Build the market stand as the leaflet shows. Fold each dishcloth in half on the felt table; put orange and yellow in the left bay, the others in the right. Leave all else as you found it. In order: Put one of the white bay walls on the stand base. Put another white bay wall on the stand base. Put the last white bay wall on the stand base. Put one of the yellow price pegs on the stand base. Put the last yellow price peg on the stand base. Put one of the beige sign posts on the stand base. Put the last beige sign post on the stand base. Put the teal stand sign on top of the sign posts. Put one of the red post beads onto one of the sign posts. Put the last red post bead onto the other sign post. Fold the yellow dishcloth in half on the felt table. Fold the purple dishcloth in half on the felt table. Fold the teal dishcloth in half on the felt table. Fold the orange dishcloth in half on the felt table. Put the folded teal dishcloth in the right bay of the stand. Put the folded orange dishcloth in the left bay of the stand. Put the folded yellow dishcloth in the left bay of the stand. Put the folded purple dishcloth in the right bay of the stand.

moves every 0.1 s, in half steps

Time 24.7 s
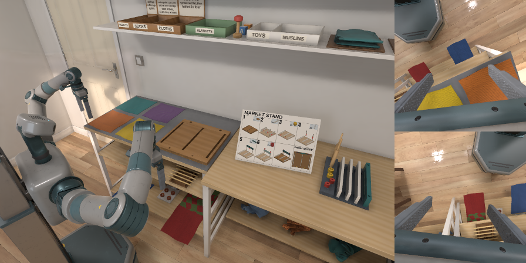C534 R446689431500600500432500573128e446637348 L315683576500600500432500573128e241655580

R499498498 L499498498
R499496498 L499496498
R499488498e501490502 L499488498e502490500
R498478500e501478502 L500478498e502478500
R498466500e501464502 L500464498e502464500
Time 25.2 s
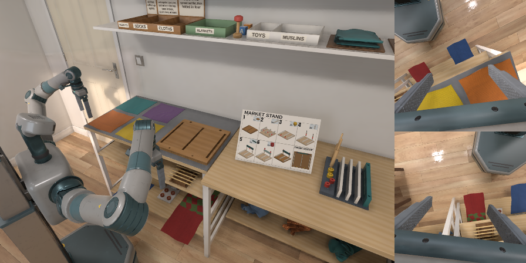C534 R446687431500600500432500573128e446635348 L315681576500600500432500573128e241654580

R498454500e500454502 L498454500e502456500
R500444498e500448502 L498444500e502448500
R500436498e498444501 L499438498e504444501
R499440498e500446502 L499440498e504446501
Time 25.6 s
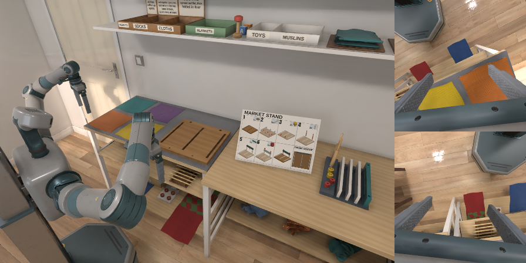C534 R446678431500600500432500573128e446627348 L315672576500600500432500573128e241645580

R499446498e500448502 L499446498e502448500
R499450498e501450502 L498448500e502450500
R498448500e500448502 L498448500e502448500
R498450500e501450502 L499448498e502450500
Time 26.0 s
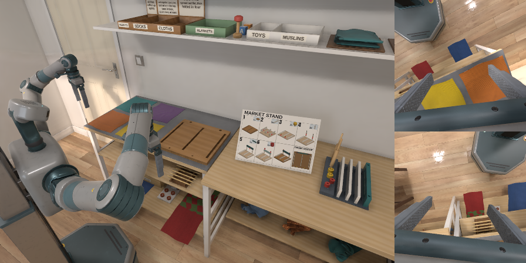C534 R446669431500600500432500573128e445618348 L315663576500600500432500573128e241636580

R498452500e501450502 L499452498e502452500
R499450498e502450500 L499450498e502450500
R499446498e500448500 L499448498e502448500
R499448498e500448500 L499448498e502448500
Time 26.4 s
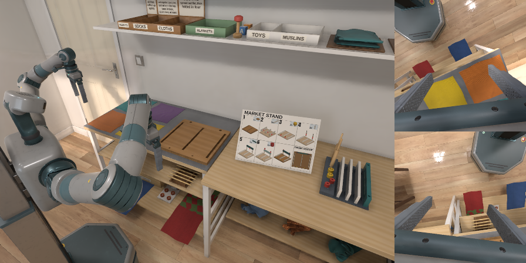C534 R446660431500600500432500573128e445609348 L315654576500600500432500573128e241627580

R499448498e500448502 L499446498e502448500
R499450498e501450502 L498450500e502450500
R499448498e501450502 L498448500e502450500
R499448498e501450502 L499448498e502450500
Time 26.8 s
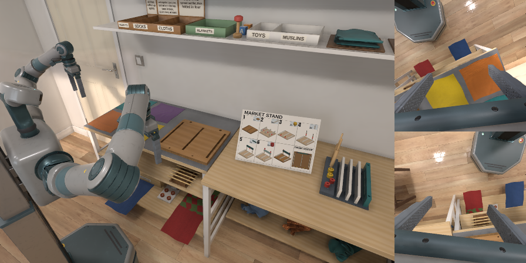C534 R446651431500600500432500573128e445600348 L315645576500600500432500573128e241619580

R499450498e501450502 L499448498e502450500
R498450500e501450502 L499450498e502450500
R498450500e501450502 L499450498e502450500
R498452500e501450502 L499452498e502452500
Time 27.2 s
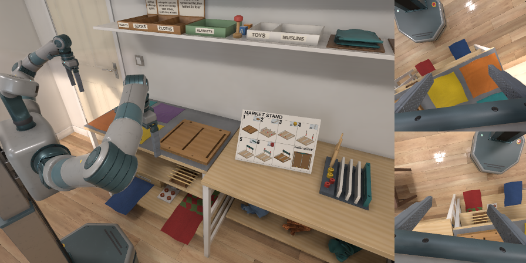C534 R446642431500600500432500573128e445591348 L315637576500600500432500573128e241610580

R499452498e502450500 L499452498e502452500
R499452498e502450500 L499450498e502450500
R499454498e502452500 L499454498e500452500
R499462498e504456501 L499462498e498456501
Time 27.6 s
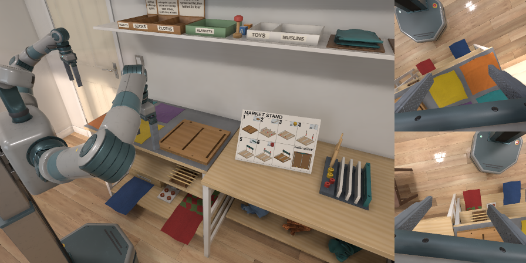C534 R446634431500600500432500573128e446583348 L315628576500600500432500573128e241601580

R500474498e504468501 L498474500e500470502
hold
hold
R499496498 L500496498
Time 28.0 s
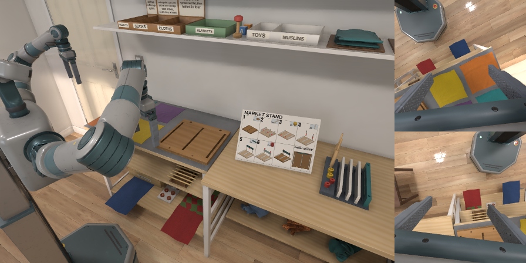C534 R446631431500600500432500573128e446579348 L315625576500600500432500573128e240598581

hold
hold
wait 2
R498498500
R496500501502502500500
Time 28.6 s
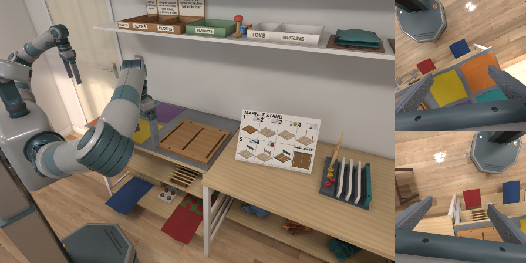C534 R446631431500600500432500573128e446579348 L315625576500600500432500573128e241597581

R493502503501506502500
R490504506503510505500e498494501
R488508509504514509500e494490501
R485510513506520510500e494490501
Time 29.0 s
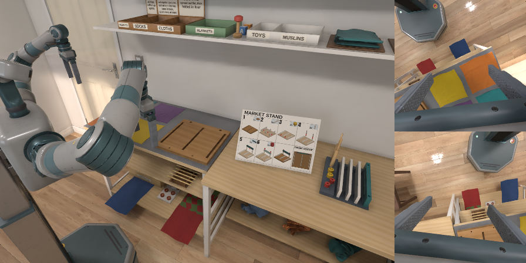C534 R445632433497600501436497577128e445578348 L315625576500600500432500573128e241597581

R482512514506524512500e494490501
R479512518507528514500e492490500
R477512521507532516500e490488500
R476514523508538518500e490488500
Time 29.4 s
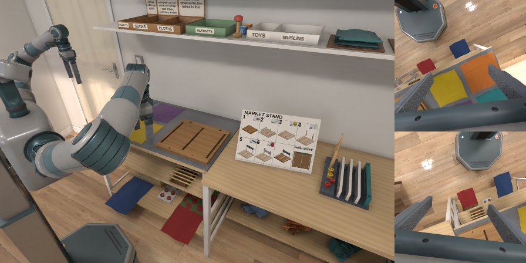C534 R442634436490599506450490586128e444576347 L315625576500600500432500573128e241598581

R475514527508542520500e488486499
R477514529509548523500e486484497
R478514532509554525500e484484496
R480512534508558529500e483482494
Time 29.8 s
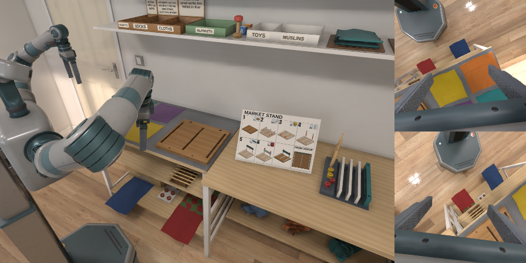C534 R438637442480597515478481596128e441573347 L315625576500600500432500573128e241597580

R484510535507564530500e481482493
R491508539509570533500e478482491
R499506541509576533500e476482488
R507504539508580537500e474482488
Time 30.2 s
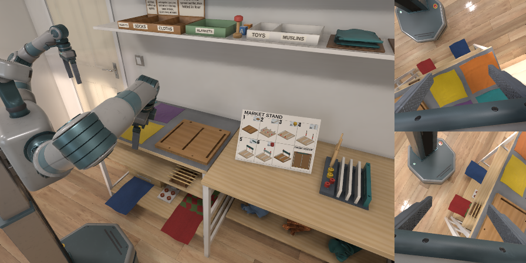C534 R436639449471591530523476594128e437570345 L315625576500600500432500573128e241597581

R518500537507586539500e472480487
R533500536509592541500e469482484
R548498532510596544500e467482484
R562498525510600545500e463482481
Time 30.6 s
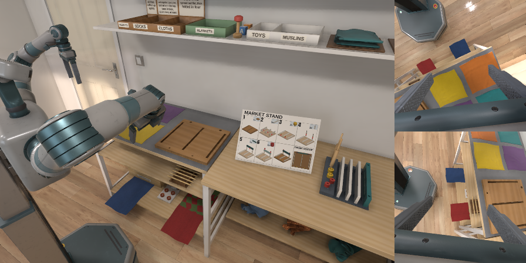C534 R441639455471581551573485566128e432567343 L315625576500600500432500573128e241598581

R579496514512604546500e461482481
R596496502513610548500
R612496485515614549500
R625498466519616552500
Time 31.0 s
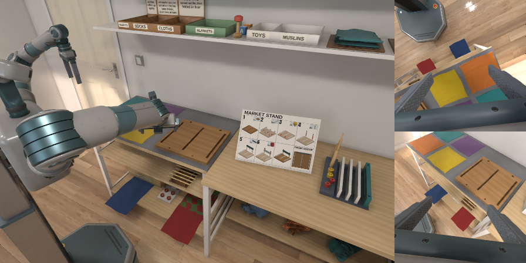C534 R457639457489570570599509506128e425564339 L315625576500600500432500573128e241597580

R635500443521620550500
R643502416525622551500
R648506387529626550500
R649510356534628547500
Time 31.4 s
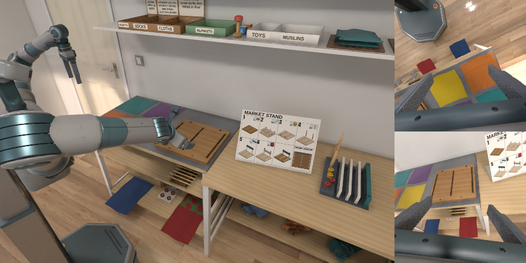C534 R482640444523561576571543444128e416562334 L315625576500600500432500573128e241598581

R646510325539632542500
R641506293547634538500
R633494264555638529500e439514453
R621482247559634520500
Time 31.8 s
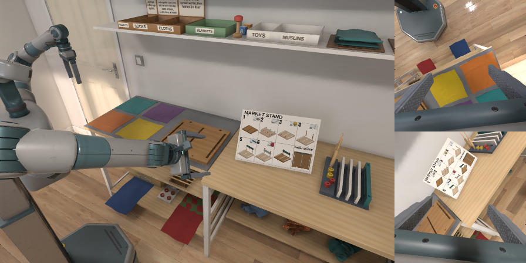C534 R507641410564553556501572431128e406563327 L315625576500600500432500573128e241598581

R602472249559626510500
R582468266555612503500e460554443
R559474292549598499500e471568442
R539484316545586500500e481576442
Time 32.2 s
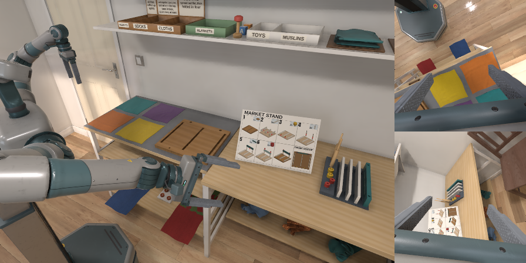C534 R523636369589543517462589475128e397572317 L315625576500600500432500573128e241598581

R522498337542578504500e489576450
R507512358539570509500e496578454
R494528377538564515500e501578461
R483540399539556519500e504576466
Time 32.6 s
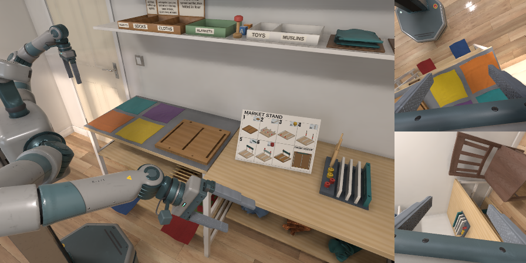C534 R525638342588546489456588517128e395585308 L315625576500600500432500573128e241597581

R472550417538552523500e507574471
R464556434537546527500e506572473
R457558447536542529500e507568477
R452558458536538529500e505562481
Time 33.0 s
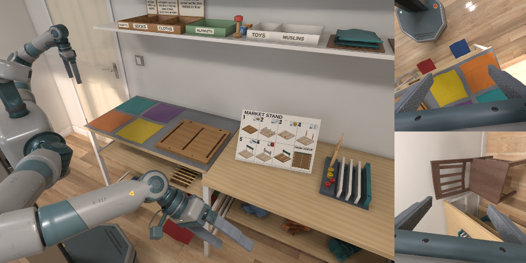C534 R519648329574563477453573550128e395598303 L315625576500600500432500573128e241597581

R449556463536536529500e502554484
R446552467537534527500e497552485
R446548467537532525500e489548485
R444544466538532523500e485544486
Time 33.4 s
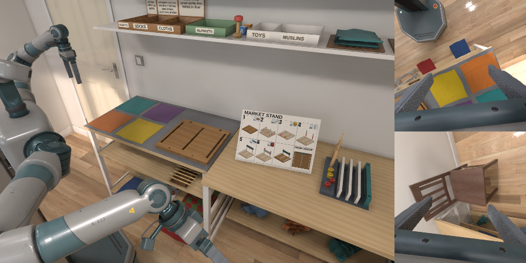C534 R511658322558579480456551574128e394607300 L315625576500600500432500573128e241597581

R445542464536532521500e480538487
R447538465535532518500e480534489
R449536465533530518500e478530491
R452532468531528516500e478530491
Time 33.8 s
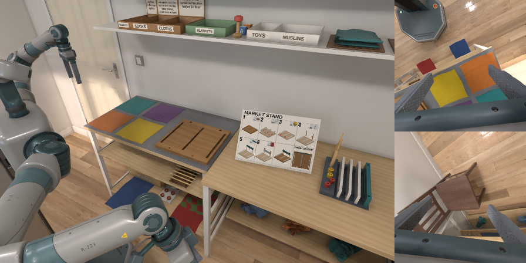C534 R501665316545589489467528590128e391614298 L315625575500600500432500573128e241597581

R456530469530526513500e478530491
R459526474526526510500e475524492
R462524477522522509500e481524493
R468520480519520508500
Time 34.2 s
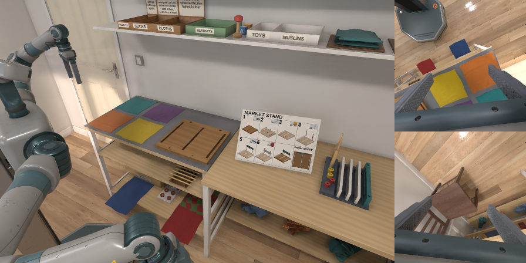C534 R494671312538593498481510598128e386619297 L315625575500600500432500573128e241598581

R475516486517516506500
R480514489513512505500
R484508490509508504500
hold
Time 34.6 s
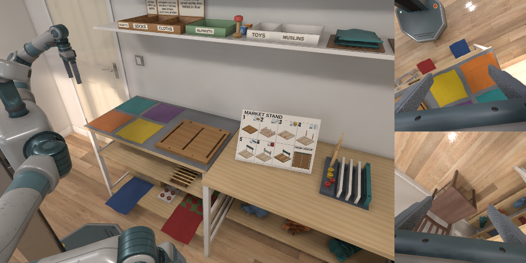C534 R491673309535594503489501599128e384621296 L315625575500600500432500573128e241597581

R495500497
hold
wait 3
R496496499
hold
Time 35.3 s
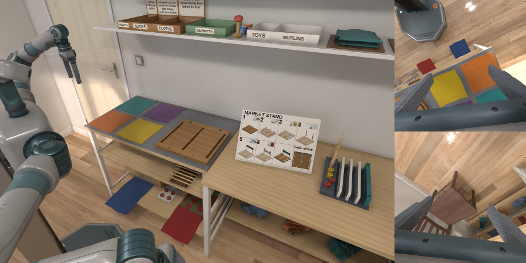C534 R490674309534594503489500599128e384621296 L315625575500600500432500573128e241597581

hold
hold
hold
B500497503
B501491507
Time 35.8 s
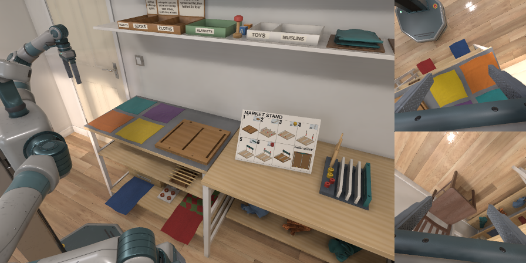C534 R491673310534594503489501599128e384621296 L315625575500600500431500573128e241597580

B502483513
B502476518
B503470523
B504464527
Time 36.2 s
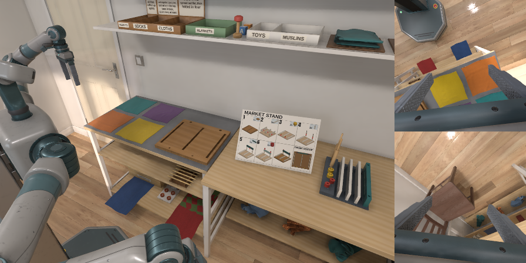C534 R506673313534594505483500599128e398621293 L315625568500600500427500569128e240597570

B505458532
B506453537
B507448541
B507443545
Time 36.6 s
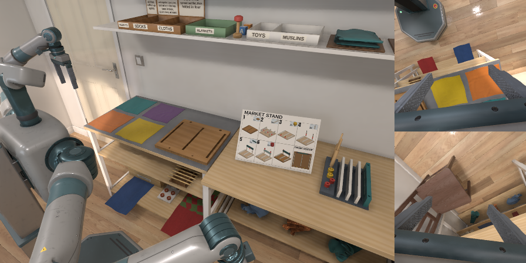C534 R535673322533594509472500596128e428621290 L316625554500600500420500560128e242597549

B507439548
B508435550
B509432553
B510429555
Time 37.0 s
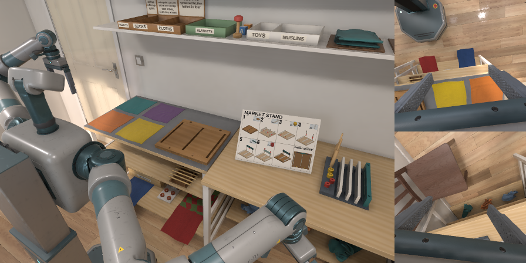C534 R571673339531594514458500591128e469621292 L320625535500600500412500547128e247597520

B510428556
B510427557
B510426558
B510426558
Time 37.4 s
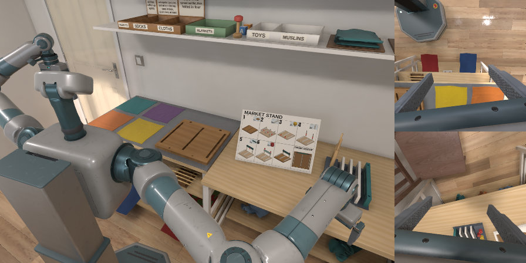C534 R609673364528594519443500582128e516621301 L328625515500600500405500532128e258597488

B510427557
B510429556
B510430554
B509433552
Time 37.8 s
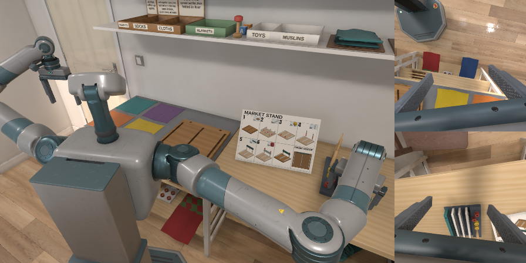C534 R641674395525594524430500572128e560621317 L339625498500600500401500516128e275597459

B508436550
L496500499 B508440547
B507445543
B506450540
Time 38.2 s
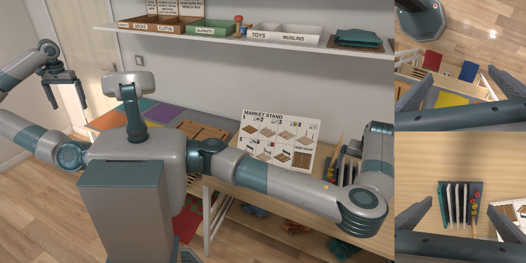C534 R663674424521594527421500562128e594621336 L350625485500600500400500502128e292597437

B505455536
B505460531
B504466526
B503472521
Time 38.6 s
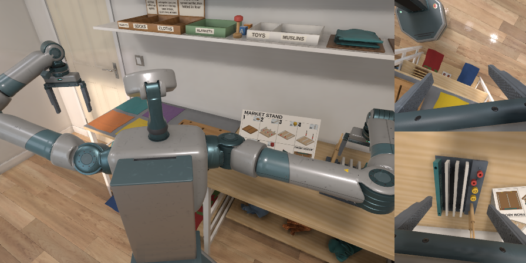C534 R675674444519594528416500554128e616621352 L358625477500600500400500493128e305597424

B502479516
B501486511
B501493506
hold
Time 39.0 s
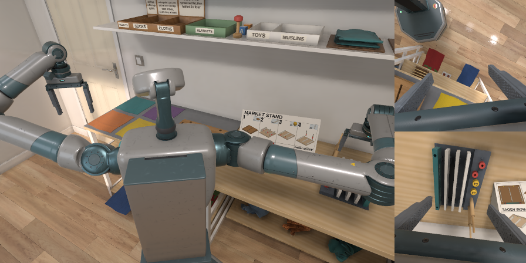C534 R678674451518594529415500552128e623621358 L361625475500600500400500491128e311597419

hold
hold
hold
R500502498500500500460
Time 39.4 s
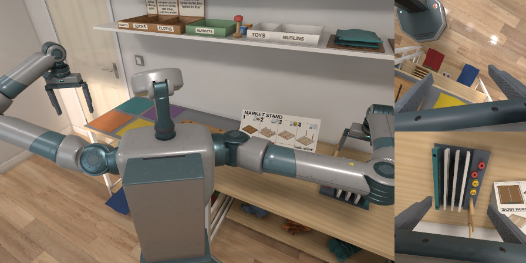C534 R678673451518594529415500552127e623621359 L360625475500600500400500491128e311597419

R502506500500500500460
R501516506500500500460
R503530513500500500460
R506546518500500500460
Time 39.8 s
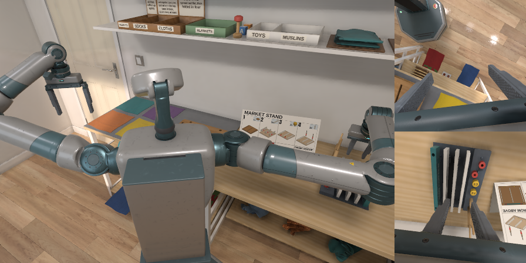C534 R678677453518594529415500552035e624621360 L360625475500600500400500491128e311597419

R511564525500498500480
R513580532
R512588538
R512588536e517530533
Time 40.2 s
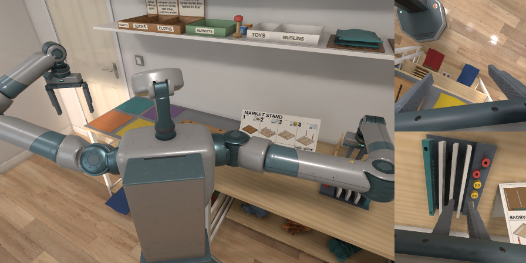C534 R681691458517594529414500551028e627625364 L360625475500600500400500491128e311597419

R511576531
R508564527502498500500
R506546520
R504532511
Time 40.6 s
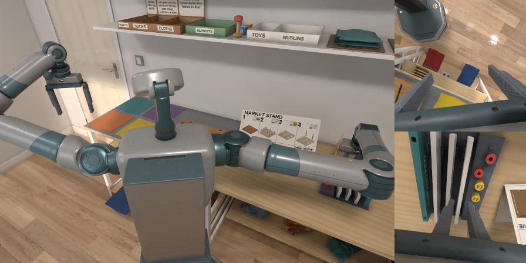C534 R682703463517594529414500550028e629629370 L360625475500600500400500491128e311597419

hold
R502504500
hold
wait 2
R498502500
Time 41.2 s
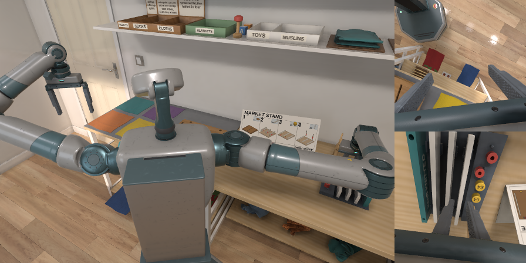C534 R683704464517594530414500550028e630629371 L360625475500600500400500491128e311597419

R498508500
R500518502
R501528502
R503538505500500498500
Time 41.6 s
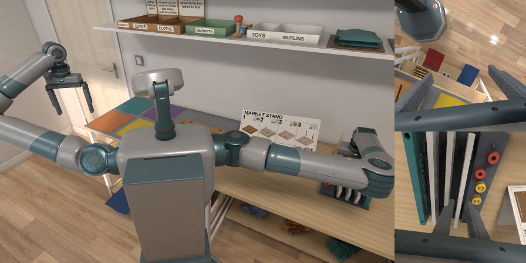C534 R683708465517594530414500550028e630630372 L360625475500600500400500491128e311597419

R503548505
R503552507e505518514 Le500498500
R503552505
R503546505
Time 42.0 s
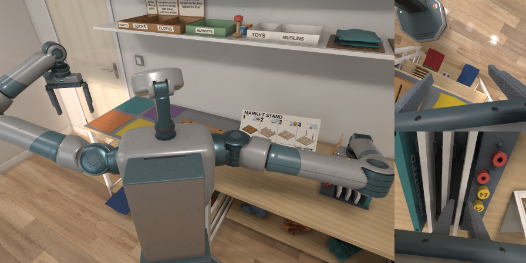C534 R684717466517594530414500550028e631632374 L360625475500600500400500491128e311597419

R501538502
R500526502
R500516502
R500508500
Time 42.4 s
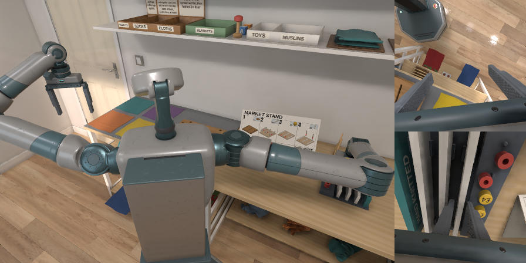C534 R684723467517594529414500550028e632634376 L360625475500600500400500491128e311597419

hold
hold
hold
R499496498500502500472
hold
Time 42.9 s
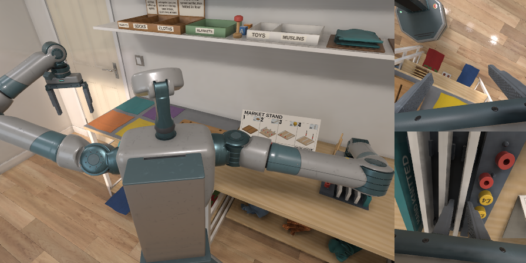C534 R684723466518594529414500551023e632634376 L360625475500600500400500491128e311597419

hold
hold
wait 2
R500488498
R500476498
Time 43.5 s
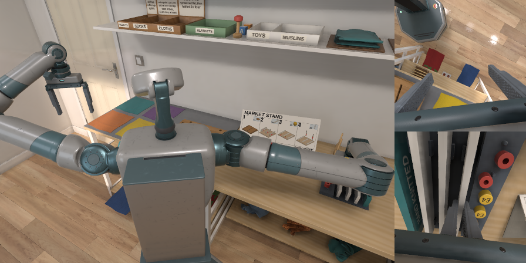C534 R684722467518594529414500551011e632633376 L360625475500600500400500491128e311597419

R499458498
R499442498
R499422498e495486485
R497404497e495488485
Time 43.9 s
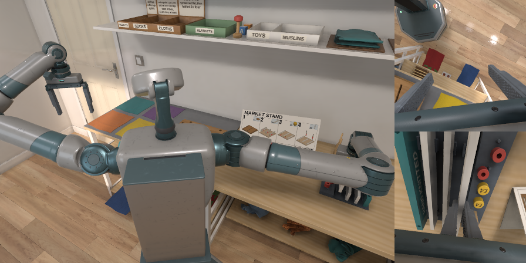C534 R684712466518594529414500551011e631631375 L360625475500600500400500491128e311597419

R495390497
R491382494
R484382490
R477380486
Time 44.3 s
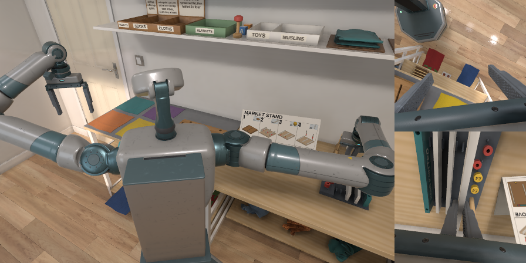C534 R682692466518594529414500551011e630627372 L360625475500600500400500491128e311597419

R472382481e490476479
R468382478
R463388481
R459394484500498500500
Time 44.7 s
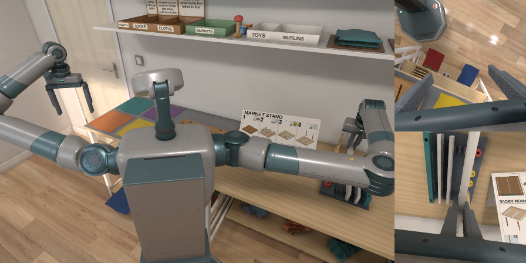C534 R677672463518594529414501551011e628622368 L360625475500600500400500491128e311597419

R452404493
R445416499
R434430509e500486502
R426442516
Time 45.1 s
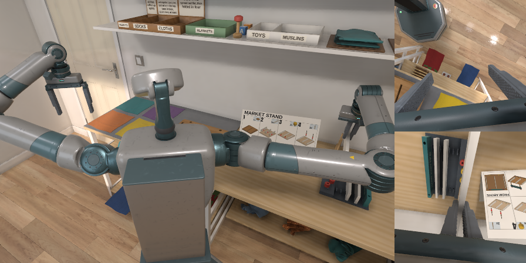C534 R667657463518594529414501551011e627618366 L360625475500600500400500491128e311597419

R415456527
R408470534
R398482542
R392490547e514496536
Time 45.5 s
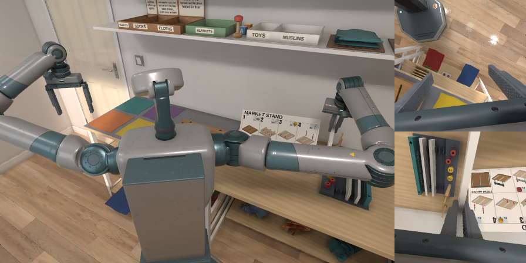C534 R650652470519594529414501551011e628616369 L360625475500600500400500491128e311597419

R390494550
R391496552
R392496551
R390498550e522500571
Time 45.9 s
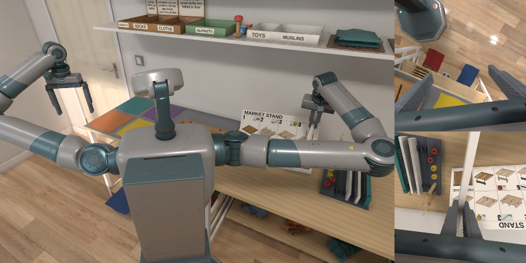C534 R631652479519594529414501551011e631615378 L360625475500600500400500491128e311597419

R390496550e525510586
R389496552
R389496552
R389498552
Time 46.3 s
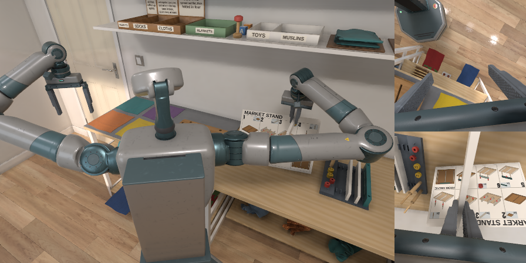C534 R612652489518594529414501551011e636616395 L360625475500600500400500491128e311597419

R389498552
R391498552
R391498552
R395500551
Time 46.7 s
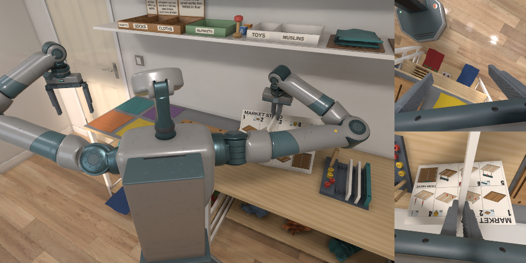C534 R593652499518594529414501551011e637623422 L360625475500600500400500491128e311597419

R409500544e471538649 Le500500500
R426498536e472512609
R440496529e475488578 Le500500500
R440496527e473480572
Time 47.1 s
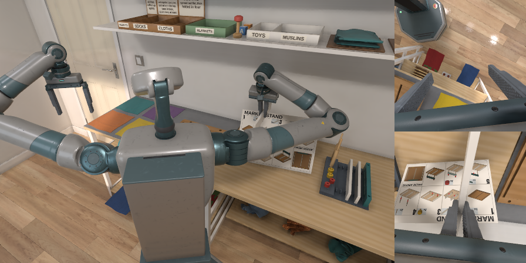C534 R580652506518594529414501551011e633627445 L360625475500600500400500491128e310597419

R426498536e465482588
R409500548e450476607
R395502555e442474616
R392500557e433458610
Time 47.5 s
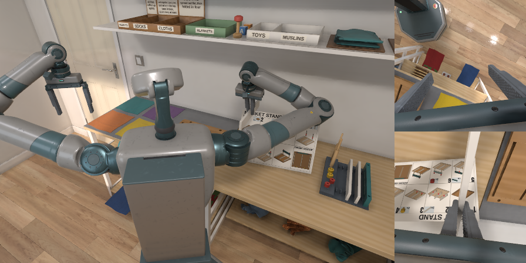C534 R564652514518594529414501551011e625623462 L360625475500600500400500491128e311597419

R391500554e432442595
R393500553e431430582
R393502553e429426574
R395504555e425420567
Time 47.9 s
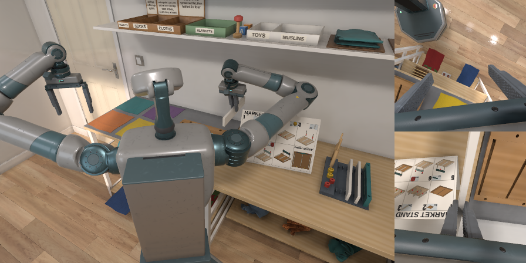C534 R545653525519594529414501551011e613612478 L360625475500600500400500491128e311597419

R396512556e422426562
R400518557e417446563
R403524555
R403530555
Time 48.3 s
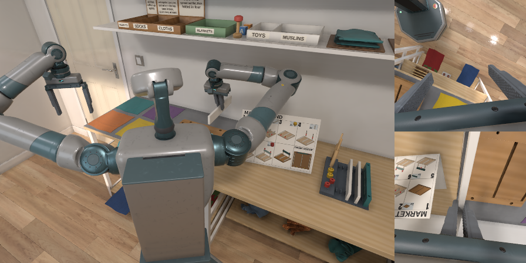C534 R527656535519594529414501551011e598601490 L360625475500600500400500491128e311597419

R405538556501498502500
R407546556
R409550557
R411554557
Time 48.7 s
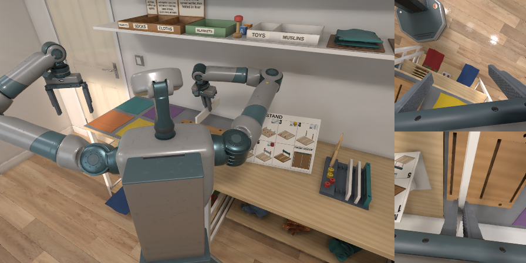C534 R511664545518594529414501551011e583604502 L360625475500600500400500491128e311597419

R411556557e410524551
R411556557
R411556557
R411556557
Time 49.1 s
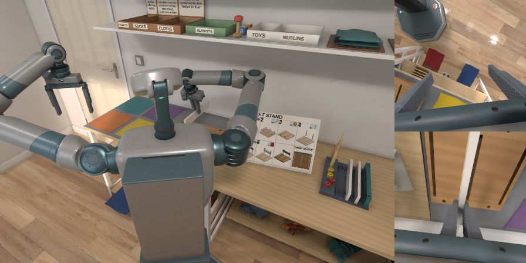C534 R495674556518594529414501551011e566608510 L360625475500600500400500491128e311597419

R413556558
R413556558
R411556557
R411556557
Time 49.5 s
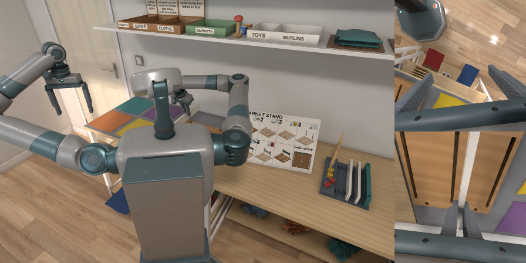C534 R479684566518594529414501551011e549615516 L360625475500600500400500491128e311597419

R411556557
R413554558
R417554555
R425548550
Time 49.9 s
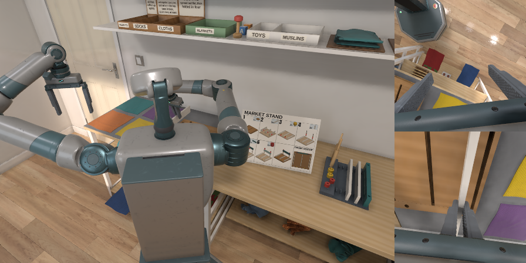C534 R463694577518594529414501551011e530622519 L360625475500600500400500491128e311597419

R437542543
R447534533
R462524524
R476516515
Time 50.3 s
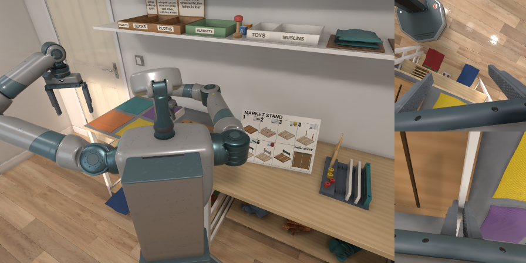C534 R454700583518594529414501550011e515628518 L360625475500600500400500491128e311597419

R490508508
hold
hold
hold
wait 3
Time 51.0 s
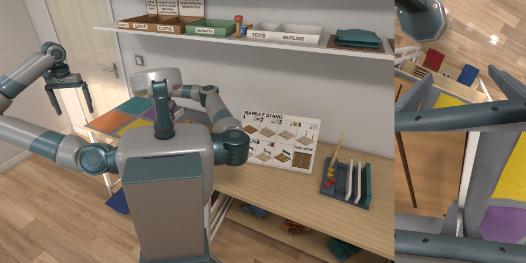C534 R453701584518594530414500550011e513629518 L360625475500600500400500491128e311597419

hold
R505502497
R505508497
R503516497
R501524496500498500500
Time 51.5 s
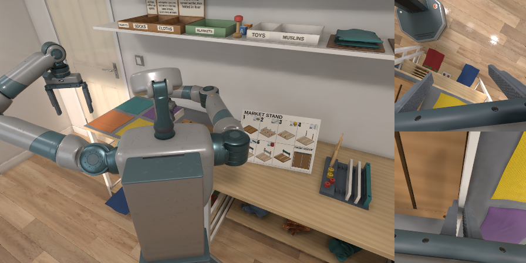C534 R453703583518594530414500550011e513630518 L360625475500600500400500491128e311597419

R501534496
R501542494
R501546494
R501546494502498500500
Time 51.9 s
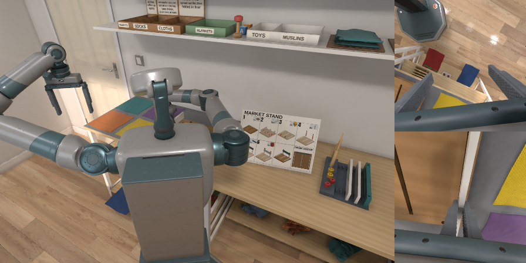C534 R453711583517594530413501549011e513634517 L360625475500600500400500491128e311597419

R501542494
R503534497
R502524499e486512499
R503518497
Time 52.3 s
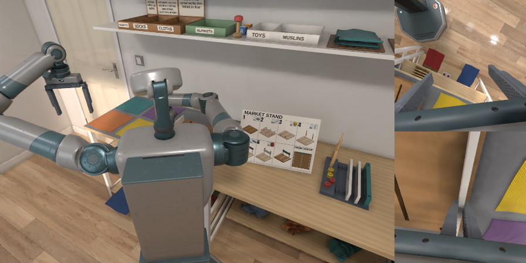C534 R453717583517594530413500549011e513639517 L360625475500600500400500491128e311597419

hold
hold
hold
hold
R500500498
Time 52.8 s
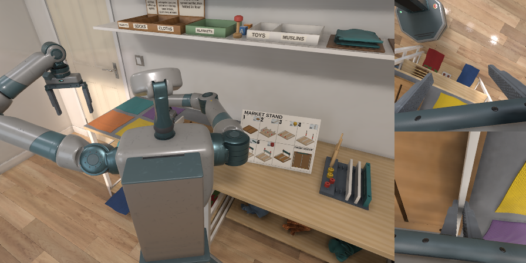C534 R453718583517594530413500549011e513639517 L360625475500600500400500491128e311597419

R499502498
R499502498
hold
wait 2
R502500499
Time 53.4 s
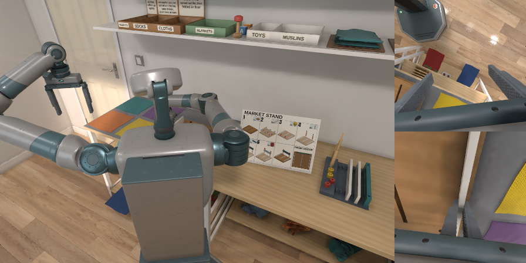C534 R453719583517594530413500549011e512639517 L360625475500600500400500491128e311597419

R502504499
R502508499
R501508496
R503508497
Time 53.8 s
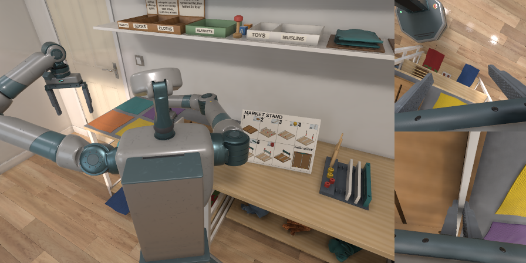C534 R453720583517594530413500549011e512640517 L360625475500600500400500491128e311597419

R503508497
R502508499
R502508499
hold
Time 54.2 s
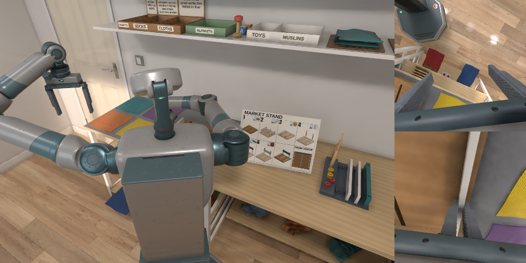C534 R453722583517594530413500549011e512641517 L360625475500600500400500491128e311597419

hold
hold
R503500497
R502504499
R502506499
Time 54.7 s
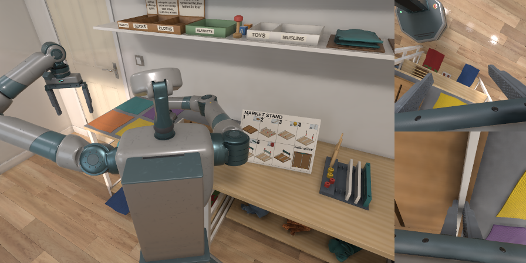C534 R453723583517594530413500549011e512642517 L360625475500600500400500491128e311597419

R500506498
R500508498
R500510498
hold
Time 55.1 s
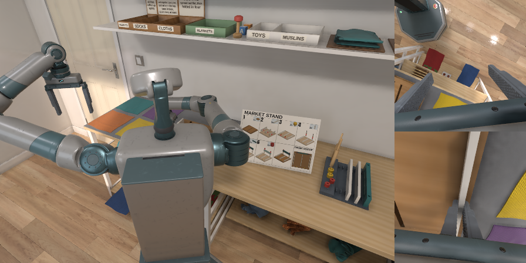C534 R453723583517594530413500549011e511642516 L360625475500600500400500491128e311597419

hold
R503508497
R503506497
hold
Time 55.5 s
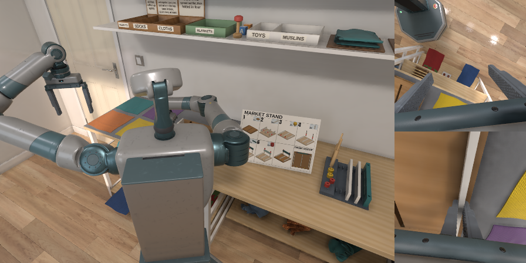C534 R453723583517594530413500549011e512642517 L360625475500600500400500491128e311597419

hold
R500502498
R500500498
R500496498
R501494496
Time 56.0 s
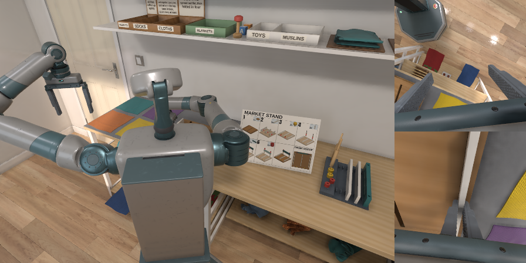C534 R453723583517594530413500549011e511642517 L360625475500600500400500491128e311597419

hold
hold
hold
R502496499
hold
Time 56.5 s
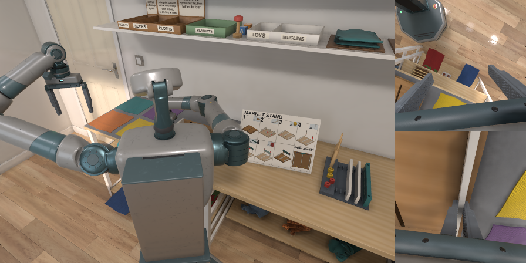C534 R453723583517594530413500549011e512642517 L360625475500600500400500491128e311597419

R502496499
R502494499
R502492499
hold
hold
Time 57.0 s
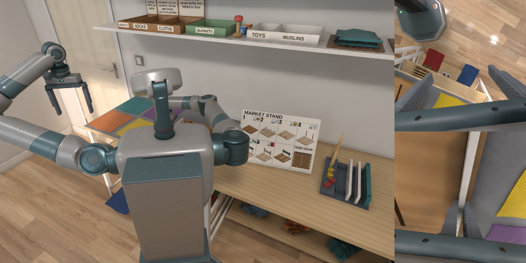C534 R453722583517594530413500549011e512642517 L360625475500600500400500491128e311597419

R503496497
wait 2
R502494499
R502490499
R500486498
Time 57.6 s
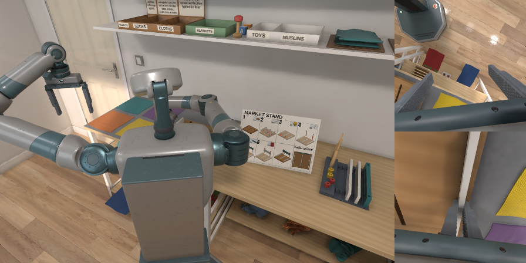C534 R453721583517594530413500549011e512641517 L360625475500600500400500491128e311597419

R501484496
R503484497
R503486497
R502490499
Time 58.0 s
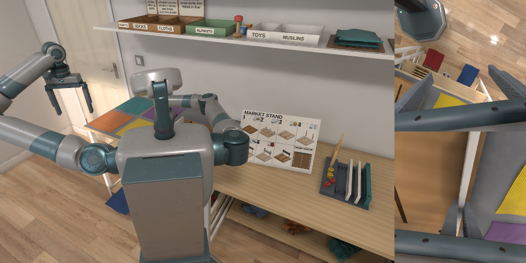C534 R453719582517594530413500549011e513640517 L360625475500600500400500491128e311597419

hold
hold
hold
R503500497
R503504497
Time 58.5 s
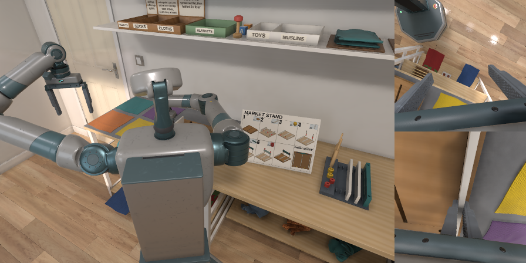C534 R453719583517594530413500549011e512640517 L360625475500600500400500491128e311597419

R503508497
R502510499
R500512498
R500512498
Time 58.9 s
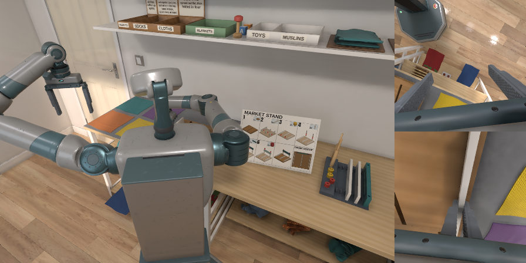C534 R453721583517594530413500549011e512641517 L360625475500600500400500491128e311597419

R503512497
R503510497
R504508499
R502508499
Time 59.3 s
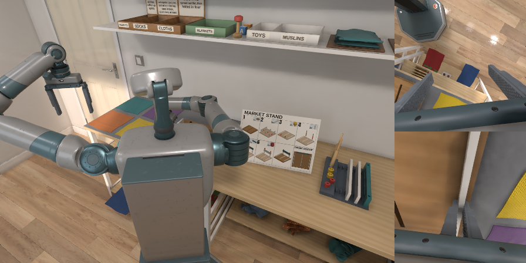C534 R453723582517594530413500549011e512643517 L360625475500600500400500491128e311597419

R502510499
R502514499
R502516499
R502520499
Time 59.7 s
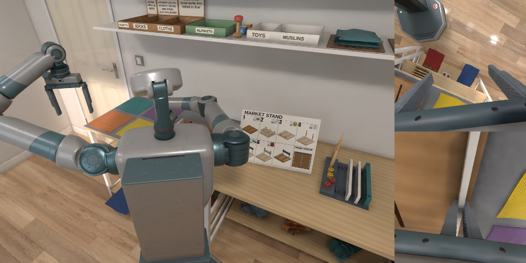C534 R453723582517594530413500549011e511643516 L360625475500600500400500491128e311597419

hold
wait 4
R502516499
R502510499
R502506499e496498499
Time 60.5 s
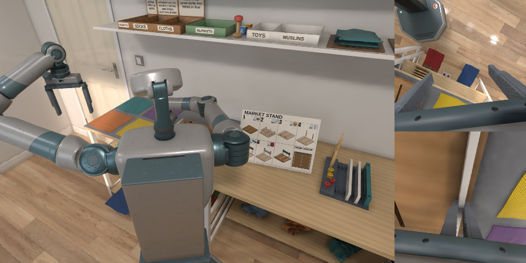C534 R453723582518593531413500549011e511643516 L360625475500600500400500491128e311597419

R502502499
R502500499
R502498499
hold
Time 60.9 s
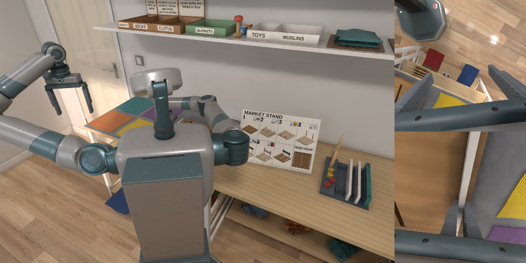C534 R453723583518593531413500549011e511642517 L360625475500600500400500491128e311597419

R503496497
hold
hold
hold
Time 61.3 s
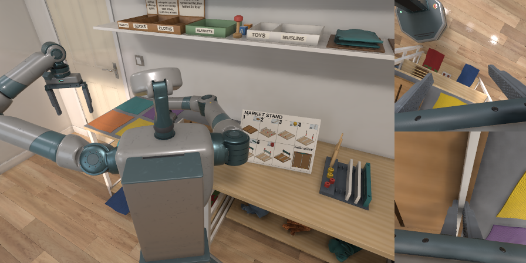C534 R453723582517594530413500549011e512642517 L360625475500600500400500491128e311597419

hold
R502496499
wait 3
R500500498
R500504498
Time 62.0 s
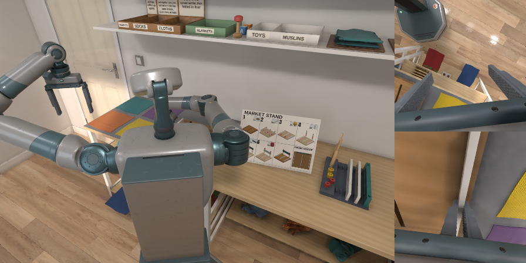C534 R453723583517594530413500549011e512642517 L360625475500600500400500491128e311597419

R503508497
R503510497
hold
hold
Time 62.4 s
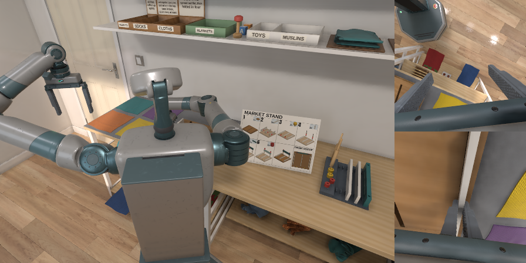C534 R453723583517593531413500549011e512642517 L360625475500600500400500491128e311597419

R503504497
R503500497
hold
hold
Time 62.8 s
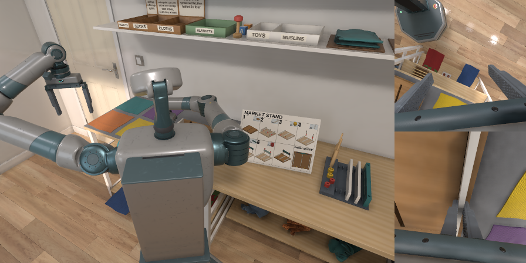C534 R453723583517593531413500549011e512642517 L360625475500600500400500491128e311597419

hold
R503500497498500501517
hold
hold
hold
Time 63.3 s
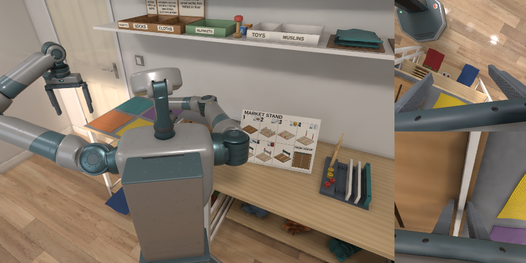C534 R453723583517594530413500549028e512642517 L360625475500600500400500491128e311597419

hold
hold
R502488499
R502476499
R502458499
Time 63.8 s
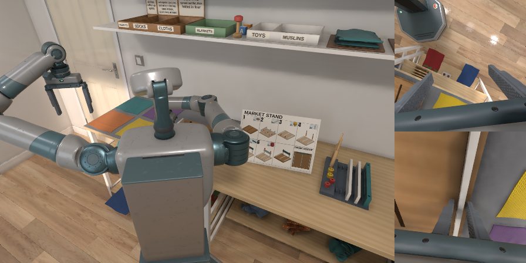C534 R453722583517594530413500549028e512641517 L360625475500600500400500491128e311597419

R503444497
R508428494
R515416487e521450507
R535416475e547442509
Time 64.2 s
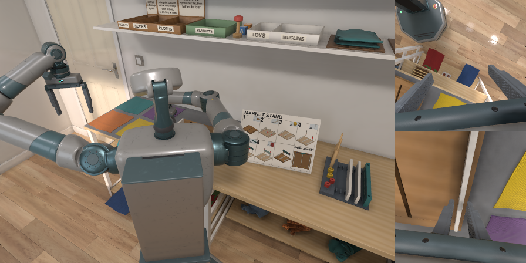C534 R454711582517594530413500549028e515635518 L360625475500600500400500491128e311597419

R556424462e572446509
R576434448
R586444440
R593448436
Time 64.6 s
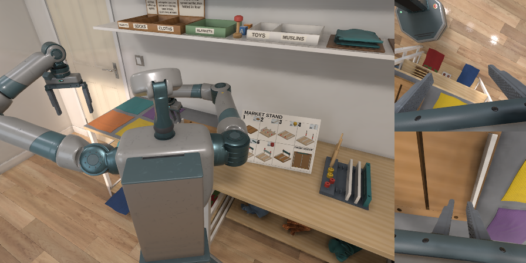C534 R465699574517594531413499549028e531626519 L360625475500600500400500491128e311597419

R594450434498502500500
R596450434
R594450434e599466482
R596450434
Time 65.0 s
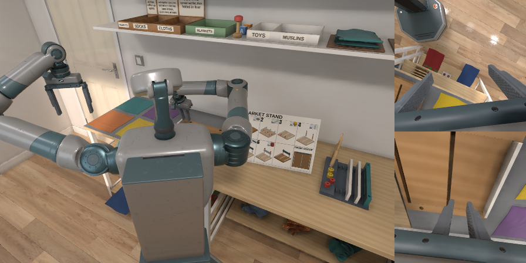C534 R480690563517594531413499549028e551620517 L360625475500600500400500491128e311597419

R596452432
R596452434
R596452434
R594450434498502500500
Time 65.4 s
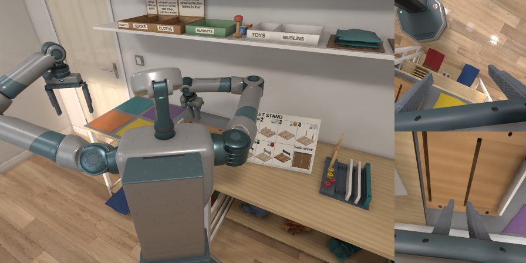C534 R497681552517594531413499549028e568615511 L360625475500600500400500491128e310597419

R596450434e589470455
R596454434
R598456435
R598460435
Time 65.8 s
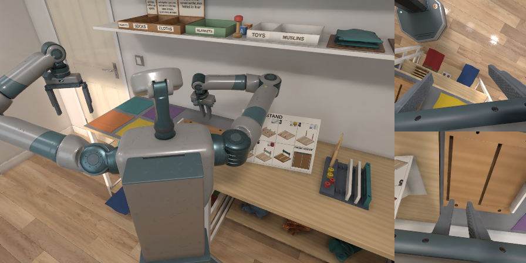C534 R513673540517594531413499549028e585610502 L360625475500600500400500491128e310597419

R599462437
R601466437
R603470438
R604474440498502500500
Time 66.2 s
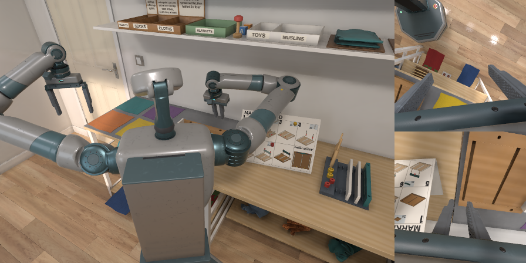C534 R530667530517594531413499550028e601610489 L360625475500600500400500491128e310597419

R606476441e587502409
R606480441
R606482443
R608488443
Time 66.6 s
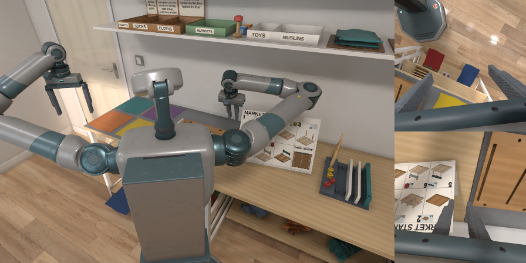C534 R548663519517594530413499550028e617611472 L360625475500600500400500491128e311597419

R610490444
R610492444
R610490444
R610492444
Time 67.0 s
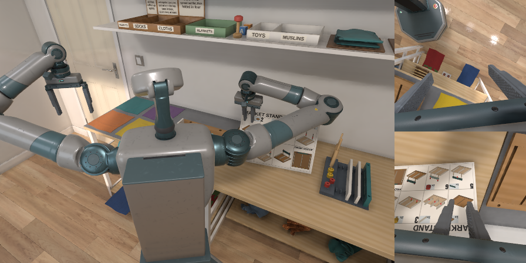C534 R567662510517594530413499550028e629618451 L360625475500600500400500491128e311597419

R610492444
R610496444
R609496446
R609498446
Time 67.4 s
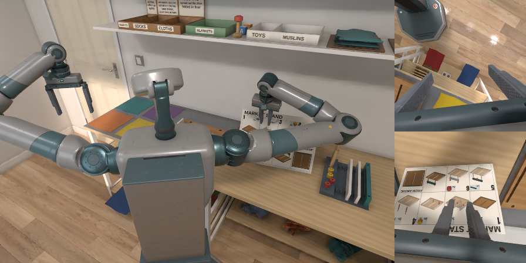C534 R587661500516594530413499550028e636626428 L360625475500600500400500491128e311597419

R609500446e510552385
R609502446e505554390
R609502446
R609504448e494532396
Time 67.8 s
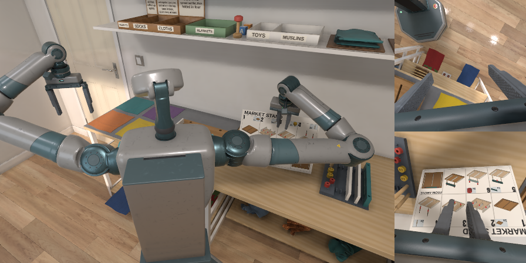C534 R606661491516594530413499550028e638636408 L360625475500600500400500491128e311597419

R609506448e489508389
R609508446e485492390
R609506446e482486393
R609506446e479484405
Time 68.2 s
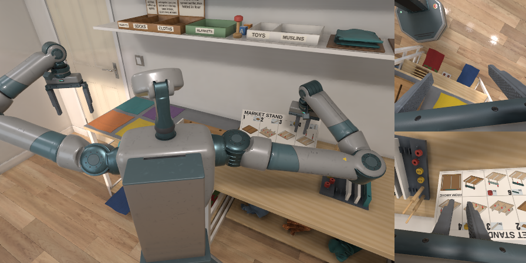C534 R625663482516594529413499550028e635636388 L360625475500600500400500491128e311597419

R611504448e478486417
R611506446e479496431
R611508446e481508442
R609508448e484510455
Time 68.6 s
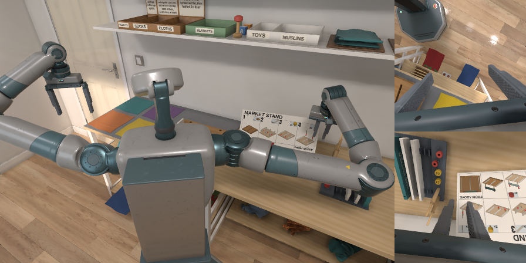C534 R645664472516594530413499550028e631635375 L360625475500600500400500491128e311597419

R609508448e486508464
R608510449e487506468
R606514449e489506475
R601522456e492508482
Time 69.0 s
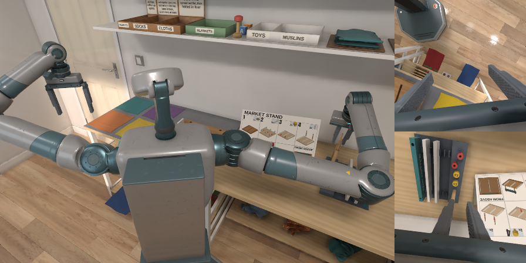C534 R664666464516594530413499550028e629637370 L360625475500600500400500491128e311597419

R593532462e496508491
R582544474e497510495 L499498498
R572560482e500514502
R563574494e501518506
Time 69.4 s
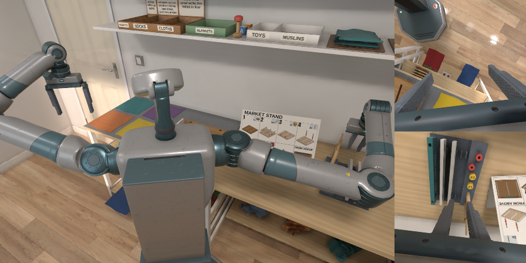C534 R679674458516594530413499550028e629638369 L360625475500600500400500491128e311597419

R555588503e502524511
R547600511
R540608515
R531612516
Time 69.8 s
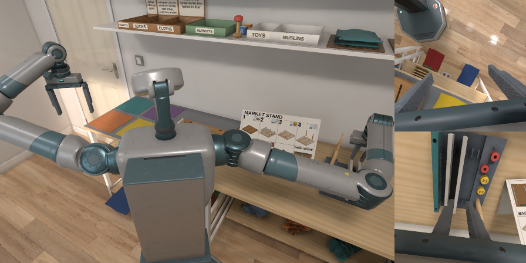C534 R689691459517594529414500550028e629642371 L360625475500600500400500491128e311597419

R525612514e502530517
R516608510e501532515
R509602506e498534510
R501588502
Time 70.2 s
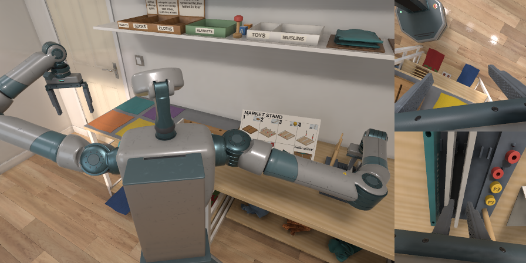C534 R693711461517594529414500550028e630647374 L360625475500600500400500491128e311597419

R498572500
R496550499
R499530498
R499514498
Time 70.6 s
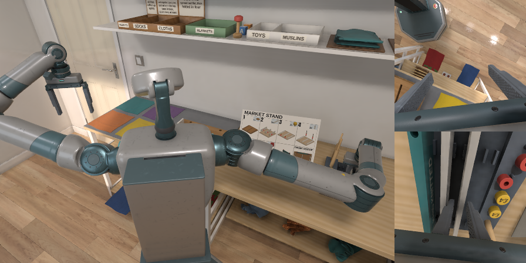C534 R693721462517594529414500550028e629650375 L360625475500600500400500491128e311597419

R499508498
hold
R499502498
hold
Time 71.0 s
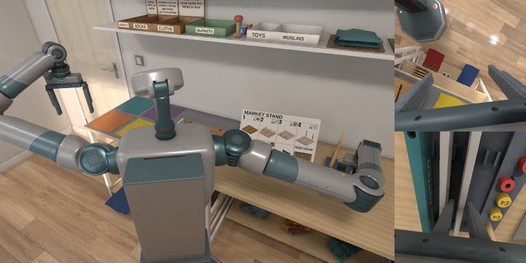C534 R692723462517594529414500550028e629650375 L360625475500600500400500491128e311597419

hold
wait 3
R498496500
R496496499
hold
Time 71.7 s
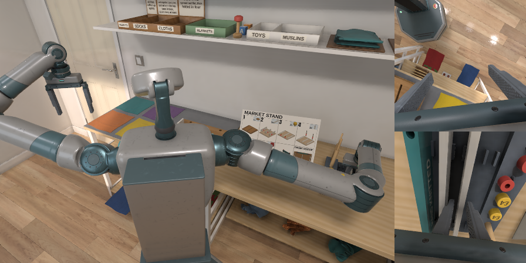C534 R692723462517594529414500550028e629650375 L360625475500600500400500491128e311597419

hold
hold
R500498498500500500472
hold
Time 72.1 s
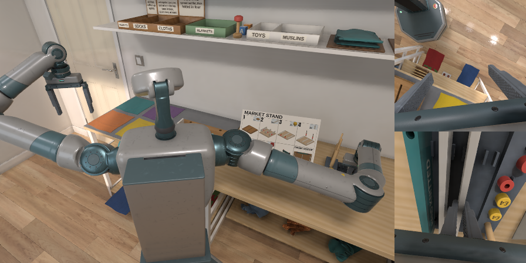C534 R692723462517594529414500550012e629650375 L360625475500600500400500491128e311597419

hold
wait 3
R498488500
R498476500
R498458500
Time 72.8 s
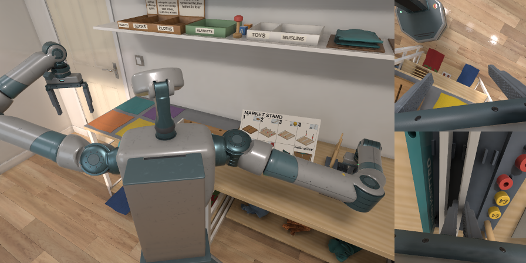C534 R692721462517594529414500550011e629650375 L360625475500600500400500491128e311597419

R499442498
R499422498e499486494
R497404497
R493390496
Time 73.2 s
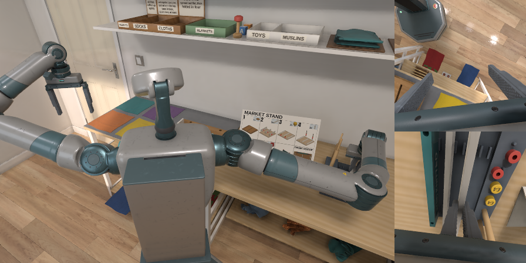C534 R692707462517594529414500550011e630647374 L360625475500600500400500491128e311597419

R489384493
R479380491e501474494
R474382490
R464382487
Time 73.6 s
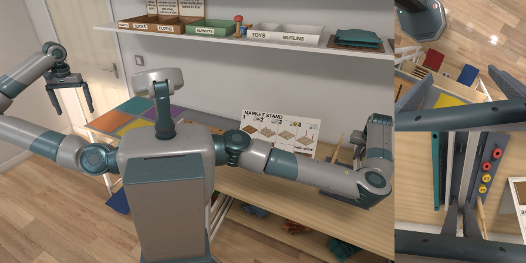C534 R689687461517594529414500550011e630642373 L360625475500600500400500491128e311597419

R460384487
R454388487
R449394488e500482498
R444406495
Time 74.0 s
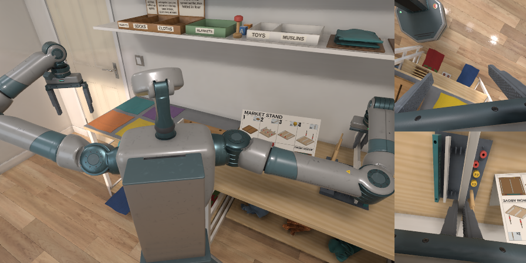C534 R681667459518594529414500550011e630637371 L360625475500600500400500491128e311597419

R438416502
R429430512
R421442521e502462499
R411456528e502462500
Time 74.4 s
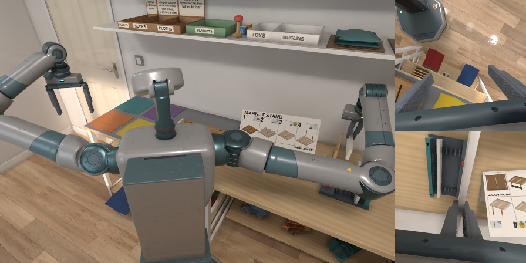C534 R668656461518594529414501551011e630633372 L360625475500600500400500491128e311597419

R405468535e504472511
R398480542e505470515
R394490547e505468514
R389494552
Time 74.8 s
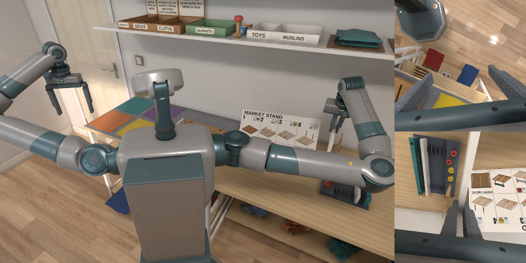C534 R651652469518594529414501551011e631627373 L360625475500600500400500491128e311597419

R387496554
R387498554
R389498552
R389496552e521500577
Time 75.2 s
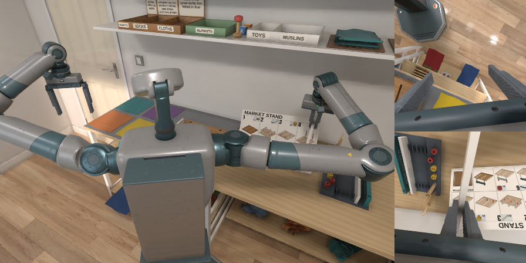C534 R631652479518594529414501551011e633624382 L360625475500600500400500491128e311597419

R390496550
R389496552
R389498552
R389498552
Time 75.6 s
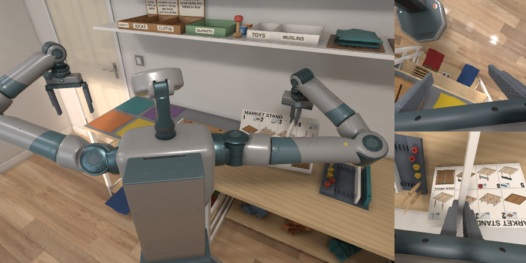C534 R612652489518594529414501551011e637623398 L360625475500600500400500491128e311597419

R389498552
R391498552
R391498554
R391498554
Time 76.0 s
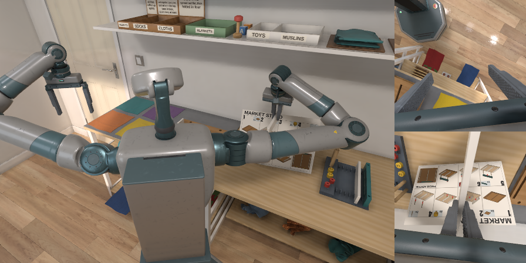C534 R593652499517594529414500551011e637625422 L360625475500600500400500491128e311597419

R391498554e465510658
R391498554e458502652
R391498554e450492644
R391498554e444484635
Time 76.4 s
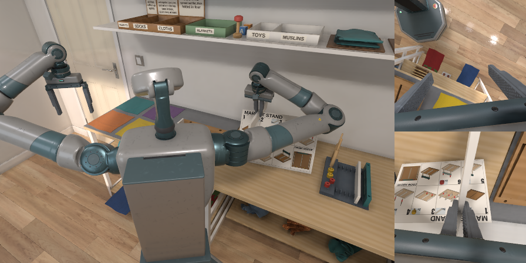C534 R574652509517594529414500551011e631626450 L360625475500600500400500491128e311597419

R393500555e438474623
R393500555e435460610
R393500555e434448597
R393500555e430434586
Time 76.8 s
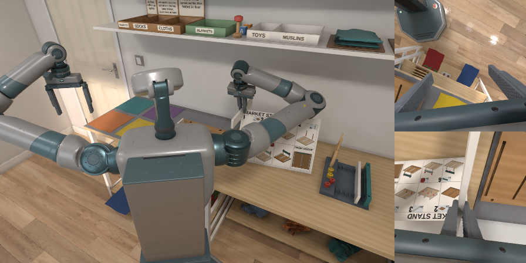C534 R555652519518594529414501551011e620619470 L360625475500600500400500491128e311597419

R393500555e429424576
R395504553e424422569
R399508554e423434564
R403518553e421460566
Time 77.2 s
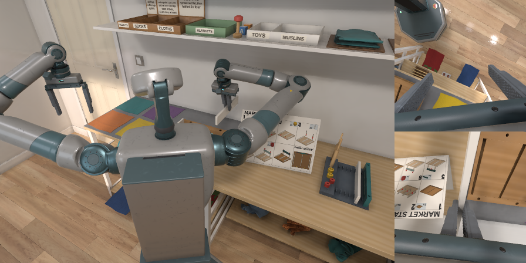C534 R537654529518594529414501551011e606606484 L360625475500600500400500491128e311597419

R407528554e420486568
R411540553e420506568
R416550552e423518564
R421560549501498502500e427526559
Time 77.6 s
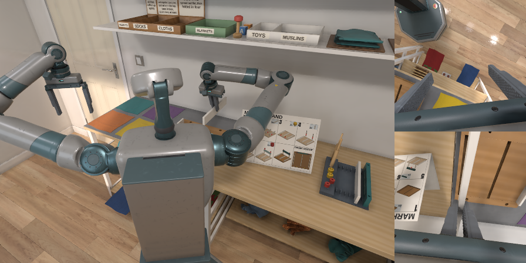C534 R521661539518594529414501551011e592605496 L360625475500600500400500491128e311597419

R425570548
R429578549
R431584548502498500500
R433588548
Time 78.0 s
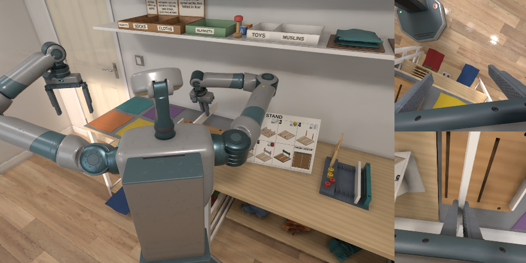C534 R508675548518594529413501550011e580611505 L360625475500600500400500491128e310597419

R433588548
R433588548501498502500
R436588547e433552532
R440590544e434550528
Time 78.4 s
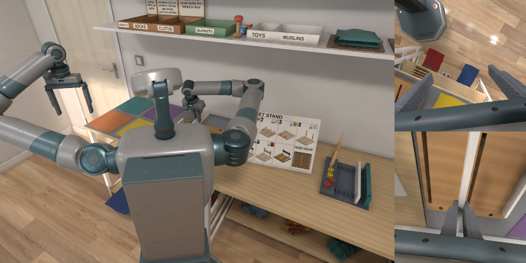C534 R496690557518594530413501550011e567620512 L360625475500600500400500491128e310597419

R447592541e437566524
R460596530
R475596517
R490588506501498502500
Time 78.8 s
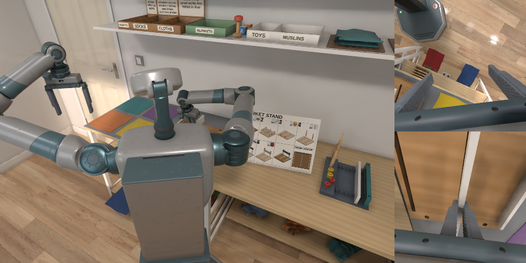C534 R489707562517594530413500549011e558631515 L360625475500600500400500491128e311597419

R500574500
R504552499
R504532499500500500500
R502516499
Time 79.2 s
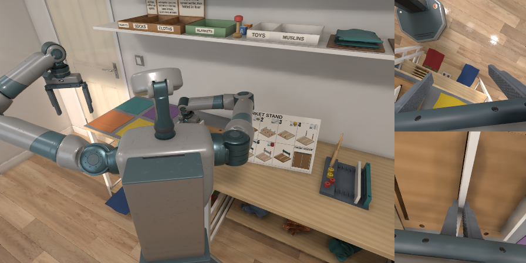C534 R489716562517594530413500549011e558638515 L360625475500600500400500491128e311597419

R500508498
R500504498
hold
hold
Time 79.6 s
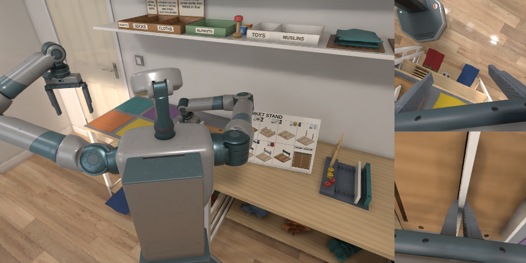C534 R489717562517594530413500549011e557639515 L360625475500600500400500491128e310597419

R502498499
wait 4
R505498497
hold
hold
hold
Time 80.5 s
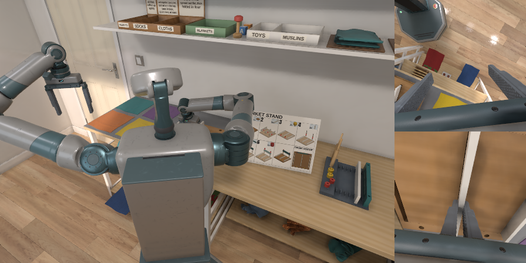C534 R489718562517594530413500549011e558639515 L360625475500600500400500491128e311597419

hold
R502502499
R502504499
R503508497
R501508496
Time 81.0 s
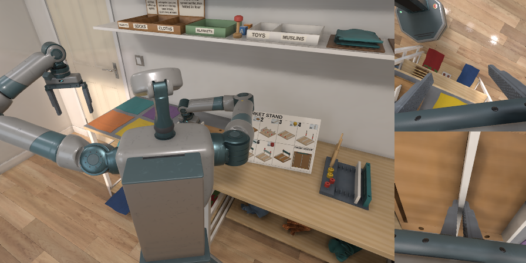C534 R489719562517594530413500549011e558639515 L360625475500600500400500491128e311597419

R501508496
R500508498
R502508499
R502510499
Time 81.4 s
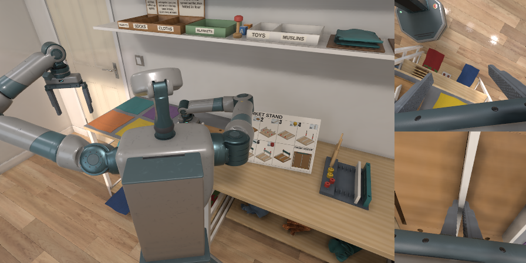C534 R489720562517594530413500549011e557640515 L360625475500600500400500491128e311597419

R502510499
R502510499
R502510499
R502510499
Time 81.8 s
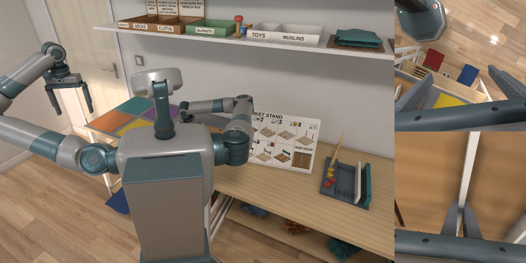C534 R489723562517594530413500549011e557642515 L360625475500600500400500491128e311597419

R502510499
R502510499
R502514499e491504502
R502518499
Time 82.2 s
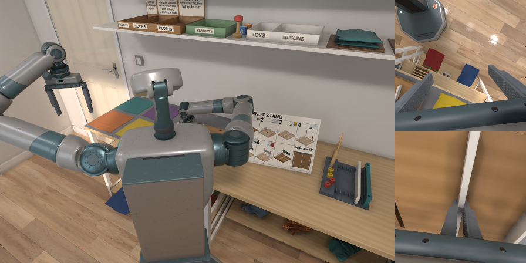C534 R489723562517594530413500549011e557642515 L360625475500600500400500491128e311597419

R502522499
R502526499
hold
hold
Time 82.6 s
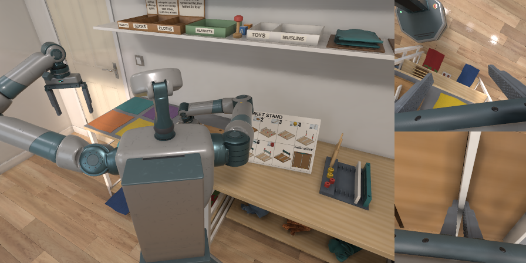C534 R489724562517593531413500549012e557642515 L360625475500600500400500491128e311597419

R503520497
R503520497
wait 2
R503514497
R503508497
R503504497
R503500497
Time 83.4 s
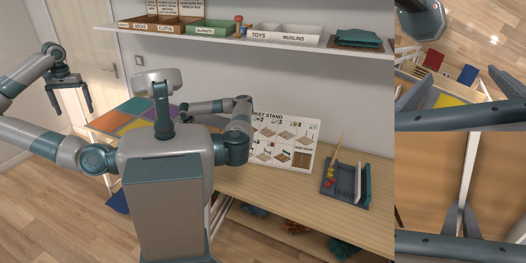C534 R489724562517593531413500549011e557642515 L360625475500600500400500491128e311597419

R503496497
hold
R503494497
hold
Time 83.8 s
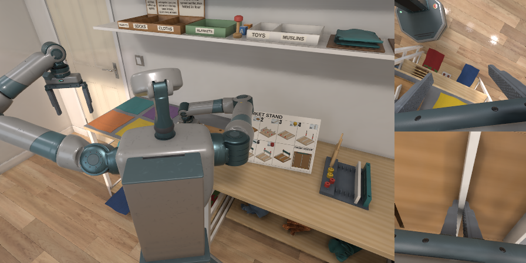C534 R489724562517594530413500549011e557642515 L360625475500600500400500491128e311597419

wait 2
R500500498
R500504498
R500508498
R502510499
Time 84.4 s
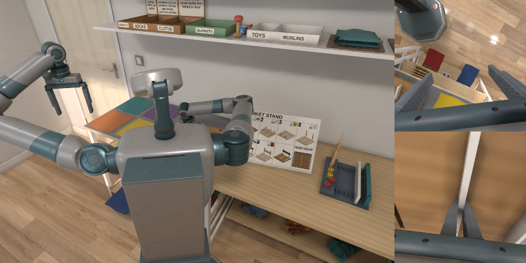C534 R489724562517594531413500549011e557642515 L360625475500600500400500491128e311597419

hold
hold
R502504499
R502500499
hold
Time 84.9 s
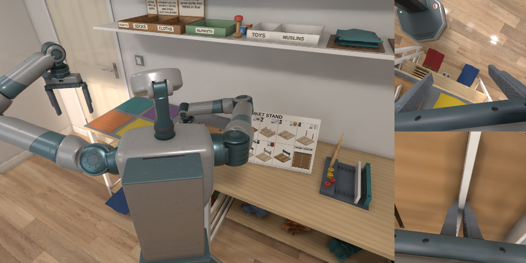C534 R489724562517594531413500549011e557642515 L360625475500600500400500491128e311597419

hold
hold
R503500497498500501517
hold
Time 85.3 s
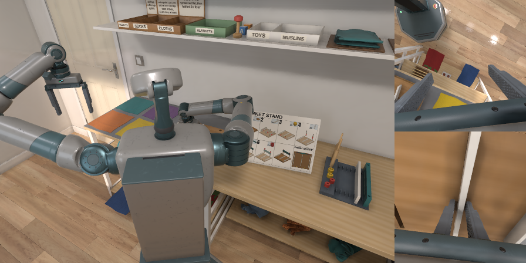C534 R490724562517594530413500549028e557642515 L360625475500600500400500491128e311597419

hold
hold
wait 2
R500490498
R500478498
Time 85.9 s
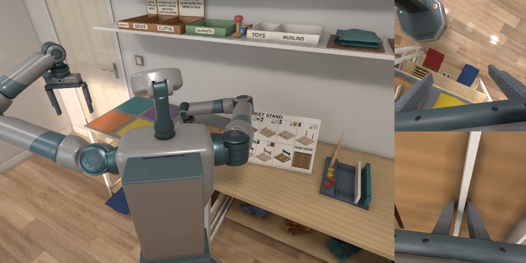C534 R490724562517594530413500549028e557642515 L360625475500600500400500491128e311597419

R500458500
R502442499e501468502
R507426496e510454500
R515414489e515448499
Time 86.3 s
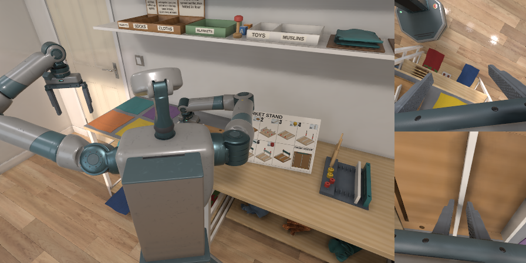C534 R490715562517594530413500549028e558637515 L360625475500600500400500491128e310597419

R530410476e532448493
R548414462e551454485
R565420450e571454476
R575424442
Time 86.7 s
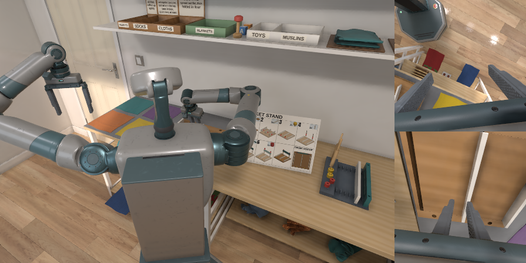C534 R496700557517594530413500549028e567628512 L360625475500600500400500491128e310597419

R581428437
R581430435
R583432435
R583432435498502500500
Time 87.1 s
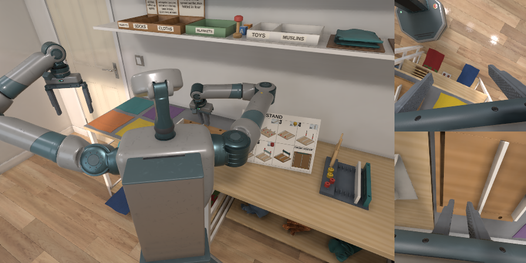C534 R510688546516594531413499549028e582621505 L360625475500600500400500491128e311598419

R585432436
R584434438
R587438436e578468438
R589444437498502500500e577474434
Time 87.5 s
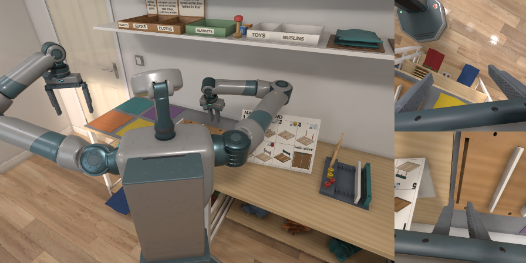C534 R524676535516594530413499549028e596616495 L360625475500600500400500491128e311598419

R591448437e577476428
R592454439
R596460440
R600464441
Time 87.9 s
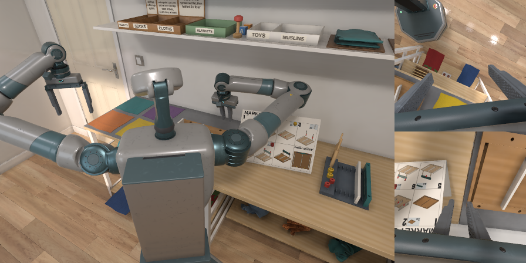C534 R540668524517594530413499550028e611613481 L360625475500600500400500491128e310597419

R602470442
R604474440
R606480443
R608484443
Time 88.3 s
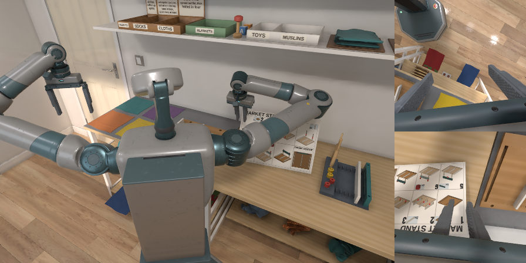C534 R558663514516594530413499550028e624616462 L360625475500600500400500491128e310597419

R609488446
R610490444
R610494444
R610494444
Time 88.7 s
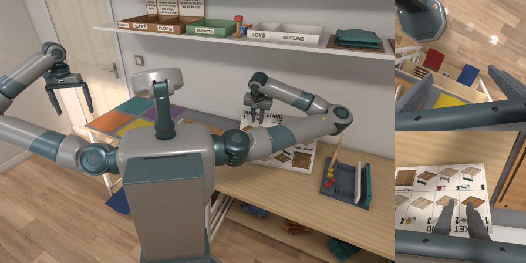C534 R578661505516594530413499550028e634623439 L360625475500600500400500491128e310597419

R610496444
R609496446
R609498446e509546383
R609500446e503550392
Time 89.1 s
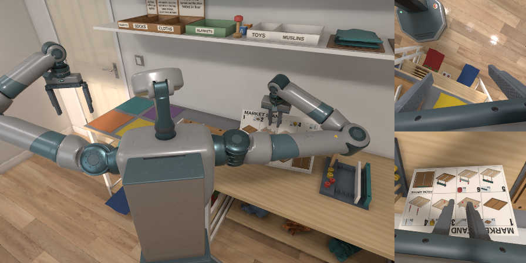C534 R597661495516594530413499550028e638630416 L360625475500600500400500491128e311597419

R609502446e498548395
R609506446e493530391
R611508446e488504384
R611506446e484484385
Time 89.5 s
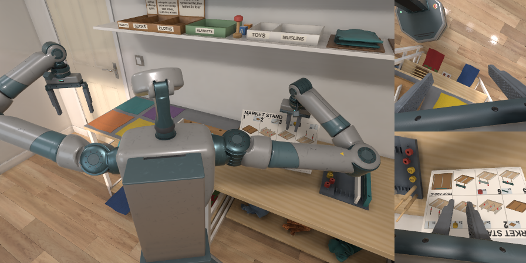C534 R616662486516594529413499550028e637637397 L360625475500600500400500491128e311597419

R611504446e481488397
R611504446
R611506448
R611508446
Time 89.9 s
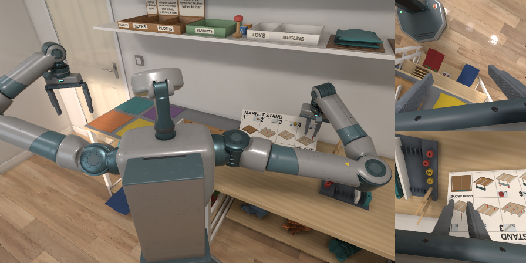C534 R636663476516594529413499550028e633636380 L360625475500600500400500491128e311597419

R609508446e482516446
R609506446e484516455
R609506448e486514464
R609506448e489506475
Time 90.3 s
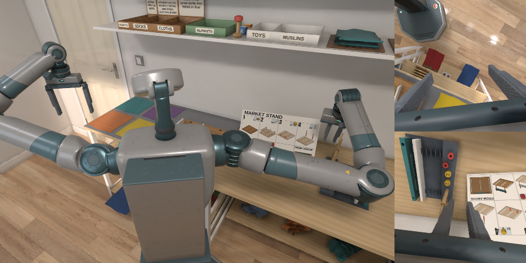C534 R655665467516594530413499550028e630638372 L360625475500600500400500491128e311597419

R609510448e492504482
R606512449e492504482
R601522454e496504491
R595532463e499506498
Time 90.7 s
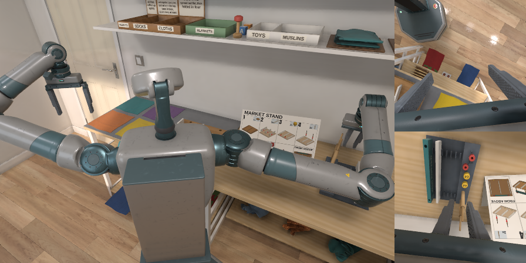C534 R674667458516594530413499550028e629638369 L360625475500600500400500491128e311597419

R587546471e500510502
R578558481500502498500
R568574491
R560588500
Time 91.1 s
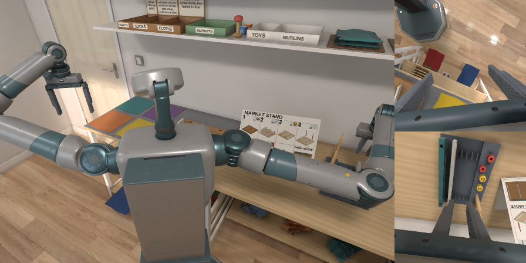C534 R689677454516594530413499550028e629640370 L360625475500600500400500491128e311597419

R552598506
R547606511e505528522
R540610512e503532521
R533612510e501538521
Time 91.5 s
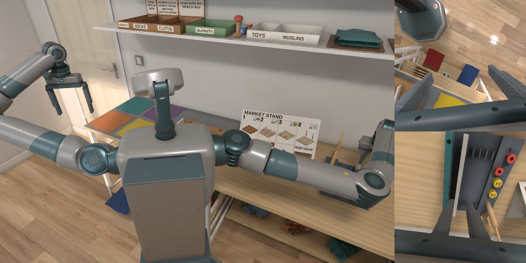C534 R698696456516594529414499550028e630644374 L360625475500600500400500491128e311597419

R521608507
R511602505500502498500
R503588503
R498572501
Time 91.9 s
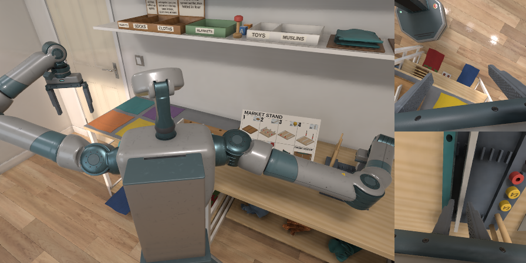C534 R701715457517594529414500551028e630650376 L360625475500600500400500491128e311597419

R498548500
R499530498
R499514498
R498508500
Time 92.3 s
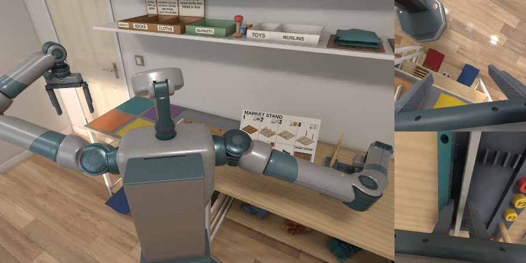C534 R701722457517594529414500551028e630652377 L360625475500600500400500491128e311597419

R498504500
hold
hold
R499498498
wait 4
R497496497
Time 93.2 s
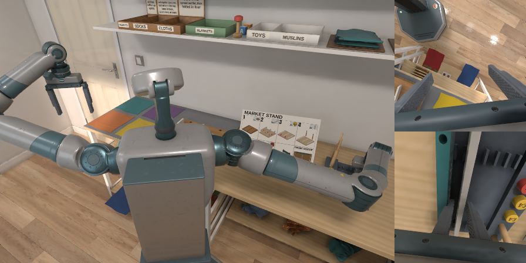C534 R701723457517594529414500551028e630652377 L360625475500600500400500491128e311597419

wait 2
R498498500
hold
R498498500
R499498498500500500472
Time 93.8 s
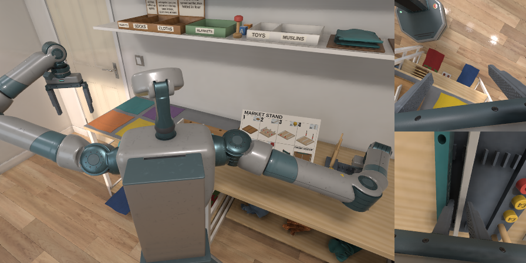C534 R700723457517594529414500551028e630652377 L360625475500600500400500491128e311597419

hold
hold
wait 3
R499488498
R499476498
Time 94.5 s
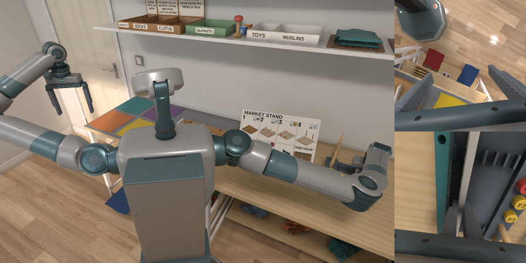C534 R700723457517594529414500551011e630652377 L360625475500600500400500491128e311597419

R499456498e501492496
R498440500e501490496
R499420498
R499404498
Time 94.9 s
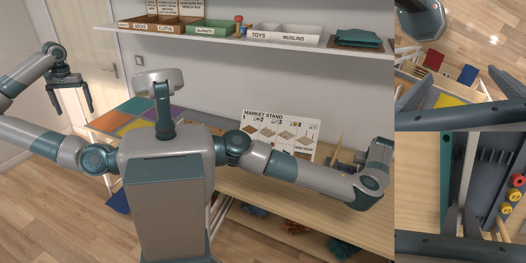C534 R700714457517594529414500551011e630650376 L360625475500600500400500491128e311597419

R492390498
R486384497
R474382496e498474489
R466382494
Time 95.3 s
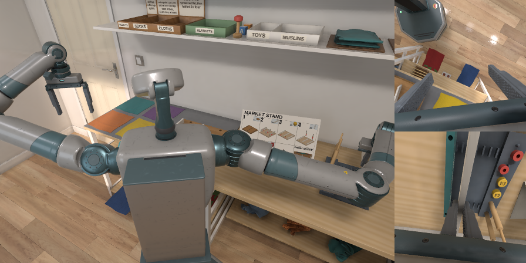C534 R698694456517594529414500551011e630643375 L360625475500600500400500491128e311597419

R457384492
R451388491
R447392492
R442396495e499480494
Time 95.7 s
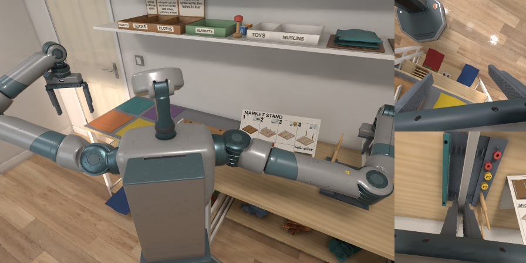C534 R691675456518594529414500551011e630639372 L360625475500600500400500491128e311597419

R436404499500498500500
R431414506
R425428513
R417442522e499464494
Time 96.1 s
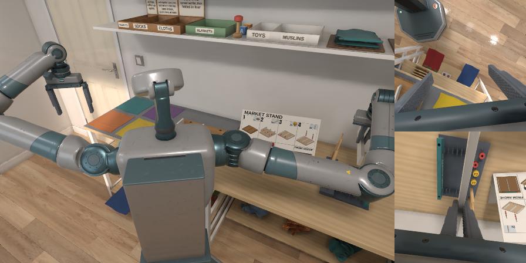C534 R679659457518594529414501551011e630635372 L360625475500600500400500491128e311597419

R409456530e499460494
R403468537e496450491
R397478544e500462500
R392488547e505478514
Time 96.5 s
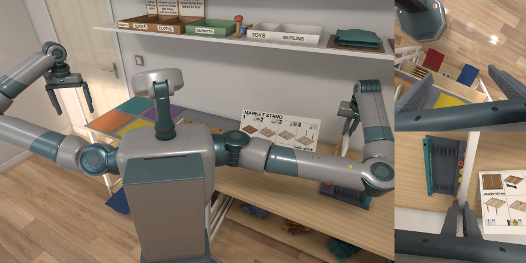C534 R663653463519594529414501551011e630628371 L360625475500600500400500491128e311597419

R389494552
R387498552
R387498554
R387498552
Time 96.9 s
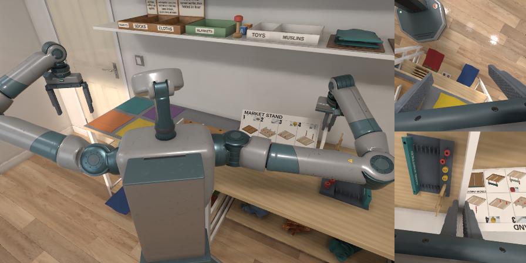C534 R644652472519594529414501551011e632625376 L360625475500600500400500491128e311597419

R387496554e520494564
R389496552e521498579
R389496554e521498587
R389498552e518498599
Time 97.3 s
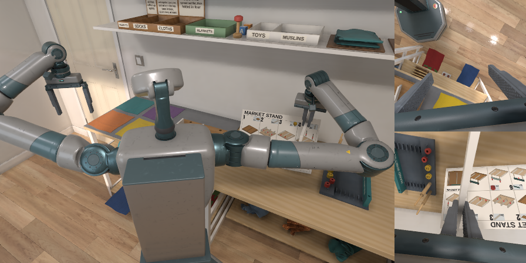C534 R625652482518594529414501551011e635624389 L360625475500600500400500491128e311597419

R389498554e518502609
R389496552e512506622
R389496554
R389498554
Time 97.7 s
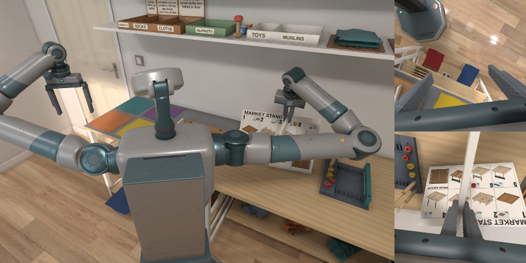C534 R605652492518594529414501551011e638625410 L360625475500600500400500491128e311597419

R391498554
R391498554
R391498552
R391498554e458502650
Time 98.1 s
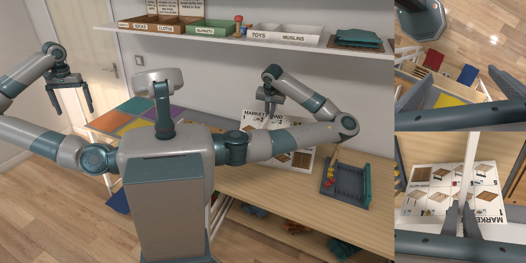C534 R586652502518594529414501551011e635626437 L360625475500600500400500491128e311597419

R393498555e450492642
R393498555e445478631
R393498555e438474623
R390498556e437460611
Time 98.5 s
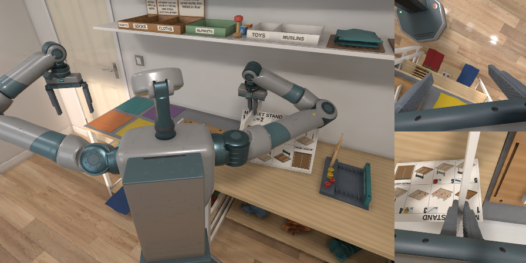C534 R567652512518594529414501551011e625623461 L360625475500600500400500491128e311597419

R392498557e434446597
R392498557e433432585
R393498555e431424574
R395500555e424422569
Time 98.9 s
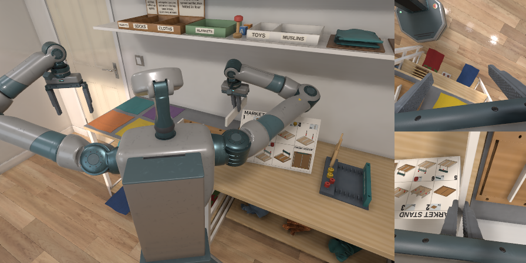C534 R548652523518594529414501551011e613612478 L360625475500600500400500491128e310597419

R401508553e426432561
R412518549e431460558
R426532544
R440548537501498502500
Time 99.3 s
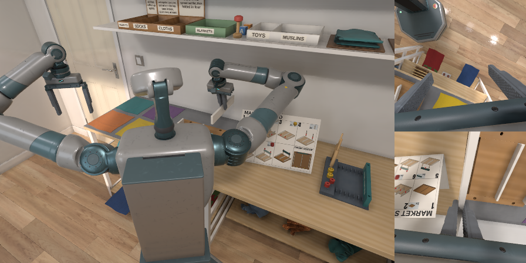C534 R532655532518594529414501551011e600603489 L360625475500600500400500491128e310597419

R455566533
R469582526
R485596519
R494608515501498502500e497554514
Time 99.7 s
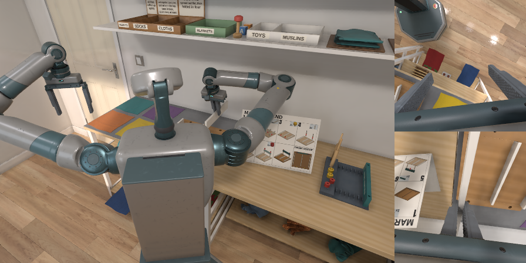C534 R525669538518594529414501550011e595610495 L360625475500600500400500491128e310597419

R502614511
R504618509
R506620510
R504620509502498500500
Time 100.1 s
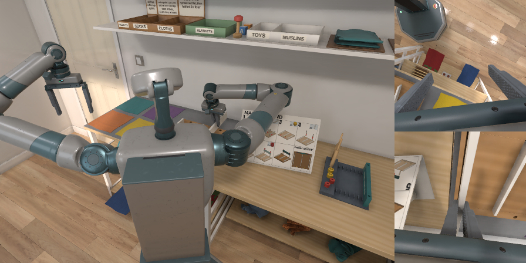C534 R525689540517594530413500550011e595621496 L360625475500600500400500491128e310597419

R505614505
R501604502
R502590499
R500574498500500500500
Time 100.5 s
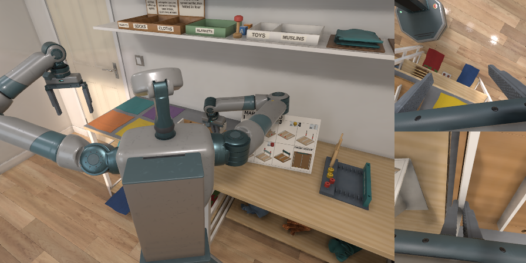C534 R526709541517594530413500549011e595632497 L360625475500600500400500491128e310597419

R500550498
R500530498
R502514499
R502508499
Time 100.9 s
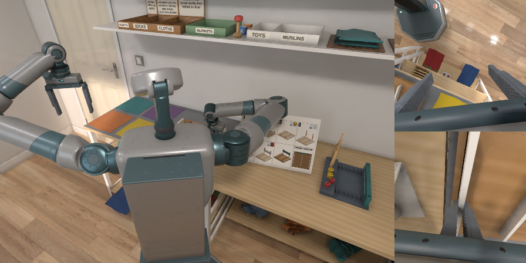C534 R526716541517594530413500549011e594637497 L360625475500600500400500491128e310597419

R502504499
R500502498
hold
hold
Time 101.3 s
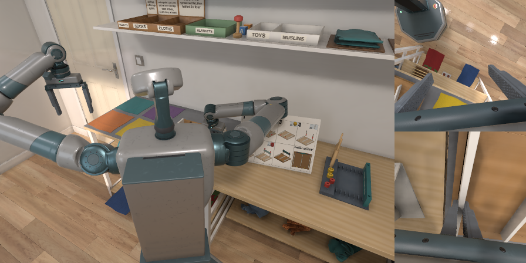C534 R526717541517594530413500549011e594637497 L360625475500600500400500491128e310597419

hold
hold
R502498499
hold
R504498499
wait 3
R500502498
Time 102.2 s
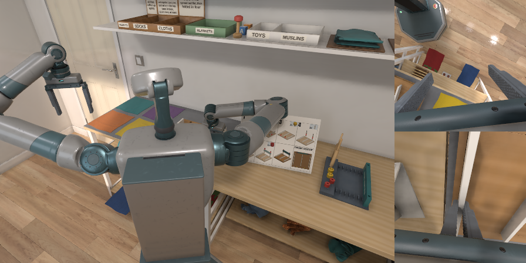C534 R526717541517594530413500549011e595637497 L360625475500600500400500491128e310597419

R500506498
R500510498
R502510499
R503510497
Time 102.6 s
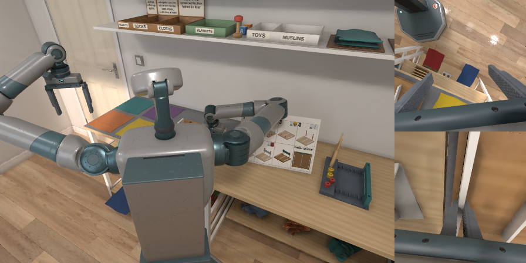C534 R526719541517594530413500549011e594638497 L360625475500600500400500491128e310597419

R503508497
R500510498
R500510498
R500512498
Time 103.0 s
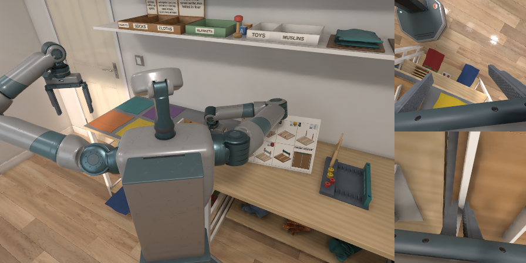C534 R526721541517594530413500549011e594640497 L360625475500600500400500491128e310597419

R502512499
R502512499
R502512499
R500510498
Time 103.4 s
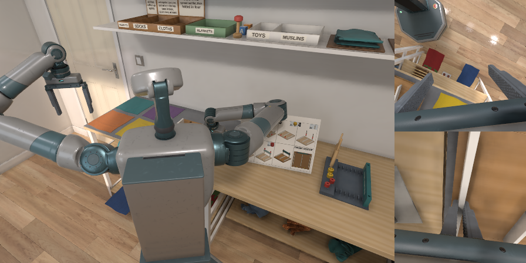C534 R526723541517594530413500549011e594641497 L360625475500600500400500491128e310597419

R500514498
hold
hold
hold
R502508499
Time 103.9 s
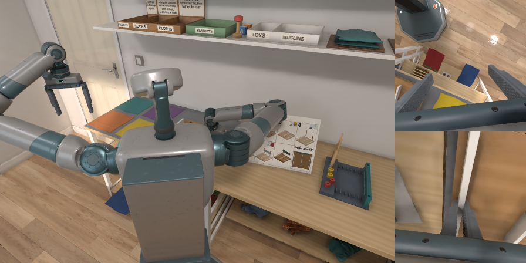C534 R526723541517594530413500549011e594641497 L360625475500600500400500491128e311597419

R503502497
R503500497
hold
R500500498
hold
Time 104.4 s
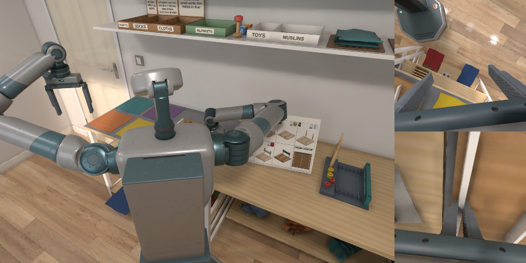C534 R526723541517594530413500549011e594641497 L360625475500600500400500491128e310597419

hold
R500500498500500500531
hold
R502500499
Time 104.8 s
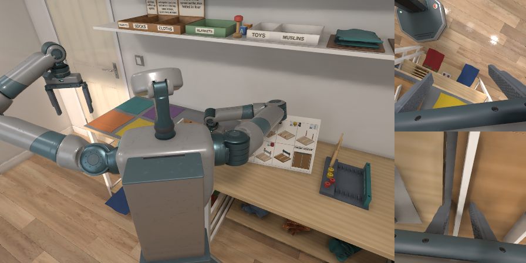C534 R526723541517594530413500549042e594641497 L360625475500600500400500491128e310597419

hold
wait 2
R500490498
R500478498
R500458498
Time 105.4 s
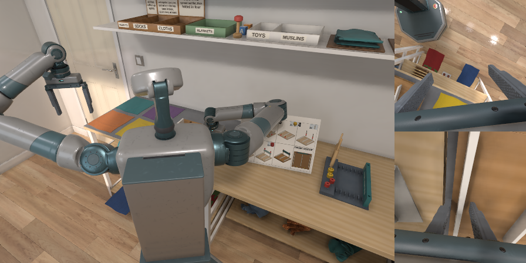C534 R526721541517594530413500549042e594641497 L360625475500600500400500491128e310597419

R500442498e504466501
R501420496e506456499
R501406494e506446499
R500390490e509442496
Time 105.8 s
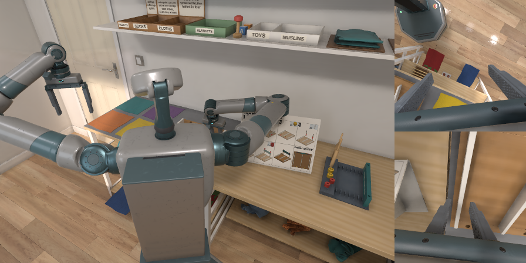C534 R526707541517594531413500549042e595634497 L360625475500600500400500491128e310597419

R499382485e507438496
R501378480e501436496
R502380476498502500500e506438493
R506382475e504438491
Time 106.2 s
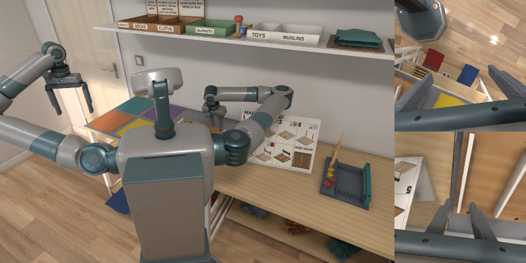C534 R526686538517594530413500549042e597622496 L360625475500600500400500491128e310597419

R513390472e512444484
R524402469e518450477
R535416463
R551430459500502500500
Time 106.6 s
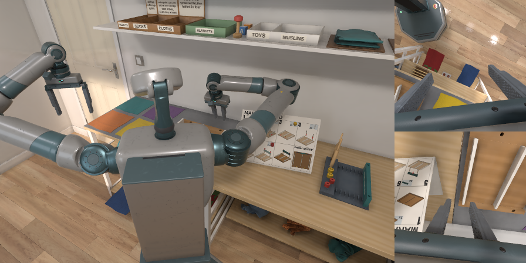C534 R530669532517594530413500549042e600613492 L360625475500600500400500491128e310597419

R564444453
R580460449
R591474445
R602484444
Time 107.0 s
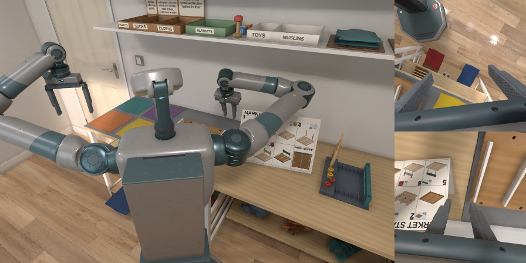C534 R544663524517594530413499550042e611612480 L360625475500600500400500491128e310597419

R606490441
R609492439
R609492439
R609492439
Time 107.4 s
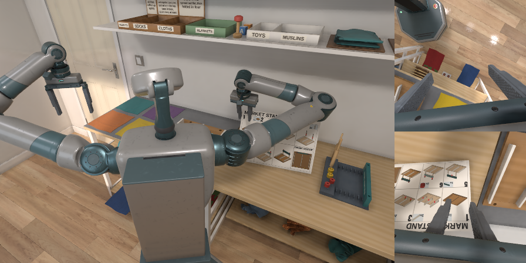C534 R563661513517594530413499550042e625616460 L360625475500600500400500491128e310597419

R609494439
R609496439
R609496439
R610498442
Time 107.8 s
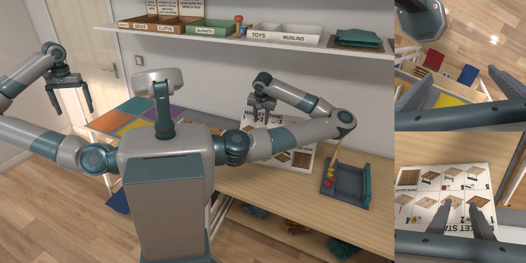C534 R582661503517594530413499550042e634623437 L360625475500600500400500491128e310597419

R610498442
R610502442e517546377
R610502442e509550385 Le500502502
R610504444
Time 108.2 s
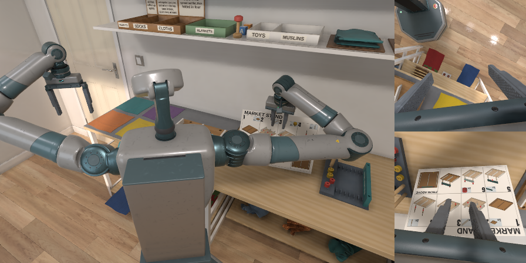C534 R601661493517594530413499550042e638632414 L360625475500600500400500491128e311598419

R608506443
R610510444e490520387
R610510444e484494383
R612508444e480478382
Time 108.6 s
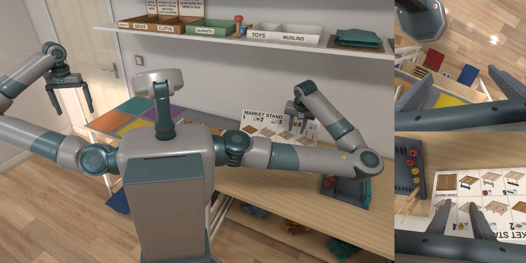C534 R621663483516594530413499550042e636637394 L360625475500600500400500491128e311598419

R610506444e478490400
R610506444e478506419
R610510444
R612510444
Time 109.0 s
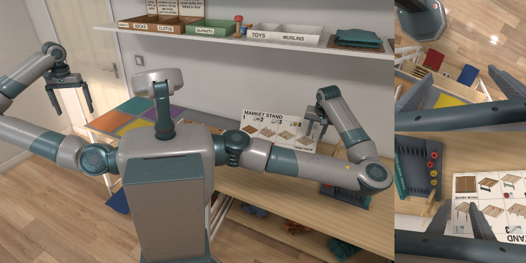C534 R640665474516594530413499550042e632636378 L360625475500600500400500491128e311597419

R609514446
R602520452e484512461
R590530457e486516470
R578546467e488518474
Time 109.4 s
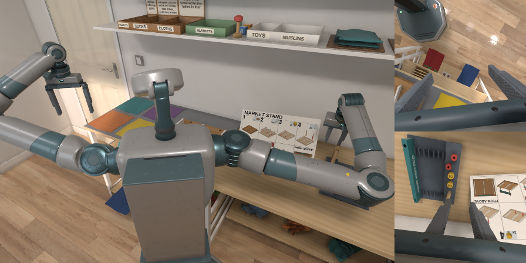C534 R658669465516594530413499550042e629638370 L360625475500600500400500491128e311597419

R567560477e490516481
R552578490e493520488
R539590499e494524492
R527604506e494524492
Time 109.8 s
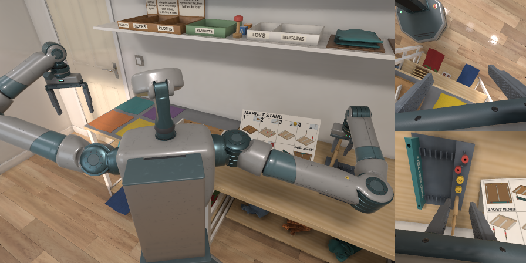C534 R667683464517594530413499550042e628642367 L360625475500600500400500491128e311597419

R520612511e496524499
R513616513e496526499
R509616512e499526506
R504614507e497526503
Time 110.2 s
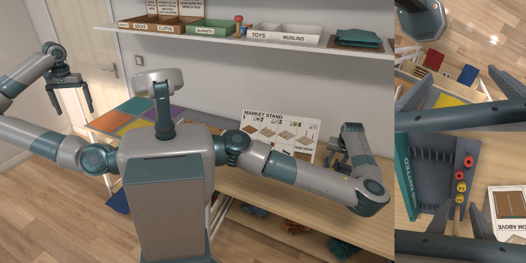C534 R670704466517594529413500550042e627646368 L360625475500600500400500491128e311597419

R503606503e497524503
R500592498e497522503
R499574498e497520503
R499550498e498516501
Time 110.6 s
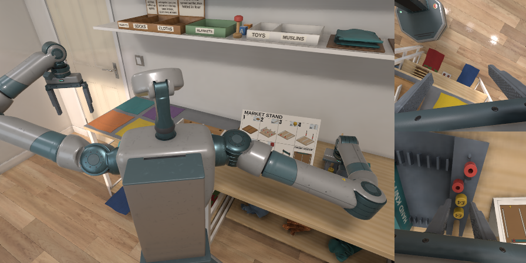C534 R670720467517594530414500550042e627650368 L360625475500600500400500491128e311597419

R499530498
R499514498
R499508498
hold
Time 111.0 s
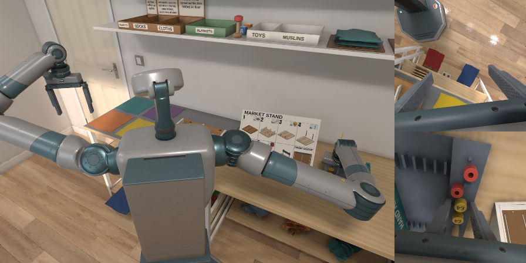C534 R670724467517594530414500550042e626651368 L360625475500600500400500491128e311597419

R500502500
hold
hold
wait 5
R498498500500500500460
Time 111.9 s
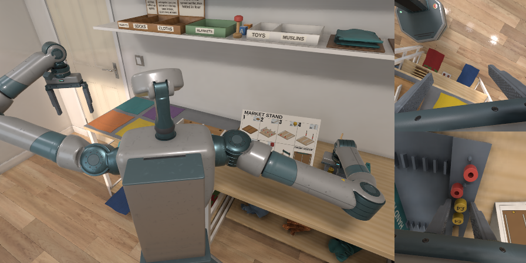C534 R670724467517594530414500550042e627651369 L360625475500600500400500491128e311597419

R498498500500500500460
R499498498500500500466
hold
hold
hold
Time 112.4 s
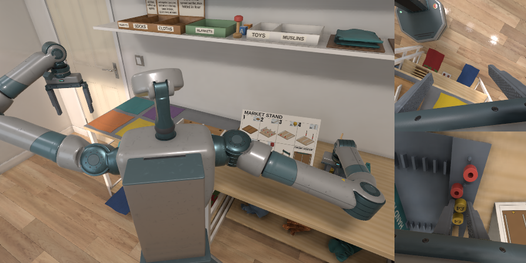C534 R670724467517594530414500550026e627651369 L360625475500600500400500491128e311597419

R499490498
R498478500
R498458500
R499442498e501486496
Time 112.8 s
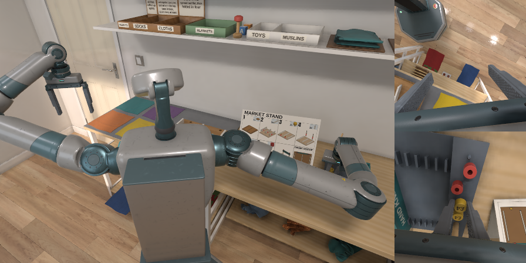C534 R670720467517594530414500550026e627650368 L360625475500600500400500491128e311597419

R499420498e501484496
R495404495e502482499
R492390490e501478494
R485384486e501476494
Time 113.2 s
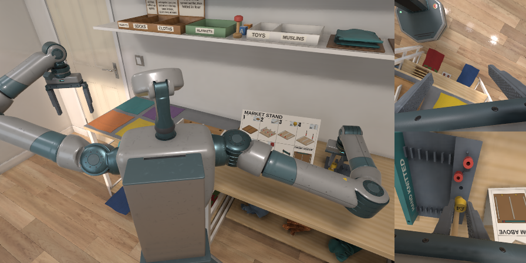C534 R669703466517594530414500550026e627647367 L360625475500600500400500491128e311597419

R481380483e501474494
R477380482e501472494
R473384485e504474501
R465394490e506474508
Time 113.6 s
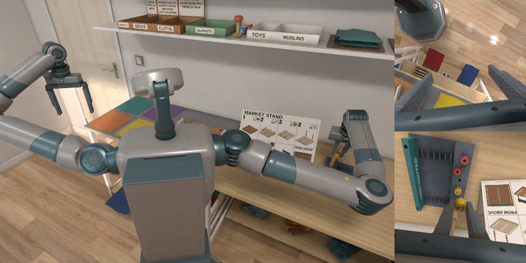C534 R665682464518594530414500550026e627643366 L360625475500600500400500491128e311597419

R455406500e509478514
R444420510
R429436520
R419450528
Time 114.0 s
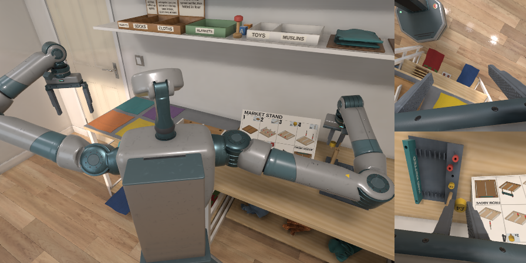C534 R655669466518594530414500550026e628639368 L360625475500600500400500491128e311597419

R407464538e516490537
R399476544
R394482551
R391486552
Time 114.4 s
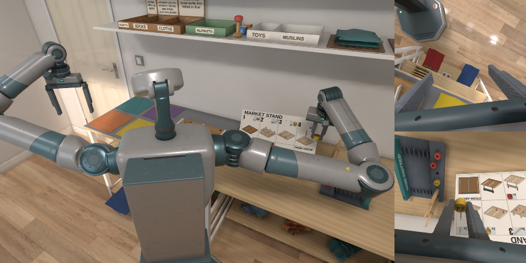C534 R637665474518594529414501551026e631636376 L360625475500600500400500491128e311597419

R389486554e523484575
R387488554e524486584
R389488552e521484595
R389488552e518480605
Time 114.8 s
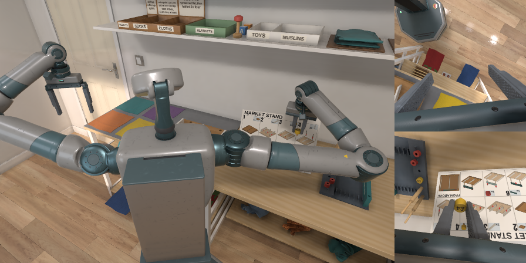C534 R618663484518594529414501551026e636633390 L360625475500600500400500491128e311597419

R389488552
R387490552
R387492552
R387496552
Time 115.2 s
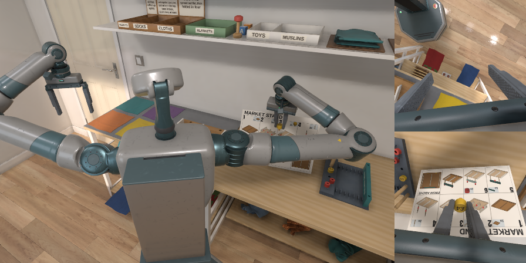C534 R598661494518594530414500551026e638629411 L360625475500600500400500491128e311597419

R388496550
R388498550
R388500550
R386502549
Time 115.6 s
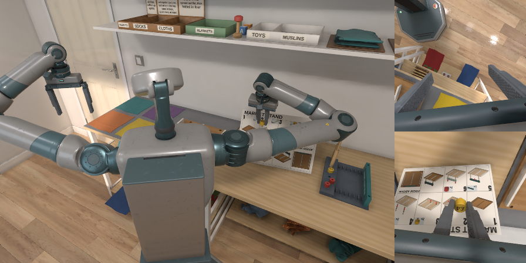C534 R578661503518594529414500550026e635625436 L360625475500600500400500491128e311597419

R386504547e450478642
R386504547
R386504547
R387506545e426468624
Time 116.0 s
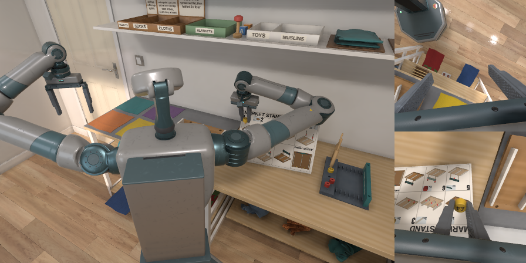C534 R558662512518594529414501550026e625622462 L360625475500600500400500491128e311597419

R387510545e420456613
R387512543e419452602
R388514541e414452595
R387518537e409456590
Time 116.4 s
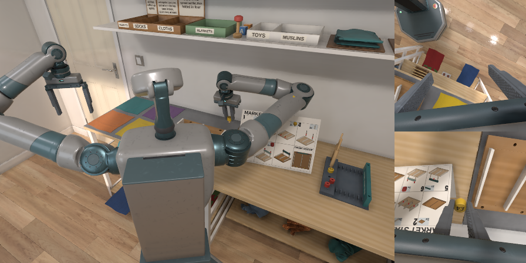C534 R538665520518594529414501551026e611614481 L360625475500600500400500491128e311597419

R389522534e406468585
R388526529
R389532527
R389534525
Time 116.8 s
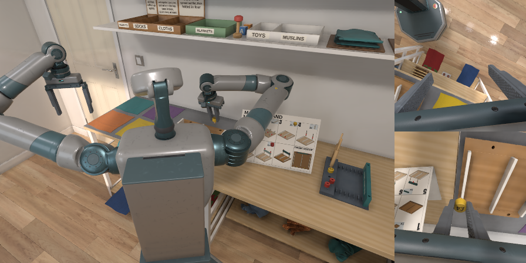C534 R519670526518594529414501550026e593610496 L360625475500600500400500491128e310597419

R390540521
R391544518
R392548516
R390550513e392526551
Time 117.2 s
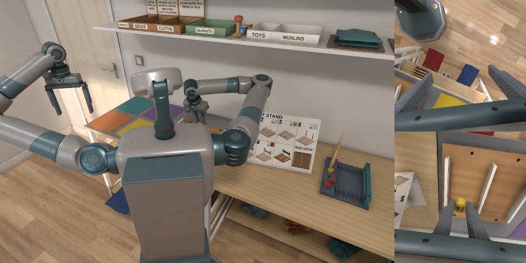C534 R499678530518594529414501551026e574613508 L360625475500600500400500491128e310597419

R390552513e391526544
R391552511e390526538
R392552512
R392552512501498502500
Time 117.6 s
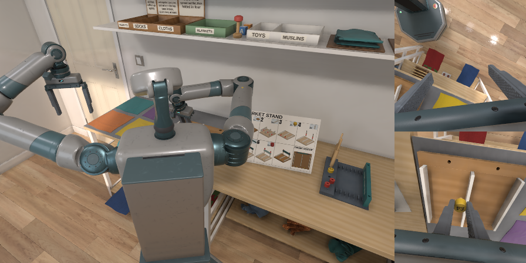C534 R479687533518594529414501551026e554617515 L360625475500600500400500491128e310597419

R392552512
R392552512
R394554512
R401556512e396540504
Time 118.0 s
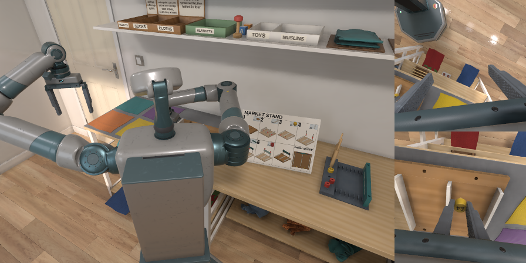C534 R460697535518594529413501550026e535625519 L360625475500600500400500491128e310597419

R422566508e418542501
R446572504e439542498
R475574502
R492566500
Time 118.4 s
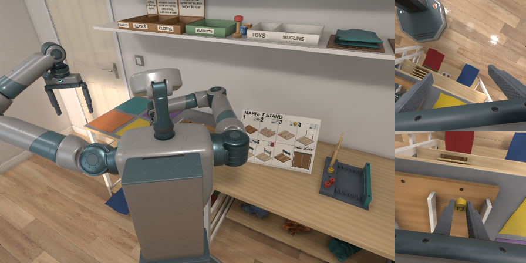C534 R451710536517594530413500550026e523632519 L359625475500600500400500491128e311597419

R500548500
R502530499
R502516499
R501508496
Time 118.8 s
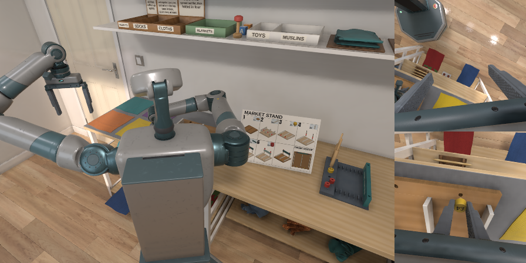C534 R451716536517594530413500550026e523637518 L360625475500600500400500491128e311597419

R502506499
R502502499
R502500499
hold
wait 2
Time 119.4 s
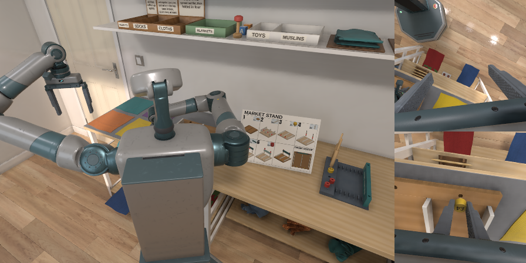C534 R451717536517594530413500550026e523637518 L360625475500600500400500491128e311597419

hold
R503498497
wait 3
R504502499
R504508499
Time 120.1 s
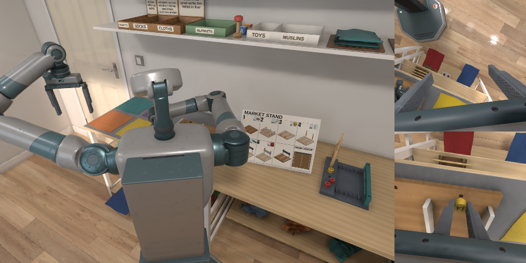C534 R451717536517594530413500550026e523637518 L360625475500600500400500491128e311597419

R504512499
R504512499
R502510499
R502506499
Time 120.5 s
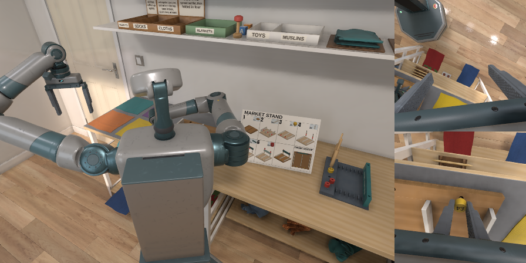C534 R451719536517594530413500550026e523639518 L360625475500600500400500491128e311597419

hold
R502500499
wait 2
R502500499
R500504498
R500506498
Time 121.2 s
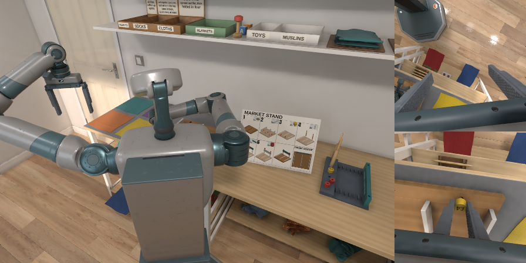C534 R451720536517594530413500550026e523640518 L360625475500600500400500491128e311597419

R500508498
R502508499
R502510499
R502512499
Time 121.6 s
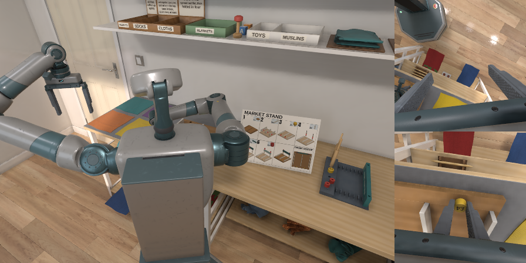C534 R451722536517594530413500550026e523641518 L360625475500600500400500491128e311597419

R502512499
R502512499
R502510499
R502510499
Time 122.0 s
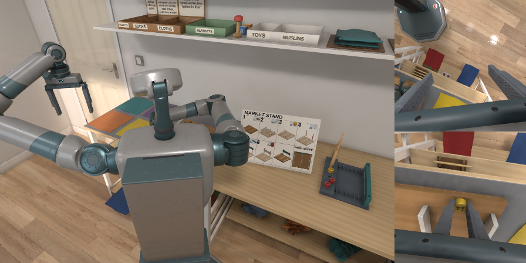C534 R451724536517594530413500550026e523642518 L360625475500600500400500491128e311597419

R502510499
R502512499
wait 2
R502508499
R502504499
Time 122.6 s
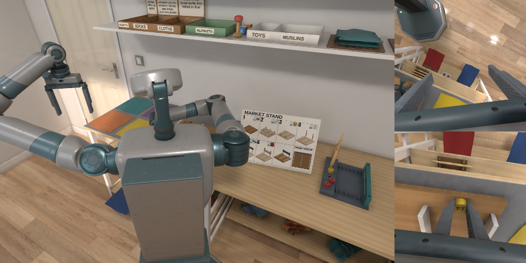C534 R451724536517594530413500550026e523642518 L360625475500600500400500491128e311597419

R502502499
R502498499
hold
R502496499
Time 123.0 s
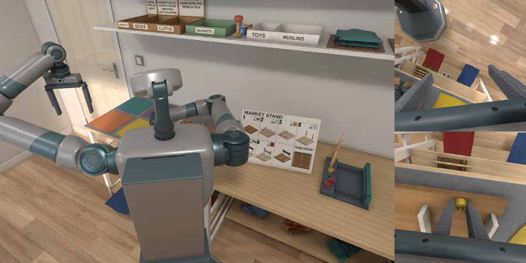C534 R451724536517594530413500550026e523642518 L360625475500600500400500491128e311597419

hold
R502494499
hold
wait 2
R500504498
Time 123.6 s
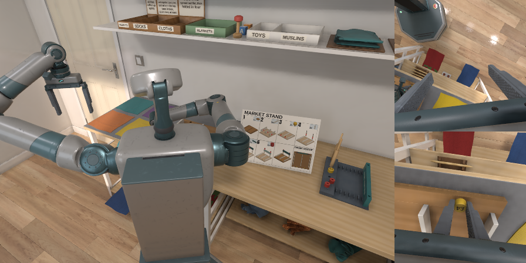C534 R451723536517594530413500550026e523642518 L360625475500600500400500491128e311597419

R500508498
R502512499e494504499
R502514499
hold
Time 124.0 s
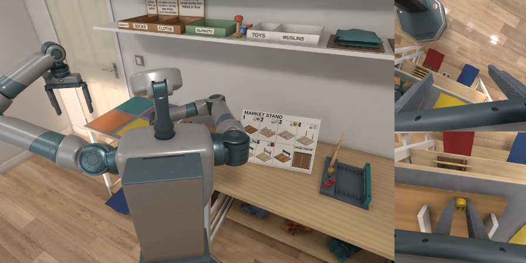C534 R451724536517594530413500550026e523642518 L360625475500600500400500491128e311597419

hold
R502510499
R502506499
R502504499
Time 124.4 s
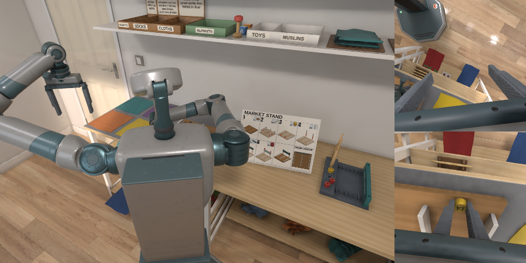C534 R451724536517594530413500550026e523642518 L360625475500600500400500491128e311597419

R502500499
hold
hold
R502500499500498500516
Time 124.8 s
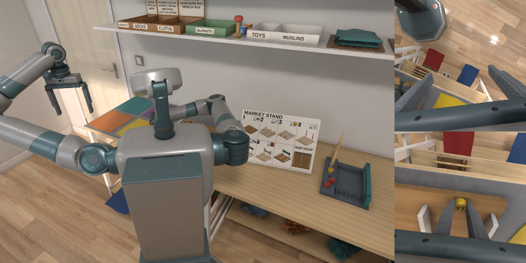C534 R451724536517594530413500550029e523642518 L360625475500600500400500491128e311597419

hold
hold
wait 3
R502490499
R502478499
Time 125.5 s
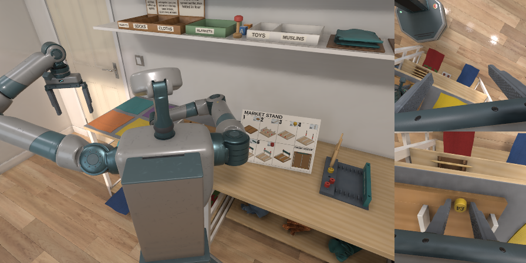C534 R451724536517594530413500549042e523642518 L360625475500600500400500491128e311597419

R500458498
R502442499
R513428497e507454504
R526418496
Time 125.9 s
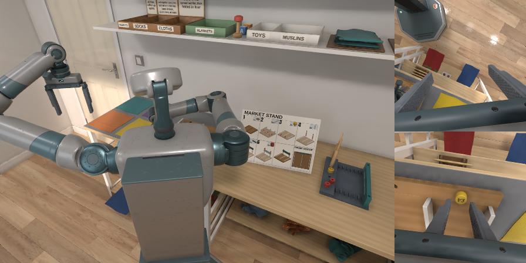C534 R451715536517594530413500549042e524637519 L360625475500600500400500491128e311597419

R551418492500502500500
R576424489
R596432486
R606436486e600458493
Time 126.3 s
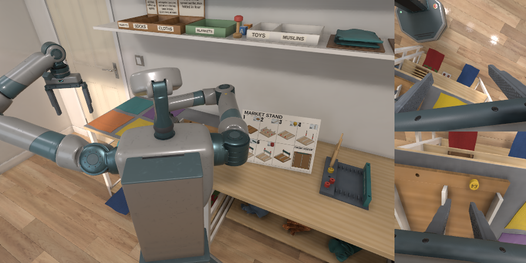C534 R463702535517594530413500549042e536628519 L360625475500600500400500491128e311597419

R608436484e604458487
R608436484e605456482
R608438484e602462477
R608438484e603460471
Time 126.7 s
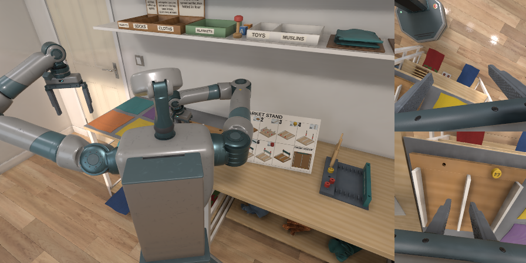C534 R481691532516594530413499549042e555620516 L360625475500600500400500491128e310597419

R608438484
R608438484
R609440482
R609440482
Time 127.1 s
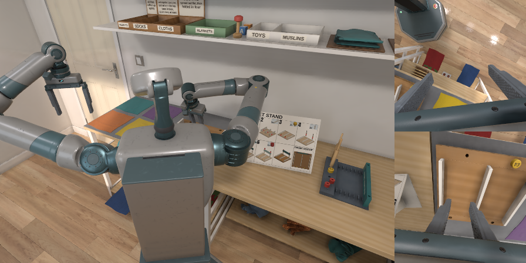C534 R500680530516594530413499549042e574614509 L360625475500600500400500491128e310597419

R607444480
R608448478
R609454474e598480431
R612458471
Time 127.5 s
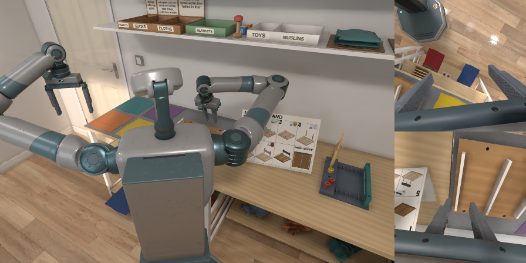C534 R518671526517594530413500549042e592611497 L360625475500600500400500491128e310597419

R613462467
R611468464
R612472463
R612478459
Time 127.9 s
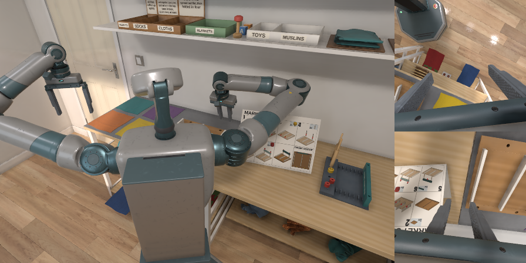C534 R538665520516594530413499549042e609611482 L360625475500600500400500491128e310597419

R613482455
R614486451
R612488450
R613490448
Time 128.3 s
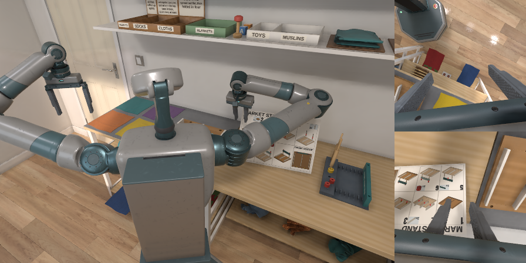C534 R558662512516594530413499549042e624615462 L360625475500600500400500491128e310597419

R613490448
R613492448
R613494448
R612496450500502498500
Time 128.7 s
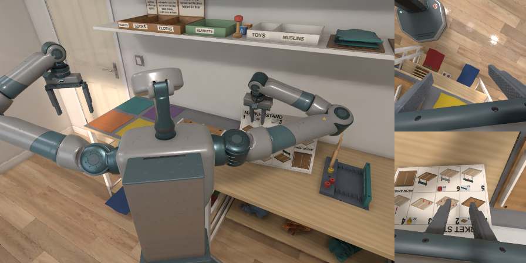C534 R577661503516594530413499549042e634623439 L360625475500600500400500491128e310597419

R612498450
R612498450
R613500448e509548383
R613502448e504552388
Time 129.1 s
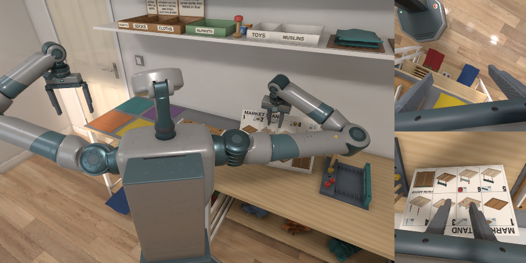C534 R597661495517594530413500550042e638631416 L360625475500600500400500491128e311597419

R613504448
R612506450e492528395
R610510450e488508392
R612510450e484486392
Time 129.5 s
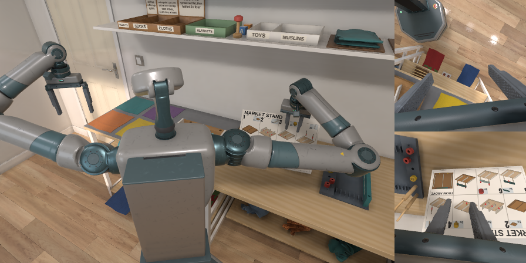C534 R617662486517594530413500550042e636637397 L360625475500600500400500491128e310597419

R613508448e482488401
R613506448
R612508450
R612510450
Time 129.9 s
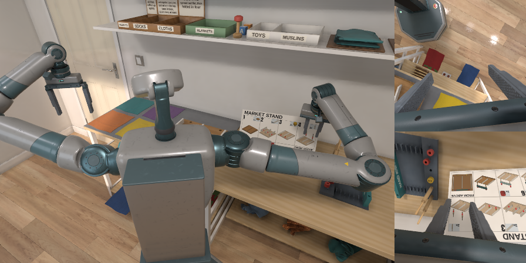C534 R637664478517594530413500550042e633636381 L360625475500600500400500491128e311598419

R610512452e484512455
R605516455e486514464
R597526463e489514475
R589538472e491510477
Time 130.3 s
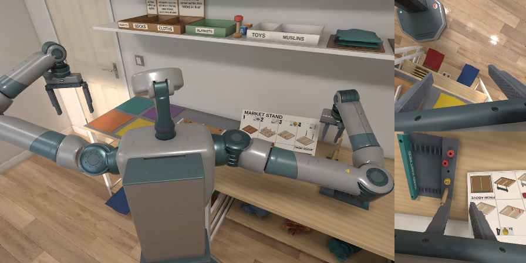C534 R656667470517594530413500550042e630638373 L360625475500600500400500491128e311597419

R577550485e494512488
R567562495e497512495
R554576507e500512502
R541590516e502514509
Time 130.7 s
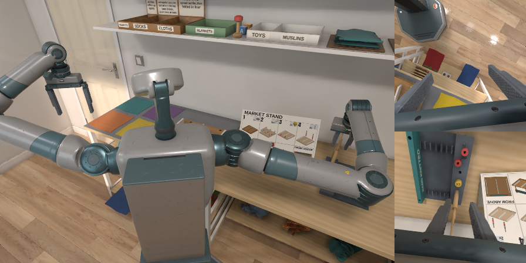C534 R668678468517594530413500550042e630640372 L360625475500600500400500491128e311597419

R531600526e503516513
R525608533e507518524
R519612533e507518524
R515612530e507516524
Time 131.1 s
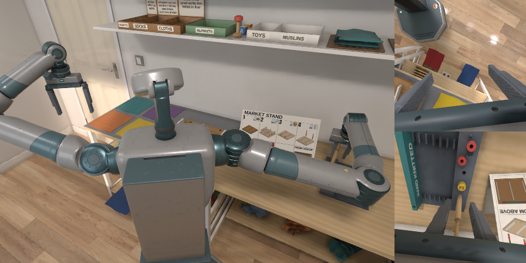C534 R674697473517594529413500550042e631643375 L360625475500600500400500491128e311597419

R510610521e504514517
R506602512e503516515
R501590504e500516508
R498574501e500516508
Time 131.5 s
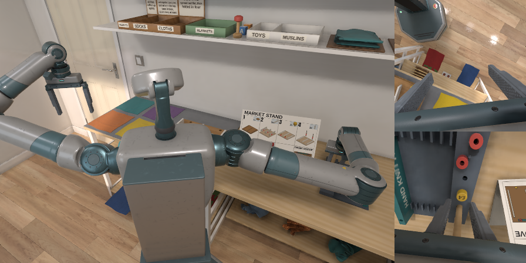C534 R676716476517594529413500550042e631645378 L360625475500600500400500491128e311597419

R498550500
R498530500
R498514500
R498508500
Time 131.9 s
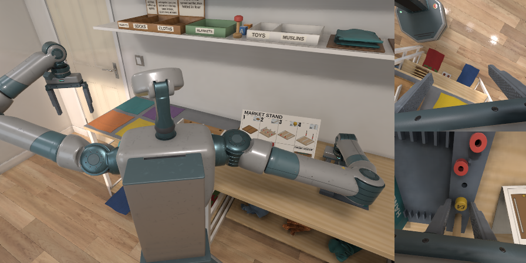C534 R676723476517594530414500550042e631647379 L360625475500600500400500491128e311597419

R499504498
R499502498
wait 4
R498498500
R496498499
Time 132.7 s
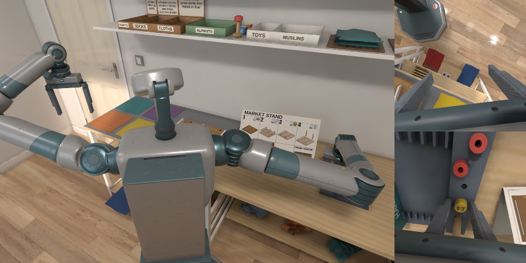C534 R676724476517594530414500550042e631647379 L360625475500600500400500491128e311597419

hold
hold
hold
R498498500500502500460
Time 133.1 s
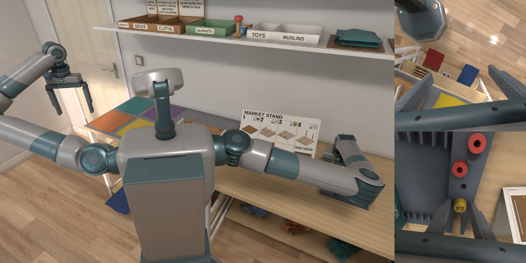C534 R675724477518594530414500550042e631647379 L360625475500600500400500491128e311597419

R498498500500502500460
R500498498500500500473
hold
hold
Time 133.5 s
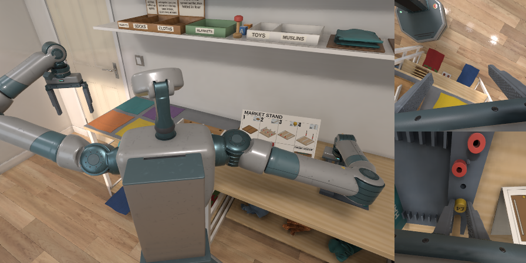C534 R675724477517594530414500550026e631647379 L360625475500600500400500491128e311597419

hold
R499488498
R499478498
R498460500
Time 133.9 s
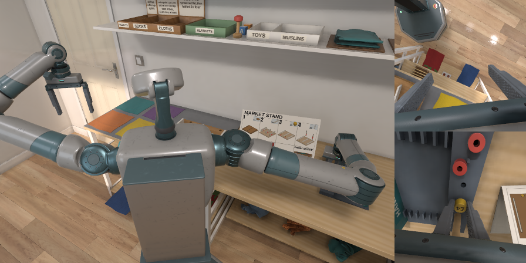C534 R675722477517594530414500550026e631646379 L360625475500600500400500491128e311597419

R499444498e500496498
R497422495
R493408488
R486396480
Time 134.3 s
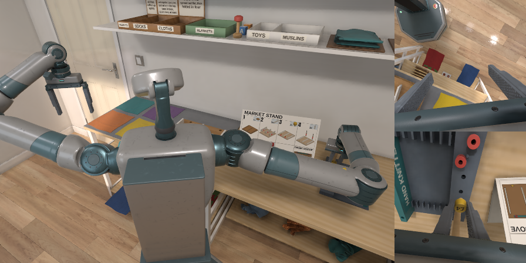C534 R675709476518594530414500550026e631645377 L360625475500600500400500491128e311597419

R480390473e493486476
R475388465e492488473
R473388465e493488478
R470392468e494484480
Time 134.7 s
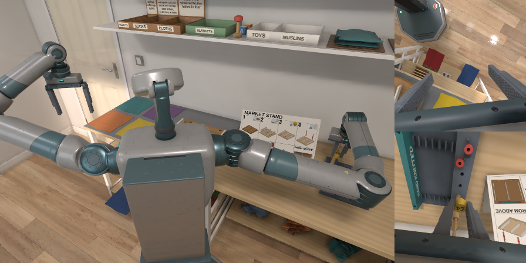C534 R670689470518594530414500550026e630642372 L360625475500600500400500491128e311597419

R465398475e497484487
R455408483e499486494
R447418492e502484500
R436432501e506488512
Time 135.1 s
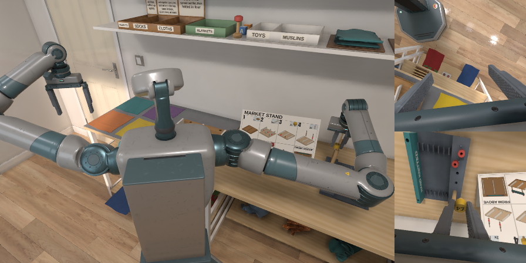C534 R663673468518594530414501550026e629639371 L360625475500600500400500491128e311597419

R428442510
R417456522
R409466528
R399476536e514490536
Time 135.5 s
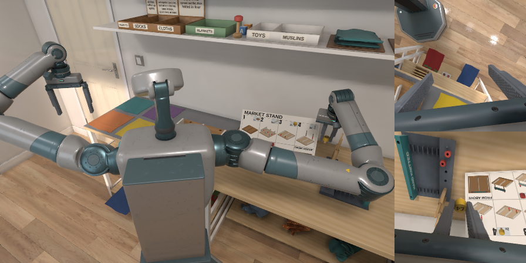C534 R648666472518594530414501551026e631637374 L360625475500600500400500491128e311597419

R393482543e517490549
R391486546e519490560
R391486546e519484566
R389488546e519482576
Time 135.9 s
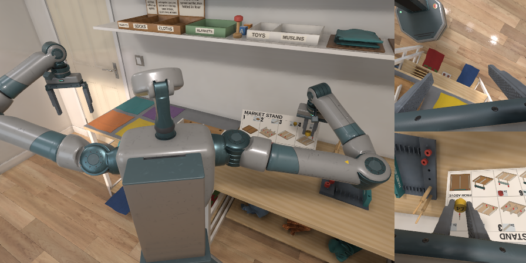C534 R629663480518594530414501551026e634635383 L360625475500600500400500491128e311597419

R389488546e519484587
R389490546
R391488546
R391490546
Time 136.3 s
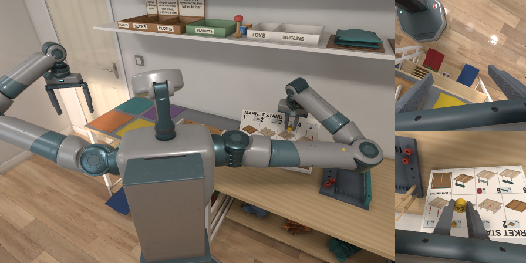C534 R610662489518594530414501551026e637632399 L360625475500600500400500491128e311598419

R389492546
R389494546
R389496544
R389498544
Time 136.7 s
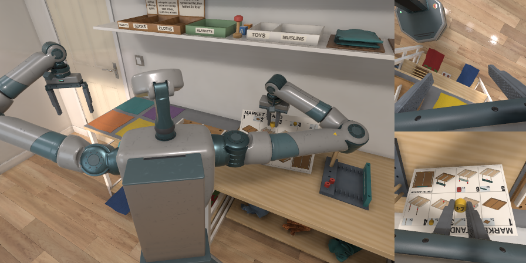C534 R590661498518594530414501551026e637628421 L360625475500600500400500491128e311598419

R389500544e474478638
R387502543e468474636
R387504543e457474638
R388506541
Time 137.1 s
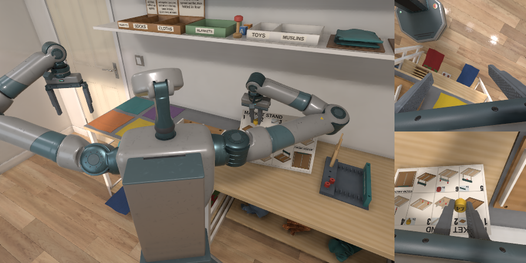C534 R571662506518594530414501551026e632623446 L360625475500600500400500491128e311597419

R390506542
R390508542
R390510540e427472618
R389516534e424458605
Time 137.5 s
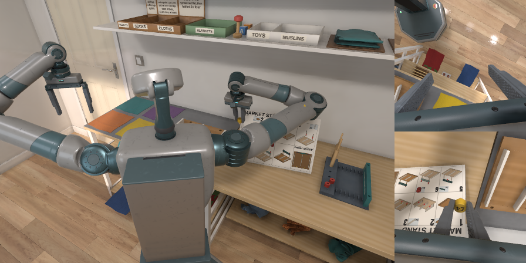C534 R551664514518594529414501551026e620620469 L360625475500600500400500491128e311597419

R392520530e422456595
R396528525e422470588
R396534521e419476584
R400540514e416478577
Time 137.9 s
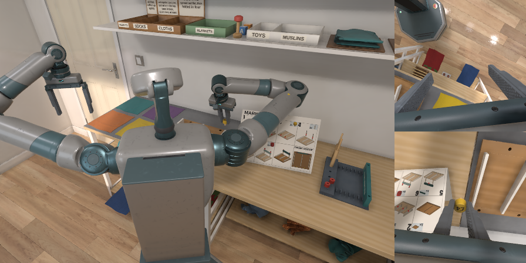C534 R533669518518594529414501551026e606613486 L360625475500600500400500491128e310597419

R402546508e413488574
R403554502e413506572
R404560498500498502500e412522570
R407566495e404530566
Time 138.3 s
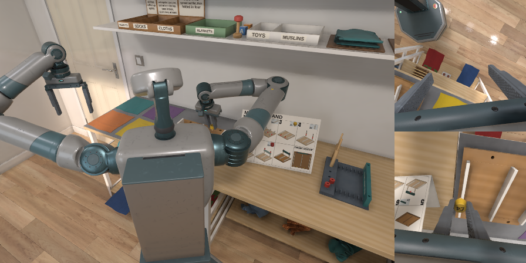C534 R515679519518594529414501550026e590613499 L360625475500600500400500491128e310597419

R408570489
R409574487
R409574485
R413576486
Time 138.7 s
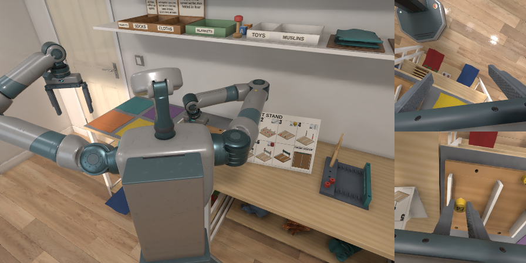C534 R499692518518594529413501550026e573620510 L360625475500600500400500491128e310597419

R419578485
R437582489
R457584492501498502500
R479578495e474554506
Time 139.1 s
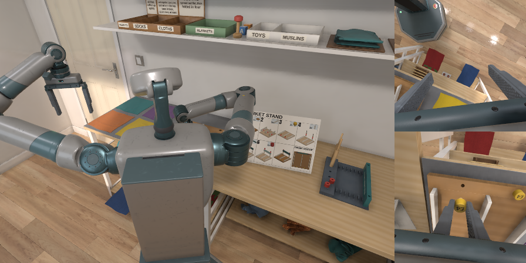C534 R488707516518594529413501550026e559630515 L359625475500600500400500491128e310597419

R493568496e489544502
R500548498
R503530497
R502516499500500500500
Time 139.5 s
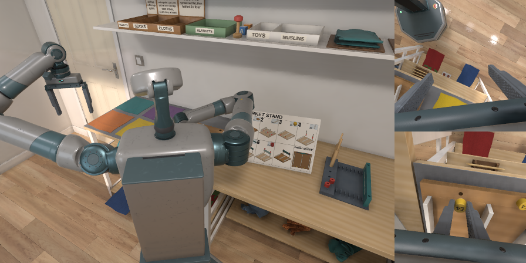C534 R487715516517594530413500549026e557637515 L360625475500600500400500491128e310597419

R502508499
R502506499
hold
hold
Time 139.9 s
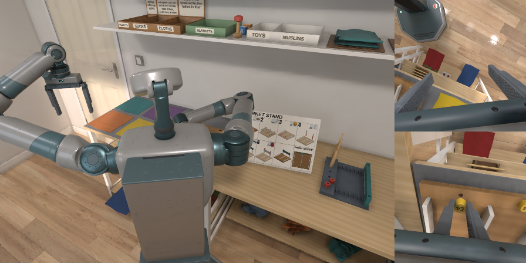C534 R487716516517594530413500549026e557638515 L360625475500600500400500491128e310597419

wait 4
R504498499
hold
hold
hold
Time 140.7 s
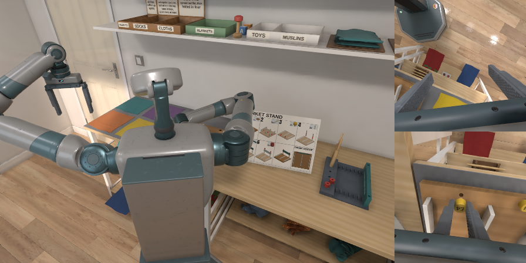C534 R488716516517594530413500549026e558638515 L360625475500600500400500491128e310597419

R501504496
R501508496
R501514496
R501512496
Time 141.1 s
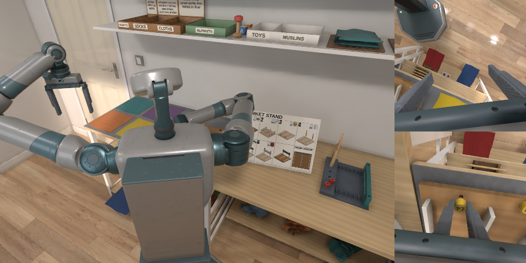C534 R488718516517594530413500549026e557639515 L360625475500600500400500491128e310597419

R501512496
R502508499
R502508499
R502506499
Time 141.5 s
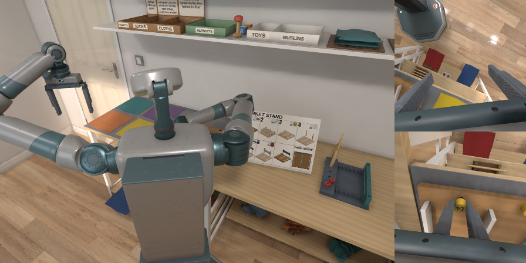C534 R488720516517594530413500549026e557640515 L360625475500600500400500491128e310597419

R502506499
R500508498
R502510499
R502512499
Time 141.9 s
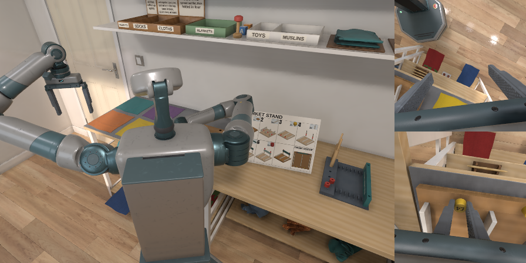C534 R488722516517594530413500549026e557642515 L360625475500600500400500491128e310597419

R502512499
R502512499
R502512499
R502512499
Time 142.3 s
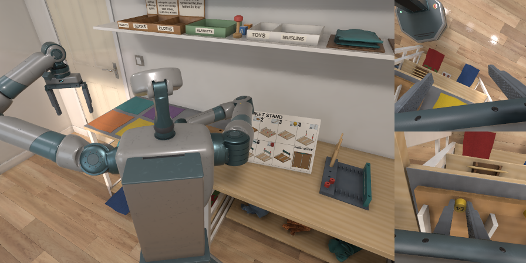C534 R488724516517594530413500549026e557643515 L360625475500600500400500491128e310597419

R502514499
R502516499
R502518499
hold
hold
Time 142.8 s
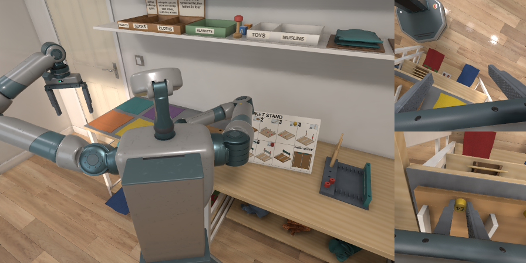C534 R488724516517594530413500549026e557644515 L360625475500600500400500491128e311597419

R502514499
R502508499
R502506499
R502502499
hold
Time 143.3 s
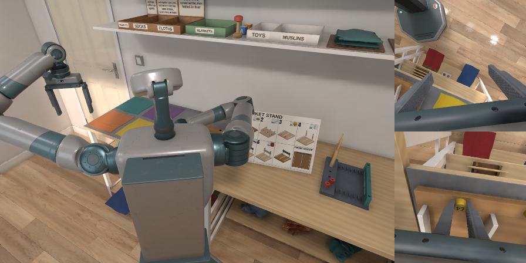C534 R488724516517594530413500549026e557644515 L360625475500600500400500491128e311597419

hold
R502502499500500500509
hold
hold
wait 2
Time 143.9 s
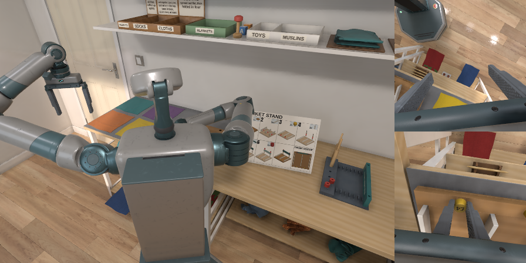C534 R488724516517594530413500549027e557644515 L360625475500600500400500491128e310597419

R500502498500500500509
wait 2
R502500499500500500509
Re496494501
R502498499
R502496499
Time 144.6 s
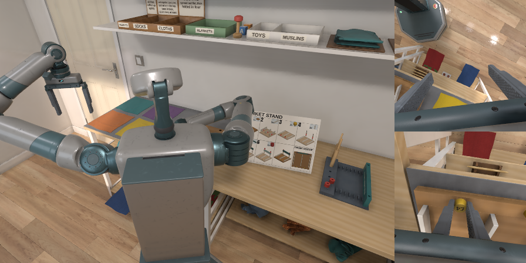C534 R488724516517594530413500549027e557643515 L360625475500600500400500491128e310597419

hold
R500494498
hold
hold
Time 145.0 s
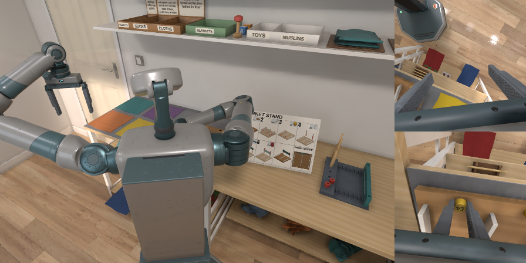C534 R488723516517594530413500549027e557643515 L360625475500600500400500491128e310597419

R502498499
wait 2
R502500499
R502502499
R502504499
R502504499
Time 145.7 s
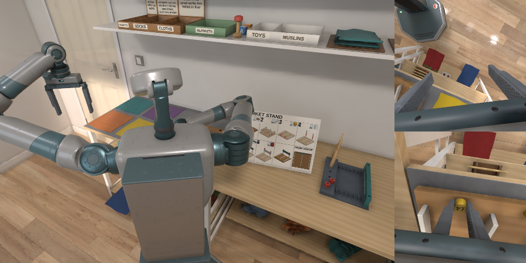C534 R488724516517594530413500549027e557643515 L360625475500600500400500491128e310597419

hold
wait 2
R502500499500500500514
R502500499500500500509
hold
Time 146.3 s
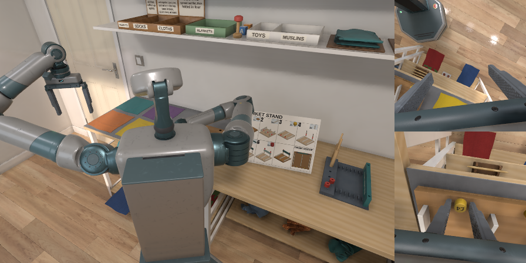C534 R488724516517594530413500549037e557643515 L360625475500600500400500491128e310597419

hold
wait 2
R500492498
R500480498
R500460498
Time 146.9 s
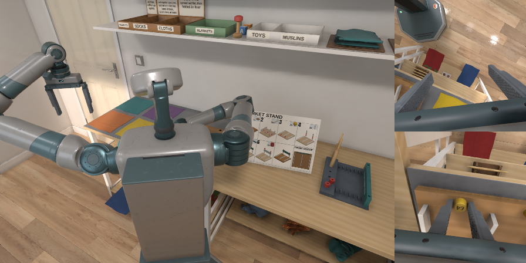C534 R488723516517594530413500549036e557642515 L360625475500600500400500491128e310597419

R502442499
R511424498
R522414501e523436497
R542408504
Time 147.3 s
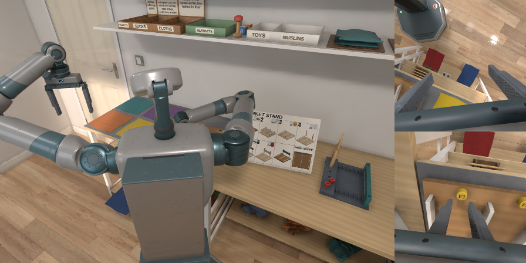C534 R489711516517594530413500549036e559635515 L360625475500600500400500491128e310597419

R562408506
R578408508
R586412510
R590412511
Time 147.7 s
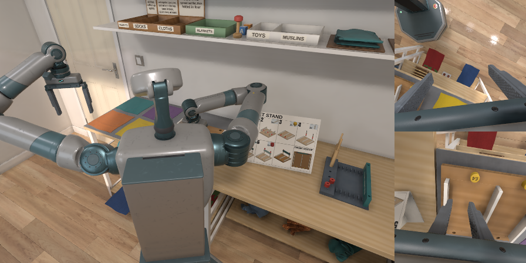C534 R501695517517594530413500549036e573623510 L360625475500600500400500491128e311597419

R590414511
R590416509
R591418507500502500500e589454437
R594424502
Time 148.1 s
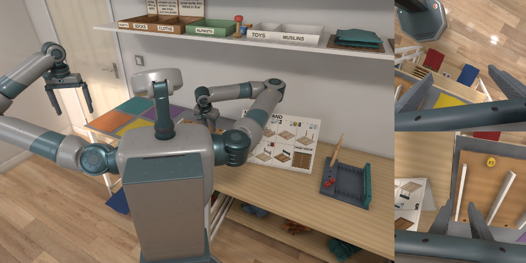C534 R516681519517594530413500549036e590615499 L360625475500600500400500491128e310597419

R595430498
R599440490
R602446487
R605454480
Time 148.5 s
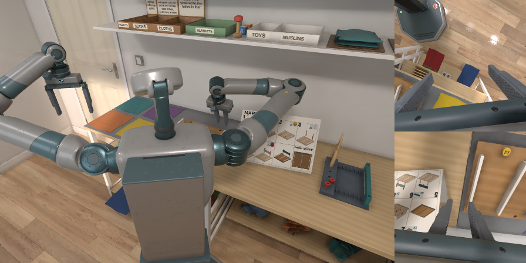C534 R533669518516594530413499550036e606611485 L360625475500600500400500491128e310597419

R606462476
R608470470
R611476464
R614482459
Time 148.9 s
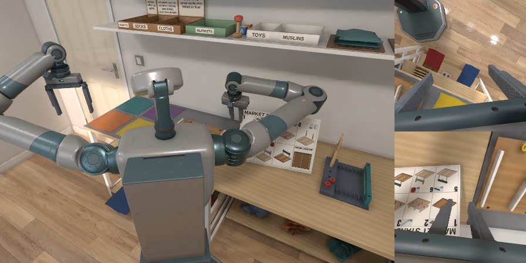C534 R552664514516594530413499550036e621614467 L360625475500600500400500491128e310597419

R615486455
R615490455
R615490455
R616494453500502498500
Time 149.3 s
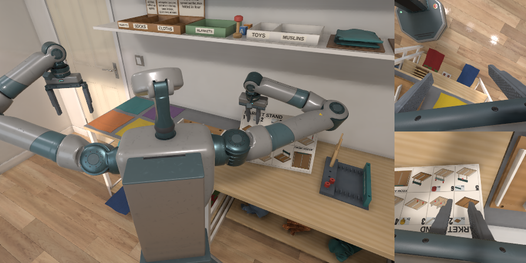C534 R572662506516594530413499550036e632621445 L360625475500600500400500491128e310597419

R614494453
R614498451
R612498450503500497500e519548377
R612502450e511552383 Le500502502
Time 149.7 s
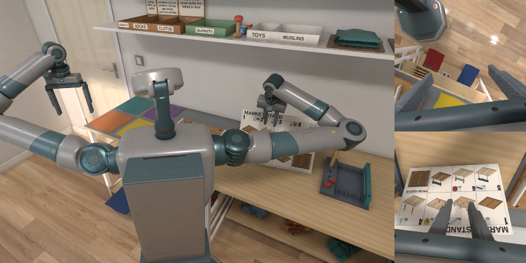C534 R592661498517594530413499550036e637629421 L360625475500600500400500491128e310597419

R612502450503500497500e504556386
R612504450503502497500e496550394
R613508448503502497500e491538389
R613510448505500497500e484516383
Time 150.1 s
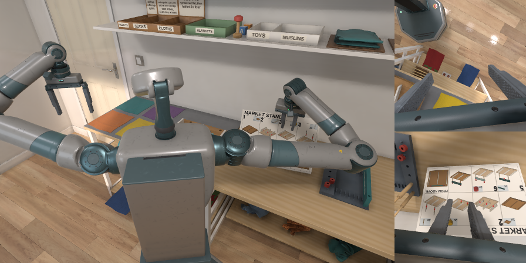C534 R612662489518593532413499550036e637638401 L360625475500600500400500491128e310597419

R613510446505500495500e480504382
R611510446e478506392
R611508446505502495500e476518410
R611510448505502495500e475526422
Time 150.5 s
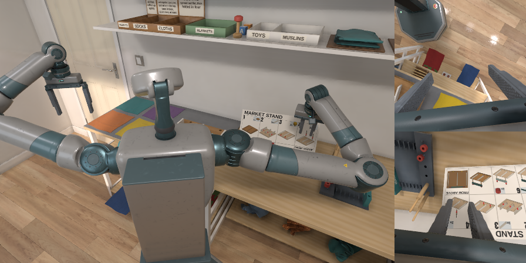C534 R632664480519592535413499550036e633640382 L360625475500600500400500491128e310597419

R613512448505502495500e475528430
R610512450505500495500e476526443
R610512450505500497500
R604520461505500497500
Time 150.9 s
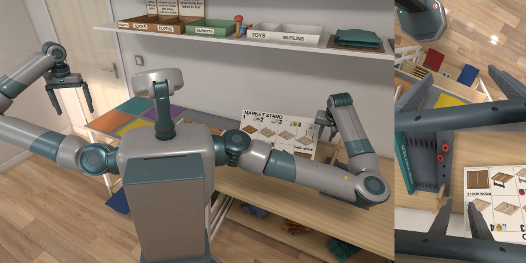C534 R652667471521590537413500550036e629644371 L360625475500600500400500491128e311597419

R597530473505502495500
R584544493505502495500e493516488
R573554511505502495500e498520501
R563570531505500495500e503522515
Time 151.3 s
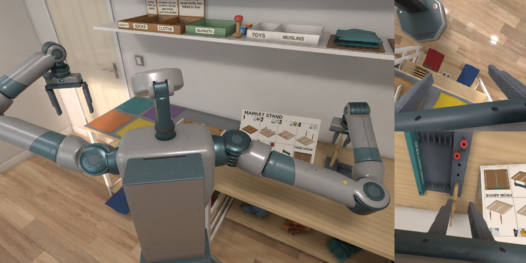C534 R668674469523589540414499550036e627647368 L360625475500600500400500491128e311598419

R553580547505500495500e507518524
R546590558505500495500e511516533
R541592563e512514538
R535592560505502497500e513514542
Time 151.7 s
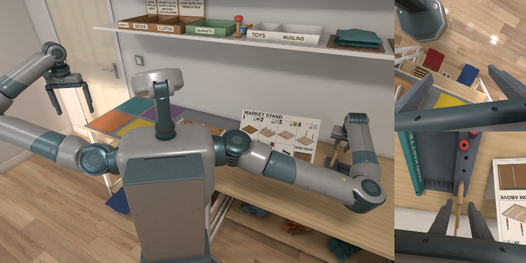C534 R677689478524587542413500550036e629650373 L360625475500600500400500491128e311598419

R529586552e511512540
R522576544e510508535
R517562535e509504531
R509542525e507504524
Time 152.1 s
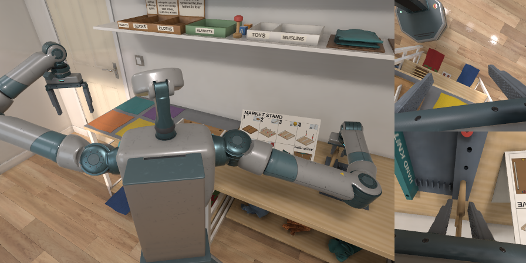C534 R682703486525587543414500551036e631651380 L360625475500600500400500491128e311597419

R505526514
R502512509
R501506504
R500502502
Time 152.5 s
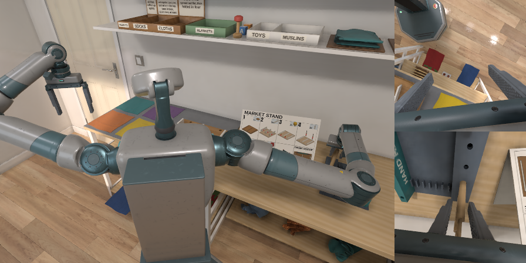C534 R683707488525587543414500551036e631652382 L360625475500600500400500491128e310597419

R500502500
hold
hold
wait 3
R496496499
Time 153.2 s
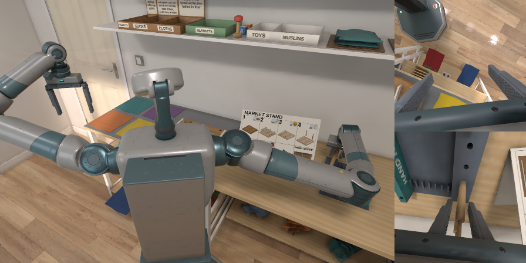C534 R683708489525587543414500551036e631652382 L360625475500600500400500491128e311597419

hold
hold
hold
R499498498500500500464
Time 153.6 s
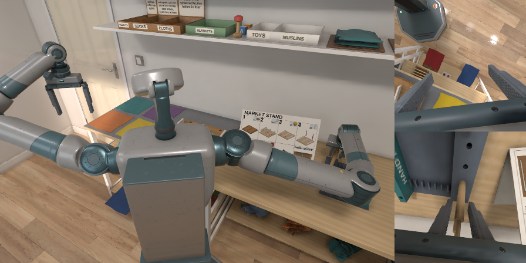C534 R683708489525587543414500551036e631651382 L360625475500600500400500491128e311597419

hold
hold
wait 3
R499488498
R499476498
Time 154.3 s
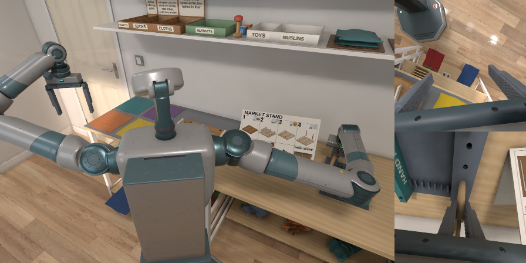C534 R683708489525587543414500551017e631651382 L360625475500600500400500491128e311597419

R499458498
R497442497
R492424490e501490496
R486410482e498492489
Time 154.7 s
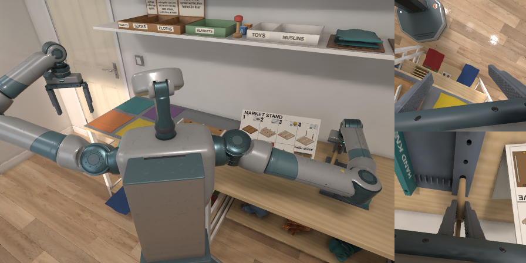C534 R682699488525587543414500551017e632649382 L360625475500600500400500491128e311597419

R477402466e496496483
R469396456
R465396449
R460396450
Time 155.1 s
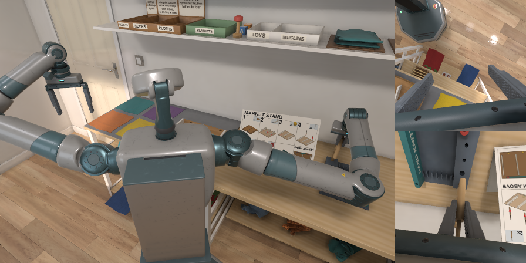C534 R678681482526586543414500551017e631648377 L360625475500600500400500491128e311597419

R455404456e496490483
R451410466e498492491
R441422478e500492498
R433432488e503486503
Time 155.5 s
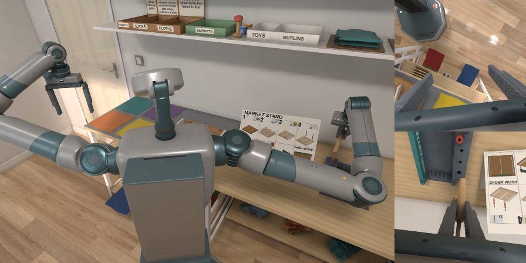C534 R669665476526586543414500551017e630646375 L360625475500600500400500491128e311597419

R424444501e506486510
R415454513e510488521
R405466527e512488529
R397476537e515484542
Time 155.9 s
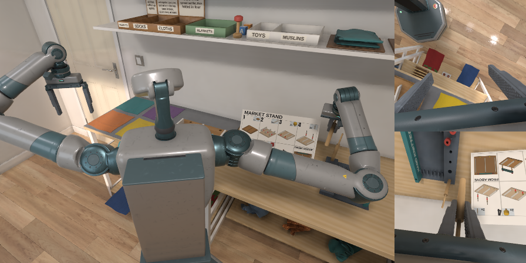C534 R655657478526586543414500551017e631644377 L360625475500600500400500491128e311597419

R393482545e516478545
R390486548e518476554
R390486548e519478566
R388488548
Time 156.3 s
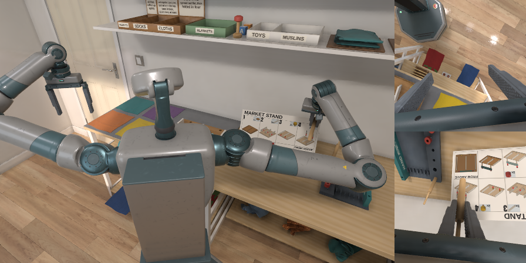C534 R636654486526586543414501551017e634640386 L360625475500600500400500491128e310597419

R388488550
R390488550
R390488550
R390488550500496502500
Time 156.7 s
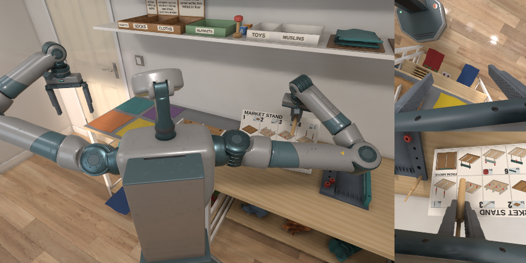C534 R617652495526586543414500551017e637634402 L360625475500600500400500491128e311598419

R390490550
R391492552500496500500
R391494552500496500500
R391496554500494500500
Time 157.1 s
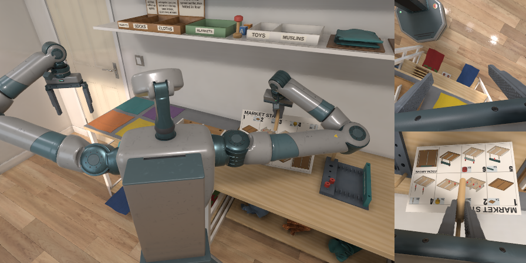C534 R598651505525587543413501549017e637627423 L360625475500600500400500491128e311598419

R393498555500492502500e476464620
R394500557501492502500
R394500557502492500500
R394504559502490500500
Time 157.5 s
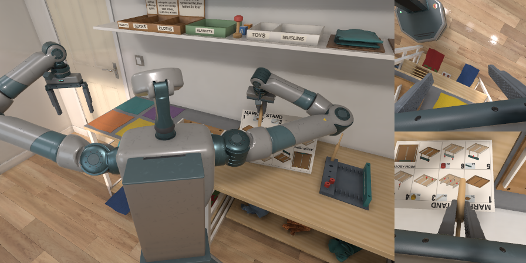C534 R579651516523587544411500546017e632621444 L360625475500600500400500491128e311597419

R393506561500488500500
R395508562500488502500
R395508562500488500500e440478607
R397510562502488500500e435480600
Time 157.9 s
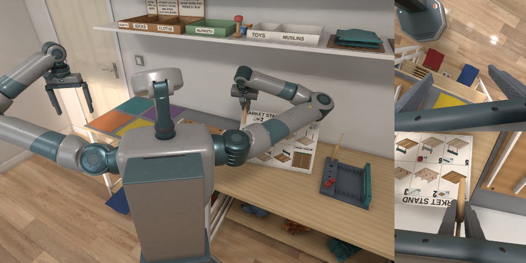C534 R561653527520587545408501540017e623617465 L360625475500600500400500491128e310597419

R401510565502488500500e435486594
R402514567501488502500e432490587
R405518570501486502500
R409522571502486500500
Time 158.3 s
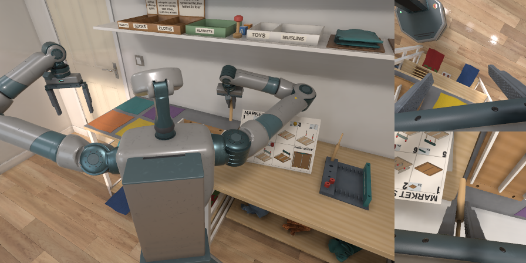C534 R543656539517587547406500533017e611615481 L360625475500600500400500491128e310597419

R415524574502488500500
R418526577502488500500
R420530580502488500500
R423534583502488500500
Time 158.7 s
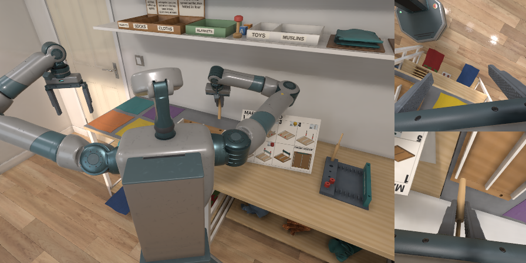C534 R528661553513587548403501526017e598616494 L360625475500600500400500491128e310597419

R427536585502488500500
R432538589502488500500e433518548
R434540589502488500500e437518543
R434540589502488500500
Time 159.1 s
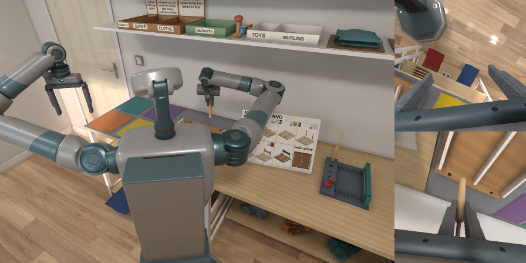C534 R515668569510587548402501519017e586619503 L360625475500600500400500491128e310597419

R434542589502486500500
R435542592502486500500
R435542592504488501500
R435540592504488501500
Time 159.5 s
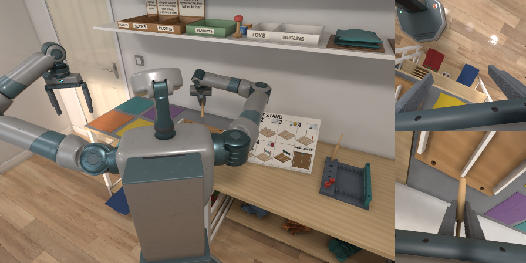C534 R503676585506587549401501512017e573624510 L360625475500600500400500491128e310598419

R436542590504488501500e412524533
R436540590502488500500e409522530
R438542590502488500500e403526529
R438540588501488502500e398526525
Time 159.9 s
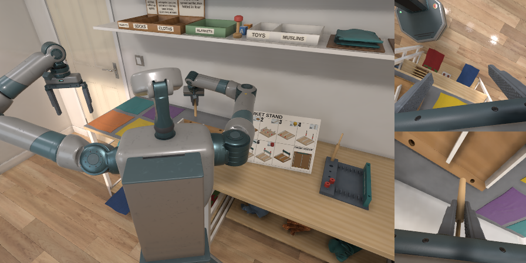C534 R491683601503587549400501505017e557628516 L360625475500600500400500491128e310597419

R447548578504490501500
R459552562504492501500
R477556538
R492556517
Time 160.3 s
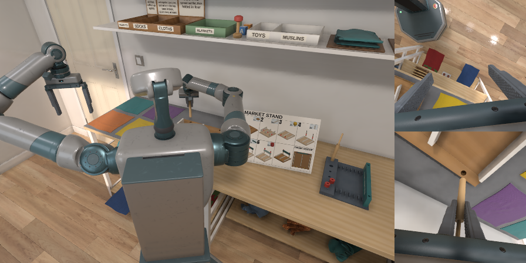C534 R482693613500587549400500500017e542633518 L359625475500600500400500491128e310598419

R501546504
R504528499
R505516497
R505508497
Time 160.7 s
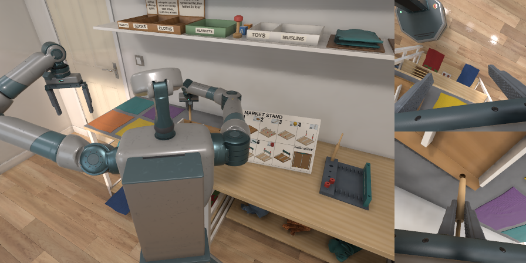C534 R482699614500587550400500500017e541638518 L360625475500600500400500491128e310598419

R502504499
R502502499
hold
hold
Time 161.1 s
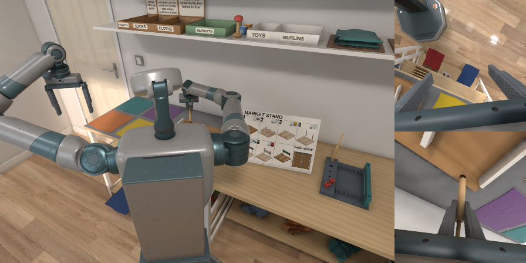C534 R482701614500587550400500499017e541638518 L360625475500600500400500491128e310598419

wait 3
R505498497
hold
R505498497
hold
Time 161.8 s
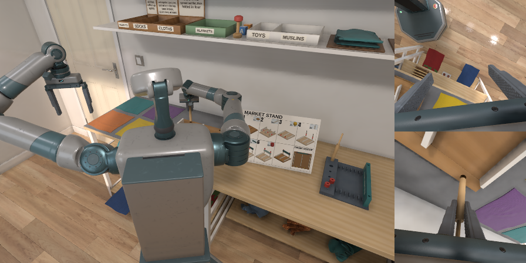C534 R483701614500587550400500500017e542638518 L360625475500600500400500491128e310598419

hold
R503502497
R503506497502500500500
R503510497
R502510499
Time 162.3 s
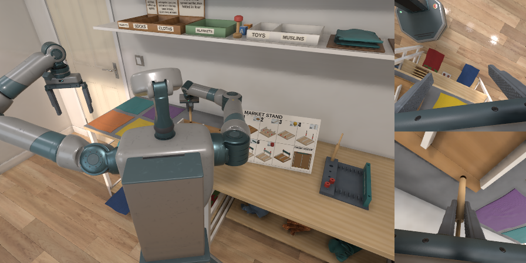C534 R483702614500586551400500500017e542639518 L360625475500600500400500491128e310598419

R502508499
R502506499502500500500
hold
hold
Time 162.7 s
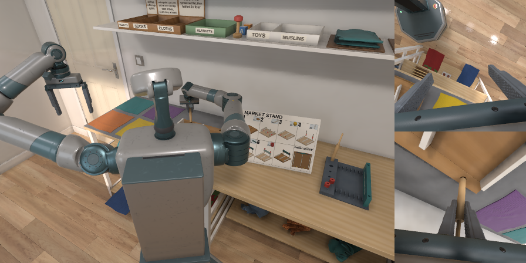C534 R483703614500586551400500499017e543640518 L360625475500600500400500491128e310598419

hold
R503500497
R500504498
R500506498
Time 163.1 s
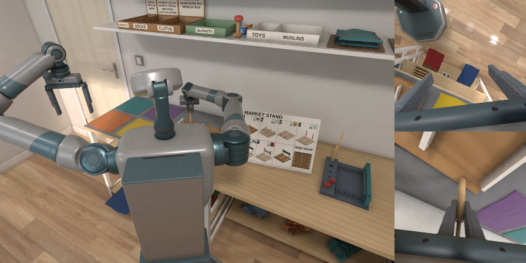C534 R483704614500586551400500500017e543640518 L360625475500600500400500491128e310598419

R500508498
R503508497
R503510497
R503510497
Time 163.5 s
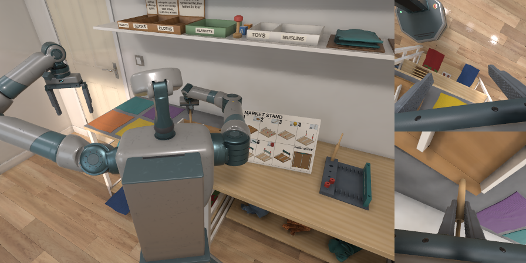C534 R483706614500586551400500500017e543641518 L360625475500600500400500491128e310598419

R502512499
R502512499
R502512499
R503512497
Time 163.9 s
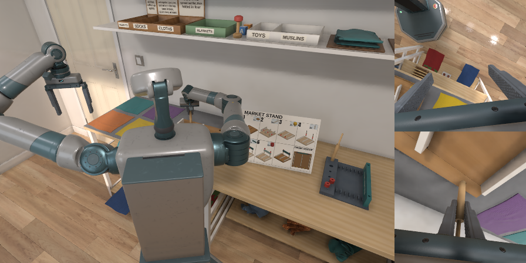C534 R483708614500586551400500500017e542643517 L360625475500600500400500491128e310598419

R501514496e492502500
Re492500500
hold
hold
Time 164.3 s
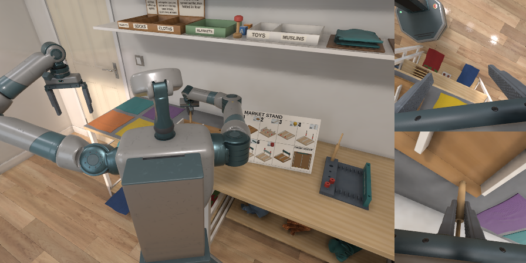C534 R483708614500585552400500500017e542642518 L360625475500600500400500491128e310598419

hold
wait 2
R503510497
R502506499
R502504499
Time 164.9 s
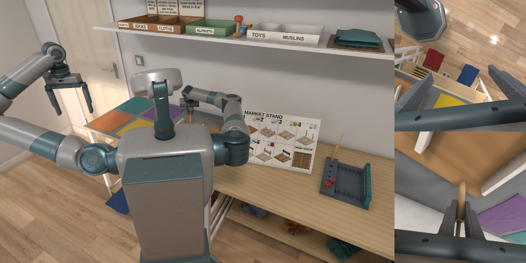C534 R483708614500586552400500500017e542642518 L360625475500600500400500491128e311598419

R502502499
R503500497
hold
hold
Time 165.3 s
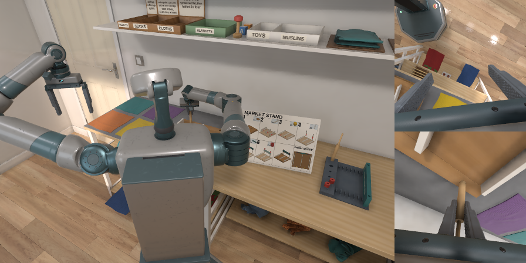C534 R483708614500586552400500500017e542642518 L360625475500600500400500491128e311598419

R503500497500500500509
hold
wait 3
R502498499
R502496499498500500509
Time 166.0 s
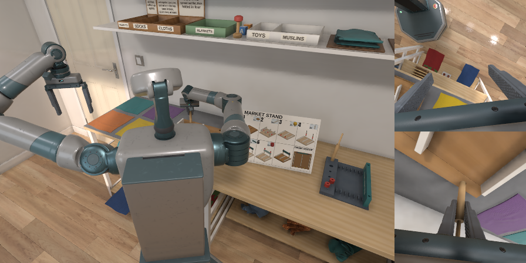C534 R483708614500586552400500500018e542642518 L360625475500600500400500491128e311598419

R502494499
hold
hold
R501494496
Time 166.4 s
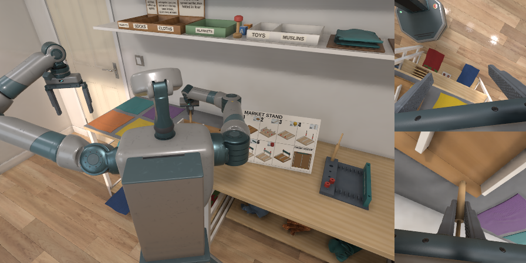C534 R483708614500586551400500500018e542641518 L360625475500600500400500491128e311598419

hold
hold
hold
R502500499
R502502499
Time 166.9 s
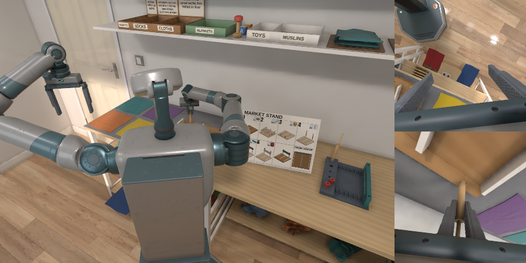C534 R483708614500586551400500500018e542641518 L360625475500600500400500491128e310598419

hold
R502502499
hold
R503500497
hold
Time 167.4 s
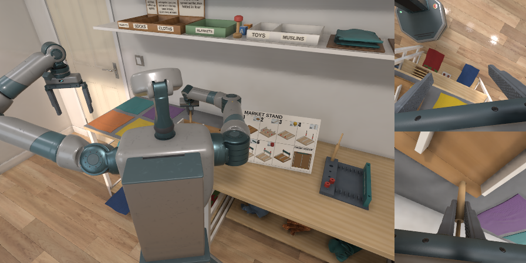C534 R483708614500586551400500500018e542642518 L360625475500600500400500491128e310598419

hold
hold
R502500499500500500518
hold
hold
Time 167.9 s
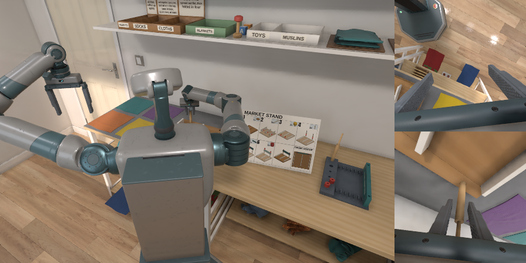C534 R483708614500586551400500500036e542642518 L360625475500600500400500491128e310598419

hold
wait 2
R503494488
R503488480
R502480464
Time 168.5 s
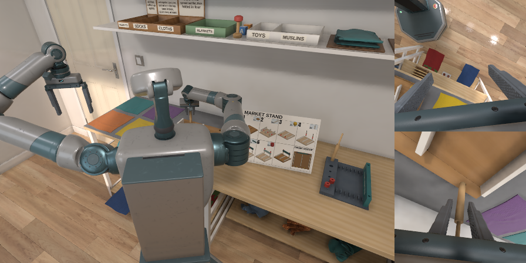C534 R483708612500586551400500500036e543642518 L360625475500600500400500491128e310598419

R504472449
R508462432
R513456419500502502500
R527450412498506501500
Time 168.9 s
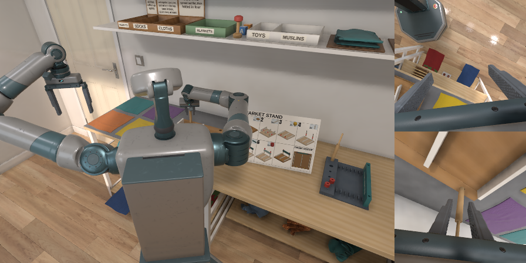C534 R484702602500586552400500500036e552639516 L360625475500600500400500491128e310598419

R542448409496508501500e572468484
R556444408496512501500
R566444411496514501500
R570444412494516501500
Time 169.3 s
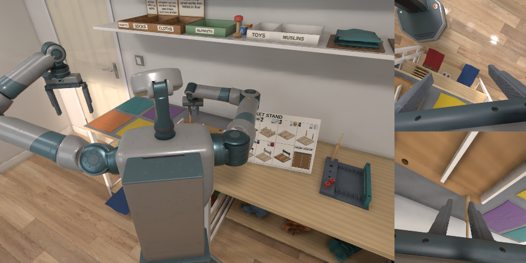C534 R492693586502586551400499506036e566633513 L360625475500600500400500491128e310598419

R572444412494516501500
R572446410494518501500e562466473
R574446413494518501500
R574444413494518501500
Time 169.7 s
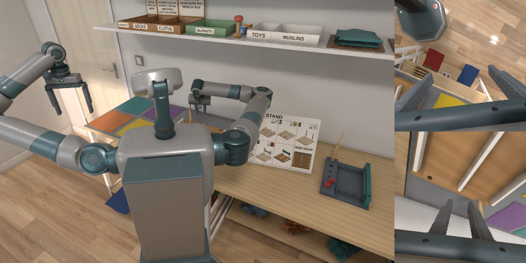C534 R504683571507587548401499516036e578628508 L360625475500600500400500491128e310597419

R574446413494516501500
R574446413494516501500
R574448413492516500500
R576450413494516501500e560466456
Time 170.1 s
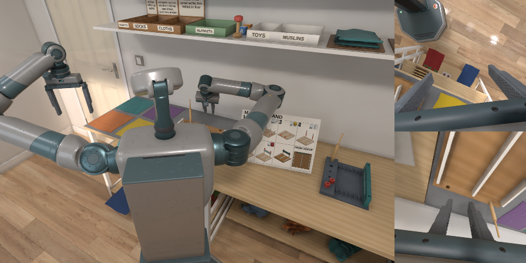C534 R516674556511589545403499525036e590623501 L360625475500600500400500491128e310597419

R577454415494516501500e558468454
R581458416494514501500
R585460419494514499500
R588466422494512499500
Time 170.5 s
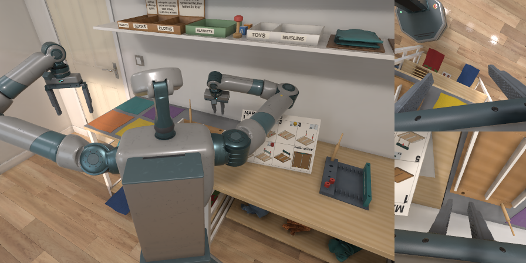C534 R530666542514590541406499534036e601619491 L360625475500600500400500491128e310597419

R592470425496512501500
R595474426496512501500
R597478428496510501500
R598484431496510499500
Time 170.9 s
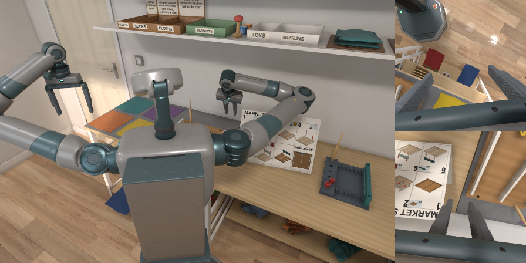C534 R546662529516591539408499540036e614618478 L360625475500600500400500491128e310597419

R602488434496508499500
R604490434498508500500
R606492434498508501500
R606494434498508501500
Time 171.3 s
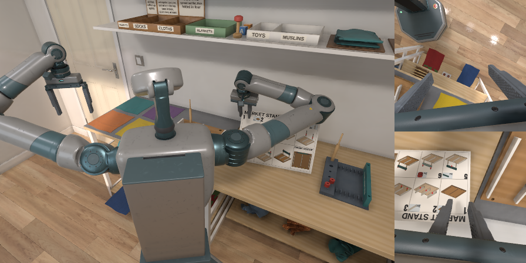C534 R564660518518591537410500544036e626621459 L360625475500600500400500491128e310597419

R607494437
R607496439498506500500
R606496441498506500500
R606498443498506500500
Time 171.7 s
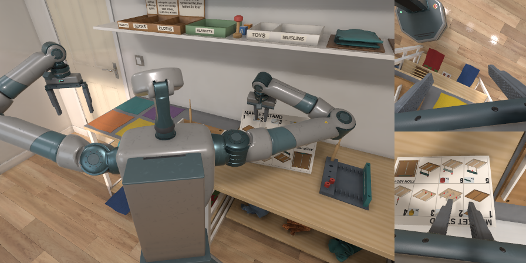C534 R583659507518592536412499547036e635625436 L360625475500600500400500491128e310597419

R608500443
R609504446500504498500e515530374
R609506446e506534380 Le500502502
R608508449502504499500
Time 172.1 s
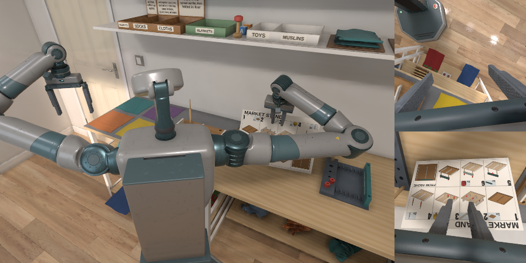C534 R602660498519592535413500549036e638630412 L360625475500600500400500491128e311598419

R610508452
R612510452
R611512454503502497500e486528404
R611512454e483528414
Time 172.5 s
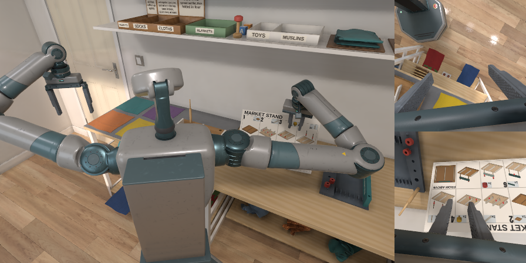C534 R621662489520591535413499550036e636635393 L360625475500600500400500491128e310598419

R611514456e482526420
R613514457503500497500e481522432
R613514457e481520434
R613514455503500497500e482520446
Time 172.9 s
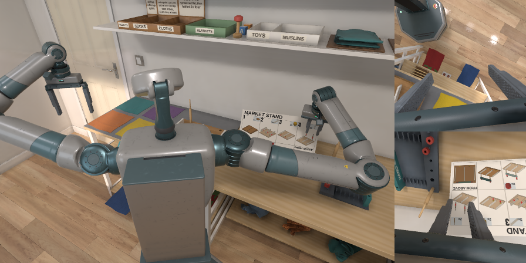C534 R641665482521591537413500550036e633639380 L360625475500600500400500491128e310598419

R611514456503502497500e483514451
R608518462503502497500e486514464
R601522470503502497500e489512475
R594530485503500497500e494512488
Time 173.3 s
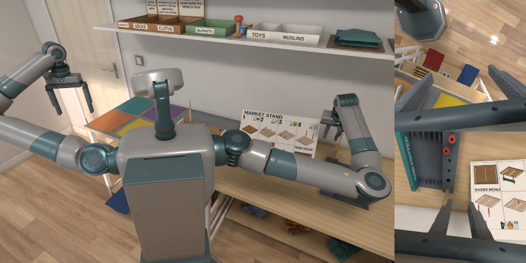C534 R660668475522590538413500550036e630642373 L360625475500600500400500491128e310598419

R586540500505500497500e498512500
R576550516
R567556530505502497500
R557566546
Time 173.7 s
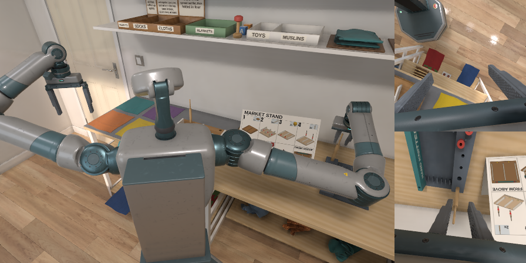C534 R674677477522589540413499550036e630643375 L360625475500600500400500491128e310597419

R549574561505502495500
R543580570e515506551
R538582573505500495500e515510557
R535580570
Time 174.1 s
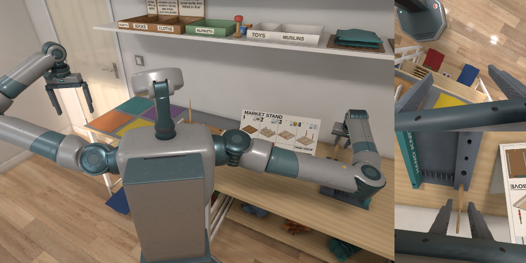C534 R683691488524588542414500551036e633644383 L360625475500600500400500491128e310598419

R532576563
R527566552
R519556540502500499500
R512538527
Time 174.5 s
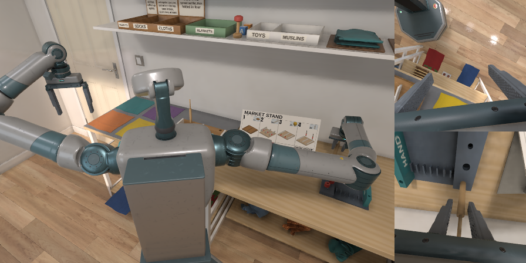C534 R689704498525587542414500550036e635643392 L360625475500600500400500491128e311598419

R504522517
R502510509
R501504506
R499502504
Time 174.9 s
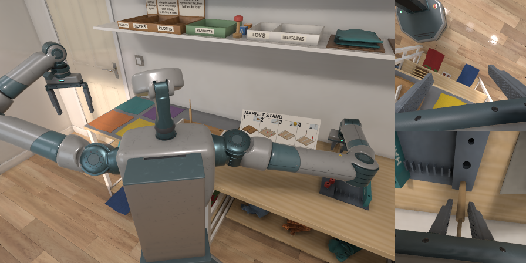C534 R690707500525587543414500550036e636643395 L360625475500600500400500491128e310598419

hold
hold
hold
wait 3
R496498499
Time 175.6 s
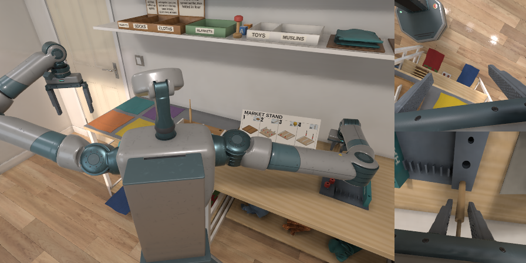C534 R690708501525587543414500550036e636643395 L360625475500600500400500491128e310598419

hold
hold
hold
R499496498500500500464
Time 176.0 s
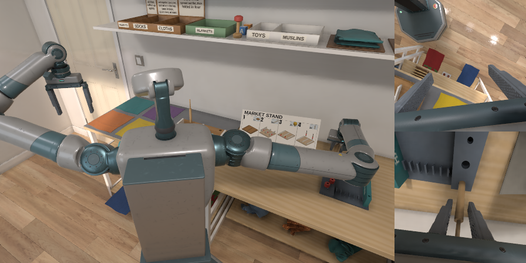C534 R689708501525587543414500550031e636643395 L360625475500600500400500491128e310598419

hold
hold
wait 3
R499488498
R499476498
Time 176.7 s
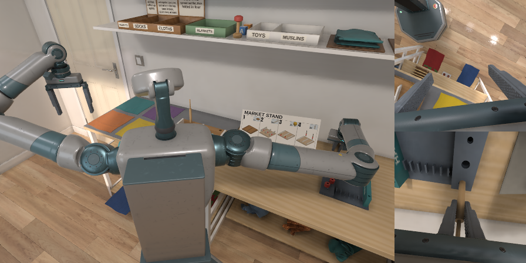C534 R689707501525587543414500550017e636643395 L360625475500600500400500491128e310598419

R499458498e500502500
R497442495e499502496
R490428481e497504485
R483418465
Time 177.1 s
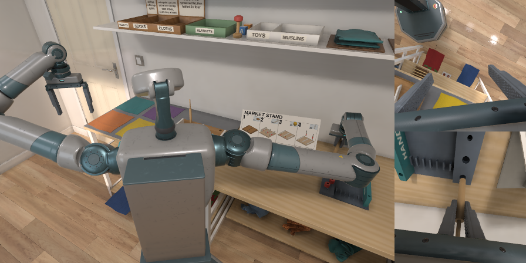C534 R689697499525587543414500550017e636643394 L360625475500600500400500491128e311598419

R475412447
R470408433
R466408428
R464408426e486506447
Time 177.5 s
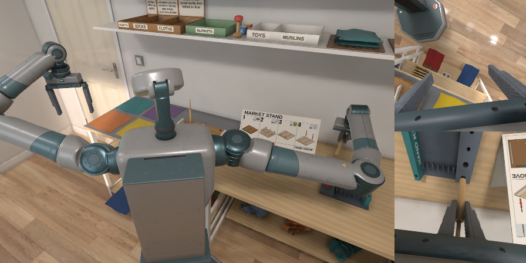C534 R684682488525586543414500550017e634643385 L360625475500600500400500491128e310598419

R461412431e486504454
R455416438e488504462
R447424453e492498473
R438432465e493498478
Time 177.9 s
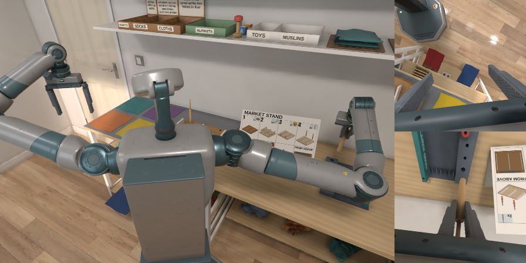C534 R676667478526586543414500550017e631644377 L360625475500600500400500491128e311598419

R428442481e496496489
R419450493e499492494
R409460510e504492509
R402468522e508490518
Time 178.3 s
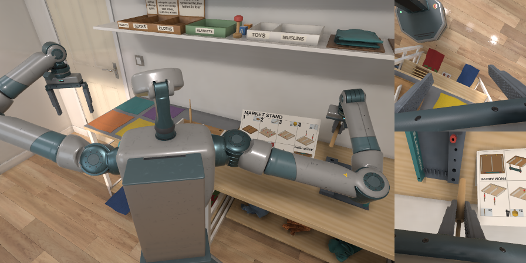C534 R662659478526586543414500551017e631643376 L360625475500600500400500491128e311598419

R396476533e512486529
R390482540e514488536
R387484543e516482547
R387484545e517480557
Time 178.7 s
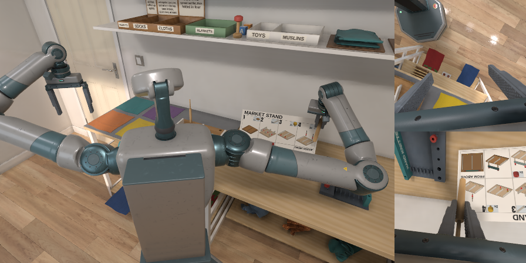C534 R643656485526586543414501551017e633641382 L360625475500600500400500491128e311598419

R387484545e517474566
R387484545e518478580
R387484545
R387486543
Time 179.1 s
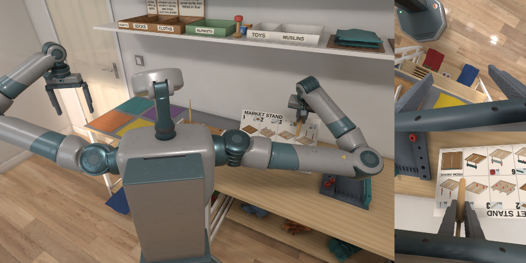C534 R623653494526587543414500551017e636636395 L360625475500600500400500491128e310598419

R389486546
R389486546
R390490548
R390490550
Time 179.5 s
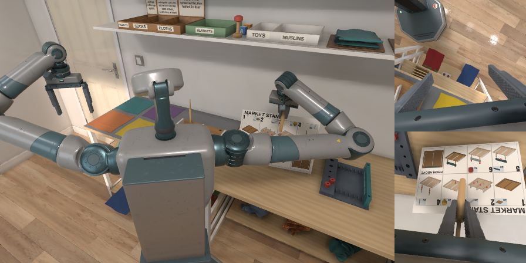C534 R604652502526587543414500551017e638630413 L360625475500600500400500491128e311598419

R391492552500498500500
R391494552500496500500
R393496555e472464629
R393498555
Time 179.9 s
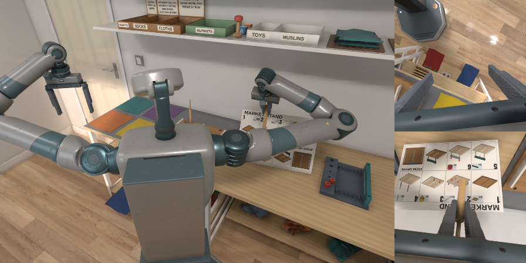C534 R585651512525587543413501549017e635624437 L360625475500600500400500491128e311598419

R394498557502496500500
R394500559
R396502560500494502500
R396502560e434472616
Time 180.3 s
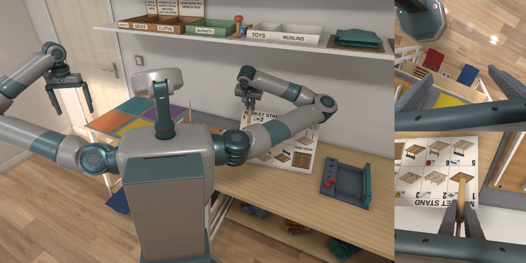C534 R566651523524587543412501547017e626618459 L360625475500600500400500491128e310598419

R396502560500496500500e433458603
R394502559502496500500e427446594
R396502560502494500500e425446585
R401504561e424462581
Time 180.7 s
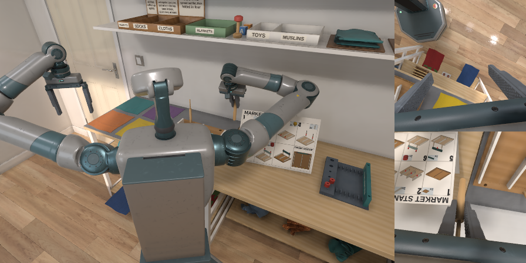C534 R548652535523587544411501545017e613610477 L360625475500600500400500491128e310598419

R411510563502494500500e427482575
R421518566e430498570
R435528567502496500500e441506558
R449536568501496502500
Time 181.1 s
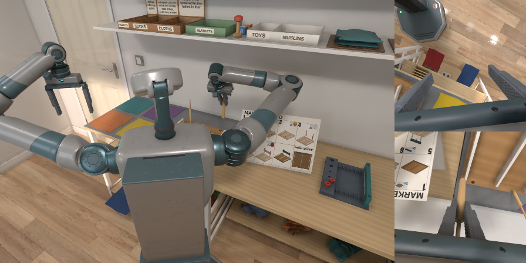C534 R534656547522587544410501544017e601608490 L360625475500600500400500491128e310598419

R463544571501494502500
R476552575
R490562576502494500500
R504570579
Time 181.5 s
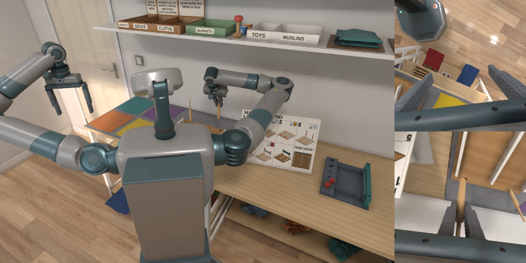C534 R530665560521587545409500541017e594612496 L360625475500600500400500491128e310598419

R514576581502494500500
R522578583
R526582582502494500500
R526582580
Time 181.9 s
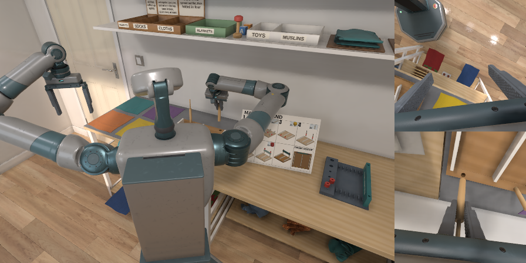C534 R533680575519587545408500538017e592621499 L360625475500600500400500491128e310598419

R525584570502496500500
R520582554
R515576532502498500500
R509566514
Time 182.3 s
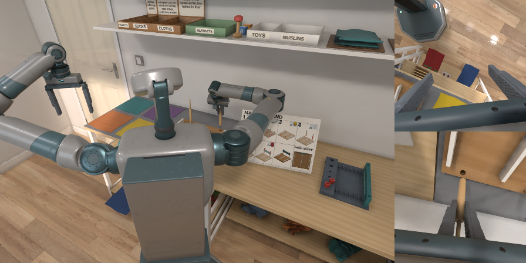C534 R535694584519587546407500537017e590629501 L360625475500600500400500491128e310598419

R503548503
R502530499
R502516499
R502510499
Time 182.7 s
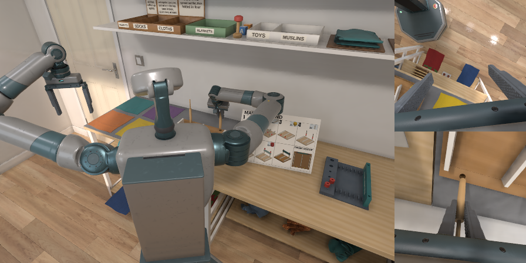C534 R536700584518587546407500537017e590633501 L360625475500600500400500491128e310598419

hold
R502502499
hold
hold
R501498496
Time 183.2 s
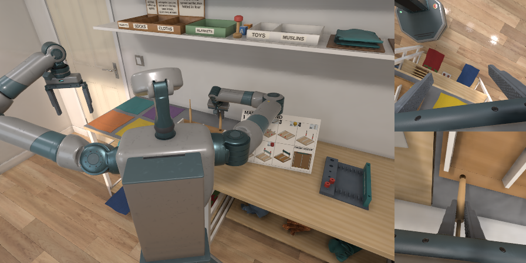C534 R536700585518587546407500537017e590634501 L360625475500600500400500491128e310598419

hold
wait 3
R502498499
R504498499
hold
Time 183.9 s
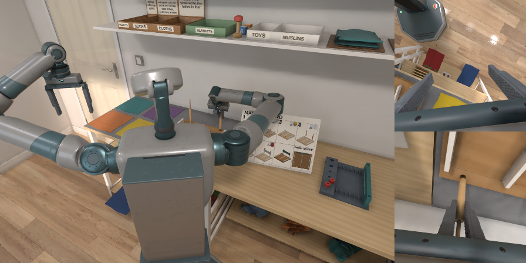C534 R536700584518587546407500537017e590634501 L360625475500600500400500491128e310598419

hold
hold
R501504496
R501508496
R501512496
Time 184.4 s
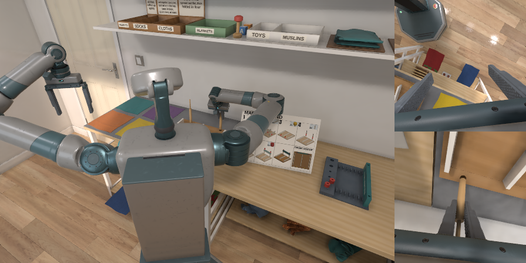C534 R536702584518587546407500537017e590634500 L360625475500600500400500491128e310598419

R500512498
R500510498
R500508498
R500506498
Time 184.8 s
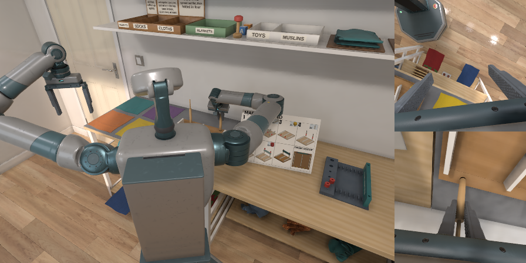C534 R536704584518587546407500537017e590635500 L360625475500600500400500491128e310598419

R502506499
R502506499e498498501
R502508499
R500510498
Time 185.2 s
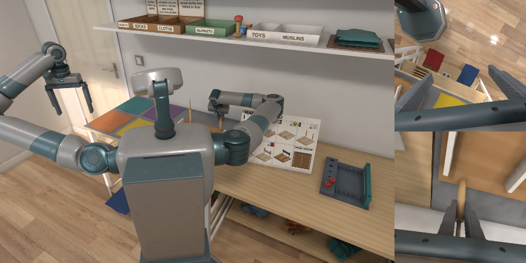C534 R536705584518587546407500537017e590635500 L360625475500600500400500491128e310598419

R501512496
R501512496
R500512498
R500512498
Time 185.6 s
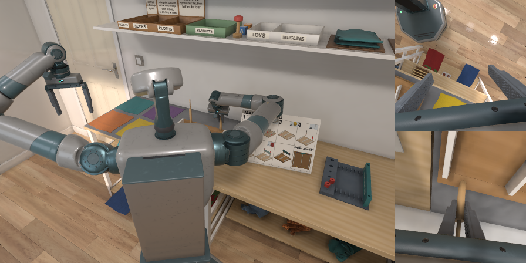C534 R536708584518587546407500537017e590636501 L360625475500600500400500491128e310598419

R500512498
R500510498
R502514499
hold
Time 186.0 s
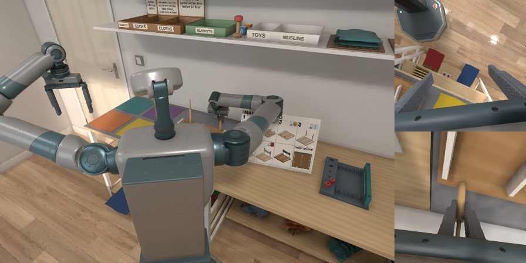C534 R536708584519586547407500537017e590637501 L360625475500600500400500491128e310598419

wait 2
R502510499
R502508499
R502504499
R502502499
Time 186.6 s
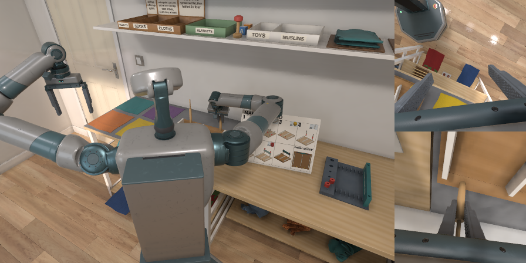C534 R536708584519587546407500537017e590637501 L360625475500600500400500491128e310598419

hold
hold
R500502498500500500519
hold
hold
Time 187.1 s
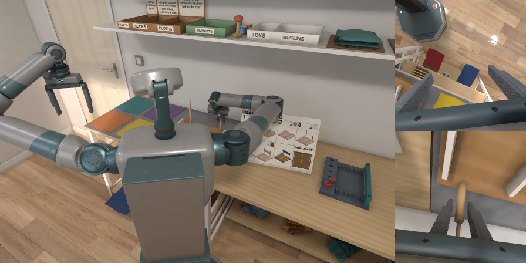C534 R536709584519587546407500537036e590637501 L360625475500600500400500491128e310598419

hold
hold
hold
R500492490
R496488481
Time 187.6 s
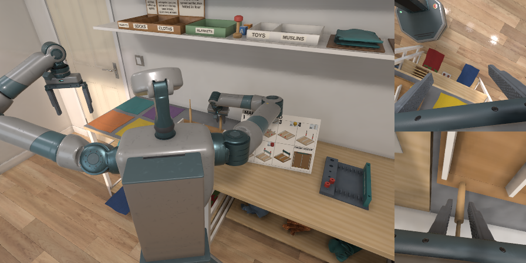C534 R536708584519587546407500537036e590637501 L360625475500600500400500491128e310598419

R489480467
R484472453
R480460438e512480493
R481450426e514472493
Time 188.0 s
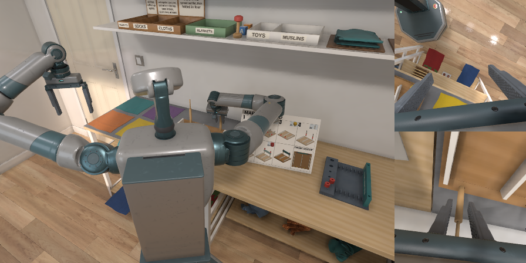C534 R533704577518587547407500537036e592635499 L360625475500600500400500491128e310597419

R485436416498502501500e517462490
R492428412493504503500
R502414414491506502500
R510412414491506502500
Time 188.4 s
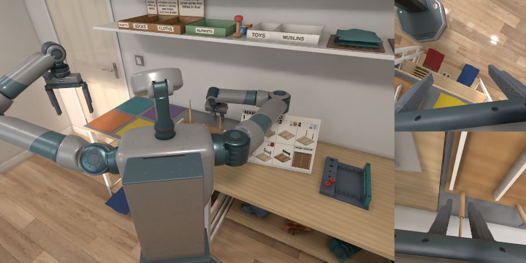C534 R531692562518588545408500539036e596628496 L360625475500600500400500491128e310598419

R513410417491508504500
R515412417491508504500
R521416419491508504500
R529422419491506502500e530456468
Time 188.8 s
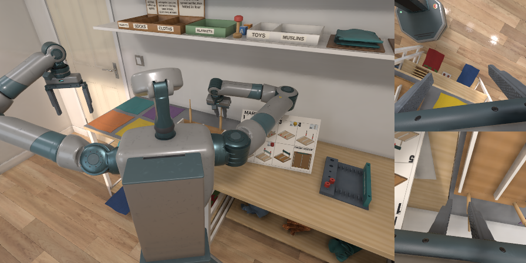C534 R533677548518590540409499542036e601621492 L360625475500600500400500491128e310598419

R540432419491506502500
R551442422491506502500
R563454424493506503500
R573462427493504503500
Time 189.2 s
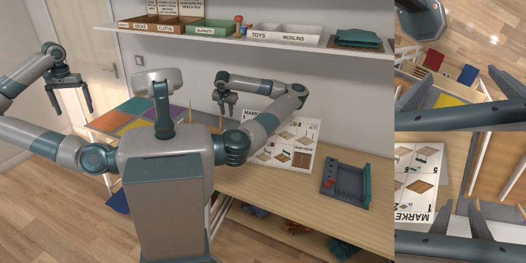C534 R541666535518592536411500545036e609616483 L360625475500600500400500491128e310598419

R583472427494504501500
R593480429496504501500
R598486431496504501500
R602490432
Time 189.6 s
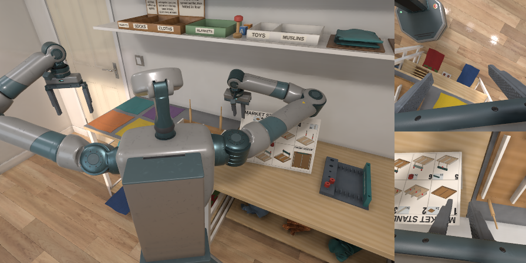C534 R556662522518593534412500547036e621617468 L360625475500600500400500491128e310598419

R602490432496504501500
R602492432
R604494432
R604496434498502501500
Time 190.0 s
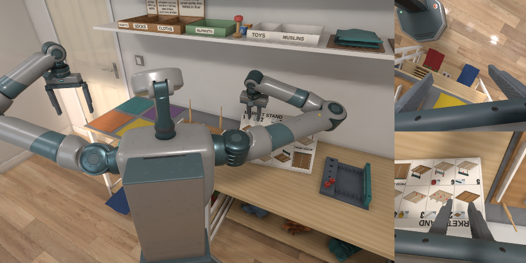C534 R574661511517593532412500548036e632622446 L360625475500600500400500491128e310598419

R604496434
R605498436498504500500
R605500438498502500500
R606502441498502500500e511538383 Le501500504
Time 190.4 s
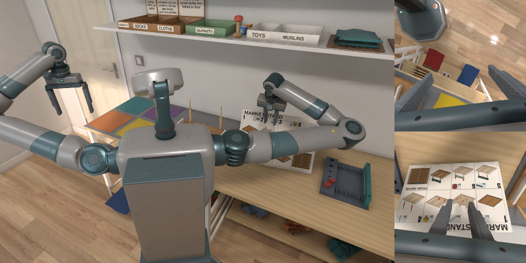C534 R593660499517594531413499549036e637628423 L360625475500600500400500491128e310598419

R606504441498502500500e503542390
R606504443
R608508443
R608510443e488518392
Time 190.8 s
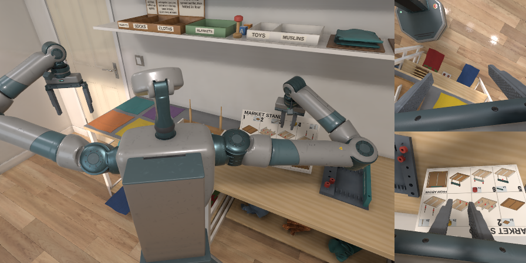C534 R611661490517594530413499550036e637635403 L360625475500600500400500491128e310598419

R607510445e486502394
R609510446e483490397 Le502496499
R609510446
R609508448
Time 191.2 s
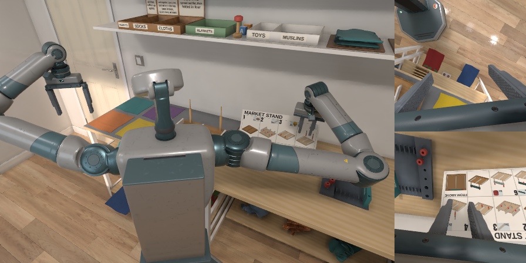C534 R631664480517594530413500550036e634635384 L360625475500600500400500491128e311597419

R609512446
R609512446e482514446
R609512446e483516457
R609510448e487514468
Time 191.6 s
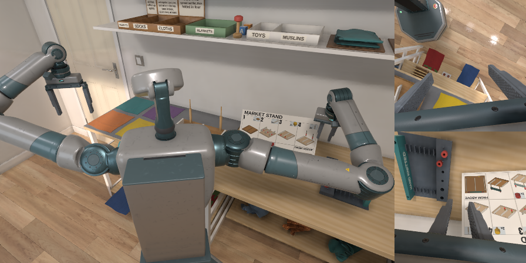C534 R650666471516594530413499550036e631637374 L360625475500600500400500491128e311597419

R609512446e487508468
R609512446e489506475
R609512446e493502484
R607512447e496502491
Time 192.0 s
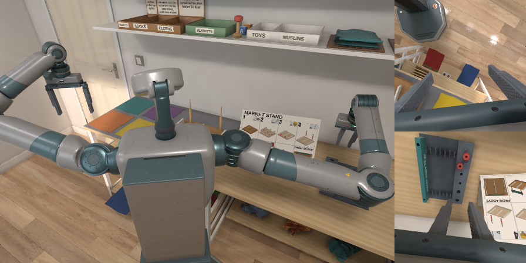C534 R669668462516594530413499550036e629639369 L360625475500600500400500491128e311597419

R604516450e499504498
R601524456
R595536465
R587550471
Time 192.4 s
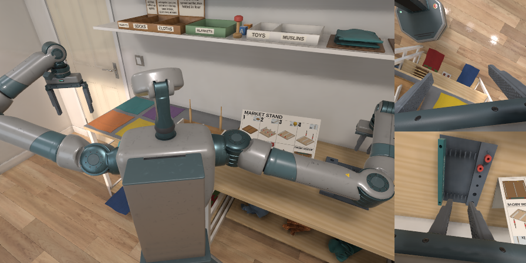C534 R687673454516594530413499550036e629639370 L360625475500600500400500491128e311597419

R578566483
R570578492
R562590500e508522527
R557598503500502498500e509526531
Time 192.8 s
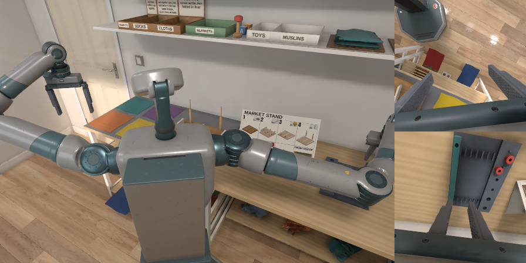C534 R701686451516594530413499550036e630641373 L360625475500600500400500491128e311597419

R548606505e507532530
R539608507e504534528
R525606506
R514600503
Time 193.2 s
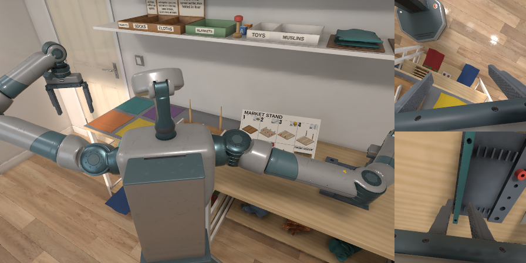C534 R708705452517594530414499550036e631647378 L360625475500600500400500491128e311597419

R504588501
R500572500
R498548500
R498528500
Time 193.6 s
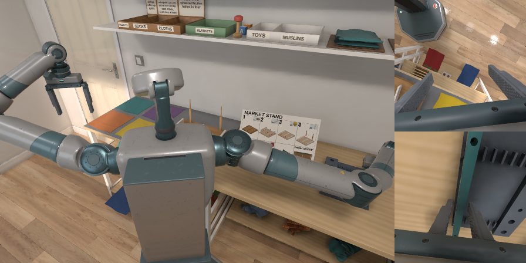C534 R709719452517594530414500551036e631651380 L360625475500600500400500491128e311597419

R498514500
R497508497
R497504497
R499502498
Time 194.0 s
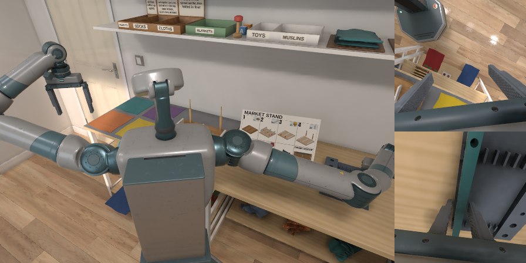C534 R709722452517594530414500551036e631652380 L360625475500600500400500491128e311597419

hold
hold
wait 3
R496496499
hold
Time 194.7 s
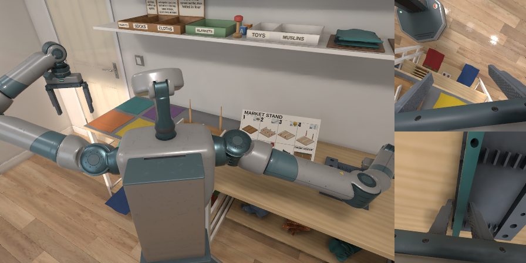C534 R709722452517594530414500551036e631652380 L360625475500600500400500491128e311597419

R496496499
hold
hold
hold
R499498498500500500464
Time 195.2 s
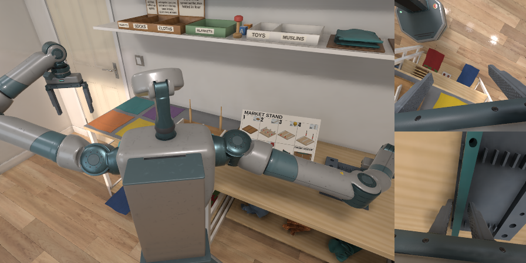C534 R709722453517594530414500551036e631652380 L360625475500600500400500491128e311597419

hold
hold
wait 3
R499488498
R499476498
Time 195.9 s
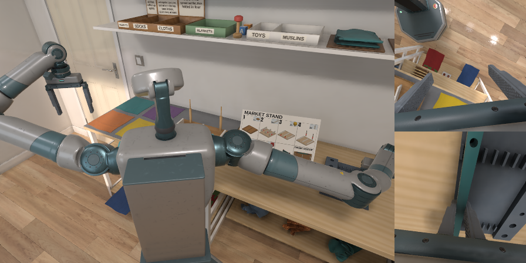C534 R709722452517594530414500551018e631652380 L360625475500600500400500491128e311597419

R499456498
R499440498
R497420497
R494404499e503474495
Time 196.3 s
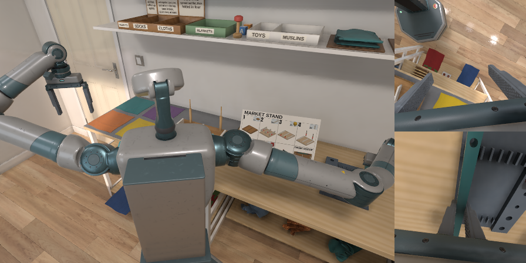C534 R709713452517594530414500551018e631648379 L360625475500600500400500491128e311597419

R486392499500498500500e500472490
R478386499500496500500e499472487
R464384498500494500500e498472483
R455386498500492500500
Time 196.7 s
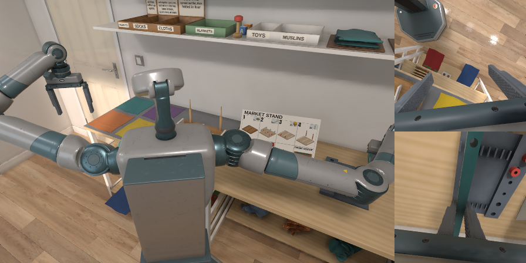C534 R705694452517594530413500549018e631643377 L360625475500600500400500491128e311597419

R448388496500492500500
R443388497500490500500
R441392498500490500500
R438396502500490502500
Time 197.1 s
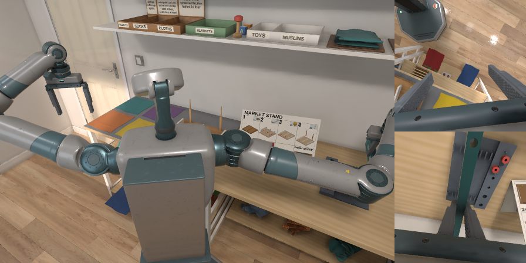C534 R696675452516594530410501544018e630638373 L360625475500600500400500491128e311597419

R435404505500488502500e500480498
R430414510501488502500e501488502
R424426517502486500500e499484496
R417436522500486500500e498468491
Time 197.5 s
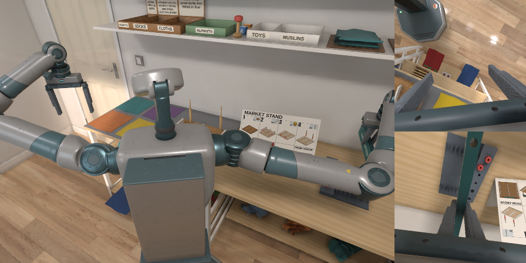C534 R684659454513594532408500538018e630635372 L360625475500600500400500491128e311597419

R411450528500484500500e498468491
R404460533500484502500e496464491 Le500502500
R398472540501484502500e496466491
R393482545501482502500
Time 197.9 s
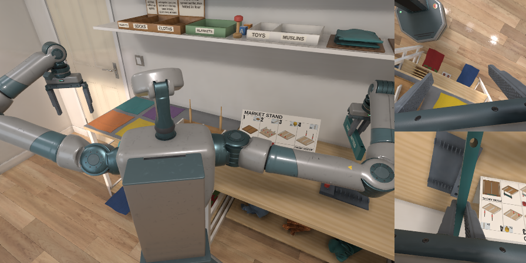C534 R669652460511594532404501530018e630628370 L360625475500600500400500491128e311597419

R390490548501482502500
R387494552501480502500
R385496553501482502500
R385496553501482502500e513500534
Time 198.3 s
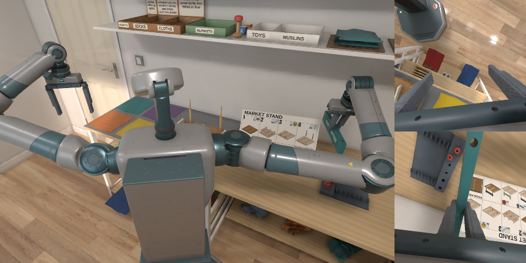C534 R649651469507594533402501519018e630626373 L360625475500600500400500491128e311597419

R385496553500482502500e516502545
R385496551500480502500e517502549
R385496551500480502500e517496557
R385496551501480502500e516494561
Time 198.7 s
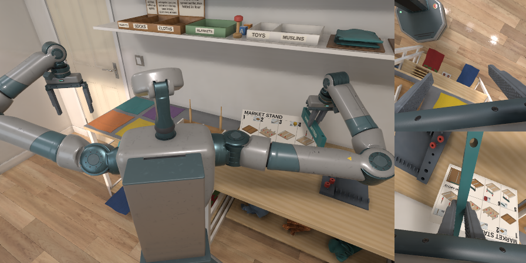C534 R630650479504594534400501508018e633626381 L360625475500600500400500491128e311597419

R385498551501482502500e517496570
R387498552502482500500e516498580
R387498552500480500500e516498588
R387500552500478502500e514500600
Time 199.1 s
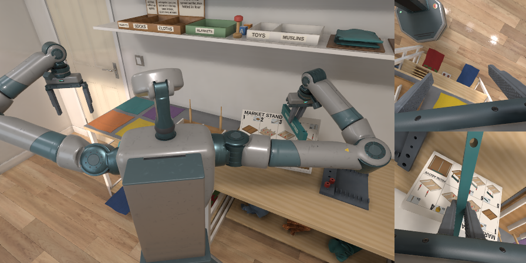C534 R610650488500594534400501497018e636625394 L360625475500600500400500491128e311597419

R387502554500478502500
R389504554501476502500
R391506552502476500500
R391506552502474500500
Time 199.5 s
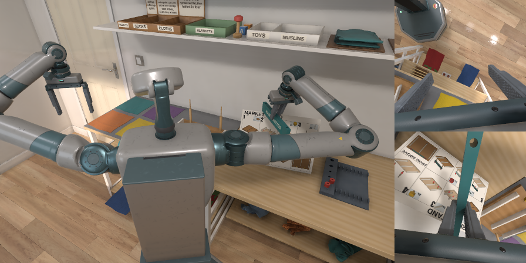C534 R591651498495594534401500483018e638625413 L360625475500600500400500491128e310597419

R391508554500474500500
R391510554500472502500
R390514556500470502500
R392516557501470502500
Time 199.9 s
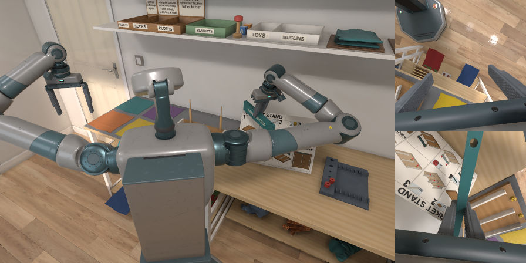C534 R571653508489594532406500467018e635626434 L360625475500600500400500491128e310597419

R393516555502468500500
R393516555502468500500e458506616 Le501500502
R393516555500468500500e453504614
R392516557502470500500
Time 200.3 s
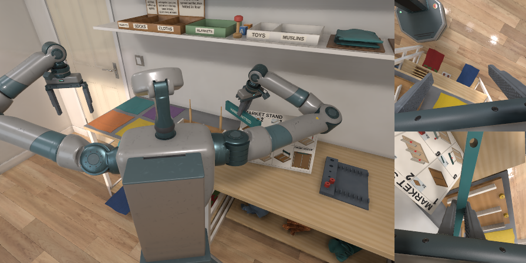C534 R553657519483594529414500449018e628627455 L360625475500600500400500491128e310597419

R392518557502470500500
R395518555502470500500
R396518558500470500500
R398516560500470500500
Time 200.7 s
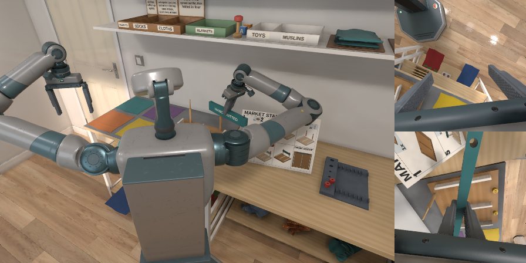C534 R534660529478594525425500434018e618629474 L360625475500600500400500491128e310597419

R401516565501472502500
R404516568501474502500
R409516571502478500500
R412514576502480500500e417506573 Le501498502
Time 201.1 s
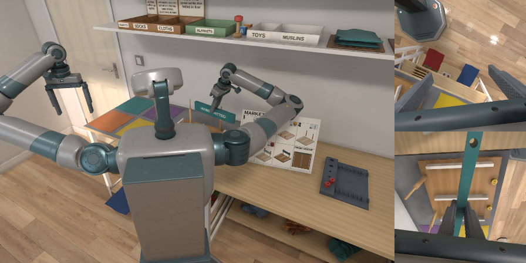C534 R517664542474594521437499423018e604632490 L360625475500600500400500491128e310597419

R417512581502482500500e418500567
R422512586504484501500e416502562
R430512588504486501500
R440512591502488500500
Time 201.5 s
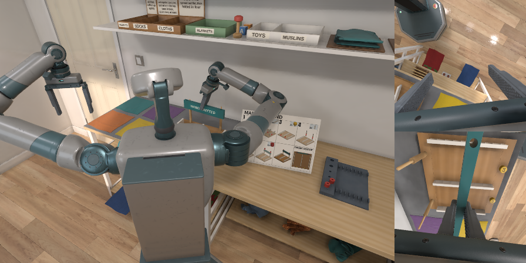C534 R502667557472594518445499416018e589632501 L360625475500600500400500491128e311597419

R458510593502490500500
R477508597502492500500
R501504599504494501500
R521502602
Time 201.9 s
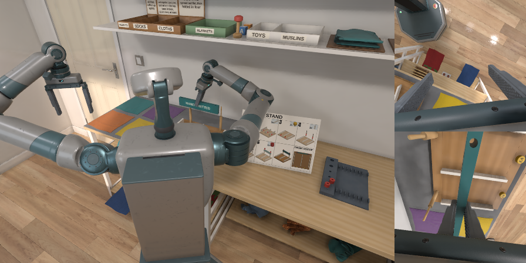C534 R496669574470594516451499413018e576632509 L360625475500600500400500491128e310597418

R541500598
R550500594
R549500579
R542498565
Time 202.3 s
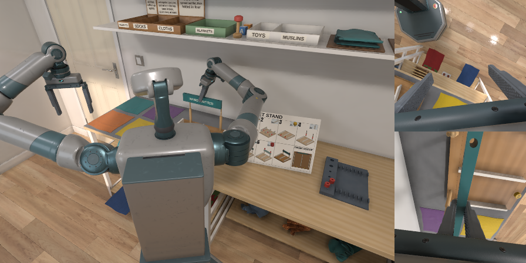C534 R503670590470594516451499413018e569631512 L360625475500600500400500491128e310597418

R531496544
R522496528
R515496514
R510496509
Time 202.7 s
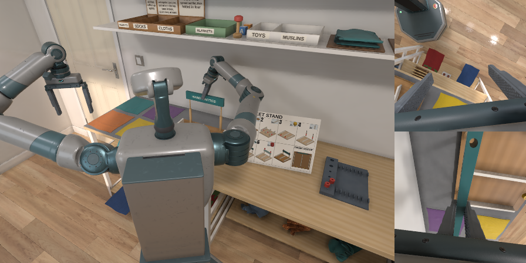C534 R507670597470594517451500413018e566630513 L360625475500600500400500491128e310597418

hold
hold
R504498499
hold
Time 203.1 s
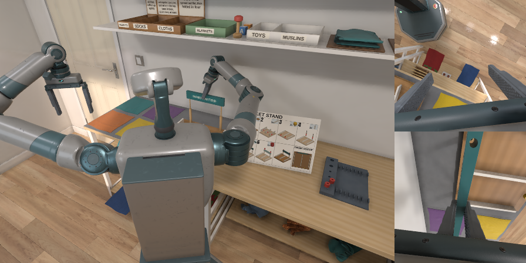C534 R507670598470594517451500413018e565629513 L360625475500600500400500491128e310597418

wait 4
R503498497
R505498495
hold
R503498497
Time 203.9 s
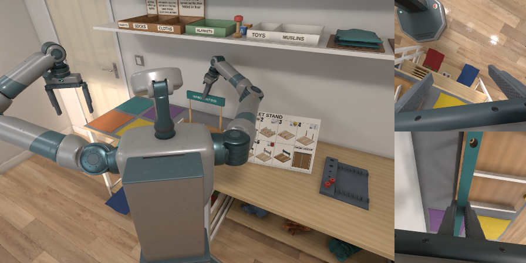C534 R508670598470594517451500413018e566630513 L360625475500600500400500491128e310597418

hold
hold
R499500496
R499504496
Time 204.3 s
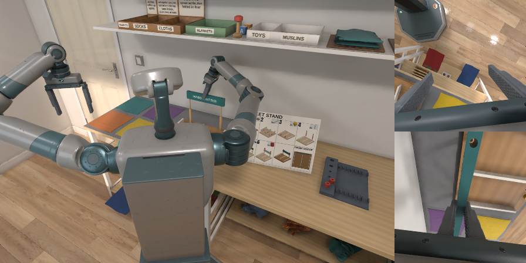C534 R508670598470594517451500413018e566630513 L360625475500600500400500491128e310597418

R499506496
R501506496
hold
R502500499
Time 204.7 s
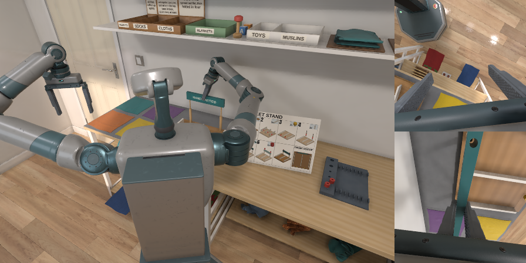C534 R507671597470594517451500413018e566631513 L360625475500600500400500491128e310597418

hold
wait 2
R501500496
R503502497
R503506497
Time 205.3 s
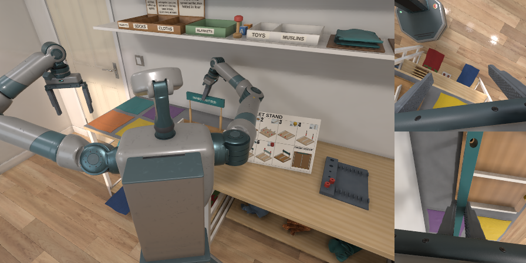C534 R507672597470594517451500413018e566631513 L360625475500600500400500491128e310597418

R503506497
R501506496
R500506498
R502508499
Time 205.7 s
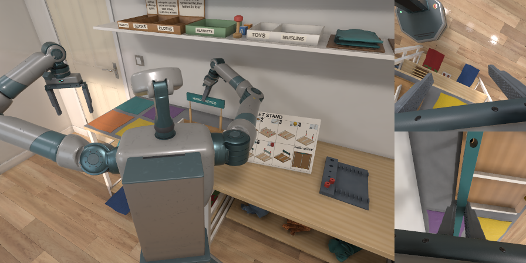C534 R507673597470594517451500413018e566632513 L360625475500600500400500491128e310597418

R502510499
hold
hold
hold
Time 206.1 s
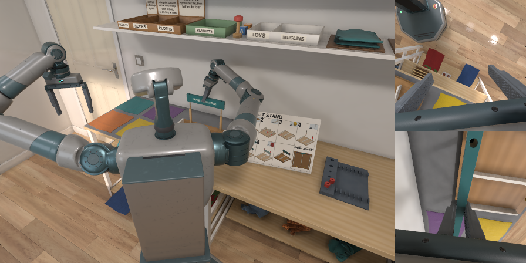C534 R507675598470594517451500413018e566633513 L360625475500600500400500491128e310597418

R501498496
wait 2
R503504497
R503512497
R503522497
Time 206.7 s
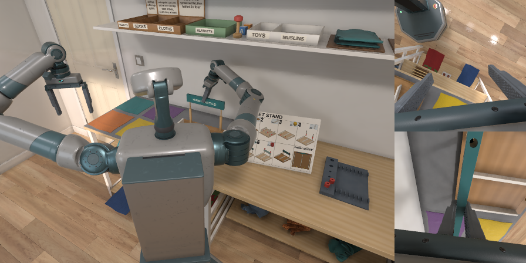C534 R507676597470594517451500413018e567633513 L360625475500600500400500491128e310597418

R502526499
R502530499
R502532499
R503534497
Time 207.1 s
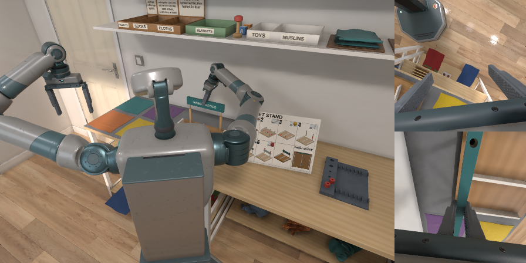C534 R507682597470594517451500413018e567637512 L360625475500600500400500491128e310597418

R503532497
R503528497
R500524498
R500520498
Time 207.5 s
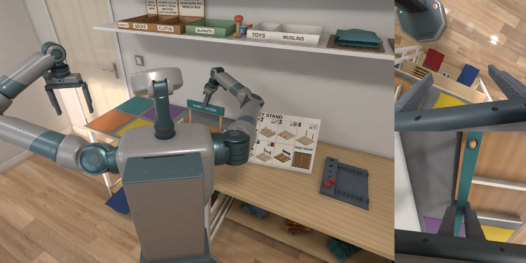C534 R507687597470594517451500413018e568640512 L360625475500600500400500491128e310597418

R500516498
R503514497
R503512497
hold
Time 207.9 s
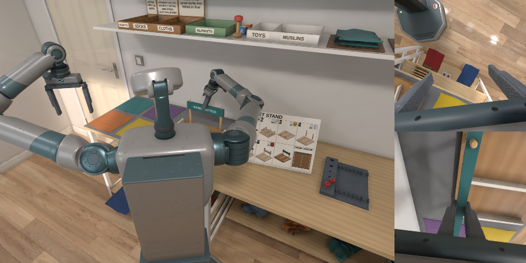C534 R507690597470594517451500413018e568641512 L360625475500600500400500491128e310597418

hold
hold
R502504499
R502500499
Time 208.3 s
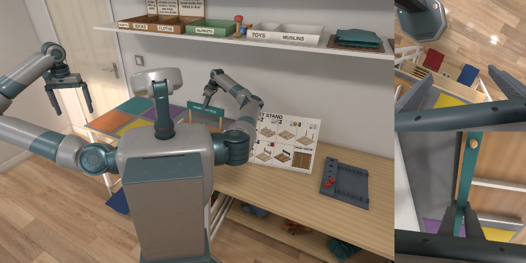C534 R507690597470594517451500413018e567641512 L360625475500600500400500491128e310597418

hold
R502500499
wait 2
R503500497500498500521
hold
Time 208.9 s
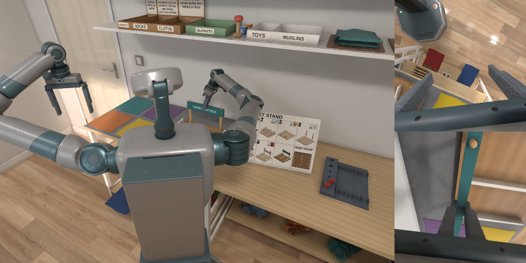C534 R507690597470594517451500413026e567641512 L360625475500600500400500491128e310597418

R502500499
hold
hold
hold
R500488498
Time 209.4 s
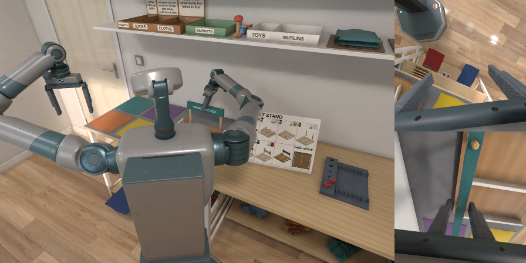C534 R507690598470594517452500413039e567641512 L360625475500600500400500491128e310597418

R500476498
R501458496
R501444494500502500500
R496438481500504500500e506468499
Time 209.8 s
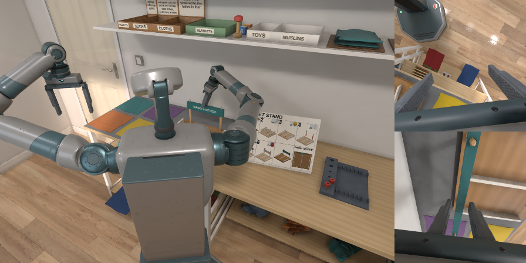C534 R507683597470594517451500413039e567639512 L360625475500600500400500491128e310597418

R489442460500508500500
R477460431500516500500
R467478406500522500500
R464492389500524502500
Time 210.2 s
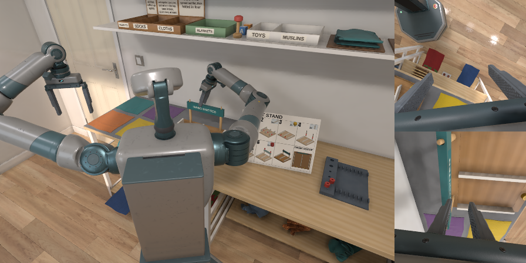C534 R503676585473594521442501418039e574636510 L360625475500600500400500491128e310597418

R467494385498526501500
R481492389498528501500e544504478
R497490392498530501500
R518488397498530501500
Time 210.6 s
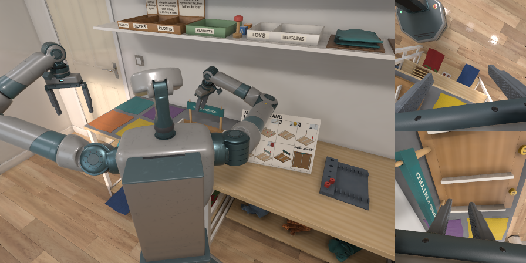C534 R499675566476594525429501430039e582637505 L360625475500600500400500491128e310597418

R537484404498532501500
R558482409498534500500
R573478415498536500500
R588476416498536500500
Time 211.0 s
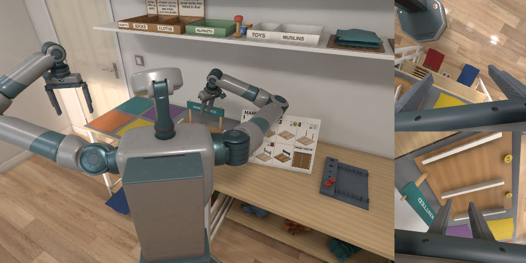C534 R509672551482594530416501446039e593636498 L360625475500600500400500491128e310597418

R595474420498538501500
R599474420498538501500
R601476421496538501500
R600476423496536499500
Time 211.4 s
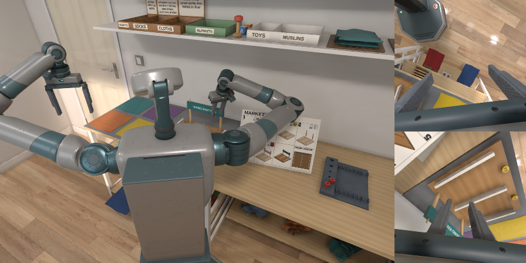C534 R526668537488594533406500466039e607634487 L360625475500600500400500491128e310597418

R602478423498536500500
R604480426498534500500e571476416
R607480429498534500500
R607482431498532500500
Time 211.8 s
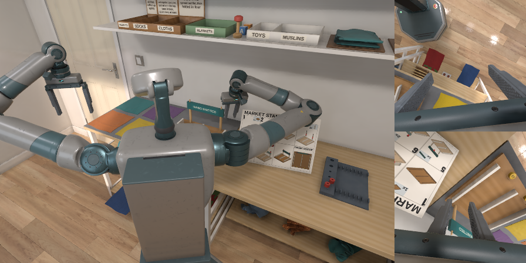C534 R544664524495594534401500487039e619630472 L360625475500600500400500491128e311597419

R609482431498530500500
R610486433498528500500
R610488435498528500500
R611488438500528500500
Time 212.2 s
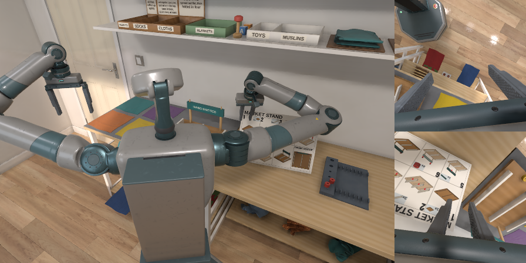C534 R563662513501594534400500504039e630628452 L360625475500600500400500491128e311597419

R611490438500526500500
R611492438500524500500
R611494438499524498500
R609498437499522498500
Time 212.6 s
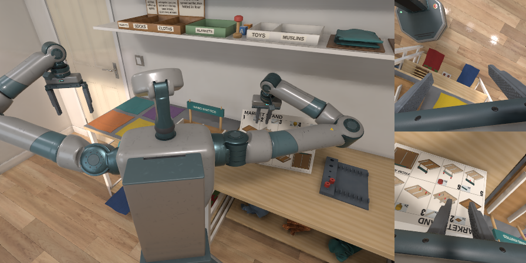C534 R582661502506594534402500519039e636626428 L360625475500600500400500491128e311597419

R610500435500520498500
R610502435500520500500
R608504435500518500500e494492367
R608508435500516498500e488500376
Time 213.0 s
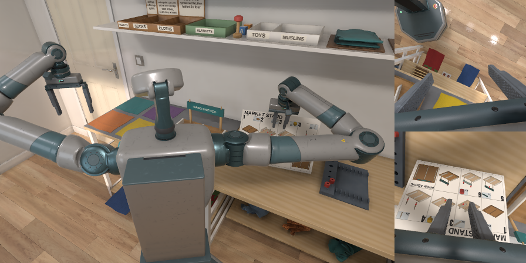C534 R602662491510594533405500530039e637624403 L360625475500600500400500491128e311597419

R607510437502516499500
R607512437502514499500
R606516433500514498500
R606516433500512498500e470508399
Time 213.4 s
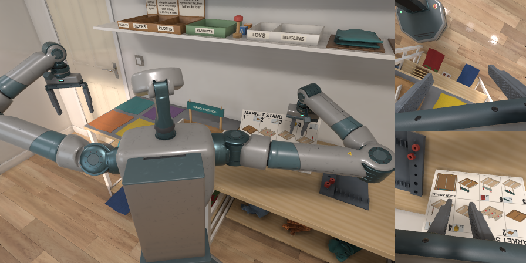C534 R620664480513594533408500538039e633624381 L360625475500600500400500491128e310597419

R604518434502512499500
R606518434502512499500
R604518434502512499500
R601522435500510498500e470514433
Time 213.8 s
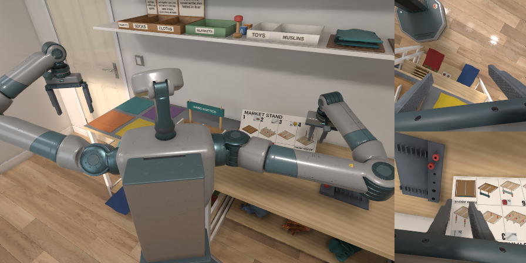C534 R639668469516593533410499544039e627626366 L360625475500600500400500491128e311597419

R595530438500510498500e472516442
R584540442503510497500e474522453
R572552447503508497500e474522453
R554570453503506497500e475530457 Le500500500
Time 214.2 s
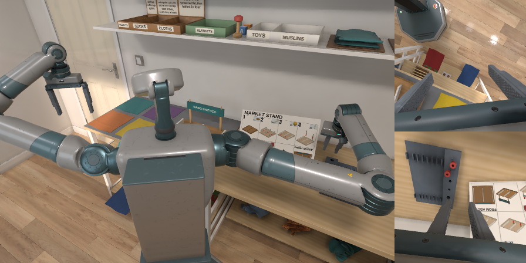C534 R653676459518593533413500549039e623629356 L360625475500600500400500491128e311597419

R540582460503504497500e475534459
R526598467505504497500e475542465
R517608471505502497500e476544470
R510616476505502497500e477546474
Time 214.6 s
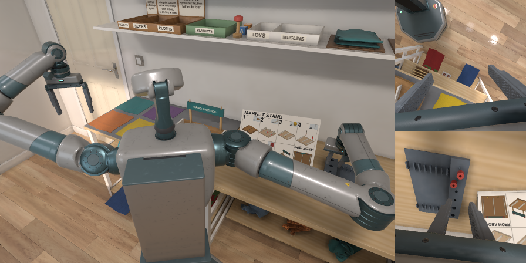C534 R658693453520591535414500550039e618636350 L360625475500600500400500491128e311597419

R505618477e479546477
R502614484503500497500e483548486
R501606488e487546493
R499592494
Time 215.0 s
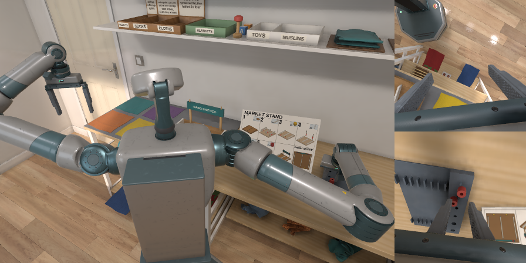C534 R659713451521591536414500550039e615644347 L360625475500600500400500491128e311597419

R499574496
R499550498
R500530498
R500516500
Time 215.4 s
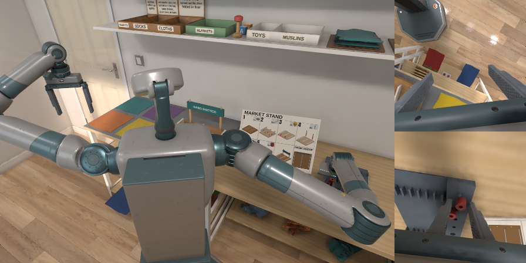C534 R659723451522591536414500550039e615648348 L360625475500600500400500491128e311597419

R500510498
hold
R500502498
hold
R498500500
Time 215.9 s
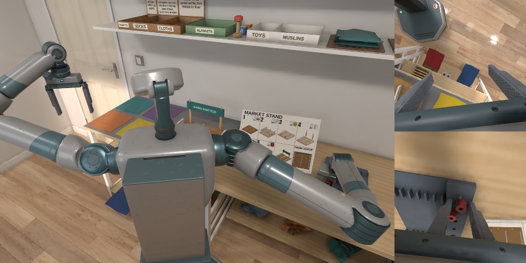C534 R659724451522591536414500550038e615649348 L360625475500600500400500491128e311597419

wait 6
R498500500
hold
hold
hold
R500500500500500500462
hold
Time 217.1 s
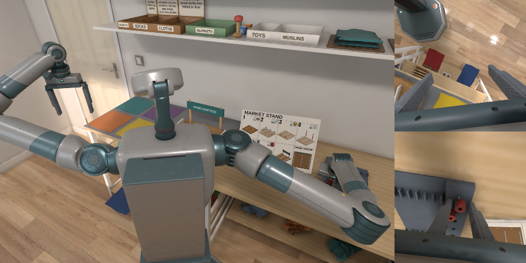C534 R658724451521591536414500550030e615649348 L360625475500600500400500491128e311597419

hold
hold
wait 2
R500492500
R500480500e499496496
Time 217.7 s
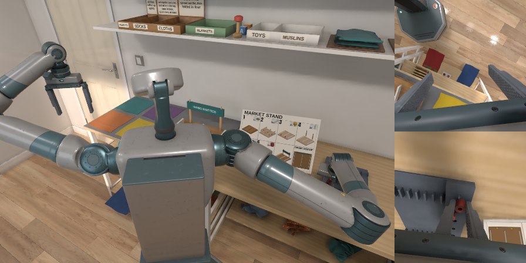C534 R658723451522591536414500550023e615649348 L360625475500600500400500491128e311597419

R500462500e499492496
R500444498
R498424500
R497408503e506460499
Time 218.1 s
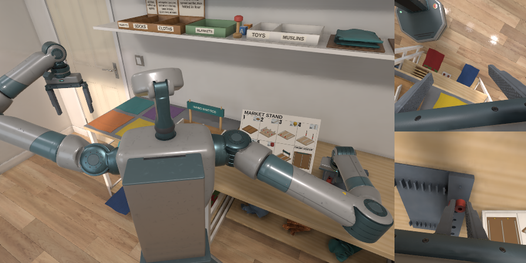C534 R658713451522591536414500550023e615645347 L360625475500600500400500491128e311597419

R495394511500500502500e512460509
R493386519e517460516
R490382524498500501500e521458523
R487384528e524458530
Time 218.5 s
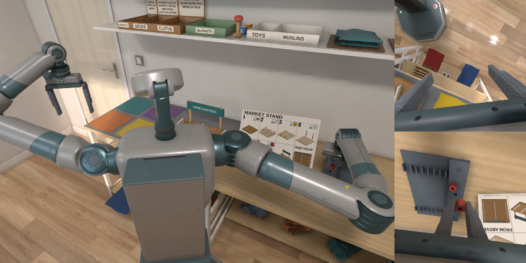C534 R657693454521591535414500551023e617638349 L360625475500600500400500491128e311597419

R481390528498498501500
R474400533498498501500
R463410536498498501500
R451422542498498501500e525472543
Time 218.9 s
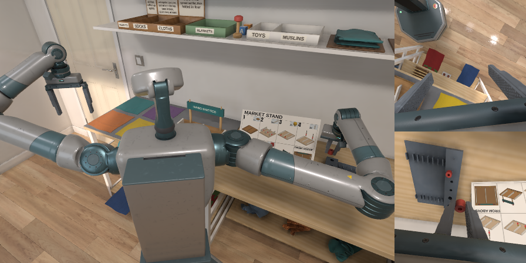C534 R652676460520592534413500550023e622631355 L360625475500600500400500491128e311597419

R438436547500496502500e526480547 Le502498500
R428448551500494502500e527484552
R415462554500494502500e528488556
R407470556500494500500
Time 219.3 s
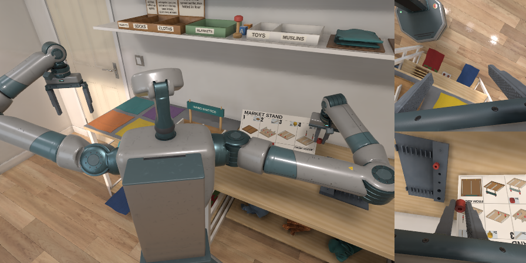C534 R639667470519592534412500547023e626627364 L360625475500600500400500491128e311597419

R400476559500494500500
R398478560500492502500
R395480562500492502500e533494596
R396480560500492502500
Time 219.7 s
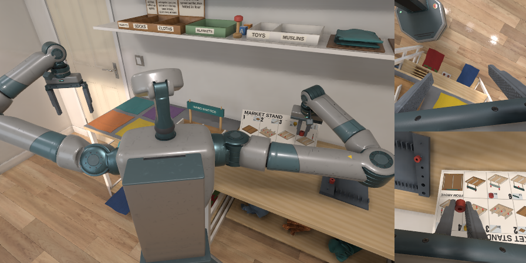C534 R621664481517592534410500544023e632625377 L360625475500600500400500491128e311597419

R398482560500492502500
R398482560500492502500
R397486562500492502500
R397486562500492500500
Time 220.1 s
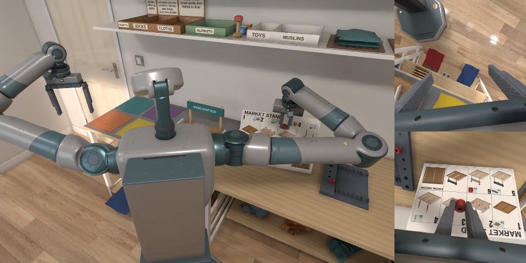C534 R604661492515593535408500540023e637624398 L360625475500600500400500491128e311597419

R399488565500492500500
R399490565502490500500
R399494565502490500500
R399496565502488500500
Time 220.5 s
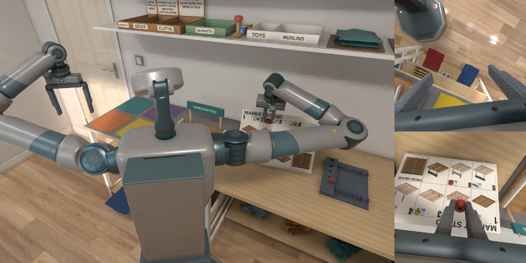C534 R586660504513592536406500534023e637625424 L360625475500600500400500491128e311597419

R398498566500488500500
R398500566502488500500
R400502569502488500500e451510637
R400502567502488500500e445506629
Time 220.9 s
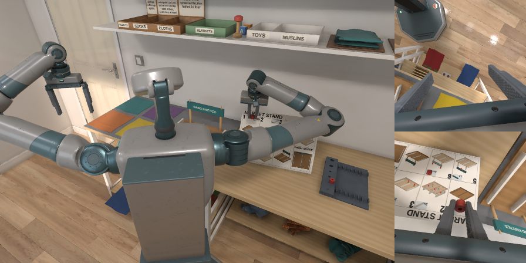C534 R568660517511592537404500527023e631628450 L360625475500600500400500491128e311597419

R400502567502488500500
R400504567502488500500
R400504569504488501500e432496605
R402504569504486501500e432488597 Le501498502
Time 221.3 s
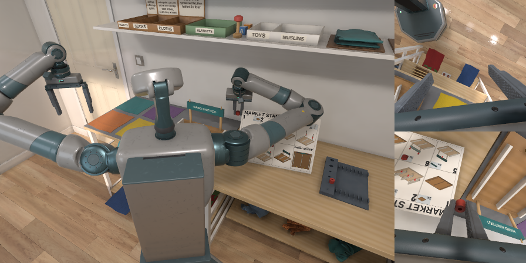C534 R551661529508592538402500521023e620629471 L360625475500600500400500491128e311597418

R402504569504486501500e428486590
R405504570502488500500
R406506575502488500500
R410506577504488501500
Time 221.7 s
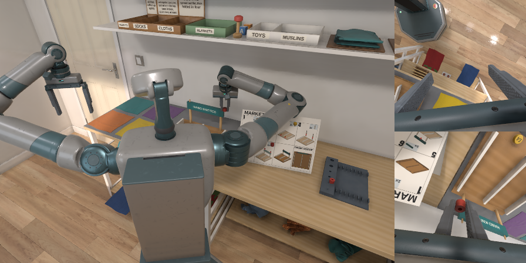C534 R534662542505592539401500513023e607627486 L360625475500600500400500491128e311597418

R411508580504488501500
R415508581504488501500
R419510584502490500500
R420510586504490501500
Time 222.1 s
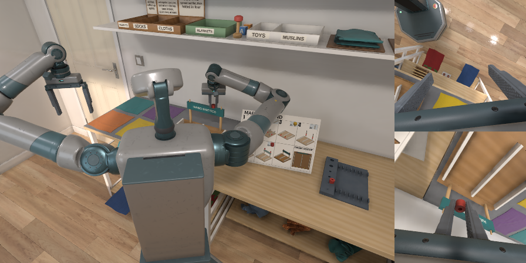C534 R519664557503592540400500506023e593629499 L360625475500600500400500491128e311597418

R424510589504490501500e420504551
R425510591504490501500e419500547 Le499502506
R427512592504490501500e418500544
R429512594504490501500e414502541 Le501502506
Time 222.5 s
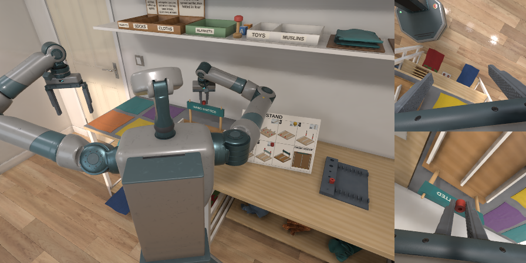C534 R505666574500591540400500500023e579629507 L360625475500600500400500491128e310597419

R430512597504490501500
R432512597504490501500
R432510597504490501500
R432510595504490501500
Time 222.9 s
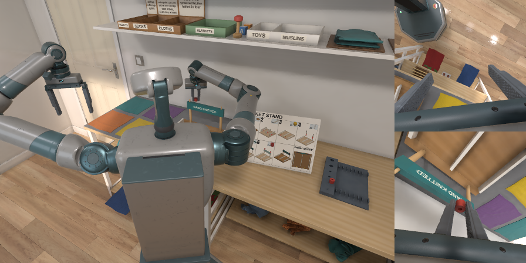C534 R492669591498591541400500494023e563629514 L360625475500600500400500491128e310597419

R440512591504492501500
R449514587504494501500
R466516576504496501500
R483516566
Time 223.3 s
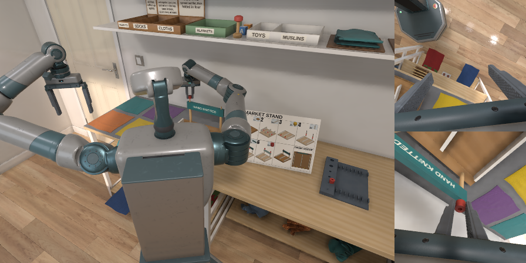C534 R483672606496591541400500491023e546628518 L359625475500600500400500491128e310597419

R495514546
R501508529
R505504515
R504500507
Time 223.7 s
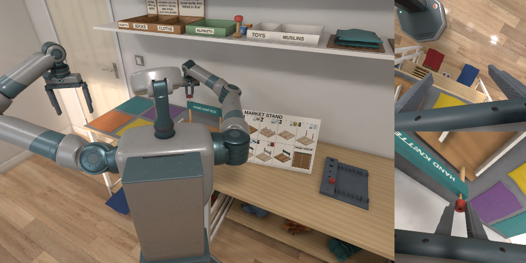C534 R483674611496591542400500490023e539629519 L360625475500600500400500491128e310597419

R503500503
R501500502
hold
R502498499
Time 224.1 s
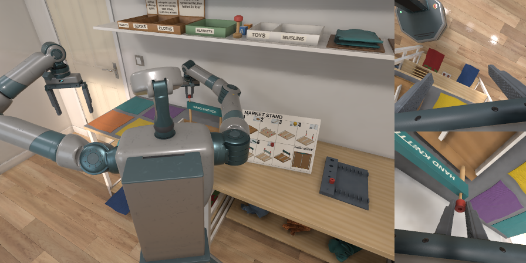C534 R482674612496591542400500490023e539629519 L360625475500600500400500491128e310597419

hold
hold
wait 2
R505496495
hold
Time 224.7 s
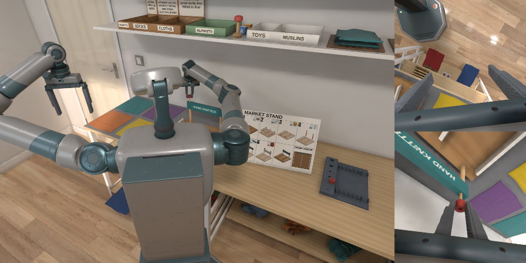C534 R483674612496591542400500490023e539629519 L360625475500600500400500491128e310597419

hold
hold
hold
R500502498
R502508499
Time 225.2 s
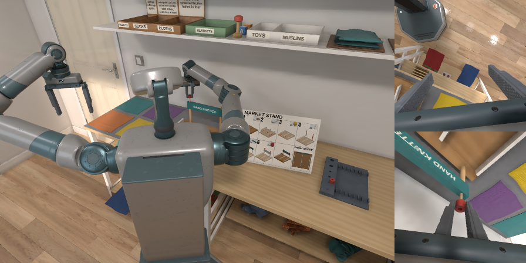C534 R483674612496591542400500490023e539629519 L360625475500600500400500491128e310597419

R502512499
R502512499
R502510499
R503508497
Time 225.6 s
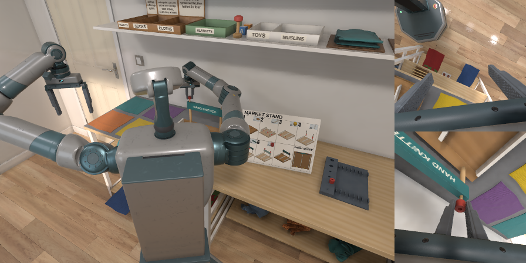C534 R483676612496591542400500490023e539630519 L360625475500600500400500491128e310597419

R503508497
R503508497
R502508499
R502508499
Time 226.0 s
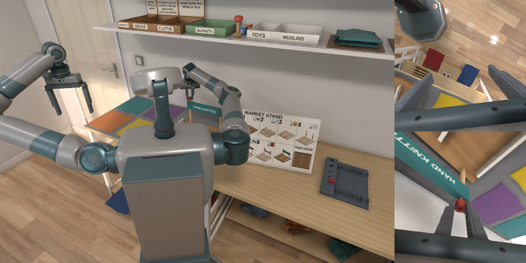C534 R483678612496591542400500491023e540631518 L360625475500600500400500491128e310597419

R501508496
R501508496
hold
hold
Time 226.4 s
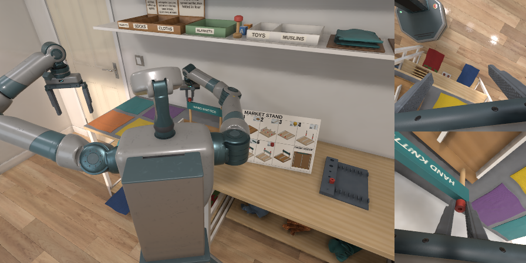C534 R483680612496591542400500491023e540632518 L360625475500600500400500491128e310597419

hold
R502502499
R502506499
R503510497
R503510497
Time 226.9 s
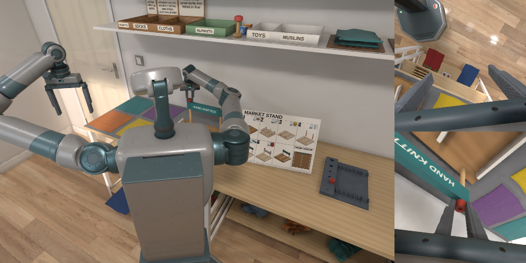C534 R483681612496591542400500491023e540633518 L360625475500600500400500491128e310597419

R503510497
R502508499
hold
hold
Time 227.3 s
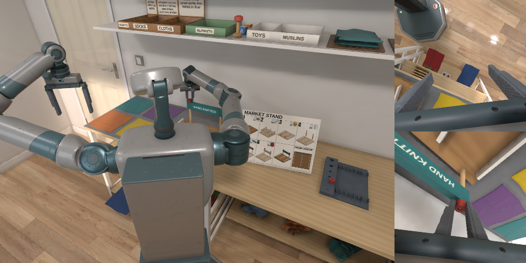C534 R483682612496590542400500490023e540634518 L360625475500600500400500491128e310597419

hold
R502510499
R502514499
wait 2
R502512499
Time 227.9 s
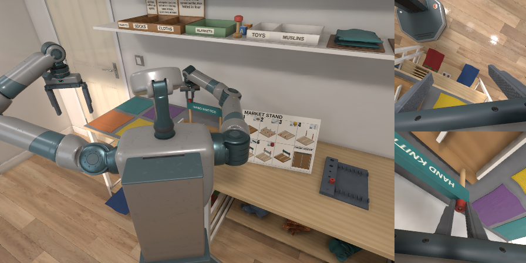C534 R483682612496590543400500490023e540634518 L360625475500600500400500491128e310597419

R502508499
R502506499
R502502499
hold
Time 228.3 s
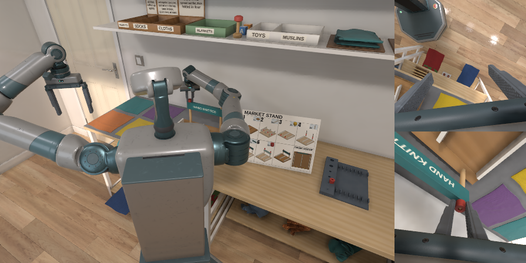C534 R483682612496591542400500491023e540634518 L360625475500600500400500491128e310597419

hold
R503502497500500500509
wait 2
R503500497500500500509
hold
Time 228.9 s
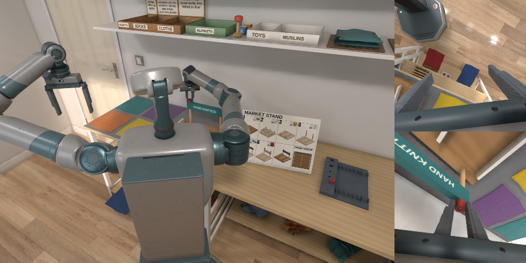C534 R483682612496590542400500491024e540634518 L360625475500600500400500491128e310597419

R502498499
R502496499
hold
R503494497
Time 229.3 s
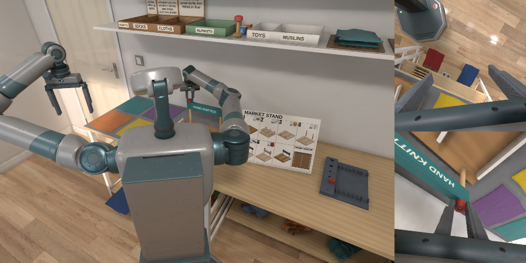C534 R483681612496591542400500491024e540634518 L360625475500600500400500491128e310597419

hold
R503494497
hold
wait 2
R502500499
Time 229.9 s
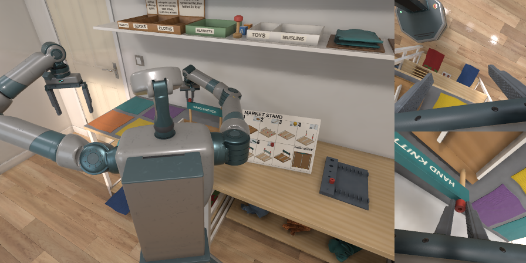C534 R483681612496591542400500491024e540633518 L360625475500600500400500491128e310597419

R502502499
R502504499
hold
hold
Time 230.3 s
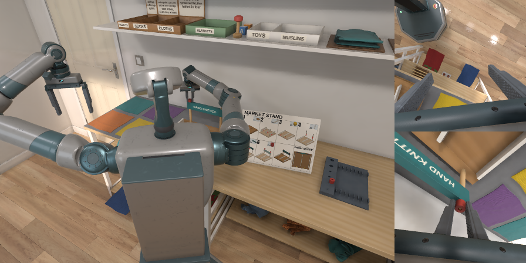C534 R483682612496591542400500491024e540634518 L360625475500600500400500491128e310597419

R501500496
hold
hold
hold
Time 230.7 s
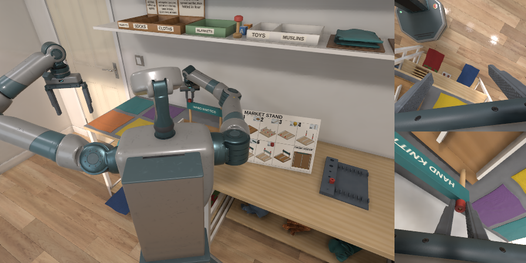C534 R483682612496590542400500491024e540634518 L360625475500600500400500491128e310597419

R502500499500500500514
hold
hold
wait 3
R505496489
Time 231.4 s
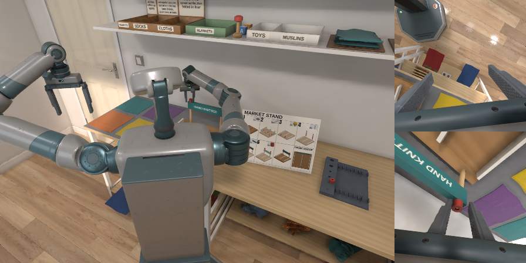C534 R483682612496590542400500491038e540634518 L360625475500600500400500491128e310597419

R505490479
R506480464
R509468451
R517460434
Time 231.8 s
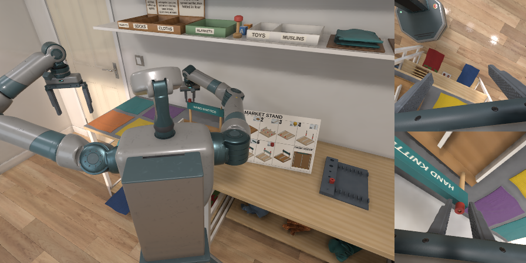C534 R483679607496590543400500491038e545634518 L360625475500600500400500491128e310597419

R527460420498504501500e566488489
R544464408498506501500
R560472403496510499500
R573476400496512499500
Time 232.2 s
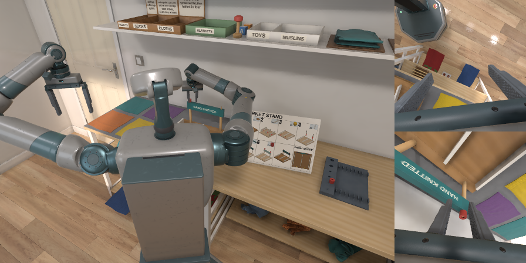C534 R489673592497590543400500494038e559633515 L360625475500600500400500491128e310597419

R577478401496514501500
R579478399496514501500
R577478399496514501500
R577480399496514499500e580492463
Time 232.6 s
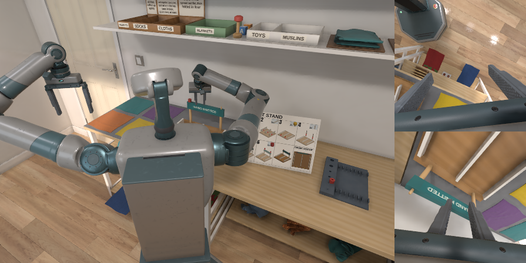C534 R502669575500591542400499502038e574633509 L360625475500600500400500491128e310597419

R579480401496514499500e579482461
R582480404496514499500e583466454
R584482405494516501500e584468450
R587482408494516501500e576470448
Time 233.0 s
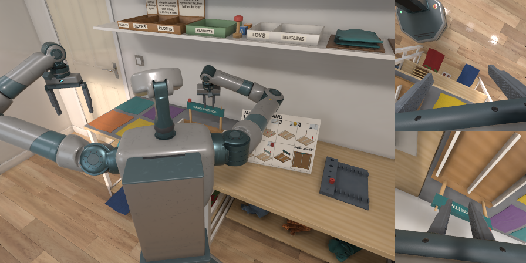C534 R516666558504591541401500510038e589629501 L360625475500600500400500491128e310597419

R589484410496518501500e578462440
R592486413496518499500e581470435
R594484415496518499500e578476432
R596486416496518501500e574492429
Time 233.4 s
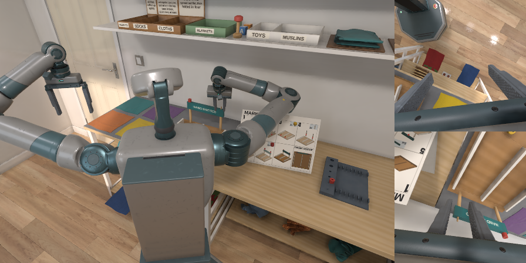C534 R531663543508592539402500521038e604623490 L360625475500600500400500491128e310597419

R599490419496520501500e571494424
R601490421496520501500
R604490424496520499500
R604490426496520499500
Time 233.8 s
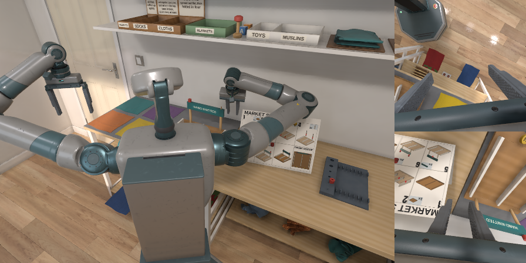C534 R549662530512592537405499532038e617623475 L360625475500600500400500491128e310597419

R604492426498522500500
R604492426498522501500
R606492426498522501500
R605492428498522500500
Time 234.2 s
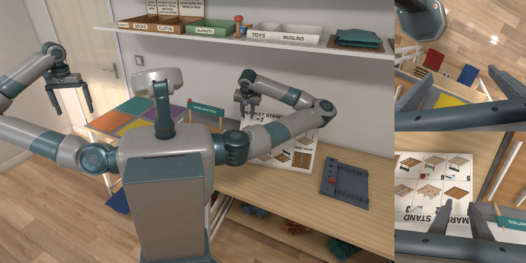C534 R567660517516593534410499544038e628624456 L360625475500600500400500491128e310597419

R603494428498522500500
R603496428498522500500
R603500430498522500500
R605502430498522500500
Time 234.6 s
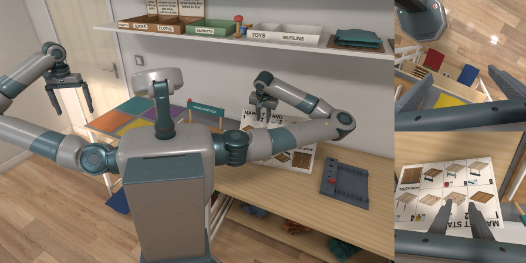C534 R585660504520593531417499555038e635626435 L360625475500600500400500491128e310597419

R605504430498522500500
R605506430498522500500
R604508432500522498500
R606512434500524498500e501514383
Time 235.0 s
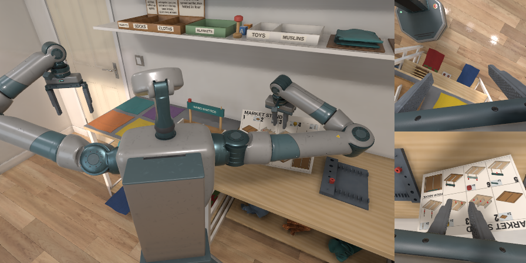C534 R603661493523593527425500566038e638627412 L360625475500600500400500491128e310597419

R606514433500524498500e494516388
R606516434500524498500e489512391
R606518434500524498500e483494387
R606518434500524498500e478482392
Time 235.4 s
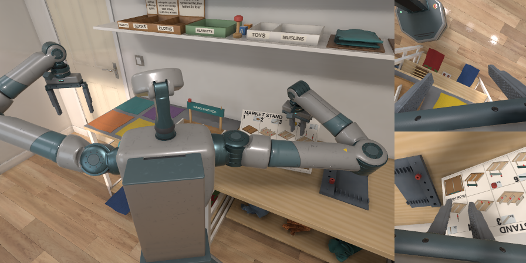C534 R622664481528593524435500576038e636629392 L360625475500600500400500491128e311597419

R606518434501524496500e476486400
R606518434501524496500e476498416
R605518436501524496500e477504425
R603522438502524499500e476504435
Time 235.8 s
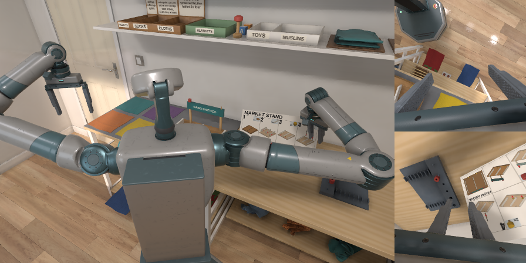C534 R641668470532593520447500585038e632627376 L360625475500600500400500491128e311597419

R601530439500522498500e478506444
R589538445500522498500e480508452 Le500502500
R579552453501520496500e484510461
R564566464501520496500e490512473
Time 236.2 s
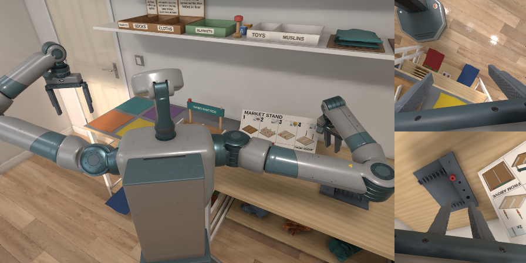C534 R657675460535592516459500591038e628629367 L360625475500600500400500491128e311597419

R553582474503518497500e492514480
R541596483503516497500e496518491 Le500504500
R531606491501516496500e499520498
R522614495501514496500e503520507 Le500502500
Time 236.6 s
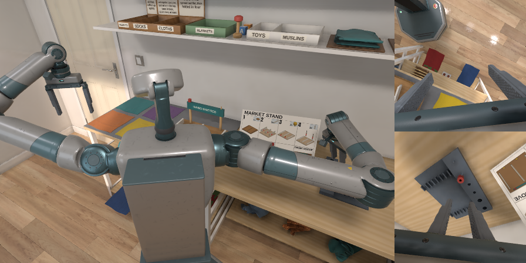C534 R666691457538592513468500595038e627632364 L360625475500600500400500491128e311598419

R517618498501512496500e505522514
R511612496503508497500e505522515
R507604497502506499500e505518514
R501592496e505522515
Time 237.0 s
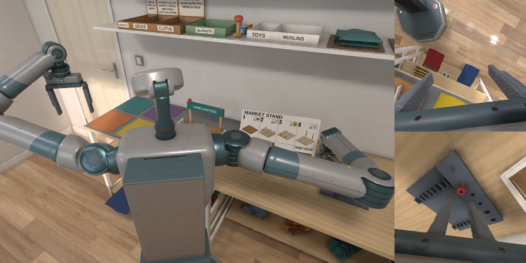C534 R668711457541591511474500597038e628635367 L360625475500600500400500491128e311597419

R500574498
R499550498
R499530498
R499514498
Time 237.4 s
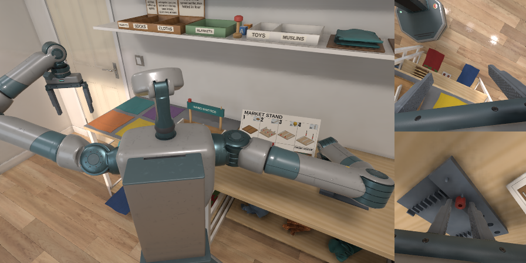C534 R668722457541591511475500597038e629638369 L360625475500600500400500491128e311597419

R499508498
R500504500
R500502500
hold
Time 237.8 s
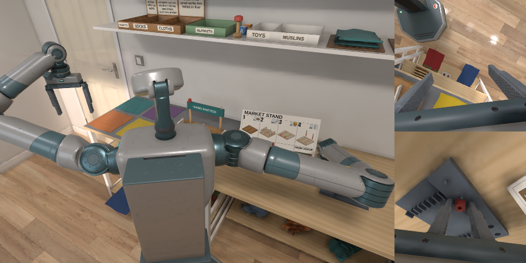C534 R668724457541591511475500597038e629638369 L360625475500600500400500491128e311597419

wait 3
R499498498
R497498497
R496500499
hold
hold
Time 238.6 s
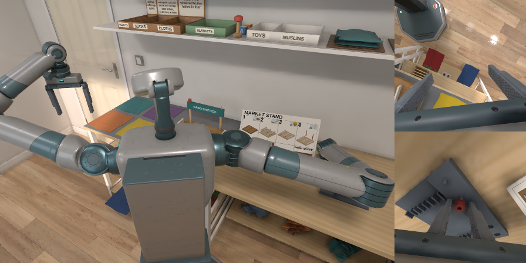C534 R668724457541591511475500597038e629638369 L360625475500600500400500491128e311597419

hold
R499500498500500500462
R499500496
hold
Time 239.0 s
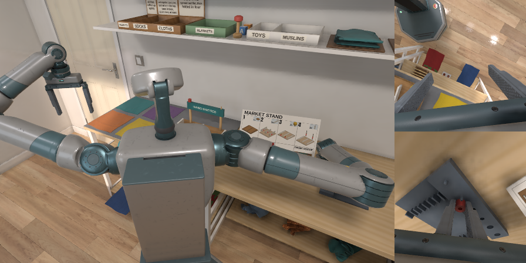C534 R668724457541591511475500597023e629638369 L360625475500600500400500491128e311597419

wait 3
R500490498
R501478496
R500458498
R499442498e495494486
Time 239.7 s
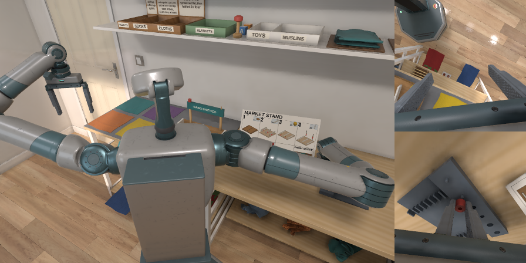C534 R668721457541591511475500597023e628637368 L360625475500600500400500491128e311597419

R496422499500498500500e495488486
R494406499e495484486
R489392502500494500500e495478486
R481386504500490502500e496478491
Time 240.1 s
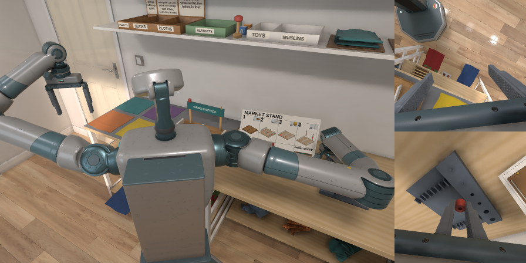C534 R667706457540591511473500596023e627634366 L360625475500600500400500491128e311598419

R477382503500486502500e496478491
R472384504497484503500e499478494
R468390507498484501500e502482500
R459396515500482502500e506484510
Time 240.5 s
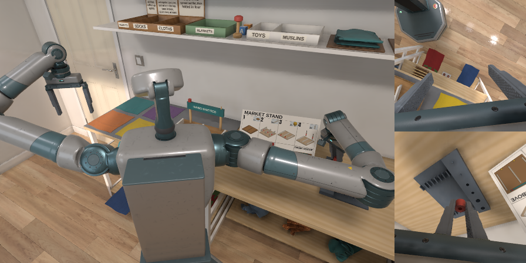C534 R662685458538591514465500594023e627630364 L360625475500600500400500491128e311597419

R449410523500482502500e508484518 Le500496500
R440422529500482502500e512486527 Le502498500
R428438536498482501500e517492535
R420450545498480501500
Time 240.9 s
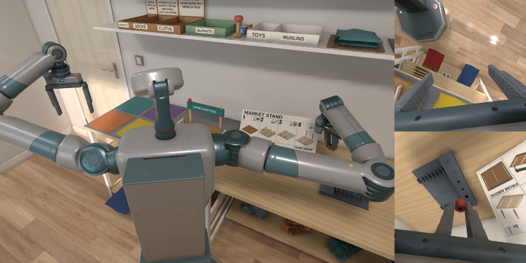C534 R652671463535592518455500589023e629628368 L360625475500600500400500491128e311597419

R410464551498480501500
R403472555500480502500
R396478560500480502500
R393480561500478502500e525500584
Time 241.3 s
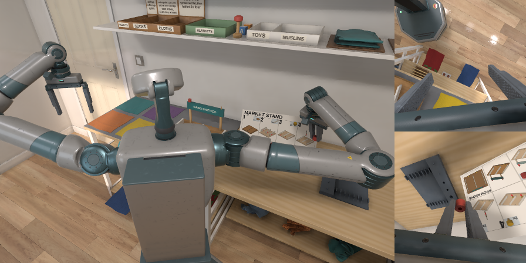C534 R636665473533592521444501583023e633626379 L360625475500600500400500491128e311597419

R393480561500478502500e524500592
R395480562500478502500e521500602
R396482560500480502500e517498611
R395482562500480502500e513498620
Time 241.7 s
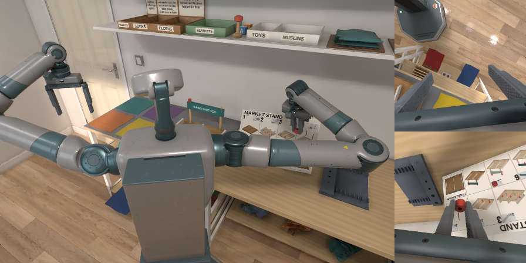C534 R617662484529592525434501575023e637626397 L360625475500600500400500491128e311597419

R395486562500482502500e509504627
R397488564500482502500
R397490564500482500500
R397492564502484500500
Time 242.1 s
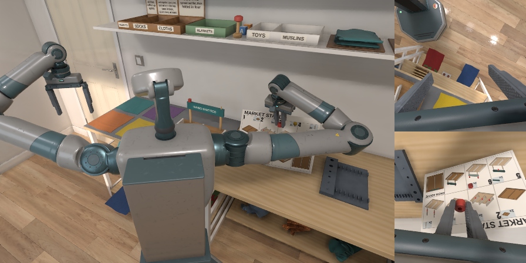C534 R599660496526593528426501567023e637626420 L360625475500600500400500491128e311597419

R397494564502486500500
R398496566502486500500
R398498566500486500500
R398502566500488500500
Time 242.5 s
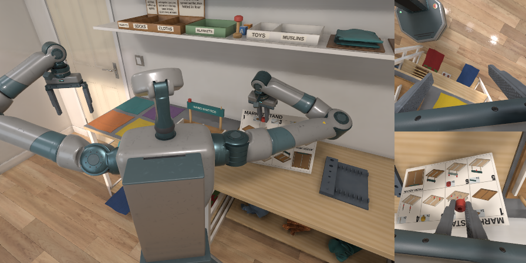C534 R581660508523592530420500560023e632627445 L360625475500600500400500491128e311597419

R398504566502488500500e446490623
R400506569502490500500e445474610
R402504569504490501500e440456599
R400504569504490501500e437454594
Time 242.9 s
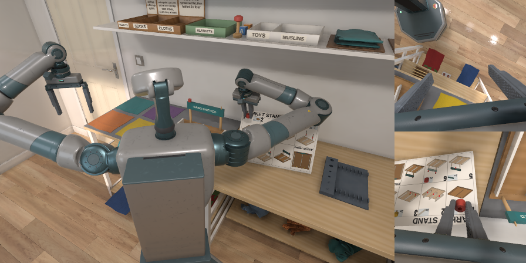C534 R564661521522592532417501555023e623623466 L360625475500600500400500491128e311597419

R400506569504490501500e434452587
R402506569502490500500e428464588
R403506570502490500500e425476585
R405508570502490500500
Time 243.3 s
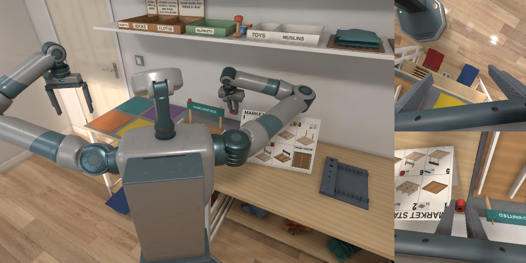C534 R546662533520592534414501551023e611616481 L360625475500600500400500491128e311597419

R417510575504490499500
R429514582504490499500
R448518590504492501500
R465520599504492501500
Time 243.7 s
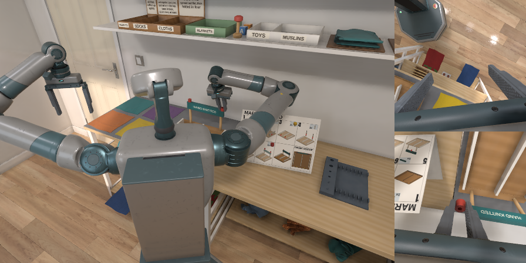C534 R533665548519592536411501546023e598616494 L360625475500600500400500491128e311597419

R481524607504494501500e457514535
R495528610504494499500e462514530
R507528609504494499500e467516525
R515526600e473516520
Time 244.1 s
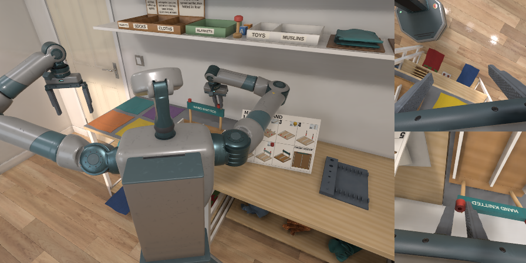C534 R530669567518591537410501543023e591619499 L360625475500600500400500491128e310597419

R523522586
R527518568
R524510545
R518506527
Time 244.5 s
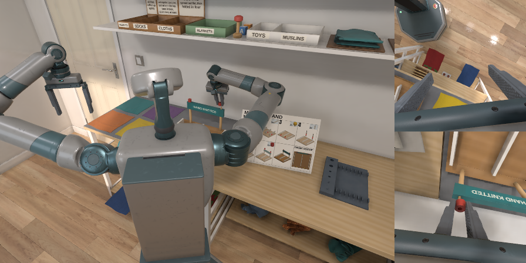C534 R534673580518591538409500542023e588621502 L360625475500600500400500491128e310597419

R511502513
R506502508
R505500503
R504500501
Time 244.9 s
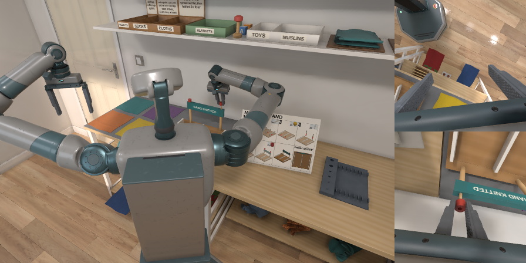C534 R535674583518591538409500542023e588621502 L360625475500600500400500491128e310597419

hold
R502498499
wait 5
R503498497
hold
hold
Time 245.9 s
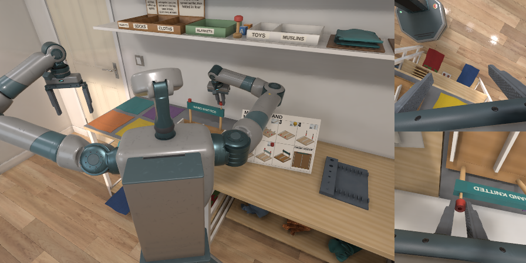C534 R535674583518591538409500542023e588621502 L360625475500600500400500491128e311597419

R503504497
R503508497
R503512497
R502512499
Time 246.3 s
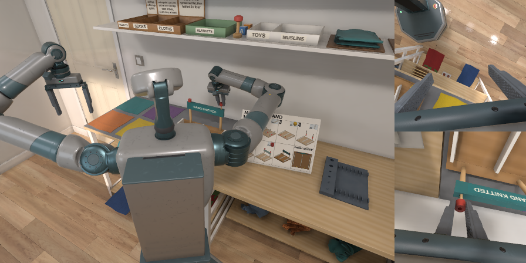C534 R535675582518591538409500542023e588622502 L360625475500600500400500491128e311597419

R502510499
R502508499
R502506499
R500508498
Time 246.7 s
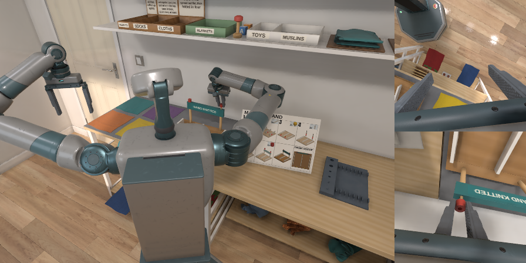C534 R536677583518591538409500542023e589623502 L360625475500600500400500491128e311597419

R500508498
R500512498
R500512498
R503514497
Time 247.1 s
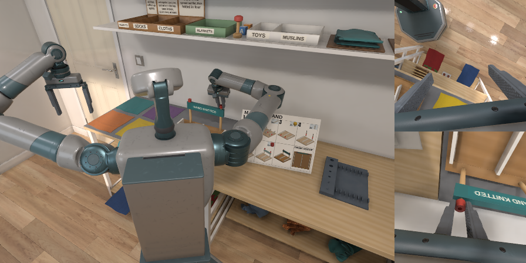C534 R535679583518591538409500542023e589624502 L360625475500600500400500491128e310597419

R503514497
R503514497
R500512498
R500512498
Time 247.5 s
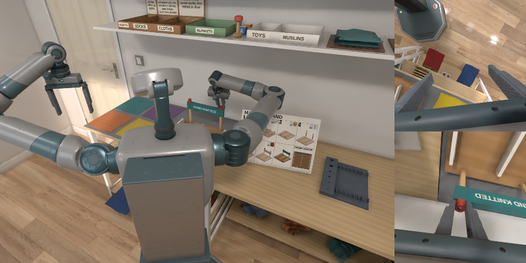C534 R536682582518591539409500542023e589626501 L360625475500600500400500491128e310597419

hold
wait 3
R502506499
R502504499
R502502499
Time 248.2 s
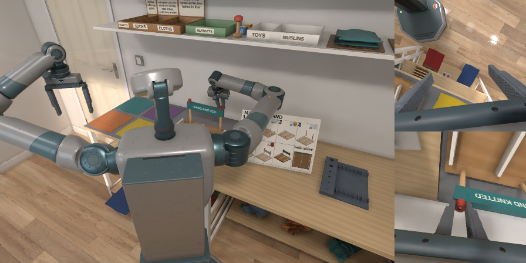C534 R535682582518590539409500542023e589626502 L360625475500600500400500491128e311597419

R502500499
hold
hold
R502500499500500500522
hold
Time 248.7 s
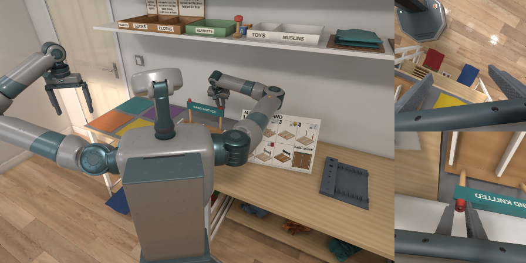C534 R535682582518591539409500542027e589626502 L360625475500600500400500491128e311597419

hold
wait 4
R503498497
R503496497
R502494499
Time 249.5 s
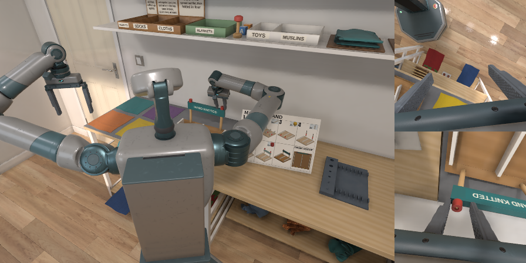C534 R535681582518591538409500542045e589626502 L360625475500600500400500491128e310597419

R502494499
R500494498
R500494498
hold
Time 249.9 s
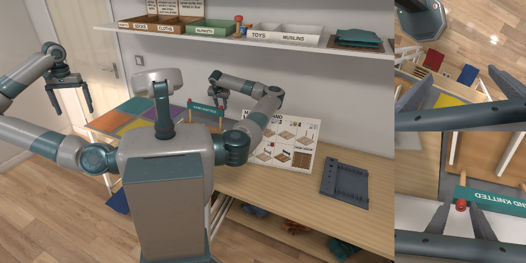C534 R536681582518591538409500542045e589626502 L360625475500600500400500491128e311597419

hold
hold
R502498499500500500460
R502498499500500500460
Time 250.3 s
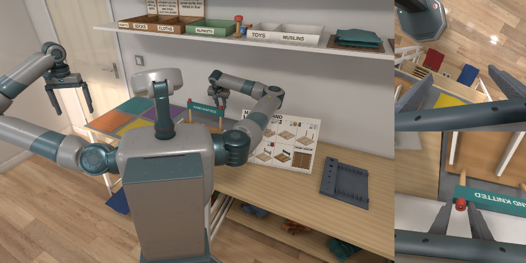C534 R536681583518591538409500542023e589625502 L360625475500600500400500491128e311597419

R502498499500500500464
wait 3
R501502496
R501506496
R500510498
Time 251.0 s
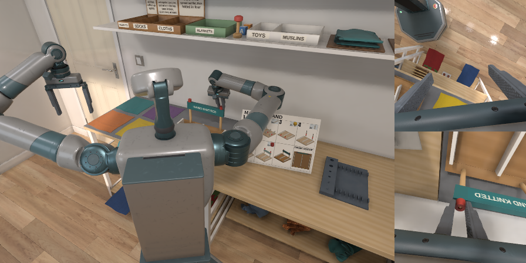C534 R536681582518590539409500542023e589626502 L360625475500600500400500491128e311597419

R502514499
hold
R502514499
hold
hold
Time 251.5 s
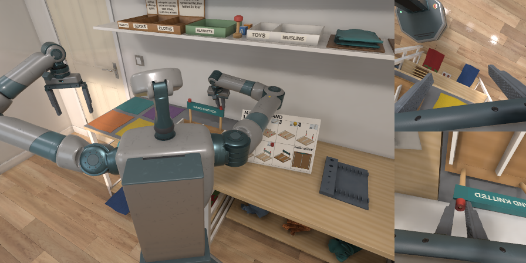C534 R535681582518590539409500542023e589626502 L360625475500600500400500491128e311597419

R502510499
R502508499
R502504499
R502502499
hold
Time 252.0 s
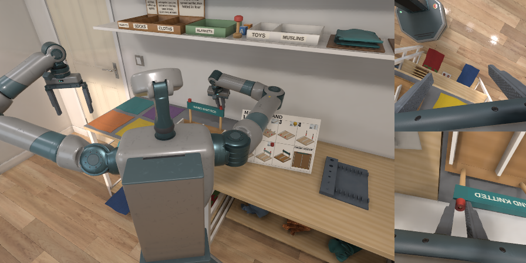C534 R535681583518590539409500542023e589626502 L360625475500600500400500491128e311597419

hold
hold
R503502497500500500509
hold
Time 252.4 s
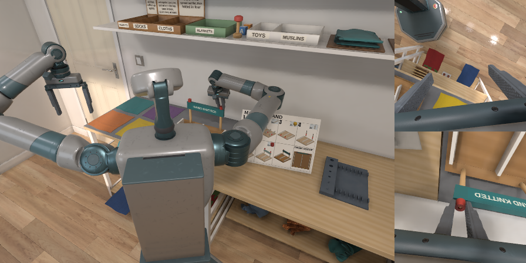C534 R536681583518590539409500542023e589626502 L360625475500600500400500491128e311597419

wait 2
R500500498500500500509
R500498498e495494503
hold
R502496499
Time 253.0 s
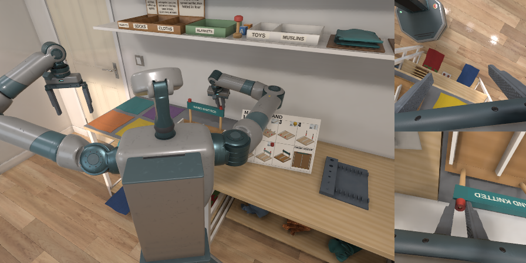C534 R535681583518590539409500542023e589625502 L360625475500600500400500491128e310597419

R503496497
R503494497
hold
hold
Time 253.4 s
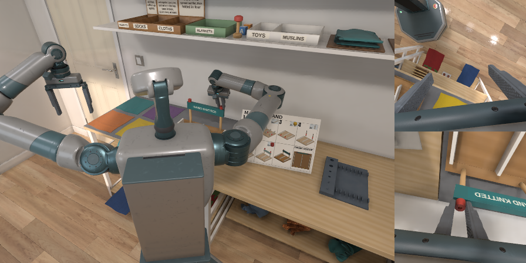C534 R536680582518590539409500542023e589625501 L360625475500600500400500491128e310597419

hold
R500500498
R500502498
hold
R502502499
hold
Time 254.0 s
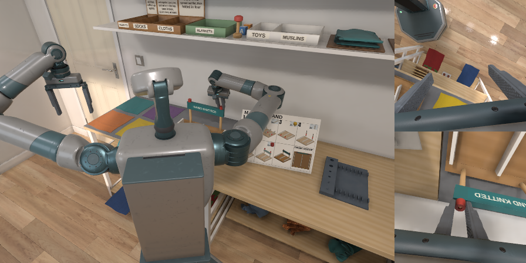C534 R536681582518590539409500542023e589625502 L360625475500600500400500491128e310597419

hold
hold
R502500499500500502517
hold
hold
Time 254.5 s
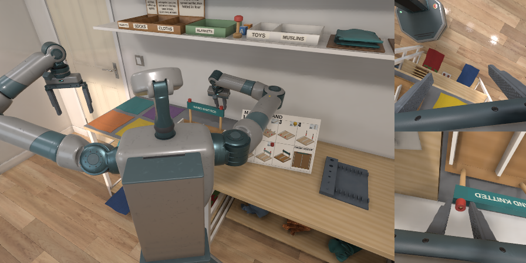C534 R536681583517591538409500542040e589625501 L360625475500600500400500491128e310597419

hold
hold
hold
R499496494 L510502500502500500460
R498494491 L522506503502502500460
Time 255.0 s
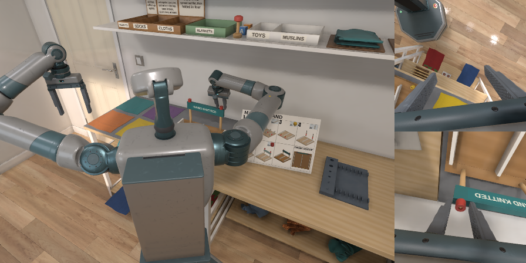C534 R536681582517591539409500542040e589625501 L360626475500600500400500491095e310597419

R495490486 L537512509504504499460
R494488482 L552518514506506499460
R491484475 L571526521511506498470
R488480471 L587534524513508499500
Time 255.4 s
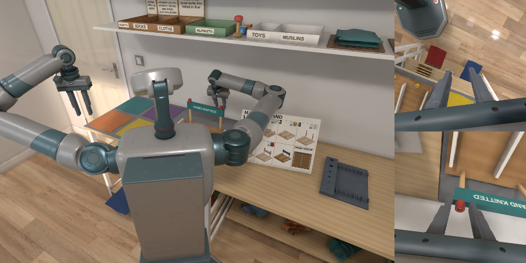C534 R534679579517591539409500542040e590624501 L370629478500600504400500494040e312595422

R487478466 L600540528513510497500
R486478464 L608542531515510497500e526468553
R484480463 L612544532515510497500e531464559
R481480467498498500500 L614542533515510497500e538462566
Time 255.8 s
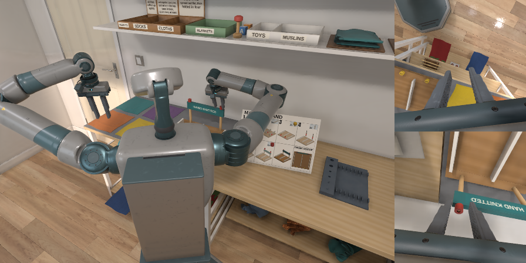C534 R531675573517591539409500542040e590623500 L388637484501599513400501500040e316590431

R476484470 L614544533515512495500e544466574
R469486474498498500500 L613544535515512495500e550466577
R464492477496498501500 L614544533517512496500
R461496481496496501500 L614544533517512496500
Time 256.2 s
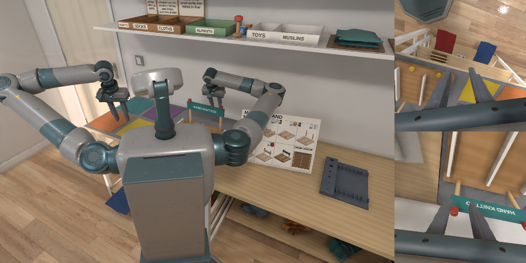C534 R526673569517591537408500540040e588621501 L408645490503598522400502507040e325583444

R459498482495496503500 L614542533517512496500
R457500484495496503500e472492516 L615544533515512495500
R456502486495496503500e469496517 L615544533515510497500
R456502486496496501500e472496516 L614544533515510497500
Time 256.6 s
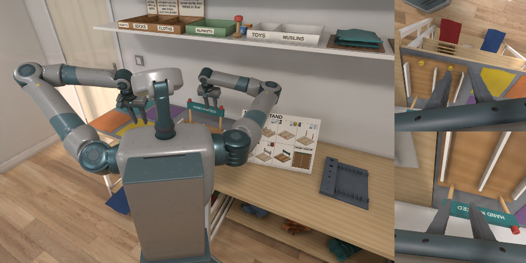C534 R518674567515592535407500538040e584620504 L428653496506595530401502514040e339578460

R456502486496496501500 L613542535517510498500
R454500485496496501500 L613542535517512496500
R454500485495496503500 L614542533517512496500e606502584
R454500485495496503500 L614544533515512495500e611508579
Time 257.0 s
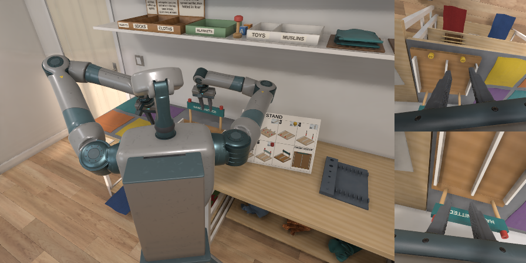C534 R510674565513594533407500536040e579620507 L447661502510592538402502521040e357576476

R456502486496496501500 L614542533515510497500
R456502486496494501500 L613542535515510497500
R456502486 L609540534517510498500
R458500488495496503500 L601538532515510495500
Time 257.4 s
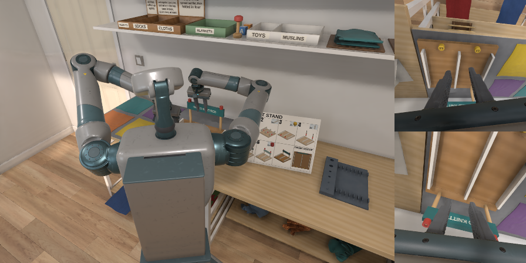C534 R503675563511594531406500533040e574620509 L467669508513588545404500527040e378578489

R463500489 L587532524513510497500
R469498491498496501500 L571524521511508496500e567524530
R478498491 L552516514509506498500
R485498492 L535512508507504497500
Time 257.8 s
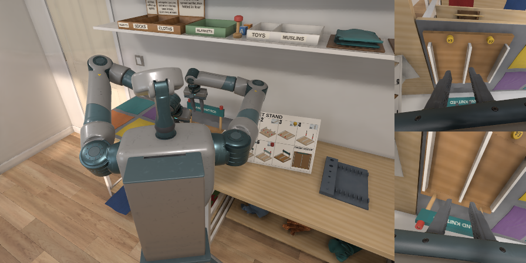C534 R498675562510595530405500531040e570621511 L479673512516585549405500531040e392582495

L518506504
R495498497
hold
L499498498
hold
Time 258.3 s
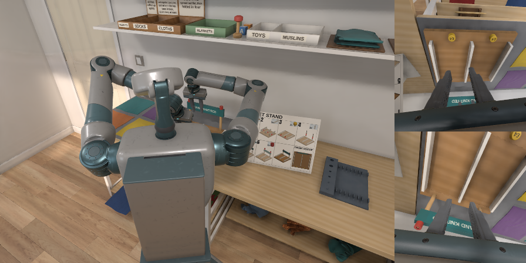C534 R497675561510595530405500531040e569621511 L481674512517585550405500531040e394583496

hold
hold
hold
R496498499 L497496495
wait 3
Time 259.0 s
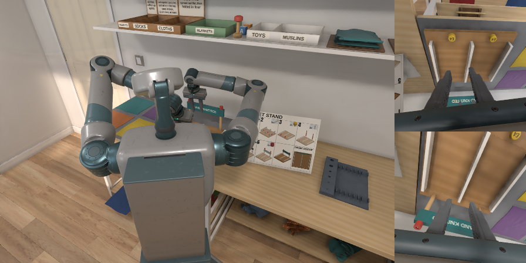C534 R497675562510595530405500531040e569621511 L481674512517585550405500531040e394583496

hold
B501502500
B503506499
B507513497
B510520495
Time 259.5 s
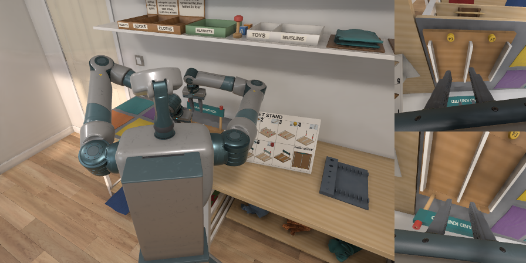C534 R495675562510595530405500532040e567621512 L479674513517585550405500532040e391583497

R494498499498500500500 B514527493
B517533492
B521539490
B523544489
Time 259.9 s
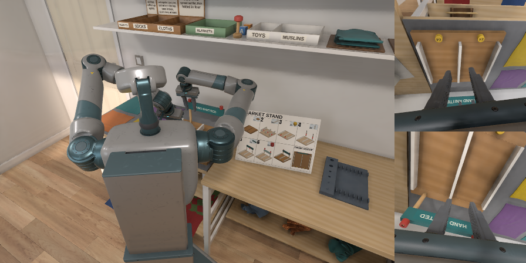C534 R485675568510595529406500534040e555621516 L467674519518585550406500534040e379583505

B526549487
B528554486
B530557486
B532560485
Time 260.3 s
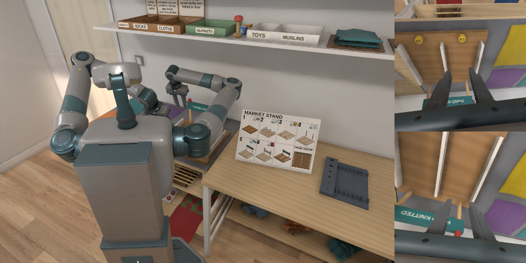C534 R469675577512595528407500537040e537621522 L449674529520585549407500538040e361583518

B533562484
B534564484
B534565484
B535565484
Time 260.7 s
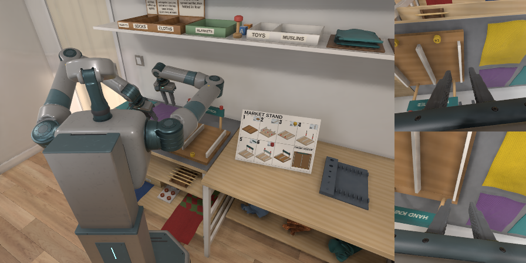C534 R450675589513595528409500542040e515621531 L428674542523585548409500542040e340583535

B534564484
B533562484
B532560485
B530557486
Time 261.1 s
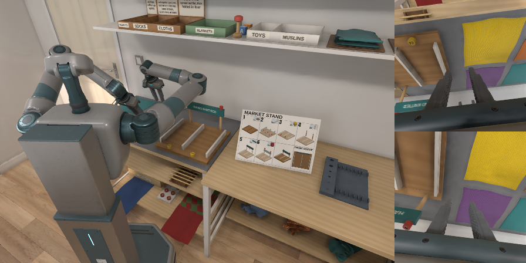C534 R431675602514595527411500546040e494621541 L407674556525585547411500546040e319583553

B528553486
B526549487
B523544489
B520539491
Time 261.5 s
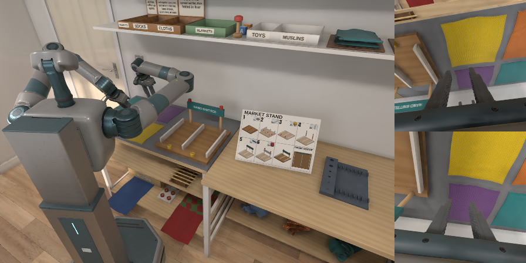C534 R417675613515595526413500549040e478621549 L391674567527585546413500550040e303583568

B517533492
B514526493
B510519495
R503498497 B507513497
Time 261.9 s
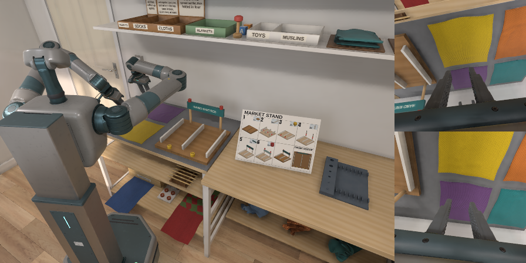C534 R409675619516595526414500551040e469621554 L383674574528585545414501551040e295583577

hold
hold
hold
hold
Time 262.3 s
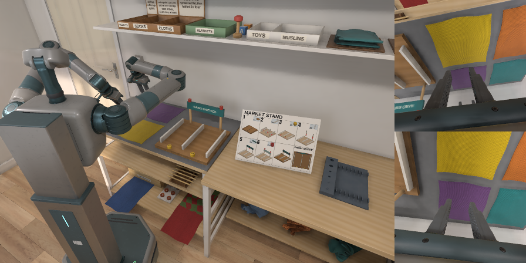C534 R409675619516595526414500551040e468621555 L382674575528585545414500552040e293583578

hold
hold
hold
hold
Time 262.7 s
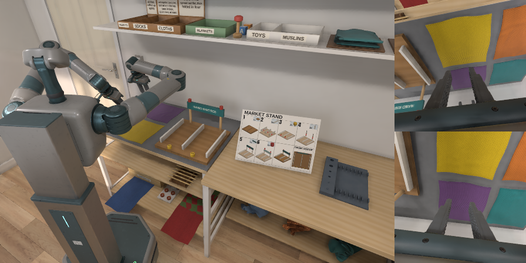C534 R409675619516595526414500551040e468621555 L382674575528585545414500552040e293583578

hold
R499500498 L499500498
R499508498e498512501 L499508498e498514501
R499522498e498526501 L499522498e498528501
R499538498e498542501 L499538498e498544501
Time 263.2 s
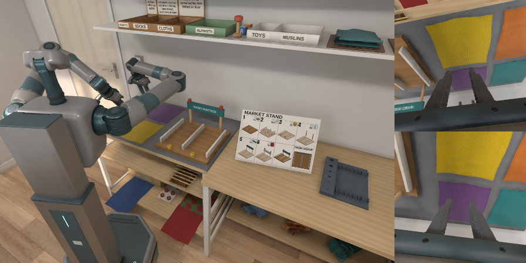C534 R409678619516595526414500551040e468622555 L382676575528585545414500552040e294585578

R498552500e498554501 L498552500e499556504
R498560500e498560501 L498562500e501564506
R499558498e498560501 L498558500e499562504
R499554498e498558501 L499554498e499560504
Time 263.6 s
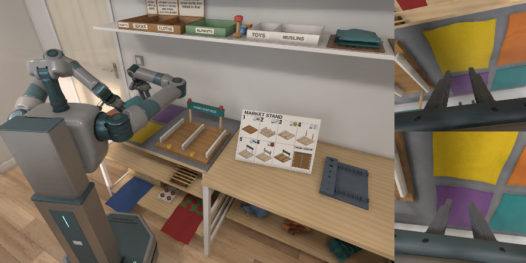C534 R409688619516595526414500551040e468632555 L382687575527585545414500552040e294595578

R499546498e498554501 L499546498e498554501
R499546498e498552501 L499546498e498552501
R499546498e498550501 L499546498e498552501
R499546498e498550501 L499548498e498552501
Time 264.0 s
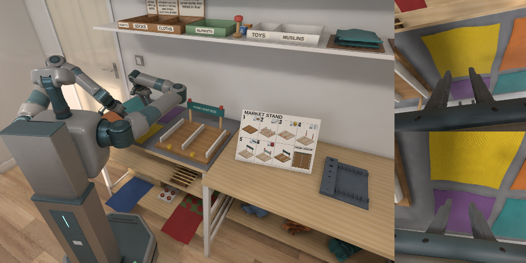C534 R409697619516595526414500551040e468641555 L382696575528585545414500552040e294604578

R498546500e498552501 L499548498e498554501
R498550500e498554501 L499550498e498554501
R499548498e498554501 L499548498e498554501
R499546498e498552501 L499546498e496552501
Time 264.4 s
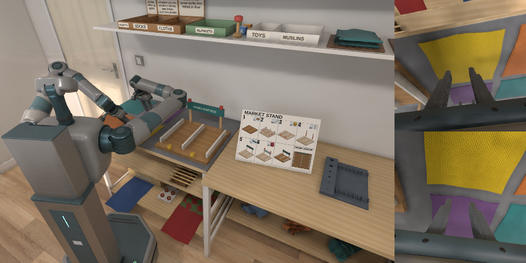C534 R409706619516595526414500551040e468650555 L382705575528585545414500552040e294613578

R499538498e498548501 L499538498e494548499
R499526498e496536501 L498526500e493536496
hold
hold
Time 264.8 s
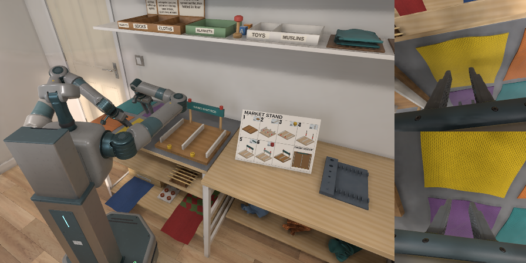C534 R409710619516595526414500551040e468656555 L382709575528585545414500552040e293619578

hold
hold
hold
L499500498
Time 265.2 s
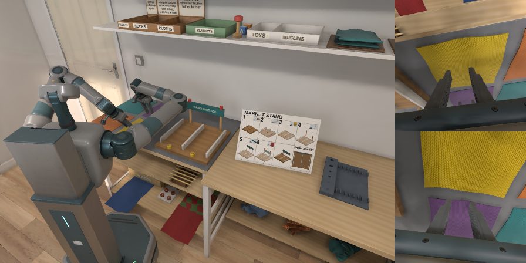C534 R409710619516595526414500551040e468656555 L382709575528585545414500552040e293619578

R498500500500500500510 L499502498500500500510
R497504497 L497506497
R495512497 L495512497
R493522496 L493522496
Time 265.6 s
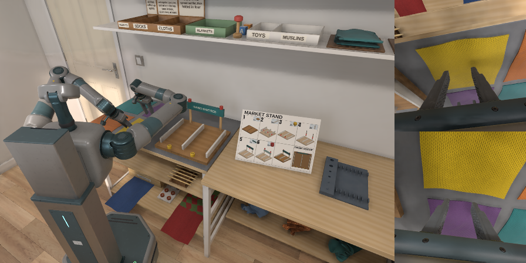C534 R408712619516595526414500551050e468657555 L382711575527585545414500552050e293619578

R491530496 L491532496
R487540495 L491542496
R487548495 L487550493500498500500
R485552494 L487554493
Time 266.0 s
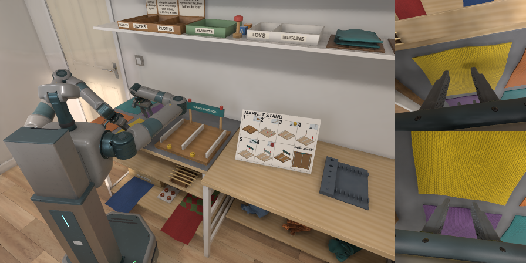C534 R406719619516595526414500551050e467661555 L380718574527585545414500551050e294625580

R485550494502498500500 L487552493e509538514
R487544495 L489544495
R489534495 L491534496
R495522497 L493522496
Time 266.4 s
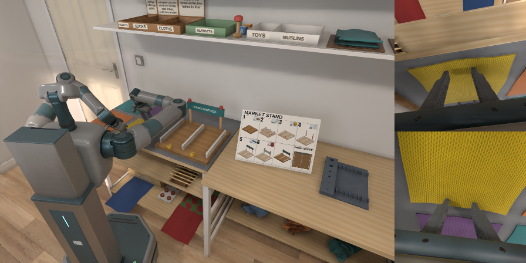C534 R404727618515595527414500551050e467666556 L378726574527585546414500551050e296631583

R495512497 L495514497
R497504497 L497508497
R497502497
hold
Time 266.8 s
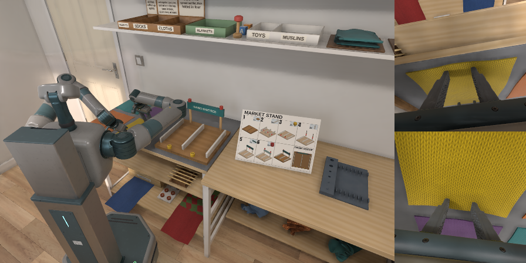C534 R404728618515595527414500551050e466667556 L378728573527585546414500551050e296633583

L499500498
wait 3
R499500498 L499500498
R499502498 L499502498
hold
L498502500
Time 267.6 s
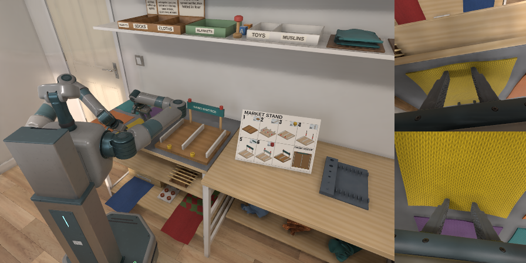C534 R404729618515595527414500551050e466667556 L378728573527585546414500551050e296633583

hold
hold
R498500500500500500497 L499500498500500500497
hold
R498500500500500500497
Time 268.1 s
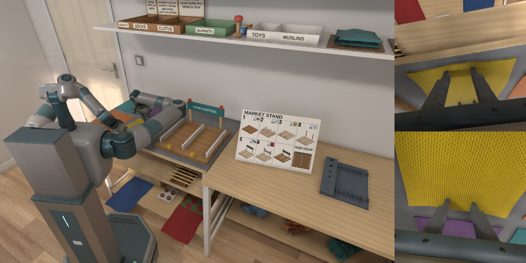C534 R404729618515595527414500551045e466667556 L378728573527585546414500551048e296633583

L498502500500500500497
R500500498500500500497
L498502500500500500497
R500500498500500500497
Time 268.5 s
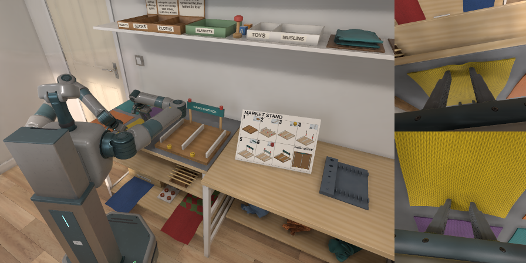C534 R404729618515595527414500551040e466667556 L378728573527585546414500551043e296633583

L499500498500500500497
R498500500500500500497
L498500500500500500497
R498500500500500500497
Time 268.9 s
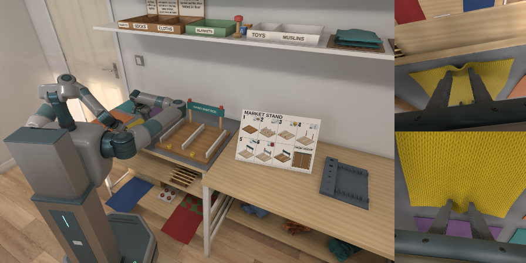C534 R404729618515595527414500551035e466667556 L378728573527584546414500551037e296633583

L498502500500498502497
R500500498500500500497
L499500498500500500497
R500500498500500500497
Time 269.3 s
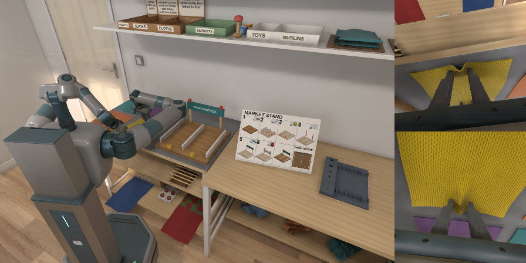C534 R404729618515595527414500550029e466667556 L378728573527585546414500551032e297633583

L498500500500500500497
R498500500500500498497
L498502500500500500497
R500500500500500500497 L498502500500500500500
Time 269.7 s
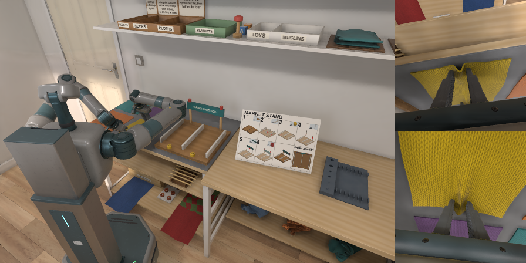C534 R404729618516595527414500550024e466667556 L378728573527585546414500551027e296633583

L498502500500500500497
R500500500500500500497
L499500498500500500497
R498500500500500500497
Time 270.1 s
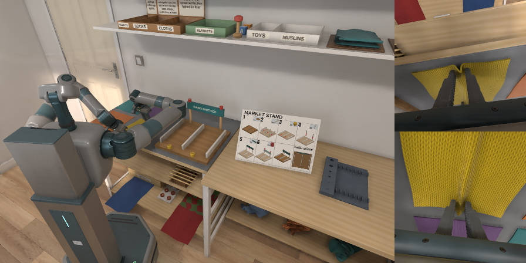C534 R404729618515595527414500550019e466667556 L378728573527584546414500551022e296633583

L498500500500500500497
R500500498500500500497
L498502500500500502497
R500500498500500498497
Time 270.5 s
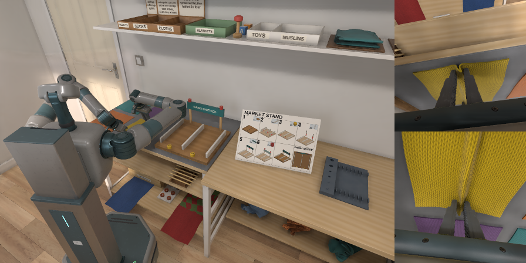C534 R404729618515595527414500550014e466667556 L378728573527585546414500551017e296633583

L499500498500500500497
R498500500500500500497
L498500500500500500497
R500500500500500500497
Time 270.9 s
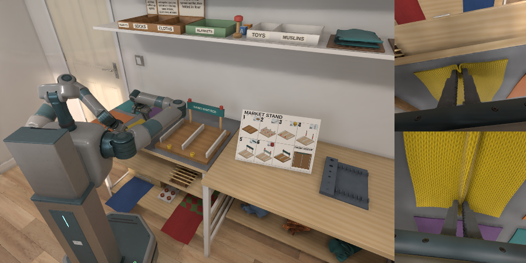C534 R404729618515595527414500550007e466667556 L378728573527585546414500551013e296633583

L498502500500500500497
R500500498500500500497
hold
hold
hold
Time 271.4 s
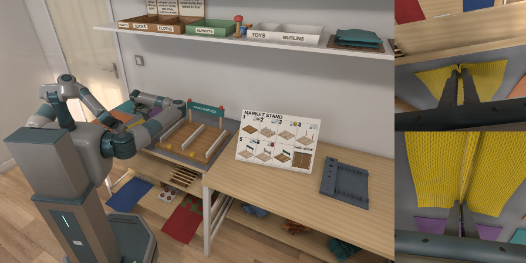C534 R404729618515595527414500550005e466667556 L378728573527584546414500551012e296633583

R500500500500500498497 L498500500500498502496
hold
hold
L499502498500500500500
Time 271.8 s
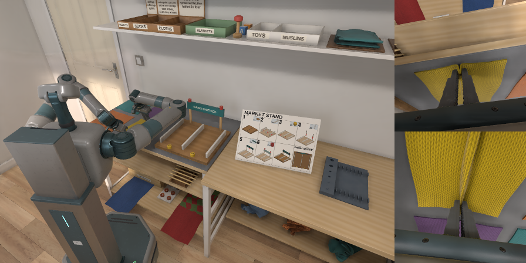C534 R404729618516595527414500550005e466667556 L378728573527585546414500550009e297633583

L499502498500500500497
L499502498500500500497
L498500500500500500497
L498500500500500500497
R500494500 L498496500500500500497
R500488500 L499490498
R500478500e500484502 L499478498500500500497
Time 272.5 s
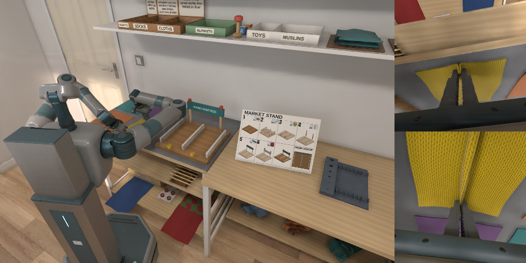C534 R404728618516595526414500550005e466667556 L378727573527585546414500551005e296633583

R499466498 L499466498
R499452498 L499454498
R499444498 L499446498e481456485
R500438500 L499438498500500500497e480450481
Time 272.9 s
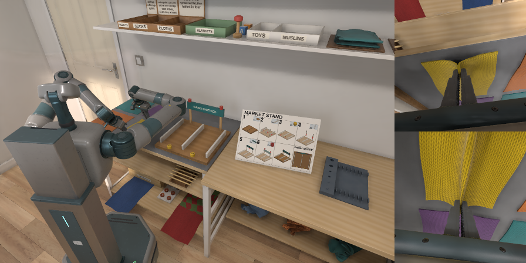C534 R404720618516595527414500550005e466662556 L378719573527584546414500551005e295627582

R498434500 L499434498e476448480
R499432498 L499432498e476452480
R499432498 L499432498e476454478
R499434498 L499434498e476458480
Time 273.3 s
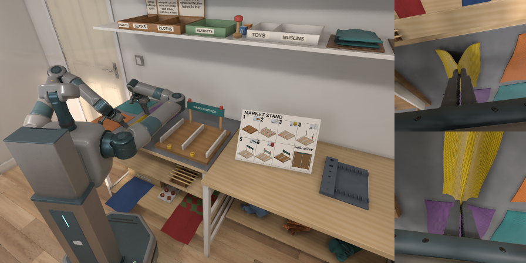C534 R404709618516595527414500550005e465656556 L378708573527584546414500551005e291618578

R498436500 L499438498e478462480
R498444500 L498446500e479468483
R498454500 L499456498
R500468498 L499466498
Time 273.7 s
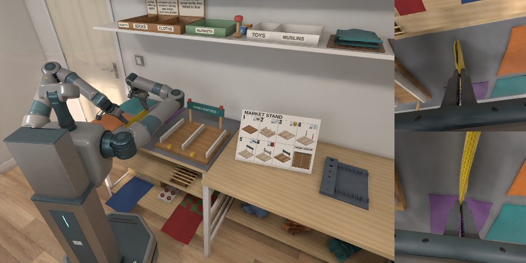C534 R404700618516595527414501550005e464651556 L378699573527585546414500551005e288611574

R500476498 L499476498
hold
R498492500 L499494498
hold
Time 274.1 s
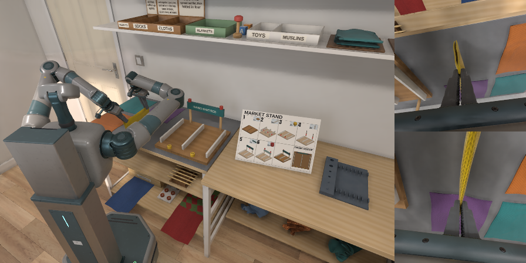C534 R404697618516595527414500550005e464649556 L378697573527585546414500551005e287610573

hold
hold
L499498498
hold
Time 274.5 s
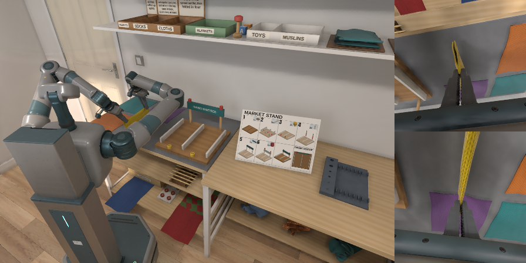C534 R404697618516595527414501550005e464649556 L378697573527584546414500551005e287610573

hold
hold
hold
hold
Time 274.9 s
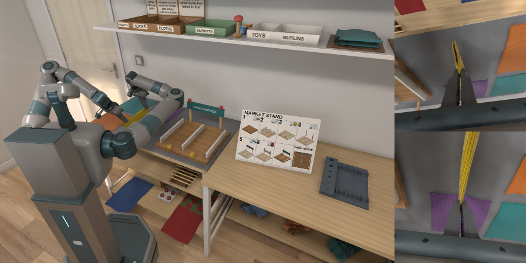C534 R404697618516595527414501550005e464649556 L378697573527585546414500551005e287610573

hold
R503502497 L501502496
R508506494 L506506493
R515512489 L513512489
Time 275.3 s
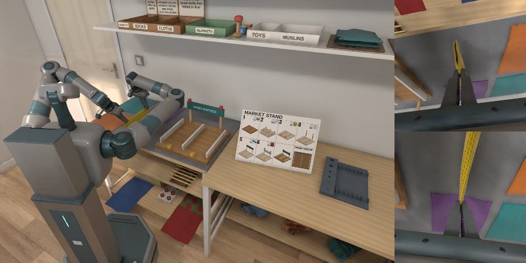C534 R405698618516595527414501550005e465650556 L379697573527584546414500551005e288610573

R520516486 L520516486
R527520482 L529522480
R536524478 L537524476
R541526475 L541526473
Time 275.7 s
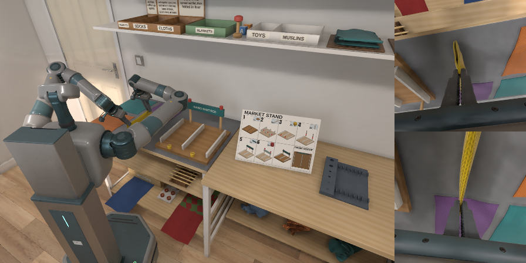C534 R410702614516595527414500550005e469652553 L384702570527585546414500551005e295612574

R543526473e544518471 L541526473
R541526473e542516471 L541526473
R541526473e540516470 L541528473
R539532474e538518470 L539532472
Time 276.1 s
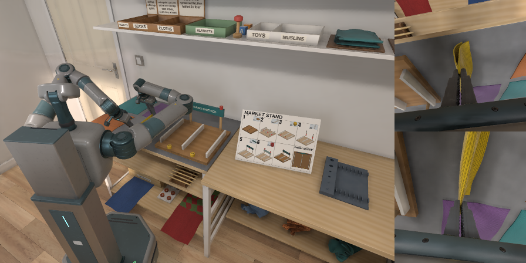C534 R418707610516595527414500550005e477655548 L392707565527585546414500550005e307614574

R537534476e535524471 L537534476e556524499
R534536477e533526473 L534536477e551524502
R534538479e531526472 L532538479e551526502
R531540481 L532542477e551532502
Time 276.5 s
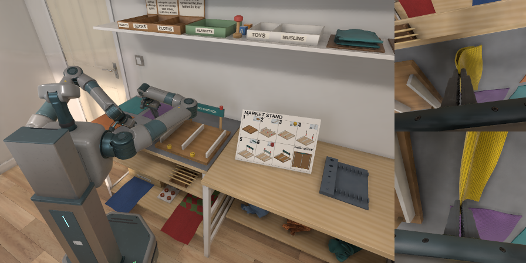C534 R424714606516595527414500550005e483659543 L398714562527585546414500550005e317618574

R531542481 L530542478e549534501
R529542480 L529542480e547534501
R527542482 L527542482
R523538483 L523538483
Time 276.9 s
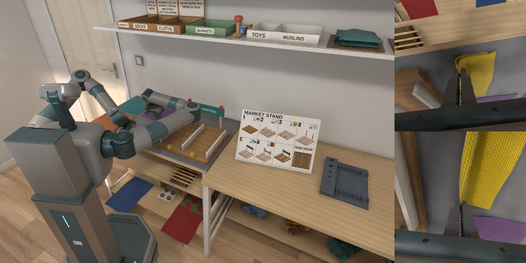C534 R430722603516595527414500550005e488663538 L404721559527585546414500550005e326624573

R520532486 L518532484
R515520489 L513522487
R510514492 L509514490
L505506495
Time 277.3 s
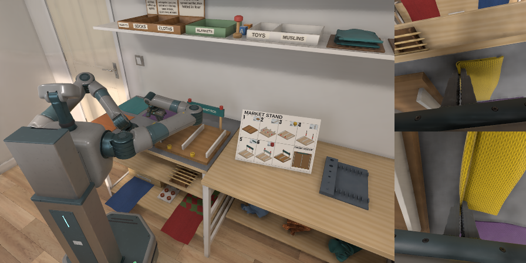C534 R432726601516595527414500550005e491666535 L406726557527584546414500551005e331628573

hold
hold
hold
R500498498500500500540 L499498498498500500540
R500498498500500500540 L499498498498500500540
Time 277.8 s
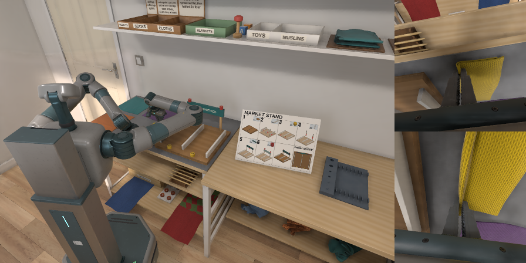C534 R433726601516595527414500550022e491666534 L407726557527585546414500551016e331628573

R499498498500500500528 L499498498500500500534
hold
hold
hold
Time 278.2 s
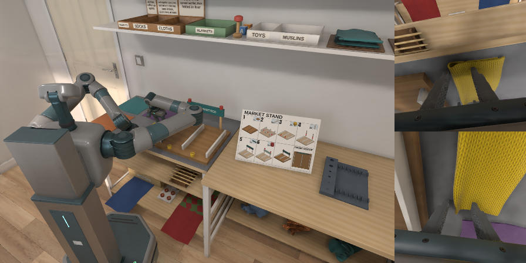C534 R433726601516595527414500550050e491666534 L407726557527585546414500551050e331628573

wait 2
R498490500 L498490500
R498480500 L498480500
R498462500 L498464500
R496448499 L496450499
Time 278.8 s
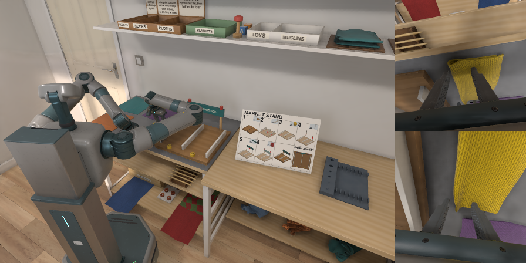C534 R433724601516595527414500550050e491665534 L407723557527585546414500551050e330627573

R491436502 L491438502e471458493
R482434508 L480434508e458454494
R462440520 L462440520e437458504
R441452531 L441452531e419470512
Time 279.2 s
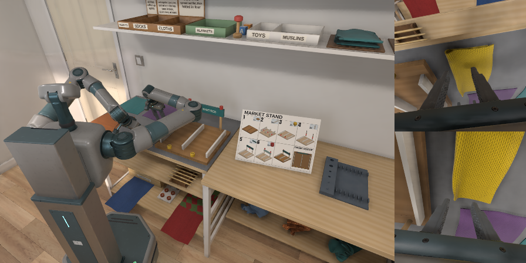C534 R430713603516595527414500550050e488659537 L404713558527585546414500551050e324619572

R425464540 L427464540e403478518
R418472544 L418472544e397486519
R418474544 L415476546e394490516
R420476543 L420478543e396492513
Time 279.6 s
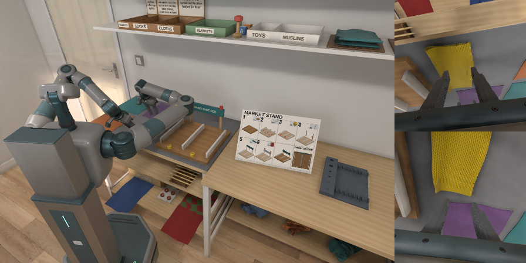C534 R417708611516595526414501550050e477656548 L391707566527585546414500551050e306615575

R430480537 L430480537
R441484531 L442484529
R458488521 L458488523
R470490514 L470492514
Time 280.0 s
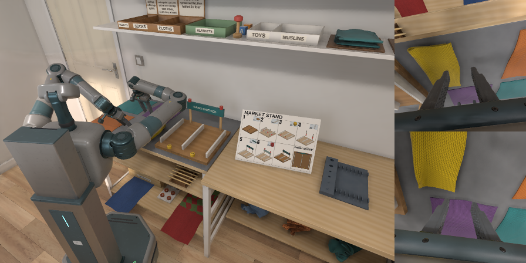C534 R406705617516595526414501550050e467654555 L380704572527585546414500551050e292615576

R484492507 L484494507
hold
hold
hold
R501500504 L503500505
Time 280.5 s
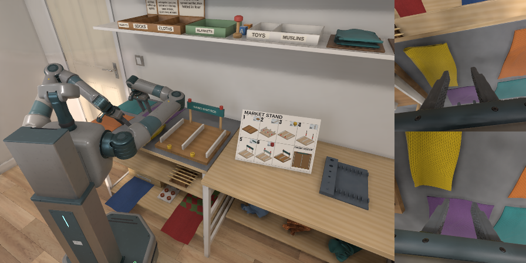C534 R404704618516595527414500550050e465653556 L378704573527585546414500551050e289614576

R506502512502500499500 L506502512
R513504524504500499500 L513504524502500499500
R518506535505500497500 L518506535503500497500
R526508547507500497500e498500501 L526508547505500497500
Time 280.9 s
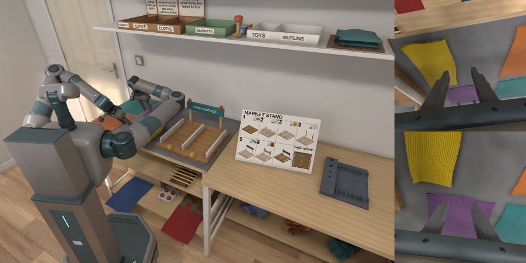C534 R406705622517595528414500550050e465654556 L380705577527584547414500551050e290616577

R531510559509500496500e495504503 L531510559507500496500e507524512
R540512573512500494500e493508504 L538514573507500496500e513528513
R544514582512500493500e490514508 L542516582509500496500e515534516
R547516587512500493500e485516511 L547516589510500494500e516540518
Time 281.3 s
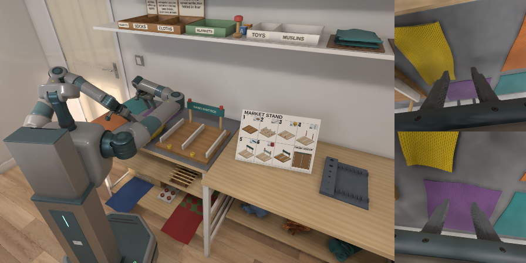C534 R413708634519592533414500550050e464655557 L387707589529582550414500551050e292621579

R549518590512500493500e483516510 L546518591510500494500e521542517
R551518590514500493500 L549518590510500494500e525542516
R549516590514500493500 L549516590510500494500e527542515
R549514590514500493500 L547516589510500494500e527544515
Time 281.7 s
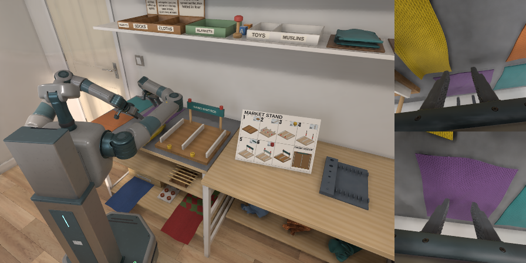C534 R422711650523589539414500551050e461657559 L396711605531578554414500550050e296627581

R548514591514500493500 L546516591510500494500e530544513
R548516591514500493500 L546516591510500494500e534546512
R549516590514500493500 L546516591510500494500e532548512
R547518587514500491500 L547518587510500494500e537550511
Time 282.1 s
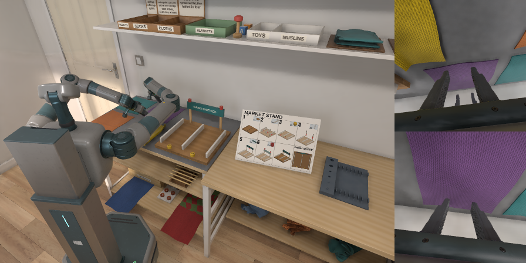C534 R431715666527585545414500551050e456660562 L404714622533575557414500550050e302634583

R544522582514500493500 L544522582510500494500e537550509
R534532565512500494500 L536532566510500494500e531550507
R524542545 L524542547
R512546526505500497500 L513548524
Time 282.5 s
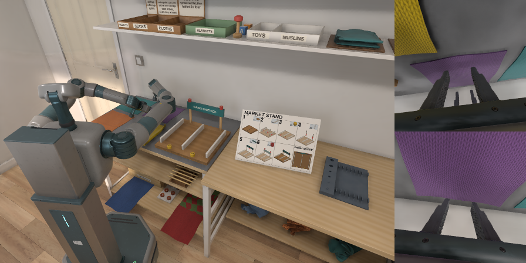C534 R438720679529582549414500551050e449664565 L411720634535571561414500550050e308642584

R506544512 L507544512
R501534504 L503532505
R500520502 L500520502
R498510500 L498510500
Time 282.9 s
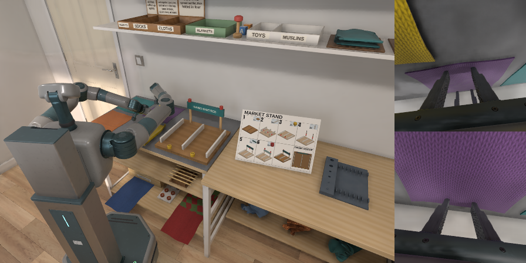C534 R439727681530581550414500551050e447668566 L412727636535571561414500550050e310648585

L498506500
R497502497
L498502500
hold
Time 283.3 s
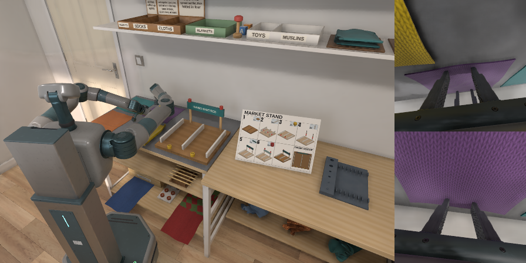C534 R439728681530581550414500551050e447669566 L412728636536570561414500550050e310649585

R499500498
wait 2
R499500498500500500497 L498502500500500500497
hold
R499500498500500500497 L498502500500500500497
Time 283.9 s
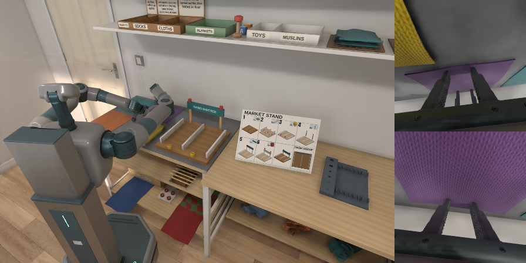C534 R439728681530581551414500551048e447669566 L412728636536570561414500550047e310649585

hold
R499500498500500500497 L498500500500500500497
hold
R499500498500500500497 L499502498500500500497
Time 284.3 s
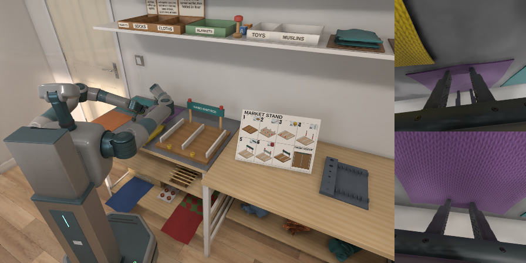C534 R439728681530581551414500551042e447669566 L412728636536570562414500550042e309649585

hold
R500500498500500500497 L499502498498500500497
hold
R500500498500500500497 L498502500500500502497
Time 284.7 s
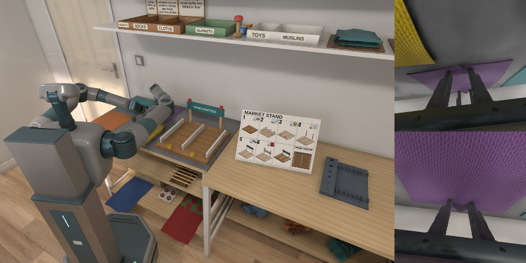C534 R439728681530581551414500551037e447669566 L412728636536570561414500550037e309649586

hold
R499500498500500500497 L498500500500500500497
hold
R499500498500500500497 L498502500498500500497
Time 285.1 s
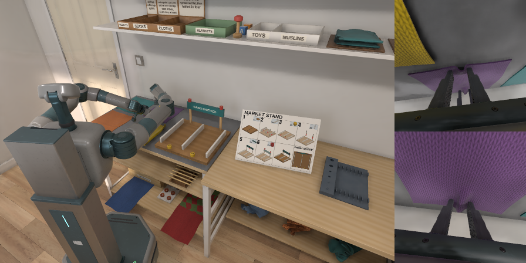C534 R439728681530581551414500551032e447669566 L412728636536570561414500550032e309649586

hold
R500500498500500500497 L499502498500500500497
hold
R500500498498500500497 L499502498500500500497
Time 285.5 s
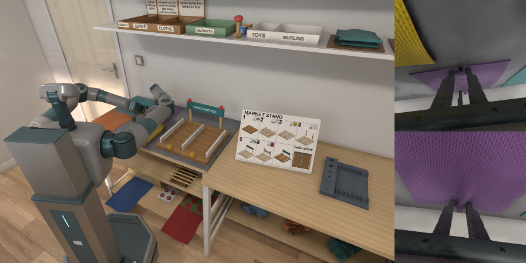C534 R439728681530581551414500551027e447669566 L412728636536570561414500551027e309649586

hold
R500500498500500500497 L499502498500500502497
hold
R500500498500500500497 L499500498500500500497
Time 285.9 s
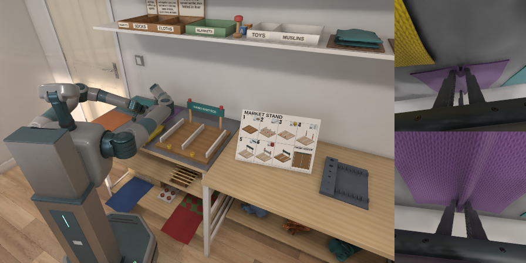C534 R439728681530581551414500551022e447669566 L413728636536570562414500551022e310649585

hold
R499500498500500500497 L498502500498500500497
hold
R500500498500500500497 L498502500500500502497
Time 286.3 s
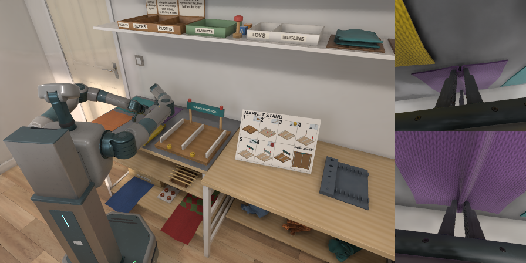C534 R439728681530581551414500551016e447669566 L413728636536570561414500551017e309649586

hold
R500500498500500500497 L499500498500500500497
hold
L499502498498500500497
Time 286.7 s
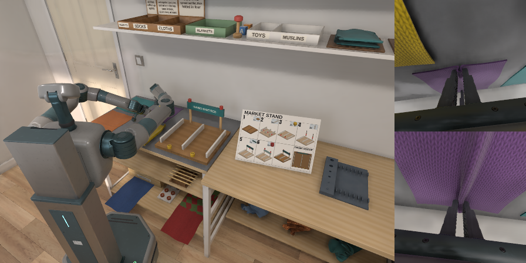C534 R439728681530581551414500551013e447669566 L413728636536570561414500551013e309649586

hold
hold
hold
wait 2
R499500498498500500495 L499502498500500500496
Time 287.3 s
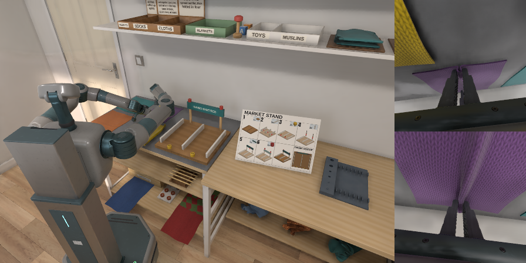C534 R439728681530581551414500551013e447669566 L413728636536570561414500551011e309649586

Le504498499
L499502498500500500497
R500500498500500500496
L499502498
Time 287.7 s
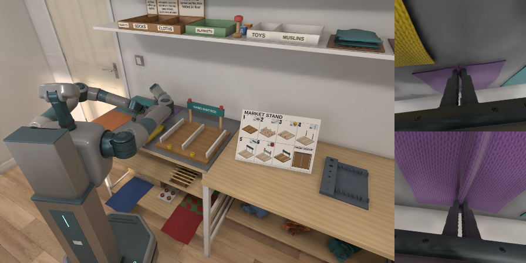C534 R439728681530581551414500551008e447669566 L412728636536570562414500550007e310648585

R500500498
L499502498500500502497
R500500498500500500497
hold
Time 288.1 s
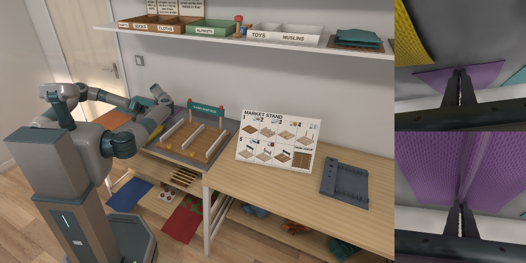C534 R439728681530581551414500551006e447669566 L412728636536570562414499550005e310648585

L499502498498500500500
L499502498498500500497
hold
hold
R499496498 L499498498
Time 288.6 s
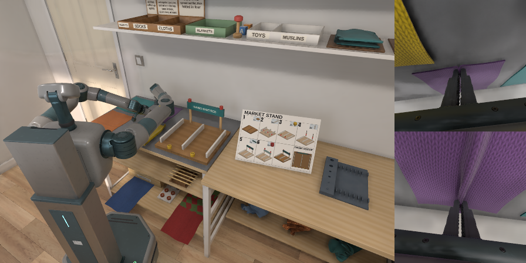C534 R439728681530581551414500551006e447669566 L412727636536570561414500550005e310648585

R498490500 L497492497
R496480499 L496482499
R494470501 L494472501
R491458502 L491460502
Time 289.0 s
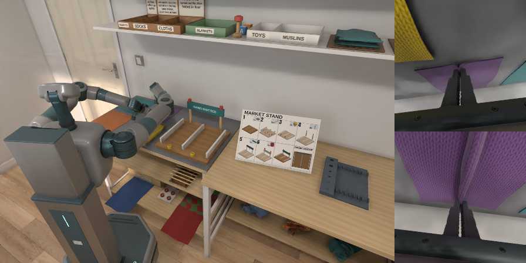C534 R438725681530581550414500551005e447668566 L412725637536571561414500551004e309647585

R491450502 L489450502
R489444502 L489444504
R489440502 L489442504e489464493
R489440502 L489442502
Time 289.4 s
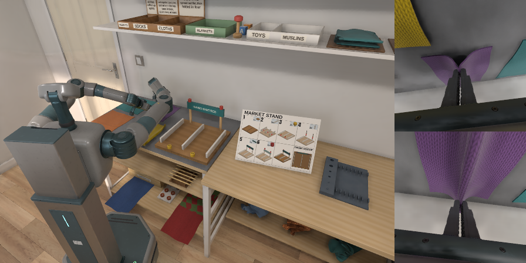C534 R437716682530581550414500551005e445664567 L410715638536571561414500551004e307641585

R491440504 L489440504
R489440504e471470508 L489440504
R489442504e470468507 L489440504
R489442504 L489442504
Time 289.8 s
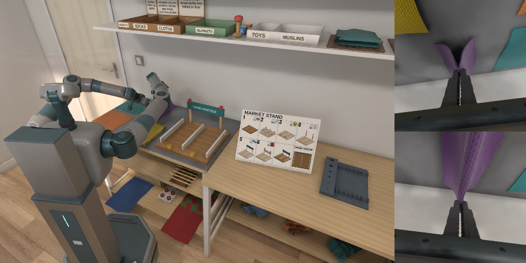C534 R435706683530581550414500551005e442658567 L409705639536571561414500550004e304635583

R489444502 L489446502
R489452502 L491454502
R492460500 L493460503
R496472499 L494470501e497486495
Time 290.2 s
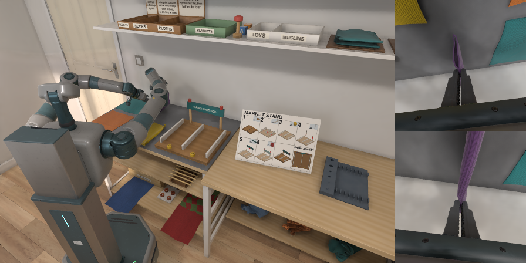C534 R434698684530581550414500551005e438653568 L407698639536571561414500551004e302630582

R496478499 L496480499
R501490496 L499492498
R504500493 L505500495
R513512489 L512510491
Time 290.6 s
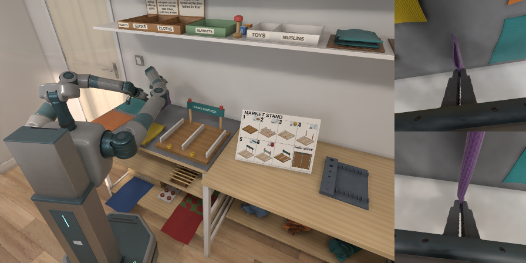C534 R434697683530581550414500551005e438652568 L408697639536571561414500551004e302629581

R520518486 L520518486
R529522480 L527524480
R534526477 L534526477
R541526473 L539526474
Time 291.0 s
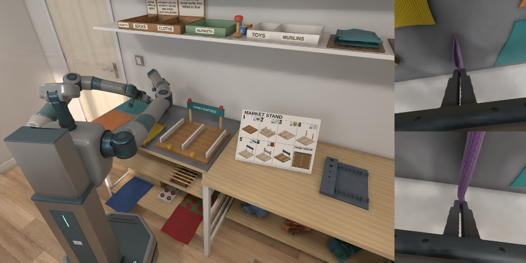C534 R439701681530581551414500551005e445655566 L413701636536571561414500550004e307631582

R542526471e549514483 L541526473e546518496
R542526471 L542526471
R541526473 L541526473
R539532474 L539530474
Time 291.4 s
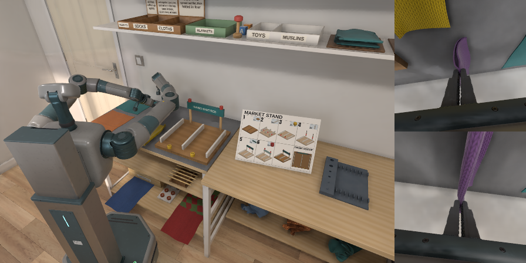C534 R447706676530581551414500551005e455657562 L421706632536571561414500550004e314634581

R537534476 L537534476
R534538477 L534538477
R534538477 L534538477
R532540477 L532540477e540530495
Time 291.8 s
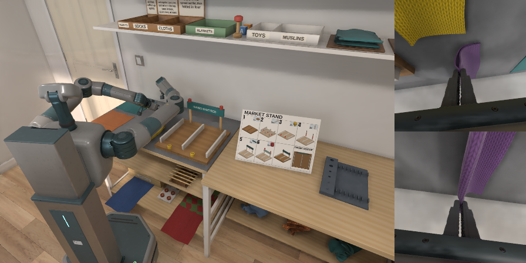C534 R454713672530581551414500551005e463661558 L427713628536571561414500551004e321639580

R532540479 L530542478e538530495
R530544478 L527542480e536530494
R527542482 L527544480
R525538483 L525538483
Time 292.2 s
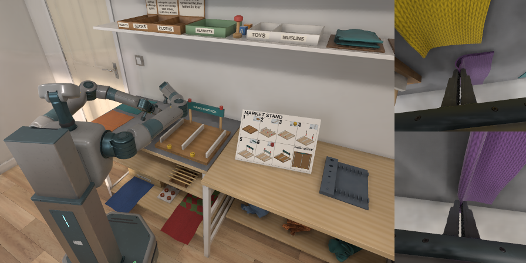C534 R459721669530581551414500551005e468665555 L433721625536571561414500550004e328643579

R520530486 L520530486
R515520489 L513522489
R508512492 L509514490
R503506495
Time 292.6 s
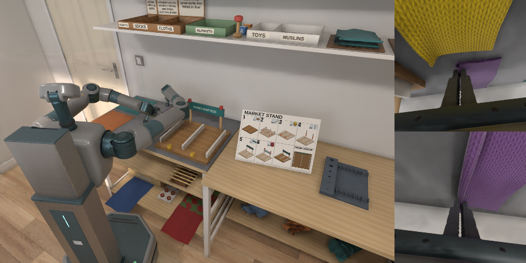C534 R462725667530581551414500551005e471668553 L435725623536571561414500550004e331647579

L501500496
hold
hold
R499496498500500500540 L499498498500500500540
R499496498500500500540 L499498498500500500540
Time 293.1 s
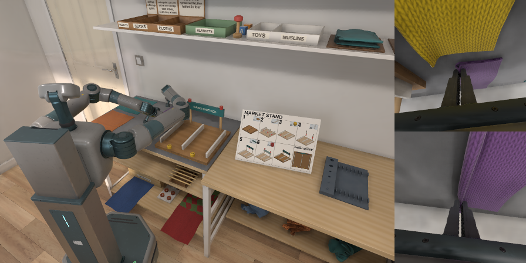C534 R462726667530581550414500551012e471668553 L436725623536571561414500550004e332648578

R499496498500500500538 L498498500500500500540
L496496499500500500516
hold
hold
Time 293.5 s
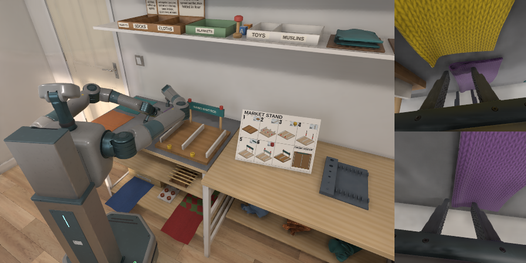C534 R462726667529581550414500551050e471668553 L436725623536571561414500551050e332648578

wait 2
R499490498 L499490498
R497480495 L497480497
R495462495e500478502 L497464495
R493450494 L493452494
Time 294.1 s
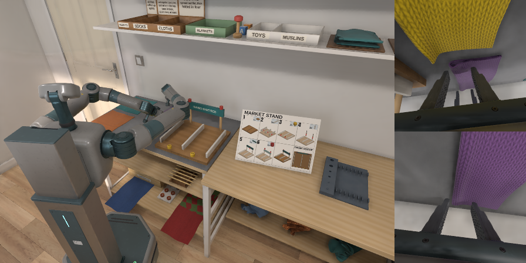C534 R462723667529581550414500551050e472667552 L436723623536571561414500551050e331646578

R486438497 L486440497e486462497
R475436500 L473438500
R452444511 L454444512
R431458523 L433458523
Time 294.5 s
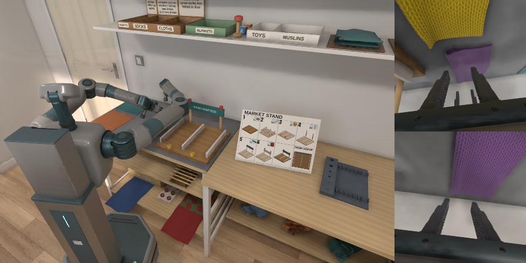C534 R459713667529581551414500551050e470661554 L432713623536571561414500551050e326639578

R419470530500500498500 L420470533e426478518
R418476532 L418478532e425480515
R428480528 L428482528
R439484523 L439484523
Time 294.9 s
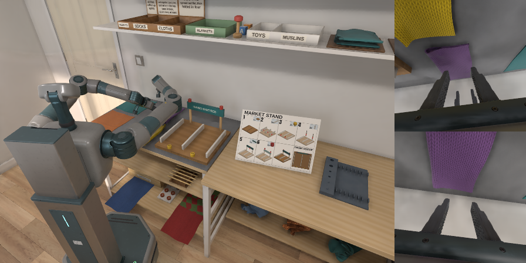C534 R445709673530581550414500551050e458659561 L418708629536571561414500551050e313634581

R455488516 L455488516
R469492509 L469492511
R483494504 L483496504
hold
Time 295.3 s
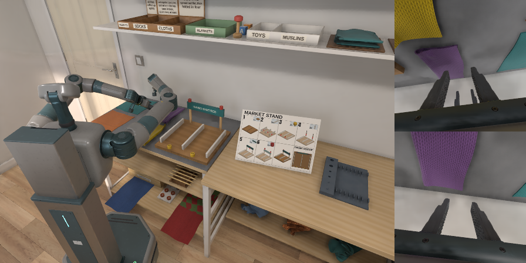C534 R439707676530581550414500551050e452658563 L412707631536571561414500551050e307634582

hold
hold
hold
B502506500
B506516500
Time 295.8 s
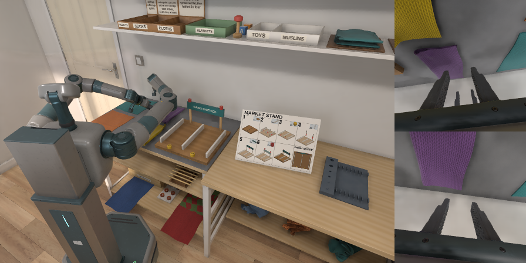C534 R438707676530581551414500551050e451658564 L412707632535571561414500550050e306634583

B510527500
L489498504 B514537501
B517547501
B520554501
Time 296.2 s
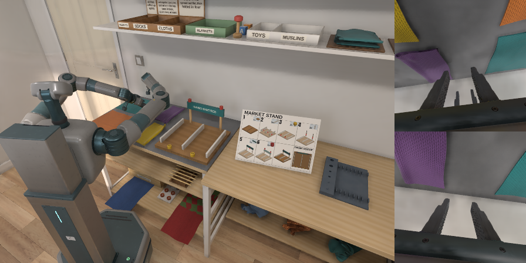C534 R423707684530581551414500550050e437658572 L397707640535571561414500550050e292634590

B521559501
B522562501
B523563501
B523561501
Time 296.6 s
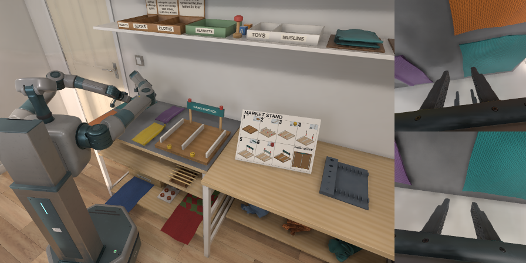C534 R398707697530581551414500550050e412658584 L372707652535571561413500550050e267634602

B521558501
L501498496 B519552501
B517545501
B513536501
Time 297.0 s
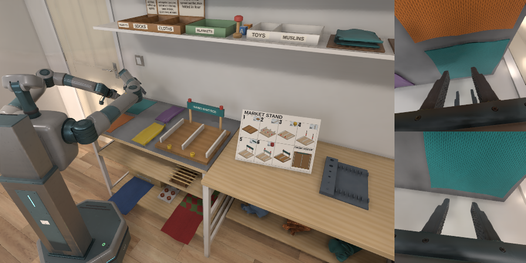C534 R376707708530581551413500550050e391658596 L350707663535571561413500550050e246634613

B509526501
B505514501
hold
hold
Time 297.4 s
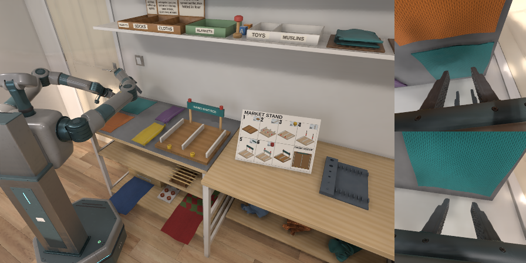C534 R368707712530581551413501550050e384658599 L342707667535571561413500550050e238633617

hold
hold
hold
hold
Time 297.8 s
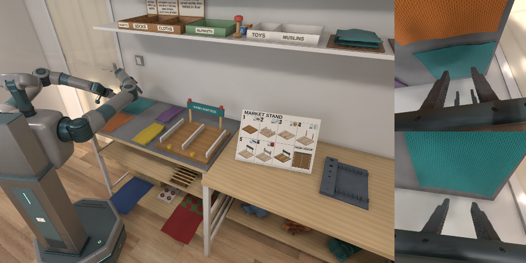C534 R369707712529581551413500550050e384658599 L343707667535571561413500550050e239634617

hold
hold
R500502498 L500502500
R504510501 L504510501
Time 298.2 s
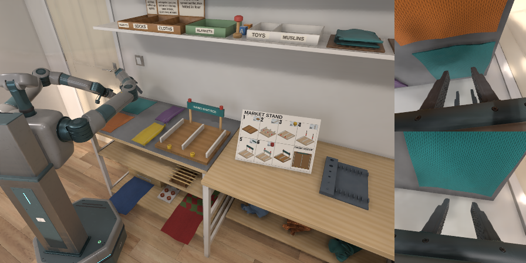C534 R369707712529581551413500550050e384658599 L343707667535571561413500550050e239634617

R510520502 L507520504
R513530505 L513530507
R519540507 L516540510
R522548509500502500500 L518550512500502498500
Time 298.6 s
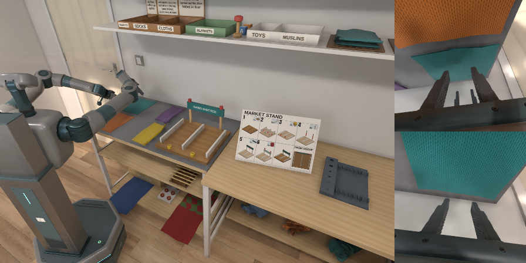C534 R372713713529581551413500550050e384661599 L345712668535571561413500550050e241638617

R522556509 L518556512e523548507
R518558510 L516558512e523546505
R512552509 L510552511
R507544506 L504544507502500500500
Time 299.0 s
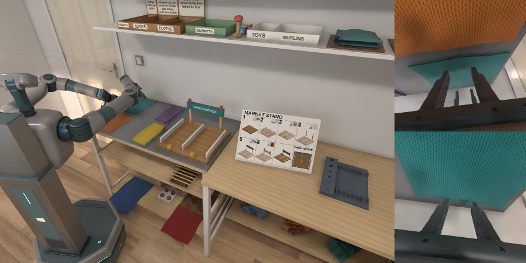C534 R376723715530581550414500551050e383667600 L349723671536571561414500550050e245645618

R501528504 L501528504
R500516502 L501516502
R500506500 L500508500
R499502498 L498504500
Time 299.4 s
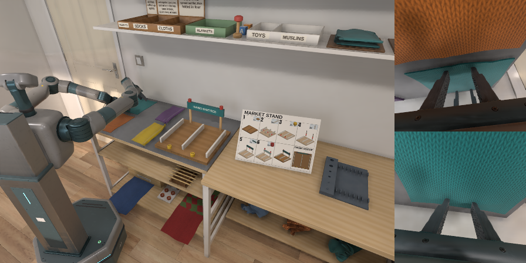C534 R376727716530581550414500551050e382670600 L349727672536571561414500550050e246649619

L498502500
R499500498
hold
hold
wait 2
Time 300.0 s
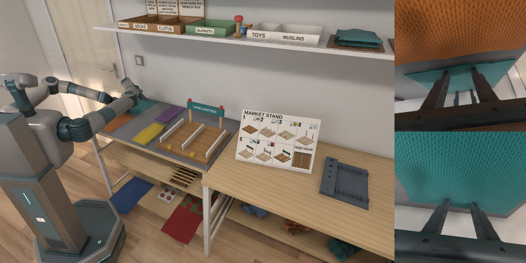C534 R376728716530581551414500551050e382670600 L349727672536570561414500550050e246649619

R499498498500500500497 L499498498500500500497
hold
R499498498500500500497 L499498498500500500497
hold
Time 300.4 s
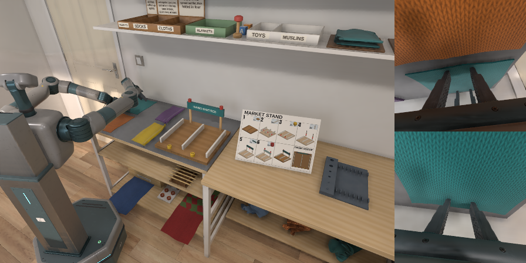C534 R376728716530581550414500551045e382670600 L349727672536571561414500550045e246649619

R497498497500500500497 L498500500500500500497
hold
R497498497500500500497 L498500500500500500497
hold
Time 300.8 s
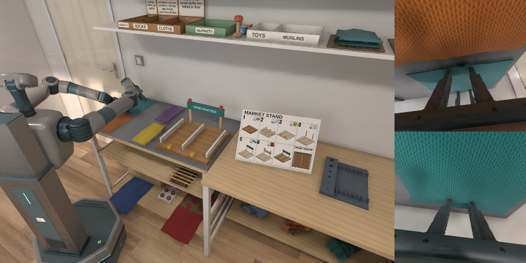C534 R376728716530581550414500551040e382670600 L349727672536571561414500550040e246649619

R498498500500500500497 L498498500500500500497
hold
R499498498500500500497 L499498498500500500497
R499498498
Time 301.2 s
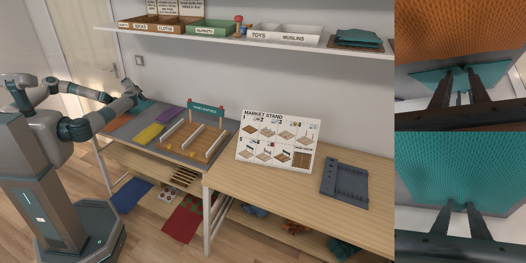C534 R376728716530581550414500551034e382670600 L349727672536571561414500550034e246649619

R499498498502500500497 L499498498500500500497
hold
R499498498500500500497 L496498499500500500497
hold
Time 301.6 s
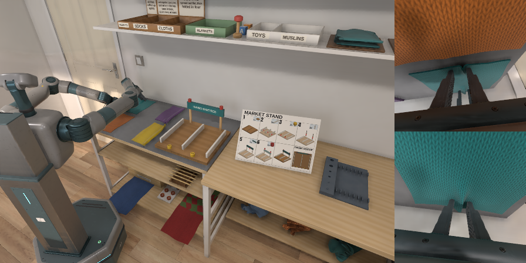C534 R376728716529581551414500551029e382670600 L349727672536571561414500550029e246649619

R499498498500500498497 L496500499500500500497
hold
R499498498500500500497 L499498498500500500497
L499498498
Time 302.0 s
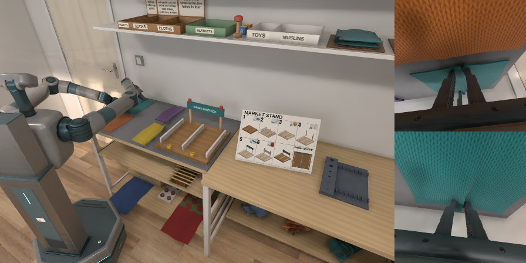C534 R376728716530581551414500551023e382670600 L349727672536571561414500550023e246649619

R499498498500500500497 L499498498500500500497
hold
R499498498500500500497 L499498498500500500497
hold
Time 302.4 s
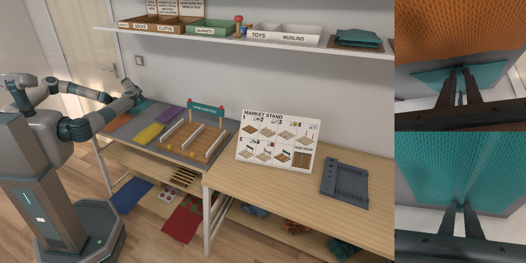C534 R376728716530581551414500551018e382670600 L349727672536571561414500550018e246649619

R499498498500500500497 L499498498500500500497
hold
R499498498500500500497 L499500498500500500497
hold
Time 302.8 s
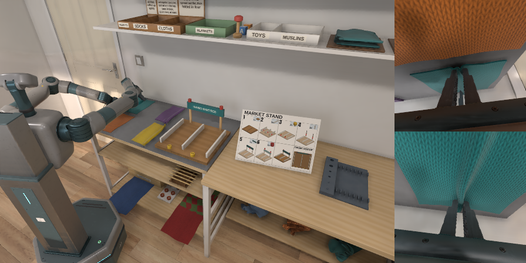C534 R376728716530581551414500551013e382670600 L349727672535570561414499550013e246649619

R498498500500500500497 L499500498500500500497
hold
L499498498500500500497
hold
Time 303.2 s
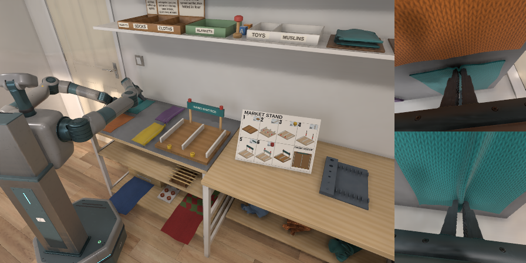C534 R376728716530581550414500551012e382670600 L349727672535570562414499550007e246649619

L499498498498500500497
R499498498
hold
hold
R499498498500500500496 L498498500500502498497
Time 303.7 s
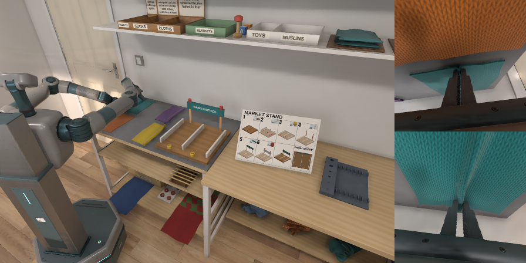C534 R376728716530581551414500551012e382670600 L349727672535571561414500550004e246649619

hold
hold
L499500498500500500500
R499498498500500500496
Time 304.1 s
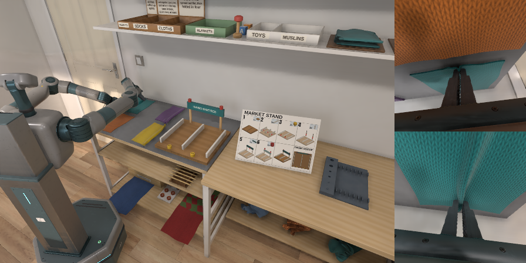C534 R376728716530581550414500551011e382670600 L349727672536570561414500551004e245650619

hold
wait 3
R496494499 L498494500
R496488499 L498488500
R496478499 L498478500
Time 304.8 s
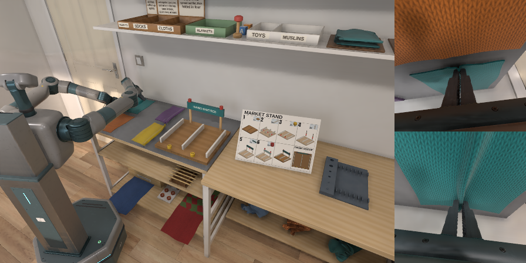C534 R376728716530581550414500551010e382670600 L349727672536571561414500551004e246649619

R497468497 L496468499e501478496
R497456497 L496456499
R496448499e489472504 L494448499
R494442499 L494442499
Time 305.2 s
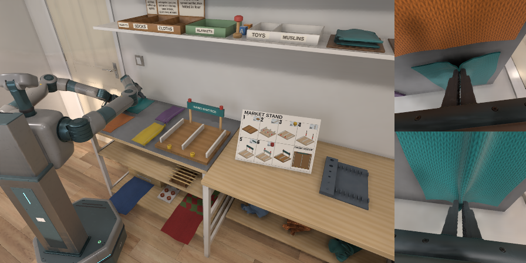C534 R376721716529581550414500551010e382667600 L349721672536571561414500551004e245644618

R494440501 L494440501
R494438499 L494438501
R494438499 L494438501
R494438499 L494438501
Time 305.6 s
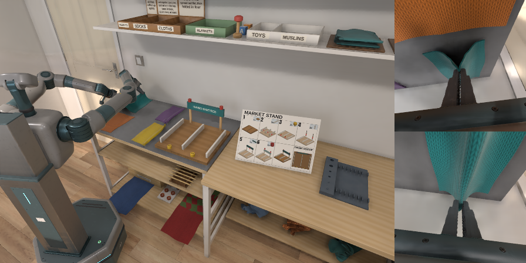C534 R375711716529581550414500551010e381661601 L348710672536571561414500551004e243638617

R494440499 L494438501e496466491
R494440499 L494440501
R494442499 L496442499
R494450499 L496450499
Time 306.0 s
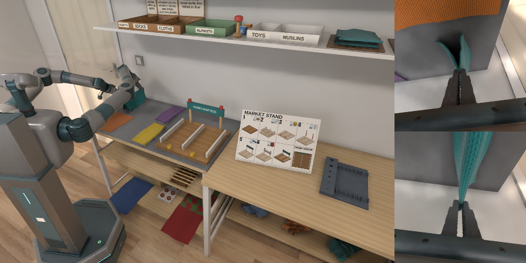C534 R374701717529581550414500551010e379656601 L347700673536571561414500551004e242632616

R494458499502500499500 L496458499
R496470499 L496470499
R499478498 L496478499
R499486498 L496486499
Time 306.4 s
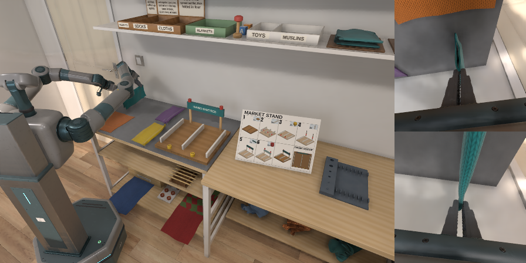C534 R374695717530581551414500551010e378653601 L347694673536571561414500551004e241629615

hold
hold
hold
hold
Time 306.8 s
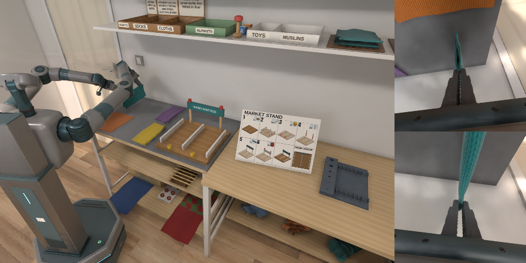C534 R374695717530581551414500551010e377653601 L347694673536571561414500551004e241629615

hold
hold
hold
hold
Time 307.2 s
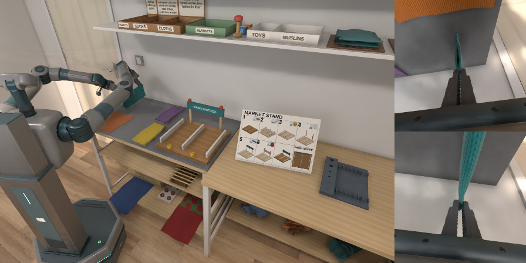C534 R374695717530581551414500551010e377653601 L347694673536571561414500551004e241629615

hold
hold
hold
hold
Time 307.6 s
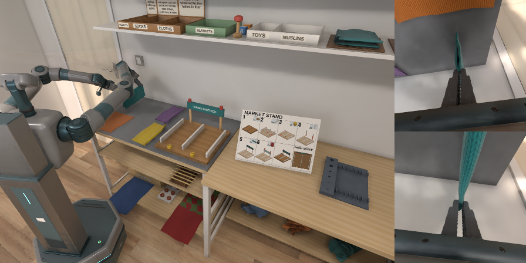C534 R374695717530581551414500551010e377653601 L347694673536571561414500551004e241629615

hold
hold
R501500496 L501500496
R506504493 L506506493
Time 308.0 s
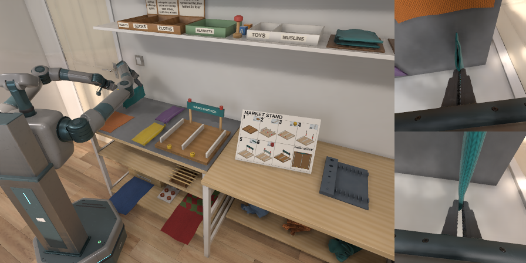C534 R374695717530581551414500551010e378653601 L347694673536571561414500551004e241629615

R513512489 L512514491
R520518484e522508493 L520520486
R527524480 L527526480
R537526476 L535528475e542518497
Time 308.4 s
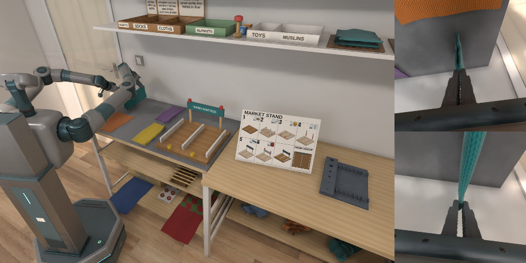C534 R377698715530580551414500551010e383654599 L350697671536571561414500551004e244631615

R539526472 L539528472e546516494
R544526471 L544528471
R544528471 L544528471
R542530471 L543530473
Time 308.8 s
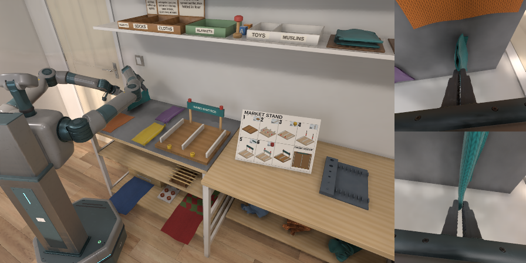C534 R385703710530580551414500551010e392657595 L358703667536571561414500551004e252633613

R539532472 L541532475
R539534474498500500500 L539536474
R537538476 L537538474
R534540477 L535538475
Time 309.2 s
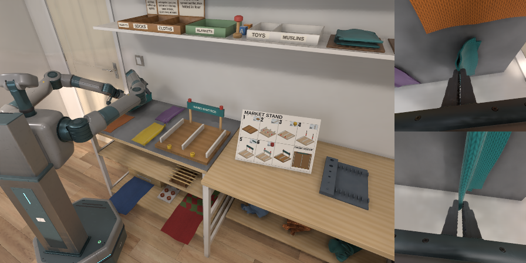C534 R392710706530581551414500551010e399661591 L365709662536571561414500551004e259638612

R532542477 L532542477e543532492
R532544477 L532544479e544530490
R532544479 L529546480e544532490
R529544480 L527546480e537538492
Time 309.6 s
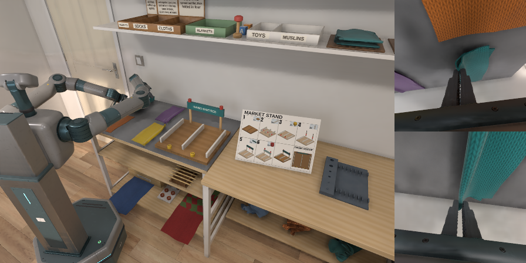C534 R398718703530581551414500551010e405665587 L372717659536571561414500551004e266643611

R525540483 L525540481
R520532486 L520532484
R515522487 L515522487
R509514490 L508514492
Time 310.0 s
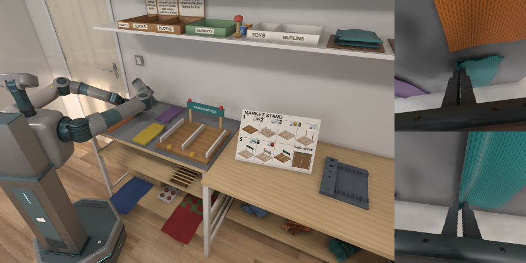C534 R403725700530581550414500551010e408669585 L376724656536571561414500551004e271648610

L505506495
hold
L499498498
hold
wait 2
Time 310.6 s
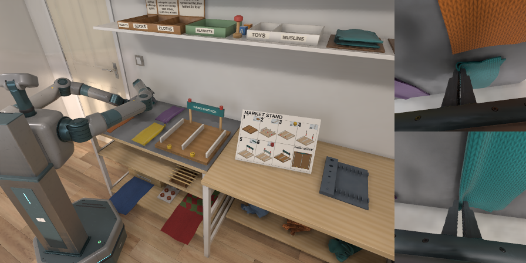C534 R403726700530581550414500551010e409669584 L377725656536571561414500551004e272649609

R499496498500500500540 L499496498500500500540
L499498498500500500540
L499498498500500500532
hold
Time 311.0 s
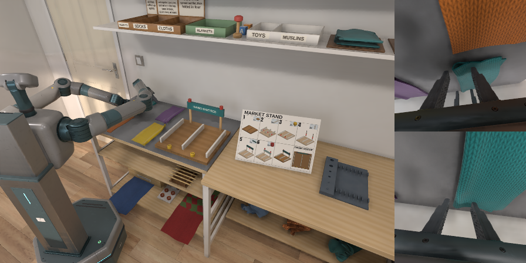C534 R403725700530581550414500551050e409669584 L377725656536571561414500551050e272649609

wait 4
R499490498 L497490497
R497482497 L497480497
R497466495e500482502 L495466495e500496502
R494454492e500476500 L494454492e497474497
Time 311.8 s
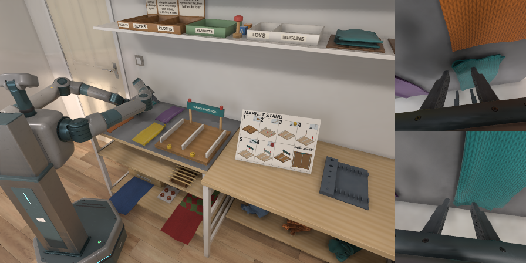C534 R403723699530581550414500551050e409668584 L376723655536571561414500551050e271648609

R491442488e500472498 L491444488
R484438482e503474497 L483436484
R466446469498500501500e502476499 L466446469498500501500
R447460457493500504500e500478500 L446460459495500503500
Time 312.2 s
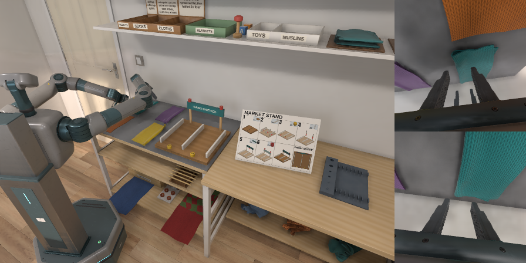C534 R401714697530581550414500551050e411662583 L374713653536571561414500551050e268639609

R426480446490500506500e500484498 L429480444493500504500
R416494437488500506500 L416494437493500504500
R411502432488500506500 L411500432493500504500
R408504429488500507500 L408506429490500506500
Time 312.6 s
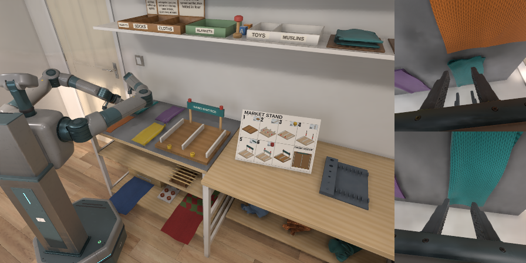C534 R387712687527585546414500551050e411660582 L361711643535574558414500551050e257633612

R407504431488500507500 L408506429490498506500e440476511
R407506431488500507500 L407506431490498506500e443474507
R407506431488500507500 L407506431490500506500e443476505
R406506429486500507500 L407506431490500506500e443480505
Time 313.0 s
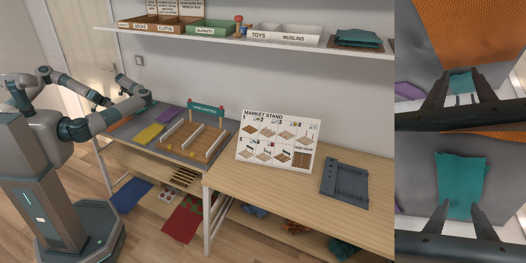C534 R372713675523589540414500551050e410660583 L345712631532578554414500551050e246628613

R406506429486500507500 L408506429490500506500e443484505
R406504429486500507500 L408506429490500506500e444484503
R407504431488500507500 L408506429490500506500e446484502
R407506431488500507500 L409506431490500506500
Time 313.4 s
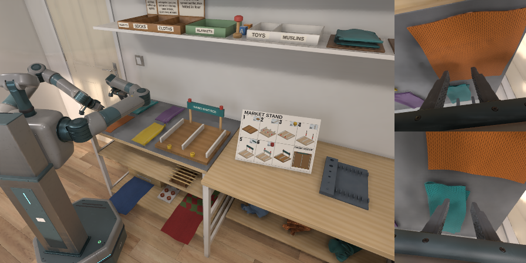C534 R355714663520592534414500551050e407660586 L329713619530581550414500551050e236624614

R415512435488500506500 L415512435490500506500
R425520443488500506500 L423522443492498506500
R445536462 L446538461
R470550481495500503500 L468552478495500503500
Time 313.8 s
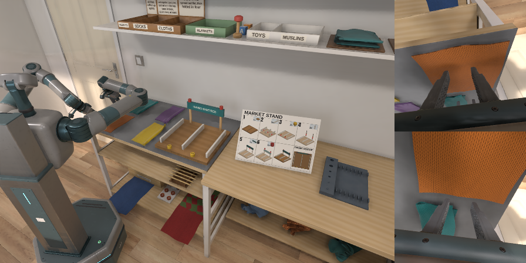C534 R342717653517595528414500551050e402661589 L316716609528584547414500551050e230624614

R487556493e493528504 L487558493e503542515
R498552501 L498552501
R500536502 L500538502
R502522500 L500522500
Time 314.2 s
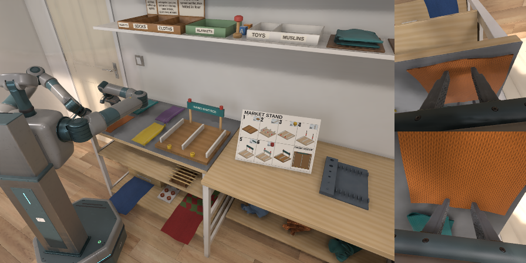C534 R341727653516595527414500551050e402666590 L314726609527585545414500551050e231631617

R500510500 L498512500
R500506500 L498506500
L498504500
R498502500
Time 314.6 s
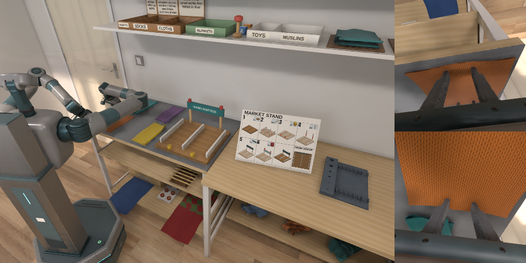C534 R341728653516595527414500551050e402667589 L314728609527585545414500551050e231633617

hold
hold
hold
R499498498500500500497 L500498498500500500497
hold
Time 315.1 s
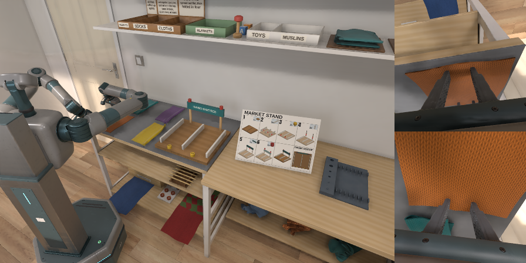C534 R341729653516595527414500551047e402667590 L314728609527585545414500551047e231633617

R499498498500500500497 L499498498500500500497
hold
R498498500500500500497 L498500500502500500497
hold
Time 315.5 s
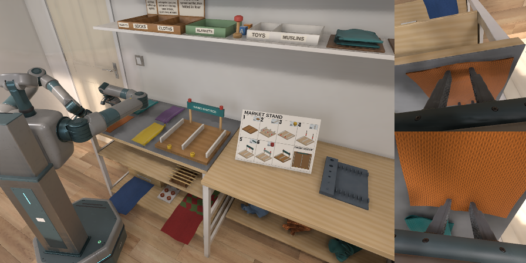C534 R341729653516595527414500551042e402667589 L314728609527585546414500551041e231633617

R498498500500500500497 L498500500500500500497
L499498498
R499498498500500500497 L499498498500500500497
hold
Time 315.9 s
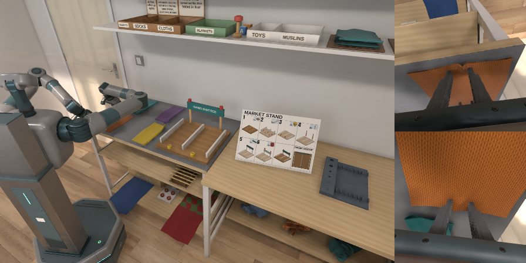C534 R341729653516595527414500551036e402667590 L314728609527585546414500551036e231633617

R499498498500500500497 L499498498500500500497
hold
R498498500500500500497 L498498500500500498497
hold
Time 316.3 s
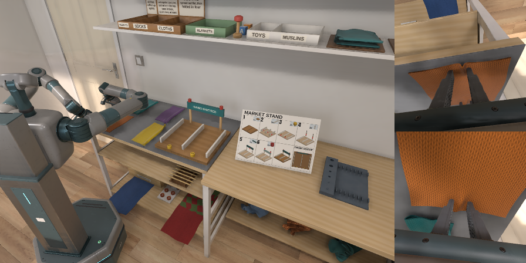C534 R341729653516595527414500551030e402667590 L314728609527585546414500551030e231633617

R499498498500500500497 L498500500500500500497
hold
R500498498500500500497 L500500498500500500497
hold
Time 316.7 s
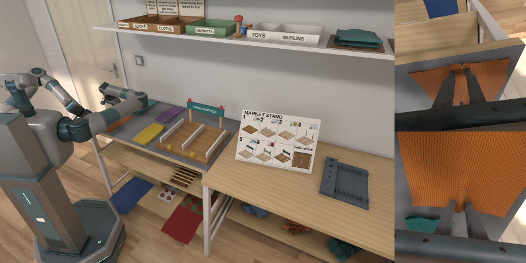C534 R341729653515595527414500551024e402667589 L314728609527585546414500551024e231633617

R498498500500500500497 L499498498500500500497
hold
R499498498500500498497 L499498498500500500497
hold
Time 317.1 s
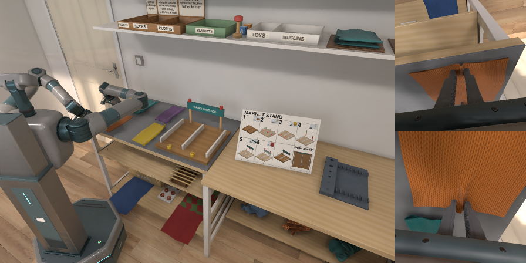C534 R341729653516595527414500551019e402667590 L314728609527585546414500551019e231633617

R499498498500500500497 L499498498500500500497
R498498500500500500500
R498498500500500500497 L498500500500500500497
hold
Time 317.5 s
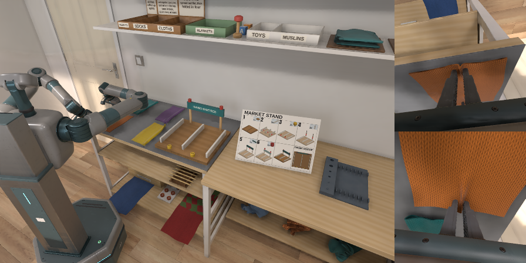C534 R341729653516595526414500551013e402667590 L314728609527585546414500551013e231633617

R499498498500500500497 L498500500500500500497
hold
R500498498500500500497 L500498498500500500497
hold
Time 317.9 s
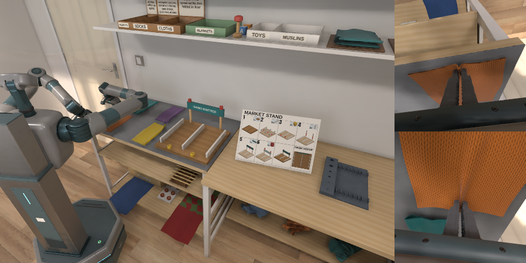C534 R341729653516595526414500550006e402667590 L314728609527585546414500551007e231633617

L500498498500500498497
hold
hold
hold
R498494500 L499496498
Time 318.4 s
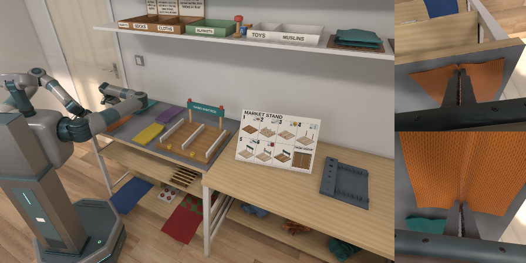C534 R341728653516595526414500551006e402667590 L314728609527585546414500551004e231633617

R498492500 L499492498500500500507
R498490500500500500497
R499494498
L498496500
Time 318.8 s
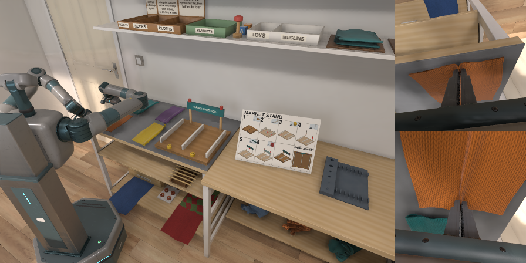C534 R341728653516595526414500551004e402667590 L314727609527585546414500551004e231633617

hold
hold
R499498498502500500507 L499498498
hold
R498498500500500500507
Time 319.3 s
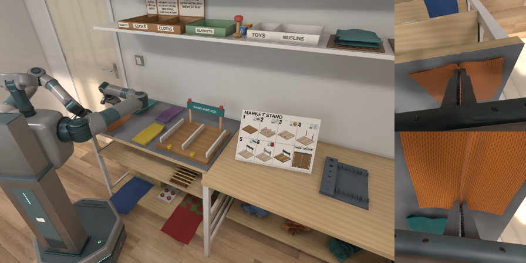C534 R341728653515595527414500551005e402667589 L314727609527585546414500551004e231632617

hold
hold
hold
R496498499502500500515 L505498495500500500520
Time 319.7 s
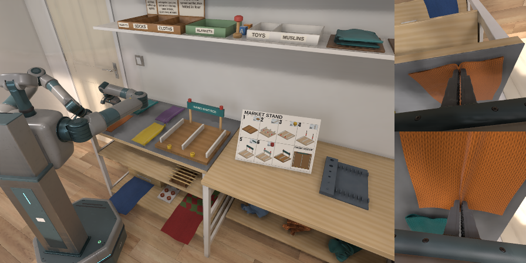C534 R341728653516595526414500551018e402667590 L314727609527585546414500551005e231632617

R491498502 L512500491
R491500502 L512502491
R494502501 L506504493
R498504500 L500504498
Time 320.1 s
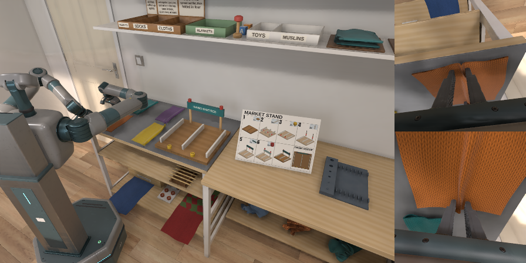C534 R340728654515595527414500551020e401667590 L316727608527585546414500551024e233633617

R499504498 L498504500
R499502498
hold
hold
R498500500499500498497 L499500498500500500497
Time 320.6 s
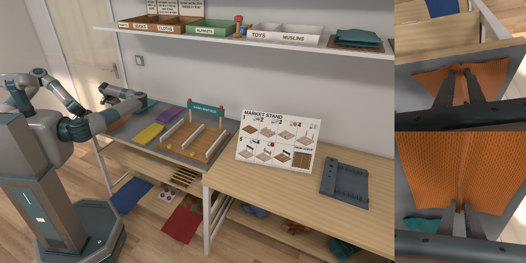C534 R340729654515595527414499551020e401668590 L316728608527585546414500551024e233634617

hold
R498498500500500500497 L499500498500500500497
R499498498
R499500498500500500497 L498500500500500500497
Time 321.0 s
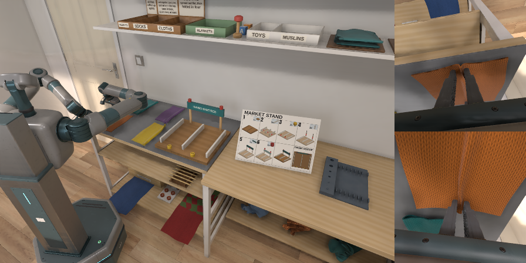C534 R340729654516595527414500551015e401668590 L316728608527585546414500551019e234634617

hold
R498500500500500500497 L498500500500500500497
hold
L499500498500500500497
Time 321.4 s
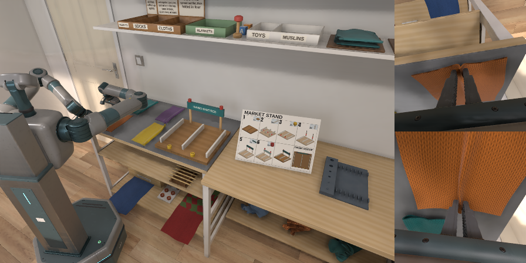C534 R340729654516595527414500551011e401668590 L316728608527585546414500551014e233634617

hold
L499500498500500500497
hold
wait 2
R500500498500500500496 L498500500500500500496
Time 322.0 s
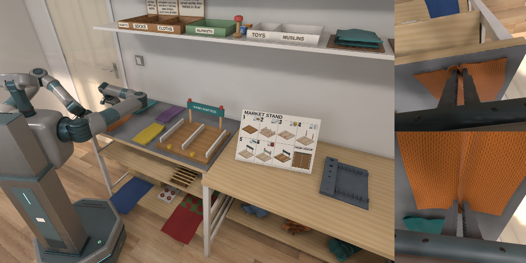C534 R340729654515595527414500551010e401668590 L316728608527585546414500551009e233634617

hold
L498500500500500500497
hold
R498502500500500498497
hold
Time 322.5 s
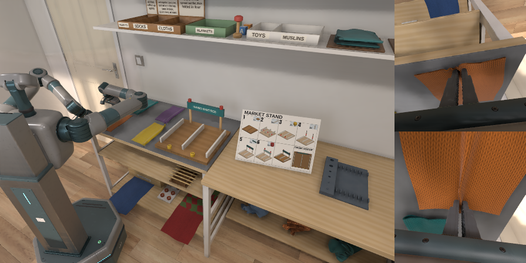C534 R340728654516595527414500551007e401668590 L316728608527585546414500551008e233634617

L499500498500500500497
R499502498500500500500
hold
hold
R498498500 L498496500500500500497
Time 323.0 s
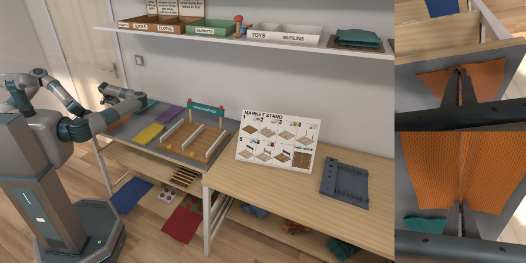C534 R340728654516595527414500551007e401667590 L316728608527585546414500551006e234634617

R498492500 L498490500
R498482500 L496480499e493480494
R499472498 L496470499
R498458500 L494460501
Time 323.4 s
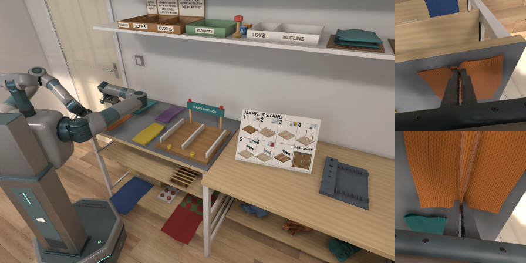C534 R340726654516595527414500551006e401666590 L316725608527585546414500551006e233631616

R496448499500500500497 L492452500
R496444501 L491446502
R496442499e493464503 L491442502
R496440499 L491440502
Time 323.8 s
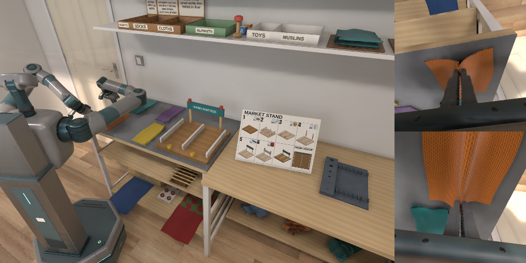C534 R339717654516595526414500551005e400661591 L315717609527585546414500551006e229624614

R496438499 L491440502e474456481
R494438499 L491440502
R496440499 L491440502
R496442499 L492442500
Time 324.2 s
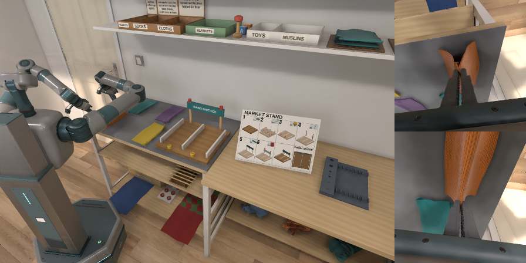C534 R339707654516595527414500551005e399655591 L314706610527585546414500551006e224616611

R498446501 L494446501
R498452500 L494452501
R498460500 L494460501
R498470500 L496470501
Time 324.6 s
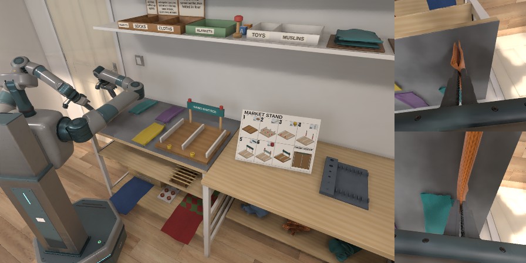C534 R339699654516595526414500551005e398650591 L313698610527585546414500551006e220612608

R498478500 L496480499
hold
hold
hold
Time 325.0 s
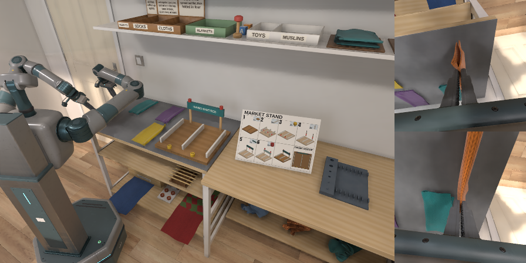C534 R339696655516595526414500551005e397649591 L312695610527585546414500551006e219610608

hold
hold
hold
hold
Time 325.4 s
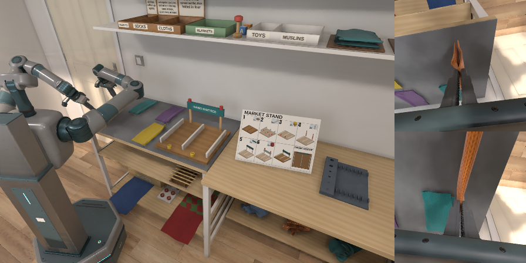C534 R339696655516595526414500551005e397649591 L312695610527585546414500551006e219610608

hold
hold
hold
hold
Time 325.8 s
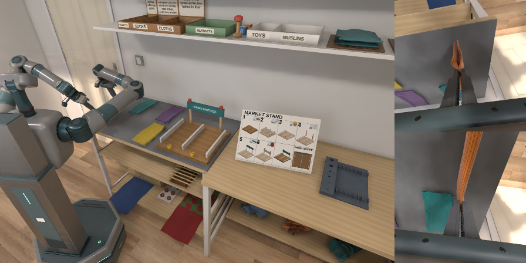C534 R339696655516595526414500551005e397649591 L312695610527585546414500551006e219610608

hold
hold
hold
hold
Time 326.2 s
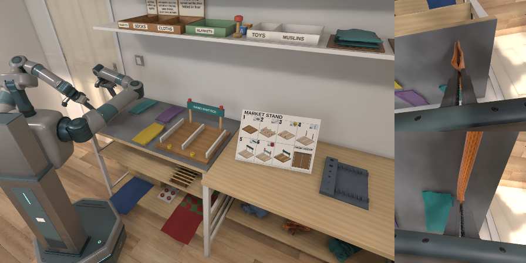C534 R339696655516595526414500551005e397649591 L312695610527585546414500551006e219610608

hold
hold
hold
hold
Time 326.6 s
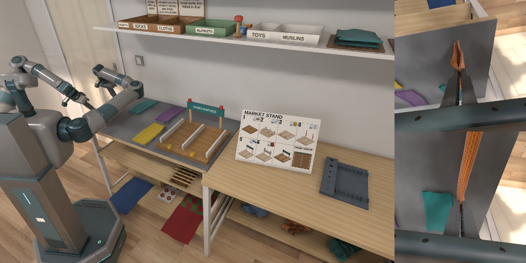C534 R339696655516595526414500551005e397649591 L312695610527585546414500551006e219610608

hold
hold
hold
hold
hold
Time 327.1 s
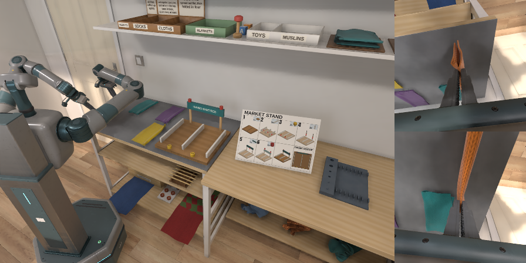C534 R339696655516595526414500551005e397649591 L312695610527585546414500551006e219610608

hold
hold
R501502496 L501500496
R505506495 L505506495
R512514491 L512514491
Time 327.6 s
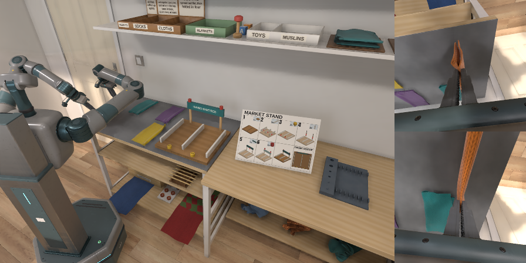C534 R339697654516595526414500551005e398650591 L313696610527585546414500551006e220611608

R519518488 L520520486
R527524482 L527524482
R534526477 L534528477e550512506
R539528474 L539528474
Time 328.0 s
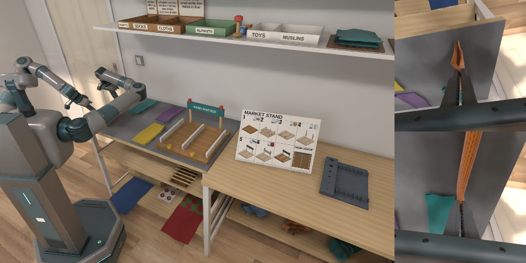C534 R343701652516595527414500551005e402652588 L317700608527585546414500551006e227612609

R543528473 L541526473
R543526473 L542526471
R541528473 L541528473
R539530474 L539532474
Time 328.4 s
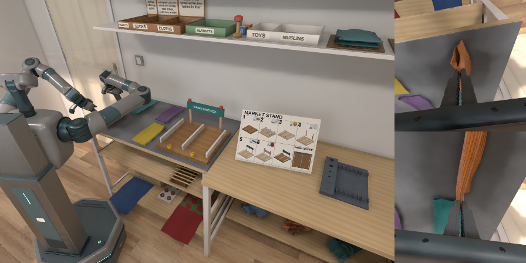C534 R351706647516595527414500550005e410656583 L325705603527585546414500551006e238615609

R538534476e535518471 L537536476
R534536477e536518469 L537538476
R534538477 L534538477
R532542477 L532542477
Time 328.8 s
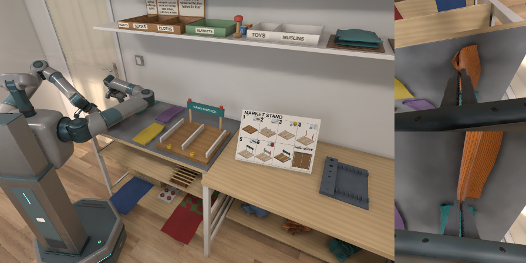C534 R358713643516595527414500551005e416659577 L332712599527585546414500551006e248619609

R532542479 L530542478e549530499
R529544480 L529544480e549530499
R527542482 L527542480
R525538483 L525538483
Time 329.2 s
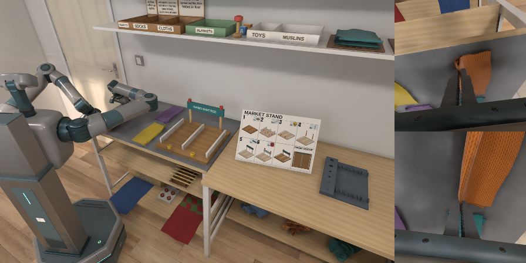C534 R363721640516595526414500551005e421664573 L337720596527585546414500551006e258624608

R520532486 L520532486
R515522489 L515522489
R510514492 L510514492
L504506493
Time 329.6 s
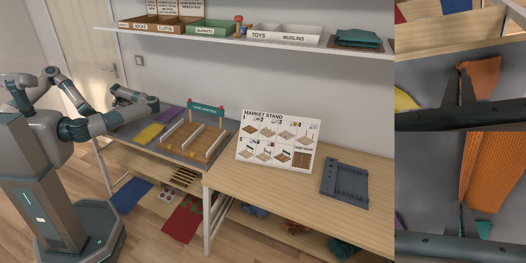C534 R367726638516595527414500551005e424666570 L341725594527585546414500551006e262628608

hold
hold
hold
R499498498500500500540 L499498498500500500540
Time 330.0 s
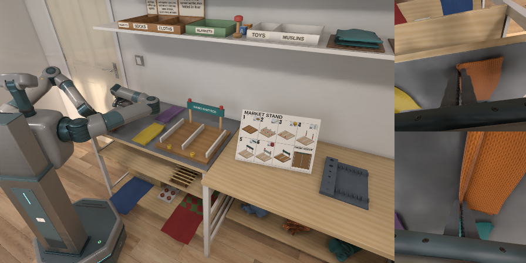C534 R367726638516595526414500551005e424666569 L341725594527585546414500551006e263629608

R499498498500500500540
R499498498500500500540
R498498500500500500512 L498498500
hold
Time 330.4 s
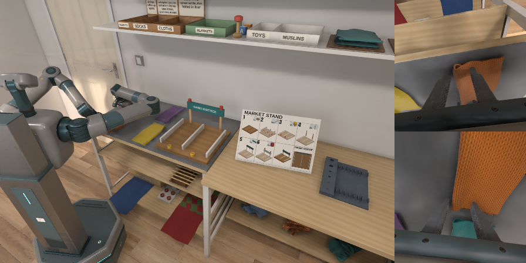C534 R367726638515595526414500551050e424667569 L341725594527585546414500551046e263629608

hold
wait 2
R499490498 L498492500
R498480500 L498482500
R498466500 L498466500
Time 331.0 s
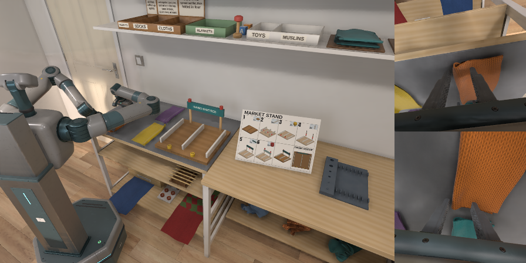C534 R367724638515595526414500551050e424666569 L341724594527585546414500551046e263628608

R500454502 L500454502
R503442505502500499500 L503442505e481464492
R507438512 L509438514e479462491
R517446531505500497500 L520446529502500499500e485472492
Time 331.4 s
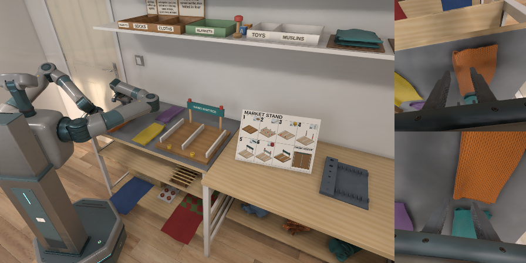C534 R368715640516595527414500551050e424662569 L342714595527585546414500551046e260622606

R529458550507500496500 L531458550505500497500
R542476567510500494500 L544478568507500496500
R549488579510500494500e494496507 L551490580508500494500
R554496585512500493500e491502510 L554498585510500494500
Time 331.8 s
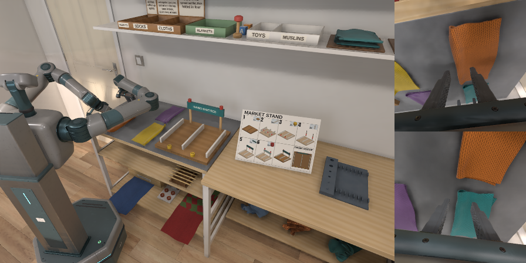C534 R376711652518593532414500551050e423660570 L350711607529582549414500551046e259622606

R554498587514500493500e489504514 L554498587510500494500
R554498587514500491500e486504515 L556498585510500494500
R553496589514500491500 L556498585510500494500
R556496587514500491500 L556500585510500494500e524532502
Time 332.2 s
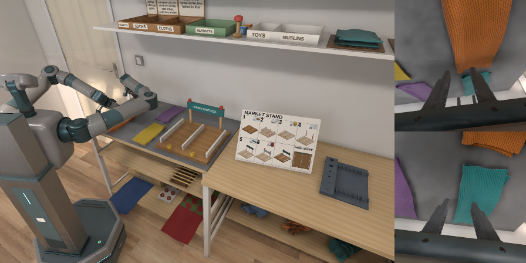C534 R386712667523590538414500551050e421660573 L360711623531579553414500550046e262627607

R553496589514500493500 L556496587510500494500e529530501
R554496587514500493500 L556496587510500492500e531532501
R554498587514500491500 L556498585512502493500e531536499
R551498582514500491500 L553498580
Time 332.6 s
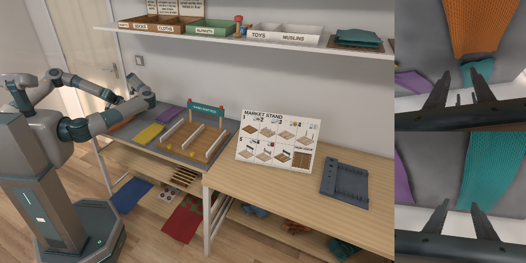C534 R396711683526586544414500551050e417661577 L370711638534575557414500551046e267632607

R546498575514500493500 L549498573510500494500
R539496563512500494500 L539498561507500496500
R531496552509500496500 L532498549507500496500
R520496538507500496500 L523498534
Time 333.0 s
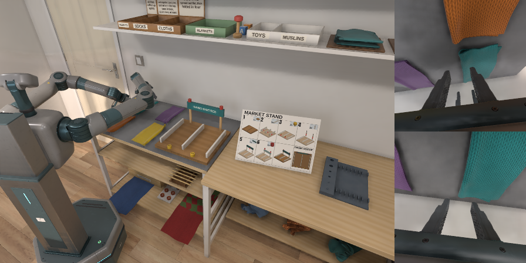C534 R403712694529582549414500551050e413662580 L378711649535572560414500551046e272637606

R513496524 L515498524505500497500
R506496512 L507496514
R503496505502500499500
hold
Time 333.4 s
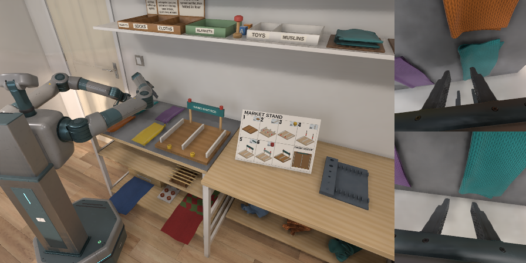C534 R405711696530581550414500551050e412663582 L379711652535571561414500550046e273639606

hold
hold
R498502500 L498504500
R498510501 L498510501
R497520505 L499522506
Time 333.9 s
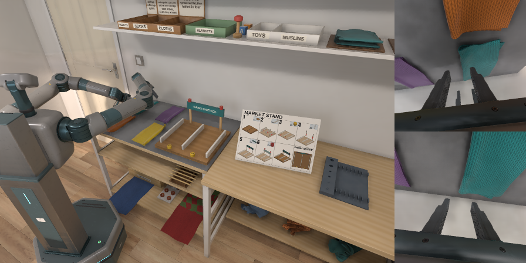C534 R405712697530581551414500551050e412663582 L379712652535571561414500550046e274640606

R496530509 L498530510e508524502
R495542513 L497544512e507534504
R496552516 L497550514e507538504
R495552511 L498552510e507540504
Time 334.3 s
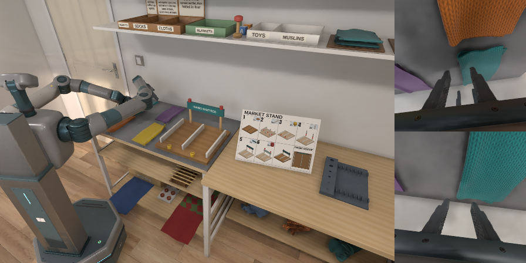C534 R404719699530581550414500551050e410667583 L379719654536571561414500550046e274644607

R497544505 L496544507
R498530500 L498530501
R499516498 L497518497e499532506
R499508498 L499508498e499532506
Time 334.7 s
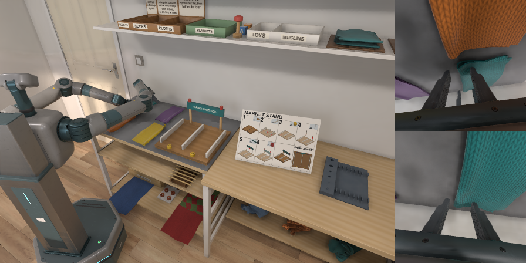C534 R404726700530581551414500551050e409670584 L379726655536571561414500551046e275649607

L496504499e496532507
R499502498 L498500500e495524505
L496500499e501516502
hold
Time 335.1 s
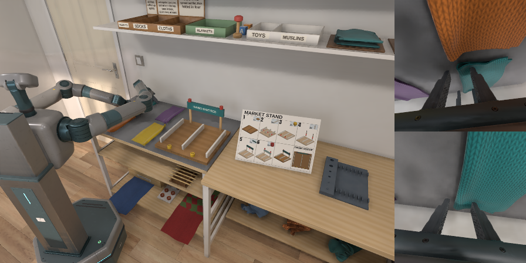C534 R404727700530581551414500551050e409671584 L379727655536571561414500551045e274653609

hold
L499498498
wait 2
R498500500500500500497 L496498499500500500497
L496500499
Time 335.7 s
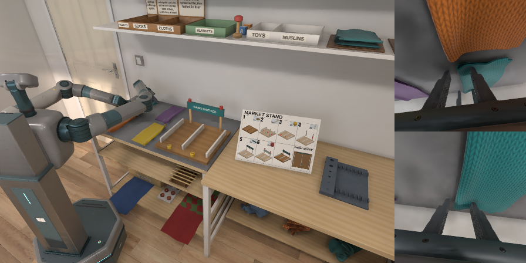C534 R404727700530581551414500551047e409671584 L379727655535571561414500550043e274653609

R497500497500500500497 L494500501
L494500501500500500497
R499498498500500500497 L493498503
L494498501500500500497
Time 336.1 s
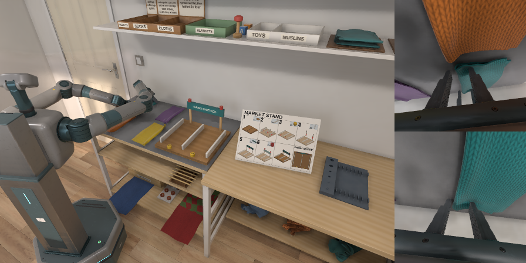C534 R404727700530581551414500551042e409671584 L378727656535571561414499550036e274653609

R500498498500500500497 L493498503
L494498501500500498497
R499498498500500498497 L493498503
R499498498 L494498501500500500497
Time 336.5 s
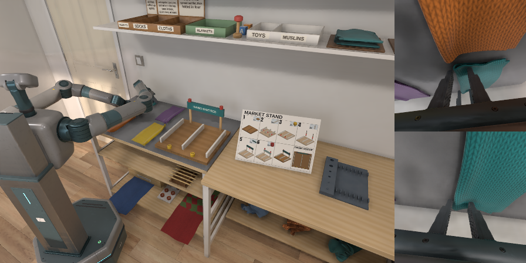C534 R404727700530581551414500551036e409671584 L378727656536570561414500550030e273653609

R499498498500500498497 L491498502
L493498503500500500497
R499498498500500500497 L491498502
L493498503500500500497
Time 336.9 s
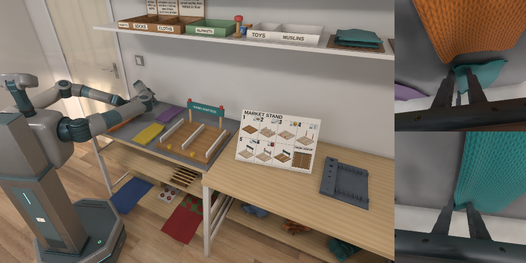C534 R404727700530581551414500551031e409671584 L377727657536570561414500551024e272653610

R499498498498500500497 L493498503
L494498501500500500497
R498498500500500500497 L494498501
L494500501500500500497
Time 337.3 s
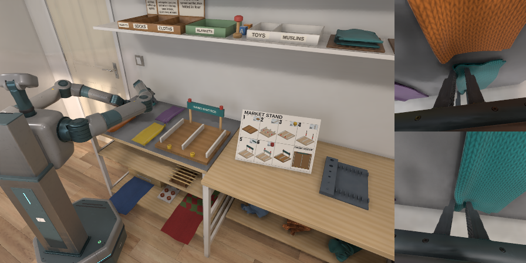C534 R404727700530581551414500551025e409671584 L376727657536570561414500551018e271653610

R499498498500500500497 L493500503
L493500503500500500497
R500498498500500500497 L493498503
L494498501500500500497
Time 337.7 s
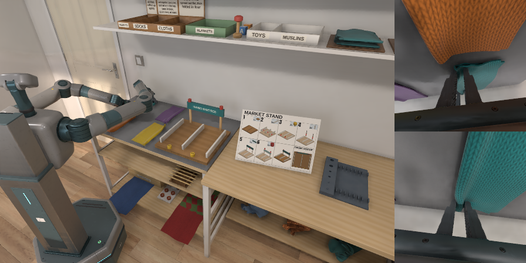C534 R404727700529581551414500551020e409671584 L375727658536570561414500551013e270653611

R499498498500500500497 L494498501
L494500501500500500497
R498498500500500498497 L491500502
L491500502500500500497
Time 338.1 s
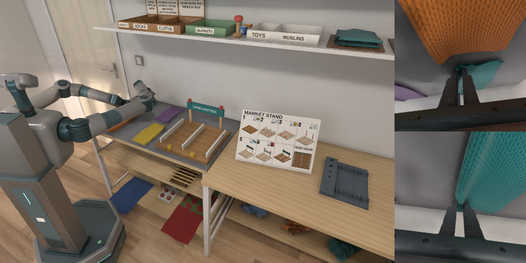C534 R404727700530581551414500551015e409671584 L374727658536570561414500551007e270653611

R498498500500500500497 L491498502
L493498503
R499500498500500500497 L493498503
L493500503
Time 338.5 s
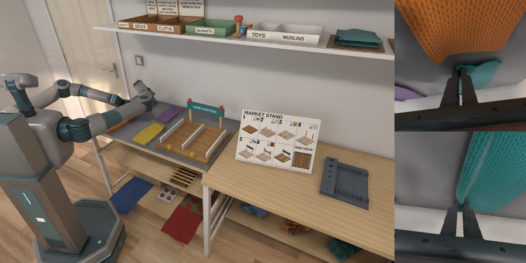C534 R404727700529581551414500550012e409671584 L374727659536570561414500551007e269652611

hold
hold
hold
R499498498498500500496 L496498499500500500497
hold
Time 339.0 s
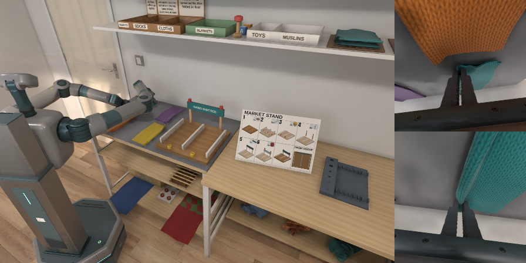C534 R404727700530581551414500550010e409671584 L373727659536570561414500551006e268653612

hold
L499500498
R499498498500500500496
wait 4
R496494499 L496494499
R493488503 L494490499
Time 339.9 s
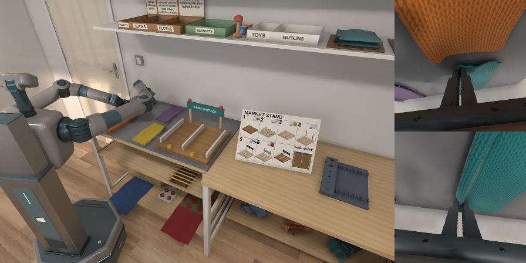C534 R404727700530581551414500550010e409671584 L373727659536570561414500551006e268652612

R489480504 L492480500
R484472507500500500497 L489472502e494484501
R477462509500500498497e480480516 L485460505e489474502
R473452510500500500497e475476521 L482452506
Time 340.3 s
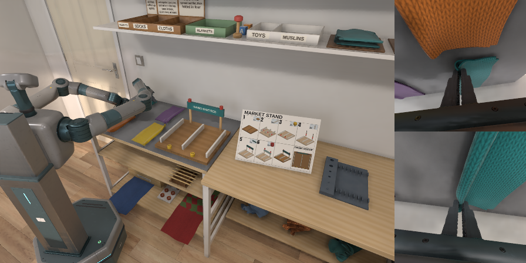C534 R402724701530581550414500550009e407669585 L372723660536570561414499551005e267649612

R468446513500500500497e472472522 L478446507
R466444513500502500497 L474444506498500500500
R462444514500500500497 L472444506
R460440513500500500497 L470442507
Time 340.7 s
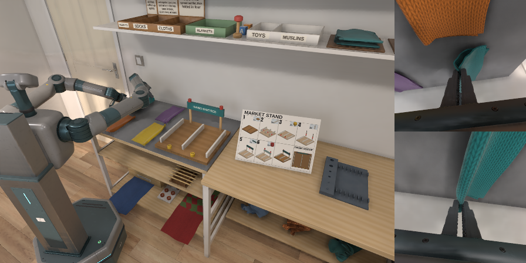C534 R396715704530581550414500551009e403664589 L368714661536571561414500551005e262643613

R460442511500500500497 L467444509
R458442513500500502497 L465444508498500501500e471464501
R458446513498500501497 L463446508
R456446512498500501497 L463446508498500501500
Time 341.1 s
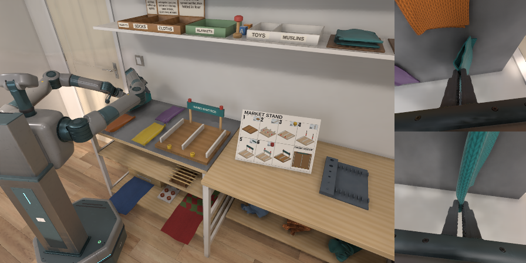C534 R390705707529582550414500550009e397659592 L362704663535572560414500551005e256636613

R458448511498500500497 L465450508498500501500
R463452510 L467454509
R469458509498500500497 L472460506498500501500
R474466506 L476466505
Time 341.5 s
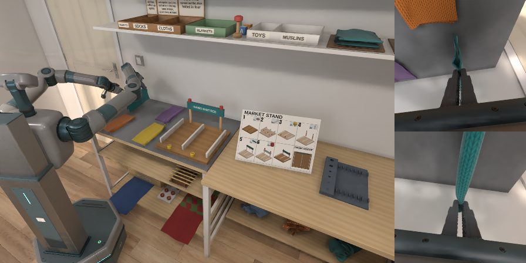C534 R383697709529582549414500550009e391654596 L357696665535573559414500551005e250632613

R479474503 L483474502
R485480501 L487482501
hold
hold
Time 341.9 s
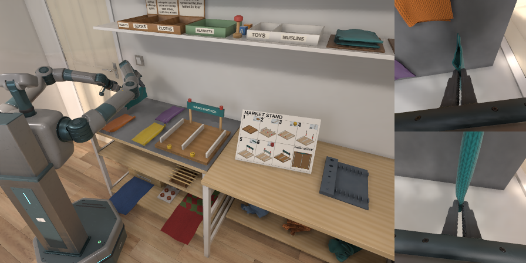C534 R381694710529583548414500551009e387652597 L355693665534573559414500551005e248630613

hold
hold
hold
hold
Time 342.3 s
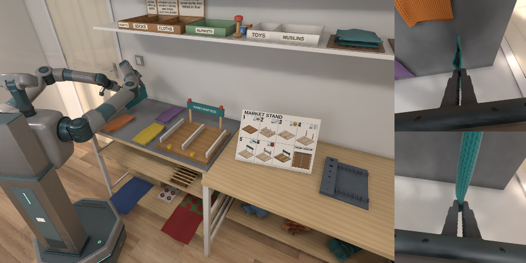C534 R380694710529583548414501550009e387652597 L355693665534573559414500551005e248630613

hold
hold
hold
hold
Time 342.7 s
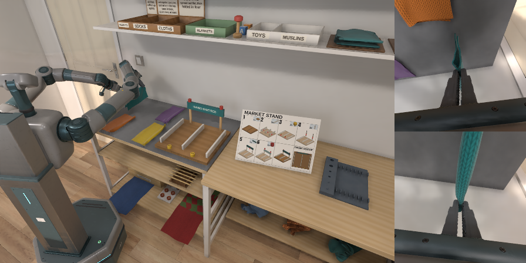C534 R380694710529583548414501550009e387652597 L355693665534573559414500551005e248630613

hold
hold
hold
hold
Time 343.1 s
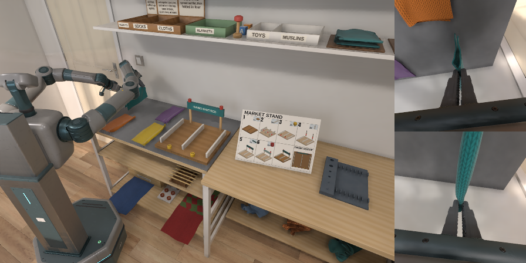C534 R381694710529583548414501550009e387652597 L355693665534573559414500551005e248630613

hold
hold
hold
hold
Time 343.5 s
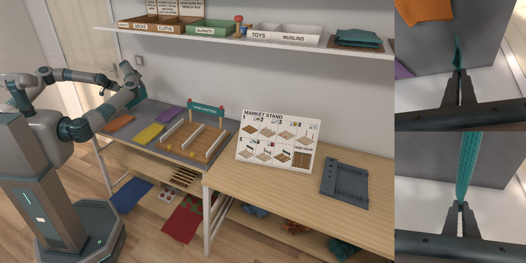C534 R381694710529583548414501551009e387652597 L355693665534573559414500551005e248630613

hold
hold
hold
hold
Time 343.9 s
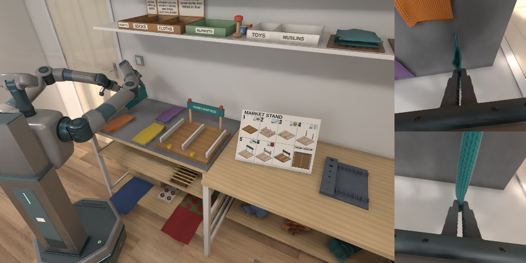C534 R381694710529583548414501551009e387652597 L355693665534573559414500551005e248630613

hold
hold
hold
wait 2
R496500499 L494502501
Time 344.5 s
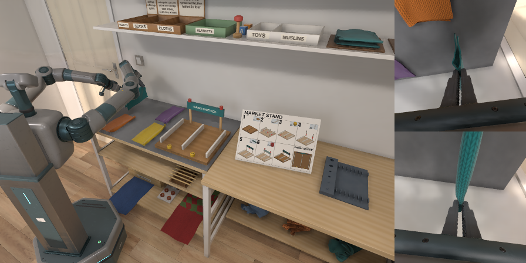C534 R381694710529583548414501551009e387652597 L355693665534573559414500551005e248630613

R492506500 L491506502
R487514503 L486514505
R482522506 L482520508
R475526511 L473528512e481516510
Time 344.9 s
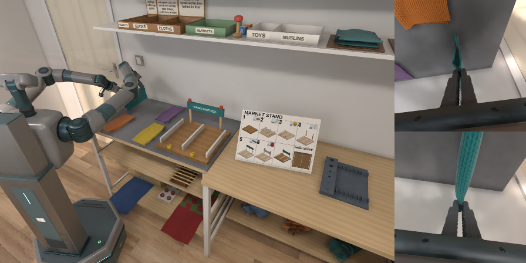C534 R379697711529583548414501550009e386654598 L353696667534573559414500551005e247631614

R468530515 L465530517
R460530519 L460530519
R458530521 L458530521
R458530521e446512518 L456530521
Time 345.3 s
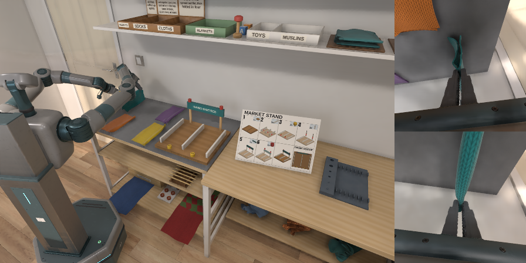C534 R372702715529583548414501550009e380657601 L346702670535573559414500551005e241634616

R459530519 L459534519
R461532518 L459534519
R461534516 L463536518
R463538516 L463538518e473526510
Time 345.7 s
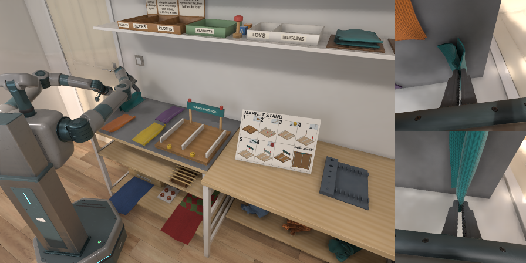C534 R366709718529583548414501551009e372659604 L339708674534573559414500551005e235638618

R465540517 L465540517e477526509
R468540515 L465540517e477528509
R470542514 L468542515e479532510
R471544512 L472546514e482532508
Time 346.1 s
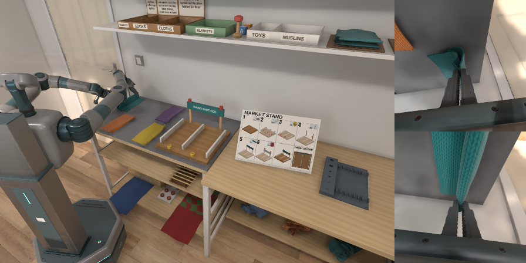C534 R360717722529583548414501551009e363663606 L334716677534573559414500551005e231642620

R475544511 L474546512
R478540507 L477540509
R482532506 L482532508
R487522503502500500497 L486524505
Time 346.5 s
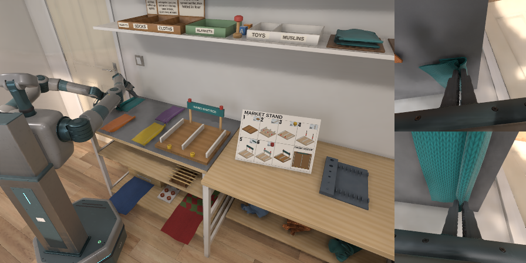C534 R357724724529583548414501551009e356667607 L330723680535573559414500551005e228647621

R489514502 L489516502
L494508501
R497502495 L496502499
hold
hold
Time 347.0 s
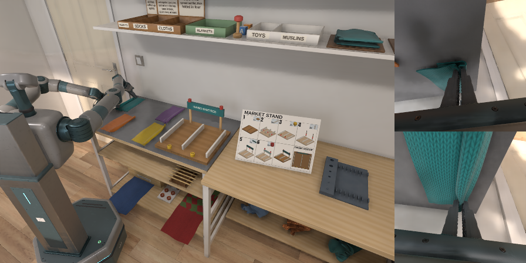C534 R356725725529583549414500550009e353668608 L329725680535573559414500551005e227649621

hold
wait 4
R500498492
hold
R500498492
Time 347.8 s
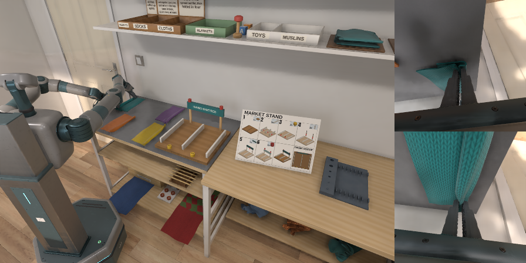C534 R356725724529583549414500550009e354668607 L329725680534573559414500551005e227649621

hold
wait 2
R499496496 L498496500
L494494501
R497492497 L489490504
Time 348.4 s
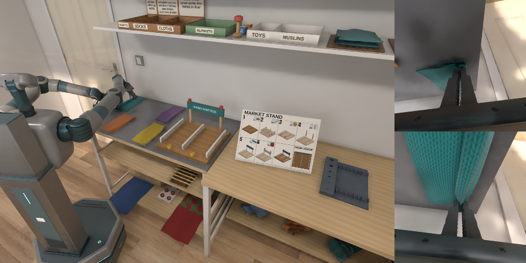C534 R356725724529583549414500550009e354668608 L329725680534573559414500551005e227648621

R495492497502500499500 L486488507
R493492496 L484490508
R493494496502500499500 L484496508
R495498497502500499500 L484502508
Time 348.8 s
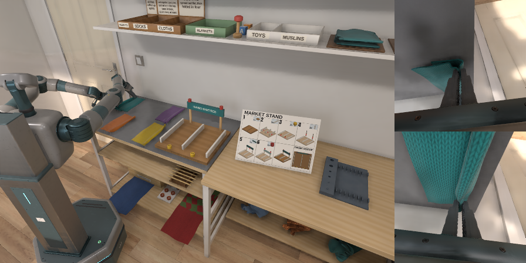C534 R355724725529582549414500550009e354668608 L326723682534573559414500551005e225648621

R495500497 L484506507
R497502497502500499500 L486506507
L489504504
R497500495 L494502501
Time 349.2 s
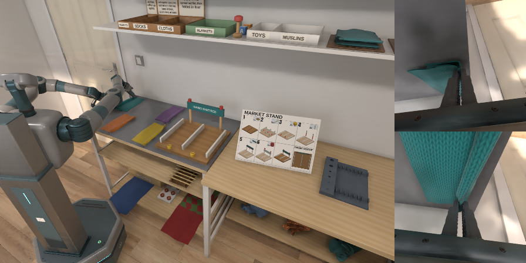C534 R354725725530581550414500551009e354668608 L324725684535573559414500551005e223649621

R497500495502500500500
hold
R501498496
hold
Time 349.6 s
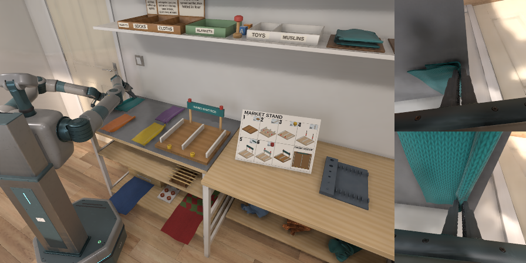C534 R354725725530581551414500550009e355668607 L324725684534573559414500551005e222649621

L500498498500500500535
L502498499
L504498499
L506502501
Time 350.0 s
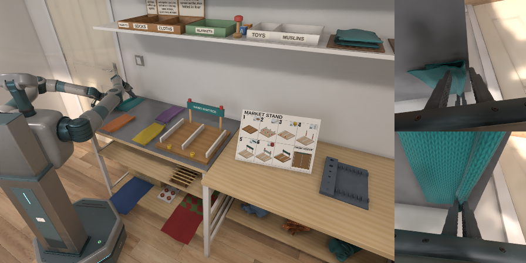C534 R354725725530581551414500551009e355668607 L324725684534573559414500551040e223649621

L504508501
L502510500
L498508500
L499504498
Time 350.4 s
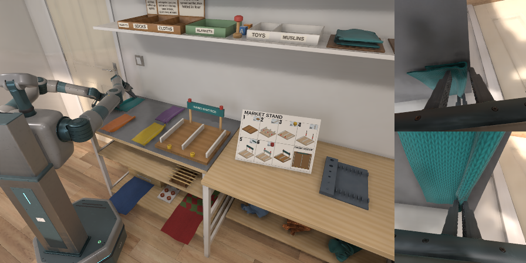C534 R354725725530581551414500551009e355668607 L325727684534573559414500551040e224650622

L499502498e506498499
Le508498500
hold
hold
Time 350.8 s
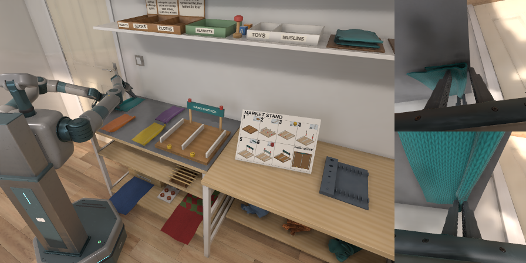C534 R354725725530581551414500551009e355668607 L325727684535573559414500550040e224650622

L500500498500500500497
hold
L500498498500500500497
L503498497
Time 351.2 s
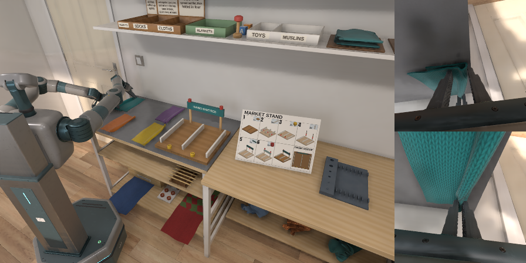C534 R354725725530581551414500551009e355668607 L325727684535573559414500551035e224650622

L503498497500500500497
hold
L503500497500500500497
hold
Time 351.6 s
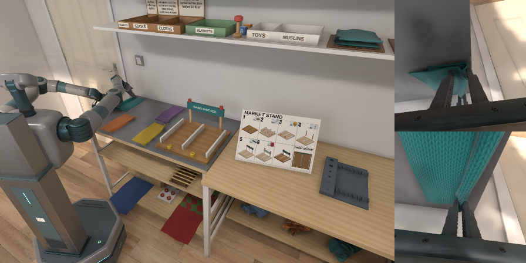C534 R354725725530581551414500551009e354668607 L325727684535573559414500551029e224650622

L503500497500500502497
L503498497
L503498497500500500497
hold
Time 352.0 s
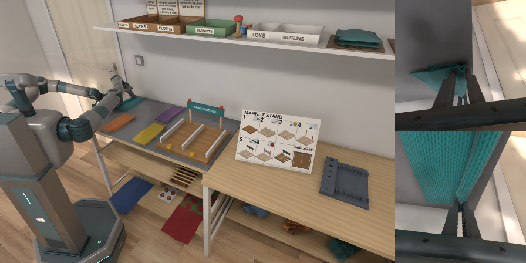C534 R354725725530581551414500551009e354668607 L326727683535573559414500551023e225650622

L503500497500500500497
hold
L503500497502500500497
L505498495
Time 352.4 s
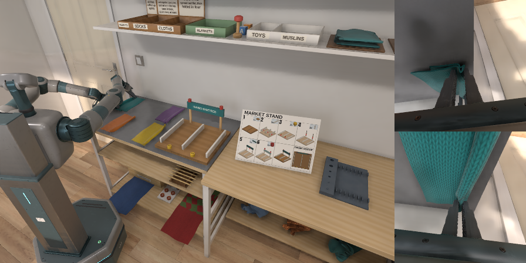C534 R354725725530581551414500551009e355668607 L326727683535573559414500551017e225650622

L503500495500500500497
hold
L503500497500500500497
hold
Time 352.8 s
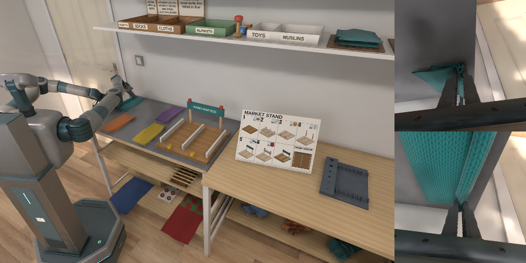C534 R354725725530581551414500551009e355668607 L327727683535573559414500551012e226650622

L503498497500500500497
L503498497
L505498497
hold
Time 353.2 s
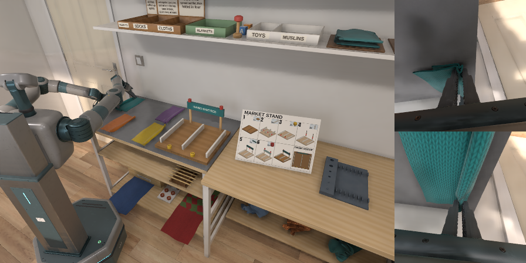C534 R354725725530581551414500551009e355668607 L327727682535573559414500550011e226650622

L503500497
L503500497
L503500495
hold
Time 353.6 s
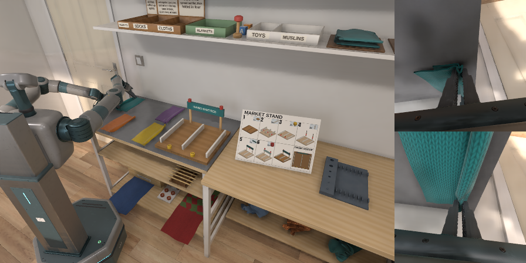C534 R354725725530581551414500551009e355668607 L328727682535573559414500550011e227650622

hold
hold
L500500498500500500496
hold
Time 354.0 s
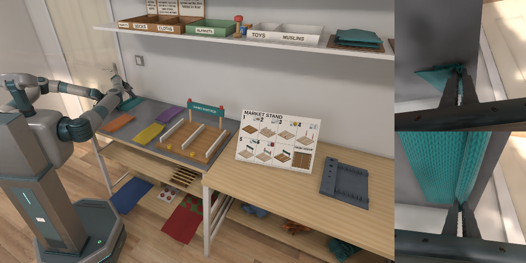C534 R354725725530581551414500551009e355668607 L328727682535573559414500550009e227650622

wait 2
L500500498500500500497
hold
L500498498500500500497
hold
L500498498500500500497
hold
R499496496 L499496498
R499492494 L499492498
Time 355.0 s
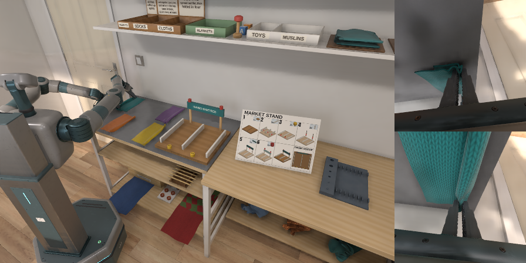C534 R354725725530581551414500551009e354668607 L328727682535573559414500550008e227650622

R499486494 L499484498
R501482494 L501476496
R501476494498500501500 L501468496
R501474494 L499464496
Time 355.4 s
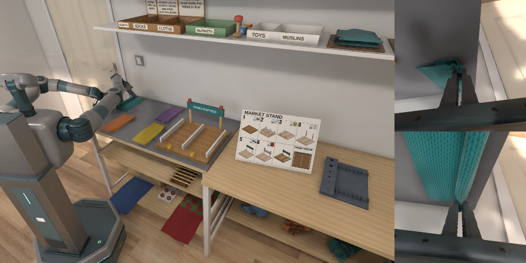C534 R354722725529581550414500550009e355667607 L329723682535573559414500550008e227648621

R499472494 L499466496
R499476494 L499470496
R499480494 L501476496e505484497
R501486494 L499482496
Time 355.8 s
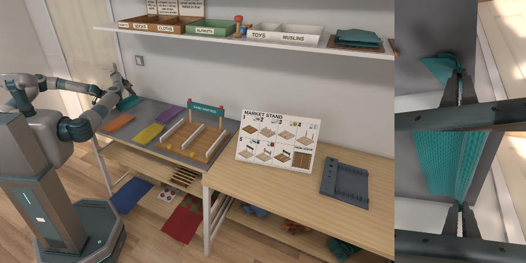C534 R354718725529582550414500550009e354665608 L328718681535573559414500550008e226645621

L499490496
hold
R499496494
hold
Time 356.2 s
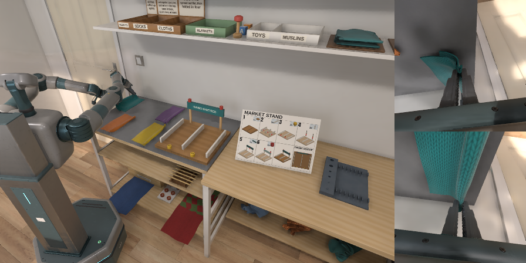C534 R354718725529582550414500550009e355664608 L328718681535573559414500550008e226643620

hold
R499500496 L498500500
R499504496 L496502501
R497508495 L493508504
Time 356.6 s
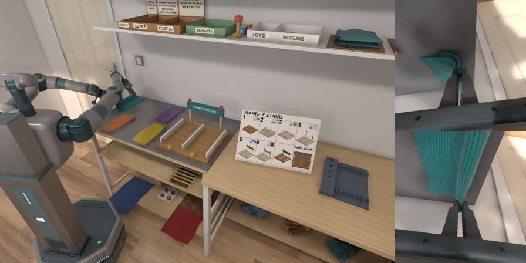C534 R354718725529582550414500551009e354665608 L328718681535573559414500550008e226644620

R497512495 L488514506
R497514495502500499500 L488518506
R497516495 L486520507
R499516496 L488520506
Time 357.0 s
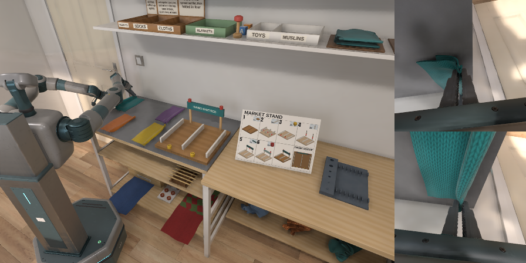C534 R354721725530581551414500551009e355666607 L326722683535573559414500550008e225646621

R501514496 L490520506
R499510496 L493516503
R499508496 L496512501
hold
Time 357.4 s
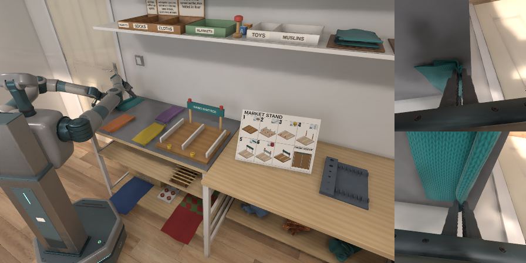C534 R354724725530581551414500550009e355668607 L325725684535573559414500550008e224649621

hold
L498498500
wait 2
L499498498500500500510
hold
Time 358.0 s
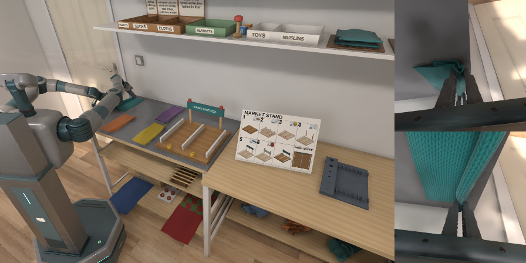C534 R354724725530581551414500550009e355668607 L325725684535573559414500550018e224649621

hold
hold
hold
L500498498
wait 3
L499492498500500500505
L498488500
L496484499
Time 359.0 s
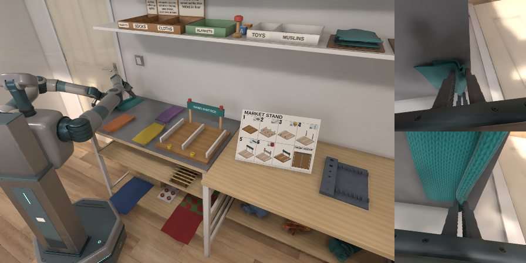C534 R354724725530581551414500550009e355668607 L325724684535573559414500550023e224648621

L496484499
hold
hold
hold
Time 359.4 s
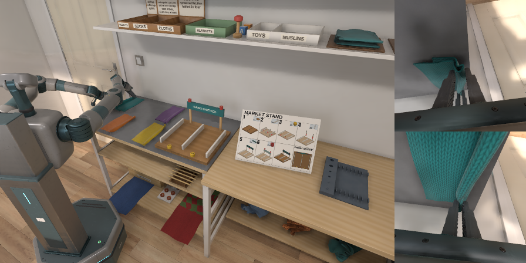C534 R354724725530581551414500550009e355668607 L325722684535573559414500550023e223647621

L500494498
L500490498
L500486498
L500486498
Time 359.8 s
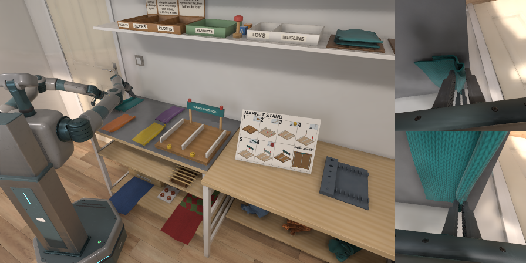C534 R354724725530581551414500550009e355668607 L325721684535573559414500550023e223647621

hold
hold
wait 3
L499498498500500500493
hold
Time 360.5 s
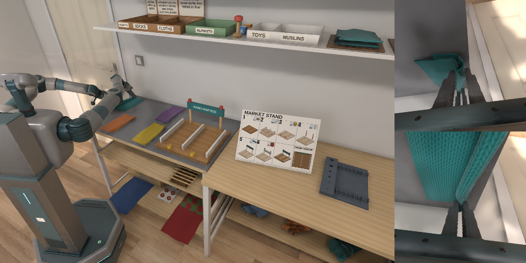C534 R354724725530581551414500550009e355668607 L325720684535573559414500550016e223646621

hold
L499498498500500500493
hold
L500498498500500500497
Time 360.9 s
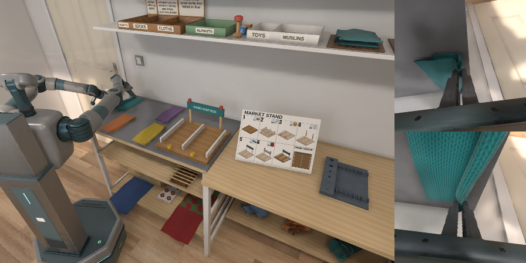C534 R354724725530581551414500550009e355668607 L325720684535573559414500550005e223646621

hold
L501498496500500500497
hold
hold
hold
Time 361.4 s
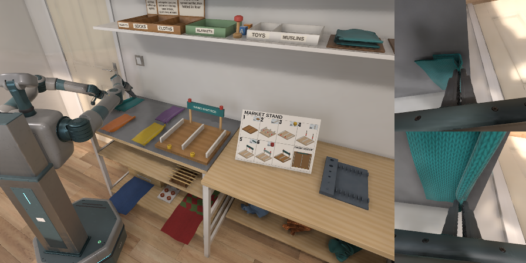C534 R354724725530581551414500550009e355668607 L325720684535573559414500550004e223646621

R499492494 L500492498
R499486494 L501488496e509490498
R502476492 L504480493e509488498
R502468490 L507472489e511482496
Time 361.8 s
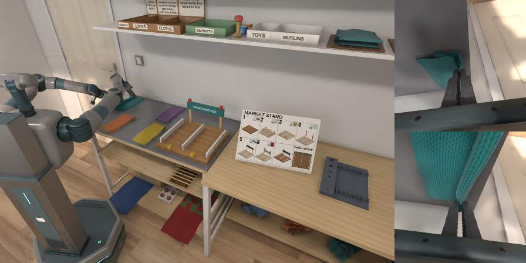C534 R354722725530581551414500551009e355667607 L325718683535573559414500550004e224644621

R502458490 L509462488
R503450488498500501500 L514456485
R505440487 L515448481
R508436483498500501500 L517444479
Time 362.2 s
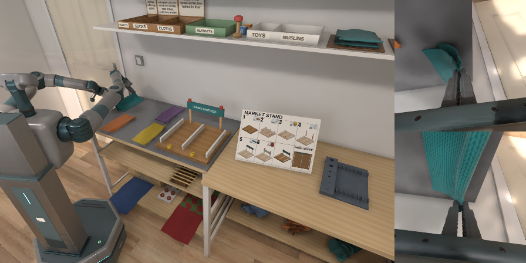C534 R355713723529582550414500550009e357663607 L328711681535573559414500550004e225640620

R511436480498500501500e509462498 L516444477500500502500
R512436476 L518442475
R512438474498500501500 L519444472498500501500
R515440471495500503500 L517444471498500501500e517466490
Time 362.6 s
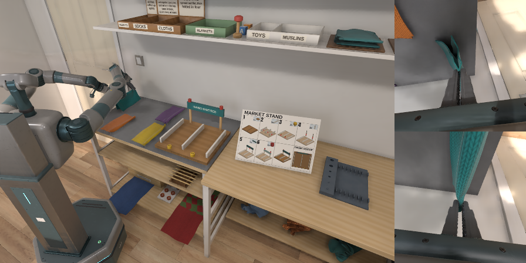C534 R357702720529582549414500550009e363656606 L331701677534574558414500550004e227634618

R515444471495500503500 L517450473e517468490
R515448473495500503500 L514452475498500501500e515470489
R514456477 L512460476
R509462479498500501500 L511466480498500501500
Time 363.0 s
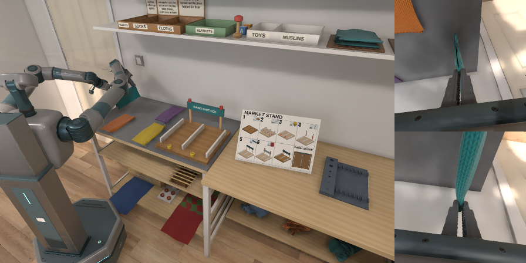C534 R359694716527584547414500550009e367651604 L334693673533575557414500550004e229628616

R508474483 L506474485
R503482488498500501500 L504482491
R502488492
R499492496
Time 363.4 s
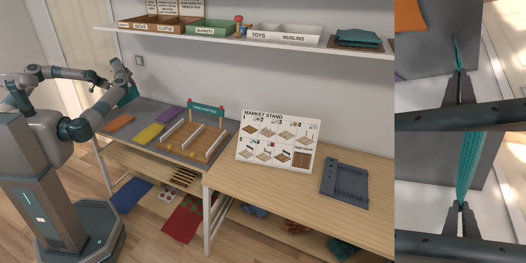C534 R360691714527585546414500550009e369649603 L334691671533575557414500550004e230626615

L499496498
hold
hold
hold
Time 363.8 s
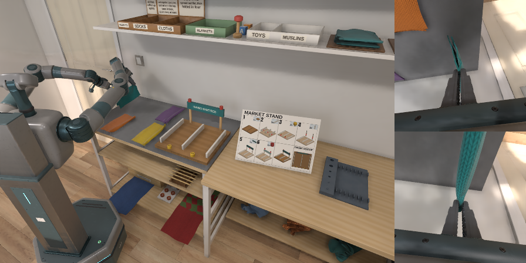C534 R360691714527585546414500550009e369649603 L335691671533575557414500550004e230626615

hold
hold
R497498497
hold
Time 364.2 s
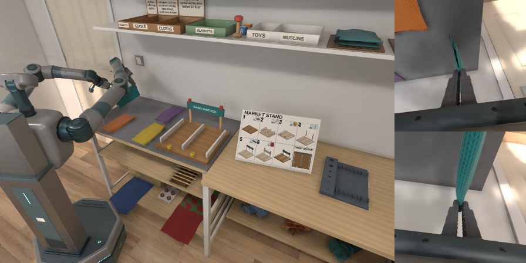C534 R360691714527585546414500550009e369649603 L335691671533575557414500550004e230626615

hold
hold
hold
hold
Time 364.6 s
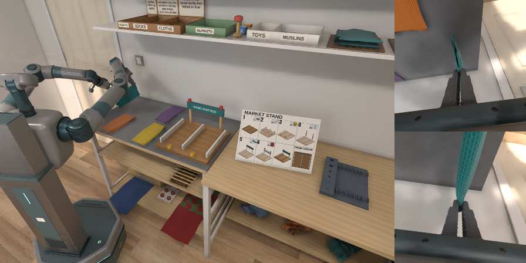C534 R360691714527585546414500550009e369649603 L335691671533575557414500550004e230626615

hold
hold
hold
R497496493 L496496493
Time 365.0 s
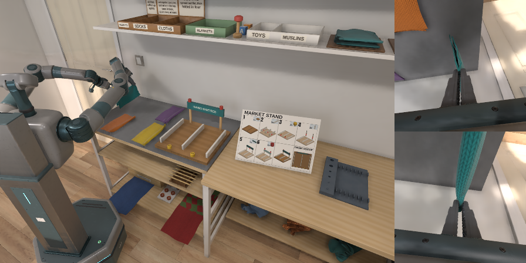C534 R360691714527585546414500550009e369649603 L334691671533575557414500550004e230626615

R495494486 L493496486
R491490477 L491492477
R485488468 L487490468
R481486459 L483486457
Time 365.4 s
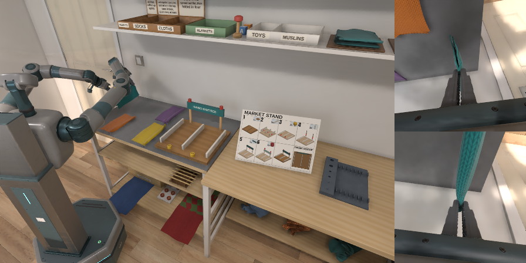C534 R359690711527585546414500550009e372649602 L333690667533575557414500550004e228625615

R477486447500500498500 L477486449e479480493
R473482438 L473482438e476474490
R469480429 L469480431500498500500e472470487
R464478424502498500500 L467478422e471470485
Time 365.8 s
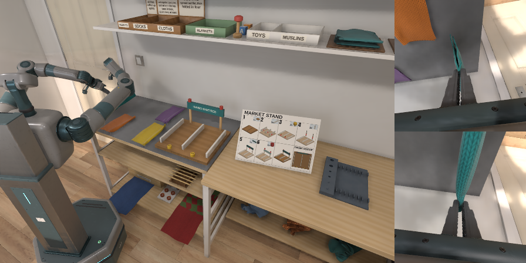C534 R354687700528584547413501550009e380648599 L328687657533575558413500550004e223620613

R463478420e540488481 L465478420500498500500e471470485
R462478417 L466478418e473470483
R464478418500500500500 L466478418e475470484
R463478420 L465478420500498500500e477470482
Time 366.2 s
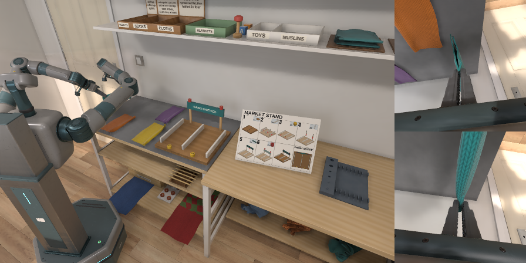C534 R347683686527583549413500549009e388645596 L322683643533574558413500549004e218614609

R464478424500498500497 L467478422e479472483
R467480431 L469482429e483474484
R471484438 L473484438
R477486449 L479486450
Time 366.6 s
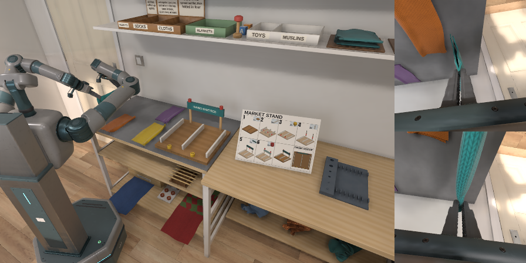C534 R342680675527583549412500548009e391643593 L317680631533574559413500549004e215608606

R481488459 L483488459
R486490470 L486490470
R489492479 L491494477500498500500
R493496488500500498500 L495496486
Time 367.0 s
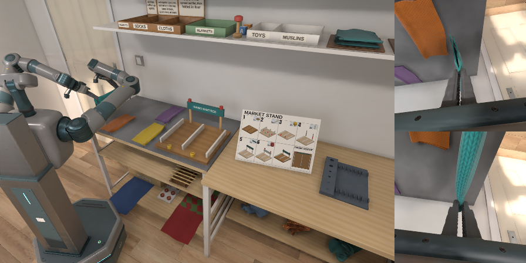C534 R340679670527583549412500548009e392642593 L315679626533574559413500548004e214606604

hold
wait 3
L499498498
hold
B499499500
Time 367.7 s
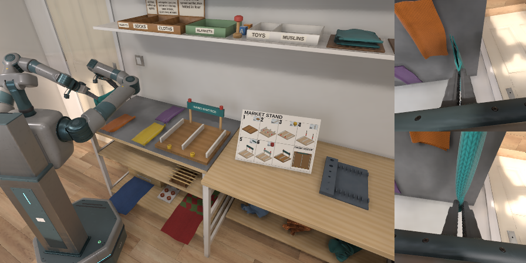C534 R340679670527583549412500548009e391642593 L315678626532574559412500548004e214606604

B498495500
B496489500
B493482500
B490476500
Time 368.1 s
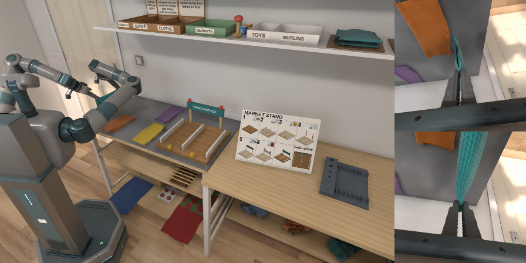C534 R344679667528583549413501548009e395642591 L320679623533574559412500548004e218606602

B488470500
B486465500
B484460500
B482456499
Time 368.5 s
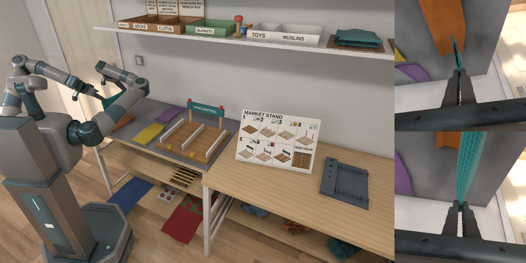C534 R359679659528583549413500548009e409642583 L335678615532574559412500548004e231606595

B480451499
B478447499
B477443500
B476440500
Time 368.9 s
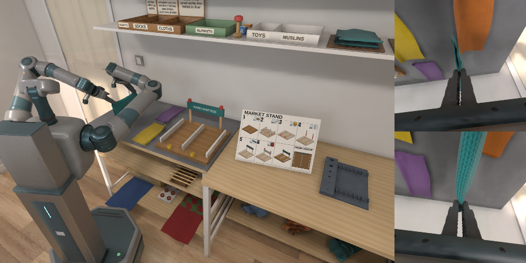C534 R381679647528583549413500549009e430642571 L357678603533574559412500548004e252606583

B475436500
B473434499
B472432499
B472432499
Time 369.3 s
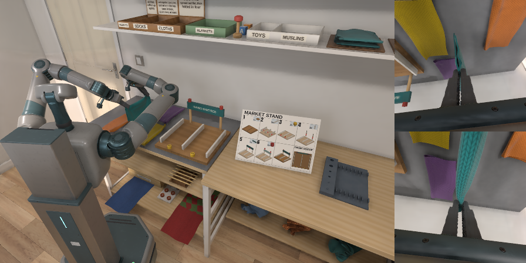C534 R408679632528583549413500549009e456642557 L384678588533574559413500549004e279606569

B472431499
B472430499
B472430500
B472432500
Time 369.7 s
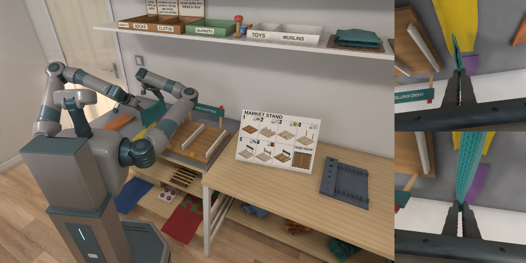C534 R437679616528583549413500549009e484642541 L412679572533574558413500549004e307606553

B473433499
B474435499
R499498498 B475437500
B476440500
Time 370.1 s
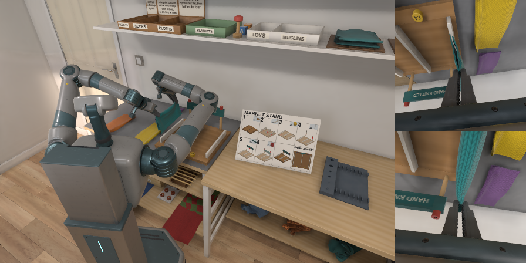C534 R463679601528583549413500549009e511642526 L438679558533574558413500549004e333606539

B477444499
B478448499
B480452500
B483456500
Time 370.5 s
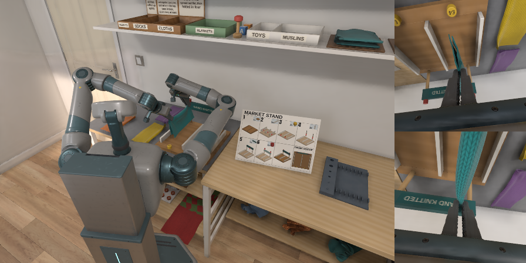C534 R484679589528583549413500549009e532642514 L459678546533574559413500549004e355606527

B485461499
B487467499
B489473500
B491478500
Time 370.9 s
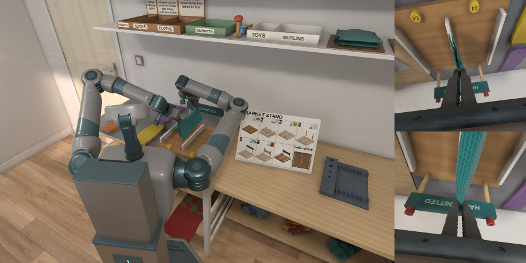C534 R497679583528583549413500549009e546642506 L472679539533574558413500549004e369606519

B493484500
B496490500
hold
hold
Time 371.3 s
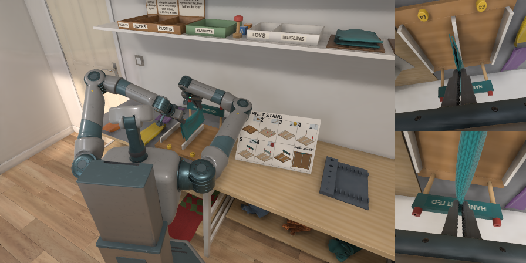C534 R500679581528583549413500549009e551642504 L475678537533574558413500549004e373606517

hold
hold
hold
hold
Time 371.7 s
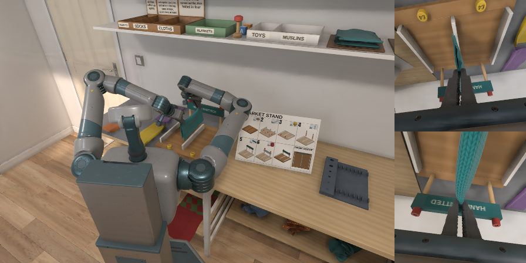C534 R500679581528583549413500549009e551642504 L475678537533574558413500549004e373606517

hold
hold
hold
hold
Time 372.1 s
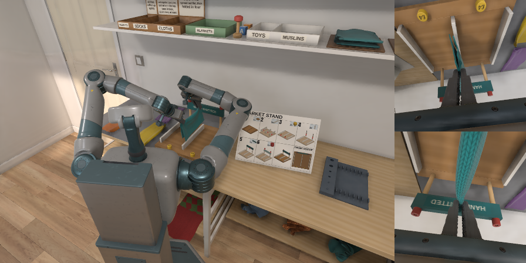C534 R500679581528583549413500549009e551642504 L475679537533574558413500549004e373606517

hold
hold
hold
hold
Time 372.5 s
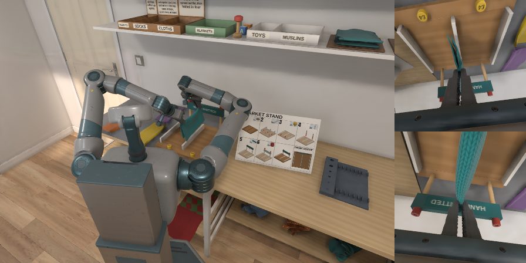C534 R500679581528583549413500549009e551642504 L475679537533574558413500549004e373606517

hold
hold
hold
hold
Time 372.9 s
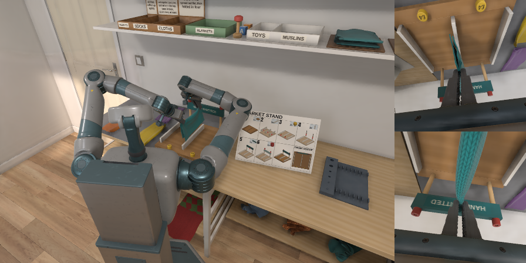C534 R500679581528583549413500549009e551642504 L475679537533574558413500549004e373606517

hold
hold
hold
hold
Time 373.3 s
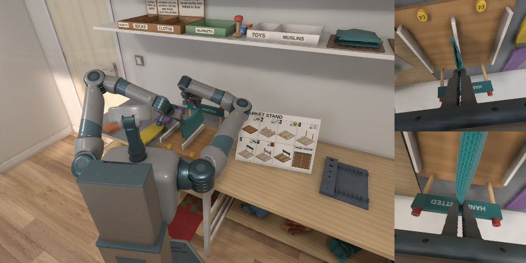C534 R500679581528583549413500549009e551642504 L475679537533574558413500549004e373606517

hold
R500500498 L500500498501500502500
R502502499501500502500 L503504497
R505508497503500507500 L507508497503500505500
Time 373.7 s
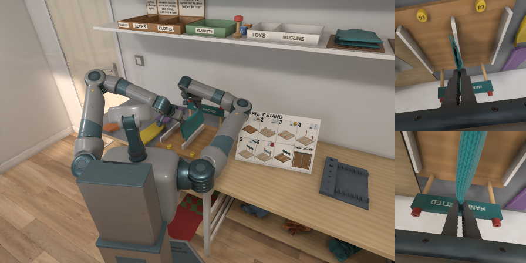C534 R500679581527583549413499549009e551642504 L475679537532574559413499549004e374605517

R509512498506500510500 L509512498504500507500
R511518498507498512500 L513516497507498512500
R513522499507498514500 L514520495509498514500
R513524497507498516500 L515524495508498516500
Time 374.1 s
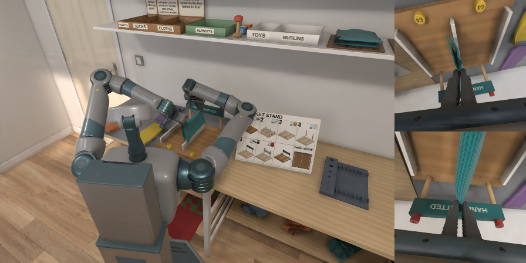C534 R502683581521583553413491548009e556646501 L477682537527574562413491548004e381605516

R513526497508500516500 L514528495508500516500
R511528496509500514500 L512530494508500516500
R510532494509500514500 L510532494509500514500
R510532492507500514500 L512532493509500512500
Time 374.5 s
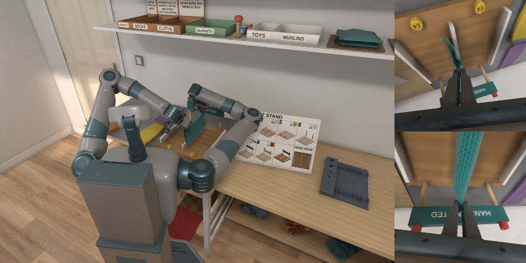C534 R504688580513581557414481548009e563653498 L480688536520573566414480548004e391605516

R515532489506500512500 L515532489507500512500
R520532486504500507500 L520532486e554512498
R522532485 L523532483e547514501
R522534485 L522534485e540520503
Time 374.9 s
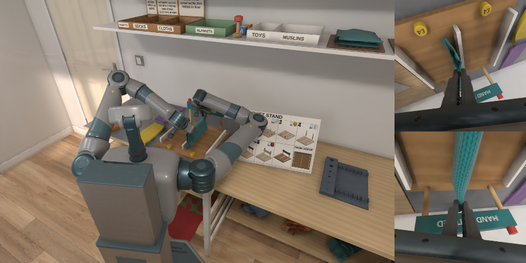C534 R508694578510580559415476547009e570658493 L484694534516572567415475547004e401607515

R520536486 L520538484e537526507
R520538486 L520538486e535528508
R522538485499500498500 L522538487499500498500e533528508
R525534483497500495500 L525534483499500496500
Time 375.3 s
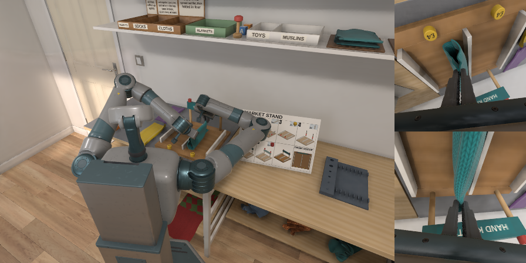C534 R512702576510580559415476547009e573662490 L488701532517572567415476547004e408611516

R529530482497500495500 L527530482497500493500
R531528481496500493500e521508480 L530528478497500493500
R532528479496500493500e519506482 L534528479496500493500
R534528479494500490500 L534530479494500490500
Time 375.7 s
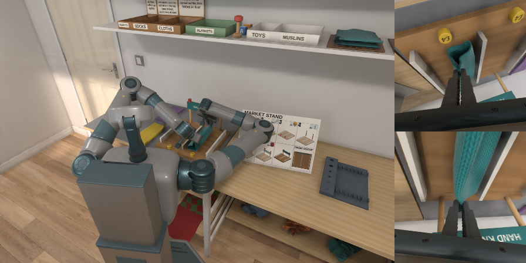C534 R518707573513581557414481547009e577664487 L494707529520573566414481547004e413615517

R534528479494500490500 L533528481494500488500
R531532481494500488500 L531530481494502488500
R529532480493500486500 L529530480494502488500
R529530482493500486500 L527532480493500486500
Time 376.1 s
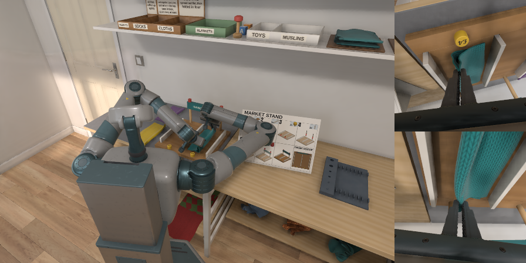C534 R524713570519582554413489548009e579666484 L499712526525574563413488548004e417621519

R526528484493500486500 L525532481491500486500
R522526485493500486500 L522528485493500486500
R517522488494500488500 L517522488493500488500
R512516491496500491500 L512516491494500488500
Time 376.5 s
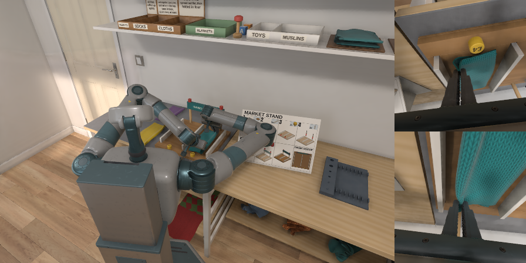C534 R528718567525583550412497548009e579667484 L503717523530574560412497548004e418628521

R508512492496502493500 L508510494
hold
L501502496
R499498498500500500500 Le502498499
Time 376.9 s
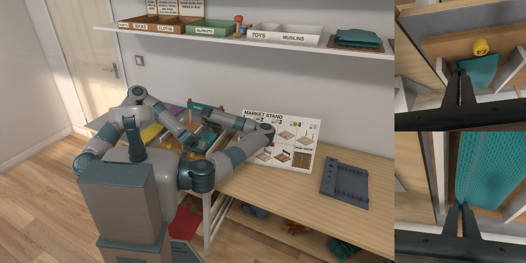C534 R529719567527583549413500549009e579667484 L504719523532574559412500548004e418630522

hold
L498498500
hold
R498496500500500500525 L498498500500500500530
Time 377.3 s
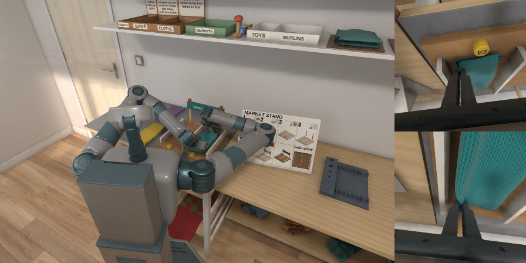C534 R529719567527583549412500548011e579667484 L505719523532574559412500548004e418629521

hold
hold
hold
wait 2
R499492498 L496490499
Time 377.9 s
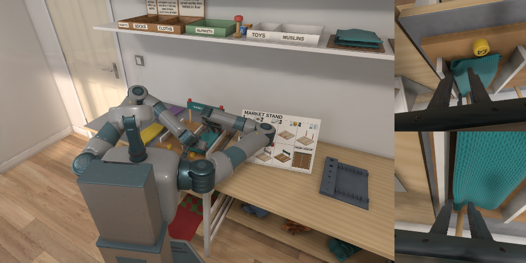C534 R529719567527583549412500548034e579667484 L505719523532574559412500548034e419629521

R497482497 L497482497
R495468495 L495466497
R493456494e497476503 L493456494e490490498
R489446495e494468507 L489444495e477464495
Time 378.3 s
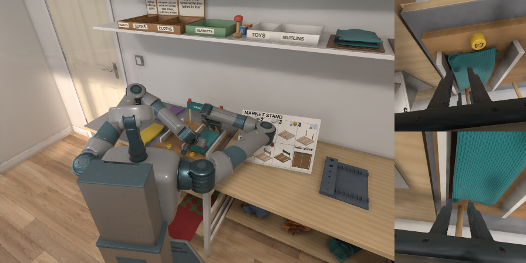C534 R528714566527583549412500548034e579665484 L504713522532574559412500548034e417627521

R481440495 L479440495e469456493
R461448499498500501500 L459446499498500500500e449454496
R442460501495502503500 L436462499496502501500e431468506
R419478506491502504500 L415480505493502503500
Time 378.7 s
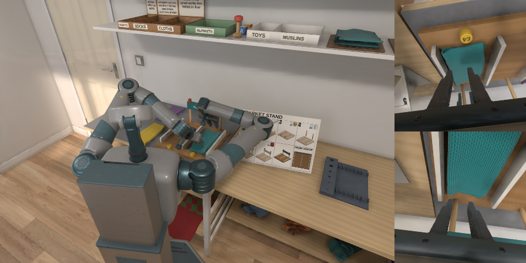C534 R521706566526584547413500549034e575659488 L497705522532575557413500549034e409619520

R406490509491502504500 L402492508493502504500
R397498509488502506500 L395500508493502504500
R399502509490502506500 L396502506493502504500e397496511
R406502507490502506500 L402502506e400496505
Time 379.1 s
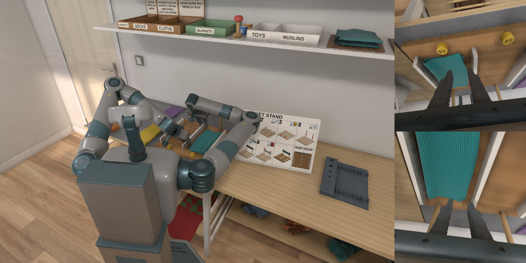C534 R504706569524588541413500550034e563658498 L479705524531578554414500550034e391618523

R414500507493502504500 L410502506495500503500
R427498505493500504500 L425502505495500503500
R439498504495500503500e452496528 L439500504495500503500
R456500502495500503500e462496520 L454500502497500503500
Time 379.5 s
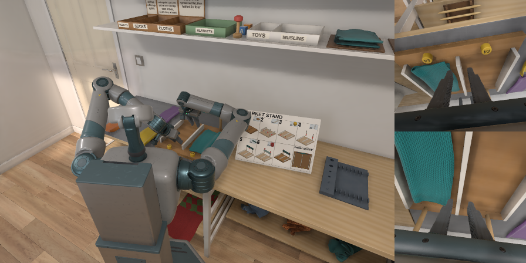C534 R492706570522590537414500550034e552658505 L466705525531580552414501551034e377617524

R471500501e472496514 L469500501
L482500498
R494496499
R499498498
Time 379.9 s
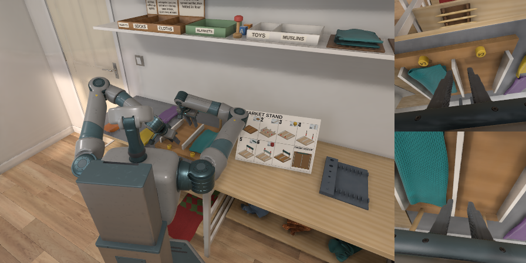C534 R489706570522591536414500550034e549657507 L463705525530580551414500550034e372617523

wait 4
R500498498
hold
hold
R500498500
hold
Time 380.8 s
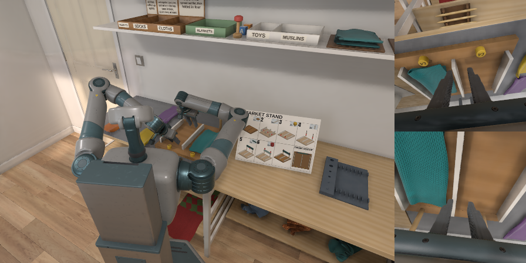C534 R489706570521591537414500550034e549657507 L463705525530581551414500550034e372617523

hold
hold
B502504500
B504510500
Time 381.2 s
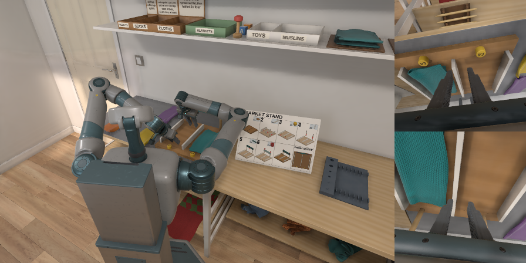C534 R489706570521591537414500550034e549657507 L463705526530581551414500550034e372617523

B507518500
B510526501
B513533501
B516539501
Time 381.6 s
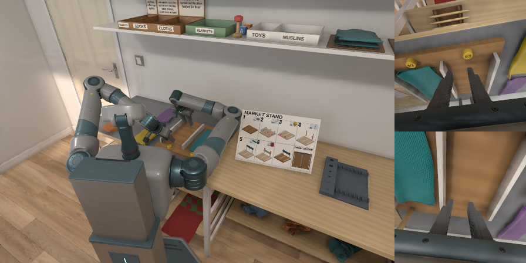C534 R479706576521591537414500550034e539657513 L453705531529581551413500550034e362617528

B519545501
B521551501
B522556502
B523560502
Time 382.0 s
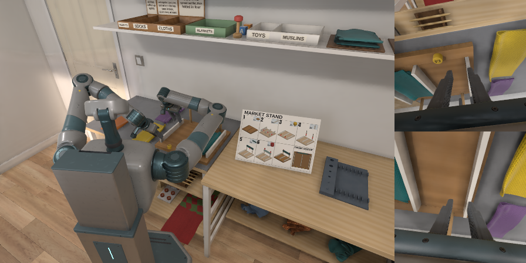C534 R459706587521591537413500550034e519657524 L433705542529581552413500550034e342617539

B525563502
B527565502
B527566502
B527567501
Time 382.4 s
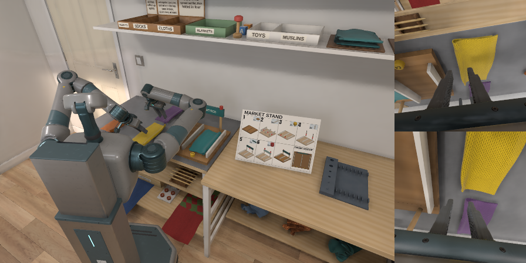C534 R432706602521591537413500549034e492657539 L406705557529581552413500549034e315617553

B527567501
B527567502
B526565502
B525562502
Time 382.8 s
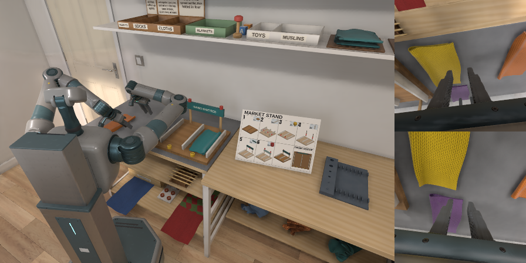C534 R404706617521591537413500549034e465657554 L378705572529581552413500549034e288617568

B523557502
B521553502
B519548501
B517543501
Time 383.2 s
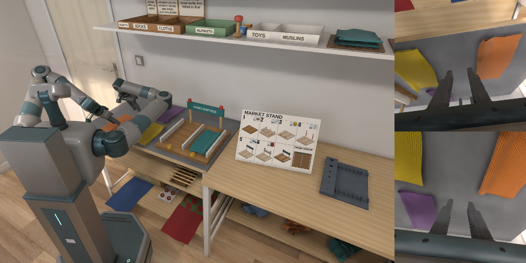C534 R381706629521591537413500549034e443657567 L356705584529580552413500549034e266617579

B515536501
B512530501
B509522500
B506515500
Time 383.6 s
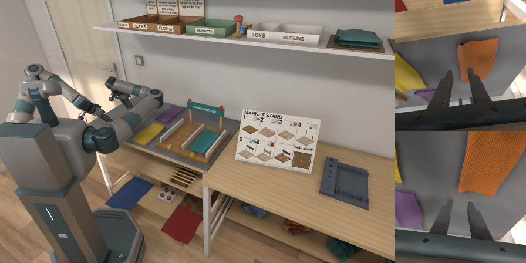C534 R368706636521591537413500549034e430657574 L343705590529581552413500548034e253617586

B503507500
hold
R503498497
hold
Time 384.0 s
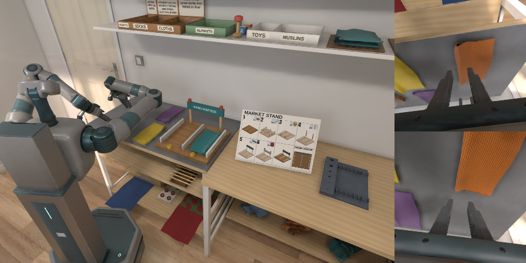C534 R367706636521591537413500549034e428657575 L342705591529580552413500548034e251617587

hold
hold
R500504498 L500504500
R502510499 L502510500
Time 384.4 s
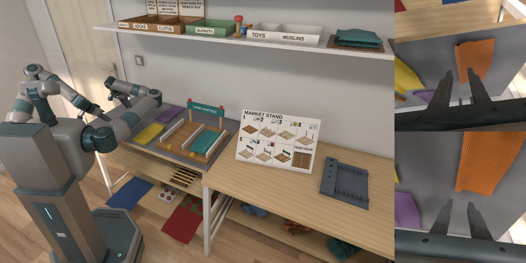C534 R367706637521591537413500548034e428657575 L342705591529581552412500548034e251617587

R504522499 L503522503
R506532499500502500500 L505532505500502500500
R509546498 L506546508
R511554498500502500500 L510556509500504500500
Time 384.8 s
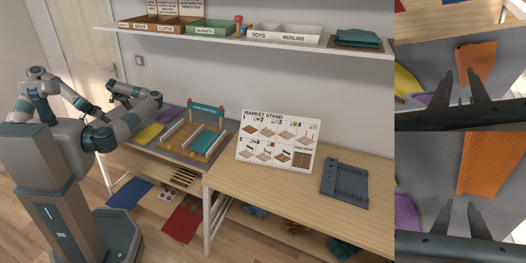C534 R368712637521591537413500549034e429661574 L343711592529581552413500549034e253622589

R511560498500502500500 L510562509e515554524
R511560498 L510562509e513554524
R506554499500502500500 L507554506500502500500e512544517
R502546499 L503546503
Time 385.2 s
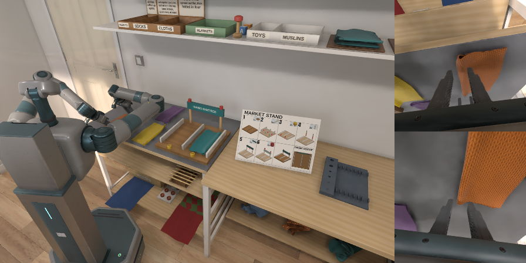C534 R370722637521591536413500550034e431667574 L345722594529581551414500550034e256631593

R500530498 L500530500
R499518498 L499520498
R499508498 L499508498
R499504498 L499504498
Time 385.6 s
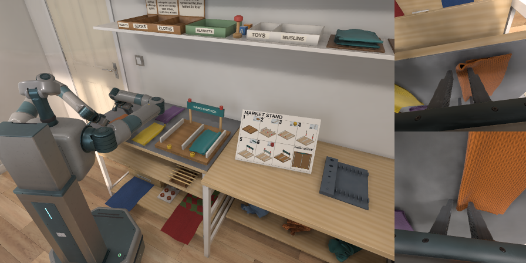C534 R370727637522591536414500551034e431670573 L345726595530581551414500551034e257635594

L499502498
R500500498
hold
L500500498
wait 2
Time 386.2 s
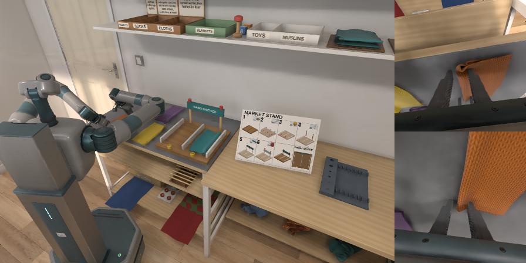C534 R370727637521591536414500551034e431670573 L345727594530581551414500551034e257635594

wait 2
R498498500500500500497 L498498500500500500497
hold
R496498499500500500497 L496498499500500500497
R496498499 L496500499
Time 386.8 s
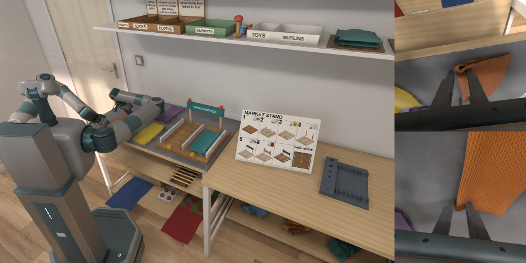C534 R370727637521591536414500550028e431670573 L344727595529581551414500551029e257635594

R496498499500500500497 L496500499500500500497
R496498501 L496500499
R496498501500500500497 L496498499500500500497
L496498501
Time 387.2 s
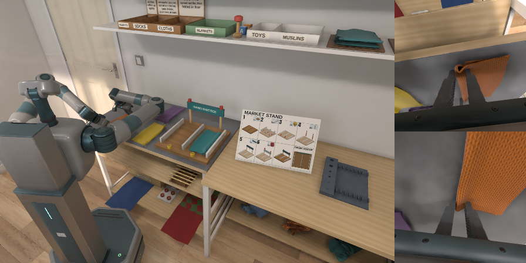C534 R370727637521591536414500551022e430670574 L344727595529581551414499551023e256635594

R496498499500500500497 L496498501500500498497
R496498499
R496498501500500500497 L496500499500500500497
hold
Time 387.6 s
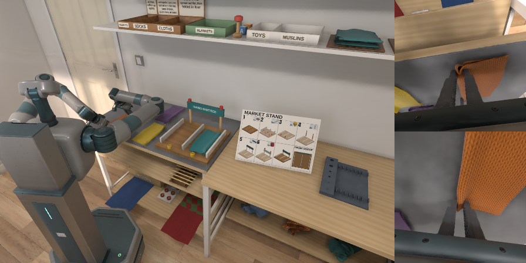C534 R369727637521591536414500551016e430670574 L343727595530581551414500551017e255636594

R496500499502500499497 L498498501500500500497
R496500499 L496498501
R496500499500500500497 L496498501500500500497
R496498501
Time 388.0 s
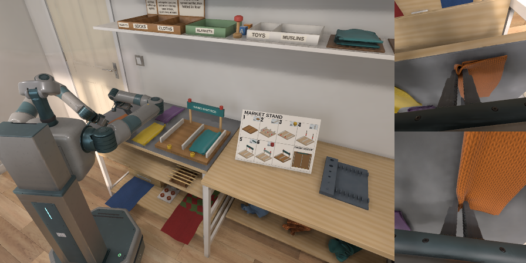C534 R369728638522590537414500551011e429670574 L343727595530581551414500551012e254635594

R498498501500500500497 L498500500500500500497
R496498501 L496500501
R498498501500500500497
R496498501 L496498501
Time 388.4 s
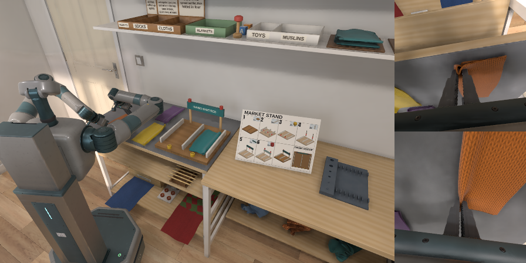C534 R368727638522591537414500551005e429670575 L342727596530581551414500551011e254636594

hold
L496498499
R498500500
R498500500500500500507
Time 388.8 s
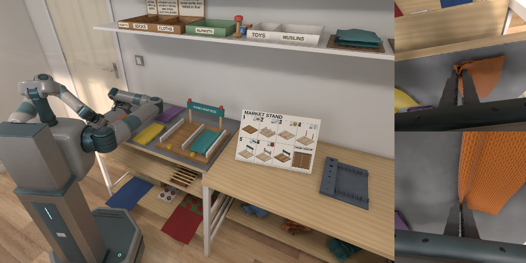C534 R368727638521591536414500551005e428670575 L342727596530581551414500551011e253636594

hold
hold
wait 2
R499498498502500500492 L500500500500500500496
hold
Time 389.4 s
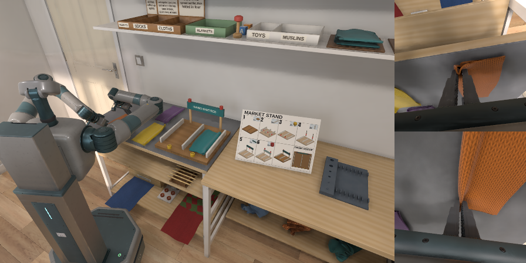C534 R368727638521591536414500551006e428670575 L342727596530581551414500551007e253636594

L499500498500500500497
L499498498
hold
L499498498500500500497
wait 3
R500494500 L500494500
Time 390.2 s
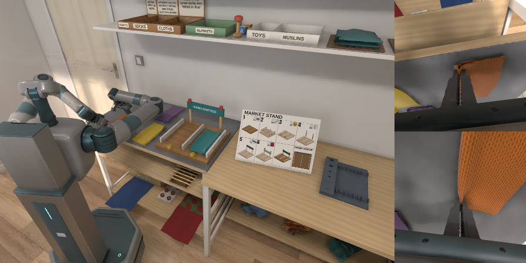C534 R368727638521591537414500551005e429671575 L342727596530581551414500551004e253636594

R500488500 L500488500
R498478500e495484503 L498478500
R498468500 L498468500
R496456499 L496456499e487462487
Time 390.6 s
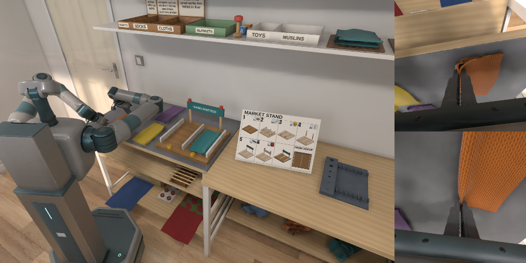C534 R367725639521591537414500550005e428668575 L342724596530581551414500551004e252633593

R498446501 L498446500e484454482
R498436501 L498436501e483448477
R500428502 L500428502e481448475
R506426501 L506424501e485446476
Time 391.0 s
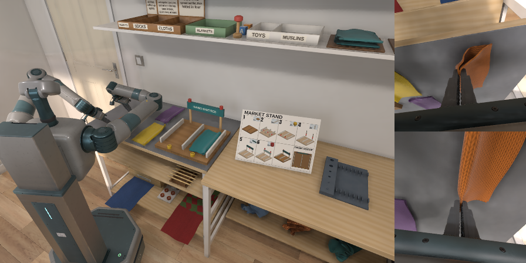C534 R367715639521591537414500551005e428662575 L342714597530581551414500551004e249624590

R512426501 L512428501e495450476
R522432501 L523432499
R529434501 L533436500500498500500
R538438503 L543438500
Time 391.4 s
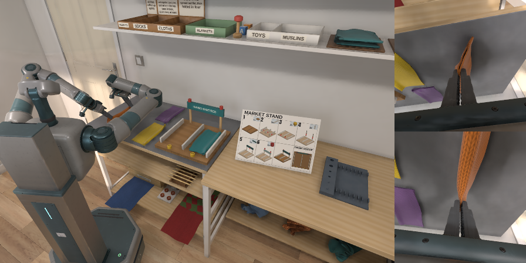C534 R370702640521591537414500550005e429656574 L345702597530581551414500550004e250615586

R545440500500498498500e527456480 L549442499
R551444502e531444474 L556442499
R555444501e534446471 L558446497
R555444501500498500500 L560444498500498498500
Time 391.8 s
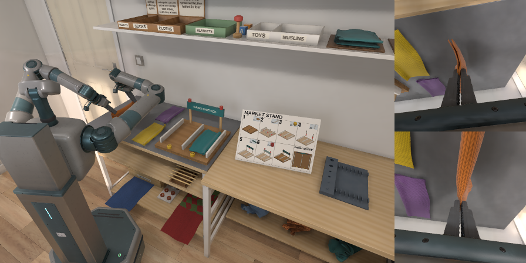C534 R379693640521590537413500550005e435647570 L354692597529581551413500550004e257609583

R555446501 L558448499
R549450499 L554452498
R545456500 L546458498
R535464500 L537464498e534484487
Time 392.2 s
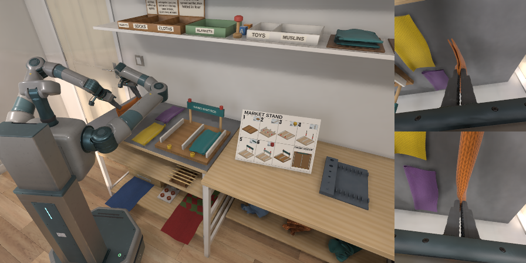C534 R388684640521591537413500549005e440643565 L364683597529581551413500549004e265606580

R529470501 L529470499e527486488
R519476498 L521478499e523490491
R513482499500498500500 L513484497500498500500e515498497
hold
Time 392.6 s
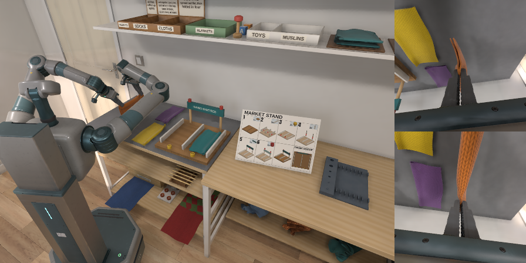C534 R393680640521591537413500549005e442641563 L369679597529581551413500549004e269603578

hold
hold
hold
hold
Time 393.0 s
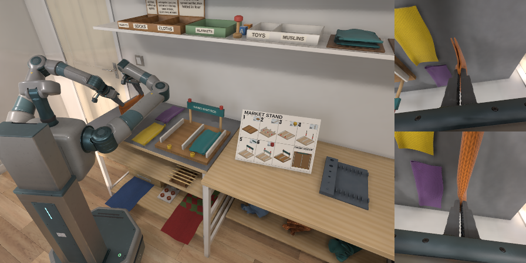C534 R393679641520591537412500548005e442641563 L369679597528581552412500548004e270603578

hold
hold
hold
hold
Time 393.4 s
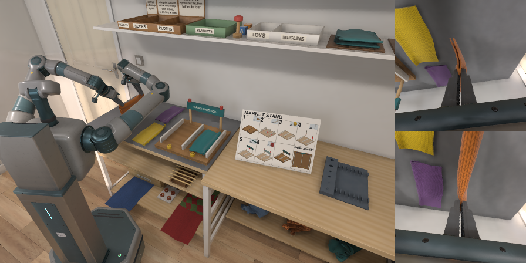C534 R393679641520591537412500548005e442641563 L369679597528581552412500548004e270603578

hold
hold
hold
R497496497
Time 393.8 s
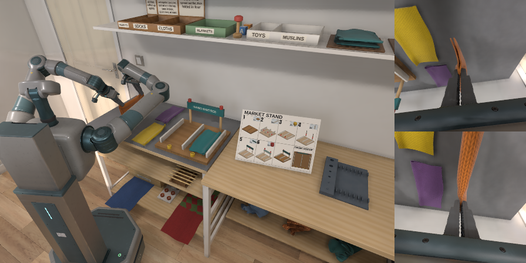C534 R393680641520591537412500548005e442641563 L369679597528581552412500548004e270603578

hold
hold
B498496500
R499498498 B495487500
B490476500
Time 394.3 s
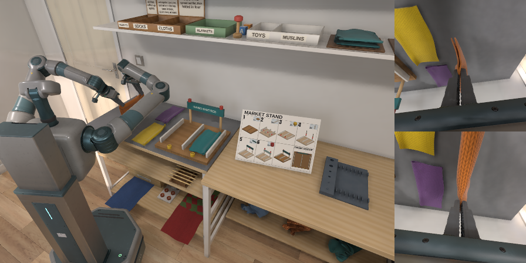C534 R394679640521591537412500548005e444641562 L370679597529581551412501548004e272603577

B486465499
B482456499
B480449499
L502498499 B478443499
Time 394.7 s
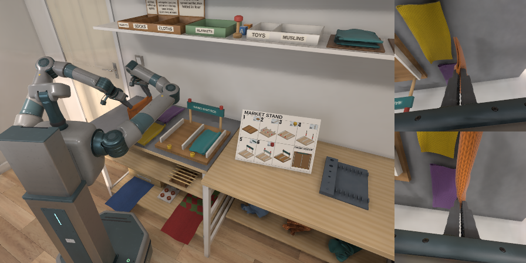C534 R412679630521591537413500549005e461641553 L388679587529581551413500548004e289603568

B476439499
B475437499
B475438499
B476440499
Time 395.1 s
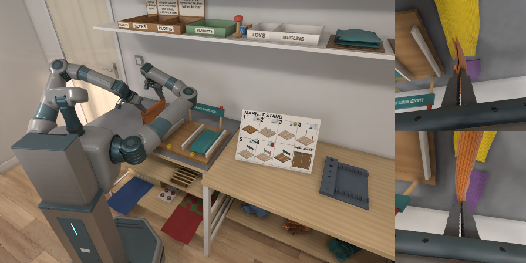C534 R438679617520591537413500549005e486641539 L414679574529581551413500549004e314603555

B477445499
B480451499
B483459499
B487468499
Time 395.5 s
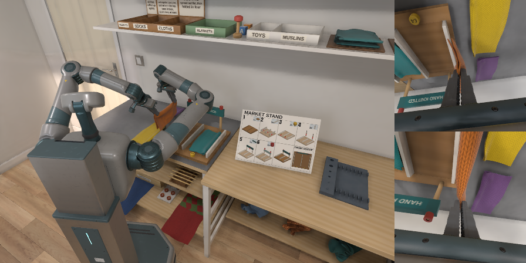C534 R459679605520591537413500549005e507641528 L435679562529581551413500549004e334603544

B491478499
B496489499
hold
hold
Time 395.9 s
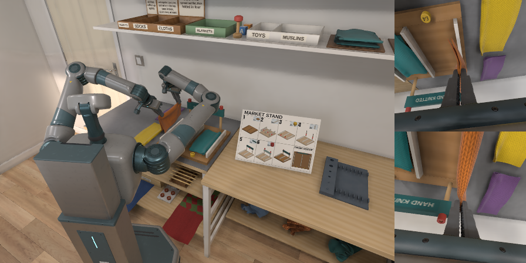C534 R465679602521591537413500549005e512641525 L440679559529581551413500549004e340603541

hold
hold
hold
hold
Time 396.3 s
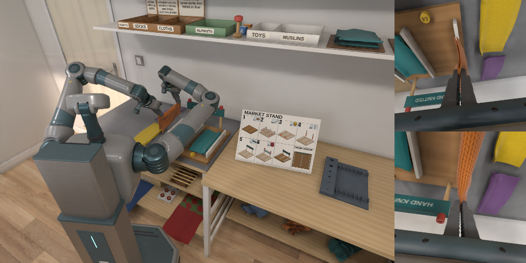C534 R465679602521591537413500549005e513641525 L440679559529581551413500549004e340603541

hold
hold
hold
hold
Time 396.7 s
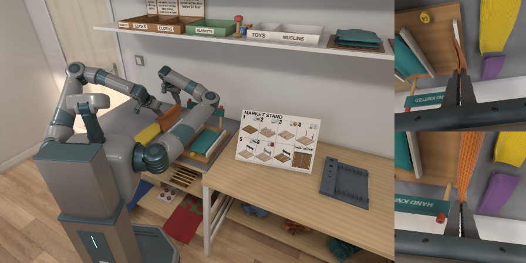C534 R464679602521591537413500549005e512641525 L440679559529581551413500549004e340603541

hold
L499498498
hold
hold
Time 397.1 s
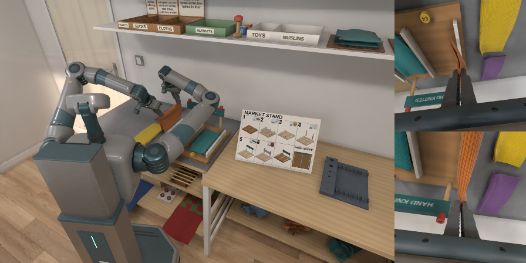C534 R464679602521591537413500549005e513641525 L440679559529581551413500549004e340603541

hold
hold
hold
hold
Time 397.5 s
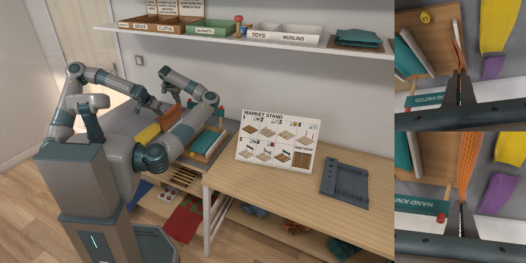C534 R464679602521591537413500549005e513641525 L440679559529581551413500549004e340603541

hold
hold
hold
hold
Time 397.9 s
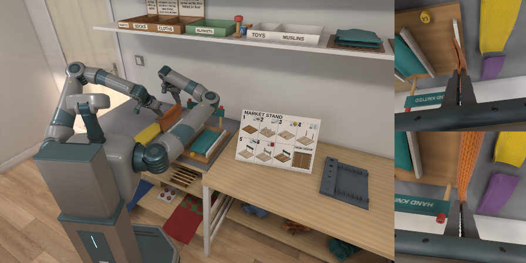C534 R464679602521591537413500549005e513641525 L440679559529581551413500549004e340603541

hold
hold
hold
hold
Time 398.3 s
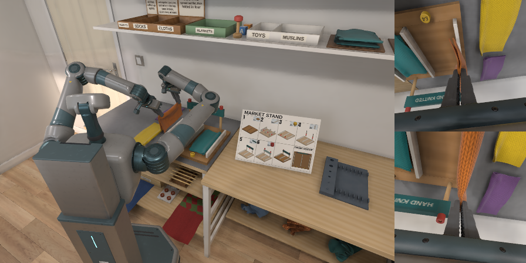C534 R464679602521591537413500549005e513641525 L440679559529581551413500549004e340603541

hold
hold
R499498498
R499500498501500502500 L499500498501500502500
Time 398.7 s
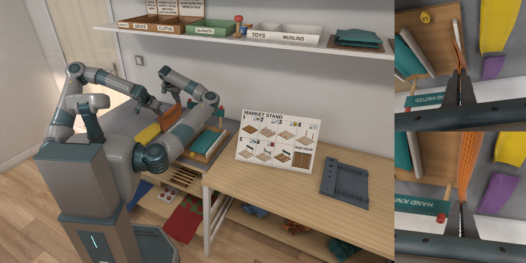C534 R464679602521591537413500549005e513641525 L440679559529581551413500549004e340603541

R500504498 L500504498
R503508497503500505500 L503510497503500505500
R505514497504500509500 L505514497506500510500
R505520497507498512500 L507520496507498512500
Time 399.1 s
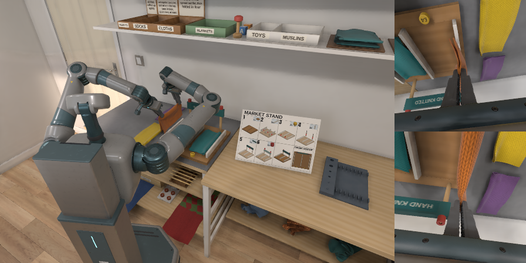C534 R465681602518591538413497549005e515643523 L441681559527581552413497549004e343603541

R509524496509498514500 L509524496509498514500
R509528496510498517500 L512528494509498514500
R509532496508500516500 L510532494510500517500
R508536494508500516500 L510536494508500516500
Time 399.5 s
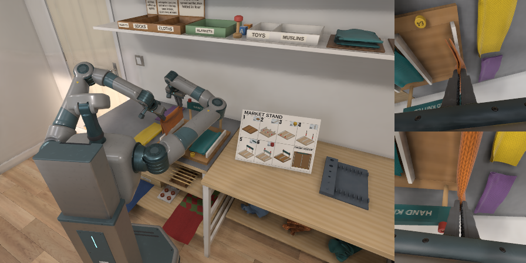C534 R467686602509590543413486548005e522649519 L443686559519580557413486548004e353603539

R508540494508500516500 L508540494508500516500
R512540491507500514500 L512540491507500514500
R517538488506500510500 L518540486506500510500
R522536485 L523536483e551516493
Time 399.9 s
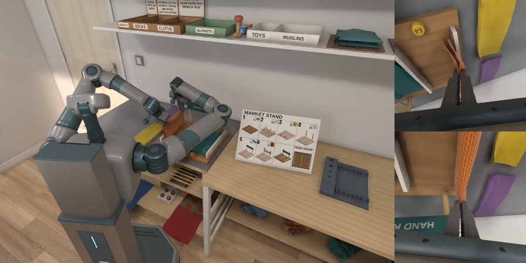C534 R469694601502588547415477547005e528656514 L446693558512579561415477547004e363605538

R525534483501500502500 L525534483
R525536483 L525534483
R526536484 L525538483
R526536484499500498500 L527536482
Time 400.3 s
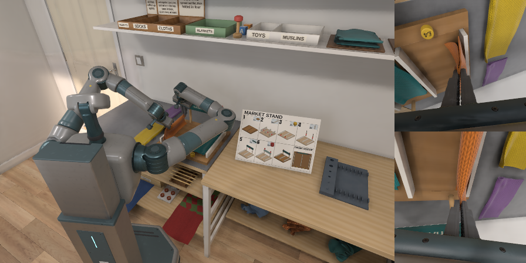C534 R474700598501588547415476547005e533660509 L450700555511578561415476547004e370609537

R529534480499500496500 L529534482499500496500
R532530479497500493500e520508476 L532530479497500493500
R534530477496500493500 L534530479496500491500
R534528479496500491500 L534530479494502490500
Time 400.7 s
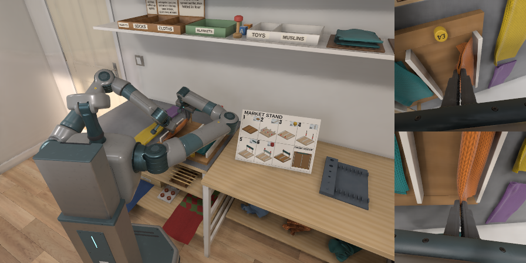C534 R480706595504589546414479547005e536662505 L456706552514579560414479547004e376613537

R534530479494500490500 L534532479494502490500
R534530479493500488500 L534530479494500488500
R534530479493500486500 L534532479493500486500e517530506
R529532480492500484500 L531532481493500484500
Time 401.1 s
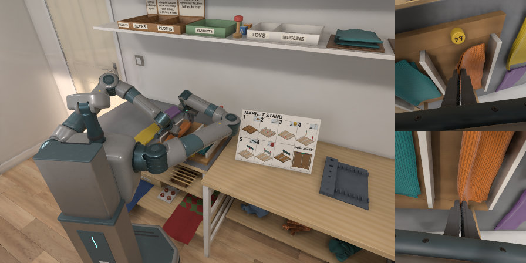C534 R486712591510590543413487548005e538663503 L462712548519580557413487548004e380618538

R527530482492500484500 L527530482492500484500
R522526485493500486500 L522526485491500486500
R519522488493500488500 L517522488493500488500
R512516491494500490500 L512516491494500490500
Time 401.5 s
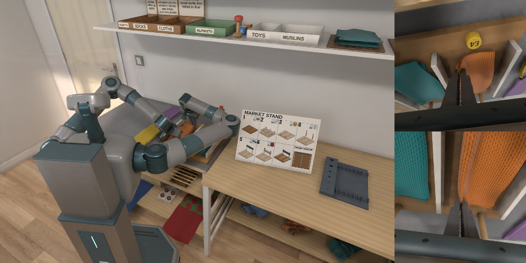C534 R491718589518591539412496548005e538665503 L467717546526581553412496548004e381623540

R508510494496500493500 L508510492
R503504495 L503504495499502496500
L501502496
R499498498500500498500 L499500498499500498500
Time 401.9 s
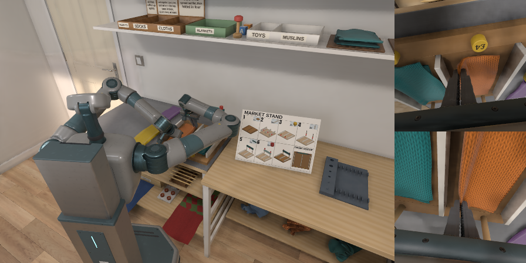C534 R492719588520591537412500548005e538665503 L468719545528581552413499549004e381625541

L499498498
hold
R499498498500500500530 L499498498500500500530
hold
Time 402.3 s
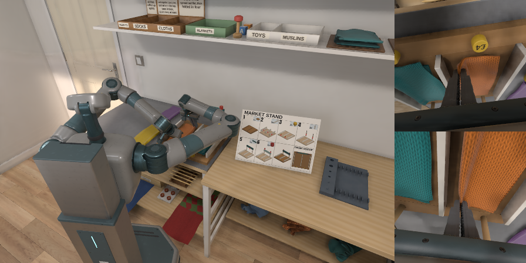C534 R492719588521591537412500548016e538665503 L468719545528581551412500548012e380625541

hold
hold
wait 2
R496490499 L498490500
R497480497 L497480497
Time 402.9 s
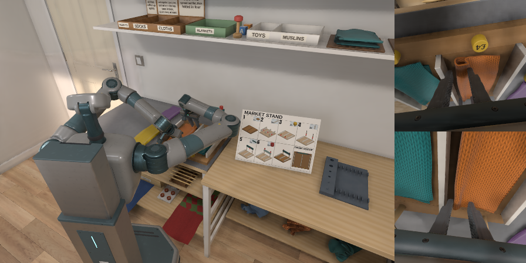C534 R492719588520591537412500548035e538665503 L468718545528581551412500548034e381625541

R497466497 L495466497
R495454495 L493456494
R491444496e495470505 L491444496e481466492
R482438496 L484438496
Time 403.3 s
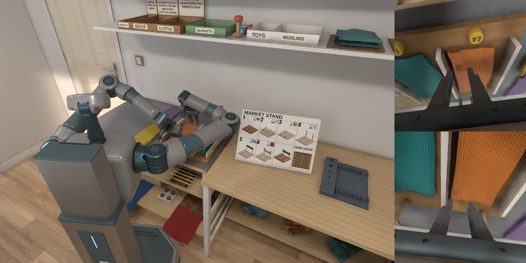C534 R491711588520591537412500548035e537662503 L468711544528581551413500548034e378621540

R465444500 L463444500
R445456506 L443458505
R423478513500502500500 L421480512
R408496515 L406496517500502500500e418486526
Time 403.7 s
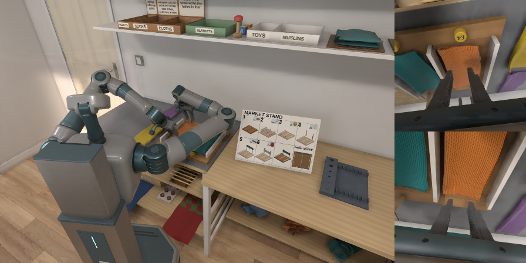C534 R482705589520591537413500549035e533657509 L458704546529581551413500549034e369615541

R399504517 L399506519e412490526
R397506517 L397508519e408492524
R397506517 L397506517e406498523
R397508517500502500500 L395508518500500500500e403502520
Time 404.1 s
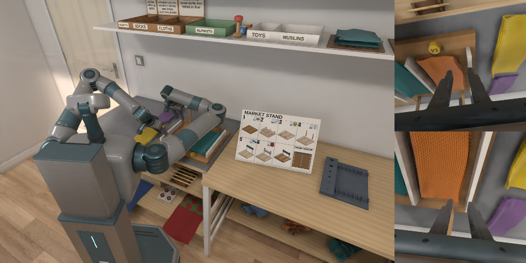C534 R464706593521591537413500549035e522657520 L440706550529581551413500550034e353613546

R397508519 L397508519e399504519
R397508519 L397508519500502500500e396506515
R406506517 L404506516
R414504515 L412506514
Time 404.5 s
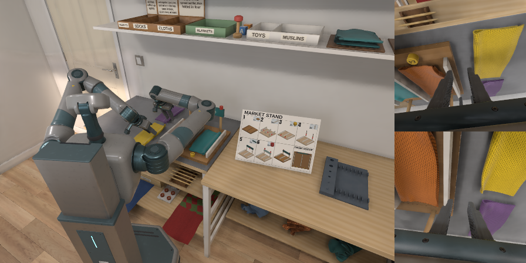C534 R447708596521591536413500550035e508657531 L422707553530581551414501551034e335614549

R429502512502502500500 L427506512
R440502511 L442504509
R457500506 L457502506
R470500503 L470500503
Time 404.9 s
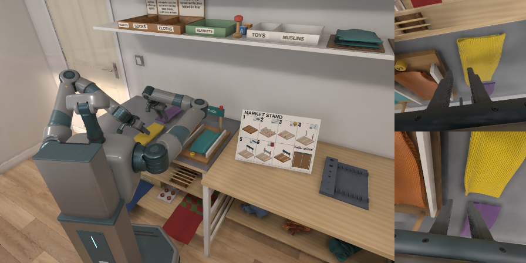C534 R437709598522591536414500551035e499657536 L412708555530581551414501550034e323615549

L484500500
hold
hold
R499498498
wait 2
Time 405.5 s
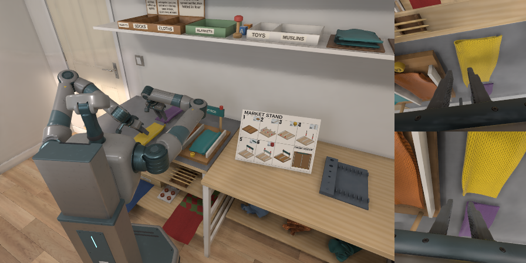C534 R436709598521591537414500551035e497657537 L411708555530581551414500550034e321616549

hold
L500498500
R500498498
hold
L500498498
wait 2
R500504500e498498501 L500504498e502500500
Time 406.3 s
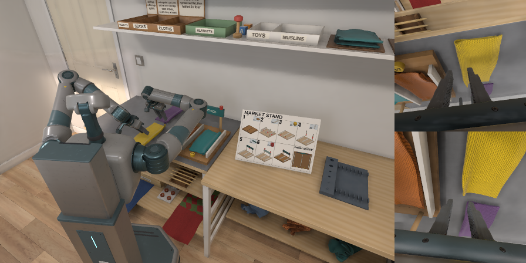C534 R436709598521591537414500551035e497657537 L411708556530581551414500550034e321616549

R498510500 L500510498
R498518500 L499520498
R498526500 L499528498
R496538501 L499538498
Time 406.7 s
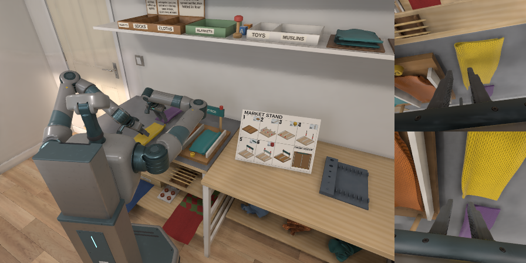C534 R436712599521591536414500551035e497658537 L411712556530581551414500550034e322617550

R495548503 L500548498
R495554503 L500552498
R495552503 L499554498
R498546501 L499546498e512540517
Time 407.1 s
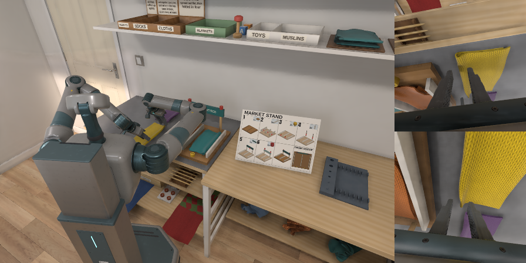C534 R435722600521591536414500551035e497664538 L411721556530581551414500550034e325625554

R498538500 L499538498
R499526498 L500526498
R499516496 L499516498
R499506498 L499508498
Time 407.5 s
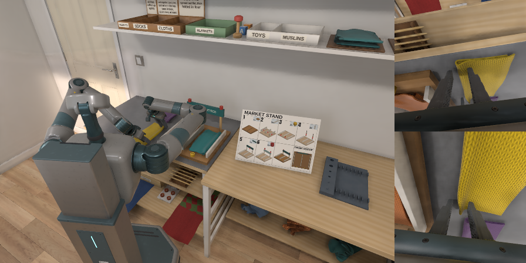C534 R435727600521591537414500551035e496667538 L411726556530581551414500550034e326630556

R500504498 L499504498
hold
hold
hold
R498498500500500500497 L499500498500500500497
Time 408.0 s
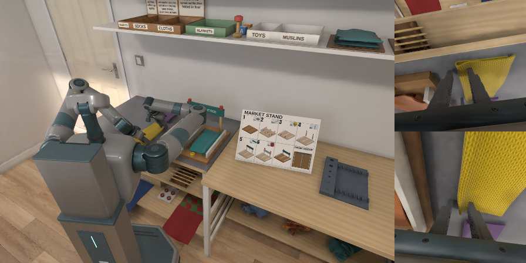C534 R435727600521591537414500551035e497668538 L411727556530581551414500550034e326631556

R496498499 L498500500
R496498499500500500497 L498500500500500500497
R496498499 L498498501
R498498500500500500497 L496498499500500500497
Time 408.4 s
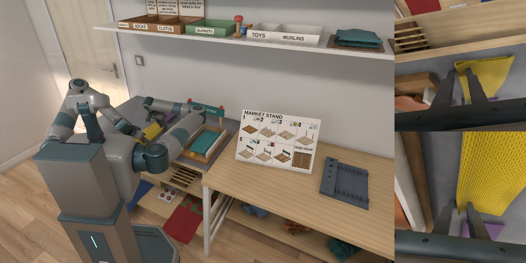C534 R434727600521591536414500551029e496668538 L411727556530581551414500550028e326631556

R496498501 L496498501
R496498501500500500497 L496498499500500500497
hold
R498498500500500498497 L498498500500500500497
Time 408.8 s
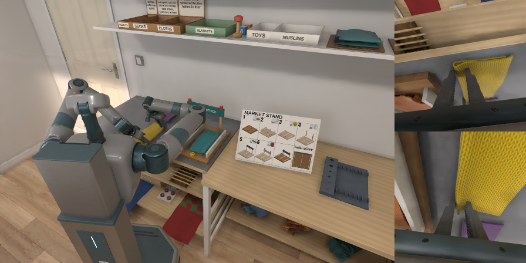C534 R434727600521591536414500551023e496668538 L410727556530581551414500550022e325631556

R498498500 L496498501
R496498499500500500497 L496498501500500500497
hold
R496498499500500500497 L498500500500500500497
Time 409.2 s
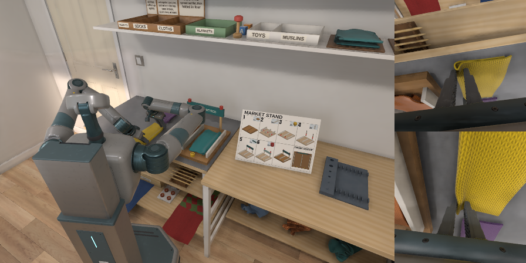C534 R433727600521591536414500551018e495668538 L410727556530581551414500550017e325631556

R498498501 L498500500
R498498501500500500497 L496500501500500500497
R496498501
R496500499500500500497 L496498499500500500497
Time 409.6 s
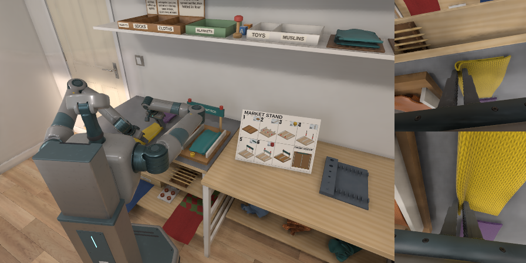C534 R433727601521591536414500551012e494668539 L409727557530581551414500550011e324631556

R496500499 L496498499
R498498500500500500497 L496498499500500500497
R496498501
L496500501
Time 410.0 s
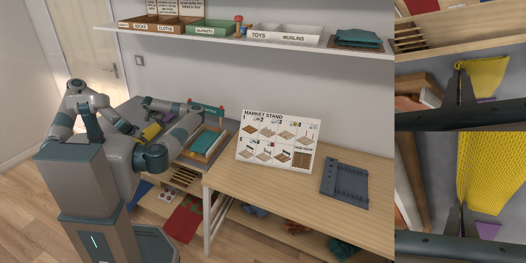C534 R432727601521591536414500551005e494668539 L409727557530581551414500550004e323631556

hold
R498498500
R498498500502500500507 L498500500500500500507
hold
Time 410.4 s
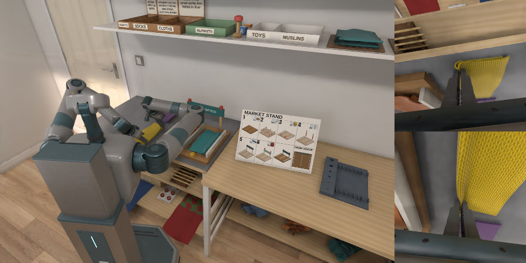C534 R432727601521591536414500551006e494668539 L409727557530581551414500550005e323631556

hold
hold
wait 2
R499498498500500500492 L499498498502500500492
hold
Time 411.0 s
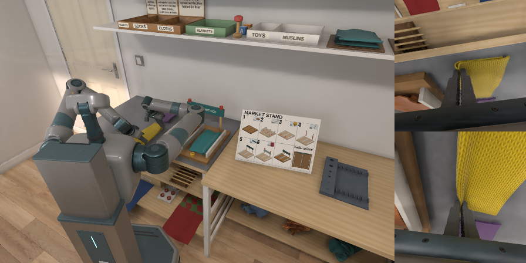C534 R432727601521591537414500551005e494668539 L409727557530581551414500550004e323631556

hold
L500500498
hold
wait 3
R500494500e498492501 L499494498
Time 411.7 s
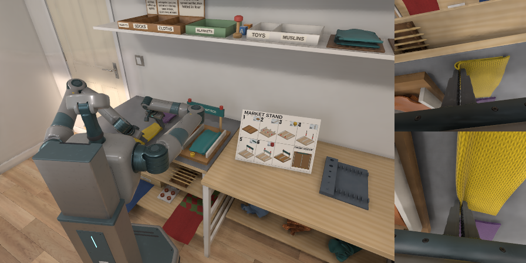C534 R432727601521591537414500551005e494668539 L409727557530581551414500550004e323631556

R500488500 L498488500
R500478500 L498478500
R500468500 L500470500e490472489
R500456500 L502458500e487464487
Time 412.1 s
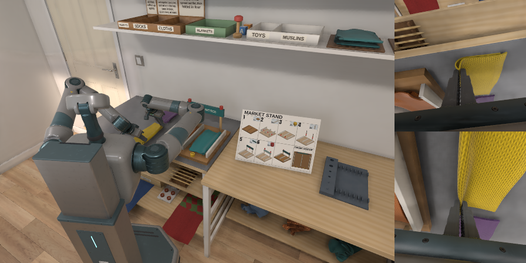C534 R432724602521591537414500551005e494665539 L409723557530581551414500550004e322628555

R500448500 L502448500e484454482
R500436502 L500438502e479450477
R500428502 L500428502e476444472
R500422502 L500424502e472444469
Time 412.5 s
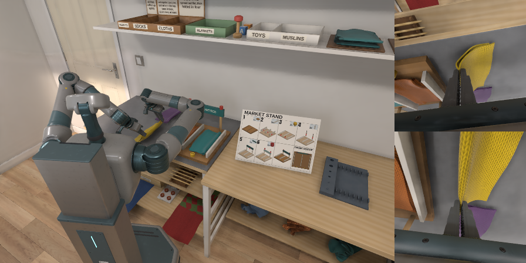C534 R432713602521591537414500551005e493660539 L409712558530581551414500550004e319619551

R500420502 L501422502e472446469
R501422502 L501422502e475448467
R503424503 L503424503e477452468
R510428502 L508428502e485458470
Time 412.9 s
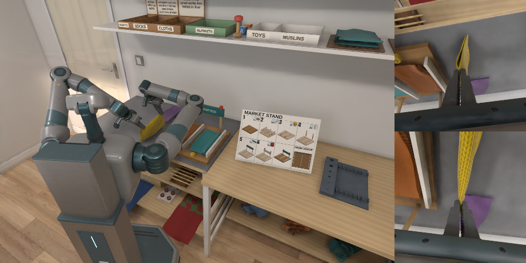C534 R432699603521591537414500551005e492652539 L409699559530581551414500550004e315609545

R516432502e502450490 L516434502e493464476
R524440502500498498500e512444484 L524440502e507468479
R533446500e519450482 L533446501e518472484
R543454500e527468480 L541452499
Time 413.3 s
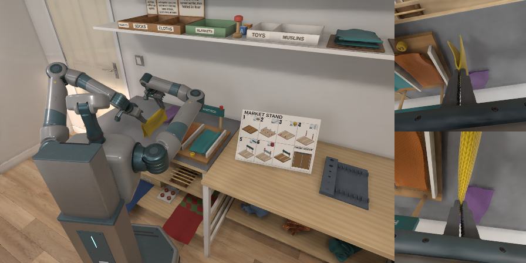C534 R437689603522590537413500550005e494643536 L413689559529581551414500550004e316603540

R551458500 L549458499
R560466500 L558464499500498500500
R564470499500498500500 L564472499
R570476498 L568474498
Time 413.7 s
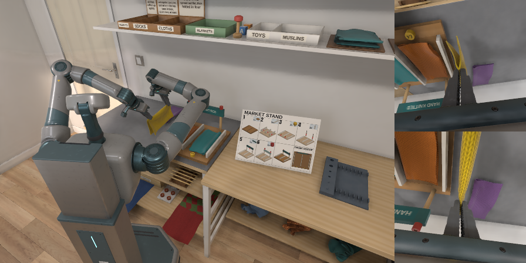C534 R447683603521591537413500550005e500640532 L424683559529581551413500550004e324599539

R570478498 L570478500500498498500
R566478497 L564480499e561494496
R558480497500498500500 L558482499
R546484496 L546484498
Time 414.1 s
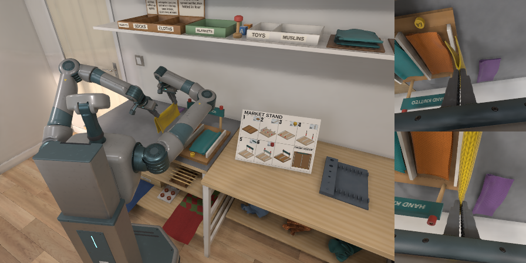C534 R459680603521591537413500549005e508640527 L435680559529581551413500549004e335598537

R537486498 L537486498
R525490500 L525490498
R516492500 L517494498
R507494497 L509496498
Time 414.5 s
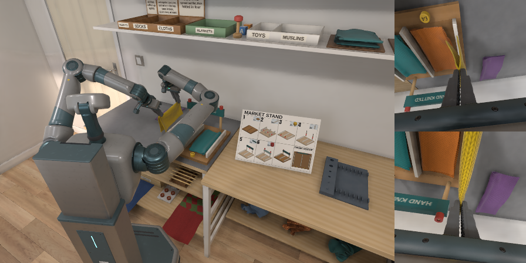C534 R464679603520591537413500548005e512640525 L440678559529581551413500549004e340597537

R503496497 L502496499
hold
hold
hold
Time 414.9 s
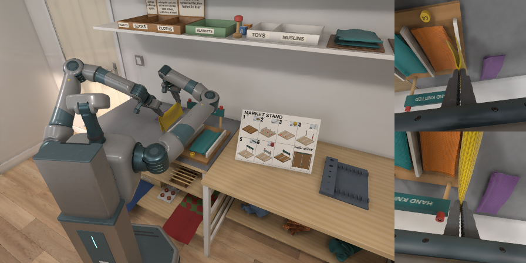C534 R464679603521591537413500548005e512640524 L440678560529581551413500549004e341598537

hold
hold
L497498497
hold
hold
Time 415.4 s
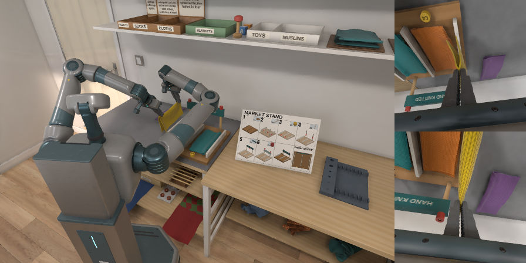C534 R464679603521591537413500549005e512640524 L440678559529581551413500549004e341598537

hold
hold
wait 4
R494498501 L494500501
R489500504 L489502504
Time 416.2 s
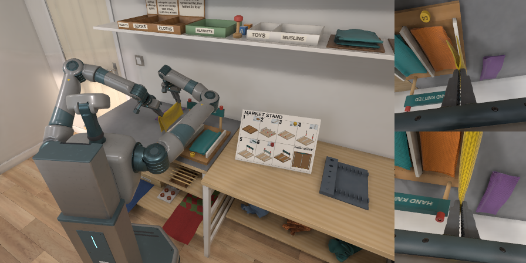C534 R464679603521591537413500549005e512640525 L440678560529581552413500549004e341598537

R482504508e486498509 L482506508
R474510512 L475508511
R468512515 L468512515
R463514518 L462516520
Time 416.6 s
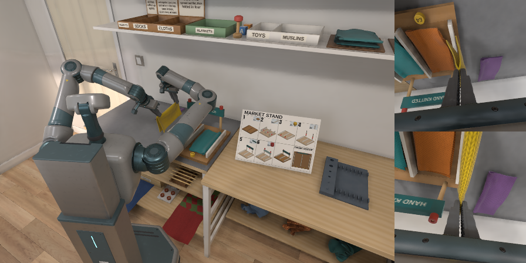C534 R460681606521591537413500549005e509640527 L436680562529581552413500549004e337599538

R462516520 L462518522500498500500
R464520520 L465522518
R472526516 L472524514e481514512
R479532510 L479532510e489516512
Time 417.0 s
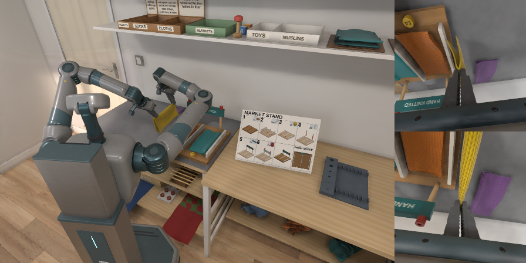C534 R454685610521591537413500549005e504641530 L430685566529581552412500548004e332602541

R489538504 L489538504
R500538498 L499540498
R512534493 L510534492
R522526485 L522526485
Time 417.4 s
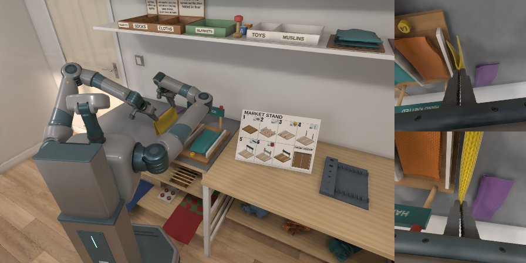C534 R455692610521591537413500549005e504645531 L430691566529581552412500548004e333604543

R532516479 L532516479
R537510476 L538510476
R541506475 L541506475
R541506475500500502500e539506474 L543506475500500502500
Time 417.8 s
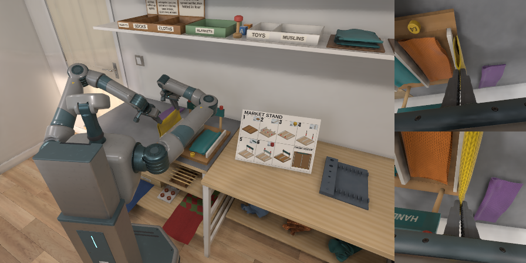C534 R462694606520591537413500548005e511648527 L437694562528581552412500548004e341606543

R541506475501500502500e542506471 L541506475501502502500
R541504475 L541506475
R539504474503500505500 L539504474503500503500e557498487
R538504476 L539504474503500505500
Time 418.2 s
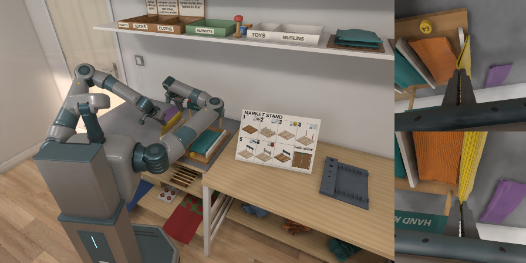C534 R469696601519590538413497549005e519648522 L445695558527581552412498548004e350606542

R540506477503500507500 L541504475503500505500
R540506477 L541506475503500505500
R538508476503500507500 L538508476503500505500
R538508476503500505500 L538510476503500505500
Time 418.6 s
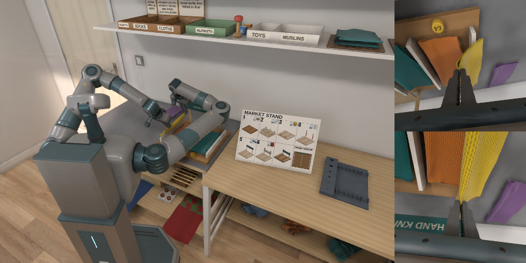C534 R476697598516591540413494548005e526651515 L452697554524581554413494548004e361605538

R538510476503500505500 L538512476503500505500
R538514476503500505500 L538514476
R536516478 L536516478503500503500e555512484
R536518478 L534520479e551512485
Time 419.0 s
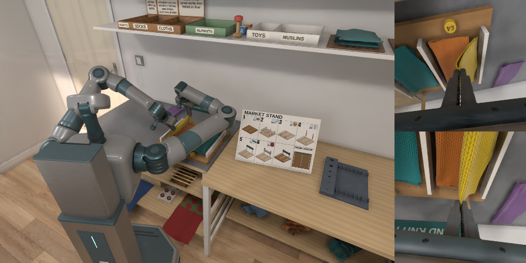C534 R483700594513590541413491548005e533654508 L459699550522581555413491548004e370607536

R534522479 L534524479
R532526479499498498500 L532526479499502498500
R529532480 L529530480497502495500
R527534482497500495500 L526532484497500493500
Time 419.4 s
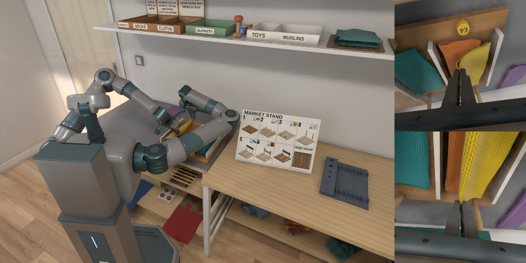C534 R489705590514590540413492548005e537657503 L465705547523581554413492548004e378610534

R522536485497500493500e509508488 L522538485496500493500
R515538489496500491500e503506497 L517540488496500493500
R508536494496500491500e497508505 L508538494496500493500
R501532496496500493500 L501534496497500493500
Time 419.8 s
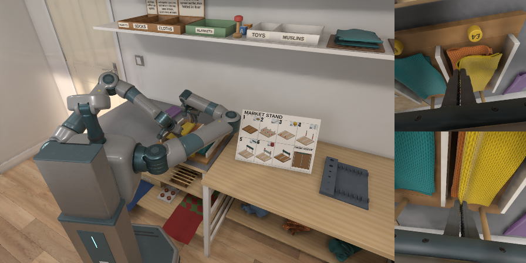C534 R492712589518591538412497548005e538658502 L468712545526581553412497548004e381616536

R499524498497500495500 L499524498497502493500
R499518498499500496500 L499516498
L499508498499500498500
hold
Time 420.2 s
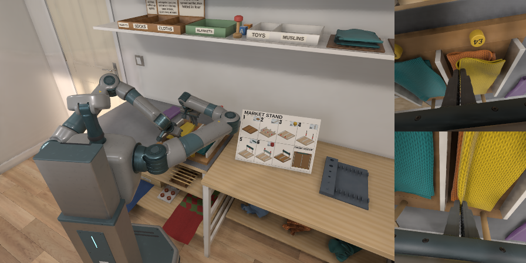C534 R492716589520590537412500548005e538660503 L468715545528581551413500549004e380618538

hold
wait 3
R496496499
hold
hold
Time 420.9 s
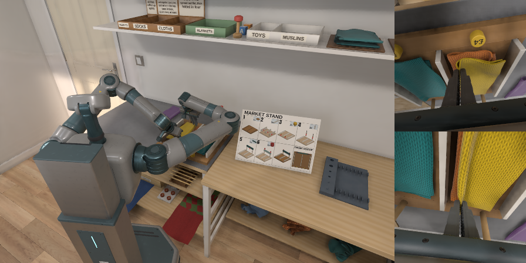C534 R492715589520590537412500548005e537660503 L468715545528581552413500548004e380618537

R498498500
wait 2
R496494499 L496494499
R494488501 L494488501
R489480504 L489482504
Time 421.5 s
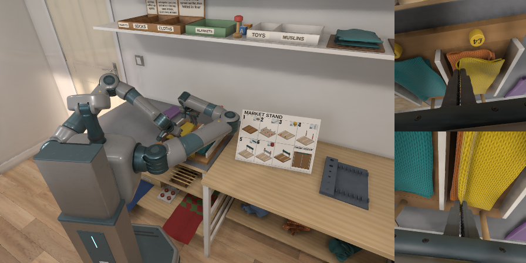C534 R492715589520590537412500548005e537660503 L468714545528581552413500548004e380618538

R486474505 L485474505e484482500
R482466506 L480468508
R477460509 L478462507
R473458512 L473458510
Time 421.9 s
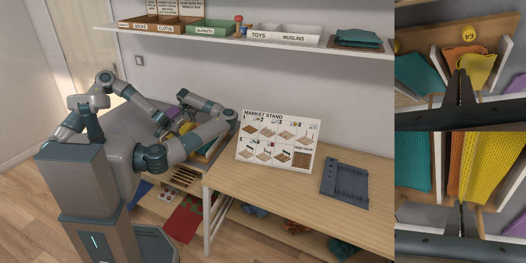C534 R489709591520590537412500548005e535657506 L465709547528581552413500549004e376614538

R470458514 L470458514
R468460515 L467460517
R463462516 L465464517
R463464518 L463464518
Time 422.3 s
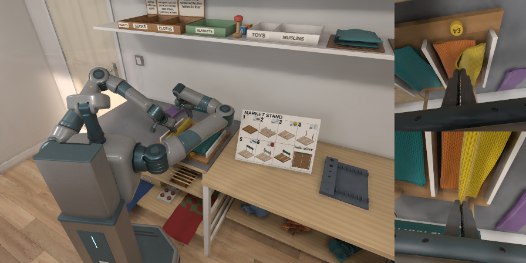C534 R483703594520591537412500548005e531654510 L459702550528581552413500548004e369610539

R460464519 L461466518e455480506
R459468519 L459468519e454480506
R459470519 L459472519e454484506
R461472518 L460474519
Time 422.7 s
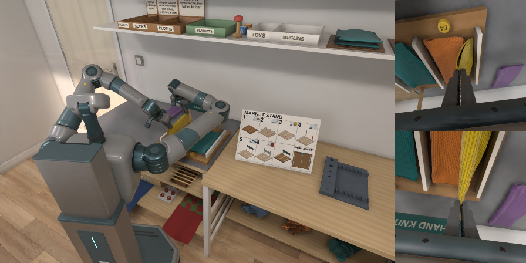C534 R477697597521591537412500548005e526651516 L452697553528581552413500549004e360606539

R463470518 L463472518
R468464513 L470464514
R477458509 L477456509
R486452505 L485452505
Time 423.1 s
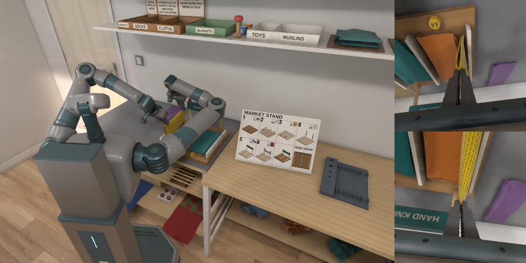C534 R472691600521590537412500548005e521648520 L448691556528581552413500549004e353604540

R491450502 L489452502
R494454501 L494456501
R494462501e489476504 L496462501e486484491
R494472499 L496472501
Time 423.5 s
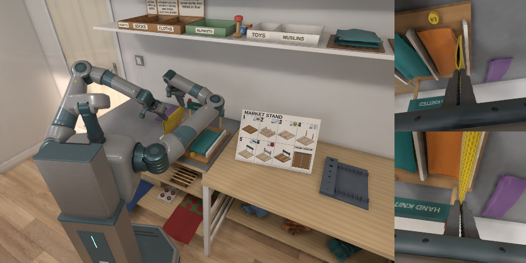C534 R471684601521590537412500548005e519644520 L447684557528581552413500548004e350600538

R496480499 L496480499
R496488499 L497488497
R498494500
hold
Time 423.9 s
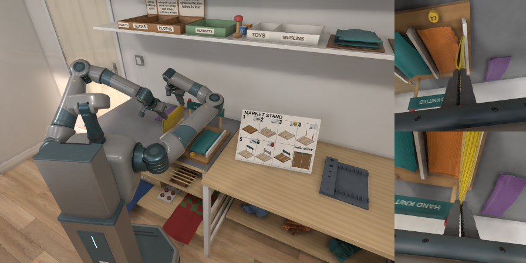C534 R471683601520590537412500548005e518642520 L447682557528581552412500548004e349599537

hold
hold
hold
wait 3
R501496494 L503498497
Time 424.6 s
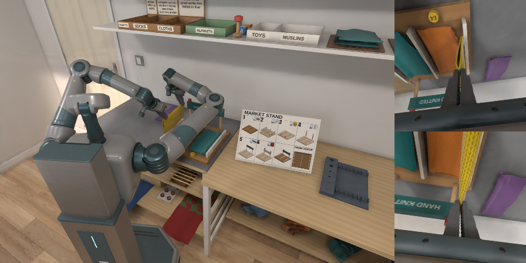C534 R471683601521590537412500548005e518642520 L447682557528581552412500548004e349599537

R506496491499500498500 L508498494499500498500
R515496487 L515496487
R523496483497500495500 L521496482499500496500
R532496479497500495500 L530496476497500493500
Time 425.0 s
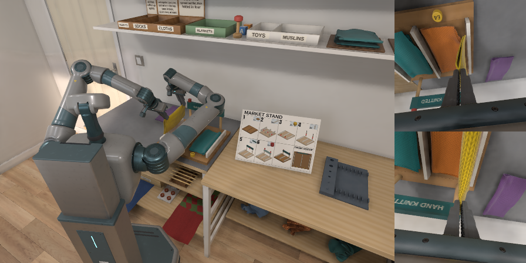C534 R473682599522591537412501548005e520642519 L449682555529581551412501548004e351599537

R537496474496500493500 L537496474497500493500
R540496470496500493500 L539496472496500493500
R540494470496500493500 L542496471496500493500
R542494471496500493500 L540494470496500491500
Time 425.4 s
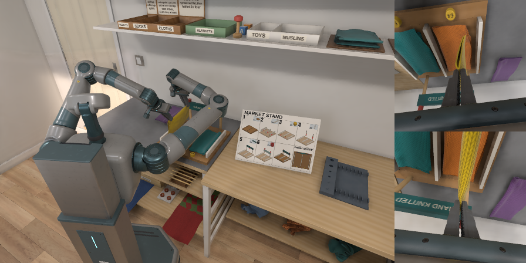C534 R480682595525590535413506548005e524642515 L456682551532581549412505548004e356600536

R542494471496500493500 L540494470496500491500e530504493
R542496471496500491500 L540496470498502491500
R542496471496500491500e522496474 L542496471497502493500
R542498471496500493500e521486472 L542498471497500493500
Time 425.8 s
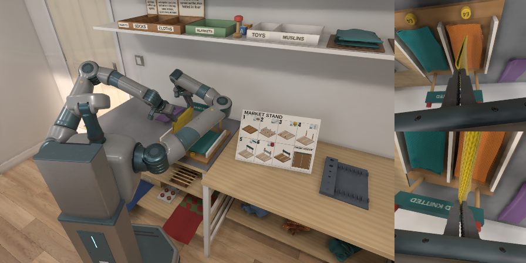C534 R488682590529590533413511548005e528642511 L464681546536580548413510548003e361600534

R542498471496500493500e522478466 L541498473496500493500
R541498473e522484468 L542500471496500493500
R539500472497500493500 L541500473496500493500
R541502475497500493500 L541504473497500493500
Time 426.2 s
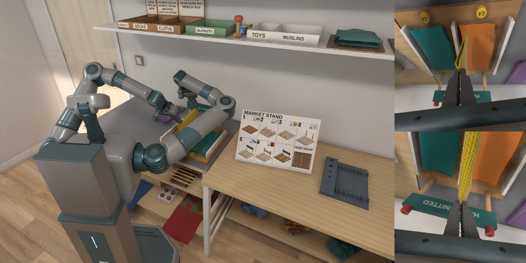C534 R496682585532590531413514548005e532639505 L471681541539580546413515548003e367602533

R541506473496500493500 L541506475497500493500
R543506475 L541506475497502493500
R541506475497500495500 L541506475497500493500
R538510476497500493500 L538510476497500493500
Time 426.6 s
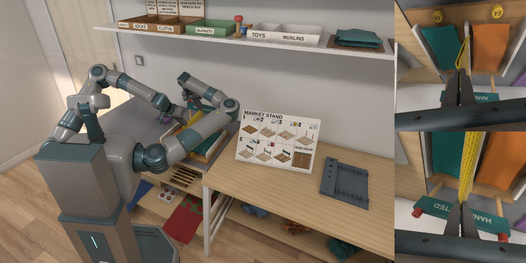C534 R503683581535589529414518547005e536640500 L479683537542579544414518548003e374604532

R532514477 L534514477
R525524483497500495500 L523524483e530516495
R512532491 L512530491499500498500e523516499
R498534500 L498534500
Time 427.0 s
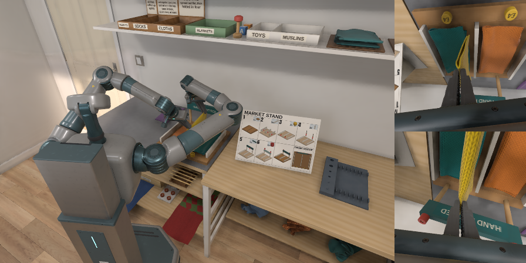C534 R508687578537589528414521547005e539643497 L484687534543579544414520547003e379606530

R484530507 L485532505
R471522512 L470524514
R461516516 L461516516
R457510519e476498533 L458512521
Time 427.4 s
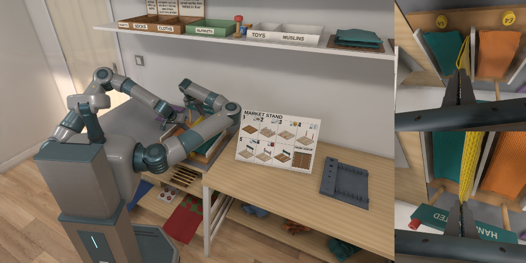C534 R505692580537589528414521547005e537645500 L481692536543579543414521547003e376608533

R456508522502500500500e473496535 L456510521
R456508522e474496533 L456510521501500502500
R456508522501500502500 L454508520
R454506520501500502500 L454508520501500504500
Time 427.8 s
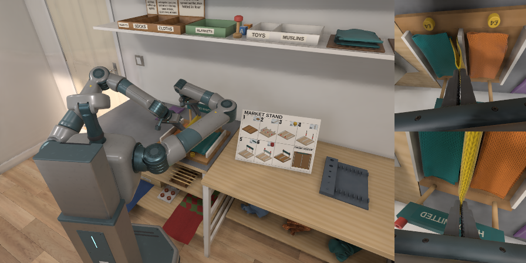C534 R497694584537589528414520547005e533644506 L473694540543579544414520548003e370608537

R454506520503500505500 L454506522e466498513
R454508522 L454508522501500504500
R456510522503500505500 L454508522503500505500
R456510522 L454512522503500505500
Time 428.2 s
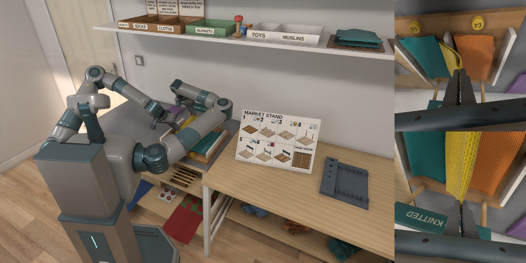C534 R490696588534589529414518548005e528645511 L466696544541580544414518548003e364607539

R456512521503500505500 L456514522503500505500
R456514521505500505500 L456516521503500505500
R456518521504500507500 L457518519503498507500
R457520519504498507500 L459520519504498507500
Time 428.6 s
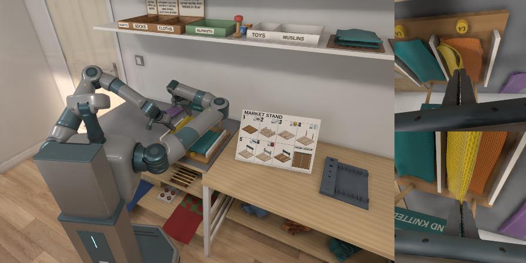C534 R482699592532590531413514548005e525646516 L458699548538580546413514548003e359608541

R459522519504498507500 L459522519504500507500e486504507
R461524518504500507500 L461524518504500507500
R463526518504500507500 L461526518504500507500
R465530517504500507500e489516514 L466532515504500507500
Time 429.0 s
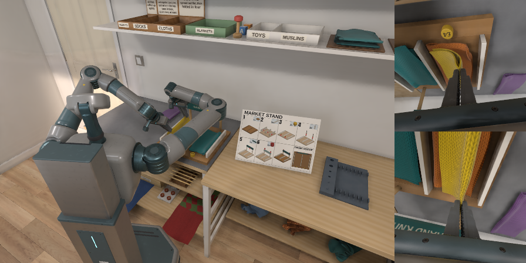C534 R476704596528590533413509548005e522649519 L451703552535580548413509548003e357609542

R470534514504500507500 L472534514504500507500
R480538508506500510500 L482538508504500509500
R489538502 L489540502504500509500
R499536498504500507500 L497538497504500507500
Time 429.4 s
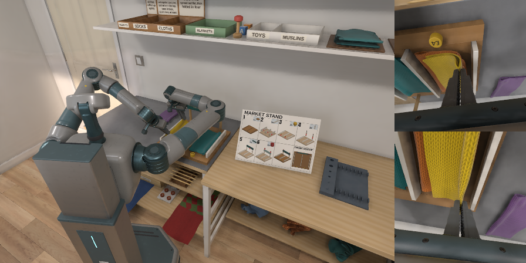C534 R472710598524590536413504548005e521652520 L448710554531581550413504549003e358612544

R501532496503500507500e512536494 L501532496505500505500
R501524496503500505500 L501524496503500505500
R500516498 L500518498
R499508498501500502500
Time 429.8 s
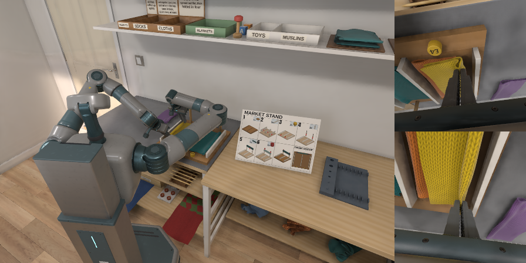C534 R472716598521591537413501548005e524657519 L448715554529581551412500548003e362615544

hold
hold
hold
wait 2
R498498500500500500533 L497498497500500500535
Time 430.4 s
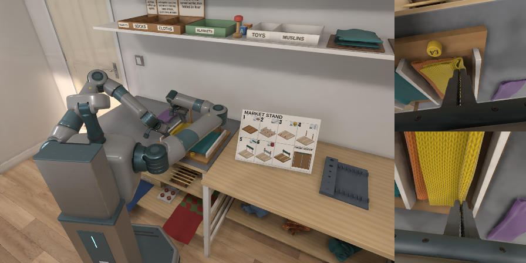C534 R472716598520591537413500548005e524658519 L448716554528581551412500548003e362615544

hold
hold
hold
R499496498
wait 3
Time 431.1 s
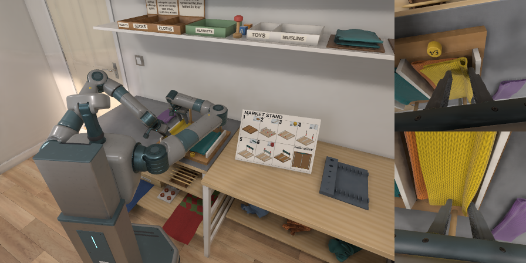C534 R472716598520591537413500548038e524658519 L448716554528581551412500548038e362615544

R499492498 L499492498e501494496
R499484498 L499484498e499488494
R497472497 L499472498
R495462497 L495462497
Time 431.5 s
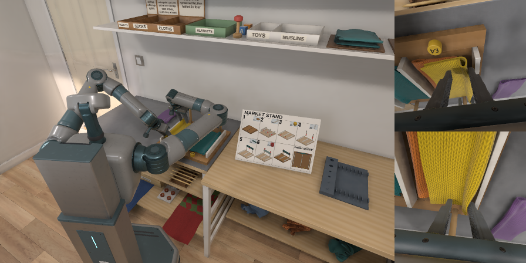C534 R472714597520591537413500548038e524657518 L448714554528581551412500548038e362613543

R482456506 L482456506
R468454515 L465456517
R448456529 L448458529
R435460540502500499500 L435462540e421480504
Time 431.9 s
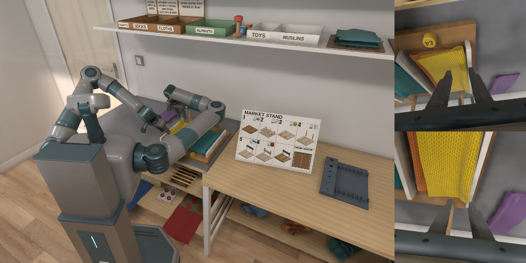C534 R468707600520591537412500548038e520653522 L444706556528581551412500548038e354608543

R432468552 L430470551502502499500e412486508
R433478558505502497500 L431480560
R435488565505502497500 L434488563504502499500
R439494568507502497500 L437494567504502499500
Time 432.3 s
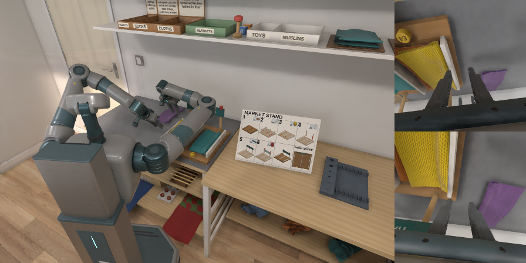C534 R456703610522590538413500549038e507651531 L432702566530580552413500549038e339607544

R451498571507502497500 L447498570505502497500
R463500571507502496500e430500535 L458502572505502497500e441522513
R480502575507502496500 L476504575e464524514
R494504579509502496500 L492506578505500497500e482526514
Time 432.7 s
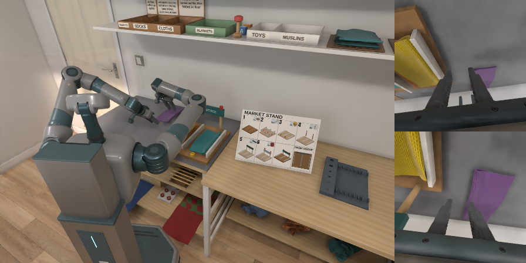C534 R449703623524588540414501550038e494650537 L424703579531578553414500551038e328610546

R514508581509500496500 L510508580507500497500
R526512582509500496500 L522512583507500496500
R534514584509500496500 L532514583507500496500
R538514585509500496500 L535514586507500496500e532542522
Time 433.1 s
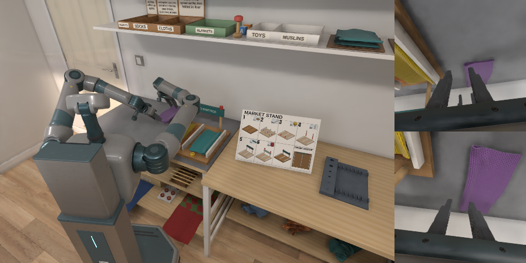C534 R453705638526586544414500551038e487653541 L427705594533576556414500551038e329616550

R538514585509498496500 L538514585507500496500e536540521
R540512583510498494500 L538512585509500496500e539542519
R537510577509500496500 L535512578e535542518
R533510569509500496500 L531510569507500497500e533540516
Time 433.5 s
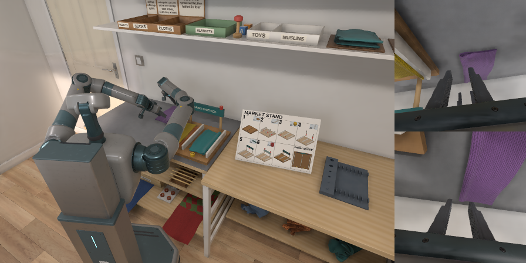C534 R459708653528584547414500551038e478656544 L434708609534573559414500551038e335623553

R528508558 L526508557505500497500e527538515
R522506546507500496500 L521506544505500497500e522532511
R515502532 L515502532505500497500e517524508
R511500521505500497500 L510500521e513516505
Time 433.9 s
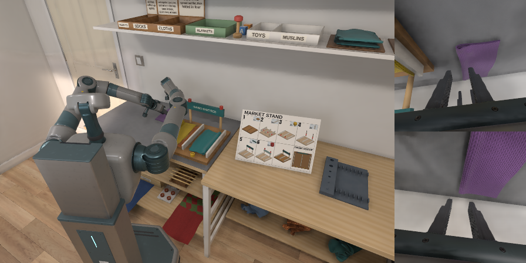C534 R464710662530582550414500551038e467658546 L438710618535571560414500551038e339627555

L506500510
hold
L500498500
hold
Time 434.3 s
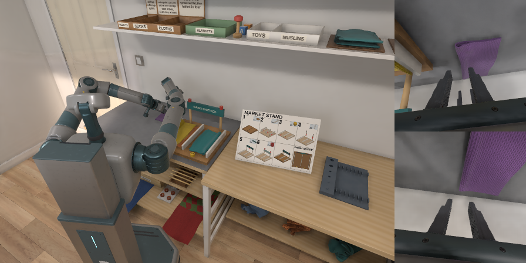C534 R464710664530581551414500551038e465659547 L439710620536571561414500551038e340628555

R499498496
hold
R501502496 L499502498
R501508496 L500508498
R501516496 L500518500
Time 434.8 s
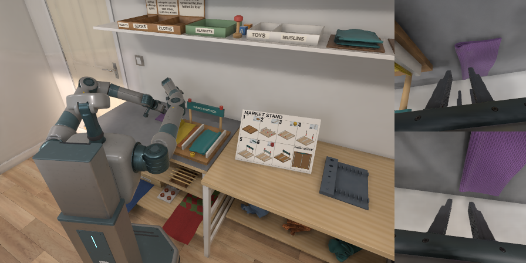C534 R465711664530581551414500551038e465659547 L439711620536571561414500551038e340628555

R501524496 L501526502
R501534496502500499500 L503534503
R503542497 L505542503
R503546497 L505546503e514536509
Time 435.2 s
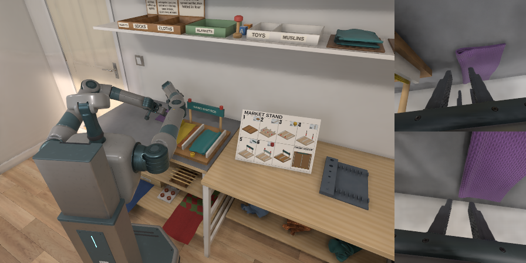C534 R465718664530580551414500551038e466663547 L440717621536571561414500551038e342633556

R503546497502500499500 L503548503
R501540496 L502540500
R501534494 L500534498
R499524496 L499522498
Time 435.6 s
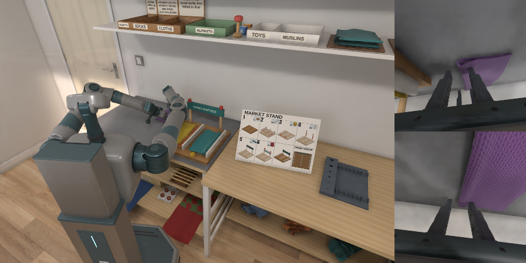C534 R465725664531580552414500551038e467667547 L441725621536571561414500551038e343638558

R499512496 L499514498
R497504495 L499506498
R499502496 L499504498
hold
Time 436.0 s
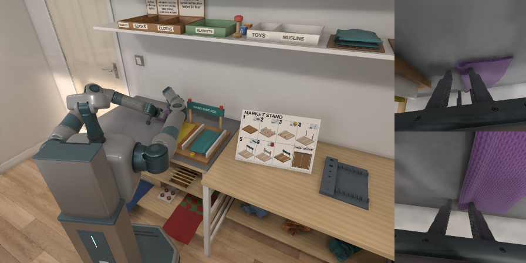C534 R465727665531580552414500551038e467669547 L440726621536571561414500551038e343640558

hold
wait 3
R500500492
hold
R502500492
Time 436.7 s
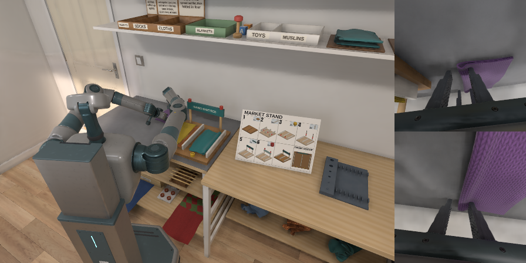C534 R465727664531580552414500551038e468669547 L440726621536571561414500551038e343640558

hold
hold
hold
R499498496500500500497 L498498500500500500497
hold
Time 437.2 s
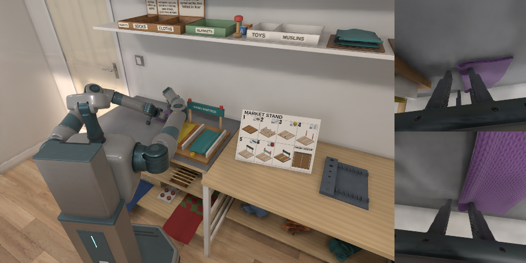C534 R466727664531580552414500551037e468669546 L440726622536571561414500551036e343640558

R497498497 L496498499500500500497
R497498497500500500497 L496498499
R495498497 L496498499500500500497
R497498497500500500497
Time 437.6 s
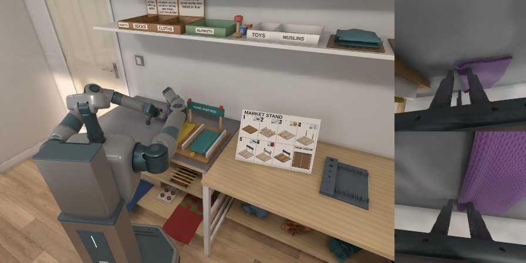C534 R465727664531580552414500551032e468669547 L440726622536571561414500551030e343640558

R497498497 L496498499500500500497
R497498497500500500497 L496498501
L496498501500500498497
R497498497500500500497 L496500501
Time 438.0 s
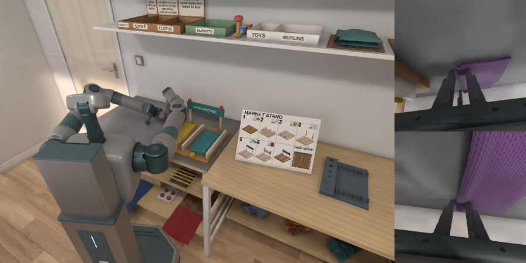C534 R465727665531580552414500551026e467669547 L439726622536571561414500551024e342640558

R497498497 L496500499500500500497
R497498497500500500497 L496498499
R497498497 L496498499500500500497
R497498497500500500497
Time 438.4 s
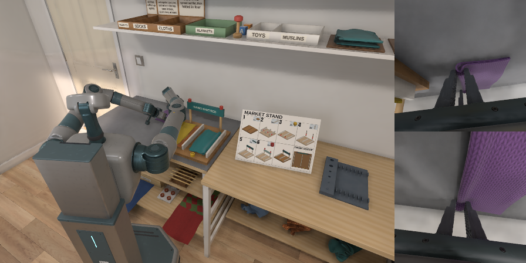C534 R464727665531580552414500551020e466669547 L439726622536571561414500551018e342640559

L496498499500500500497
R497498497500500500497 L496498501
R497498497 L496498501500500500497
R496498499500500500497
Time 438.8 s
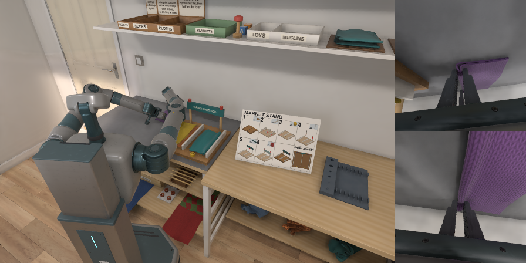C534 R464727665531580552414500551015e465669547 L438726623536571561414500551012e341640559

R494498499 L496500499500500500497
R495498497500500500497
R497500497 L496500499500500500497
R499500498500500500497
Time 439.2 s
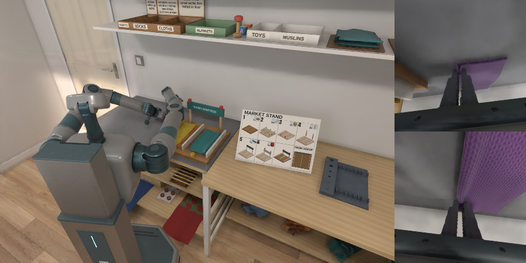C534 R463727665531580552414500551010e463669547 L438726623536571561414500551007e341640559

L496500501
R497498497500500500497
L496500501
R497498497
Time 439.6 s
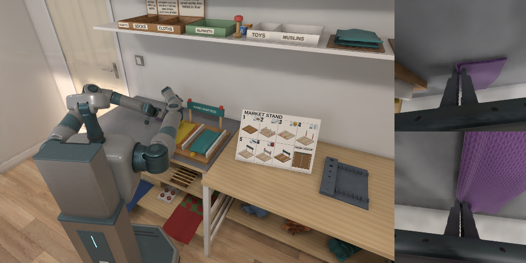C534 R463727666531580552414500551004e461669547 L438726623536571561414500551007e340641559

hold
L498498500
R499498496500500500507
hold
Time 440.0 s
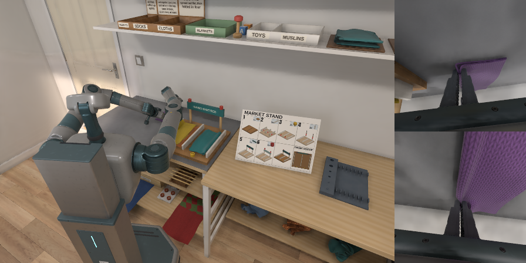C534 R463727666531580552414500551005e461669548 L437726623536571561414500551007e340641559

R499498496500500500507
hold
hold
hold
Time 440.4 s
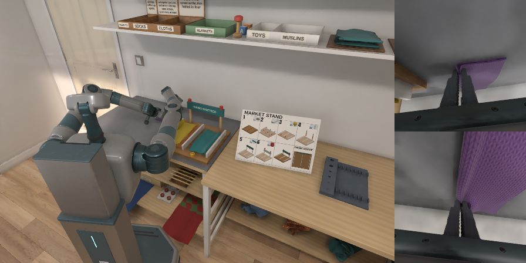C534 R462727666531580551414500551005e460669548 L437726623536571561414500551007e340641559

R499498494502498500492 L499500498500500500497
hold
hold
R499500496500500500500
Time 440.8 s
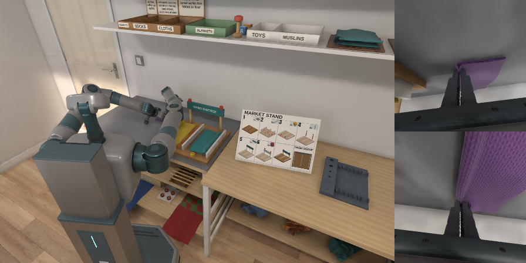C534 R462727666530580552414500550004e462669547 L437726623536570561414500551004e340640559

L499502498500500500497
hold
hold
hold
hold
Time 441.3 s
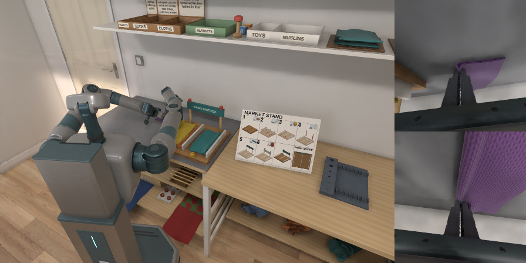C534 R462727666531580552414500551004e461669547 L437726624536570561414500551004e340641559

R499494494 L501498496e511496498
R499486494 L501490496
R499476494 L501480496
R499464494 L499468496
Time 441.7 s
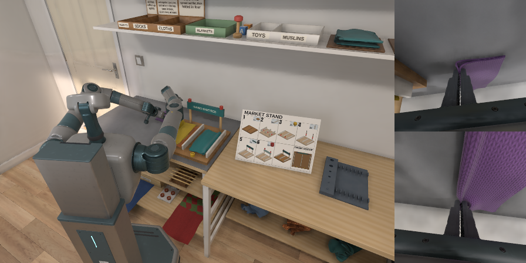C534 R462725666530580552414500551004e462668547 L437724623536570561414500551004e340639558

R500452492 L497452495
R498440489 L497440493
R498428489498500500500 L498430491e497456487
R498420489 L498420491e498450483
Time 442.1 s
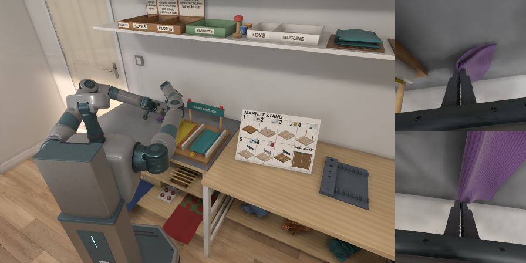C534 R462715665530580552414500551004e464663547 L437714623536570561414500551004e339633557

R497410487498500501500e482448500 L496412489e494444480
R496408483 L493408484
R492408473 L491410477
R488418464 L487418468500498502500
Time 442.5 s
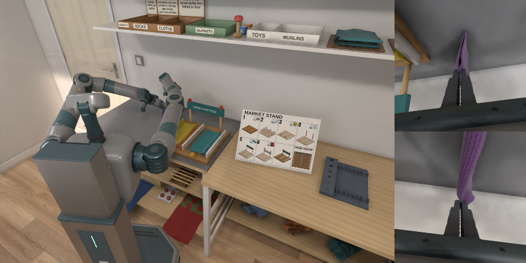C534 R461699662530581551414500551004e464654546 L436699620536570561414500551004e337622553

R482430453 L482430455e479452477
R477440441498498501500 L479440442e473450473
R469450429 L471450430e467452474
R464458418 L466458418498498500500e463454473
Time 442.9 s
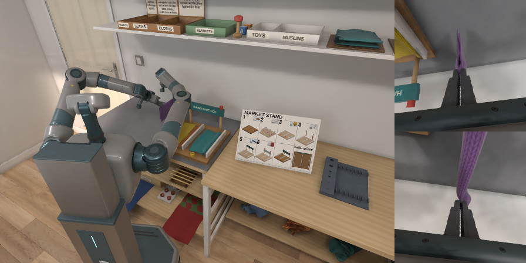C534 R457689653530581551413500550004e475647543 L432688610535570562414500550004e332612548

R461464413498498501500e552470481 L463466413e461456472
R460468408496498501500 L462470409498498501500e464460471
R462472407 L464472409e466462471
R464474407 L466472408e470462470
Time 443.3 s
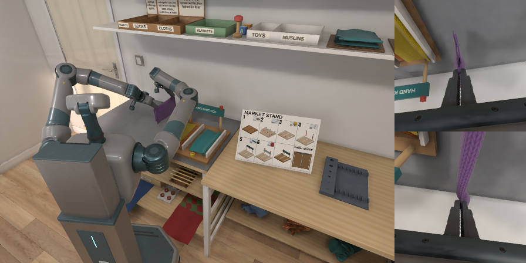C534 R450684637529581551413500549004e485642539 L425683594535571562413500549004e324604542

R470474411496500501500 L474474412498498501500e478464472
R479476413 L481476413e488466473
R491478418495498503500 L495478417e502468474
R504482421 L506480421e514470477
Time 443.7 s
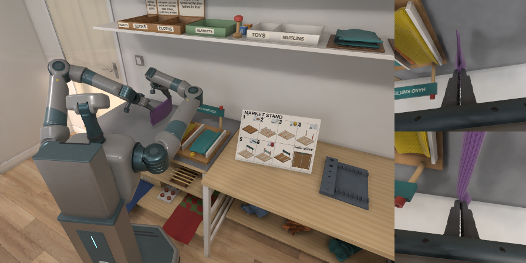C534 R447680623528582550413500549004e492638536 L422679580534571561413500549004e321597537

R518484424 L520484425e529472480
R530488427 L531488427e543474481
R543490432 L545490430
R554492435 L556492435
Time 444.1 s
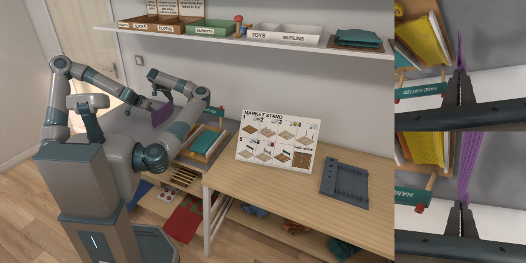C534 R452677610527582550413500548004e502637530 L428677567534571561413500549004e328592533

R568494438 L566494439
R578496440 L575496442e588490484
R583498444 L581498443e593492481
R583498444 L583498444e593494479
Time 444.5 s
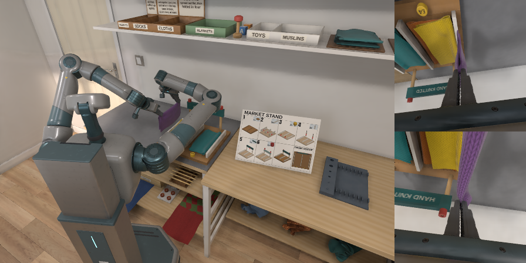C534 R466677600527583549413500548004e515638522 L442677557534572561413499549004e343589529

R578498446 L580498447e587500479
R571498451 L571498451e581502480
R561498457 L561498457e568504481
R554498463 L554498461
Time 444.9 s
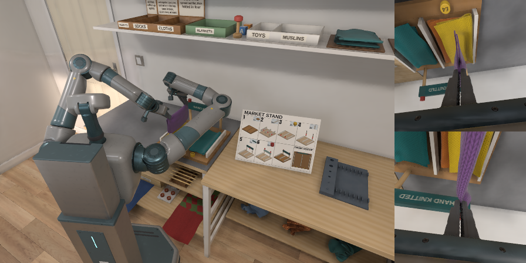C534 R479677592527583549413500548004e527640512 L455677549533572561413499548004e357589525

R542498469 L544498469
R535498475 L535498473
R525498481 L525498481
R517498488 L515498487
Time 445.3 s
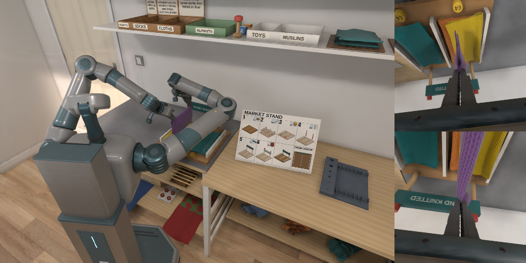C534 R485677588527583549413500549004e532641506 L461677545534572561413500549004e364589522

R508498492 L508498492
hold
hold
hold
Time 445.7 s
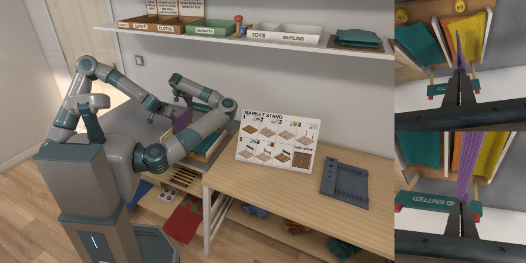C534 R486677587527583549413500549004e533641505 L462677544534572561413500549004e366590522

hold
hold
R496498499
R496496501
hold
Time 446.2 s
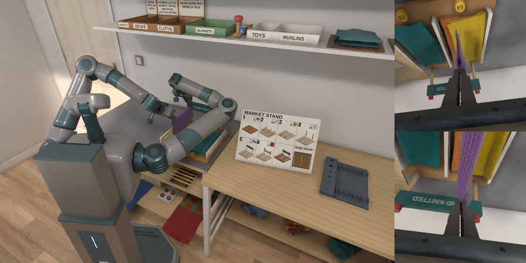C534 R486677587527583549413500549004e533641505 L462677544534572561413500549004e366590522

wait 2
L496498499500498500500
R496498499
R494498501 L494498501 B499498500
R491498502 L491498502 B499497500
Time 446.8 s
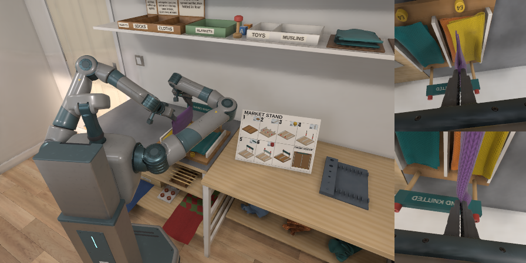C534 R486677588527583549413500549004e533641505 L462677544533572561412500548004e366590522

R489498502 L489496502 B498496500
R486498505e492494508 L487498503 B498495500
R482498506 L482498506 B497493500
R480496508 L480498508 B497492500
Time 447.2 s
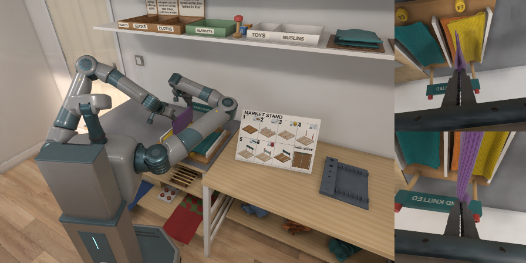C534 R486677587527583549413500549004e534640505 L462677544534572561412500548004e366589521

R479498510 L477498509 B496491500
R475496511 L475498511 B496490500
R473496510 L473498512 B495489500
R471496512 L473498512e475498509 B495489500
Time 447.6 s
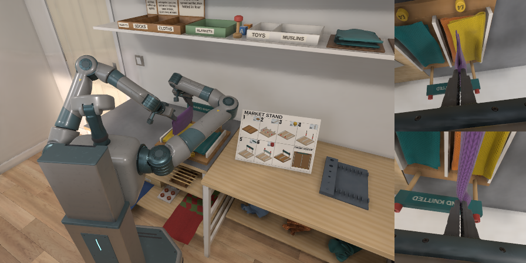C534 R486677587527583549413500549004e535640506 L462677544534572561412500548004e366589521

R470498514 L471498512e473498508 B495488500
R468498515 L468498515e469498509 B495487500
R467498517 L466498515 B494486500
R465498517 L465498517 B494486500
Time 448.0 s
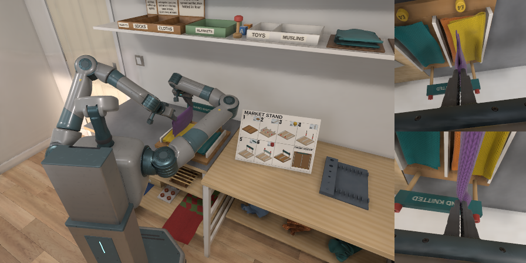C534 R486677587527583549413500549004e536639507 L462677544534572561412500548004e366589519

R463496516 L463498516 B493485500
R461496518 L463498518 B493485500
R461496518 L461498518 B493484500
R461496518 L461498518 B494484500
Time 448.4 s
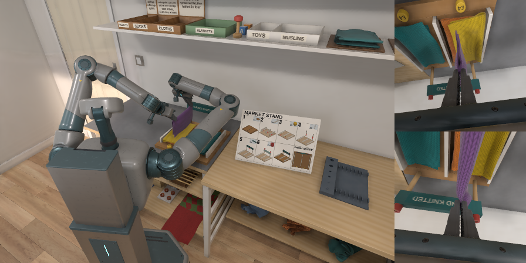C534 R486677587527583549413500549004e536638508 L462677544534572561412500548004e366589518

R463498518 L461498518 B494484500
R463498518 L461500518e461502509 B493484500
R461498518 L461498518e461502507 B493484500
R461496518e466492523 L461496518e461502507 B493484500
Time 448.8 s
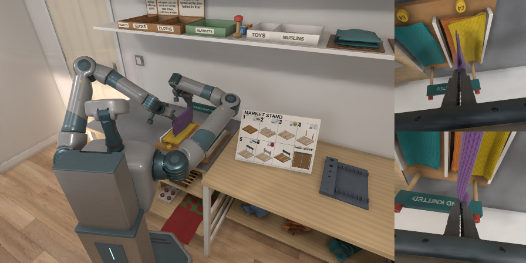C534 R486677587527583549413500549004e537638509 L462677544534572561412500548004e365589515

R461496518 L461496518e461506509 B493485500
R463498518 L463498518e461506509 B494485501
R461498516 L463498516e461508509 B494485500
R465498517 L465500517e463508508 B494486500
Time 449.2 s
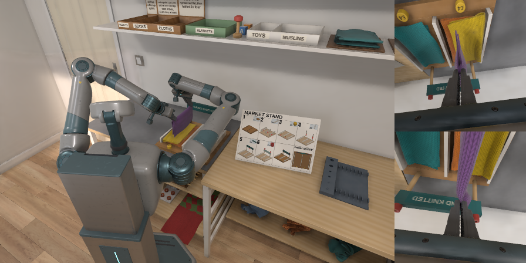C534 R486677587527583549413500549004e538636509 L462676544534572561412500548004e364590513

R468498515502498500500 L468500515e465508508 B494487500
R468496515 L468498513e466506506 B495487500
R468498515 L468496513e468506507 B495488500
R472498514 L472498514e470506507 B495489500
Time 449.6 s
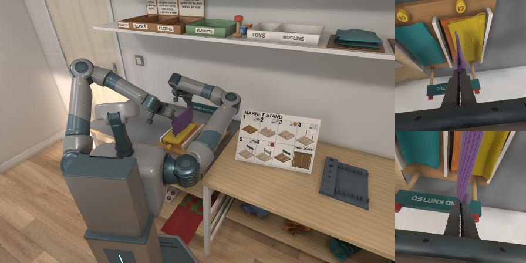C534 R485677587527583550412500548004e538636509 L462677544534572561412500548004e364591511

R475498511 L473498512e472506506 B495489500
R475496509 L475498511 B496490500
R480498508 L480498508 B497492500
R482498508 L482498508 B497493500
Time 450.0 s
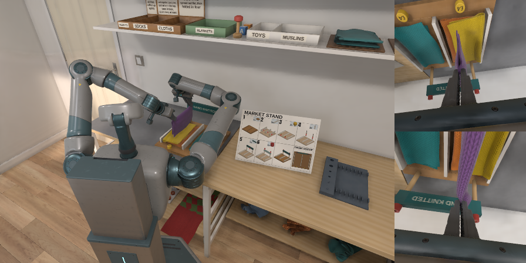C534 R486677587527583550412500548004e538636509 L462677544533572561412500548004e363591509

R482498506 L484498507 B497494500
R486498505 L487498503 B498495500
R489496502 L489498502 B499496500
R491498502 L491498502
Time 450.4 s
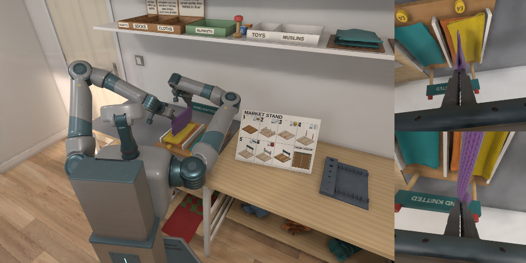C534 R485677587527583550412500548004e538636509 L461677544533572561412500548004e362592508

B499499500
hold
hold
hold
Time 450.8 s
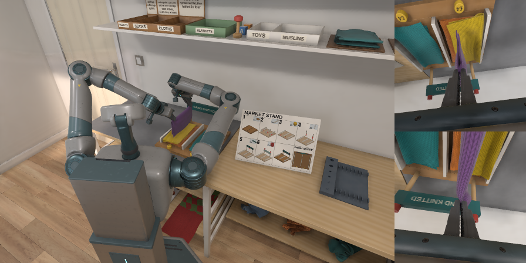C534 R485677587527583550412500548004e538636509 L461676544533572561412500548004e362592508

hold
hold
hold
hold
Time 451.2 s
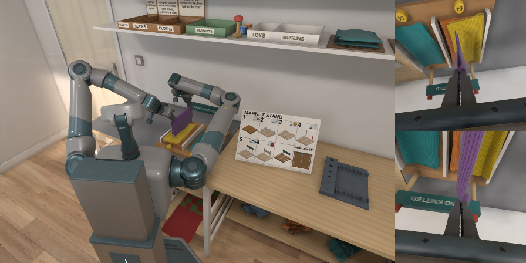C534 R485677587527583550412500548004e538636509 L461677544533572561412500548004e362592508

hold
hold
hold
hold
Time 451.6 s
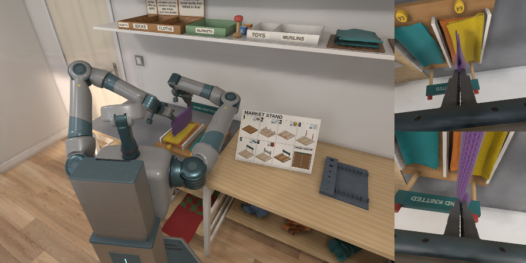C534 R485677587527583550412500548004e538636509 L461677544533572561412500548004e362592508

hold
R503500497 L503500497
R507502496 L507502496
R516506493501500502500 L515506495501500502500
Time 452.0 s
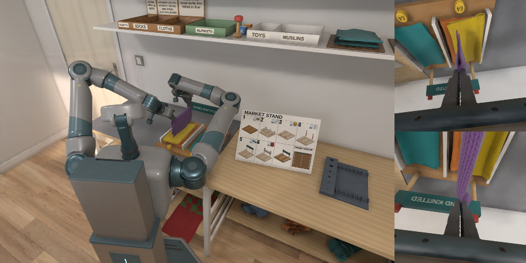C534 R485677587527583550412500548004e538636509 L462677544533572561412500548004e363592508

R522508493503500505500 L522508493503500505500
R531512491503500507500 L531512491503500507500
R537514490503500507500 L538516488504500507500
R540516489503500507500 L540518489504500507500
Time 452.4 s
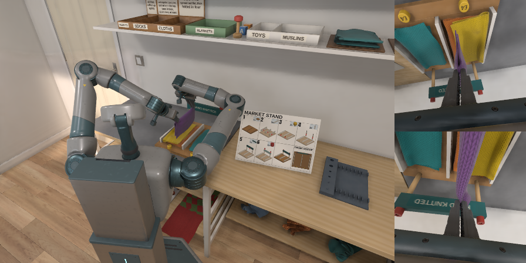C534 R490680586524583551412496548004e544639507 L467679543531572562412496548004e371592509

R540518487503500507500 L538520486505500505500
R539520484503500507500 L536520486504500507500e562504500
R535522483504500507500 L535522483504500507500e564502497
R533522483504500507500 L533522481504500507500
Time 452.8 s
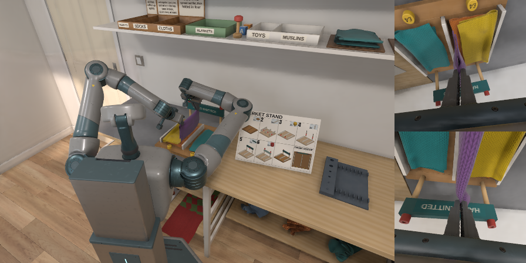C534 R497684584521583552413492548004e553643502 L473683540528572564413491548004e382592508

R533522481504500507500 L533522481504500507500
R531522481503500507500 L531524481
R532524479503500505500 L531524481503500505500
R532524479e537516472 L532524479
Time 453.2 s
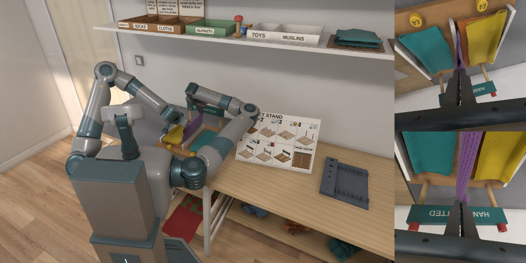C534 R503688581518582554413487548004e560647497 L480688537525571566413487548004e393593508

R532524479501500502500 L532524479
R534524479 L534524479
R534524479 L534526479
R534524479 L534526479e548516497
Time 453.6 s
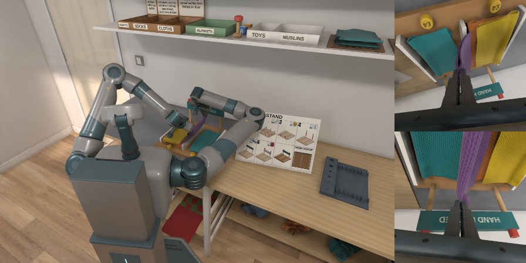C534 R509693577517582555413486548004e567650492 L486692534525571566413486548004e401596507

R532526479 L532524479
R532526479499500498500 L532526479
R531526481 L530526478499500498500
R531528483499500498500 L531530481
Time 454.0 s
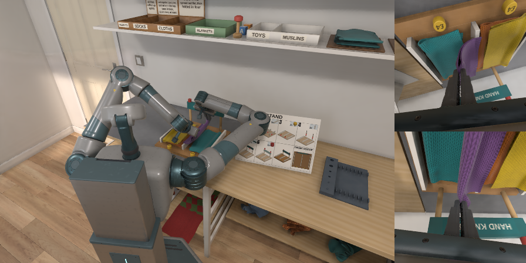C534 R516697574517582554413487548004e571653488 L492697530525571566413486548004e409599506

R529530482499500496500 L529530480497500495500
R529532480497500495500 L529532482497500495500
R529532480497500493500 L527532482497500493500
R527534482496500493500 L526534484497500493500
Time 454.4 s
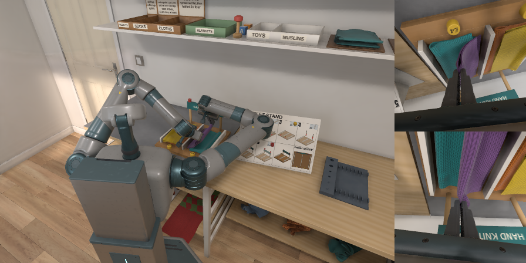C534 R521703571520582553413490548004e575656484 L497703527527572564413490548004e415604508

R525536483496500493500 L526534484497502493500e529530507
R524536485496500493500 L525536483496500491500e527532508
R524536485496500491500 L522536485496500491500
R522534487496500491500 L518534486494500490500e513542522
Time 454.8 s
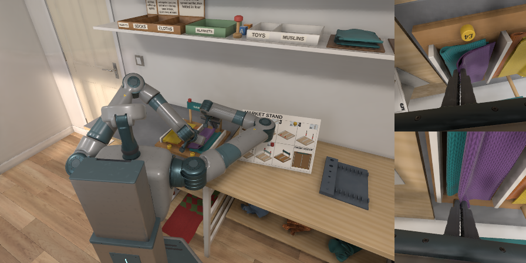C534 R526710568523583551413495548004e577659482 L502710525530572563412495548004e420609509

R515528487496500491500 L515530487496500493500e506546528
R511520490 L511522490496500493500e499546531
R506512493497500495500 L508514494e498540526
R503506495 L503506497e498526518
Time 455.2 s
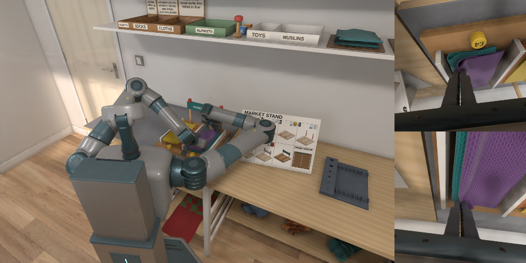C534 R528715567527583549412499548004e577660481 L505714523533572561412500548004e421616513

hold
hold
hold
R498498500500500500532 L499498498500500500532
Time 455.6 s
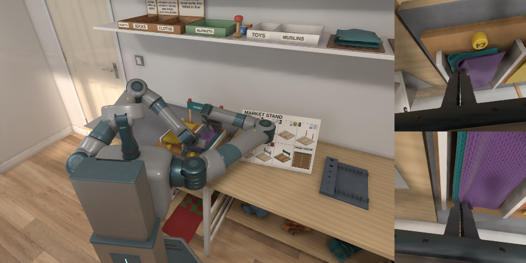C534 R529715566527583549412500548004e577660481 L505715523533572561412500548004e421617514

hold
hold
hold
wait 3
R499492498 L497492497
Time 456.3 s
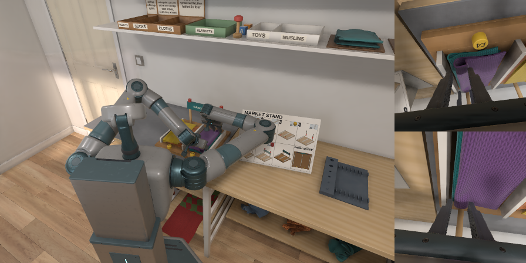C534 R529715566527583549412500548036e577660482 L505715523533572561412500548036e421617514

R497484497 L497484497
R497474495 L497472497
R495466495e500480498 L495462495
R495456495 L494452492
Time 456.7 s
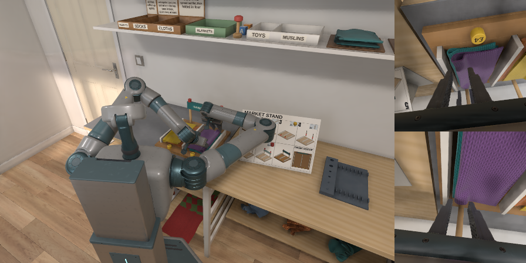C534 R529711566527583549412500548036e577659481 L505710523533572561412500548036e419615513

R492446492 L488442491
R486438489498500500500 L478436487498500501500e465458490
R479436483496500501500 L467436482495500503500e457454490
R470436479493500503500 L456438475493500504500e451454491
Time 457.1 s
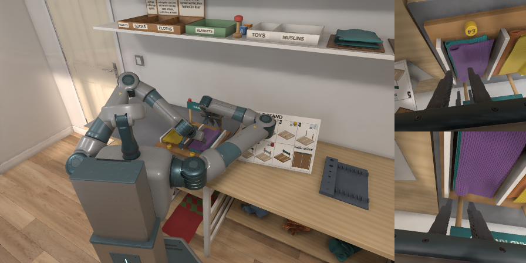C534 R526701564526584548412500548036e576653482 L501700521533573560412500548036e414608511

R463440473490500506500 L445442471491500504500e442458495
R458444470488500506500 L440448467488500506500e437460496
R456446467488500506500 L438448467488500506500
R454446467488500506500 L438450467488500507500
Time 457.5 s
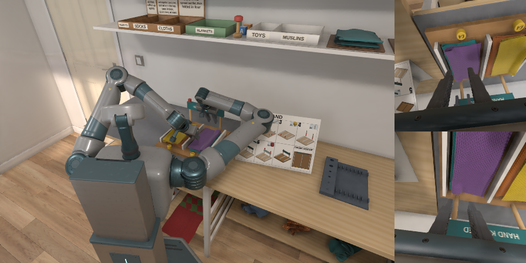C534 R519692559523588542412500548036e573647484 L491690515530578555413500549036e403600510

R454446467488500507500 L436450466488500507500
R456448469488500507500 L440452467488500507500
R460454470488500506500e478466513 L445456471488500506500
R465460475491500504500e480456506 L454464477491498504500
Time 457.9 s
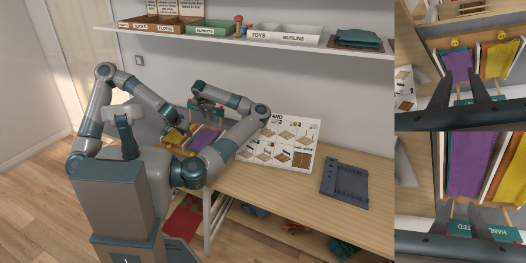C534 R512683554520591536412500548036e570641487 L481682510528583549413500549036e392595509

R472468479493500503500e484454500 L461470481493498504500
R481476485495500503500e488466497 L473478485
R486484489495500503500 L480482489497500503500
R491490494 L489492493498500501500
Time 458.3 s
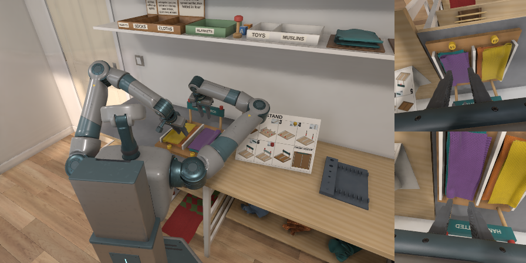C534 R509679552518593533412500548036e567635486 L476679508526584547412500548036e386592508

hold
hold
hold
R496484493500500500540 L496484493500500500540
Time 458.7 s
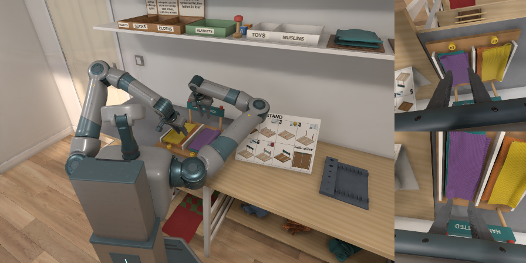C534 R509679552518593533412500548036e567634486 L476678508525585547412500548036e386592508

R494468490500500500540 L494468490500500500540
R493456488500500500540e492466492 L493456488500500500540
R493454488500500500540e491454486 L493454488500500500540
R493454488500500498540e491456488 L491456488500500500540
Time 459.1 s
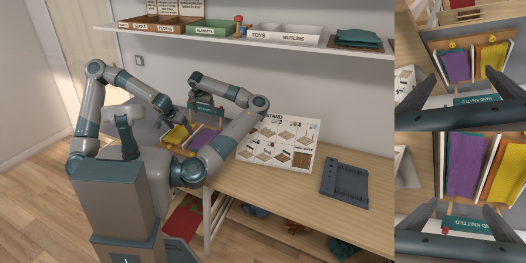C534 R508672550518593533412500548115e566629485 L475672506525585546412500548124e383590506

R493458488500500500524e492468492 L493460488500500500514
R494470490 L496472493
hold
L499494498
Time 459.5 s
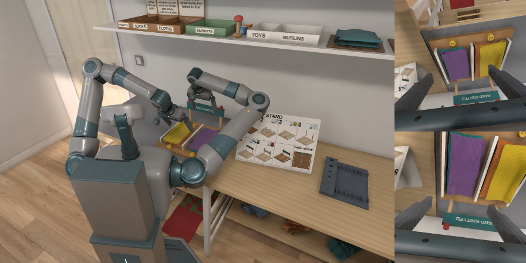C534 R507668549518593533412500548128e565625484 L475667505525585546412500548128e382588504

hold
hold
hold
B494503500
B482507500
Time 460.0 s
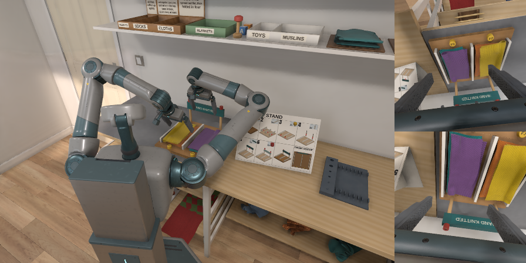C534 R507668548518593532412500548128e565625483 L474668504525585546412500548128e381588503

B469512500
R493490488502500499500 B459517500
B450521500
B444523500
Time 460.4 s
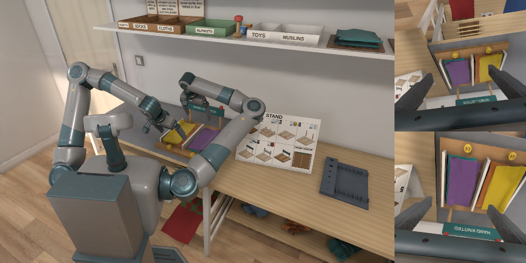C534 R496668529518593533412500548128e556624467 L464667486525585546412500548128e373587488

B441524500
B441524500
B444523500
B449521499
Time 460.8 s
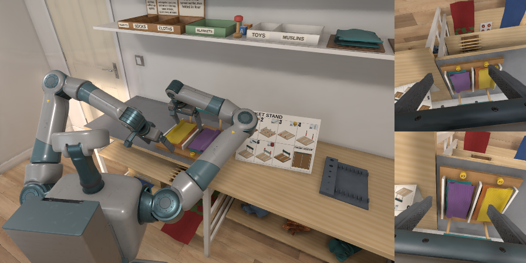C534 R484667506518593533412500548128e543625444 L451667463525585546412500548128e360588464

B457518499
B468513500
B480508500
hold
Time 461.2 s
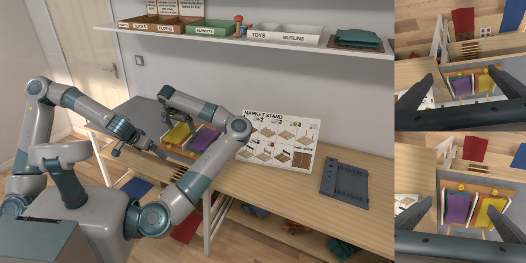C534 R477668495518593533412500548128e536625430 L445667451526585546413500548128e352588451

hold
hold
hold
hold
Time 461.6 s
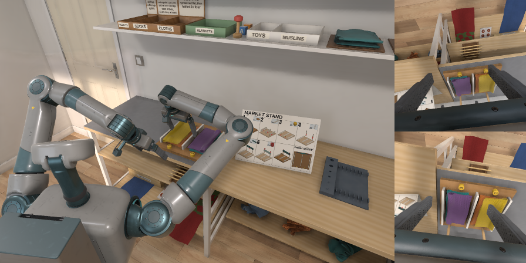C534 R478668496518593533412500548128e536625430 L446667452525585546413500548128e352588451

hold
hold
hold
R498498500
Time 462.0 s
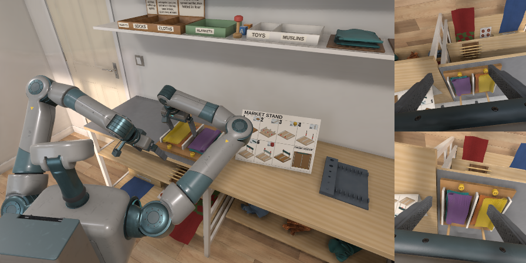C534 R478668495518593533412500548128e536625430 L445667452525585546413500548128e352588451

hold
hold
hold
hold
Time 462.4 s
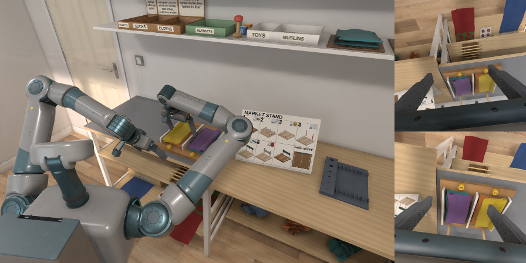C534 R478668495518593533412500548128e536625430 L445667452525585546413500548128e352588451

hold
hold
hold
hold
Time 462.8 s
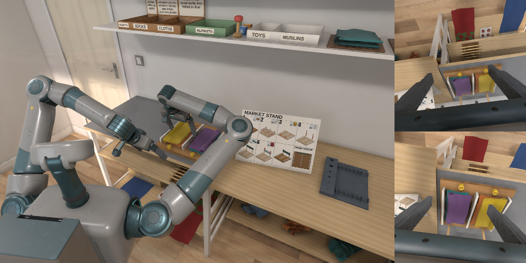C534 R478668495518593533412500548128e536625430 L445667452525585546413500548128e352588451

hold
hold
hold
hold
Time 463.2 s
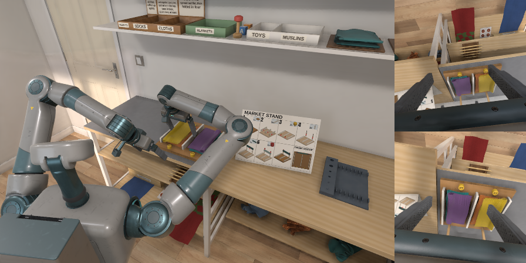C534 R478668495518593533412500548128e536625430 L445667452525585546413500548128e352588451

done
